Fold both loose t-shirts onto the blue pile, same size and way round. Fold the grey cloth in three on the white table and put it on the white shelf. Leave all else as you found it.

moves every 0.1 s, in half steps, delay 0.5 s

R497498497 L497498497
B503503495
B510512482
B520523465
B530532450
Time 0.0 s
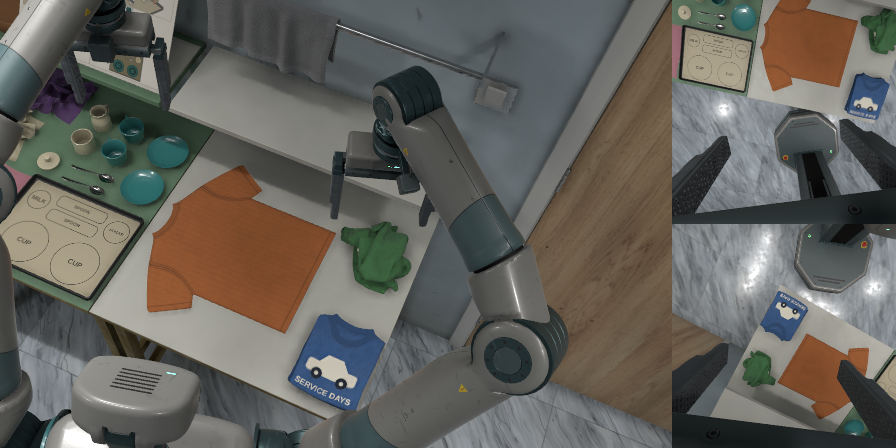C558 R535736398500600500400500505128e573705331 L430732446500600500600500495128e393705381

B536538440
B539541435
B539540435
B535536441
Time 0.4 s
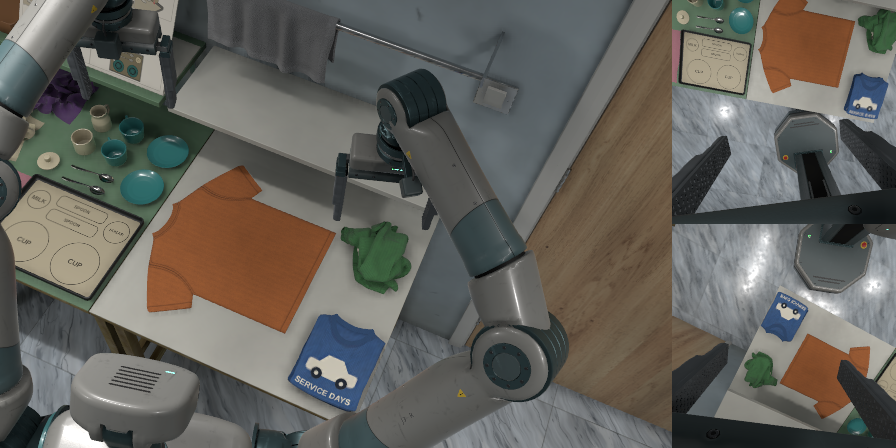C558 R537736396499600500400499508128e572705330 L433731449500600500600500492128e393706385

B528529452
B519520467
B509509484
hold
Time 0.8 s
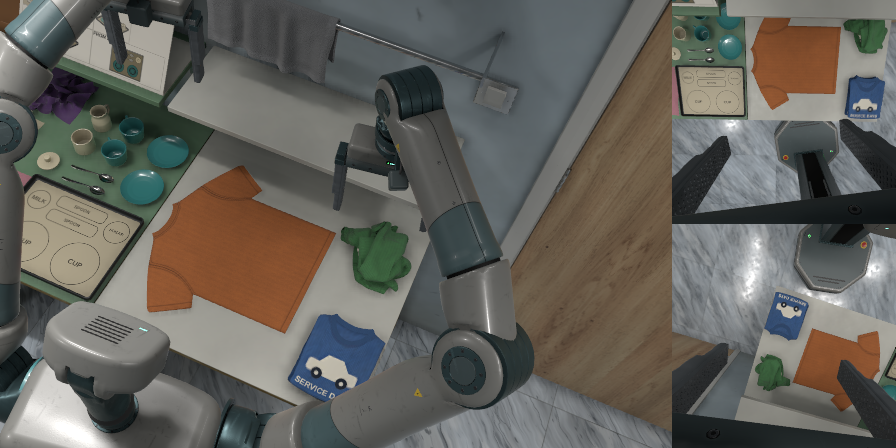C558 R536736399500600500404500526128e561705325 L444732469500600500597500474128e394706410

hold
hold
hold
hold
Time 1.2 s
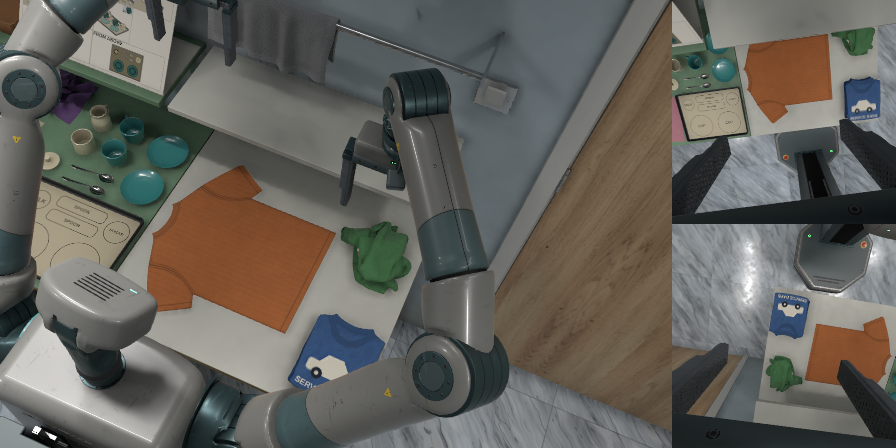C558 R538736398500600500408500539128e552705321 L456732480500600500592500462128e399705430

hold
L494500498
hold
hold
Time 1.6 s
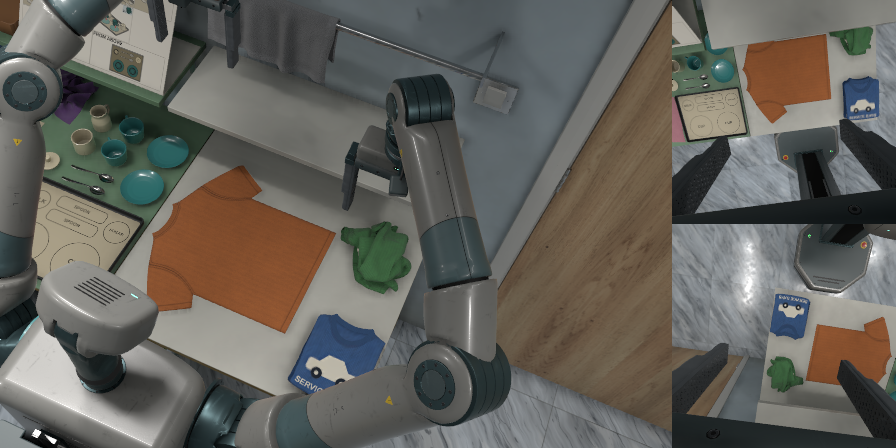C558 R539736396500600500408499539128e552705321 L457731478500600500592500461128e400705430

hold
hold
hold
hold
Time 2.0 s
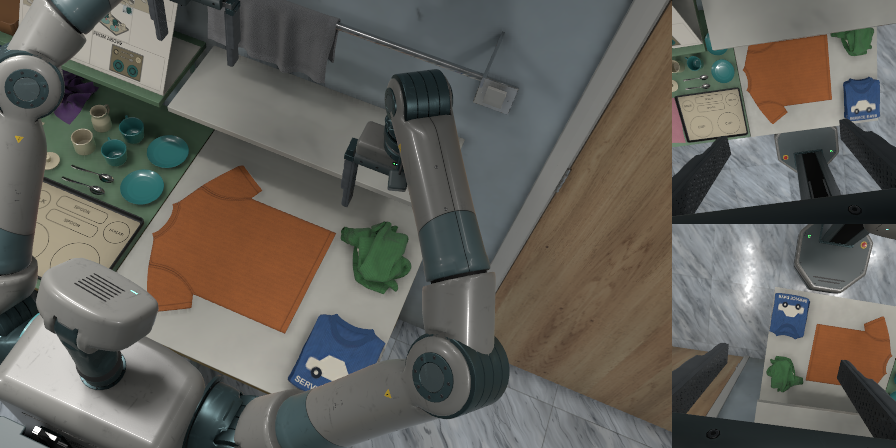C558 R539736398500600500408500539128e552705322 L457732479500600500592500462128e400706431

R497500495500502500500
R505506491502508499500
R517518484504516499500
R529532477506526500500
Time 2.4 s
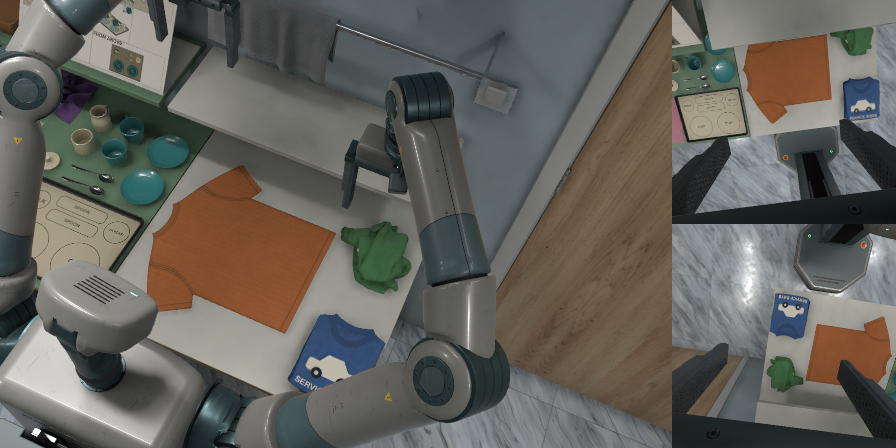C558 R539736397500600500408500539128e552705321 L457731479500600500592500461128e400705431

R541550470510536501500
R549566464512546503500
R553584458514554504500
R549602455514558508500
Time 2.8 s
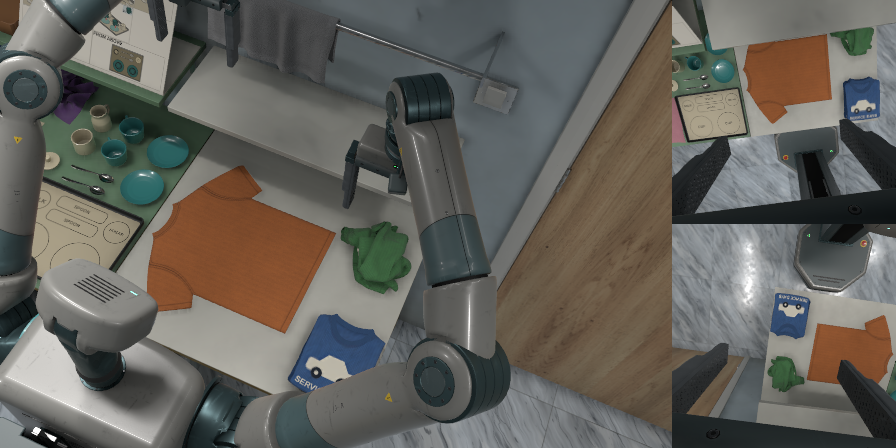C558 R540737397500600500409500541128e552706321 L457732479500600500592500461128e400705431

R543616458516560511500e554582409
R529630460517560515500e555592411
R511638466516558517500
R491640473515552521500
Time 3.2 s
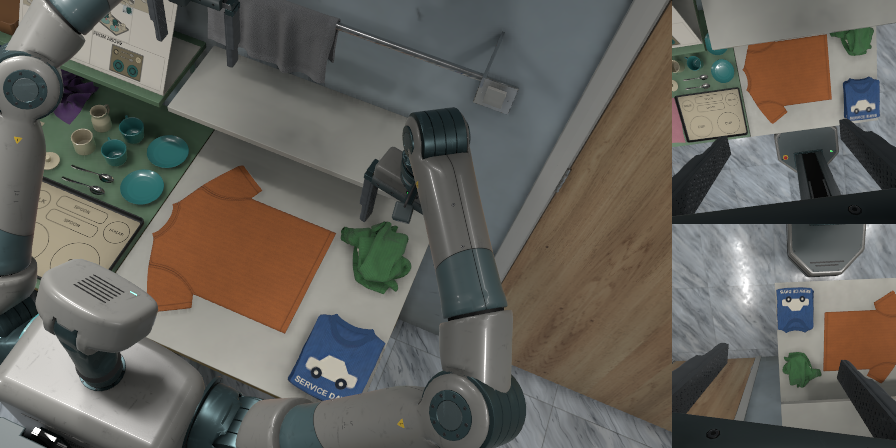C558 R547746392500600506419496559128e557710312 L457732479500600500592500461128e400705431

R470638480516548525500
R454630487515542527500e550616453
R440620492513534528500e542608466
R431602496512528526500e537598479
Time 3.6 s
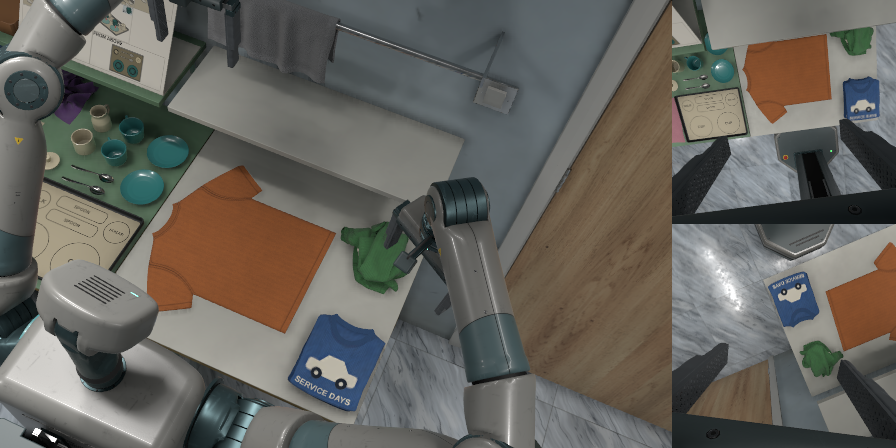C558 R554765385497599515444486582128e566723297 L457732479500600500592500461128e400706431

R430586498508522525500e532586488
R434566499507516521500
R447548498504510516500
R461530498503506511500
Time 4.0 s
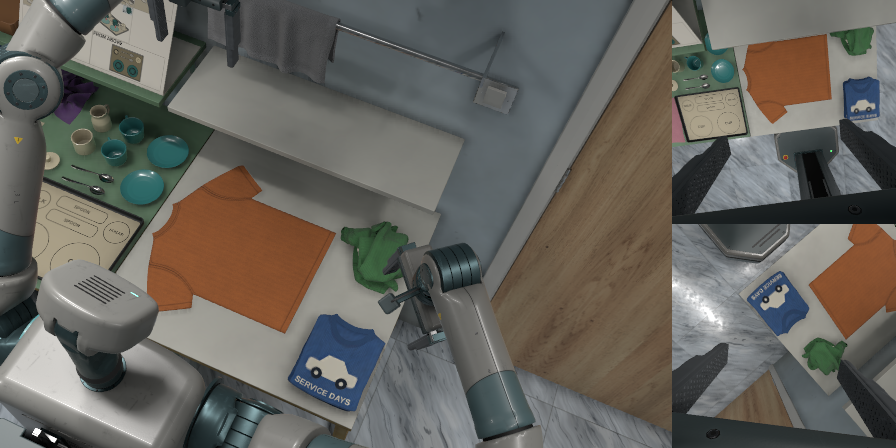C558 R550788382489596526471472592128e575743286 L457732479500600500592500461128e400706431

hold
hold
hold
hold
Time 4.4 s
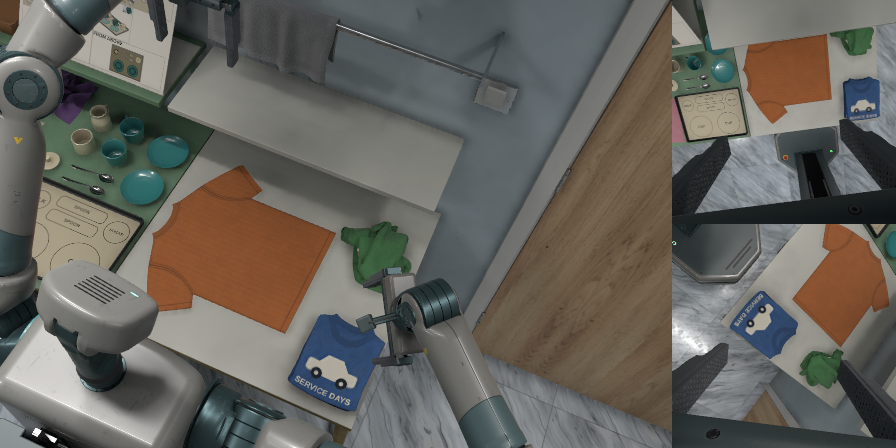C558 R540802382480592533487465593128e581757282 L457732479500600500592500462128e399706431

hold
hold
R495496496
hold
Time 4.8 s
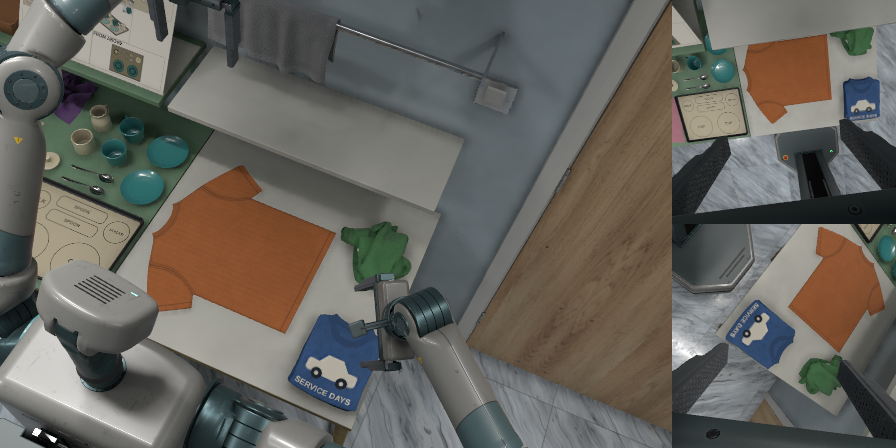C558 R537805382477591534490463592128e582762282 L457732479500600500592500461128e400706431

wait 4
R498500499500502500500
R502504501499504502500
R503508503500506506500
R509514506500510508500
R512522509499512510500e514540504
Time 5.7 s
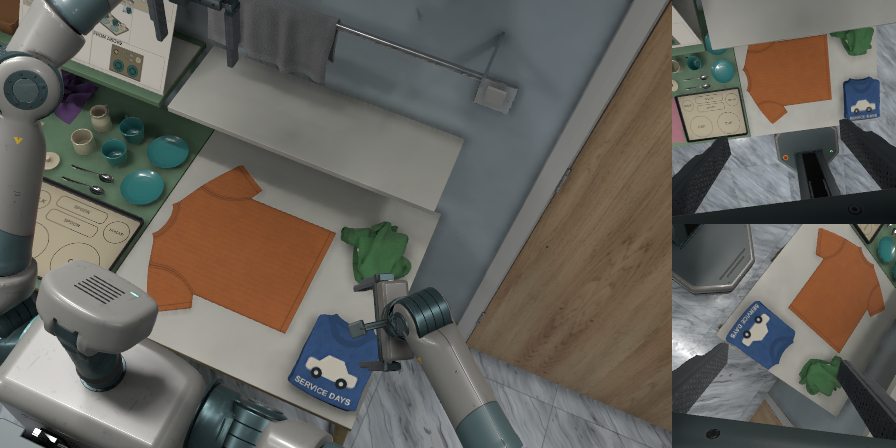C558 R536805382477591534490463592128e582762282 L457732479500600500592500461128e400706431

R513530512499516512500e513546506
R512536516498518516500e516556511
R511544520495520517500e520568518
R512550524495520519500e520574524
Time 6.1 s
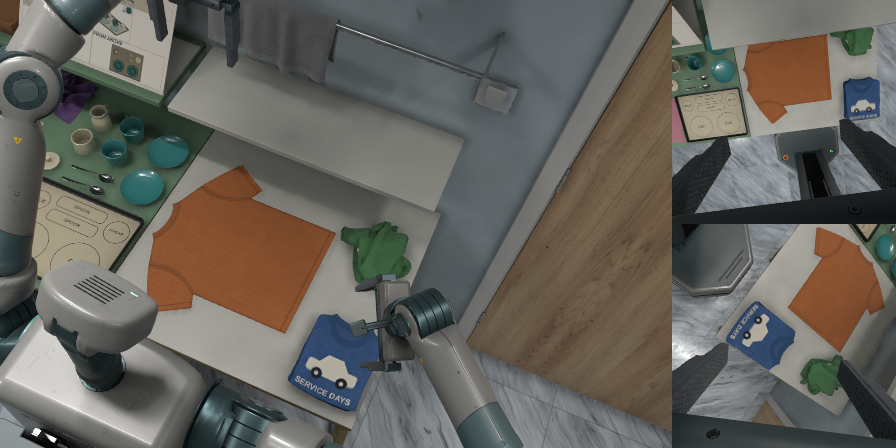C558 R537806382476591534493463593128e583763282 L457732479500600500592500461128e400706431

R509560529492520521500e524586533
R503566534490520522500e524594540
R495574540488520522500e523598554 Le505504504
R486580544485520523500
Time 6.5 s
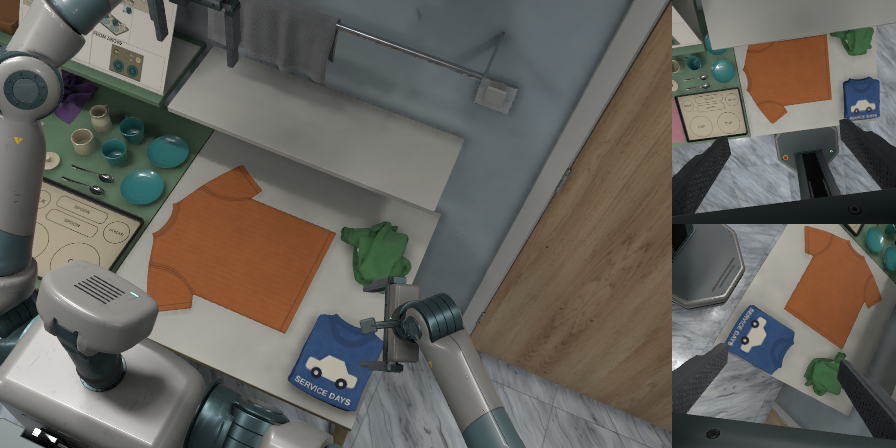C558 R539811385472589536504464593128e585772283 L457732479500600500592500461128e400706431

R476582551484518521500e520602578
R464586557482516520500e515602589 Le508502502
R452588562481514518500e512596601
R443588565479512515500e507586612
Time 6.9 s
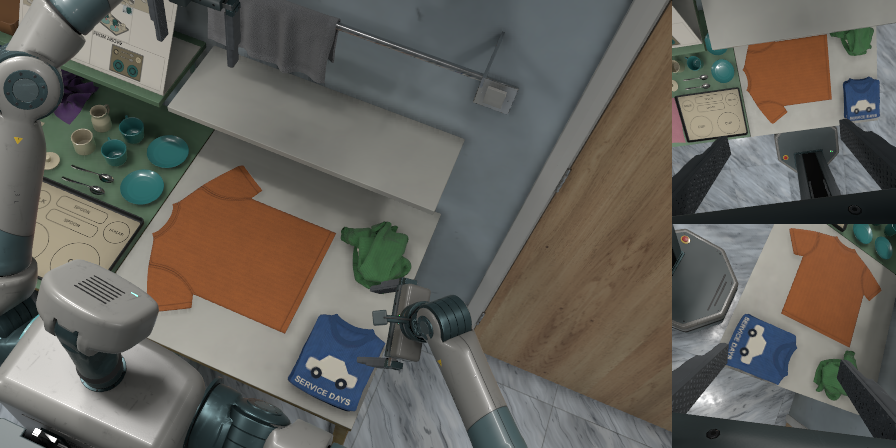C558 R541821390465587535519470593128e589784288 L457732479500600500592500461128e400705431

R433590565478510511500e500580620
R424586564478508506500e496568628
R417584562477506502500e490558636
R413582559476502496500e483548645
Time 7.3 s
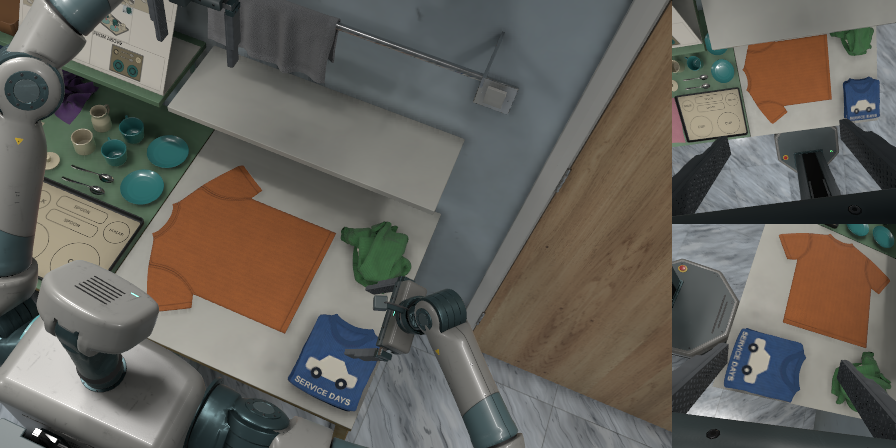C558 R538835399458585531532482593128e592801299 L457732479500600500592500461128e400706431

R410578556477500492500e479536646
R412574551478500488500e473524644
R415570545482500483500e471508639
R423564541483498479500e465500638
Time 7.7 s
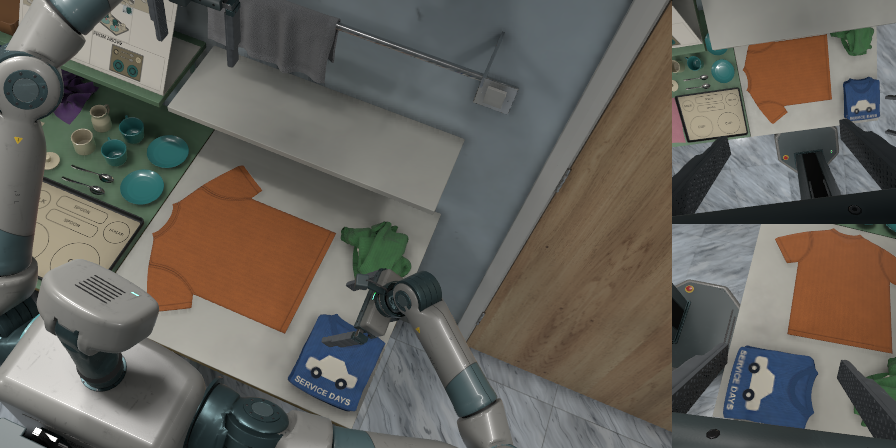C558 R527850410453586522538497593128e593814318 L457732479500600500592500461128e399705431

R430560537486498475500e459492634
R438556531488498474500e458486623
R447552529491498473500e456478617
R456546525493498471500e457474606
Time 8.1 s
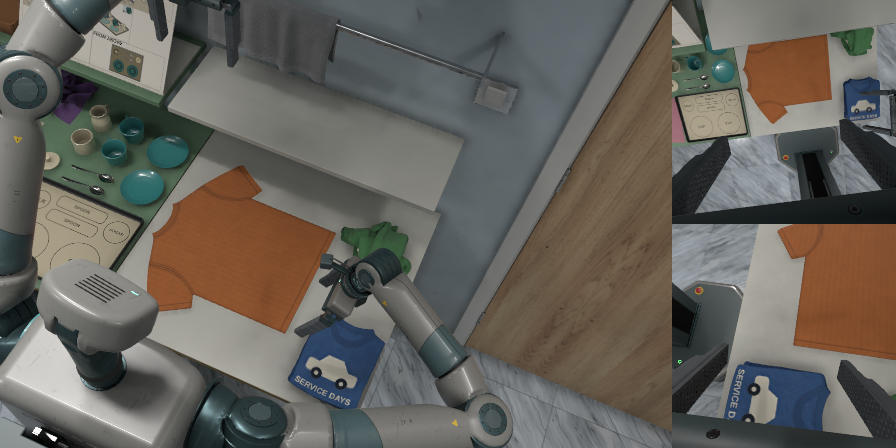C558 R513864419457590510538508592128e590821341 L457732479500600500592500461128e399705430

R465540522495498472500e455470598
R472536519497498472500e458470586
R481530518501498473500e459468576
R486524515502498476500e461470566
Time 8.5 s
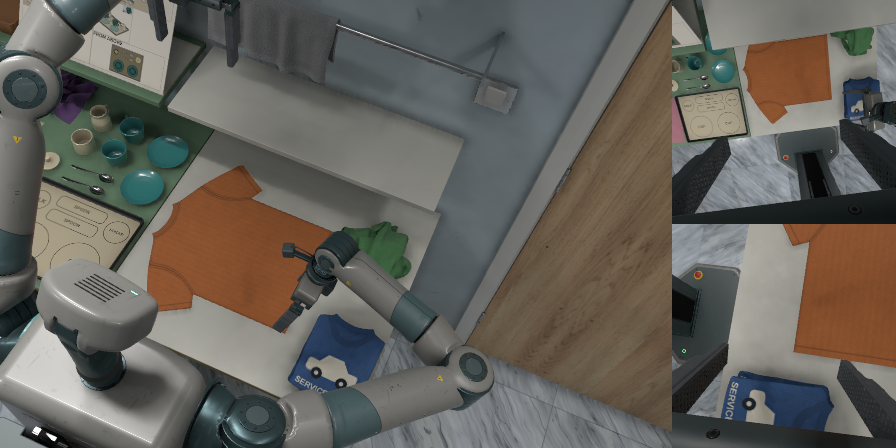C558 R502874425469595502538511592128e584820363 L457732479500600500592500461128e399705430

R490520514501498480500e466474555
R495516511501500482500e473476545
R497510510502500486500e478482534
R498506506503500490500e484488522
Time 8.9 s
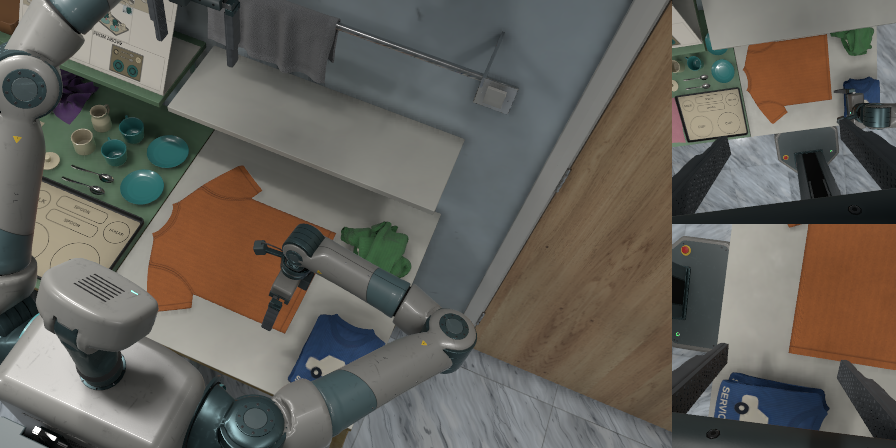C558 R496881429485599499538507592128e577816380 L457732479500600500592500461128e399705430

R497502503502500494500
hold
hold
hold
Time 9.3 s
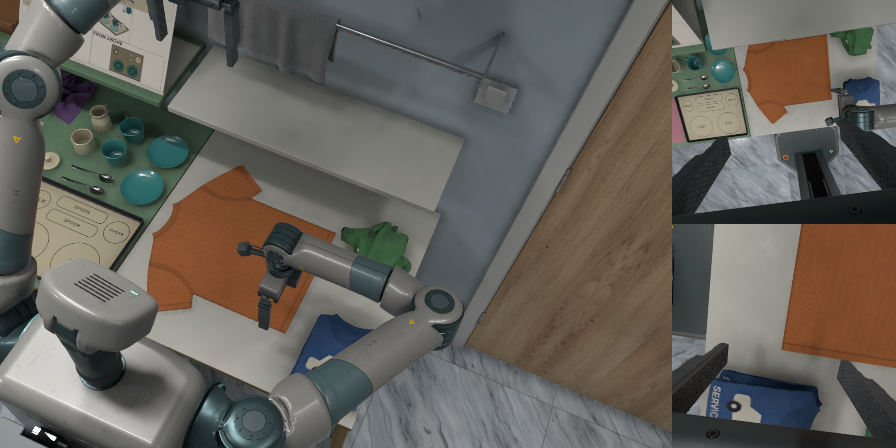C558 R495885431496600499538502592128e571811389 L456732479500600500592500461128e399705430

R499498498500500500495 L490532491500490500495
R499498498500500500490 L482564483500480500490
L473596476500472500500
R498498499500500500494 L466610472501468498494e400500516
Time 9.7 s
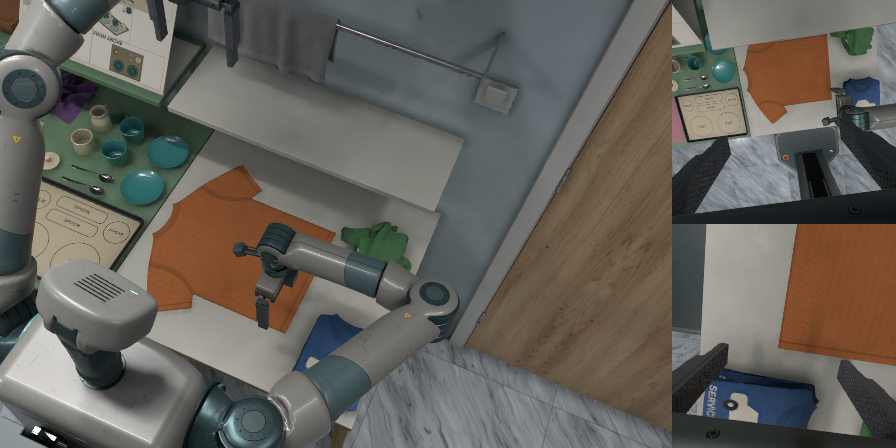C558 R495886432500600500539500592128e569810392 L456732479500600500592500461128e399705430

R498498499 L467618470501466498500e403514530
R498500499500500500495 L469622469501464498495e410526540
L471622469500464500500e420532543
R499498498500500500495 L469624469498464499495e427540547
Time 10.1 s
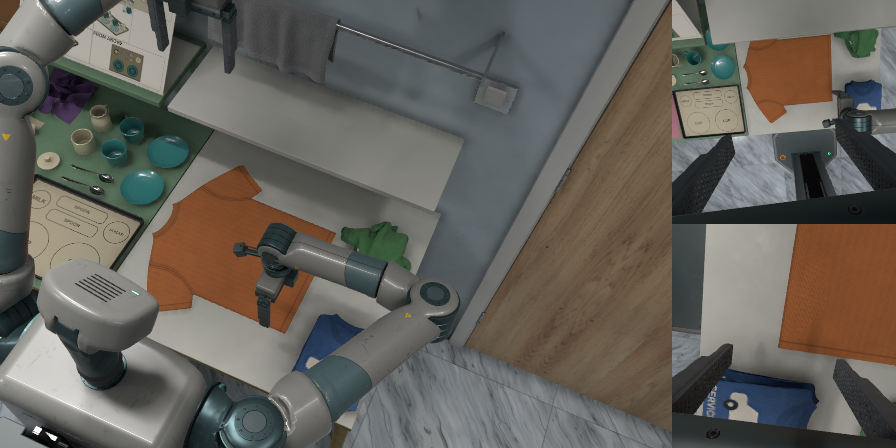C558 R495886432500600500539500592118e569810392 L455738478499600500595501468118e394704430

R501498498 L469622469498464499500e438538539
R501498498500500500495 L469624469499464498495e443544543
L469622469501464498500e450542540
R499498498500500500495 L469622469500462500495e460538535
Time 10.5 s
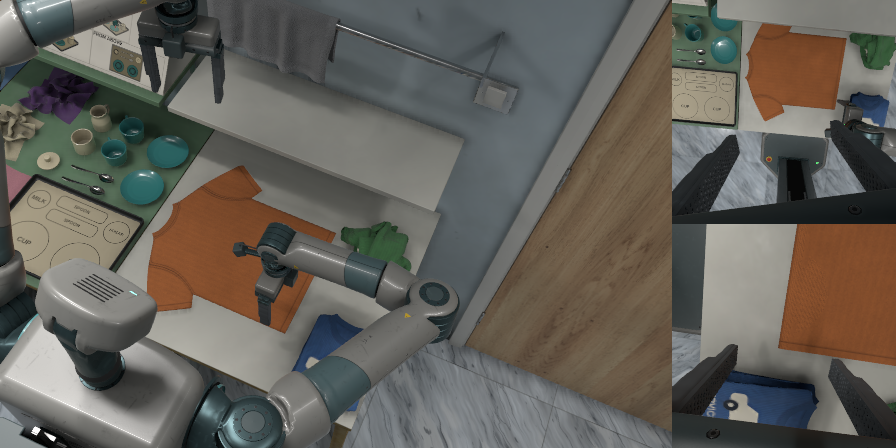C558 R495886432500600500539500592107e569810392 L450757474500600501599501487107e378705433

L469622471500462500500
R499498498500500500494 L471622471498462499494e469544537
L471622469498464499500
R500498500501500498495 L471624471498464499495
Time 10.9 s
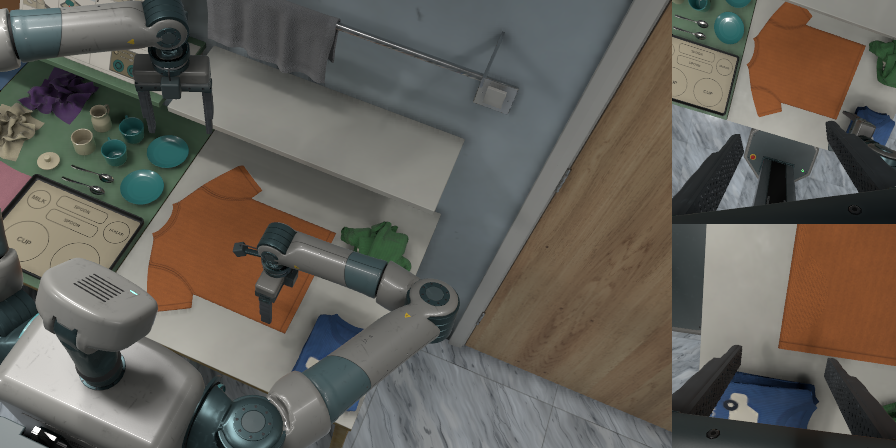C558 R495886432500600500539500592097e569810392 L445778469500600500600500507097e366710439

L469624471500464500500e483548539
R501500498500500500495 L469622469500464500495e483562549
R499498498 L469622469500464500500e484568552
R499498498500500500495 L471622469500464500495e485576556
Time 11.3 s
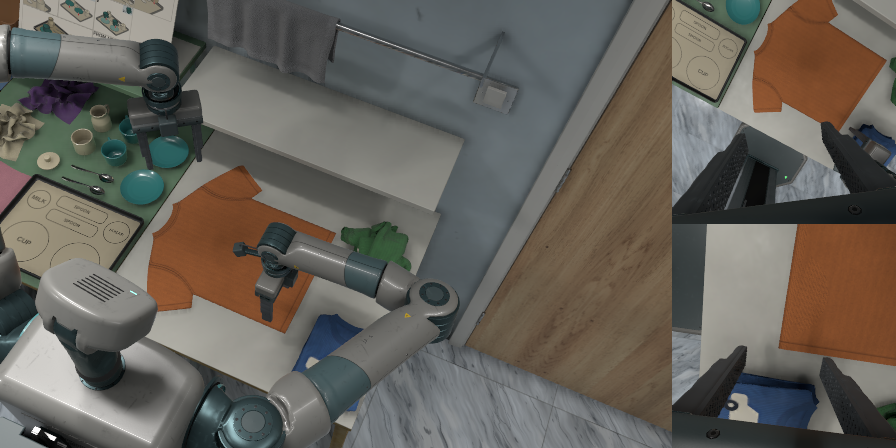C558 R495886432500600500539500592086e569810392 L441799465500600500596500529086e359716444

L471622471500464500500e490576553
R501498498500500500495 L471622471501464498495e490586553
L471622469501462498500e489598555
R501498498500500500494 L469624469500462500494e492602554
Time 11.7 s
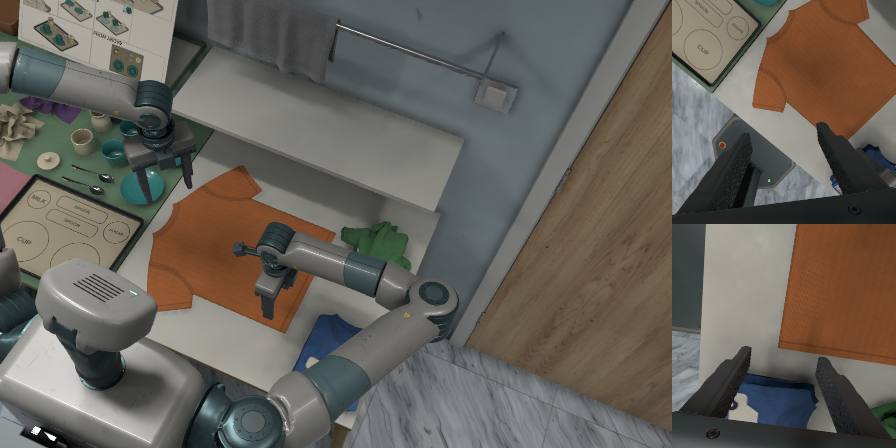C558 R495886432500600500539500592076e569810393 L436819460500600500588500548076e356724450

L471624469500462500500e497600549
R499500498500500500495 L471622471500464500495e494610546
L471622471500464500500e493616542
R499500498500500500495 L471622469500464500495e485630539
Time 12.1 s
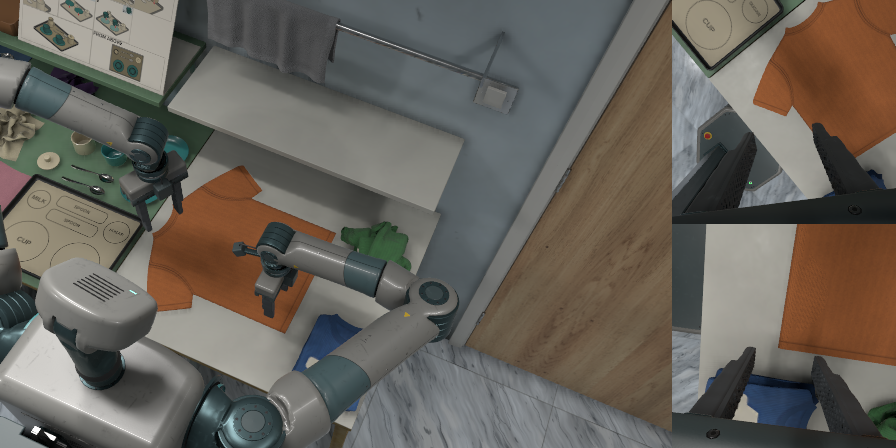C558 R495886432500600500539500592066e569810393 L431840456500600500576500565066e354736459

L471624469501464498500
L471622469501462498500
L476598475501470498500
L486558484
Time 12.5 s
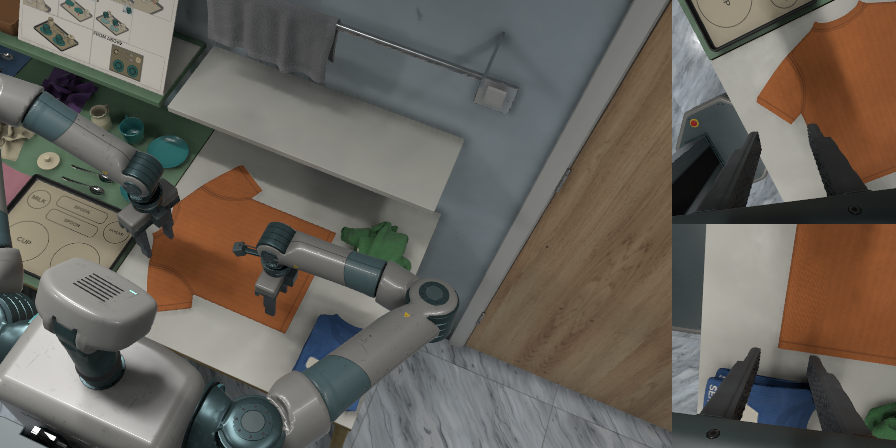C558 R495886432500600500539500592055e569810392 L426860451500600500561500579055e353752467

L494524492
hold
hold
R501498498
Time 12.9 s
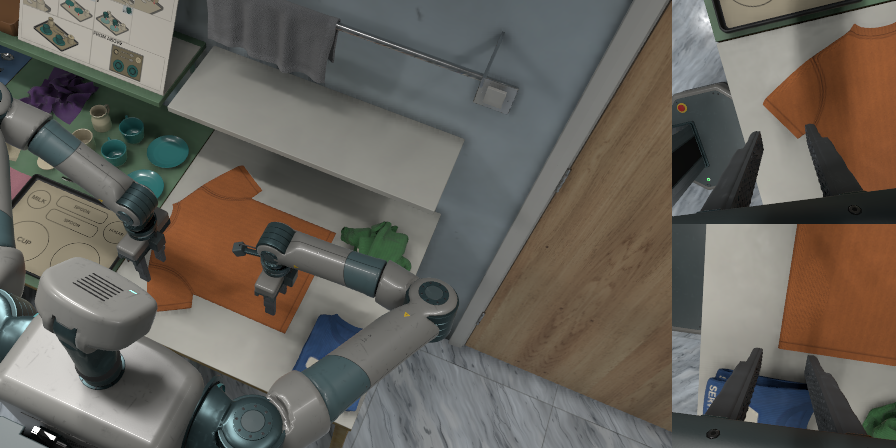C558 R495886432500600500539500592050e569810393 L421881447500600500543500590050e351772473

hold
hold
R502498499
R503498497 L501496496
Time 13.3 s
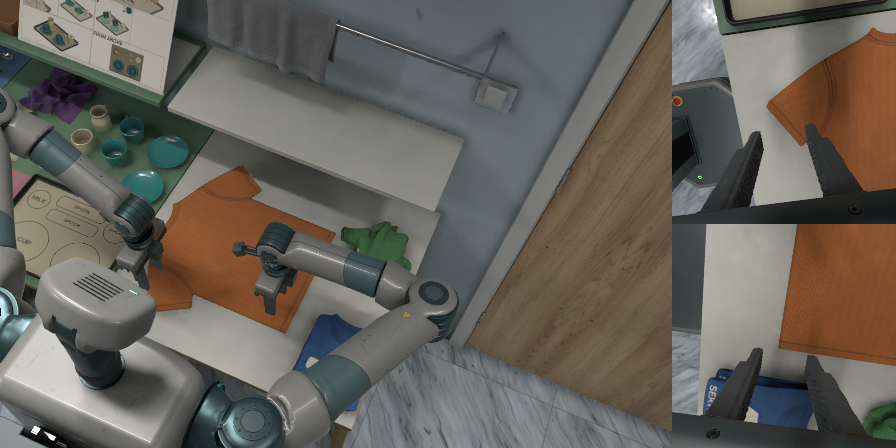C558 R495886432500600499539500592050e569810393 L420886446501600500539500592050e350779474

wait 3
R501504498502500501495 L499506498500500500495
R506536502 L496538499e493550502
R512574503500500500493 L492576500500500500491e495584503
R517604507e495538495 L490604499e499598504
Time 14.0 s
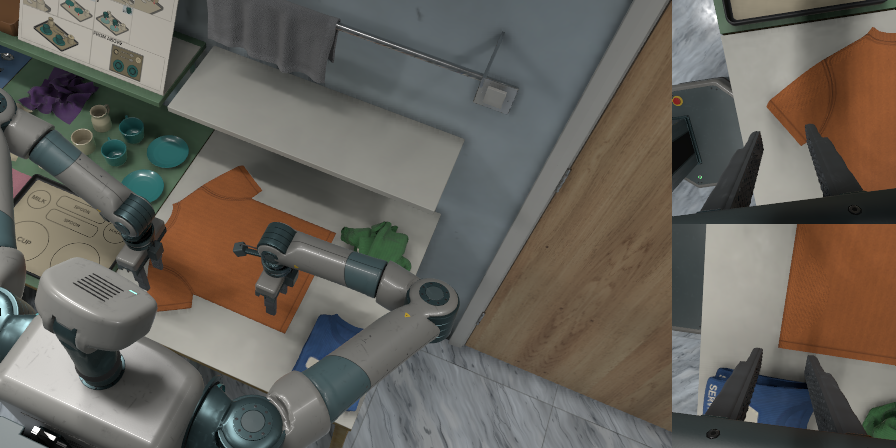C558 R495886432500600500539500592050e569810392 L420886446501600500539500592050e350779474

R519616507500500500495e492562485 L487614501502500501495e500604500
R519620507 L487618501
R518616503 L488614499
R514588502 L492588498
R506558500 L497558497
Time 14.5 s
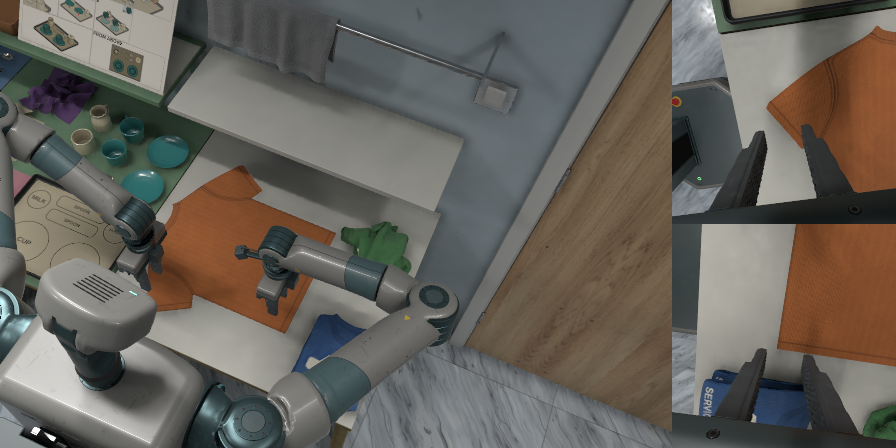C558 R496891432500600500538500592041e569813391 L420891446500600500539500592041e350785474

R502534501 L499534498
R501524498 L498524499e499526496
R501514498 Le497522495
hold
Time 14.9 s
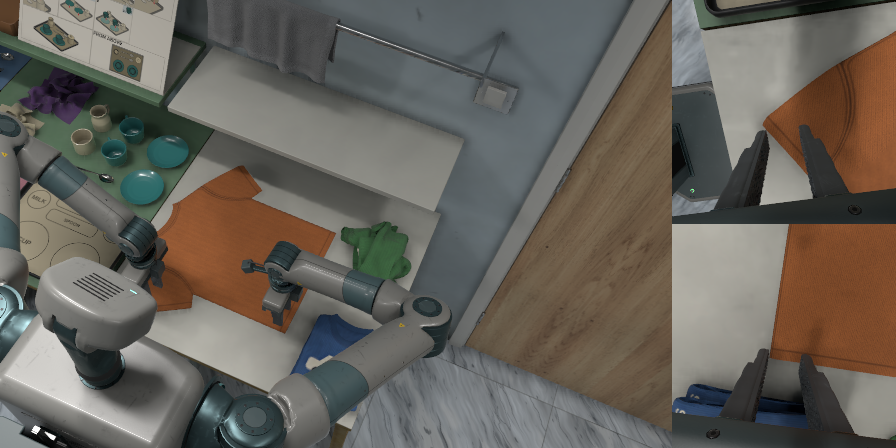C558 R499910434500600499539501592036e568823389 L418910446500600500538500592036e350801474

L501500498
hold
hold
R501502498 L501502498
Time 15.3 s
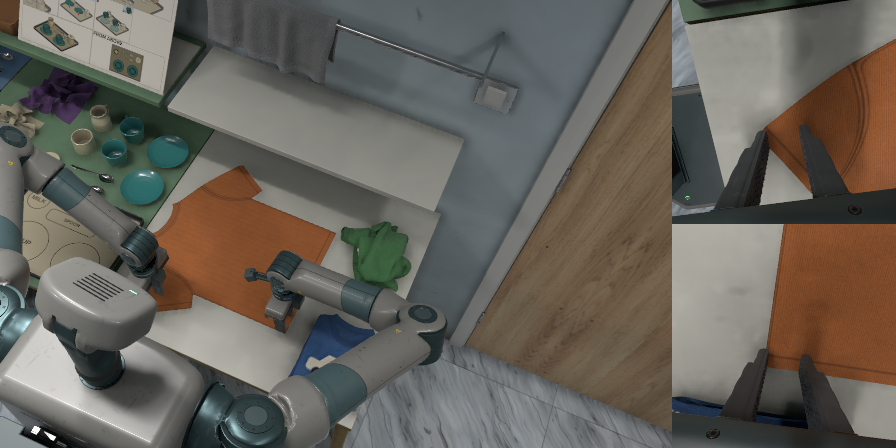C558 R500918434500600500538500592036e567827388 L417919446500600500539500592036e350807473

R501504498 L501504498
hold
hold
hold
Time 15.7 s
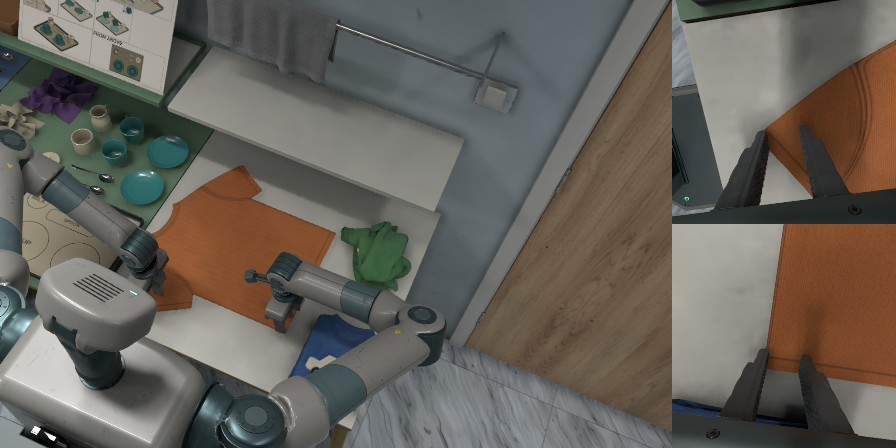C558 R500919434500600500538500592036e567828387 L417920446500600500539500592036e349809473

R498500499 L498500499
R498502499 L498502499
hold
L501502498
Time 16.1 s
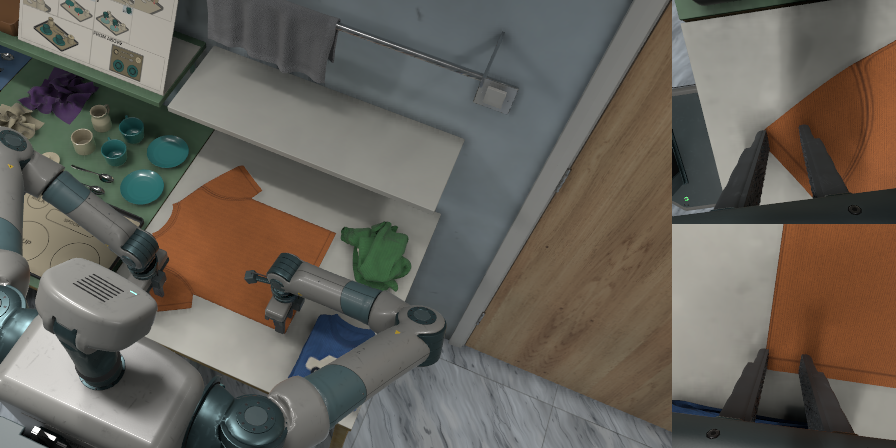C558 R500920434500600500538500592036e567829387 L417920446500600500539500592036e349810473

hold
hold
hold
R501500498
R501502498 L501502498
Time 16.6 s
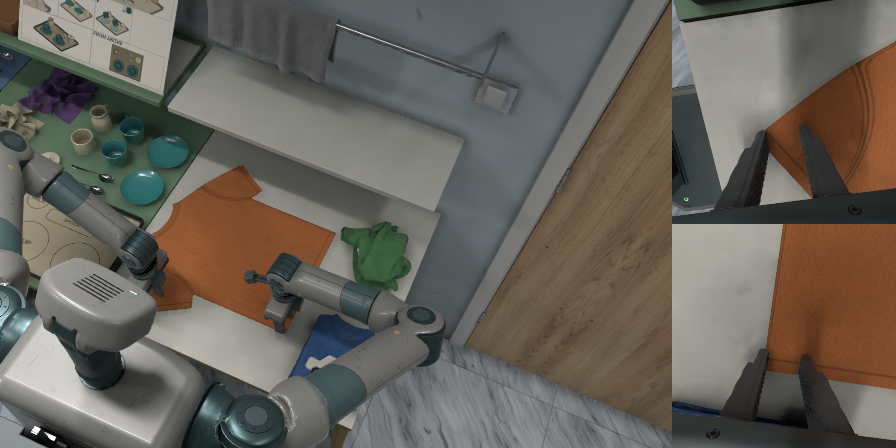C558 R500921434500600500538500592036e567829387 L417921446500600500539500592036e349810473

hold
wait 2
R501502498
L499502498
R501502498
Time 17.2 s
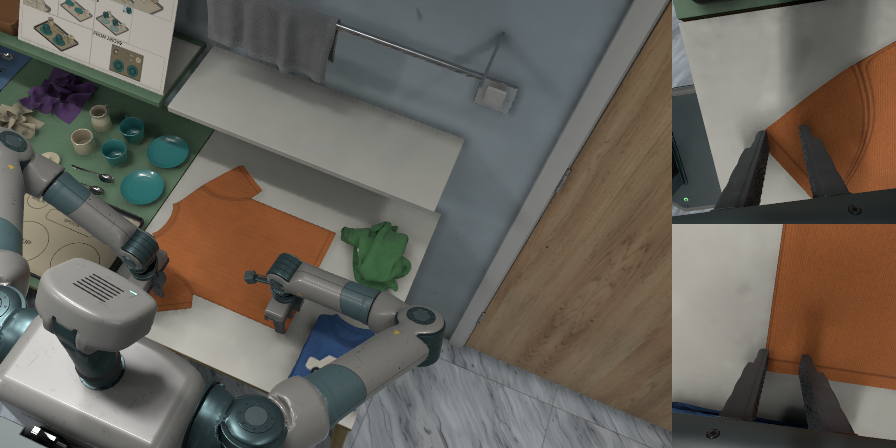C558 R500921434500600500538500592036e567829387 L417921446500600500539500592036e350810473

hold
L501502498
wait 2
R500502500500500500492 L500502500500500500493
R501502502500500500490 L501502502500500500490
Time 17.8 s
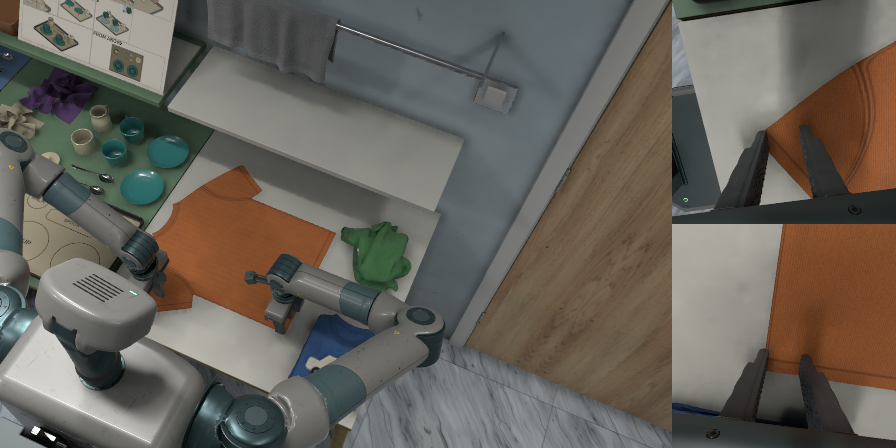C558 R500921434500600500538500592036e567829387 L417921446500600500539499592036e350811473

R503500505500500500491 L502502507500500500494
R503500505500500500490 L502502507500500500490
R502500507 L502502507
R502500507500500500495 L502500507500500500495
R504500507 L502502507
R502500507500500500496 L504502507500500500496
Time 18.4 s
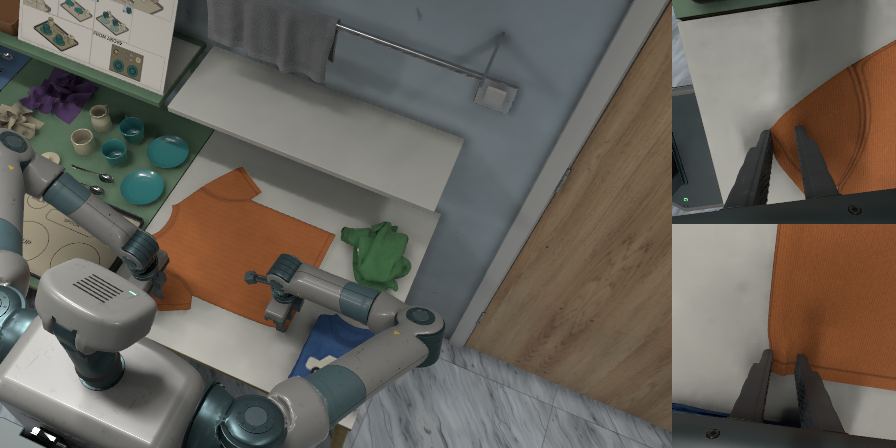C558 R500921435500600500538500592022e566829387 L418921446500600500539500592023e350811473

R502500507 L504500507
R502500507 L502500507
R504500507 L502502507500500500495
L502502507
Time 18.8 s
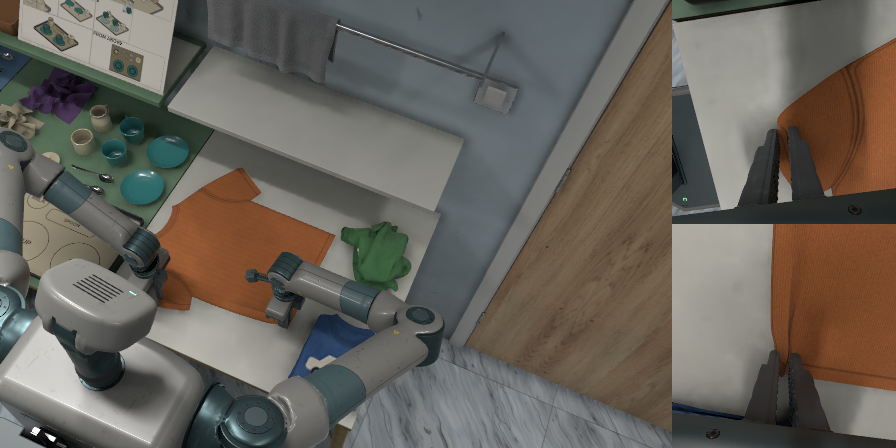C558 R500921436500600500538500592011e566829388 L418921448500600500539500592012e350810473

R501500502
hold
R500500500
hold
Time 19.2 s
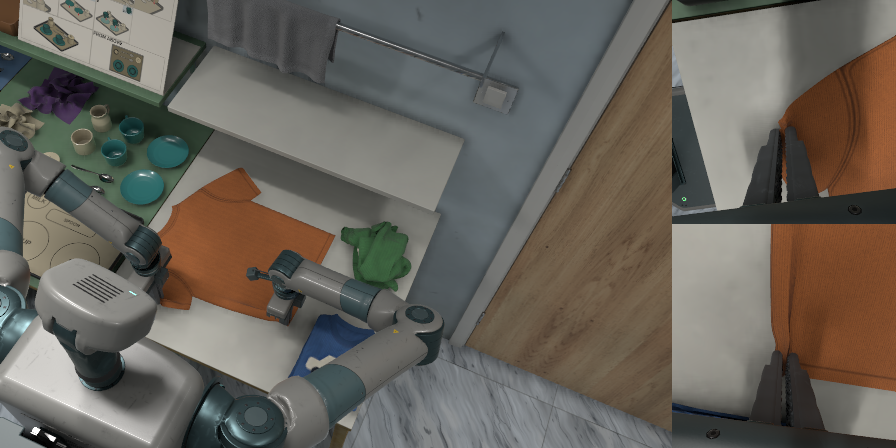C558 R501921437500600500538500592006e566829388 L419921449500600500539500592003e350810473

hold
R498494493496500501500 L496492493495500503500
R493488486493500502500 L494484484490500506500
R487488465491500504500 L485482465486500507500
R477490446491500504500 L478486444483500508500e499492502
R471494430491500504500 L471490430481500507500e498498499
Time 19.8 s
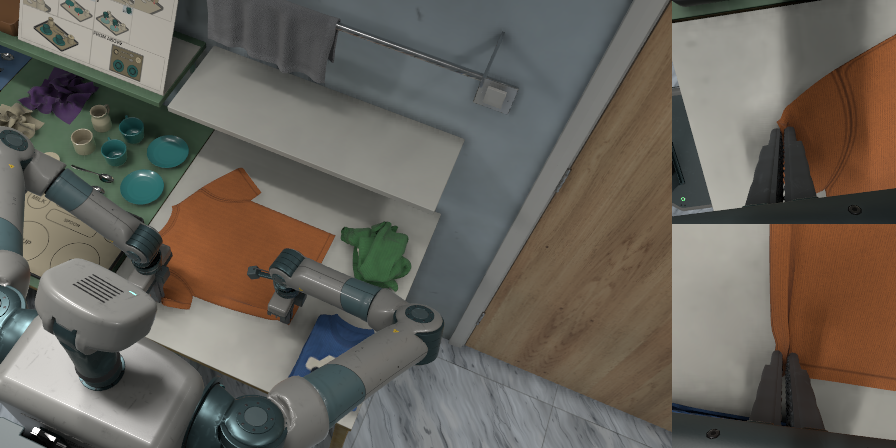C558 R501921438500600500538500592006e566829388 L419921450500600500539500592003e350810473

R469496423491500504500 L470492426481500507500e500500500
R469498423491500504500 L469492423481500507500
R469498423490500506500e505508489 L469494423481500509500
R469498423490500506500 L469494423481500509500
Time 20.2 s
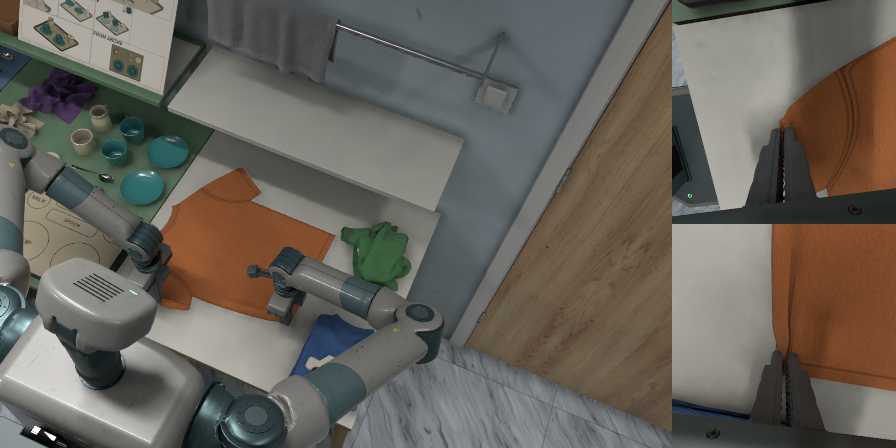C558 R501920436499600497538503592006e566828389 L418920448498600496538505592003e350808473

R469498423488500505500 L469494423479500509500
R469498423489500503500 L469494423481500507500
R469498423489500503500 L469492423481500507500e486524492
R469498423491500504500 L469492423481500507500e479536486
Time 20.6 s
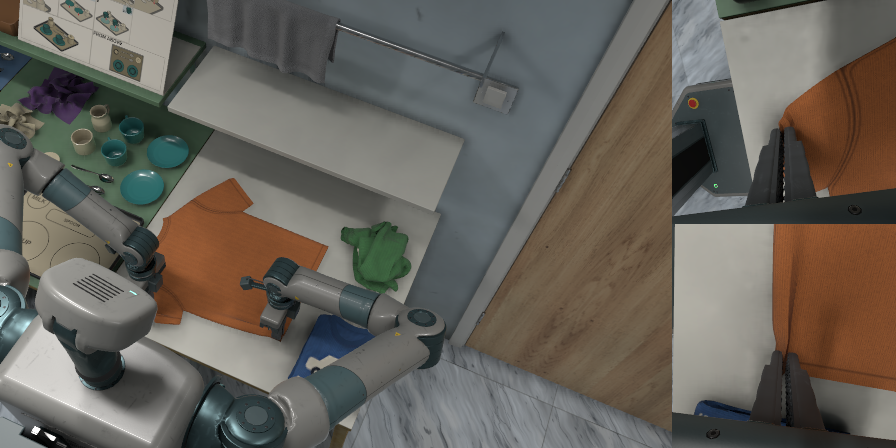C558 R496920425497600492538509592006e567830386 L413918437494599486538515591003e350808473

R470498426491500504500 L469492425481500507500
R474498435491500504500 L474496435484500506500
R479498449 L479498449486500507500
R488498468495500503500 L486498467
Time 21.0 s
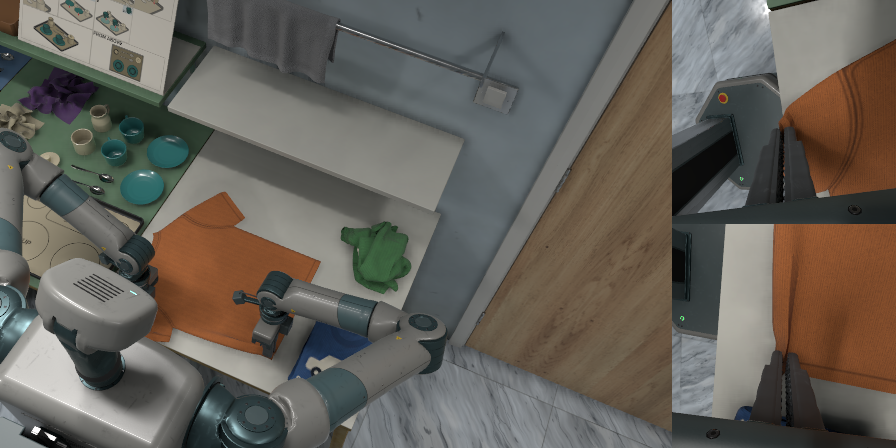C558 R491920412494599486538515591006e568832384 L408918425490596475537527589003e349811472

hold
hold
hold
R499498498
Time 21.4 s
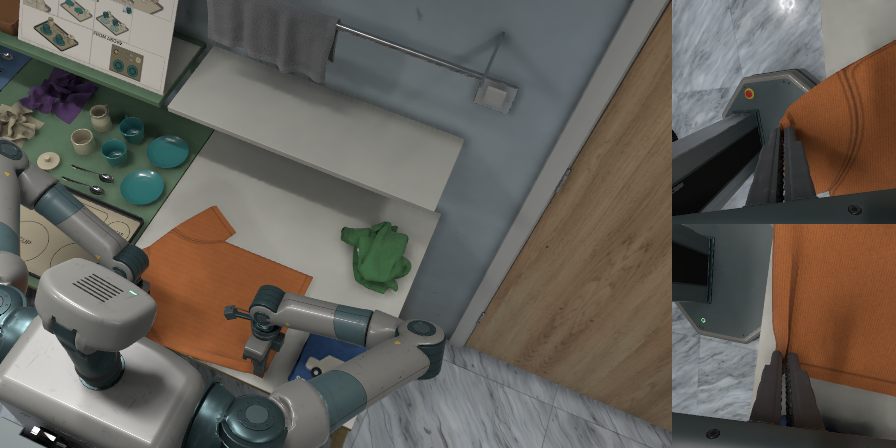C558 R486919401492598481538520590006e568835382 L403917413486593466536537586003e346816470

hold
hold
R500488500496500501500 L503470503498500501500
R501478502491500504500 L506440510495500503500
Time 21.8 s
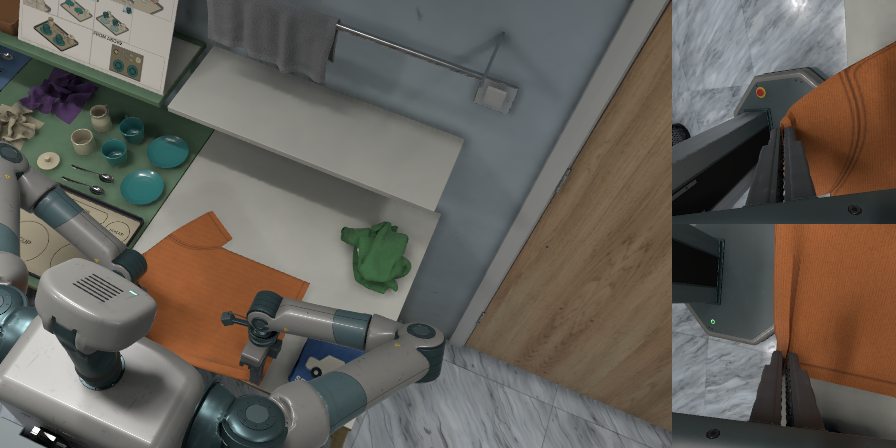C558 R484919397491597479537523590006e568836381 L402917409484591463535541584003e345817470

R504470507486500505500 L510418523493500502500
R506470510484500506500 L515414535491500504500e499434512
R506470516484500506500 L522420549491500504500e505436512
R507472521486500507500 L528428564491500504500e509442511
R510476523486500507500 L531438575491500504500e512452509
R512478526486500507500 L535448584491500504500e520460510
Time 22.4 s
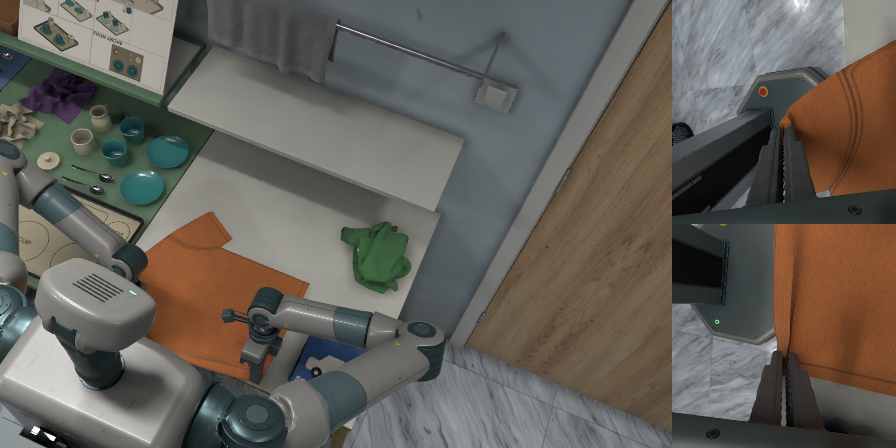C558 R484917397490597476537526589006e568835382 L402911410484591461535542584003e345815470

R512482530486500507500 L539462593493500504500e528468512
R514488533486500507500 L542474598493500502500
R514494533484500506495 L543490601493500502500
R514498533484500506500 L543504601493500502500
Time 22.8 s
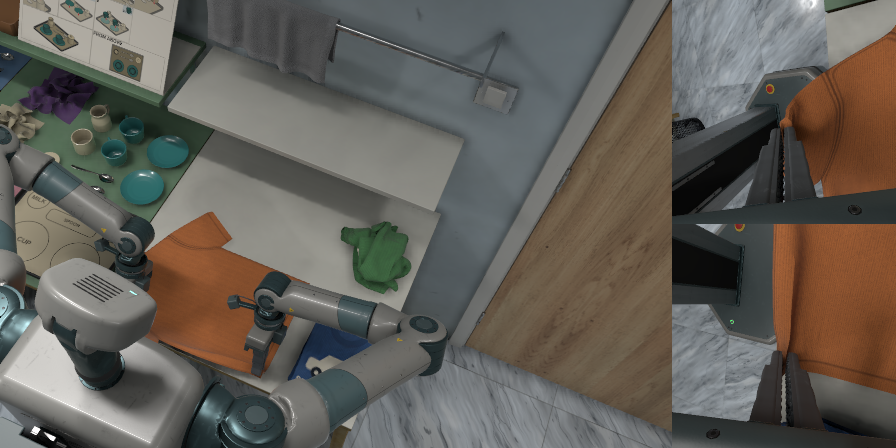C558 R485913400487594468536535587006e568832384 L406899419482588457534547582003e345805472

R514502531486500507500 L544520599493500504500
R512508530486500507500 L540534596493500504500
R512514526486500507500 L537546587493500502500
R510518523484500506500 L532558579495500503500
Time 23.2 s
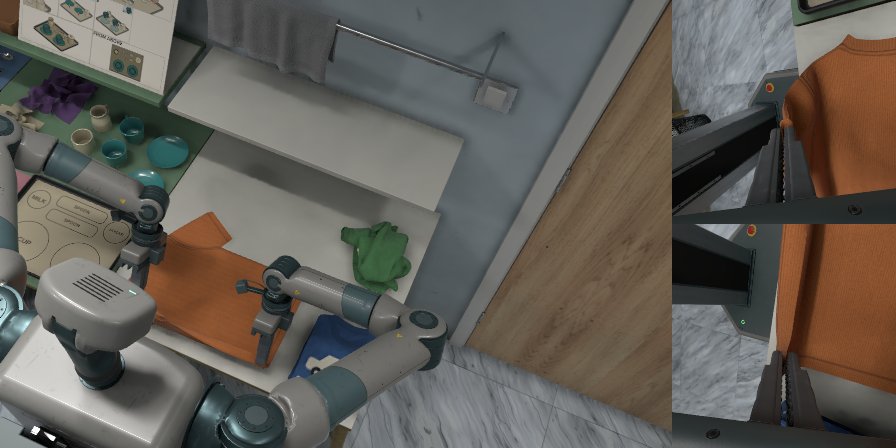C558 R488910405483590460535543583005e568829386 L412893434481586453533551579003e348799474

R511520522486500507500 L528570566495502503500e574548503
R508522517486500507500 L522580556495502503500
R505526512486500507500 L516586540493500502500
R504526507486500505500 L512586526495500503500
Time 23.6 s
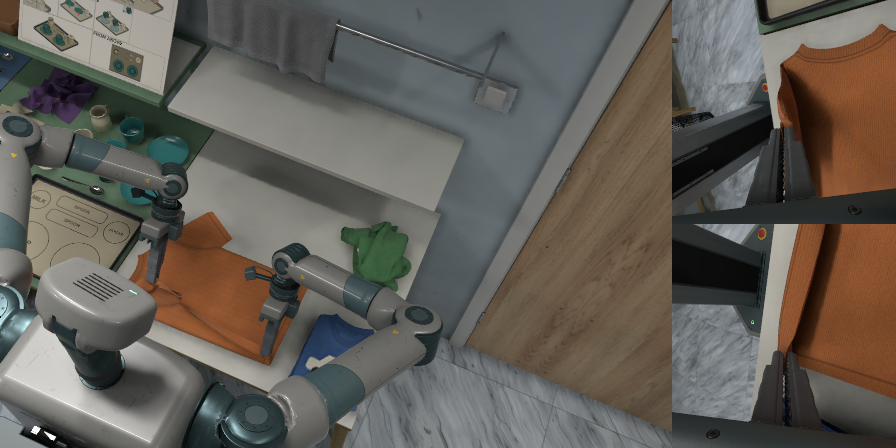C558 R490911411480586452533552579004e565830388 L419896451479583448531556577003e357802475

R501518502491500504500 L507562514497500503500
L501534504
L500512500500500500500
hold
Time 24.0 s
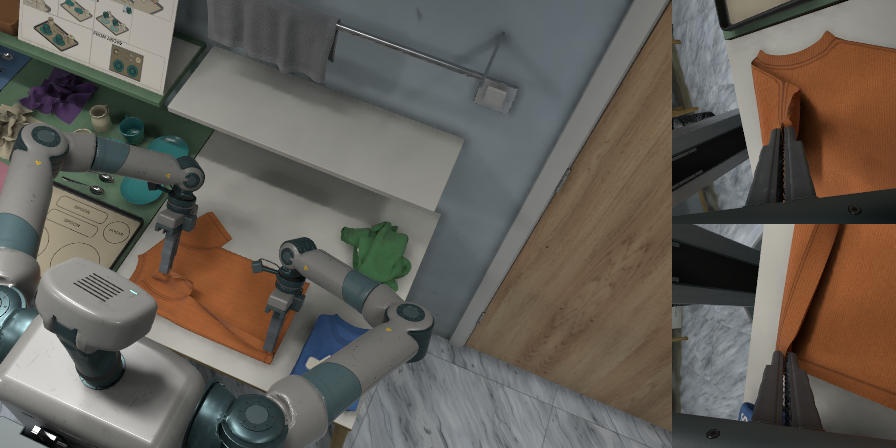C558 R492915414477580445531560574004e562833391 L424908462477580445531560574003e368809476

hold
L499498498
R499500498498500499500
R499498498498500499510 L499496498500500500510
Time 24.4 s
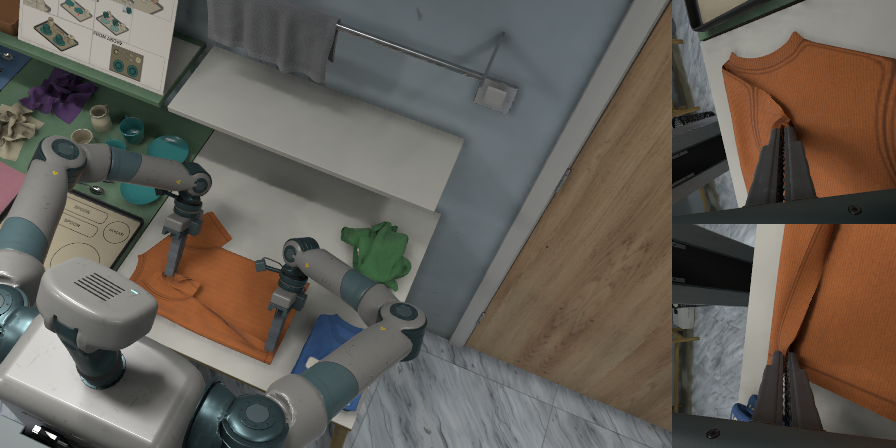C558 R492918415475577441530564571004e559836392 L425918465476579443530562573003e375818475

R497496495500500500508 L499494496500500500508
R498492493500500500509 L498492493500500500509
R498488491 L496490491
R496488491500500500512 L494488490500500500512
R497488489 L495488488
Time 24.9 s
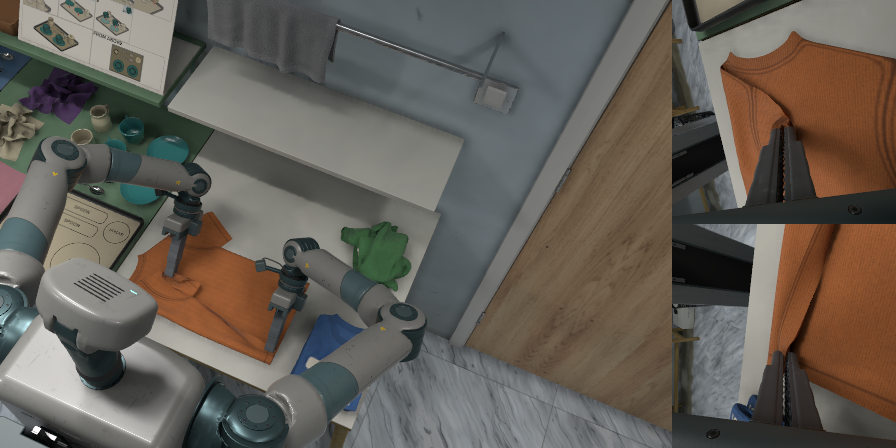C558 R492918415475577441530564571004e558836393 L425918465477579443530562573003e375818475

R498486491e501490504 L496486491
R504476507 L503476505
R510466523 L511464522
R515460535 L515456535
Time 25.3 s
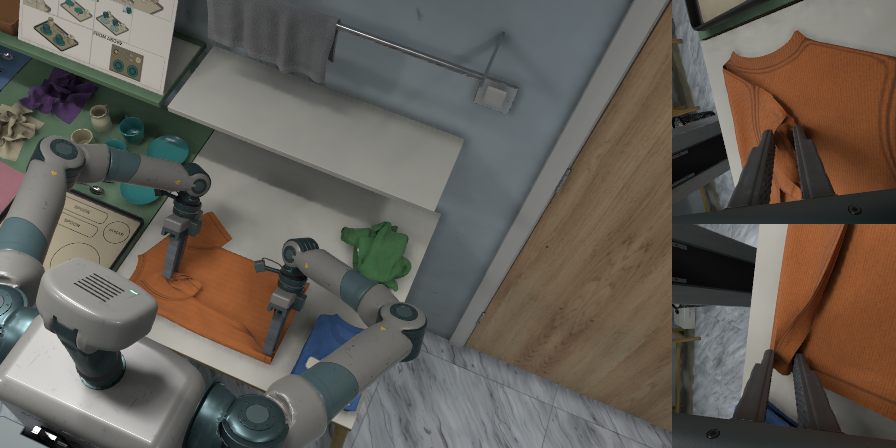C558 R492917414475577441530564571023e559836392 L425917464477579443530562573022e374818475

R516458540 L517456538
R511468528 L511468528
L507480514
R501492504
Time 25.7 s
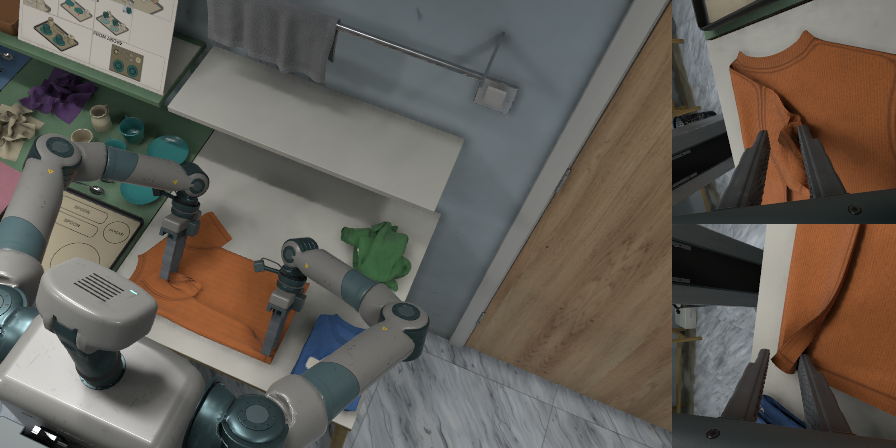C558 R491915414475577441530564571034e560834392 L424915463477579443530562573034e373816475

hold
hold
hold
hold
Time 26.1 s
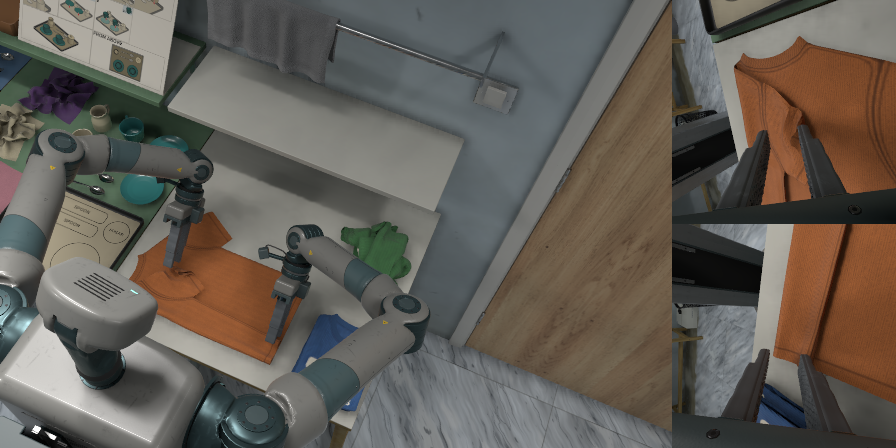C558 R494909420475577441530564571034e559830395 L427908469477579443530562573034e375813476

R510498523512500495500 L510498523512500495500
R520498549523500490500 L521498551523500492500
R529496570533500486500 L530496572532500488500
R533496575537500485500 L532496579537500485500
R534494580539500486500 L534496582537500485500
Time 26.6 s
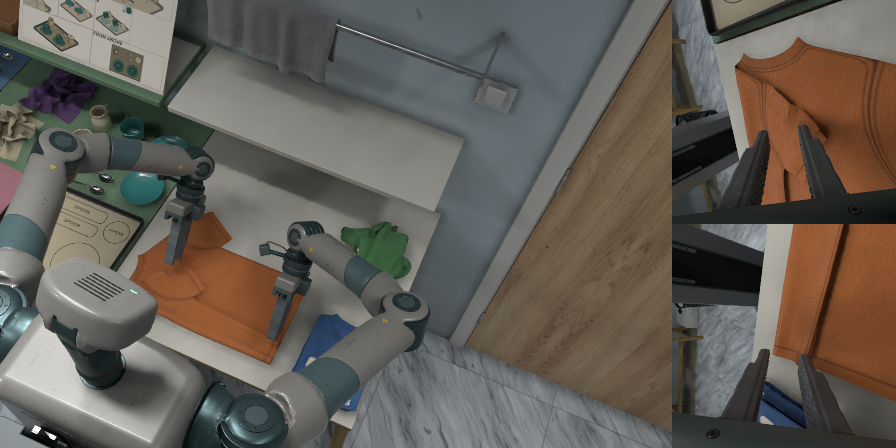C558 R494908420475577441530564571034e559830395 L427908470477579443530562573034e376813476

R534494580540500484497 L534494582537500485500e505472505
R534492580538500483500 L534494582537500485500e505472504
R534494580538500483500 L536492582538500483500
R532492579538500483500 L534492582536500483500
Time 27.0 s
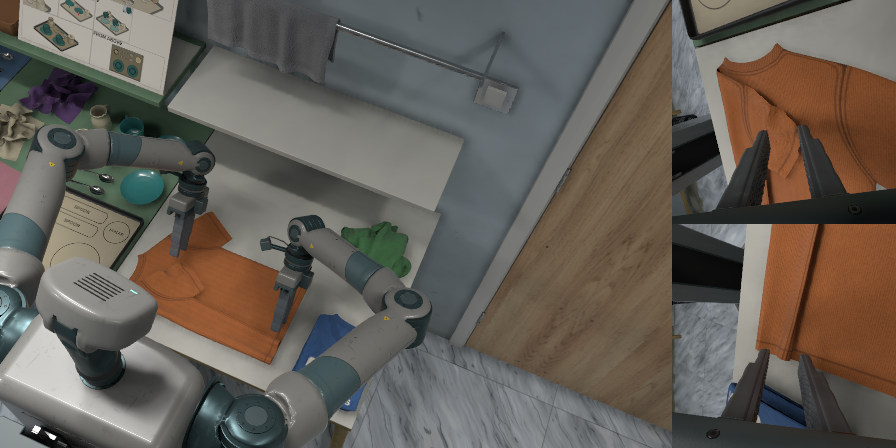C558 R497908428480584450533554578034e560827396 L431908478480586453533551579034e376810476

R532492579540500484500 L534492582535500485497
R532490579539500486500 L534492582537500485500
R531490577537500485500 L532492579535500487500
R523492554525500490500 L524494556526500488500
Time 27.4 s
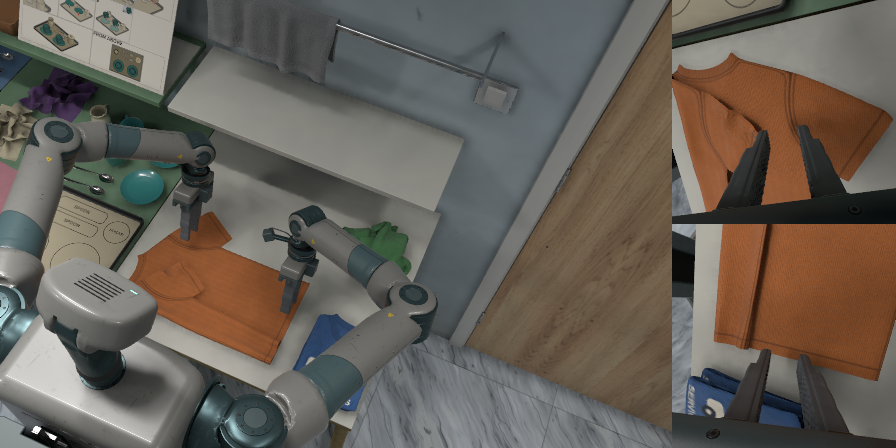C558 R503907442488595470537533587031e562822397 L436907491488595471536531588034e375806477

R512494530516500494500
R504496509507500498500 L506496510
hold
hold
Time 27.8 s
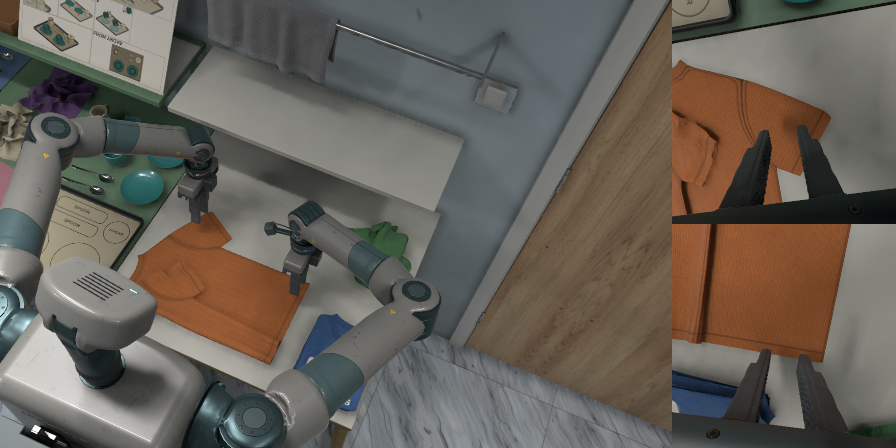C558 R508906455496599491539510592031e563818397 L442906505496600491538510592031e375802477

hold
L499498498
hold
hold
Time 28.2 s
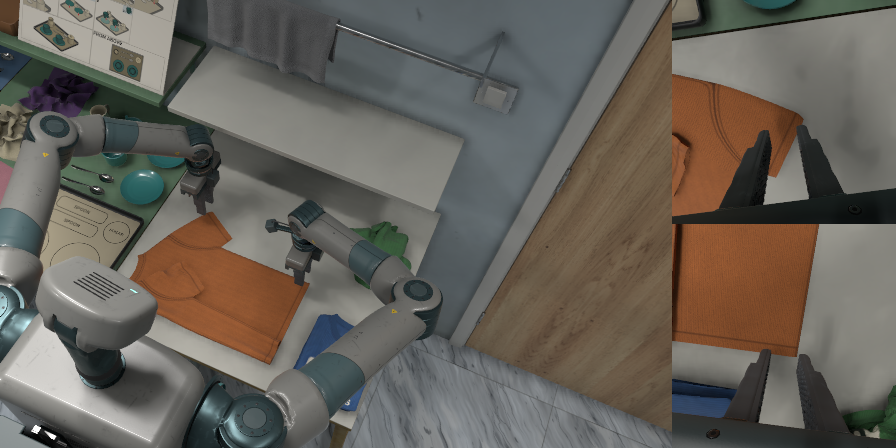C558 R511906460500600500539500592031e563817397 L444906511500600499538500592031e374802477

hold
R501524498 L501522498
R501550498 L501548496
R501570498 L502570494
R500572500 L501574496
R501558498 L501558496
R499538498 L501538496
R499524498 L499522496
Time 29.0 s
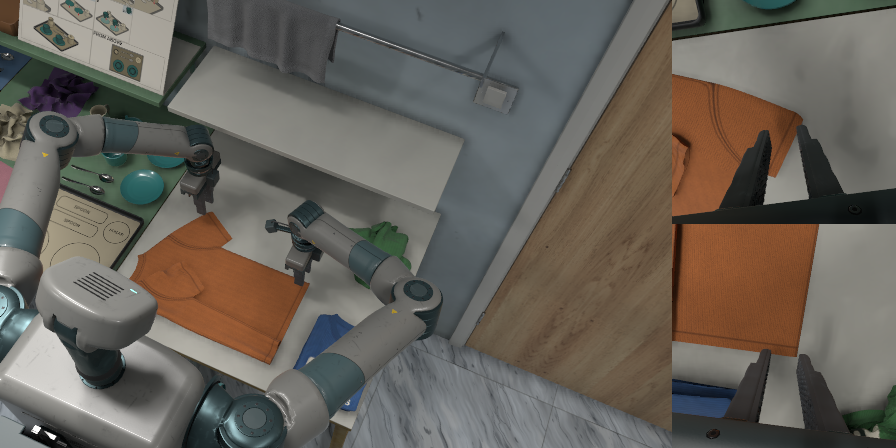C558 R511906460500600500539500592031e563817397 L444906511500600500538500592031e374802477

R499516498 L499516498
hold
hold
hold
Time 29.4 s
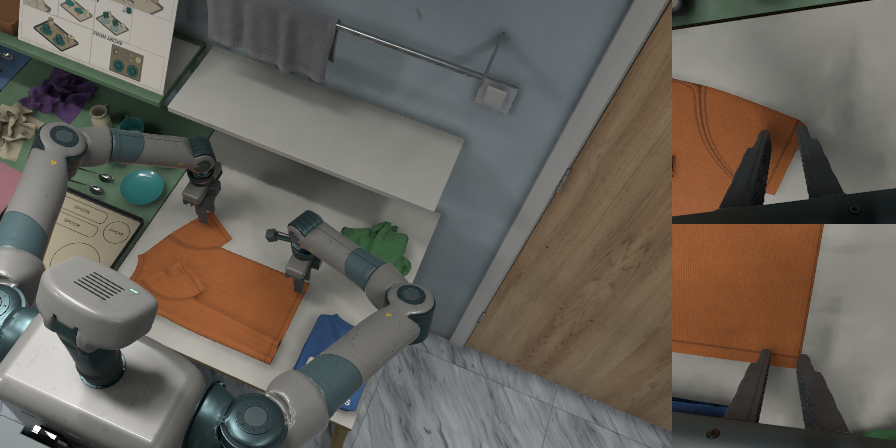C558 R511918460500600499539501592031e561824397 L445918511500600499538501592031e377809476

R499500498500500500494 L499500496502500501494
R497500495500500500490 L498500493500500500490
R498500493 L496500493
R496500491500500500493 L496500493500500500494
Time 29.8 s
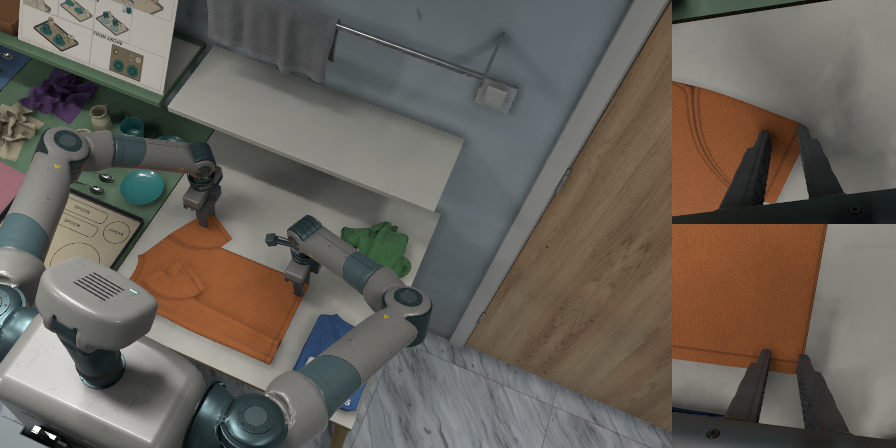C558 R511921460500600500539500592031e560826396 L445921510500600500538500592031e378812476

R496500491 L496500491
R496500491500500500496 L496500491500500500495
R496500491 L496500491
R496500491500500500497 L496500491500500500497
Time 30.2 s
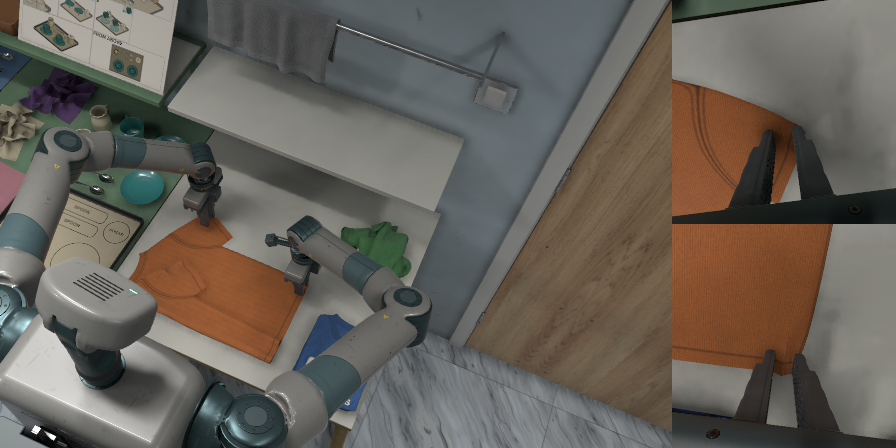C558 R510921460500600500539500592021e560826396 L445921510500600500538500592021e378812476

R498500491 L496500491
R498500491 L496500491499500502495
R498500491 L496500491
R498500491 L496500491
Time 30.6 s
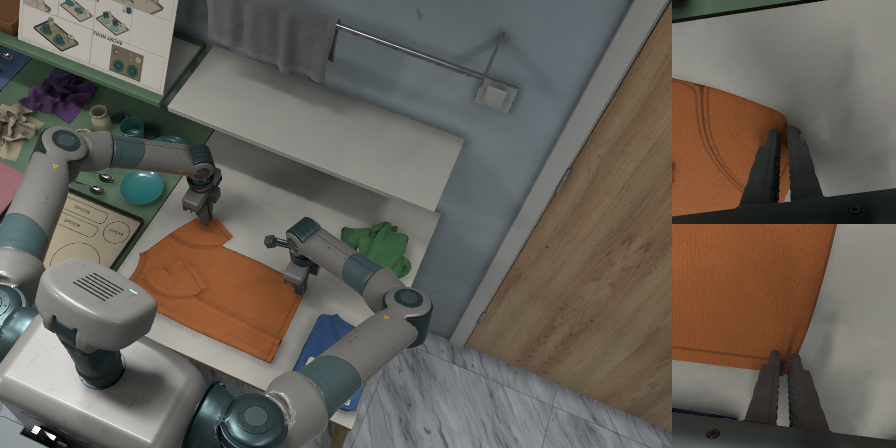C558 R510921459500600500539500592010e560826396 L444921509501600500538500592010e377811476

R498500493 L496500493500500500500
hold
hold
hold
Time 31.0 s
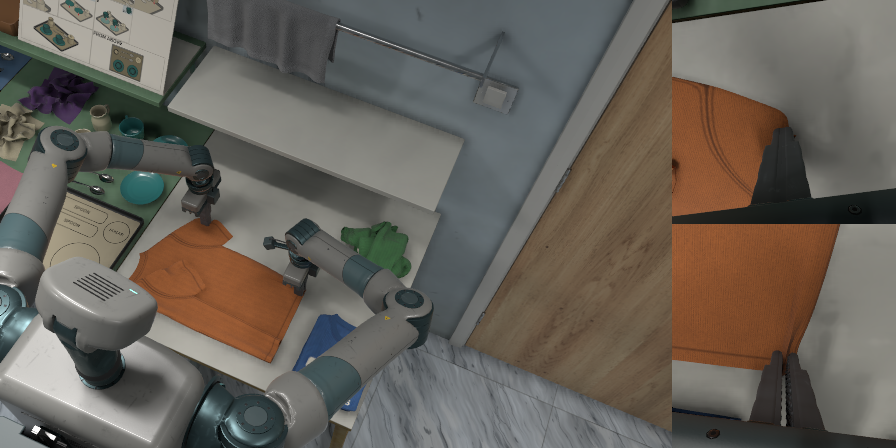C558 R510921458500600500539500592006e561826396 L444921508500600500538500592000e377811476

hold
R501484498509500496500e508488500 L496464493507500498500e484470504
R500468500516500494500 L493426488514500493500
R499458496523500492500 L490400477521500491500
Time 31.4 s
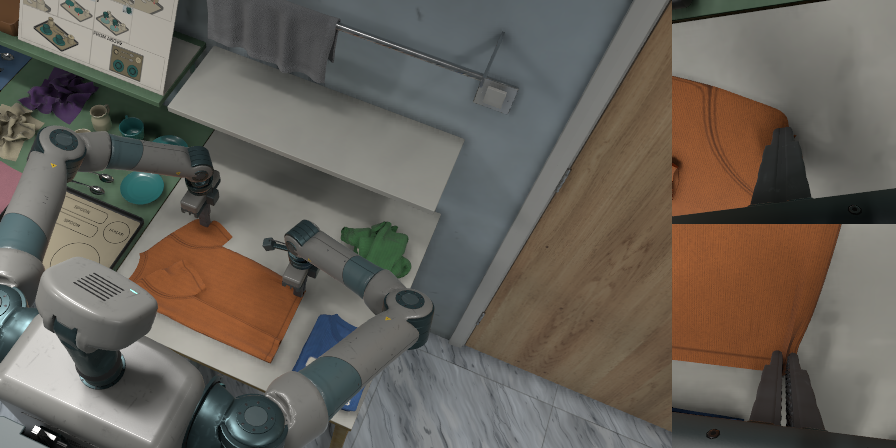C558 R509921457500600500539500592006e561826395 L443921507500600500538500592000e376811476

R498458493523500490500 L485402465521500491500
R496472493519500493500 L488432470514500493500
hold
L498488493
hold
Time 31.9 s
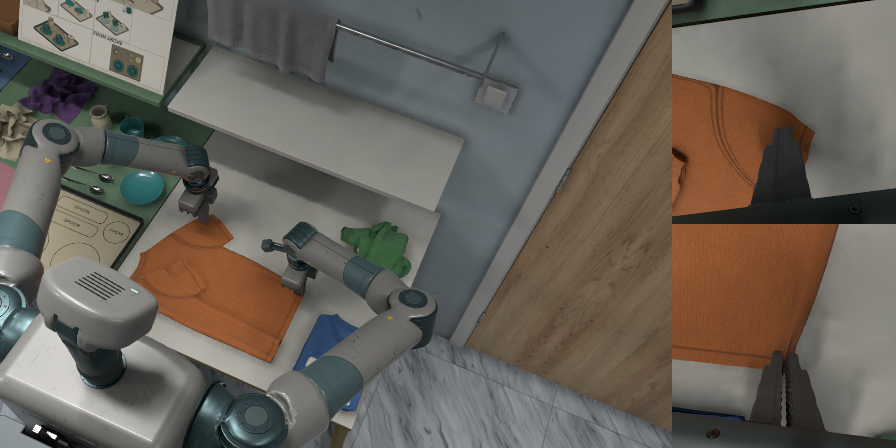C558 R509919457502600505539495592006e562825395 L443915507502600505538495592000e373807477

R501498498
hold
hold
hold
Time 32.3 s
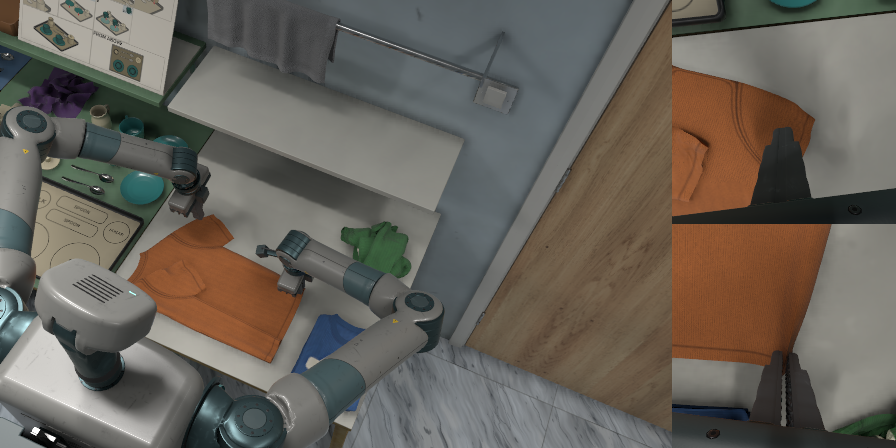C558 R509915456506599515538484591006e565822392 L441905503506599513538486592000e364798477

hold
hold
L504512501495500503513
L507526506491500504527
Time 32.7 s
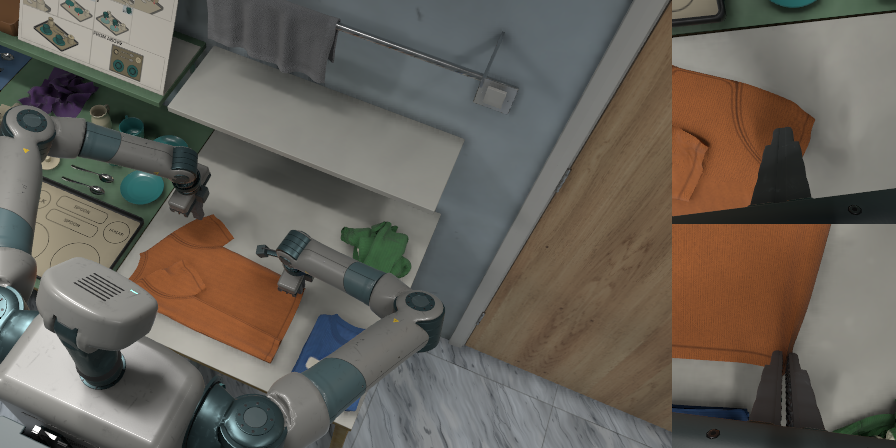C558 R509915457506599515538484591006e565822392 L441905502506599513538486592000e364797477

L510538509488500505500
L511542511486500507513
L513542512486500507500
L511542511486500507500
L508540508
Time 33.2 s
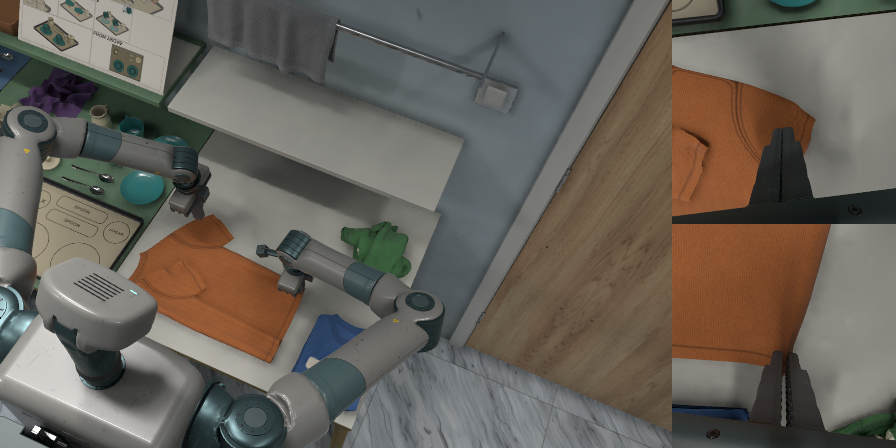C558 R509915457506599515538484591006e565822392 L441905503505599511538488592016e364798477

L503538503
L500536500
L501532498
L500522500
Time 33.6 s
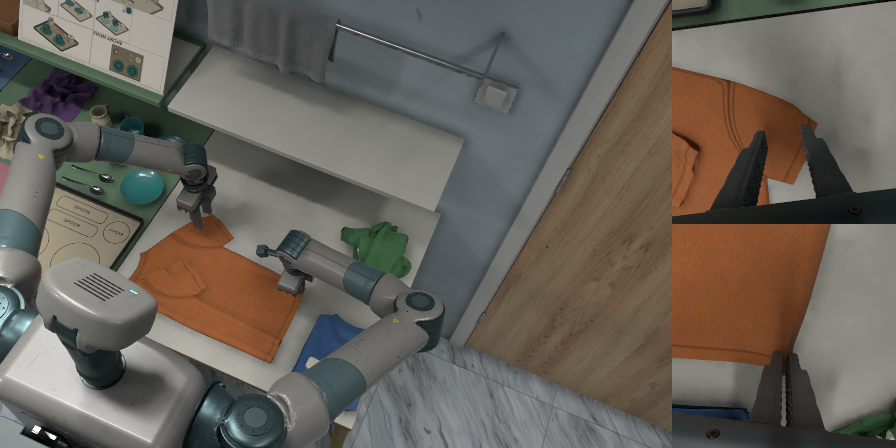C558 R509915457506599514538484591006e565822392 L443913505501600503538497592040e371803477

L501512498500500500495
L499504496
L498500493500500500494
L496500493
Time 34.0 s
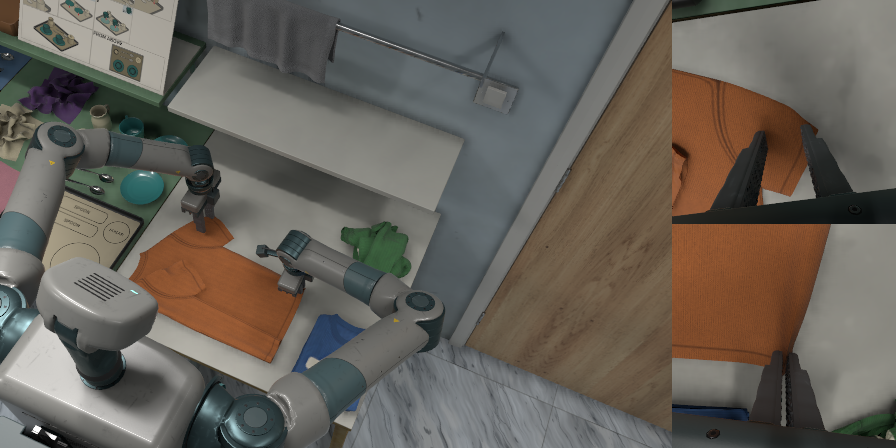C558 R509915457506599515538484591006e565822392 L444919506500600500538500592040e376809477

L496500493500500500495
L496500491
L496500491500500500495
L494500490
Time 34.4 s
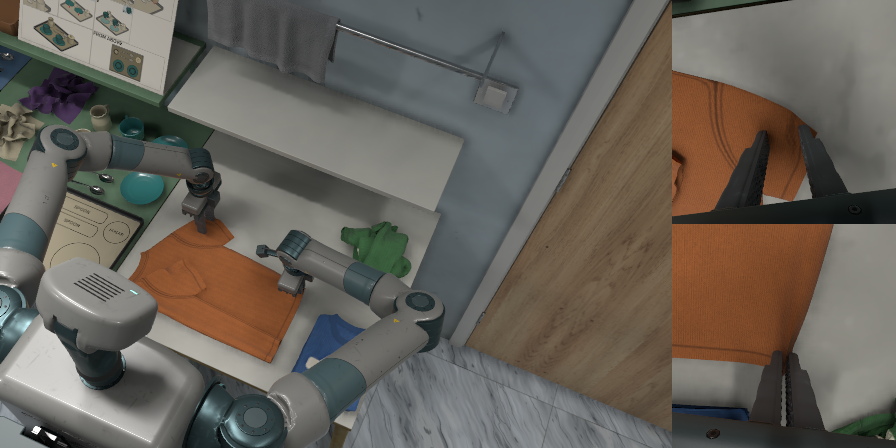C558 R509915457506599515538484591006e565822392 L444921506500600500538500592030e376811476

L494500490500500500495
L494500490
L496500491500500500495
L496500491
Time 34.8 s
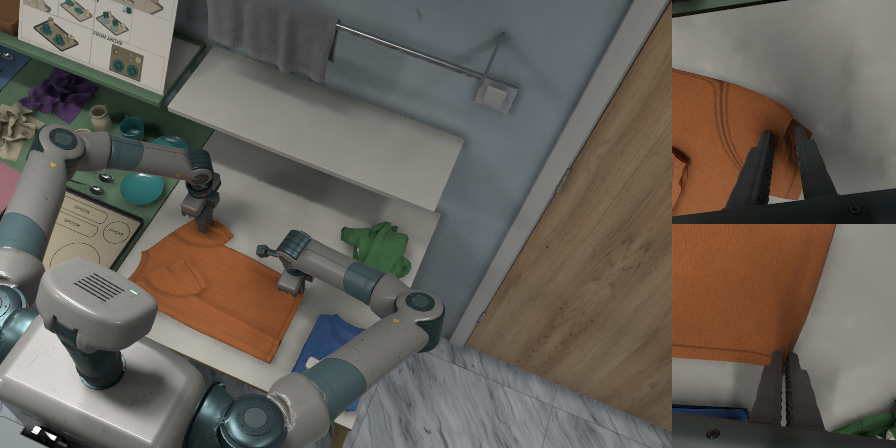C558 R509915457506599515538484591006e565822392 L444921505500600500538500592020e376810476

L496500491500500500497e506498500
L494500490
hold
L496500493
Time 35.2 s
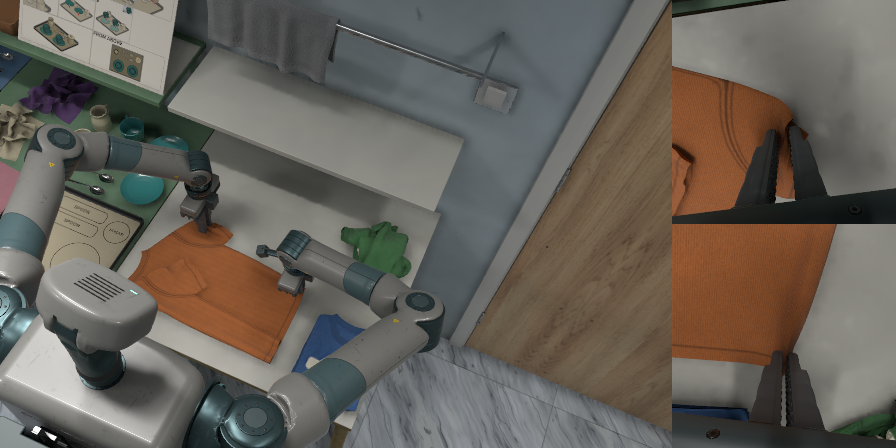C558 R509915457506599515538484591006e565822392 L443921504500600500538500592009e375810476

L496498493
hold
hold
hold
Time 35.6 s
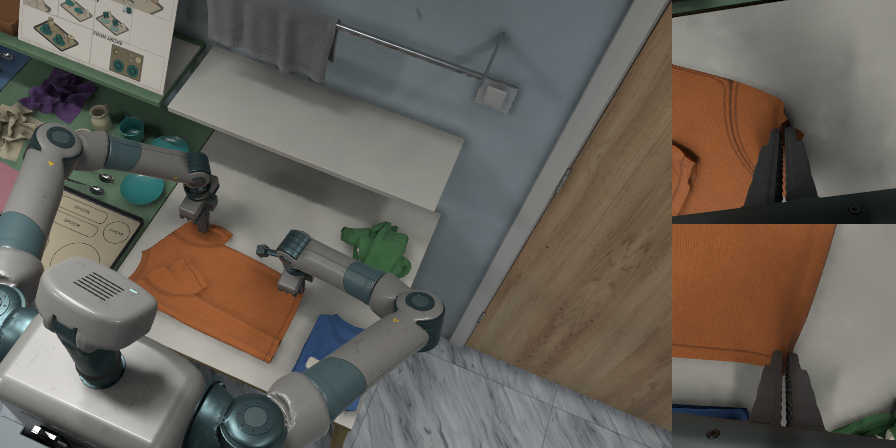C558 R509915457506599515538484591006e565822392 L443921503500600500538500592005e375809476

hold
L498468493504500499500
L494436490509500496500
L491416481514500493500
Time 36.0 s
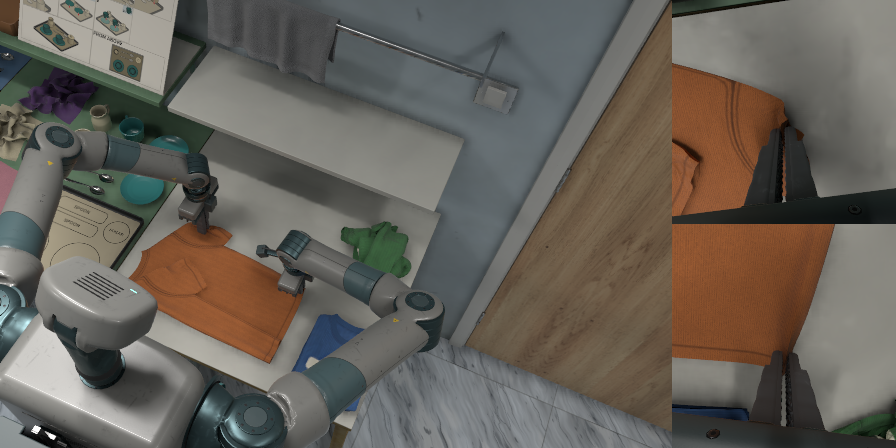C558 R509915457506599514538484591006e565822392 L443921502500600500538500592005e374809476

R499496496 L487416472516500494500
R496490491507500496500 L482426458516500494500
R495484486516500494500 L479434449516500494500
R493480479522500489500 L476442437514500493500
R490480475525500490500 L473450431514500493500e452468493
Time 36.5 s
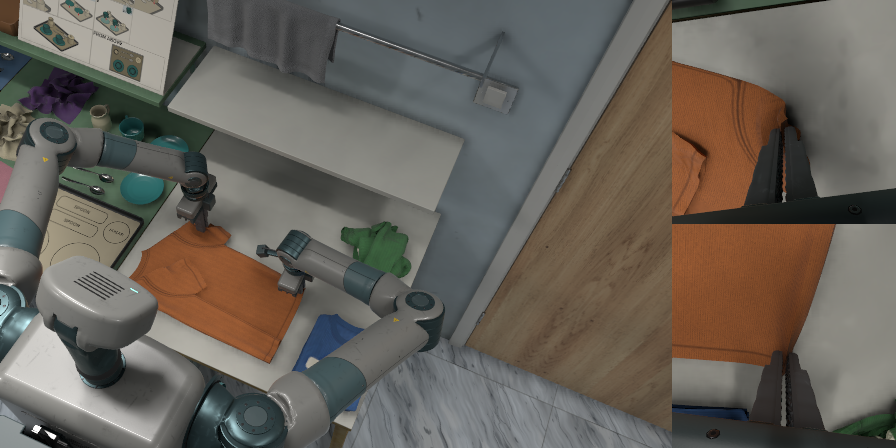C558 R509915457506599514538484591006e565822392 L442916501502600503538497592005e372806477

R488482470526500488500 L469462425514500493500
R486486469525500490500 L468474421514500493500
R488492468525500490500 L467486416514500493500
R488496468525500490500 L467498416516500494500
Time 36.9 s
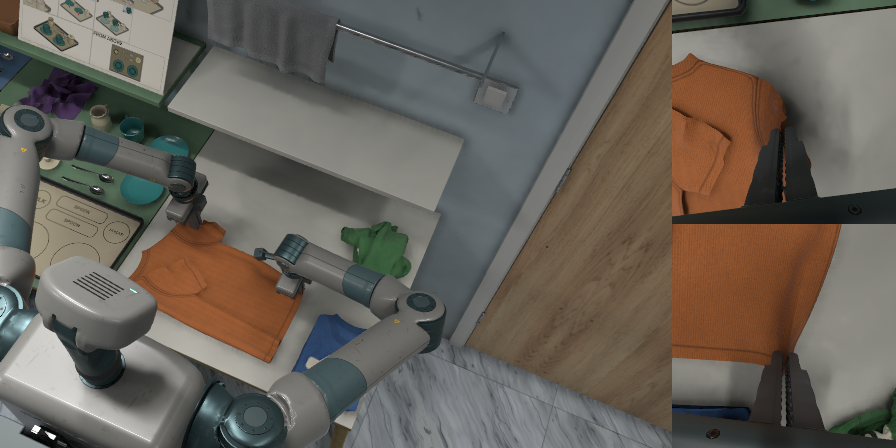C558 R509913455508598519538479590006e566822392 L439904495505599513538486591005e363797477

R486502467525500490500 L467510416516500494500e473532493
R486506467526500488500 L468522419516500494500e481546493
R486512467526500488500 L470532426514500493500e486554492
R483514471525500490500e485536496 L473542432514500493500e492566492
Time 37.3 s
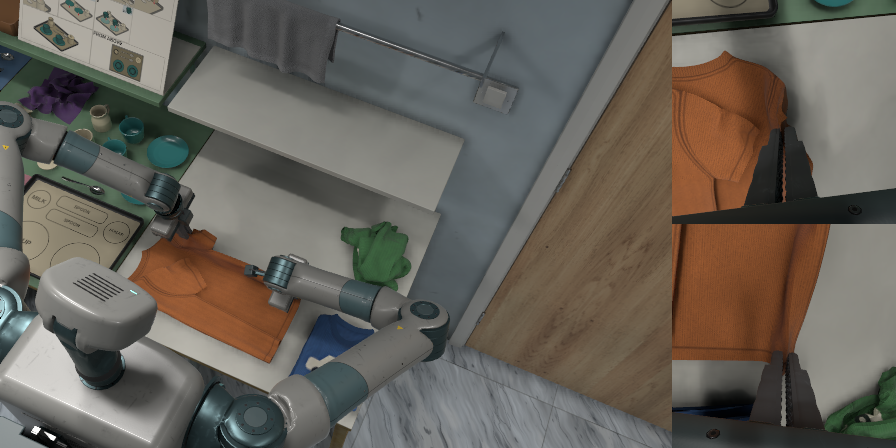C558 R507911451514593533536464586005e568824388 L434898483509597521537477590005e354793475

R478520473521500493500e472486542 L476550442514500493500e497572489
R485522477516500494500e460428587 L481558449516500494500e501580490
R496522484e452408601 L485564463516500494500e502582484
R506524487e455420583 L490564475514500493500e496586478
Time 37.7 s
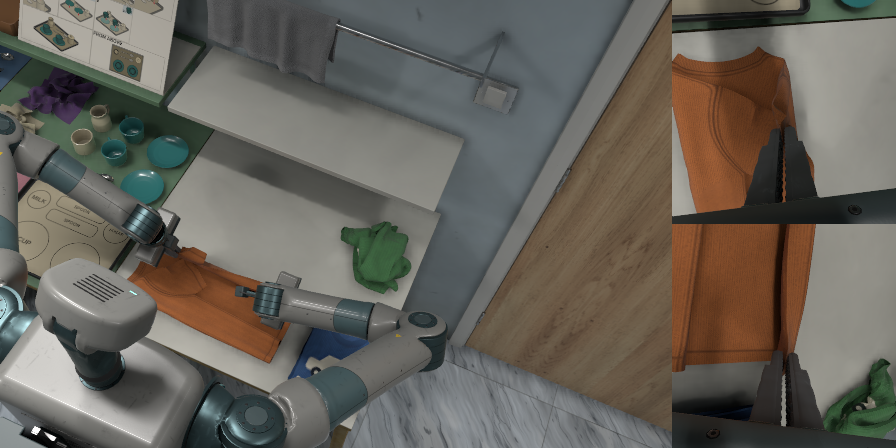C558 R505911446519587546533450580005e568830385 L429900470512595530536468587005e349798474

Re470450550 L494548484512500495500
R504508493
R501502496500500500500
hold
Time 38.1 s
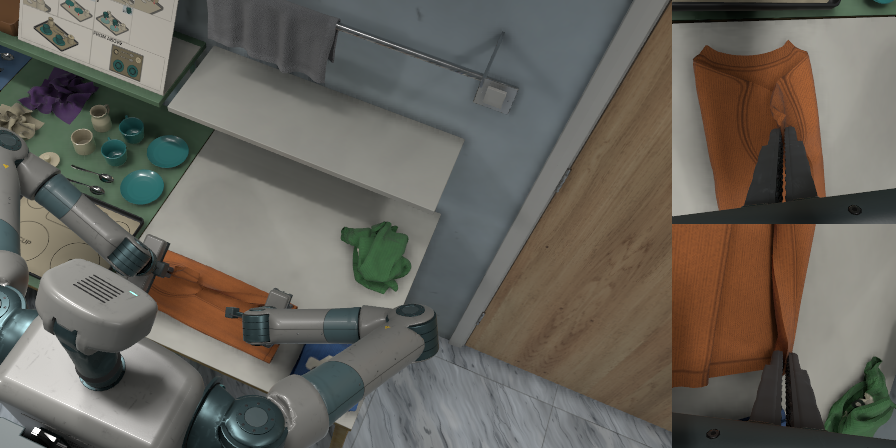C558 R502915442523580556531440573005e564830390 L425909461516591538535459584005e347809472

hold
hold
hold
R503498505 L503498505
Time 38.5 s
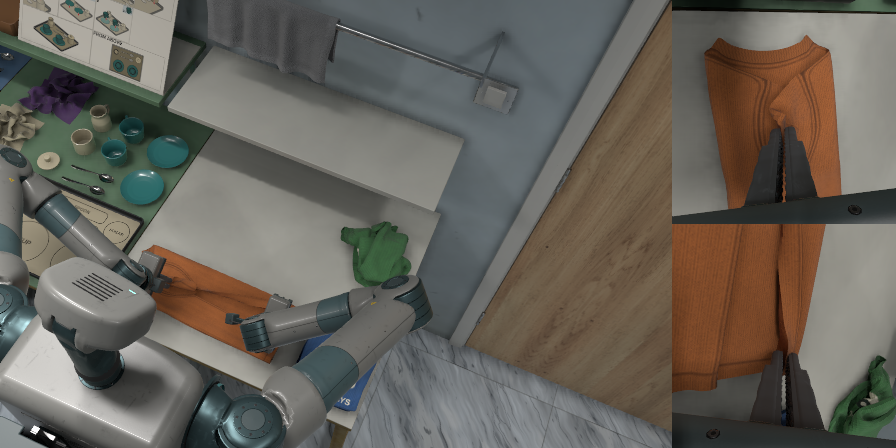C558 R502918441523579557530439573005e559820400 L424916458518588543534453582004e347821469

R507496512 L505498512
R507496512 L505498512
hold
hold
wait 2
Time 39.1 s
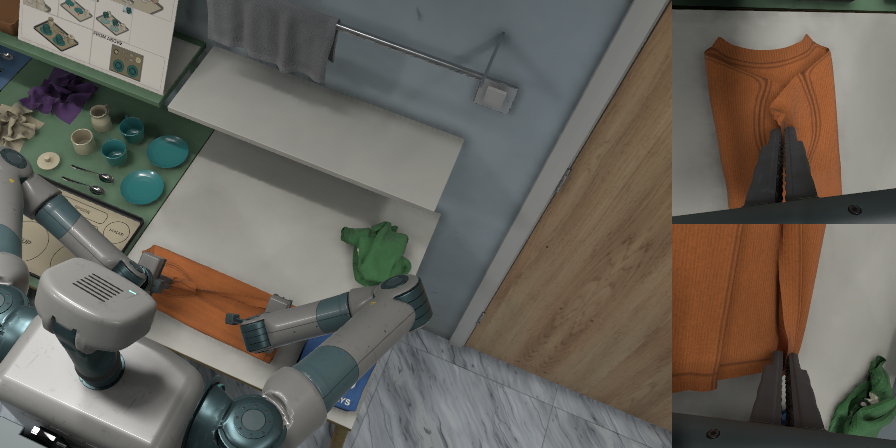C558 R502918441523579557530439573005e558820400 L424916458518588543534453582004e347821469

hold
hold
hold
hold
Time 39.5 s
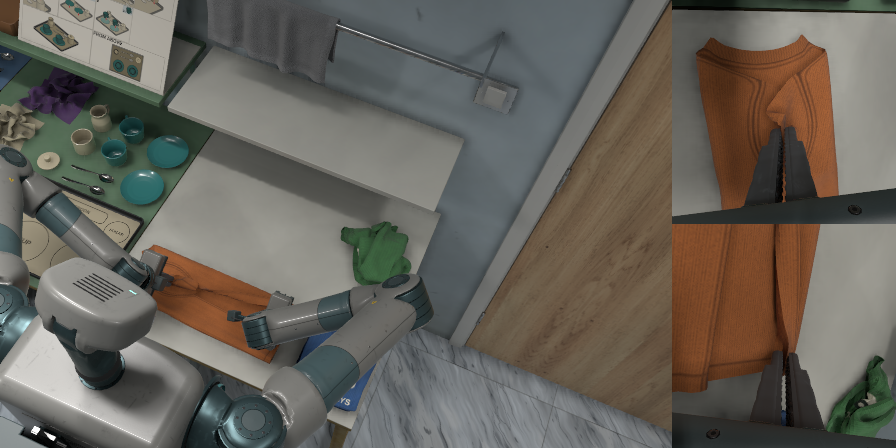C558 R503917443523579557530439573005e559819400 L425916460518588543534453582004e347820469

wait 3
R501496502500500500506 L501496502500500500507
R503492505500500500517 L503494505500500500518
R504488507 L504490507
R504488507500500500512 L504490507500500500512
R504488507 L504490509
R503486505 L504488507
R498478491496500501500e502474507 L499476496495500503500
R490468477491500504500 L493464479489500503500
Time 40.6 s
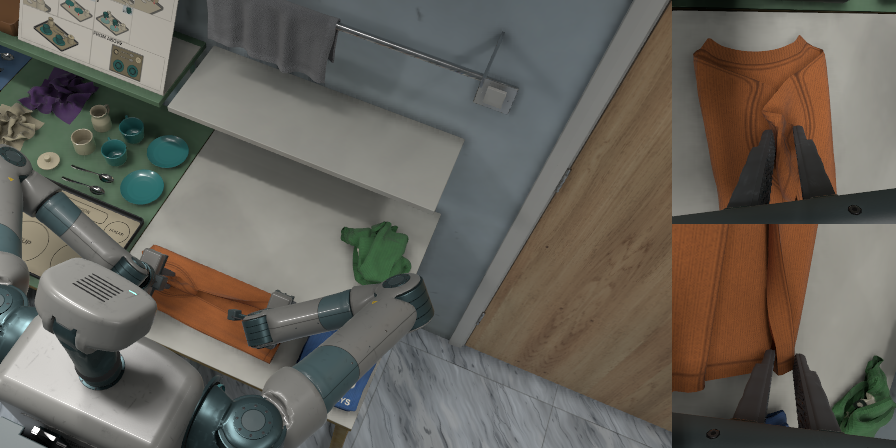C558 R503917443523579557530439573022e559819400 L425916461518588543534453582022e347820469

R485460463486500507500 L488454470486500507500
R484458460484500506500 L486452467484500506500
R489470470488500505500 L490464475
R495484482 L496480484
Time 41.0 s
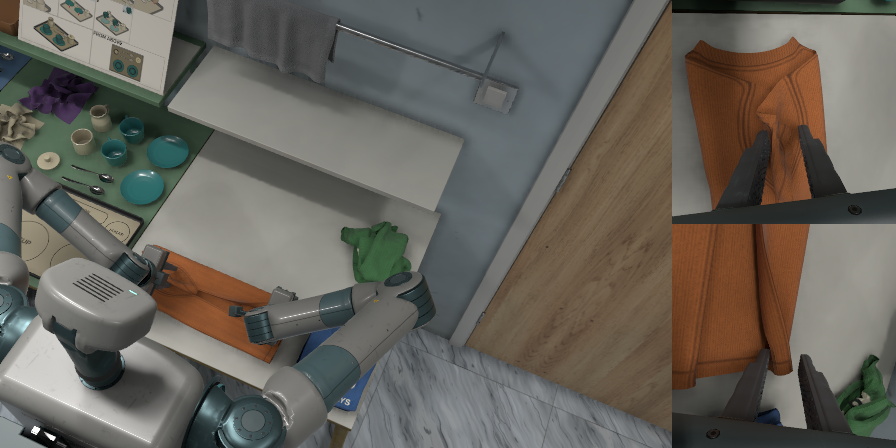C558 R504915444523579557530439573034e560817400 L426914462518588543534453582034e347818470

L500492494498500501500
hold
hold
hold
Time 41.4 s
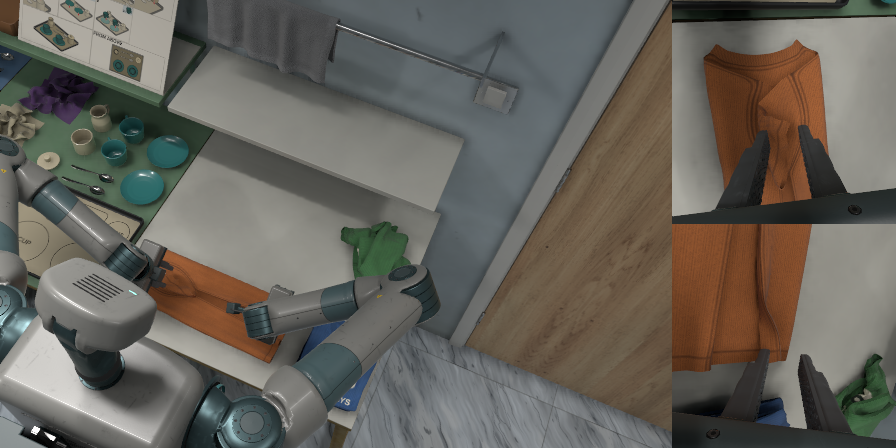C558 R502909439521584551532445577034e561811401 L424907458515592536535461585034e345813471

R478486496493490496500 L494488507494488498500e498480501
R456474494487478494500 L489476516490476499500e489472501
R438462493484468491500 L487466525486466498500e482466499
R430460491482464491500 L486464529484462498500e476466498
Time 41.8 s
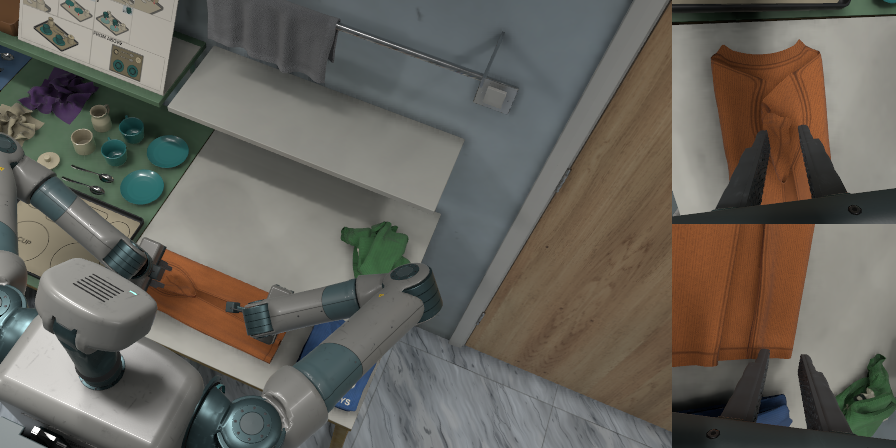C558 R501908438520585549532447578034e561809401 L424906457515593534536463586034e345811471

R430460491482464491500 L486464529485462496500e476466496
R430460489480464490503 L486462527485462496503
R432460490480464490500 L486462527484462498500
R432460490480464490500 L486462527484462498500
R432460490481464493500e438432537 L486462527484462498500
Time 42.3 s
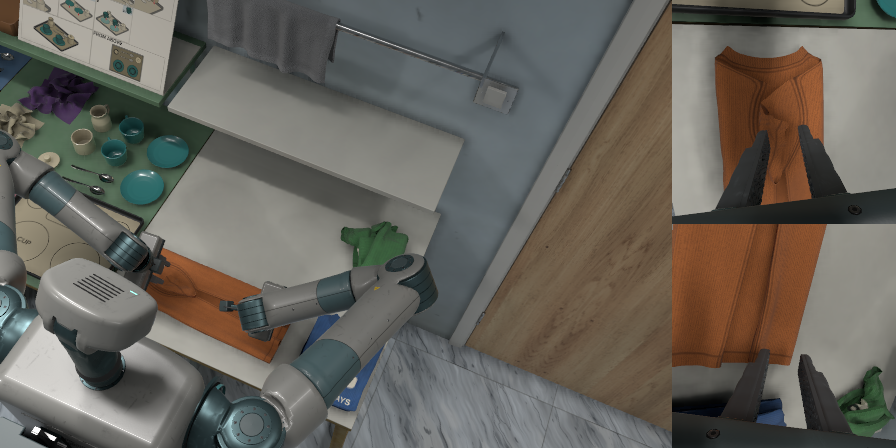C558 R496905438518587546524451584034e558805405 L422903459512594532526466590034e343808471

R432460490481464493500e435434534 L488462528484462498500
R432458490482464491500 L488460528485462496500
R432460490482464491500 L489462526483462495500
R433460488480464490500 L488462528485460496500
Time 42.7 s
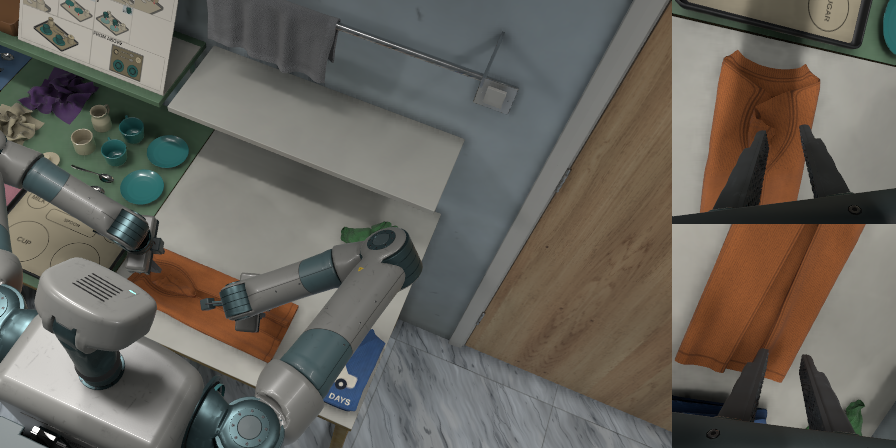C558 R485899437514591540503459591037e548795413 L420898464508597525505475597037e339802470

R432460490479464492500 L489462526484462498500
R420462503483462495500 L492464523488462499500e492478498
R409466515484462498500 L493466519492462500500
R398470524485462500500 L495468517494462500500
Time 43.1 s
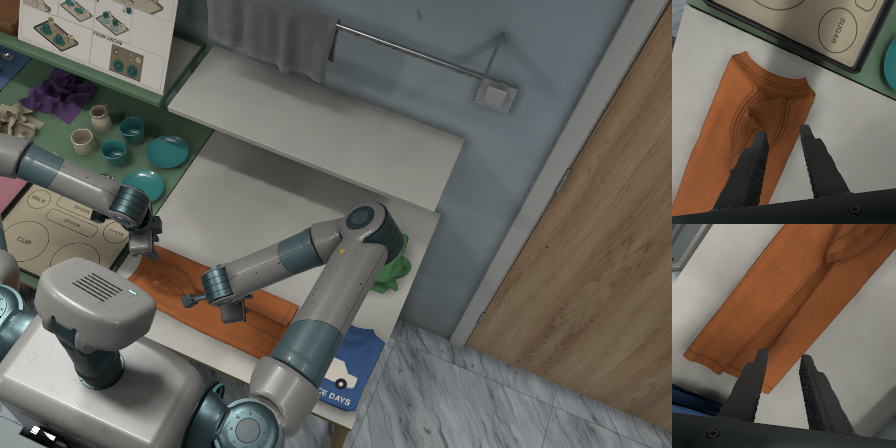C558 R473892435511594533482470594037e538784419 L418892469504598517484484597037e335798469

R393470527485462502500e426480519 L494470515496460501500
R393470529485460502500 L496470515496460501500
R391470528487460503500 L496470515496460499500
R393470529487460503500 L496470515496462499500
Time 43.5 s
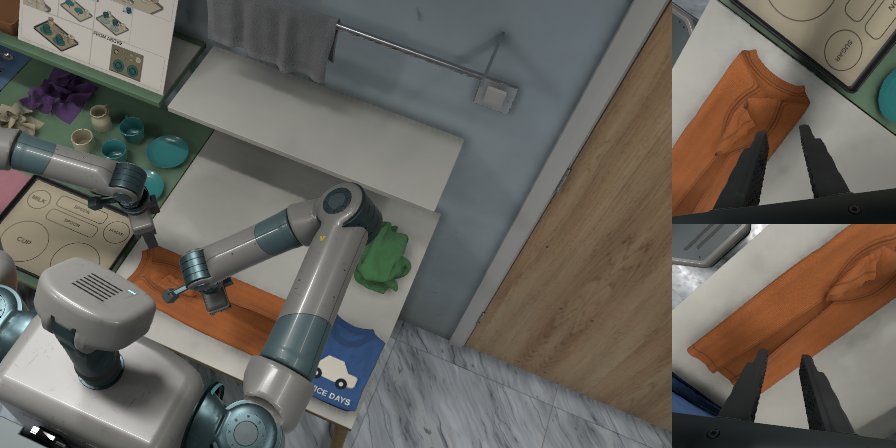C558 R462886435510597524461481590037e527776423 L416886474504600509462493592037e332795468

R393470529487462503500 L496470514496462501500
R393470529485462502500 L496468514496462501500
R393470527485460502500 L496468514496460501500
R395470527487460503500 L496468515496460501500
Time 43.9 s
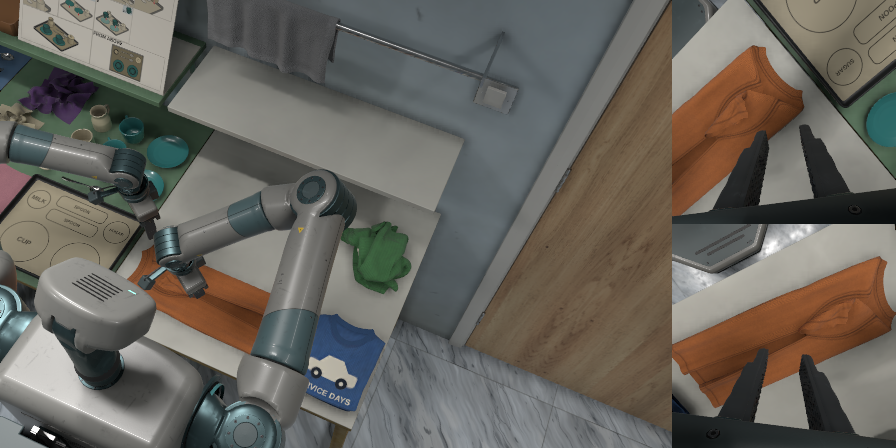C558 R445881439505598517442489581037e514772427 L415881477502600506443496582037e332792468

R393470527487460503500 L496470515496460501500
R395470527487460503500 L496470515496462501500
R400472525487462503500 L496472514498464501500
R429478518491474502500 L498478508498474499500
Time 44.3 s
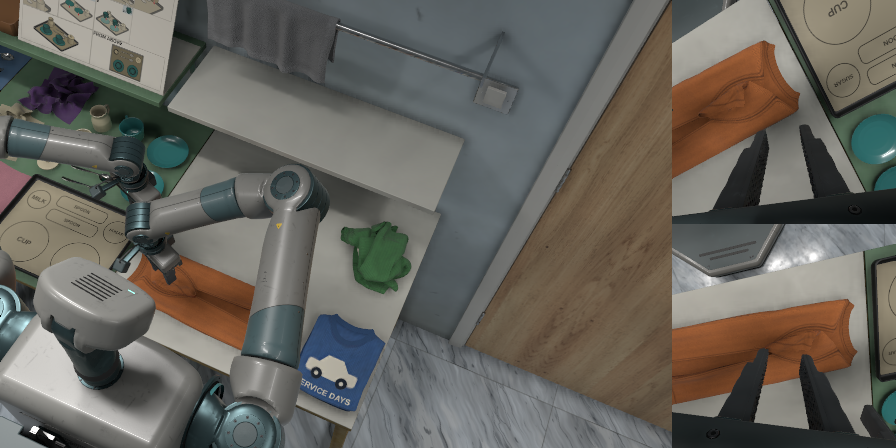C558 R427877444502600510426495567037e502773429 L414877480501600504426498567037e331790467

hold
R487494501499494502500 L501494498500494500500
L502496499
hold
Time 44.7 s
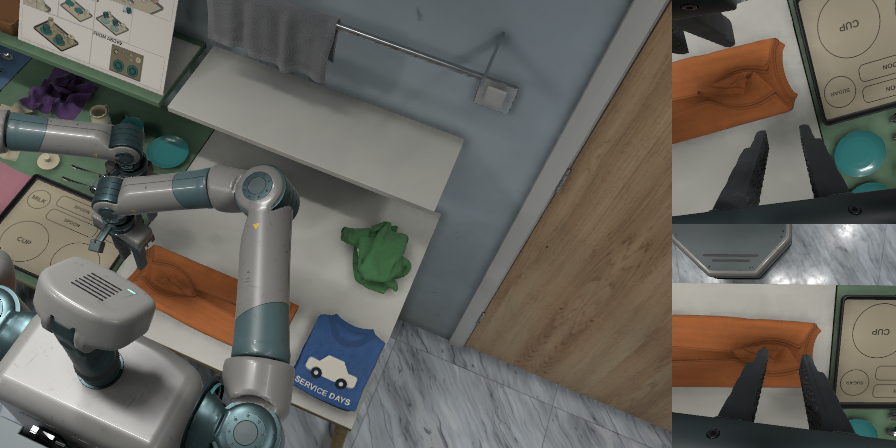C558 R409872449500600501413499549037e488777431 L413872483500600501413500549037e331788467

hold
hold
hold
R502506499e496506499 L501506496e502502501
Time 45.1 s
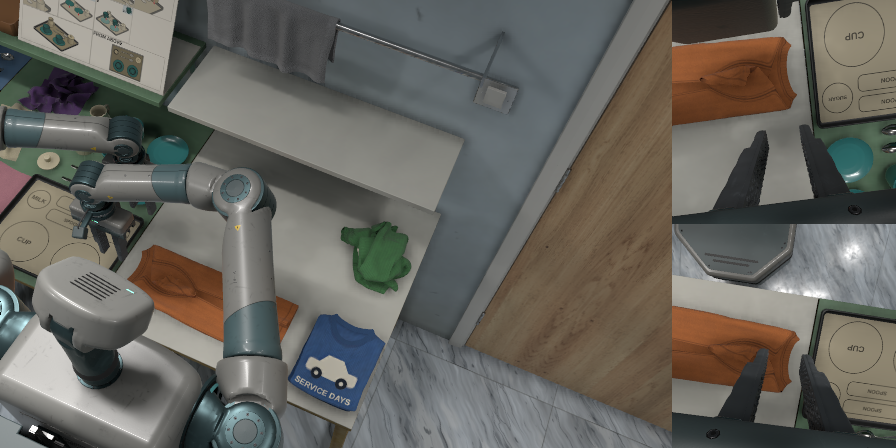C558 R400870452499600496408501538037e480780431 L412869484500600500408500539037e331788467

R502518499e496520499 L501518496e502516501
R502536499e496540499 L501536496e503534503
R501552498e496558501 L501552498e502554501
R501566498e496568501 L501566498e502566501
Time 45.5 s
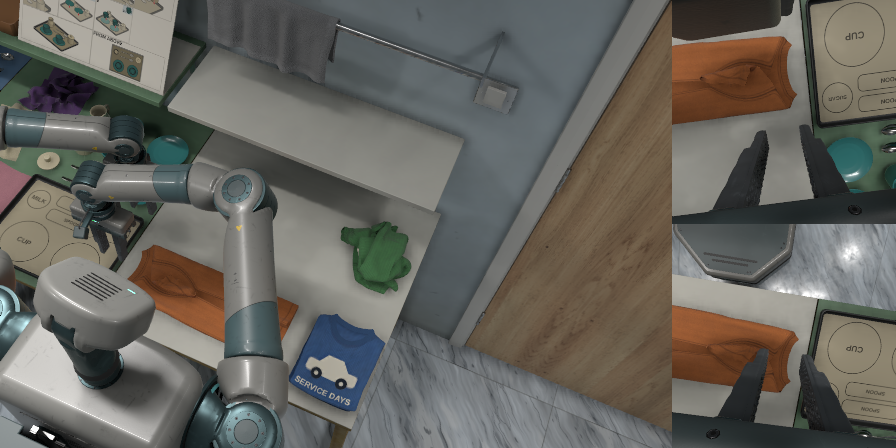C558 R400870452499600497408500538037e480780431 L413869484500600500408500538037e331788467

R501570496e496572501 L501570498e502570501
R501568496e498570501 L502566499e502568501
R501562496e498566501 L503562497e502564501
R501552496e498560501 L503552497e502558501
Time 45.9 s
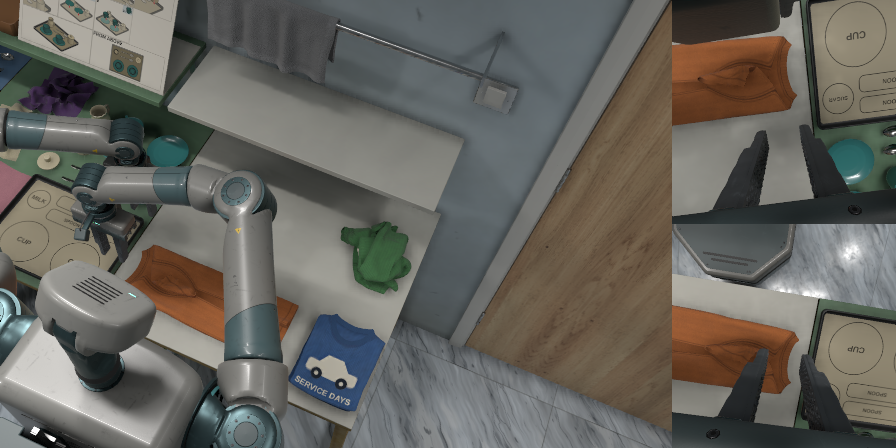C558 R400872452499600497408500538037e480782431 L413872484500600500408500538037e331789467

R501546498e498554499 L501546496e500552500
R501548498e498556499 L501548498e500554500
R501552498e498560499 L501552498e500556500
R501548498e498558499 L501548498e500556500
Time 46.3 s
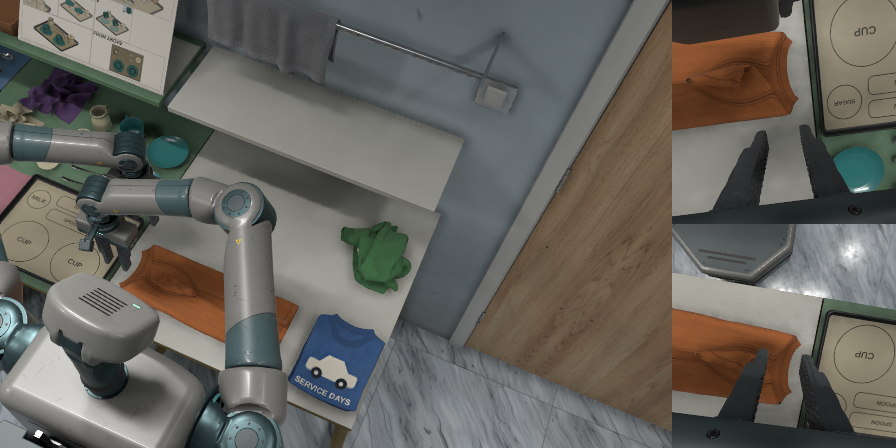C558 R400884452499600497408500538037e480792431 L412884484500600500408500538037e331800467

R501534498e498546499 L501534498e500544500
hold
hold
hold
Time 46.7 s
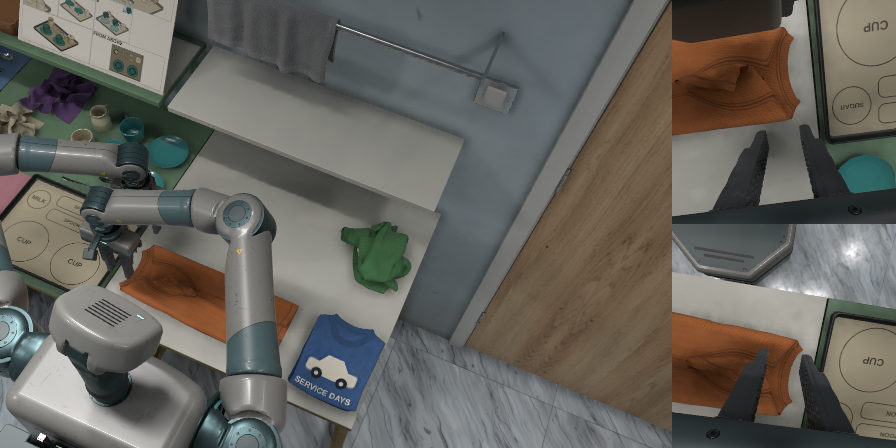C558 R400893452499600497408500538037e480801431 L413892484500600500408500538037e331809467

hold
hold
R504534499499500498500e491536504 L508534494499500498500
R508568502497500495503e492586506 L513568489497500495503
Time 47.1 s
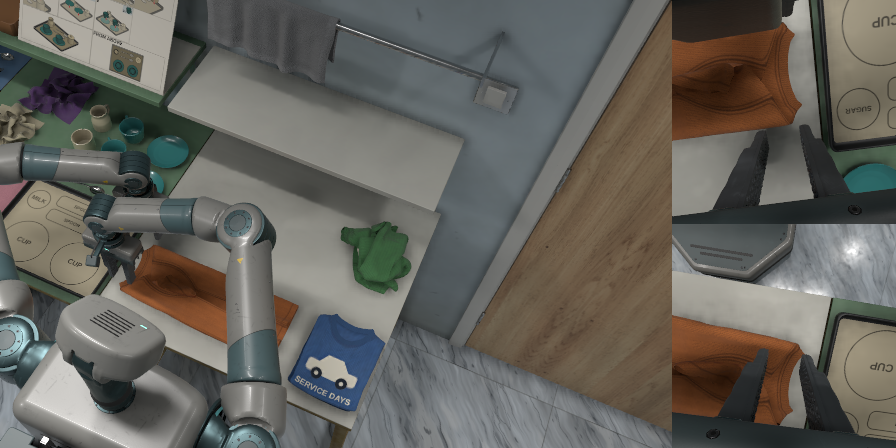C558 R400899452499600497408500538037e480809431 L413899484500600500408500538037e331816467

R511596505498500493500 L519598484496500493500
R511602505498500491500e492652498 L519602484496500493500
R508580502e495628495 L514580487498500493500
R504556499e498598493 L508554492
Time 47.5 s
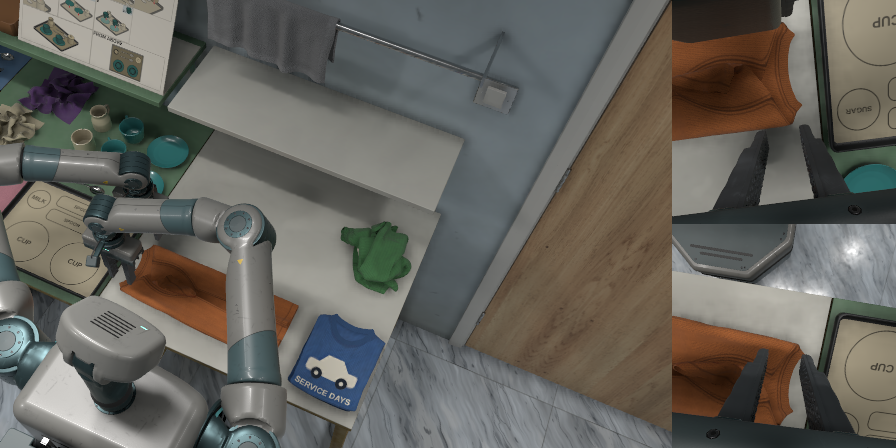C558 R400899452499600497408500538037e480809431 L413899484500600500408500538037e331817467

R502536499e495552495 L504534495
R501526498e497532495 L501526496
R501518498e495522496 L501516498
hold
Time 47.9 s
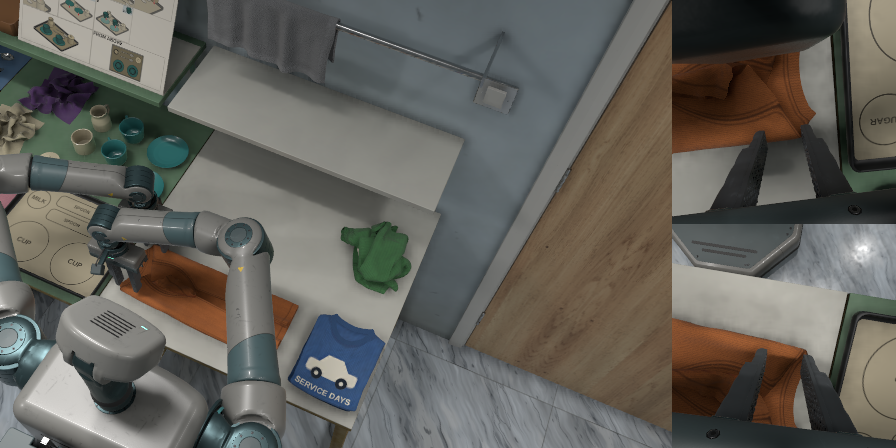C558 R401914453503600495408504538040e479823431 L415914483504600498408504538040e332823468

L501504498
hold
hold
R503504497498500499494 L501504498500500500494
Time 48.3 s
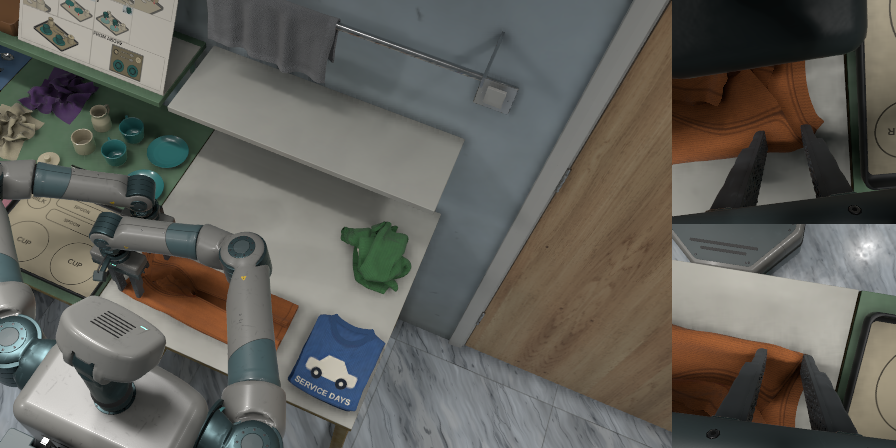C558 R402921453504600495408505538040e479836430 L416921482505600498408506538040e333828468

R505504497498500499490 L503504497500500500490
R507504496 L505502495
R507504496501500498493 L505502495500500500493
R507504496 L505502495
R507504496501500498495 L505502495500500500495
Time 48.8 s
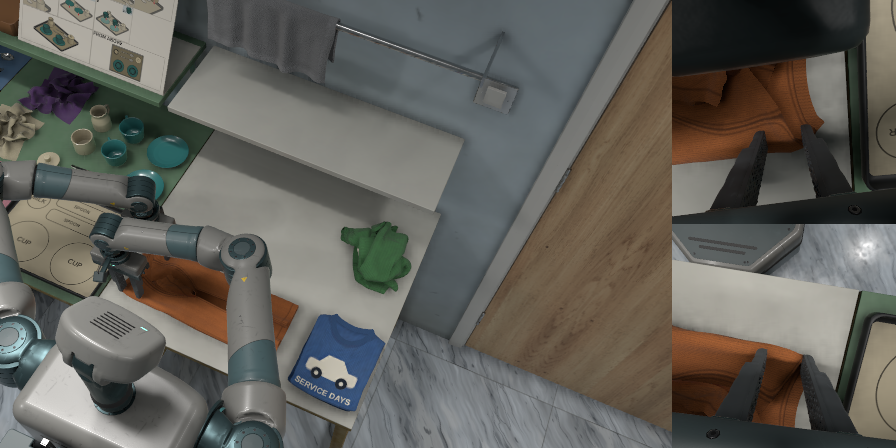C558 R402921453503600495408505538040e479837430 L416921482505600498408506538040e333828468

R509504496 L506502493
R509504496500502500495 L506502493500500500494
R510504494 L508502494
R507502496500500500495 L507502496500500500496
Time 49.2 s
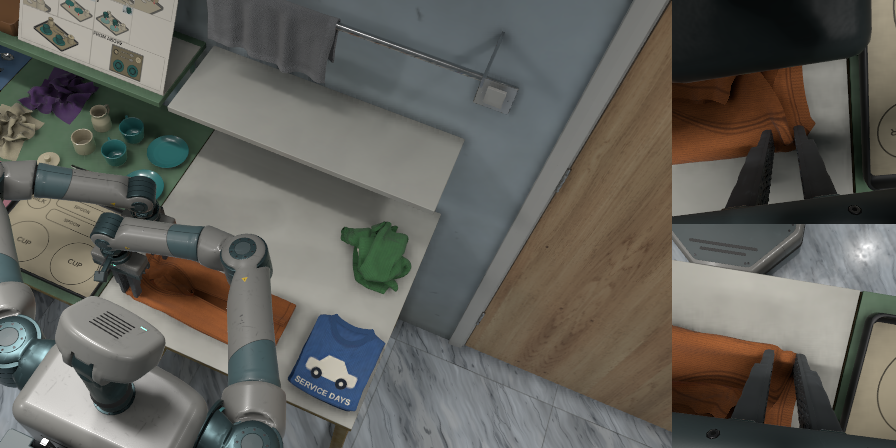C558 R402921453503600495408505538024e479837430 L416921482505600498408506538024e334828468

R507502496 L507502496
R507504496500500500496 L505502495499500502496
R508504494 L505502495
R508502494 L505502495
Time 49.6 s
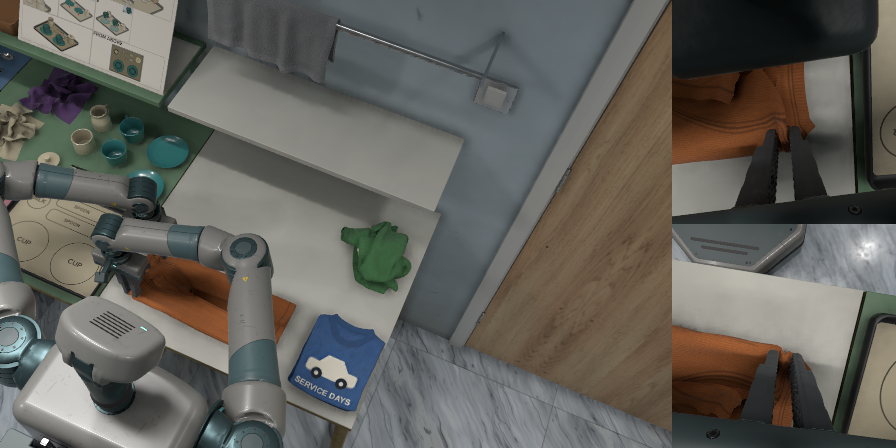C558 R403921453504600495408505538015e480837430 L417921481505600498408506538014e334828469

R508502494 L505502495
R507502496 L505502495
L505502495
hold
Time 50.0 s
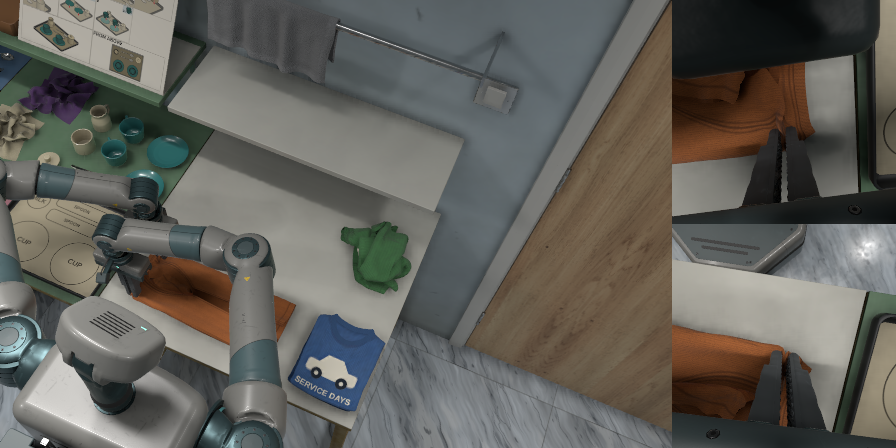C558 R404921453504600495408505538007e481837430 L418921481505600498408505538007e335828469

hold
hold
R510486492499500502500 L508486494
R520468489501500504500 L517468490501502502500
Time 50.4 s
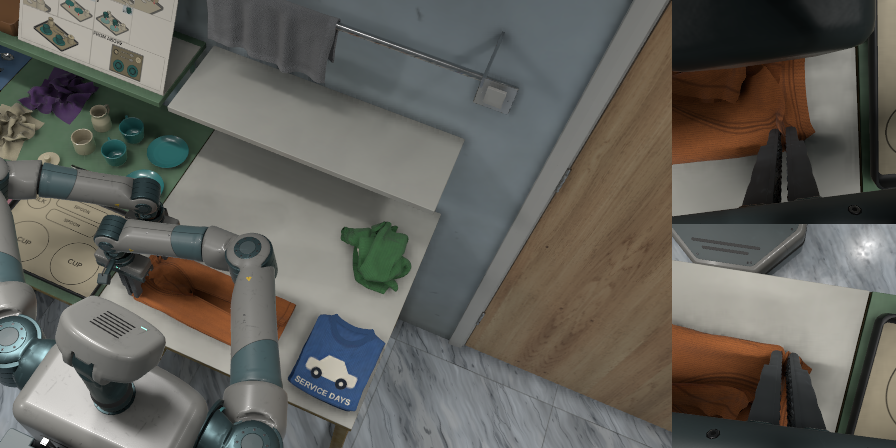C558 R404921452504600495408505539007e482837431 L419921481504600498408505538007e336828469

R536440483502500507500 L533440484502502507500
R548420478506500510500 L545420479505500512500
R550420474505500512500 L550418476505500512500
R550428476505500512500e558476501 L548428476505500512500e567456522
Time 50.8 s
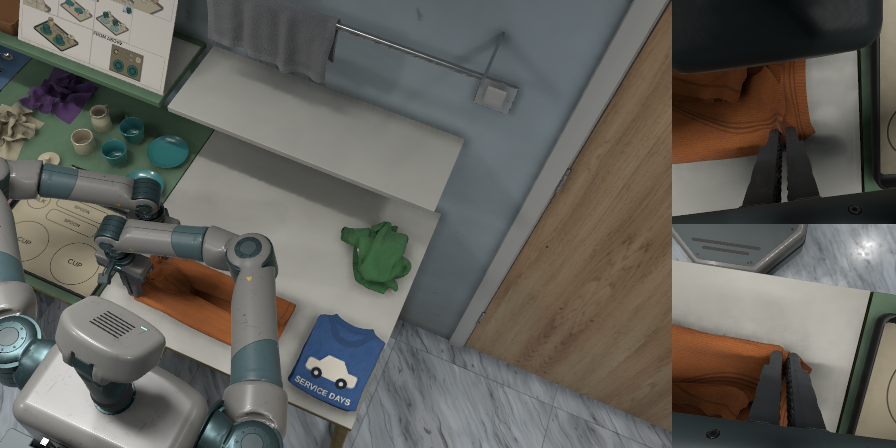C558 R405921452503600495408505539007e482837431 L419921481504600498408505538007e336828469

R546440477506500510500e576474494 L543440479505500512500
R546444477506500510500e575474491 L543444479505500512500
R550446476505500512500e584474488 L548446478505500512500
R555446473505500512500e587474484 L552446477505500512500
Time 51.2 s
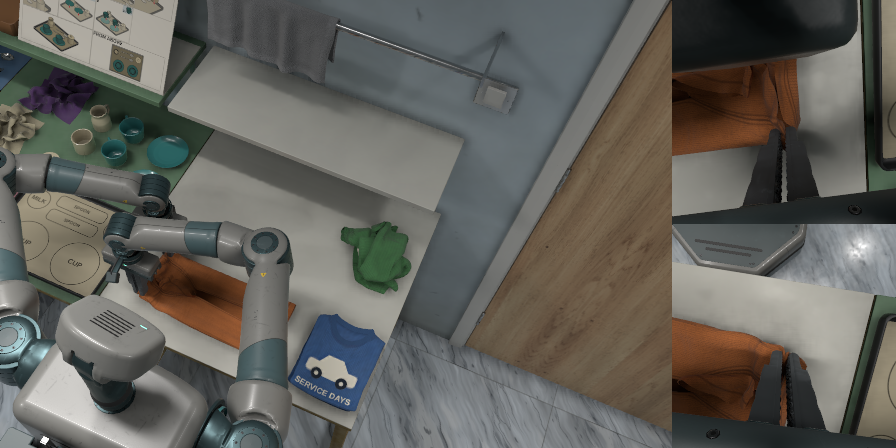C558 R410912450500600497408501539007e490832431 L424912479501600500408501538006e341825471

R557448472505500514500 L554448475505500514500
R559450473505500514500 L557448474507500514500
R559454473507500514500 L557454474507500514500
R562462471507500512500 L559460473507500514500e603464503
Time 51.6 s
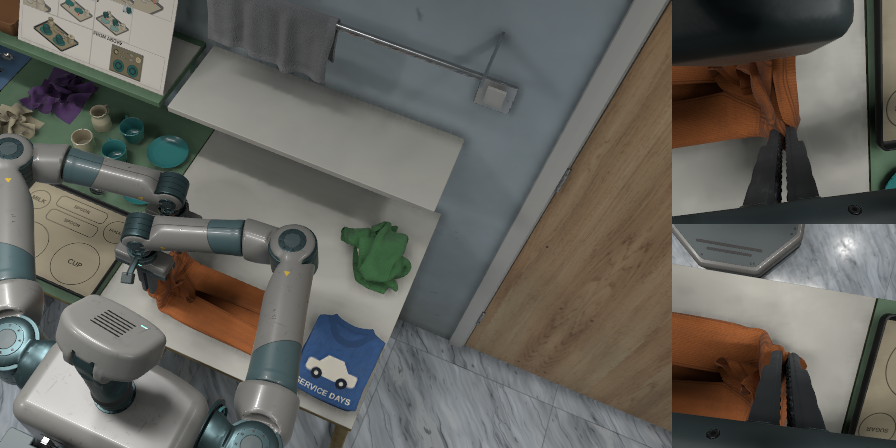C558 R418902446494600501408494539007e504827430 L431902475494600502408494538006e351818475

R562466471507500512500 L559466473507500514500
R565470468507500514500 L564468472506500516500
R581476462509500519500 L578476463507500521500
R599486454511500522500 L595486457510500523500
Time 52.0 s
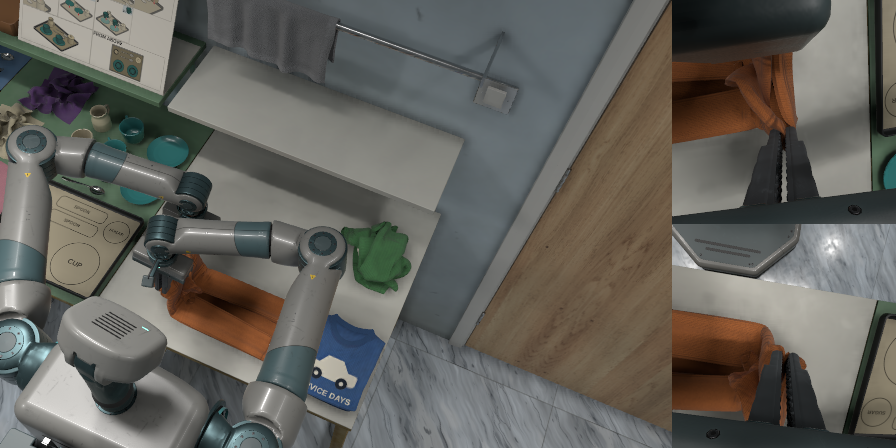C558 R427893443486599504409485538007e518823427 L440893472487599505409486538006e364812477

R599500454511500522500 L595500457511500522500
R585512461509500519500 L581512462509500519500
R569522467508500517500 L567520468508500517500
R560526471507500514500 L557526472507502514500
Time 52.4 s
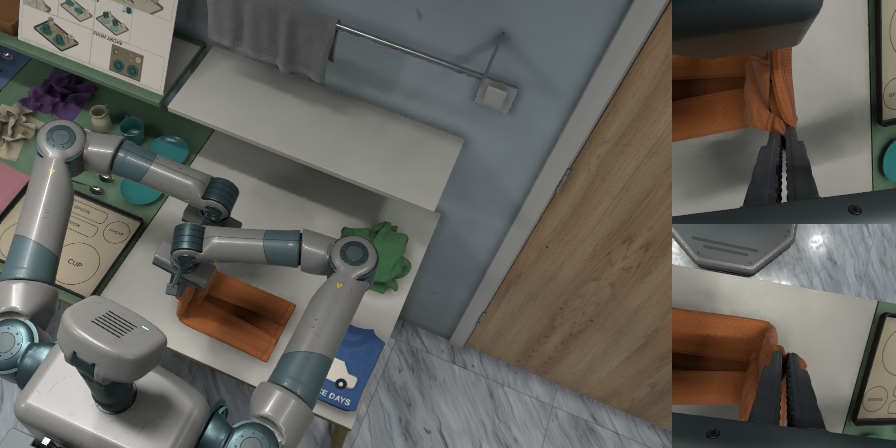C558 R437888438478597509410477537007e534821422 L450888467478597509410477537006e381806477

R557534472507500512500 L555534473507502512500
R557542472507500512500 L554542475507500512500
R555548472507500512500 L554546475507500512500
R555550473505500512500 L554550475507500512500e596528453
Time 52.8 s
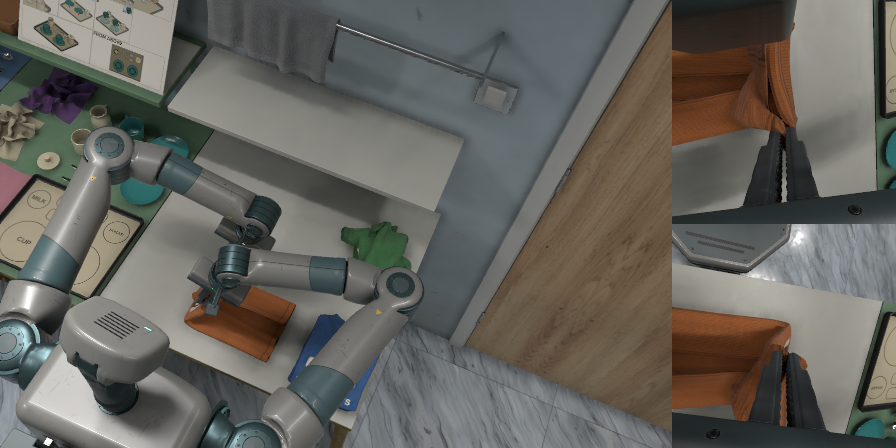C558 R453888432467593515414464536007e556826408 L465888461466593513414464535006e405805473

R552550475505500512500 L550550476505502512500e593514449
R550550476505500512500 L548548478506500510500e589520447
R546550477505500512500e547532405 L545548479506500510500e578532449
R546552477508500510500e540528405 L543550479506500510500
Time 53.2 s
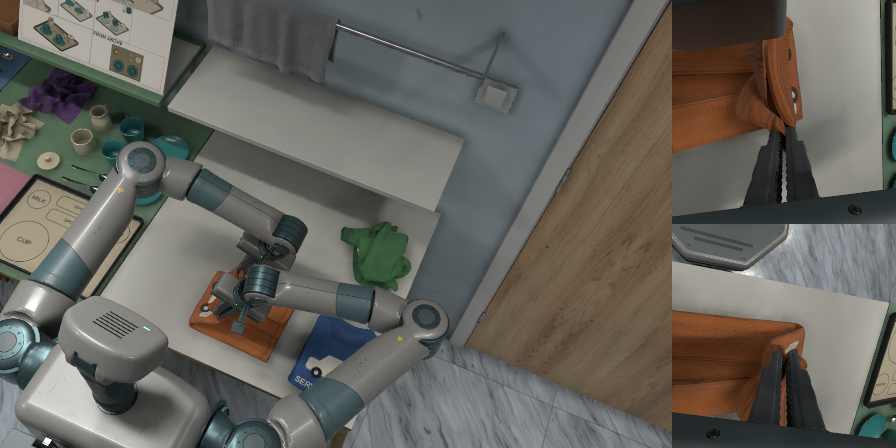C558 R463894427460590519417456534007e569834393 L474894457459590517417456534006e421809468

R550558476508500510500 L547558480506502510500
R552562475508500510500 L549562478507502512500
R548552478506500510500 L545554479506502510500
R536538483504500507500 L534538482504500507500
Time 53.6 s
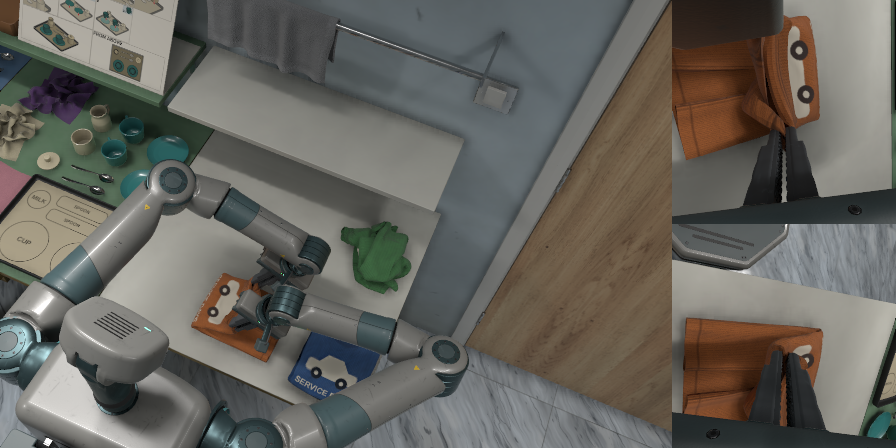C558 R472903423453586521420449532007e579842377 L483903453452586519421449533006e436813460

R520522489503500505500 L517520490
L505510495502500501500
L500502500
hold
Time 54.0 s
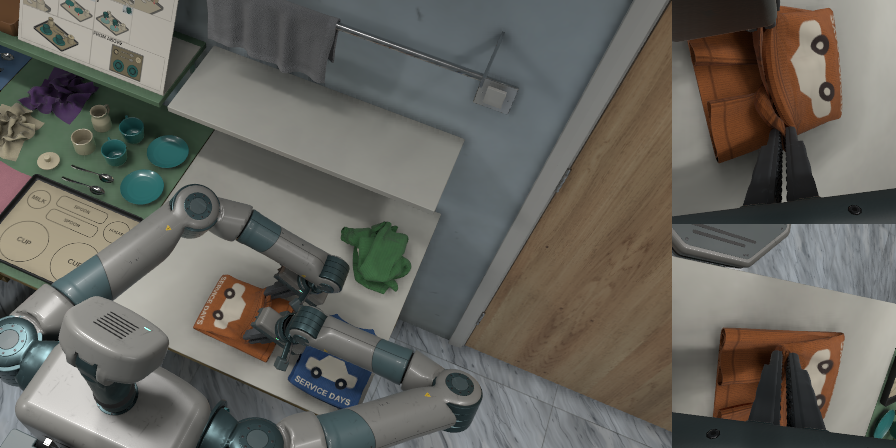C558 R480912420448582525424443530007e586847361 L491912450447582522425442532006e449821451

hold
hold
hold
R496500501 L498498501
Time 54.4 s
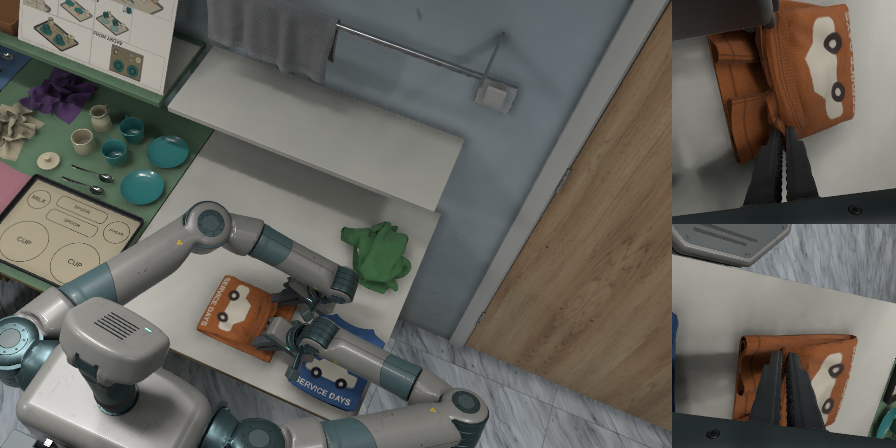C558 R484916418446580526426440529007e588849352 L494916448444580523426440531006e455827445

hold
hold
R496498499
hold
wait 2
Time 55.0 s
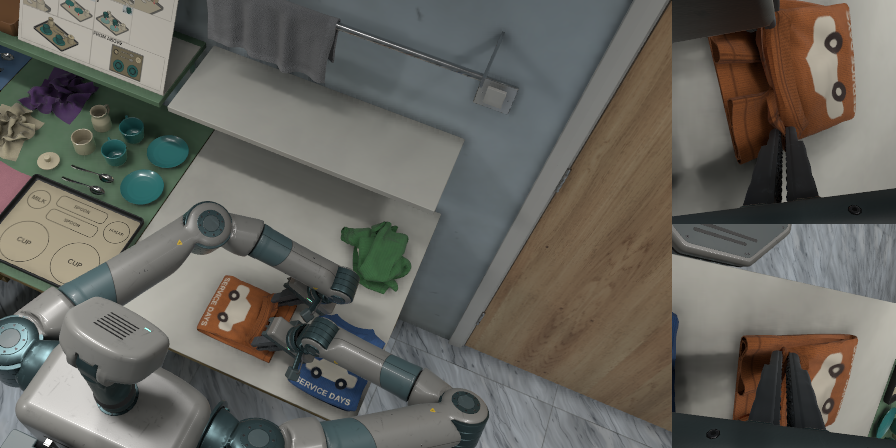C558 R484916418446580526426440529007e588849352 L494916448445580523426440531006e455827445

hold
R494496500500500500506 L494496500500500500507
R491492502500500500518 L491492502500500500519
R489490501 L489490503
R489488503500500500512 L489488503500500500512
R487488503 L487488503
R491486502 L491486502
R506476493 L505474495
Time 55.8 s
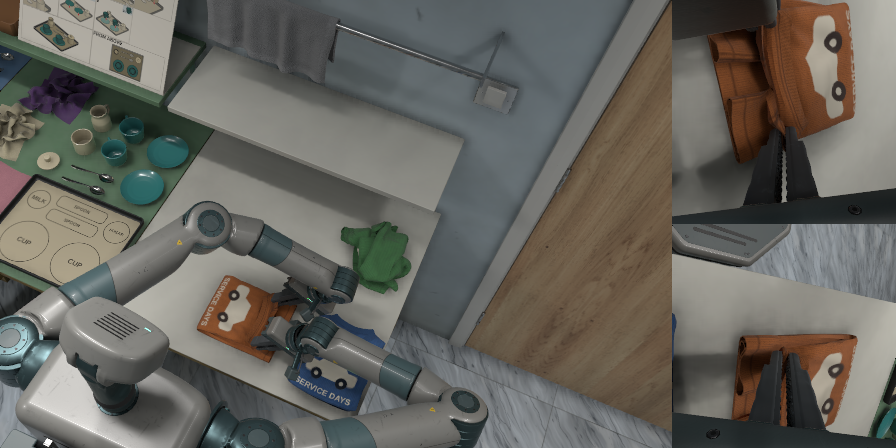C558 R483916418446580526426440529009e588849352 L494916448445580523426440531013e455827445

R523462485 L524462488
R537452479 L538450481
R539450479 L541450478
R529462485 L529462485
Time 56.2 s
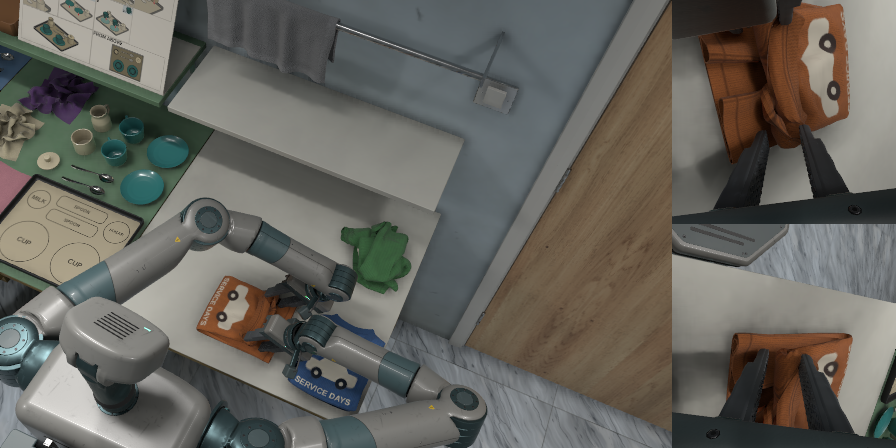C558 R482915419446580526426440529037e588849354 L493915449444580523426440531037e454825446

L515478492
hold
hold
hold
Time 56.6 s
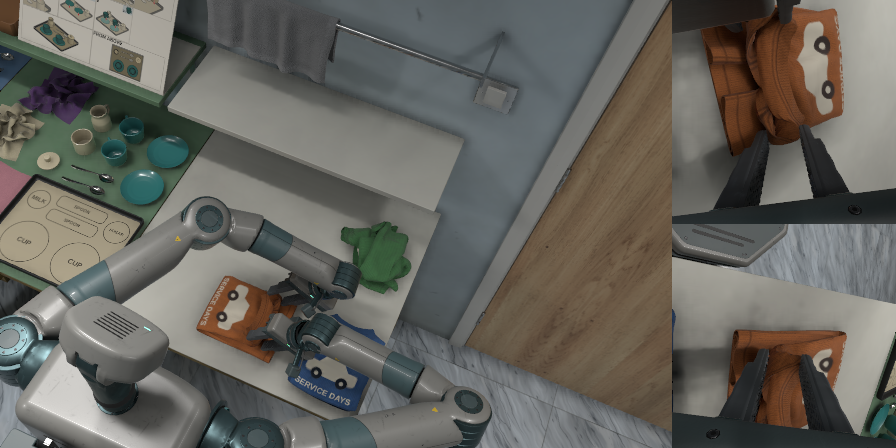C558 R485910417446580526426440529037e589845351 L496910448444580523426440531037e455823445

hold
R496490499493512496500 L472486513495508496500
R492482498485524494500 L448472525488516491500
R488476499479534492500e492486544 L425460538485520488500
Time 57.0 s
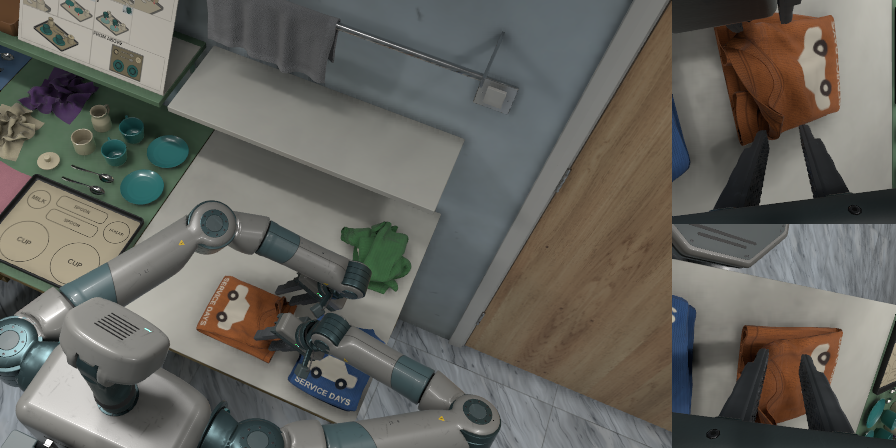C558 R489905416445580526426440529037e591841346 L500905446444580523426440531037e458821442

R485474500477538492500e490484551 L419456540481522487500
R490474499475540491500 L419456540481522487500
R490474497475540491500 L421456539480524488500
R491474495475540491500 L421456539482524489500
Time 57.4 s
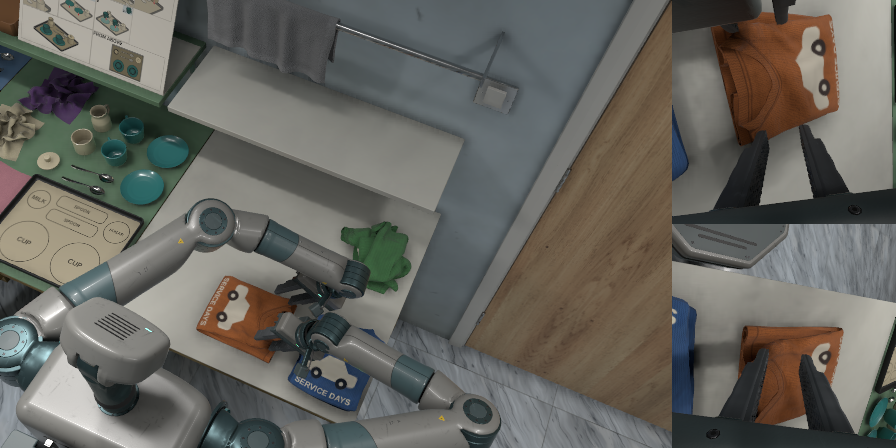C558 R489905415447581526426441533037e591841347 L498904447445580523427441533037e457820442

R488474497477540492503 L421456539482524489503
R488474497477540492500 L419456538483522487500
R488474497475540491500 L419456538481522487500
R489474495475540491500 L419456538481522487500
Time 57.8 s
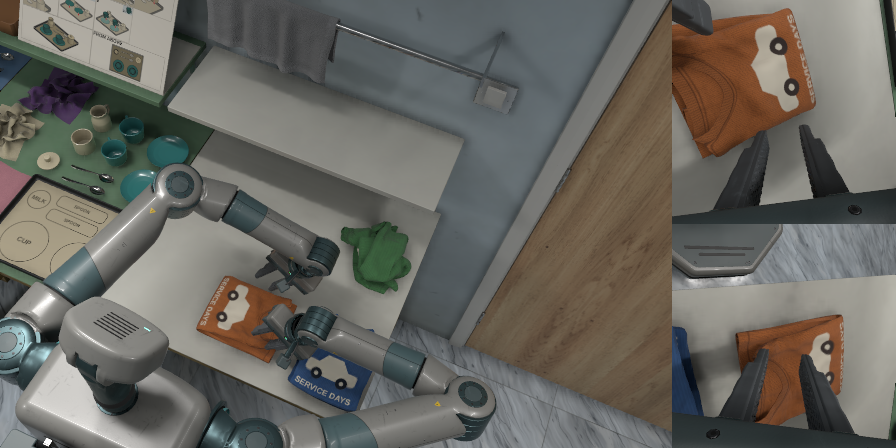C558 R487901416456586525433450555037e590839355 L486898454455587521427450548037e441811457

R487474494475540491500 L419456538482524489500
R489474495475540491500e471468562 L420456536482524489500
R488474497477542492500e469468560 L420456536482524489500
R484482504481544493500e467474559 L426466530484524489500
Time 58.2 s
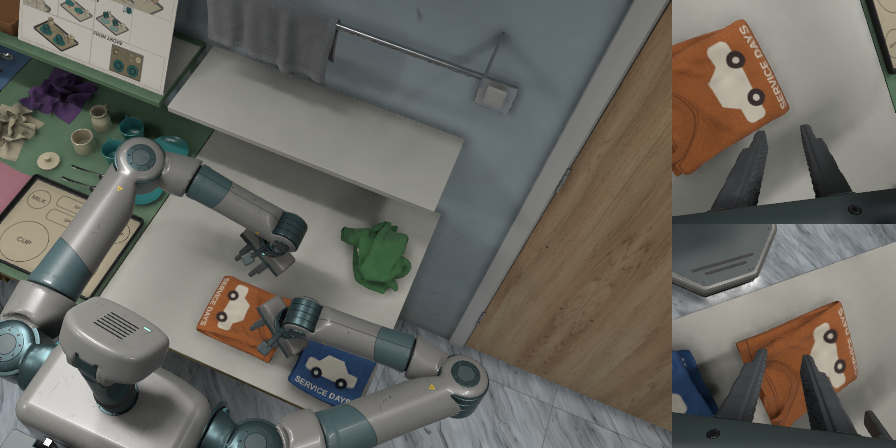C558 R486897415466591522446461575040e587836365 L473891460464591518432461562040e421805467

R480492513485544494503e463488558 L431478525488524491500
R477498523487546494500e463494558 L437486518492526492500
R478500527489546495500e464494555 L440486517494526492500
R478502527491548495500 L440488515494526492500
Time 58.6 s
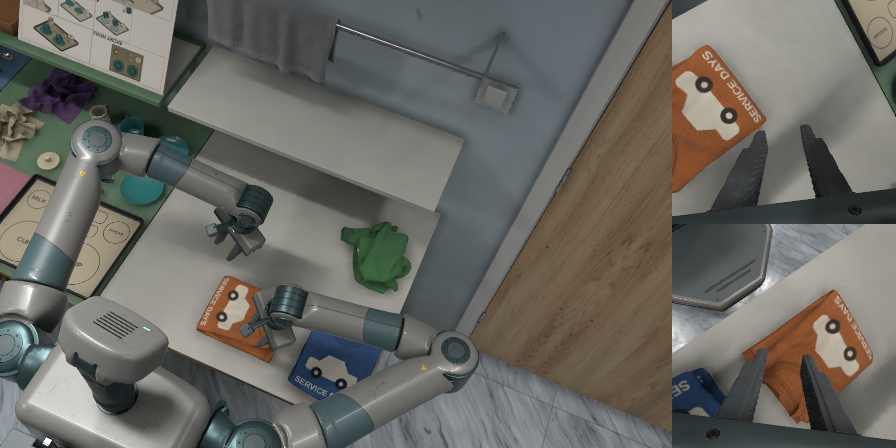C558 R484893415474595516464475590040e582832375 L460884467473595513439473574040e400801473

R478502527491548495500 L440486517493526494500
R476502527491548495500 L440488517493526494500
R479502525491546495500 L440488517493528494500
R479502525491546495500 L440488515494528492500e418502488
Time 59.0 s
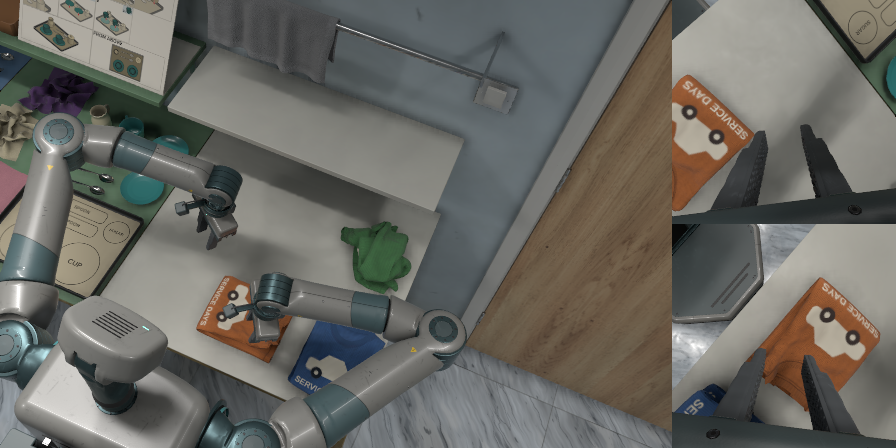C558 R481891417481597513487485598043e576829385 L449880471480597510449481584040e382799476

R479502525491546495500 L442488515492526492500
R477502525491548495500 L441488513492526492500
R477502525491548495503 L440488515493526494500
R477502525491548495500 L440488515494526492500
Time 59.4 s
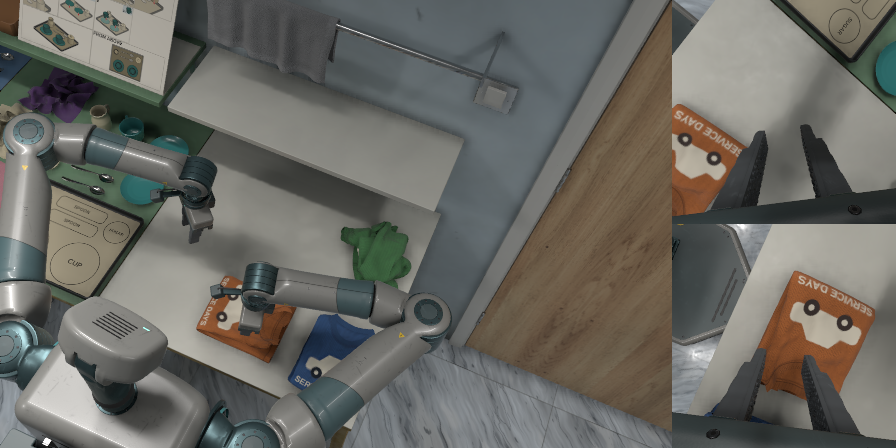C558 R478892422487598511514491599043e570828394 L439878474485599508462486591040e367800475

R479502523491546494500 L442488515494526492500
R479502523491546494500 L442488513494526492500
R479502525491548495500 L442488513493528494500
R477502525491548495500 L441488513493528494500
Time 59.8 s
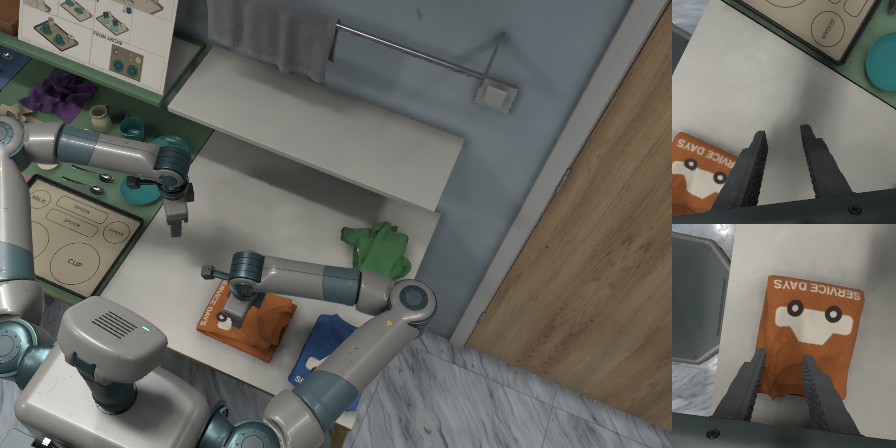C558 R474892426492599509540495592043e563828401 L430877477491599506476492597040e353801473

R477502523491548495500 L442488513493526494500
R480502521495546496500 L456492509495522495500
R483504518497546495500 L474494503497520497500
R483506516501544496500e477498517 L488496499498518499500
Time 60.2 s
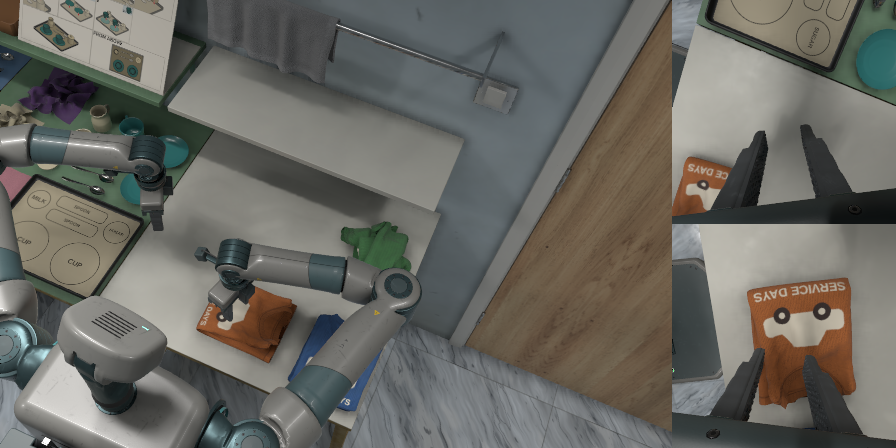C558 R470893431497600504563498578046e556828408 L420875480496600504490496599040e340803469

R485506517501546496500 L492496498500516500500
R485506517501546496500 L492498498502514501500
R483506516501546496503 L491498495502514501500
R483506516501544496500 L491498495500514500500
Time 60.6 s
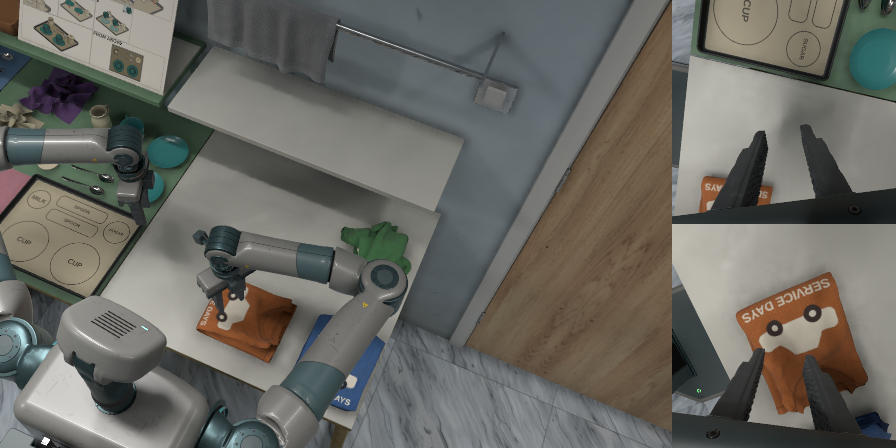C558 R467894435500600500581500558046e549828413 L411874482500600500505500600040e329805465

R483506516501544496500 L493496496499516502500
R483506516501544496500 L492498498499516502500
R485506517503546497500 L492498498500516500500
R483506516503546497500 L492498498500514500500
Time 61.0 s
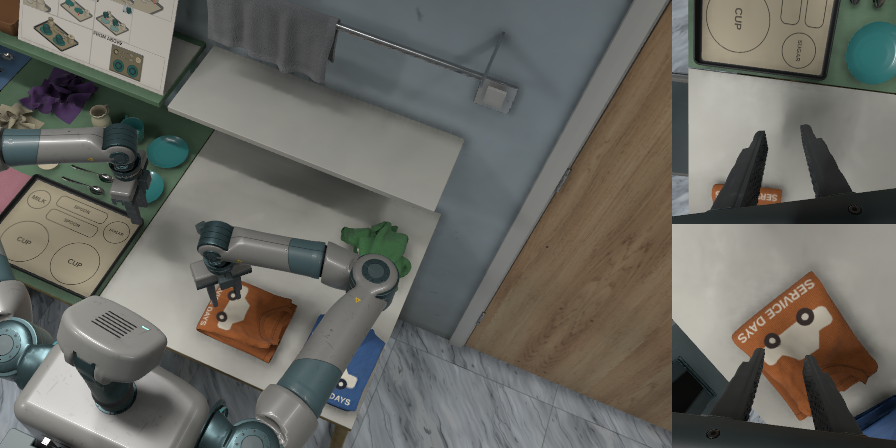C558 R464895438503600499594498535046e545828415 L410873482500600500514500599040e327806464

R483504516501546496500 L493498496500514500500e495496496
R483504516501546496500 L493498496500516500500
R484506514501546496500 L493498496500516500500
R484506514501546496500 L493496496500516500500
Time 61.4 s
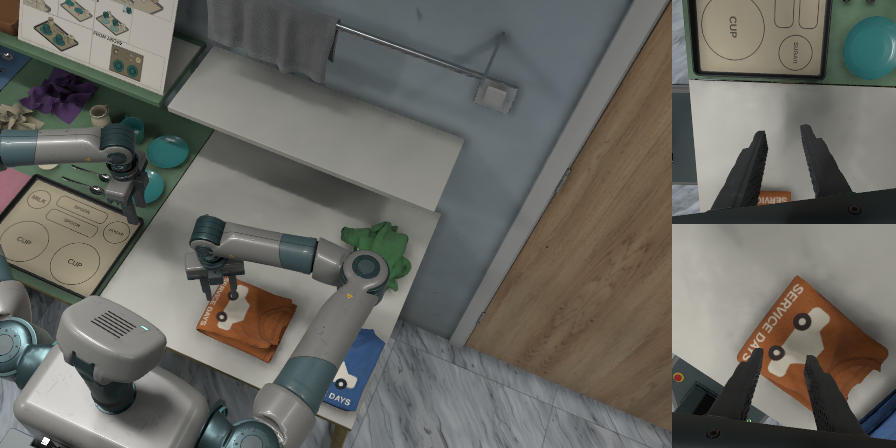C558 R461896441505600498599495510049e540829418 L408873482500600500523500597040e326806463

R486506515501542496500 L493496496500514500500
R489502509501530498500
hold
hold
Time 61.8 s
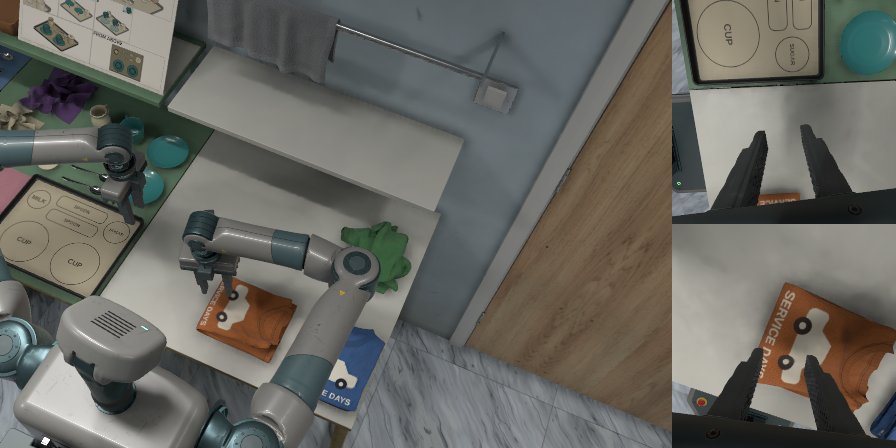C558 R458897444506600498598493484049e536830420 L407874482500600500531500595040e324806463

hold
R501500498 L501498498
hold
hold
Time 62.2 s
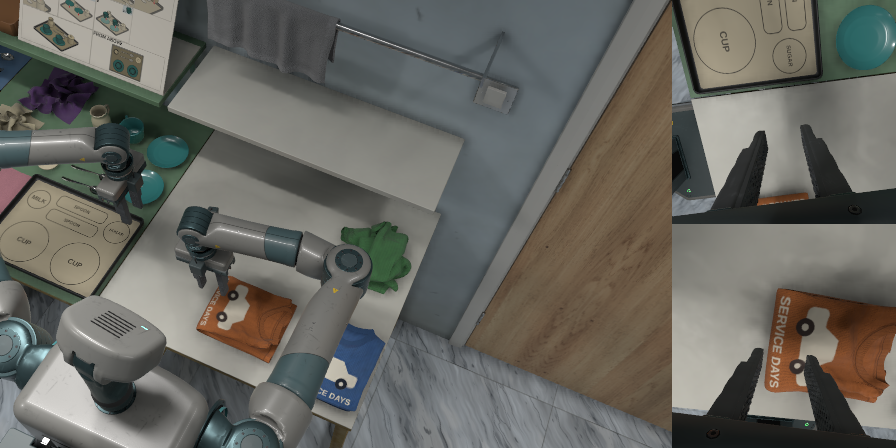C558 R456898446508600496592491463049e532831422 L406873482500600500538500593040e323806462

hold
R503498497 L503498497
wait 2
R503498497
L501498496
hold
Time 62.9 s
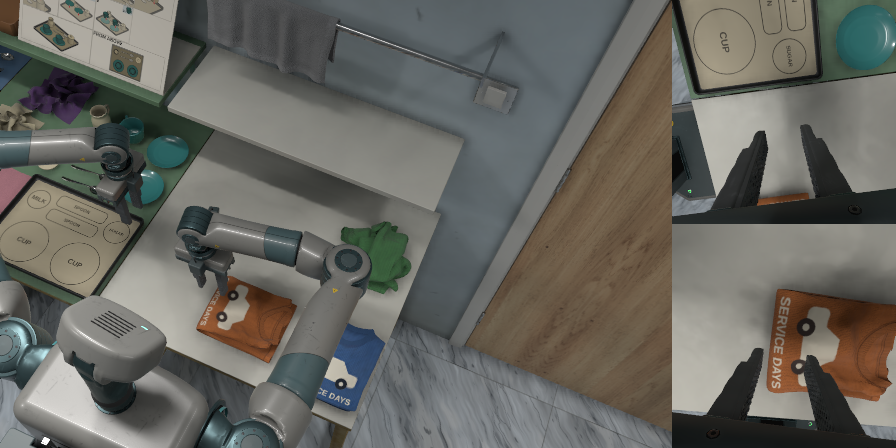C558 R456899447508600496592492462049e531831422 L406873482500600500538500592040e323806462

hold
R501530496
R501562496
R499588496
R499590496
R499572496
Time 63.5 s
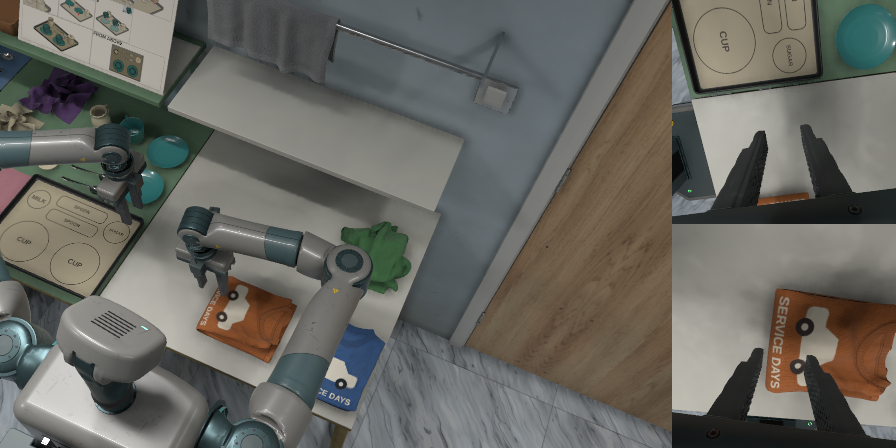C558 R456899446508600496592492462049e532831422 L406873482500600500538500592040e323806462

R501550496
R501532498
R501526498
R501524498
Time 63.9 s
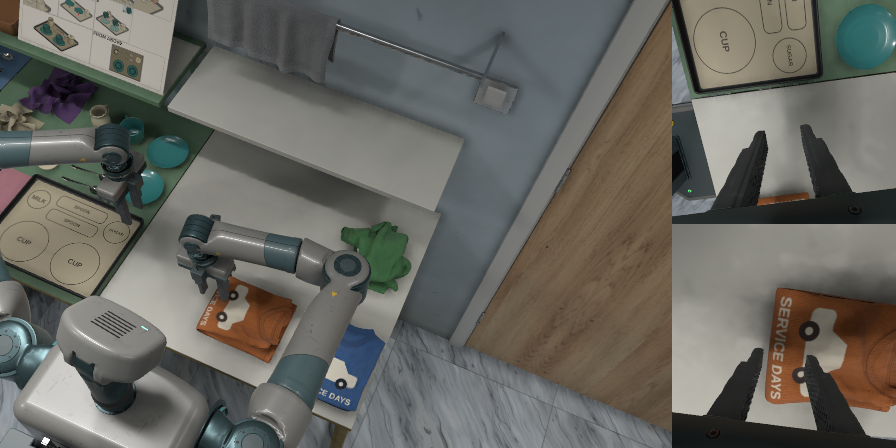C558 R456908446508600496592491462049e532836422 L406873482500600500538500592040e323806462

R501522498
R501516498
hold
hold
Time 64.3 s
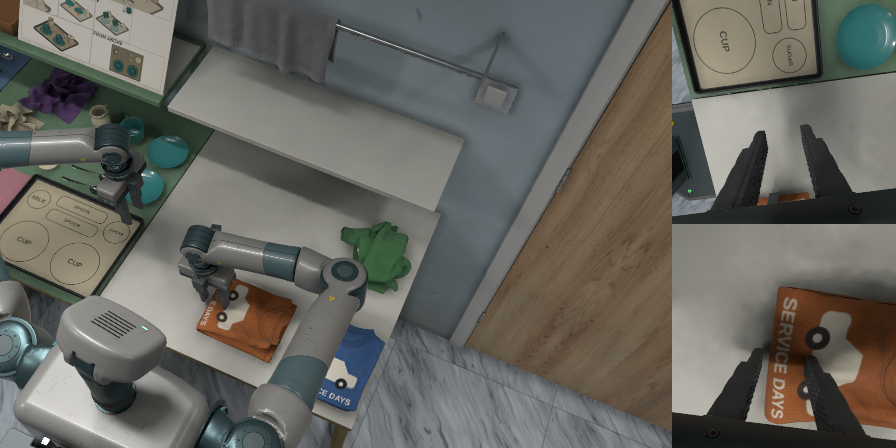C558 R456917446508600496592491462049e531842421 L406873482500600500538500592040e323806462

hold
R503504497502500501496
R505504497502500501490
R507504496
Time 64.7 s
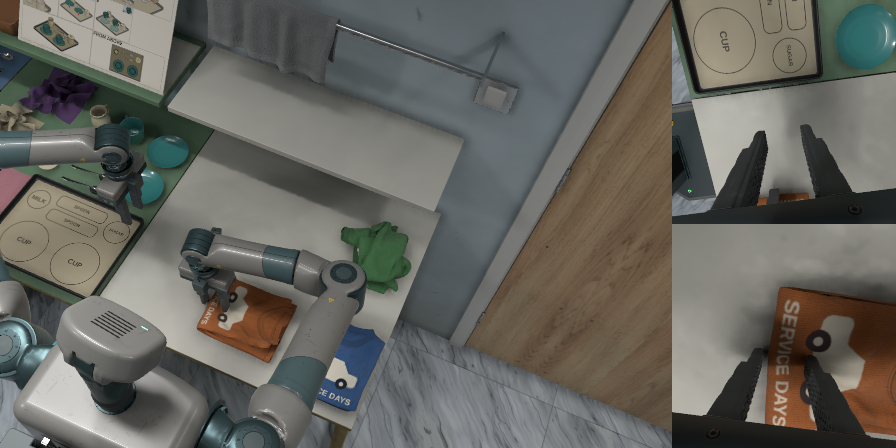C558 R456920446508600496592491462049e531844420 L406873482500600500538500592040e323806462

R507506496501500502493
R510506494
R510506494499500502494
R510506494
R510508494499500502494
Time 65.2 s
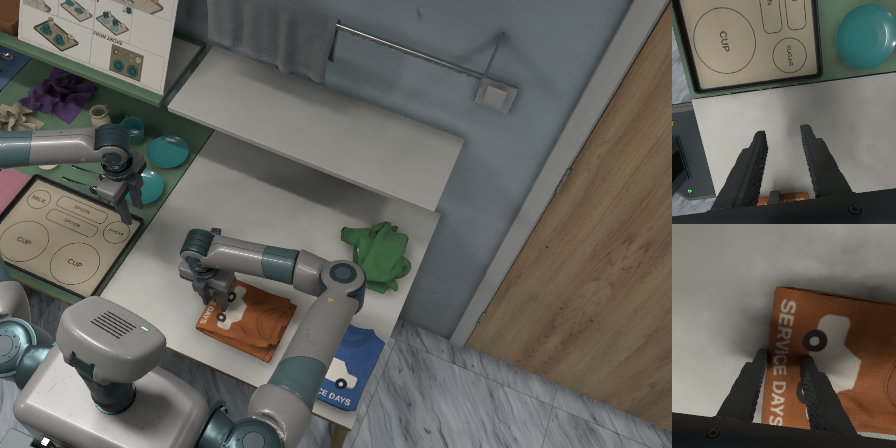C558 R456920446509600496592491462039e530844420 L406873482500600500538500592040e323806462

R510508494
R510508494502500501493
R512508493
R510510492502500501494
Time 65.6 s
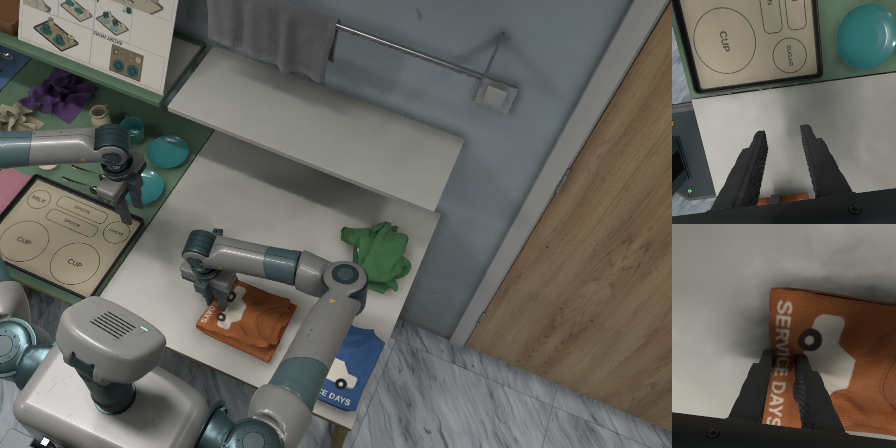C558 R458920445508600496592491462027e532844420 L406873482500600500538500592040e323806462

R512510493
R510510494499500502497
R510510494
R510510494
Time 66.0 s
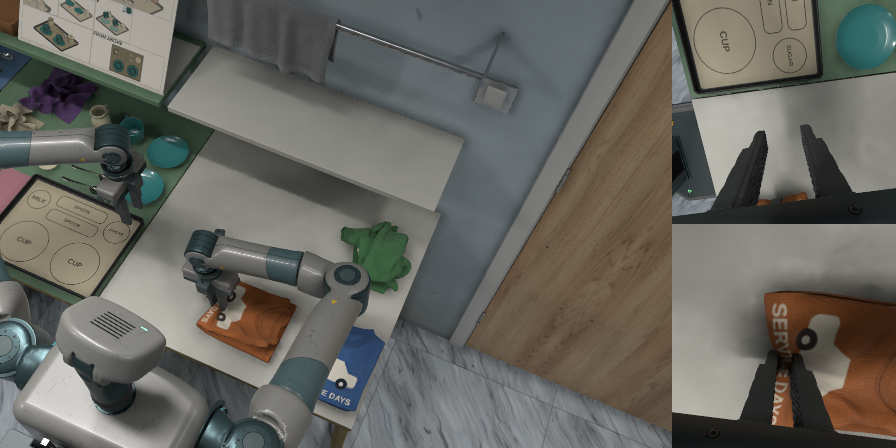C558 R459920445508600496592491462015e533844419 L406873482500600500538500593040e323806462

hold
hold
hold
hold
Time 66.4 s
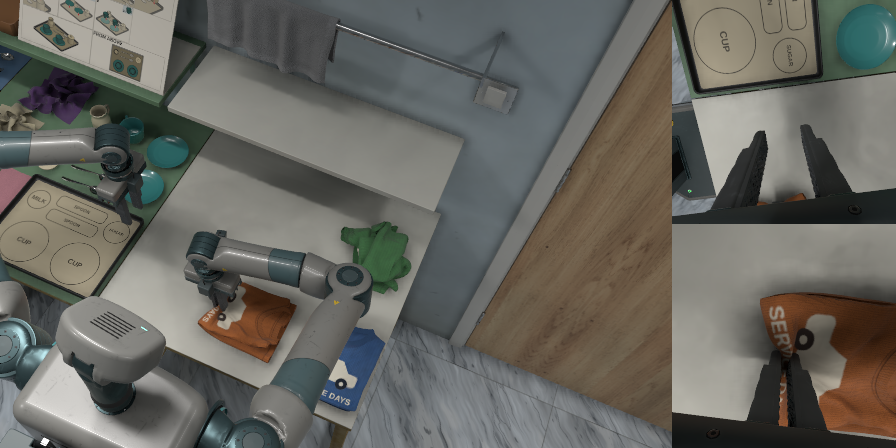C558 R460920445508600497592492462008e534844419 L406873482500600500538500593040e323806462

hold
hold
hold
hold
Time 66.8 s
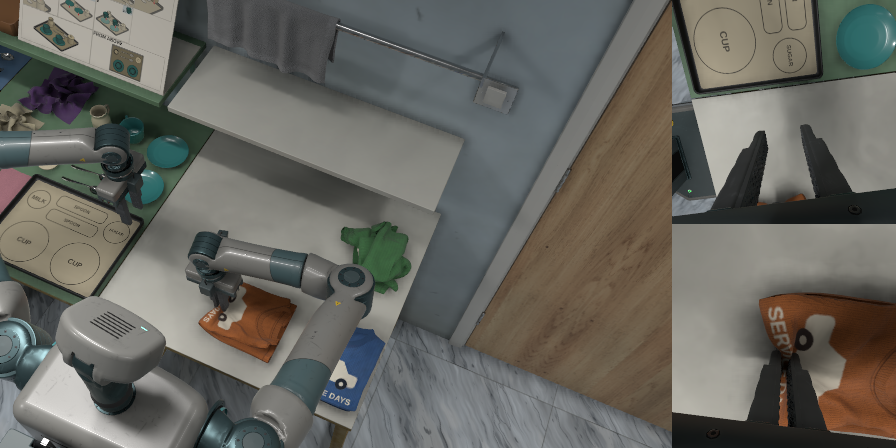C558 R460920444507600497592492462008e535844418 L406873482500600500538500592040e323806462

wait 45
R510494494
R513480491
R515466492
R515452492
R519438491501496502500
R524426488504492507500e546454483
R530418488505488512500
R531420486505486514500
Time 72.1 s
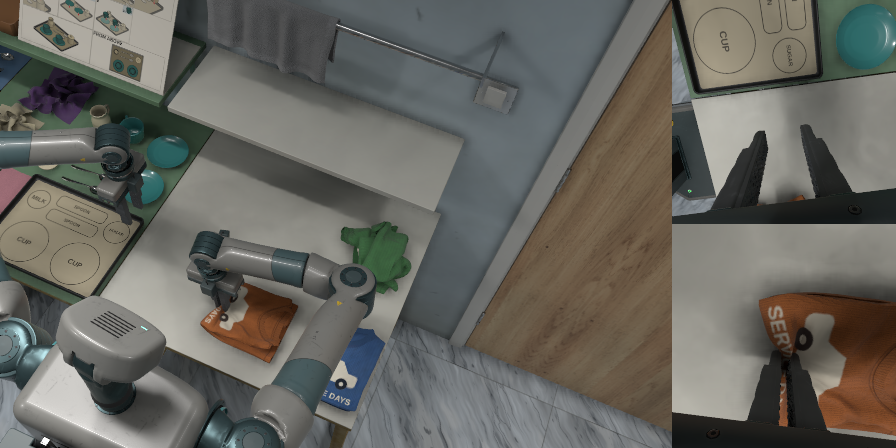C558 R461919444508600496592492462008e536844418 L406874482500600500538500592040e323806462

R523440490
R512468493500494506500
hold
hold
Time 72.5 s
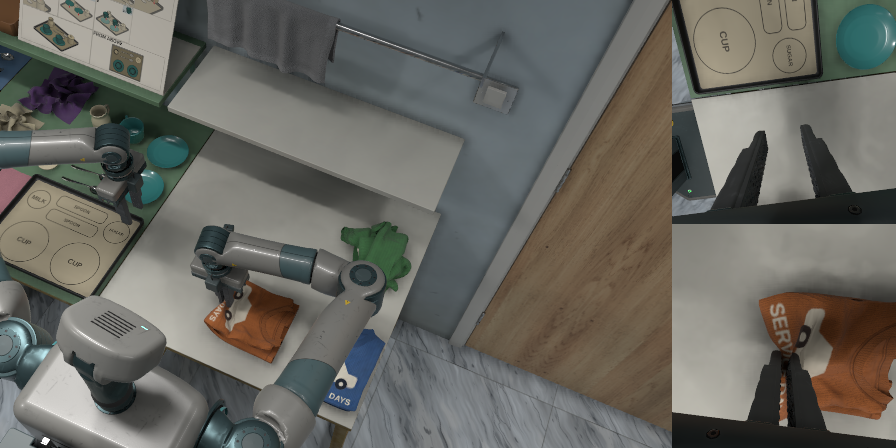C558 R464909443505600498593494464008e540838417 L406873482500600500538500592040e323806462

hold
hold
hold
hold
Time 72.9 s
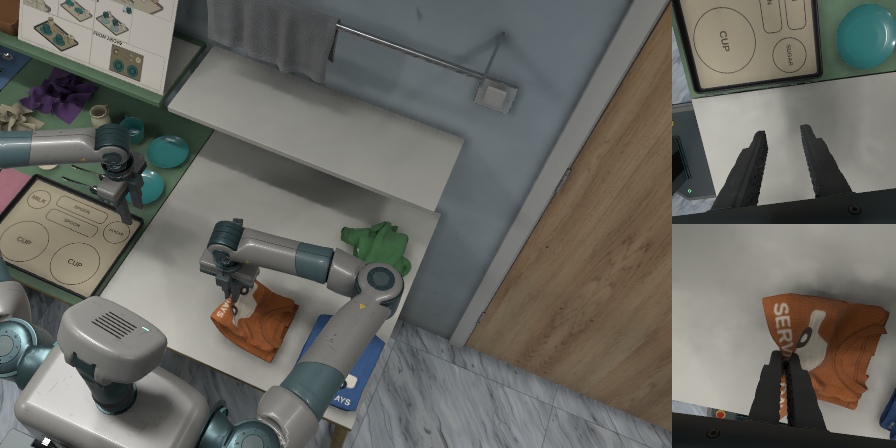C558 R468900441500600500595500469007e548832413 L406873482500600500538500592040e323806462

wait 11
R514474493500496500500
R528450489500490500500
R541428486502488501500
R544424483502486501500
R546422483500486500500
R544422483500484500500
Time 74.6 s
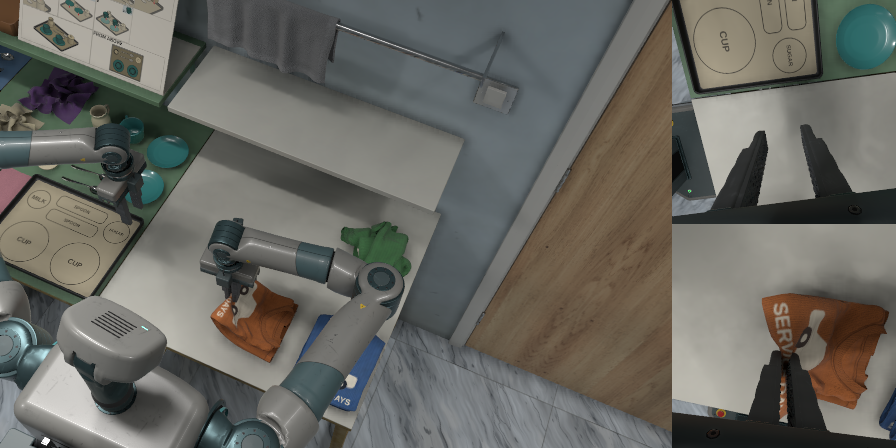C558 R468900441500600499595500469007e548832413 L406873482500600500538500592040e323807462

R545422487498478499500
R548422490500472500500
R548422492500466500500
R550422493500464500500
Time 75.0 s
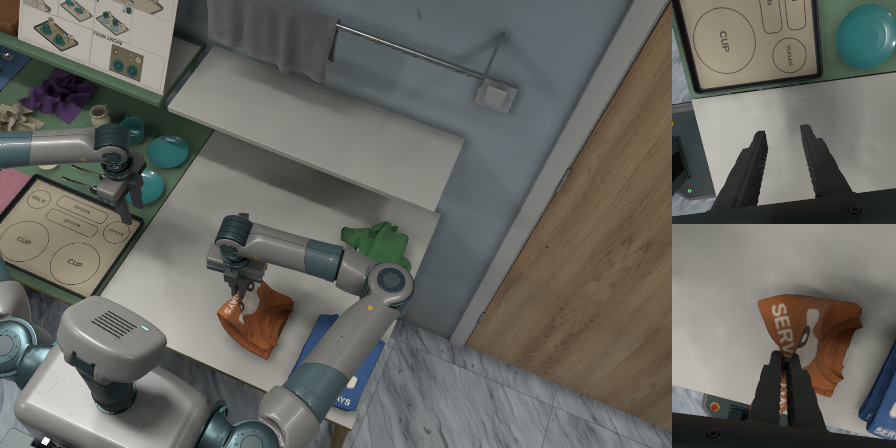C558 R473891440500600500597500475007e553826410 L406873482500600500538500592040e323807462

R547422494500464500500
R551426495501462498500
R559444495501460498500
R572464495498458499500e540470453
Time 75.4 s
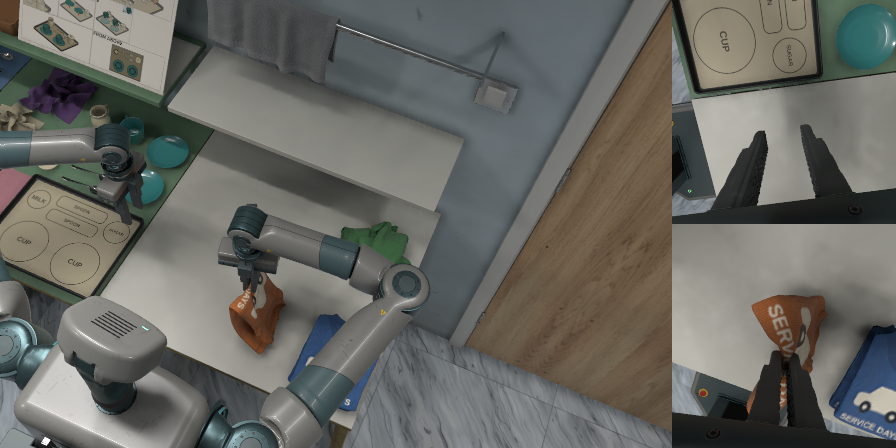C558 R480878438499600500599501486007e559819405 L406873482500600500538500592040e323807462

R578478494498456499500e544470446
R582484495500454500500e545476442
R582486495500454500500
R583486498500454500500
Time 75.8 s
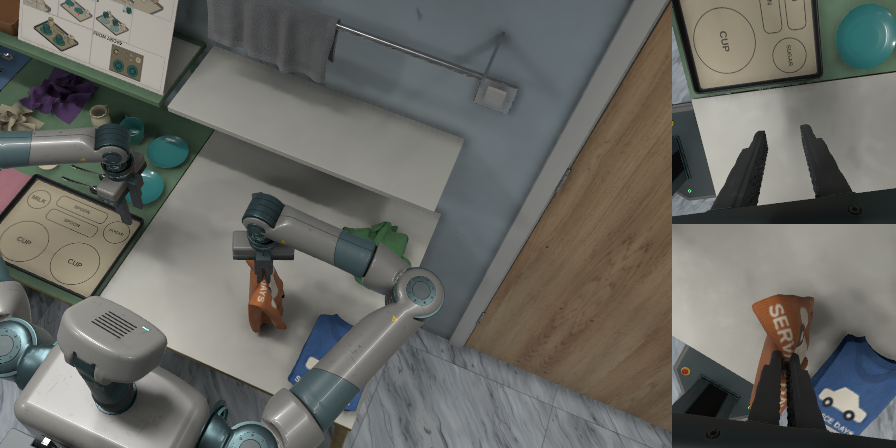C558 R488866437499600500600501507007e564812400 L406873482500600500538500592040e323807462

R583486498500454500500
R584488496501454498500
R586492494501454498500
R588498495501454498500e534500445
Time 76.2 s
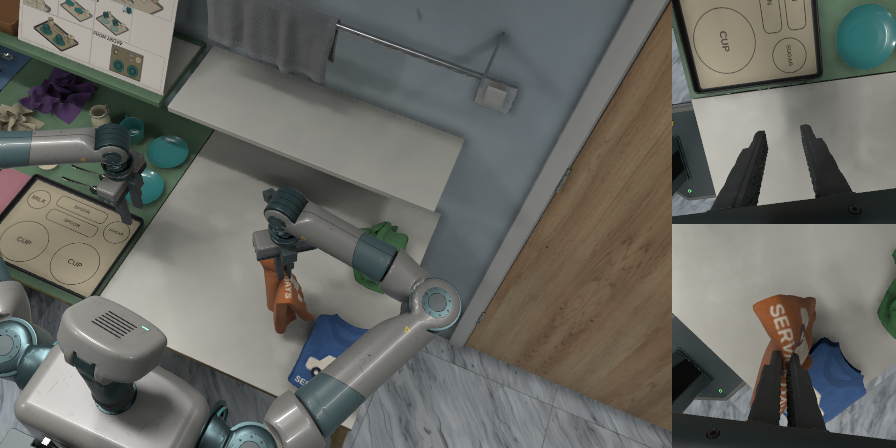C558 R500861437500600500595500531007e571807392 L406873482500600500538500592040e323807462

R590502496500454500500e533490441
R592504496500452500500e530492442
R592502496500452500500
R588504495501454498500
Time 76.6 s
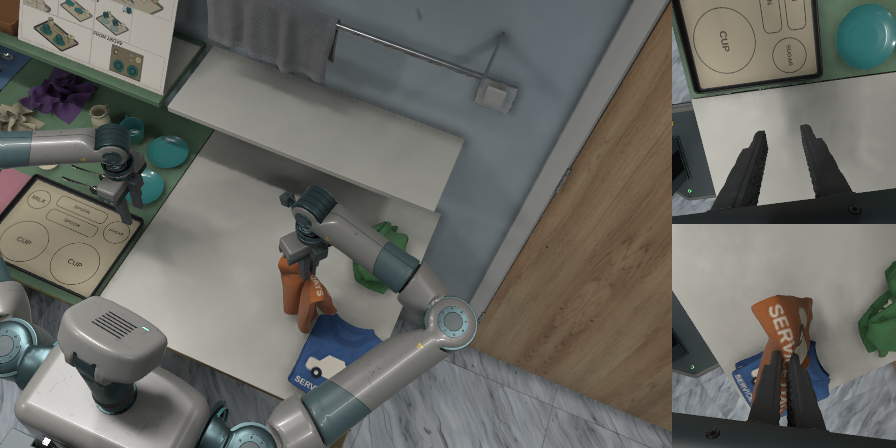C558 R514859437500600500584501555007e577809383 L406873482500600500538500592040e323807462

R572504495501462498500
R552504493500468500500
R535504495500474500500
R526504495500478500500
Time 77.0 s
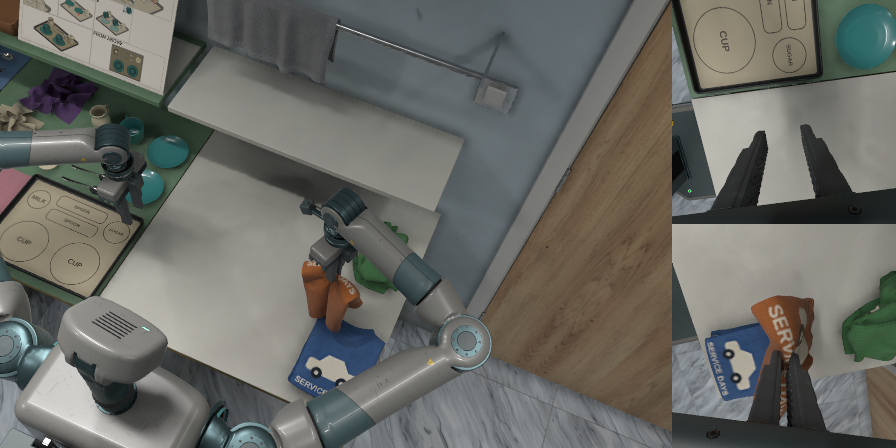C558 R528859436500600500567501574007e583808373 L406873482500600500538500592040e323807462

R518504495501486498500
R509502496
hold
hold
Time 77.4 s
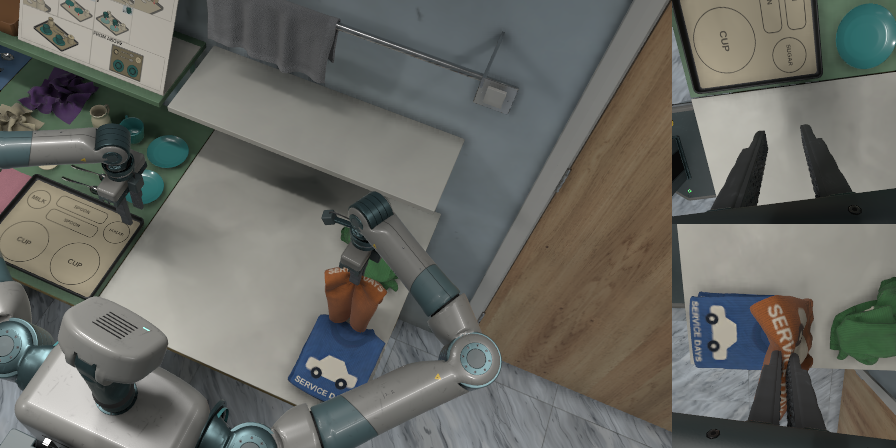C558 R541860436500600500548500588007e586810366 L406873482500600500538500592040e323807462

hold
hold
hold
hold
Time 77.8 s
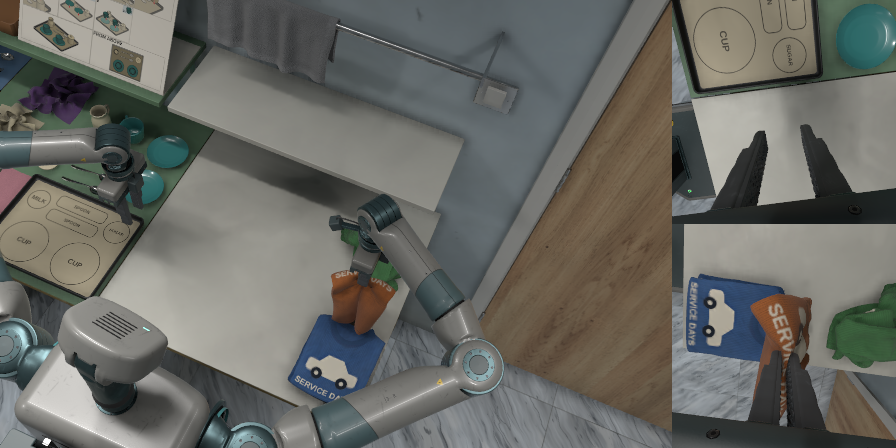C558 R545861435500600500539500592007e587811364 L406873482500600500538500592040e323807462

hold
hold
hold
hold
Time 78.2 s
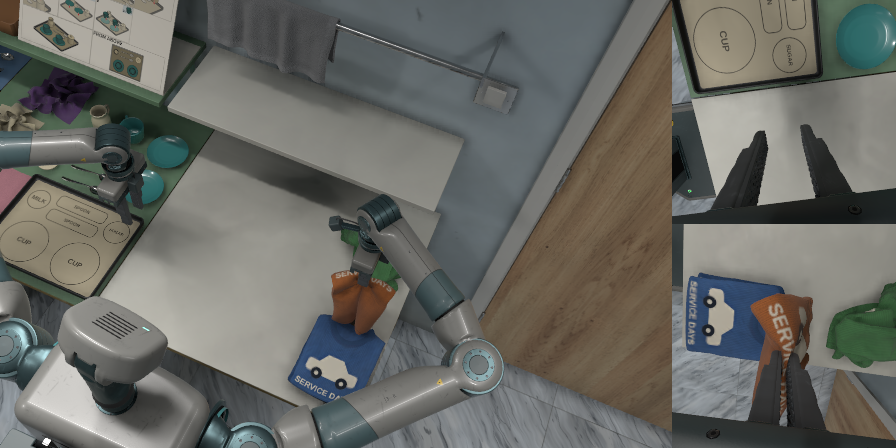C558 R545861435501600500539500592007e587811364 L406873482500600500538500592040e323807462

hold
hold
hold
hold
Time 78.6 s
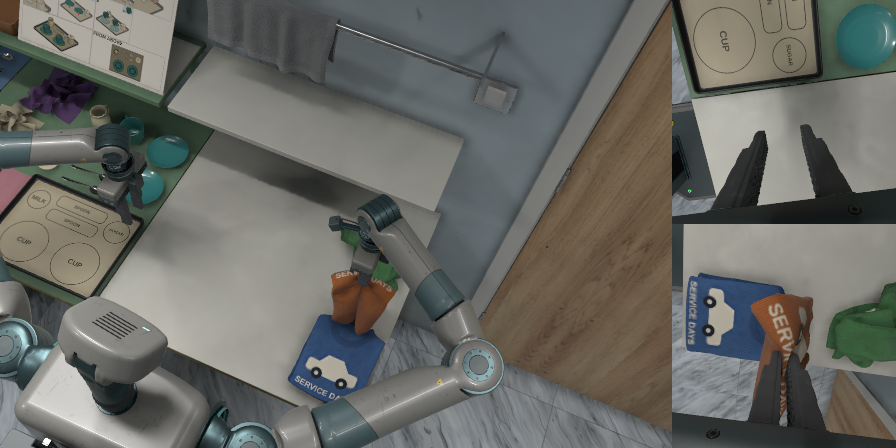C558 R545861435501600500539500592007e587811364 L406873482500600500538500592040e323807462

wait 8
L501496498
Re500496500 L501492498e503492503
L501486498e505488504
L499480498e505484504
R499500498e502490501 L499476498e504476501
Re502490501 L499470498e504472501
Re502486501 L501464498e504466501
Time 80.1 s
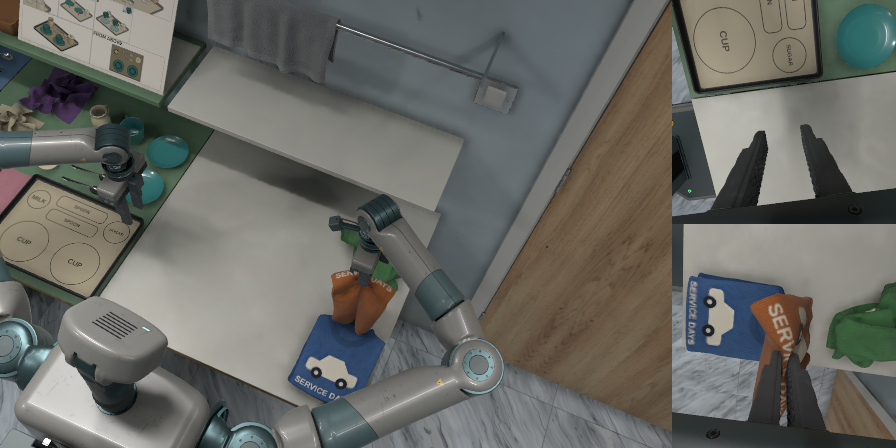C558 R545861435501600500539500592007e587811364 L406873482500600500538500592040e323807462

Re502482499 L501460498e503462503
Re502480499 L499456498e503458503
Re502478499 L499452498e503454503
R501500498500498500500e502476499 L499448498e503450503
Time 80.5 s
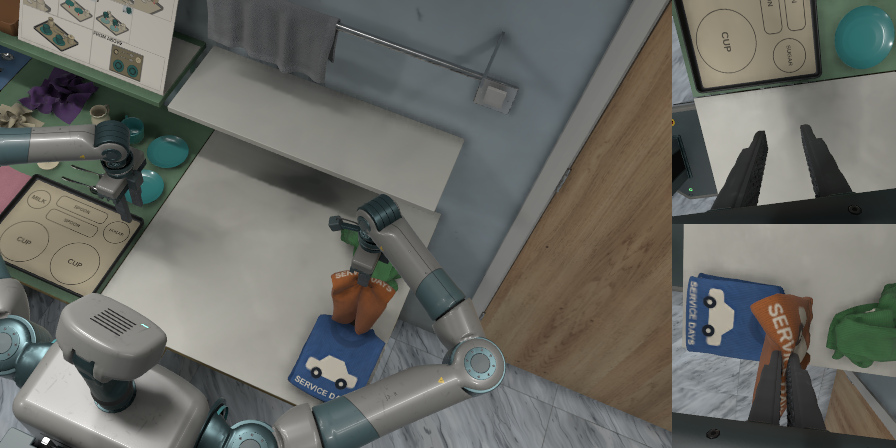C558 R545861435501600500539500592007e587809364 L406870482500600500538500592040e323804462

Re502474499 L501444498e503448503
Re501472498 L501442498e503444503
Re500470500 L501442498e503444503
Re500470500 L499440498e503442503
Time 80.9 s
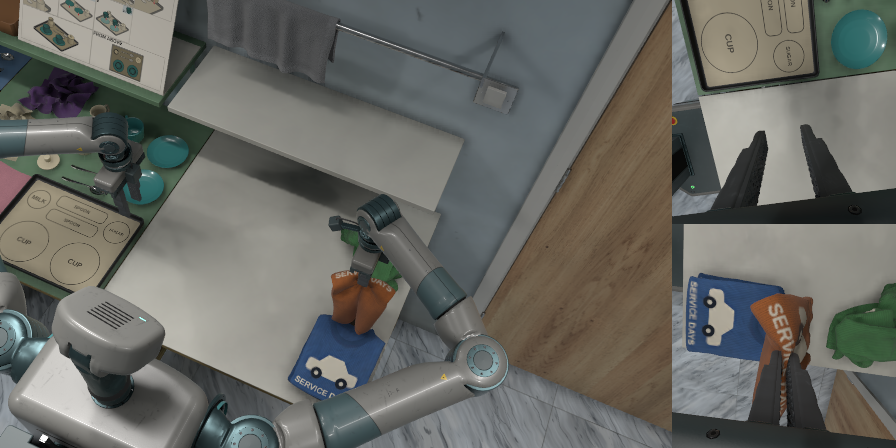C558 R545861435501600500539500592007e588806363 L406864482500600500538500592040e323798462

Re500470500 L499440498e503442503
R499498498502500501500e500470500 L499438498e504440501
Re500472500 L499440498e504444501
Re499476502 L501440498e503446503
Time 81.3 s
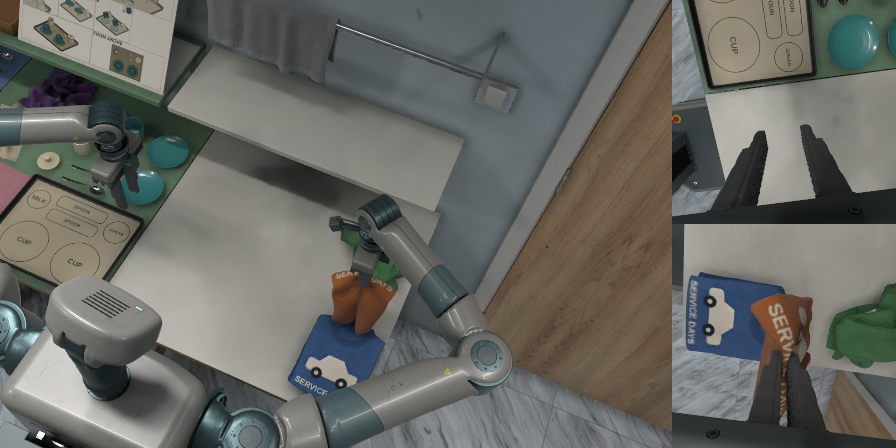C558 R545861435500600499539500592007e588802363 L406855482500600500538500593040e323789462

Re497474503 L501442498e505448504
Re497472503 L501444498e505448504
Re497472503 L499450498e503450503
Re496474505 L499454498e503454503
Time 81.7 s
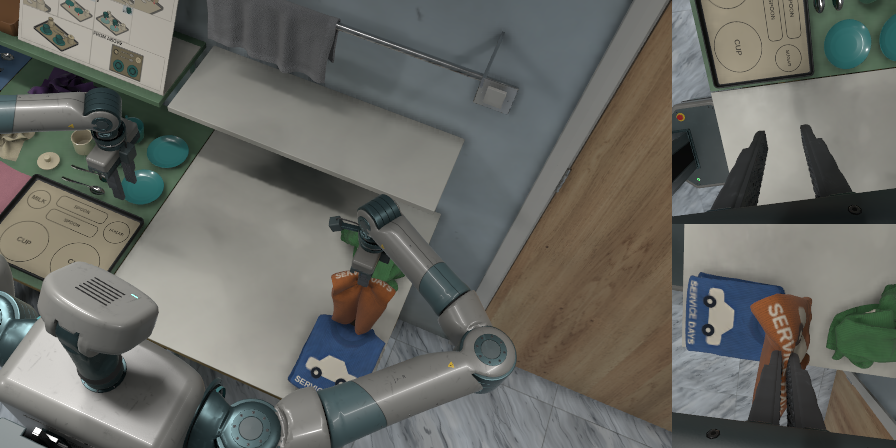C558 R545861435500600500538500592007e588797363 L406845482500600500538500592040e323779462

Re496478505 L499458498e503458503
R499496498e496480505 L499462498e503464503
Re496484505 L499466498e503468503
L499472498e505476504
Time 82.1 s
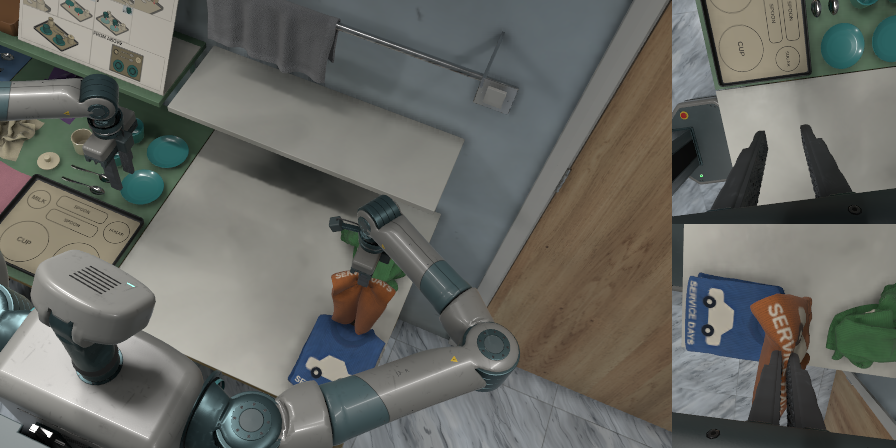C558 R545861435500600500539500592007e588792362 L406836482500600500538500592040e323770462

L501478498e507482504
L501484498e505488504
L501488498e505494504
Le502494501
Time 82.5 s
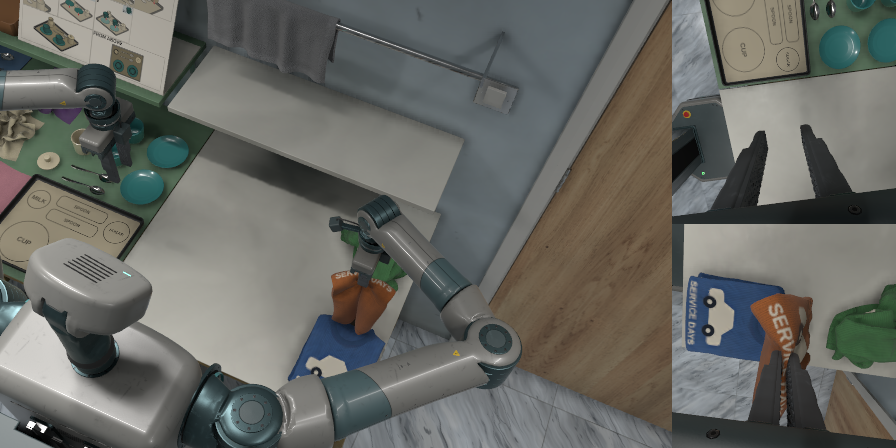C558 R545861435500600500539500592007e588788362 L406829482500600500538500592040e323763462

R501496498500500500500 L499496498
hold
hold
hold
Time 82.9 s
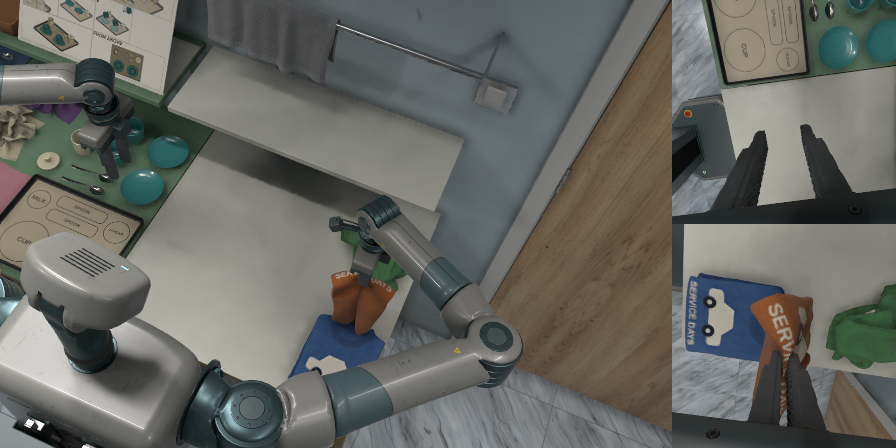C558 R545861435500600500539500592007e588786362 L406826482500600500538500592040e323760462

hold
R503494511
R508490525
R513486537
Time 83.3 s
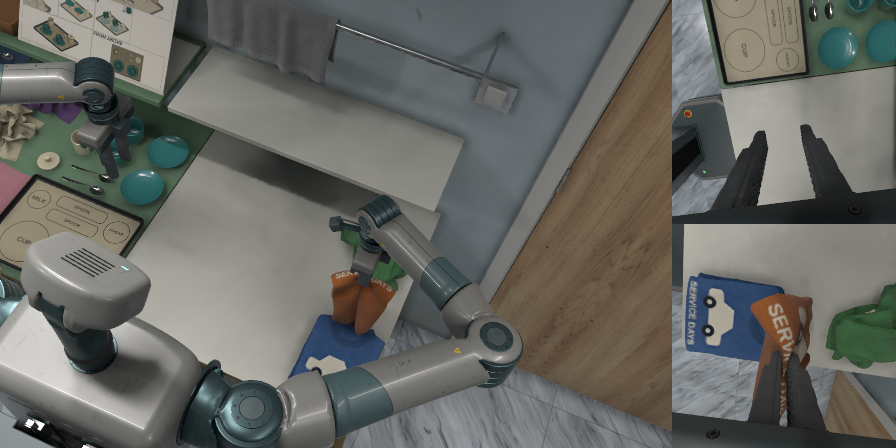C558 R545861435500600500539500592007e588786362 L406826482500600500538500592040e323759462

R511490534
R501506504
R486524469
R479532449502498499500
R476532442504498499500
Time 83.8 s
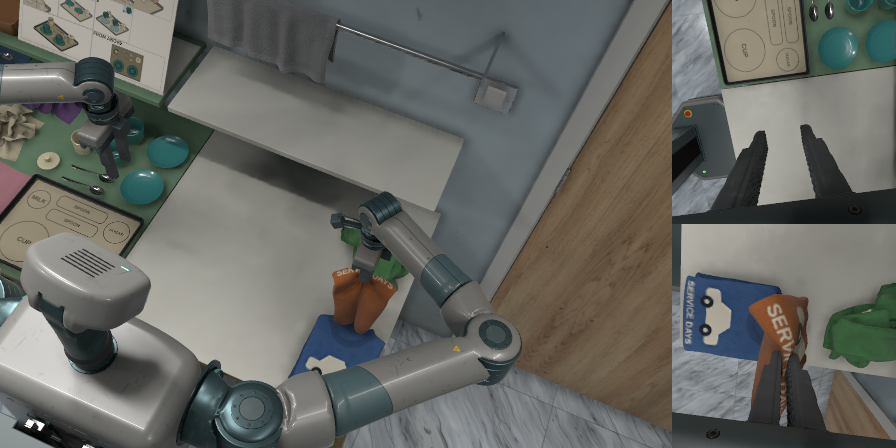C558 R546860438500600500539500592007e587786363 L406826482500600500538500592040e323759462

R479528447506500500500
R477528448506500500500
R477530446505500497500e508512469
R476532444507500498500e509510465
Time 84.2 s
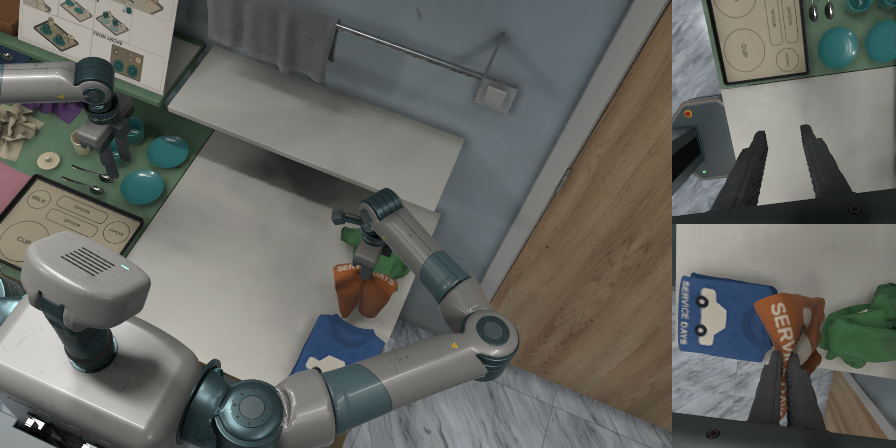C558 R545862438500600500539500592007e587786365 L406826482500600500538500592040e323759462

R476534442507500498500
R477534440507500498500
R476538442507500496500
R476542442509500496500
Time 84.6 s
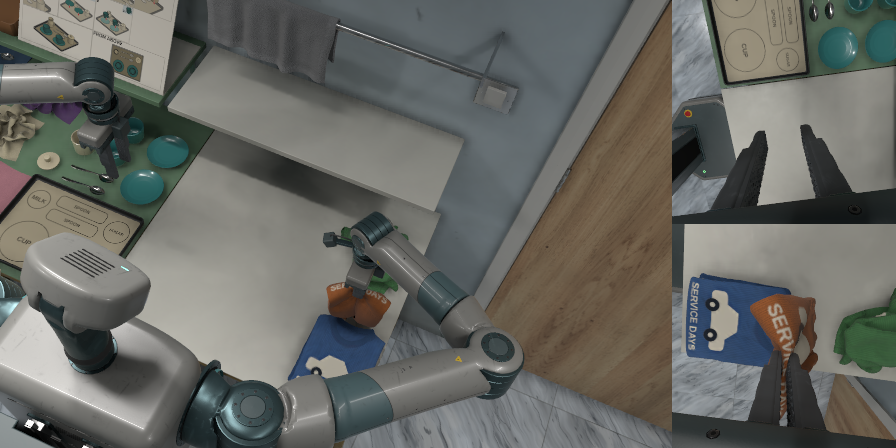C558 R542867430501600503538497592007e589789358 L406826482500600500538500593040e323759462

R476542444509500496500
R476544442509500498500
R476546444509500498500
R479548449509500496500
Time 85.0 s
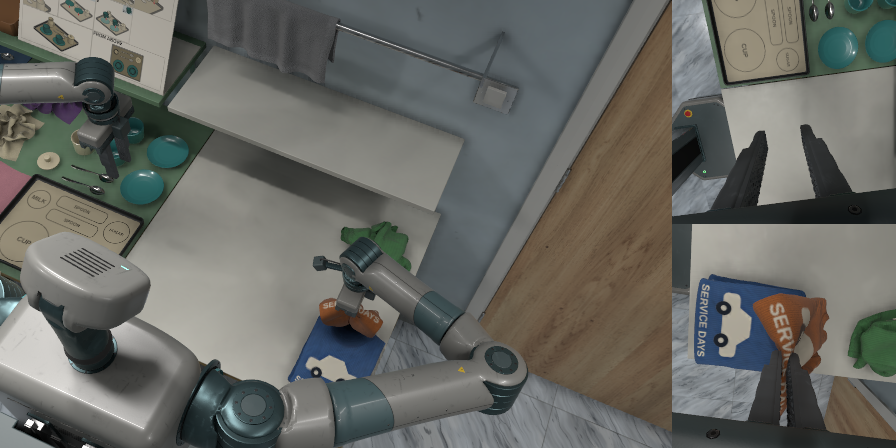C558 R538873421503600507538492592007e590791352 L406826482500600500538500592040e323759462

R480550451507500496500
R480552453507500496500
R481554455507500498500
R484554460507500498500
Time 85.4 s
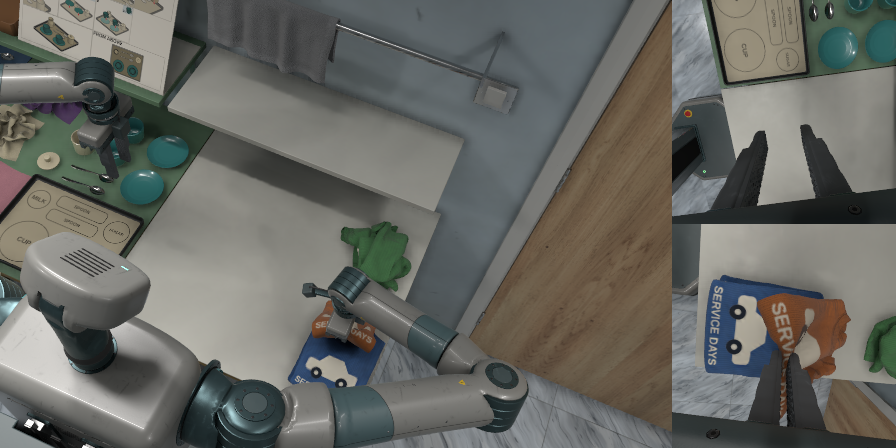C558 R534881411505599512538487591007e591796346 L406826482500600500538500592040e323759462

R485556465507498498500e492532483
R484556467507498498500e492532485
R486564467509500498500e488536484
R486566467509500496500
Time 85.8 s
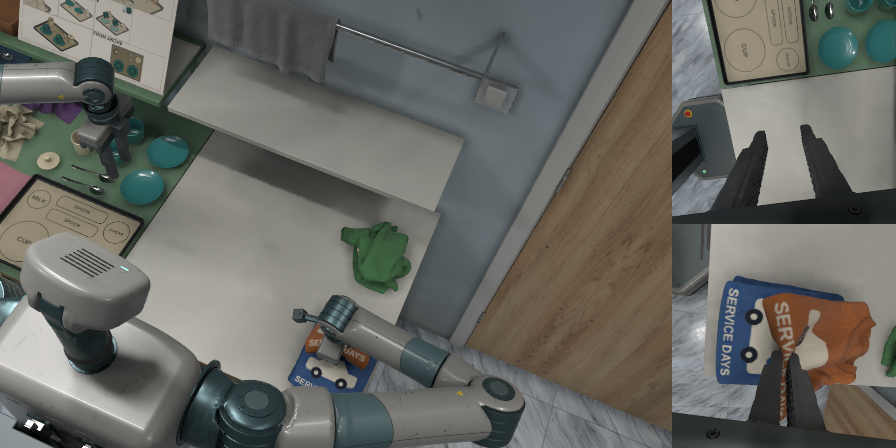C558 R531889404507598516538482591007e591802341 L406826482500600500538500592040e323759462

R490550477
R493528486
hold
hold
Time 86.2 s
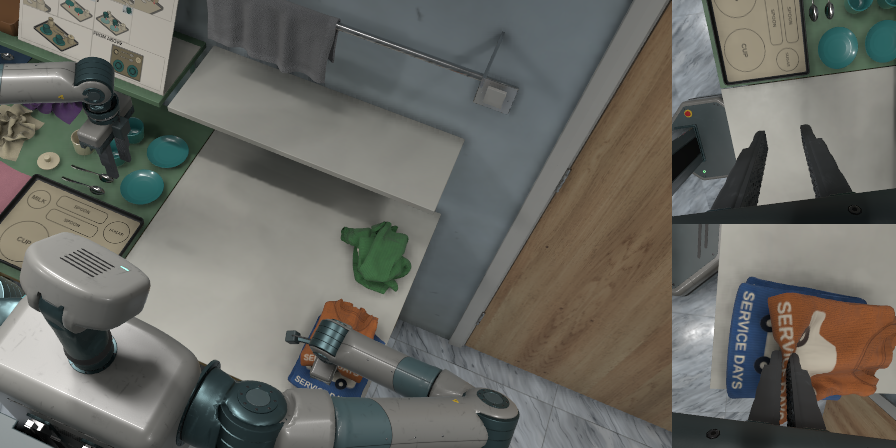C558 R529899398508598520537478590007e589807338 L406826482500600500538500592040e323759462

hold
hold
hold
hold
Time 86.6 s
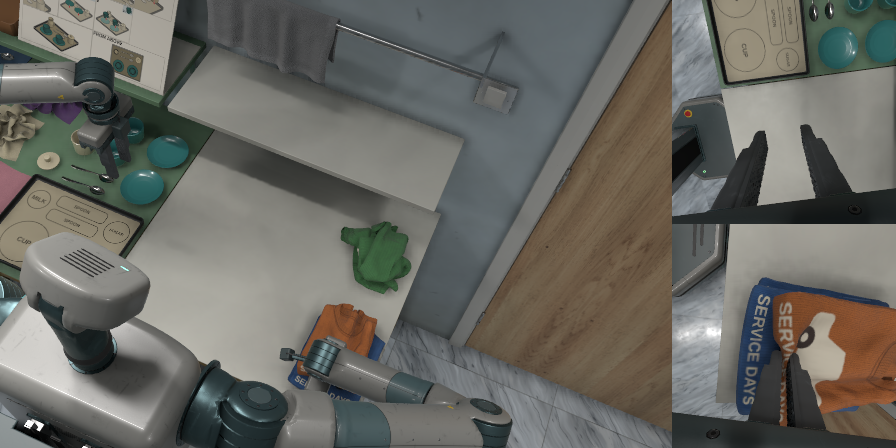C558 R527907395510597524537474589007e588813335 L406826482500600500538500592040e323758462

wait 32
R496502491
R492506483
R490510477
R490512475
R490512475
R490510477
R491508481
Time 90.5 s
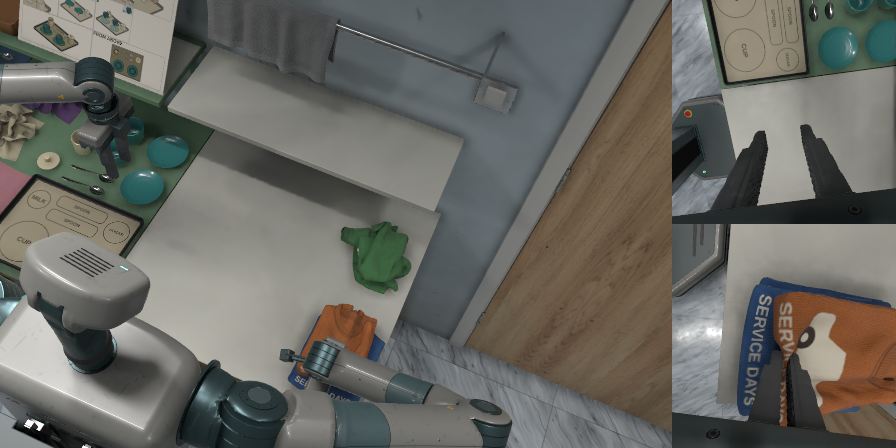C558 R527907394510597524537474589007e588813335 L406826482500600500538500592040e323758462

hold
hold
hold
hold
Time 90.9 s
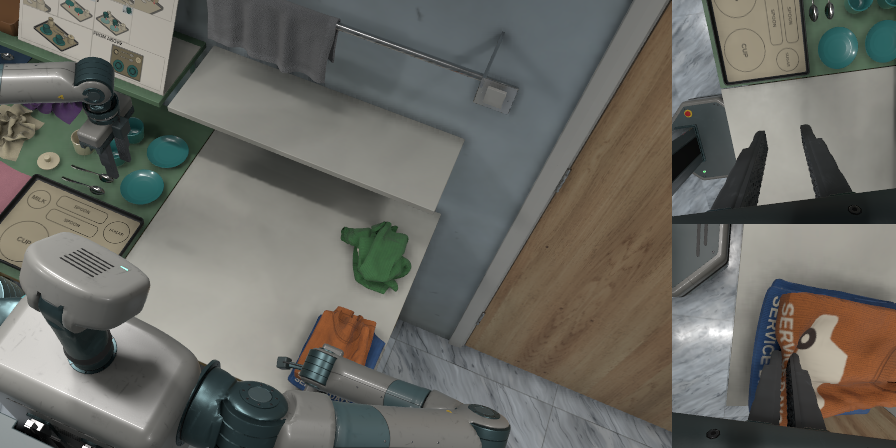C558 R526909391510597524537474589007e587815333 L406826482500600500538500592040e323758462

R497502495500500500504
R498500493500500500515
hold
R499498498500500500511
R499498498
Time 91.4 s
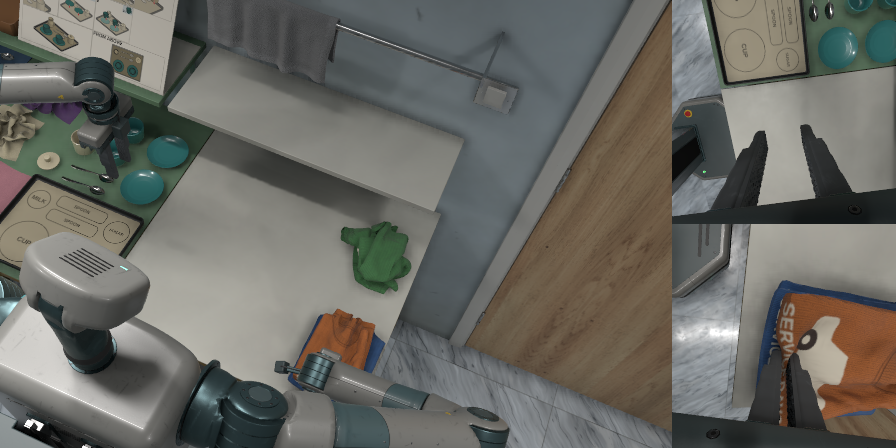C558 R525909389510596524537474589007e587815332 L406826482500600500538500593040e323759462

R499498498500500500511
hold
R499494496498500501500
R501476498493500502500
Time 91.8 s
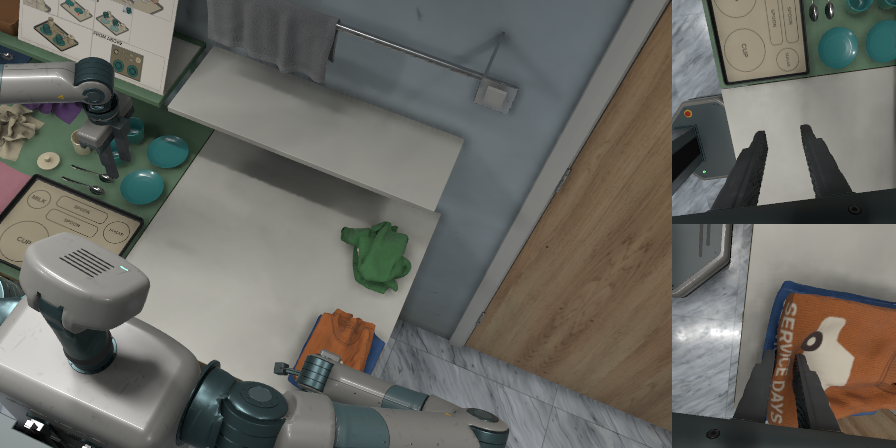C558 R525910389510596524537474589022e587816332 L406826482500600500538500592040e323759462

R500454500488500505500
R501438502483500508500
R502434507481500509493
R514434533479500509500e513446543
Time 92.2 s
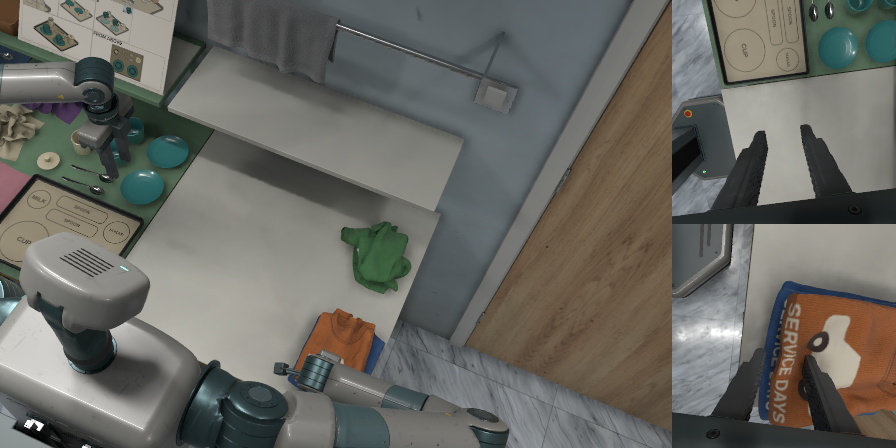C558 R525910388510597524537474589044e587816332 L406826482500600500538500592040e323759462

R525436561477500508493
R533436584477500508500
R534438590479500509500
R523454566486500507500
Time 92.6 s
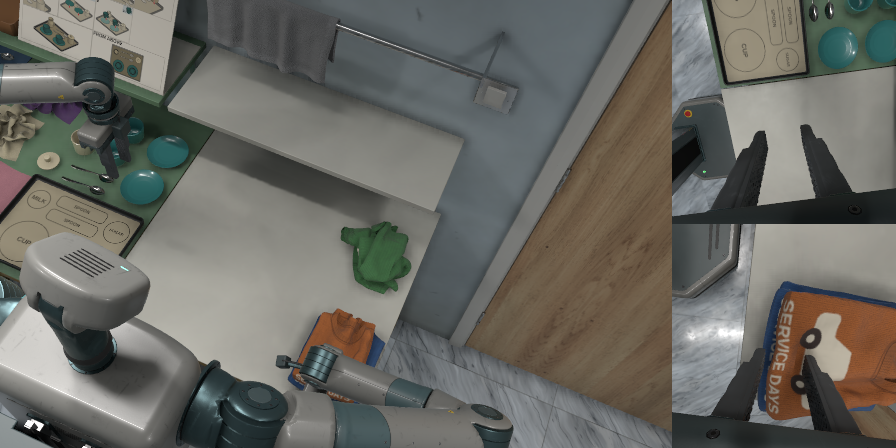C558 R525904388508598519538480590044e588812333 L406826482500600500538500592040e323758462

R513472535
R504488509498500501500
hold
hold
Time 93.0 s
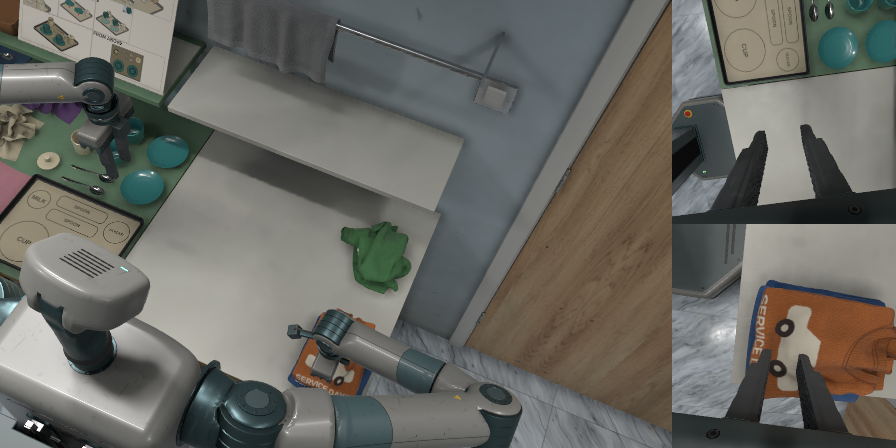C558 R528894396503600507538493592030e590803341 L406826482500600500538500593040e323759462

hold
R506504510494516498503
R512506518491532495505
R514508525487544494500
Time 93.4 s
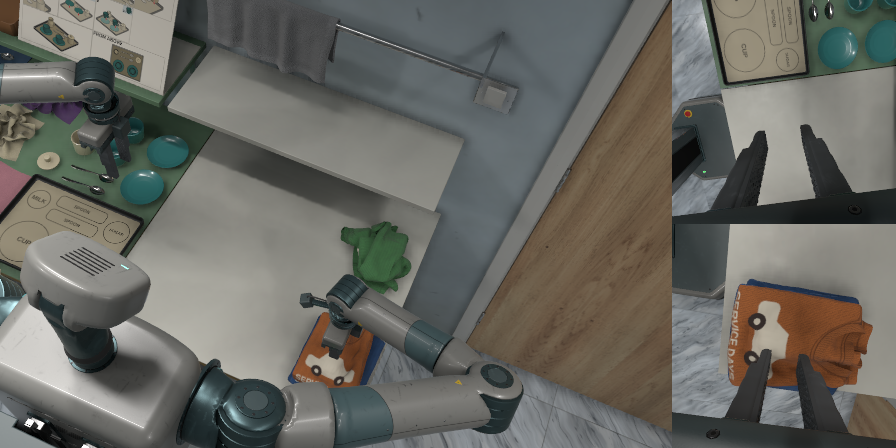C558 R531888405500600500538500592030e590799346 L406826482500600500538500592040e323758462

R515508527487548494503
R513508528487548494500e485506548
R515508527487548494503
R515506527485548494500
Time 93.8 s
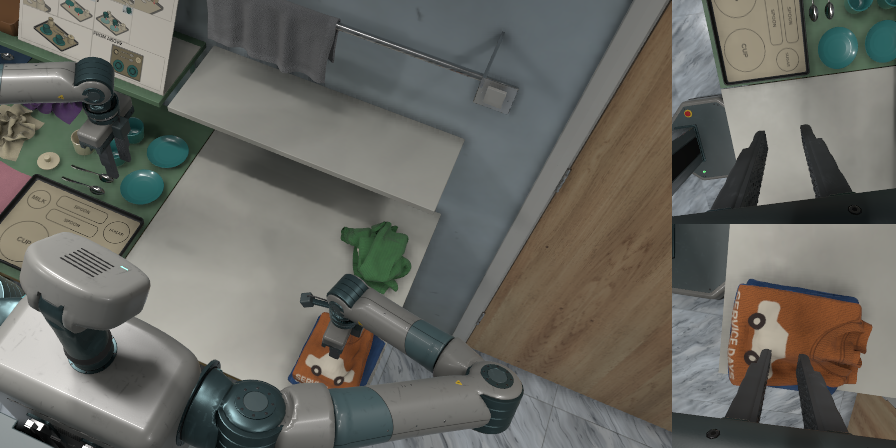C558 R532888405500600500540500592032e590800347 L406826482500600500538500592040e323758462

R515506527485548494500
R513506528486548492500
R513508528488550492505
R513508528488550492500
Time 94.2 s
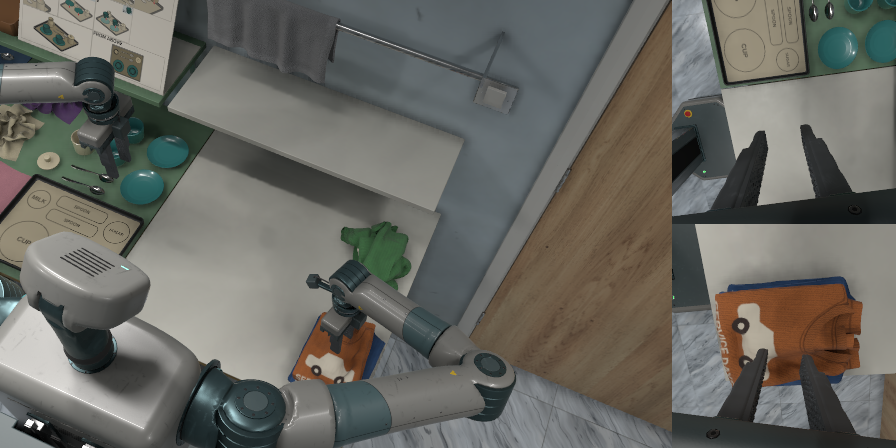C558 R534890410502600492562506578038e588801353 L406826482500600500538500592040e323759462

R513508528487550494503
R513506528487548494500
R511508528487548494503
R513508528485548494500
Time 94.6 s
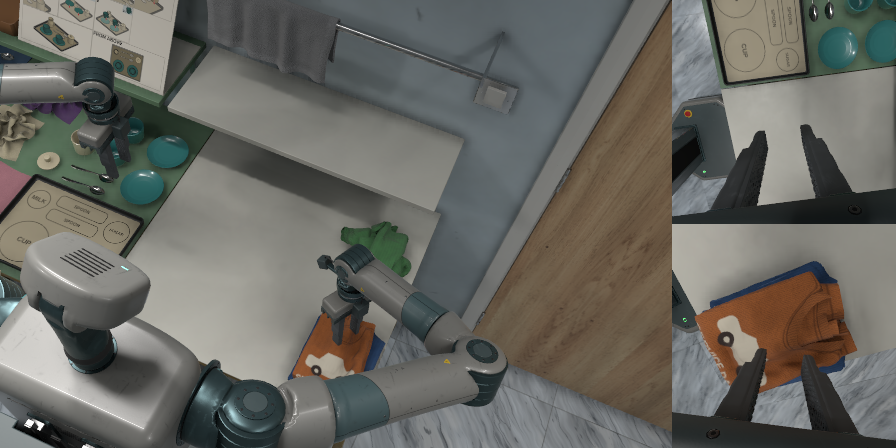C558 R537891415501598483581509558041e585802360 L406826482500600500538500592040e323759462

R511508528485548494500
R513506528488548492500
R511506528488548492505
R511506528488548492500
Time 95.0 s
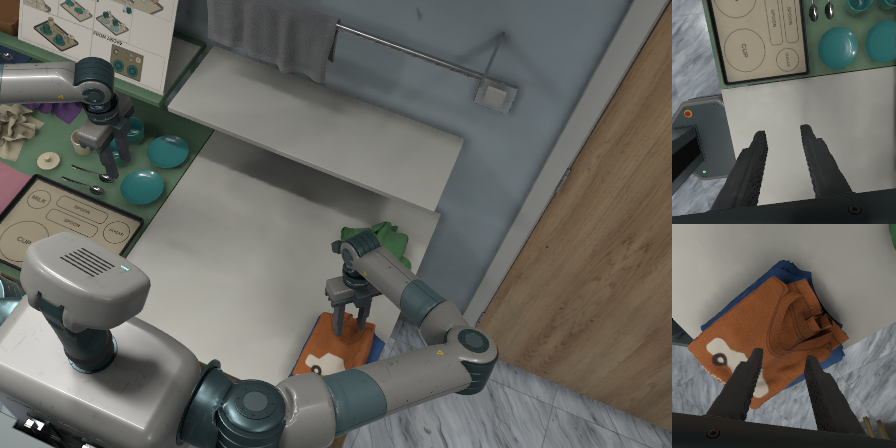C558 R539893420499597475594510532049e582804366 L406826482500600500538500592040e323759462

R511506530487550494503
R511506530487550494500
R511506530487546494500
R507504521491532495500
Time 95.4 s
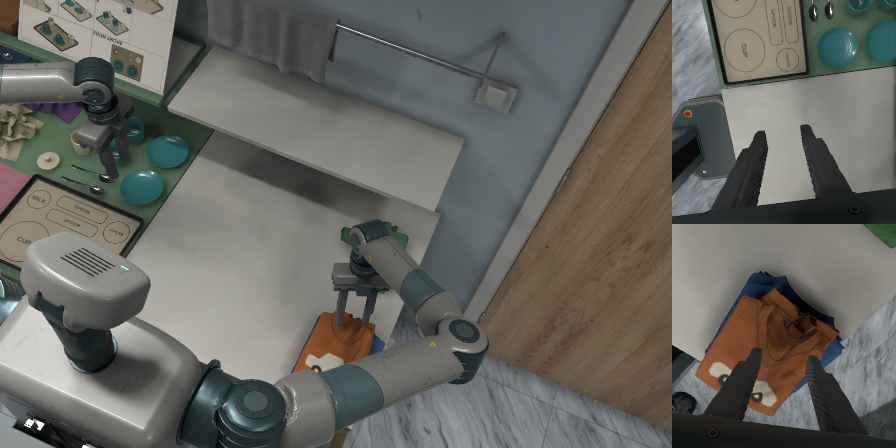C558 R541894425494594468600508504052e579806372 L406826482500600500538500592040e323759462

hold
R501500502499506498500
hold
hold
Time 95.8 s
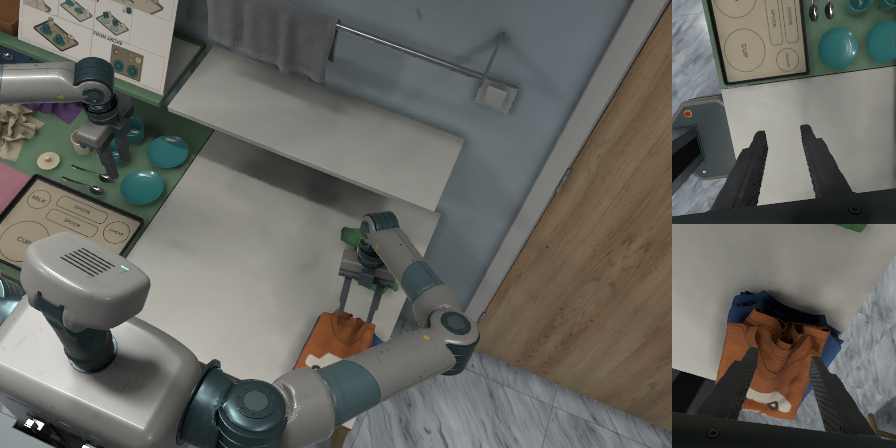C558 R543895430487592463597504475060e576808376 L406826482500600500538500592040e323759462

hold
R501516496
R499532496
R498548493
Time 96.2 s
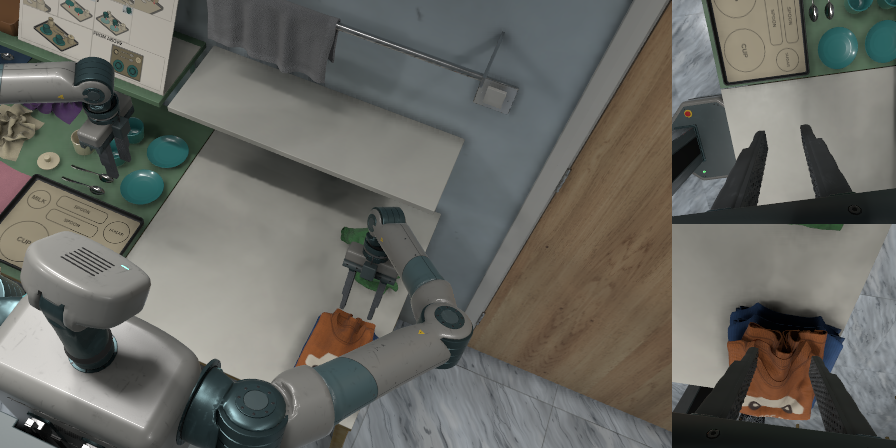C558 R544896432483591461592500462060e574809379 L406826482500600500538500592040e323759462

R498552493500500500503
R498552493
R497550495
R497536495
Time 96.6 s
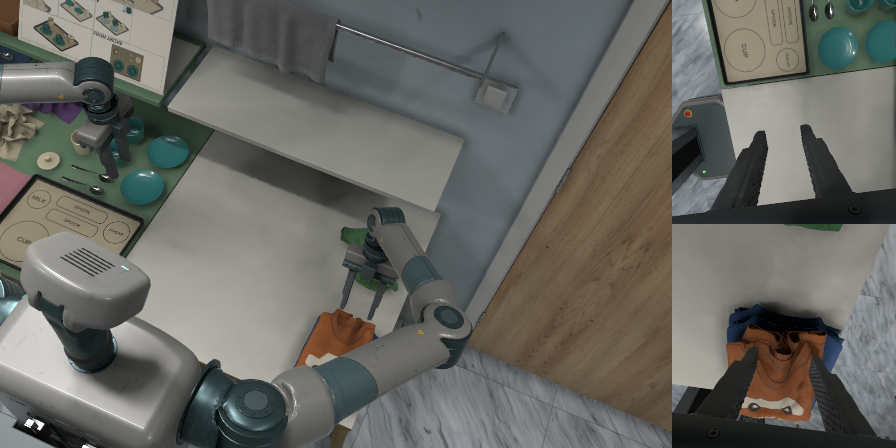C558 R544897432484591461592500462060e573809379 L406826482500600500538500592040e323759462

R499518496502500501497
R501506498502500501509
hold
hold
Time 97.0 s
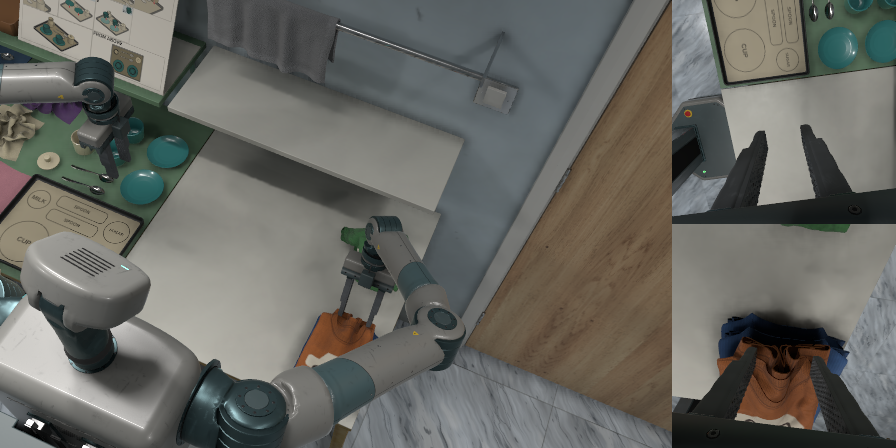C558 R544906432484590461592500462063e571814380 L406826482500600500538500592040e323759462

hold
hold
hold
R501506496
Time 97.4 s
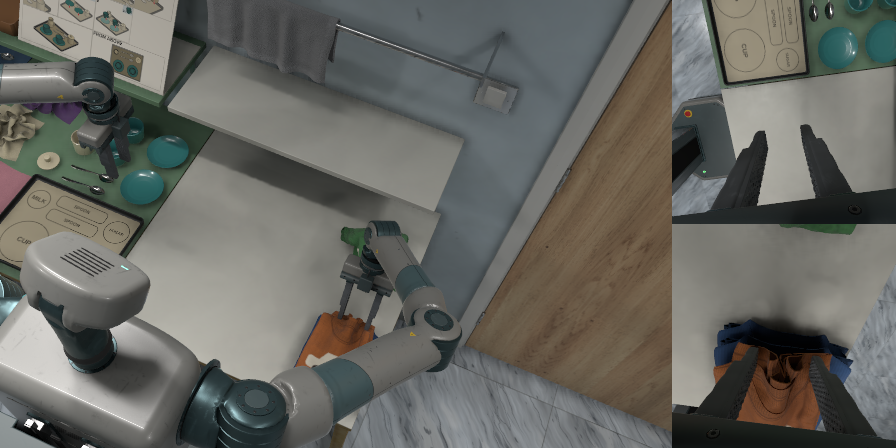C558 R544909432484591461592500462062e570816380 L406826482500600500538500592040e323759462

R501508496
hold
R499508496
R499508496500500500500
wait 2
R501504496
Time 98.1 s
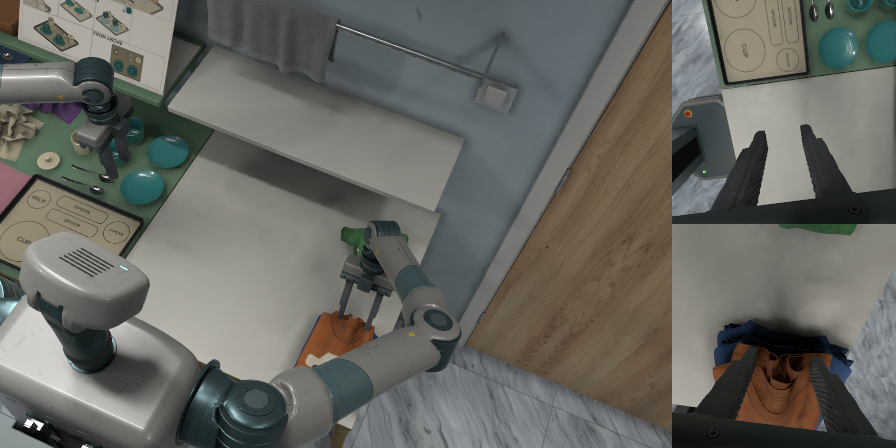C558 R544909432484591461592500462062e570816380 L406826482500600500538500592040e323759462

R501500496502500501506
hold
R501500496
hold
R501500496500500500506
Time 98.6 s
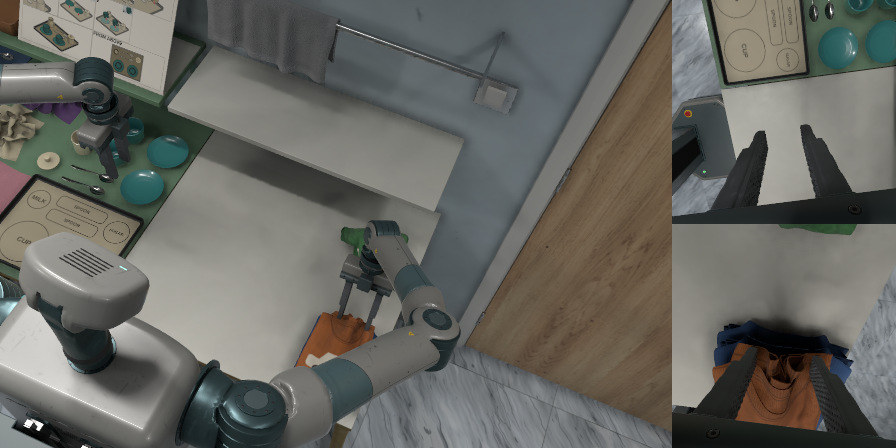C558 R543909432484591461592500462062e570816381 L406826482500600500538500592040e323759462

hold
R499502496500500500506
hold
R499502496499500502507
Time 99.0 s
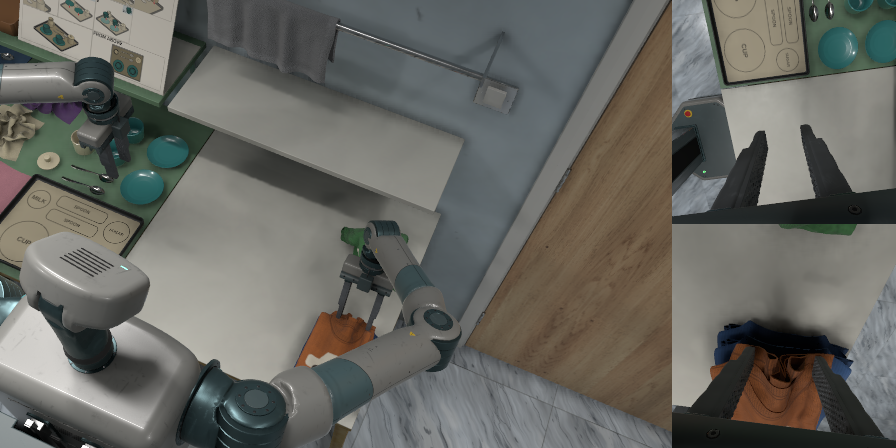C558 R543909432484591461592500462068e570816380 L406826482500600500538500592040e323759462

hold
R501500496500500500506
hold
R501502496500500500506
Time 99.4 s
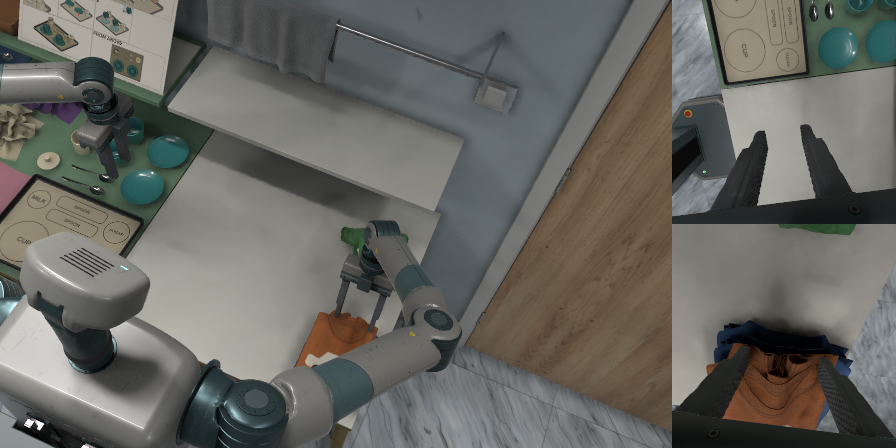C558 R544909432484591461592500462079e570816380 L406826482500600500538500592040e323759462

hold
hold
hold
R501502496502500501505
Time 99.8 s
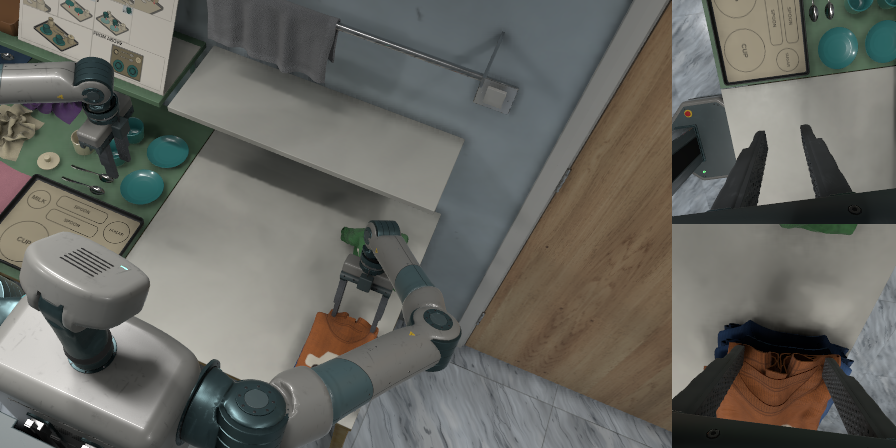C558 R543909432484591461592500462092e570816380 L406826482500600500538500592040e323759462

hold
R501500496500500500506
hold
R499500498
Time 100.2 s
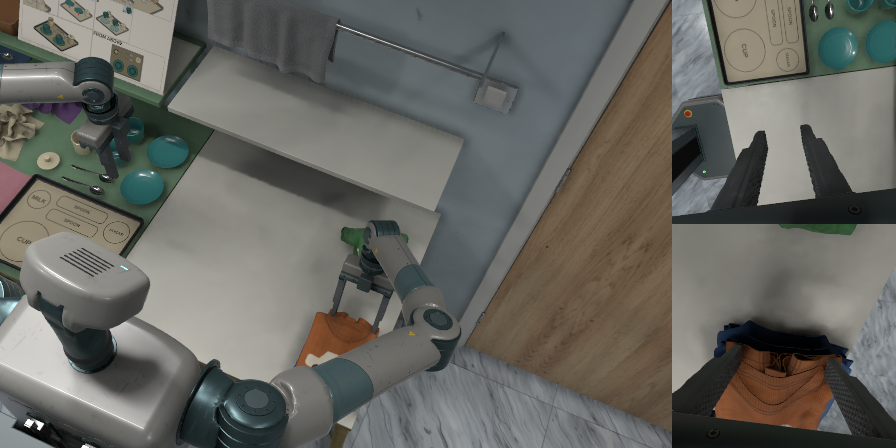C558 R544909432484591461592500462098e570816380 L406826482500600500538500592040e323759462

hold
hold
hold
hold
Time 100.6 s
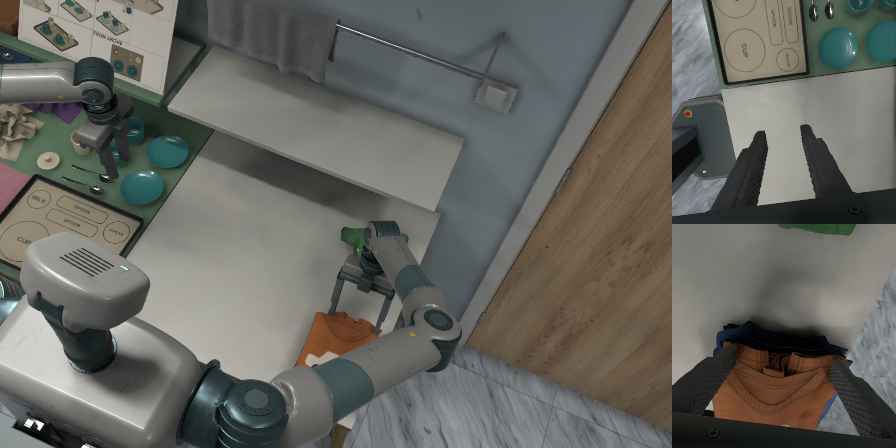C558 R544909432484591461593500462108e570816380 L406826482500600500538500592040e323759462

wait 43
R499500496501500502505
hold
hold
hold
R499500498
hold
hold
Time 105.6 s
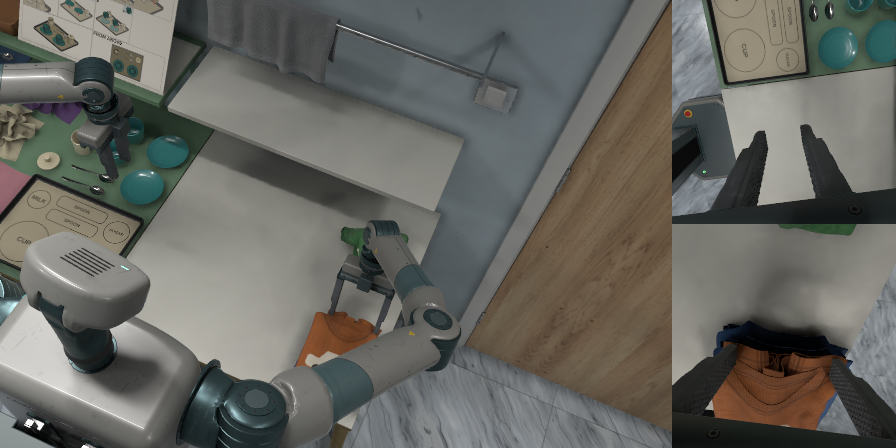C558 R544909432484591461593499462110e570816380 L406826482500600500538500592040e323759462

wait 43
R499500498500502500505
hold
hold
hold
hold
hold
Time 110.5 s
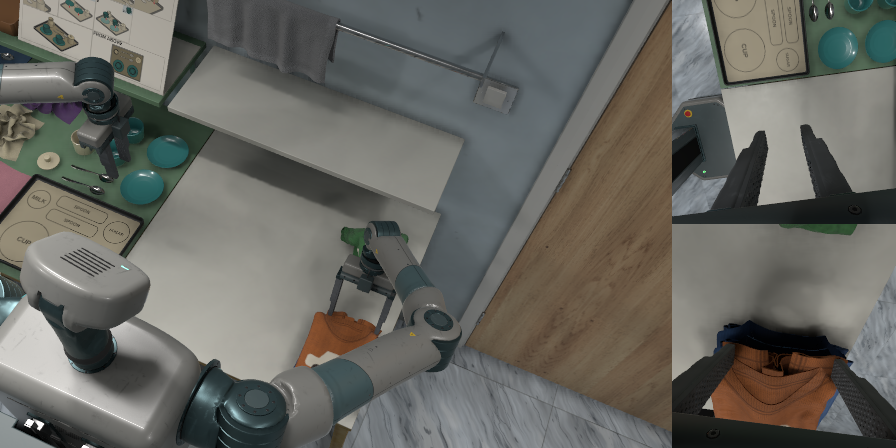C558 R544909432484591461593500462113e570816380 L406826482500600500538500592040e323759462

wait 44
R501498498500500500505
hold
R501498498500500500505
hold
hold
hold
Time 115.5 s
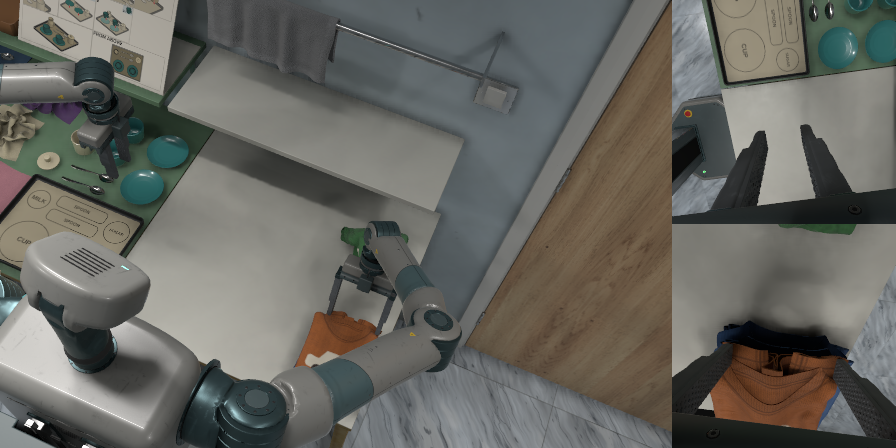C558 R543910432484591461592500462118e570816380 L406826482500600500538500592040e323759462

hold
R501484502
R504466507
R505450512
R507446514
R506458510
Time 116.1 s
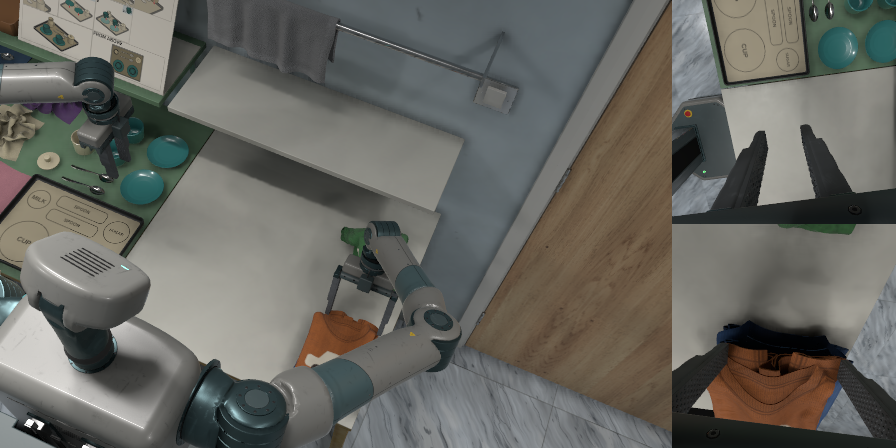C558 R544910432484591461592500462128e570816380 L406826482500600500538500592040e323759462

hold
hold
hold
hold
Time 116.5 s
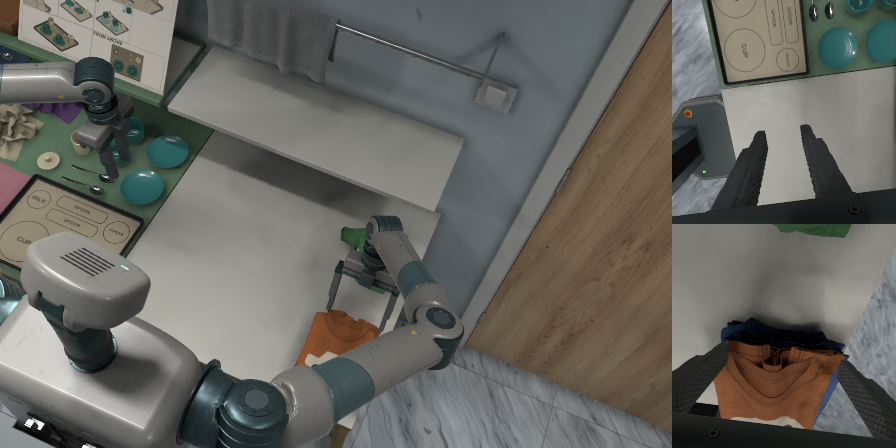C558 R544904433484591461592500462128e571814380 L406826482500600500538500592040e323759462

R503498497504500501493 L535518487501514496500
R505496495507502504486 L570538478502528492500
R510496492509502505500 L598556468503538490500
R512496493511502505492 L609560465503540488497
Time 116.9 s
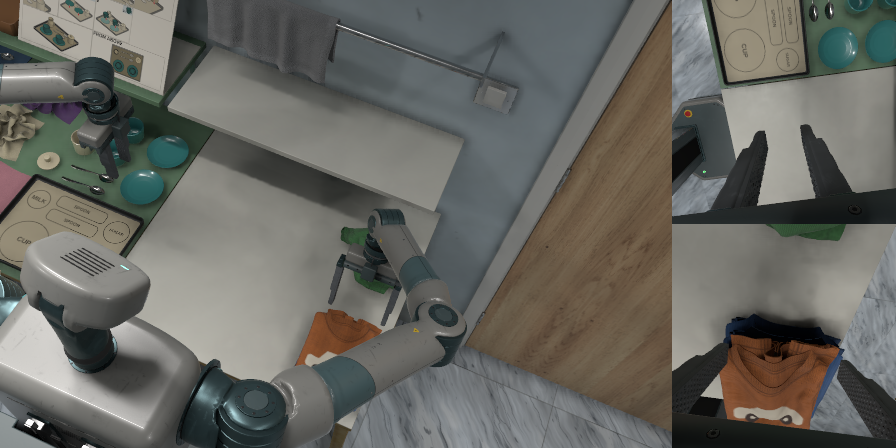C558 R545901434484591461592500462128e571812381 L406826482500600500538500592040e323759462

R512496493511504505500 L611562464501542488500
R512494493511504505493 L611562464501542488500e579534538
R510494492511504507500 L609562463502542486500e582538535
R510494492511502505493 L609562463502542486500e585538531
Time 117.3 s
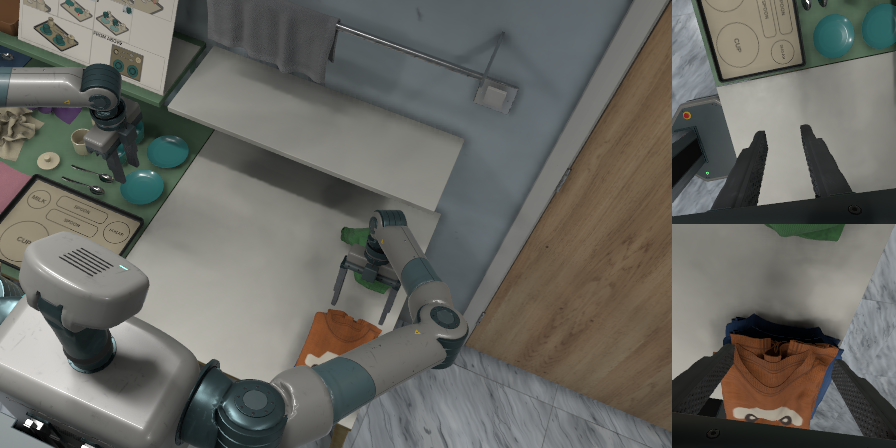C558 R545900434483591463592502461114e572811380 L412830480502600500546499589040e326760463

R510494492511502505500 L609562463502542486500e588542528
R512494493511502505492e515496475 L609564463501542488497
R512494495509504505500e513494476 L609562463501542488500
R512494495509504505493e512492478 L609562463502542486500
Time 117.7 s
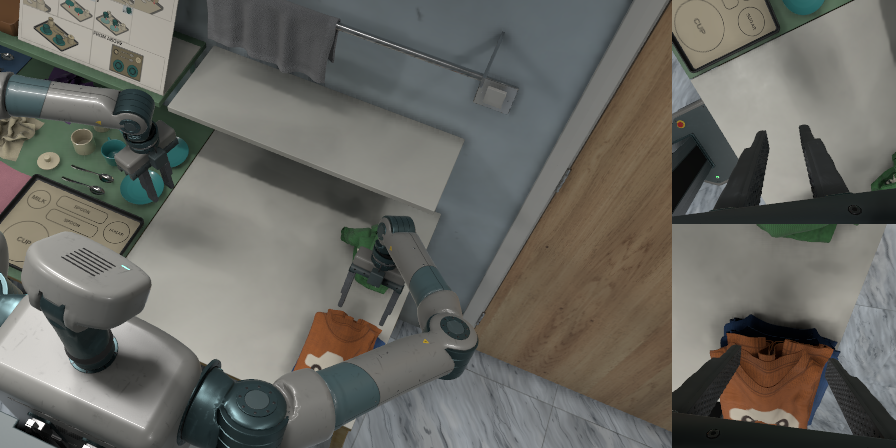C558 R548900433480593469591507460099e576811375 L430840475508600500565495575037e338765470

R510494494509504505500 L607562463502542486500
R510494492511504505493 L607562465502542486500
R510492492511504505500 L607562463502542486500
R510494492511502507494 L607562463502540486500
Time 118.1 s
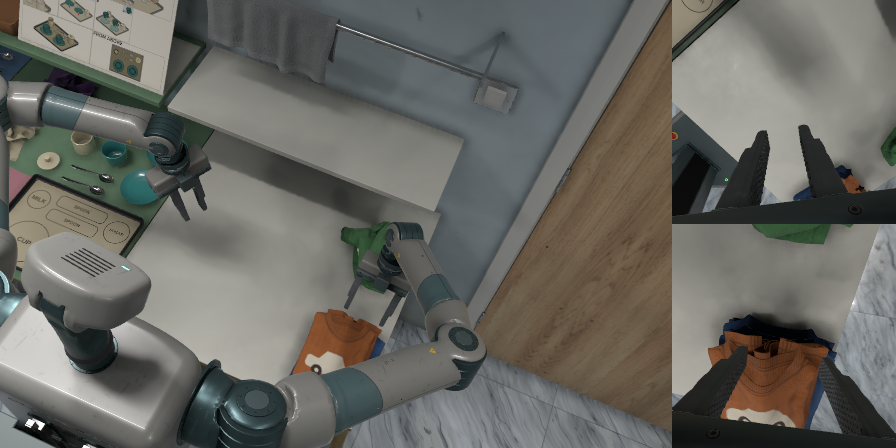C558 R549899432476594475591512459084e579810369 L448851469515599497581490558034e352771475

R512498493511502507500 L604564462502538486500
R512502493512502508493 L602564461502536486500
R513504491512502508500 L600566459502534486500
R513504491514502508494 L600566459502532486500
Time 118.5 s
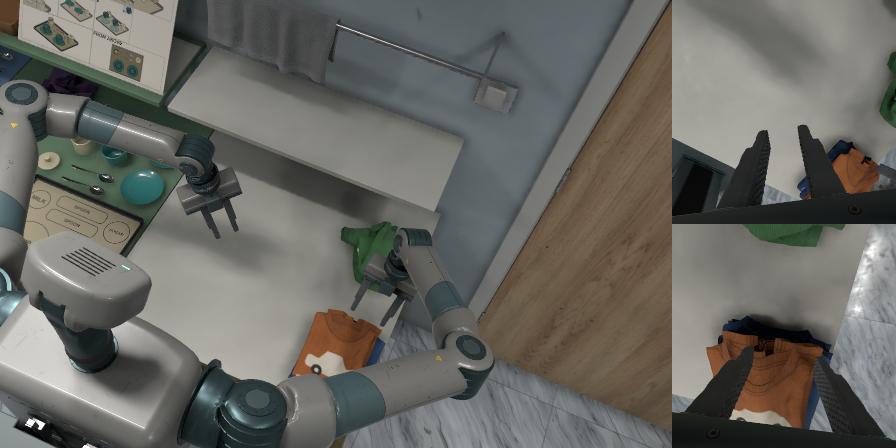C558 R551899431473594481589517458070e581809365 L467861463520598494592483537034e368779477

R513504491514502508500 L600566459502532486500
R513506491514504508494 L600566459502532486500e588556472
R513506491514504510500 L600566459502532486500e592556467
R515504492514504508493 L600566459502532484500
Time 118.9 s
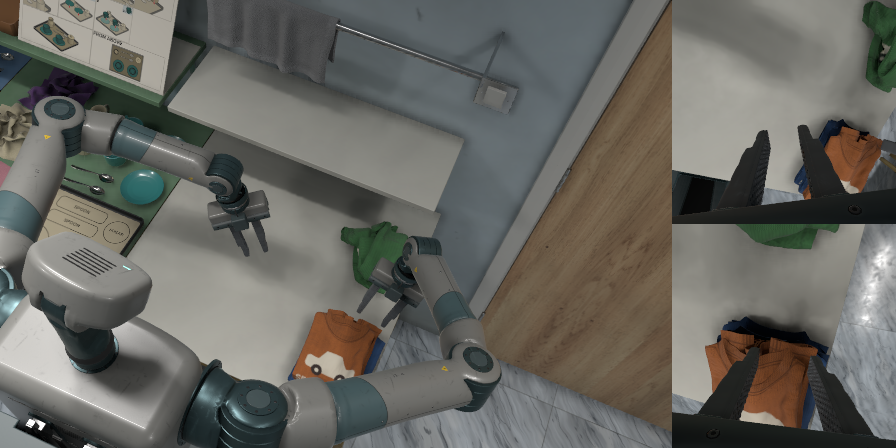C558 R554899431469594487588523458057e584809359 L484872457525596489596477516034e383789477

R515506492512502508500 L600566461502532484500
R515504490512502508494 L600566461502532484500
R513504491512502508500 L598564460502532486500
R513504491512502508500 L593562461502530486500
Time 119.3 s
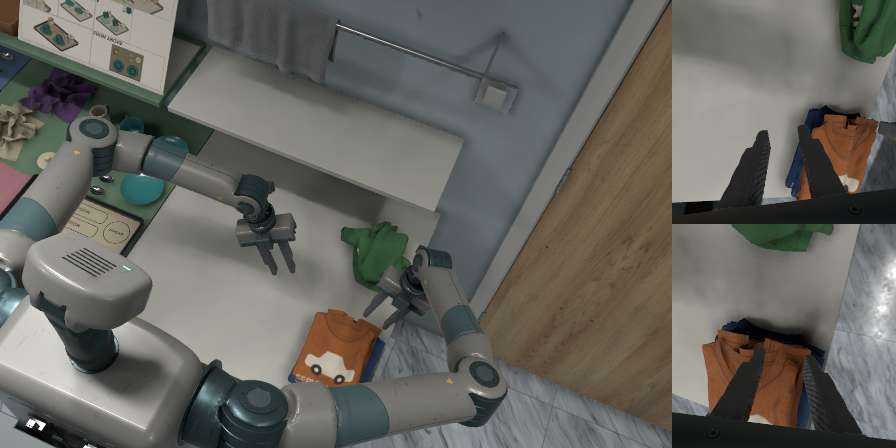C558 R556900429465593495586530459045e586809352 L501883451530594484595470498034e397798473

R508502494511502507500 L566544470503522490500
R503500497 L536522483
R499498498
hold
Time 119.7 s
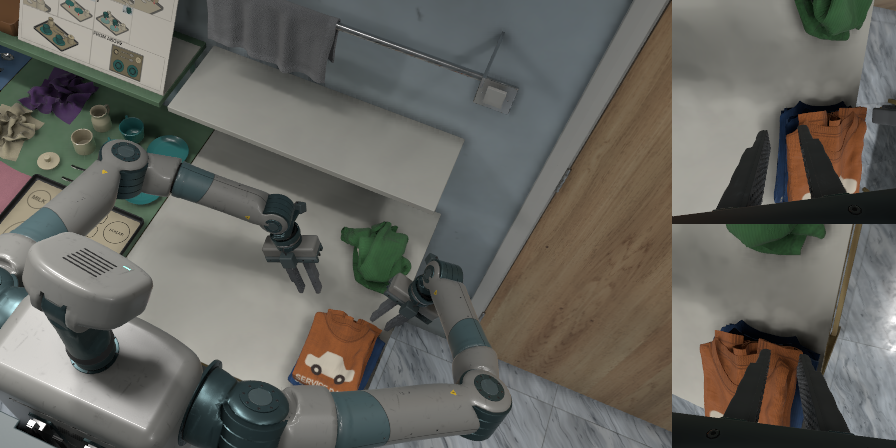C558 R559901428460592502584537460032e587810347 L518895444534592479590462480034e411808467

L498498499501500498500
hold
hold
hold
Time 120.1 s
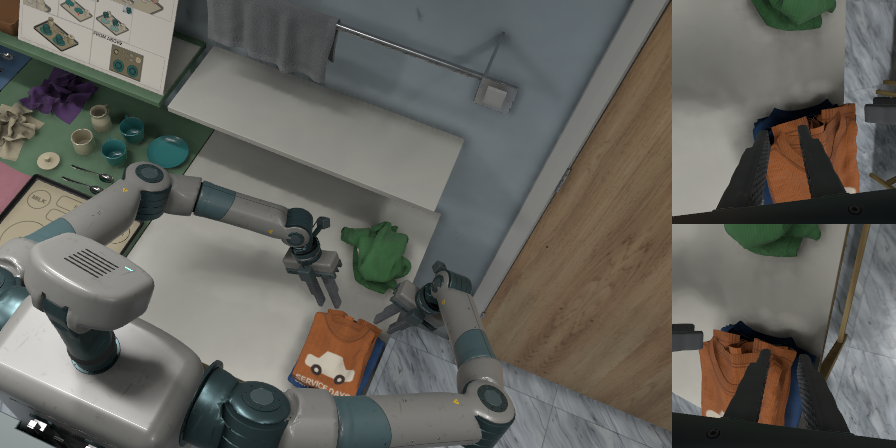C558 R561902427457590508582542461032e588810342 L529902440535590475586458469034e423815459

L496498499
R494496500 L494496500
hold
hold
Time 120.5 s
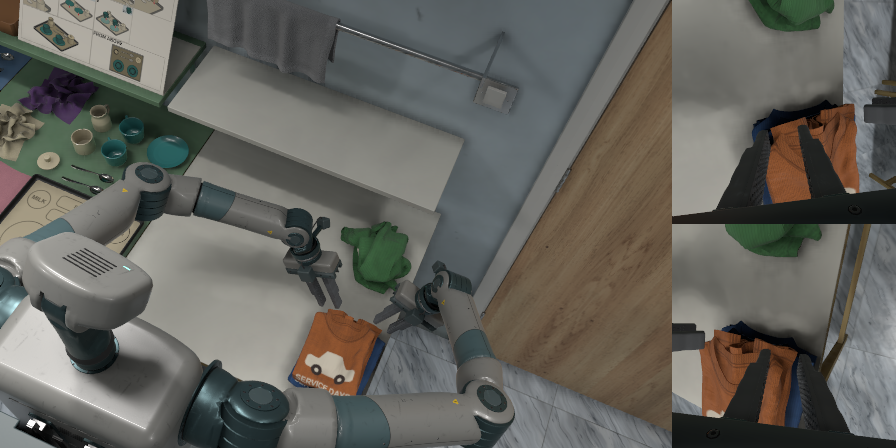C558 R561902427457590508582543461032e588810342 L529902440536590475585458469034e423816459

R498496499 L496498499
hold
hold
R494512498 L499514498
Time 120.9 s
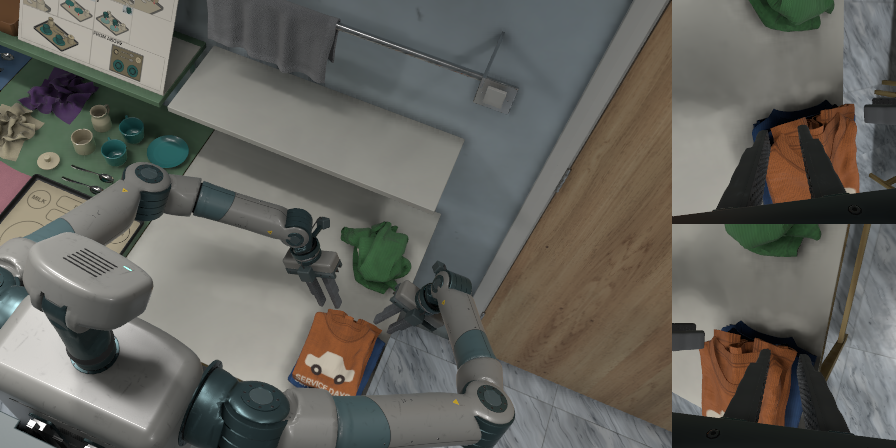C558 R561902427457590508582543461032e588810342 L529902440536590475585458469034e423816459

R492528500 L502528499
R488542499 L505542497
R489544501 L505542497
R492536500 L503536497
R494524500 L501522498
R496514499 L498514499
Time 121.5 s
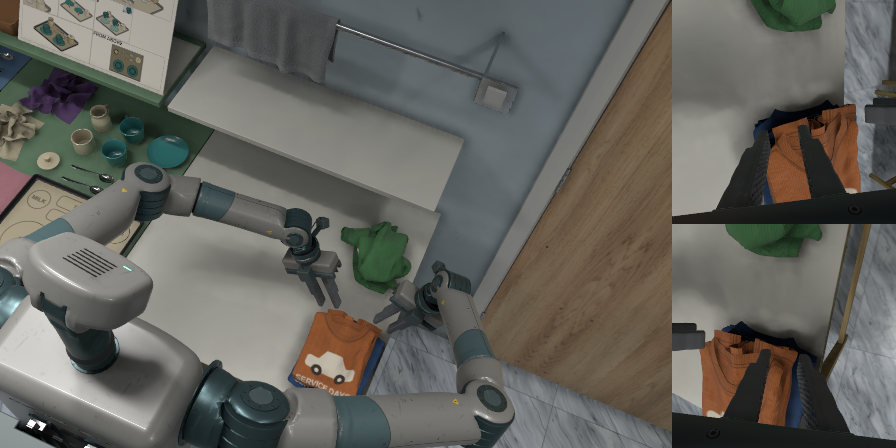C558 R560903427457590508582543461032e588810342 L528903440536590475585458469034e423816459

R496510499 L496510499
R496508499
L498504499
L499504498
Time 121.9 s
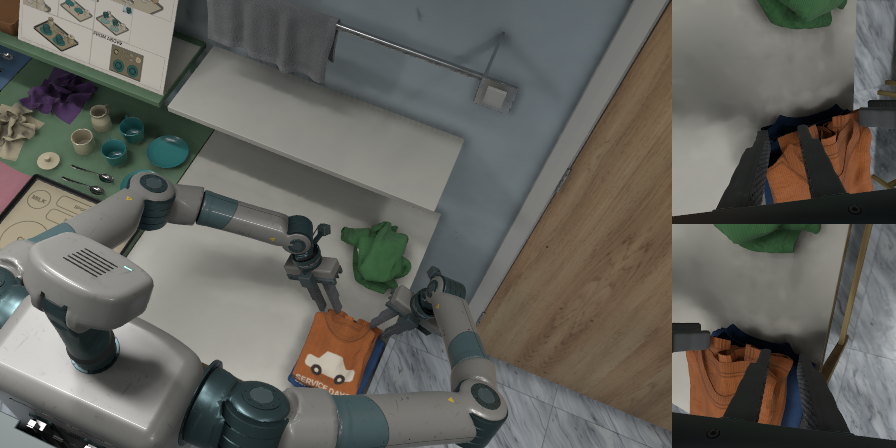C558 R559910427457590508582543461032e586814344 L530910440536590475585458469034e425820456

hold
hold
hold
R494502498500500500496 L499500498500500500495
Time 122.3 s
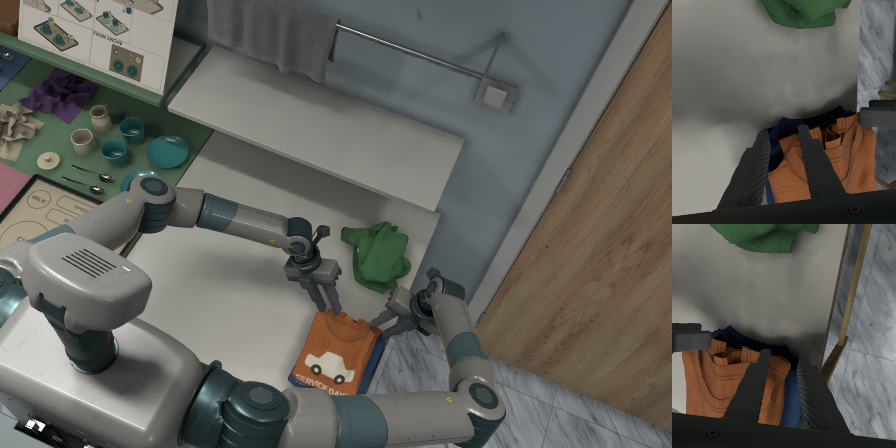C558 R559911428457590508582542461032e585815344 L529911440536590475585458469034e425821455

R492500498500500500492 L501500498500500500490
R490500499 L503498497
R490498499500500500494 L503498497500500500495
R489498501
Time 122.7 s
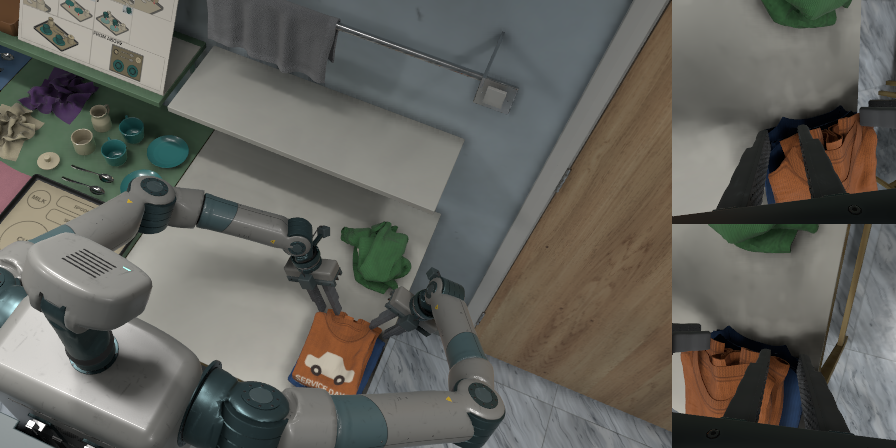C558 R559911428457590508582542461032e585815345 L530912440536590475585458469034e425821454

R490500499500500500494 L503498497500500500494
R490498499 L503498497
R490498499500500500496 L501500496500500500497
L503498497
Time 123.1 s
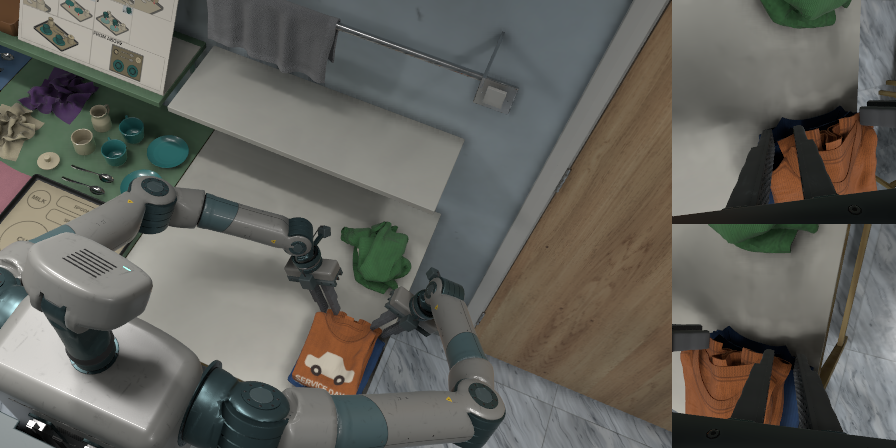C558 R559911428457590508582542461019e585815344 L530911440536590475585458469019e426821454

R490498499498500499497 L503498497500500500497
L503498497
R492500500 L503498497
R492500500 L503498497502500501495
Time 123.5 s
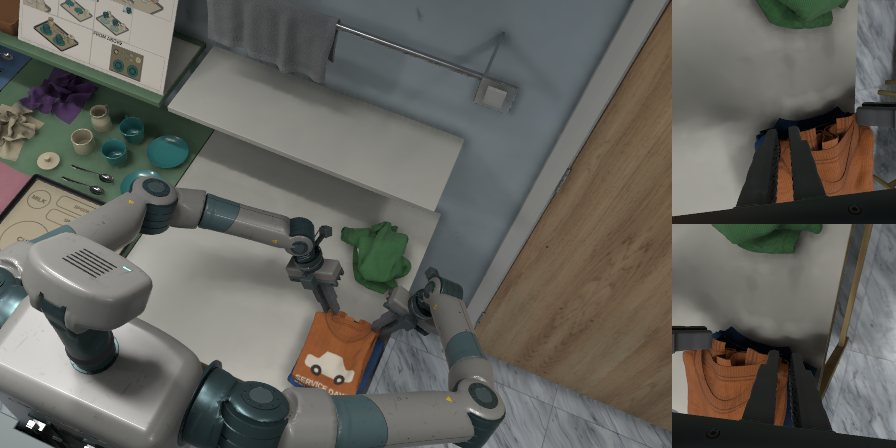C558 R558911428457590508582543461009e585815344 L531911440535590475585458469011e426821454

R492500500 L504498495
hold
hold
hold
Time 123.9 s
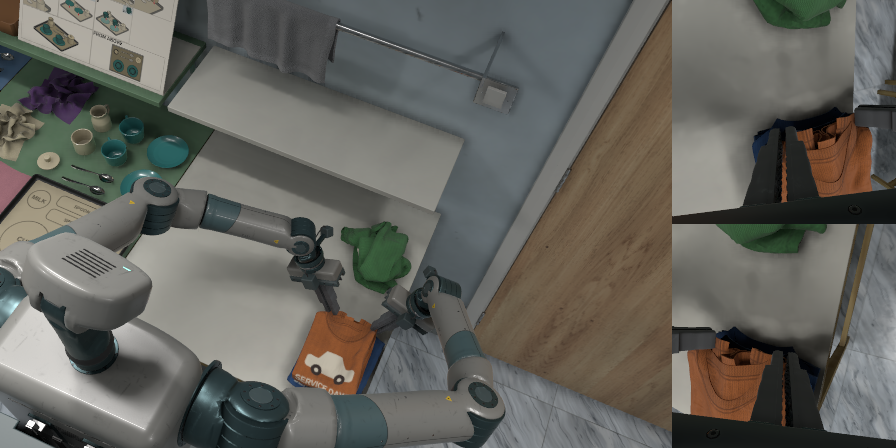C558 R557910428457590508582542461005e585815345 L531911439535590475585458469006e427821454

hold
hold
R496492499 L499494498
R497488497 L496490499
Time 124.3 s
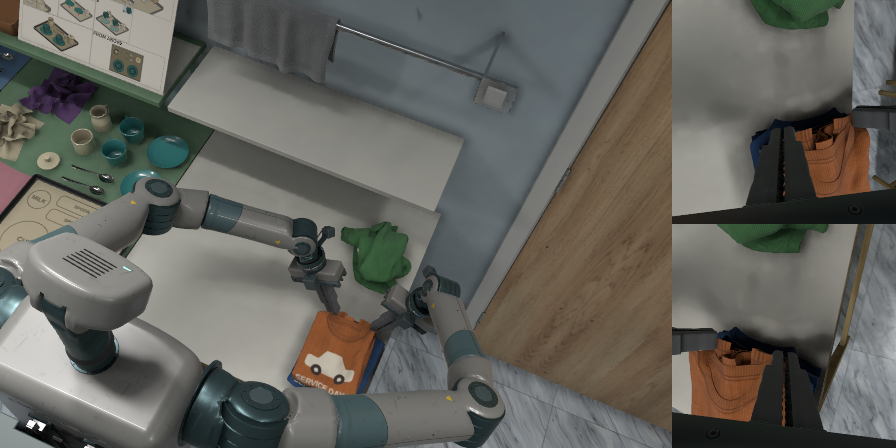C558 R557910428457590507582542461004e585815345 L532911439535590475585458468003e428821453

R504488495 L494490500
R510492494 L491492502
R517494492 L489496503
R521496491 L489496503
R522496489 L486496505
R522498489 L487496503
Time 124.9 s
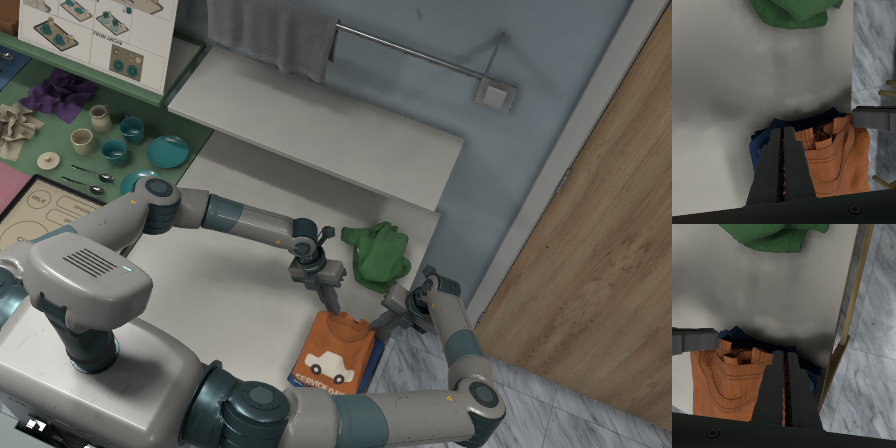C558 R557910428457590507582542461004e585815345 L532910439535590475585458469003e428820454

R520498489 L487498503
R520498489 L489498501
L491498502
hold
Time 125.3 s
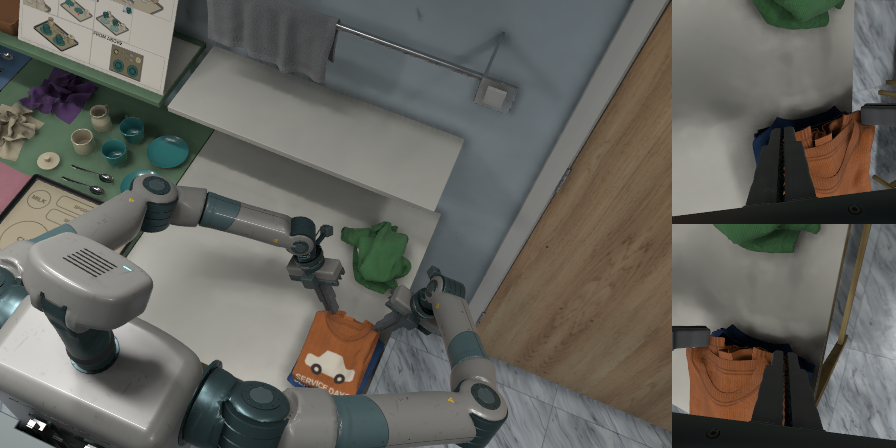C558 R560909427457590507582542461004e586814344 L531910439535590475585458468003e426820455

hold
hold
hold
hold
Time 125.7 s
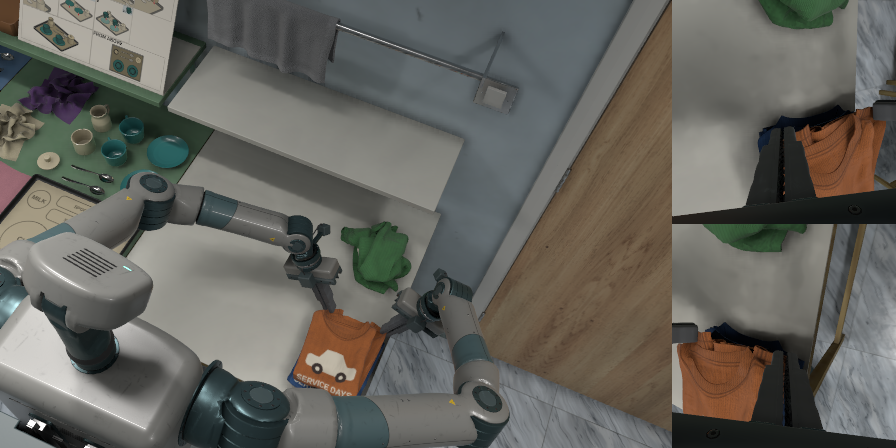C558 R563909426457590507582542461004e586814343 L529910440535590475585458468003e425820456

hold
R493498502 L499498498
R486498505 L501498496
R482498505 L504498495
R480498505 L505498495
L503498497
R491498502
hold
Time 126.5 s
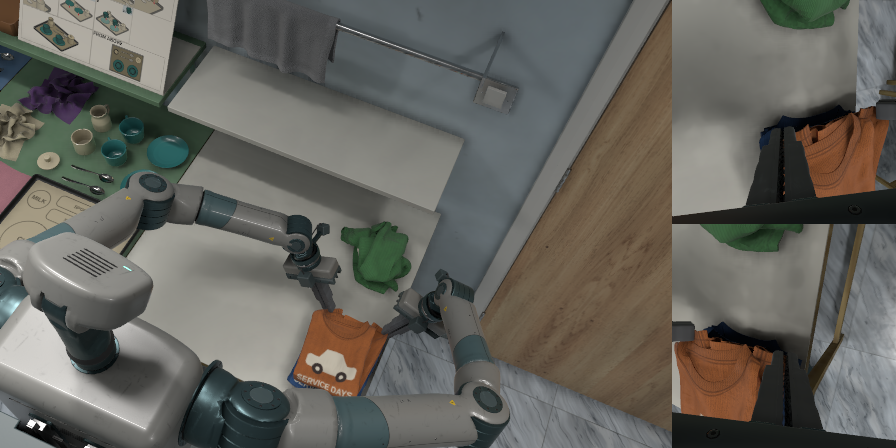C558 R564909425457590507582542461004e586814342 L529910440535590475585458468003e424820456

hold
hold
R501498498500500500506 L494498500501500498510
R503498497500500500514 L491498502501500498515
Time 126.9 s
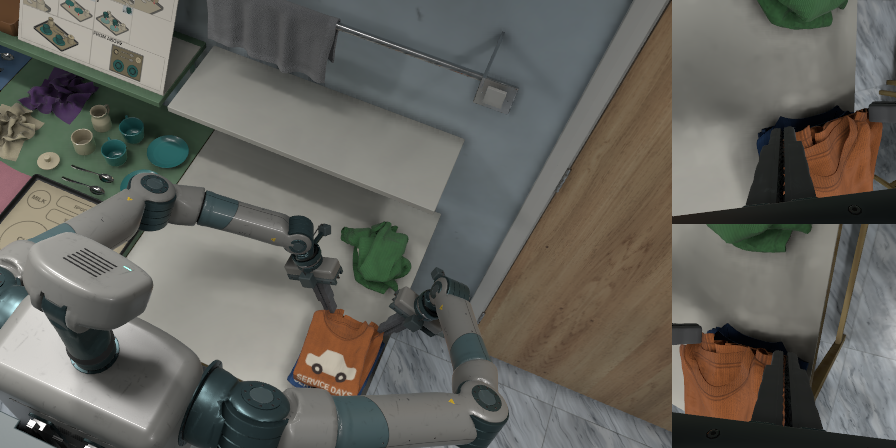C558 R561909426457590507582542461004e586814343 L530910440535590475585458469003e425820455

R507498498 L489500503
R507498496500500500508 L489500503500500500508
R509498496 L488500505
R509496498 L490496508
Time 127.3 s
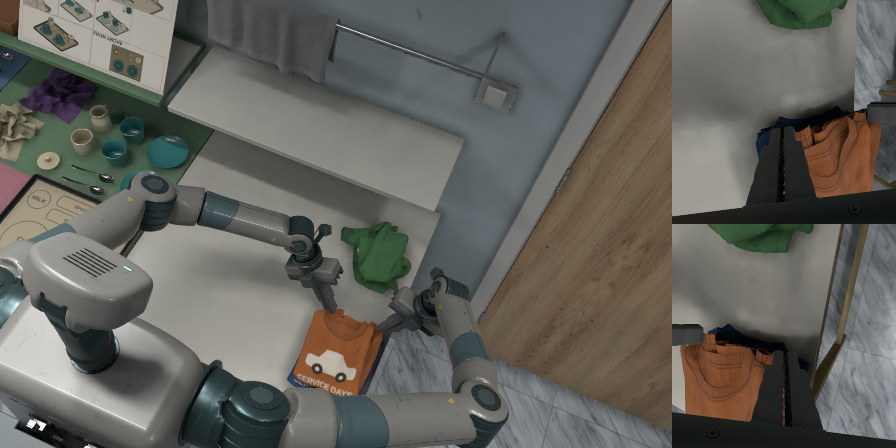C558 R561909427457590507582542461004e586814343 L530910440535590475585458468009e425820455

R511486505 L492484514
R513474514 L496472522
R516464519 L499462527
R517456521501500498503 L499456527500500500503
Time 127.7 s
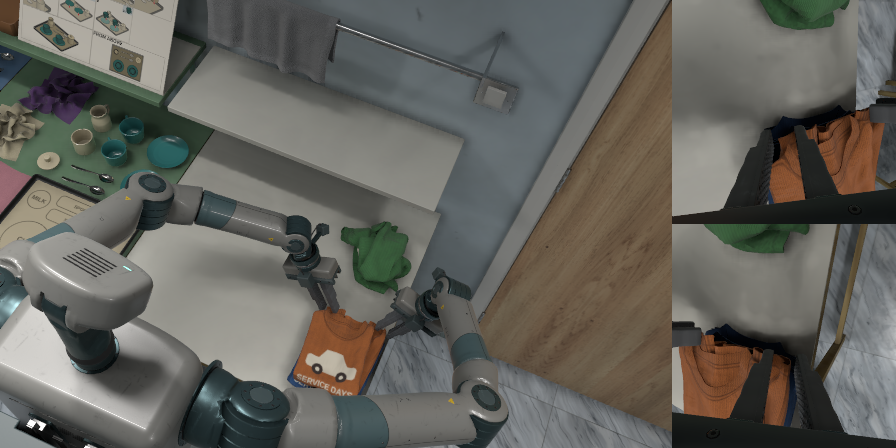C558 R562909426457590507582542461026e586814343 L529910441536590475585458468026e424820456

R517440515505500491500 L492440523506500502500
R516424509507500483500 L485424517514500504500
R516412502509498475500 L480412511519500505500
R515412500509498475500 L477412508521500506500
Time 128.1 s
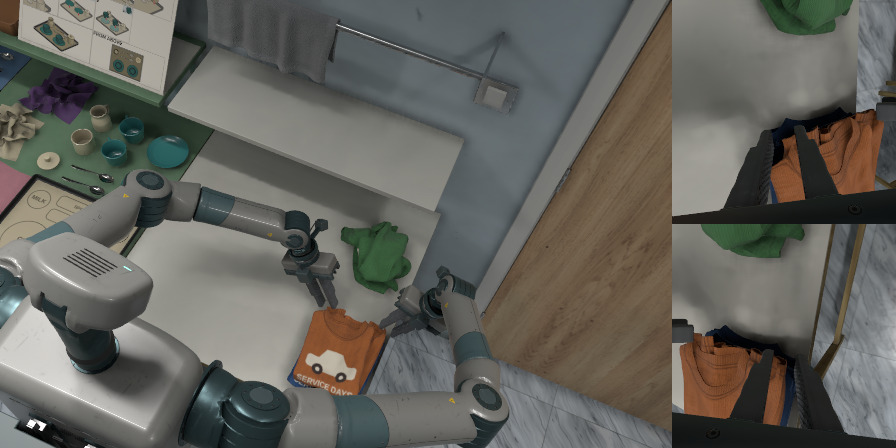C558 R565907427457590507582542461026e586813344 L528908443535590475585458468026e423819457

R510436501505500481500 L481436507515500506500
R506464502503500490500
hold
L498496499
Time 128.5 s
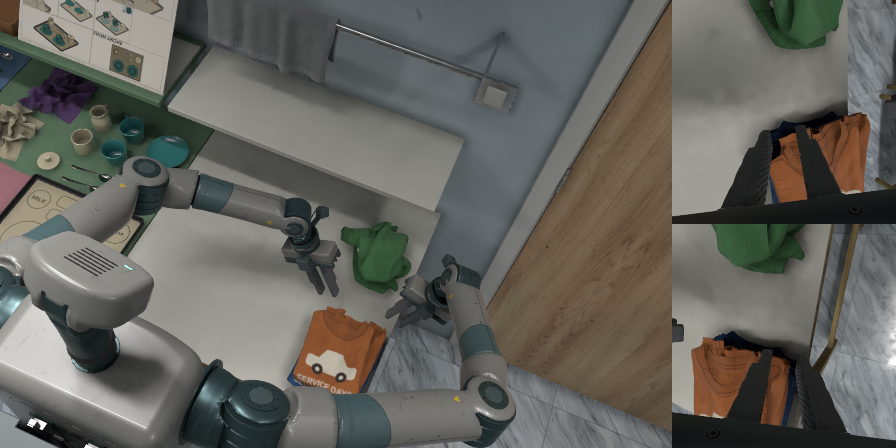C558 R568898430462592509584539462029e588809343 L527898447535592479586460467029e422813460

hold
R497496497 L497496497
R489496518504500493517 L486494515503500497504
R477498556512502480500e493500540 L467494547506500493500
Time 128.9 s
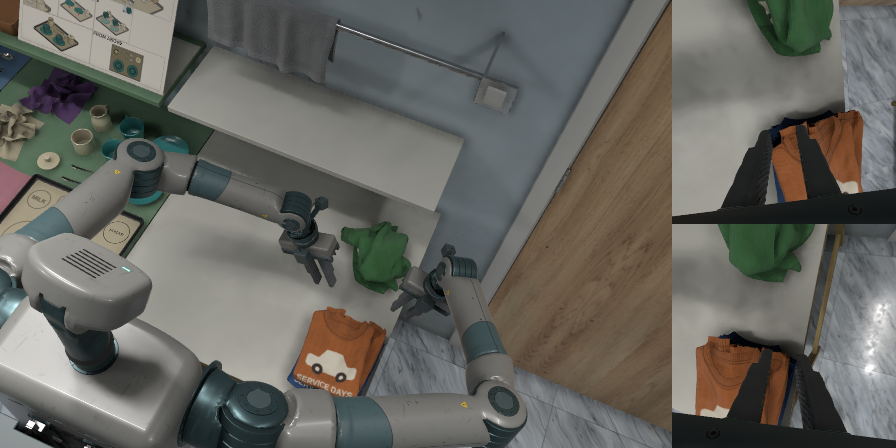C558 R570888430472595512588531464029e591803339 L525888448532594487587466464029e421803465

R464500594519504470530e486508560 L448492577509500490500
R458500615523506463500e480514575 L435492594509502488500
R457498621525506461515 L432490600512502487505
R457496621527506460500 L432490600512502487500
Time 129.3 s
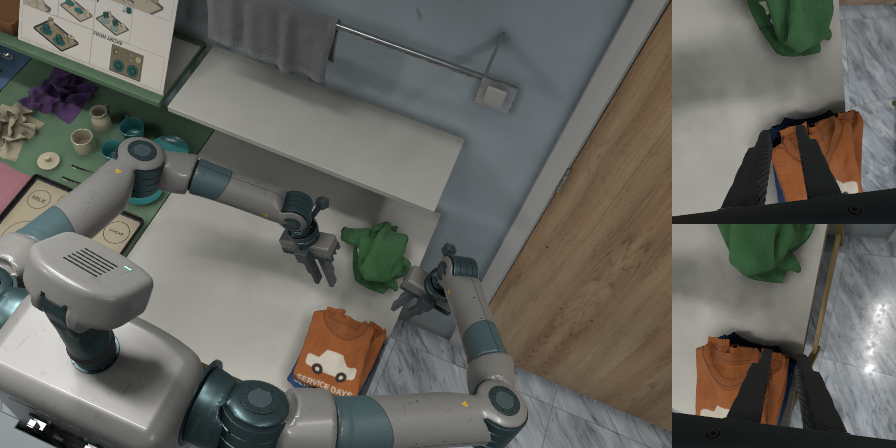C558 R570888430471595512588531464029e591802339 L525888448532594487587466464031e421803465

R457494619527506460515 L432490598512500487500
R457494621527506460500 L432490598512500487500
R462492602522506466500 L443492582509500488500
R474492565514504479500 L463494552
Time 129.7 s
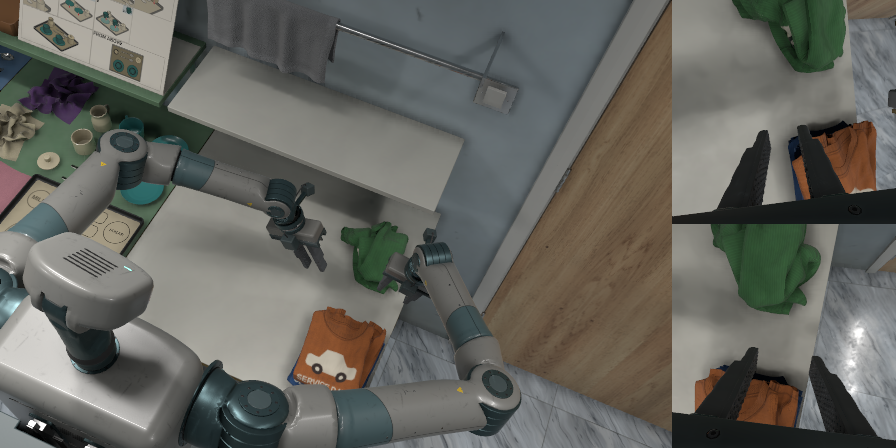C558 R565889445488597521591520464074e589803347 L517887460537593491585463462038e412802469

R488494528 L482496522503500497503
hold
hold
hold
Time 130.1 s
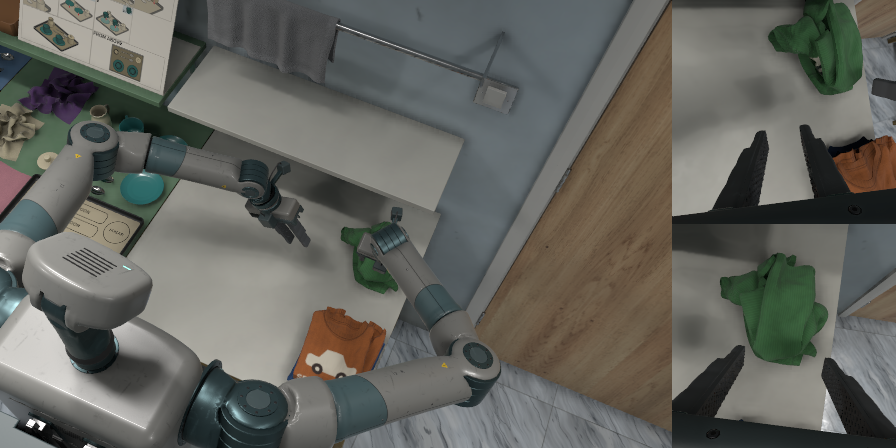C558 R559888465510593535593504463091e583807361 L506886477543590497581459459038e397801473

hold
hold
L522508502494492490500
L549516503491482481497e518536486
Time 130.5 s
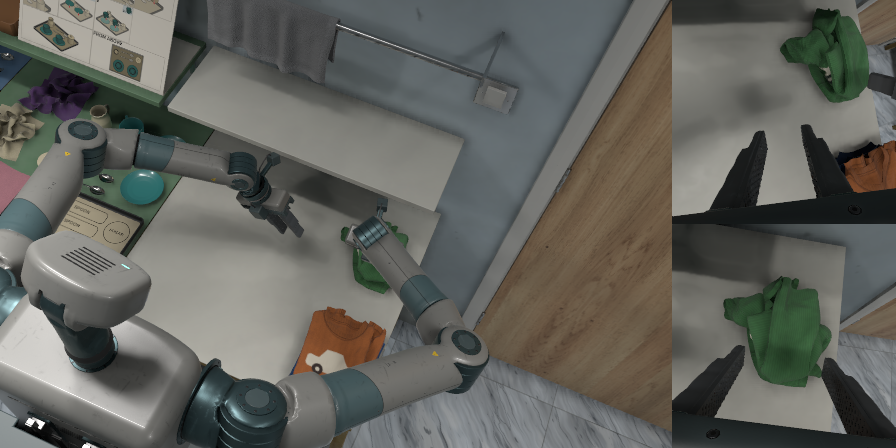C558 R557888470516591539592500461091e580810368 L503886481546589498580458458041e391801474

L569524504487476472500e526556480
L575524508488474468500e527564476
R498498499 L575526508486474467500e524568471
L575526508487472465500e527566470
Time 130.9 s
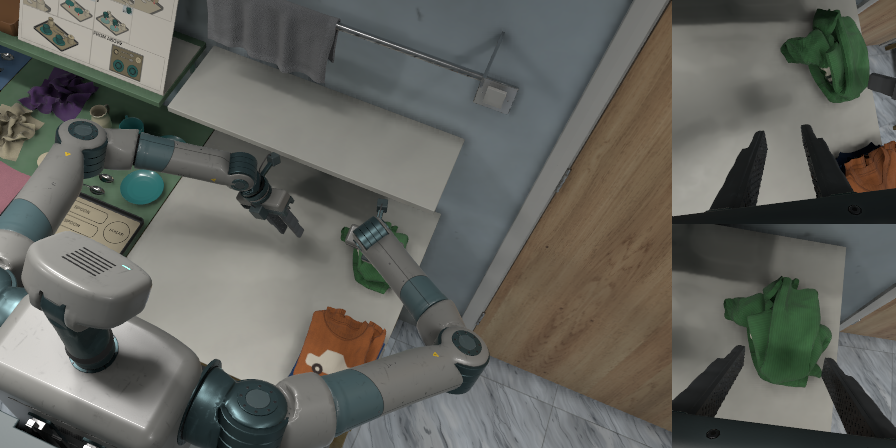C558 R556888470516591539592500462091e580810368 L503886482546589499580458458041e391801474

L575524508487472465500e532570465
L575524508487472465500
L574524510486472467500
L575524508486472467500
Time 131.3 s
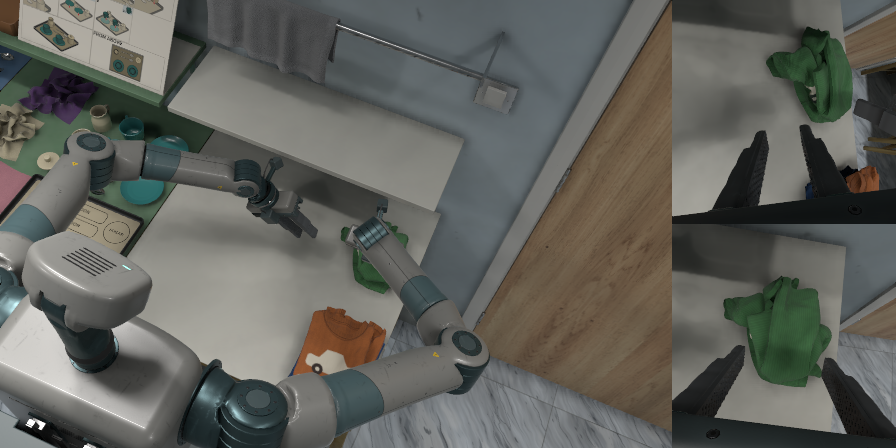C558 R557888470516591539592500462091e580810368 L514890483558581499578444471038e394808471

L574524510486472467500
L568522508488474468500
L548516507492480477500
hold
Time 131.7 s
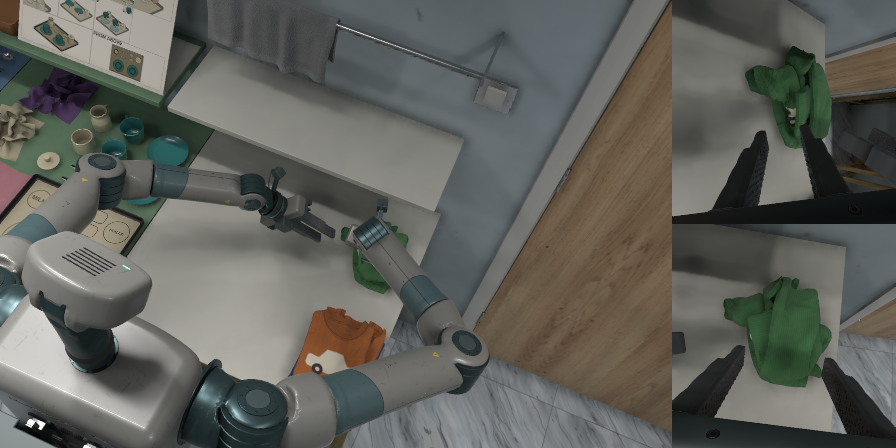C558 R557888470516591539592500462091e580810368 L527894484572569503569429488038e398819466

L506500502500494494500
hold
hold
hold
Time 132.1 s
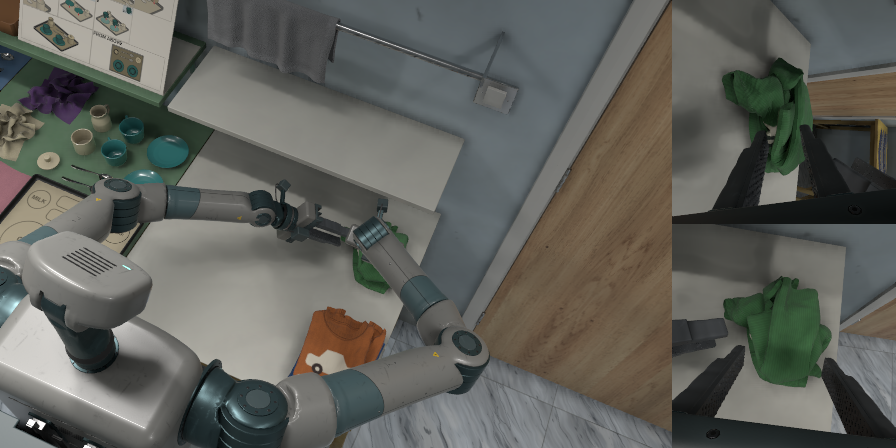C558 R557888470516591539592500462091e580810368 L539899486582556509556417504038e406829458

R496498501501500498496 L459484491507508504500
R491498504501500496493 L421470485514518510500
R488498505499502496500 L388462484521524514500
R484496506499502496497 L377458481523528515500
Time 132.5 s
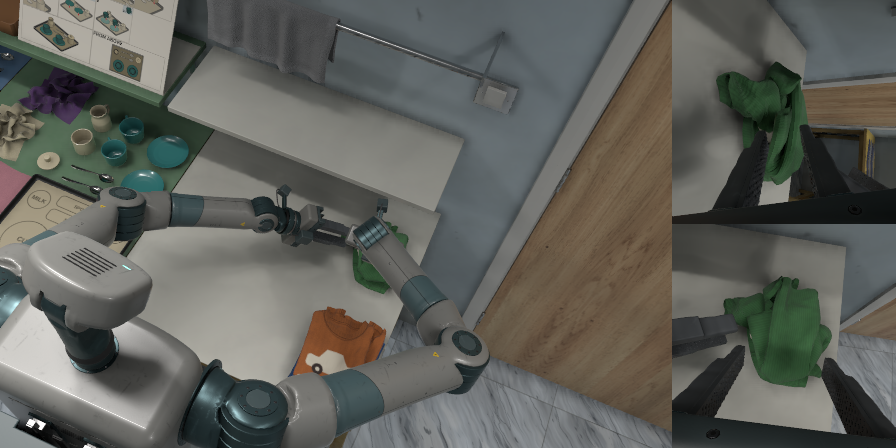C558 R557888470516591539592500462091e580810368 L541900487584553511552415507038e408833455

R486496507499502496500 L373458480522528516500
R488498505499502496496 L373458480522528516500
R490498506500502494500 L375458480521528516500
R488498505500502494497 L373460480521528516500
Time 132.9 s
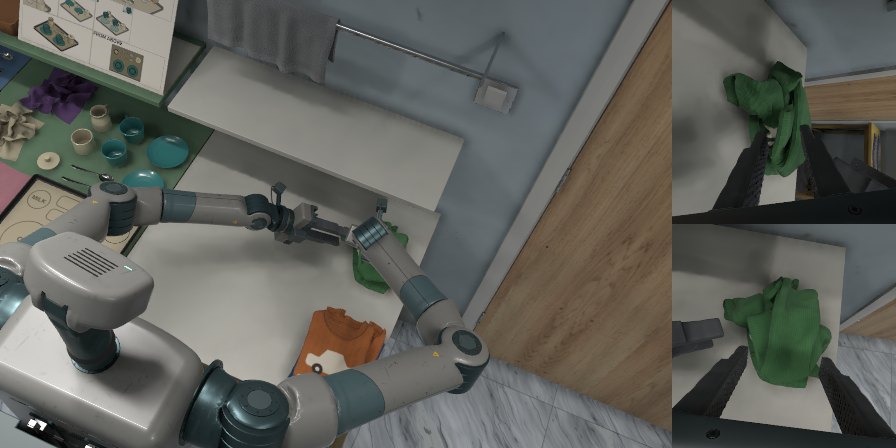C558 R556888471517590539592499461084e579810368 L535897486583555510555417500038e403832458

R488496507500502494500 L373460480521528516500
R486496505499502496497 L372460482522530516503
R488496505499502496500 L372460482522530516500
R488498507500504494495 L376460483521526516500
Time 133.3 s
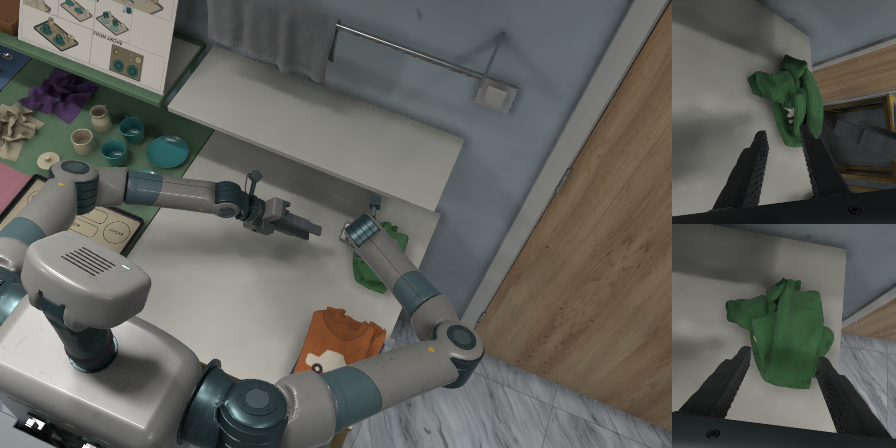C558 R554888472520590538592497460077e578811371 L514891484579561505561423481038e383825465

R487504511497506489500 L385466489508510517500e418434505
R486510515495510482495e462508556 L397470499493492517500
R487516519494512478500e451510565 L403474507483478516500
R486516521493514473496 L408476510479470515500
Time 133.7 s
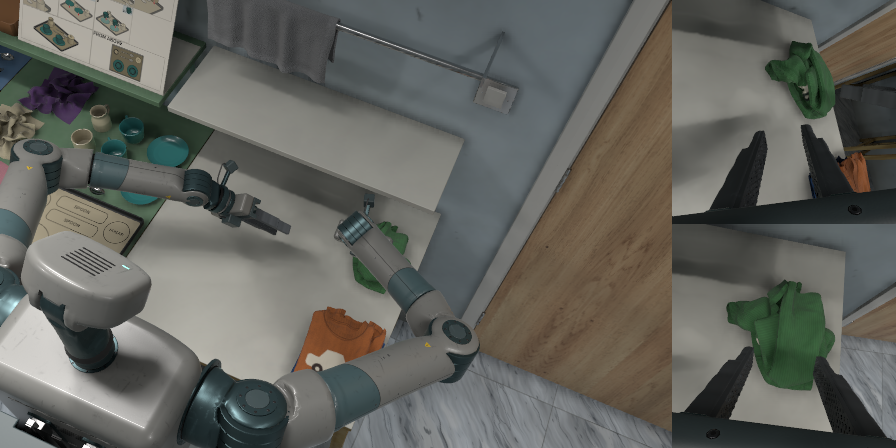C558 R552888473523590538591494459071e576811373 L494885482574567502563432462041e366814470

R486516521493514473500 L408476510479468515500
R485516519493514473495 L411476509479468515500
R485514519493514473500 L411474509479468515500
R485514517493514473495 L411474509479468517500
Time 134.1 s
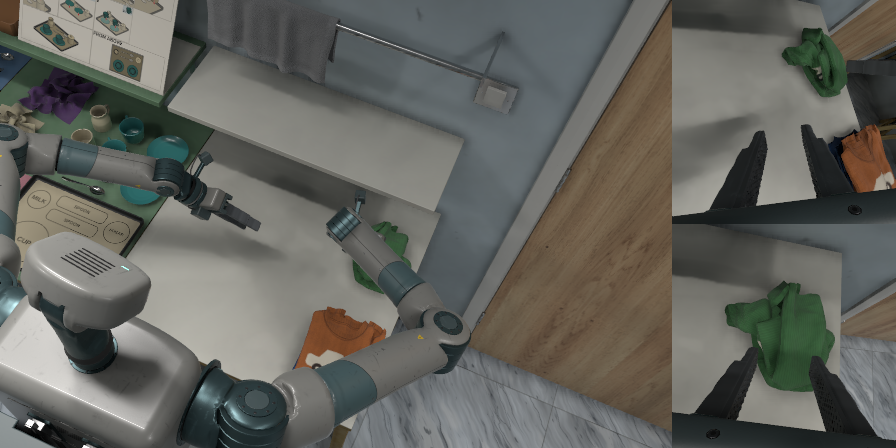C558 R550889475530589535589487456061e573812378 L476879481568574502567439457041e351803471

R485514519493516473500 L410476511479468517500
R485514519493516473496 L411476509481468518500
R485514519493514473500e414506566 L411476509481468516500
R485514519493514473495e412494565 L411474509479468515500
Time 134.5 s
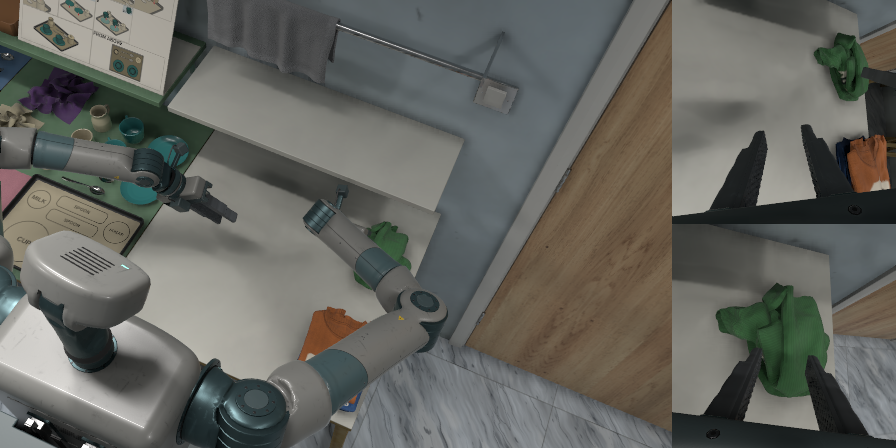C558 R548892479546585528582472450052e564814389 L461876483561579504578442477041e340798468

R485512517495514474500e407490566 L411476509479468515500
R485510519495514474496e395494565 L412474509479468515500
R485512519493514473500e385506556 L413474507479468515500
R487510517494514476500e383510551 L417476507481468516500
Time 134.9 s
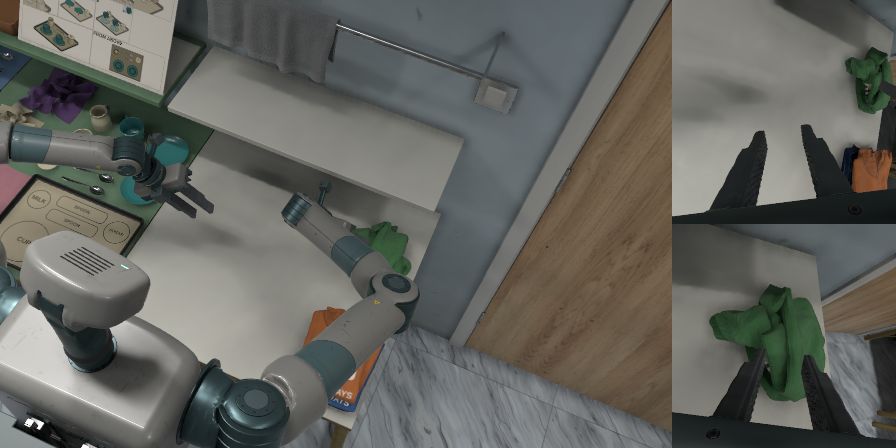C558 R546895483560578519572458445043e552817399 L446872485552585505585448499041e331793466

R489506511496510482500 L441482503487478511500
R495500505 L467490499
L488494497497496503500
R503498497500500500500
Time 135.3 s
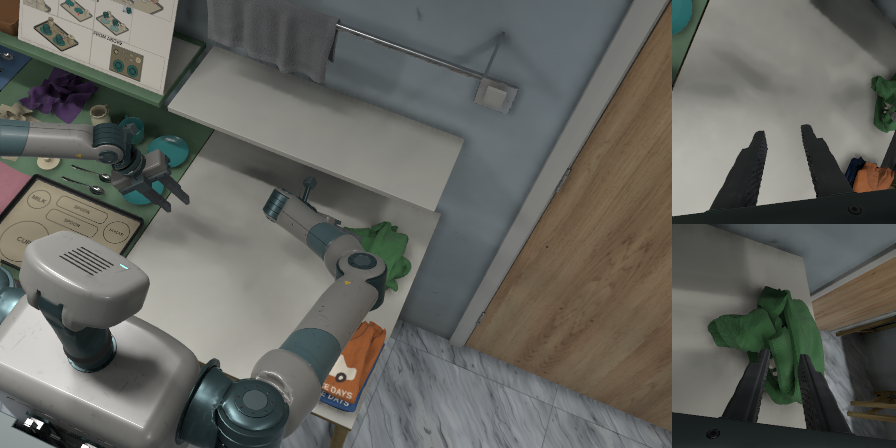C558 R543898486572568511561446442034e537816410 L431868487544590504588456521041e323788462

hold
hold
hold
hold
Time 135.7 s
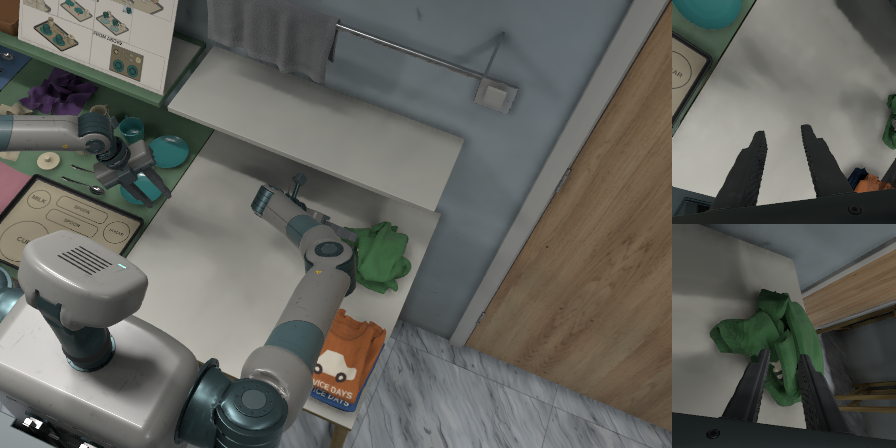C558 R541899488579561506552439440034e522818416 L422866488539592502586463534041e318785459

R501498496 L503498497
hold
hold
L503498497
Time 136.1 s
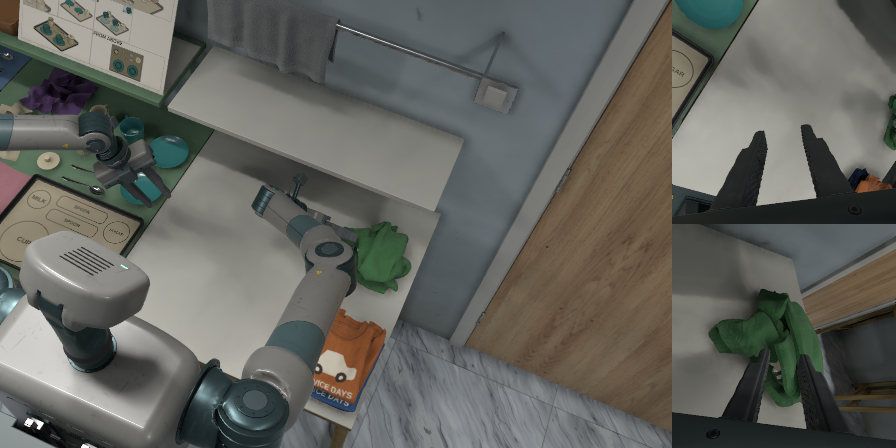C558 R542899488579561506552439440034e522818416 L422866488538592502587464534041e318785459

hold
hold
R515508498
R527520499
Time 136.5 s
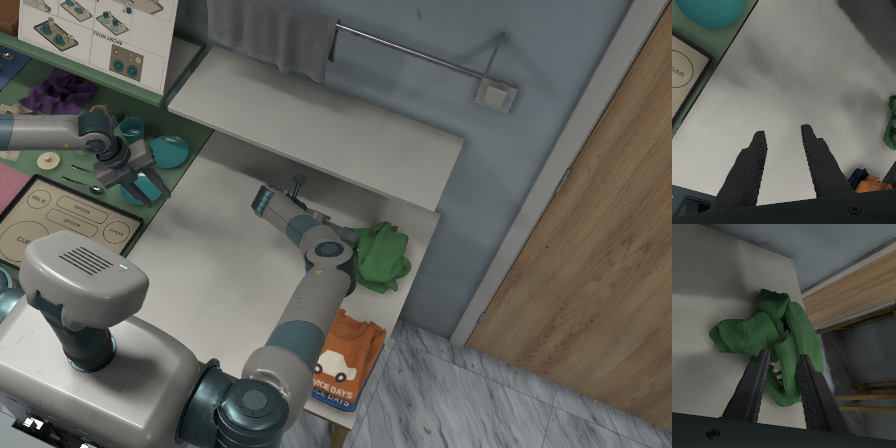C558 R542899488579561506552439440034e522818416 L422866488538592502587464534041e318785459

R537528500
R539530502
R537530502
R535528501
R525520501
R515510498
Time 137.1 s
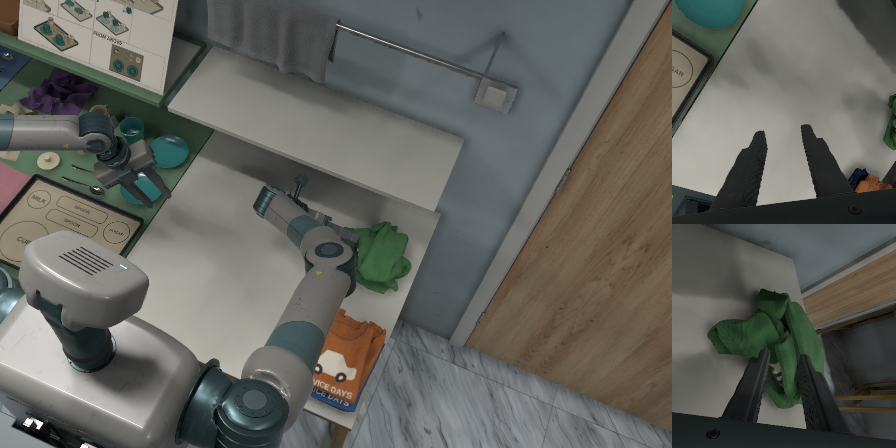C558 R543900488579561506552439440034e522818416 L422866488538592502587464534041e318785459

hold
R503498497500500500491
hold
R501498496
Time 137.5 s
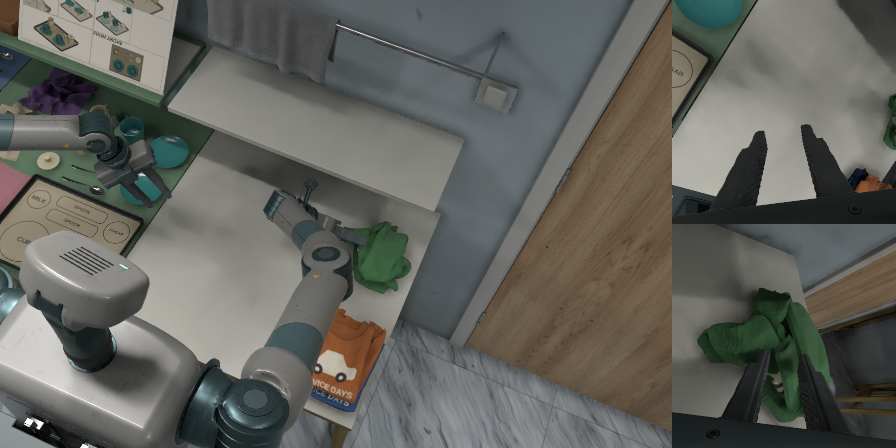C558 R549906489579561505552439440034e521821415 L422866488538592502587464534041e318785459

hold
R501498496500500500494
hold
R501498496500500500494
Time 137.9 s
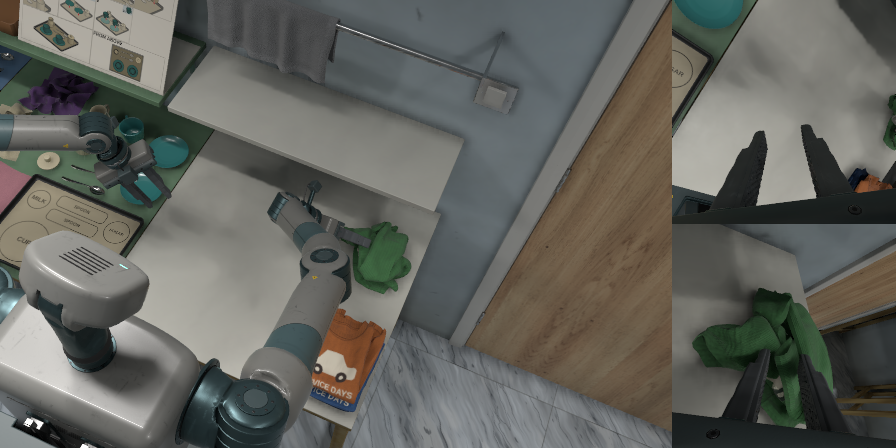C558 R551907489579561506552439440032e520822415 L422866488538592502587464534041e318785459

hold
hold
hold
R501496496500500500495
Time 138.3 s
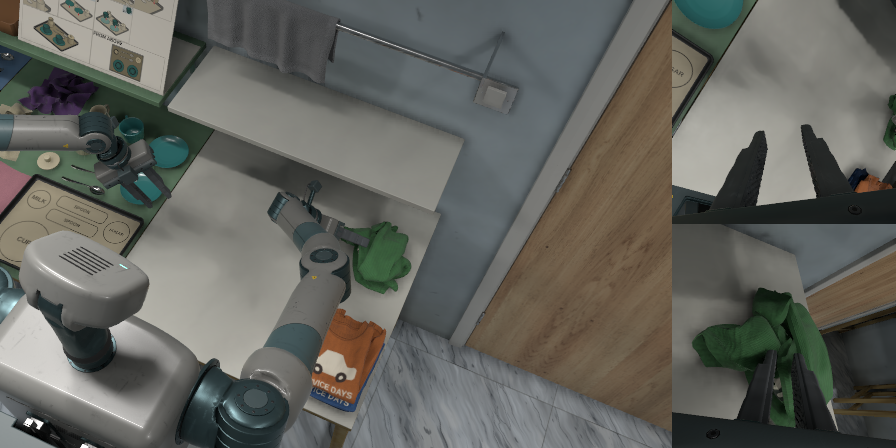C558 R551907489579561505552439440019e520822415 L422866488538592502587464534041e318785459

hold
R501496496502500501495
hold
hold
R501498498500500500500
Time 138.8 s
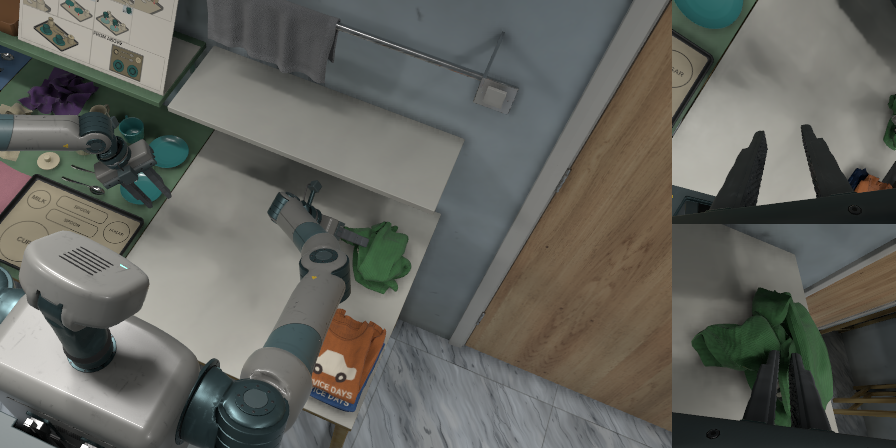C558 R551907489579561505552438441013e520822415 L422866488538592502587464534041e318785459

hold
hold
hold
hold
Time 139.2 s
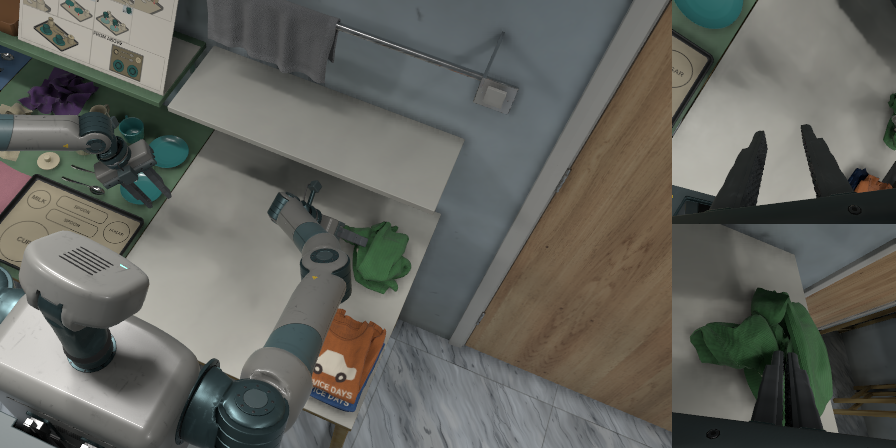C558 R551907489579561506552439440004e520822415 L422866488538592502587464534041e318785459

hold
hold
R501498496
hold
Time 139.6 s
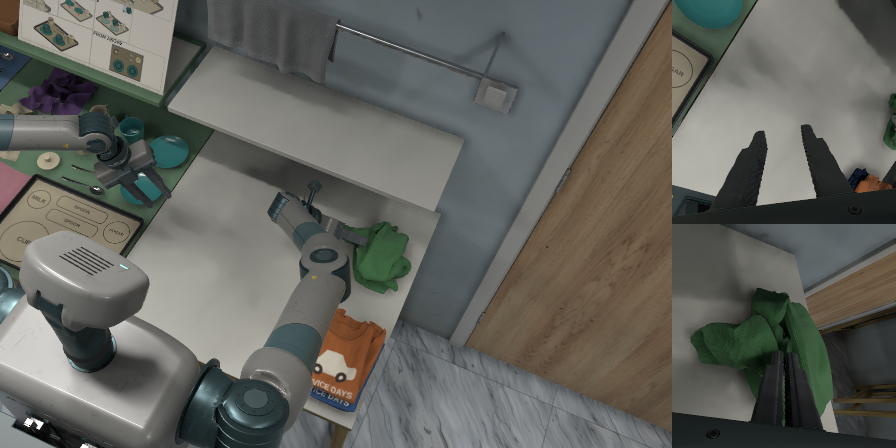C558 R551907489579561505552439440004e520822415 L422866488538592502587464534041e318785459

R504498495
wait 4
R477480492501498504500
R455462484504494507500
R438446477505492512500
R431442471505492514500
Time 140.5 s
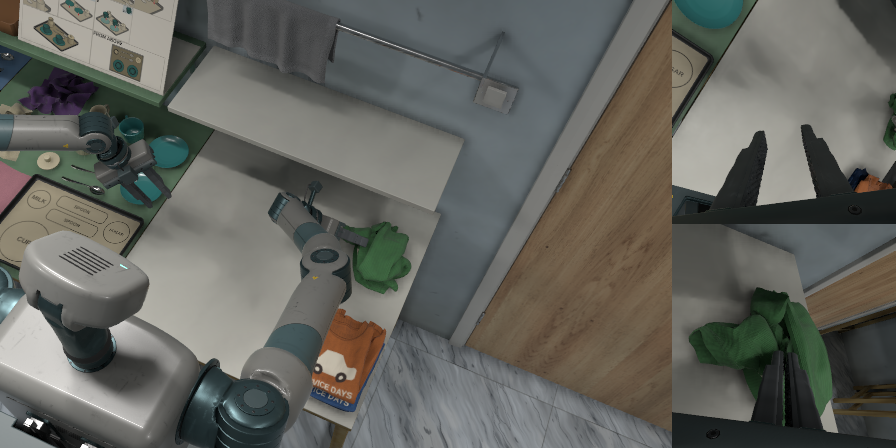C558 R552907489579561505552439440004e520822415 L422866488538592502587464534041e318785459

R416444465507490521500
R399448458511484528500
R389450451513480535500
R389452449513480535500
R419464461510486525500
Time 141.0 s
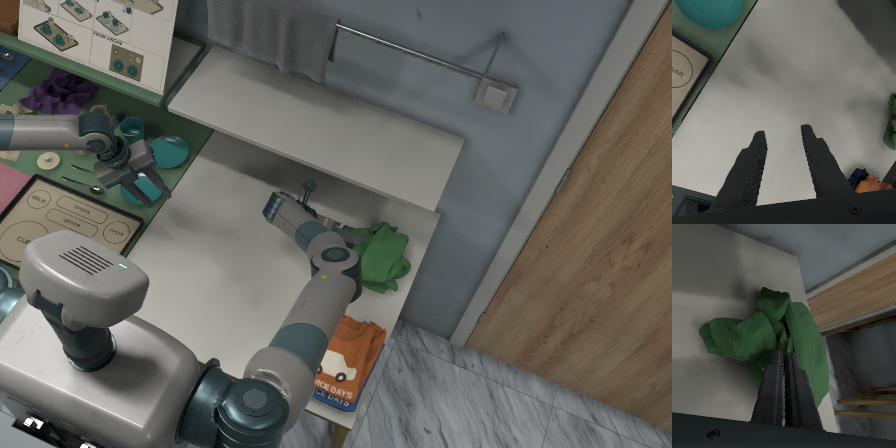C558 R546903487577563509555441441004e527819414 L422866488538592502587464534041e318785459

R454480477
hold
hold
hold
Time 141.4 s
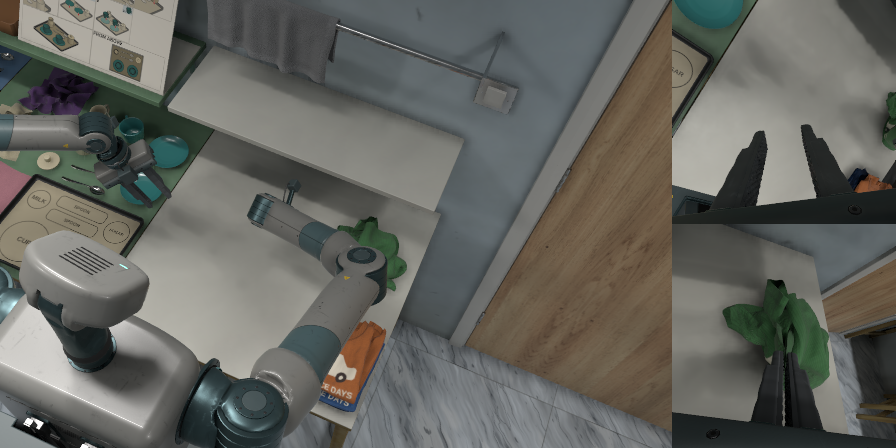C558 R531895482566572519567453443004e539813411 L422866488538592502587463534041e318785459

hold
R483478495502488507500 L495488496493496494500
R465458492505476512500 L488478499487492486500
R452440493508468515500 L482472499482488481500
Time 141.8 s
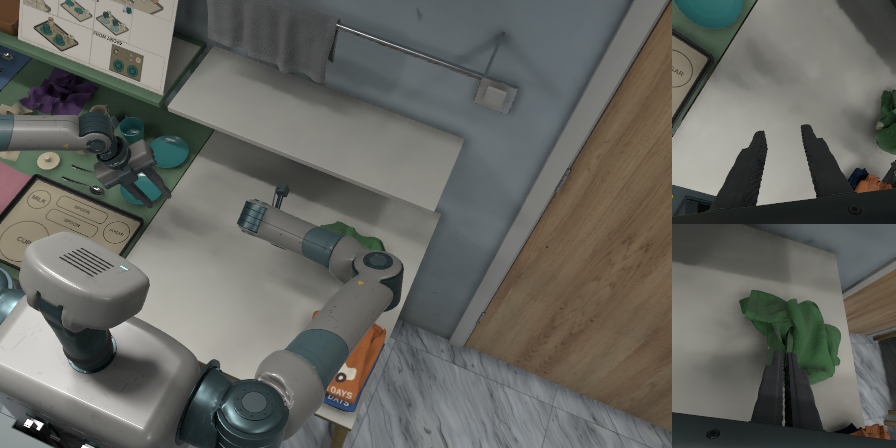C558 R521890477557578526575463445004e544811408 L422866488538592502587463534041e318785459

R446434492508464517500 L480468499481488478500
R444432493508464517500 L480468499479486478500
R442432493508464517500 L482468499479486478503
R444432493508464517500 L481468501479488480500
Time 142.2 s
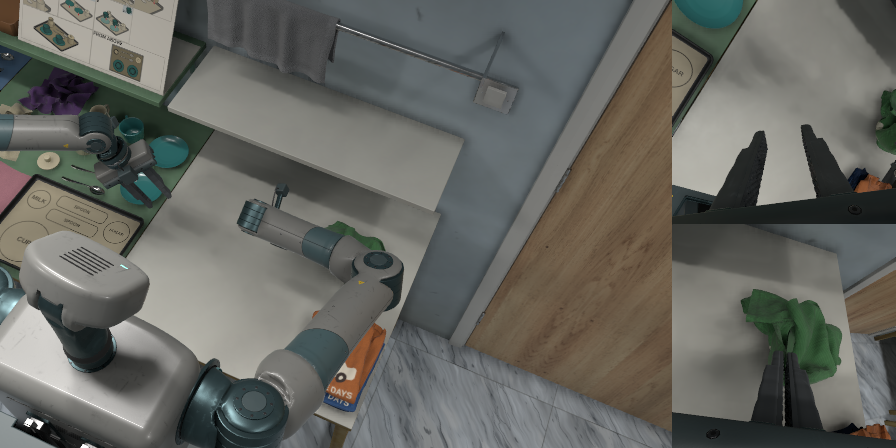C558 R520890477556579526576464446004e545811408 L422865488539592502586463535041e317785459

R442434491508464517500e538460481 L481466501479488478500
R443432489508462517500 L481468501479488478500
R443432489508464517500 L481466501479486478500
R443432489508464517500 L481466501481488478500
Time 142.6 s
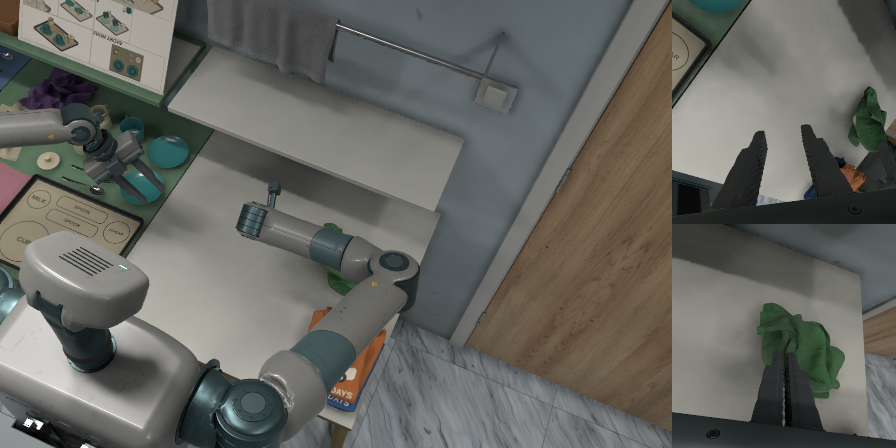C558 R511880476543581539588473461004e552805405 L419861488549587495579458545041e311785454

R445430489508464517500 L481466501481488480500
R451424491507462514500 L484466500479490480500
R458416493507460512500e533448478 L488468497478492482500
R467410493506460510500 L493468494478494482500
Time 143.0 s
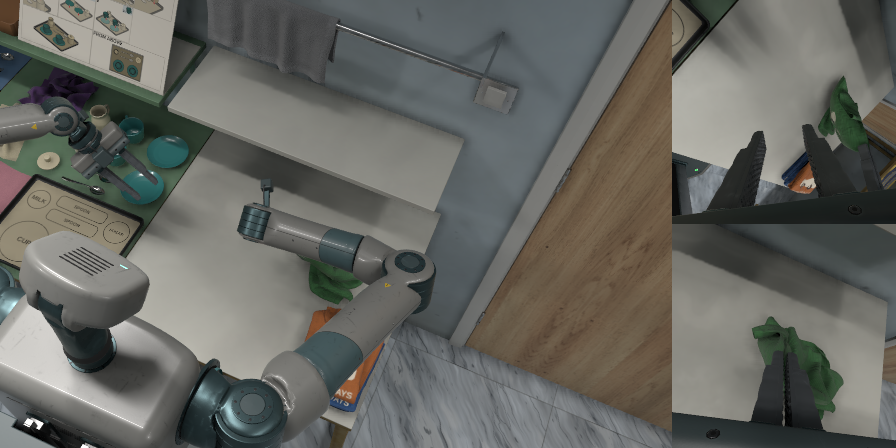C558 R502869475526582550596483479004e558799402 L415856489560579489570455555044e306785450

R469408492506460508500 L496468493480496482500
R470406490504462507500 L495468495480496482500e499504498
R470406490506460508500 L495468495480496482500e500500500
R469406492506460508500 L495468495478496482500e499504498
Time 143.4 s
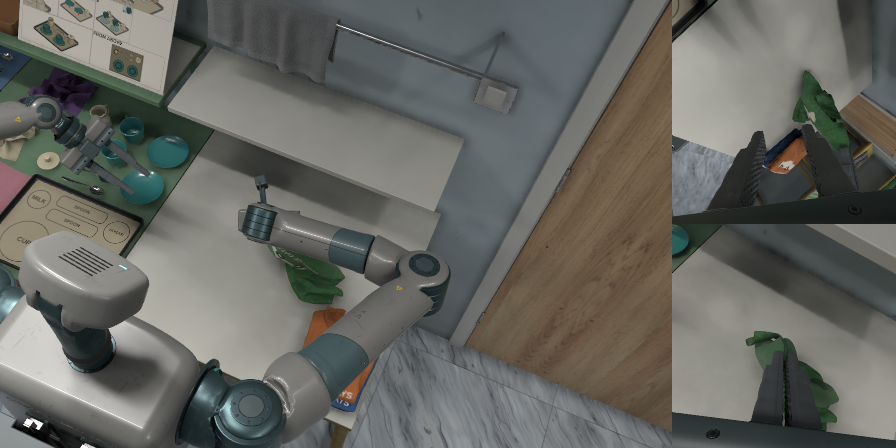C558 R493858474508582557600492498004e563794398 L412851489569570484561454565044e302786446

R470406490506460508500 L493468494478496482500
R472406490506460508500 L493466494480496482500
R472404490505462505500 L493466494480496482500
R472406488505462505500e513446481 L495466495480496482500
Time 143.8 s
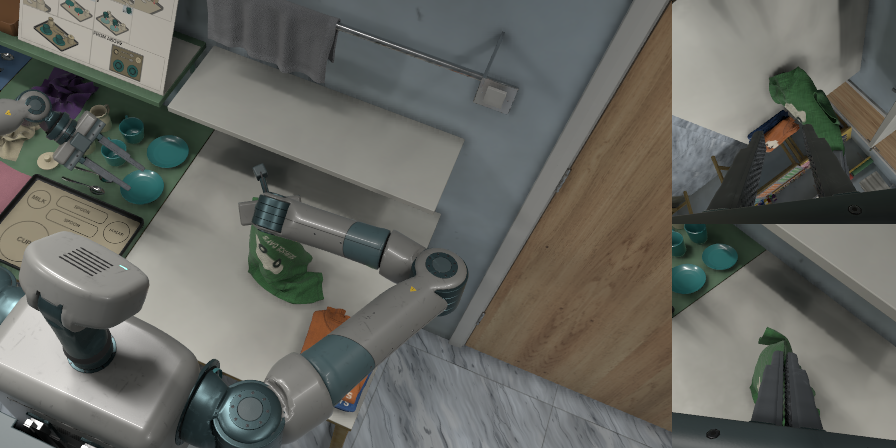C558 R487844473491580560598496520004e569784394 L411846489577560479554457572044e300787444

R472404488506460508500 L495466495478494482500
R481394487506460508500 L497470495473492484500
R490382485508462510500 L499472498471488486500
R497372481508462510500 L501474496466486487500
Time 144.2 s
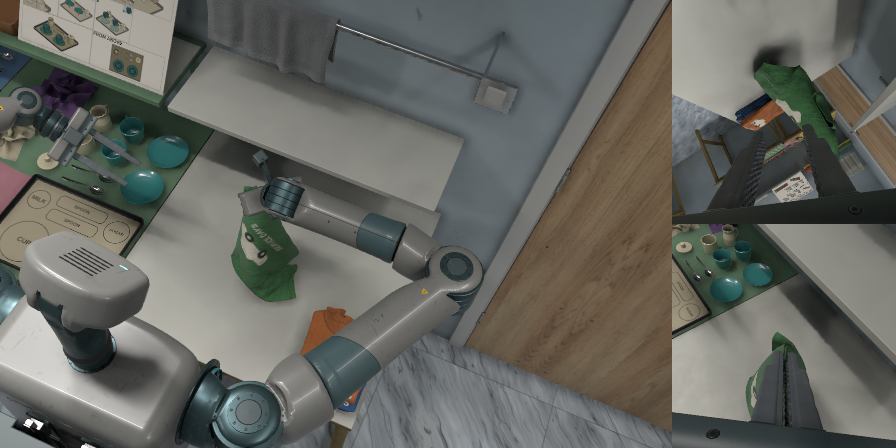C558 R482829472475577558591498541004e573775390 L410841489583549474548461579044e299787443

R499370479508462510500 L501474496466484489500
R501368480509460511500e509472482 L501474496466482489500
R501368480509460511500 L501476496466482489500
R501368480509460511500 L501476498466482489500
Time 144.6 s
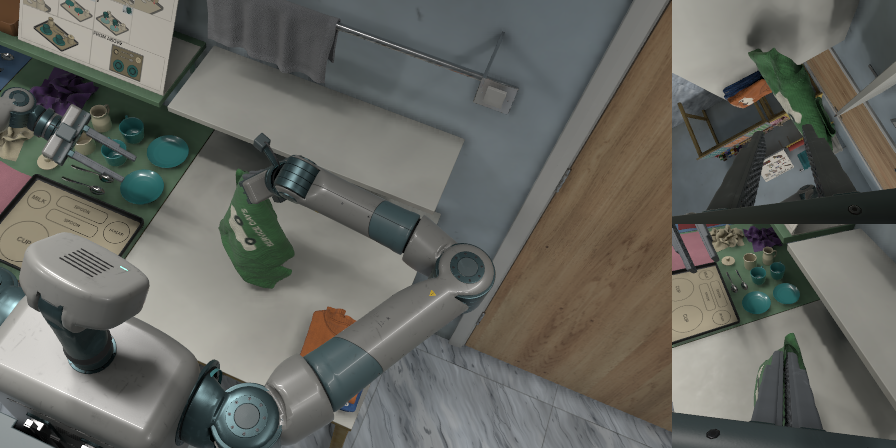C558 R478813471460575553580500560004e575767387 L409836488588537471542467585044e299789442

R502376478508462508500 L501478498466484489500
R503410482506472508500 L501482498475488491500
R501450488
R500480494501494502500
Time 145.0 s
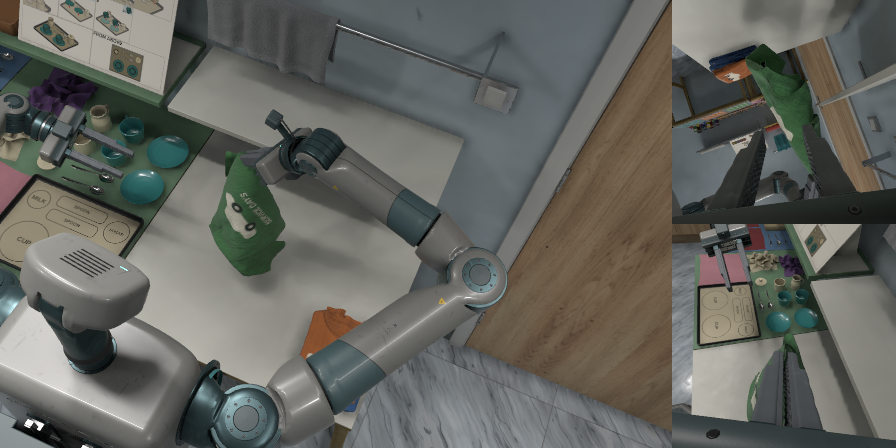C558 R477793468445570546565501576004e577761382 L409832488593526473532482593044e297790440

hold
hold
R501498496
hold
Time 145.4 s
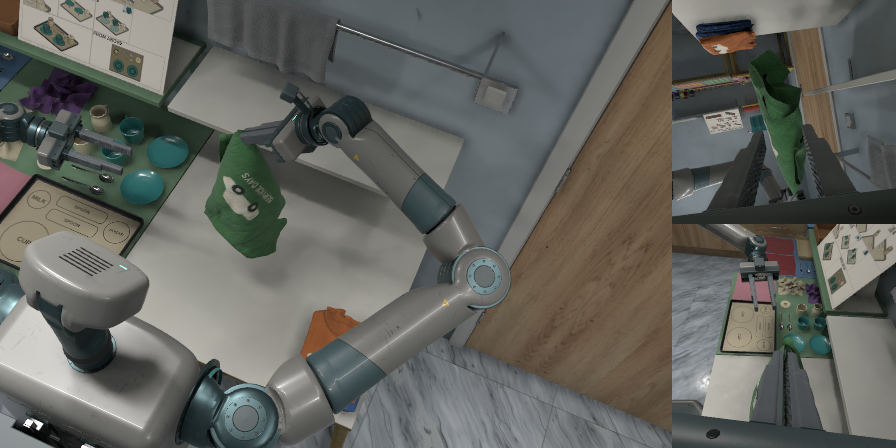C558 R478773466433565537548500588004e577758382 L409829488596516478523498597044e296790438

hold
R503500497 L503496497
hold
hold
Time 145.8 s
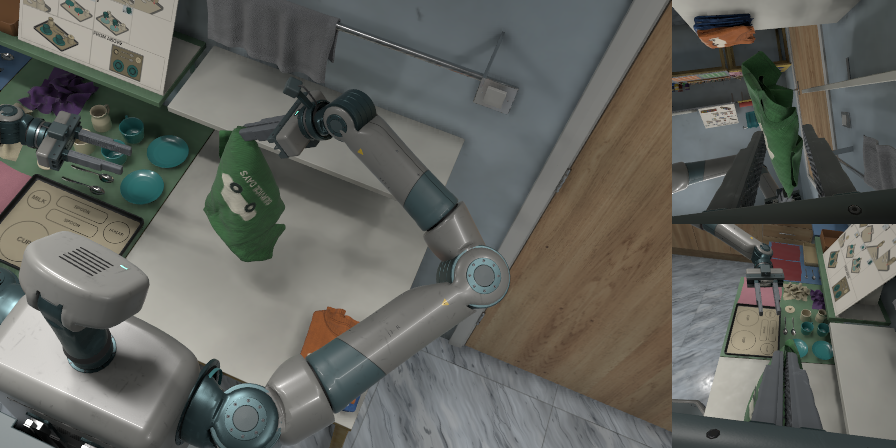C558 R477771465432564535546500589004e577758383 L409828488597514479522500598044e295790438

hold
hold
L501498496
hold
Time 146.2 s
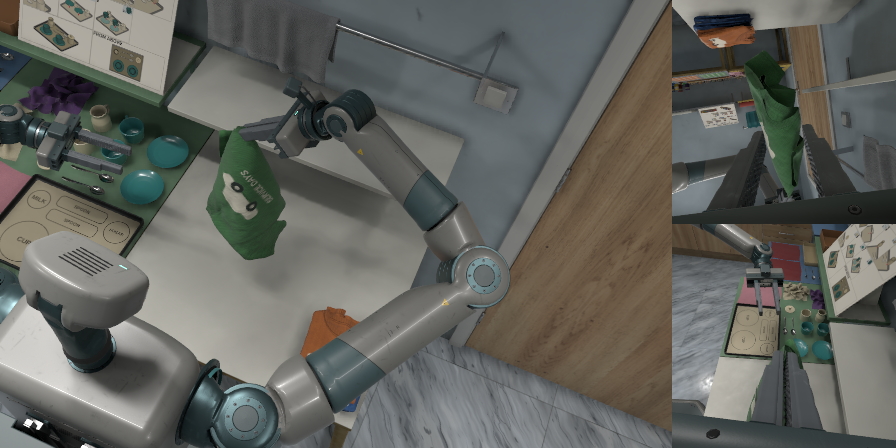C558 R477771465432564535546500589004e577758383 L408828488597514479522500598044e295790438

hold
hold
hold
hold
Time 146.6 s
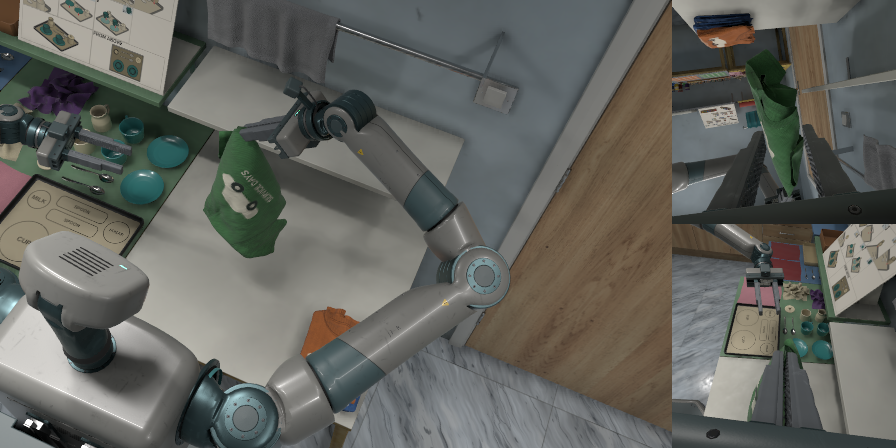C558 R478771465432564535546500589004e577758383 L409828488597514479522500598044e295790438

hold
hold
hold
hold
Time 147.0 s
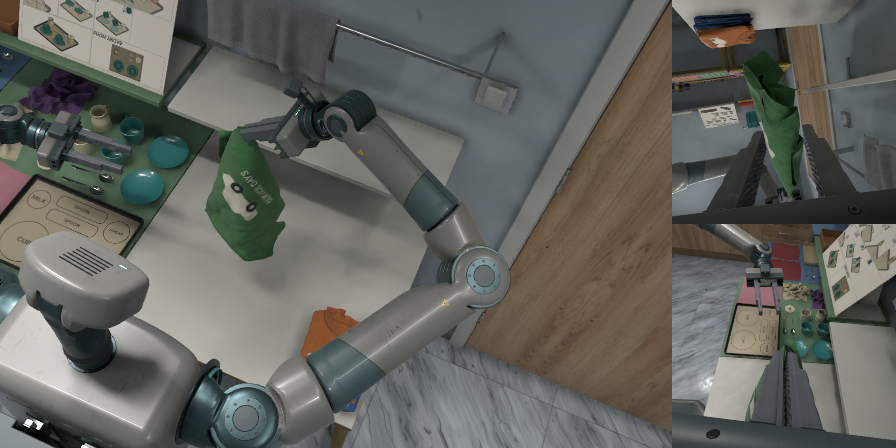C558 R478771465432564535546500589004e577758383 L409828488597514479522500598044e295790438

hold
R501474496 L528514483497504489500
R501450496 L554532469494510478500
R501430496 L574546456491514471500
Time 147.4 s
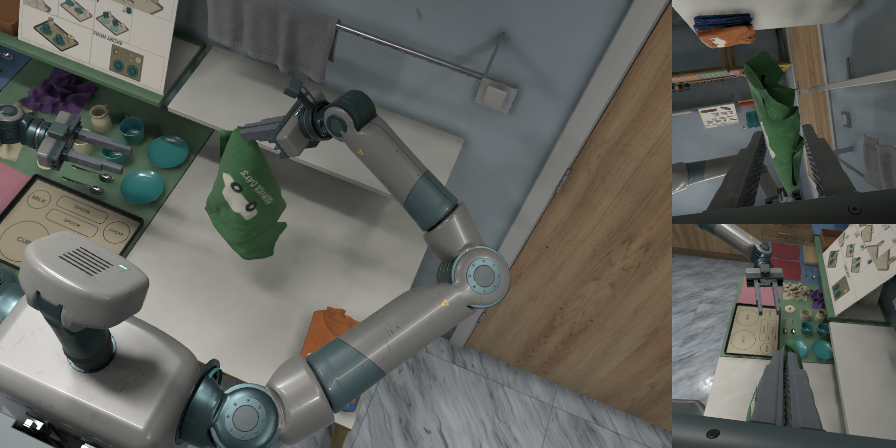C558 R478771465432564535546500589004e577758383 L409828488597514479522500598044e295790438

R501426496 L579550453490514468500e567582545
R501422496 L582550452490514466500
R502422494 L582550450489514466500
R499420496 L580550449489514466500
R499426496 L580548451488516468500
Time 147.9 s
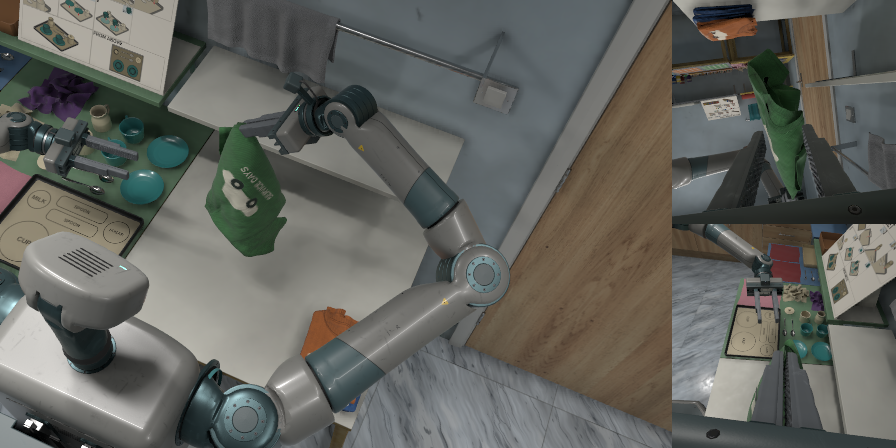C558 R478766465432564535546500589004e576757383 L414831485597507475525500597044e297793440

R501446496e486468505 L583536452489518470500e602594528
L589520454487520472500e609584527
L591508454487522472500e615576527
L593502455486524474500e620572522
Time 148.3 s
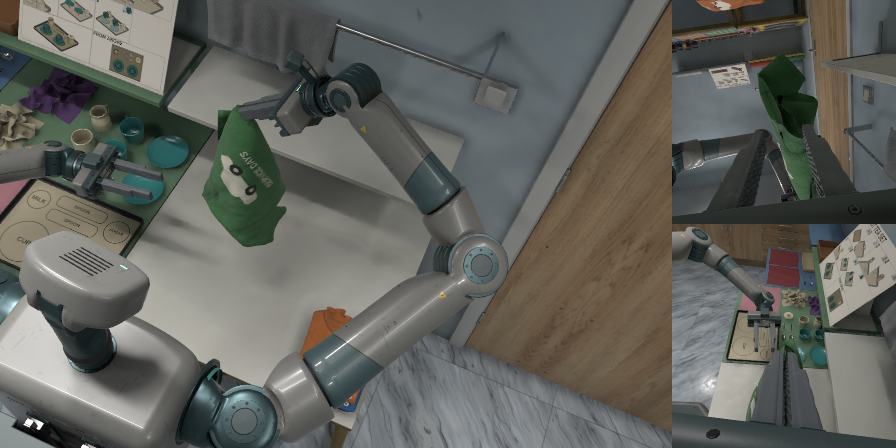C558 R478754465432564535546500589004e574750384 L427840478594487468533500594044e308807446

L593502457486524474500e628570518
L586502457486522475500e625564511
L563500467490516483500
L534498480494508490500
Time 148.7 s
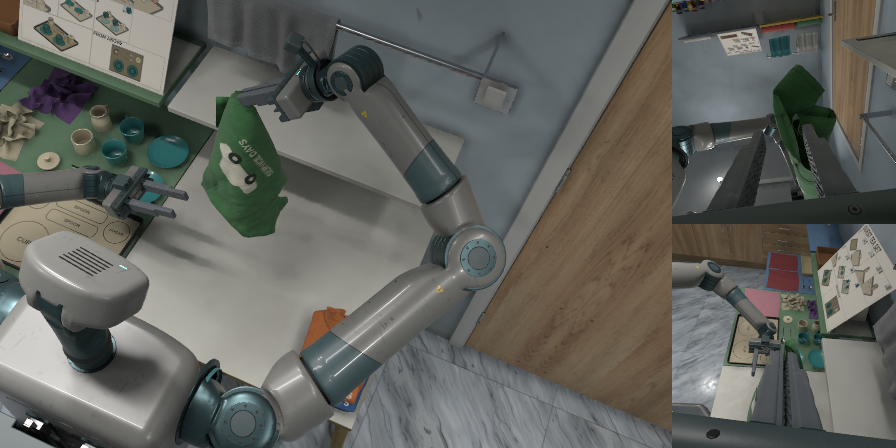C558 R477746465432564535546500589004e572744385 L440846471586469460543500590044e324822450

hold
L501498496
hold
hold
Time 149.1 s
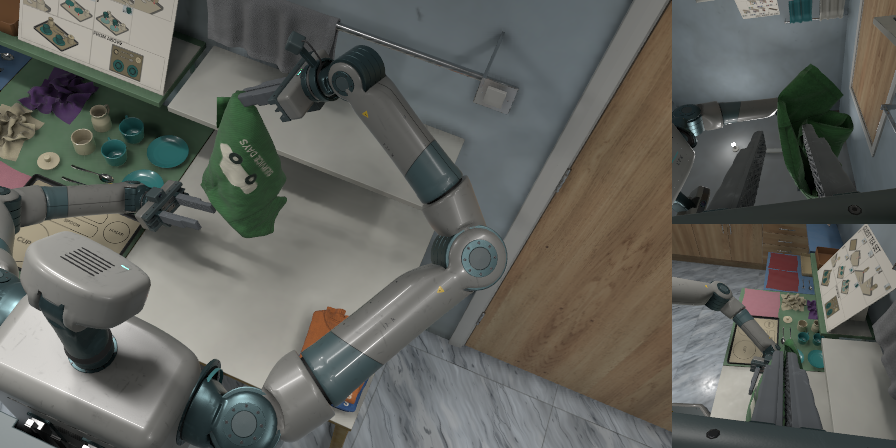C558 R478746465432564535546500589004e572744385 L455847464574453452554500584044e343834453

hold
hold
R499496498 L498498499
hold
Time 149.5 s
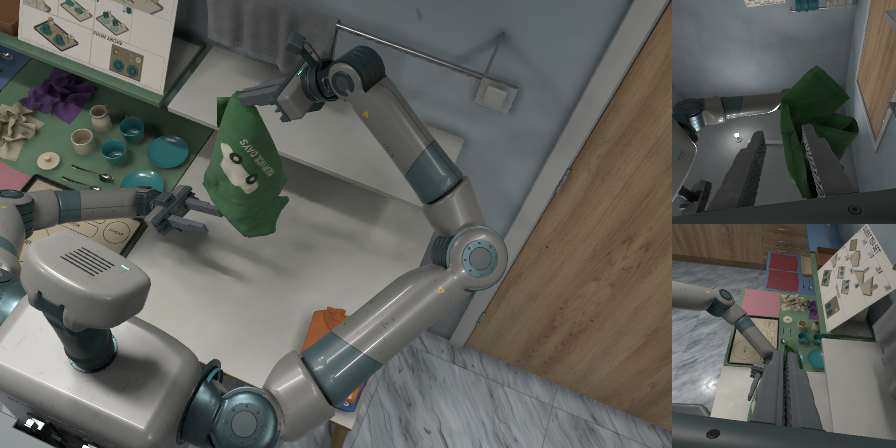C558 R478746465432564535546500589004e572744385 L458847463572450451556500583044e349837453

hold
hold
hold
hold
hold
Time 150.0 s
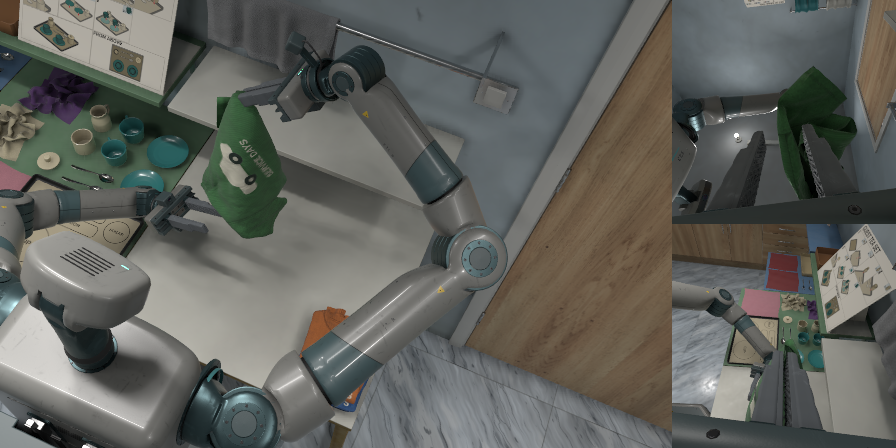C558 R478746465432564535546500589004e572744385 L458847463572450451556500583044e349837453

hold
hold
hold
hold
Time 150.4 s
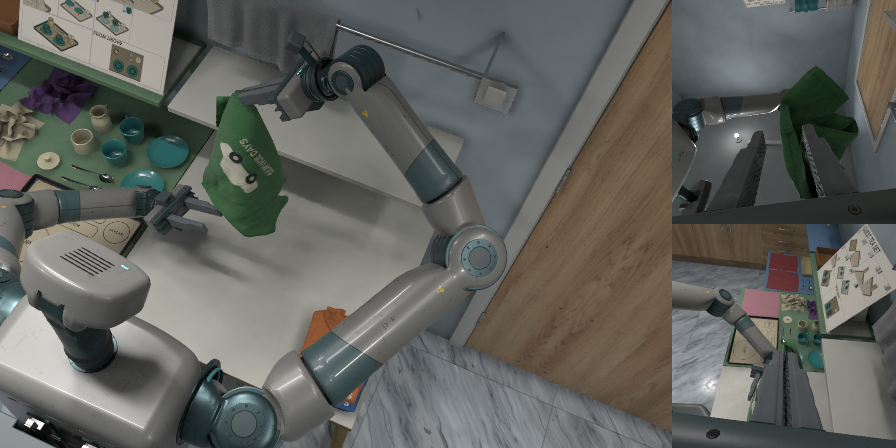C558 R478746465432564535546500589004e571744385 L457847463572450451556500583044e349837453

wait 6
L509478488
L520460479500500500503
L528442472
L531440469
L533448470
L533460472
L535468472e512494509
L535470472
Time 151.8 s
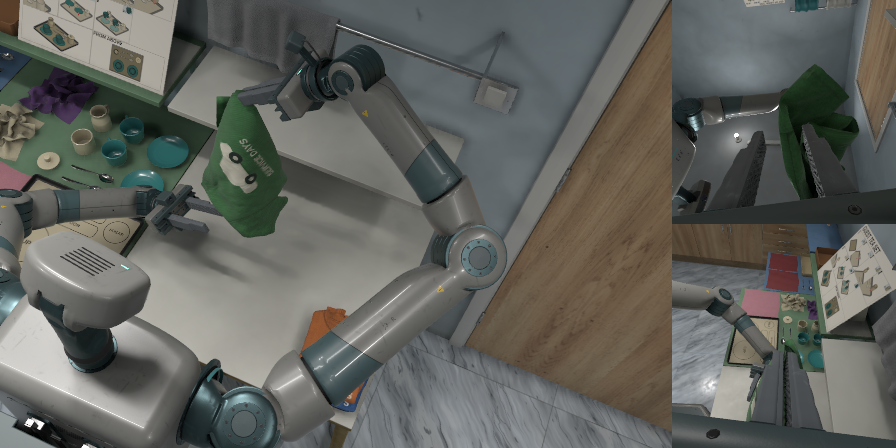C558 R478746465432564535546500589004e571744385 L459844462572450451556500583047e348836453

L536472473
L532474473
L524482482
hold
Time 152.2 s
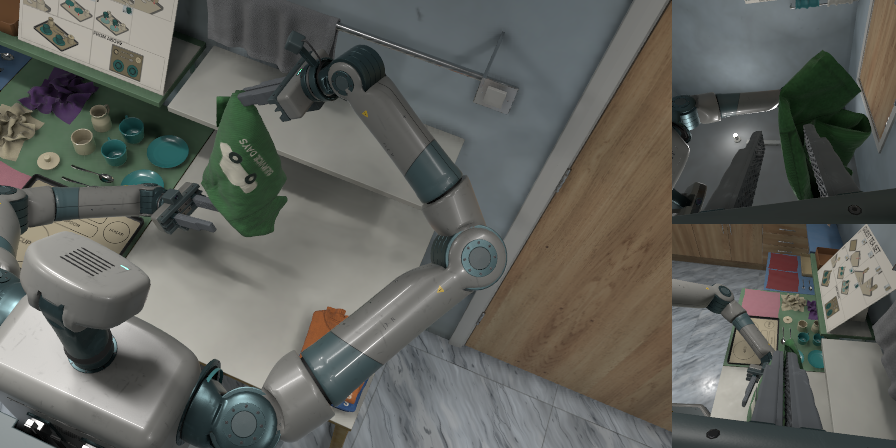C558 R478746465432564535546500589004e571744385 L464836457572450451556500583047e347834454

hold
L501496496500500500488
hold
hold
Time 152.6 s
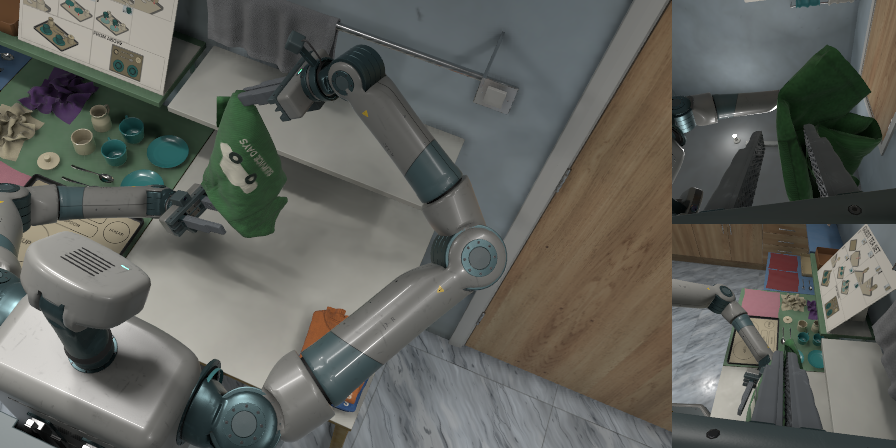C558 R478746465432564535546500589004e571744385 L470831453572450451556500583047e348834455

hold
L499498498500500500488
hold
L499500498500500500490
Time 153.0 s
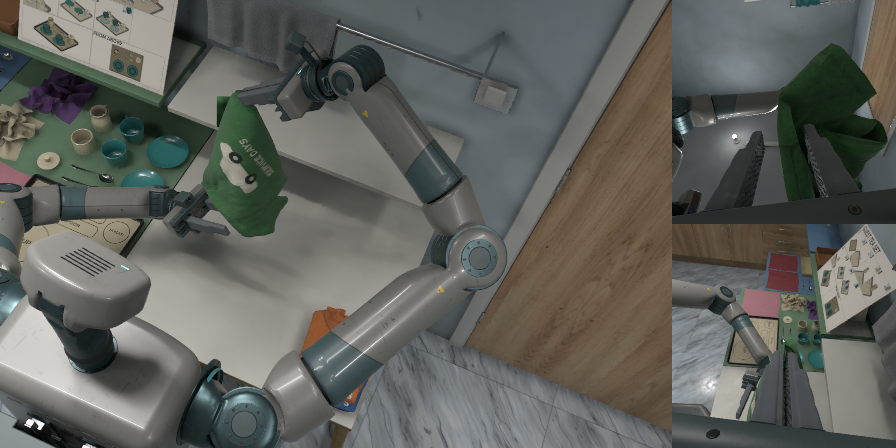C558 R478746465432564535546500589004e571744385 L471830452572450451556500583042e349834455

hold
L499498498500500500497
hold
L501498498500500500495
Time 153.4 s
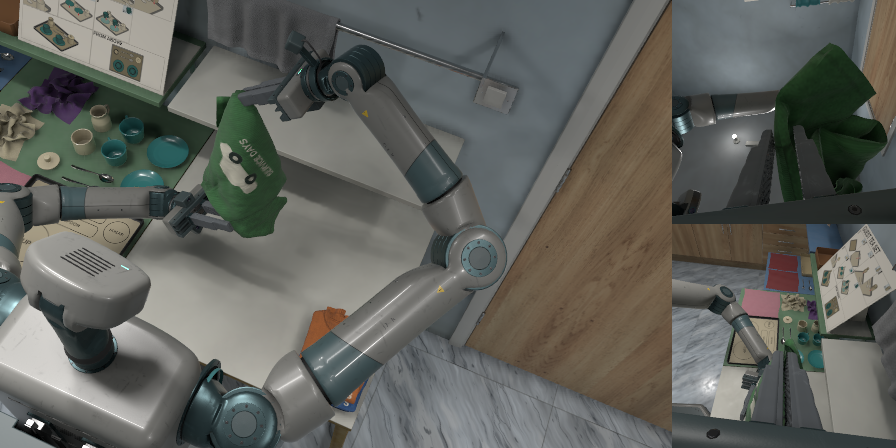C558 R478746465432564535546500589004e571744385 L472830452572450451556500583023e349834455

L501498498500500500495
hold
hold
hold
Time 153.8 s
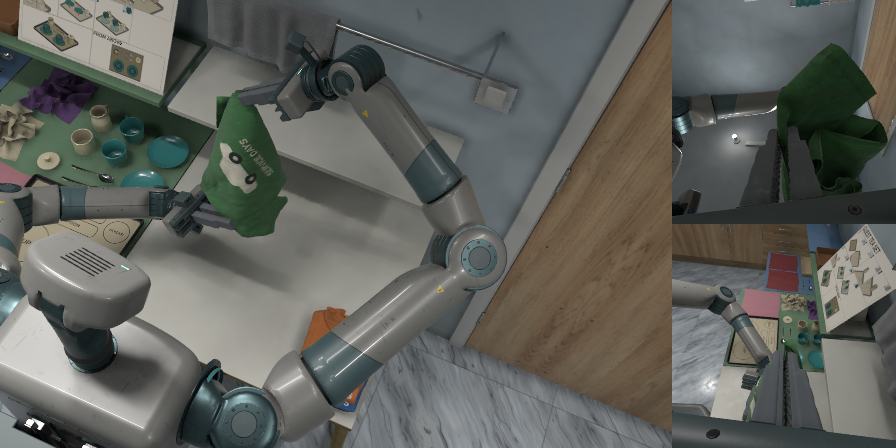C558 R478746465432564535546500589004e571744385 L471830452572450451556500583010e349834455

hold
hold
hold
hold
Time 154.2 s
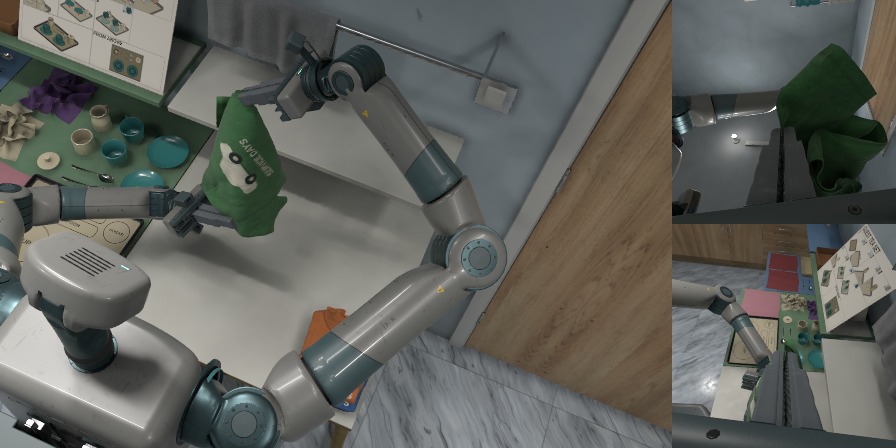C558 R478746465432564535546500589004e571744385 L472830452572450451556500583003e349834455

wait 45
R511510491501498502500 L478486504508498510500
R525522484503494505500 L455474513513494520500
R535532478502492507500 L438466521519492528500e407410516
R540536476502492507500 L432464523520492532500
R540536476502492507500 L431462525520492532500
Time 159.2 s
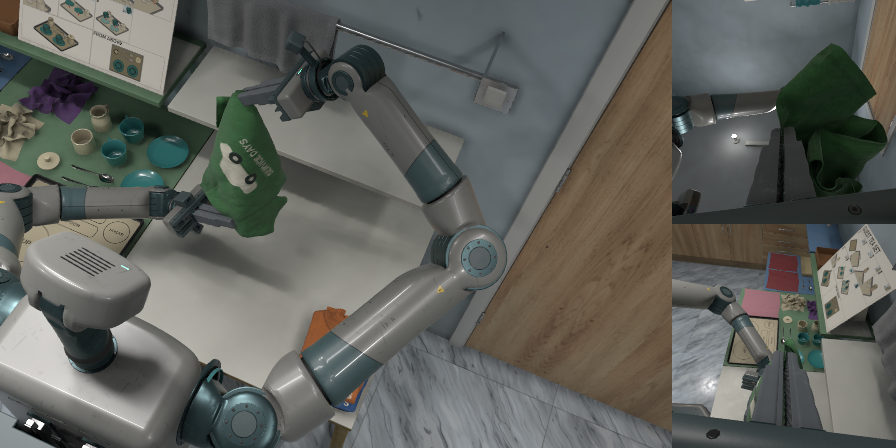C558 R478746465432564535546500589004e571744385 L472830452572450451556500583003e349834455

R542536476502492507500 L429462524520492532500
R540538476502492507500 L429462524520492532500
R540536476502492507500 L432460523520492532500
R540540476504494507500 L443458520520492534500
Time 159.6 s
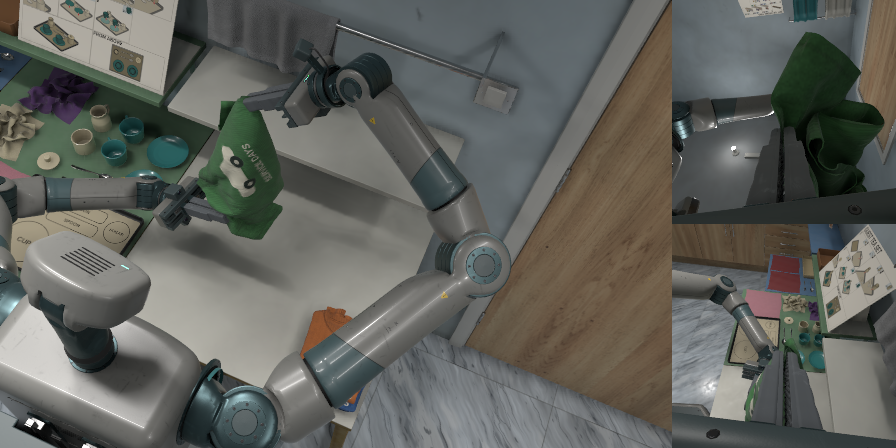C558 R481749464430562535544500590004e574748383 L466827454577459451554500584003e340826457

R540544476504496507500 L457454515519492536500e446396492
R540546476504498507500 L467452514519492538500
R539546478502498507500 L472450513519494538500
R539546478502500507500 L472450513519494538500
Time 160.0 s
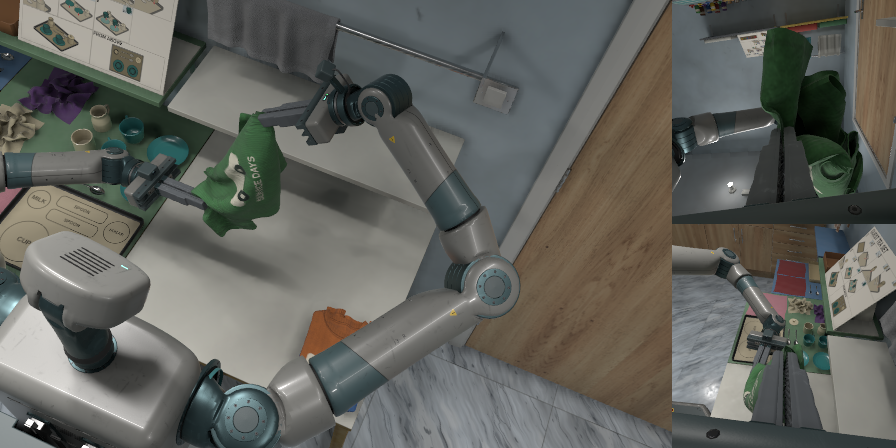C558 R487755460426559532541501591004e580756377 L455821458585480451550500587003e324809457

R537548479502500507500 L471448515521494539500
R537548477504500507500 L469448514521492539500
R537546477504498507500 L469448514519492538500
R539546478504500509500 L468450512519492538500
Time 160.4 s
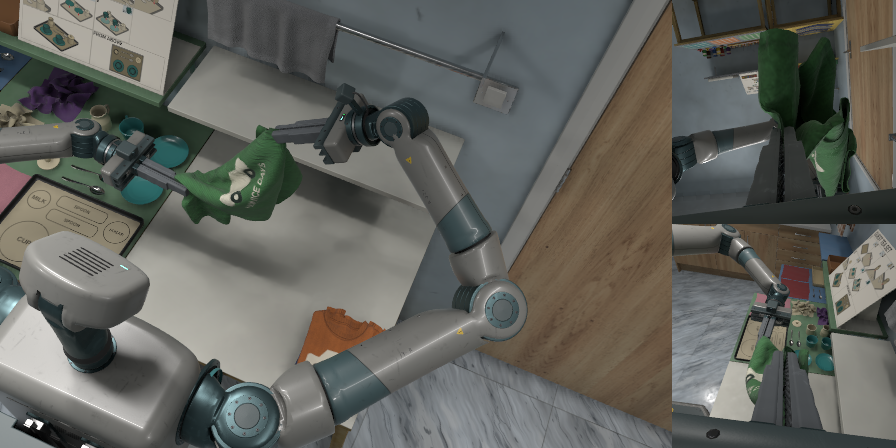C558 R494762457423555532538500592004e584765371 L447815462589503454546500589003e313793454

R537548479502500509500 L470450512519494538500
R523554483502500509500 L482450512519496538500
R508558488504498507500e506538469 L495450509517498538500e533422517
R496562491504498507500 L505450505515498537500e542418522
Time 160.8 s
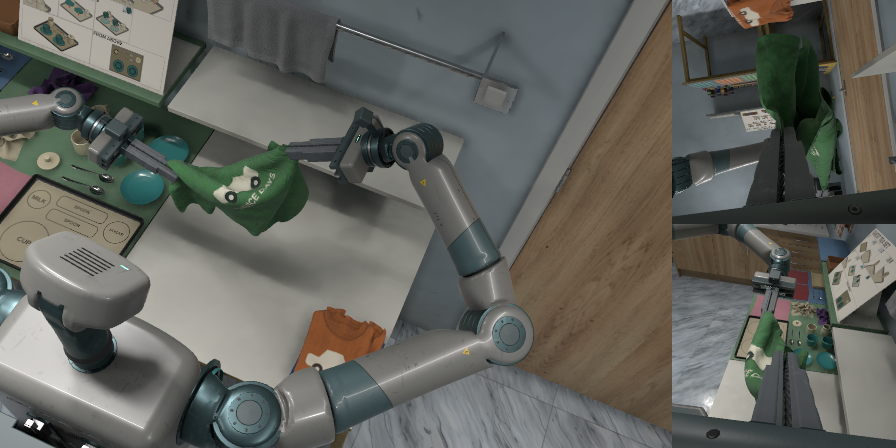C558 R500770454421552533538500592004e588772363 L442807464587527459543500590003e308778452

R493564494504500509500 L507450506515498537500
R493566494504500509500 L507450504515498537500
R491566494504500509500 L508450502517500538500
R491566494504500509500 L510448503517500536500
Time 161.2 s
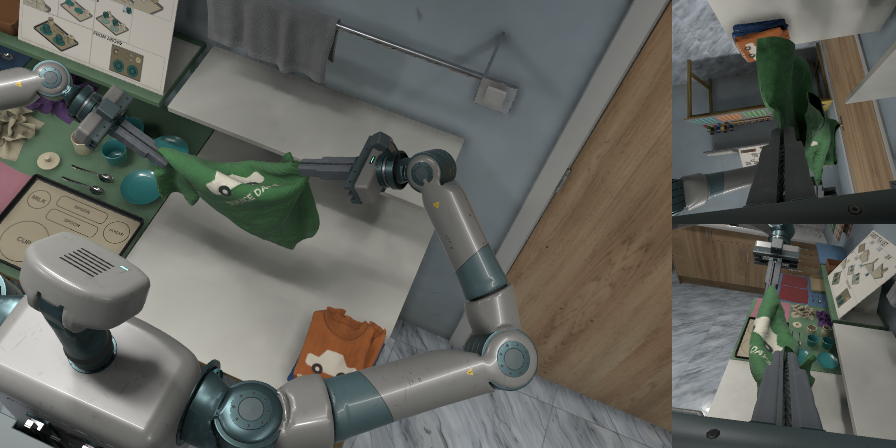C558 R506778451418547534539501592004e591780355 L437799467580549466539499592003e307766451

R491564494504500509500 L509448505515500535500
R491564494504500509500 L507448504515500535500
R489566495504500509500 L509450505515500537500e576412508
R478572498506500510500 L516458500515500535500e585412507
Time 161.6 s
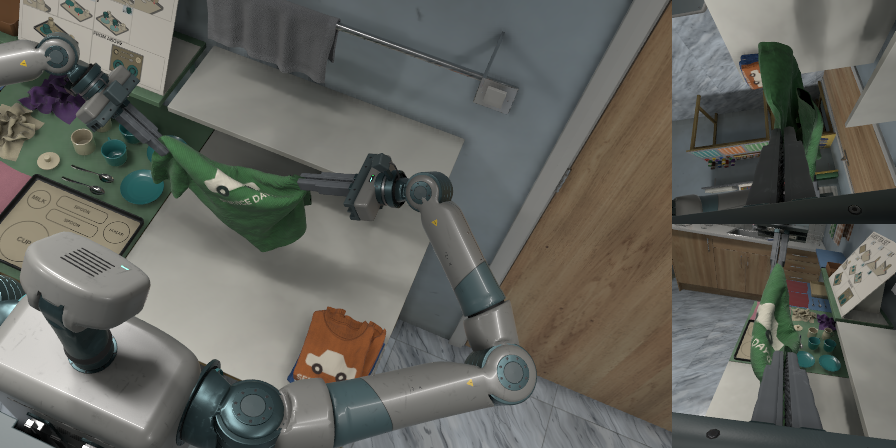C558 R505789450416542535538500592004e591786351 L438791468568568472539500592003e314753454

R465580505505500512500 L526468497515500535500
R456586509507500514500 L533474494515500535500
R451590512507500514500 L535478493515498535500
R451590514507500514500 L535478495516498533500
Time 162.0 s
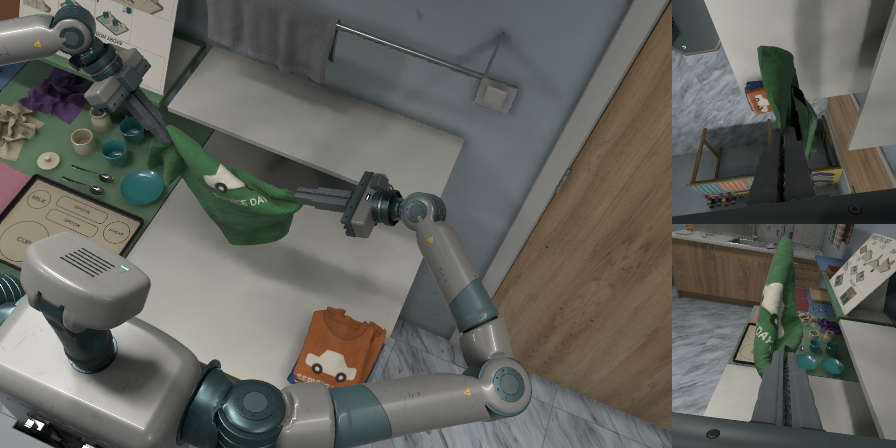C558 R504800450414537536538500592004e591794348 L440783469553582478539500592003e324740457

R453586512507500514512 L533478492514500531500
R465562505 L522482494511500522500
R483536502503500505522
R494514498
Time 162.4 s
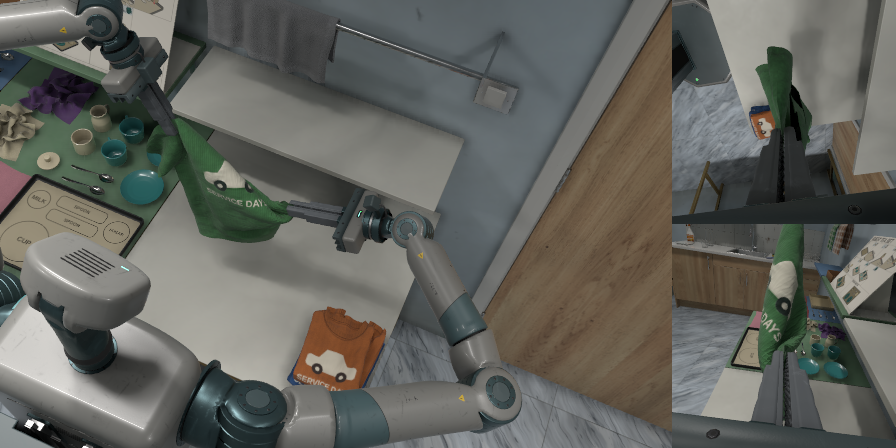C558 R500813450412530536538500592004e589804347 L443777469535593485539500592003e338726458

R499506498500500500515
R501502498 L496498499500500500500
R508504494e501498496
R532510482502500507500e502510471
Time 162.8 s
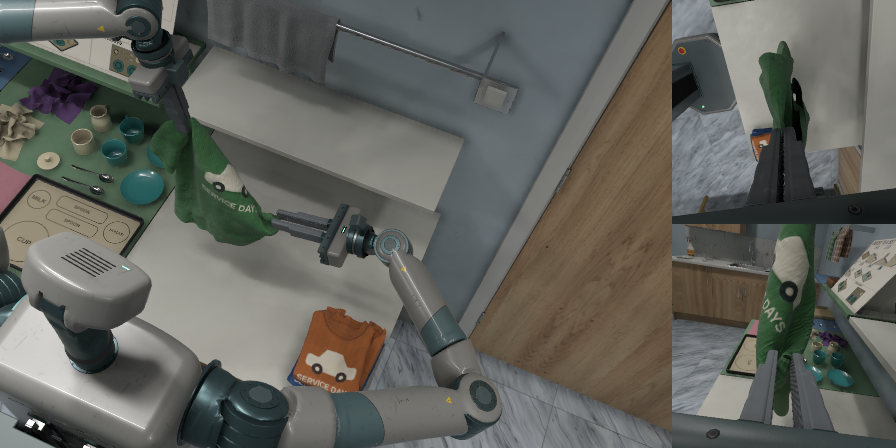C558 R492827453410521537538500592016e584817348 L449774469518598493539500592003e353715457

R561518467506500516500e498526448
R580524456509500521500
R588524449510500523500
R593524449512500526500
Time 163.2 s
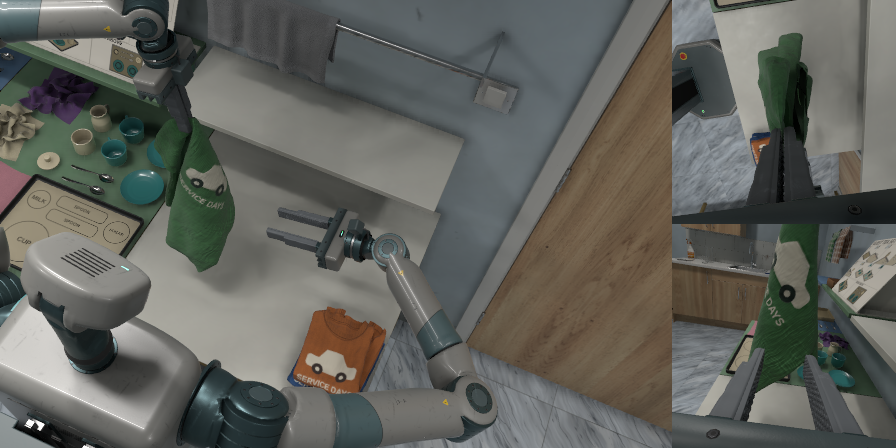C558 R492829453410521537538500592046e583819348 L449773469516599494539499592003e355714457

R593524449512500526500
R592526450512500526500
R592526450510500525500
R593526449510500525500
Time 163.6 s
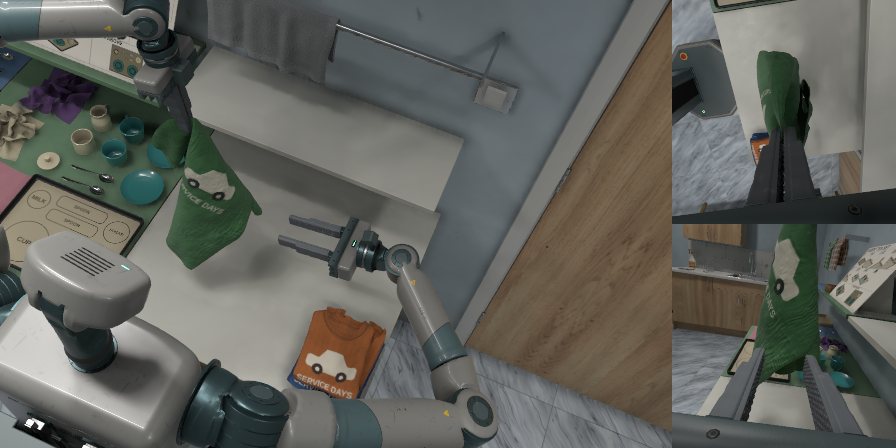C558 R500832449408514538538501592046e583821340 L450773469516599494539499592003e355714457

R588524451510500523500
R562516463508500517500
hold
R508500492
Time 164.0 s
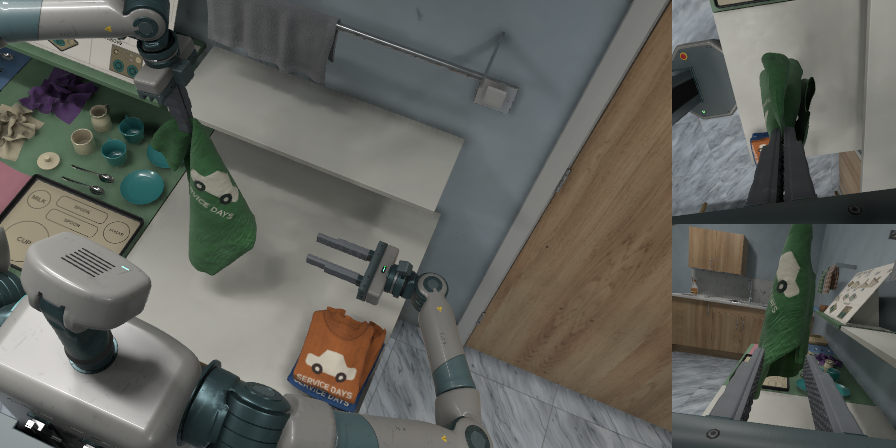C558 R516836440408498538538500592046e581827330 L450773469516599494539499592003e355714457

hold
hold
hold
hold
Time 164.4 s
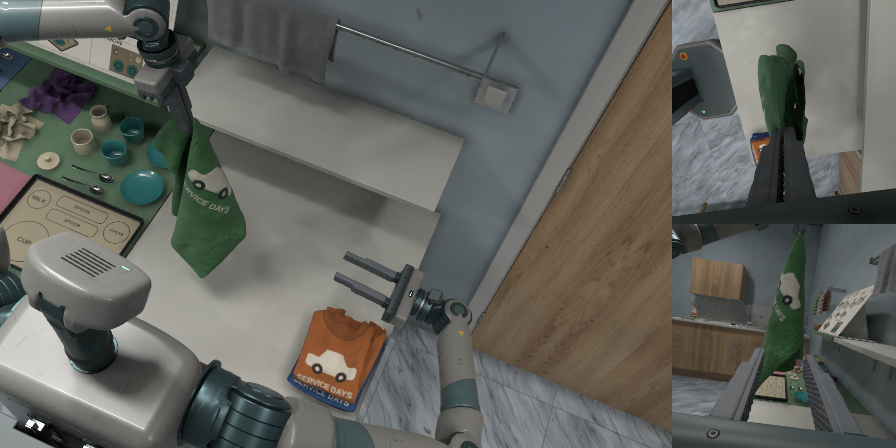C558 R530841433409485538539500592046e579831325 L450773469516599494539499592003e355714457

hold
R494498500 L494498498
hold
hold
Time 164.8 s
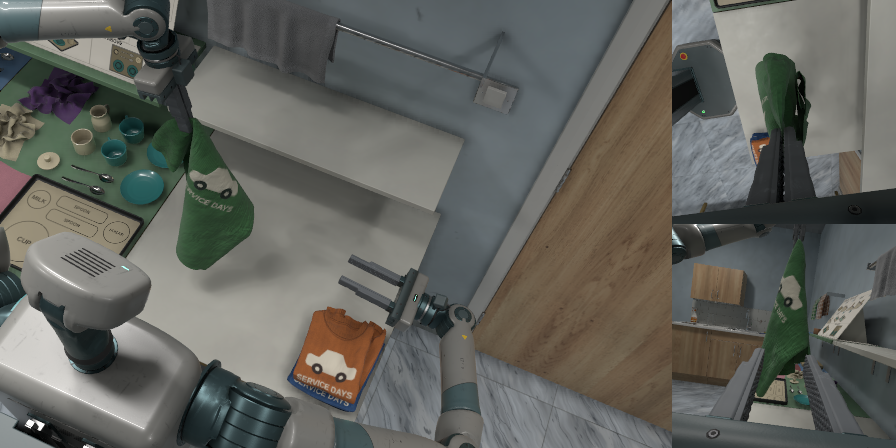C558 R532841432409483538539500592046e578832324 L450773469516599494539499592003e355714457

hold
hold
hold
hold
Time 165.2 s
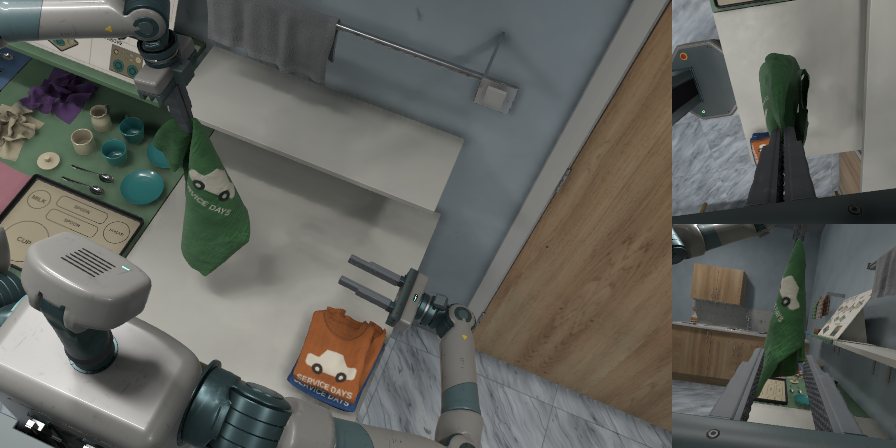C558 R532841432409483538538500592046e578832325 L450773469516599494539499592003e355714457

hold
hold
hold
hold
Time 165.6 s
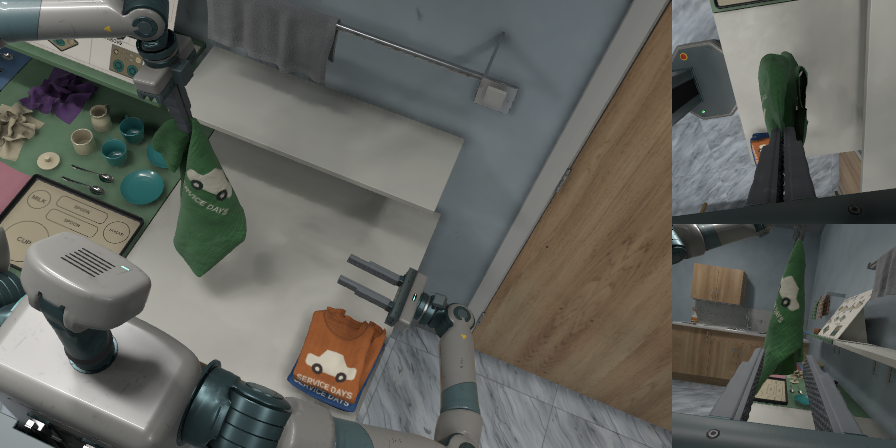C558 R531841432409483538538500592046e578832325 L449773469516599494539499592003e355714457

hold
hold
hold
hold
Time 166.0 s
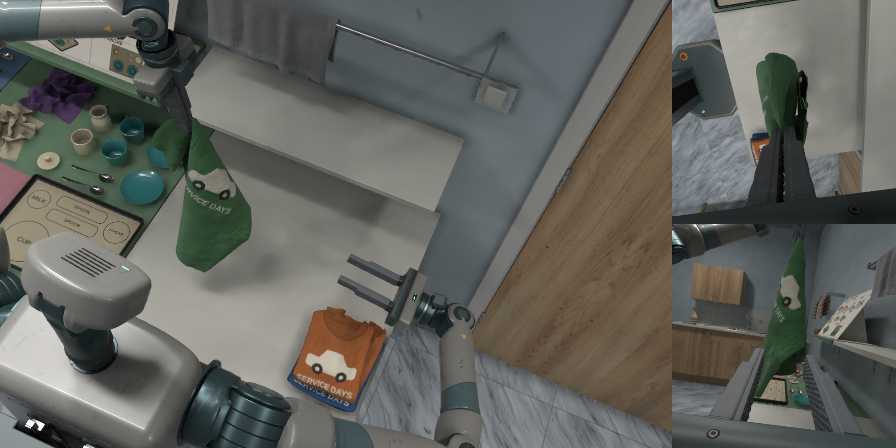C558 R531841432409483538538500592046e578832325 L449773469516599494539499592003e355714457

hold
hold
hold
hold
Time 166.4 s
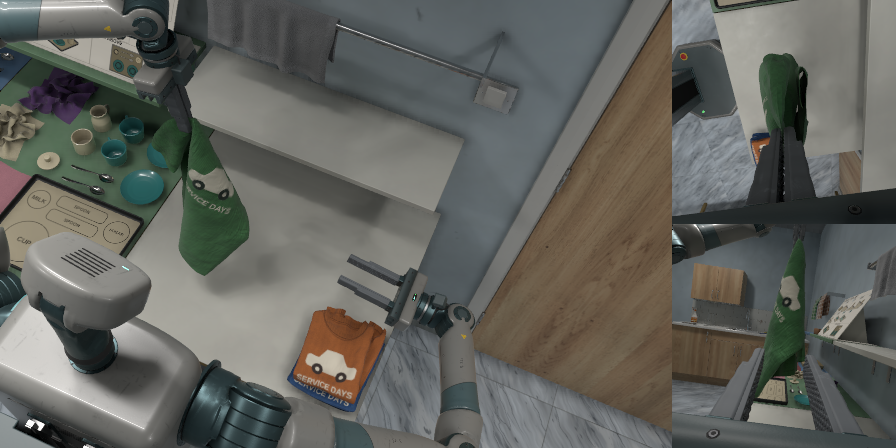C558 R531841432409483538538500592046e578832325 L449773469516599494539499592003e355714457

hold
hold
hold
R496496499 L499500496500514500500
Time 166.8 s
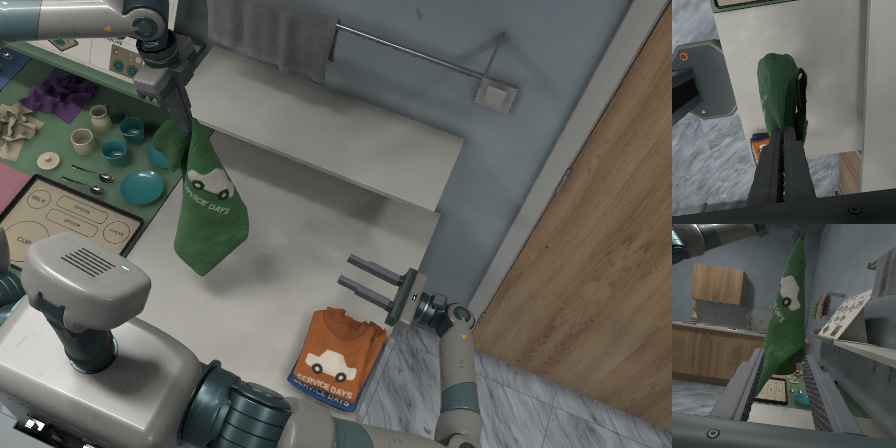C558 R531841432409483538538500592046e578832325 L449773469516599494539499592003e355714457

R496496499501500502500e502498509 L499500496502530501500
R496494501e502498509 L502500494504540501500
Re500500508 L503498497506544502500
R496494501 L504498495506546502500
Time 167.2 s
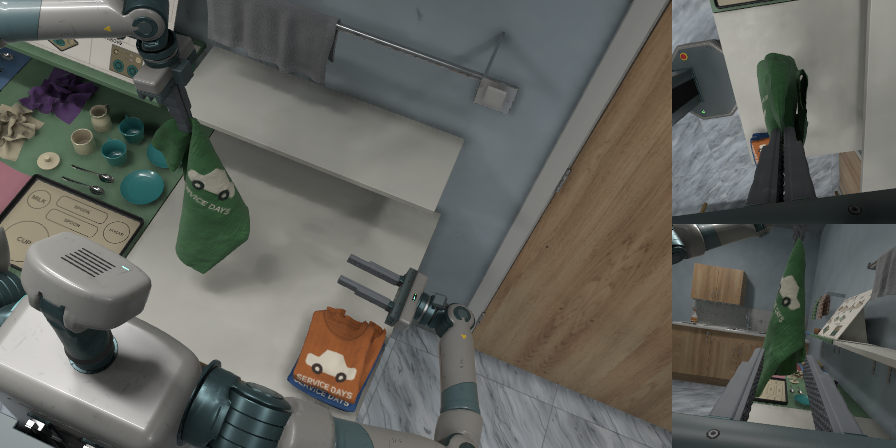C558 R531841432409483538538500592046e578832325 L449773469516599494539499592003e355714457

L502498494504546501500
R494494498499500502500 L502498494504546501500e520508510
L502498494504546501500
R494494498501500502500 L504498495506546502500
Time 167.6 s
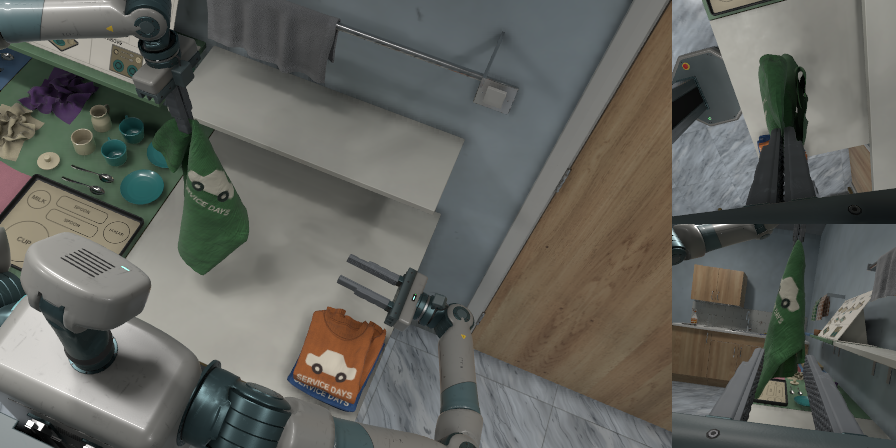C558 R531841432409482538538500592046e579832325 L450773468515599493550499587003e356716458

R496494499 L504498495506546502500
R496494501 L504498495506546502500
R496494501 L501498496504544501500
R496494501501500502500 L501498496504544501500
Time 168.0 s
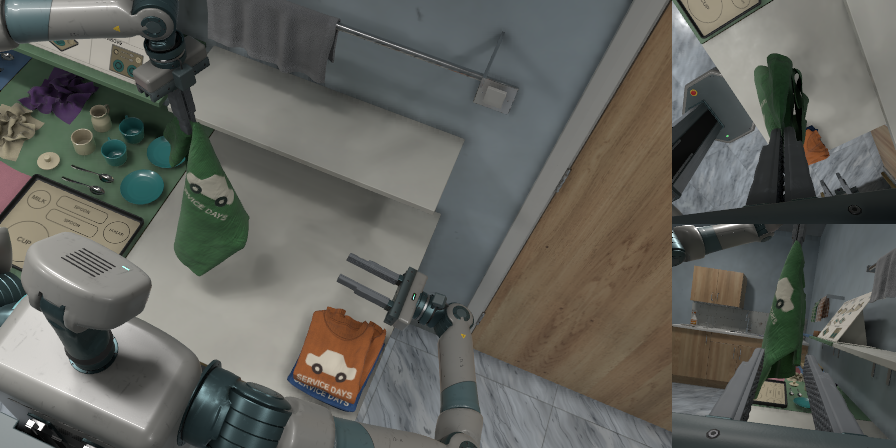C558 R531840432409481538538500592046e579832325 L451773468512599492571497571003e359717460

R494494498 L501498496504546501500
R494494498 L504498495506546502500e519508505
L504498495506546500500
R496494499 L504500495506546502500
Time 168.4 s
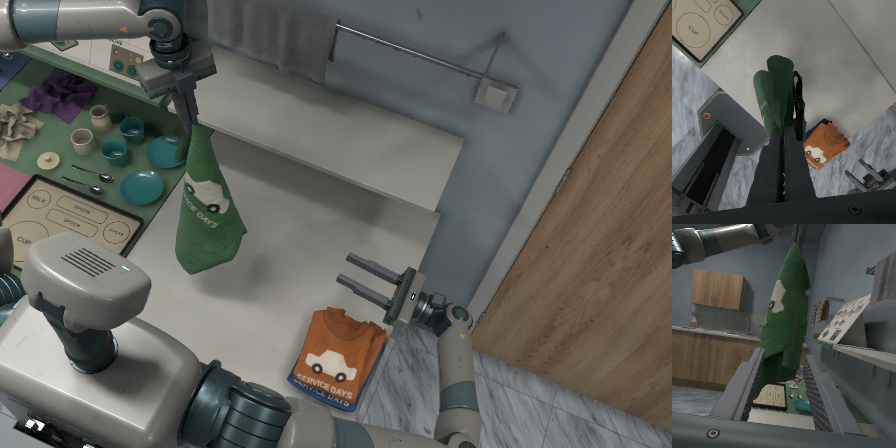C558 R530840433410480538538500592046e578832325 L452773467509599492587496550003e362718461

R496494499501500502500 L503498497504546501500
R496494501 L503498497504546501500
L502498499504544501500e517506507
R496494501 L501498496506546502500
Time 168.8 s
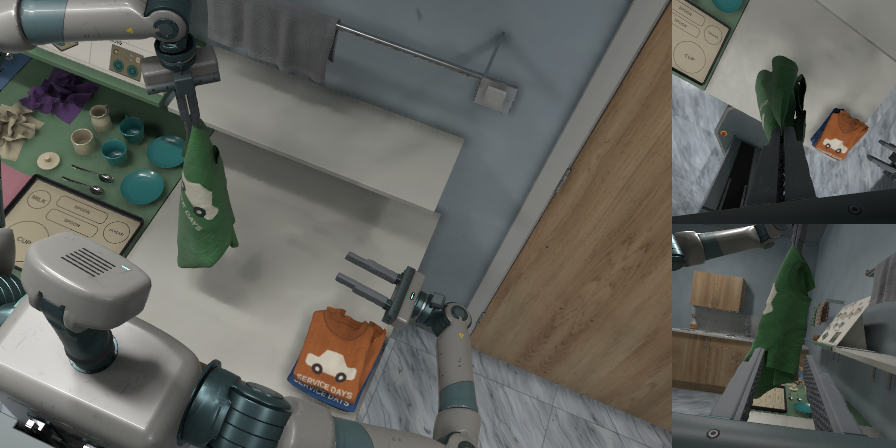C558 R530839433410479538538500592046e578833325 L453773467506600493596496526003e365720462

R494494498 L504498495506546502500
R494494498 L504500495506546502500
R494494498501500502500 L503500497504546501500
L503498497504546501500
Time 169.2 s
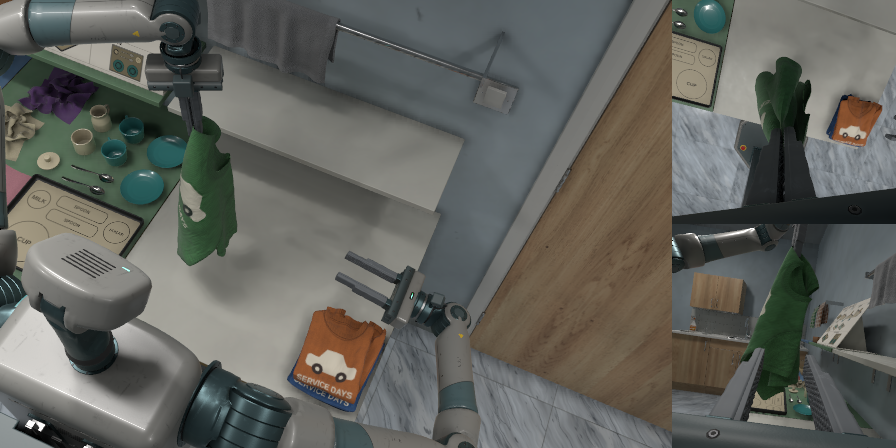C558 R530839433410478537538500592046e578833325 L454773466504600494600496500003e367721463

R496496501 L503498497504544499500
R496494501 L503498497506544502500e514506504
L501498496506542502500
R494494498 L501498496504532501500
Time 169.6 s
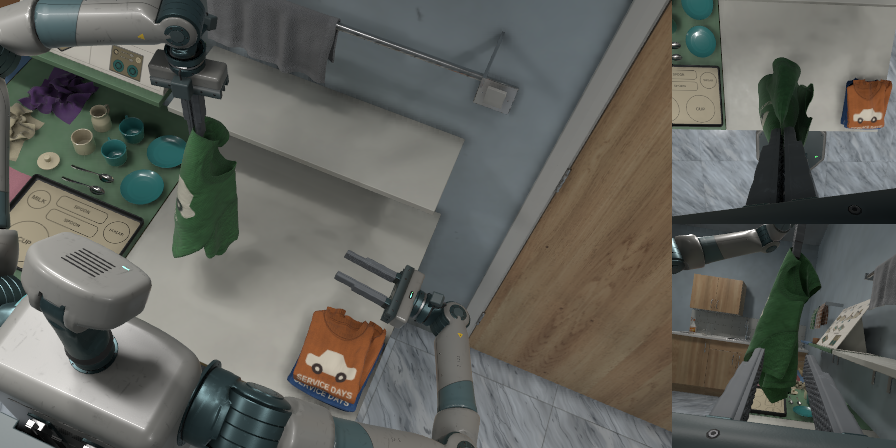C558 R529838433410478537538500592046e578833326 L455773466502600496597497474003e370722464

hold
hold
L496498499
hold
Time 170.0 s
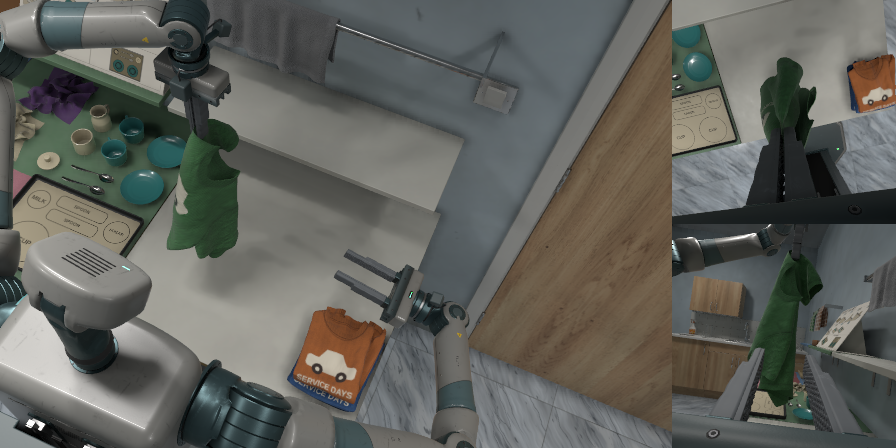C558 R529838433410476537538500592046e577834326 L456773466501600499587499450003e372724465

hold
hold
hold
hold
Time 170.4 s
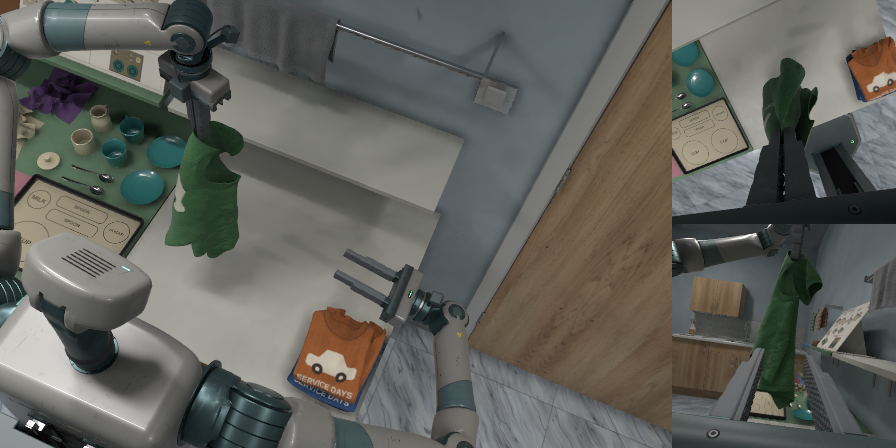C558 R529837433410476537538500592046e578834326 L456773465500600500579500439003e373724465

hold
hold
hold
hold
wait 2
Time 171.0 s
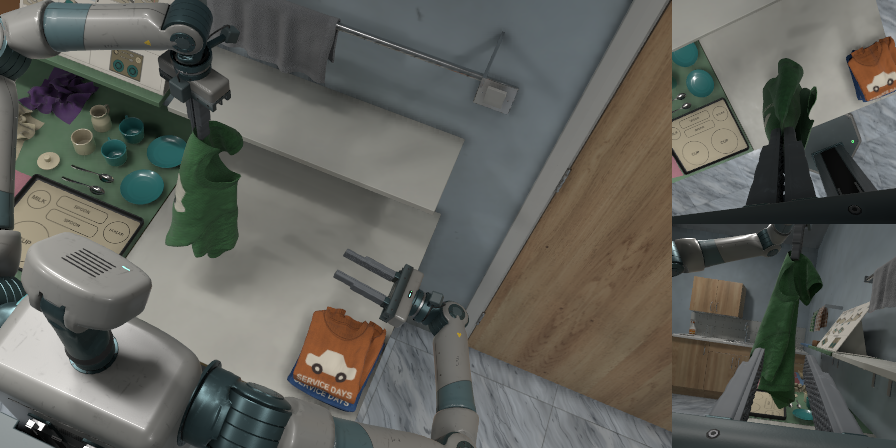C558 R529837433410476537538500592046e578834326 L456773465500600500579500439003e373724465

hold
hold
hold
hold
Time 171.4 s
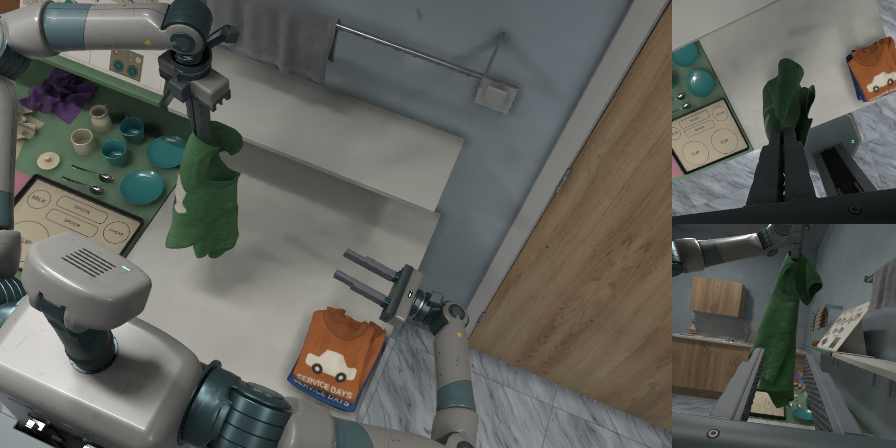C558 R529837433410476537538500592046e578834326 L456773466500600500579500439003e373724465

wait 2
R475496508501494498500 L488498492500510500500
R452494518499486496500 L481498487500520500500
R431492525500480494500 L474498482500528500500
R424492529498478491500 L470498481500530500500
R424492529499480489500 L468498481500530500500
R424492527499480489503 L470498480500530500500
R424492527499480489500 L470498480498530499500e479506501
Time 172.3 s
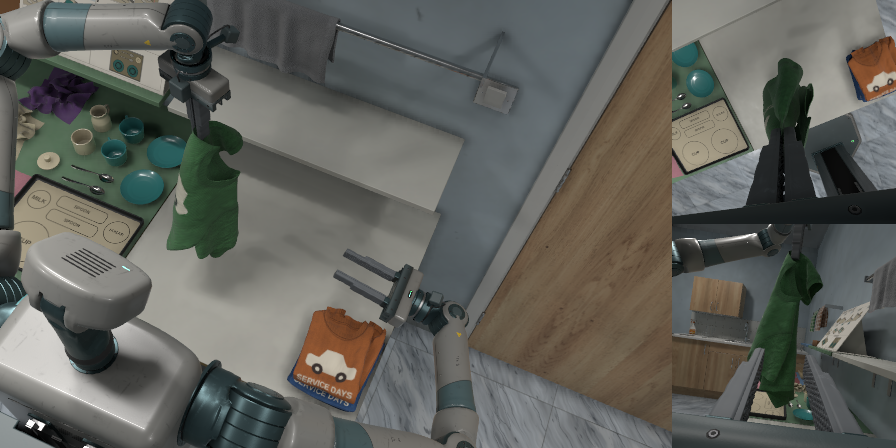C558 R528837434410476537538500593046e577834326 L456773465500600500578500438003e373724465

R424492527499478489500 L470500480498530499500
R426492528498478491500e482494582 L470498480498530499500
R426492528499478489500 L470498480500532500500
R426492528499480489500 L472498480500532500500
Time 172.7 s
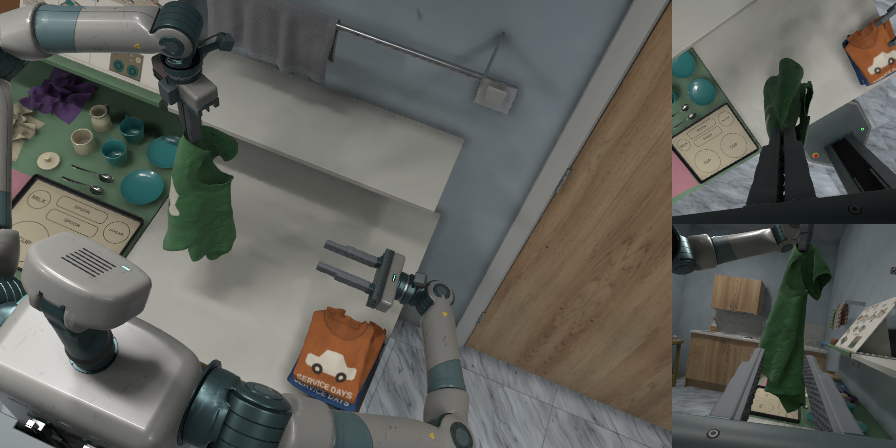C558 R517836438406480526527499596046e576835336 L452773463500600500567500426003e369726466

R426492528499480489500 L472498480500530500500
R427492526498480491500 L472498480500530500500
R427492526498478491500 L470498480500530500500
R426492528499478489500 L470498480500530500500
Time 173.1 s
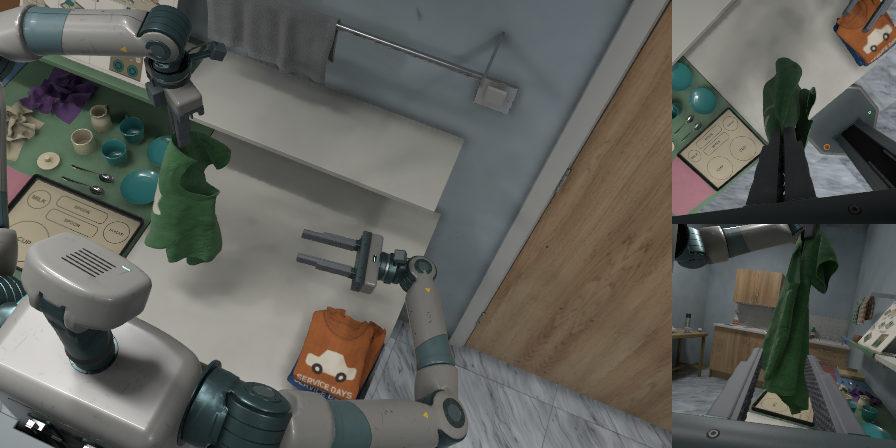C558 R505835443402486515515499599049e573835348 L448773460501600500554499416003e365727466

R431492527499480489500 L472498480500530500500
R450494517 L481498487
L488498491499512502500
R490498499501498498500
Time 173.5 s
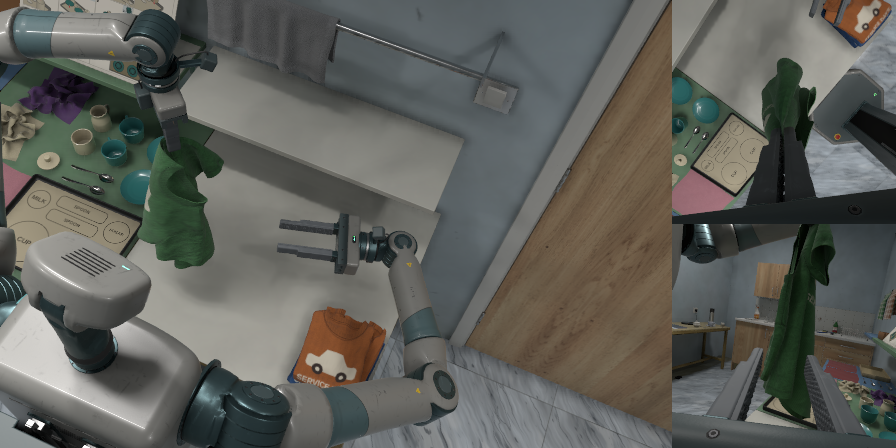C558 R494834448400491503503499600049e569834361 L444773457501600500538500408003e362728466

hold
L501498496
hold
hold
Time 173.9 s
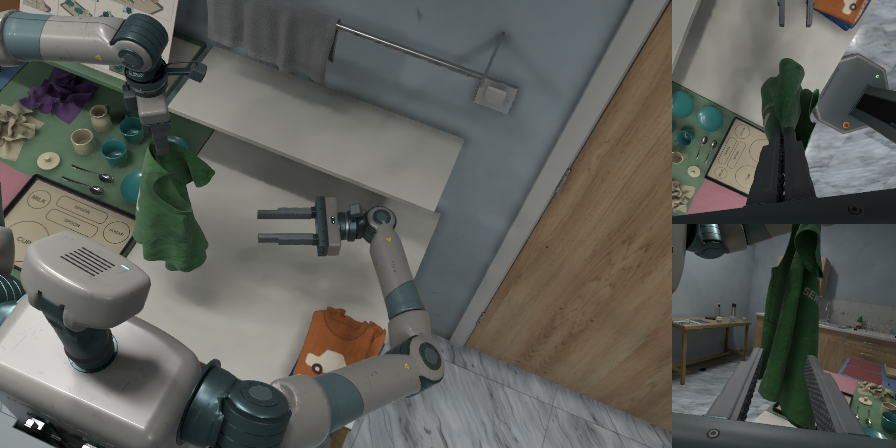C558 R482833452400496492492500600049e563833374 L439773454501600500523500403003e359730467

hold
hold
hold
hold
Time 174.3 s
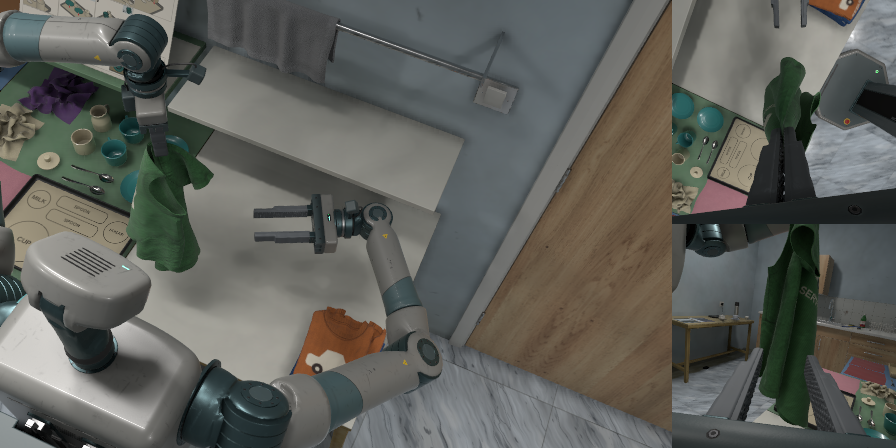C558 R481833453400497491491500600049e563832375 L439773454500600500521500402003e359730467

hold
hold
hold
hold
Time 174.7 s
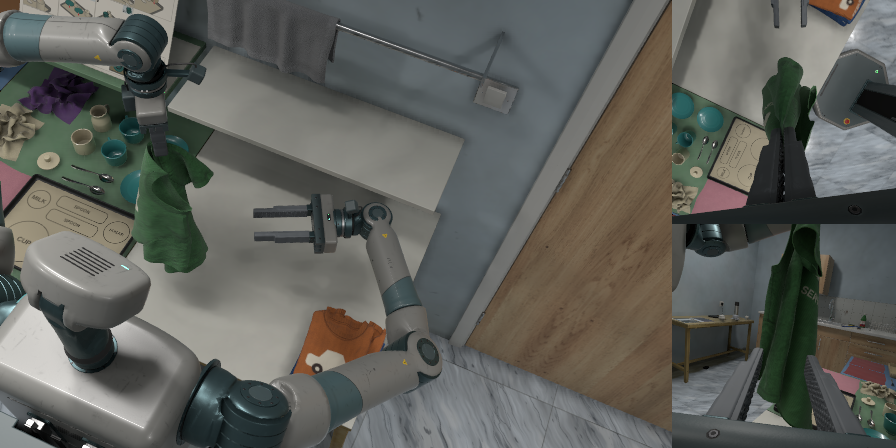C558 R481833453400497491491500600049e563832375 L439773454500600500521500402003e359730467

hold
hold
hold
hold
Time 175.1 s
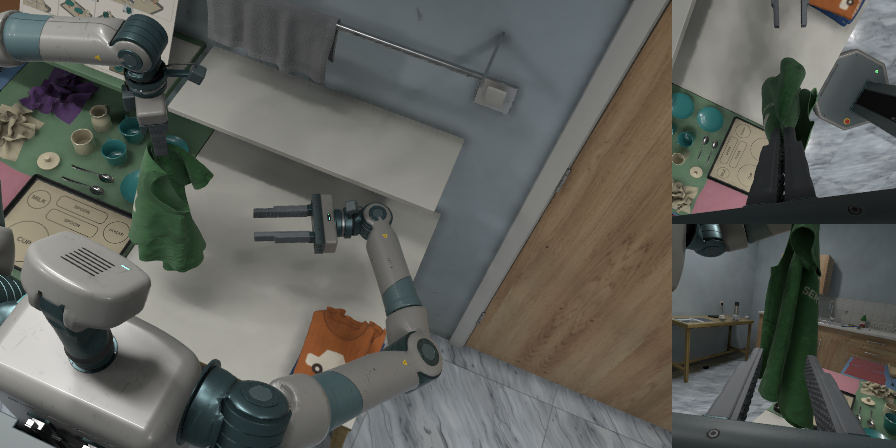C558 R481833453400497491491500600049e563832375 L439773454500600500521500402003e359730467

hold
hold
hold
hold
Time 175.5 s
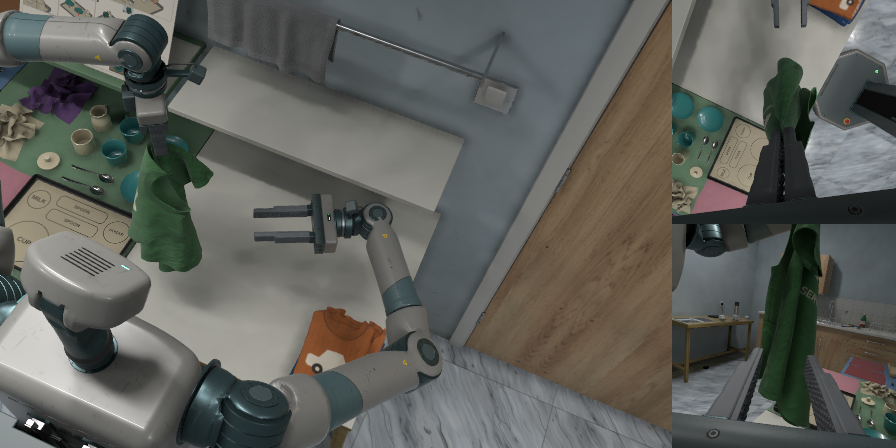C558 R481833453400497491491500600049e563832375 L439773454500600500521500402003e359730467

hold
hold
hold
hold
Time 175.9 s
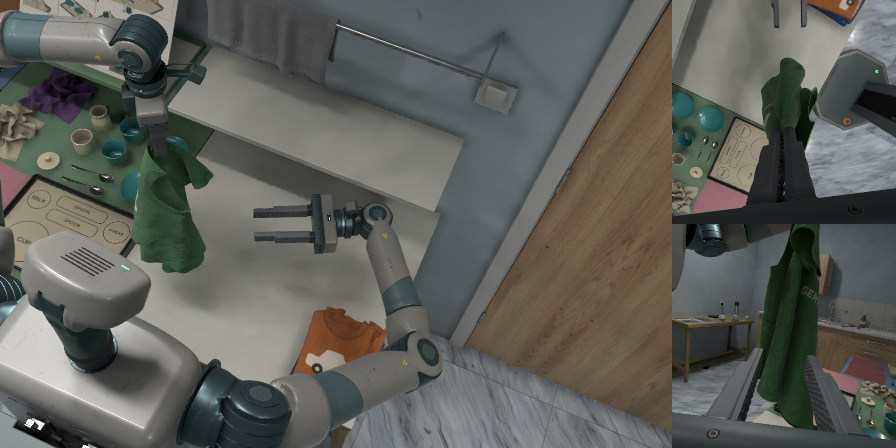C558 R481833453400497491491500600049e563832375 L439773454500600500521500402003e359730467

hold
hold
hold
hold
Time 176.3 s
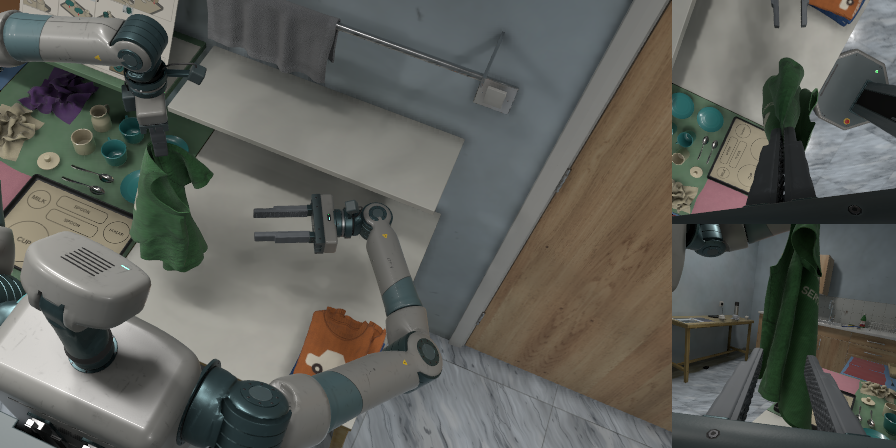C558 R481833453400497491491500600049e563832375 L439773454500600500521500402003e359730467

hold
hold
hold
hold
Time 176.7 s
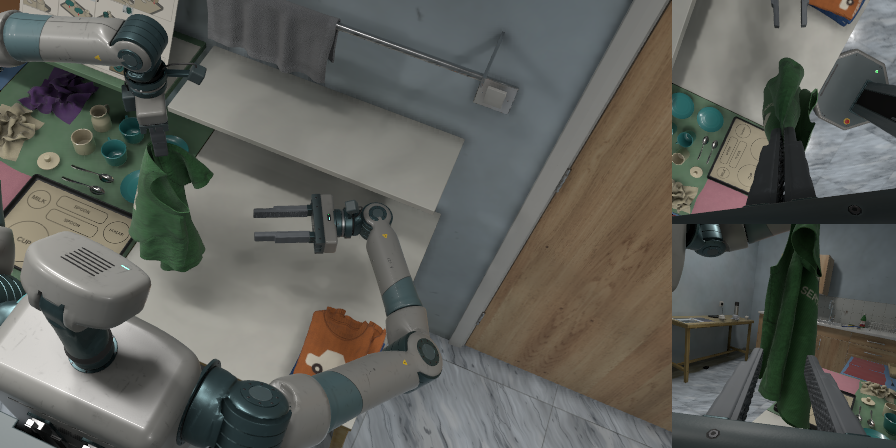C558 R481833453400497491491500600049e563832375 L439773454500600500521500402003e359730467

hold
hold
hold
hold
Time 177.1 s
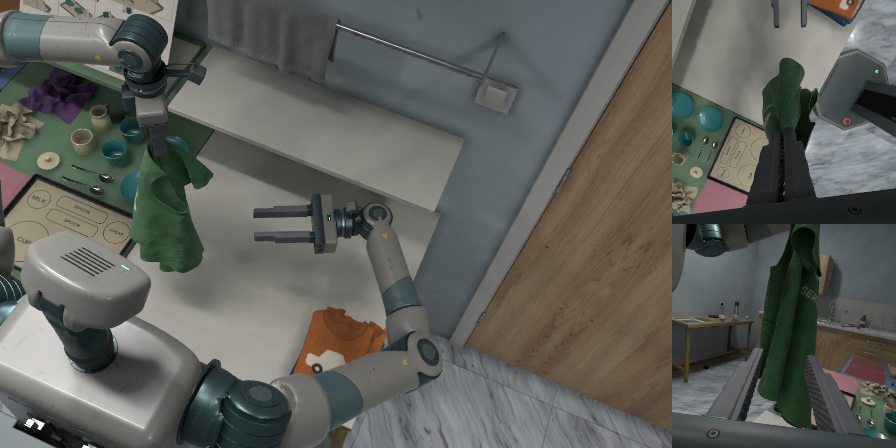C558 R481833453400497491491500600049e563832375 L439773454500600500521500402003e359730467

hold
hold
hold
hold
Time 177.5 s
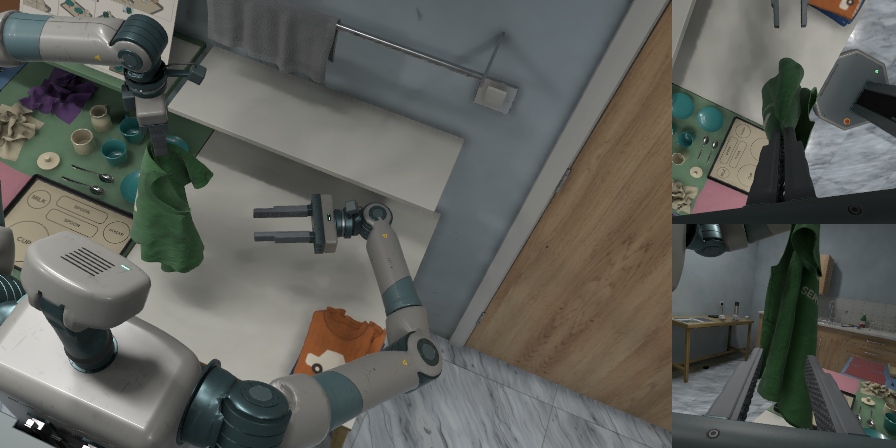C558 R481833453400497491491500600049e563832375 L439773454500600500521500402003e359730467

hold
hold
hold
hold
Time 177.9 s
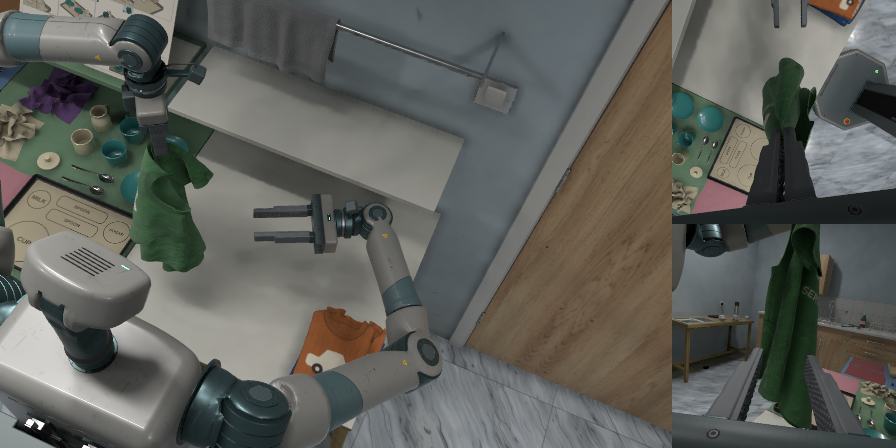C558 R481833453400497491491500600049e563832375 L439773454500600500521500402003e359730467

hold
hold
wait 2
R469490483500494500496
R440482469501490498492
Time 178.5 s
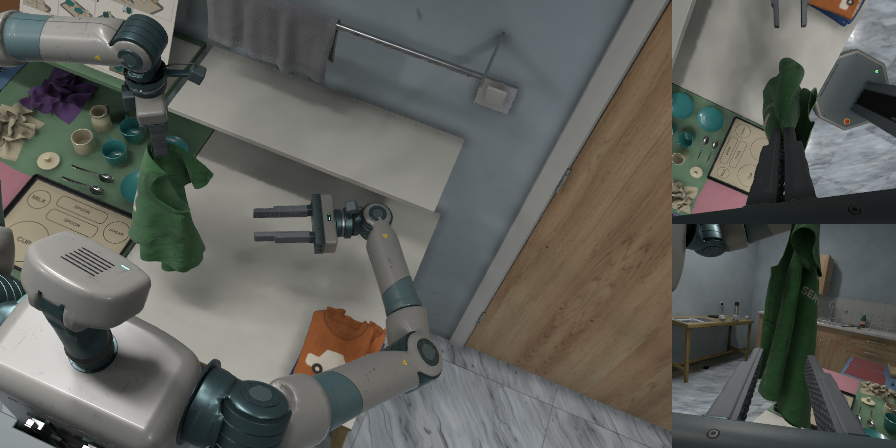C558 R481833453400497491491500600049e563832375 L439773454500600500521500402003e359730467

R414476458501488496500e489500516
R407472454501486496495e489498518 L497498497501500498500
R405472453501486496500e485498523
R409474454501486496500 L499498498
R423482464
R438488475
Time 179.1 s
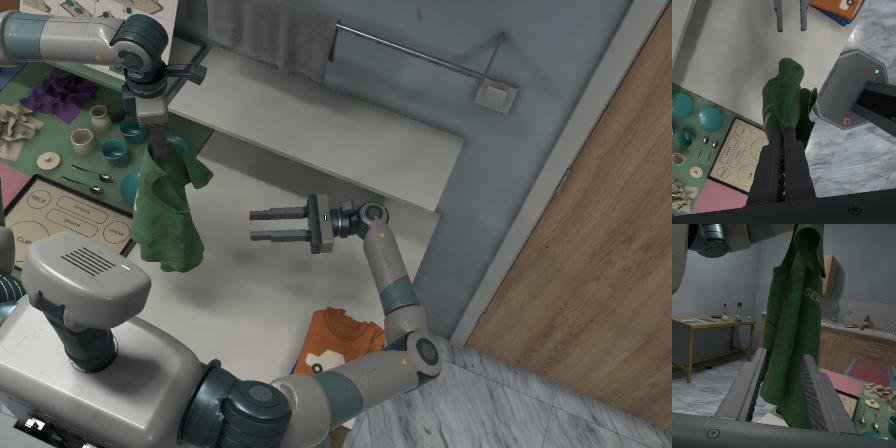C558 R478832451401497488488500599041e562833375 L439773454500600500521500402003e359730467

R449494482
R452498485
R454498485
R456498488
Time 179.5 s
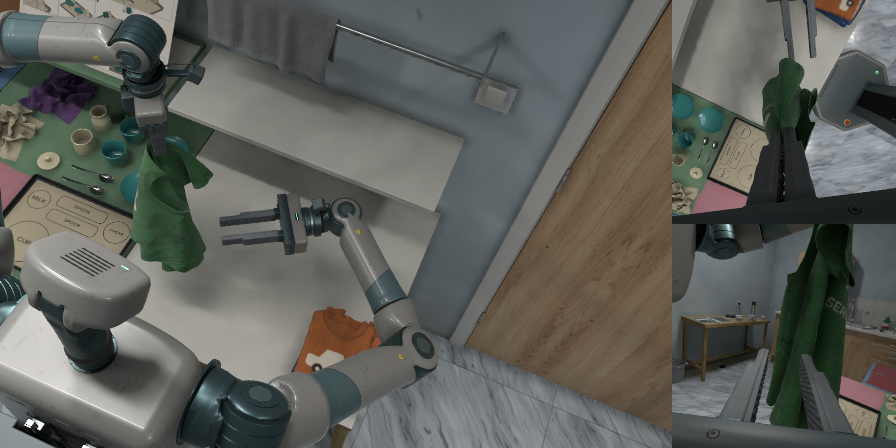C558 R462828444402499481481500598036e561833378 L439773454501600500521500402003e358730467

R456498488
R458498488
R469498492
hold
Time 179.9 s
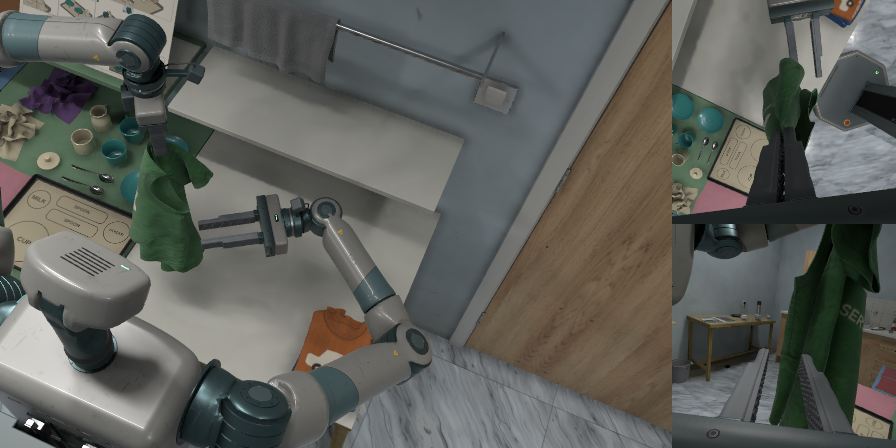C558 R453827441402500479479500598036e558834380 L439773454501600500521500402003e358730467

hold
hold
hold
hold
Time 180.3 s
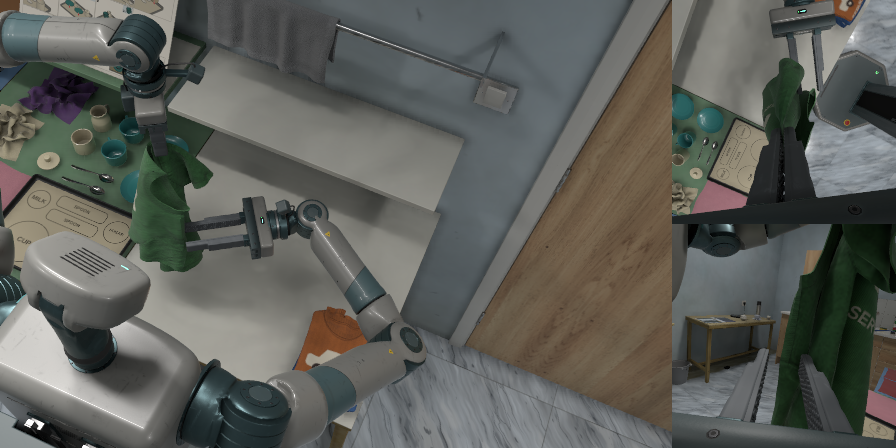C558 R446827439402500479479500598036e556836381 L439773454501600500521500402003e358730467

hold
R501498496
hold
hold
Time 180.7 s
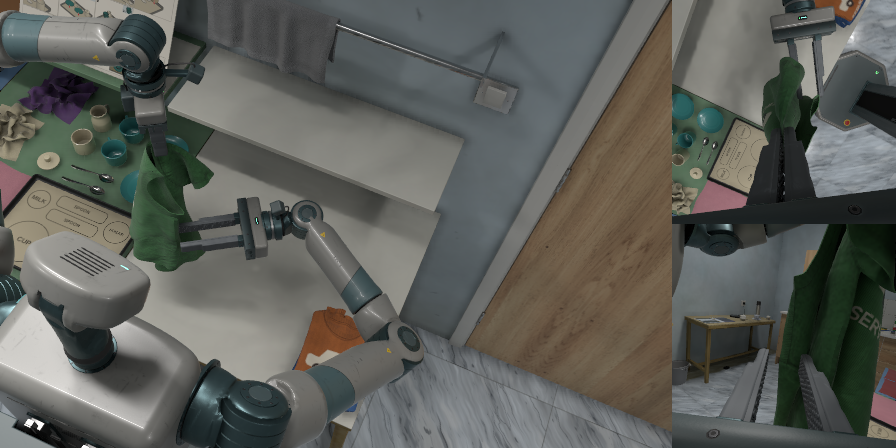C558 R444827439402500479479500598036e555836381 L439773454501600500521500402003e358730467

hold
hold
hold
hold
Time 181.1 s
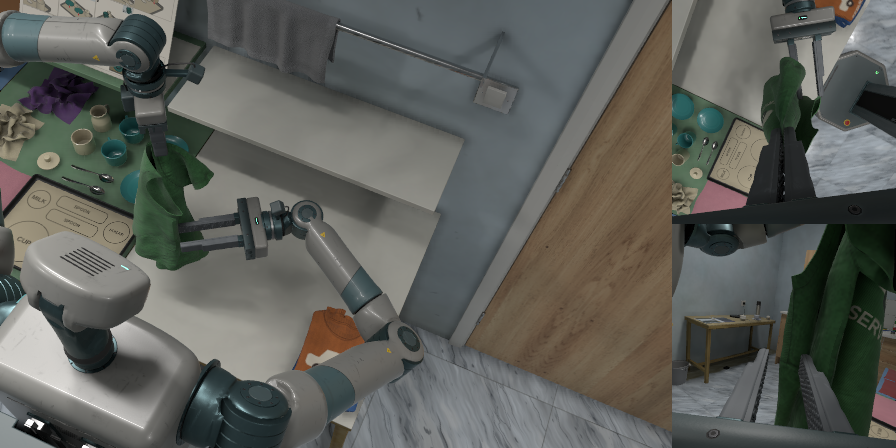C558 R444827439402500479479500598036e555836381 L439773454501600500521500402003e358730467

R501498496500500500491
hold
hold
hold
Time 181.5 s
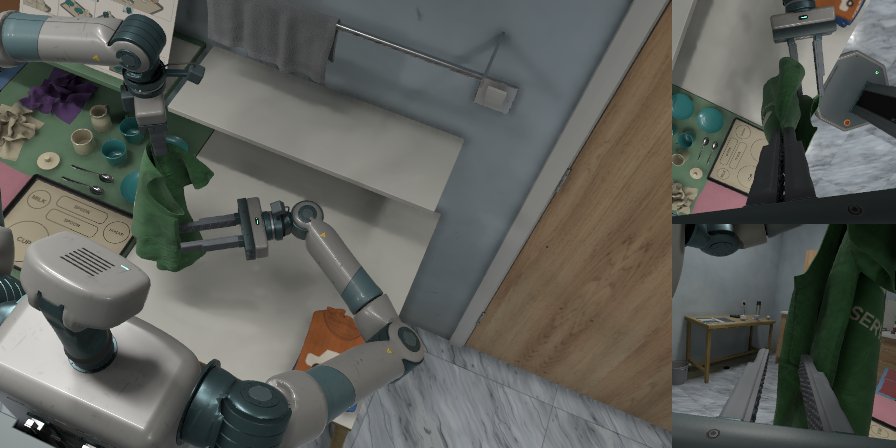C558 R444827438402500479479500598036e555836381 L439773454501600500521500402003e358730467

R499500498500500500491
hold
R499500498500500500491
hold
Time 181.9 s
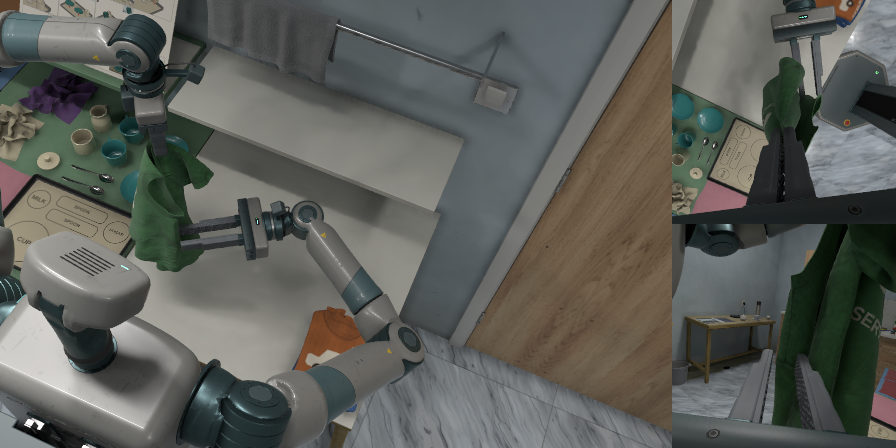C558 R444827438402500479479500598027e555836381 L439773454501600500521500402003e358730467

R501498498500500500495
hold
hold
hold
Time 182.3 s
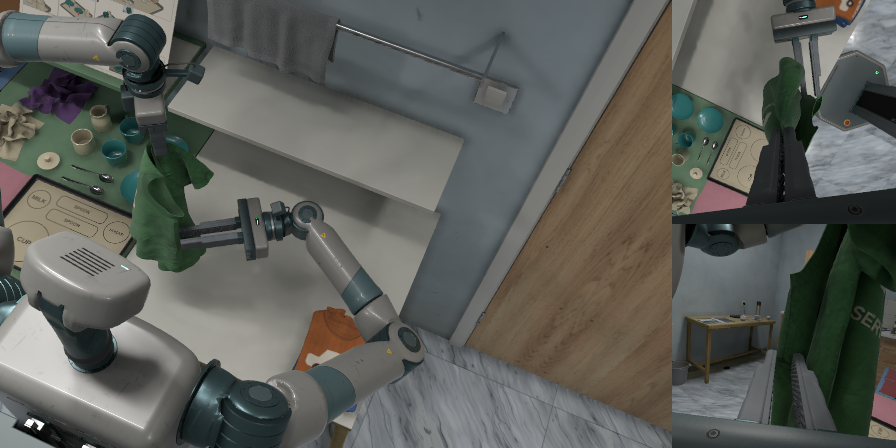C558 R444827438402500479479500598008e555836381 L439773454501600500521500402003e358730467

hold
hold
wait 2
R508498500500504500513
R520498501500510500525
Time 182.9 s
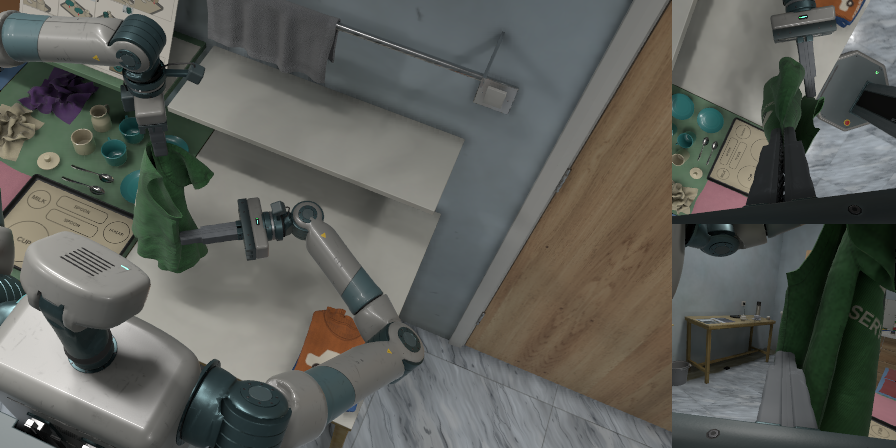C558 R444827438402500479479500598000e555836381 L439773454501600500521500402003e358730467

R528498503500514500500
R532498503502516501538
R532498505502516501500
R532498505500518500525
R532498505500518500500
R532498505500516500500
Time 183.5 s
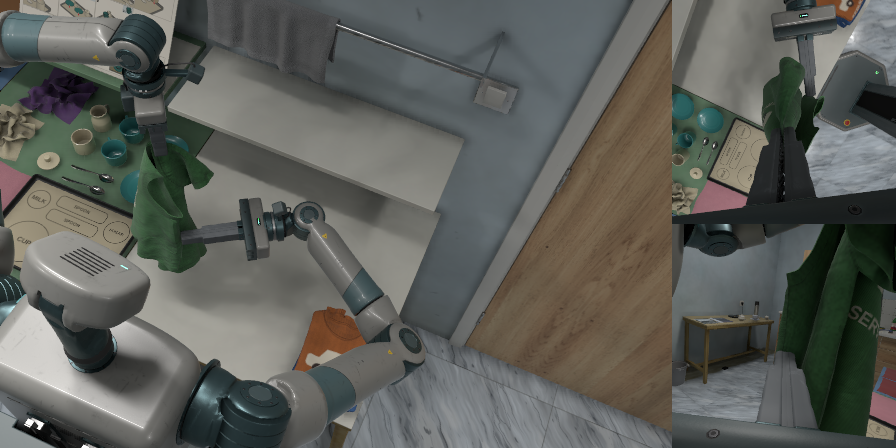C558 R445827439402500481481501598000e556836380 L439773454501600500521500402003e358730467

hold
R512498501500506500500e511494491
hold
hold
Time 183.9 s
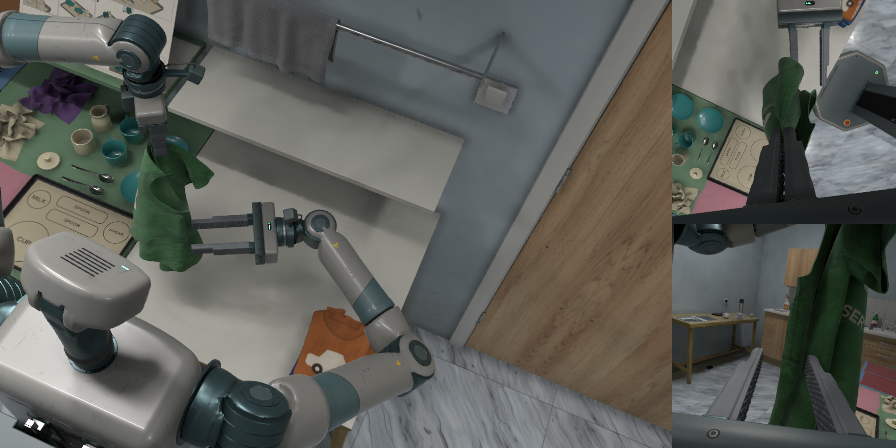C558 R450827440401500490490500599050e561836374 L439773454501600500521500402003e358730467

hold
hold
hold
hold
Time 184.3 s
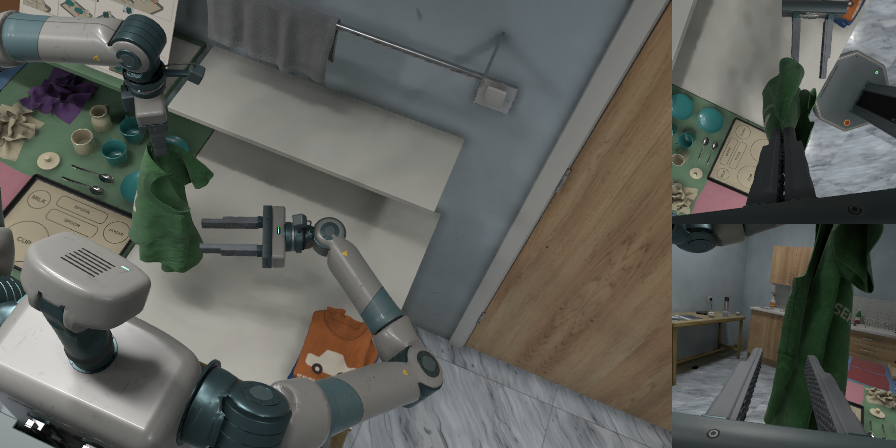C558 R454827441400500497497500600050e564836369 L439773454501600500521500402003e358730467

hold
hold
hold
hold
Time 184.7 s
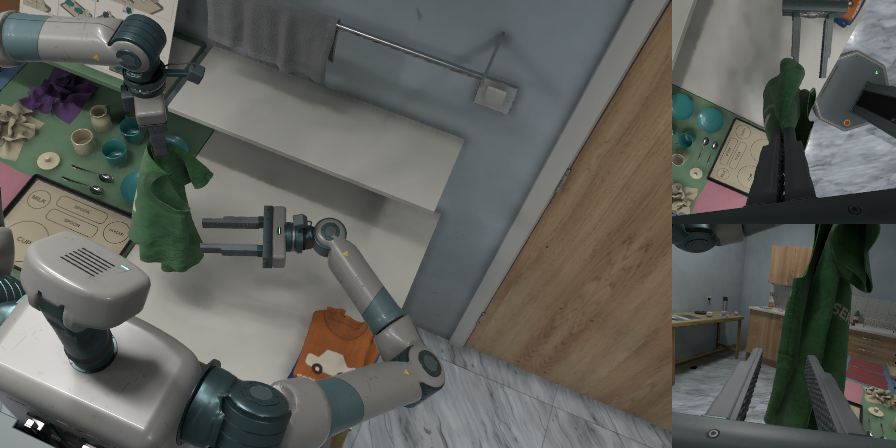C558 R455827441400500497497500600050e564835369 L439773454501600500521500402003e358730467

hold
hold
hold
hold
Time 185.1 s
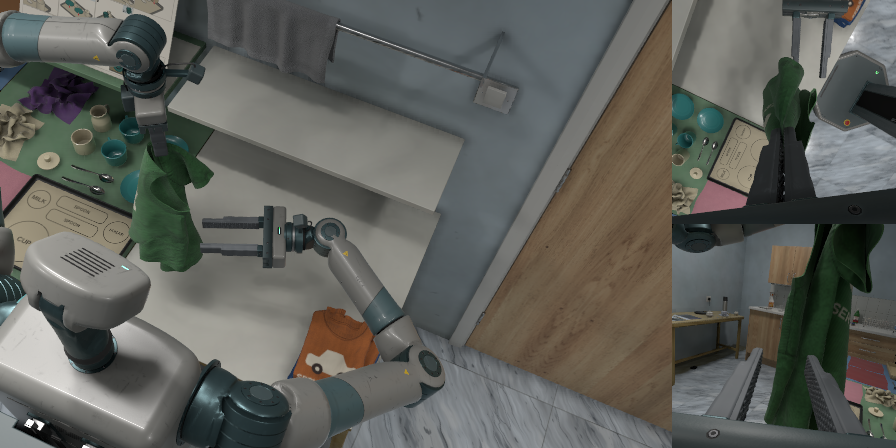C558 R455827441400500497497500600050e564835369 L439773454501600500521500402003e358730467

hold
hold
hold
R481500495500500500496
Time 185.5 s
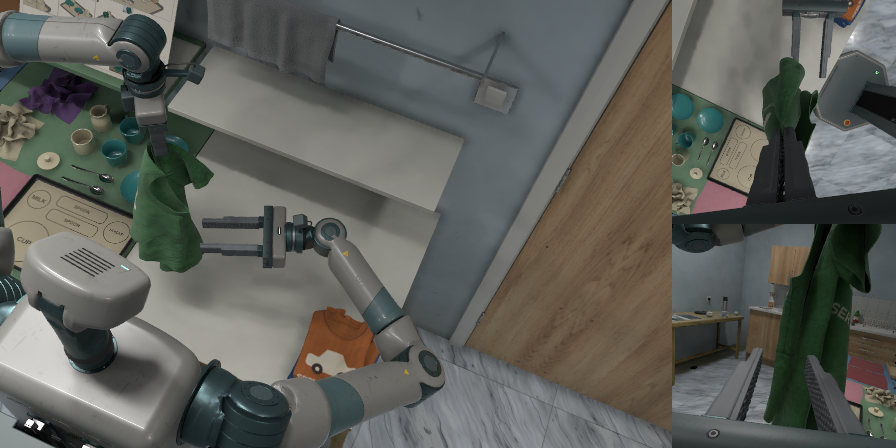C558 R455827441400500497497500600050e564835369 L439773454501600500521500402003e358730467

R463502492500500500492
R447504488
R445502489
R451500491
R462500494
R470500496
R472498495
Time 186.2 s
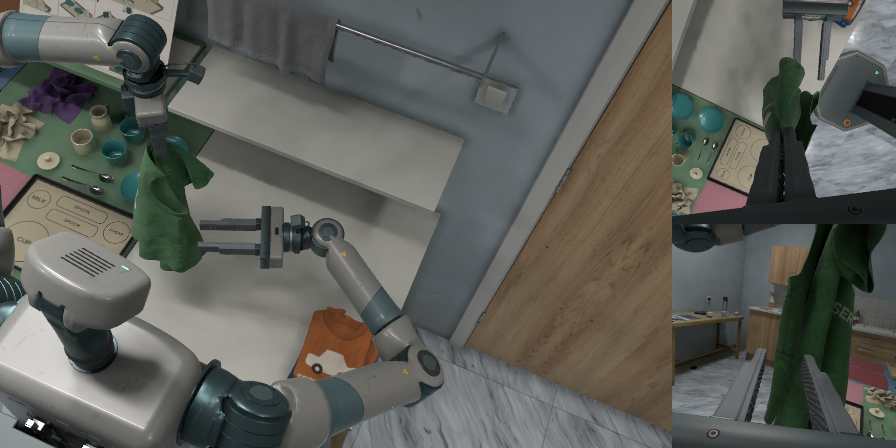C558 R452827440400500497497500600042e564836370 L439773454501600500521500402003e358730467

R472498497
R474498497
R474498497
R474498497
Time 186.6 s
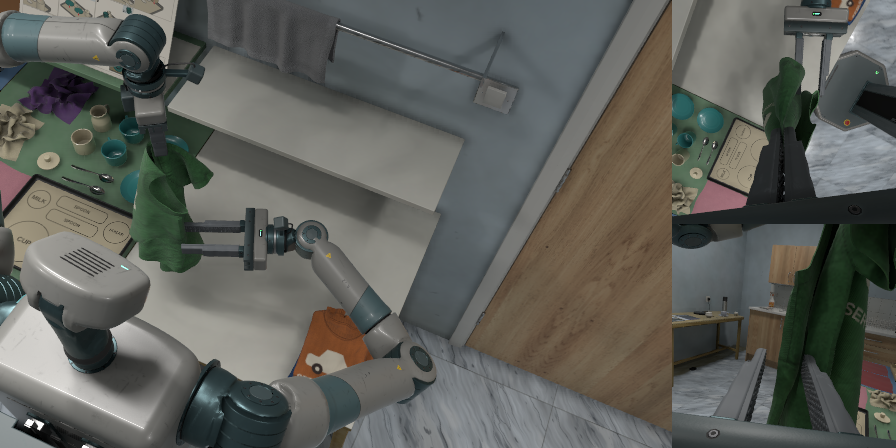C558 R444828439400500497497500600042e561838372 L439773454501600500521500402003e358730467

hold
hold
hold
hold
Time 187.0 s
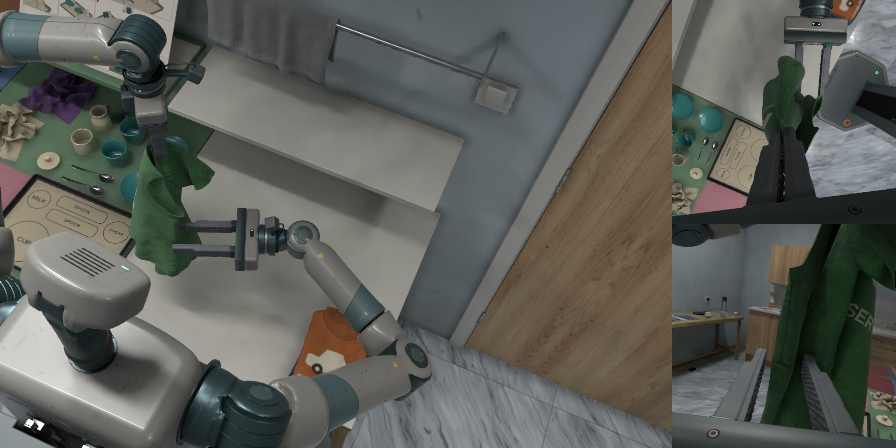C558 R440828439400500497497500600042e559839374 L439773454501600500521500402003e358730467

hold
hold
hold
hold
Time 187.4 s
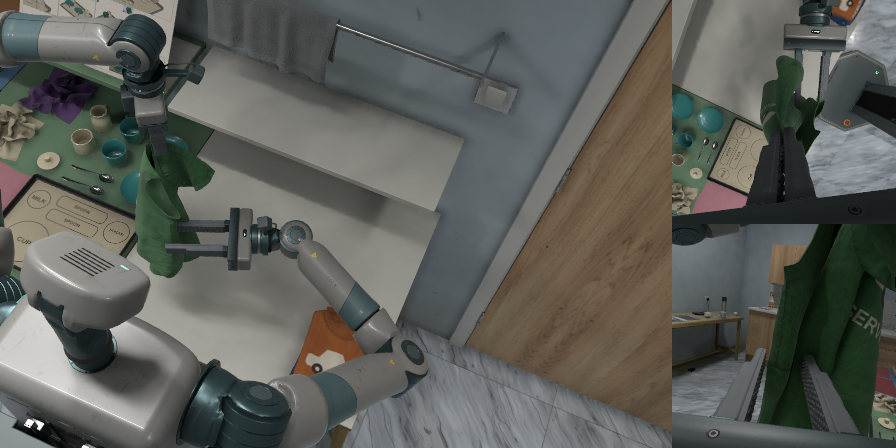C558 R437828439400500497497500600042e557839375 L439773454501600500521500402003e358730467

hold
hold
hold
hold
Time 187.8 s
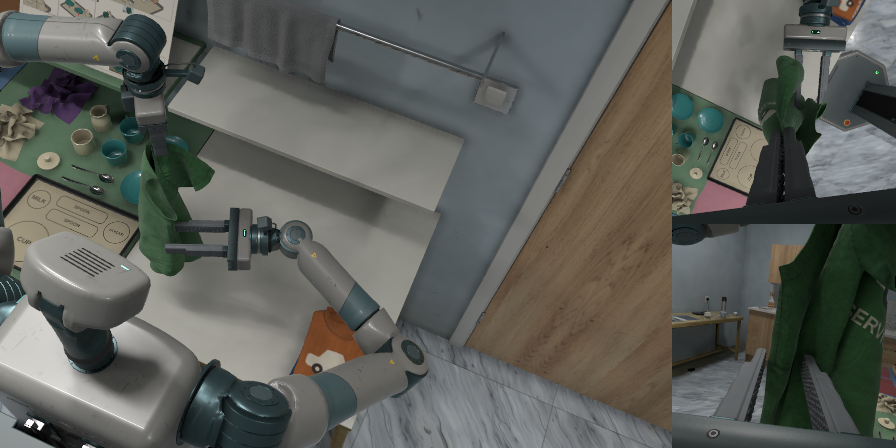C558 R437828439400500497497500600042e557839375 L439773454501600500521500402003e358730467

hold
hold
hold
hold
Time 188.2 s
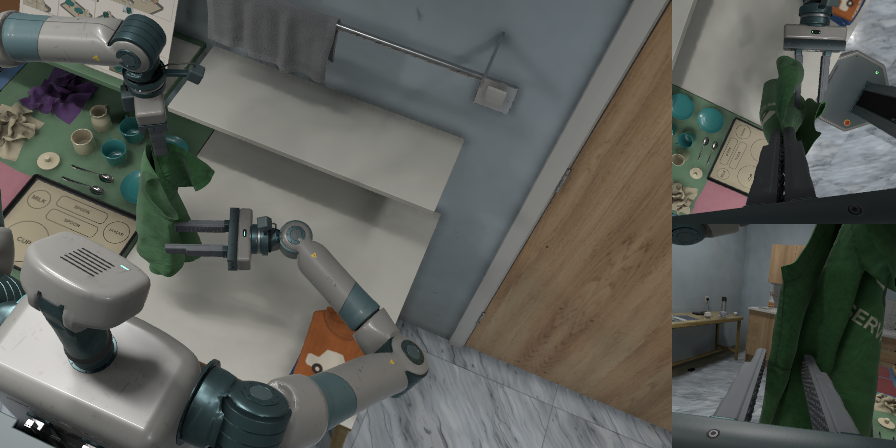C558 R437828439400500497497500600042e557839375 L439773454501600500521500402003e358730467

hold
hold
hold
hold
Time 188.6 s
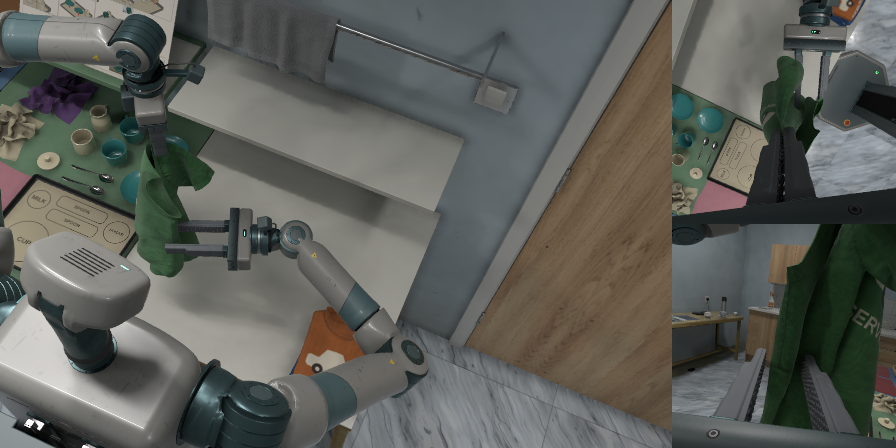C558 R437828439400500497497500600042e557839375 L439773454501600500521500402003e358730467

hold
hold
hold
hold
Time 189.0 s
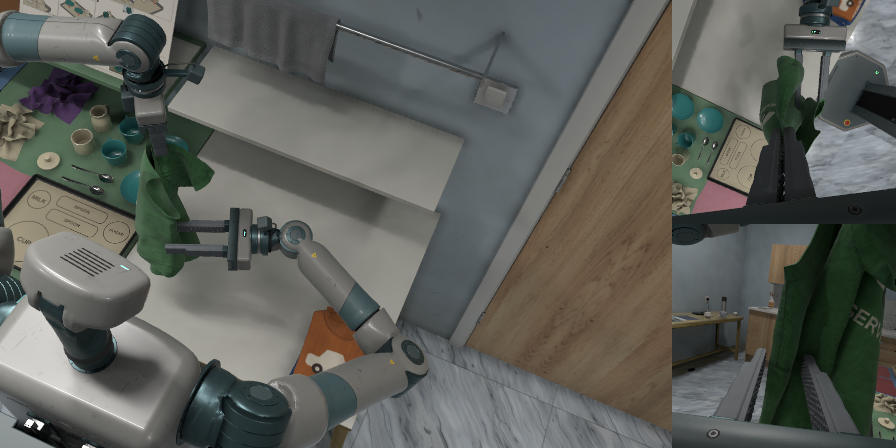C558 R437828439400500497497500600042e557839375 L439773454501600500521500402003e358730467

hold
hold
R499498498500498500497
R498498493500494500497
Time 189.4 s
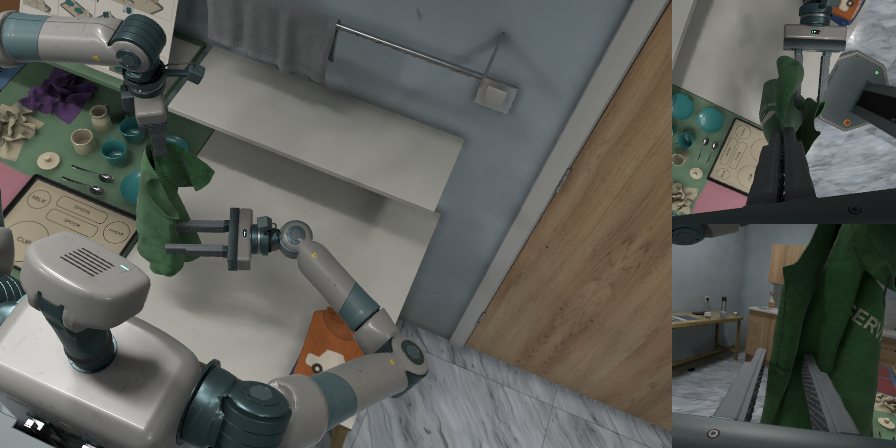C558 R437828439400500497497500600042e557839375 L439773454501600500521500402003e358730467

R494498490500488500500
R495498488500484500500
R493498486500482500497
R493498486500482500500
R493498486502484501500
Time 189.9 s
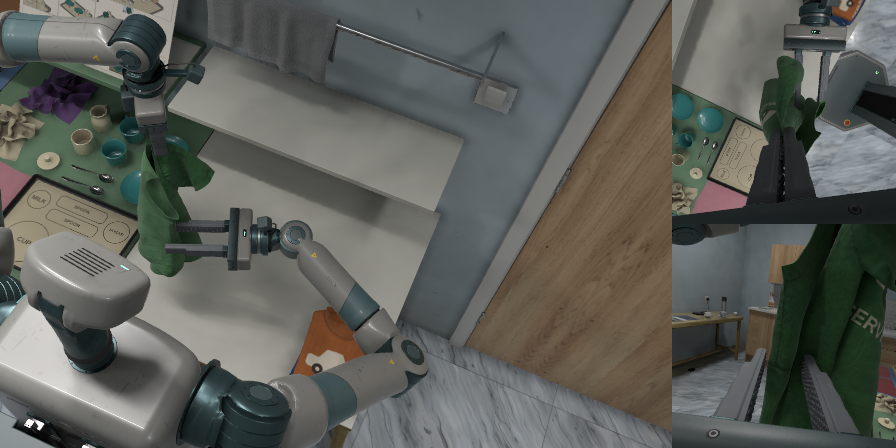C558 R437828439400500497497500600039e557839375 L439773454501600500521500402003e358730467

R491498489500488500500
R488498492
R485498494
R485500494
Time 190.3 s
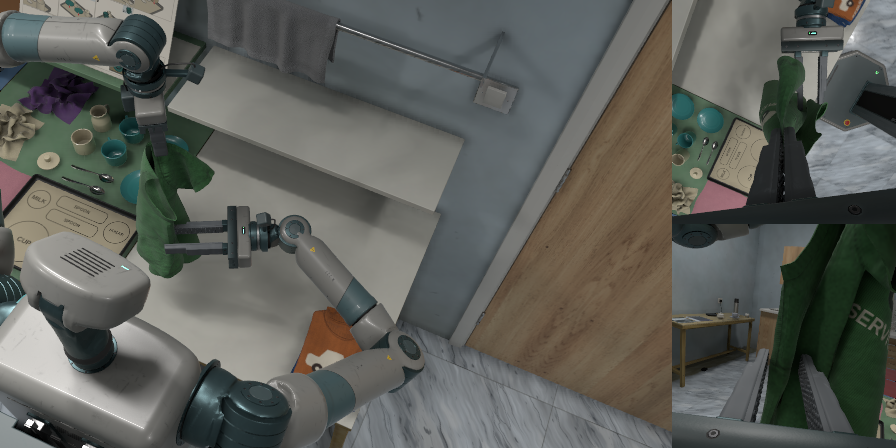C558 R436828438401500490490501599036e555839378 L439773454501600500521500402003e358730467

hold
hold
hold
hold
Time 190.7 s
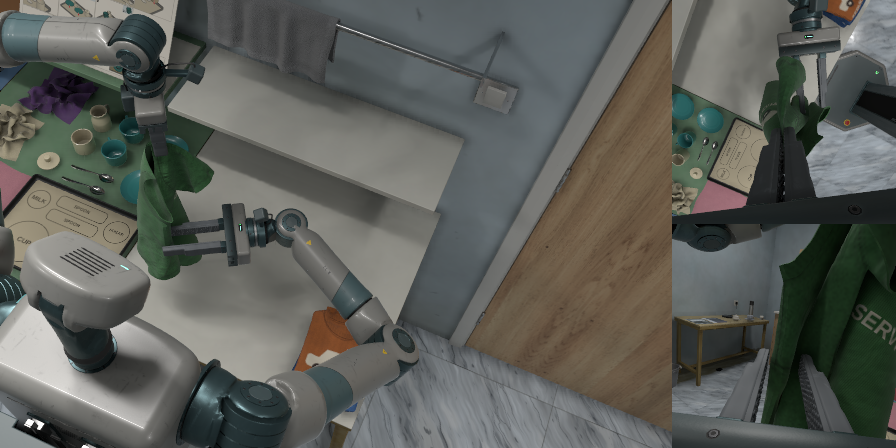C558 R435828436402500482482500598036e553839381 L439773454501600500521500402003e358730467

hold
hold
hold
hold
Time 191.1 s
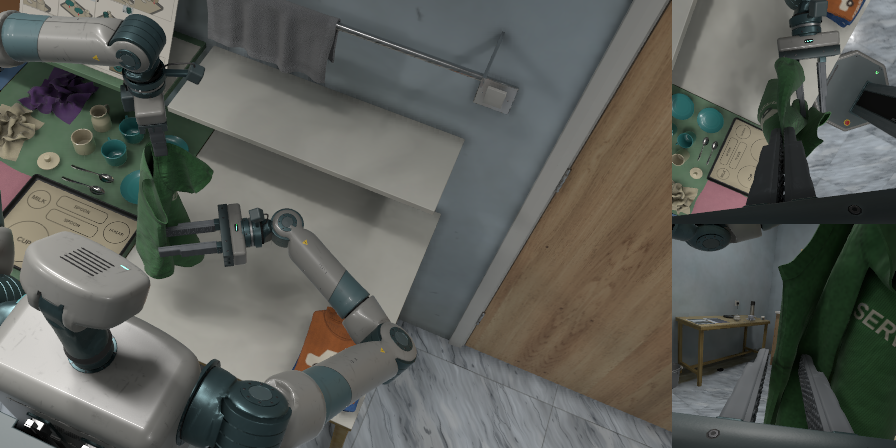C558 R433828436402500482482501598036e552839382 L439773454501600500521500402003e358730467

hold
hold
hold
hold
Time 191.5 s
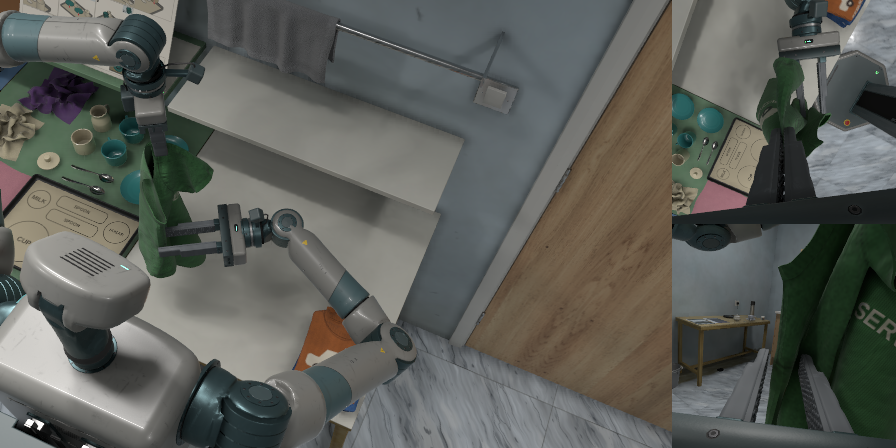C558 R433828436402500482482501598036e552839382 L439773454501600500521500402003e358730467

hold
hold
hold
hold
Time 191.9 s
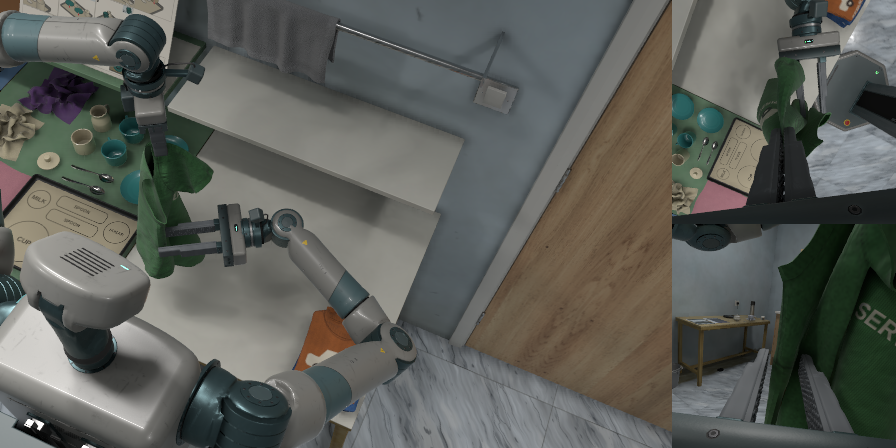C558 R433828436402500482482501598036e552839382 L439773454501600500521500402003e358730467

hold
hold
hold
hold
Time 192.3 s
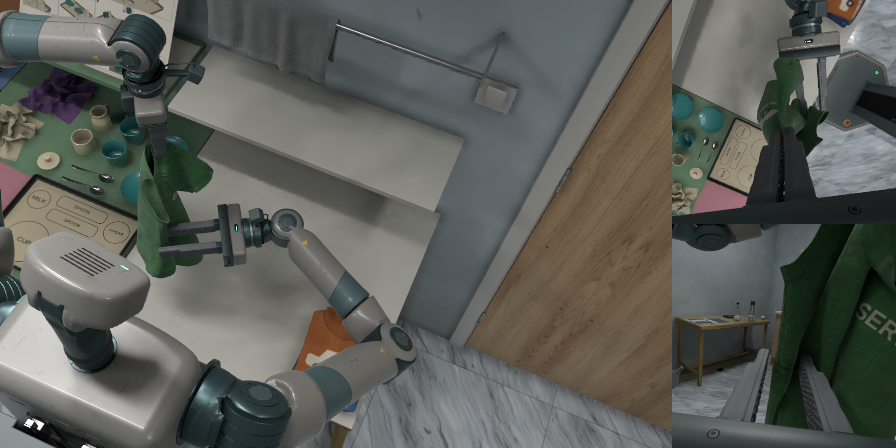C558 R433828436402500482482501598036e552839382 L439773454501600500521500402003e358730467

hold
hold
hold
hold
hold
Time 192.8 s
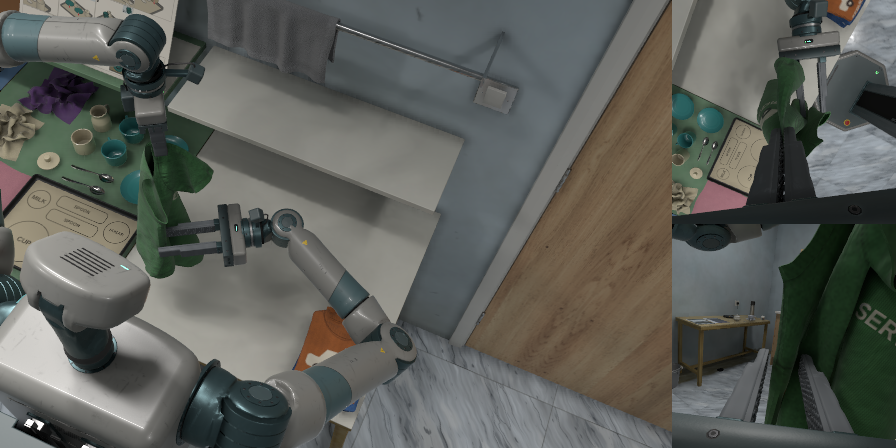C558 R433828436402500482482501598036e552839382 L439773454501600500521500402003e358730467

hold
R516498500502500501503
R534498505502500501506
R550498507
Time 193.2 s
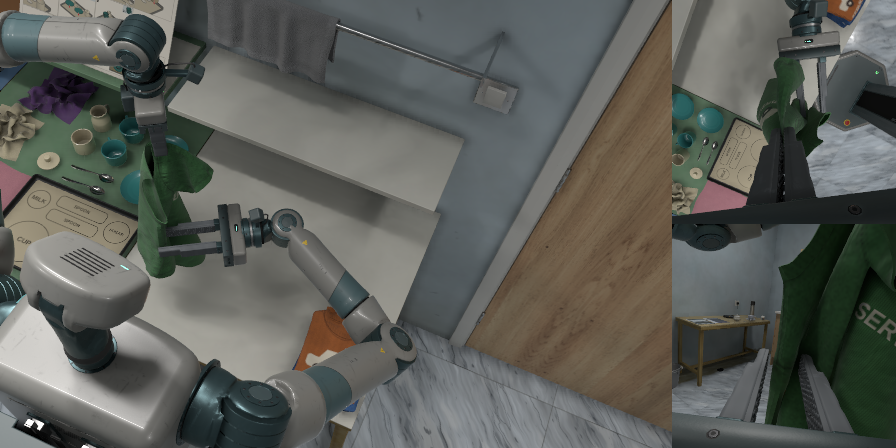C558 R433828436402500482482501598036e552839382 L439773454501600500521500402003e358730467

R554498508500500500508e523484490
R556498507
R554496506500502500504
R551486503500510500500
R548474499500518500503
R547466496500526500500
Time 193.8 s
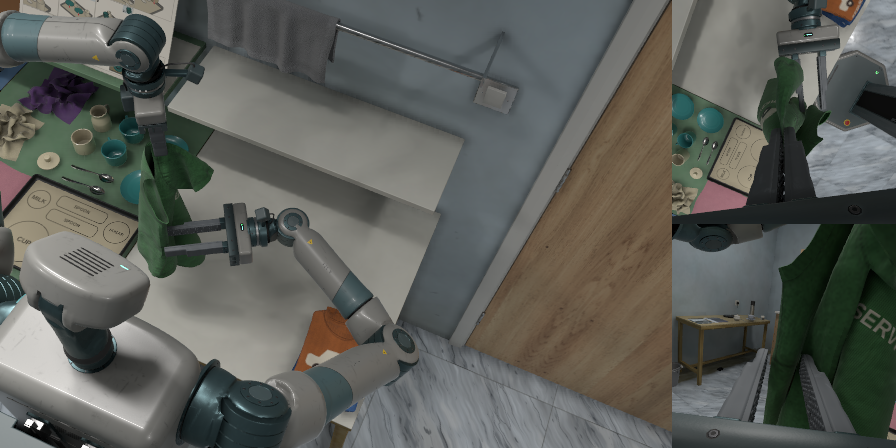C558 R437828437402500482482500598042e553838381 L439773454501600500521500402003e358730467

R547462494500528500503
R547460494500530500500
R543462495500528500500
R530472496500520500500
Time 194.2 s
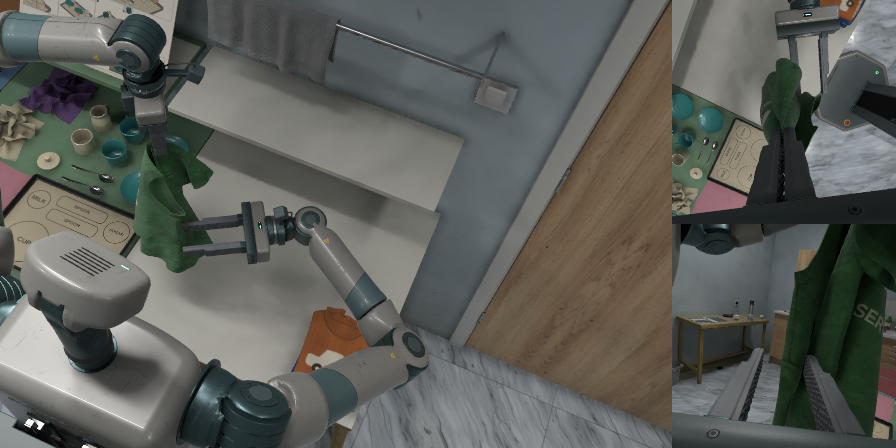C558 R446827438401500484484500599048e558836378 L439773454501600500521500402003e358730467

hold
hold
hold
hold
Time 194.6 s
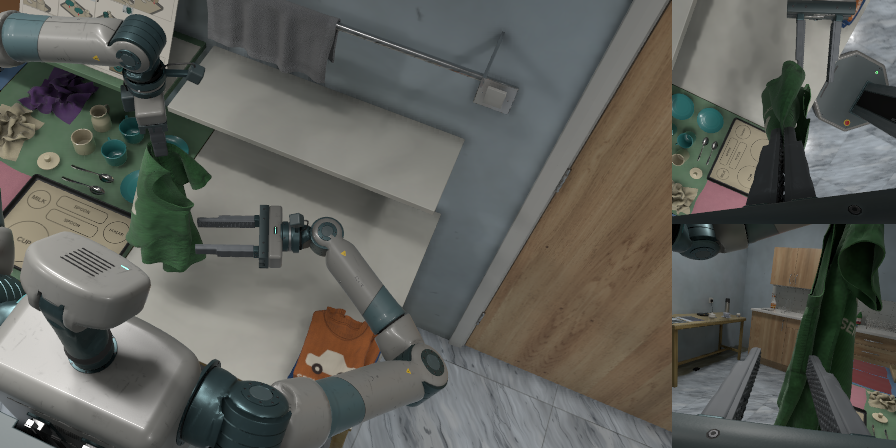C558 R454822438400500499499500600054e567833368 L439773454501600500521500402003e358730467

hold
hold
hold
hold
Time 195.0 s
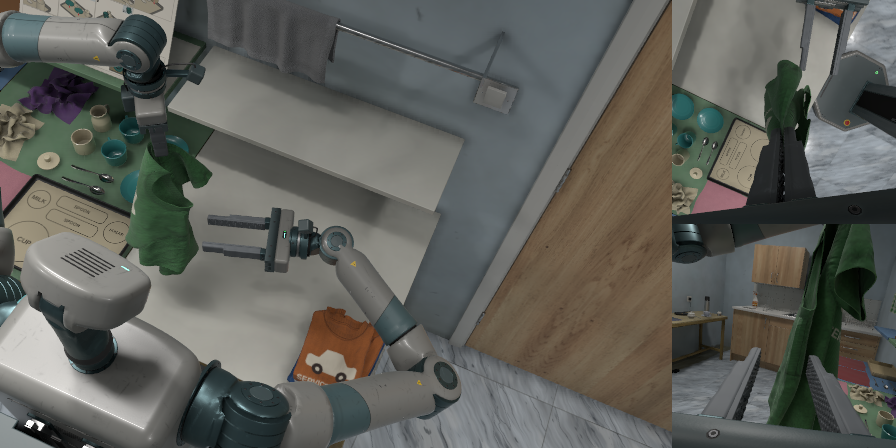C558 R458818437400500507507500600054e571831362 L439773454501600500521500402003e358730467

hold
hold
hold
hold
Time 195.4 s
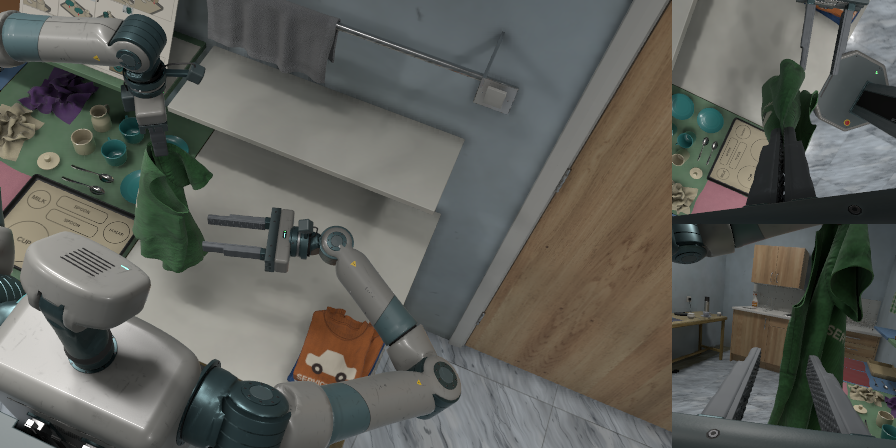C558 R458818437400500507507500600054e571831362 L439773454501600500521500402003e358730467

hold
hold
hold
hold
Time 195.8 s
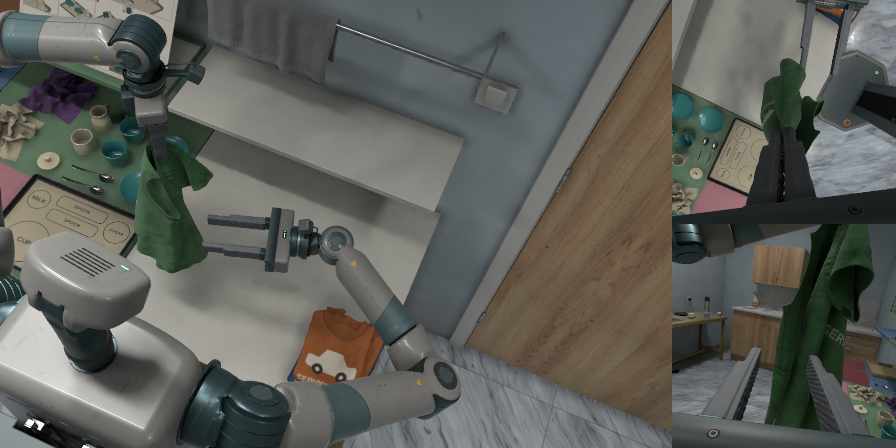C558 R458818437400500507507500600054e571831362 L439773454501600500521500402003e358730467

hold
hold
hold
hold
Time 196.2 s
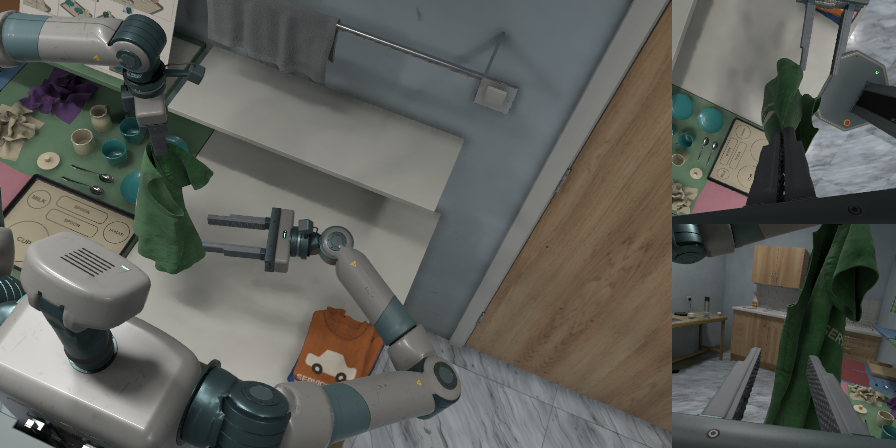C558 R458818437400500507507500600054e571831362 L439773454501600500521500402003e358730467

hold
hold
hold
hold
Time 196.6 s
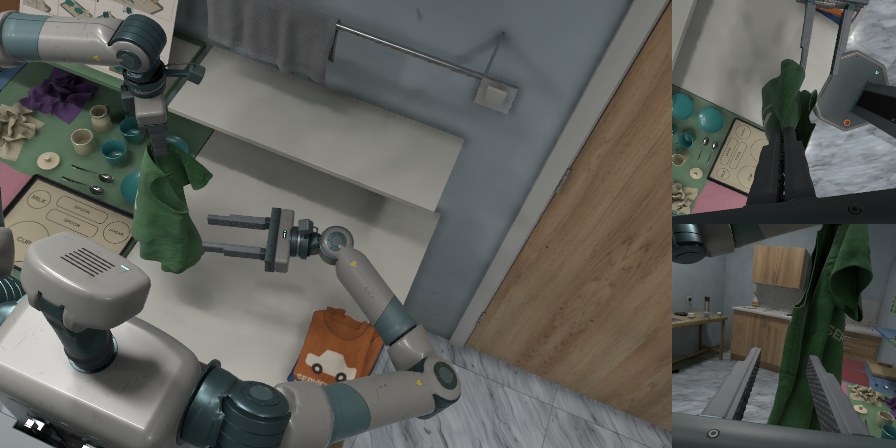C558 R458818437400500507507500600054e571831362 L439773454501600500521500402003e358730467

hold
hold
hold
hold
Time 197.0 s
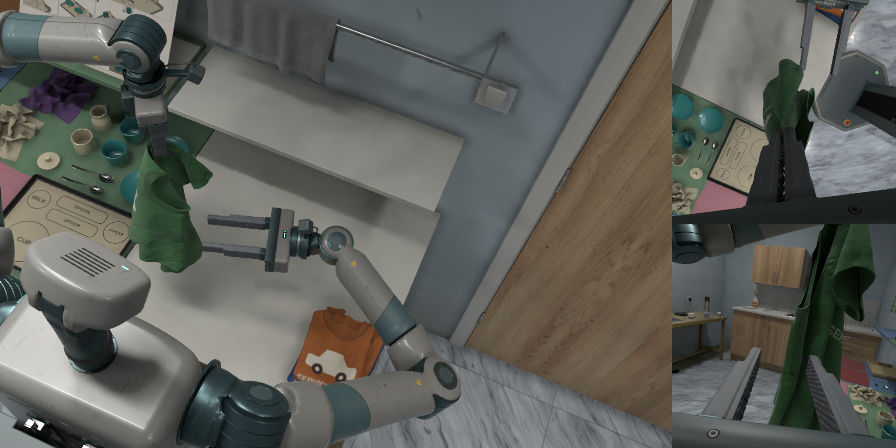C558 R458818437400500507507500600054e571831362 L439773454501600500521500402003e358730467

hold
hold
hold
hold
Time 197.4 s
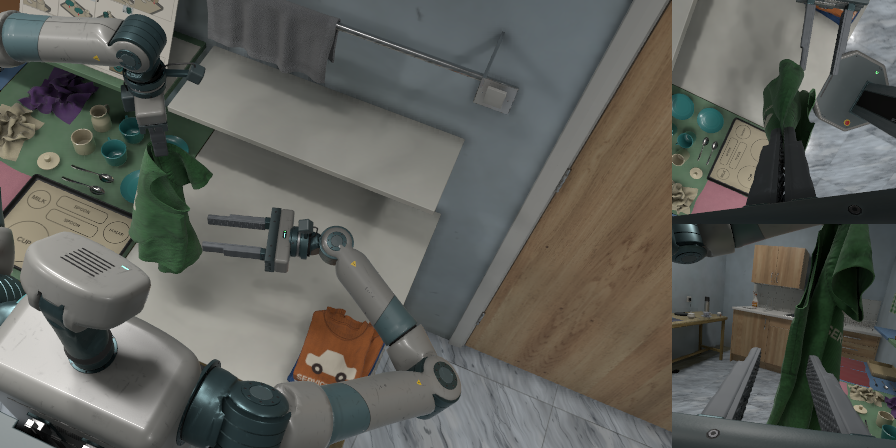C558 R458818437400500507507500600054e571831362 L439773454501600500521500402003e358730467

hold
hold
hold
hold
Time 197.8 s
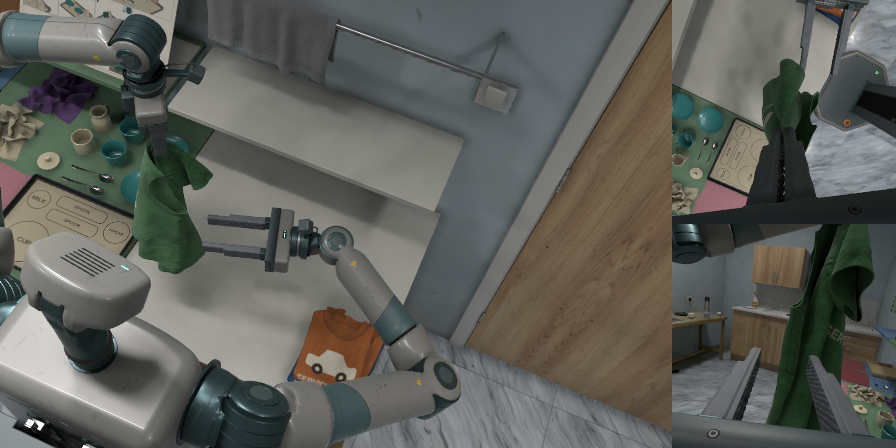C558 R458818437400500507507500600054e571831362 L439773454501600500521500402003e358730467

hold
hold
hold
hold
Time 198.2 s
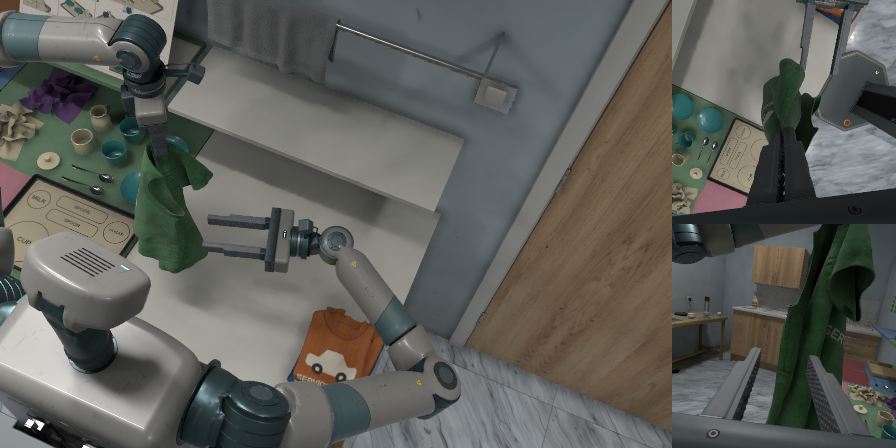C558 R458818437400500507507500600054e571831362 L439773454501600500521500402003e358730467

hold
hold
hold
hold
hold
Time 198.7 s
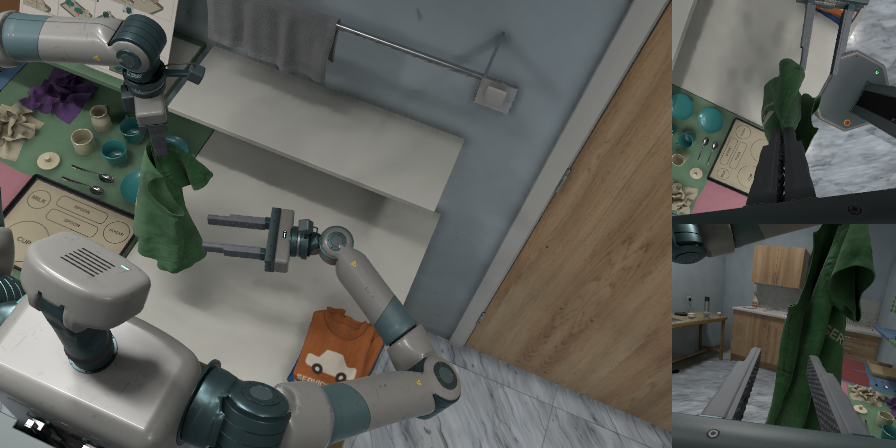C558 R458818437400500507507500600054e571831362 L439773454501600500521500402003e358730467

hold
hold
hold
hold
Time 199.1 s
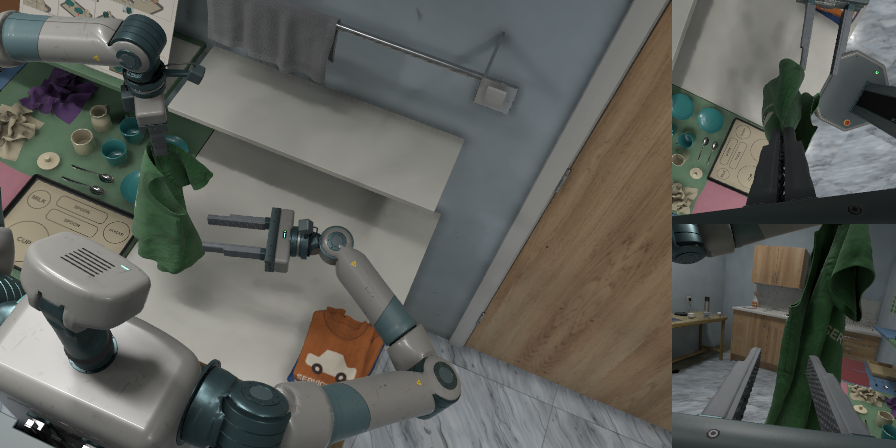C558 R458818437400500507507500600054e571831362 L439773454501600500521500402003e358730467

hold
hold
hold
R489492501500502500494
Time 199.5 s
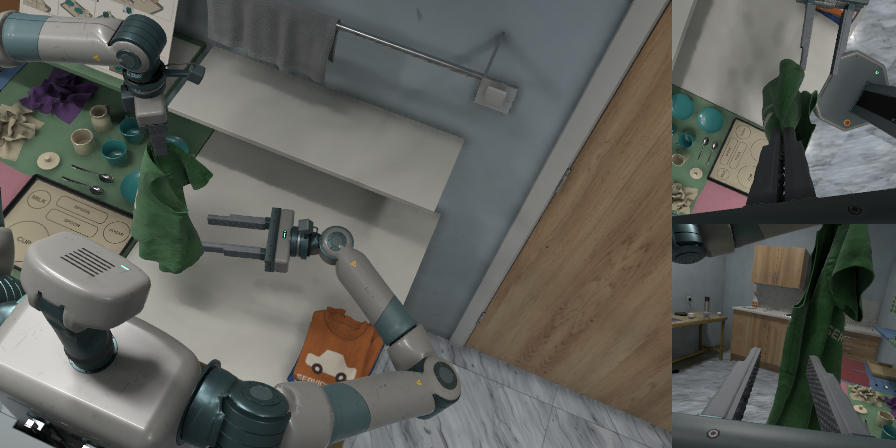C558 R458818437400500507507500600054e571831362 L439773454501600500521500402003e358730467

R480486505500502500488
R471482509
R468482510
R467488508
R466492503
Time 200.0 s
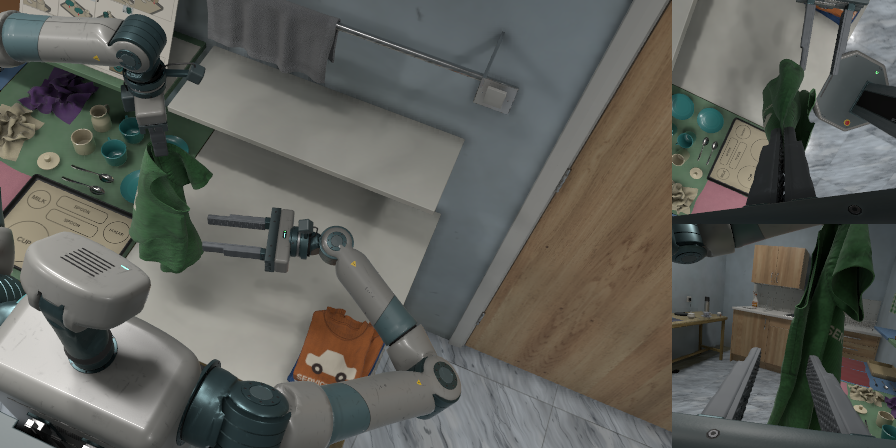C558 R458818437400500507507500600054e571831362 L439773454501600500521500402003e358730467

R466496501
R465496499
R465498499
R465498501
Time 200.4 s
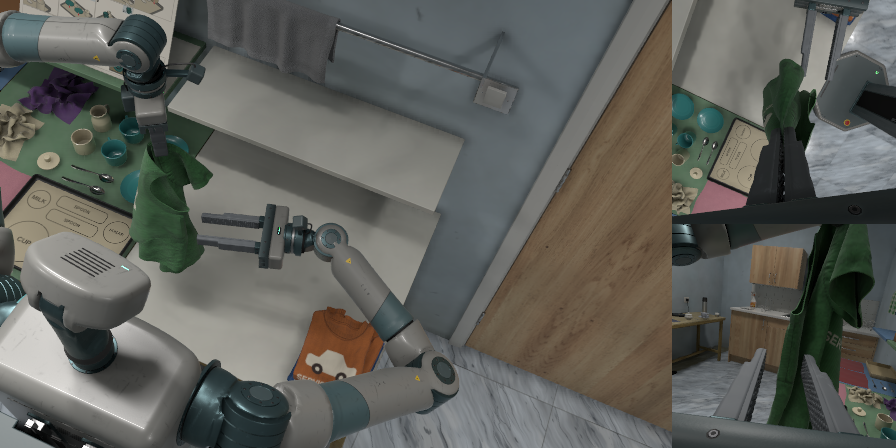C558 R454816439400500508508501600042e570831365 L439773454501600500521500402003e358730467

R465500501
R466498501
R475498499
hold
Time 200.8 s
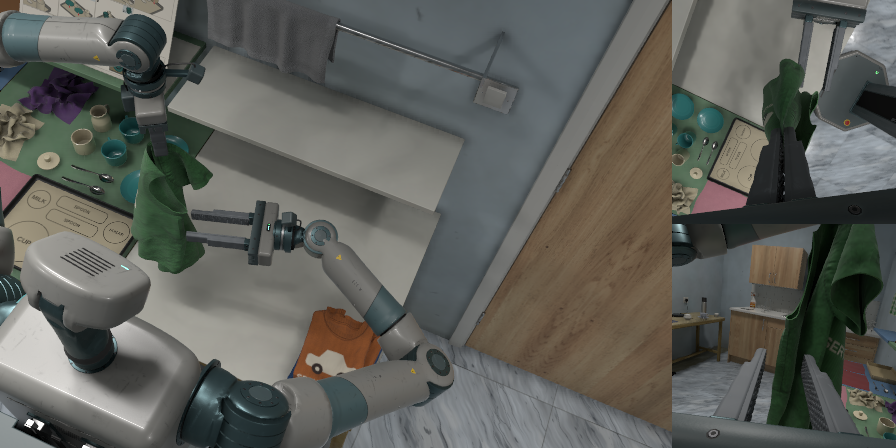C558 R449815440400500508508500600042e568831369 L439773454501600500521500402003e358730467

hold
hold
hold
hold
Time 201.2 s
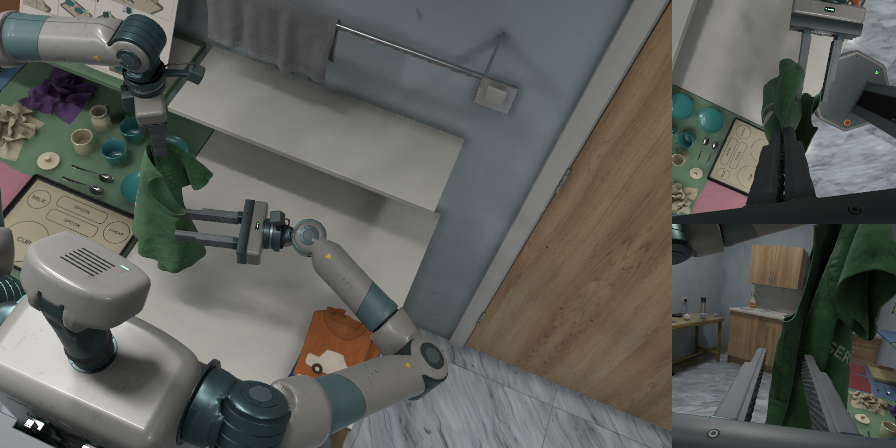C558 R443815440400500508508500600042e565832372 L439773454501600500521500402003e358730467

hold
hold
hold
hold
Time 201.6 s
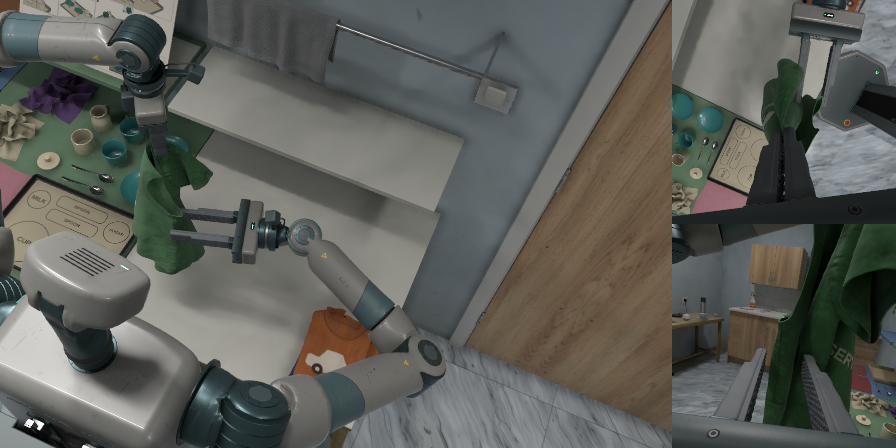C558 R441815440400500508508501600042e564832373 L439773454501600500521500402003e358730467

hold
R499498498500500500490
hold
R499498498500500500489
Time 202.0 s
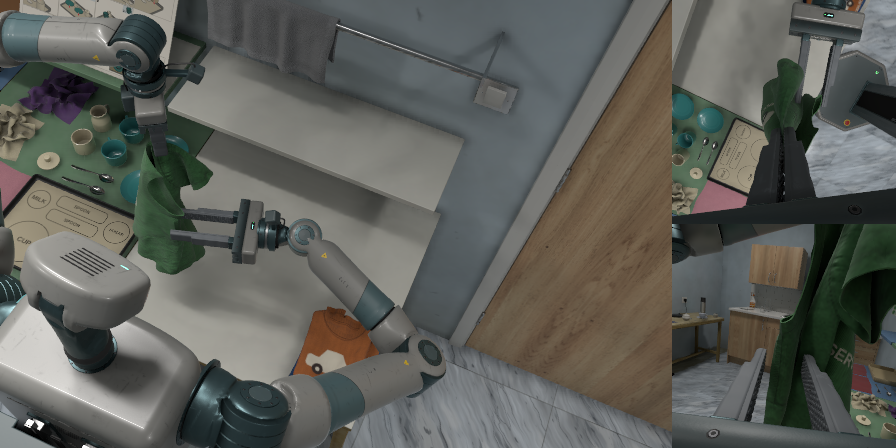C558 R441815440400500508508501600042e564832373 L439773454501600500521500402003e358730467

hold
R499498496502500501490
R497498495
Re501496504
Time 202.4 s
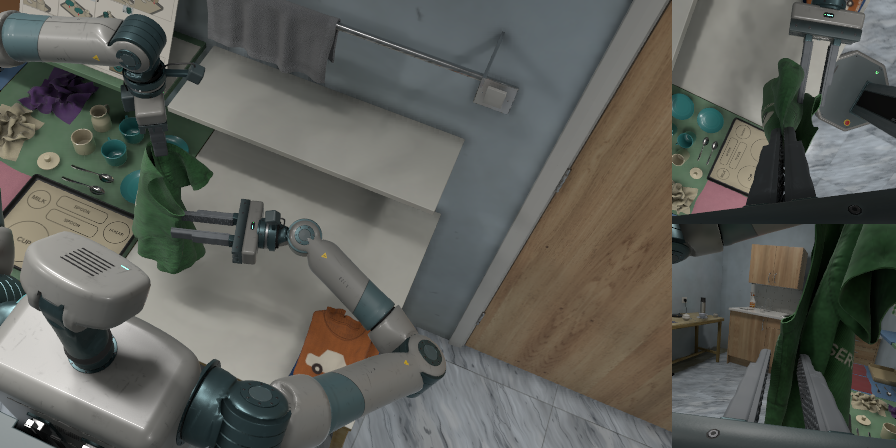C558 R441815440400500508508501600032e564832373 L439773454501600500521500402003e358730467

hold
hold
hold
hold
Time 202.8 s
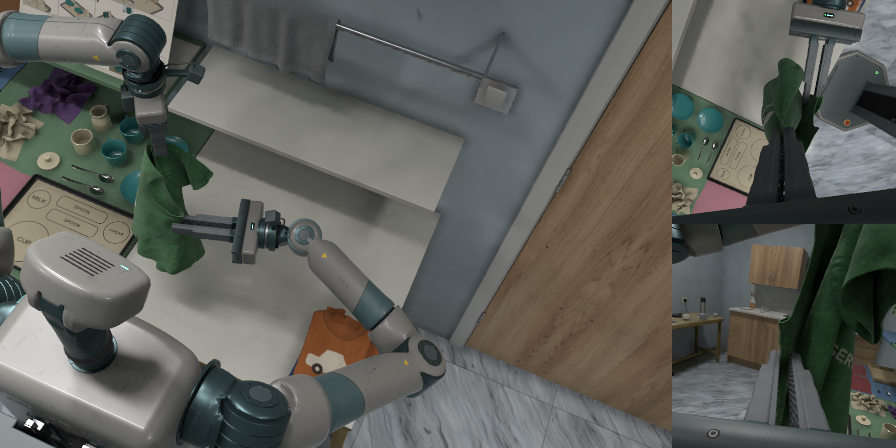C558 R441815440400500508508500600011e564832373 L439773454501600500521500402003e358730467

hold
hold
hold
hold
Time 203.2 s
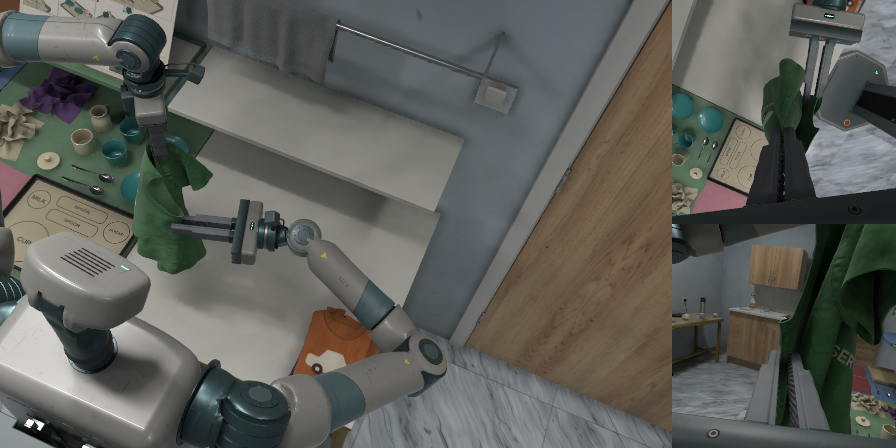C558 R441815440400500508508500600011e565831373 L439773454501600500521500402003e358730467

hold
hold
hold
hold
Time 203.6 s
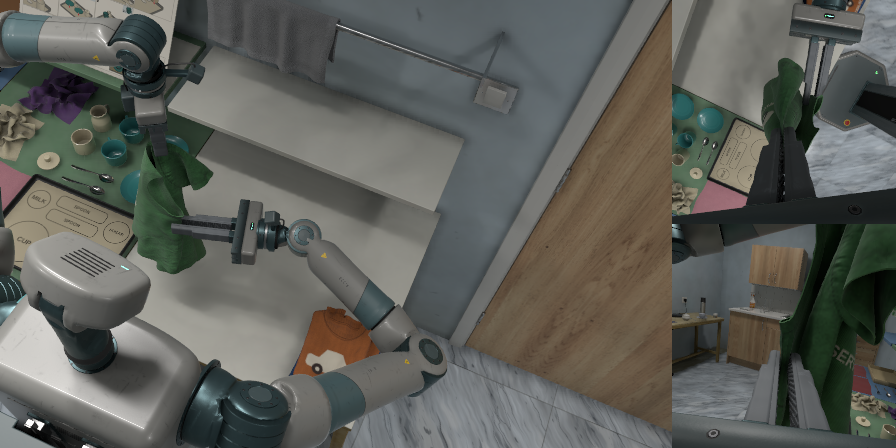C558 R441815440400500508508500600011e565831373 L439773454501600500521500402003e358730467

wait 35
R499498498500500500495
R499498498500500500495
hold
hold
hold
R499498496
hold
hold
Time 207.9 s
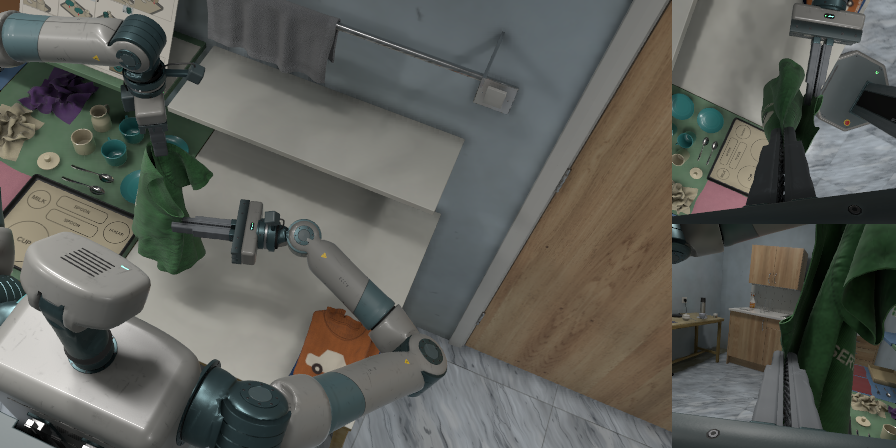C558 R441815440400500508508500600003e565831373 L439773454501600500521500402003e358730467

R499500498
hold
hold
hold
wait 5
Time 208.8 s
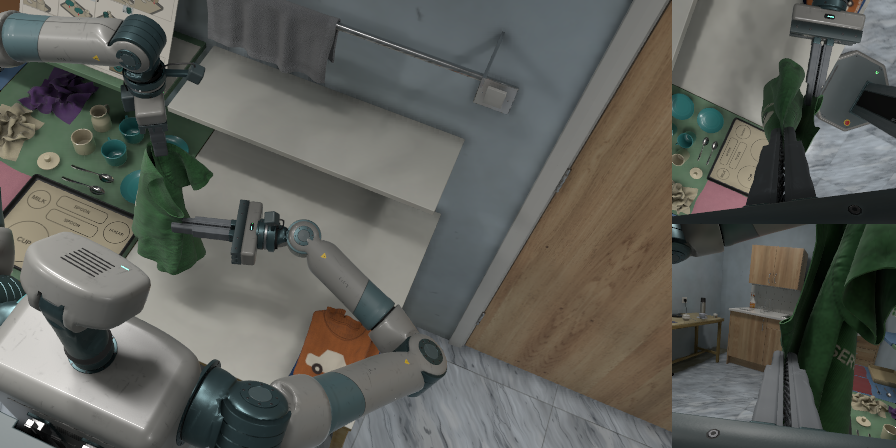C558 R441815440400500508508500600003e565831373 L439773454501600500521500402003e358730467

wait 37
R512498495499500496500 L498500499500486500500e499494498
R523496492498502491500 L496502501500474500500
R532496490499502489500 L496504501500462500500
R534496489499502487500 L496504501500458500500
R536496489499502487500 L496504501500458500500
R536496491499502487500 L495504503500458500500
R536496491499502487500 L495504503500458500500e493492494
R536496491499502487500 L495504503500458500500
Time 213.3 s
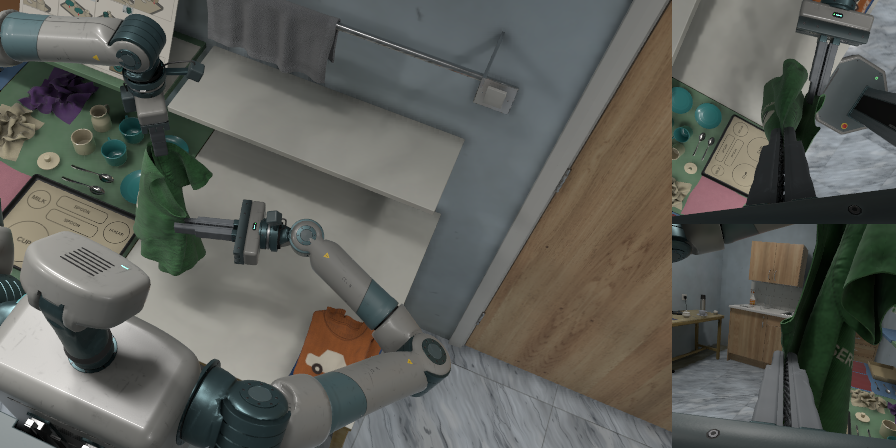C558 R443815440400502509509500600003e566830372 L439774454501600500529499404003e358730466

R536496489499502487500 L495504503500458500500
R536496491499502487500 L493504502500458500500
R533492492498504485500 L493504504500458500500
R530486498498504483500 L492506506499458498500e487496494
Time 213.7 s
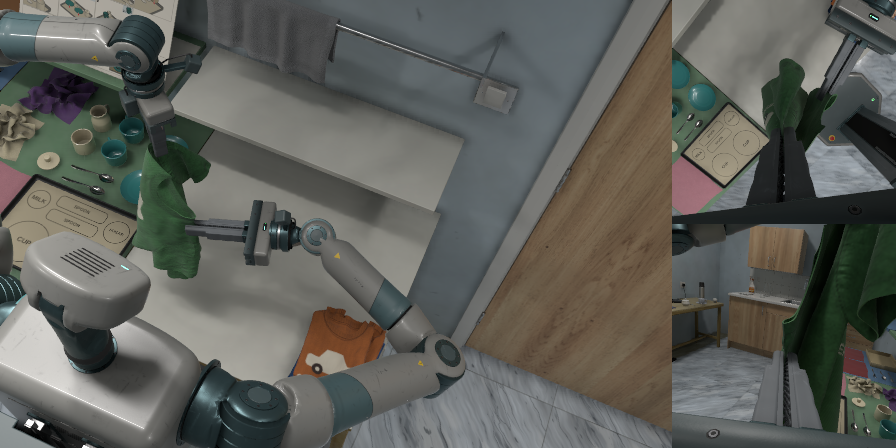C558 R449815438401509510510500600003e572824370 L438775455501600500551499414003e356729465

R529482502497506481500 L492508508497458497500e483498495
R528482503497506481500 L492508508497458495500
R526480503497506481500 L492508508497460495500
R527482501497506481500 L494508509497460495500
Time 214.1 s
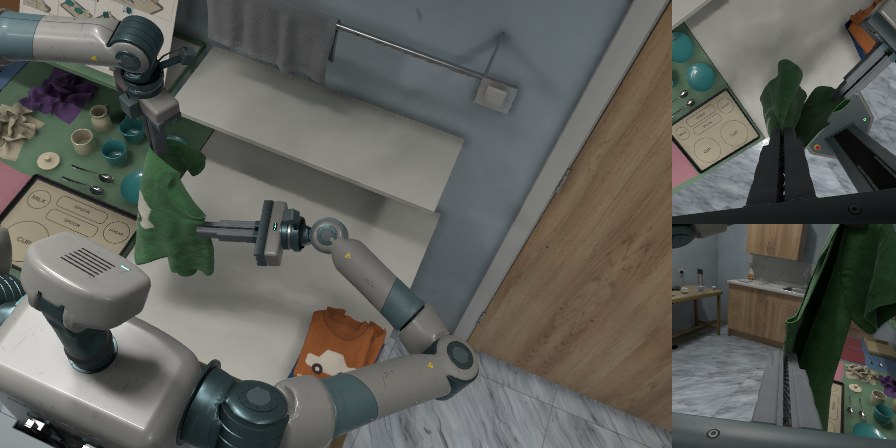C558 R455815437402516511511500599003e576818367 L437776456501600500570499429003e355727464

R527480501498506479500 L492508508497460497500
R529480502498506479500 L492508508497458497500
R531480502496506478500 L492508508497460497500
R528480503495506480500 L494508509497460495500e483502495
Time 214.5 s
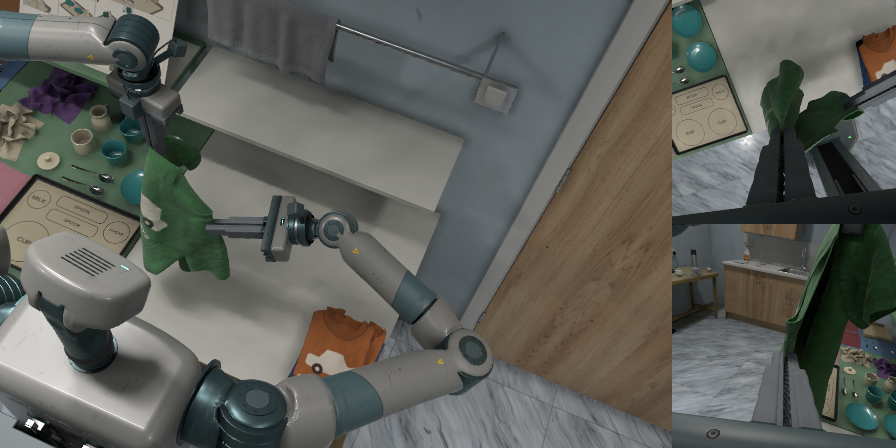C558 R460812437405527514514500599003e581809366 L436777457502600499585497448003e352727463

R528480503497506481500 L494508509497460495500e483500493
R528480503498506479500 L494508509497458495500
R524478504496506478500 L492508508495458496500
R519476507494506478500 L492508508495460496500
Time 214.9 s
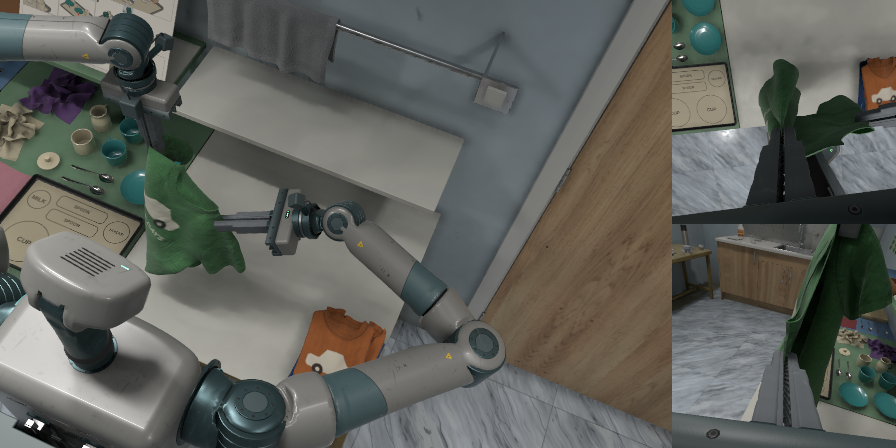C558 R465809438409538516518500598003e584799366 L435779459505600498595495469003e349727463

R514474510494506478500 L491508510492460498500
R513474512494506476500e493434527 L491508510492460498500
R513474512494506476500e490432528 L491508510492460498500e486504496
R514472510494506476500 L492508508495460496500
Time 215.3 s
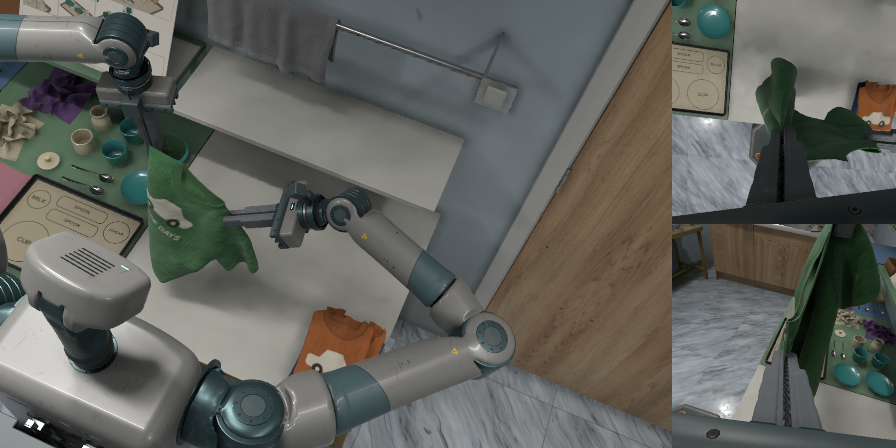C558 R470806439414548518521500598003e586790366 L434781461508600497599492492003e345727462

R512472509494506476500 L494508507495460496500
R514472510494506476500 L492508506495460496500
R514474510494506476500 L494508509494460498500
R516474511494506476500 L493508511492460498500
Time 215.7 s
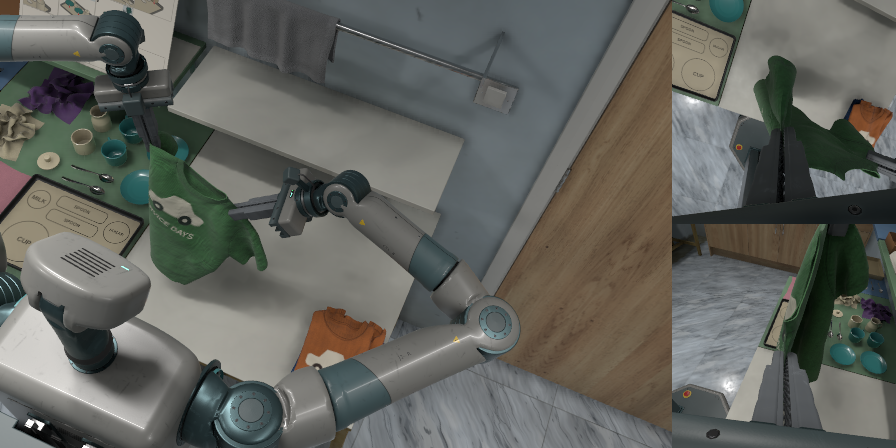C558 R472803441422560519525501597003e585780369 L433782463510599495598491515003e343729461

R514472510494506476500 L493508511492460498500
R514472510492506475500 L494508509492458498500e486502496
R510472509493508473500 L492508506492458498500e485500494
R506472510491506471500 L493506504492456498500
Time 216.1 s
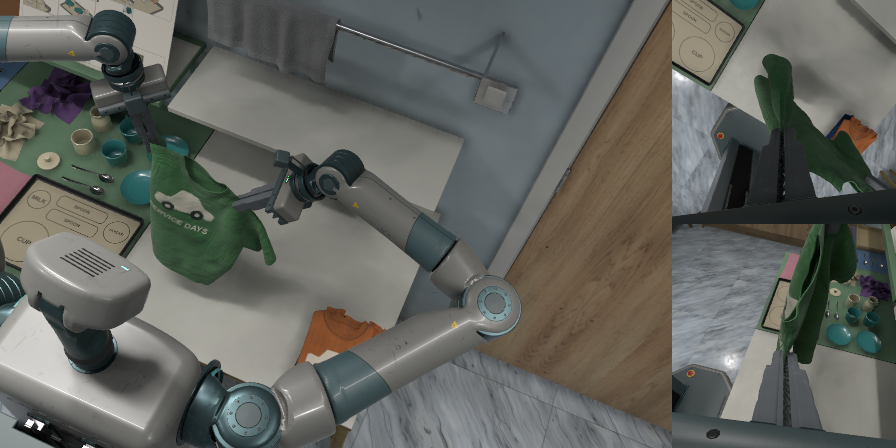C558 R475798443432570519528501596003e583769374 L432784464513599494592490537003e340729460

R504472509490506468500 L493506504490456497500
R502470509488506468500 L495506503490456497500
R502472509488506468500 L493506504490456497500
R502472509488506468500 L493506504490456497500
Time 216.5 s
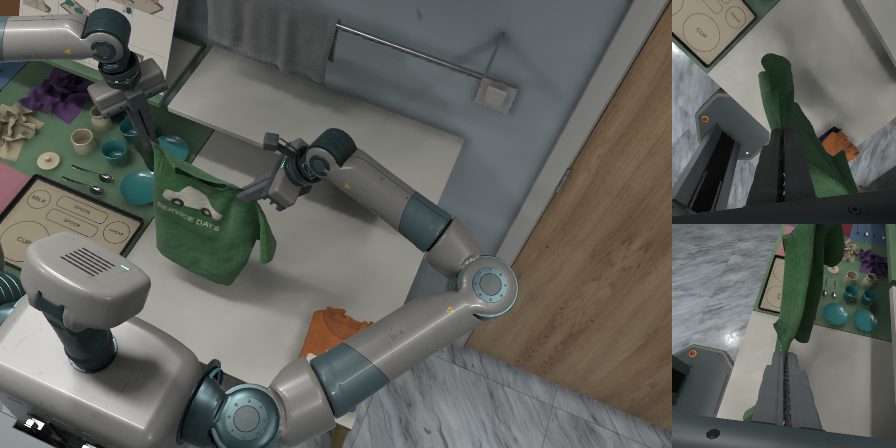C558 R477794445443580518531500595003e580759378 L431786467515599493581491558003e337730460

R504470507490508468500 L493504502488454497500
R502472507489506470500 L495504503488458499500e489500495
R503478503493504479500 L498502501492470500500
R502488501497502489500
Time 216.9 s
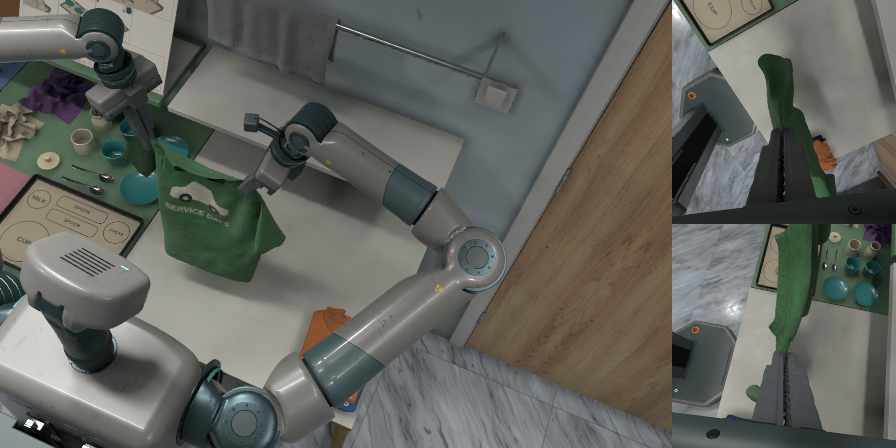C558 R478790447458589515534501594003e573748385 L430787468518598492564494577003e335730458

hold
R503498497 L503498497500498500500
hold
hold
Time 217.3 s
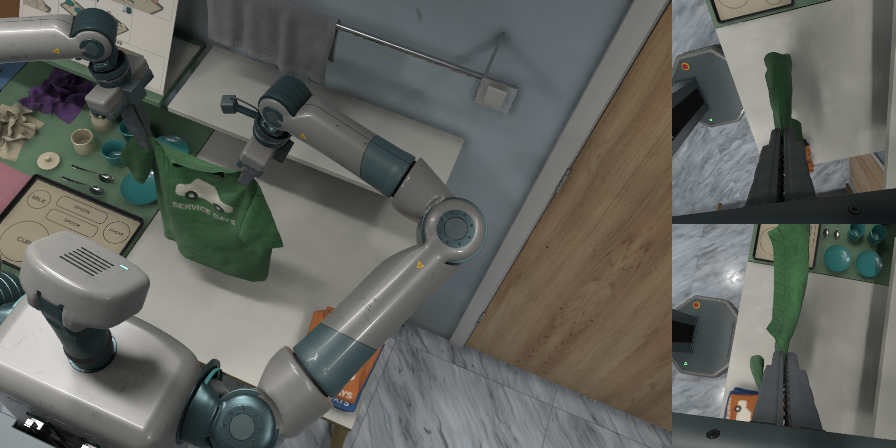C558 R478785449474596510538500593003e564737391 L429788469522597491543499590003e332731457

L499498496
hold
hold
hold
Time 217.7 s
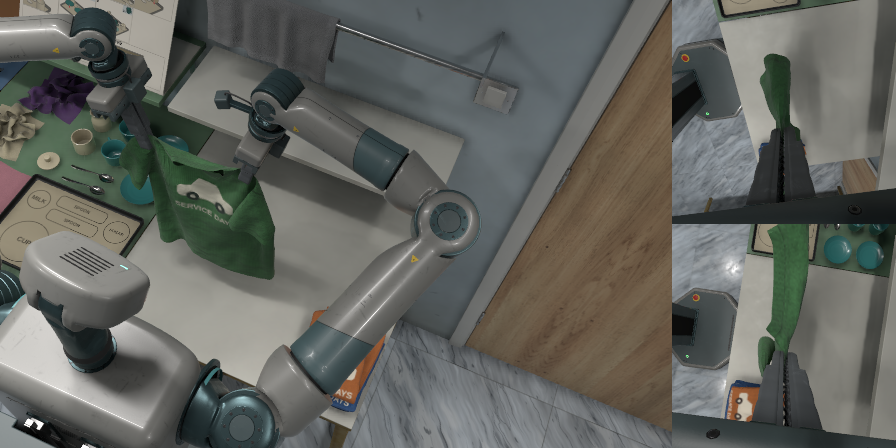C558 R479785449477597509538500592003e561734393 L429788469522597491539500592003e331730457

hold
hold
hold
hold
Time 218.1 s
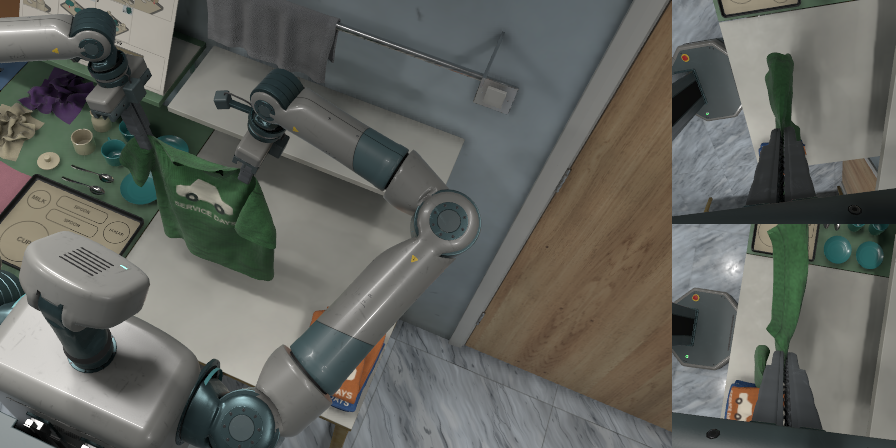C558 R478785449478597509538500592003e561734393 L429789469522597491539500592003e331730457

hold
hold
hold
hold
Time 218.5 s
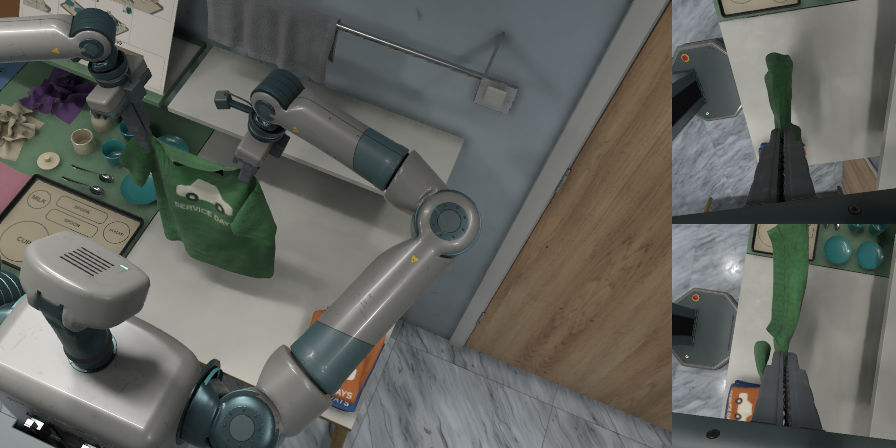C558 R478785449477597510538500592003e561734393 L429789469522597491539500592003e331730457

B500503500
B500513500
B500528499
B500538499
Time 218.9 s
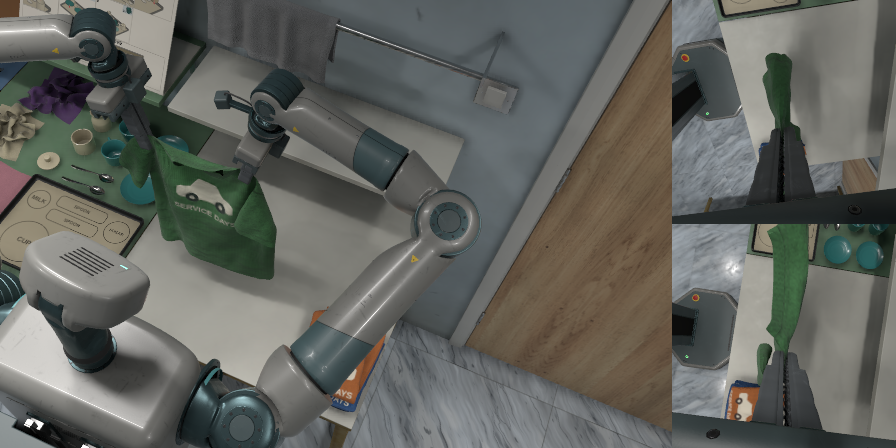C558 R478785449477597509538500592003e561734393 L429788469522597491539500592003e331730457

R482498504499500498500 B500539500
B500529500
B500514500
hold
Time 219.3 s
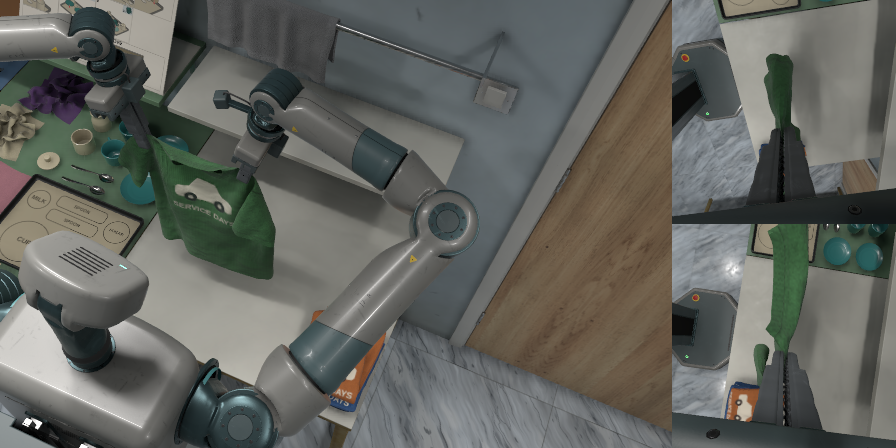C558 R477785450477597510538500592003e559734393 L427788470521597491539500592003e329730458

hold
hold
hold
hold
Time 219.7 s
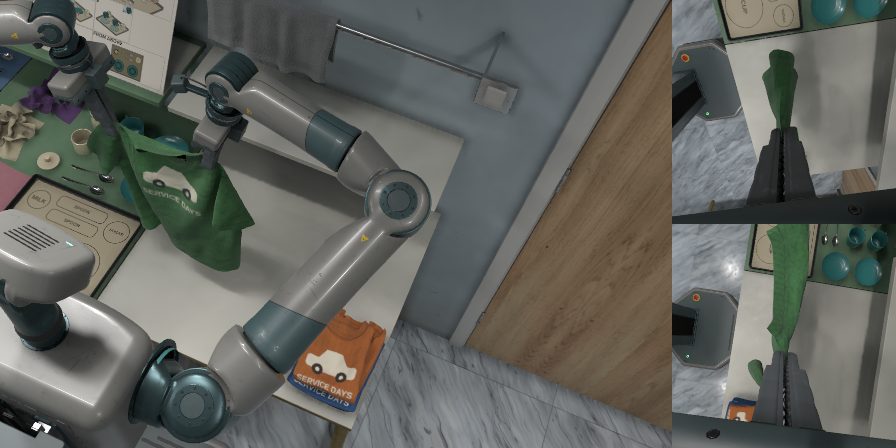C558 R459785457479597509539500592003e545734399 L409789477523597490539500592003e315730464

hold
hold
hold
hold
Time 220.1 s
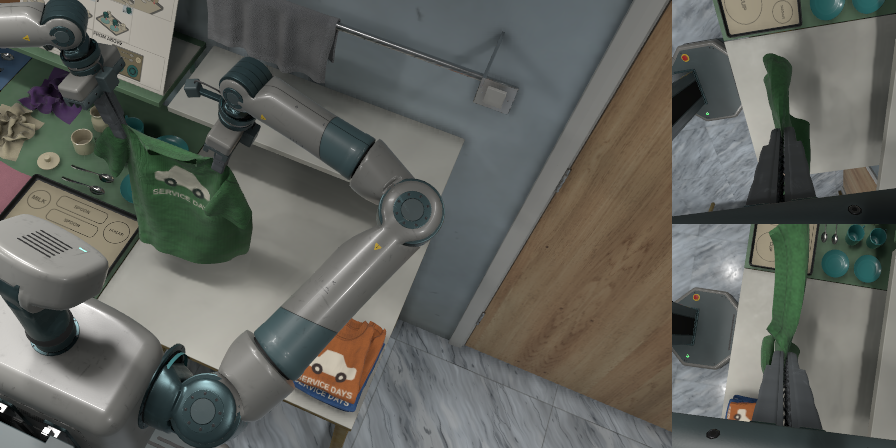C558 R465785455477597510539500592003e545734398 L415788475521597491540500592003e316730464

hold
hold
hold
hold
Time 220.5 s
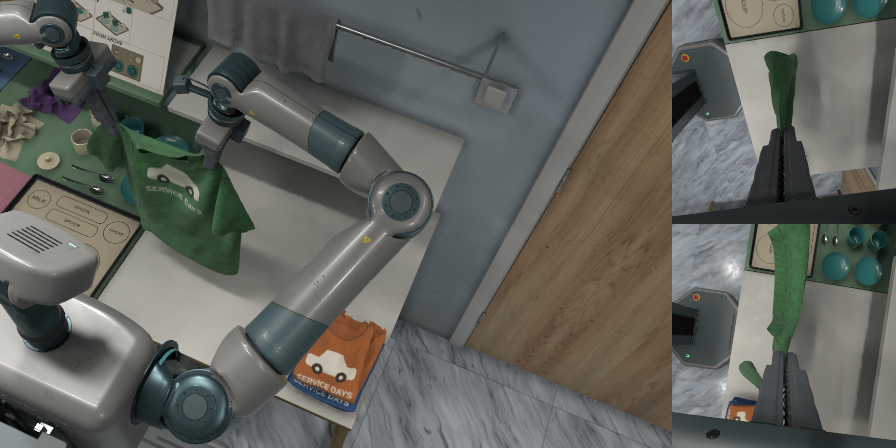C558 R461785456478597509538500592003e544734400 L412789476522597491539500592003e315730464

R501504496 L501504496
R503518497e499522502 L503516497e505520504
R503536497e499540502 L503536497e505538504
R501554496e499558502 L501554496e503554503
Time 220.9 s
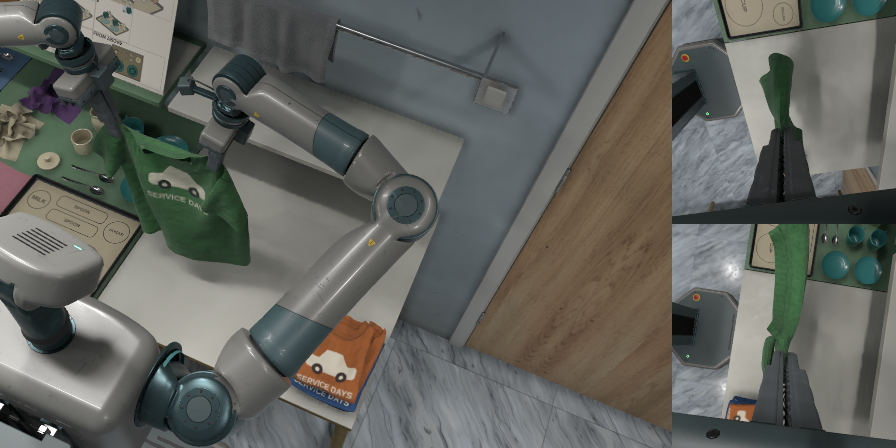C558 R463785456478597509539500592003e544734399 L413788476522597491539500592003e315730464

R501564498e501566504 L501566498e503564505
R499564498e501566504 L499564498e503564505
R501558496e501562502 L499558496e503560505
R501550496e499556502 L501550496e503554503
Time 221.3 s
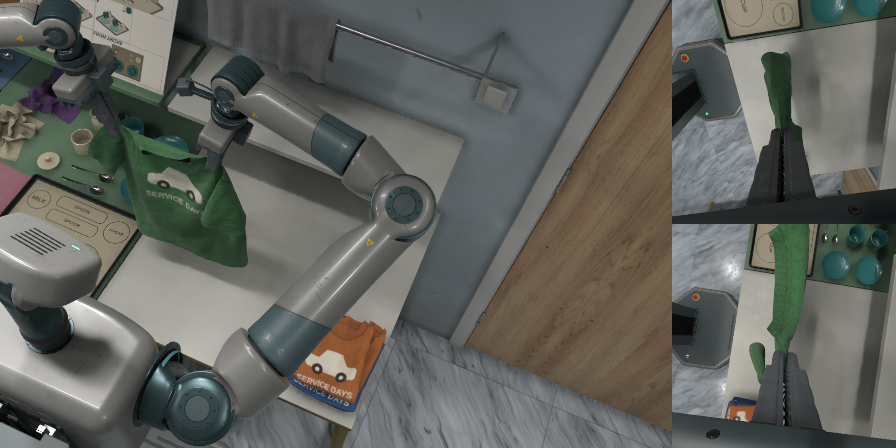C558 R462786456478597509539500592003e544735399 L413790476522597491539500592003e315731464

R501548496e499554502 L501548496e505552504
R501542496e498550501 L501540496e506548502
R501528496e496540501 L501528496e506538500
hold
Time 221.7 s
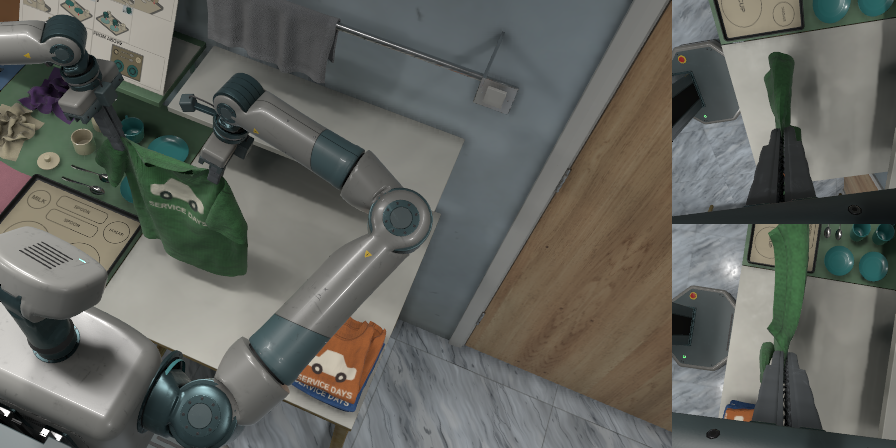C558 R462797456478597509539500592003e545744400 L413801476522597491539500592003e315740464

hold
hold
hold
L501498498
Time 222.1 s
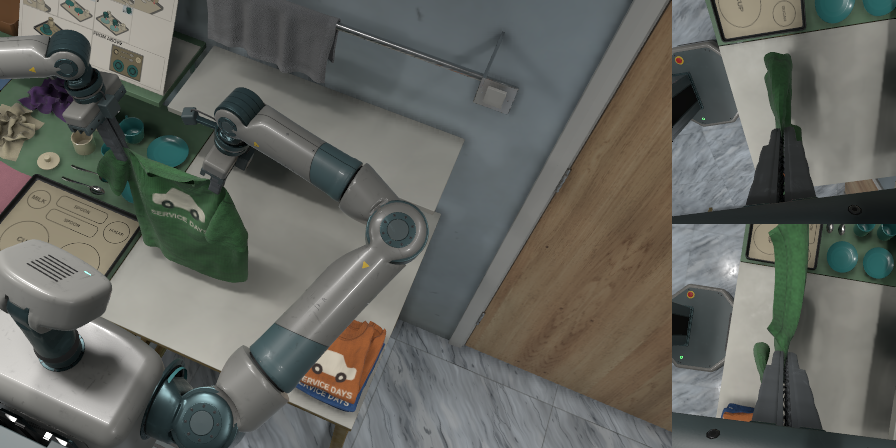C558 R462805456478597509539500592003e545753399 L413809476522597491539500592003e315749464

R501500498
R502500501 L502498501
R514500516504500499500 L514498516504500499500
R531500538507500496500 L529500537507500496500
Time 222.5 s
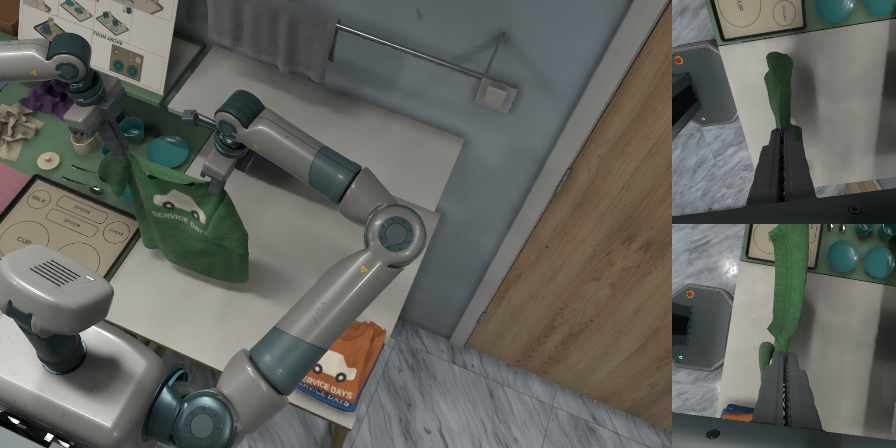C558 R462806456478597509539500592003e544755399 L413810476522597491539500592003e315751464

R545500554512500495500 L543500555512500495500
R550500561512500495500 L549502565512500495500
R551500566514500495500 L550500567514498495500
R551498564514500495500 L549500565514498495500e545498518
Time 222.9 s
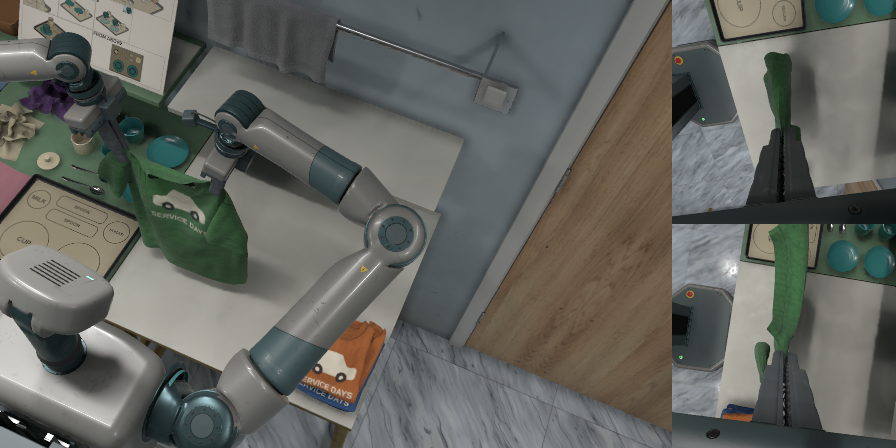C558 R462806456478597509539500592003e544756399 L413810476522597491539500592003e315751464

R551498564514500493500 L549500565514498493500e543498518
R551498564514500493500 L549500565514500493500e545498516
R551500566514500493500 L548498567514500493500
R551500566514500495500 L548500567514500493500
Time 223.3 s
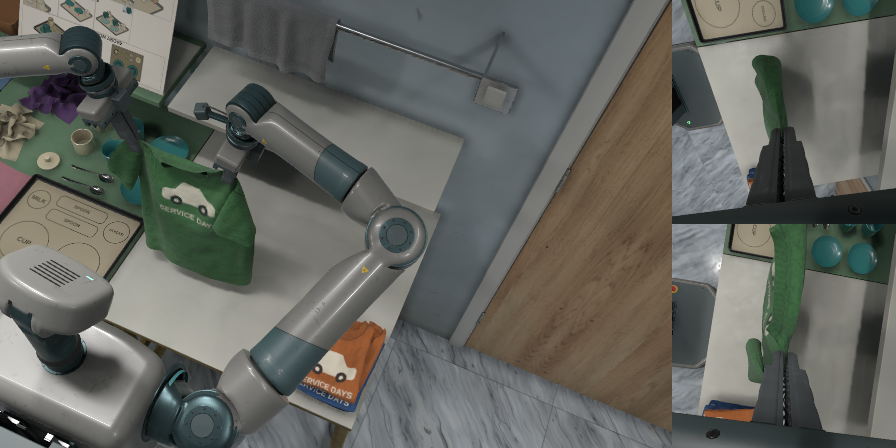C558 R469806465480597514538494592003e545757399 L419810485524597496539494592003e320752466

R551500566514500495500e498508506 L548500567514500493500
R551498564514500493500 L548500567514498493500
R551498564514502493500 L548498567514498493500
R551496564514502493500 L547498565514498493500
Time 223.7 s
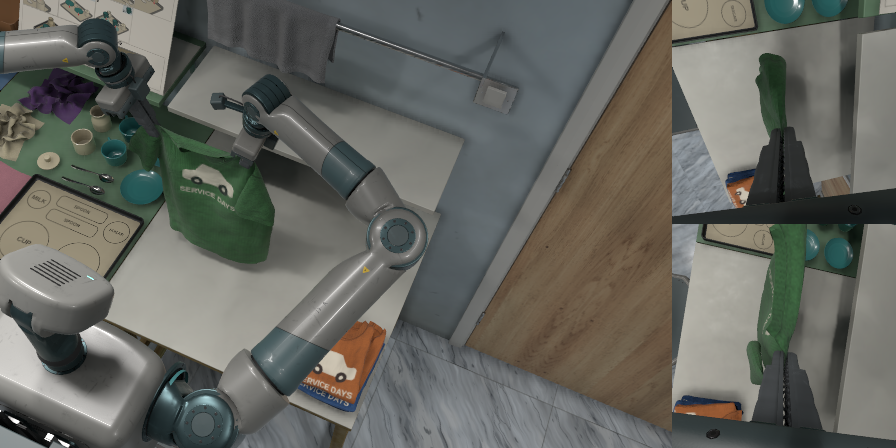C558 R477806476483596522538486591003e546759400 L427810496527596503539486591003e327751469

R551498564514500493500 L547498565514500493500
R549500563514500493500 L547498565514500495500
R535500545 L535498547509500496500
R520498524 L520498526
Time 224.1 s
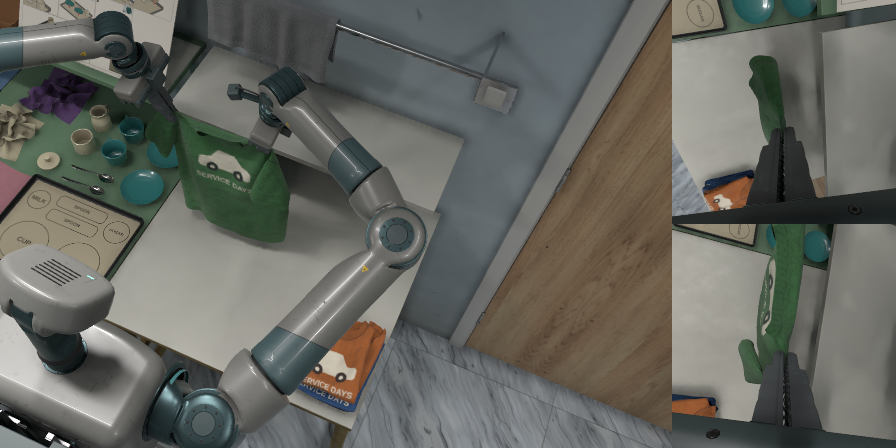C558 R486807487485595528537479590003e545760401 L435811508530595510538478590003e334752472

hold
R501496498
L499496496502500499500
hold
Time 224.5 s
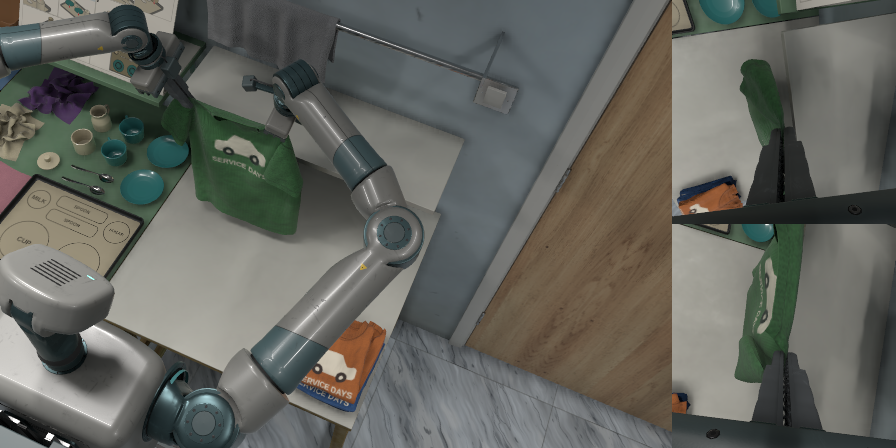C558 R494807498489593535537471588003e545762402 L443811519533593516537471588003e341754474

R501498498502500501500
R501498498
hold
hold
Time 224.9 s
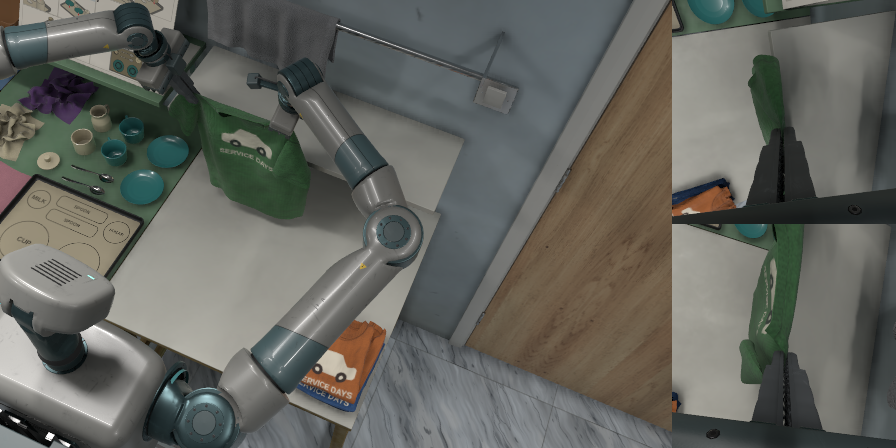C558 R496806500489592537537469588003e544762403 L444811521534592518537470588003e343754475

L499498498
hold
L501498498e510496501
L503498497
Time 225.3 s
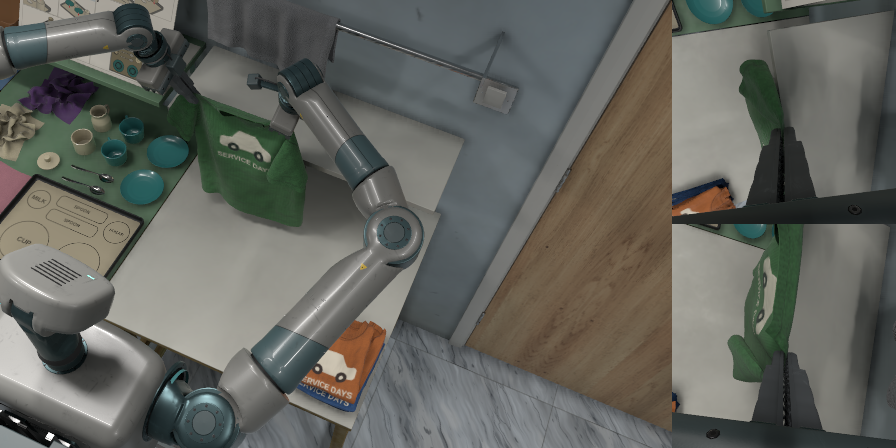C558 R496807500489592537537469588003e545763403 L445811521534592518537469588003e343754475

hold
hold
hold
hold
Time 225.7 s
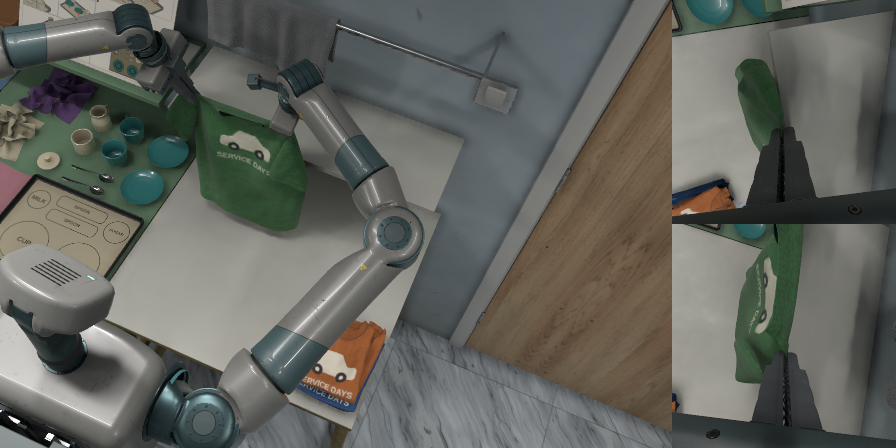C558 R496806500489592537537469588003e545763402 L444811521534592518537469588003e343754475

L499498498
hold
hold
hold
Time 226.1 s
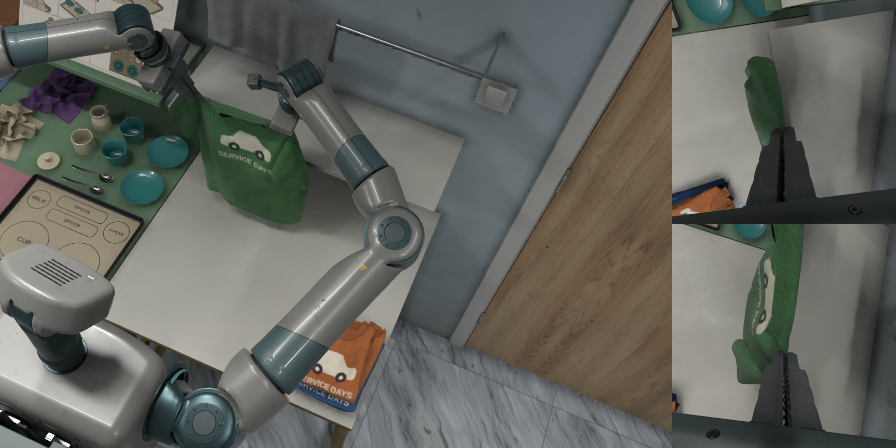C558 R496806500489592537537469588003e545763402 L445811521534592518537469588003e343753475

hold
hold
hold
hold
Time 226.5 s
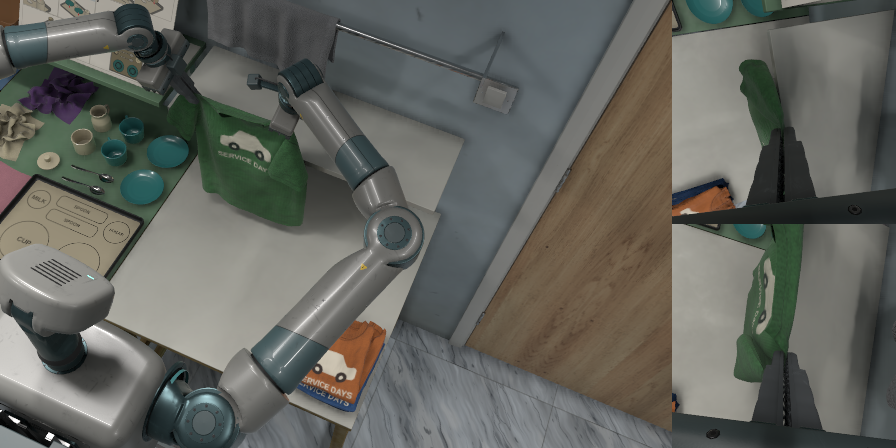C558 R496807500489592537537469588003e545763402 L445811521534592518537469588003e343753475

hold
hold
hold
hold
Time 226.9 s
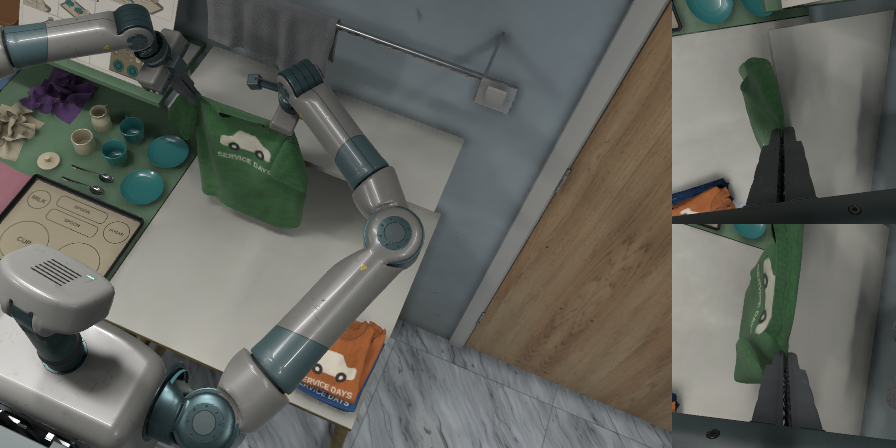C558 R496806500489592537537469588003e545763402 L445811521534592518537469588003e343753475

R500530500 L500530500
R502562501 L502560501
R498582491 L498582491
R493584479 L493582481
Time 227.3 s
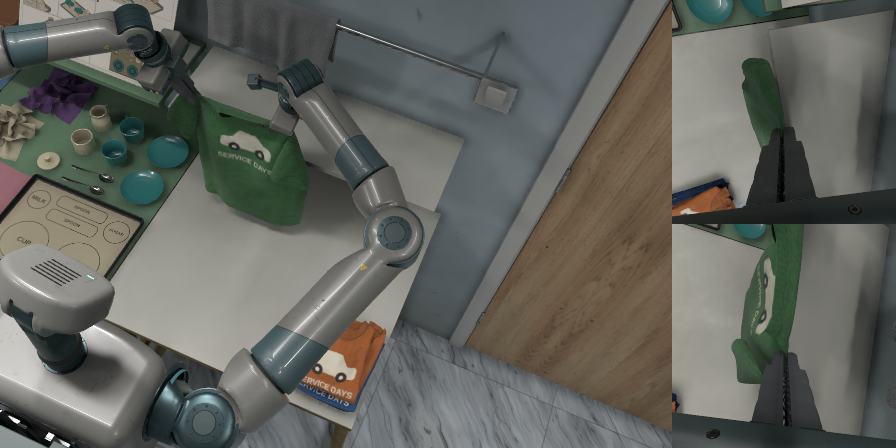C558 R496806500489592537537469588003e545763402 L445811521534592518537469588003e343753475

R486578467498500501500 L486578467498500501500
R482578458 L482576458
R483578456495500503500 L483576456495500503500e488528507
R482582452493500502500 L483578454e488528507
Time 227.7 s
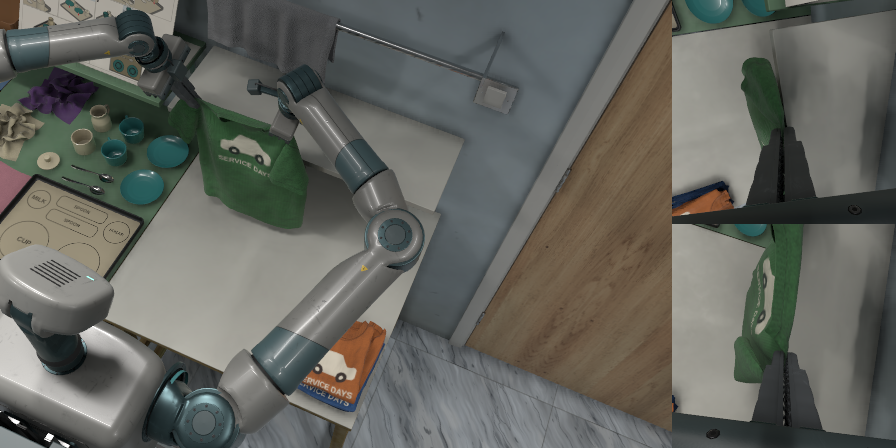C558 R496812500489592537537469588003e545765403 L445816521534592518537469588003e343755475

R476580442493500502500 L478578444493500502500e482524504
R470578426493500502500e521530483 L472576428493500502500
R465576414e525530478 L465572416493500502500
R463574409495500503500e522528479 L462572411493500502500
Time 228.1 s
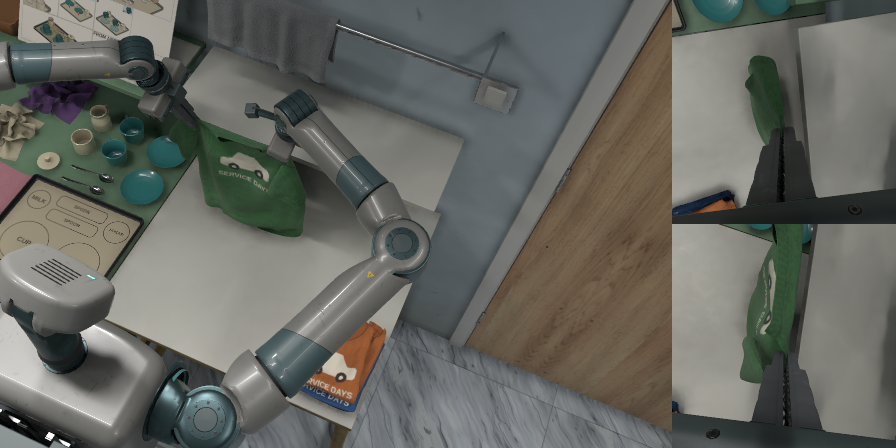C558 R494826496489592536537470588003e549771401 L443830517533593518537470588003e340761477

R465570416495500503500e519534484 L466568418
R469566425495498503500e516536488 L470564428495500503500
R475562433495500503500e513532489 L474560435
R474562435495500503500 L476558437495500503500
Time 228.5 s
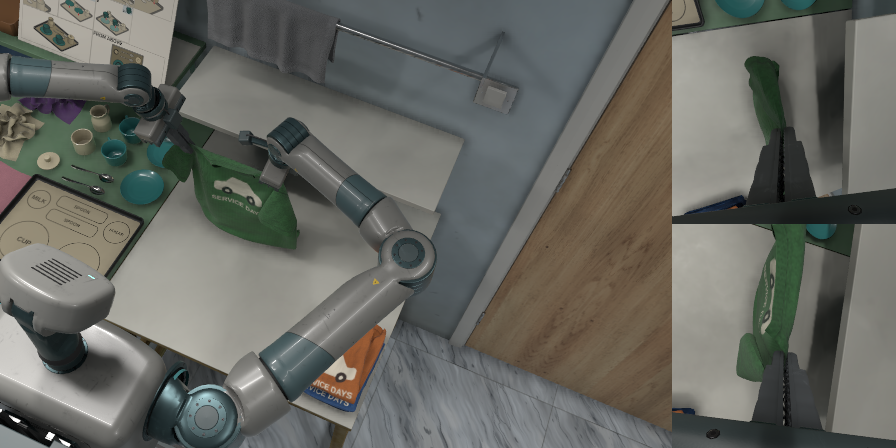C558 R490839486488594533537473589003e553777399 L439843508532594515537473589003e337764477

R474560435495500503500 L476556437496500501500
R474558435495500503500 L474556437496500501500
R474560435493500502500 L474556437493500502500
R474560435 L474556437
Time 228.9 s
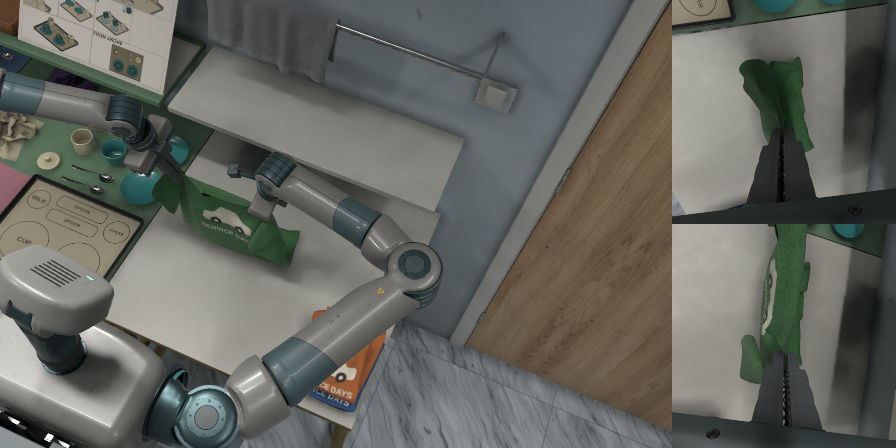C558 R484851473487594531538476589003e556782396 L434854495531594512537476590003e332768477

R474562435493498502500 L476556437493500502500
R474560435493498502500 L476556437493500502500
R474560435493500502500 L476556437493500502500e498532506
R474560435493500502500 L476556437495500503500e500532506
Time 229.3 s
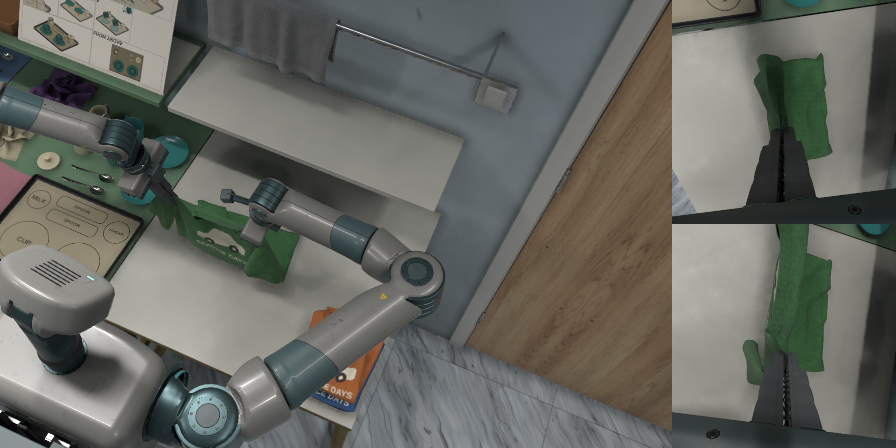C558 R480861463485595529538478590003e558787394 L430864485530595510537479590003e329772477

R474558435 L474556437495500503500e498532506
R472558434495500503500 L476554437495500503500
R472558434495500503500 L476554437493500502500
R472558434493500502500e496546501 L476554437493500502500
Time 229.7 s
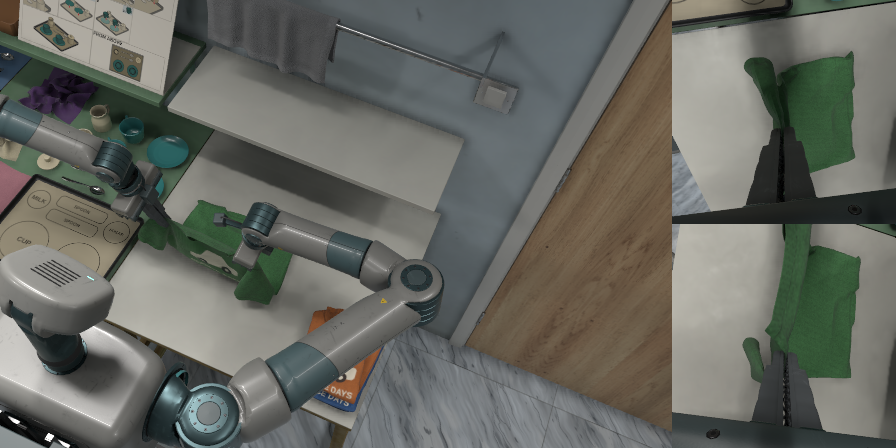C558 R476871453484595525538482591003e559794393 L426874475529595507538482591003e327778478

R474558435493500502500e494546500 L476554437493500502500
R472556434493500502500e494546500 L474554437493500502500
R471560430493500502500e494552498 L473554432493500502500
R469562423493500504500e491558495 L470556428493500502500
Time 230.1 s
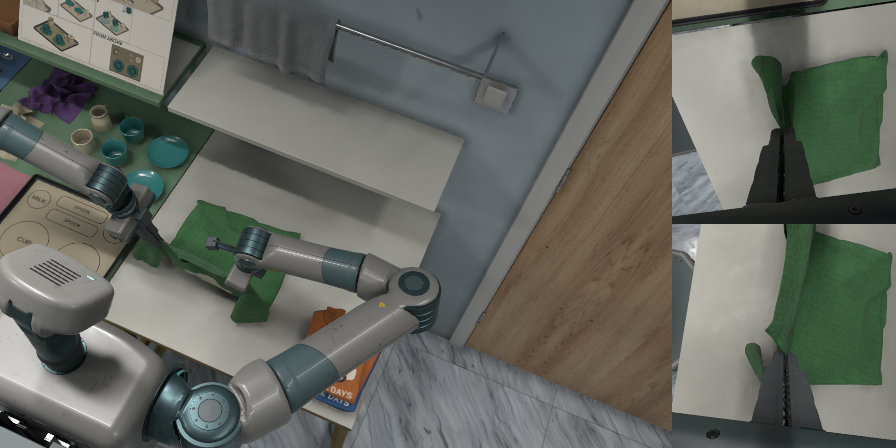C558 R472881442483596523538485591003e559801393 L422883465528596504538485591003e327783479

R468566419493500504500 L469558423493500504500
R468562421493500504500 L470554426493500504500
R476544442493500502500 L480538445
R486522467 L488520468
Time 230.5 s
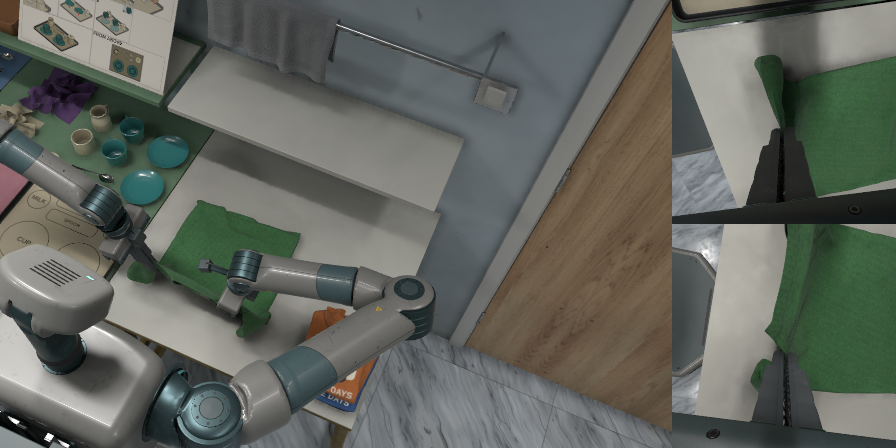C558 R467891432482596519538489592003e559808393 L418892455526596500538489592003e327791479

hold
hold
hold
hold
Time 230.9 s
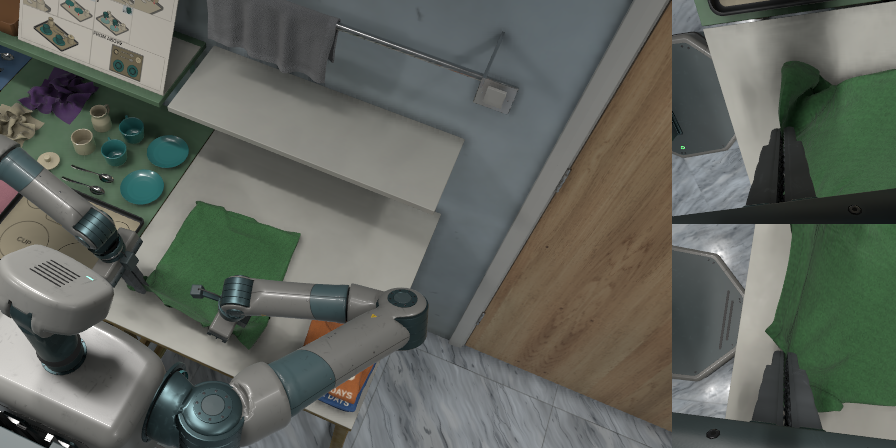C558 R462902419480597515539494592003e557819392 L413901444524597496538494592003e326800479

hold
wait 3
R499502496 L499502498e506496502
R492514490498500501500 L494514492498500501500
R484528481495500503500 L487526486493500502500
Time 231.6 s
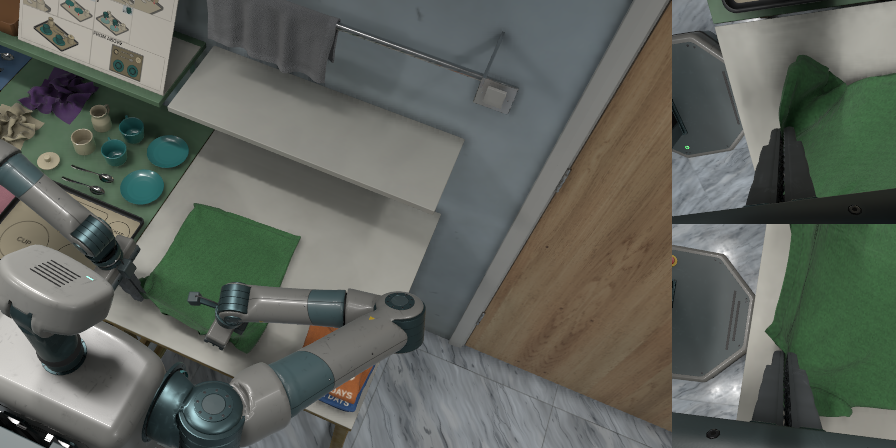C558 R461904417480597514539495592003e556822392 L412903441524597496538495592003e326803479

R478538475493500502500 L481536480491500502500e484534489
R474540472493500502500 L479542480491500502500e477546485
R475542477 L479544480e477548485
R479544478498500501500 L482544483498500501500e485546488
R482546481 L485544486e492540490
R484544481 L487542488
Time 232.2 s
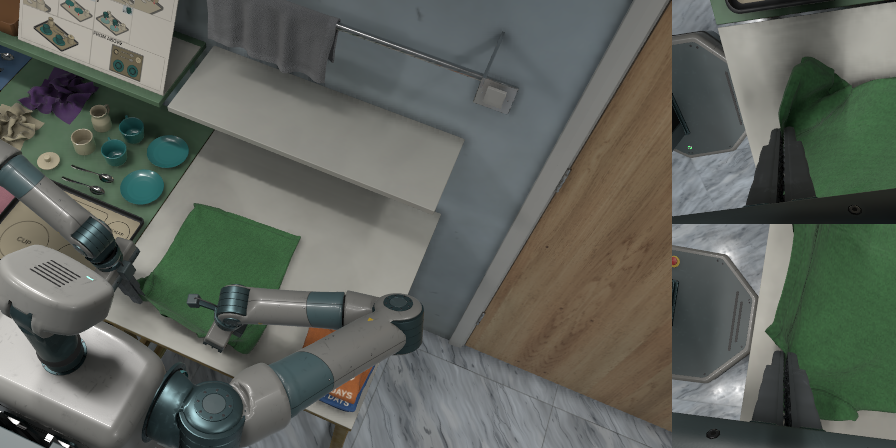C558 R460906416479597512539497592003e556824391 L411906440523597494538497592003e327804479

R489530487 L490530491
hold
hold
hold
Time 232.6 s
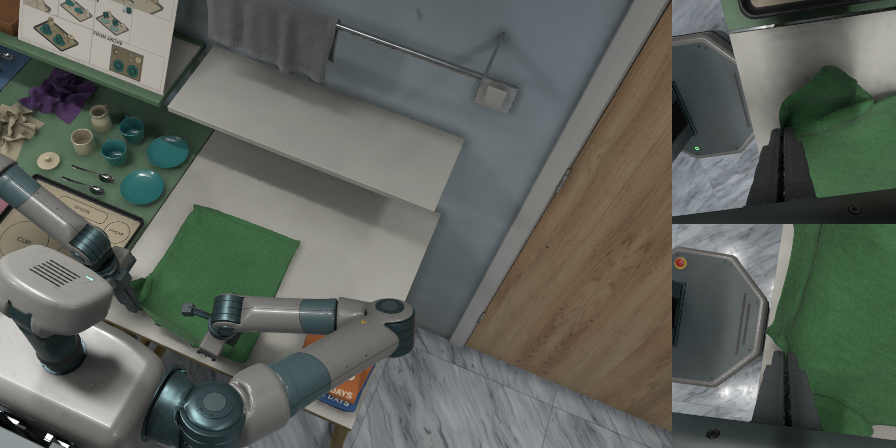C558 R456914412478597510539500592003e553830392 L407913437523597491538500592003e323811477

L501500498
hold
hold
R499500498500500500507 L501498498500500500507
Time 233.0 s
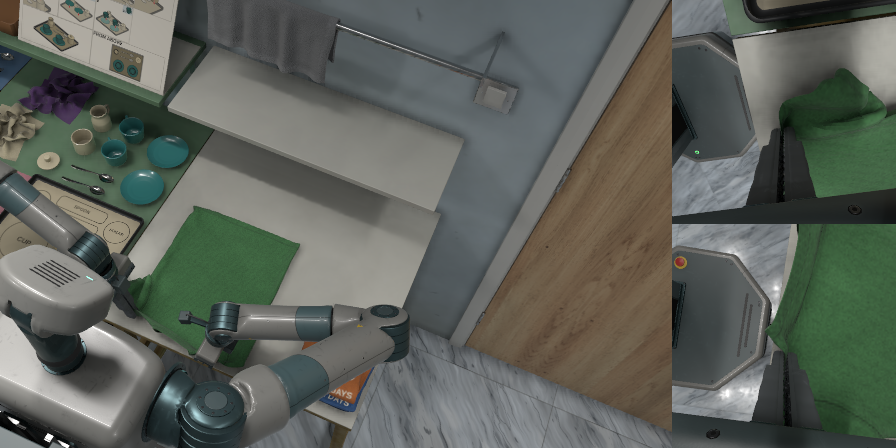C558 R454918410478597510538500592003e551835391 L406918436523597491538500592003e322816475

hold
R501498498
hold
R501498498500500500510 L499498498500500500511
R499498498
R499498498500500500510 L499496498500500500510
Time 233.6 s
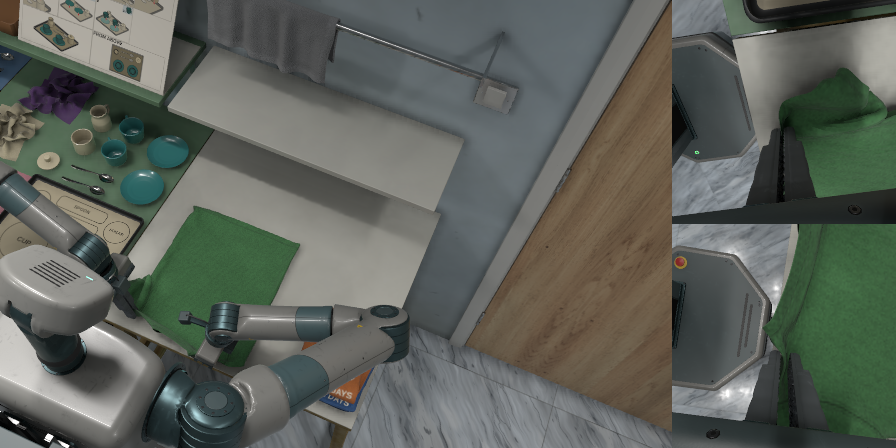C558 R454919410478597509539500592010e551836391 L406918436522597491538500592010e322816475

R501496498 L501496498
R501494498 L501494498
R505476497e507478506 L496476499
R507454496e511466507 L492454498
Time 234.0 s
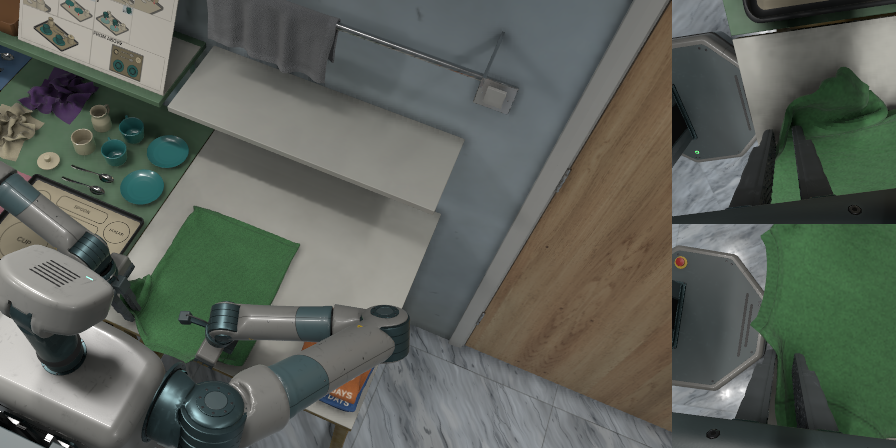C558 R454919410478597509539500592020e551836391 L406918436523597491538500592021e322816475

R510434494e516452509 L490434499
R512426495500498500503e519444507 L489426501502502501500
R531422506501488496500e529426502 L491422518504512501500
R557422520502476492500e537402493 L491420539507524504504
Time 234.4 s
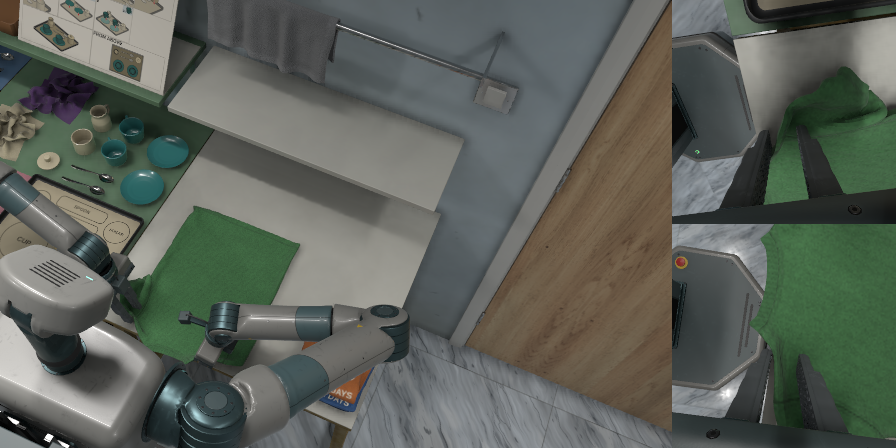C558 R454918410478597509538500592030e551836391 L406918436522597491538500592031e322816475

R577418531505468491500e545384481 L495420557509534505500
R585418538505462491503 L495418563509538505500
R587418538505460491500 L497418565511540505500
R583420537505462491500 L495420563511538505500e497412495
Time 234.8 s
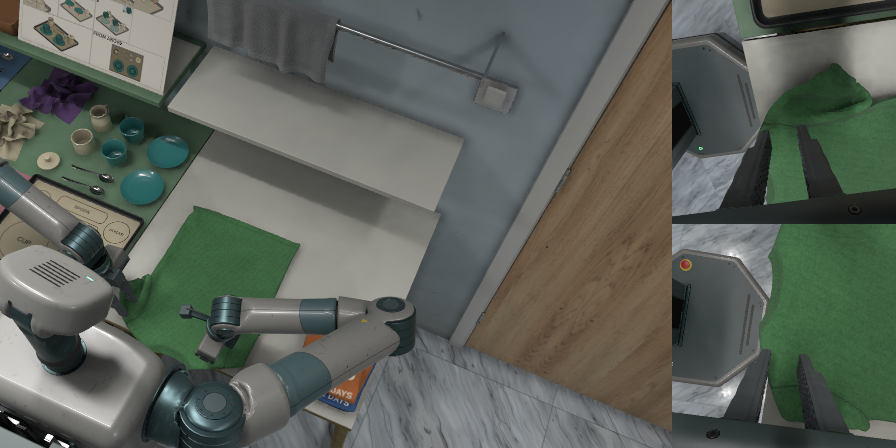C558 R456908410478597509538500593033e553829392 L404908436522597491539500592031e319810475

R559440526502472492500 L496440545507528504500
R533464515502484494500 L498464524
L500486508502506501500
hold
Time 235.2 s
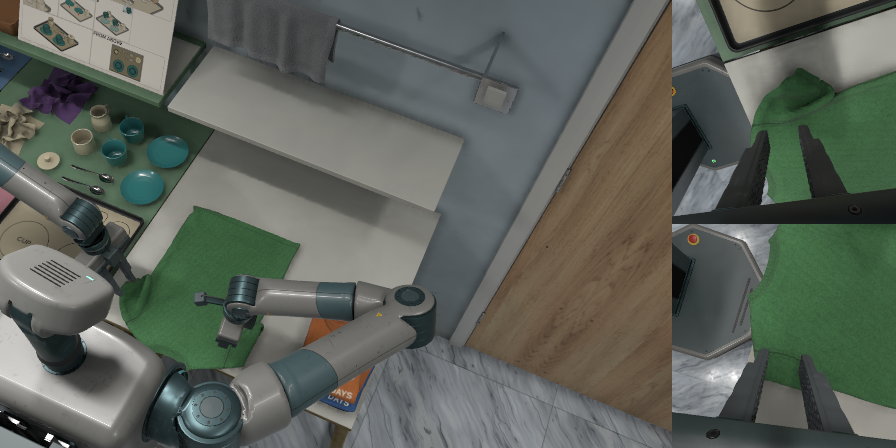C558 R468895415481598508521496598036e560812390 L403895446519598492555496584035e317796475

hold
hold
R498506524504488495508 L498502499501512502500
R495512555505476489516 L495504503503524503500e507504504
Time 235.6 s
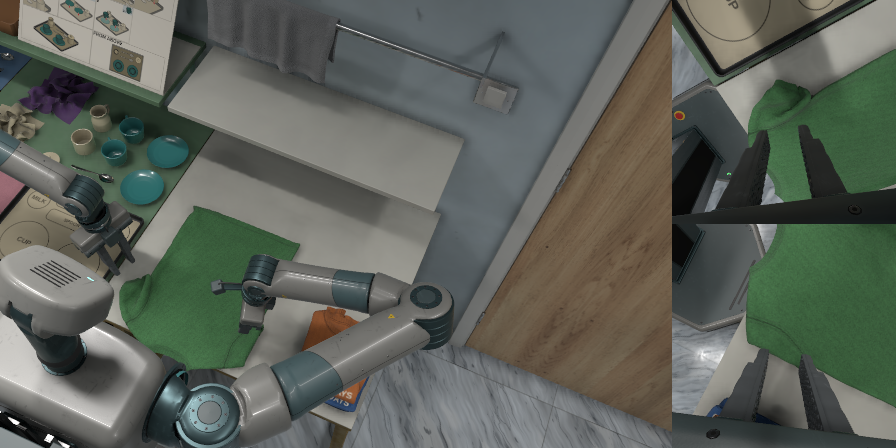C558 R477886419484598507506494600036e565799385 L403886453516598493567494574035e316784474

R494518577508468486500 L494506509505534505500
R491518587509464484508 L493506511507538506503
R491518587509464484500e448488571 L493506511507538506500
R493516587509464484508 L494504507507538506500
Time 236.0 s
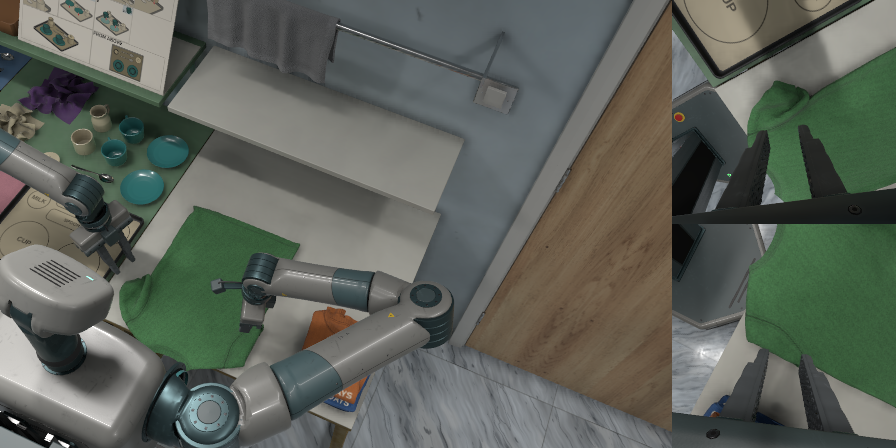C558 R478886420484599507505494600041e565798385 L403886453516598493567494574035e316784474

R493516587509464484500 L494506507507538506500
R493516587511464484508 L494506507507538506500e512510508
R493518587511462484500 L494506509505538505500e509508506
R491518587511462482508 L494506509505538505500
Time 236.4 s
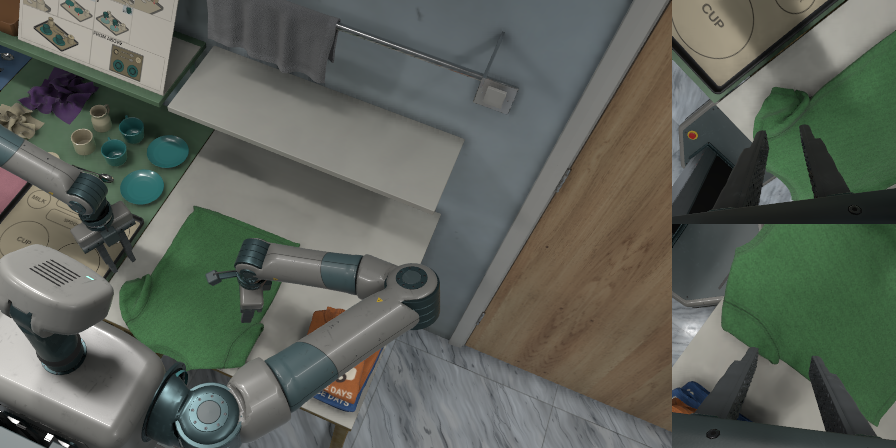C558 R476889432490599508487491599060e559798393 L402887455512599493580494560038e318784475

R490516589509462482500 L493506511505538505500
R490516589509464482508 L494506509507538506500
R492516589511464484500 L495506509507538504500e511508505
R493516587511464484508 L495504509507538504500e503522503
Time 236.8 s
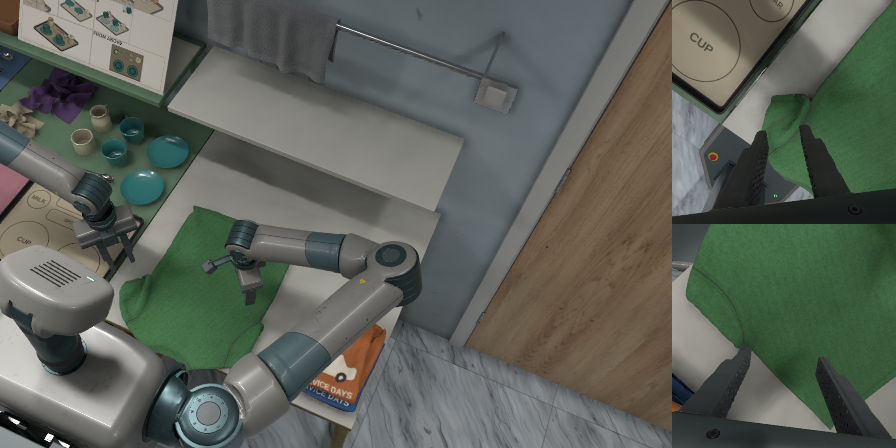C558 R475892446497599511466488593076e550796404 L401888456508600495591495541038e321784476

R493516587511464484500 L496506507507538506500
R492518591511462484503 L495506509505538505500
R493530595509462484500 L499506510505538504500
R496546598509462484504 L503506511502538501500
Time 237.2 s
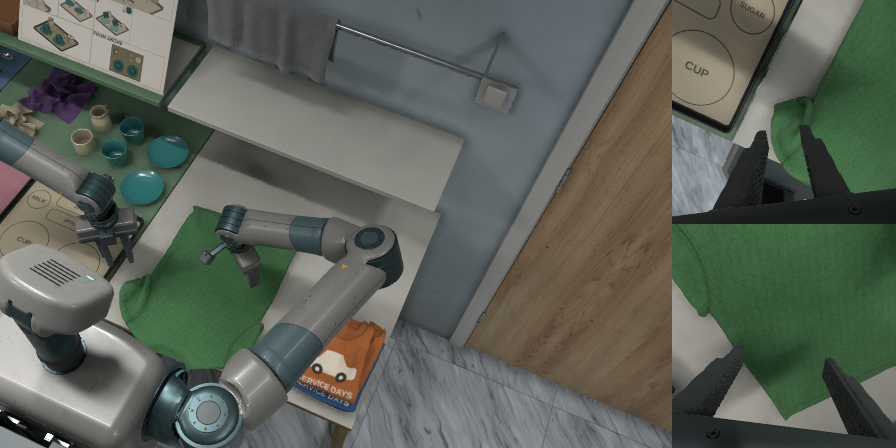C558 R474895461504599516445489583092e541796413 L400889458504600496598497520038e323784477

R497556603509462482500 L505508512502540501500
R497562603511462482503 L505508512500540500500
R496562605511462482500 L506508510500540500500
R496562598511464484500 L506508510500538500500e515494504
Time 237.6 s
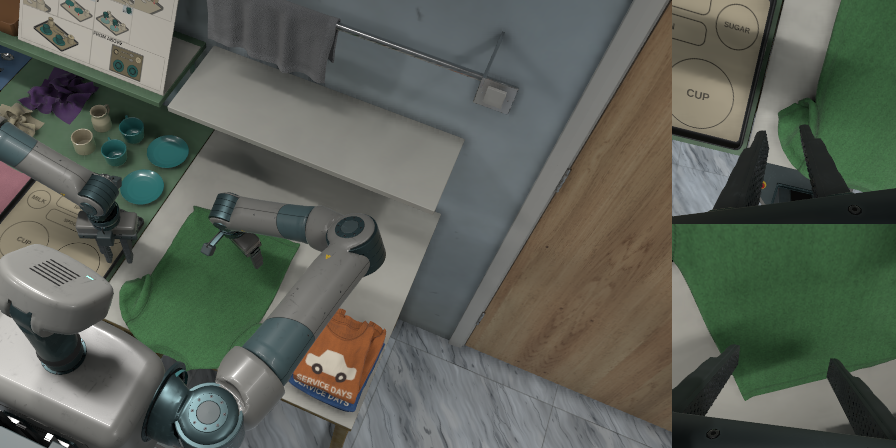C558 R473898476509597522428491569103e533796419 L399890460501600499600499499038e324787478

R497550572508474488500 L504504507502528501500e514496504
R500538539 L503502503
R503526513
R501522502502498501500 L503498497500502500500
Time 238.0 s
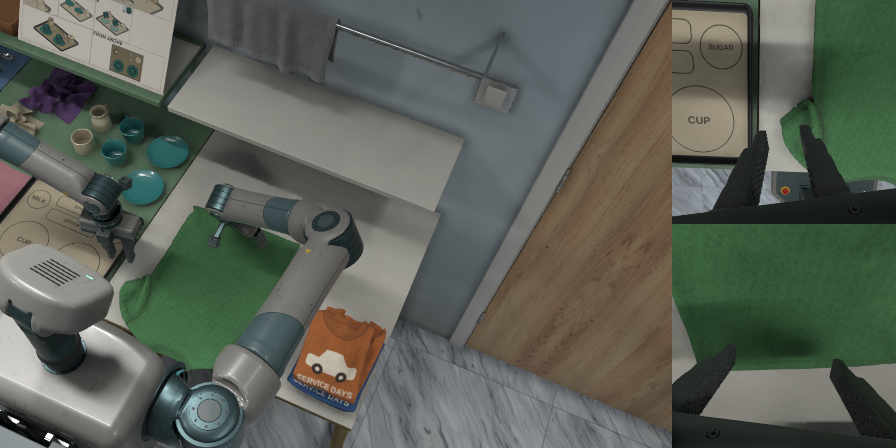C558 R472908493513595529414496551110e523802425 L399892462500600500597500476038e325787478

R500520500
R500520500
R501514498 L501498498
R502508499
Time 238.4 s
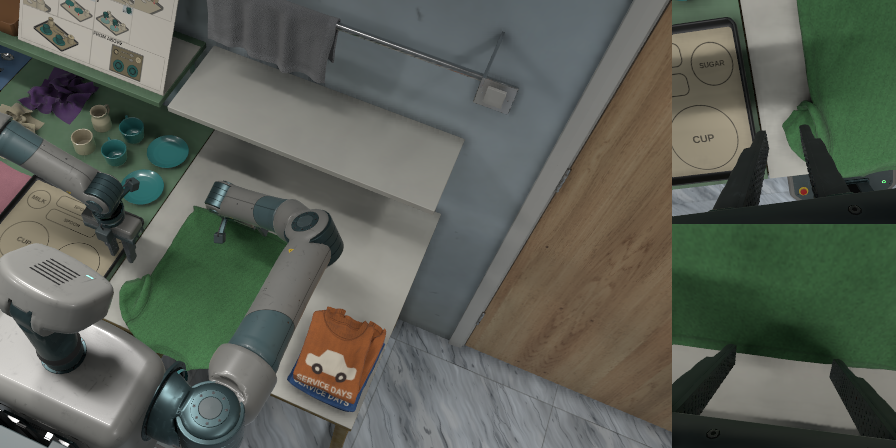C558 R471916505515593534408501539110e513809429 L400893464500600500592500462038e326786479

R505502505
R508500515
R512500524
R513500528
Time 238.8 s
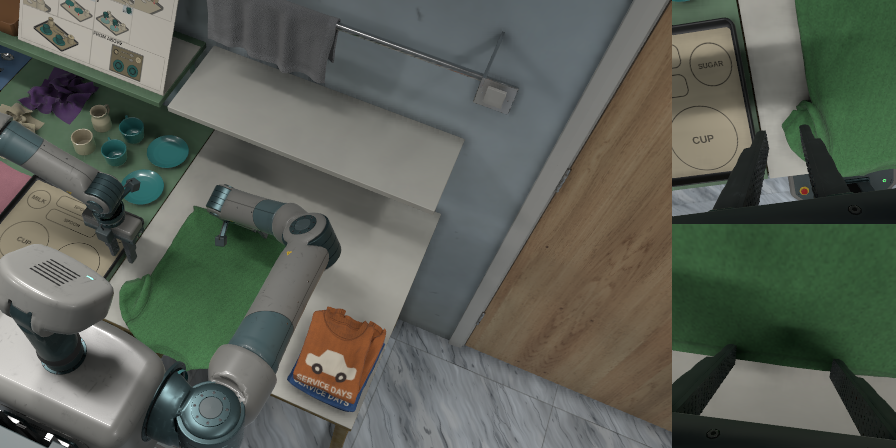C558 R471920505514593534408500538110e512812429 L400893464500600500592500461038e326786479

R515500529
R515500529
R515500529
R514500526
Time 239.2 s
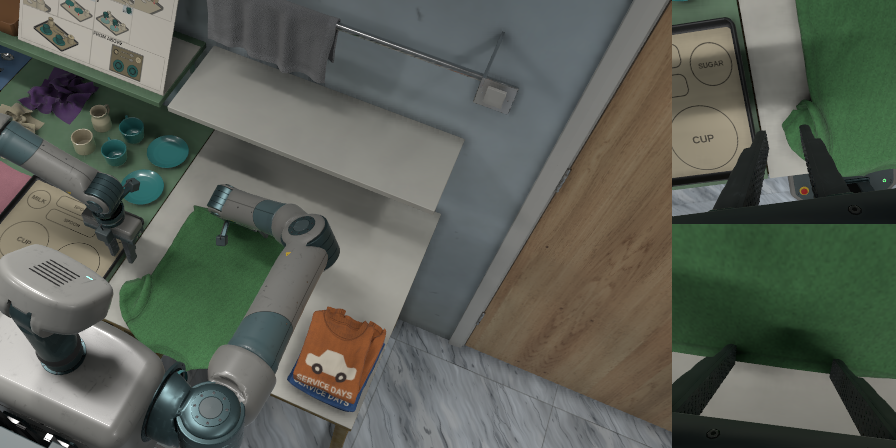C558 R472920507514593534408500539110e512813429 L400893464500600500592500462038e326786479

R510500517
R504494507
R496468499
R489440495e505458505
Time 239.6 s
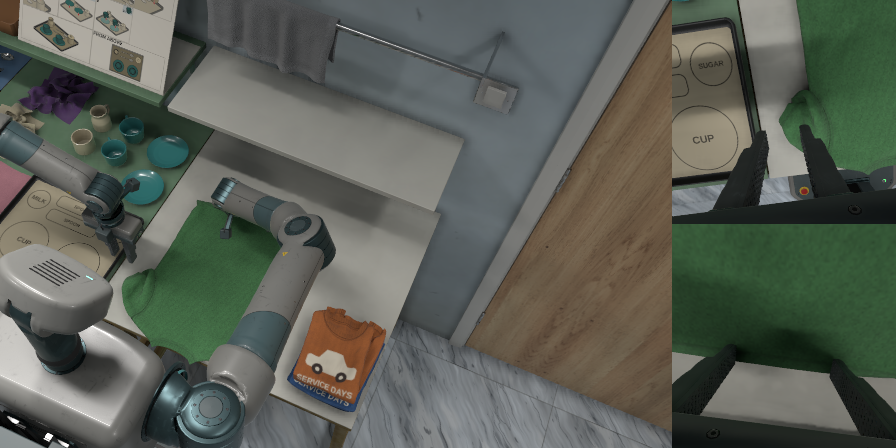C558 R474920512514593534408500539110e510815430 L400893464500600500592500462038e326786479

R489442495e502460507
R493462496
hold
R501494498
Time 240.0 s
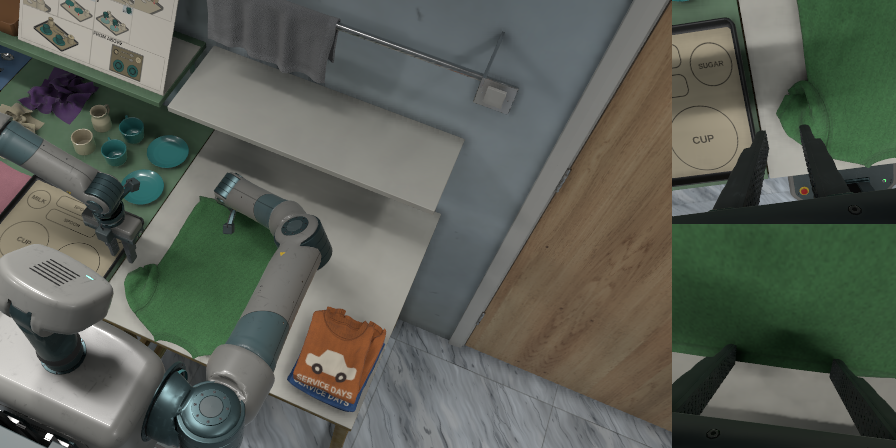C558 R475920515514593534408500539110e508816430 L400893464500600500592500462038e326786479

hold
hold
hold
hold
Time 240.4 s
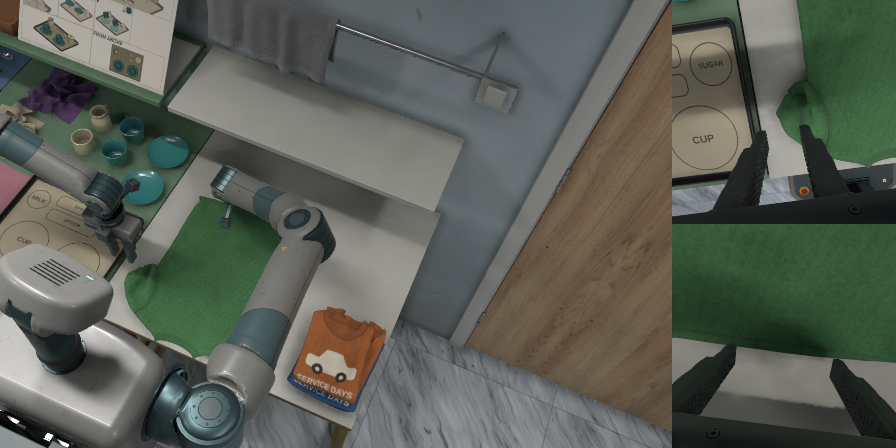C558 R474912514514593534408500539110e509809431 L400893464500600500592500462038e326786479

L503498497
R503498497
hold
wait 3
R461488512502500499476
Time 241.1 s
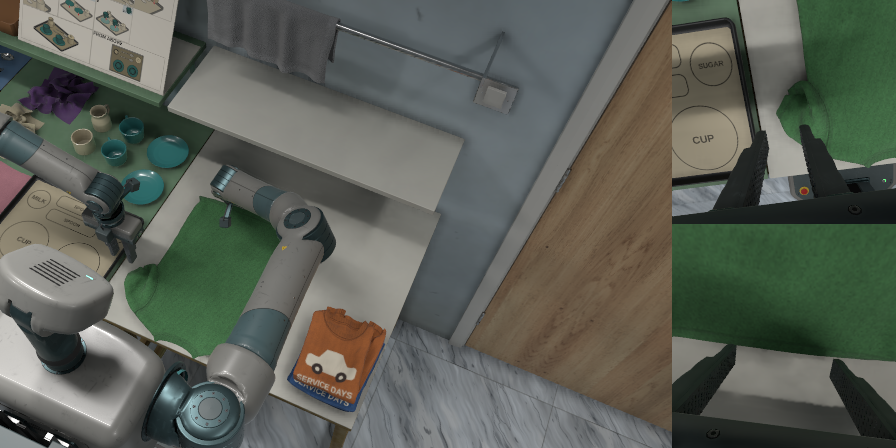C558 R474912515514593534408500539110e509809431 L400893464500600500592500462038e326786479

R424480529504500499460
R391474541507500498460
R382472545507500498464 L499498498
R380472546507500498500
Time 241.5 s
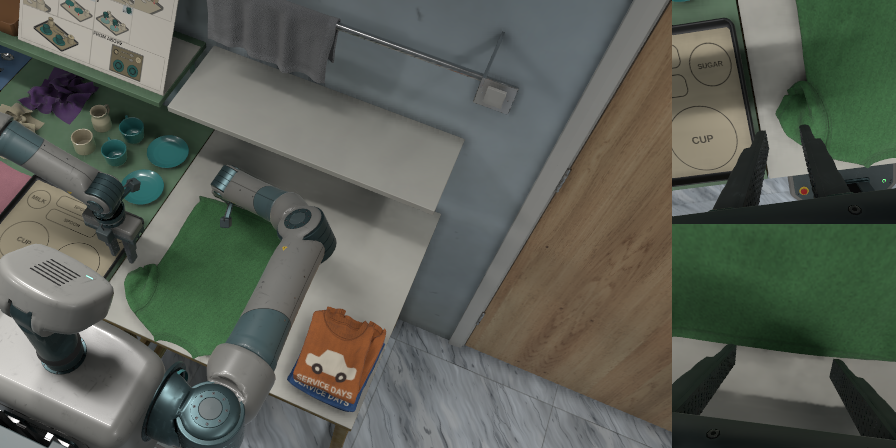C558 R474912514514593534408500539110e509809431 L400893464500600500592500462038e327786479

R387474544507500498500
R419480530
hold
hold
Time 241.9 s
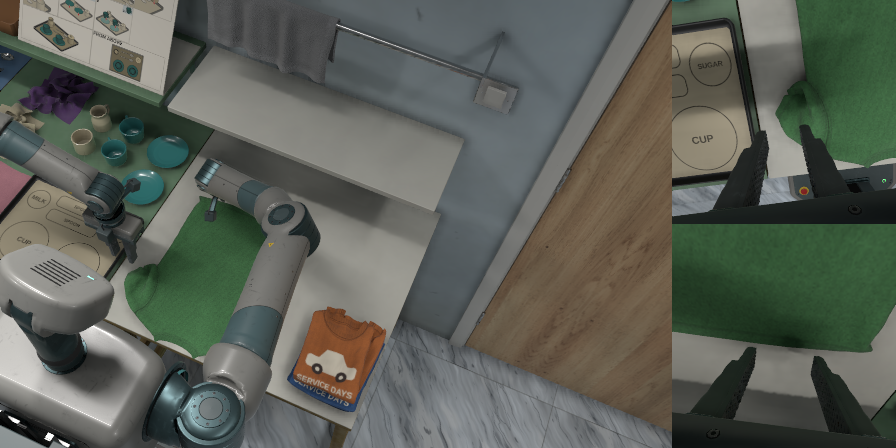C558 R462910519515592536408500538050e501809433 L400893464500600500592500462038e327786479

R498496499
hold
hold
R497514495500500500497 L508538488
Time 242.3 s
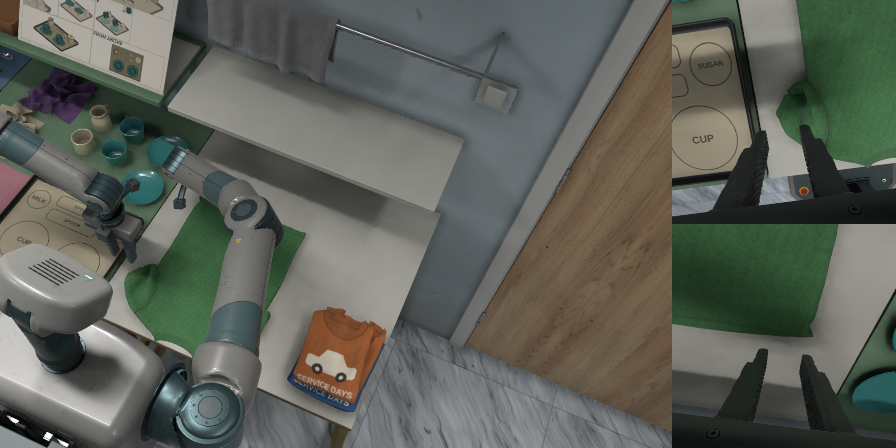C558 R445906526516591539408500539038e483811437 L400893464500600500592500462038e327786479

R498532493500500500496 L515580477
R496546493 L520614466e538606512
R497548495 L522620466e535612509
R497540495 L516594473
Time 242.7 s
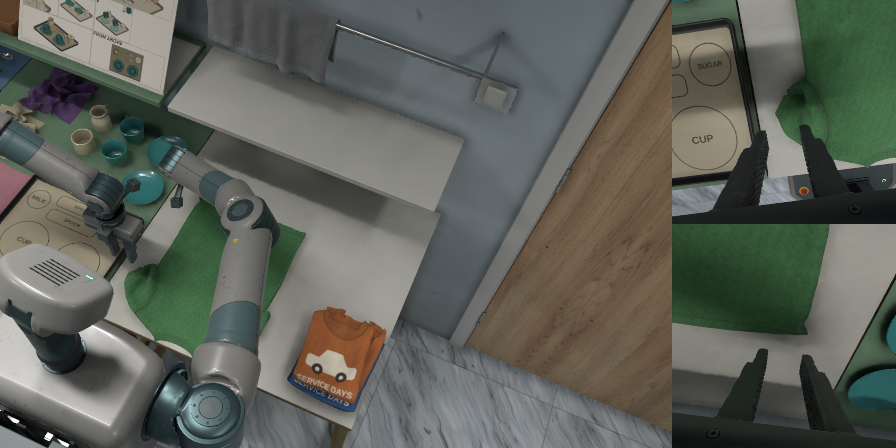C558 R444906527516591539408500539038e481811437 L400893464500600500592500462038e327786479

R500532494 L509564484
R502524494 L505540491
R502522494 L501530496
R501520496 L501528498
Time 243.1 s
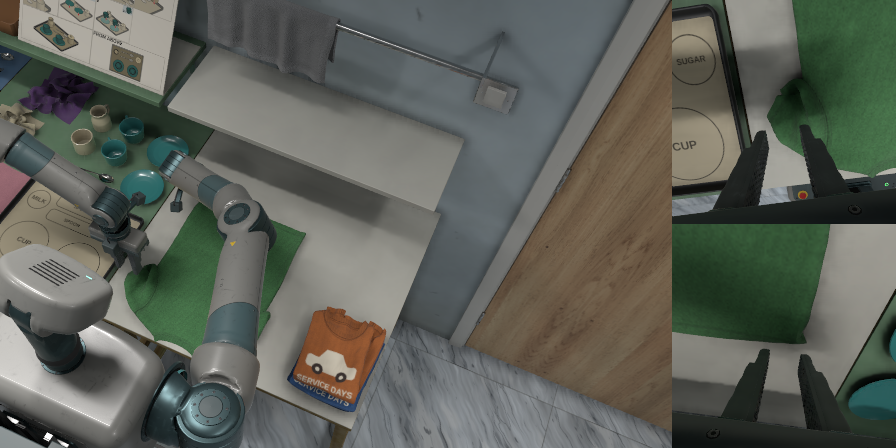C558 R444911526516591539408500539034e479814437 L403906460500600500592500461038e331794481

R501520498 L501526498
hold
L501508498
hold
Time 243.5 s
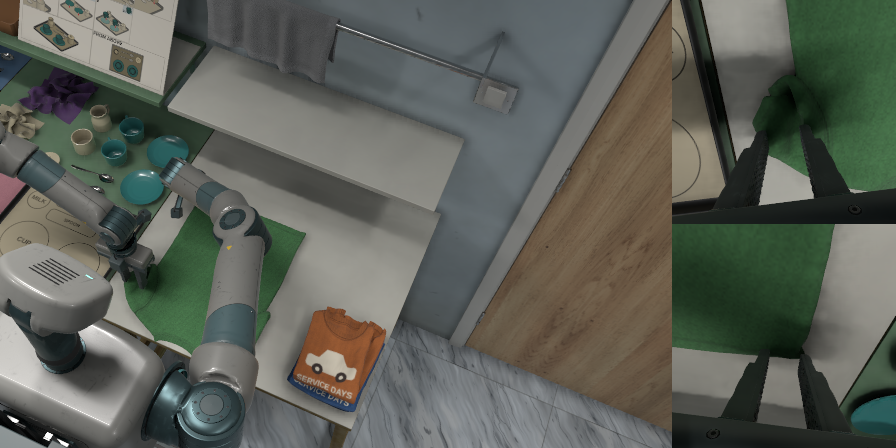C558 R443917526516591539408500539034e477819436 L404917458500600500592500462038e335806481

hold
hold
hold
R503500497500500500494 L503498497500500500493
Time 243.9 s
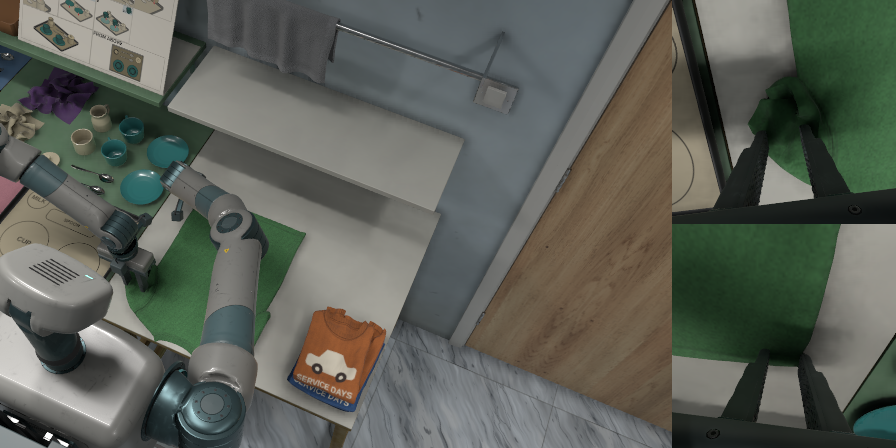C558 R443920526516591539408500539034e475822435 L404921458500600500592500462038e335810481

R505500495500500500490 L505498497500500500490
L507498496500500500495
R508500494500500500494 L507500496500500500492
R508500494 L507500496
R508500494500500500496 L507500496500500500496
R510500494 L508498494
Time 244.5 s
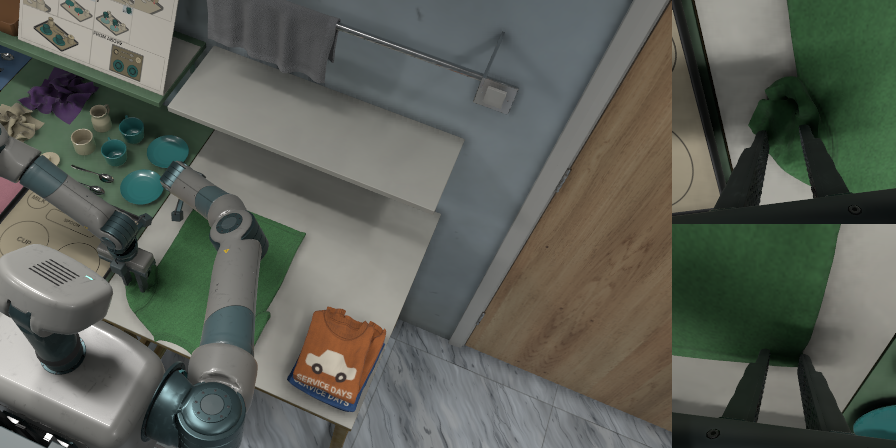C558 R443920526516591539408500539028e475822435 L404921458500600500592500462031e335810481

R510500494500500500495 L508498494500500500494
R510500494 L508498494
R510500494500500500497 L507500496500500500497
R510500494 L507500496
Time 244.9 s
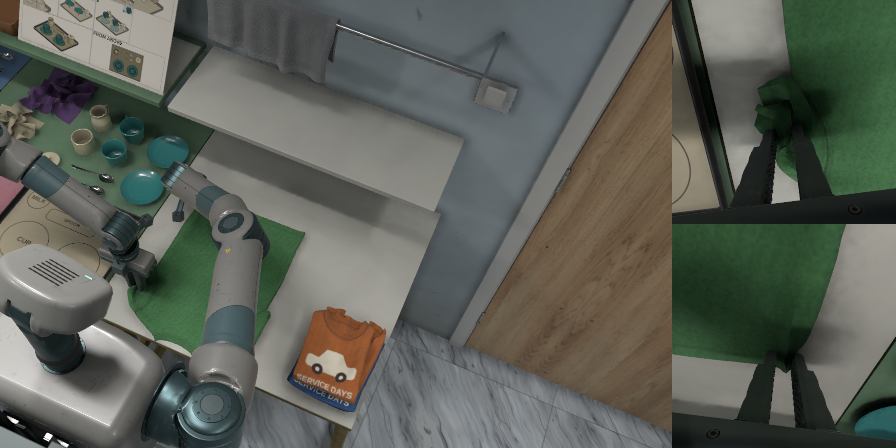C558 R444920526516591539408500538018e476822435 L405921458500600500592500462020e336810481

R508500494 L507500496
R508500492 L507500496
R508500492 L505500495
L505500495
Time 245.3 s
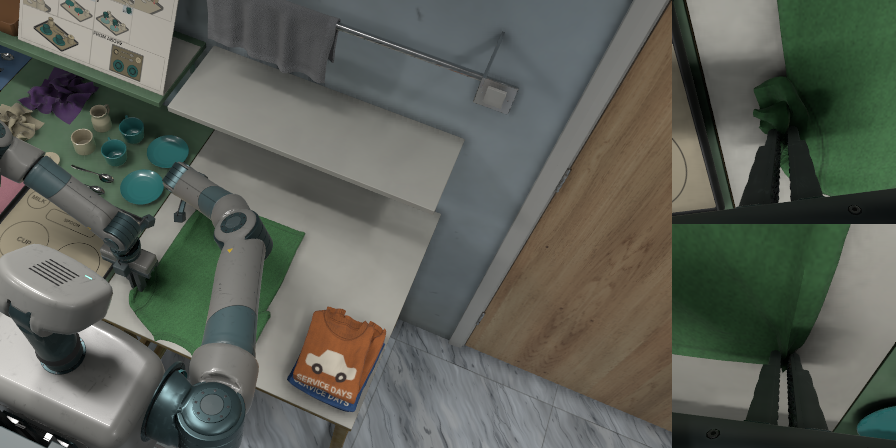C558 R445920525516591539408500538009e477821435 L406921457500600500592500462010e337810481

hold
hold
R503500497
hold
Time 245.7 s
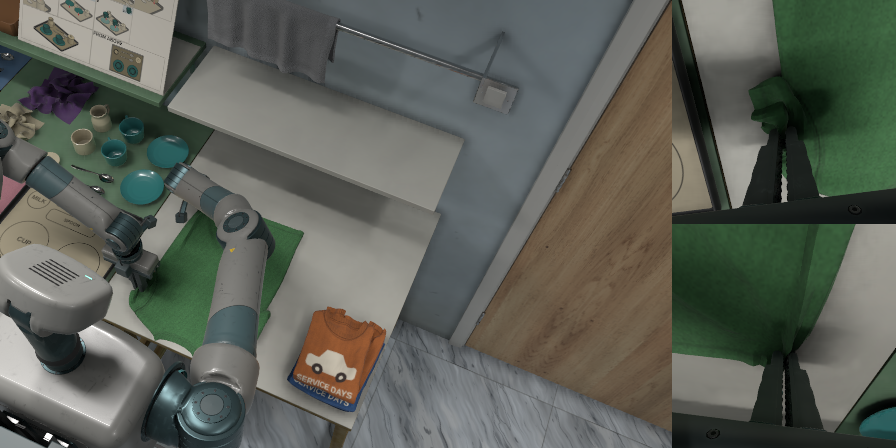C558 R446920525516591539408500538004e479821435 L407921457500600500592500462006e338811481

hold
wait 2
R501486496502496507500 L503470497504500507500
R501470496506492516500 L508442494506500516500
R505460497509490521500 L517424490509500521490
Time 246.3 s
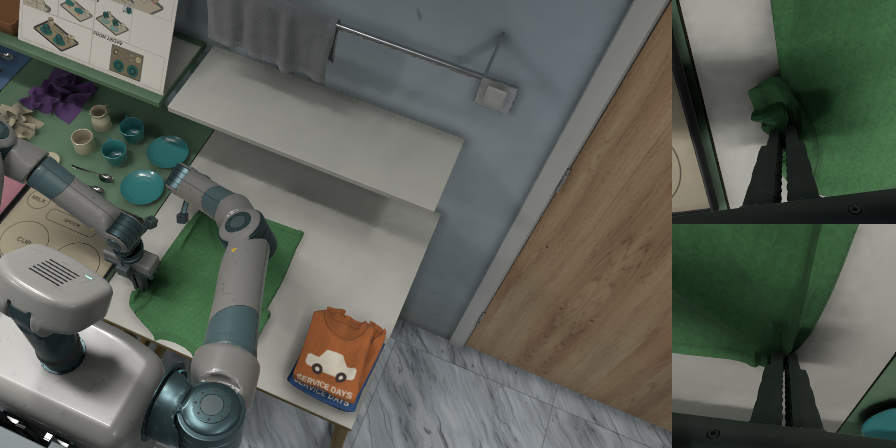C558 R447920525516591539408500538004e480821435 L408921456500600500592500462006e339811481

R507458496510488523500 L525424486510500525500e595448517
R508464492510488525500 L532434482510500525500
R510468492510488525500 L537444479510500525500
R515474492510488525500 L546454477510500525500
R517478490510488525500 L553462473510500525500
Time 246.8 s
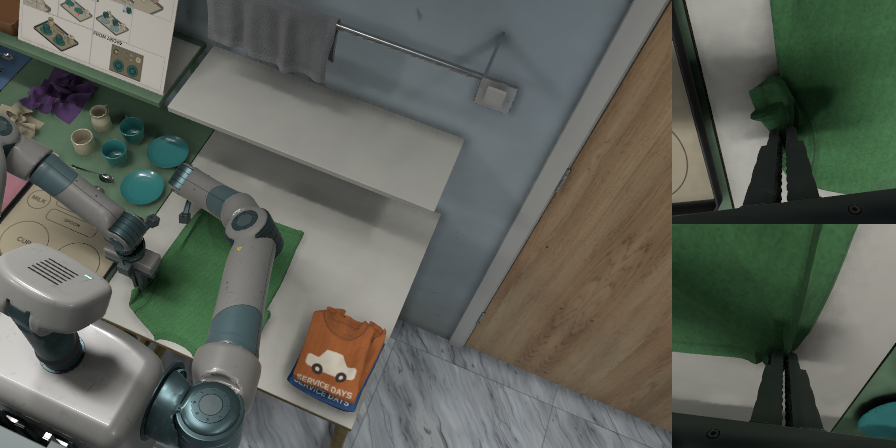C558 R447918525511591541407495536004e483819435 L408916456496600502592504462006e341809482

R522484487510488523500 L560474471512500524500
R523490485510488523500 L562484469512500524500
R525498486510488523500 L564498470510500523500
R525504486510488525500 L564508470510500525500
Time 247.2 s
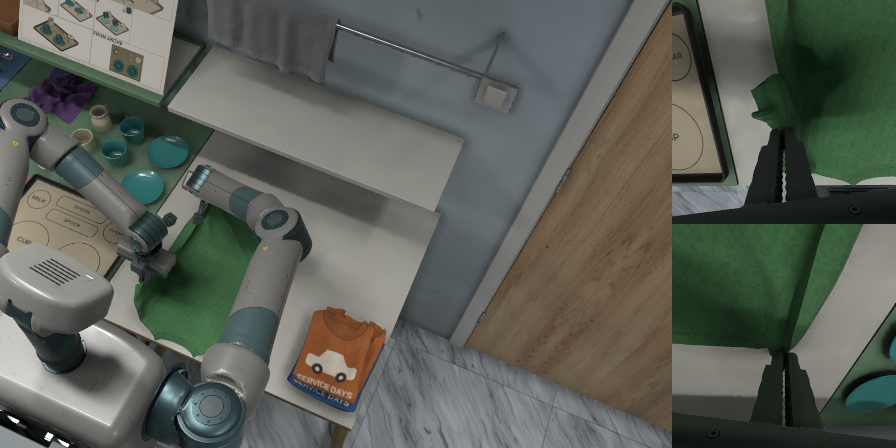C558 R448912524496589546406480529004e498815433 L413906454482598507591519462005e357801485

R524508488510488525500 L562520471510500523500
R522512487510486525500 L555530472510500523500
R520518487510486525500 L549542474510502523500
R520520489512488524500 L541548478510502523500
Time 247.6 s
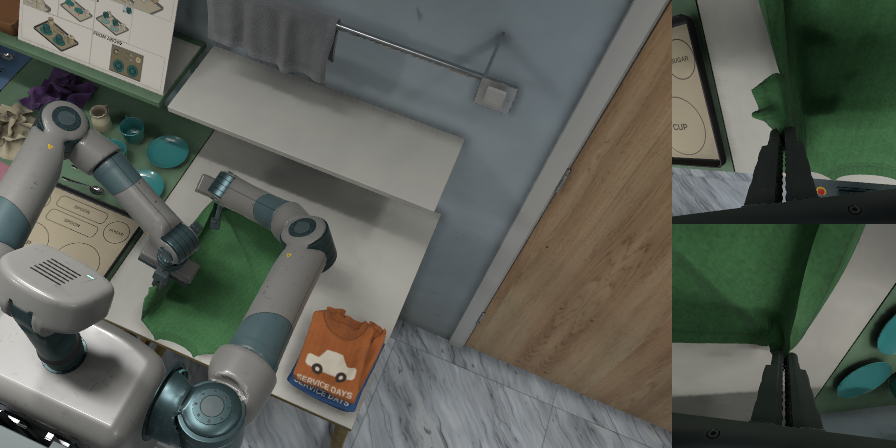C558 R451910523481584550408467521004e511815429 L423902449469594513587534464005e379799483

R515524492512488524500 L529554483510502523500
R510522494511490522500 L520554487511500522500
R507518496508492517500 L511540491508500515500
hold
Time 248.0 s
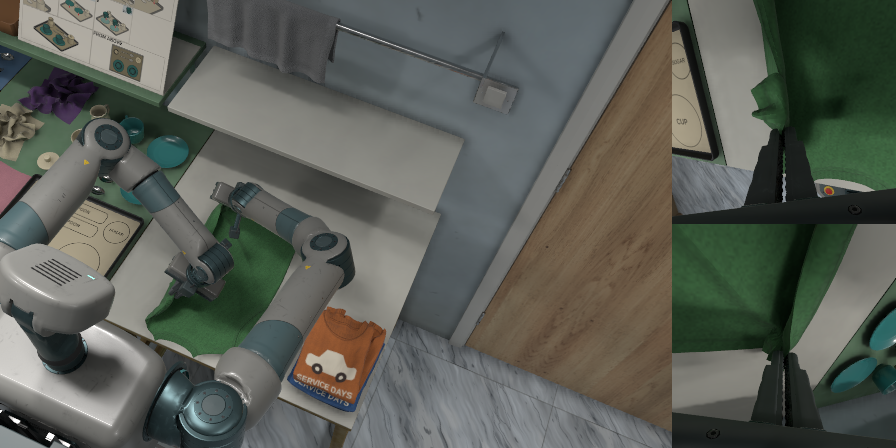C558 R456912521466578553413453513004e521820423 L433905445456588518581547466005e400804477

L501508498
hold
hold
R497498497 L498498499
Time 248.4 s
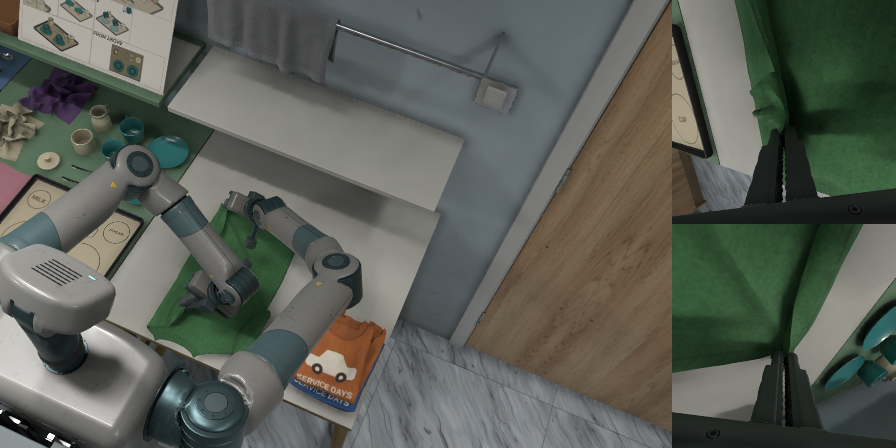C558 R458916520453569554419441504004e526829417 L438914442445580522574560469005e415813469

hold
hold
R495496496 L496498501
R493498496
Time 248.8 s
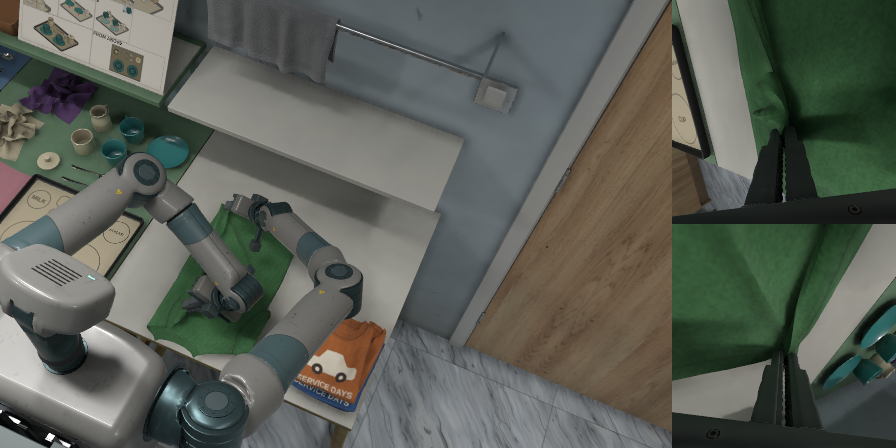C558 R459917520450567555421439502004e527835414 L438916442443579524573561470005e418816466

hold
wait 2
R494494498500500500508 L496496501500500500510
R490490497500500500520 L491492502500500500520
R488486497 L489490503
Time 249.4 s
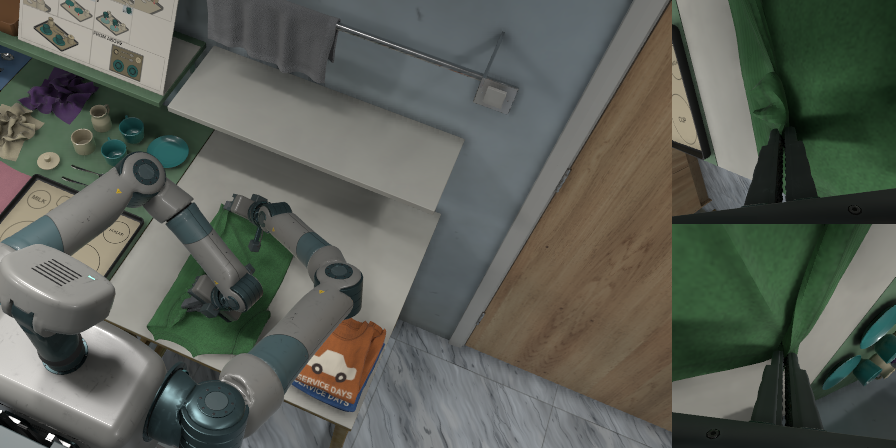C558 R458917520450567555421439502004e527835414 L438916442444579524573561470005e418816466

R488488497501500498512 L489488503500500500512
R486486498 L489488503
R489488495 L491486502
R502478484e516474500 L507476496
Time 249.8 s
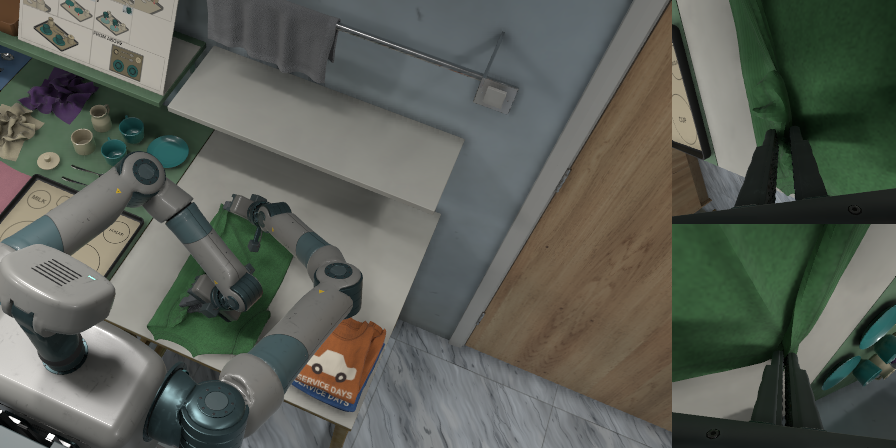C558 R458917520450567554421439502019e527835414 L438916442443579524573561470025e418816466

R522466473 L524462488e521478491
R537458464 L540454482e533474484
R538458460 L543452479e534474482
R527470468 L531466484e524480488
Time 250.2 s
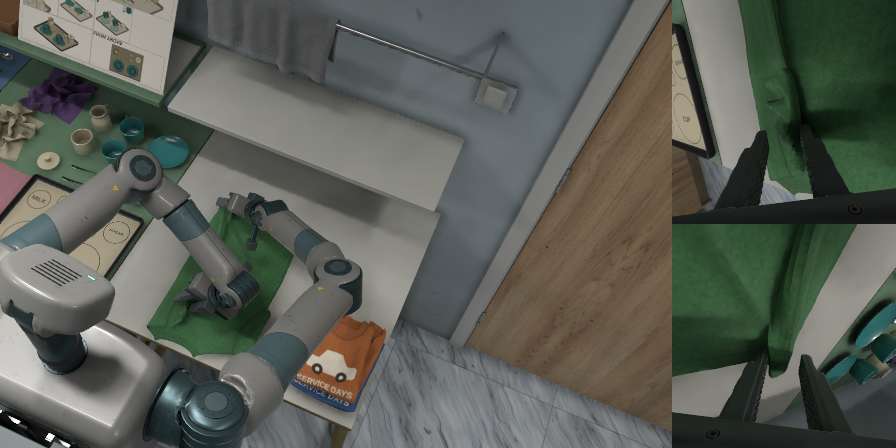C558 R456915520450567555421439502036e527833415 L436914443443579524573561470037e416815467

L515480492
hold
hold
hold
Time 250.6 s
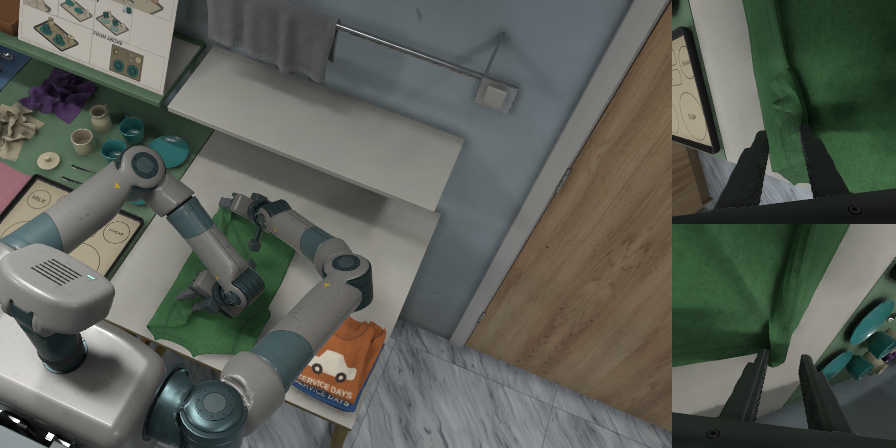C558 R460911516450567555420439502036e531827415 L440909441444579524573561470037e419811467

hold
R531488471494504492500 L485486517495500488500
R564480447486508484503 L470472535488500474500
R592470428481512478500 L457458551485500463500
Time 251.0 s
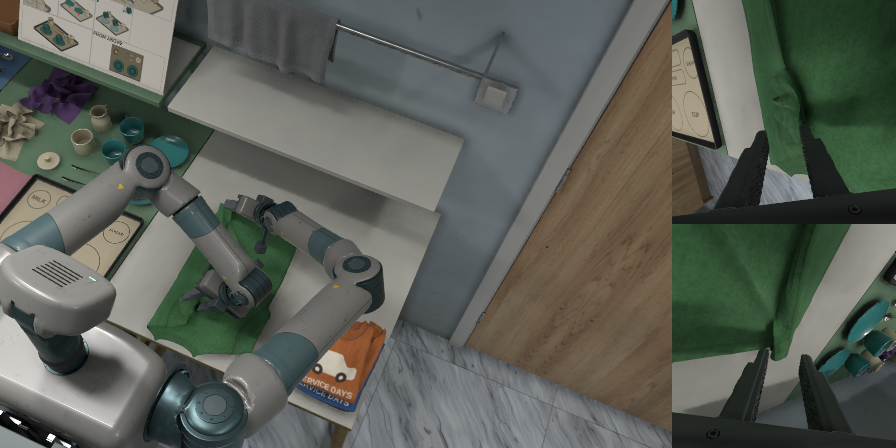C558 R463908513450567555421439502036e536823412 L444906440443579524573561470037e422809465

R599470419478512475500 L452454553482500458500
R603470418478514475500 L454452554483500456500
R606468417478512475500 L454452554482500458500
R606470417478512475500e543426462 L454450554482500458500
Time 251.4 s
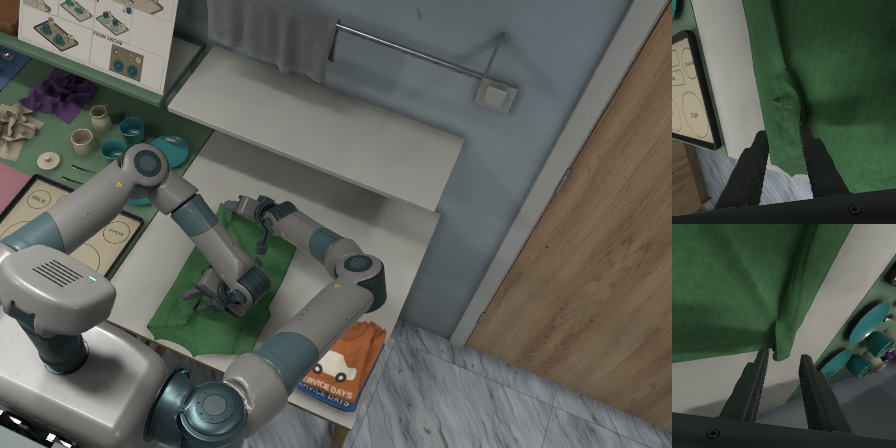C558 R465907511452569554420441504038e537822412 L443905441446581523575559469037e421808466

R598470413476512475503 L460452555484500460500
R564474401473510476500 L486468567492500467500
R527480387472506480500 L518484578501500473500
R498486379469504483500 L545498587510500480500
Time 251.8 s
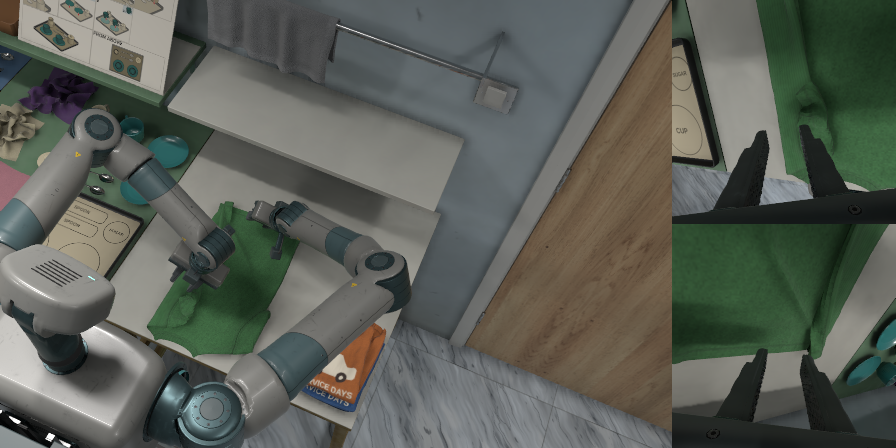C558 R482903499465580548413453516039e547808406 L436898450466593514586537464037e397799479

R487488372469504485500 L556504592513500483500
R481488372469504485500e495458503 L560504593514502485500
R479486372469504485500e492458506 L558504592514502485500
R479486370469502485500e487462511 L558504592515502483500
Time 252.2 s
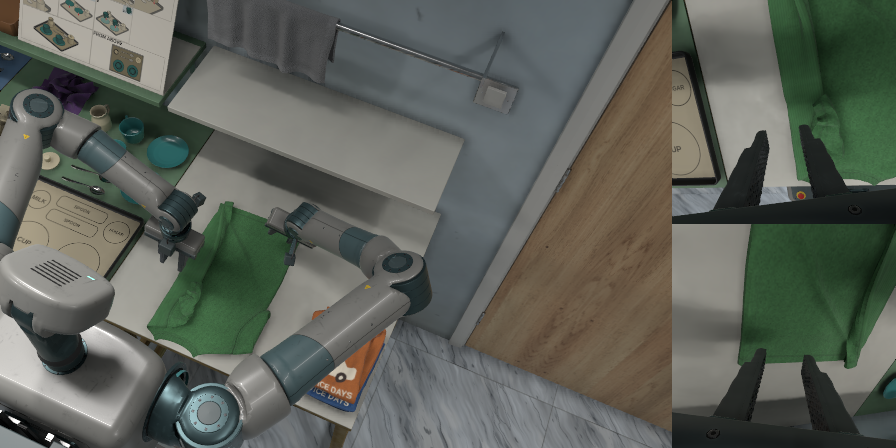C558 R496898485480590539409468527042e554797400 L431891460487599507591514462037e368793485

R477486370467502485503e486466513 L555504594515502483500
R479486370467502485500e483470516 L557504594515502483500
R478488376468504487500e483476516 L561506589515502483500
R479492403477502492500 L577512567514500485500
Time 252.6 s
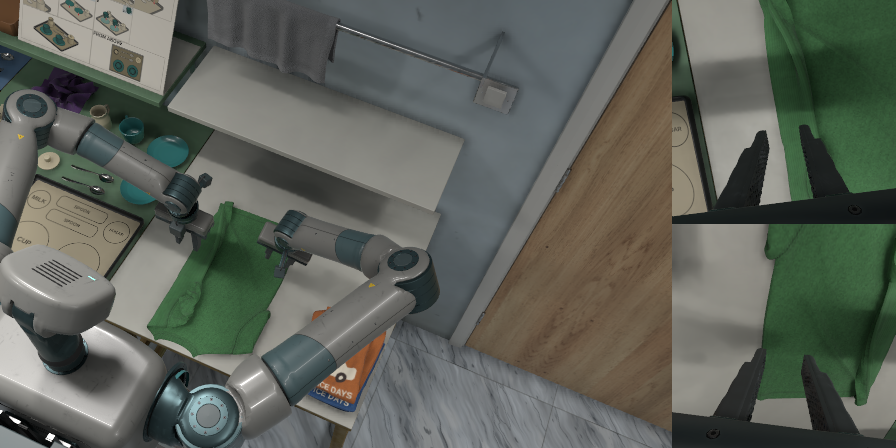C558 R494896465488596525408480534042e556790398 L440892476497599513592508462037e365794485

R477498434 L597520539513500489500
R478502459 L613524518512500493500
R479504471496500499500 L620528508512500495500e615530480
R478506475 L623528506514500495500
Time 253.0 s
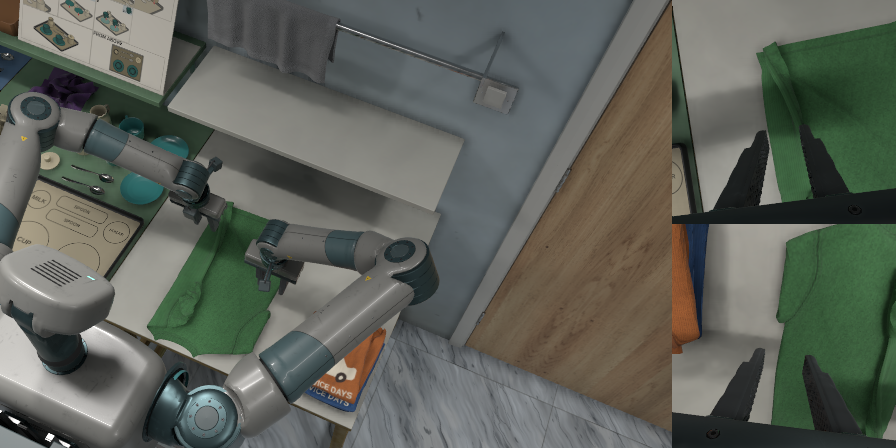C558 R491894445497600508407494537045e554783399 L449893491506598520592503462037e366796485

R477504477 L621528506514500493500
R475504477 L621528506512500493500
R475504477 L619528505512500493500
R477504477 L621528504512500493500
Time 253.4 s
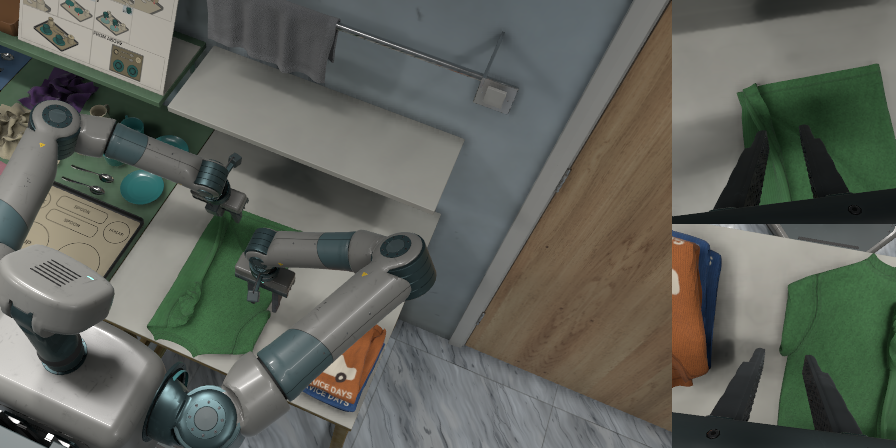C558 R488894434500600501408499538045e553782400 L465896498511596527592500462037e376800484

R479504478 L615526504512500495500
R484502483 L582518502509500496500
hold
hold
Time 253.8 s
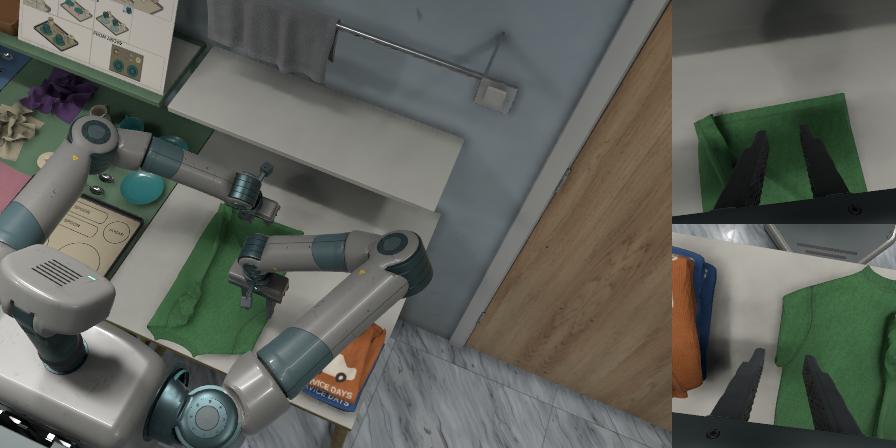C558 R484895430500600500408500539045e551783402 L485901500513593533592500462037e395805479

hold
L498498499
hold
hold
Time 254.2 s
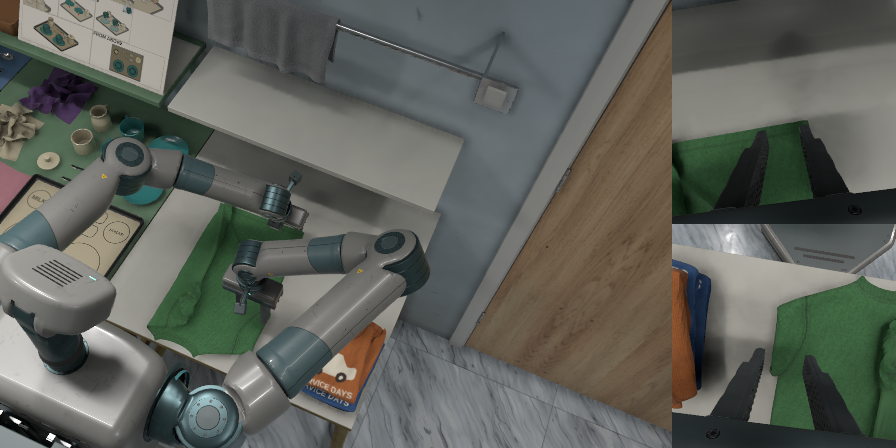C558 R482896427500600500408500539045e550784404 L502905501515591538592501462037e412811471

hold
hold
R498500499
hold
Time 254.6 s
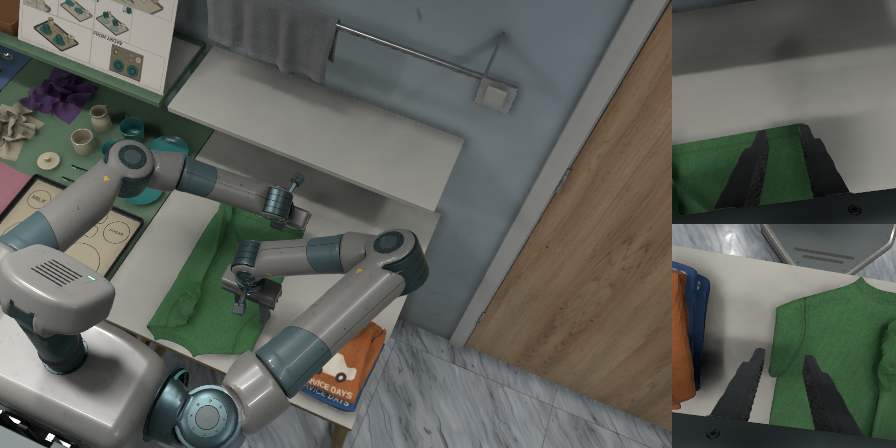C558 R481896427500600500408500538045e550784404 L503906501516591539592500462037e413812470

hold
R499534498500500500494 L504514499500500500496
R500570494500500500488 L512532501500500500493
R503600490 L518546501
R503606490e503608497 L520548501
R500586492e507598489 L515542500
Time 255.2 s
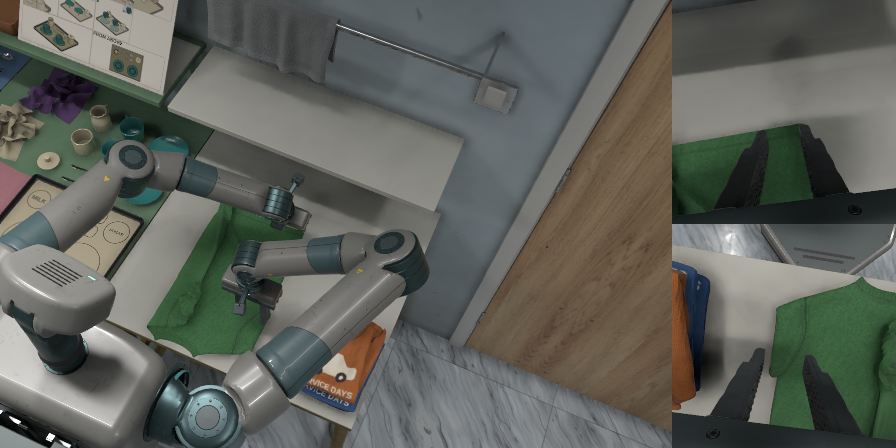C558 R481896427500600500408500539045e550784404 L503906501516591539592500462037e413812470

R500558494e508576486 L506532500
R499538498e505550489 L501524498
R499528498 L496520499
R498526499 L496520499
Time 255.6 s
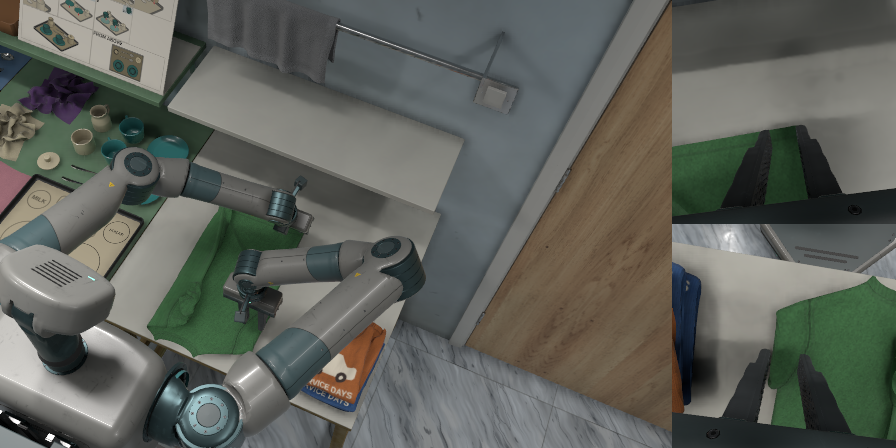C558 R482907426500600499408500538033e550792405 L505911501516591538592500462030e416815468

R498526499 L498520499
L498514499
hold
R499504498
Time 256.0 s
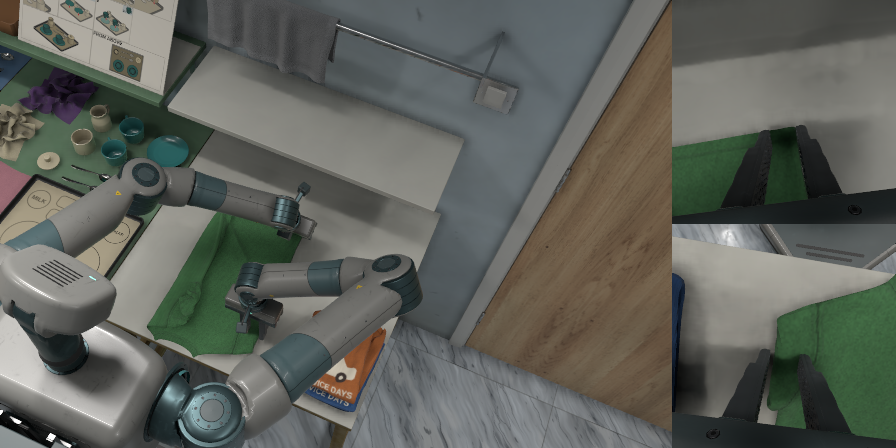C558 R482918426500600499408500539033e551805403 L507917501516591539592500462030e419820465

hold
hold
R496504499501500498495 L496498499501500498494
R494504500501500498489 L494498498501500498490
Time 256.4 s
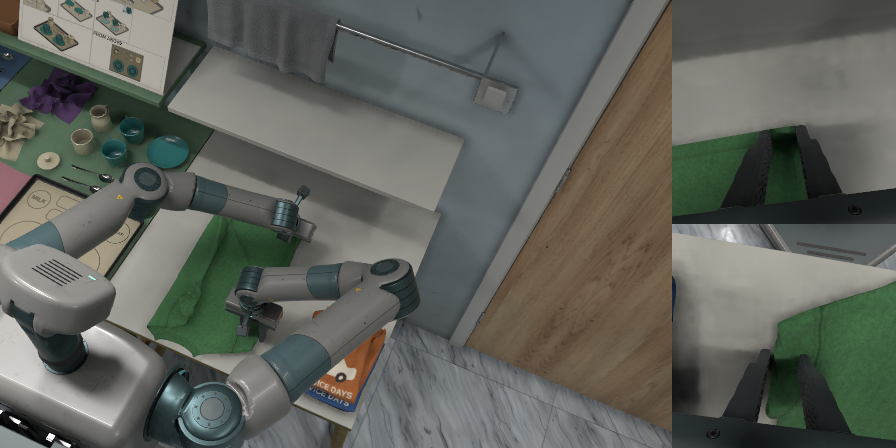C558 R482921426500600500408500538033e550809403 L507920501516591539592500462030e420822463

R492504500 L494498500
R494504500498500499493 L493498502500500500494
R492504500 L493498502
R494504500500500500495 L491498502500500500496
R492504500
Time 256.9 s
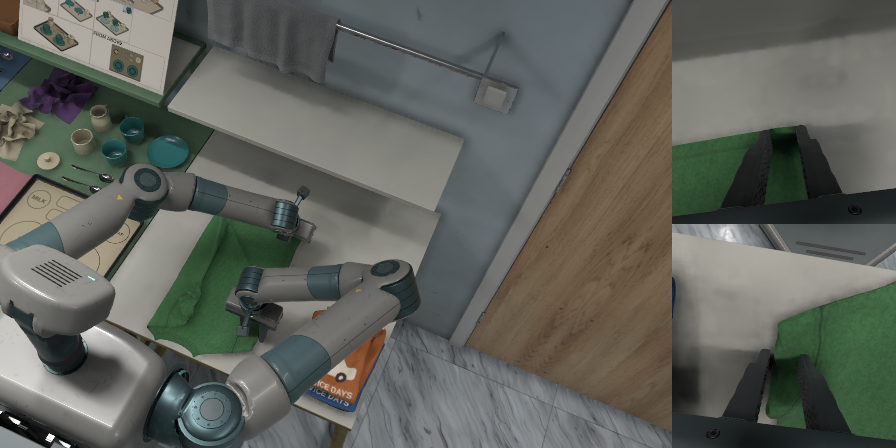C558 R482921426499600500408499539029e551809403 L507920501516591539592500462024e420823463

R492504500501500498497 L491498502500500500497
R492504500
R492504500 L491498502
R492504500 L491498502
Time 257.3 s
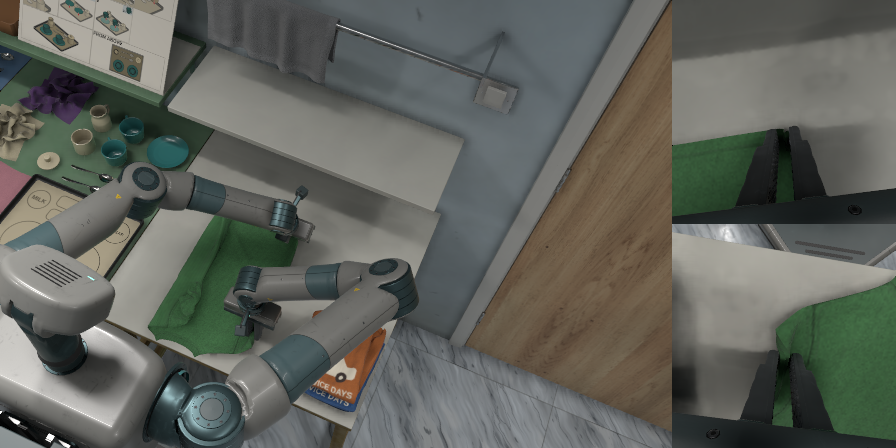C558 R481921426499600500408499539015e550809403 L506920502516591539592500462014e419823464

R491504502
R492504500
hold
hold
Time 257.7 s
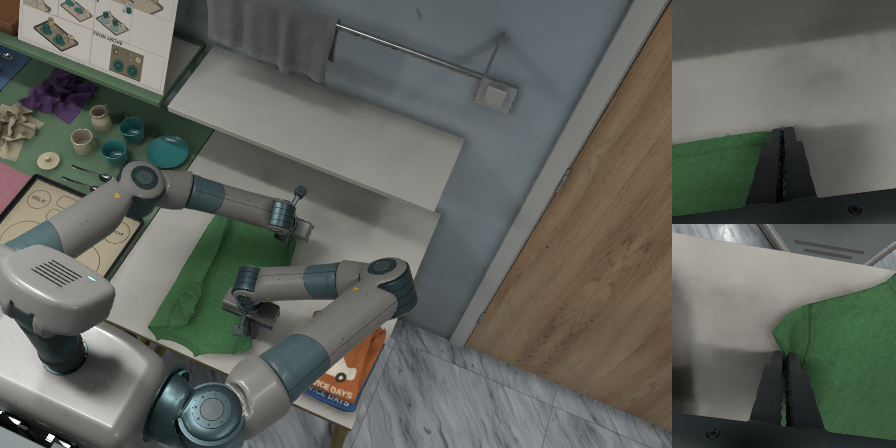C558 R480921427500600500408500539005e549810404 L505920502516591539592500462004e418822465

R496504499
hold
hold
R494474500496500493500 L496482501496504493500
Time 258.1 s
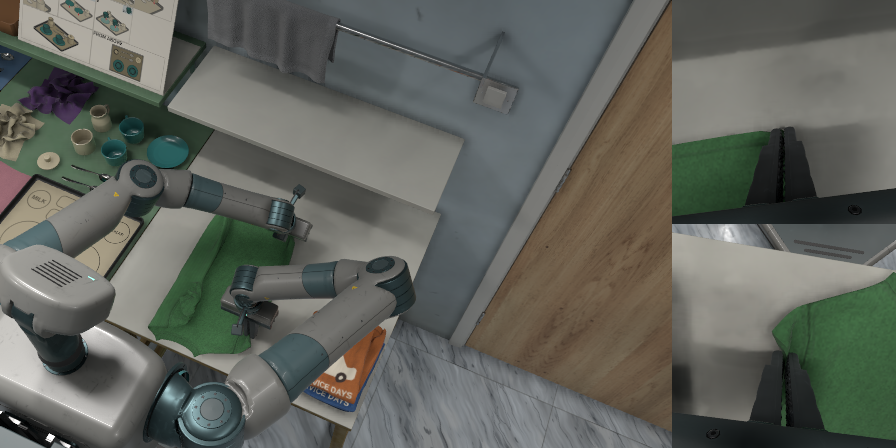C558 R480921427500600500408500539005e548810405 L505920502516591539592500462004e417822465

R489446501493500486500 L494464500494508484500
R482426505491500481495 L489454503491510479500
R473422507492500477500 L482454504490512477500
R466430510490500477500e426448565 L478458506490512477500
R461440514490500477500e415452568 L475464508490512475500
R454452518490500477500 L470470511490512475500
R447460521490500477500 L466476511490512475500
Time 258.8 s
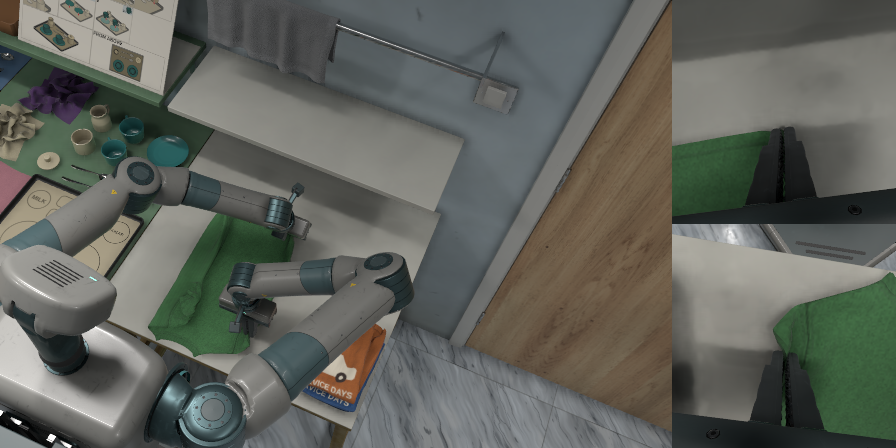C558 R479918427503600499408503539005e546808407 L505918503520591537592497460004e414821467

R440472523492500477500 L461484512490512475500
R438484523492500477500 L459490514490512477500
R436498522492500477500 L459498514490514477500
R436510522492500477500 L461504514490514477500
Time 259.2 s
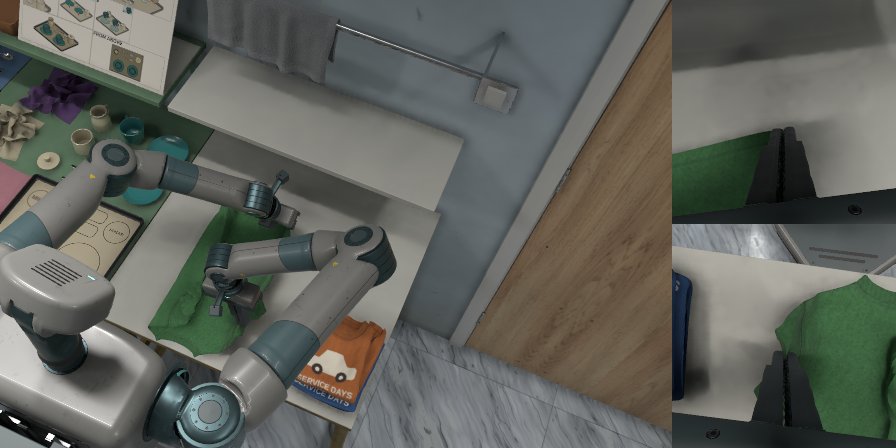C558 R474907429515599494409517538004e536799417 L502911504534589531588483455004e401817475

R440522523492500477500 L461510514490512475500
R445532520492500477500 L463516513490512475500
R452540518492500477500 L466522511490512477500
R461548514492500477500 L473526509490512477500
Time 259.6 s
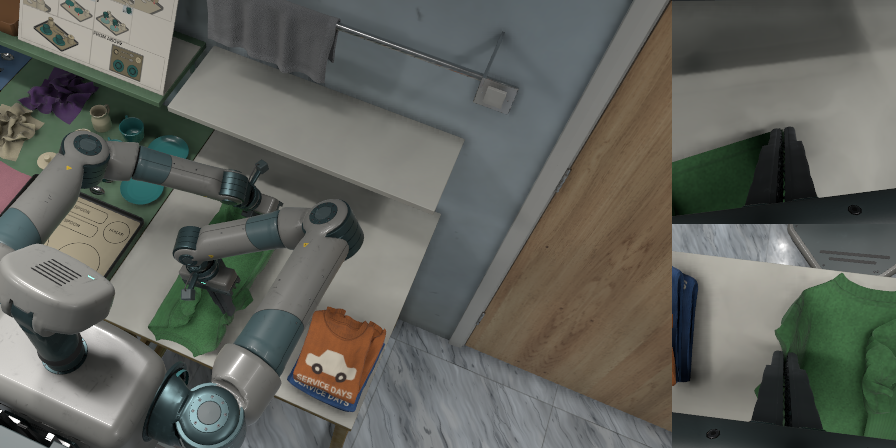C558 R465902433528595488412530537004e519796427 L496909506548585523581468451004e386818480

R470554511492498477500e411574507 L479530507490512477500
R479556507493498479500e428582499 L486530505492510477500
R487542501495498486500e458566495 L491522502495508482500
R496522501498500491500
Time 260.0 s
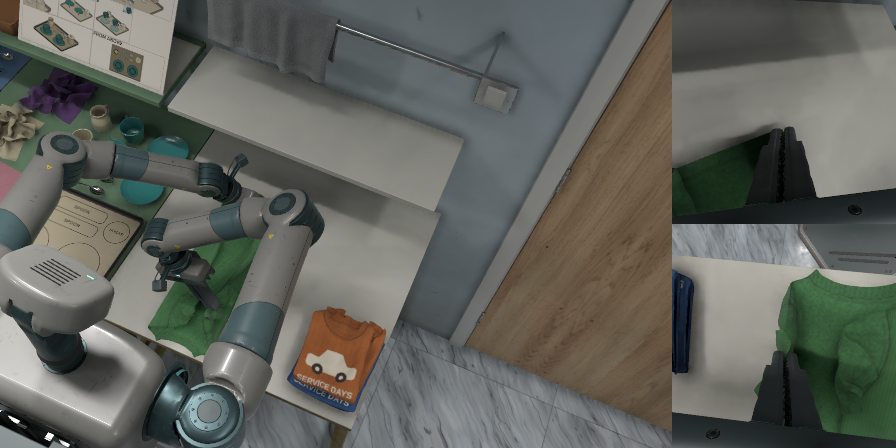C558 R455905437540590483417544535004e500800435 L489910509560579514572455447003e373822481

hold
R501500498
R501500496500500500500
hold
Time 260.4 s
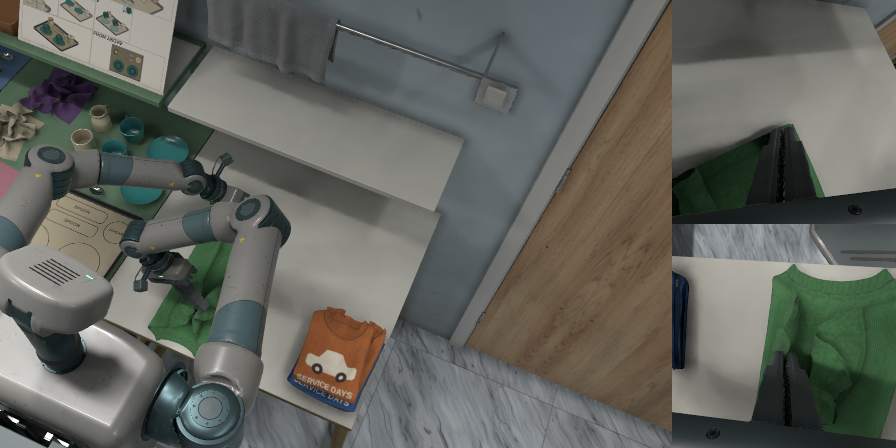C558 R450913439551583478423556532004e485811437 L486915510571571505562443446003e366833478

hold
hold
R505500497 L502496494
hold
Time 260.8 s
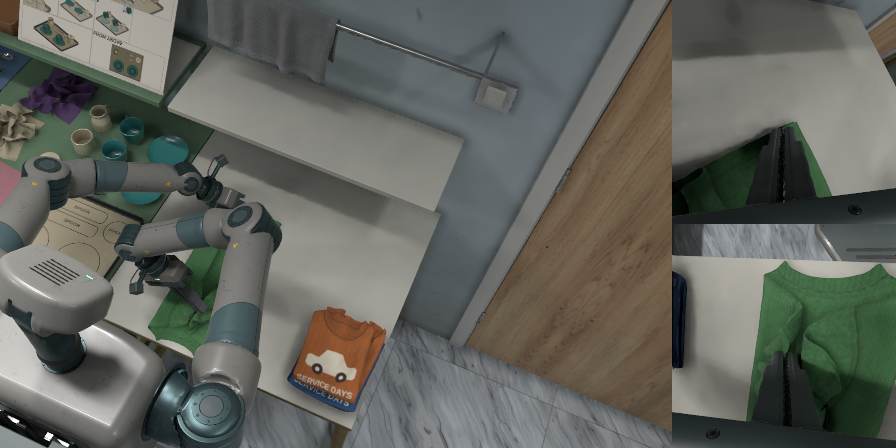C558 R449916440554581478425559531003e482816436 L485917511574567503558439445003e364838476

L504496495
hold
hold
hold
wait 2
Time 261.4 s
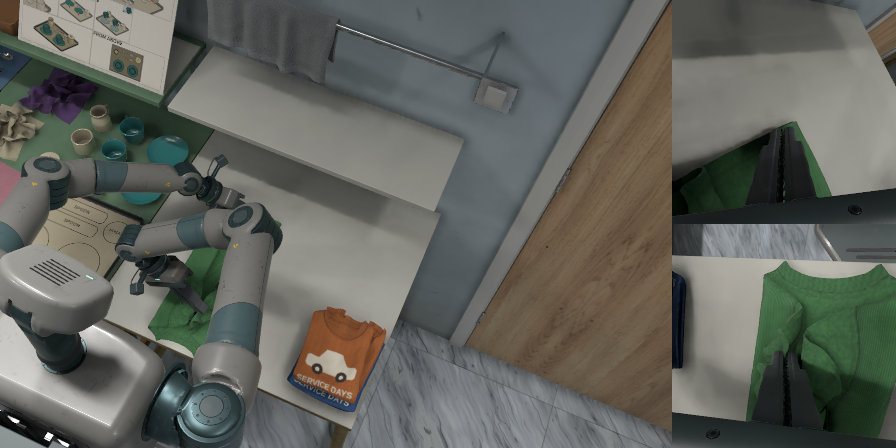C558 R449916439554581478425559531003e482816436 L485917510574567503558439445003e364838476

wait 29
R507498496 L504498495
R512500493 L508498494
R512500493 L508498492
hold
hold
hold
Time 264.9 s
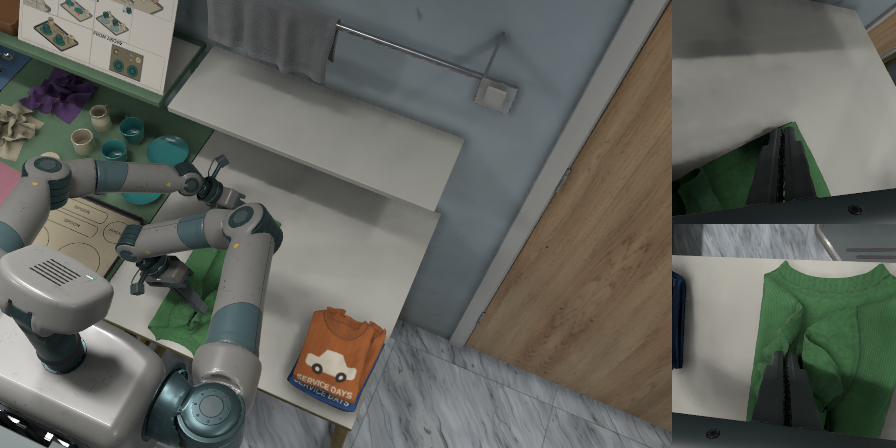C558 R449916439554581478425559531003e482816436 L485917510574567503558439445003e364838476

hold
R505494495500500500510 L504494495500500500509
R508492494500500500521 L506490493500500500521
R512488495 L509488490
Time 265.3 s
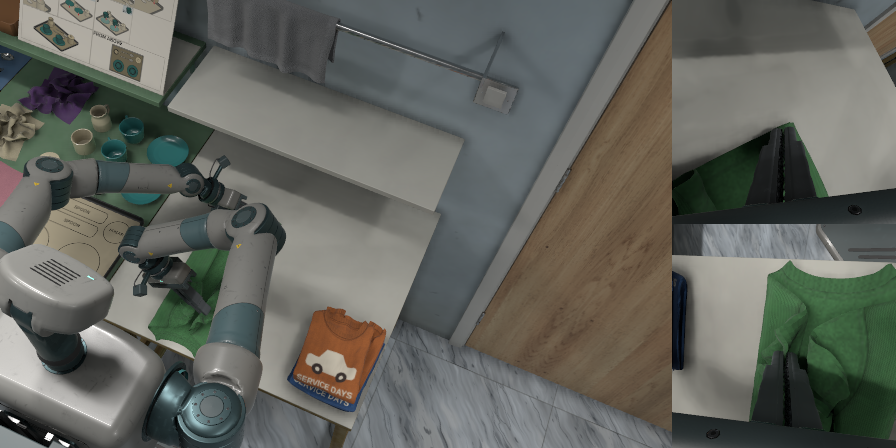C558 R451917439554581478425559531003e483816436 L486917510574567503558439445003e365838476

R512488495500500500512 L507486489502500501512
R512488495 L508486488
R508486494 L503486488
R494474500 L488478491
R475462508 L468468497
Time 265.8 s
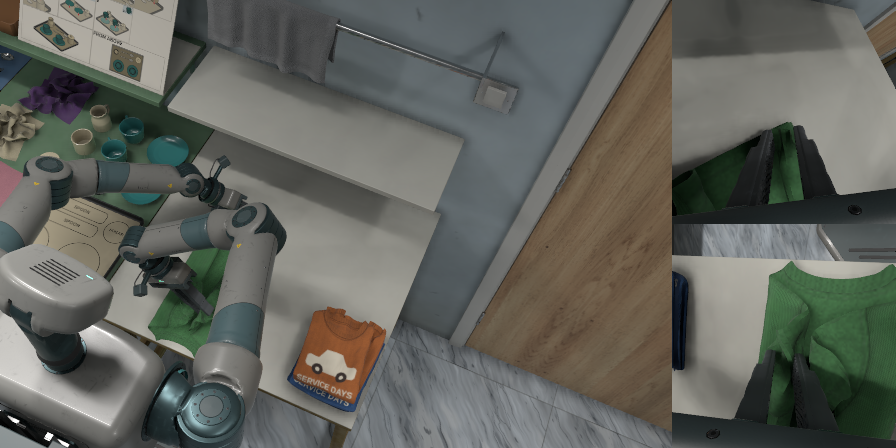C558 R451916439554581478425559531024e484816436 L487916509574567503558439446024e365837476

R461452514 L451458499
R461450514501500502500 L442456499499498502500
R485452502505500512500 L439458494498498508500e454444517
R516456488510500525500 L438456491498494516500e462428519
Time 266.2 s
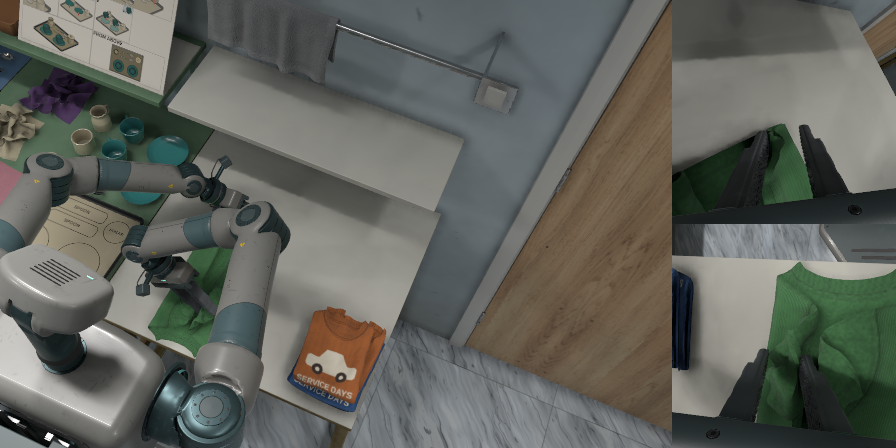C558 R453915438554581478425559531037e486814436 L488915508574567503558439445036e365835477

R540458476513500535500 L437458487498494522500e470420519
R550458470516500540500 L436456485497492526500
R550458470516500542500 L434456484497492526500
R548456469516500542500 L429456485497492526500
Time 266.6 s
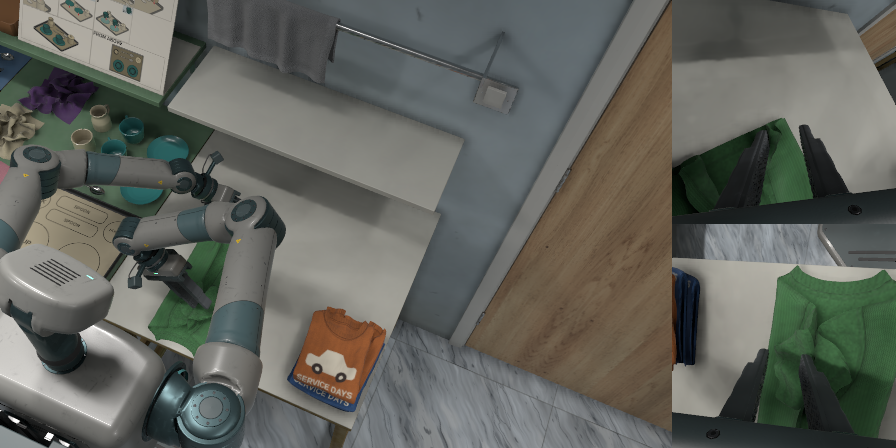C558 R448908440554581478425558531036e483810437 L481909508574568504558440445036e357830479

R547456471516502542500 L429458485497492526500
R548456469516502542500 L431458486497492528500
R550456470516500540500 L434456484497492528500
R547456471517500538500 L438458485497492526500
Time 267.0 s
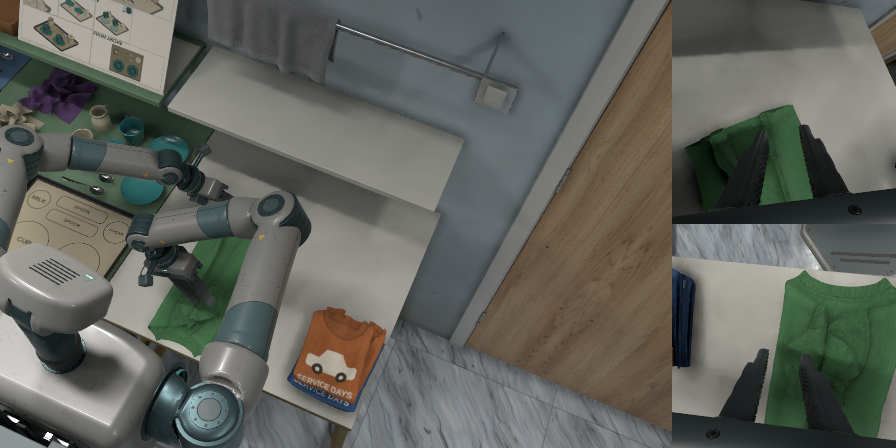C558 R452901438540590484417543535036e500802435 L471903507566575505566445448036e351817482

R532466480511500528500 L454468487499494518500
L473482493
R504492495
hold
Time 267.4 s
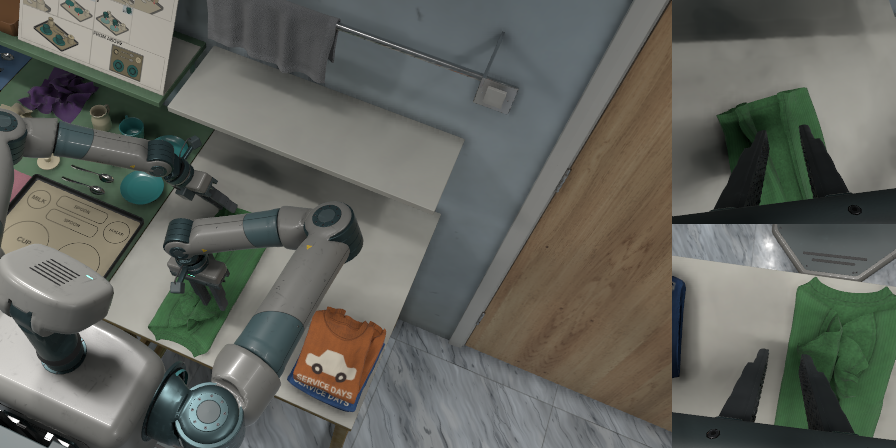C558 R460894433518598493409519538036e525797424 L459896505555584507575455452036e346807483

hold
hold
R496504493501514502500 L502510507502502499494
R491510489500530506500 L504526518507502498488
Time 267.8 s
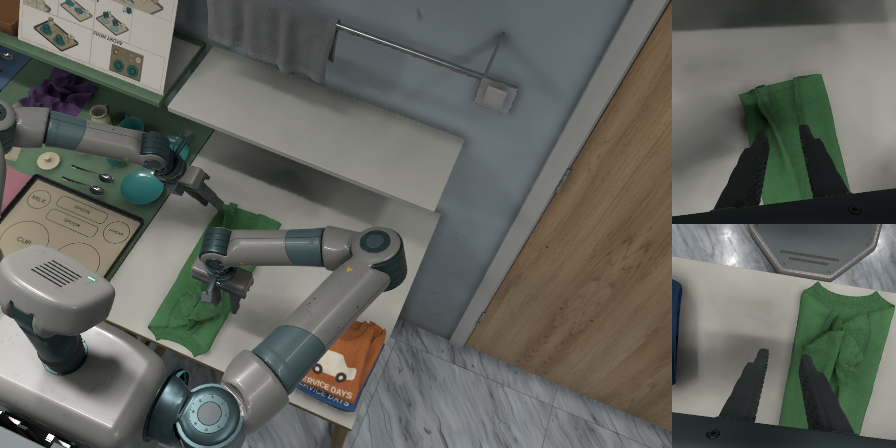C558 R466889430500600500408500538036e544795411 L451890503544589508582463456036e343799483

R487514488500540508500 L505538528509500496500
R487514488499544510500 L506542533509500496494
R485514488501546511500 L506542533509500496500
R485514488501546511497 L505540535509500496494e516526500
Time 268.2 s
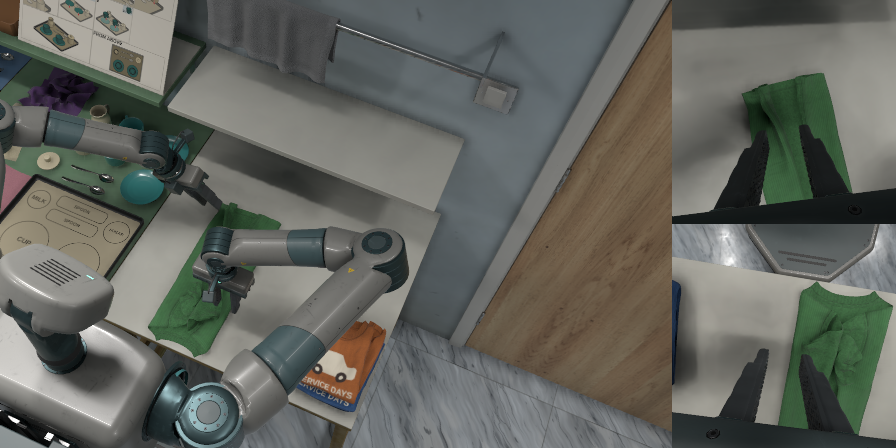C558 R466888430500600500408500538036e544795410 L451890504544590508582464456036e343799483

R485514488501546511500e512530485 L504540532509500496500
R485514488499546510500 L503540534511500497496
R485514488501546511500 L503542534511498497500
R485514488501546511500 L504542532511500497494
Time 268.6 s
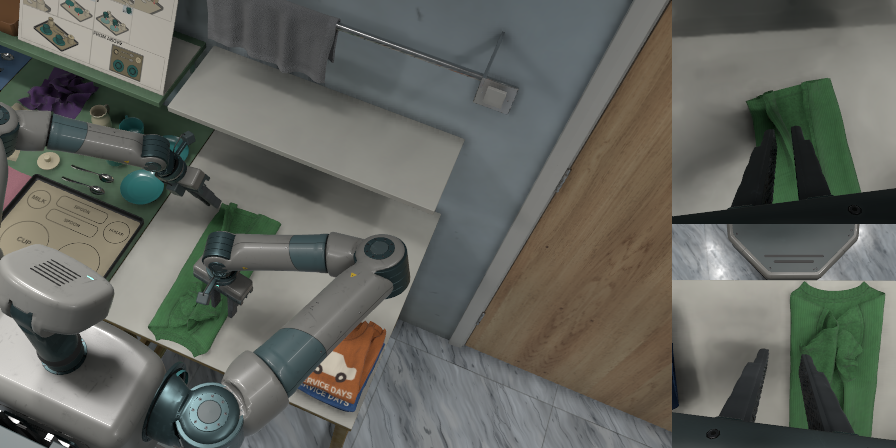C558 R464890429496600500417497555036e546799409 L451896507545588511581464454018e344803483

R485514488501544511500 L506540533510500494500
R484512489499544512500 L506538531509500496500
R485512488499544512500 L506532522
R487512488499546512500 L507524512
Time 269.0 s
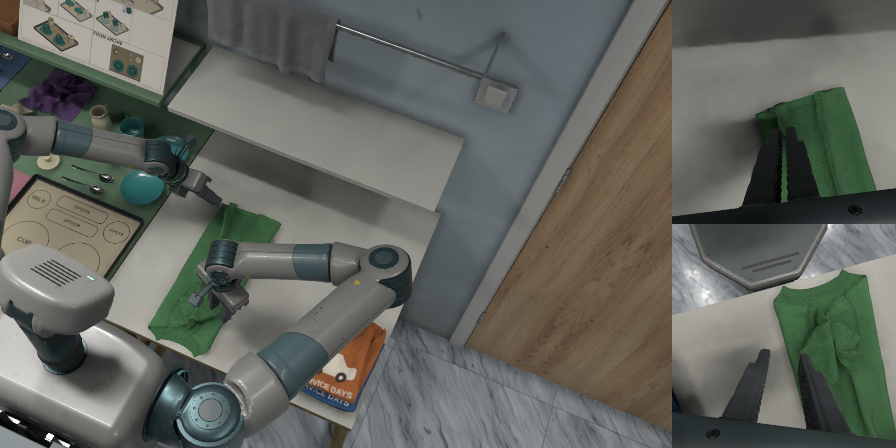C558 R462893427490600502434492575034e548804406 L452903513547587515580465452007e346807483

R487510486497546510500 L507518504502500499500
R487510486497544510500e507532483 L507514498
R485510486497544510500 L507514498
R487510486497544510500 L507514496
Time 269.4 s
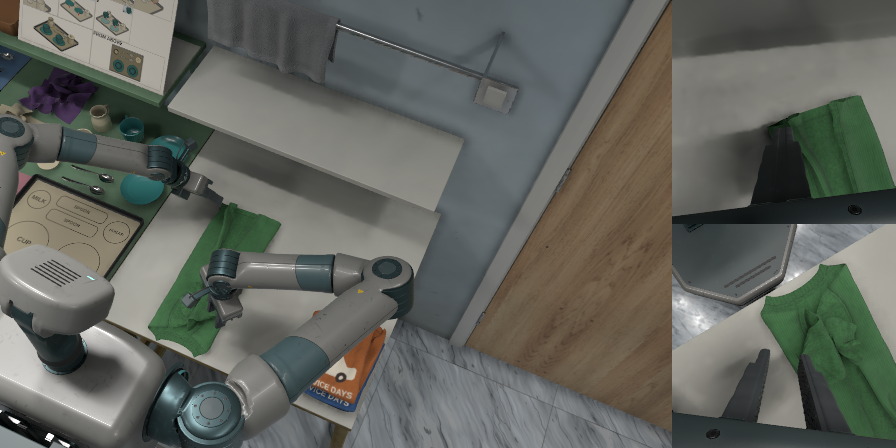C558 R459895425485599506456488589034e550811403 L453910519549585520580466450000e348812483

R487510486497544512500 L509514498
R489510489497544512500 L511514497
R489508489497538510500 L521510491
R492508492498530508500 L533504484
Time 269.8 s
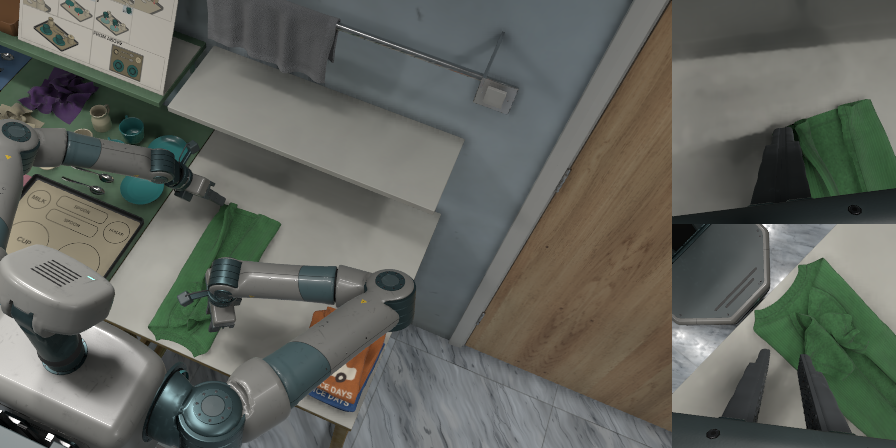C558 R457897423481598509481488597034e551817400 L454914521550584521579466450000e350815482

R493506494498524508500 L543500480
R493506494498522508500 L548498478
R493506494498522508500 L548500478
R494506492498522506500 L548498476
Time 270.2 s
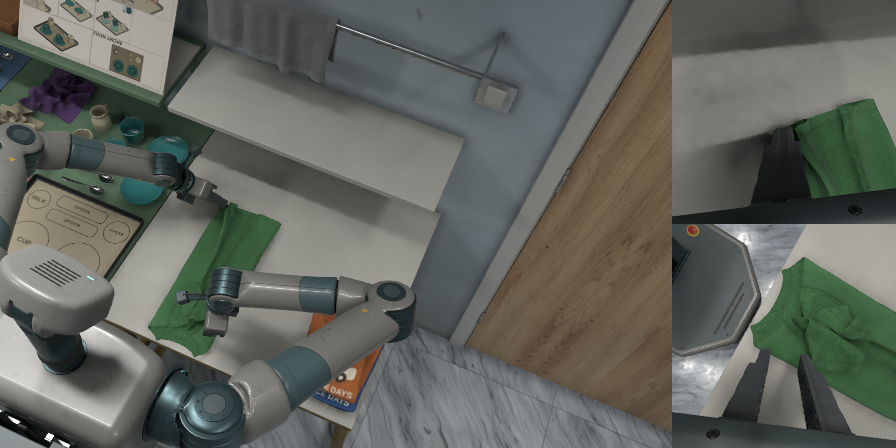C558 R455899422478597512507489599034e552823397 L456916521550584521579466450000e352817482

R494506492498522506500 L548498478
R493506494498520506500e504514486 L548492476
R495504495498514506500 L538462475
L526432474
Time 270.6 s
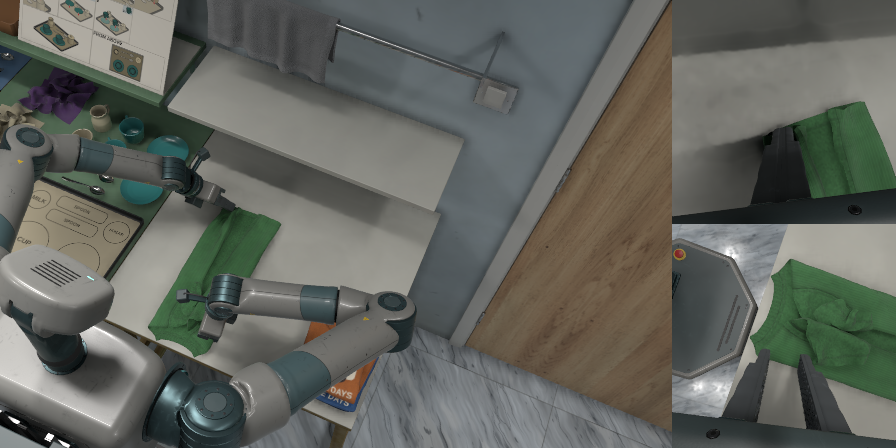C558 R454901421476596514523492597033e552828394 L462917518550584521579466450000e357819482

L514434479
L504458486
hold
hold
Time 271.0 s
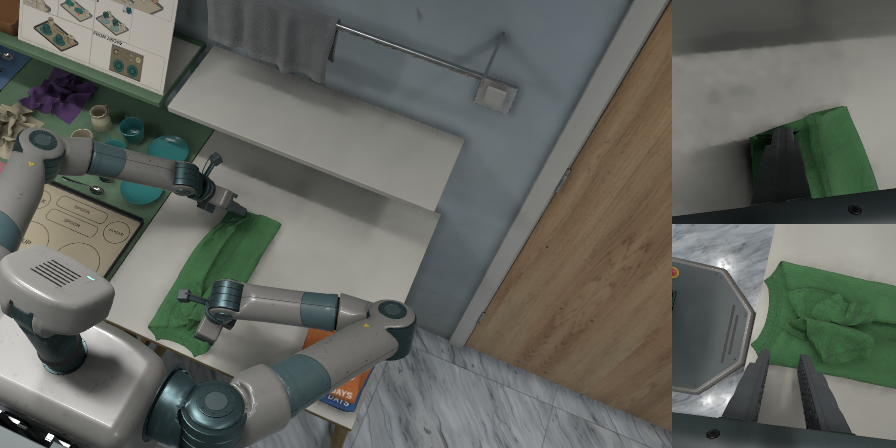C558 R453902420474595516535494593033e553832391 L470917515550584521579466450000e363820482

hold
hold
hold
R498498499
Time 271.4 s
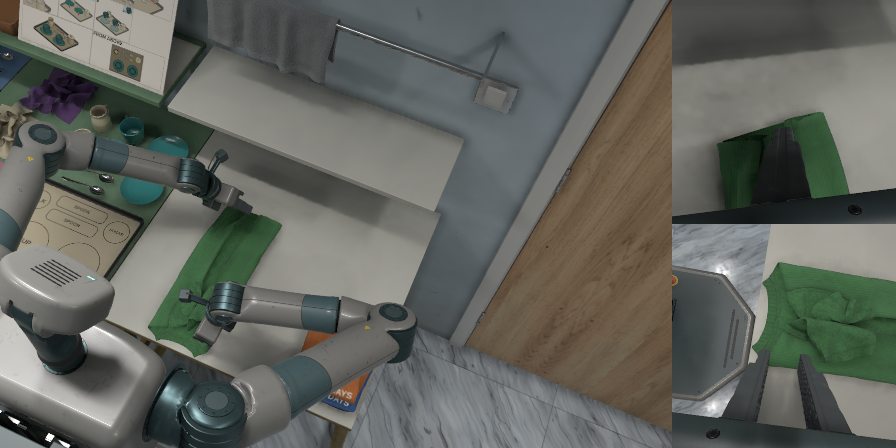C558 R453902419473595517538495592033e553833390 L473908512550584522579466450000e364816483

R496498499 L498498499
hold
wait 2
L479490480492488500510
L457482459483476502500e466484503
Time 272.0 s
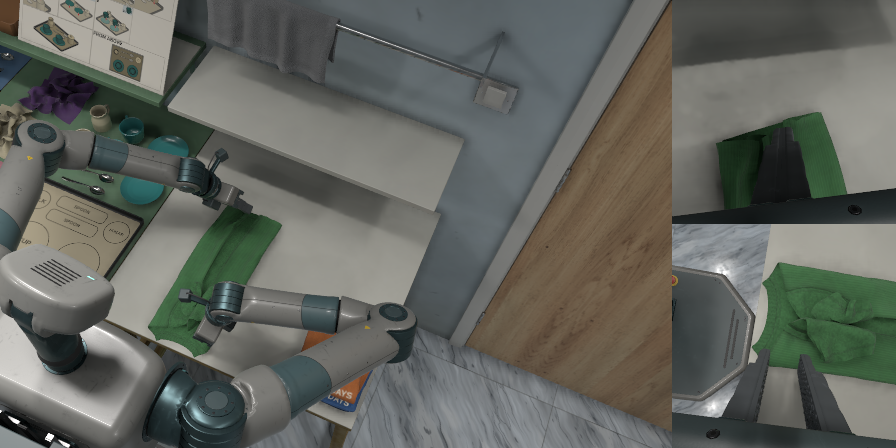C558 R453902419473595517538495592033e553833390 L473908512550584521579466450000e364815483

L442474445477468502500e456486503
L436472439474464503504e450484501
L436472437472464503500e451490499
L434474437472464503505e449486498
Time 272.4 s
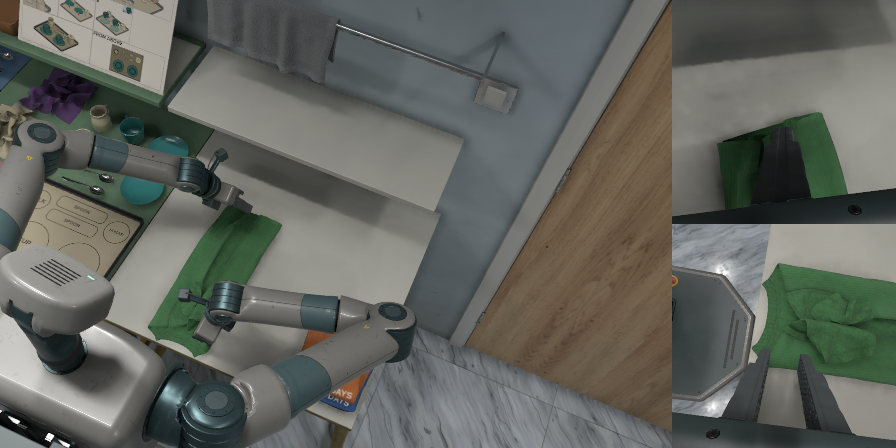C558 R452902420473595517538495592033e553833391 L473908512550584521580466450000e364815483

L436474437472464503500e451488497
L436472437472464503505
L437472435472464503500
L434474437472464503504
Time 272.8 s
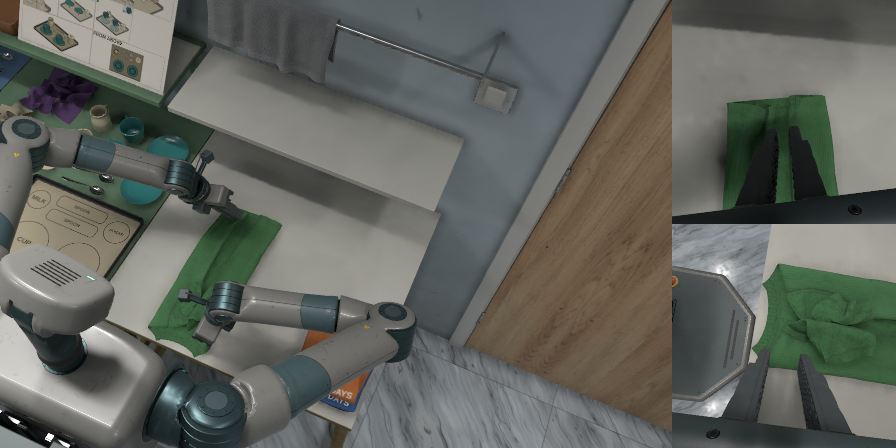C558 R452902420473595517538495592033e553833391 L464904503545587519587462469014e357813483

L437472435472464503500
L439472436472464503505
L439472436472464503500
L439474436472464503500
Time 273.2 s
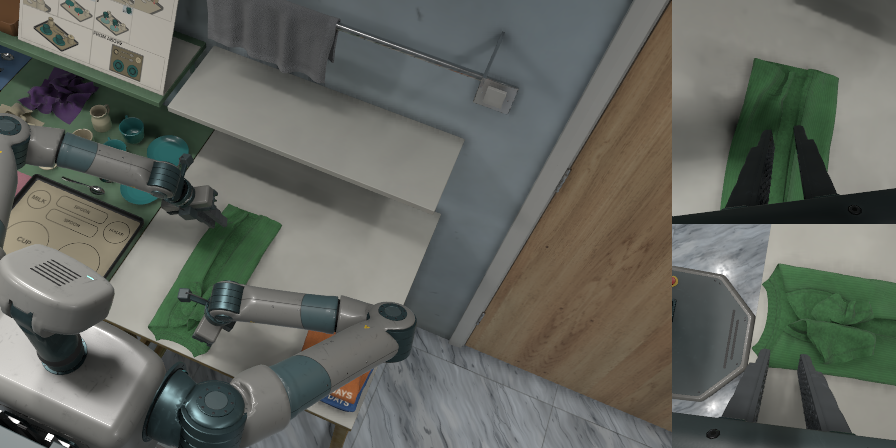C558 R452902420473595517538495592033e553833391 L454900493540590514591460494024e347811483

L449486430474464503500e463498490
L460500425478464504500
L470510421480464505500
L474512420481464503500
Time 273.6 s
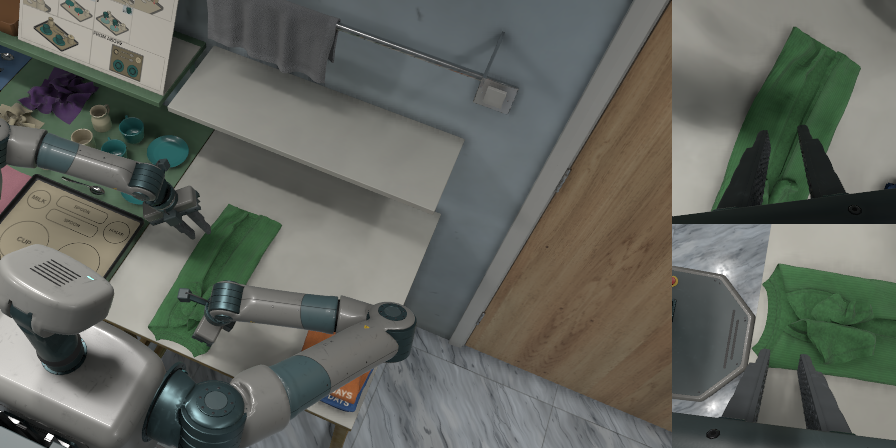C558 R452902420473595517538495592033e553833391 L444896483537593508591462519033e338810481

L474512420482464504500
L474512420482464504500
L474514420482462504500
L476514421481462503500e492530492
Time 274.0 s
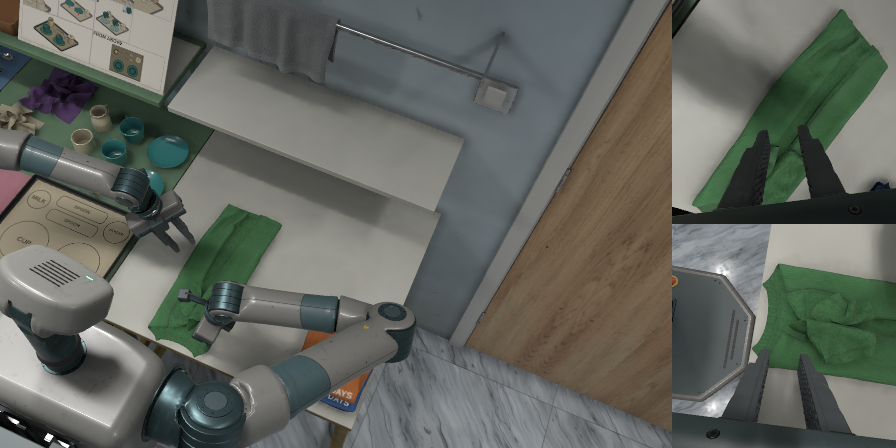C558 R452902420473595517538495592033e553833391 L435894472534594503585468543033e331809480

L474514420481462503500e490530491
L474514420481464503500e492532490
L474514418482464504500e492538490
L476514419482464504500e493544488
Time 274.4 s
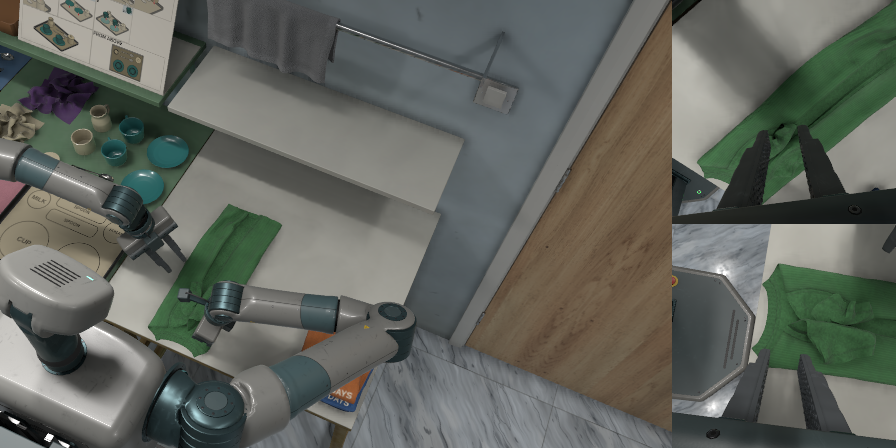C558 R452902420473595517538495592033e553833391 L431896459532595500574475562033e329814478

L476514419482462504500e493544488
L477512423483464502500
L484508446487474501500
L490504468
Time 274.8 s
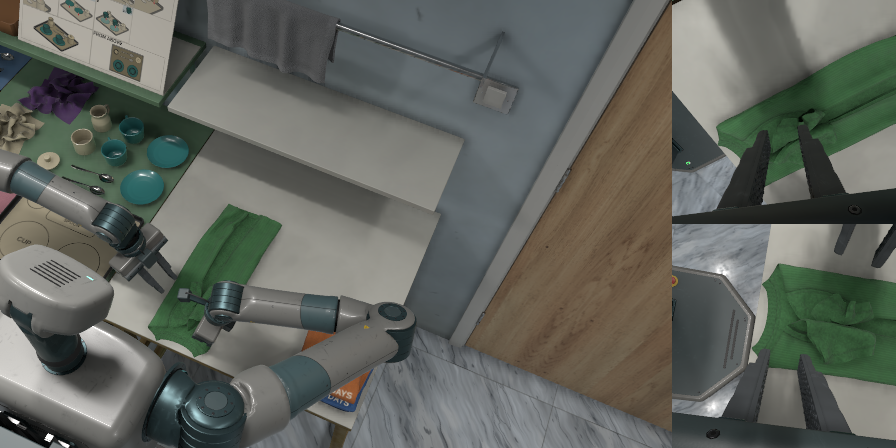C558 R452902420473595517538495592033e553833391 L427899447531595497559484579033e327819477

hold
hold
L501498498
hold
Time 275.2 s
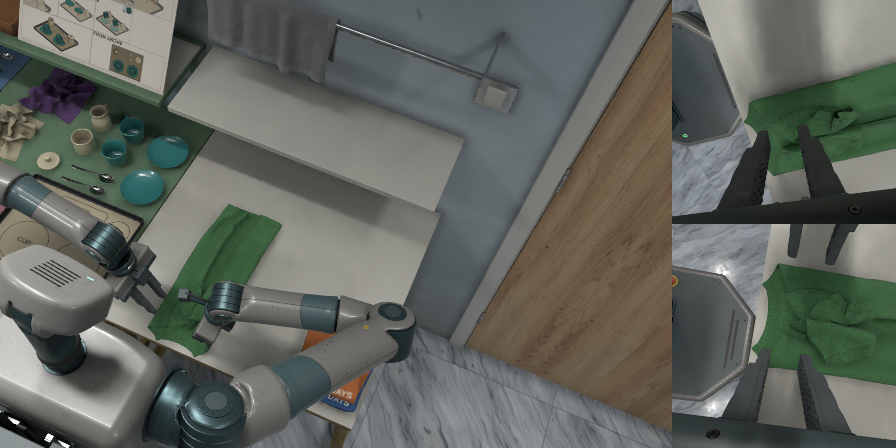C558 R452902420473595517538495592033e553833391 L423901434531595494542493591033e326827474

hold
hold
L500500500
hold
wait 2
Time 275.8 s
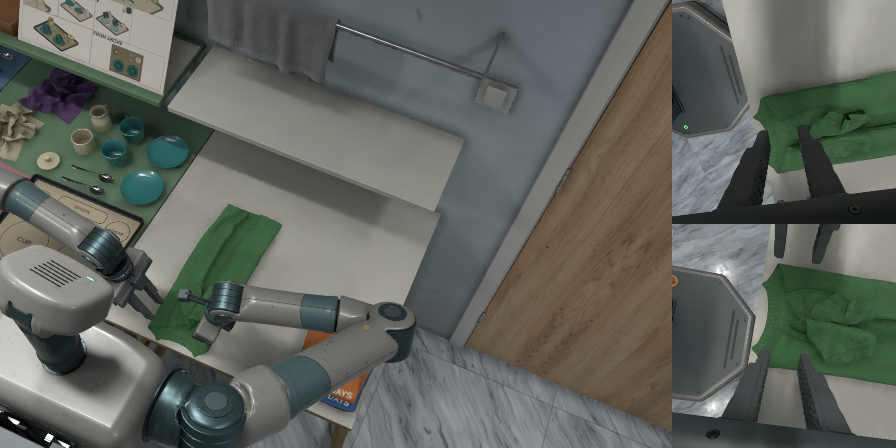C558 R452902420473595517538495592033e553833391 L422901432531595493538494592033e326829473

R497524495 L499524496
R495550495 L498550493
R494570492 L496570491
R494574492 L496574491
R496560493 L496560493e500530485
R498542493 L497542495
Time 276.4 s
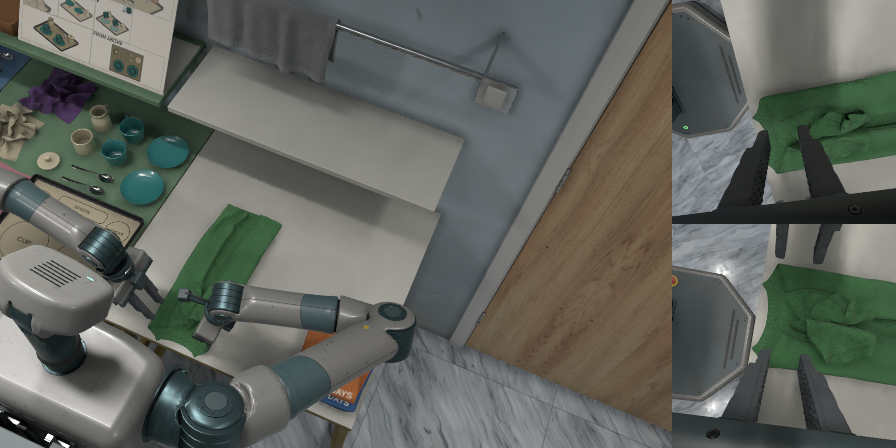C558 R452902420473595517538495592033e553833391 L422902432531595493538494592033e326829473

R499528496 L499528498500500500500
R501522498e496506499 L501522498
R501520498 L501520498
R501518498 L499518498
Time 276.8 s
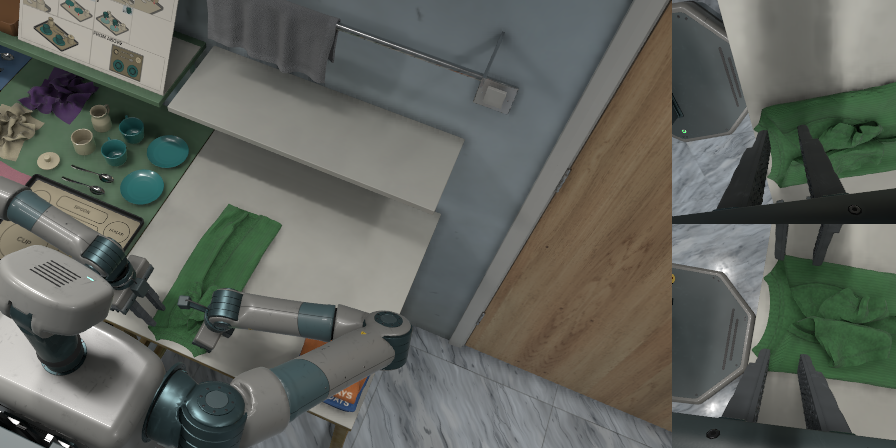C558 R451912419473595516538495592033e551839388 L422911431531595493538495592033e325835471

R499512498 L499512498
L499506498
hold
hold
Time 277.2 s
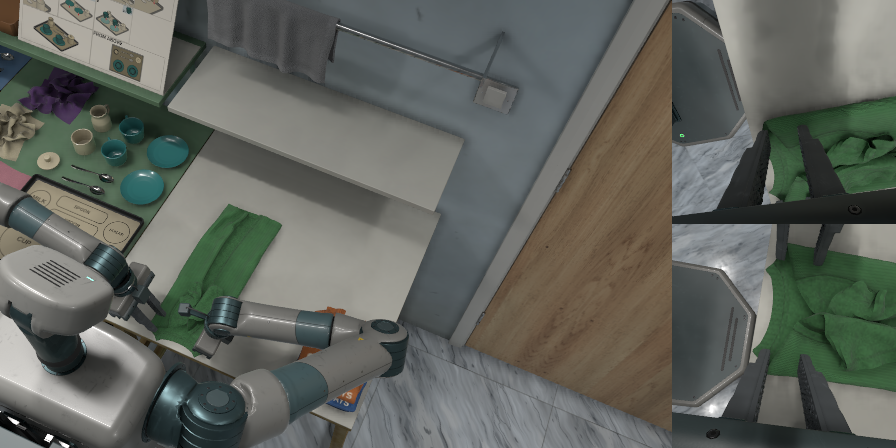C558 R451918418473595516538495592034e550843386 L422918431531595493538495592033e325838469

hold
R502502501500500500495 L500500500500500500495
R501502502500500500490 L501500502500500500490
hold
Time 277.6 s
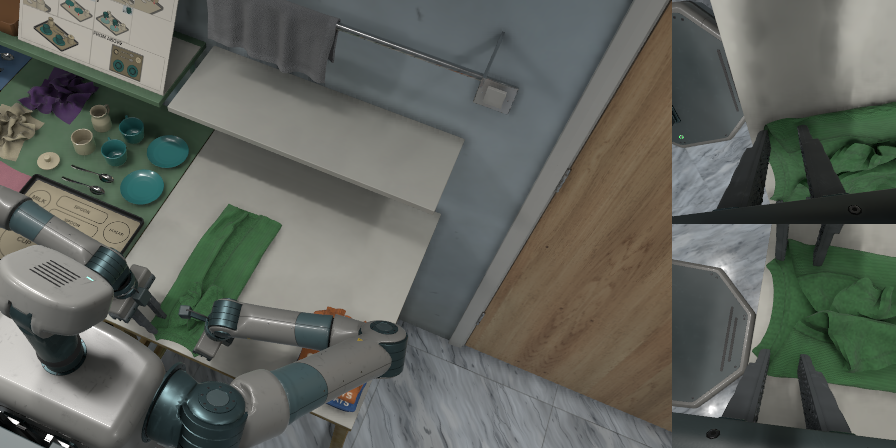C558 R451920418473595517538495592033e550844386 L422920431531595493538495592033e325839469

R503500503501500498495 L501498502500500500496
R503500505 L501498502
R503502505500500500495 L501498502500500500494
R503502505 L501500502
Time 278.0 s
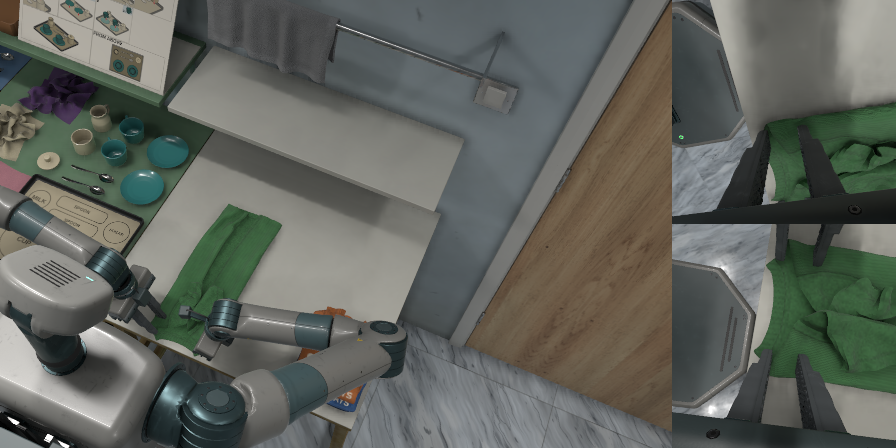C558 R451920418473595517538495592024e550844386 L422920431531595493538495592023e325839468

R503500505500502500495 L501500502500500500496
L503500505
R501500504500500500497 L503500505500500500497
R501502504500500500500
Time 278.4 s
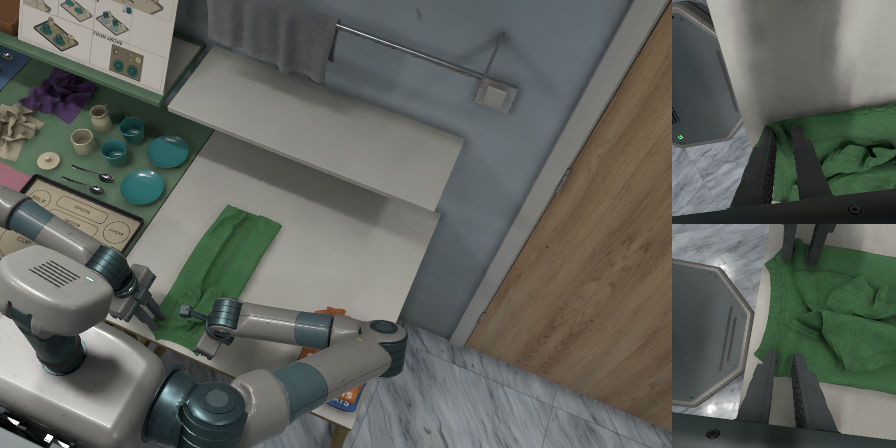C558 R451920419473595517538495592014e550844386 L422920432531595493538495592014e325839469

R503502503 L501500502500500500495
R503502503 L501500502
R503502503 L501500502
R501502502500500500490 L501500502
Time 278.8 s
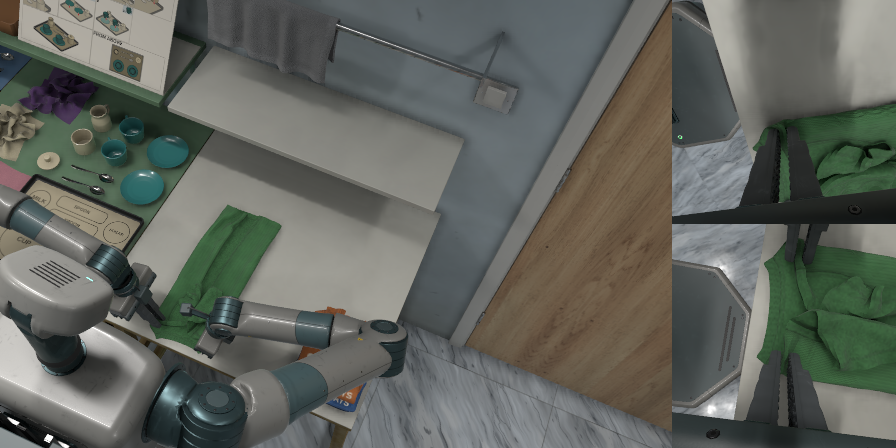C558 R452920420473595517539495592005e550843386 L422920432531595493538495592004e325839469

hold
hold
hold
R505484505 L503482505
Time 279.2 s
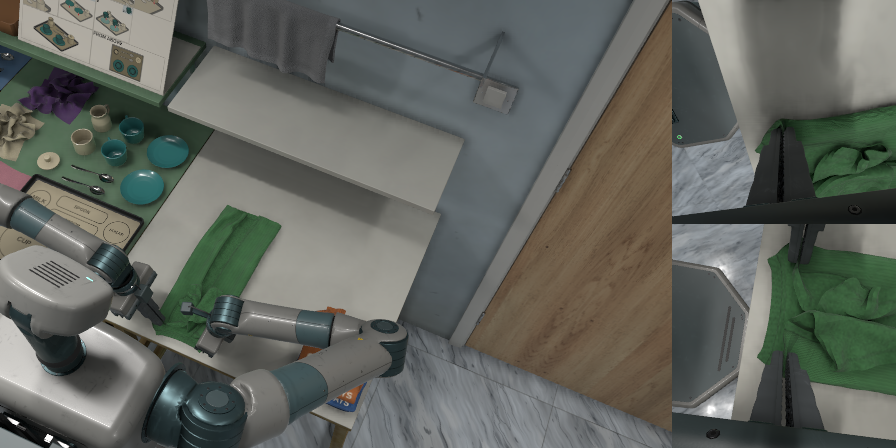C558 R452920421473595517538495592005e550843386 L422920433531595492538495592003e325839469

R507466512 L505464512
R509452521498500499500 L509450519498500501500
R508448523496500501500 L510446523495500503500
R510448525493500502500 L510448523493500504500e512452524
R510450523491500502500e509452521 L510452523493500504500
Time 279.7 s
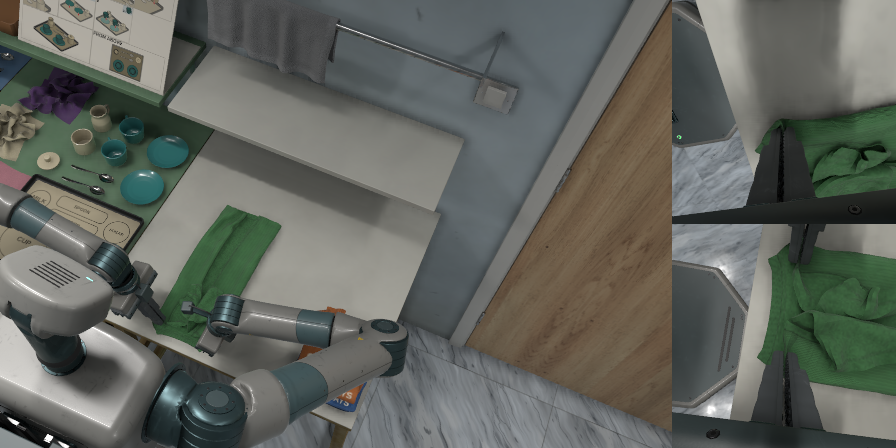C558 R452920421473595516538495592004e551843387 L423920433531595492538495592003e325838469

R508464517493500502500e508460515 L508464517
hold
R501492502
hold
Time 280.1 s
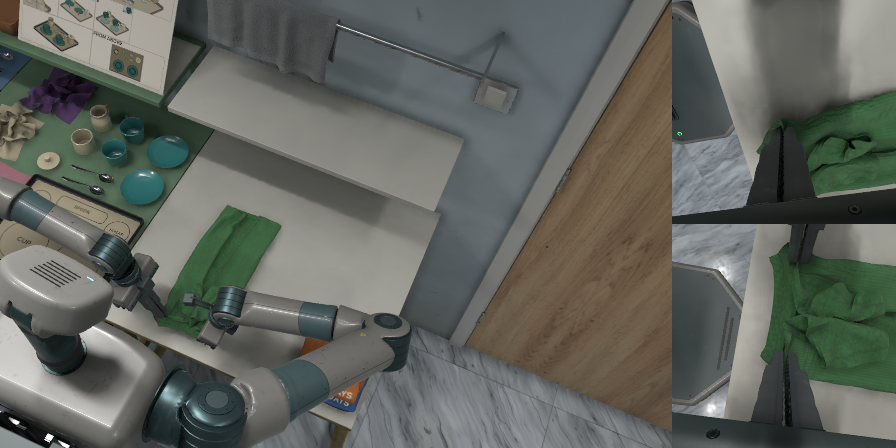C558 R453914424473595516538496592004e552838389 L424914436530595491538496592003e326834471

hold
hold
hold
hold
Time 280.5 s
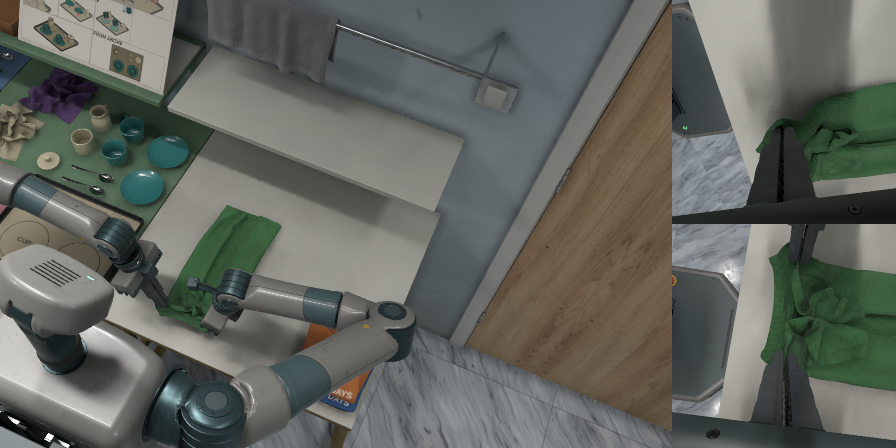C558 R454908427471595512539500592004e553832391 L425908439529595488538500592003e327828474

R501500498 L498500499
hold
R502500499
hold
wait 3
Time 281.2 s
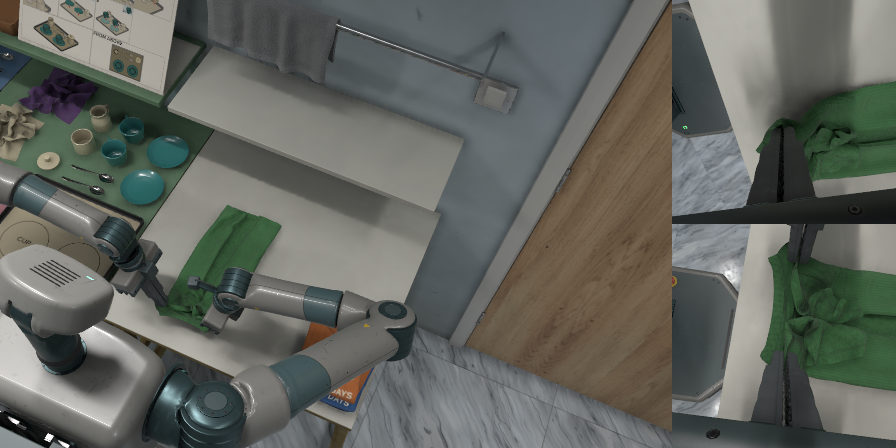C558 R455908427471595512539500592004e553832391 L425907440529595488538500592003e327828474

R489500472489500503500 L489500472488500505500
R479500447477500508500 L479500447477500510500
R470502428467500514500 L472502428468500512500
R468500421465500515500 L470500421465502515500
R468500421465500515500e499512496 L468500421463502515500
R468500419465500515500e497512495 L468500419463500515500e504508499
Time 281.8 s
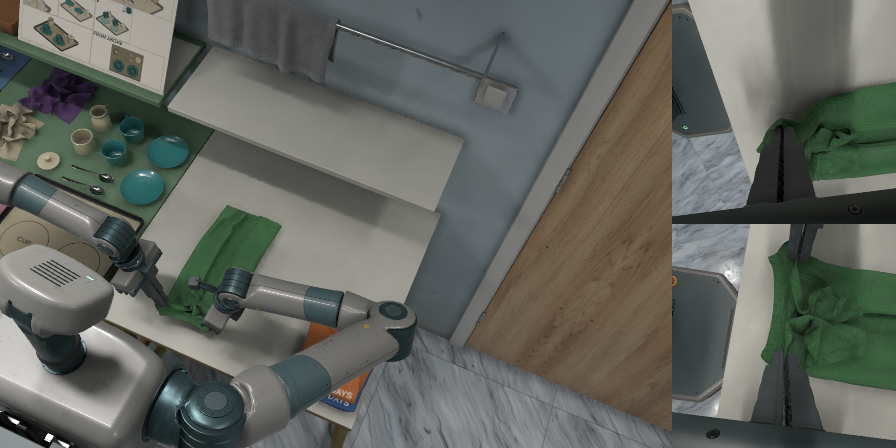C558 R455908427471595512539500592004e553832391 L425908440529595488538500592003e327828474

R468500419463500515500 L468500421463500515500
R466498418463500515500 L468498421463500515500
R468498421463500515500 L466498420463500515500
R469498425465500515500 L469498423465500515500
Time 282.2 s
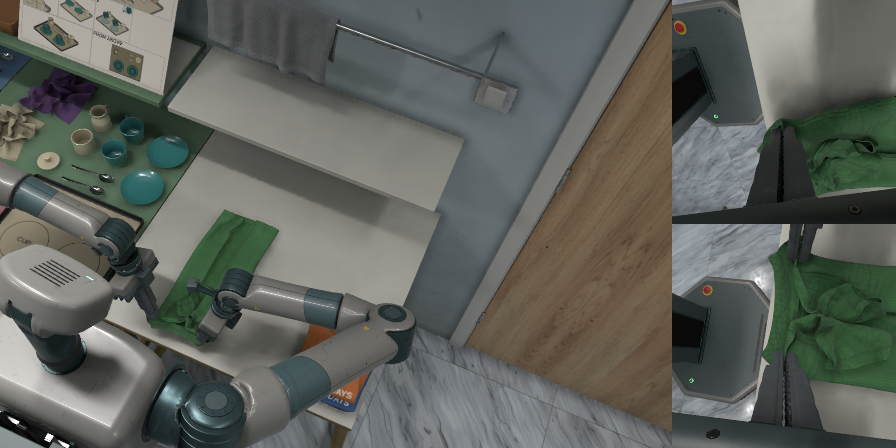C558 R450908416465594496538519591004e553833390 L421908429522593472538518591003e327829473

R477498446474500512500 L478498444
R488498470 L488498468486502507500
hold
L499498496
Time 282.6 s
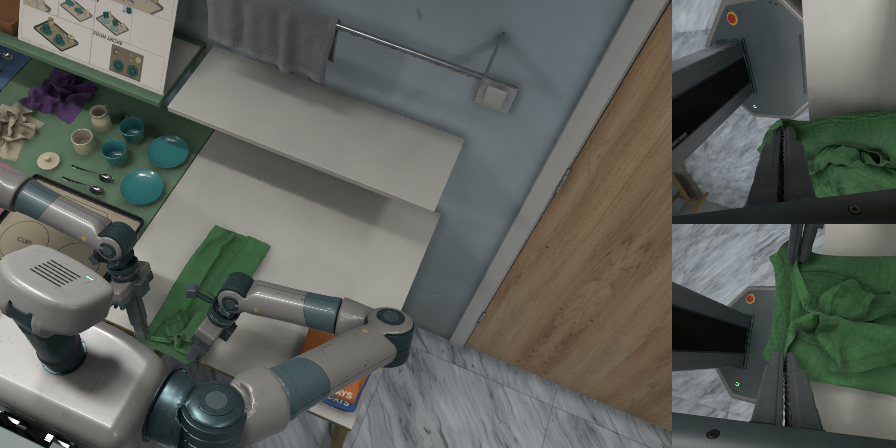C558 R445909404457588477536539585004e552836389 L415908416514587453535540585003e327831473

hold
hold
hold
R502494501 L500494500
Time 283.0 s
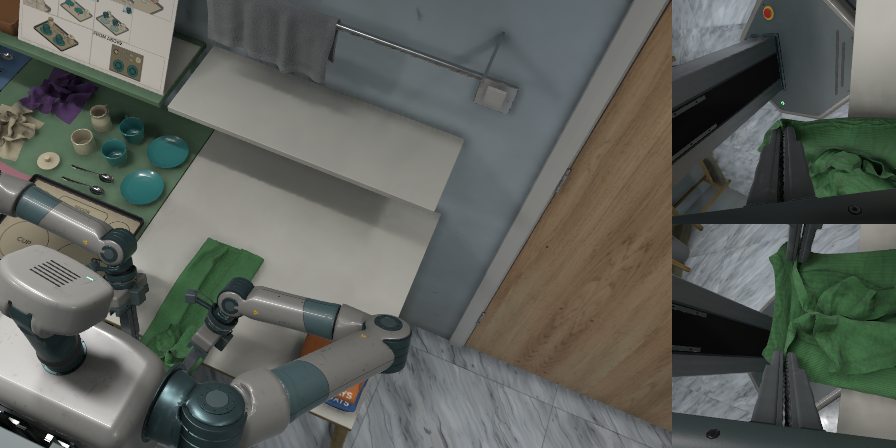C558 R442909395452581466533553578004e551840388 L412908408509581442533553579003e327834472

R508468515 L507468514
R515438535 L515438535
R527414559 L527414561e512440526
R533406575 L533406577e517434528
R535418578 L535418578e522442525
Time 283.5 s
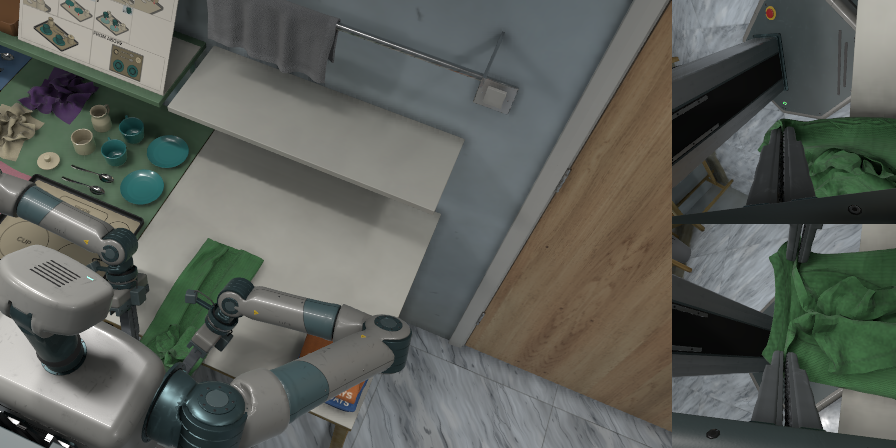C558 R442909395452581466533553578004e551840387 L412908408509581441533553578003e327834472

R531434570 L533434571e519454520
R528448564 L528448564
R527456561 L529456562
R528466564e497470518 L526466563
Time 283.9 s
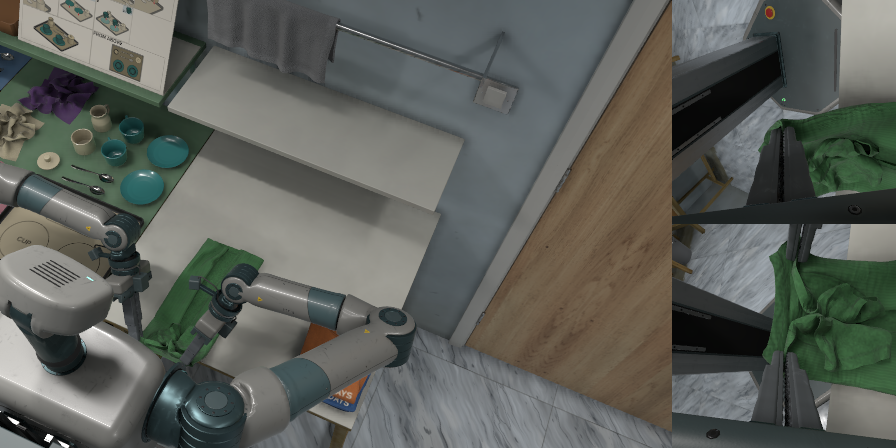C558 R444899402452581466533552578004e553835389 L415899414509581442533553578003e328829474

R528476566e492476521 L528476566
R529484568e490480520 L529482568
R529486568 L529488568
R530494566 L529496568
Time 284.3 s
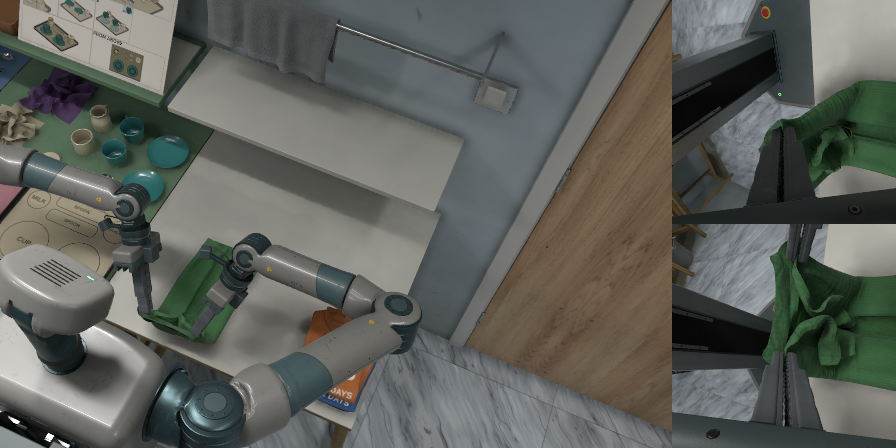C558 R450888414452581466533553578004e554826393 L420888426509580441533553578003e331821477

R529504568 L530504566
R529512568 L530510566
R529516568 L529516568
R528524564 L528524566
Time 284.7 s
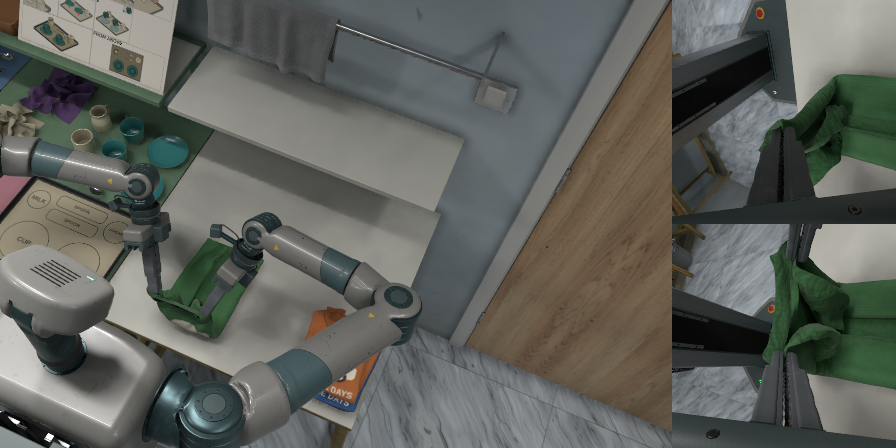C558 R455884425452581465533553578004e553822396 L425884437509580441533553578003e334817479

R529530562 L526530563
R527536561 L527534561
R527538561 L527538561
R525542559 L525542559
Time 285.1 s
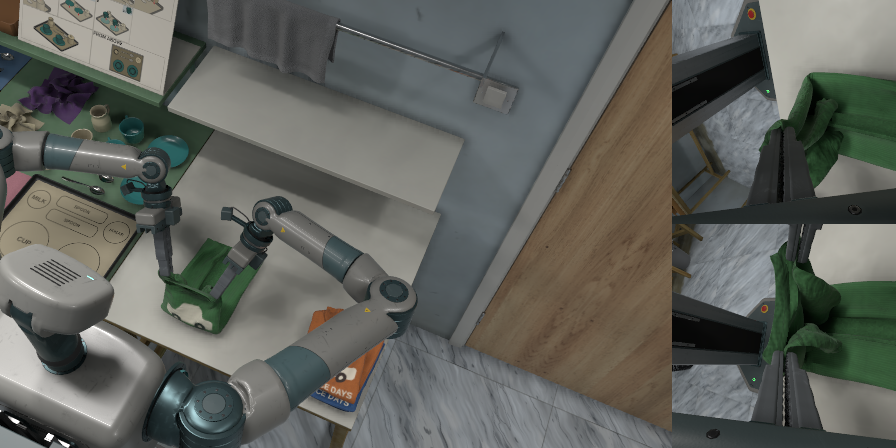C558 R459885437452581465533553578004e551821399 L430885449509580441533554578003e339817480

R525546554 L524546556
R525548554 L523548554
R525552554 L525552554
R529564562 L529564562
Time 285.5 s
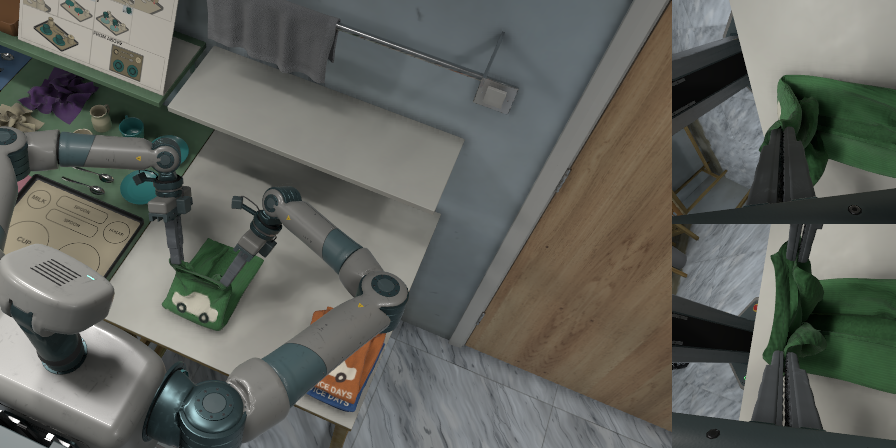C558 R464890447452580465533553578004e547823402 L434890460509580441533554578003e346819481

R531576569 L531576569
R528576566 L528576566
R525566554 L523566554
R517550536 L517550538
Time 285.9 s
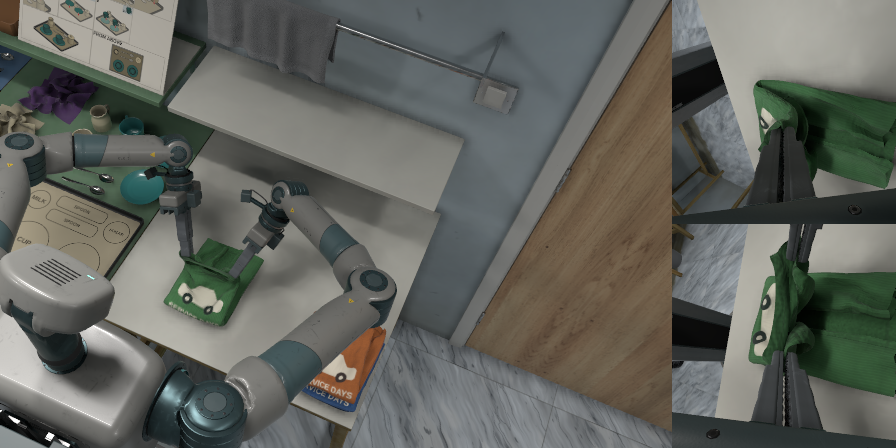C558 R468898457452580465533553578004e542826406 L438898469509580441533554578003e353823481

R513534522 L511536522
R508520508 L506520510
R503510503
L500502500
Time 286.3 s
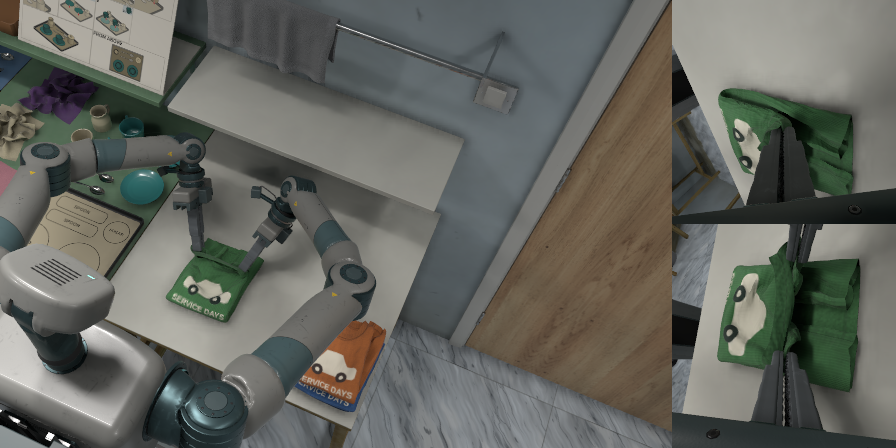C558 R473910468451580465532554578004e532831412 L443909480509580440533554577003e365829479

hold
hold
hold
hold
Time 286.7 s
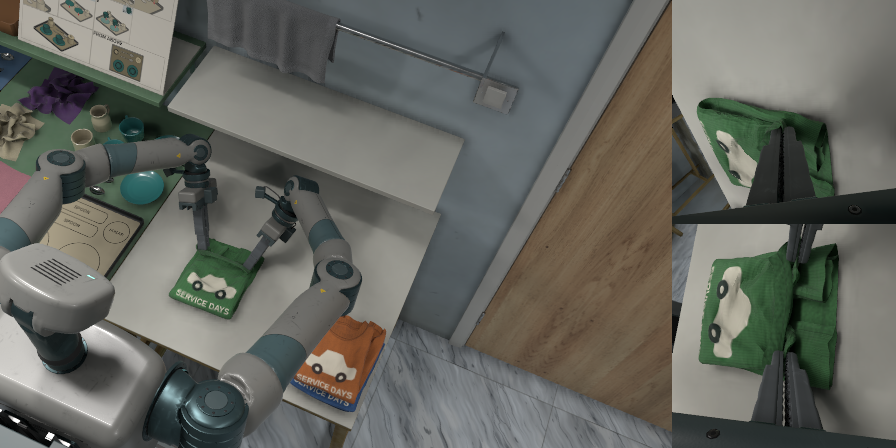C558 R475916472452581466533553578004e525834416 L445915484509580441533553578003e373832478

hold
hold
L501496498
hold
hold
hold
L499498498
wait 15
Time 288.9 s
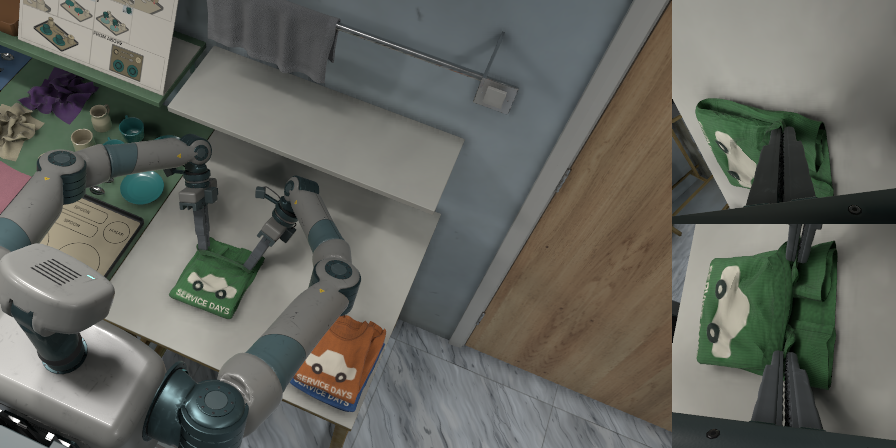C558 R475916472452581466533553578004e525834416 L445916485509580441533553578003e373833478

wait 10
R497500489 L495498488
R493500479 L491498481
R493500479 L491500481
hold
hold
hold
hold
R497496495500500500510 L499494496500500500510
R498492491500500500516 L498492491500500500518
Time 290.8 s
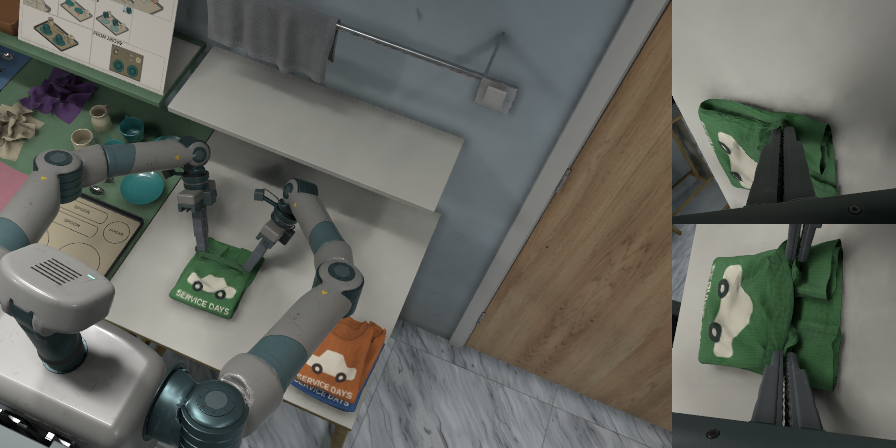C558 R474916470452581466533553578004e527835414 L445916483509581442533553578003e371833478

R497490489 L496490491
R497490489500500500510 L495490488500500500510e495492503
R496490491 L494490490
R498488491 L496488493
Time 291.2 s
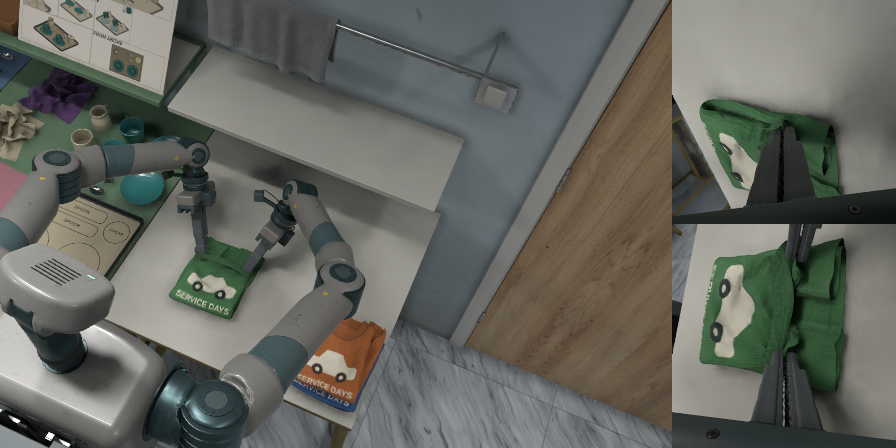C558 R474916470452581466533553578004e527835414 L444916482509580441533553578003e370833478

R506480500 L497478503
R514470508 L498470516
R521462516 L497462526
R522460516502500499500 L495460528502500499500
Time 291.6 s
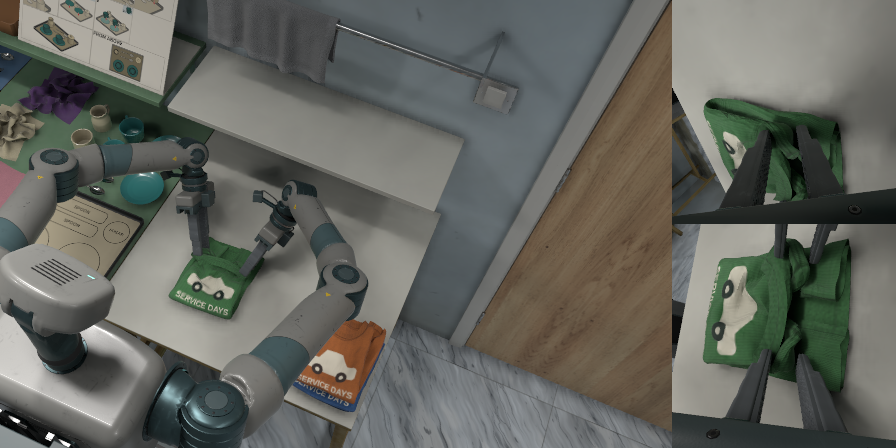C558 R474915469452581466533553578030e528835413 L444915481509581441533553578031e369832478

R518458503512500495500 L490458514514500495500
R508454486523498490500e563458467 L483454495525500490500
R500450471533500486500 L479450480533500486500
R495448464537500485500 L479448469535500485500
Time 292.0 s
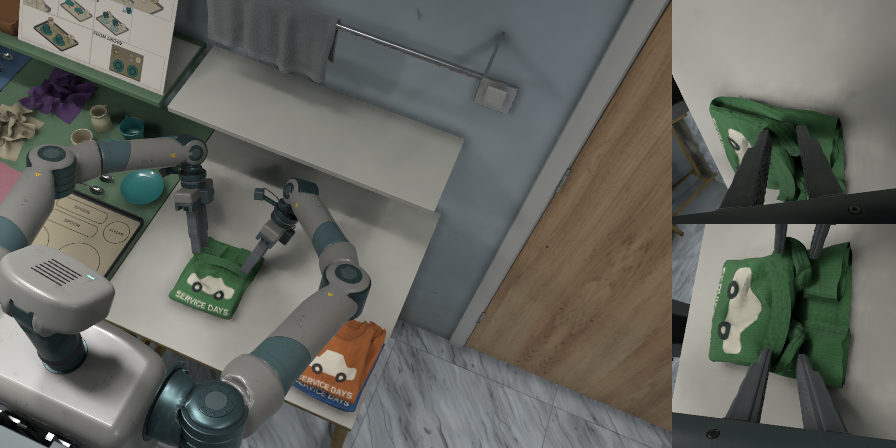C558 R475912469452581466533553578030e530833413 L443911482509580441533553578031e368830479

R494448461537500485500 L479448469535500485500
R495450465535500487500 L481452472533500484500
R497464474525500492500 L487464480524500488500
hold
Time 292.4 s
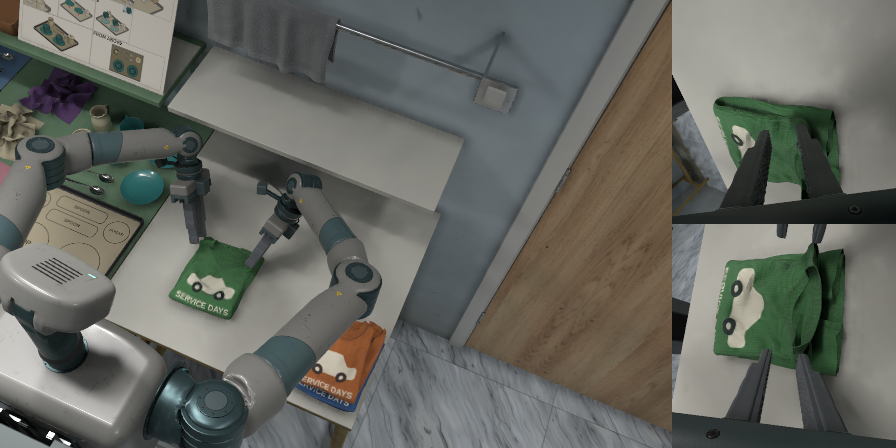C558 R478906470455585472534546582030e535829412 L442905485511585448534545582031e363825481

R498492493 L498490493
hold
hold
L499498498
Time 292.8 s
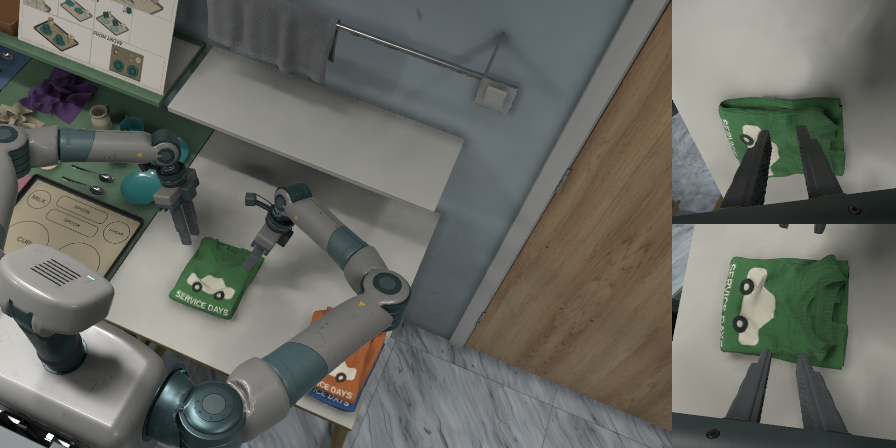C558 R477898464463593491538524589030e548820402 L438897480519592467537525589031e346818481

hold
hold
R499498498
hold
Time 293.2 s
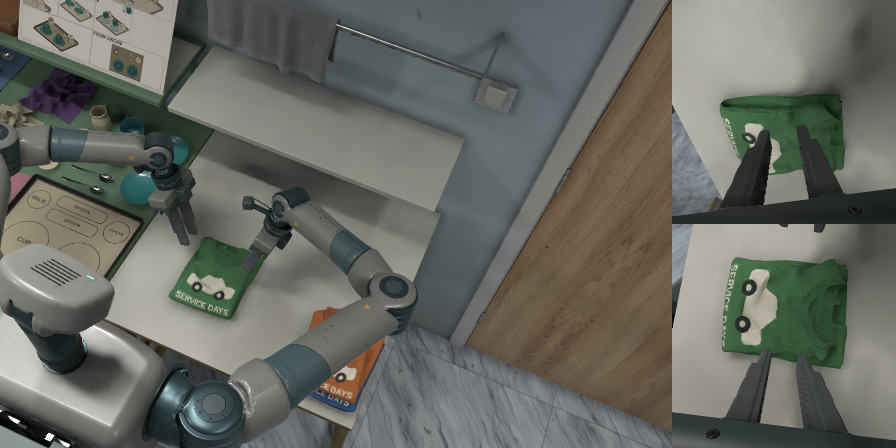C558 R477896463464593494538521590030e551819399 L438896479521593470538521590031e342816481

hold
R482510468512500495508 L491512464514500495507
R462524440524500488515 L484526429525500490514
R446534415533500486500 L475536400535500487500
R440536407537500485507 L477536388535500485508
R440536407537498485500 L477536386536500483500
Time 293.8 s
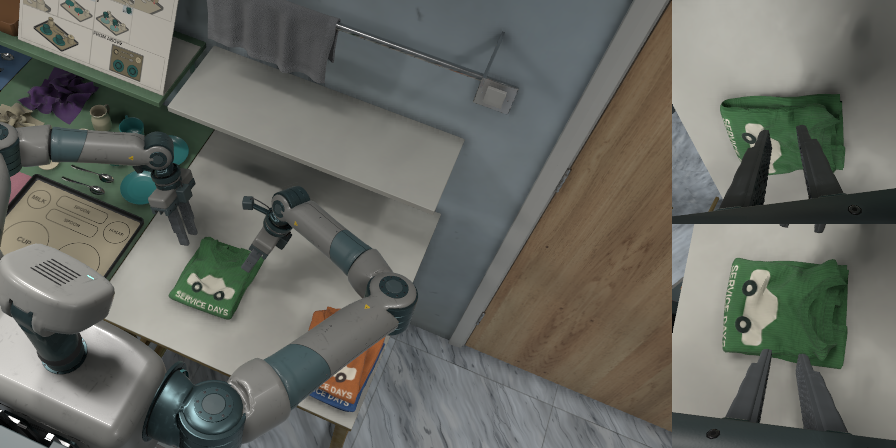C558 R477896463464593494538521590030e551819400 L438896479521593469538521590031e342816481

R443538412535498487500 L479536393533500484500e468548479
R457536437525500492500 L486536424524500488500
R476536467 L493534457
R491536487506500500500 L498536483
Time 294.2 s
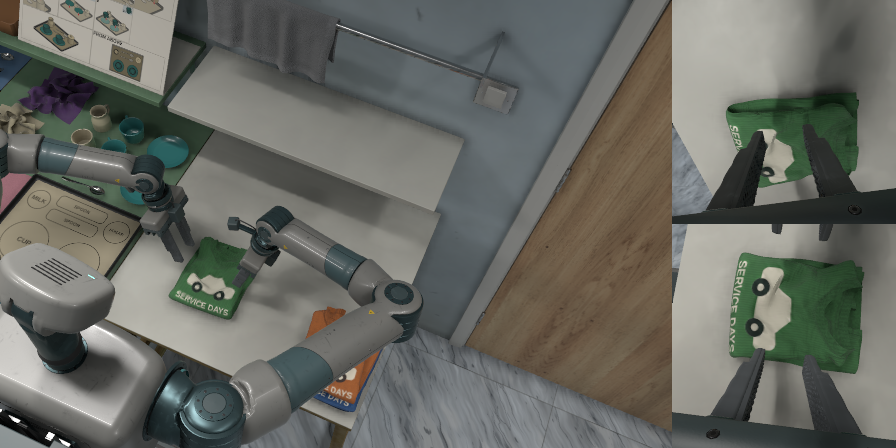C558 R471900454470595506539507592052e554820396 L435900469525595483538506592053e336817480

R497540495 L500540494
R499540498e495520496 L499540496
R499540496 L499540498
R499538496 L499538498
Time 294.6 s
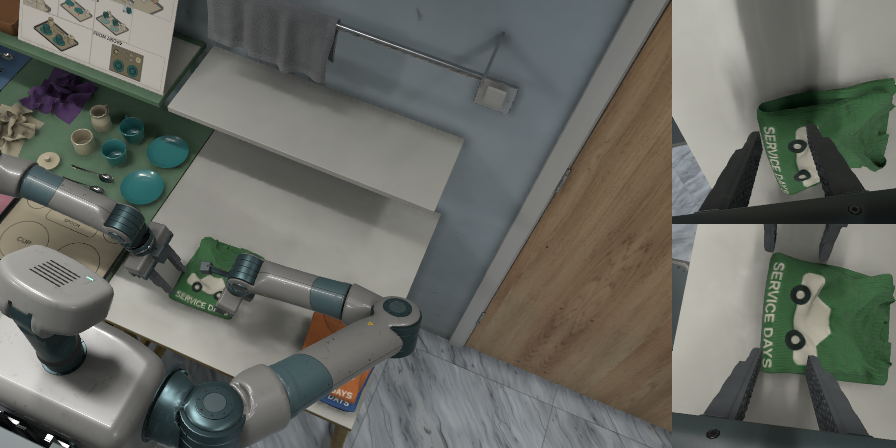C558 R463907441476594523538488592052e555827391 L432906453533594499538487592053e330824476

R499536496 L499538498
R499526498 L499526498
hold
hold
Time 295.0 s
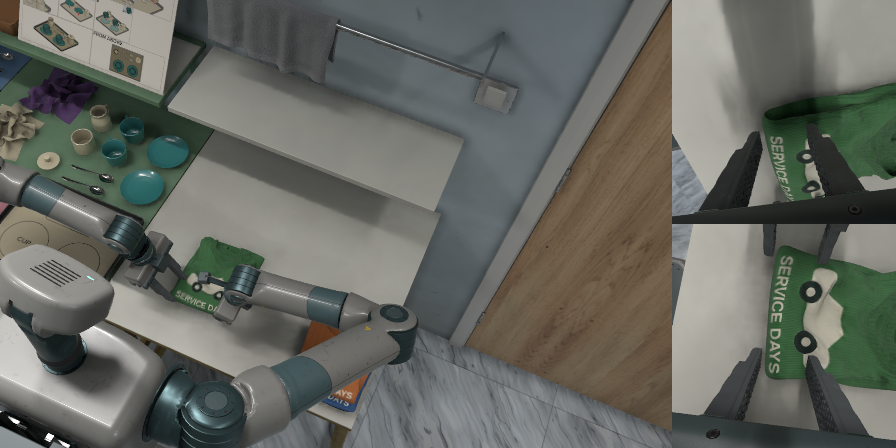C558 R462913441476594524538486591052e554833390 L432913452534594500538486592053e330829474

L501500498
hold
R501500498
hold
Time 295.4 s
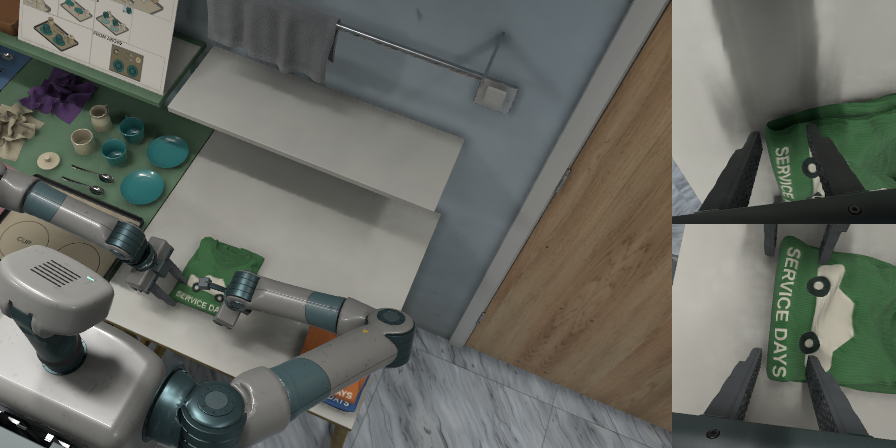C558 R462919440476594524538486591052e553836389 L432919452533594500538487592053e330833473

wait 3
R501500498
hold
hold
R502500501500500500495 L500500500500500500494
R501500502500500500489 L501500502500500500489
R501500504 L501500504
R501500504500500500494 L503500505500500500493
R501500504 L503500505
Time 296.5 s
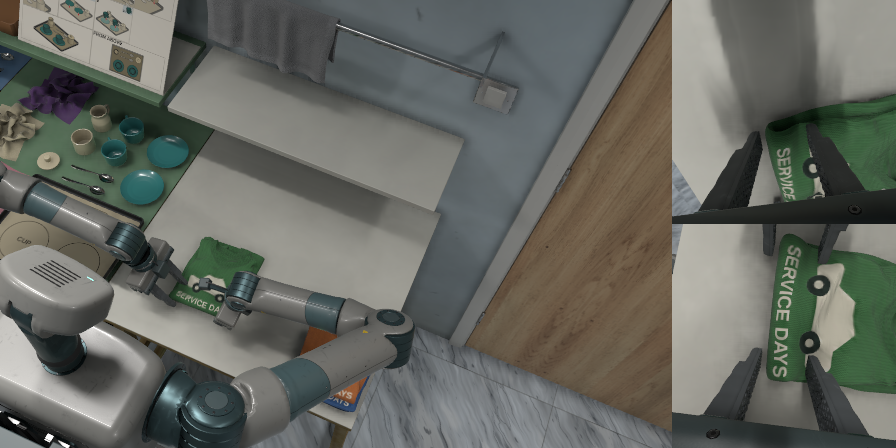C558 R462919440476594524538486591052e553836389 L432919452534594500538486592053e330833473

R503500505500500500494 L503500505500500500495
R503500505
R503502505500500500495 L501500504500500500494
R503502505 L501500504
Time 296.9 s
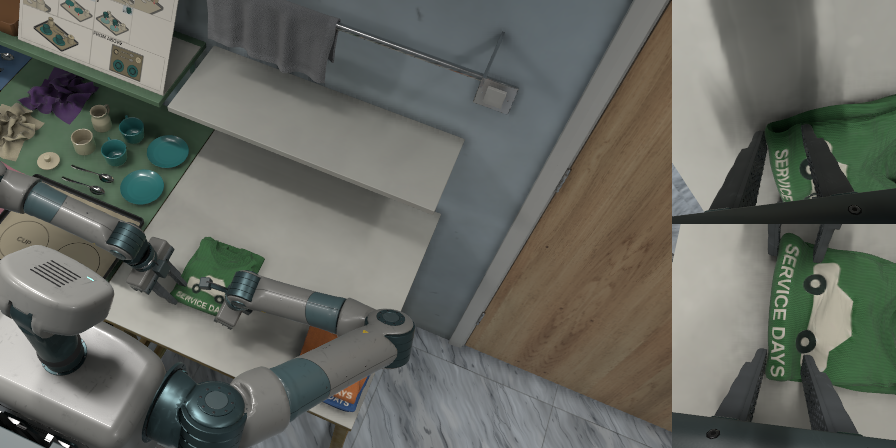C558 R462920441476594524538486591035e553836389 L432919452534594500538486592035e330833473

R503502505500500500494 L503500505502500501494e505492505
R502502507 L503500505
R503502505500500500494 L503500503500500500495
R503502505 L503500505500500500500
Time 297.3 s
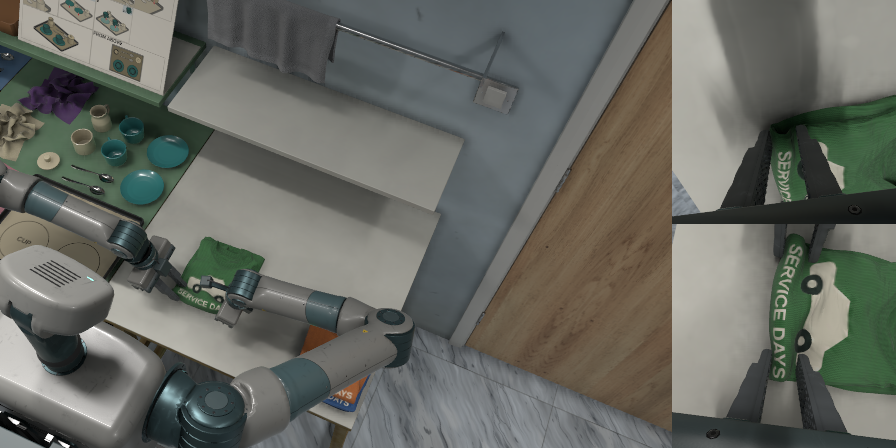C558 R463920442476594524538486591024e553836389 L432919453534594500538487592024e330833473

R503504503500500500495 L501500504500500500495
R503504505 L503500505
R503504505 L503502505
hold
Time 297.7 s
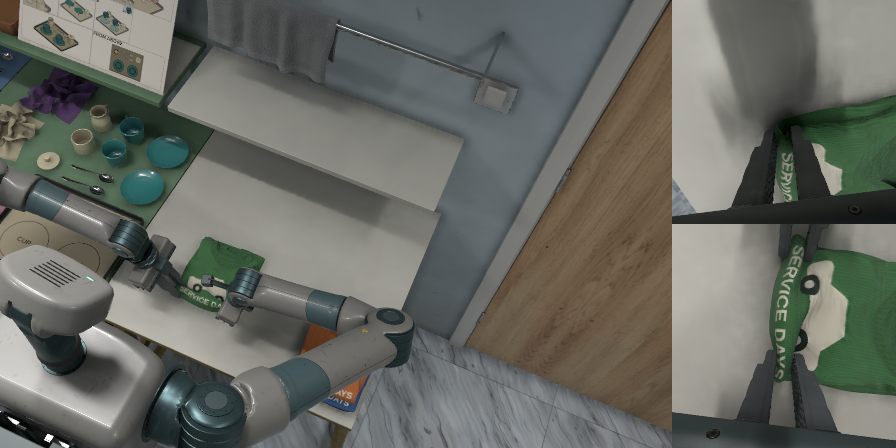C558 R463920443476594524538486591014e552836389 L433919455534594500538486591013e331832474

hold
L500500500500500500496
R502504501501500498497 L500500500500500500497
R502504501501500498497
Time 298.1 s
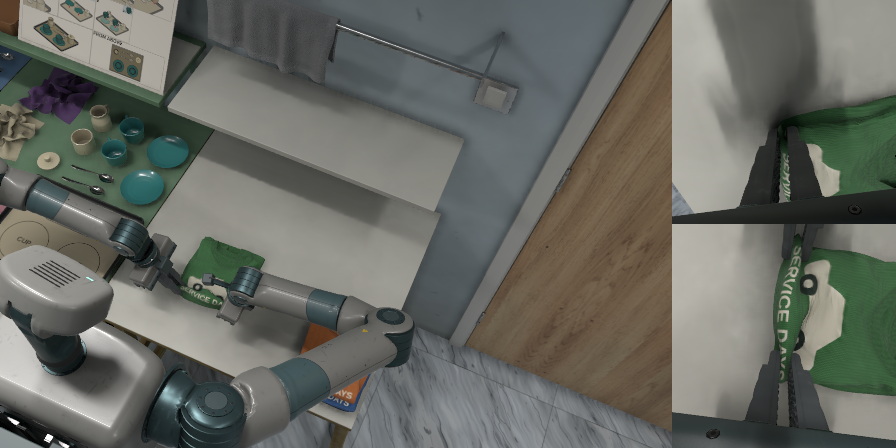C558 R463920444476594524538486591010e552835389 L433919455534594500538486591009e331832474

hold
hold
hold
hold
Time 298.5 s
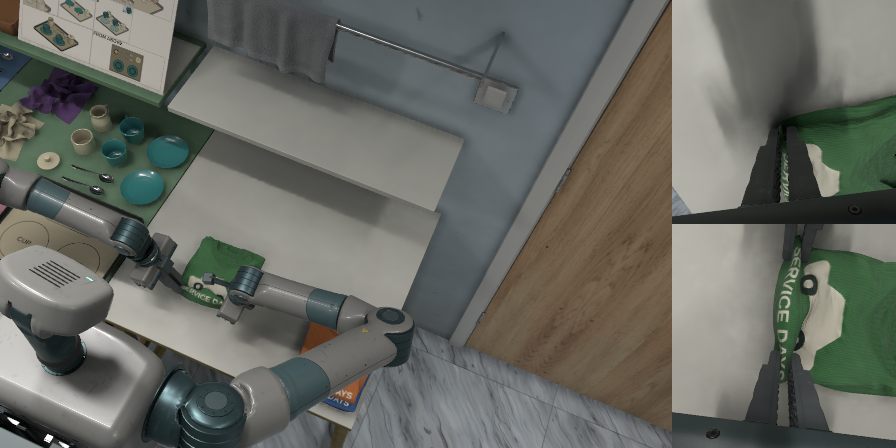C558 R463920444476594524538486591009e552835390 L433920456534594500538486591008e331832474

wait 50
R503482503 L501478504
R506460508498502499500 L503458511
R508444517 L507442519499500502500
R507440519496500501500e507452519 L509440519498500501500
R509442521495500503500e507450519 L509440521495500503500
R509442521495500503500 L509442521493500502500
R509442521495500503500 L510442523493500502500
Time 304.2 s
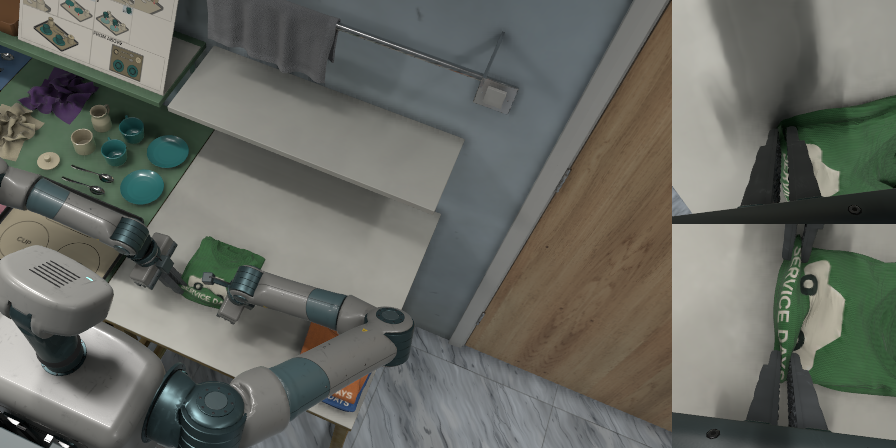C558 R464919444476594524538486591009e552835390 L433919456534594500538486592008e331832474

R509444521495500503500 L511444522495500503500
R507460514496500501500 L507460514
hold
hold
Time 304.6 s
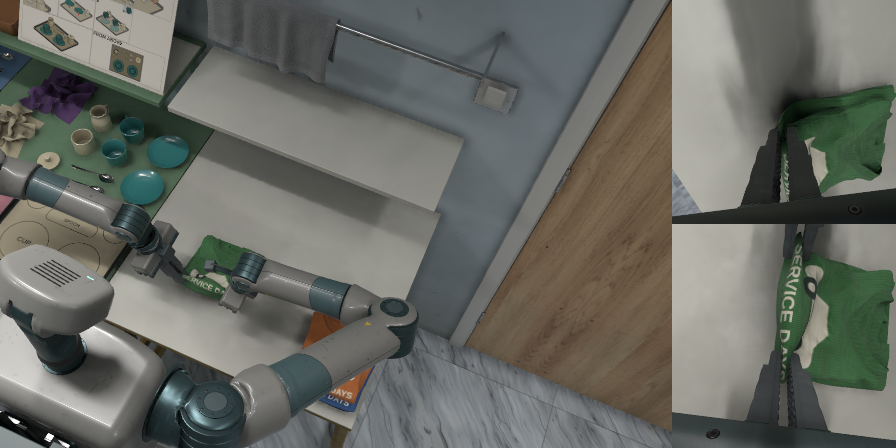C558 R465910448476594523538488592009e554828392 L435910459533594499538488592008e332826476

L501496498
hold
hold
R510464517498500501500 L512464518498500501500e514470510
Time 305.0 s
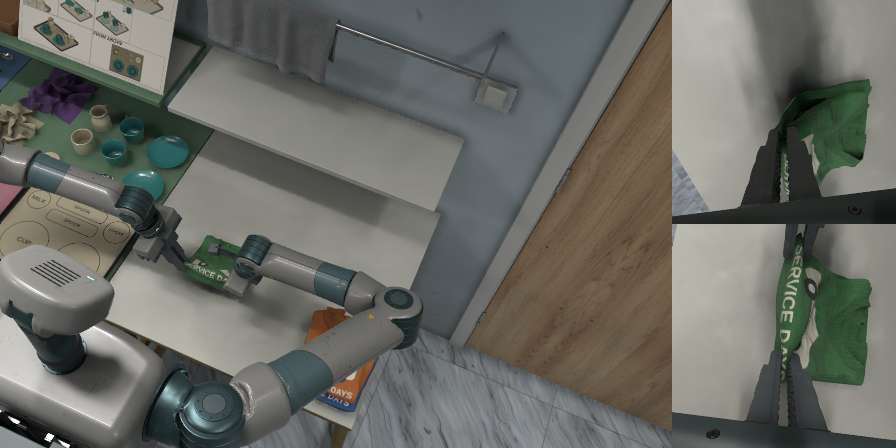C558 R466902451475595520539491592009e555822394 L436901463532595496538491592008e333820478

R520430534495500503500 L521430537493500502500e521448516
R530402550493500504500 L529402553493500502500
R534394551491500504500 L533394555491500504500
R542390543 L544390545
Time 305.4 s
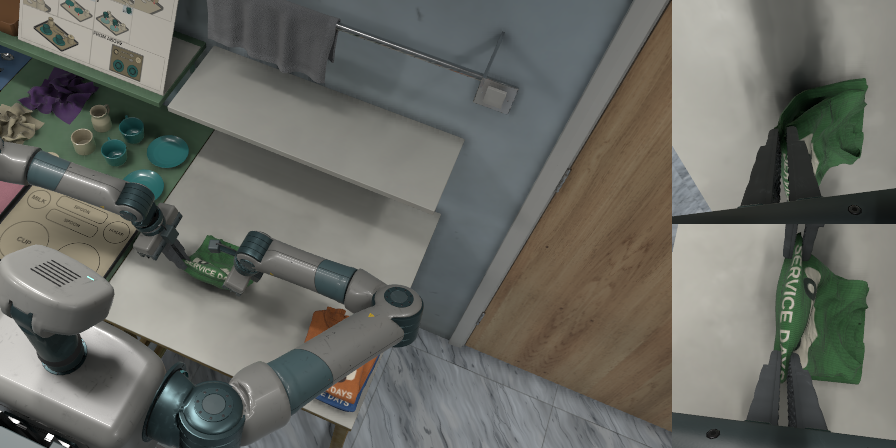C558 R467901452475595520539491592009e554821394 L436900463532595496538491592008e333819478

R551386533493500502500 L555386534493500502500
R562384523495500503500 L562384523493500502500
R568386516495500503500e520436479 L568386516e574438516
R579404499e529446462 L579404499e585444515
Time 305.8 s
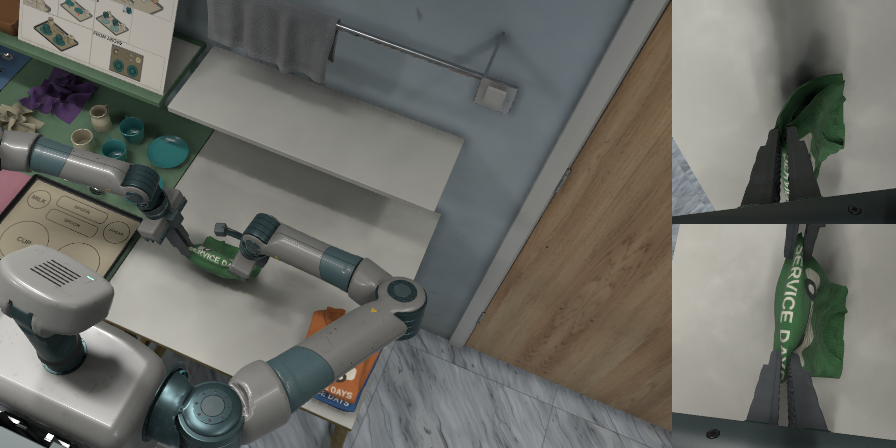C558 R470891457473595517539494592009e555815396 L440890469531595493538494592008e335813480

R593424480e540456443 L593424480
R603440464 L603440464
R607446457 L609444457500500500500
R607446457 L610446455
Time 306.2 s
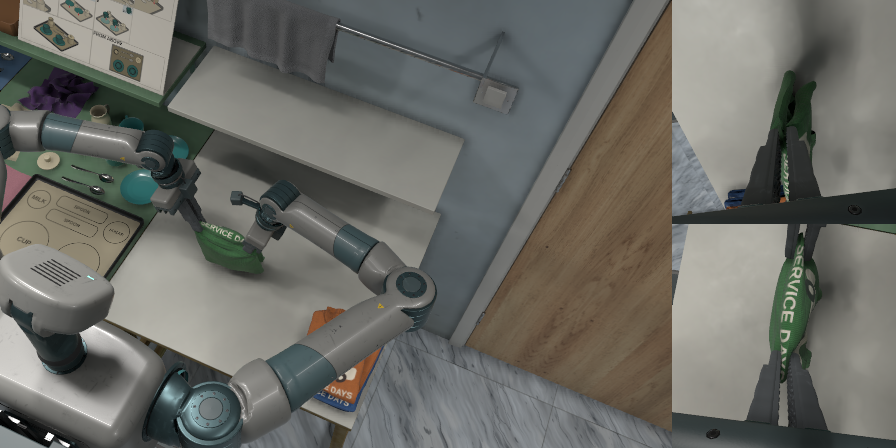C558 R479872463472595513539498592009e557804395 L448872476529595489538499592008e343803483

R607450457 L607450457
R605460456 L604460454
R604472454 L602474453
R602482453e526496428 L602482453
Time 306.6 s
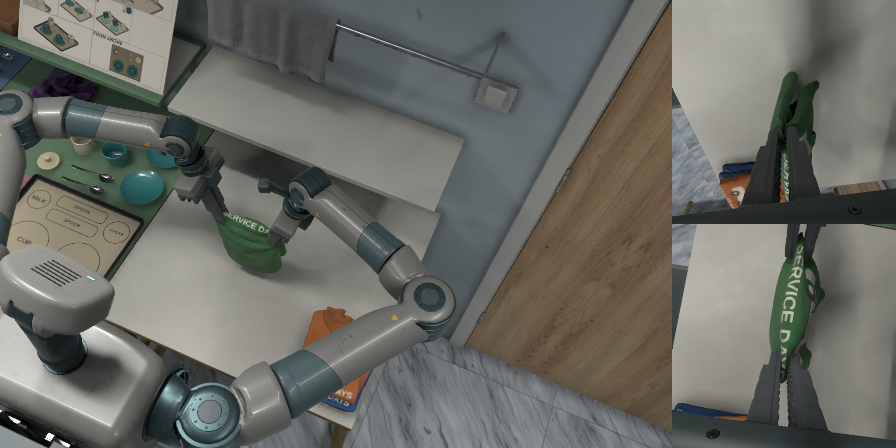C558 R494860461472595513539499592009e564796386 L464859473529595488538500592008e357795485

R602488453e524498426 L602486453
R602488453498500499500 L602488453
R602490453 L602490453
R602488453 L602490453
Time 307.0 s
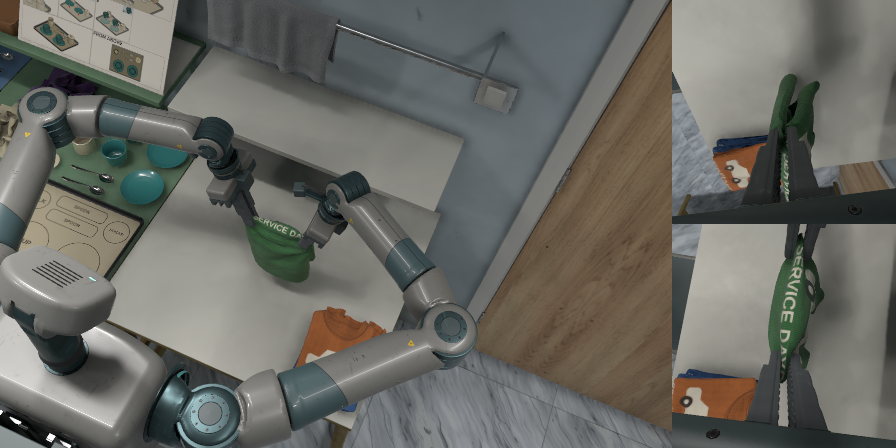C558 R512852454471595513539499592009e571793372 L482852466528595488538500592008e376790484

R600488453 L600488453
R594490453 L593490455
R587494455 L586494457
R582496458 L582496458
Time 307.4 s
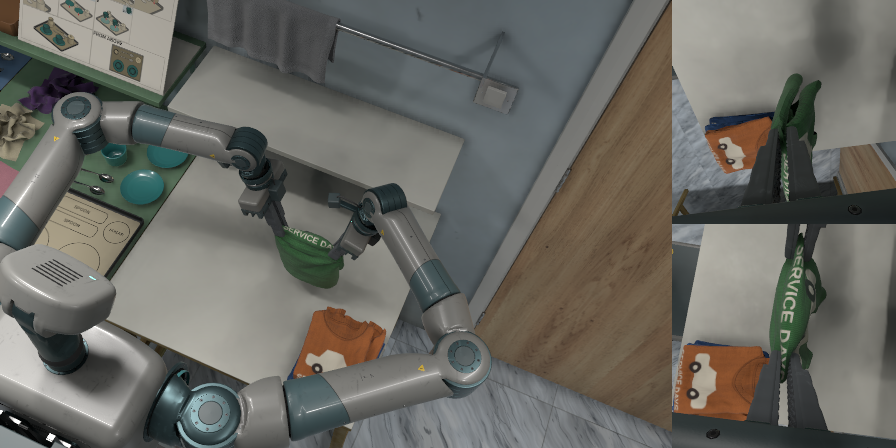C558 R529850446471595512539500592009e575793359 L499850458528595488538500592008e393788480

R576498463 L577498461
R560498471e501494473 L558498468
R539500479 L539500479
R522498487 L522500487
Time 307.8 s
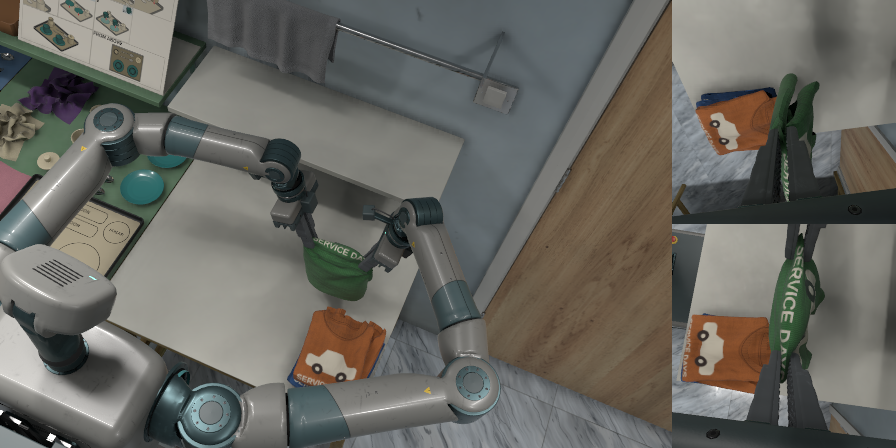C558 R546849438471595512539500592009e578793348 L516849451528595488538500592008e410787473

R515498492 L514498493
L507498496
hold
hold
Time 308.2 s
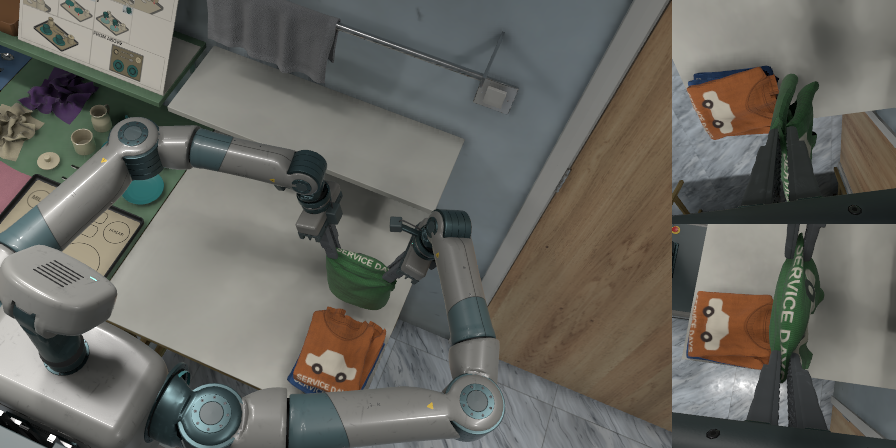C558 R558849433471595512539500592009e579794340 L528849445528595488538500592008e423787465

hold
R496498499
hold
hold
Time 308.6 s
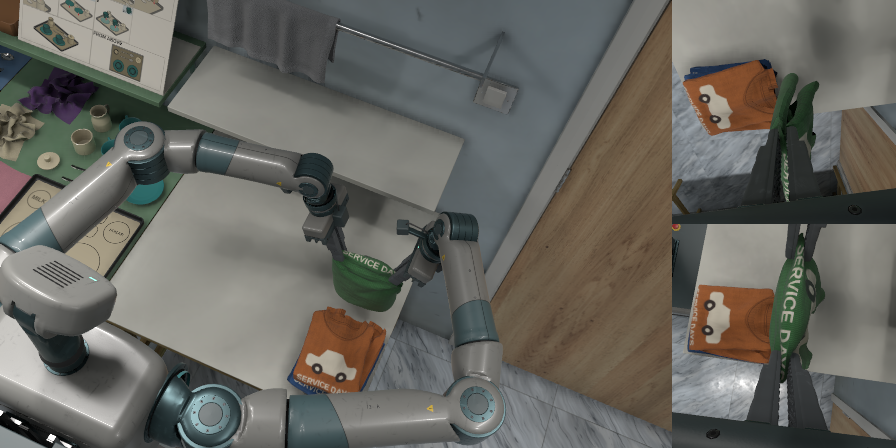C558 R561849432471595512539500592009e579793338 L530849444529595488538500592008e426788463

hold
R494496498 L494498498
hold
hold
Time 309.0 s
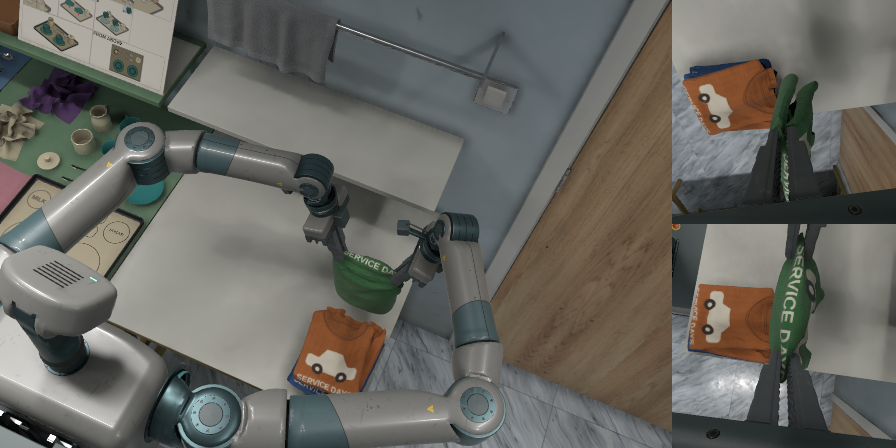C558 R561850431471595512539500592009e579793338 L531849444529595488538500592008e426788463

hold
hold
hold
hold
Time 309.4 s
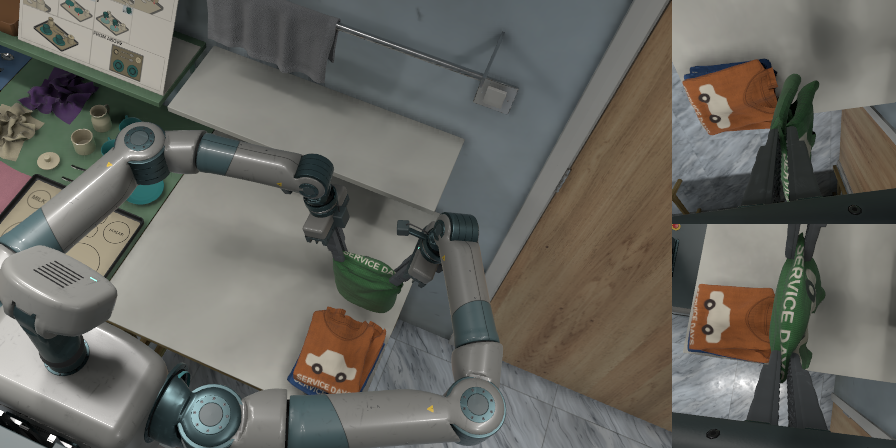C558 R561850431471595512539500592009e579793338 L531849444529595488538500592008e426788463

hold
hold
hold
hold
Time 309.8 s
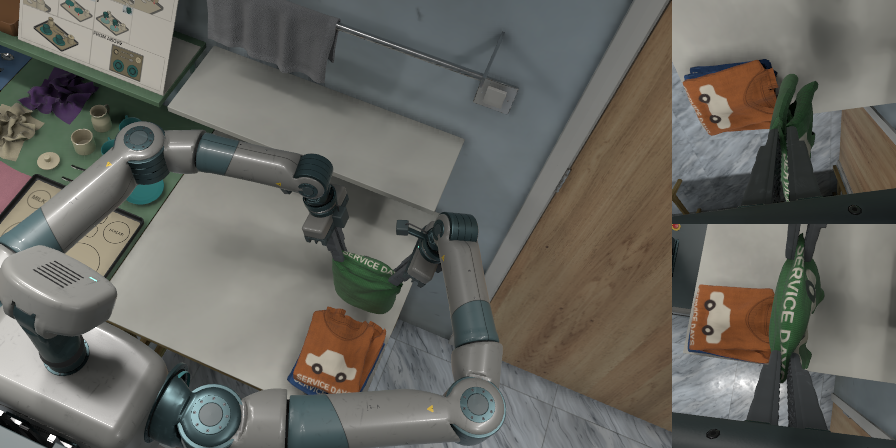C558 R560849431471595512539500592009e579793338 L530849444529595488538500592008e426788463

hold
R494510492 L494510492
R491524487 L491524487
R488536482 L488536482
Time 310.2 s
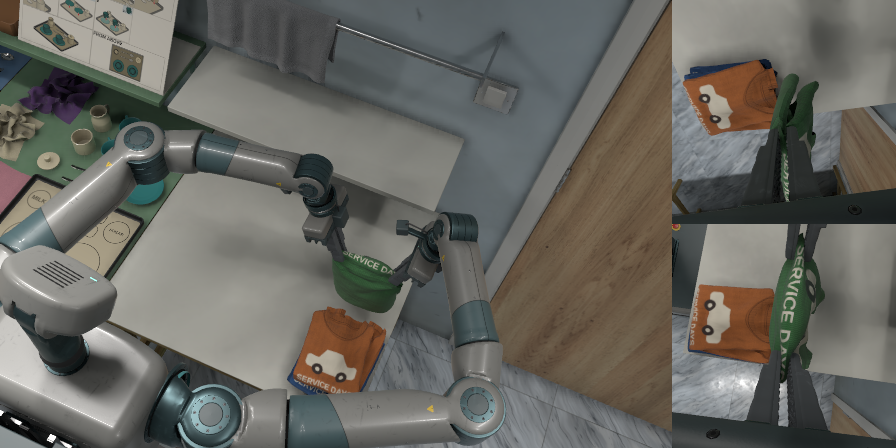C558 R560849431471595512539500592009e579793338 L530849444529595488538500592008e426788463

R487540478 L487540480
R485542473 L485542473
R483544464 L483544464
R479546455502500501500 L478548452e499522502
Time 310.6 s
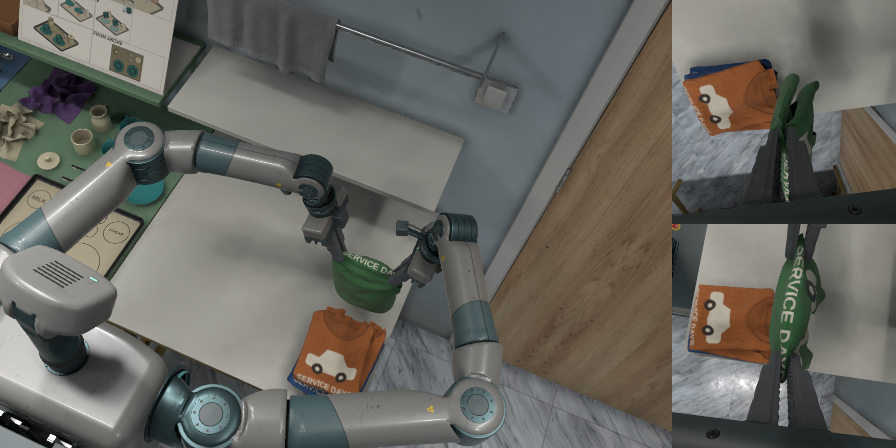C558 R560850431471595512539500592009e579793338 L530850443529595488538500592008e426788463

R475546446504500499500 L475548446502502499500e499518502
R475544446505500497500 L475544446504500499500
R475538448505500497500 L475538448505500497500
R478534452505500497500 L476534450505500497500
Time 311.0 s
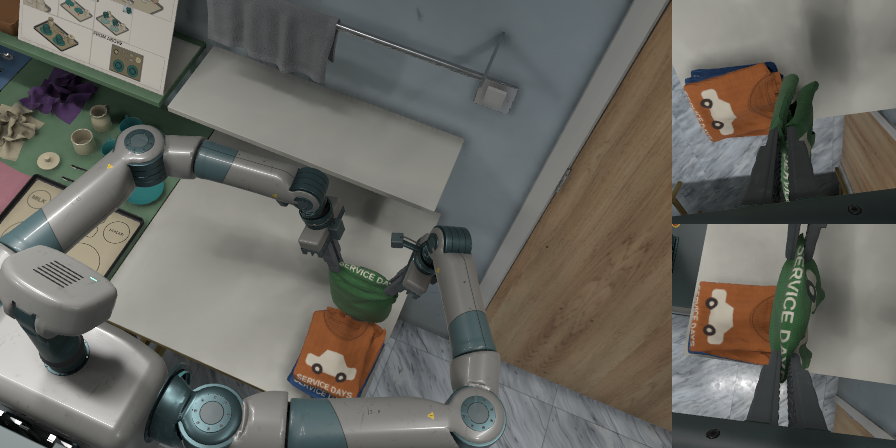C558 R558857428472595512539500592009e579795335 L529857440529595489538500592008e425792464

R478530452504500499500 L477532454505500497500
R478532452506500500500 L478534452505500497500
R478534451507500498500 L478536451504500499500
R479538449 L477538448504502499500
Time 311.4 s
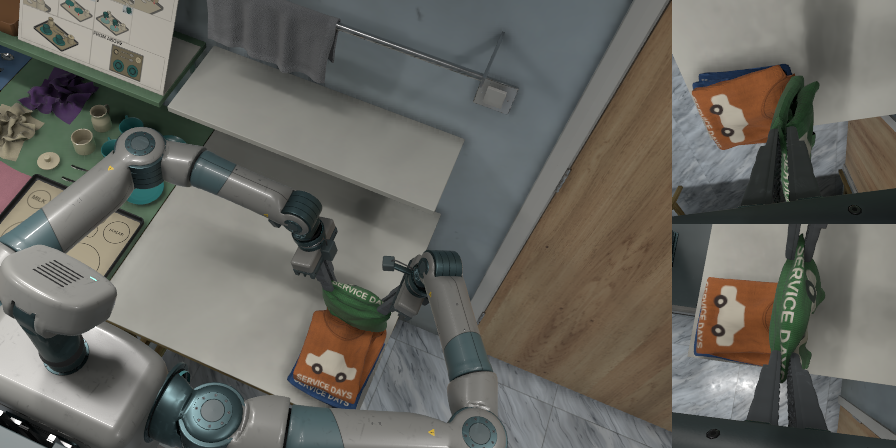C558 R555865419472595514539498592009e579797326 L525865432529595490538498592008e424794465

R477538448505500497500 L477538448505502497500
R476540450505500497500 L476542450505500497500
R476544450507500498500 L476544450505500497500
R476546450 L476546450507500498500
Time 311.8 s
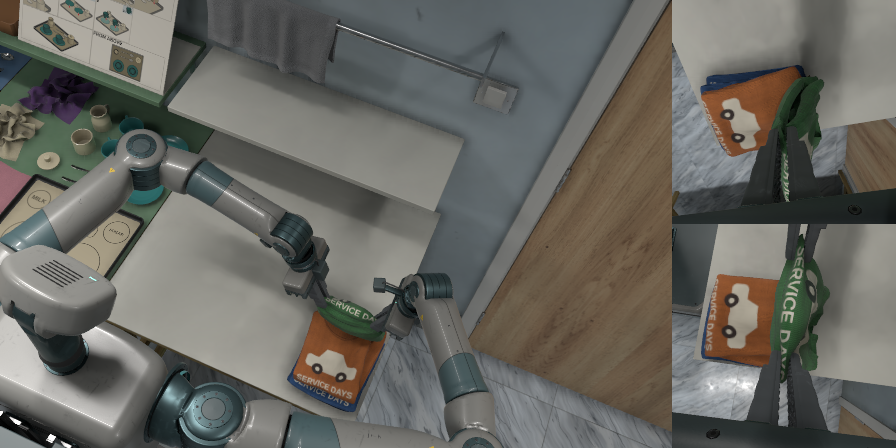C558 R552871412473595517539495592009e578798317 L522871424531595493538494592008e424796465

R476548450507498498500 L476546450507500498500
R480546453 L479548455507500498500
R480546457507500498500 L480548457505500497500
R481546462 L481548462505500497500
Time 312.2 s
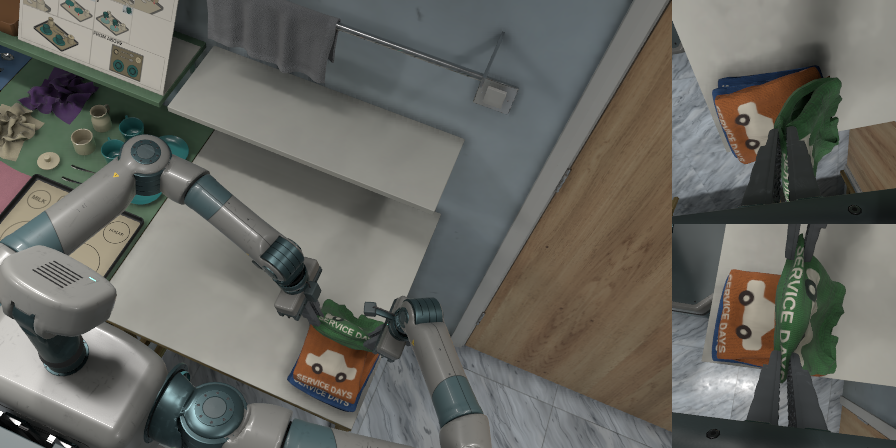C558 R548878404475595520539491592009e576799308 L519878416532595496538491592008e425799464

R481548462507500498500 L481546462505500497500
R481554462 L481554462507500498500e520532479
R483556462505500497500 L481558462e521534477
R487542472 L487544472504500499500
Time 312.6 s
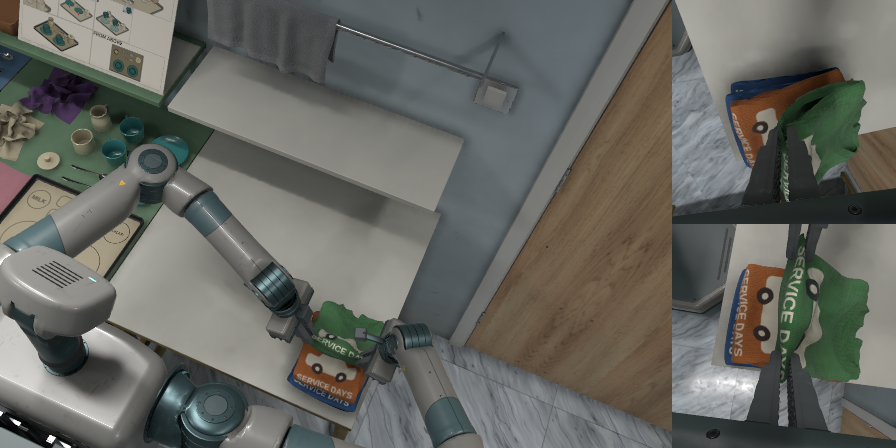C558 R545886396476594523538488592009e575799301 L515886408533594499538487592008e428803461

R492522483502500499500
hold
L496500499
hold
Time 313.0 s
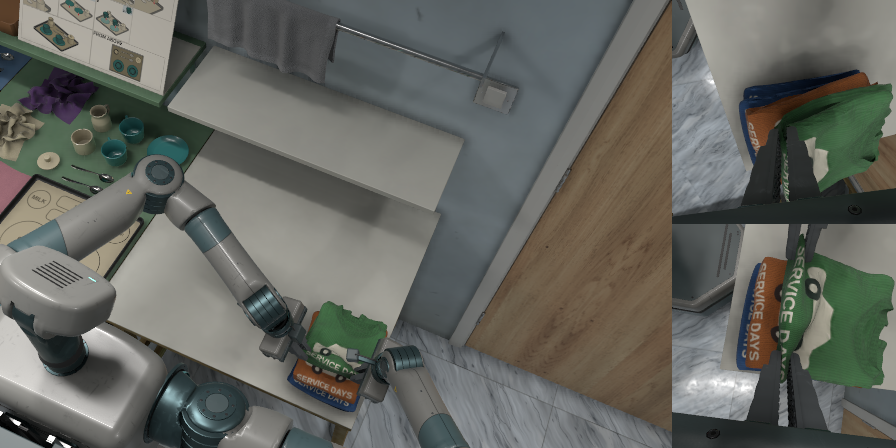C558 R543895390477594526538484591009e573798296 L513894402534594502538484591008e430808459

hold
hold
hold
hold
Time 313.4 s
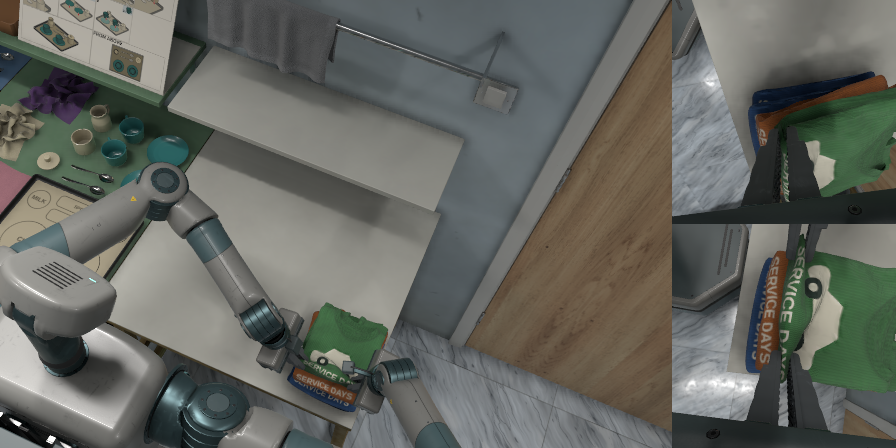C558 R542899387478594527538483591009e572799294 L512899400535594503538483591008e432811457

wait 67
R495504496 L495504495
R494508492500500500516 L494510492500500500516
R493508488 L493510488
R493504486500500500519 L493504488500500500511
R493500486 L493500486
R493498488500500500509 L493498488501500498509
R492498490 L493498488
R494492490 L491492489
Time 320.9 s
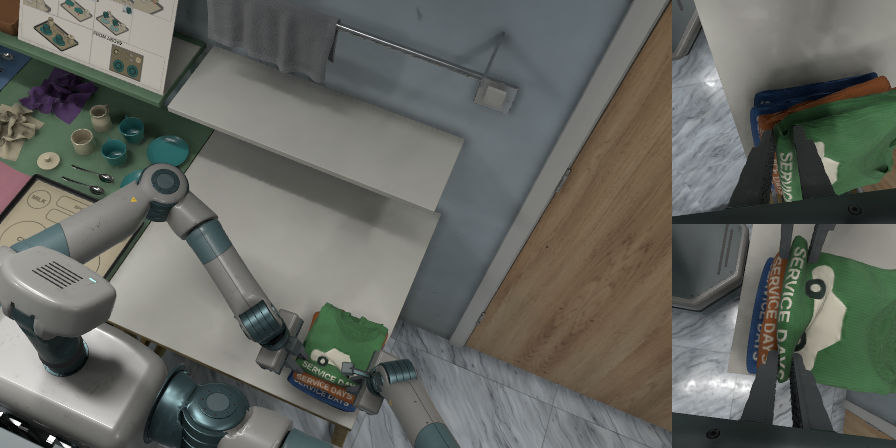C558 R541900387477594527538483591025e572799294 L511900399535594503538483591024e432812456

R499470487 L486468490500500500500
R507440483 L481440495
R515410481e479478447 L473410501
R519398484e477482446 L467398506
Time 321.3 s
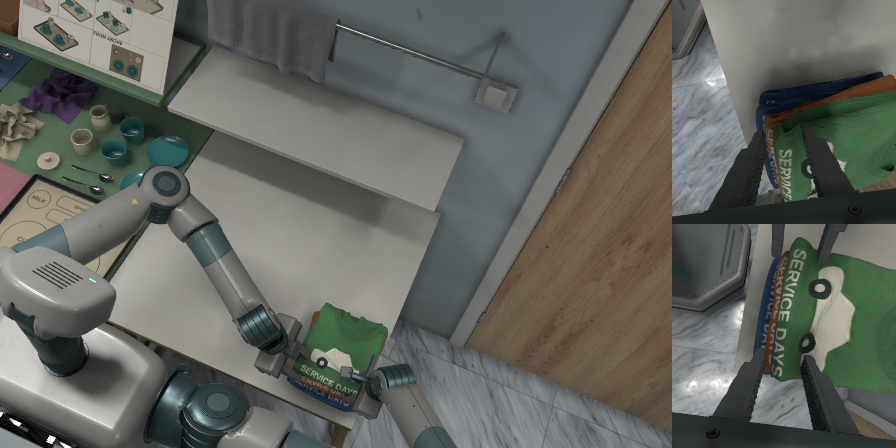C558 R541901384477594527538483591043e572798293 L511900397535594503538483591042e433813456

R515420490 L474420505
R506454493 L484454504
hold
hold
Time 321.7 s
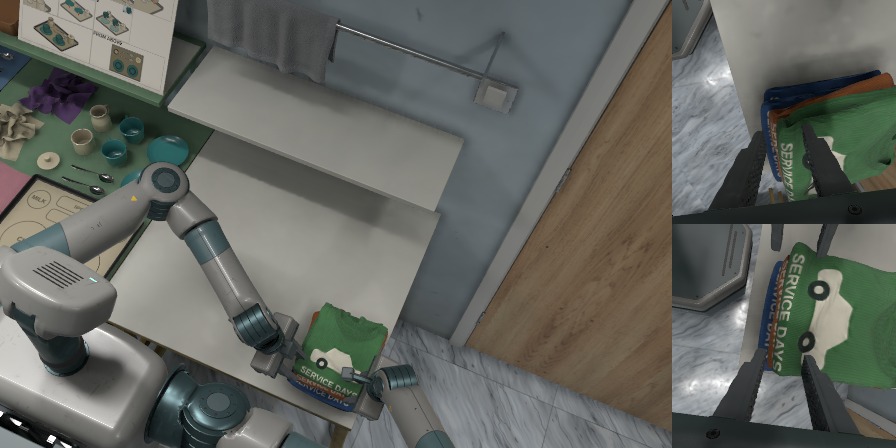C558 R541895382477594527538483591043e571796290 L509895396535594503538483591042e433811456

hold
hold
R492478521506500500500 L480478528505500495500
R487458542513498499503 L465460559509502490503
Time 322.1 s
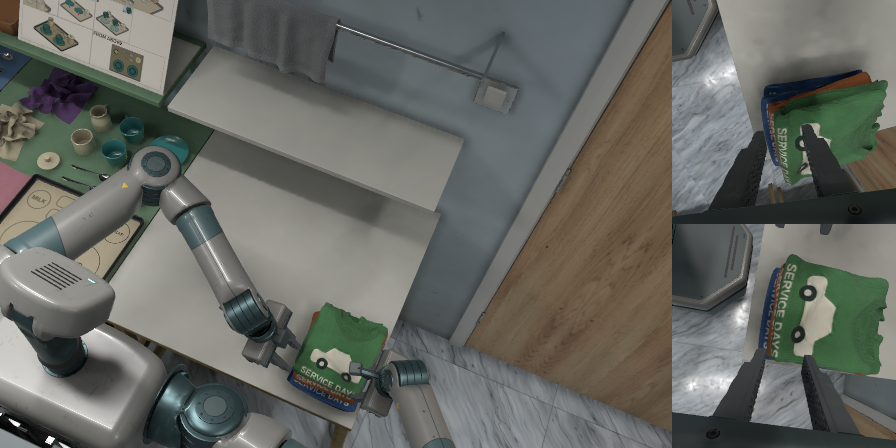C558 R544884381477594527538483591043e567794282 L505883397535594503538483591042e430802460

R484444560519498499500 L453444582512502487500e427452557
R480438565521498499505 L448440592512502485500e419448555
R482438566521498499500 L446438591514502485500
R483438564520498501500 L446438591514502487503
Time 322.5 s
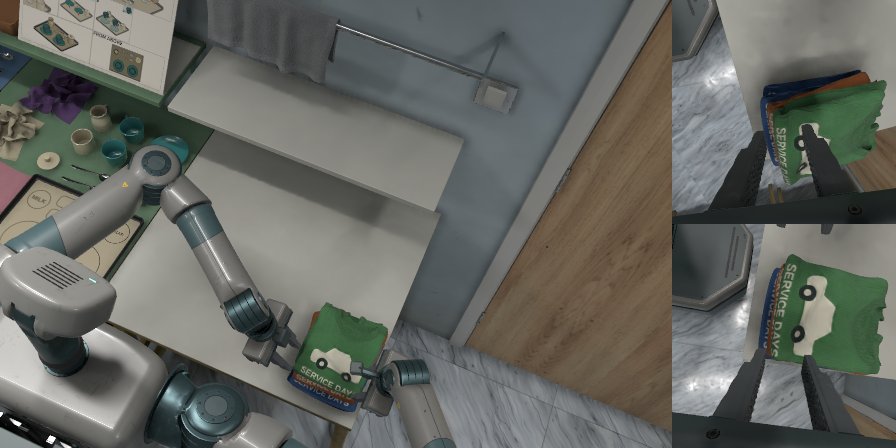C558 R544883381477594527538483591043e567794282 L505883397535594503538483591042e430802460

R483436564520496501500 L448438592514502487500
R481436563520496501503 L448438594514502487500
R480436565521498499500 L446438593514504485500e390456540
R480436567523498500500 L446436593514504485504e390454532
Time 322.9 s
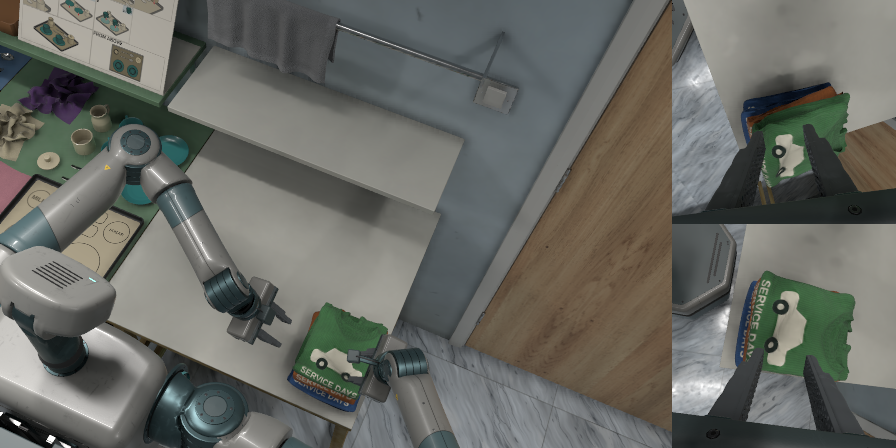C558 R542875390477591536537474589048e568794284 L498874410542590509537474589045e420795467

R475434578525496499500 L446432593519504482500
R468432589530494496504 L445428595524504482500
R463430600535494495500 L447426597528506481500
R458428602537494493503 L446424599531506479505e377466512
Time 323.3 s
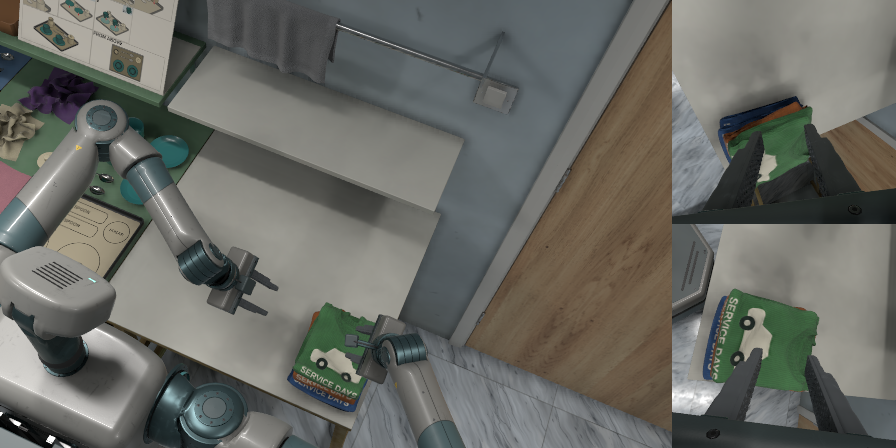C558 R539865401476586545536464586051e569795287 L490865425549586515536464586048e404788476

R457428604537494493500 L445424597531506479500
R458426602537492493500 L445422597531506479500
R458424602537492493500 L445422597531506479500
R458424602537492493504e517504581 L445422597531506479504
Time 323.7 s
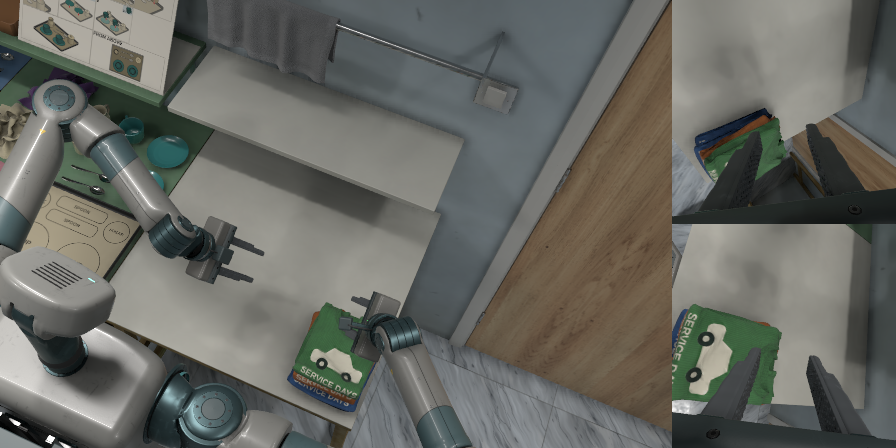C558 R535855414476579557533452581055e572795292 L481853441558579523534452581052e385781481

R458426602537494493500e514504585 L445422597531506479500
R458426602537494493503e514502585 L445422597531508479503
R456426600537494493500e512506586 L443422596531508479500
R457426598537494493500e507514589 L443422594532506480500
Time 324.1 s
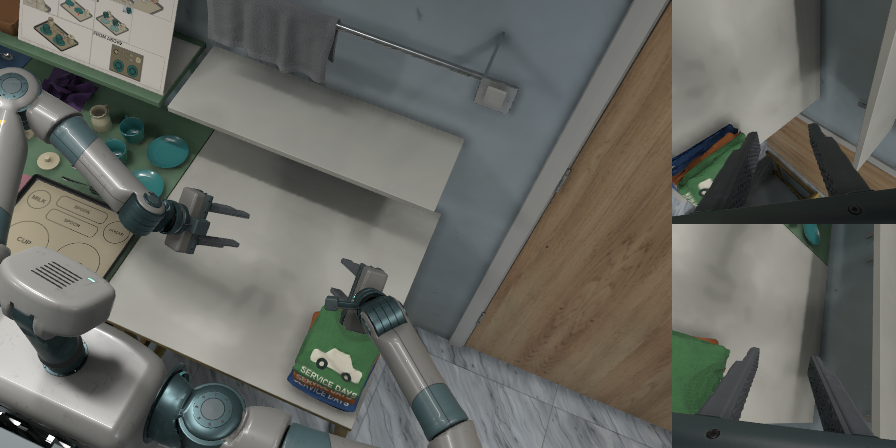C558 R529843431476567571528435571058e575797303 L473841457567566533530435570057e364776483

R463432589538494492500 L449428590534504480500
R472440581539496488500 L457438584536502483500e411554476
R480446573539498486500 L462448579536502483500e427578478
R481450569539500486500 L464450577538500483500e433596480
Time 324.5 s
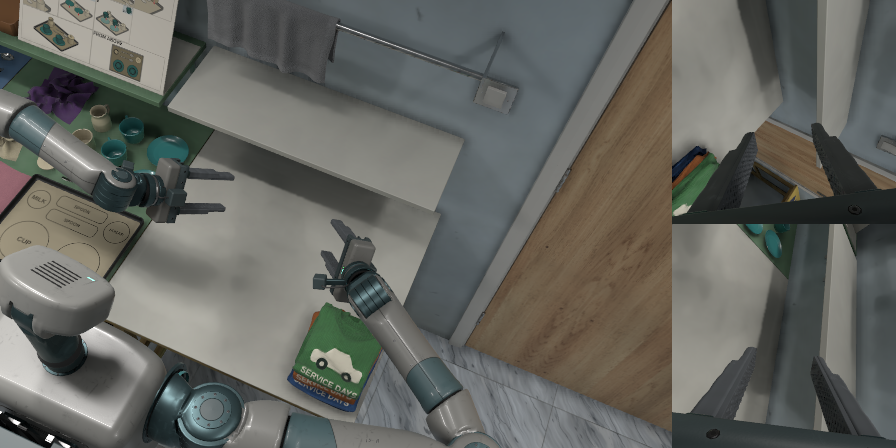C558 R523831448476552582523421557065e578797316 L464829474576552540524421556064e341776481

R483454564535502487500 L468454572535500485500
R482456559533502486500 L470456566533500486500e458634478
R483458555532500488500e487568556 L471458562531500486500e468650475
R485458556532500488500e480584557 L469458562531498486500e472658472
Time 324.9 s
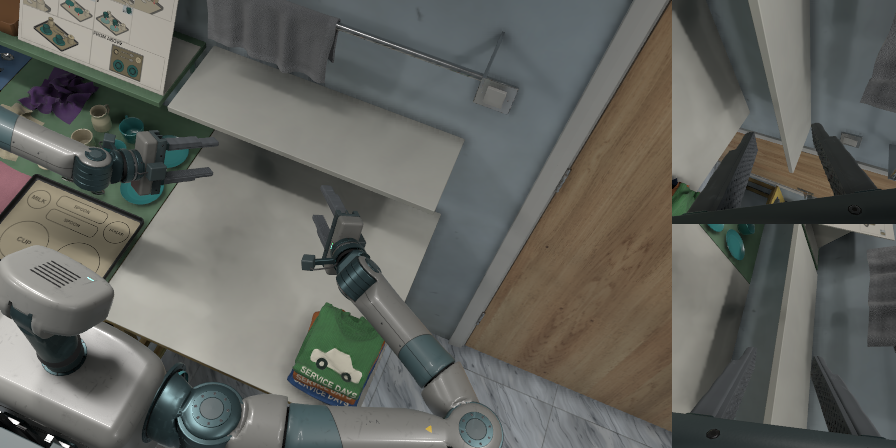C558 R517821463475536590516410540065e579800329 L457818488581535546517410540064e322780476

R486458558533500486500e474598559 L465458569533498484500e482648466
R484454560535500485500e463614567 L465454569536498483500e492638462
R483452564537502485500e447634573 L462452572538498483500e499624465
R483452564539502486500e433644577 L461450574538498483500e507610467
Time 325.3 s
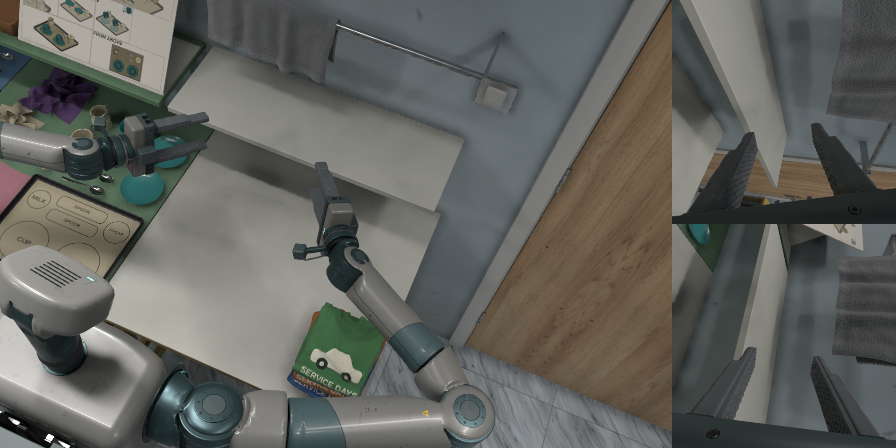C558 R514814474478519596509403522065e578806339 L452810500584520551510403522064e312795473

R485452564539502486500e418648579 L466452574538498483500e518602472
R496462561539506488500e401654575 L475462570536494481500e545618473
R507472558540510490500e384656570 L486472567537490479500e572634472
R516482556539514492500e373648565 L493482564535486478500e593640471
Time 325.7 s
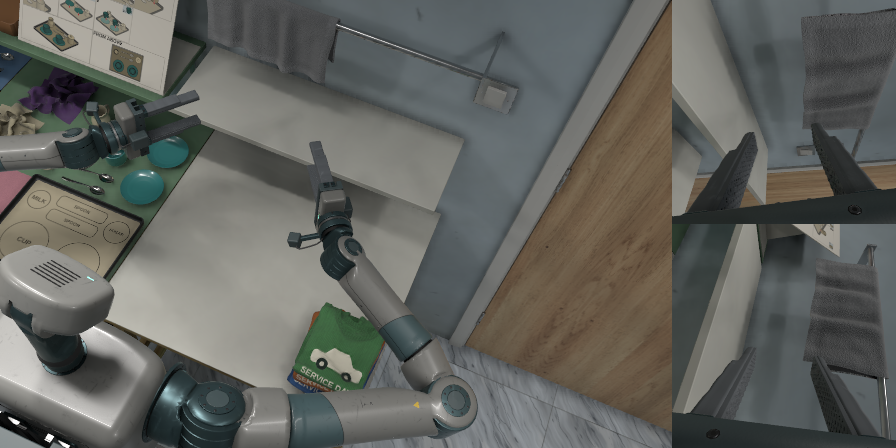C558 R512807484478503597501400503065e575820349 L447803511585503553502400503064e308818468

R521486553539516492500e371628564 L495486565533484478500e603630470
R521486553539516492500e375604563 L495486563533484478500e607612473
R521486553539516492500e386578562 L495486563533484478500e606592477
R519486553538516492500e396556563 L495486563533484478500
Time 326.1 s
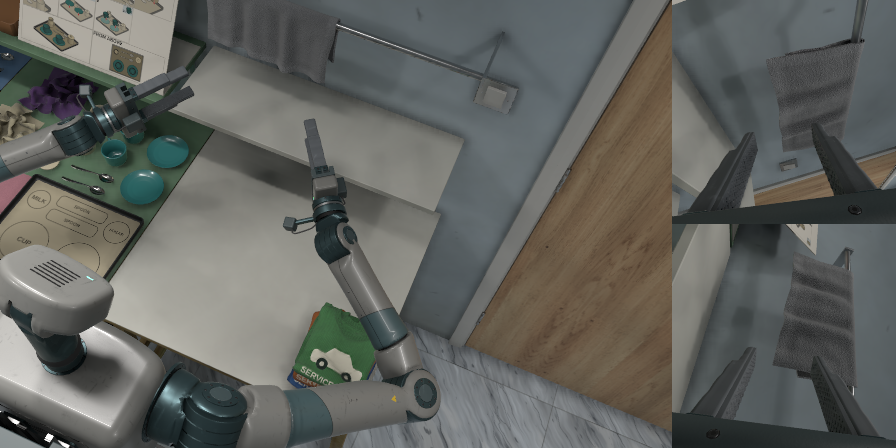C558 R510800495478484596493402482065e563843361 L442796523583485553493402482064e309835463

R516488548535516493500 L497488557531486479500
R512492532524512494500 L498492539521490485500
hold
L497494503505496497500
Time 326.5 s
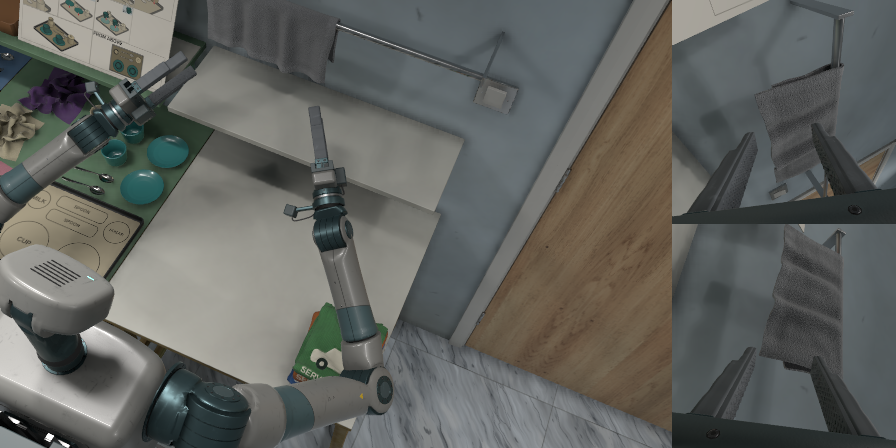C558 R513797505484464592486409462065e544864371 L442794534576465554484409463064e324855459

L499494496
hold
hold
hold
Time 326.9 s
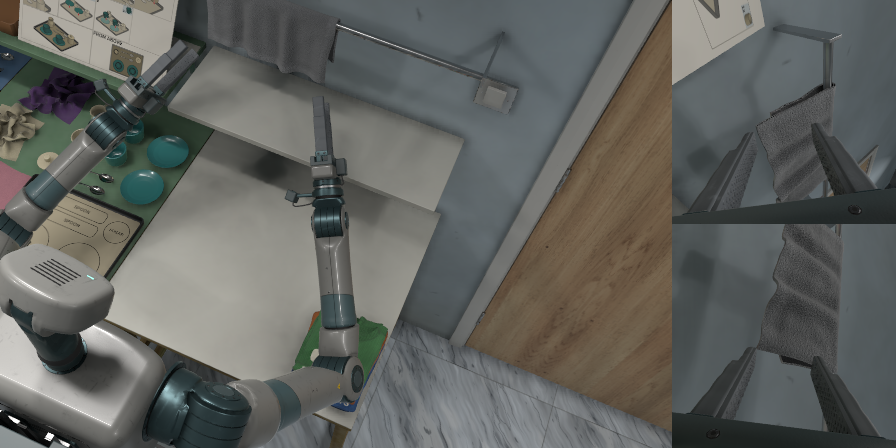C558 R515796513489449585479417448065e530871380 L441793543568449552478417448064e338864457

L501498498
R501496496 L503498497
hold
R503498497 L503498497
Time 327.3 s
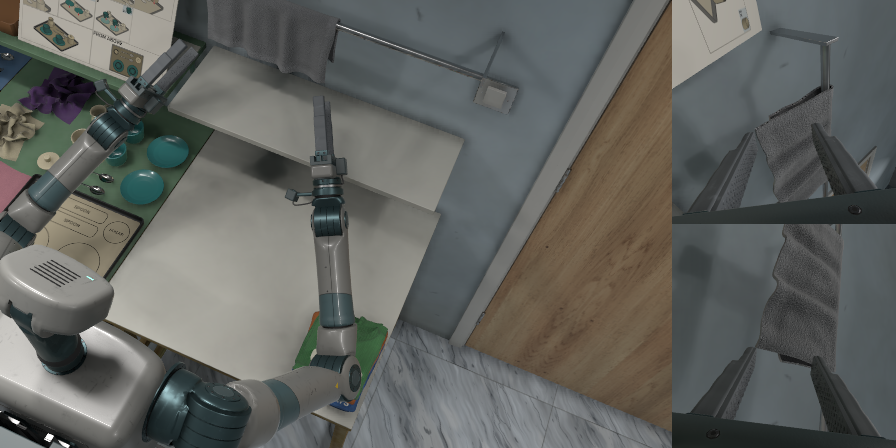C558 R516796513489448585478418447065e528872381 L441792543567448552478418447064e339865456

hold
hold
hold
R491498526 L521500514
R486496552 L542502530
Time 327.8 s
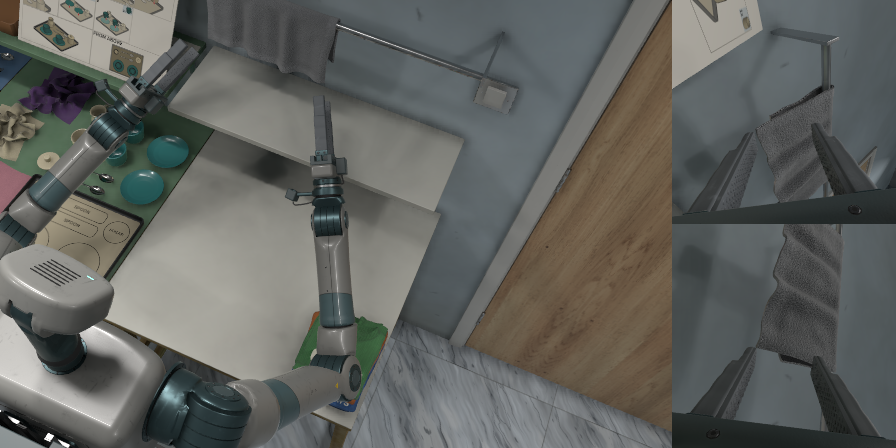C558 R516796513489448585478418447065e528872381 L441792544567448552478418447064e340865456

R486486569 L554492539
R490476566 L551480541
R493468558 L546468535
R493464548 L542464530e537456539
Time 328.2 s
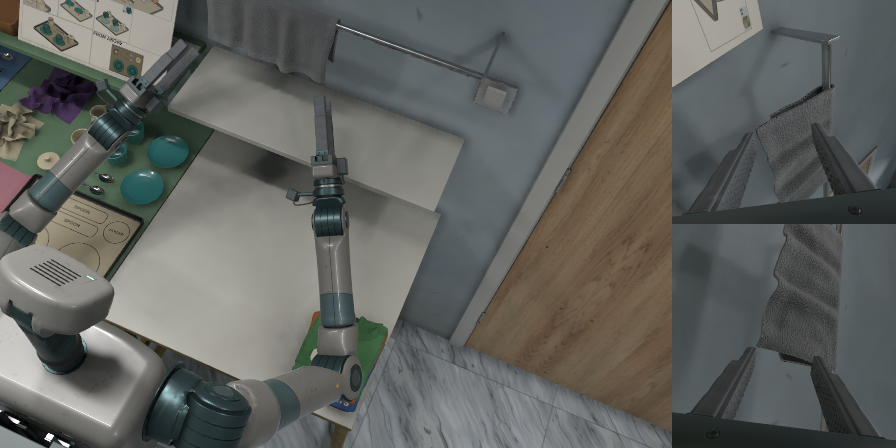C558 R516796513489448585478418447065e529872381 L442793544567448552478418447064e340865456

R495472532 L528472520
R497484518 L516484511
hold
hold
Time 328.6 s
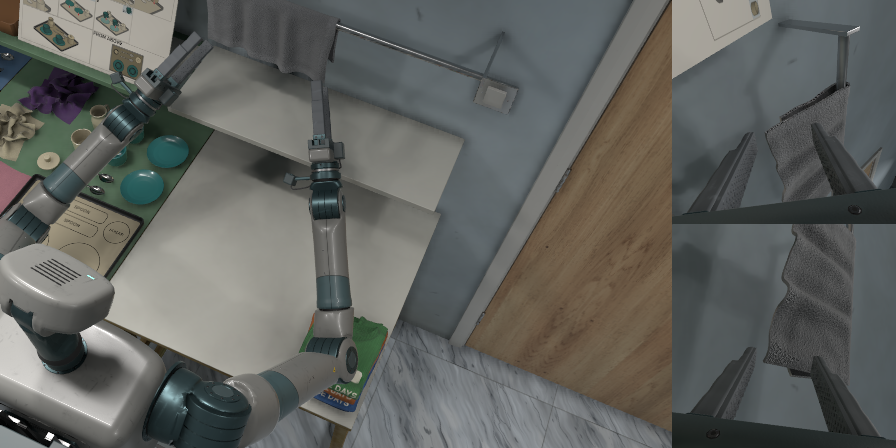C558 R514794524489448585478418447065e526868389 L450792550567448552478418447064e347862460

hold
hold
hold
R501498498502500501489 L501498498500500500489
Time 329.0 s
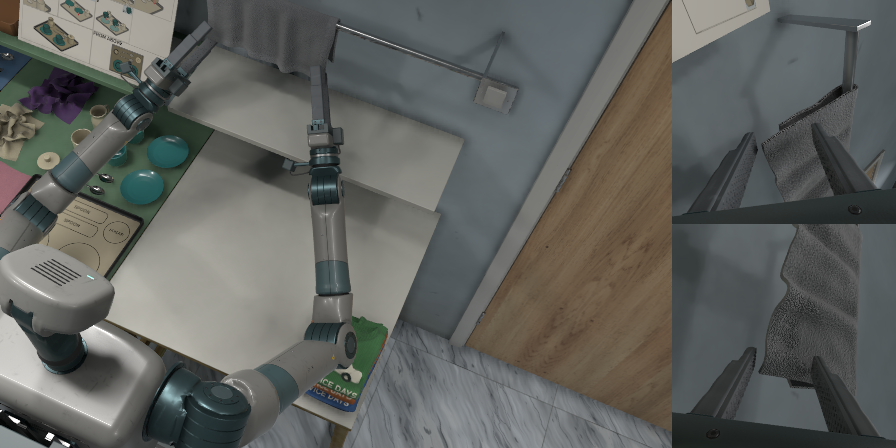C558 R513790529489448585478418447065e525863395 L454788554567448552478418447064e352857465

R501500498502500501476 L501500498500500500476
hold
R501502498500500500487 L501500498500500500487
L501500498
R501502498500500500487 L502500501500500500487
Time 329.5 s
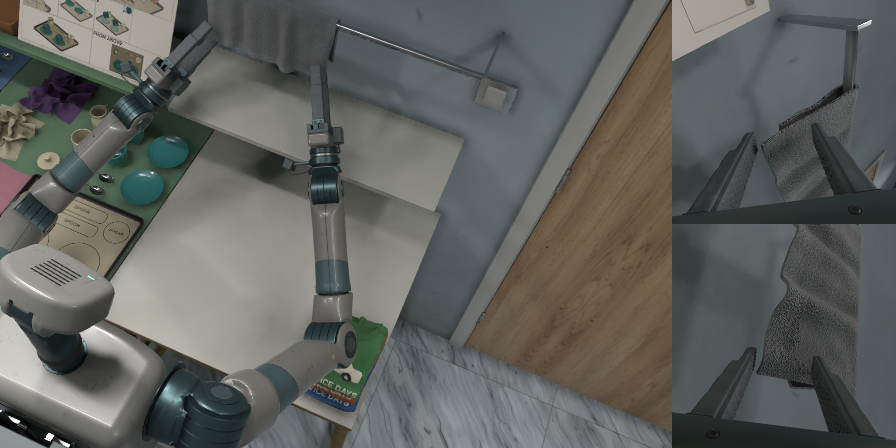C558 R513790529489448585478418447065e525863396 L454788554567448552478418447064e352857465

R502500501 L502500501
R502500501 Le496490507
L501500498
hold
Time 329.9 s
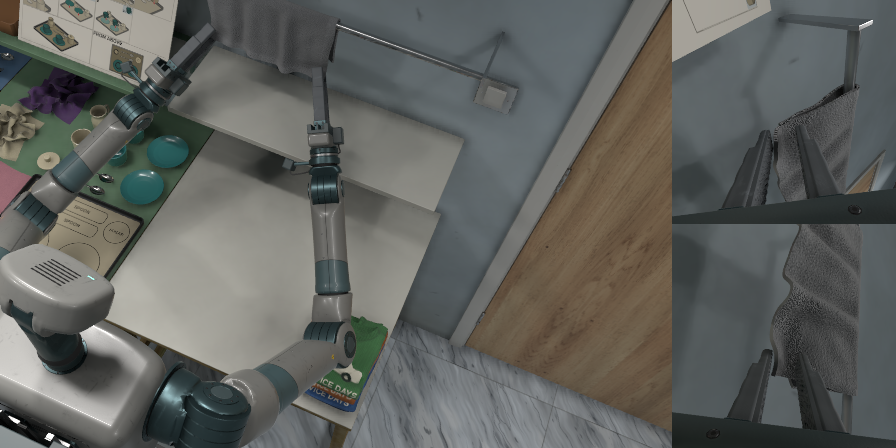C558 R513790530489448585478418447028e525863396 L454788554567448552478418447027e352857465

hold
R499498496500500500494 L499496496500500500493
hold
L499498496500500500503
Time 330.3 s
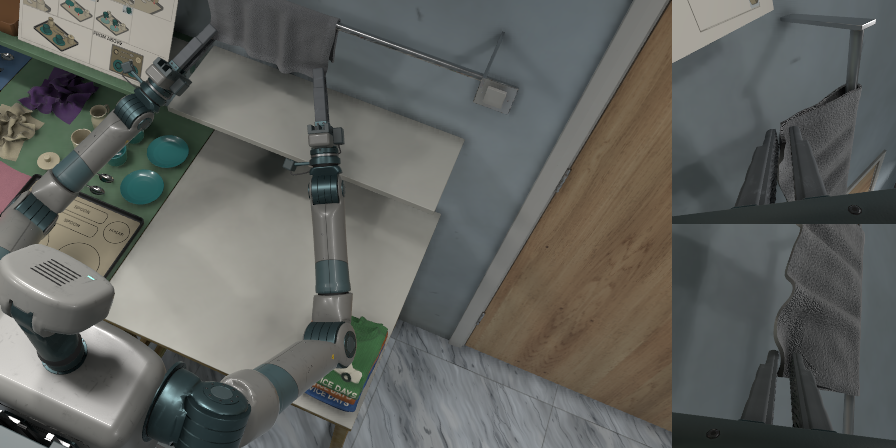C558 R514791530489448585478418447015e525863396 L455788555567448552478418447014e352857465

hold
R501498498500500500495 L501498498500500500495
hold
hold
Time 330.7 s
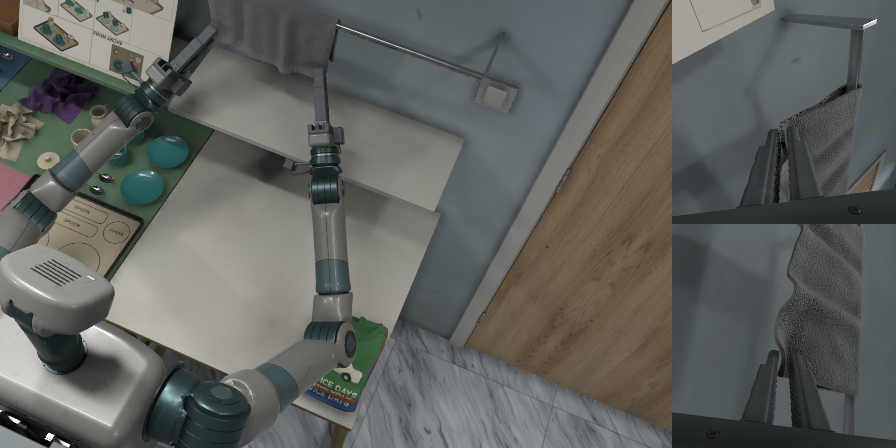C558 R514791530489448585478418447007e525863396 L455789555567448553478418447005e351856466

hold
hold
hold
hold
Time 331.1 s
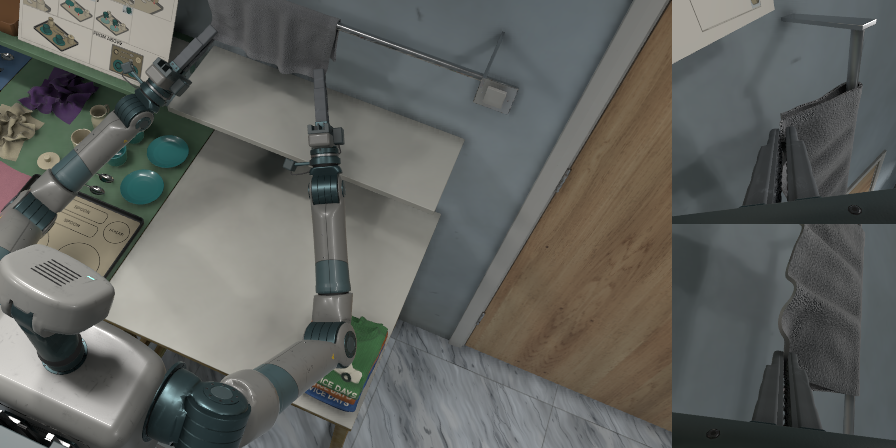C558 R514791530489448585478418447003e525863396 L454789555567448553478418447006e351856466

hold
R499496496 L500496494
hold
hold
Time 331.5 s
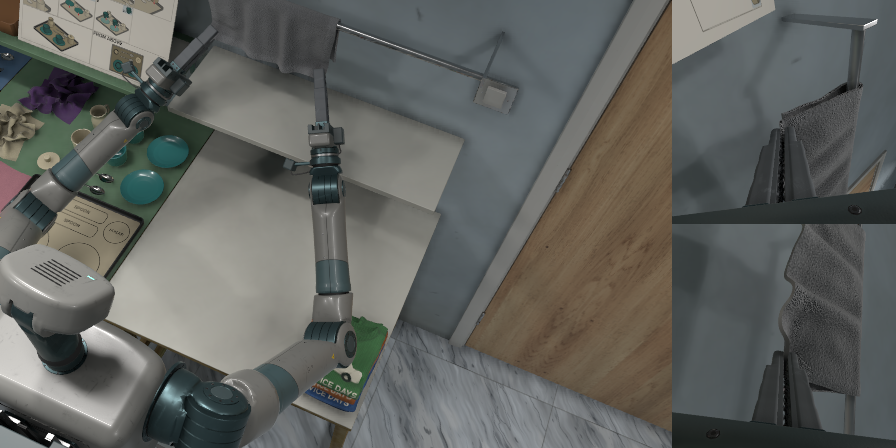C558 R514791530489448585478418447003e525863396 L455789555567448553478418447003e351856466

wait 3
R491484473489498503500 L491486473490502506500
R481470447479496507500e507512481 L479474447481506509500
R473458424471494509500e506516477 L470462426474508514500
R469456415468492510500e507510483 L467458416471508515500
R467456414466492510500 L464458418471508517500
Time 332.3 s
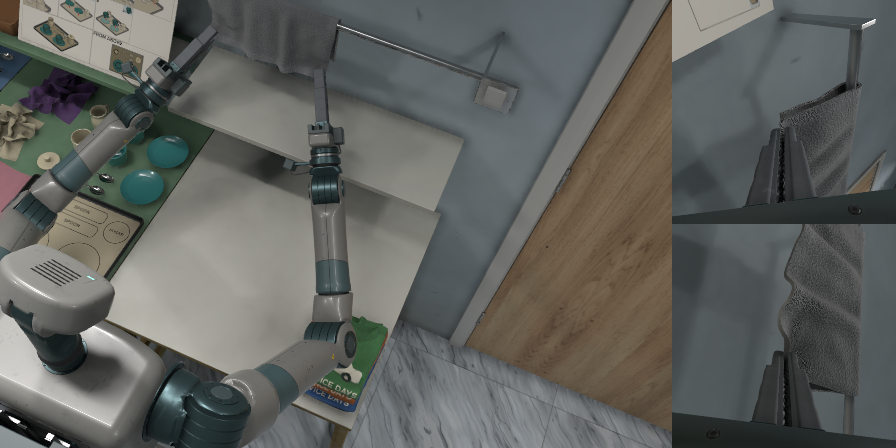C558 R514791530489448585478418447003e525863396 L455788554567448553478418447003e351857465

R470458419466492510500 L466462420470506519500
R471458424464492511500 L469462425466506518500
R473456424461494514500 L470458426462506519500
R473454424458494516500 L470458428460506518500
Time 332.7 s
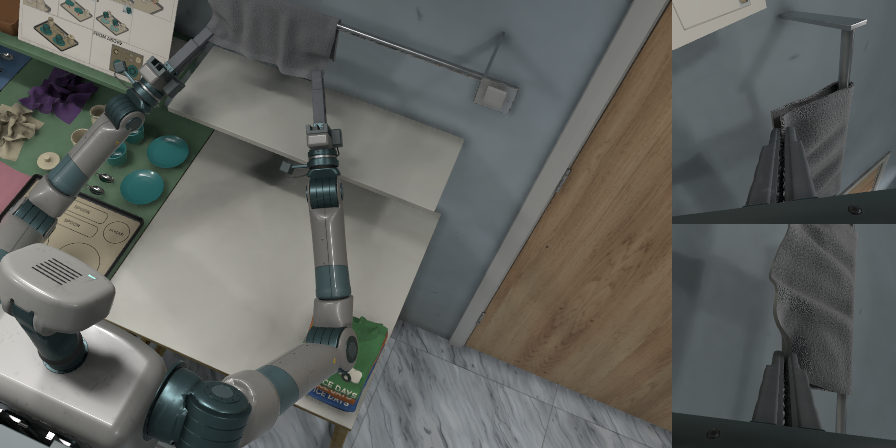C558 R512788524490456589482413454003e526865393 L452786549571456555481413455003e351861462

R475454425456496517500 L470456428458504518500
R474456427456496517500 L470458428457504520500
R474456427456496517500 L470458426457504520500
R473456424456496517500 L470458426457506520500
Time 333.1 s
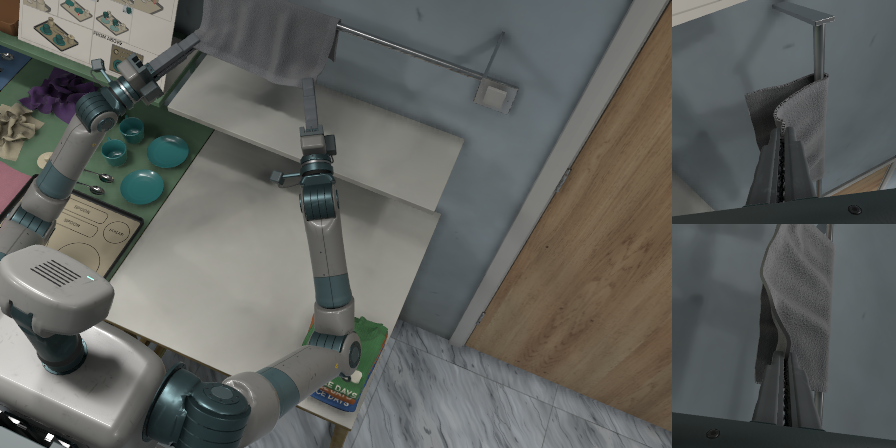C558 R507781511488473595489405471003e528863393 L447779536576473558488405471003e351861462

R473456424456496517500 L470460426457504520500
R476462429457498515500 L473464431457502520500
R479470438459500514500e522384533 L477470438459500520500
R482476443459502512500e528380520 L480476443462496519500
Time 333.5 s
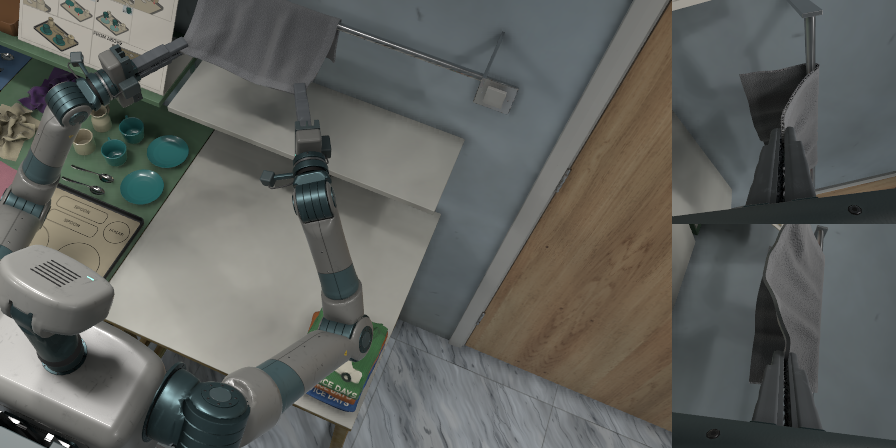C558 R502773499486494599498400494003e533852399 L442772524580494560497400494003e349850469

R484478446459504512500e533380509 L482478445464496519500e505392526
R484478444459506512500e533378501 L482478445464494519500e490386522
R484476444461506514500e530380496 L480476445464494519500e477382515
R482476443461506512500e525384490 L478476444464494519500e475384510
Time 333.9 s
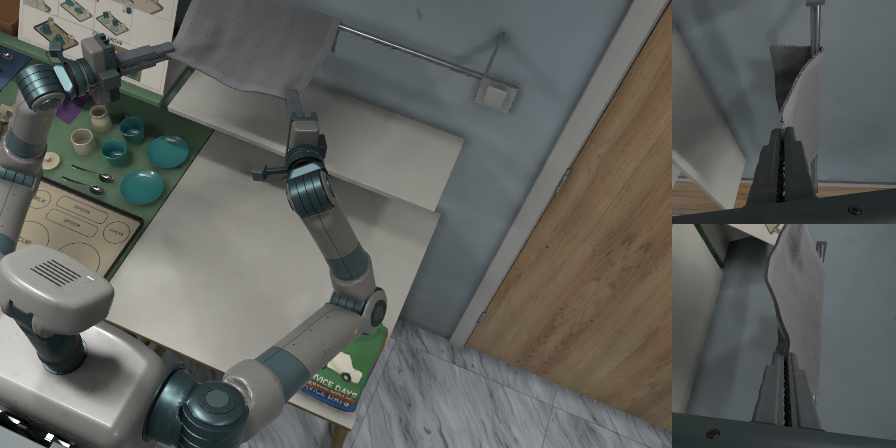C558 R498766487484516597508402518003e538833407 L437766513580516557507402518003e348831478

R482476443461506512500 L478474444464496519500
R482476443461506512500e516392486 L480474445462496519500e476392498
R484476446463504513500e516400479 L481476447464496517500e479400494
R490482460473504509500e513428481 L486482461474496512500e479424492
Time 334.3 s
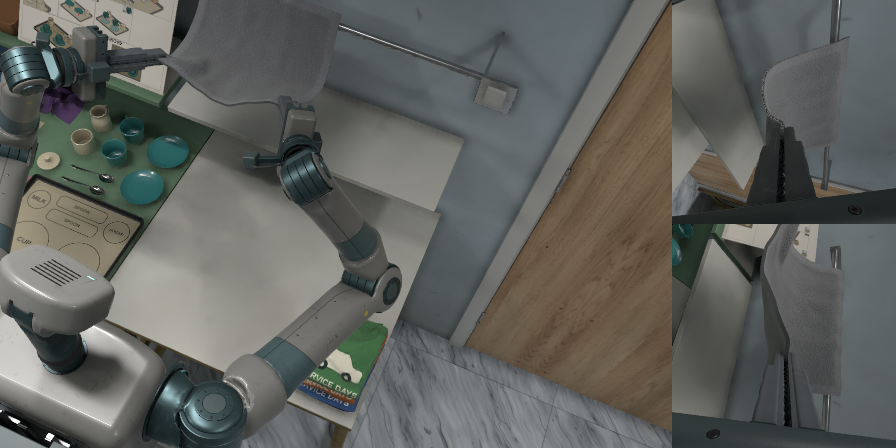C558 R495763479484536592515409539003e543813409 L434762504577536553516409538003e349813483

Re507464489 L490490477486498507500
R497496489493500502500 L496496491
hold
hold
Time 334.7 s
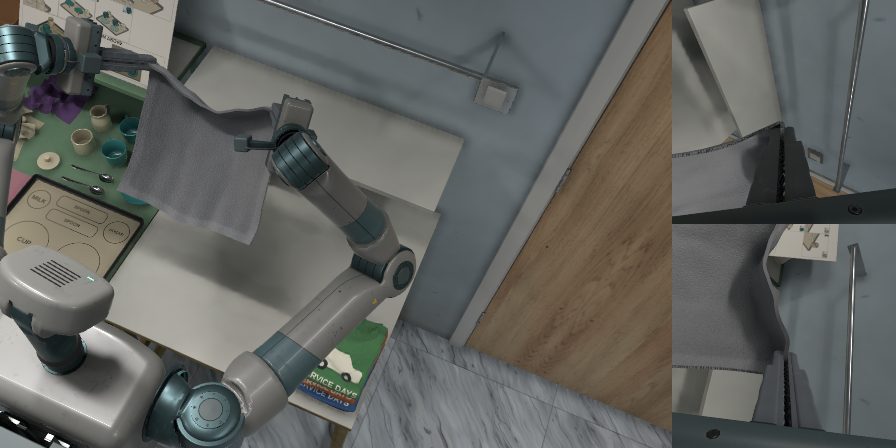C558 R492759470484554583523421557003e546795408 L431759495570554546524421556003e346794484

hold
hold
hold
hold
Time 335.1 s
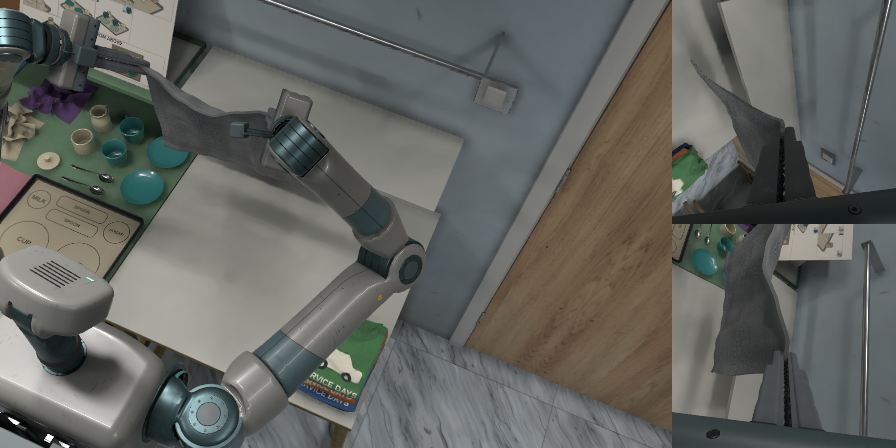C558 R491757465483563576527429565003e548785406 L429757491566563541527429565003e343785483

hold
hold
hold
hold
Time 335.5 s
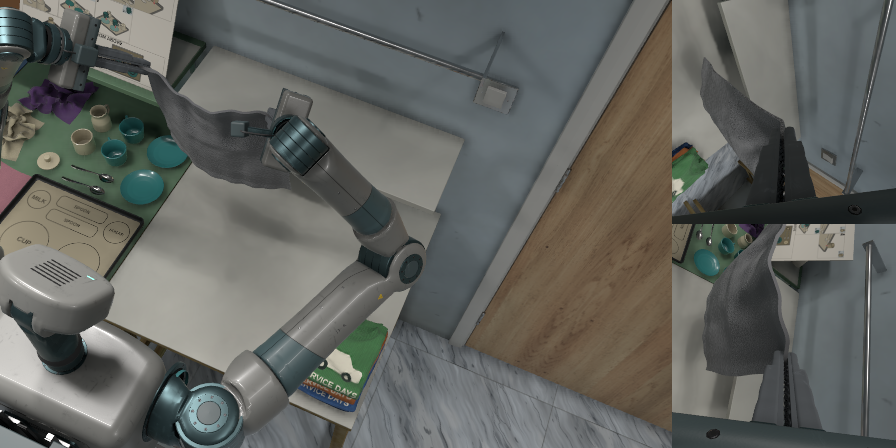C558 R491757465482563576527429565003e548785406 L429757491566563541527429565003e343785483

hold
hold
hold
hold
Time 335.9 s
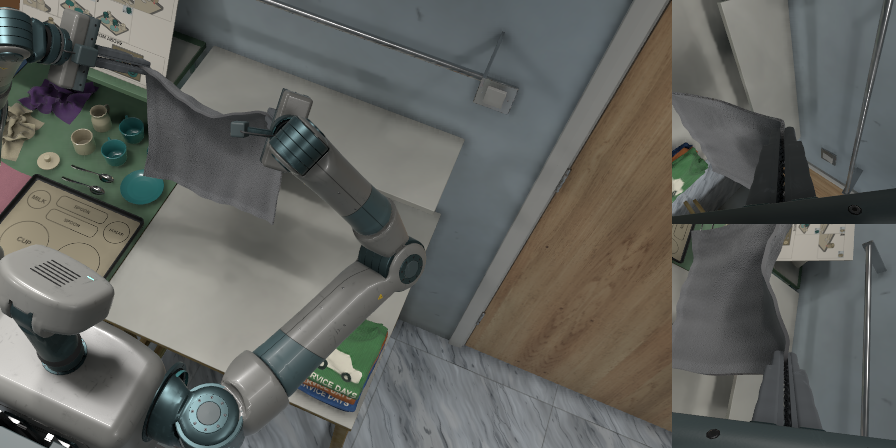C558 R491757465482563576527429565003e548785406 L429757491566563541527429565003e343785483

hold
hold
hold
hold
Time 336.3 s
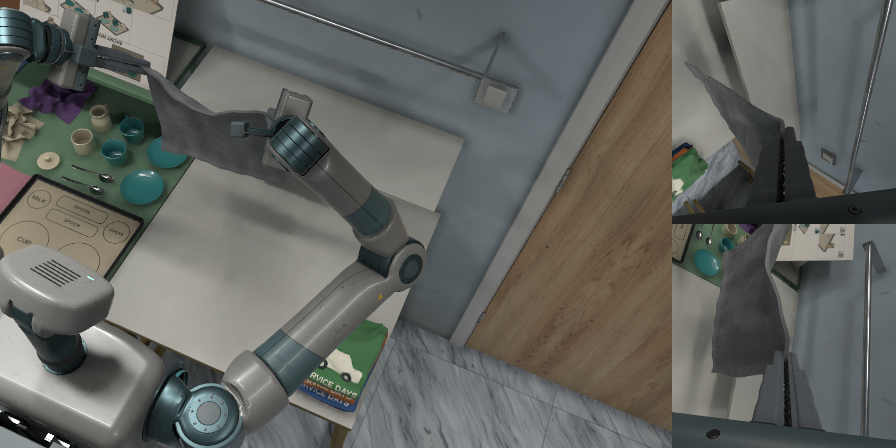C558 R490757465482563576527429565003e548785406 L429757491566563541527429565003e343785483

hold
hold
hold
hold
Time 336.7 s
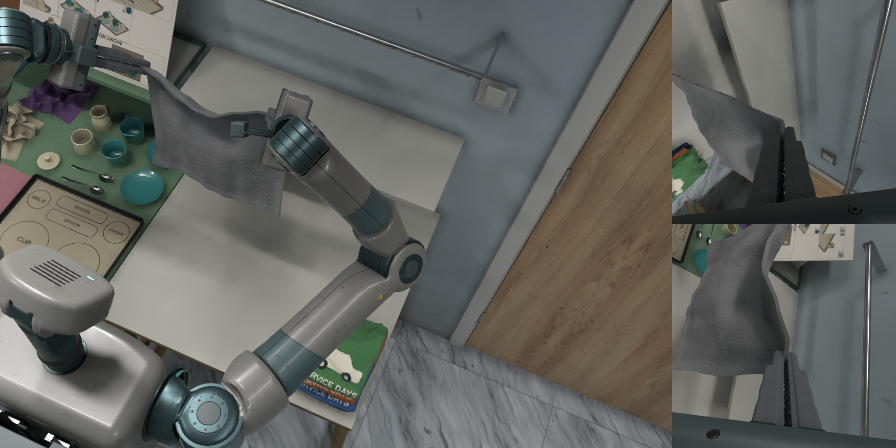C558 R490757465482563576527429565003e548785406 L429757491566563541527429565003e343785483

hold
hold
hold
hold
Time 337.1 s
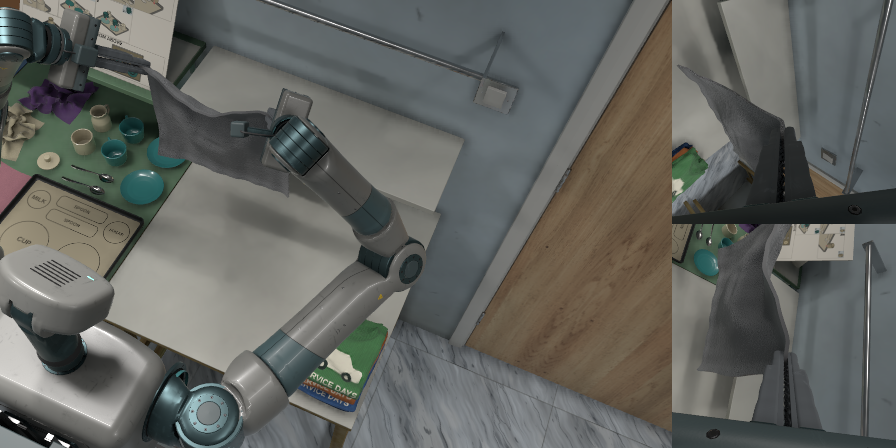C558 R490757465482563576527429565003e548785406 L429757491566563541527429565003e343785483

hold
hold
hold
hold
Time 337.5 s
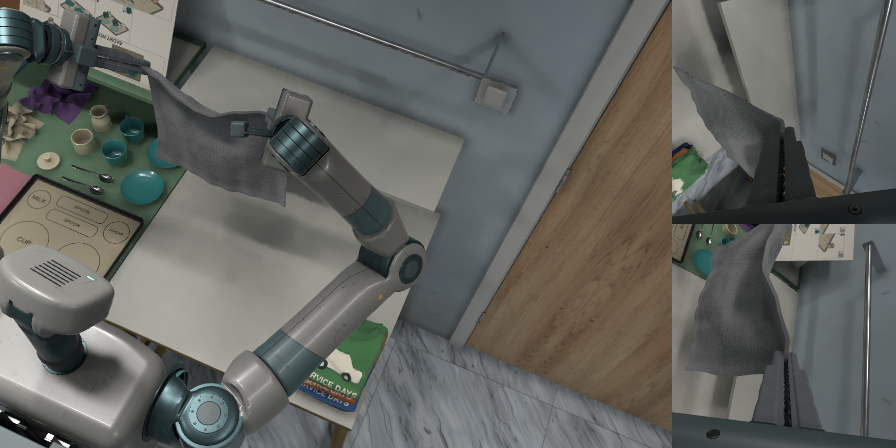C558 R490757465482563576527429565003e548785406 L429757491566563541527429565003e343785483

hold
hold
hold
hold
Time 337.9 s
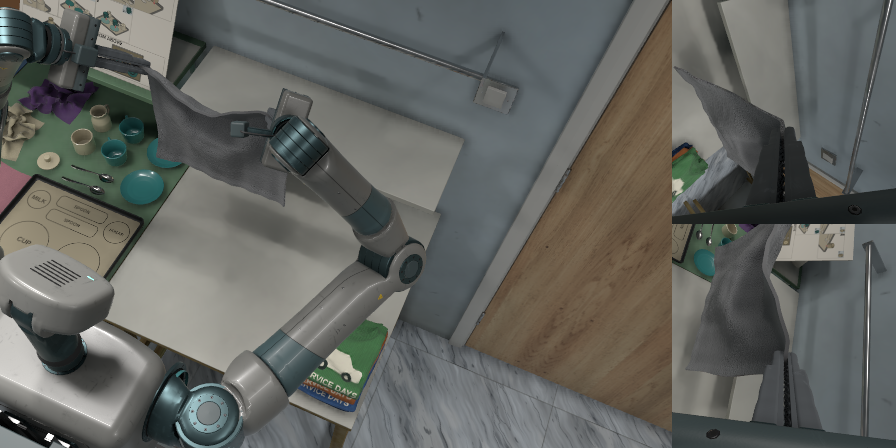C558 R491757465482563576527429565003e548785406 L429757491566563541527429565003e343785483

hold
hold
hold
hold
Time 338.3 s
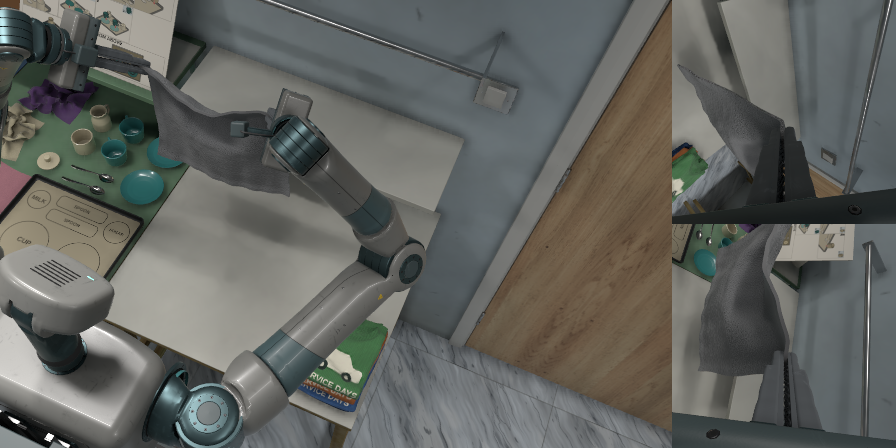C558 R491757465482563576527429565003e548785406 L429757491566563541527429565003e343785483

hold
hold
hold
hold
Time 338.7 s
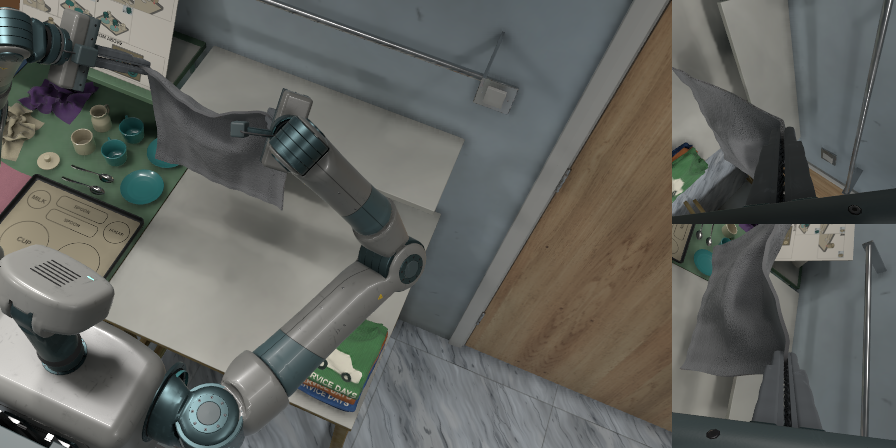C558 R491757465482563576527429565003e548785406 L429757491566563541527429565003e343785483

hold
hold
hold
hold
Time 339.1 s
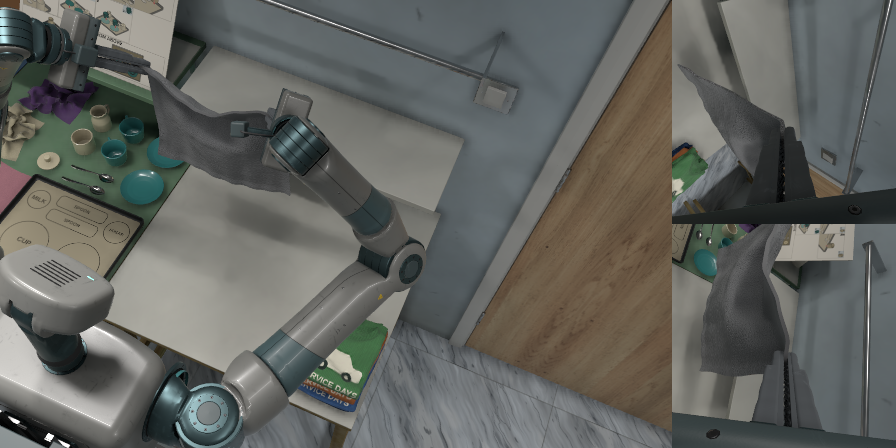C558 R491757465482563576527429565003e548785406 L429757491566563541527429565003e343785483

hold
hold
hold
hold
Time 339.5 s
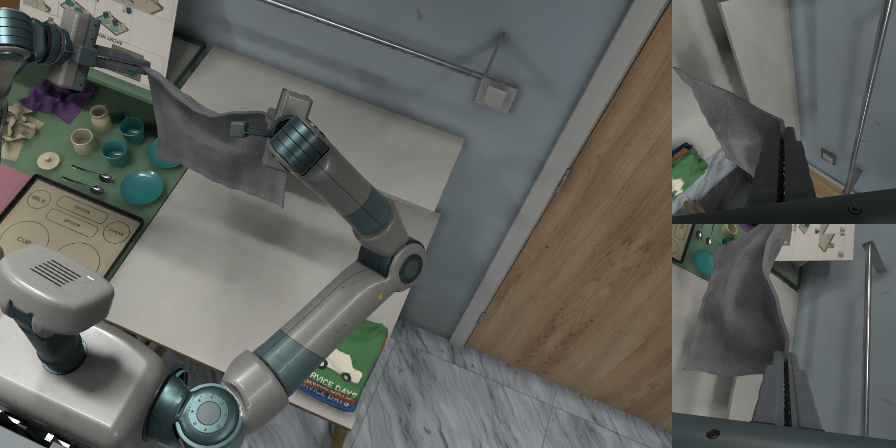C558 R490757465482563576527429565003e548785406 L429757491566563541527429565003e343785483

hold
hold
hold
hold
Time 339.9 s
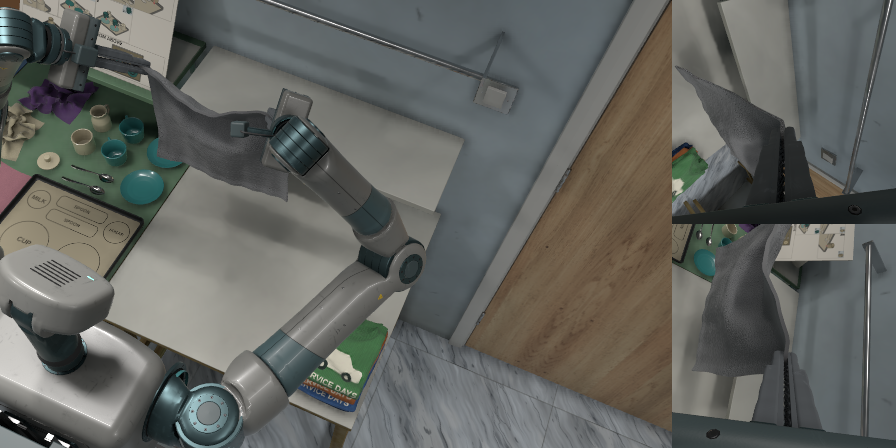C558 R490757465482563576527429565003e548785406 L429757491566563541527429565003e343785483

hold
hold
hold
hold
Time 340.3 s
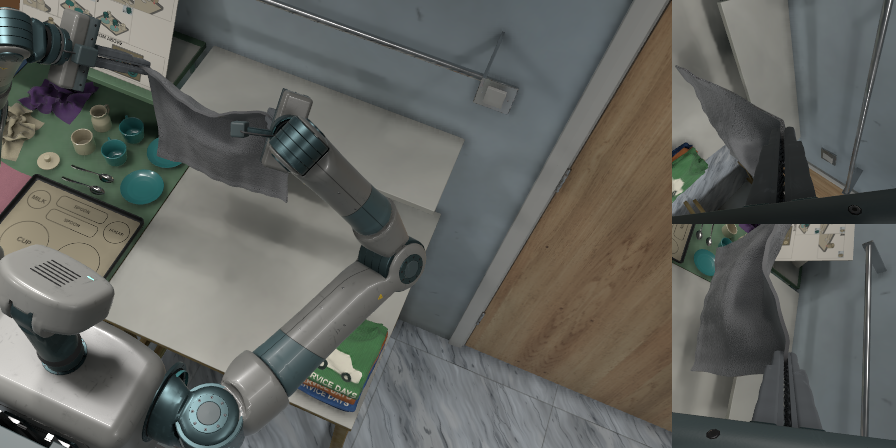C558 R490757465482563576527429565003e548785406 L429757491566563541527429565003e343785483

hold
hold
hold
R501504498 L501504498
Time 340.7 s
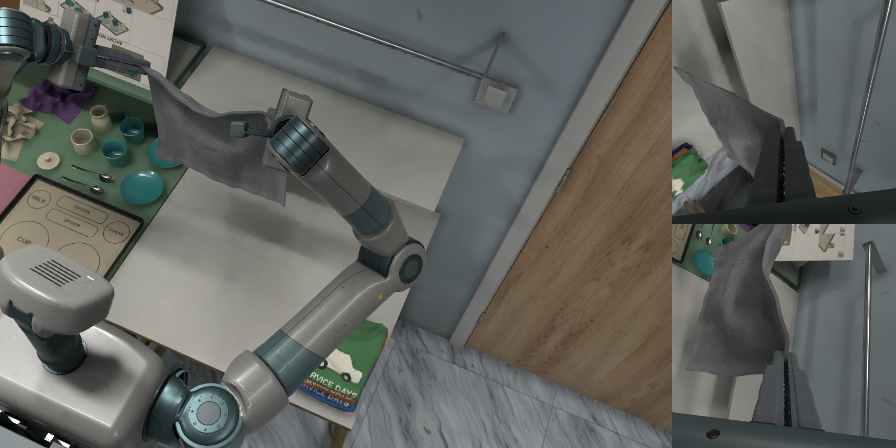C558 R491757465482563576527429565003e548785406 L429757491566563541527429565003e343785483

R506532508496500501500e522518481 L506532508495500503500e478514496
R514566518491502502500e540528459 L511564520493498504500e452522493
R520590526489502503500e553534444 L515590529490498506500e444532491
R521600531488502505500e547546449 L516602531490498506500e456548494
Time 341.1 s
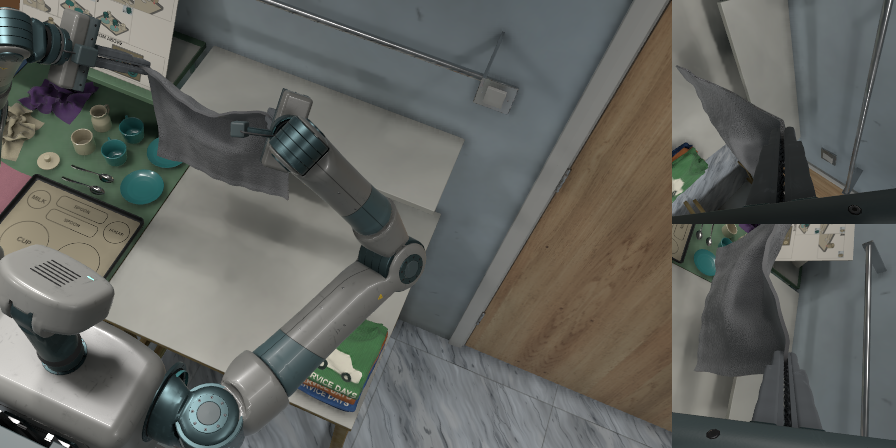C558 R490757465482563576527429565003e548785406 L429757491566563541527429565003e343785483

R521604531488500505500 L516604531488500505500
R521606531488500505500 L516606531488500507500
R521606531487502503500 L516604533488498507500
R521604531487502503500 L516604533490498508500
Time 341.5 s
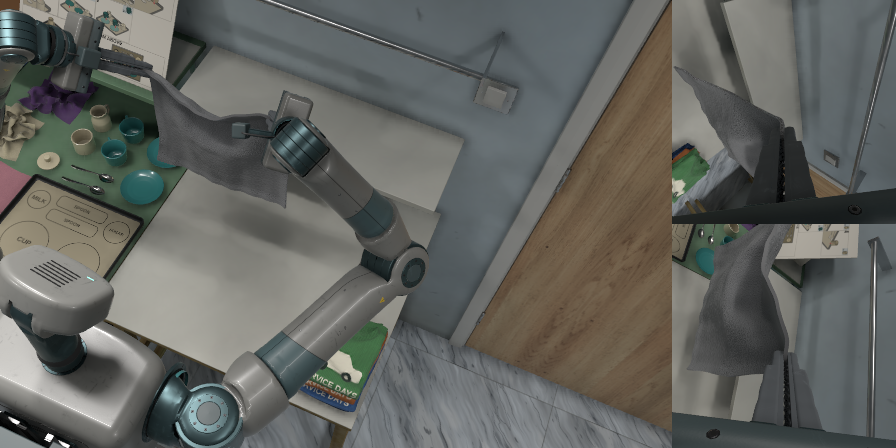C558 R491762467483564574527431566003e550786403 L430761492565564540528431566003e340786482

R521604529487502503500 L516604531490498508500
R521602529489502503500 L514602531490498506500
R518596526489502503500 L514594526490498506500
R515586523489500503500 L512586524490500506500
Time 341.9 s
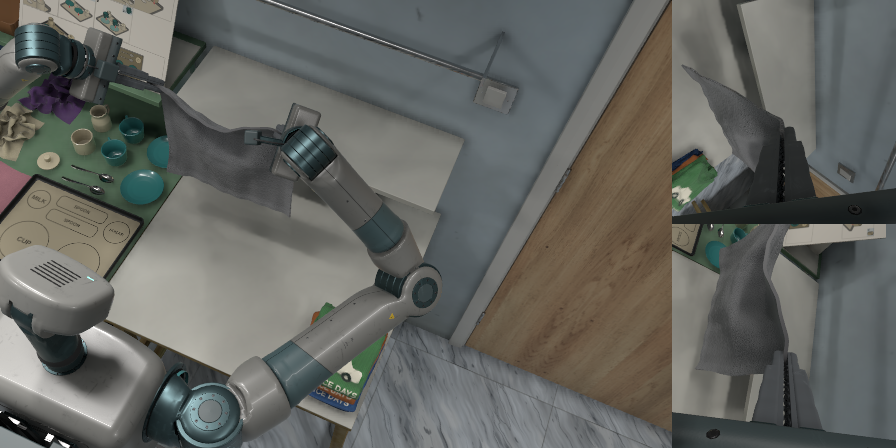C558 R495779472481569570530436571003e557794397 L433778498563569536529436571003e334794481

R511578520488500505500 L511578522488500505500
R511574520488500505500 L509576519488500505500
R511574520488500505500 L509574519488500505500
R512574518489500503500 L509574519488500505500
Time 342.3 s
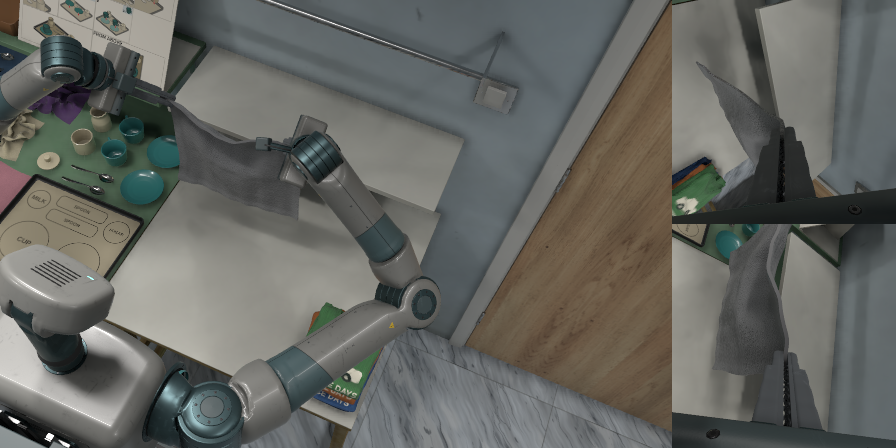C558 R498796478481573565531441575003e558805394 L436795504560573533531441575003e334804481

R512574518489500503500 L509572519488500505500
R510574517488500505500 L509574519488500505500
R509574519488500505500 L509574519488500505500
R510572517490500506500 L510574517491500504500
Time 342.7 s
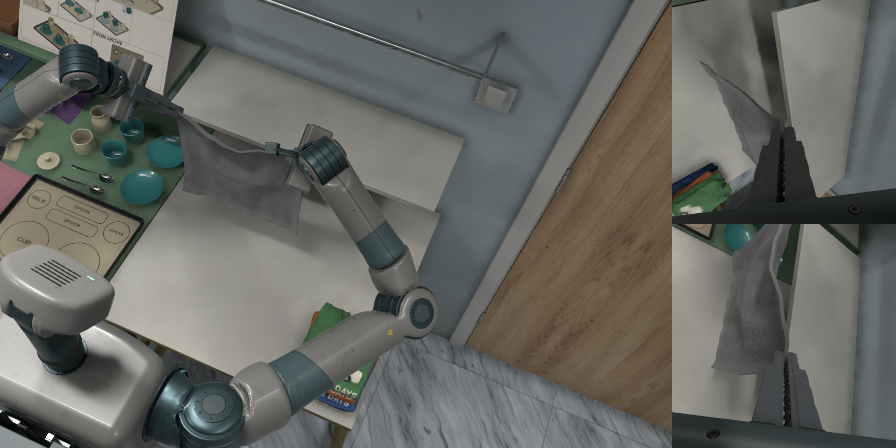C558 R501810482479577561533447578003e558813393 L438809508558577528533447578003e334811480

R506566508e491540495 L504566507493500502500
R501558496e495540488 L499558498
R495552486e498538483 L495550488
R494548484e498534483 L492548483
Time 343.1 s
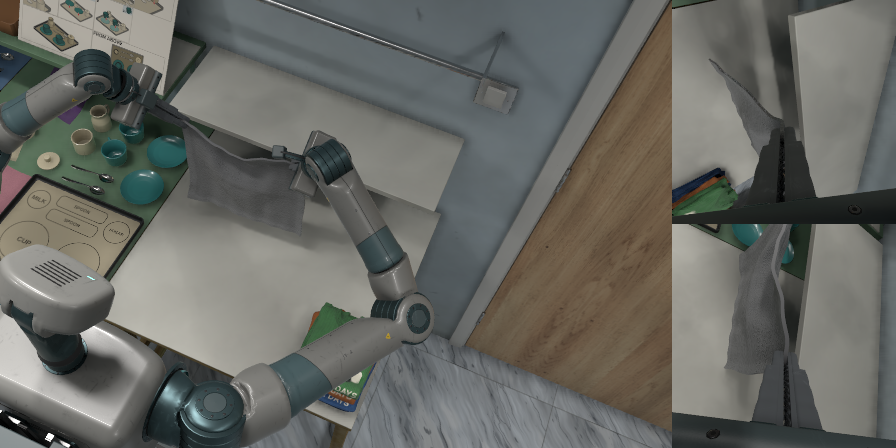C558 R503822485477580555534453582003e557819392 L439822512555580523534453581003e335817479

R495548482498500499500 L493548481
R493550481 L493550481
R489552470 L489552472
R482556458 L482556458
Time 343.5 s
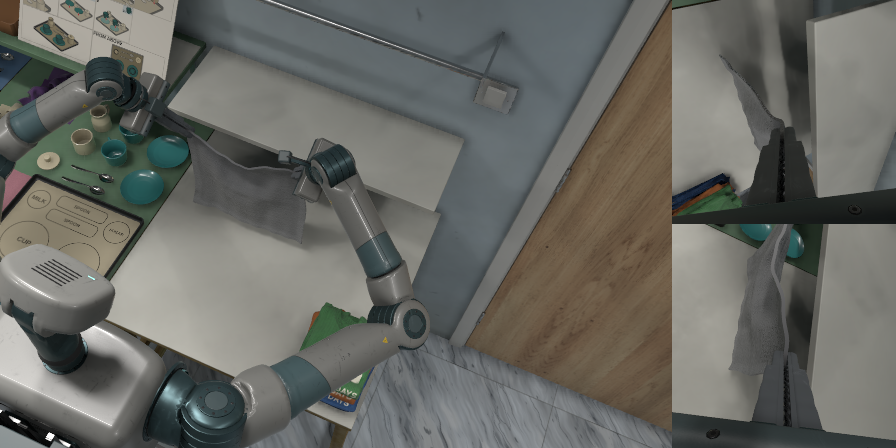C558 R504834488475582552535458584003e556825391 L440834514554582519535458584003e335822478

R477558446 L479556447
R476558442 L476558442
R476558442 L476558442
R476558442 L476560442498500501500e469544469
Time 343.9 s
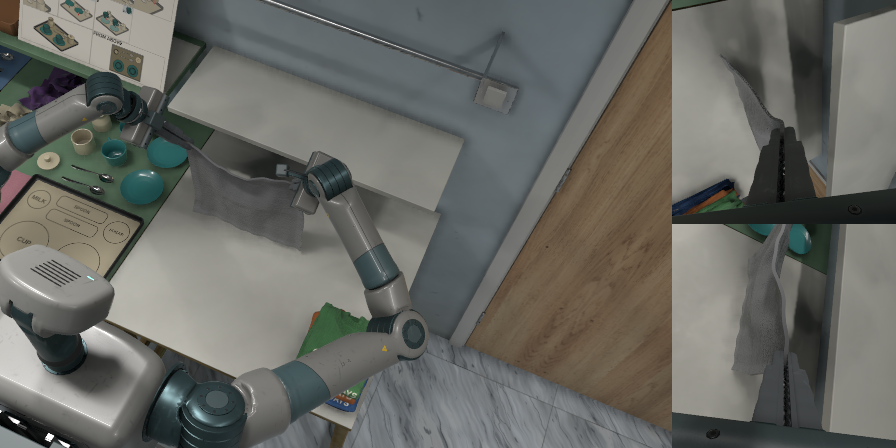C558 R503842485476582552535458584003e556830387 L439842511554582519535458583003e332827476

R476560444 L476560442e474552466
R476560442 L478558442e474548466
R476560442 L478558442e470544465
R476558442 L476558442
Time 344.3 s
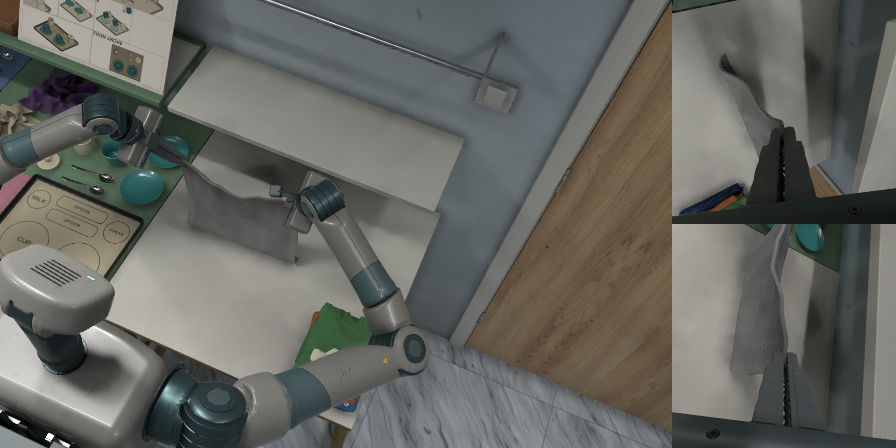C558 R500852478476582552535458584003e558836381 L436851505554582519535457583003e326832472

R476558442 L476560442
R476558442 L476560444
R476560442 L476560442
R476560442 L476560442
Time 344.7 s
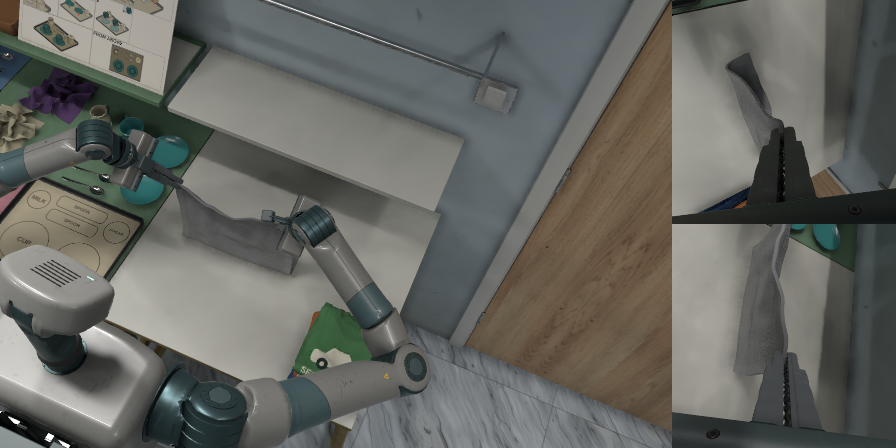C558 R496862469476582552535458584003e559843373 L433861495554582519535458584003e320840466

R476560444 L476558442
R476558444 L476558442
R478558444 L476558444
R476558442 L476560442
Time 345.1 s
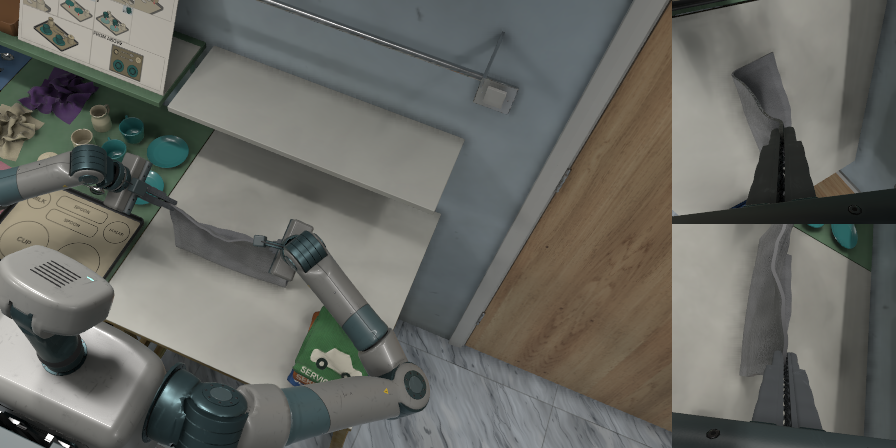C558 R492872460476582552535458584003e559849364 L429871486554582519535458584003e314846460

R476560442 L476560442
R476560442 L476560442
R478560442 L476558444
R476558442 L478558442
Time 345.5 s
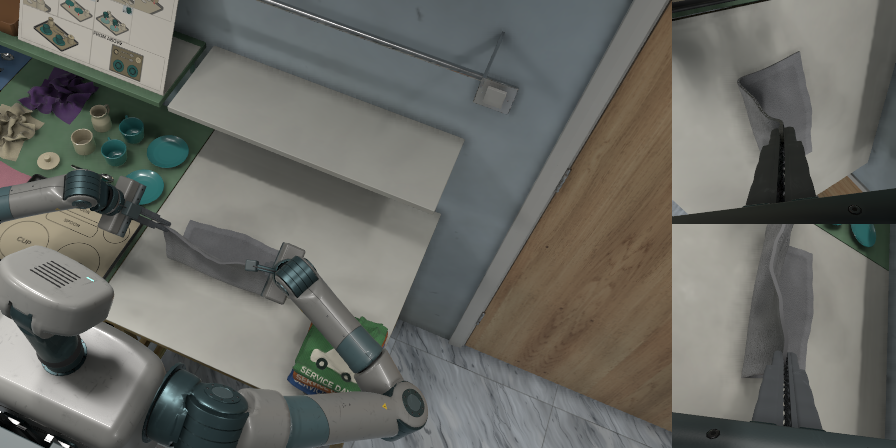C558 R489882451476582552535458584003e558854356 L425881477554582519535458584003e308850454

R476560442 L478560442
R476560442 L476560442
R476560444 L476560442
R476558444 L476558444
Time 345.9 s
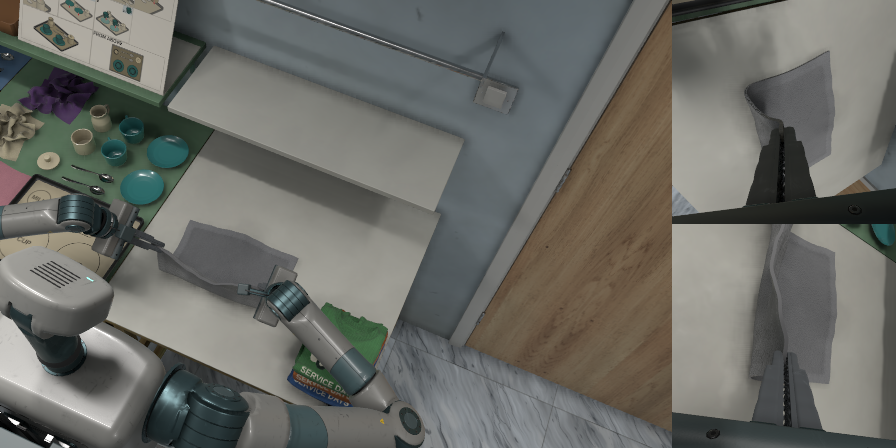C558 R485892442476582552535458584003e557859347 L421891468554582519535458584003e303854446

R476558442 L476560444
R478558442 L476558444
R479548447 L479548447
R480538453 L482536452
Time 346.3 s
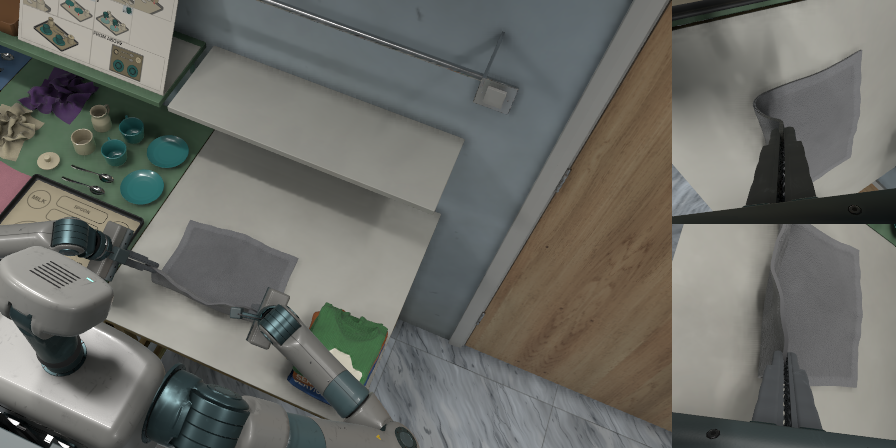C558 R481902432476582552535458584003e555863337 L418901459554582519535458584003e298857439

R486522467 L488522468
L493510481
hold
hold
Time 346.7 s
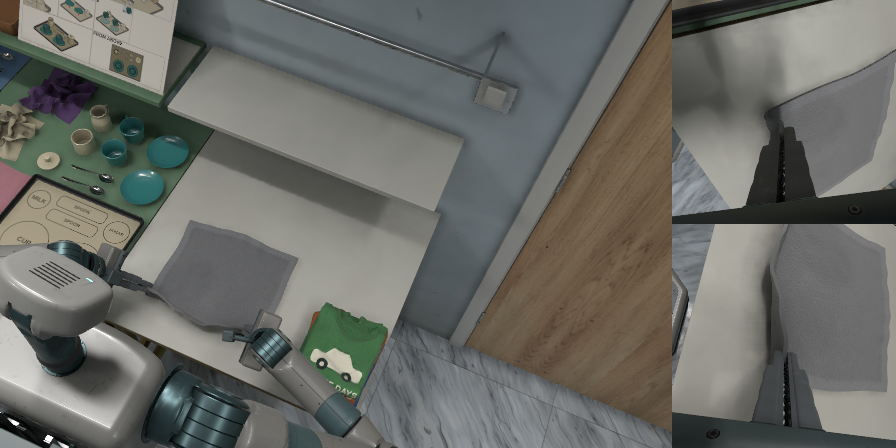C558 R478912423476582552535458584003e552867328 L414911450554582519535458584003e293860430

hold
hold
hold
R498498499 L498500499
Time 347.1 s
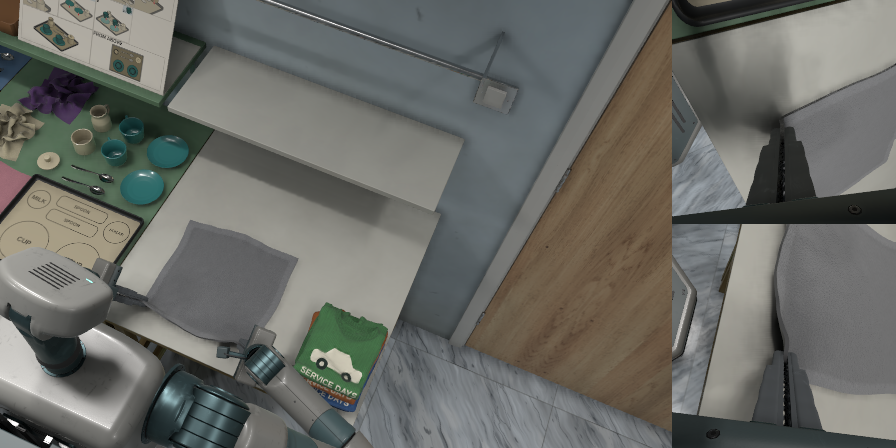C558 R475917417476582552535458584003e550868322 L411916444554582519535458584003e291861425

hold
hold
R500500500
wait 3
R505480505491500504500 L501480502491500504500
R509462513481500507500 L504462507483500508500
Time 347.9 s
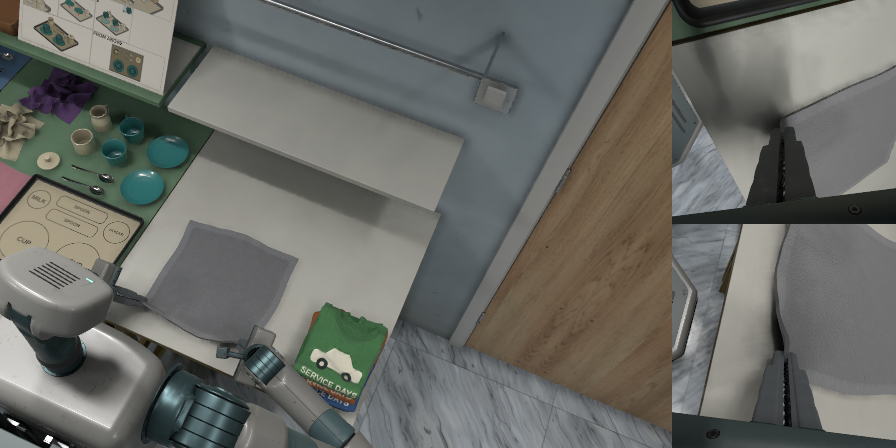C558 R475917417476582551535458584003e550868322 L411916444554582519535458584003e291861425

R515446521475500510500 L507446512477500510500
R517442523472500513500 L508444515472500513500
R520448532467500514500 L514448525465500513500
R526454542462500517500 L517454536460500516500
R530460552458500518500 L523460546458500516500
R532464556458500518500 L523464552458500518500
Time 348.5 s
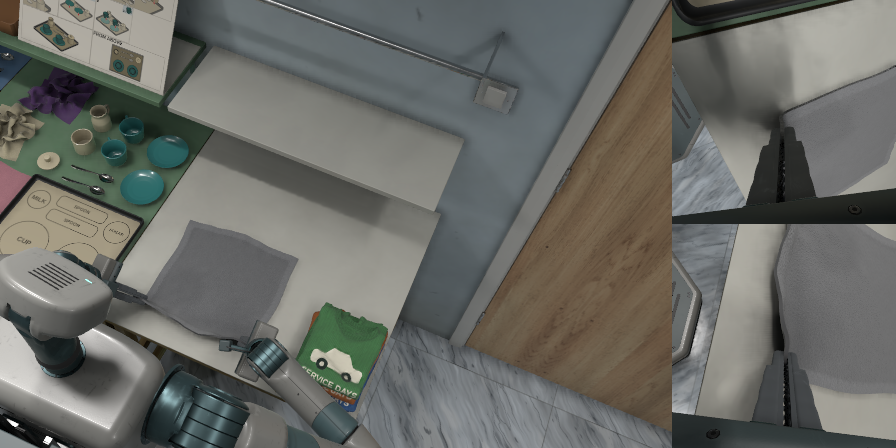C558 R476914419474584547536463586003e551867325 L412913445552584515536463586003e292860428

R527476553460500516500 L524476548460500516500
R524490548465500515500 L523488544465500515500
R521500543467500514500 L520498541467500514500
R521504543468500512500 L520504541468500512500
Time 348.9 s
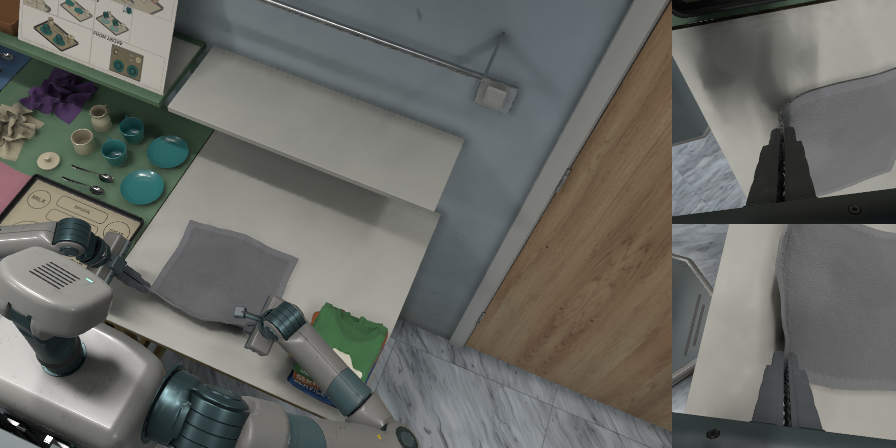C558 R480906425467589531538483591003e556862339 L414905449545589498537483591003e299857440

R520506543468500512500 L520506541468500512500
R520508543468500512500 L520508541470500512500
R520514541468500512500 L518516540469500514500
R520522541467500514500 L519524538467500514500
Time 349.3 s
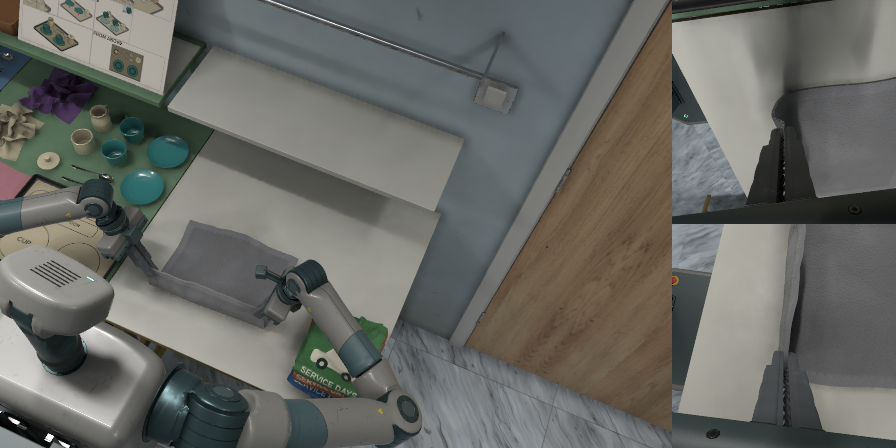C558 R484903434459590510539507592003e556858354 L418902458536591478538507592003e311855451

R519530538467500514500 L519530536467500514500
R517534538467500514500 L517532536467500514500
R512532530472500511500 L513532528474500514500
R509532521479500509500 L509532521478500511500
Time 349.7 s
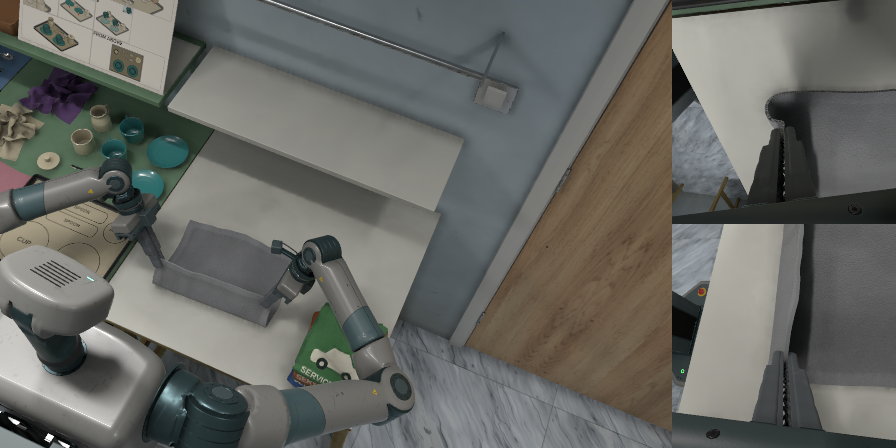C558 R488904441452587494537527589003e553857366 L421904465530587462537527589003e322856457

R507530514482502505500 L507532514483500508500
R505530512484502504500 L505530512484500506500
R502520507489500503500 L504520507
R503512505
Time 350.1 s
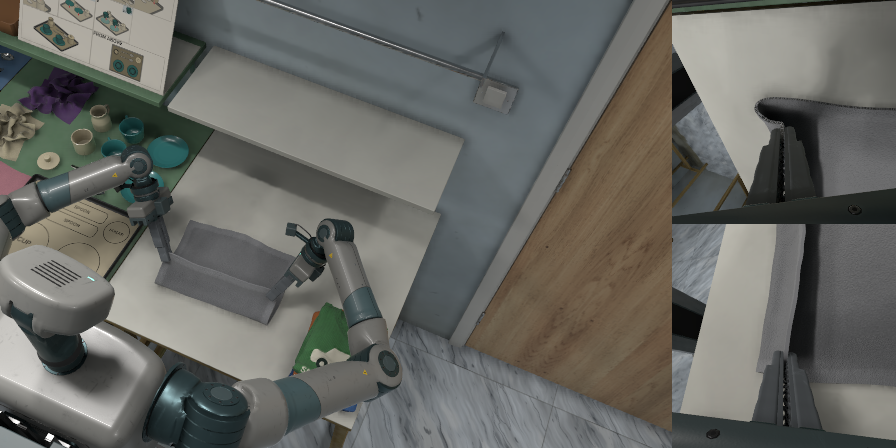C558 R491909448445580478534546582003e547856378 L424909471523580445534546582003e335856462

hold
L498498499499500502500
L499498498
hold
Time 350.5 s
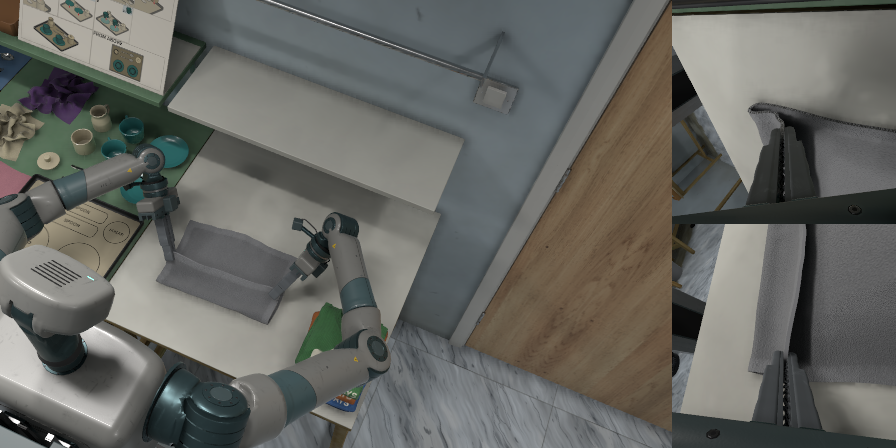C558 R492915451441575470532556576003e541856386 L425914474520575437532556577003e344857464

hold
R498494493500500500512 L497494495500500500512
R497490489500500500527 L494490490500500500527
R495486486 L493486488
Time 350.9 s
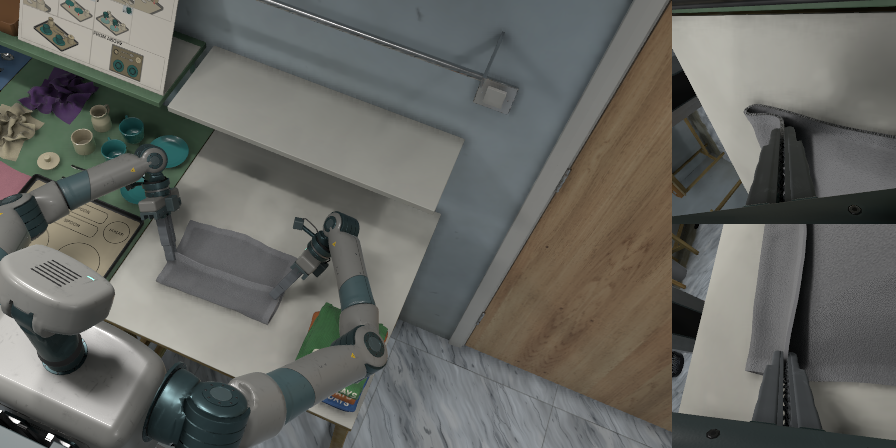C558 R492916451441575468532557576003e540856388 L426915475519574436532557576003e346857464

R497484487 L492484490
R509476498 L493476504
R521468508 L492468521
R532460519e510464523 L491460535e508464525
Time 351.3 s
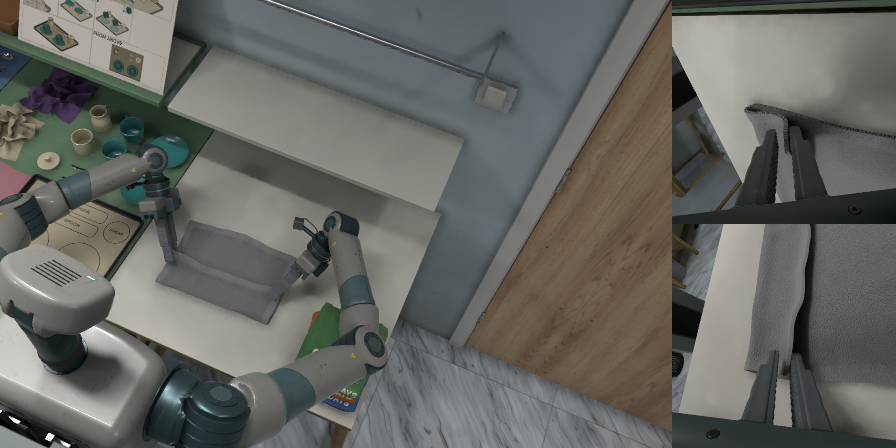C558 R492915451441575468532557576028e540856388 L426915475519574436531557576028e347857464

R534458520e514454526 L491460539e506454531
R525468513e511462522 L492470529e503460526
Re505480514
L497492503
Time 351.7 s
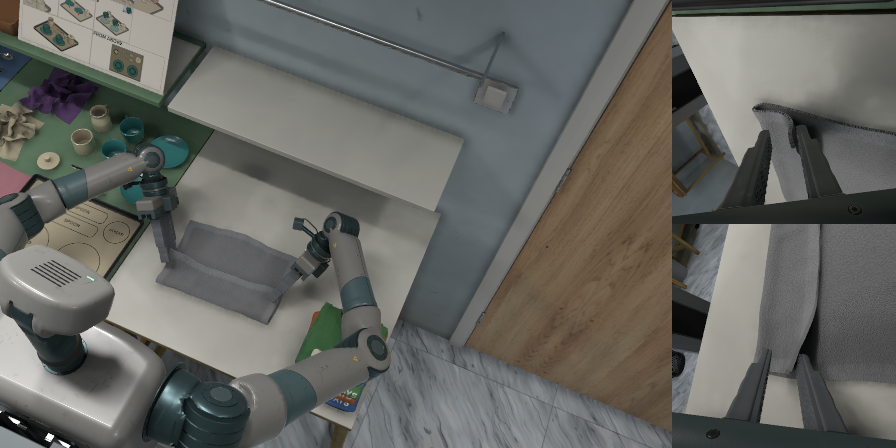C558 R493913450441575468532557576030e541856386 L424912474519574436531557576030e345857464

hold
hold
hold
R502500515507498489500 L507500512512502501500
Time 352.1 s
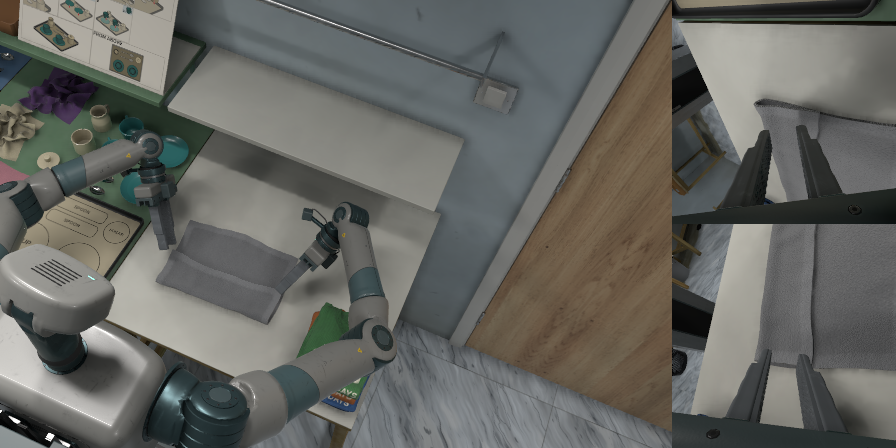C558 R498907453441574468532557576030e544850389 L423907480519574436531557576030e345851468

R504502532516494479500 L515500527526506503500
R504500547522492471500 L522500539536508506500
R507500550523490469500 L523500544540510507500
R507500552525492468500 L523500544540508507500
R509500552525492468500 L523498544542510505500
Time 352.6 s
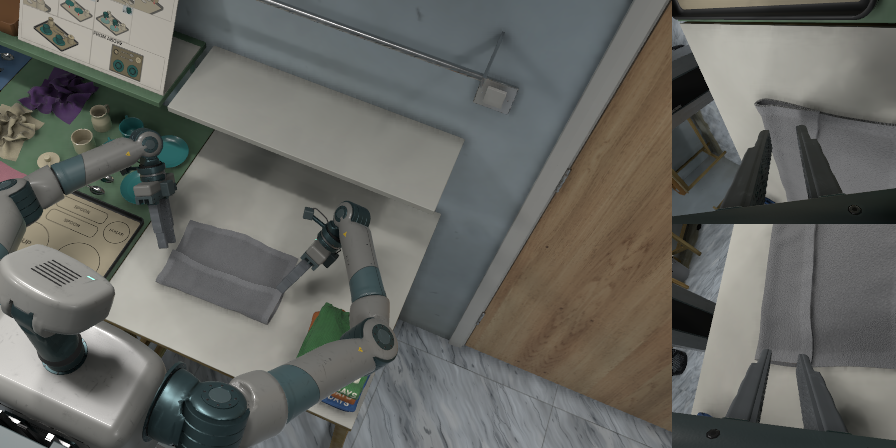C558 R498907453441575468532557576030e544849389 L423906480519574436531557576030e345849469

R506498553525490468500 L523498546542510505500
R507500552523490467500 L523500546542510505500
R508508548521492468500 L524508542538506506500
R507518541519496470500 L522520535533504507500
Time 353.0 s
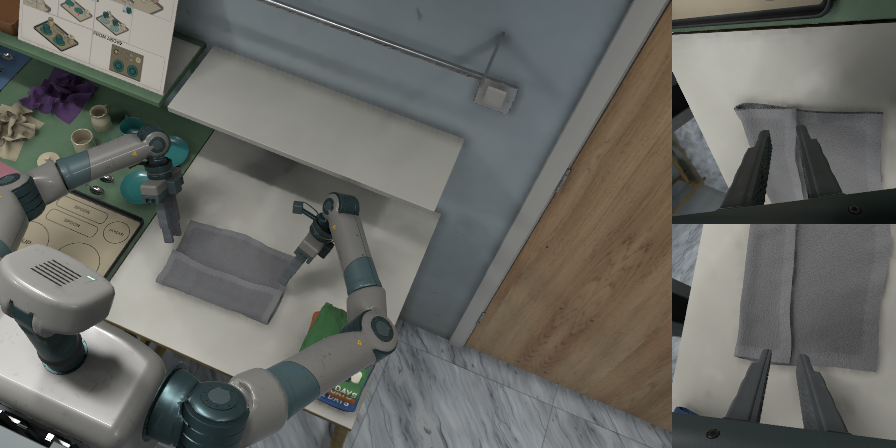C558 R499907460455586475536543583030e544847392 L426907486514586450533543584030e346847471

R507528537518498472500 L521528531533502509500
R507530535516498471500 L519530530530502510500
R507530535516498471500 L519530530530502510500
R506528533516498473500 L519528528529502508500
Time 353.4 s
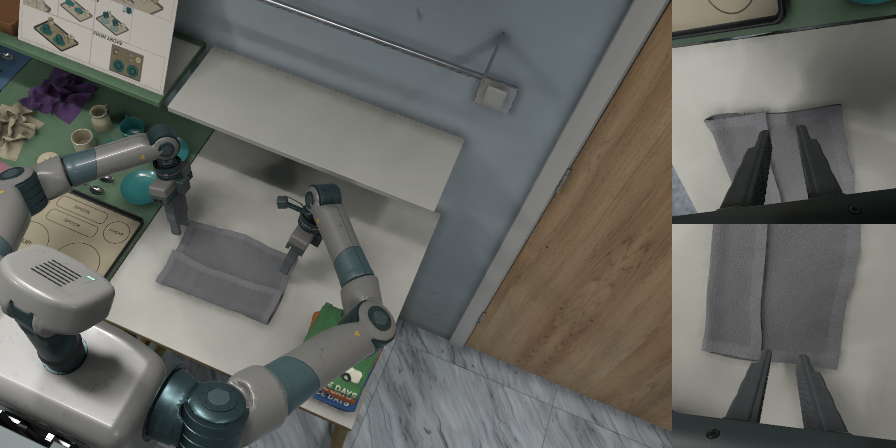C558 R500907469473595485538524589030e542843396 L430907494509595471537524590030e349843473

R502520523512498480500 L513520520521502506500
R501510513
L501502502506500502500
hold
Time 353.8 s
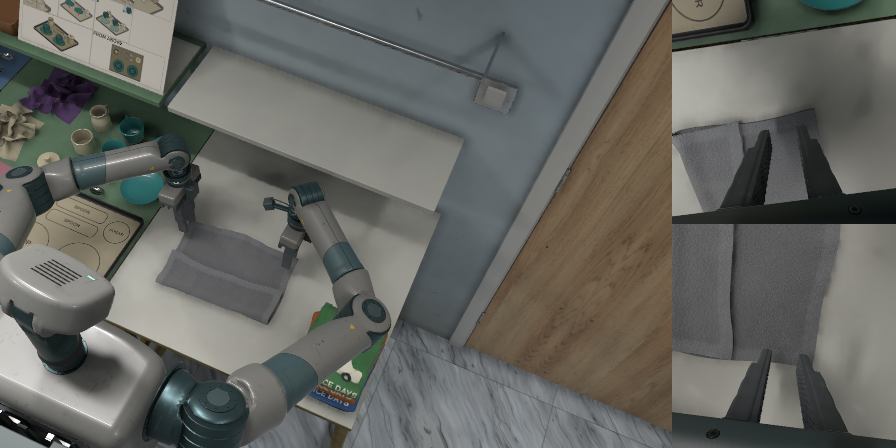C558 R502912476489599494539510592030e540843399 L434912500503599488538510592030e352843474

hold
hold
R499514496 L499514498
R498528493 L498528499
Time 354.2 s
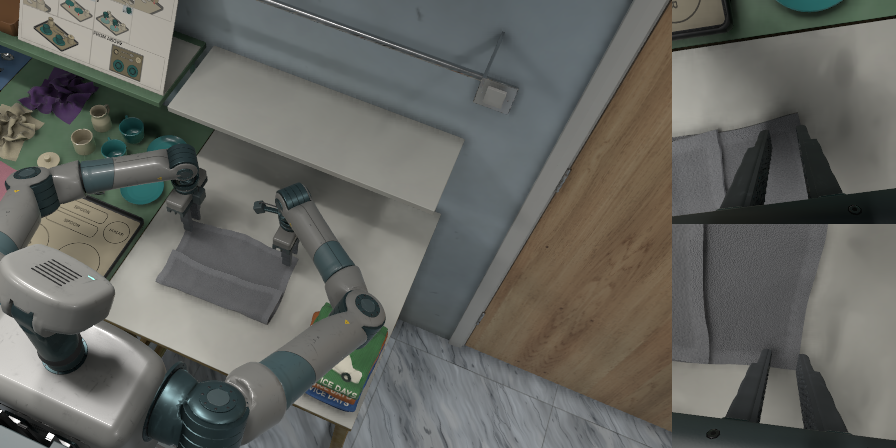C558 R502916480500600500538500592030e537843402 L436915503500600499538501592030e356843474

R498530493 L498532499
R499522498 L498524499
R501514498 L499516498
R499512498500500500496 L499512498500500500496
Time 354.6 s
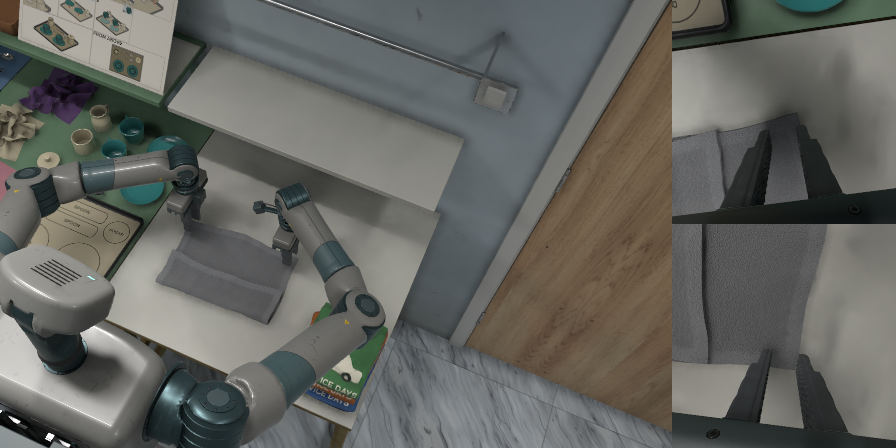C558 R502916480500600500538500592030e537843402 L436915503500600500538500592030e356844474

hold
R497504495500500500495 L499502496500500500495
L497502495
R498504493500500500495 L498502493500500500495
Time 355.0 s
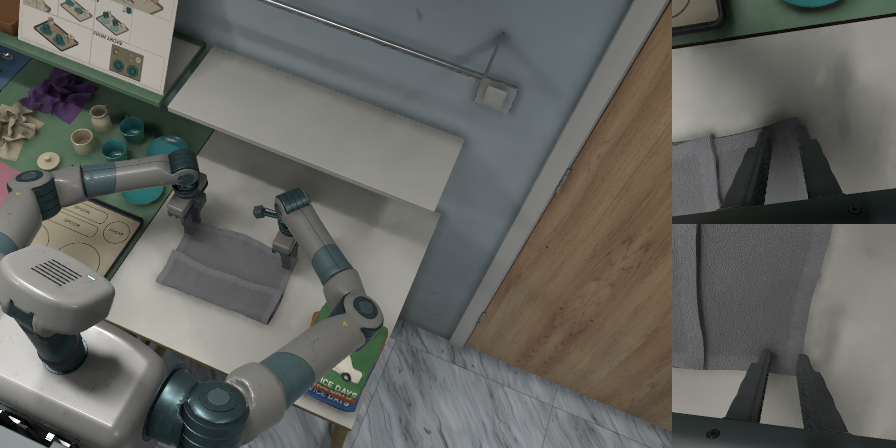C558 R502920479500600500538500592030e536845401 L436920503500600500538500592030e356845473

hold
R498504493500500500495 L498502493500500500496
R498502491 L496502493
R496504491500500500497 L496502493500500500496
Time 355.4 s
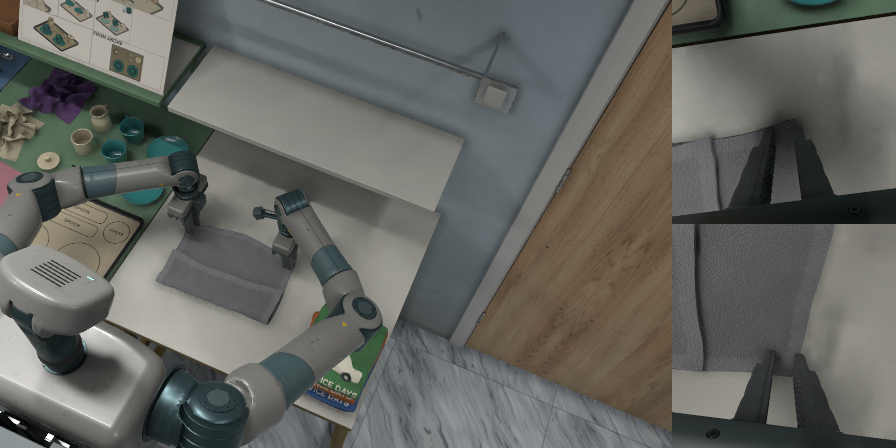C558 R502921479500600500538500592021e536845401 L436921503500600500538500592021e357846472

L496502493
R498504491498500499496 L496502493500500500497
R498504491 L496502493
R498504491
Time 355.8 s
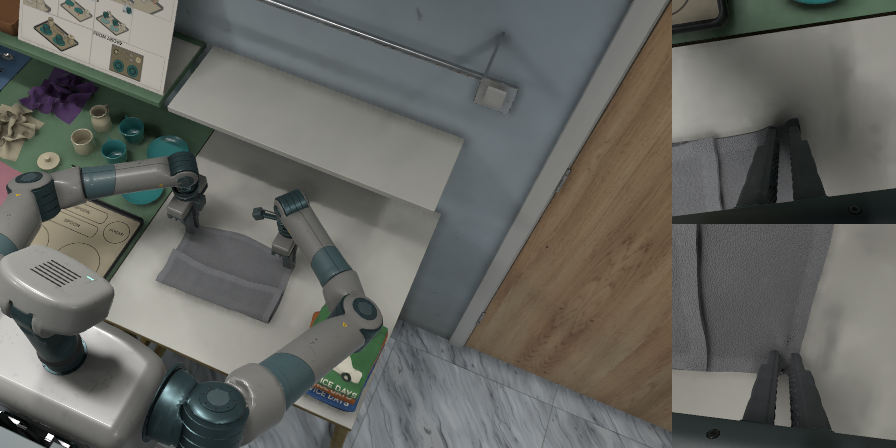C558 R502921479500600500538500592013e536845401 L435921502500600500538500592013e356846472

R498504491 L496502493
R498504491
R498504491
hold
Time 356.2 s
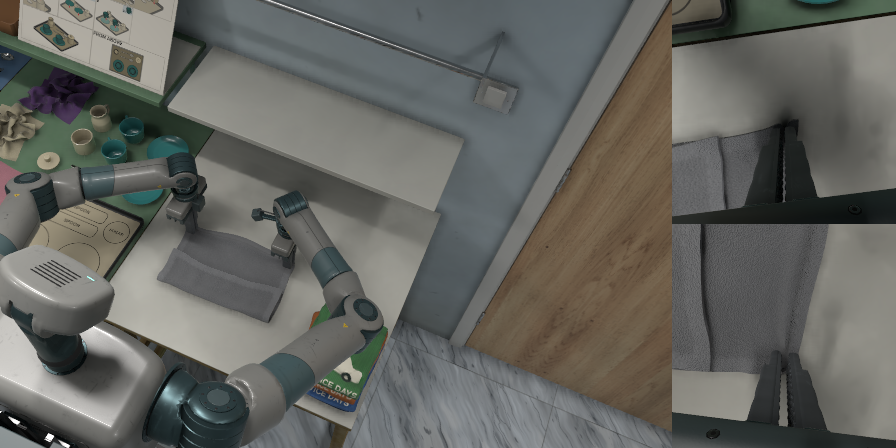C558 R502921478500600501538499592008e537846400 L435921502500600500538500592004e355846472

hold
hold
R500492492502500501500 L496490493502500501500
R499480489504500499500 L496478491504500499500
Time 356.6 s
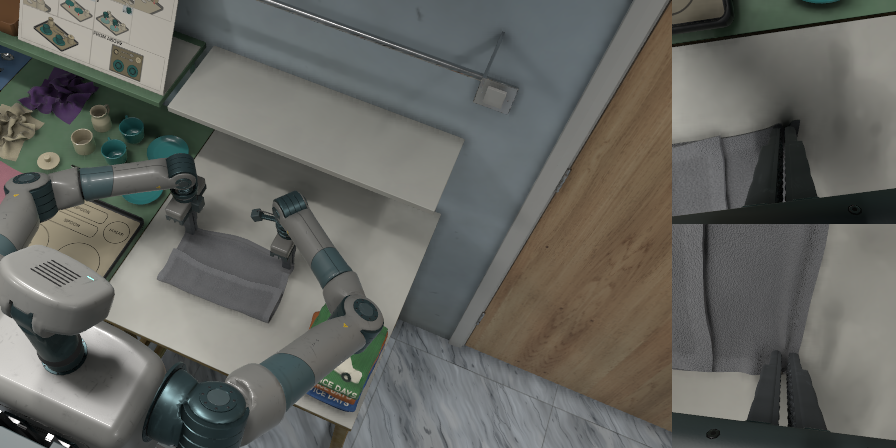C558 R501921478500600500538500592008e537846400 L435921501501600500538499592004e355846472

R499470487507500498500 L496466491507500498500
R499462487509500496500 L496460491509500496500
R496458482512500495500 L494456484512500495500
R494456476516500494500 L494456478516500494500
R491456471519500493500 L491456473519500493500
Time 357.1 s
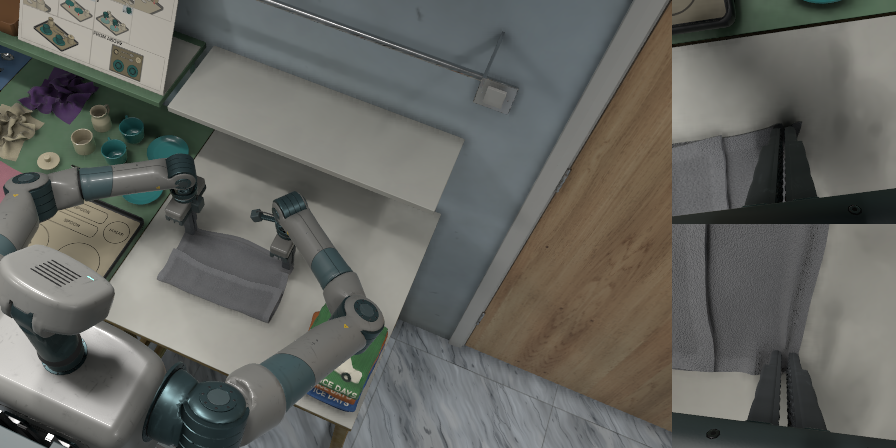C558 R501921477500600501538499592007e537846400 L435920501501600501538499592004e354846472

R489458466519500491490 L490458468521500493500
R485462457521500491500 L486462459521500491500
R482466445523500490500 L483466448523500490500
R479470434526500488500 L479468440526500488500
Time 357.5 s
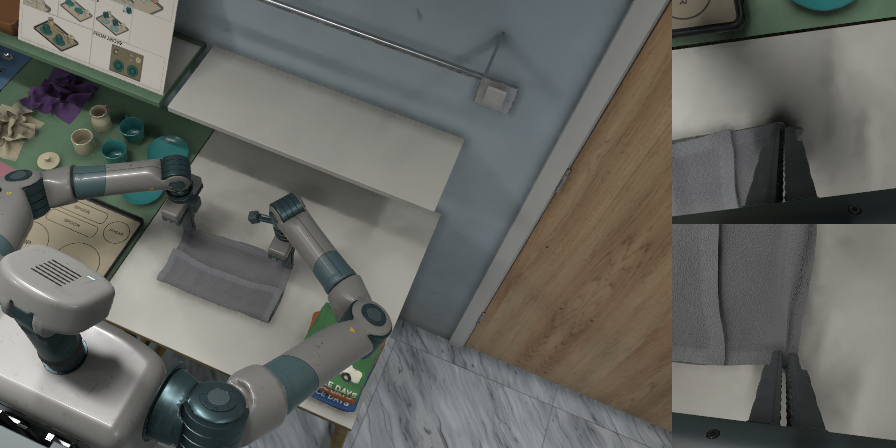C558 R501915475503600506538493592006e541844397 L434914499503600506538493592004e351845472

R477472432528500489500 L480472437528500489500
R477484438525500490500 L480484443525500490500
R481496447521500491500 L485496448521500491500
R483506454519500493500 L485506457519500493500
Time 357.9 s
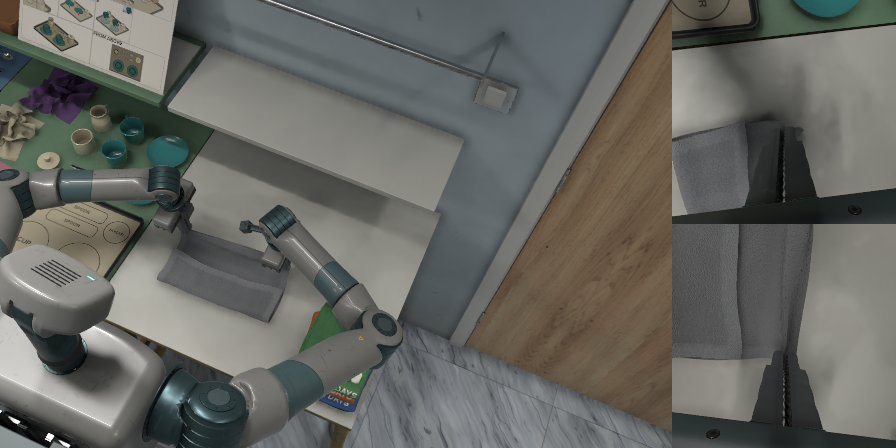C558 R499908469507598518538480591003e546844392 L432908494508598518538480591004e344844472

R485510457519500493500 L486510459519500493500
R485512457519500493500 L484512458519500493500
R485512457519500493500 L486512459519500493500
R486516461517500492500 L487518463516500494500
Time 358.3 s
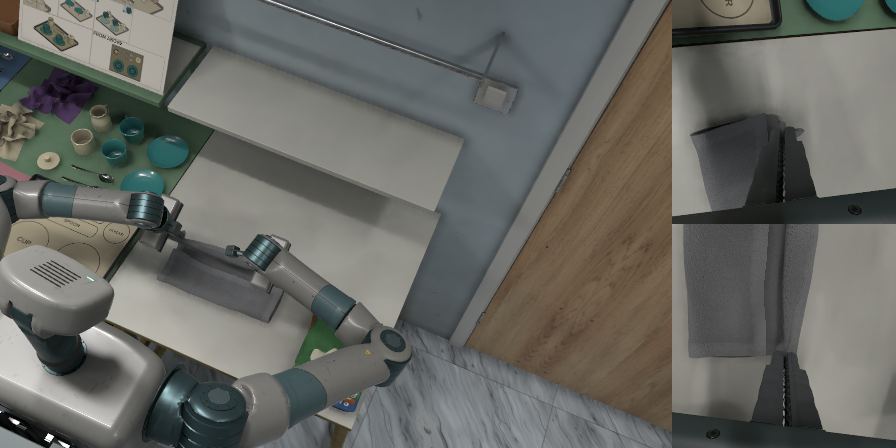C558 R495904459513594533536465586003e551846383 L429904484514594533536465586004e336846469

R488522468514500493500 L489522470514500493500
R491526473512500495500 L490526477512500495500
R490526477512500495500e498514485 L494526478512500495500e498496501
R489522480511500497500e508478515 L499522479509500496500e517452538
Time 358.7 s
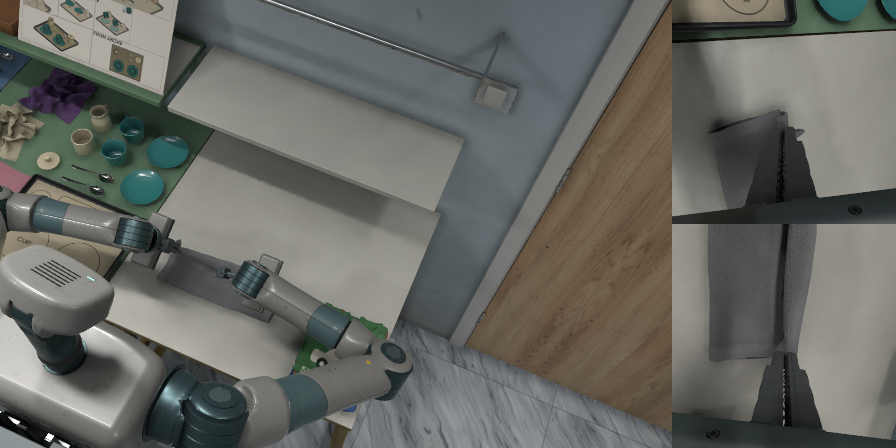C558 R493906452517589542534454582003e552850377 L427906478518589542534454582004e332850465

R492518483509500496500e516438548 L498518483509500496500e537408570
R491514487507500498500e518406578 L502516484e565376588
R497514487e512390592 L493514488504500499500e585356591
R501510488502500499500e507408574 L486508496e572380569
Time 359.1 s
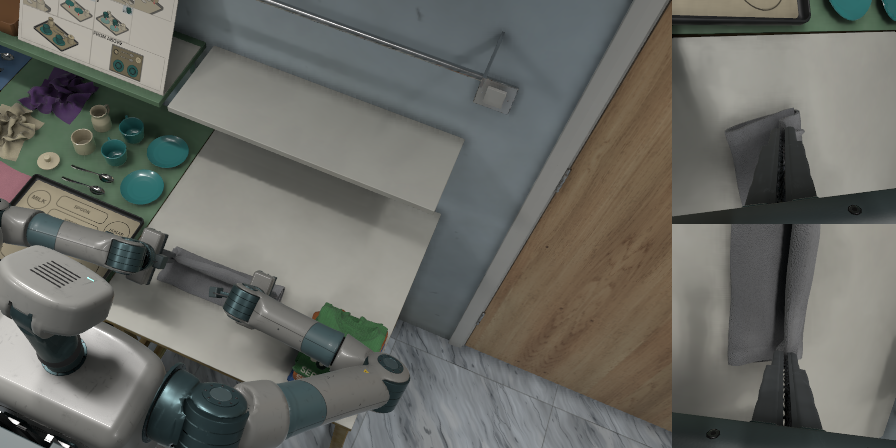C558 R491910447520585549532447578003e551855373 L425910473521585549533447578004e330855461

Le543424539
hold
hold
R501498498
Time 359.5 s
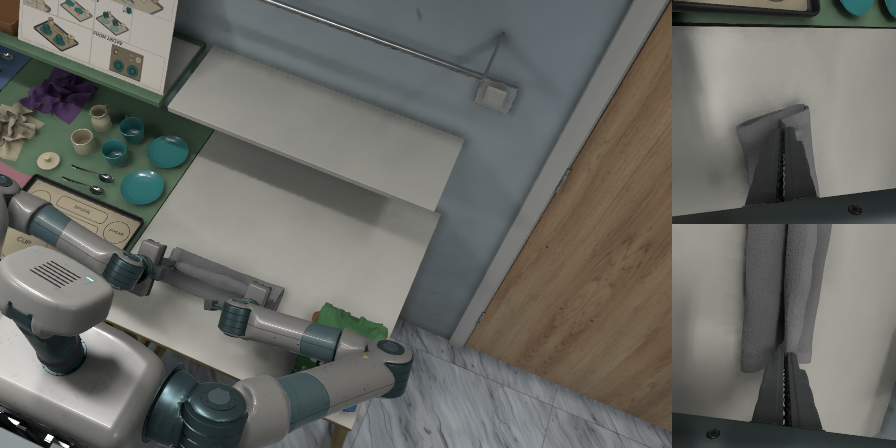C558 R489913445522581554531441575003e553849378 L426913470523581553531442575004e335845469

hold
hold
R501500498489500503510 L499500498491500504507
R499500498477500508519 L499500498479500509518
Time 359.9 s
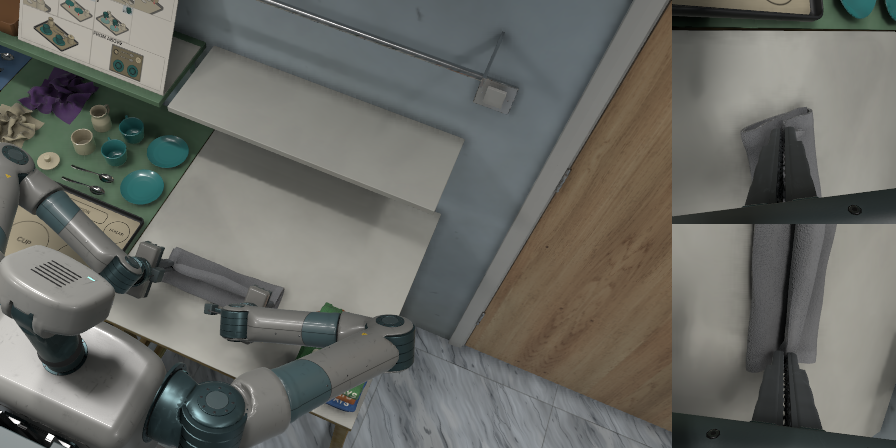C558 R490915443522581555531441574003e554837387 L424914470523581554531441575004e343830478

R499500498470500512500 L499500498472500511500
R497498497467500514504 L499500496467500514504e505450514
R494502490465500515500 L497502489465500515500
R493500486462502517504 L496502484463500515504
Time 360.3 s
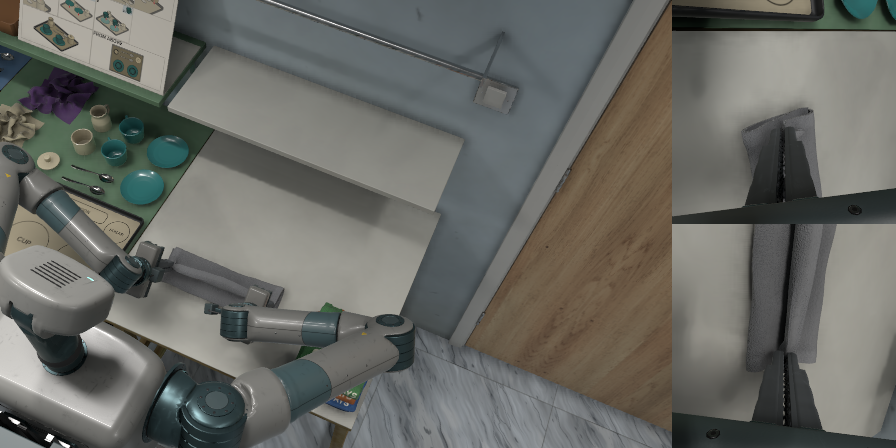C558 R490915443522581554531441575003e554837387 L424914470522581554532442575004e344829478

R493504481460502516500 L493502481460500516500
R491502481462500517500 L493502479461498514500
R488502476470500512500e501478513 L490500477470500512500
R487498472479500509500e500486508 L489500470479500509500
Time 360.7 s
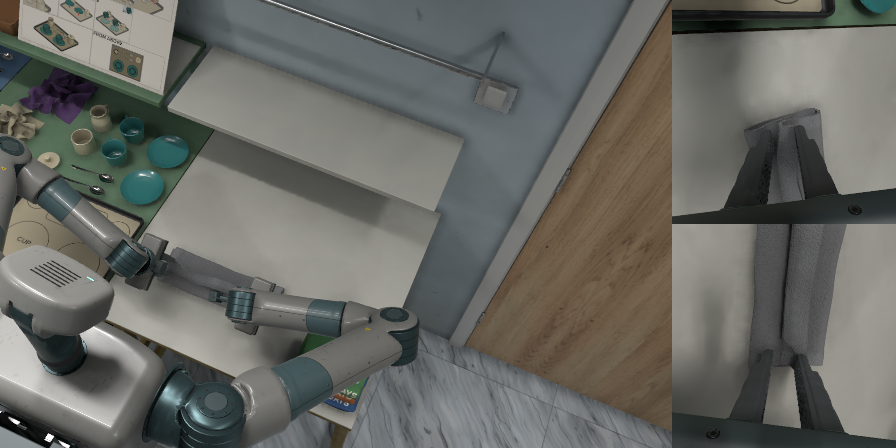C558 R490915443517590540534456583026e555832388 L424915469517590541535456583026e343824480

R488498470486500507500e501490504 L489498466486500505500
R488498468490500506500 L487498465489500503500
R488498468491500504500 L485498465491500504500
R488496470491500504507 L484496467491500504507e502494501
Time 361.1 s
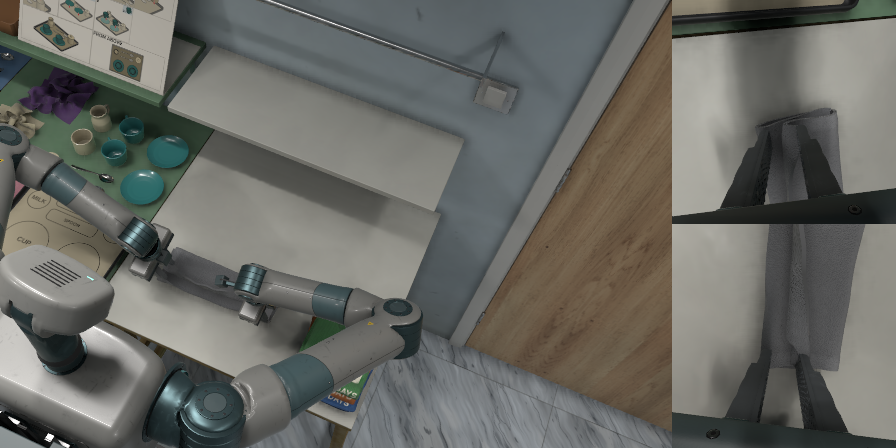C558 R489916441509598520538478590030e555827390 L423915467508598520537478590030e344817481

R490486477 L487486472
R494476484496500501507 L492476477496500501507
R497468489 L493468481
R496466491500500500500 L494466484
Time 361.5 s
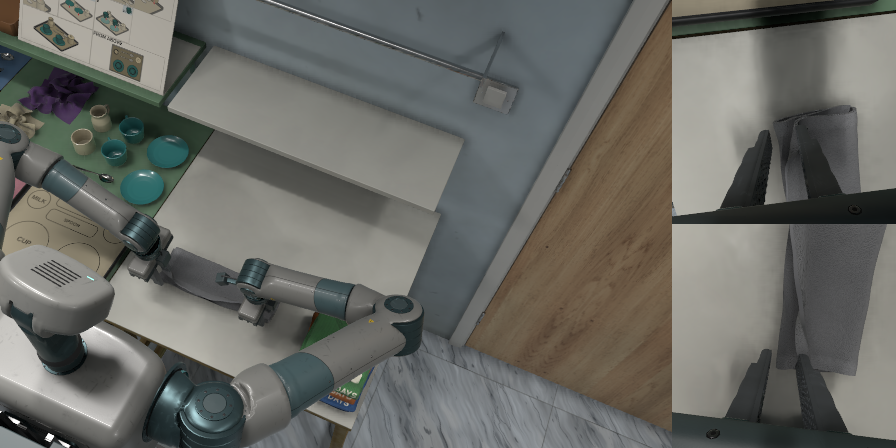C558 R487916436505599512538488592030e556825391 L421915462505599512538487592030e344816482

R498474493 L495474488
L498484493
hold
hold
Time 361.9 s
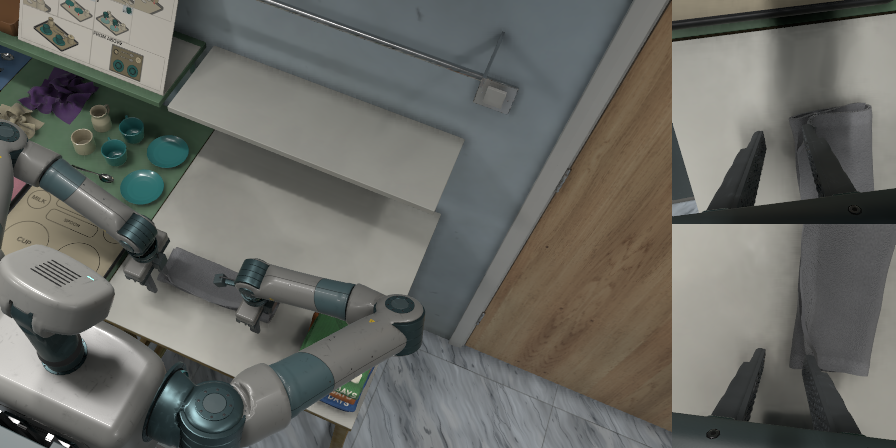C558 R485914432504600508538491592044e556824391 L419913457504600508538491592044e344815482

hold
R494508515500500500497 L512510509502500501500
R492518531502500499496 L525520521502500501496
R488528542 L535530532502500499500
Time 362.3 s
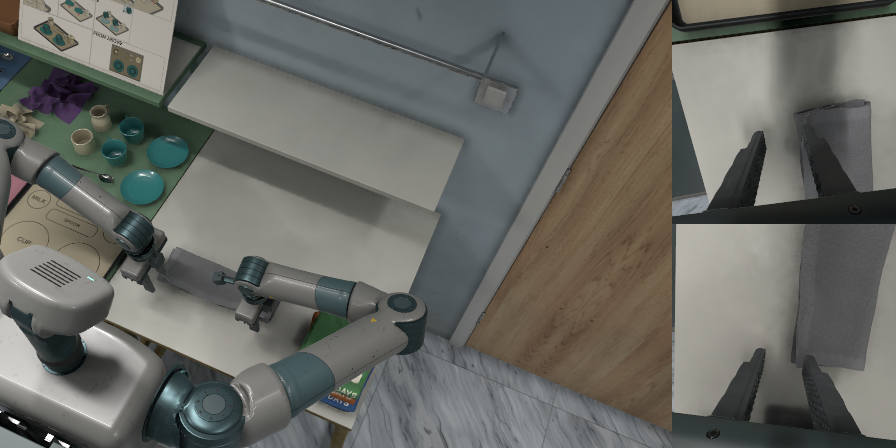C558 R485910432503600508538491592044e557822391 L418909456504600508538491592044e343812482

R488532542 L536532535502500499500
R492528531 L527530524
R495524517 L516524511
R498520506 L504522501
R498520499502500501500 L500520500
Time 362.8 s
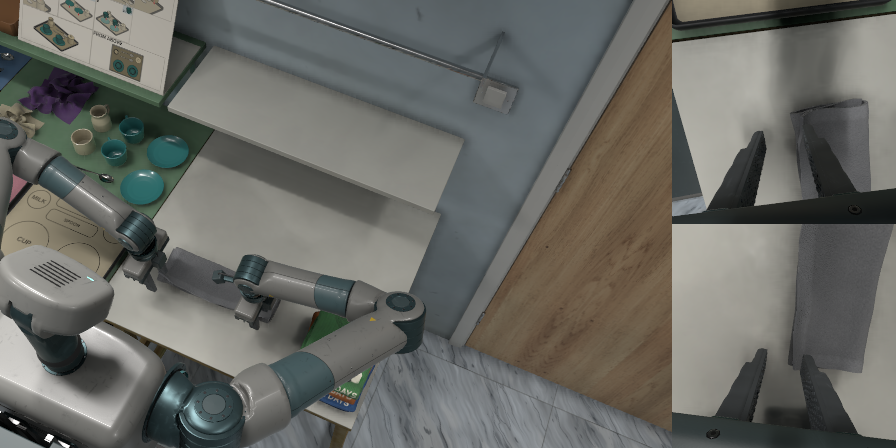C558 R484911434504600508538491592040e556823392 L420911457503600508538491592040e345813482

R499520498 L498520499e509510498
R499518498502500501495 L500520500500500500495
R500512500 L500514500
R501506502500500500495 L501506502500500500495
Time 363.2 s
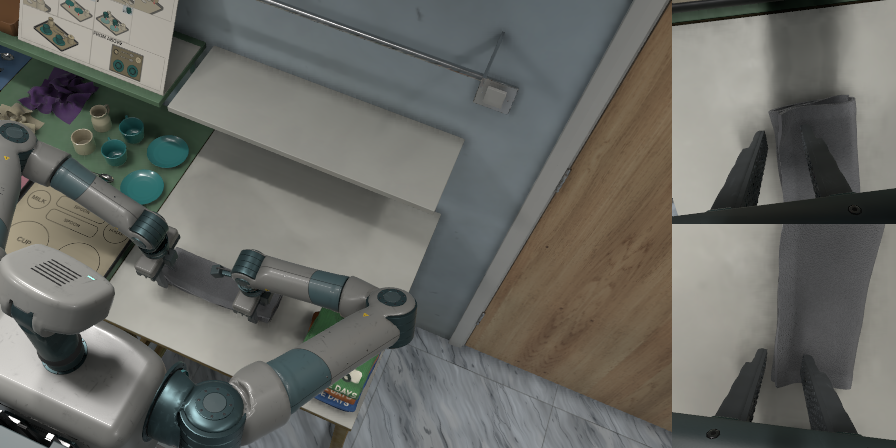C558 R483916440504600509538490592040e552826395 L425916462504600509538490592040e349816482

L501502502
R503502505500500500493 L501502502500500500493
L503502505
R503502505500500500494 L503502505500500500495
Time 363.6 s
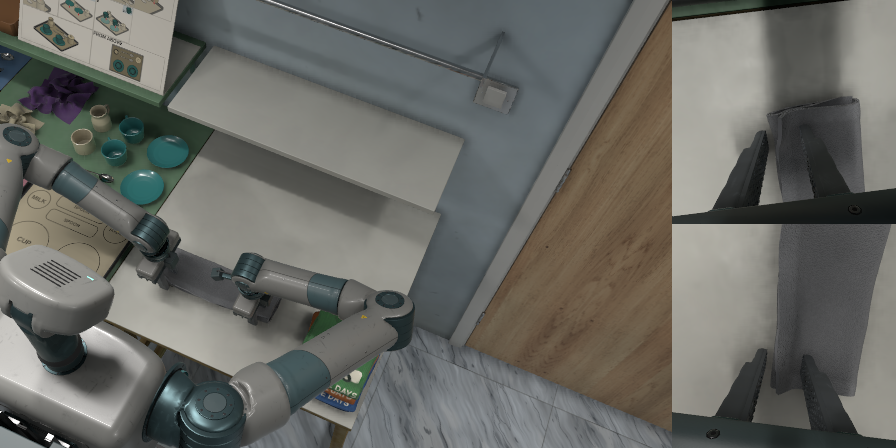C558 R483920440504599509538490592035e552828395 L425919462504599509538490592035e349818482

R503502505 L502502507
R503502505500500500495 L502502507500500500493
R505502505 L502502507
R503502505500500500495 L500502506500500500496
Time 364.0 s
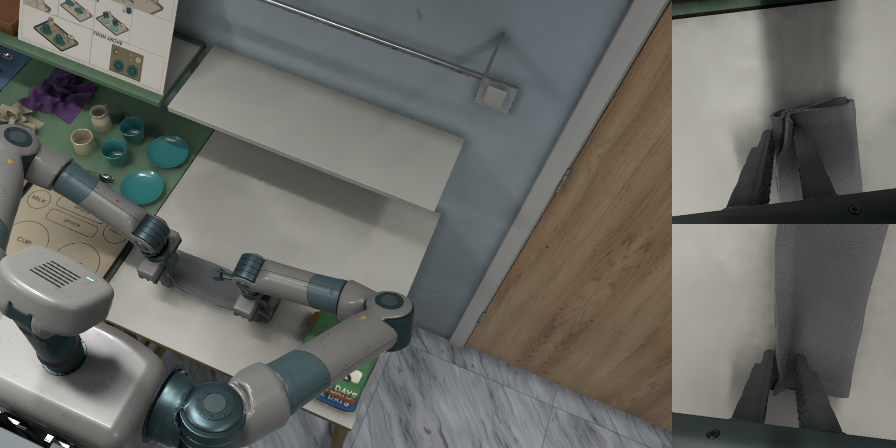C558 R483920440504599510538490592024e552828395 L425920463504599510538490592023e350818482

R505502505 L500502506
R505502505 L500502506
hold
R503502503
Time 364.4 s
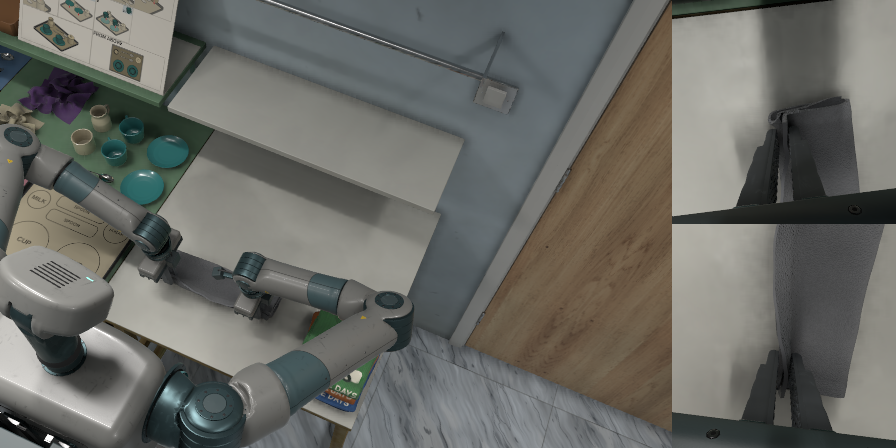C558 R483920441504599510538489592013e552828395 L426920464504599509538490592013e350818482

R504502501501500498496 L499502502
R502502501 L499502502502500501497
R502504501
hold
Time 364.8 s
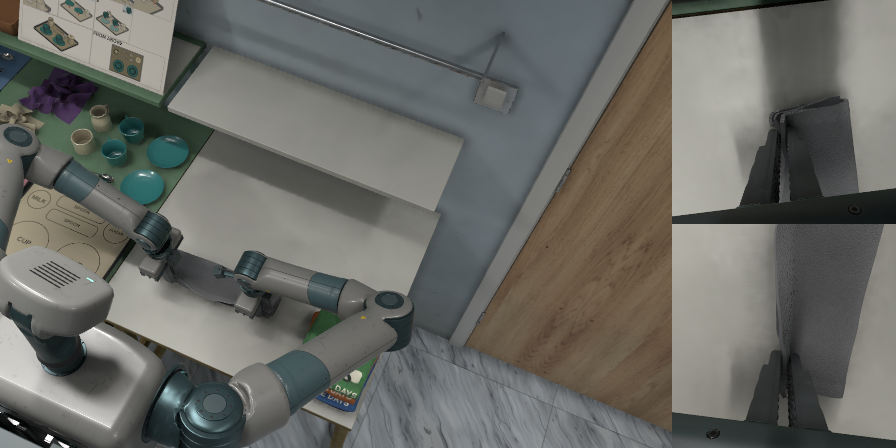C558 R484920442503599510538490592009e552828395 L426920464504599509538490592009e350818482

hold
hold
hold
hold
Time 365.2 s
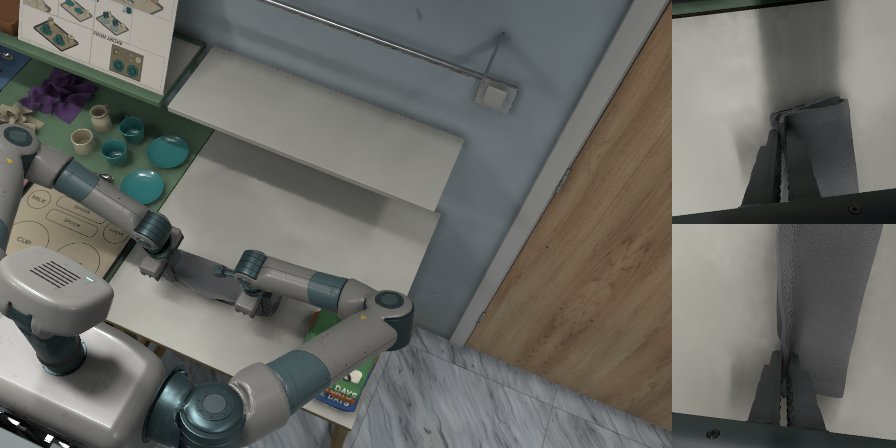C558 R484920443504599510538489592007e552828395 L426920465504599509538490592007e350818482

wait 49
R505488504 L500486506
R507472506502500499500 L501470511502500499500
R508458510505500497500e507470506 L502454515505500497500
R507448512507502498500 L504446516507500498500
R509434519509500496500 L506432522509500496500
R515422529512500493500 L511420534514500495500e496448507
R517412536515500492500 L516412542516500494500e496440507
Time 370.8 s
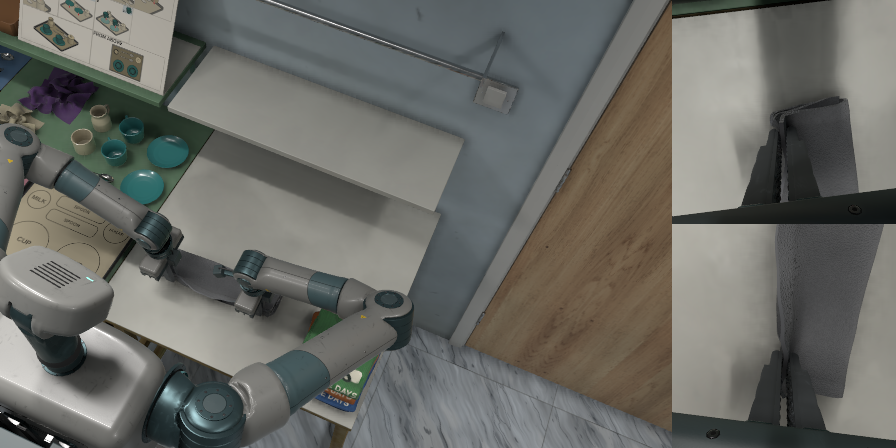C558 R484919443504599510538489592007e552828395 L426920465504599510538489592007e350818482

R519408538517500492500 L517408544518500495500
R519402538517500492500 L516402542516500494500
R517396536517500492500 L514396539516500494500
R515390535516500494500 L514390539516500494500
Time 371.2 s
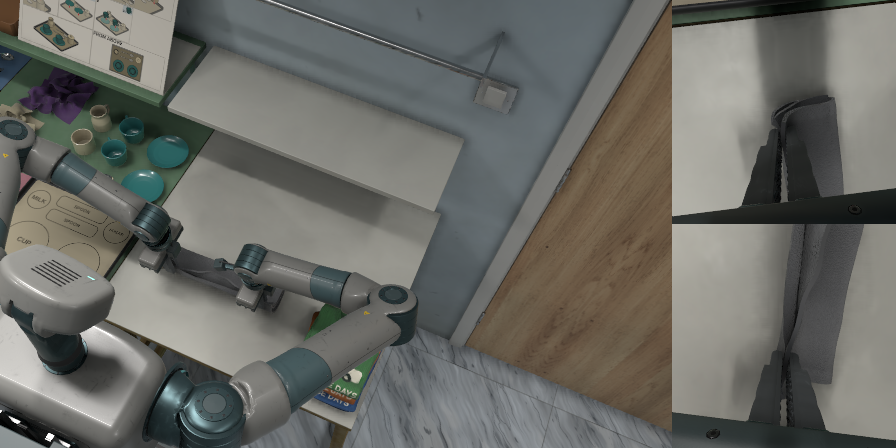C558 R485912445505599513538486591007e553823396 L427912468506599513538486591007e348813483

R515388535516500494500e505434504 L515388537516500494500
R517388538517500492500e505432504 L515388537516498494500
R517388536517500492500e502432507 L515388537516498494500e497432497
R515388535517502492500e501434502 L515388537516500494500e495434495
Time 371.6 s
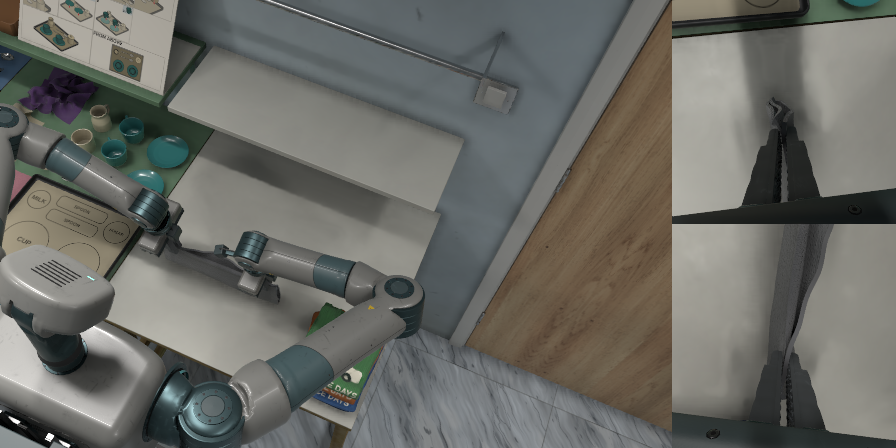C558 R488898451509597522537476590007e555814397 L430897475509597522538476590007e347803484

R514392533514502493500 L515394535516500494500e493438494
R511424522510500494500 L510424525
R505458512 L505458514509500498500
L501482504504500499500
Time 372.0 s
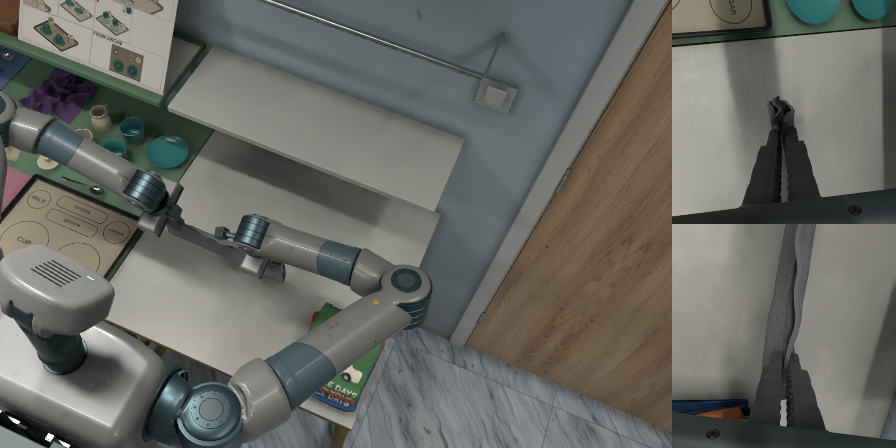C558 R491880458512594530536467587006e556804397 L433879482513595530536467587007e345793484

L500494500
hold
hold
hold
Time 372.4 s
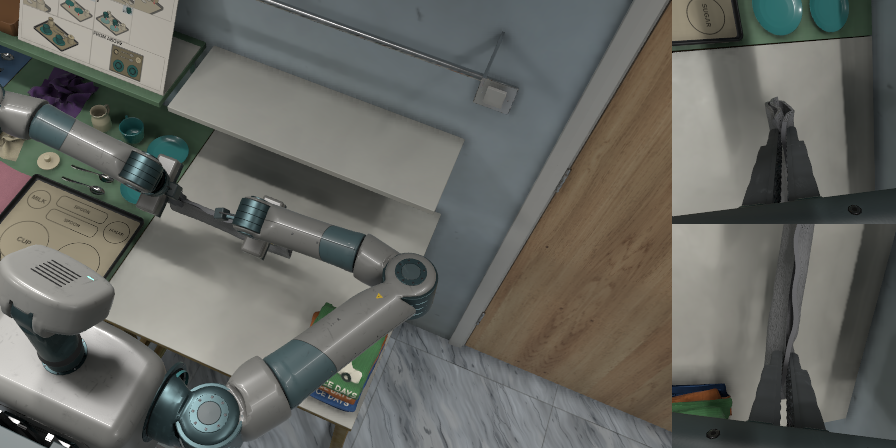C558 R493863463515591538535459584006e557793397 L435862487516591537535459584007e344782483

hold
hold
hold
hold
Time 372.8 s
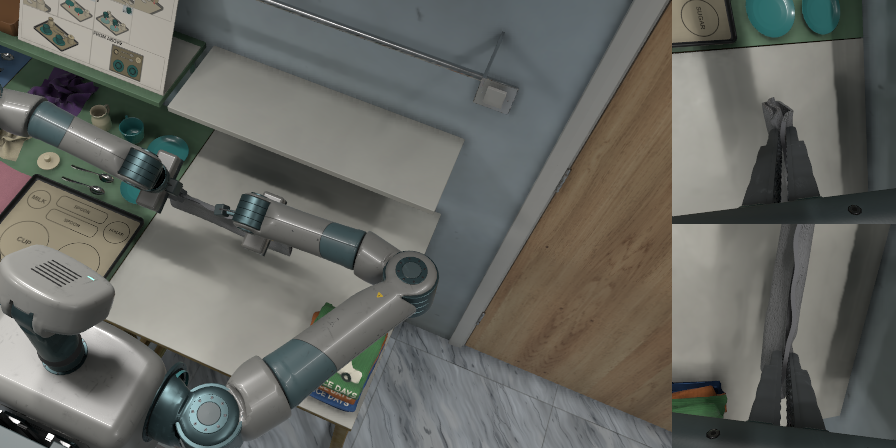C558 R493861464516591538535458584006e556792397 L435860488516591539535458584007e344781483

hold
hold
hold
hold
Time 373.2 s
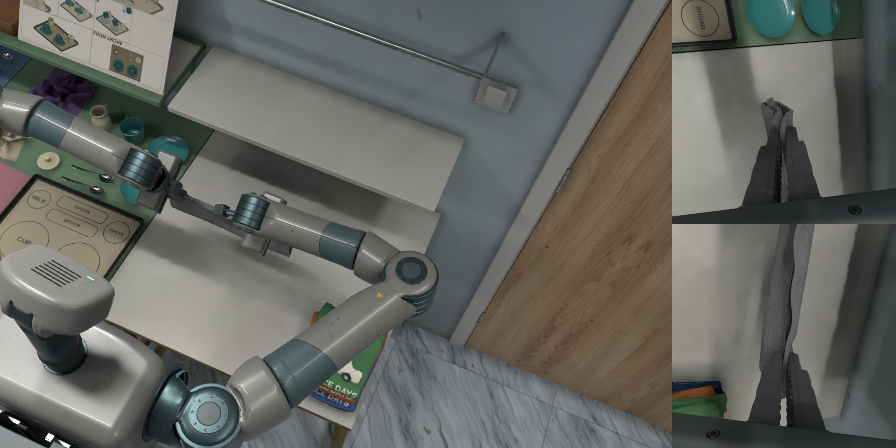C558 R493861464516591538535458584006e556792397 L435860488516591539535458584007e344781483

hold
hold
hold
hold
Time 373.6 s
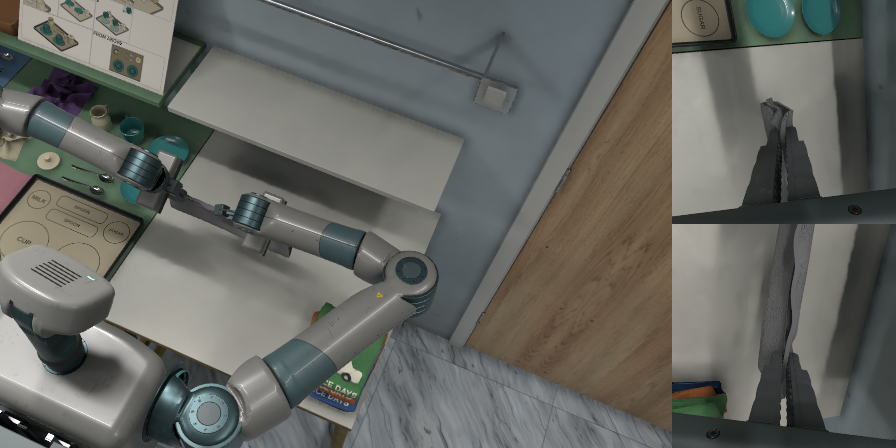C558 R493861464516591538535458584006e556792397 L435861488516591539535458584007e344781483

hold
hold
hold
hold
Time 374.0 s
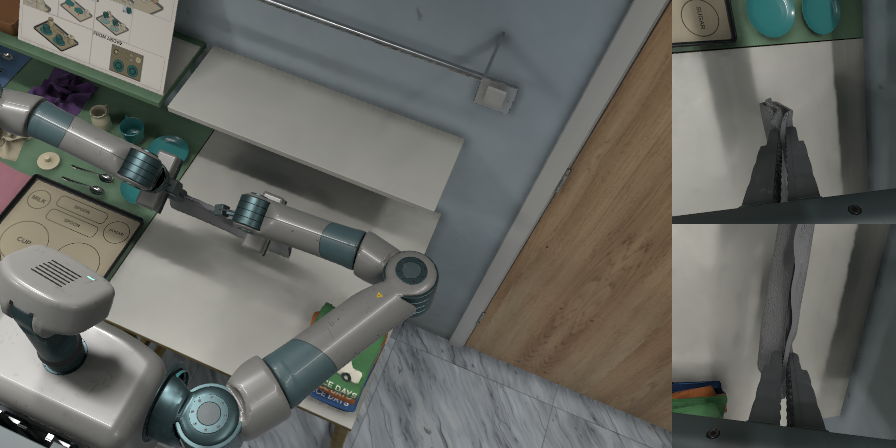C558 R493861464516591538535458584006e556792397 L435861488516591539535458584007e344781483

hold
hold
hold
hold
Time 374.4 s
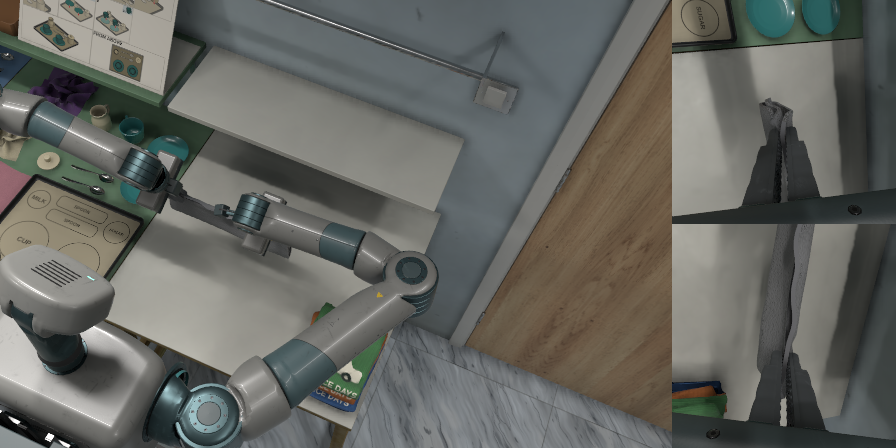C558 R493861464516591538535458584006e556792397 L435861488516591539535458584007e344781483

hold
R507464512507500498500 L505464514507500498500
R513430528512500495500 L511430530511500497500
R520400543516502494500 L515402543514500493500
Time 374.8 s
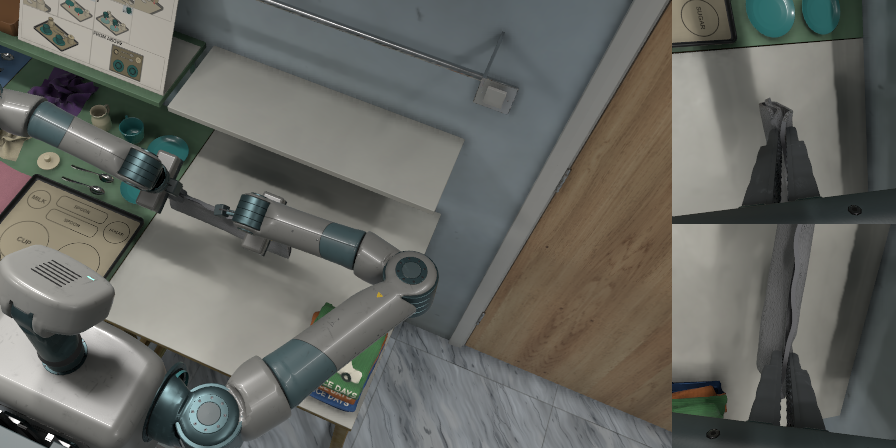C558 R493861464516591538535458584006e556792397 L435861488516591539535458584007e344781483

R521392545516502494500 L517394546516500494500e497446489
R520392547516500494500 L518392546516500494500
R520392547517500492500 L518390548516500494500
R522390548517500492500e493442496 L518390546516500494500
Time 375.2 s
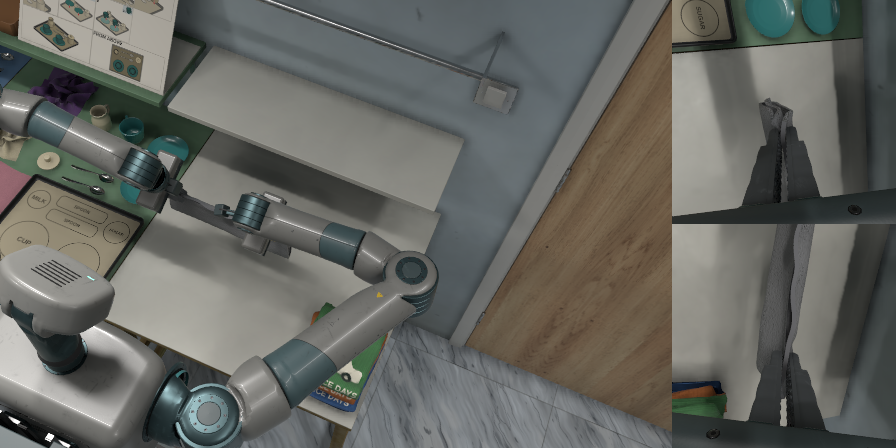C558 R494860464516591539535458584006e556792397 L435860489517590539535457584007e344781482

R522392548517500492500 L518394548516500494500
R525406554517500492500 L522408556519498493500
R527424561519500491500 L526422565519498493500
R531436570519502491500 L528436572521500493500e513484497
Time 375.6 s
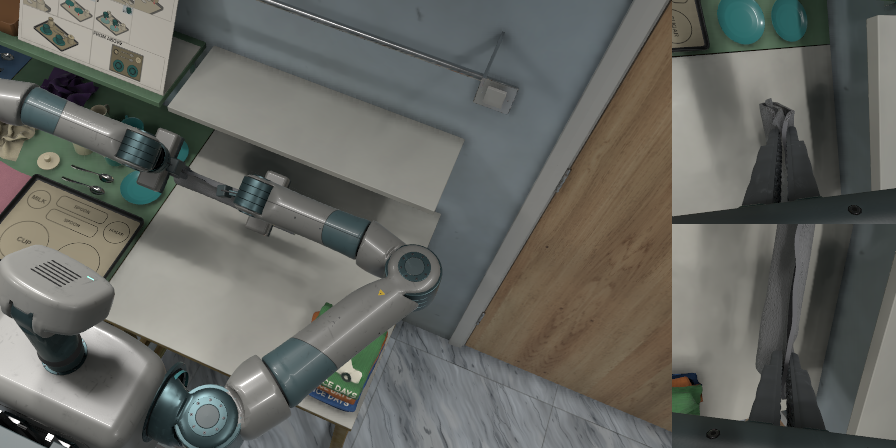C558 R497844472519587546534450580006e556784396 L438844496520586546533450580007e343773481

R532442573521502491500 L530442574521500493500
R532440573521500491500 L530442574521500491500
R532444573521500491500 L529444576521500491500
R536458582517500492500 L533458584519500493500
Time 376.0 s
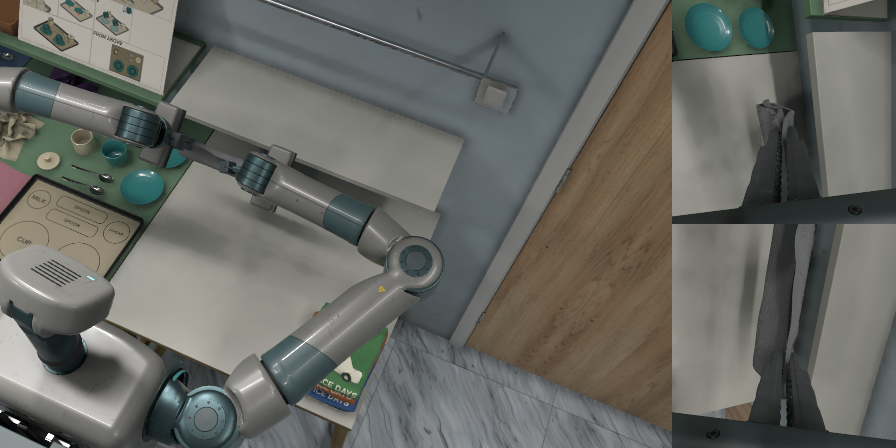C558 R500827480522581554531442575006e555775395 L442827504523581553531442575007e342765479

R541474594514500493500 L537476593514500495500
R544488603512500495500 L541490602511500497500e545516510
R545496608509500496500 L543496609509498496500
R546496606509500496500e469514539 L543496609509498496500
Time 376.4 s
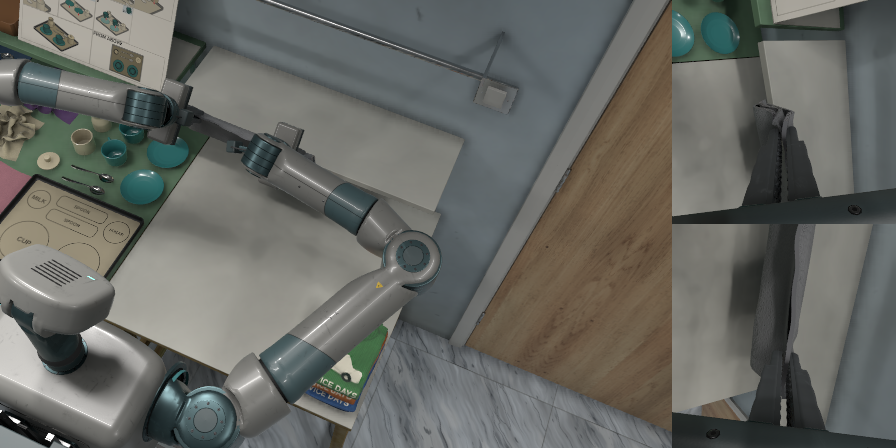C558 R505817492525574562529433569006e554772396 L447817516526575561529433569007e344763478

R545498601509500496500 L540498604509500496500
R539506587 L536504589
R532516573 L528516574
R529522562 L524524563504500499500
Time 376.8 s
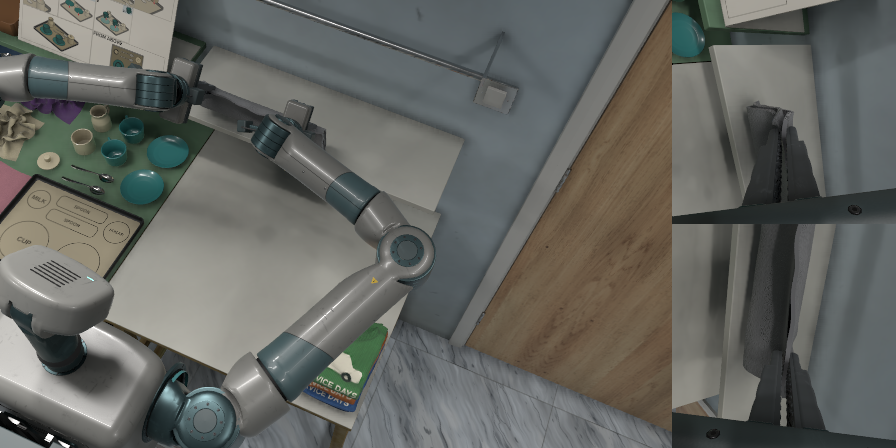C558 R511812507528569567526427563006e551773400 L453811531528569567526427563007e349764479

R525526554 L520526555
R517530536 L513530537
R508532517502502499500 L505530518
R501532502 L501532502
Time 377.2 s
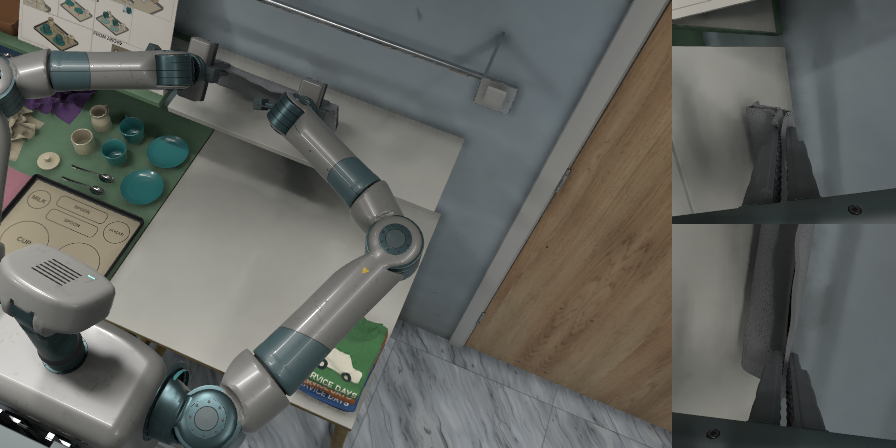C558 R518812524528566570525425561006e546775406 L460811548529566569525425561007e357767481

R500532494 L497532495
R497532487 L493532488
R493530479 L491530481
R490528475501500498500 L488530474
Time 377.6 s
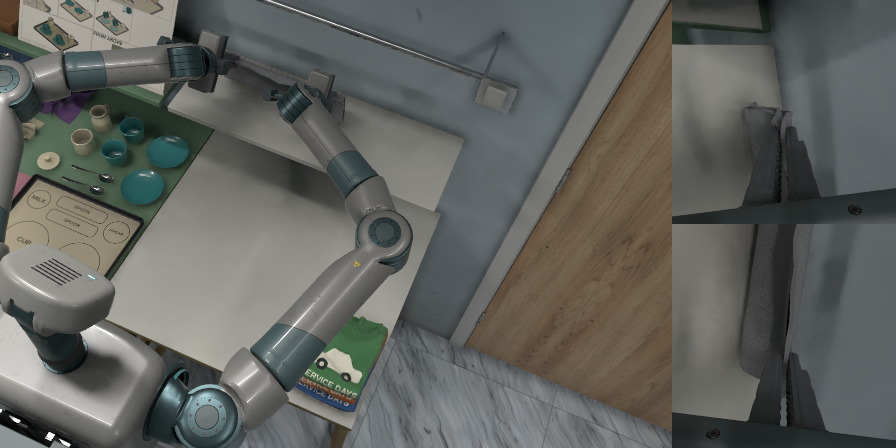C558 R522816533528565570525424560006e542778410 L464815558530565570525424560007e363771482

R489528470 L487528472
R490528468 L486528469
R490526468 L488528470
R489526470 L487526472
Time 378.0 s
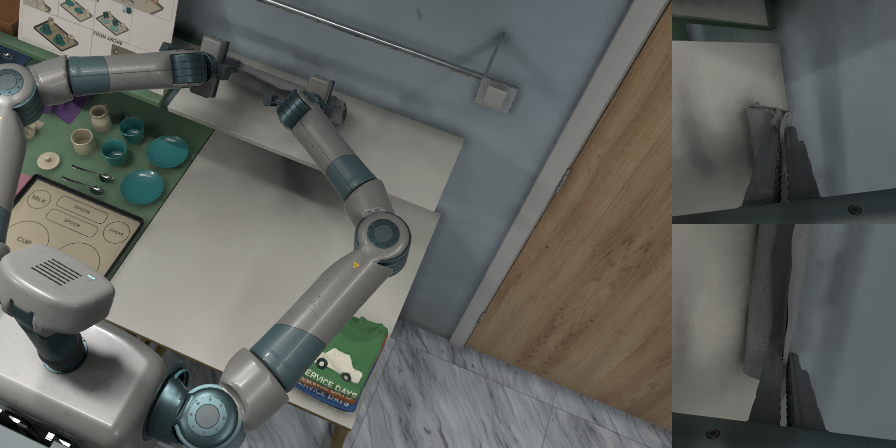C558 R522821533529565570525424560006e543781410 L464820558530564570525424559007e363774483

R489526470 L487526472e491512502
R489526470 L487526472e489510501
R489526470 L485526471e491512502
R489524470 L487522472e489512501
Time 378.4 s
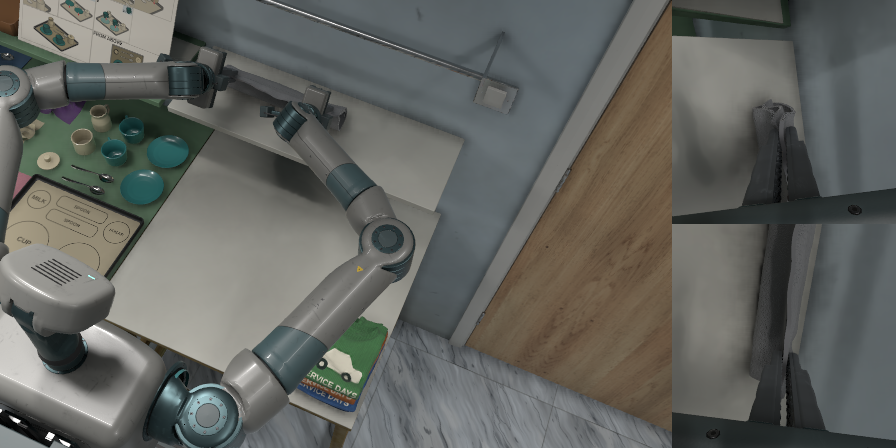C558 R521826530529564571525424559006e545784409 L462825554530564571525423559007e360776483

R491520473 L489520472e496508501
R493512479 L491512481e498510501
L493506488e504504501
Le504504501
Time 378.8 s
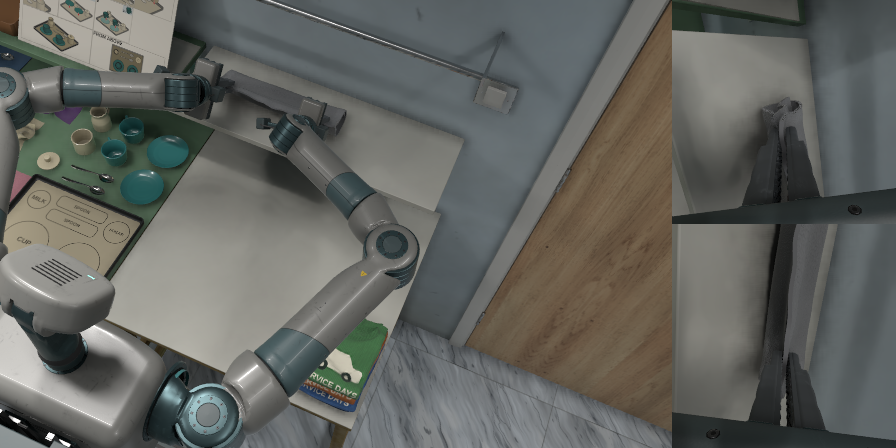C558 R519830525529564571525424560006e547786407 L461830550530564571525423559007e358777483

hold
hold
hold
hold
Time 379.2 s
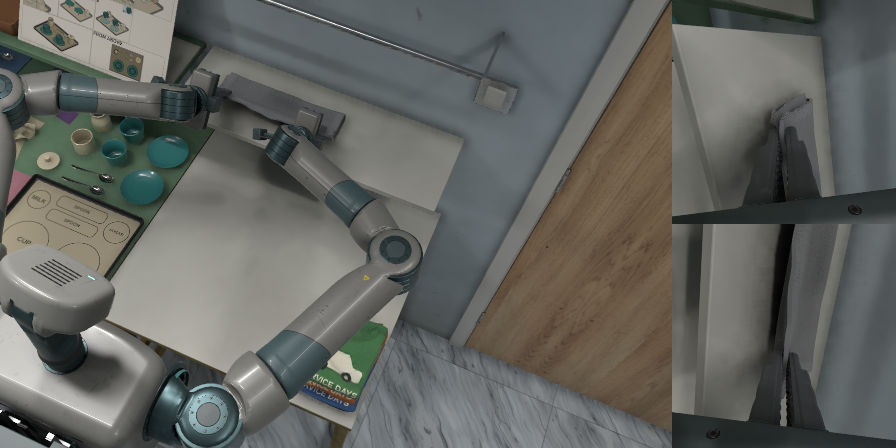C558 R517834521529564571525424560006e549788405 L459833545530564571525423559007e355778483

hold
R502494499500500500508 L500492500500500500507
R502490501500500500522 L501488502500500500521
R503484503 L501484504
R499484504 L501484502
R496480493 L496480491
R491478481500500500504 L493478479500500500504
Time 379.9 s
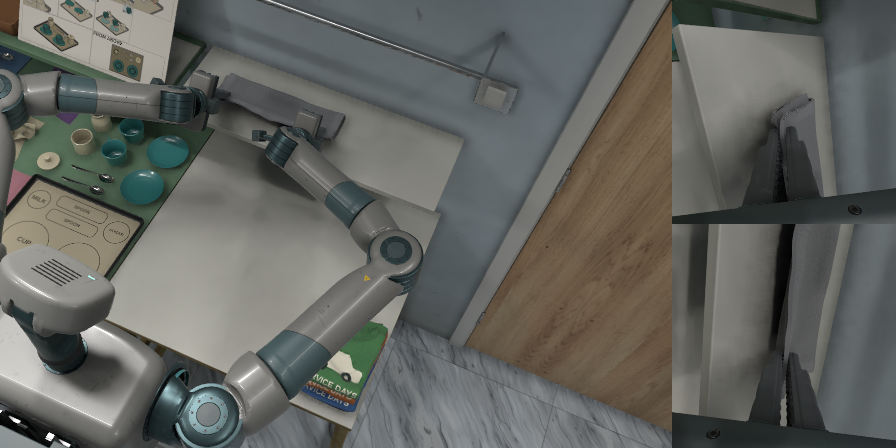C558 R517834521529565571525424560006e549788405 L459834545530565570525424560007e355778483

R488474470 L488474470
R485472465 L487472465
R485472463 L485472465
R485470463500500500507e505476491 L485472463500500500507
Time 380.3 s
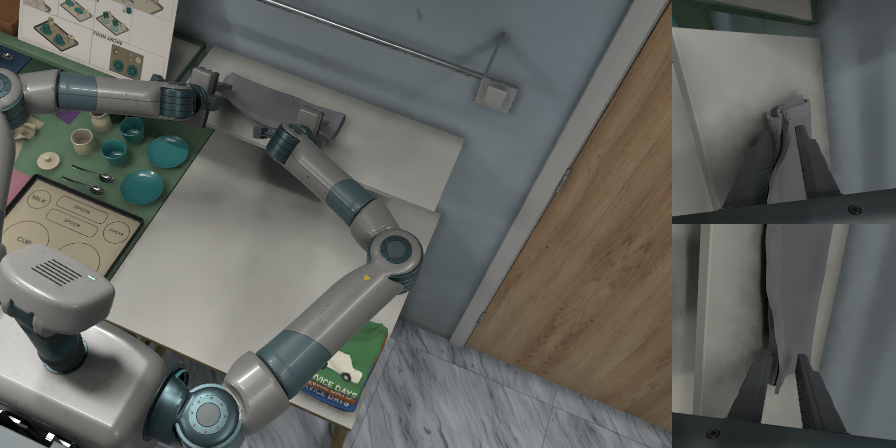C558 R518832521529565570525424560028e549787405 L459832546530565570525424560028e355777483

R485460455493500502500e506466487 L481460455493500502500
R482448443486500505505 L473446447486500507505
R482436435481500507500 L469436440481500509500
R481436433479500509500 L466436441479500509500
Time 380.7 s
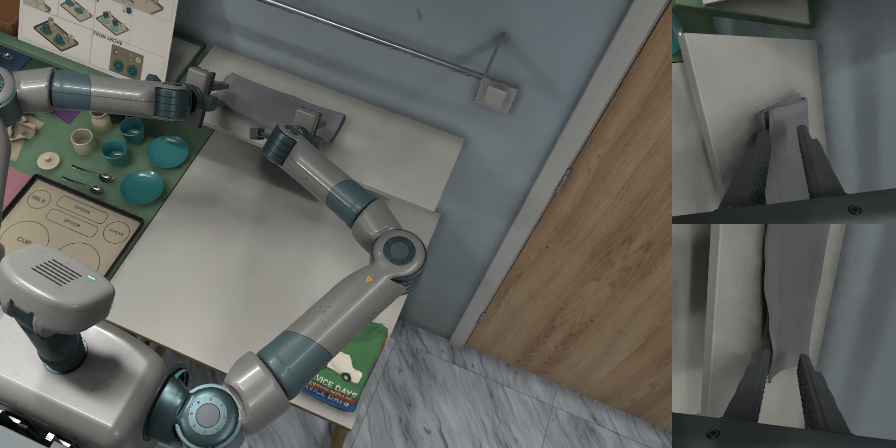C558 R516828517529565571525424560032e550785404 L457828542530565570525424560032e353775483

R486452451 L475454454
R491474473491500504500 L486474475491500504500
hold
hold
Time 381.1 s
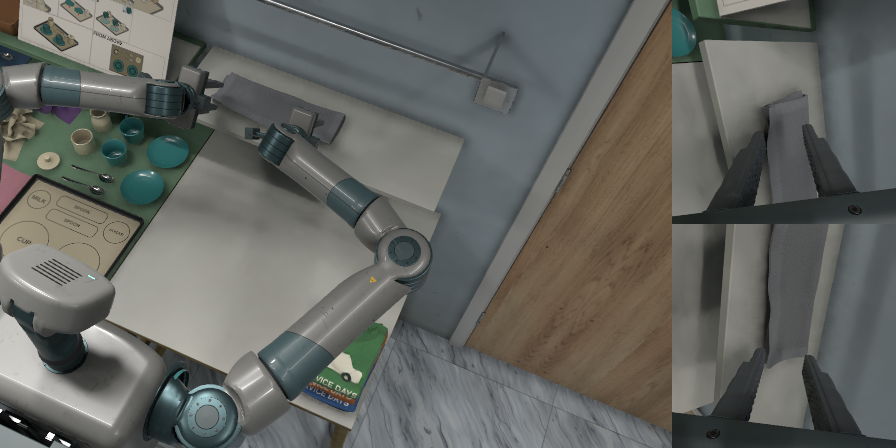C558 R513822510528568568526427563044e551780401 L454821535528568568526427563044e350771481

hold
hold
R499496496
L499498496
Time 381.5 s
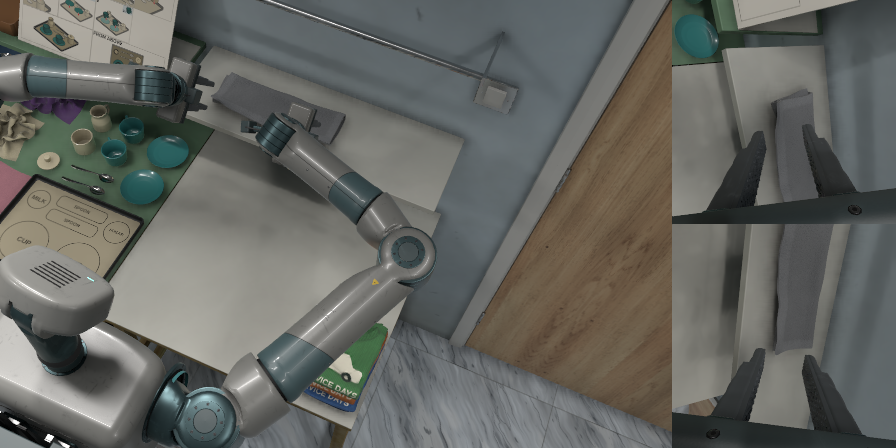C558 R511815502526574562528433568044e552773399 L450814528526574562528433568044e347764479

R501496496 L499498496
hold
hold
hold
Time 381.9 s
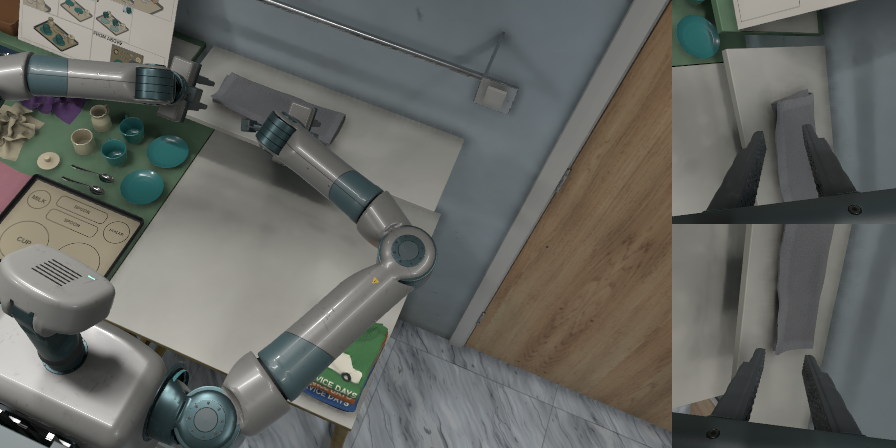C558 R511815502526574562528433569044e552773399 L450814528526574562529433569044e347764479

R500496463493500502505 L481496472495500503505
R500496430488500505510 L460496448488500505511e475484491
R503494404483500508500 L445494427483500508500
R503494391481500507505 L442492418481500507505
R503496389479500507500 L440494415479500507500
R503498391479500509506 L440496417479500509505
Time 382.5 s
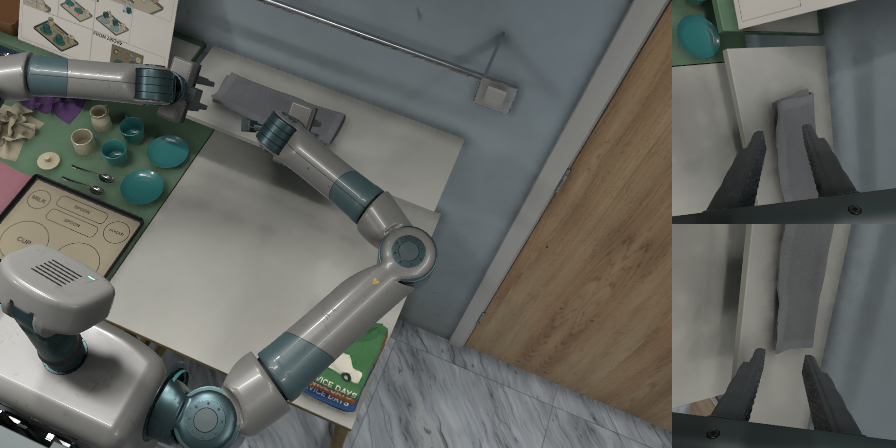C558 R511815502526574562528433569044e552773398 L450814528526574562529433569044e347764479

R504496393479500509500 L440496417479498509500
R505496391479502509505e526486449 L440496417481500509505
R503496389479500507500 L440494415481500509500e463486484
R502496393479500507500 L441494420481500509500e465486484
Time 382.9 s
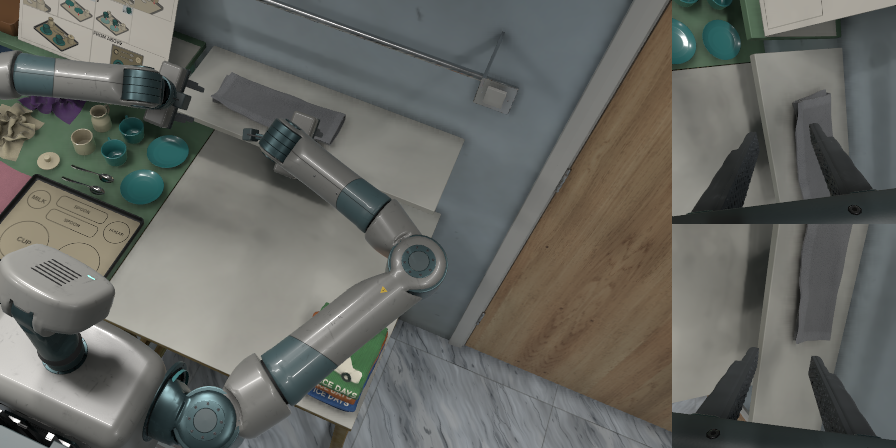C558 R512814490523579556531439573059e556771392 L443814518523579556531439573060e342761477

R500496423 L458496441
R501498457 L475498468
hold
hold
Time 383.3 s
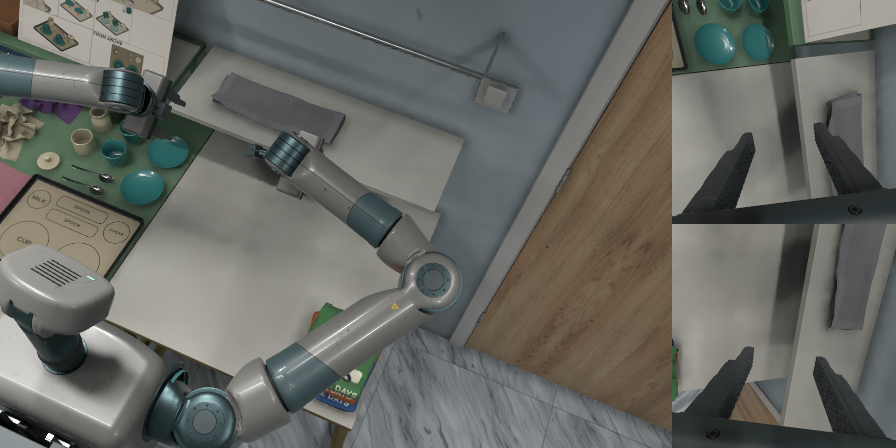C558 R512814472519586547533449579070e561769384 L433813505520586547533449580070e335759475

hold
hold
hold
hold
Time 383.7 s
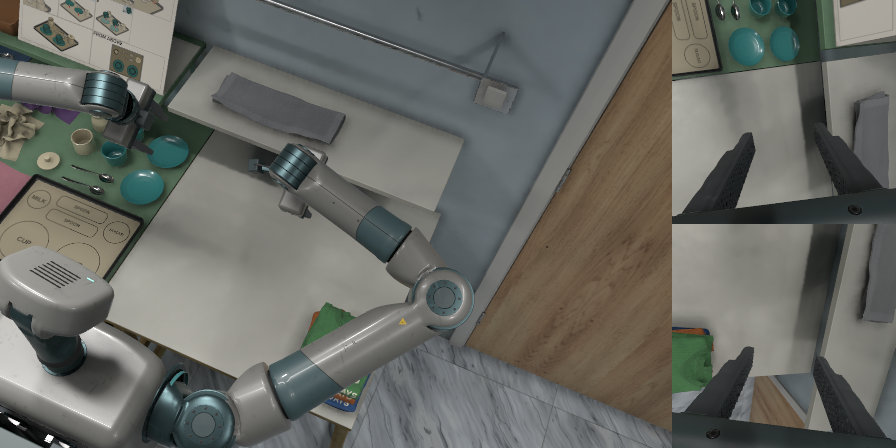C558 R513813459517590540534457583070e565767377 L425812495517590540535457583070e330757473

R496498499
hold
hold
hold
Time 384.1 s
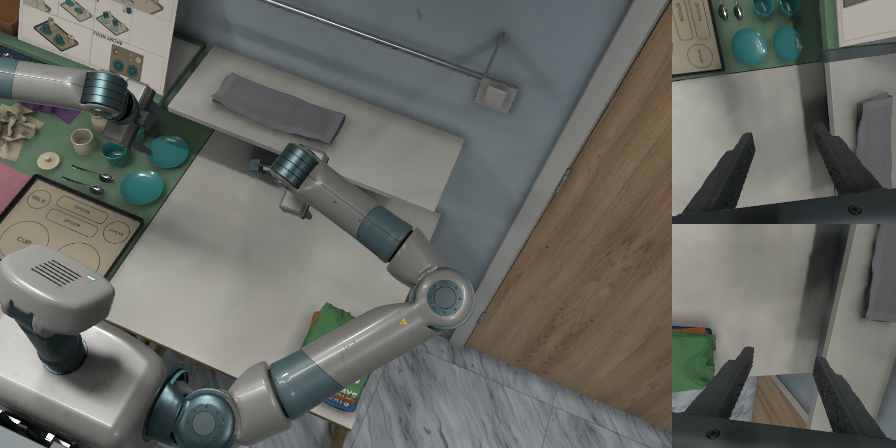C558 R513813458516591539535458584070e565767377 L425813495516590539535457583070e330757473

L499498496
hold
hold
hold
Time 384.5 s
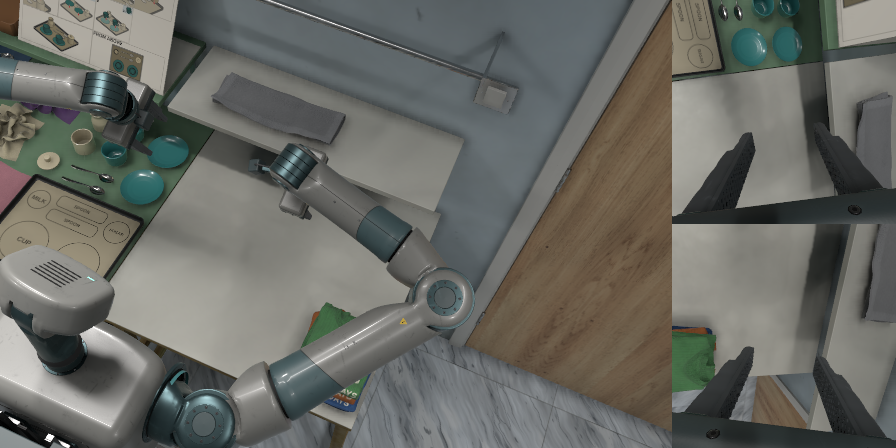C558 R513813458516591539535458584070e565767377 L425813495516590539535457583070e330757473

hold
hold
hold
hold
hold
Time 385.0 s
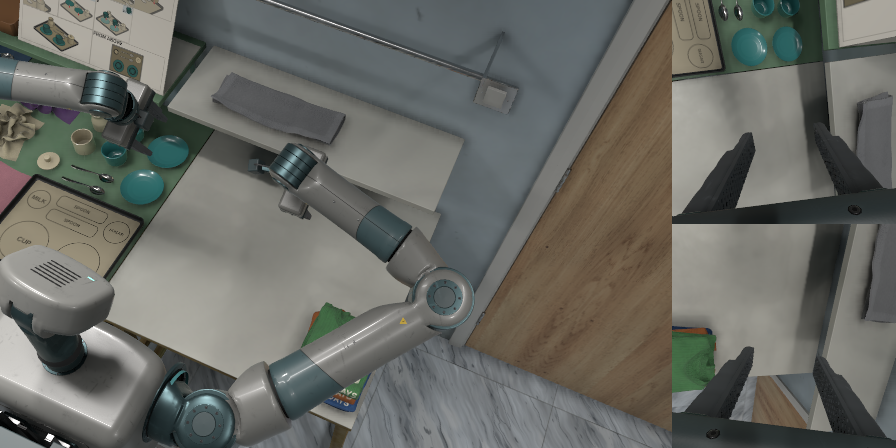C558 R513813458516591539535458584070e564767377 L425813495516590539535457583070e330757473

hold
hold
hold
hold
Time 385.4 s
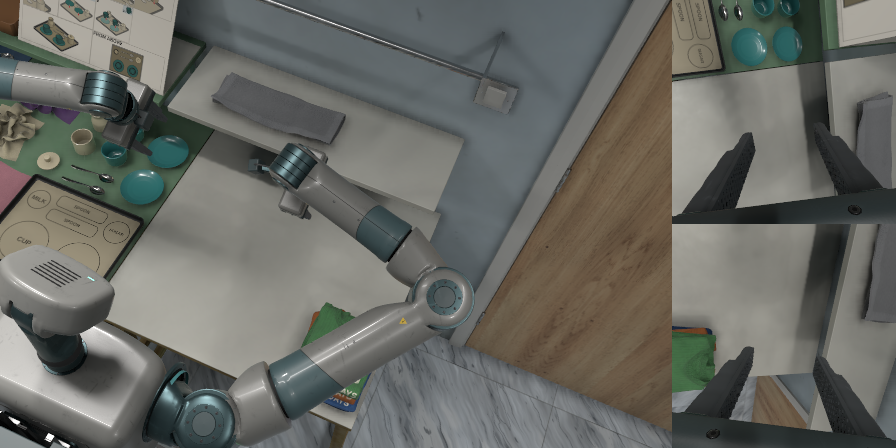C558 R513813458516591539535458584070e564767377 L425813495516590539535457583070e330757473

hold
hold
hold
hold
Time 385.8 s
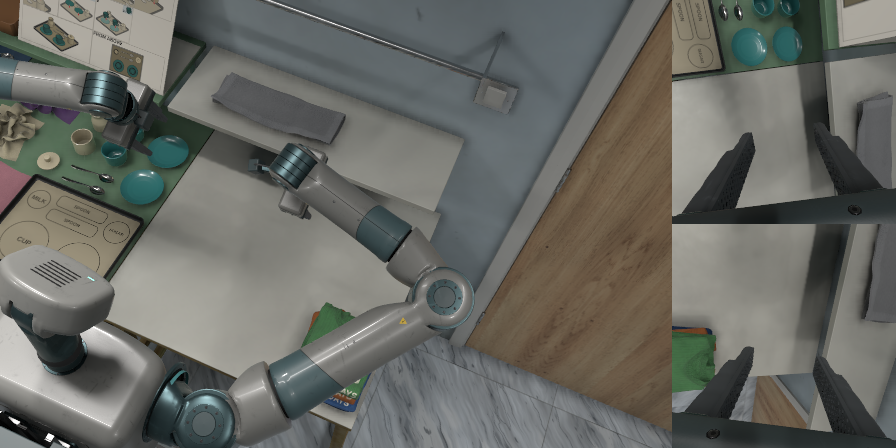C558 R513813458516591539535458584070e564767377 L425813495516590539535457583070e330757473

done
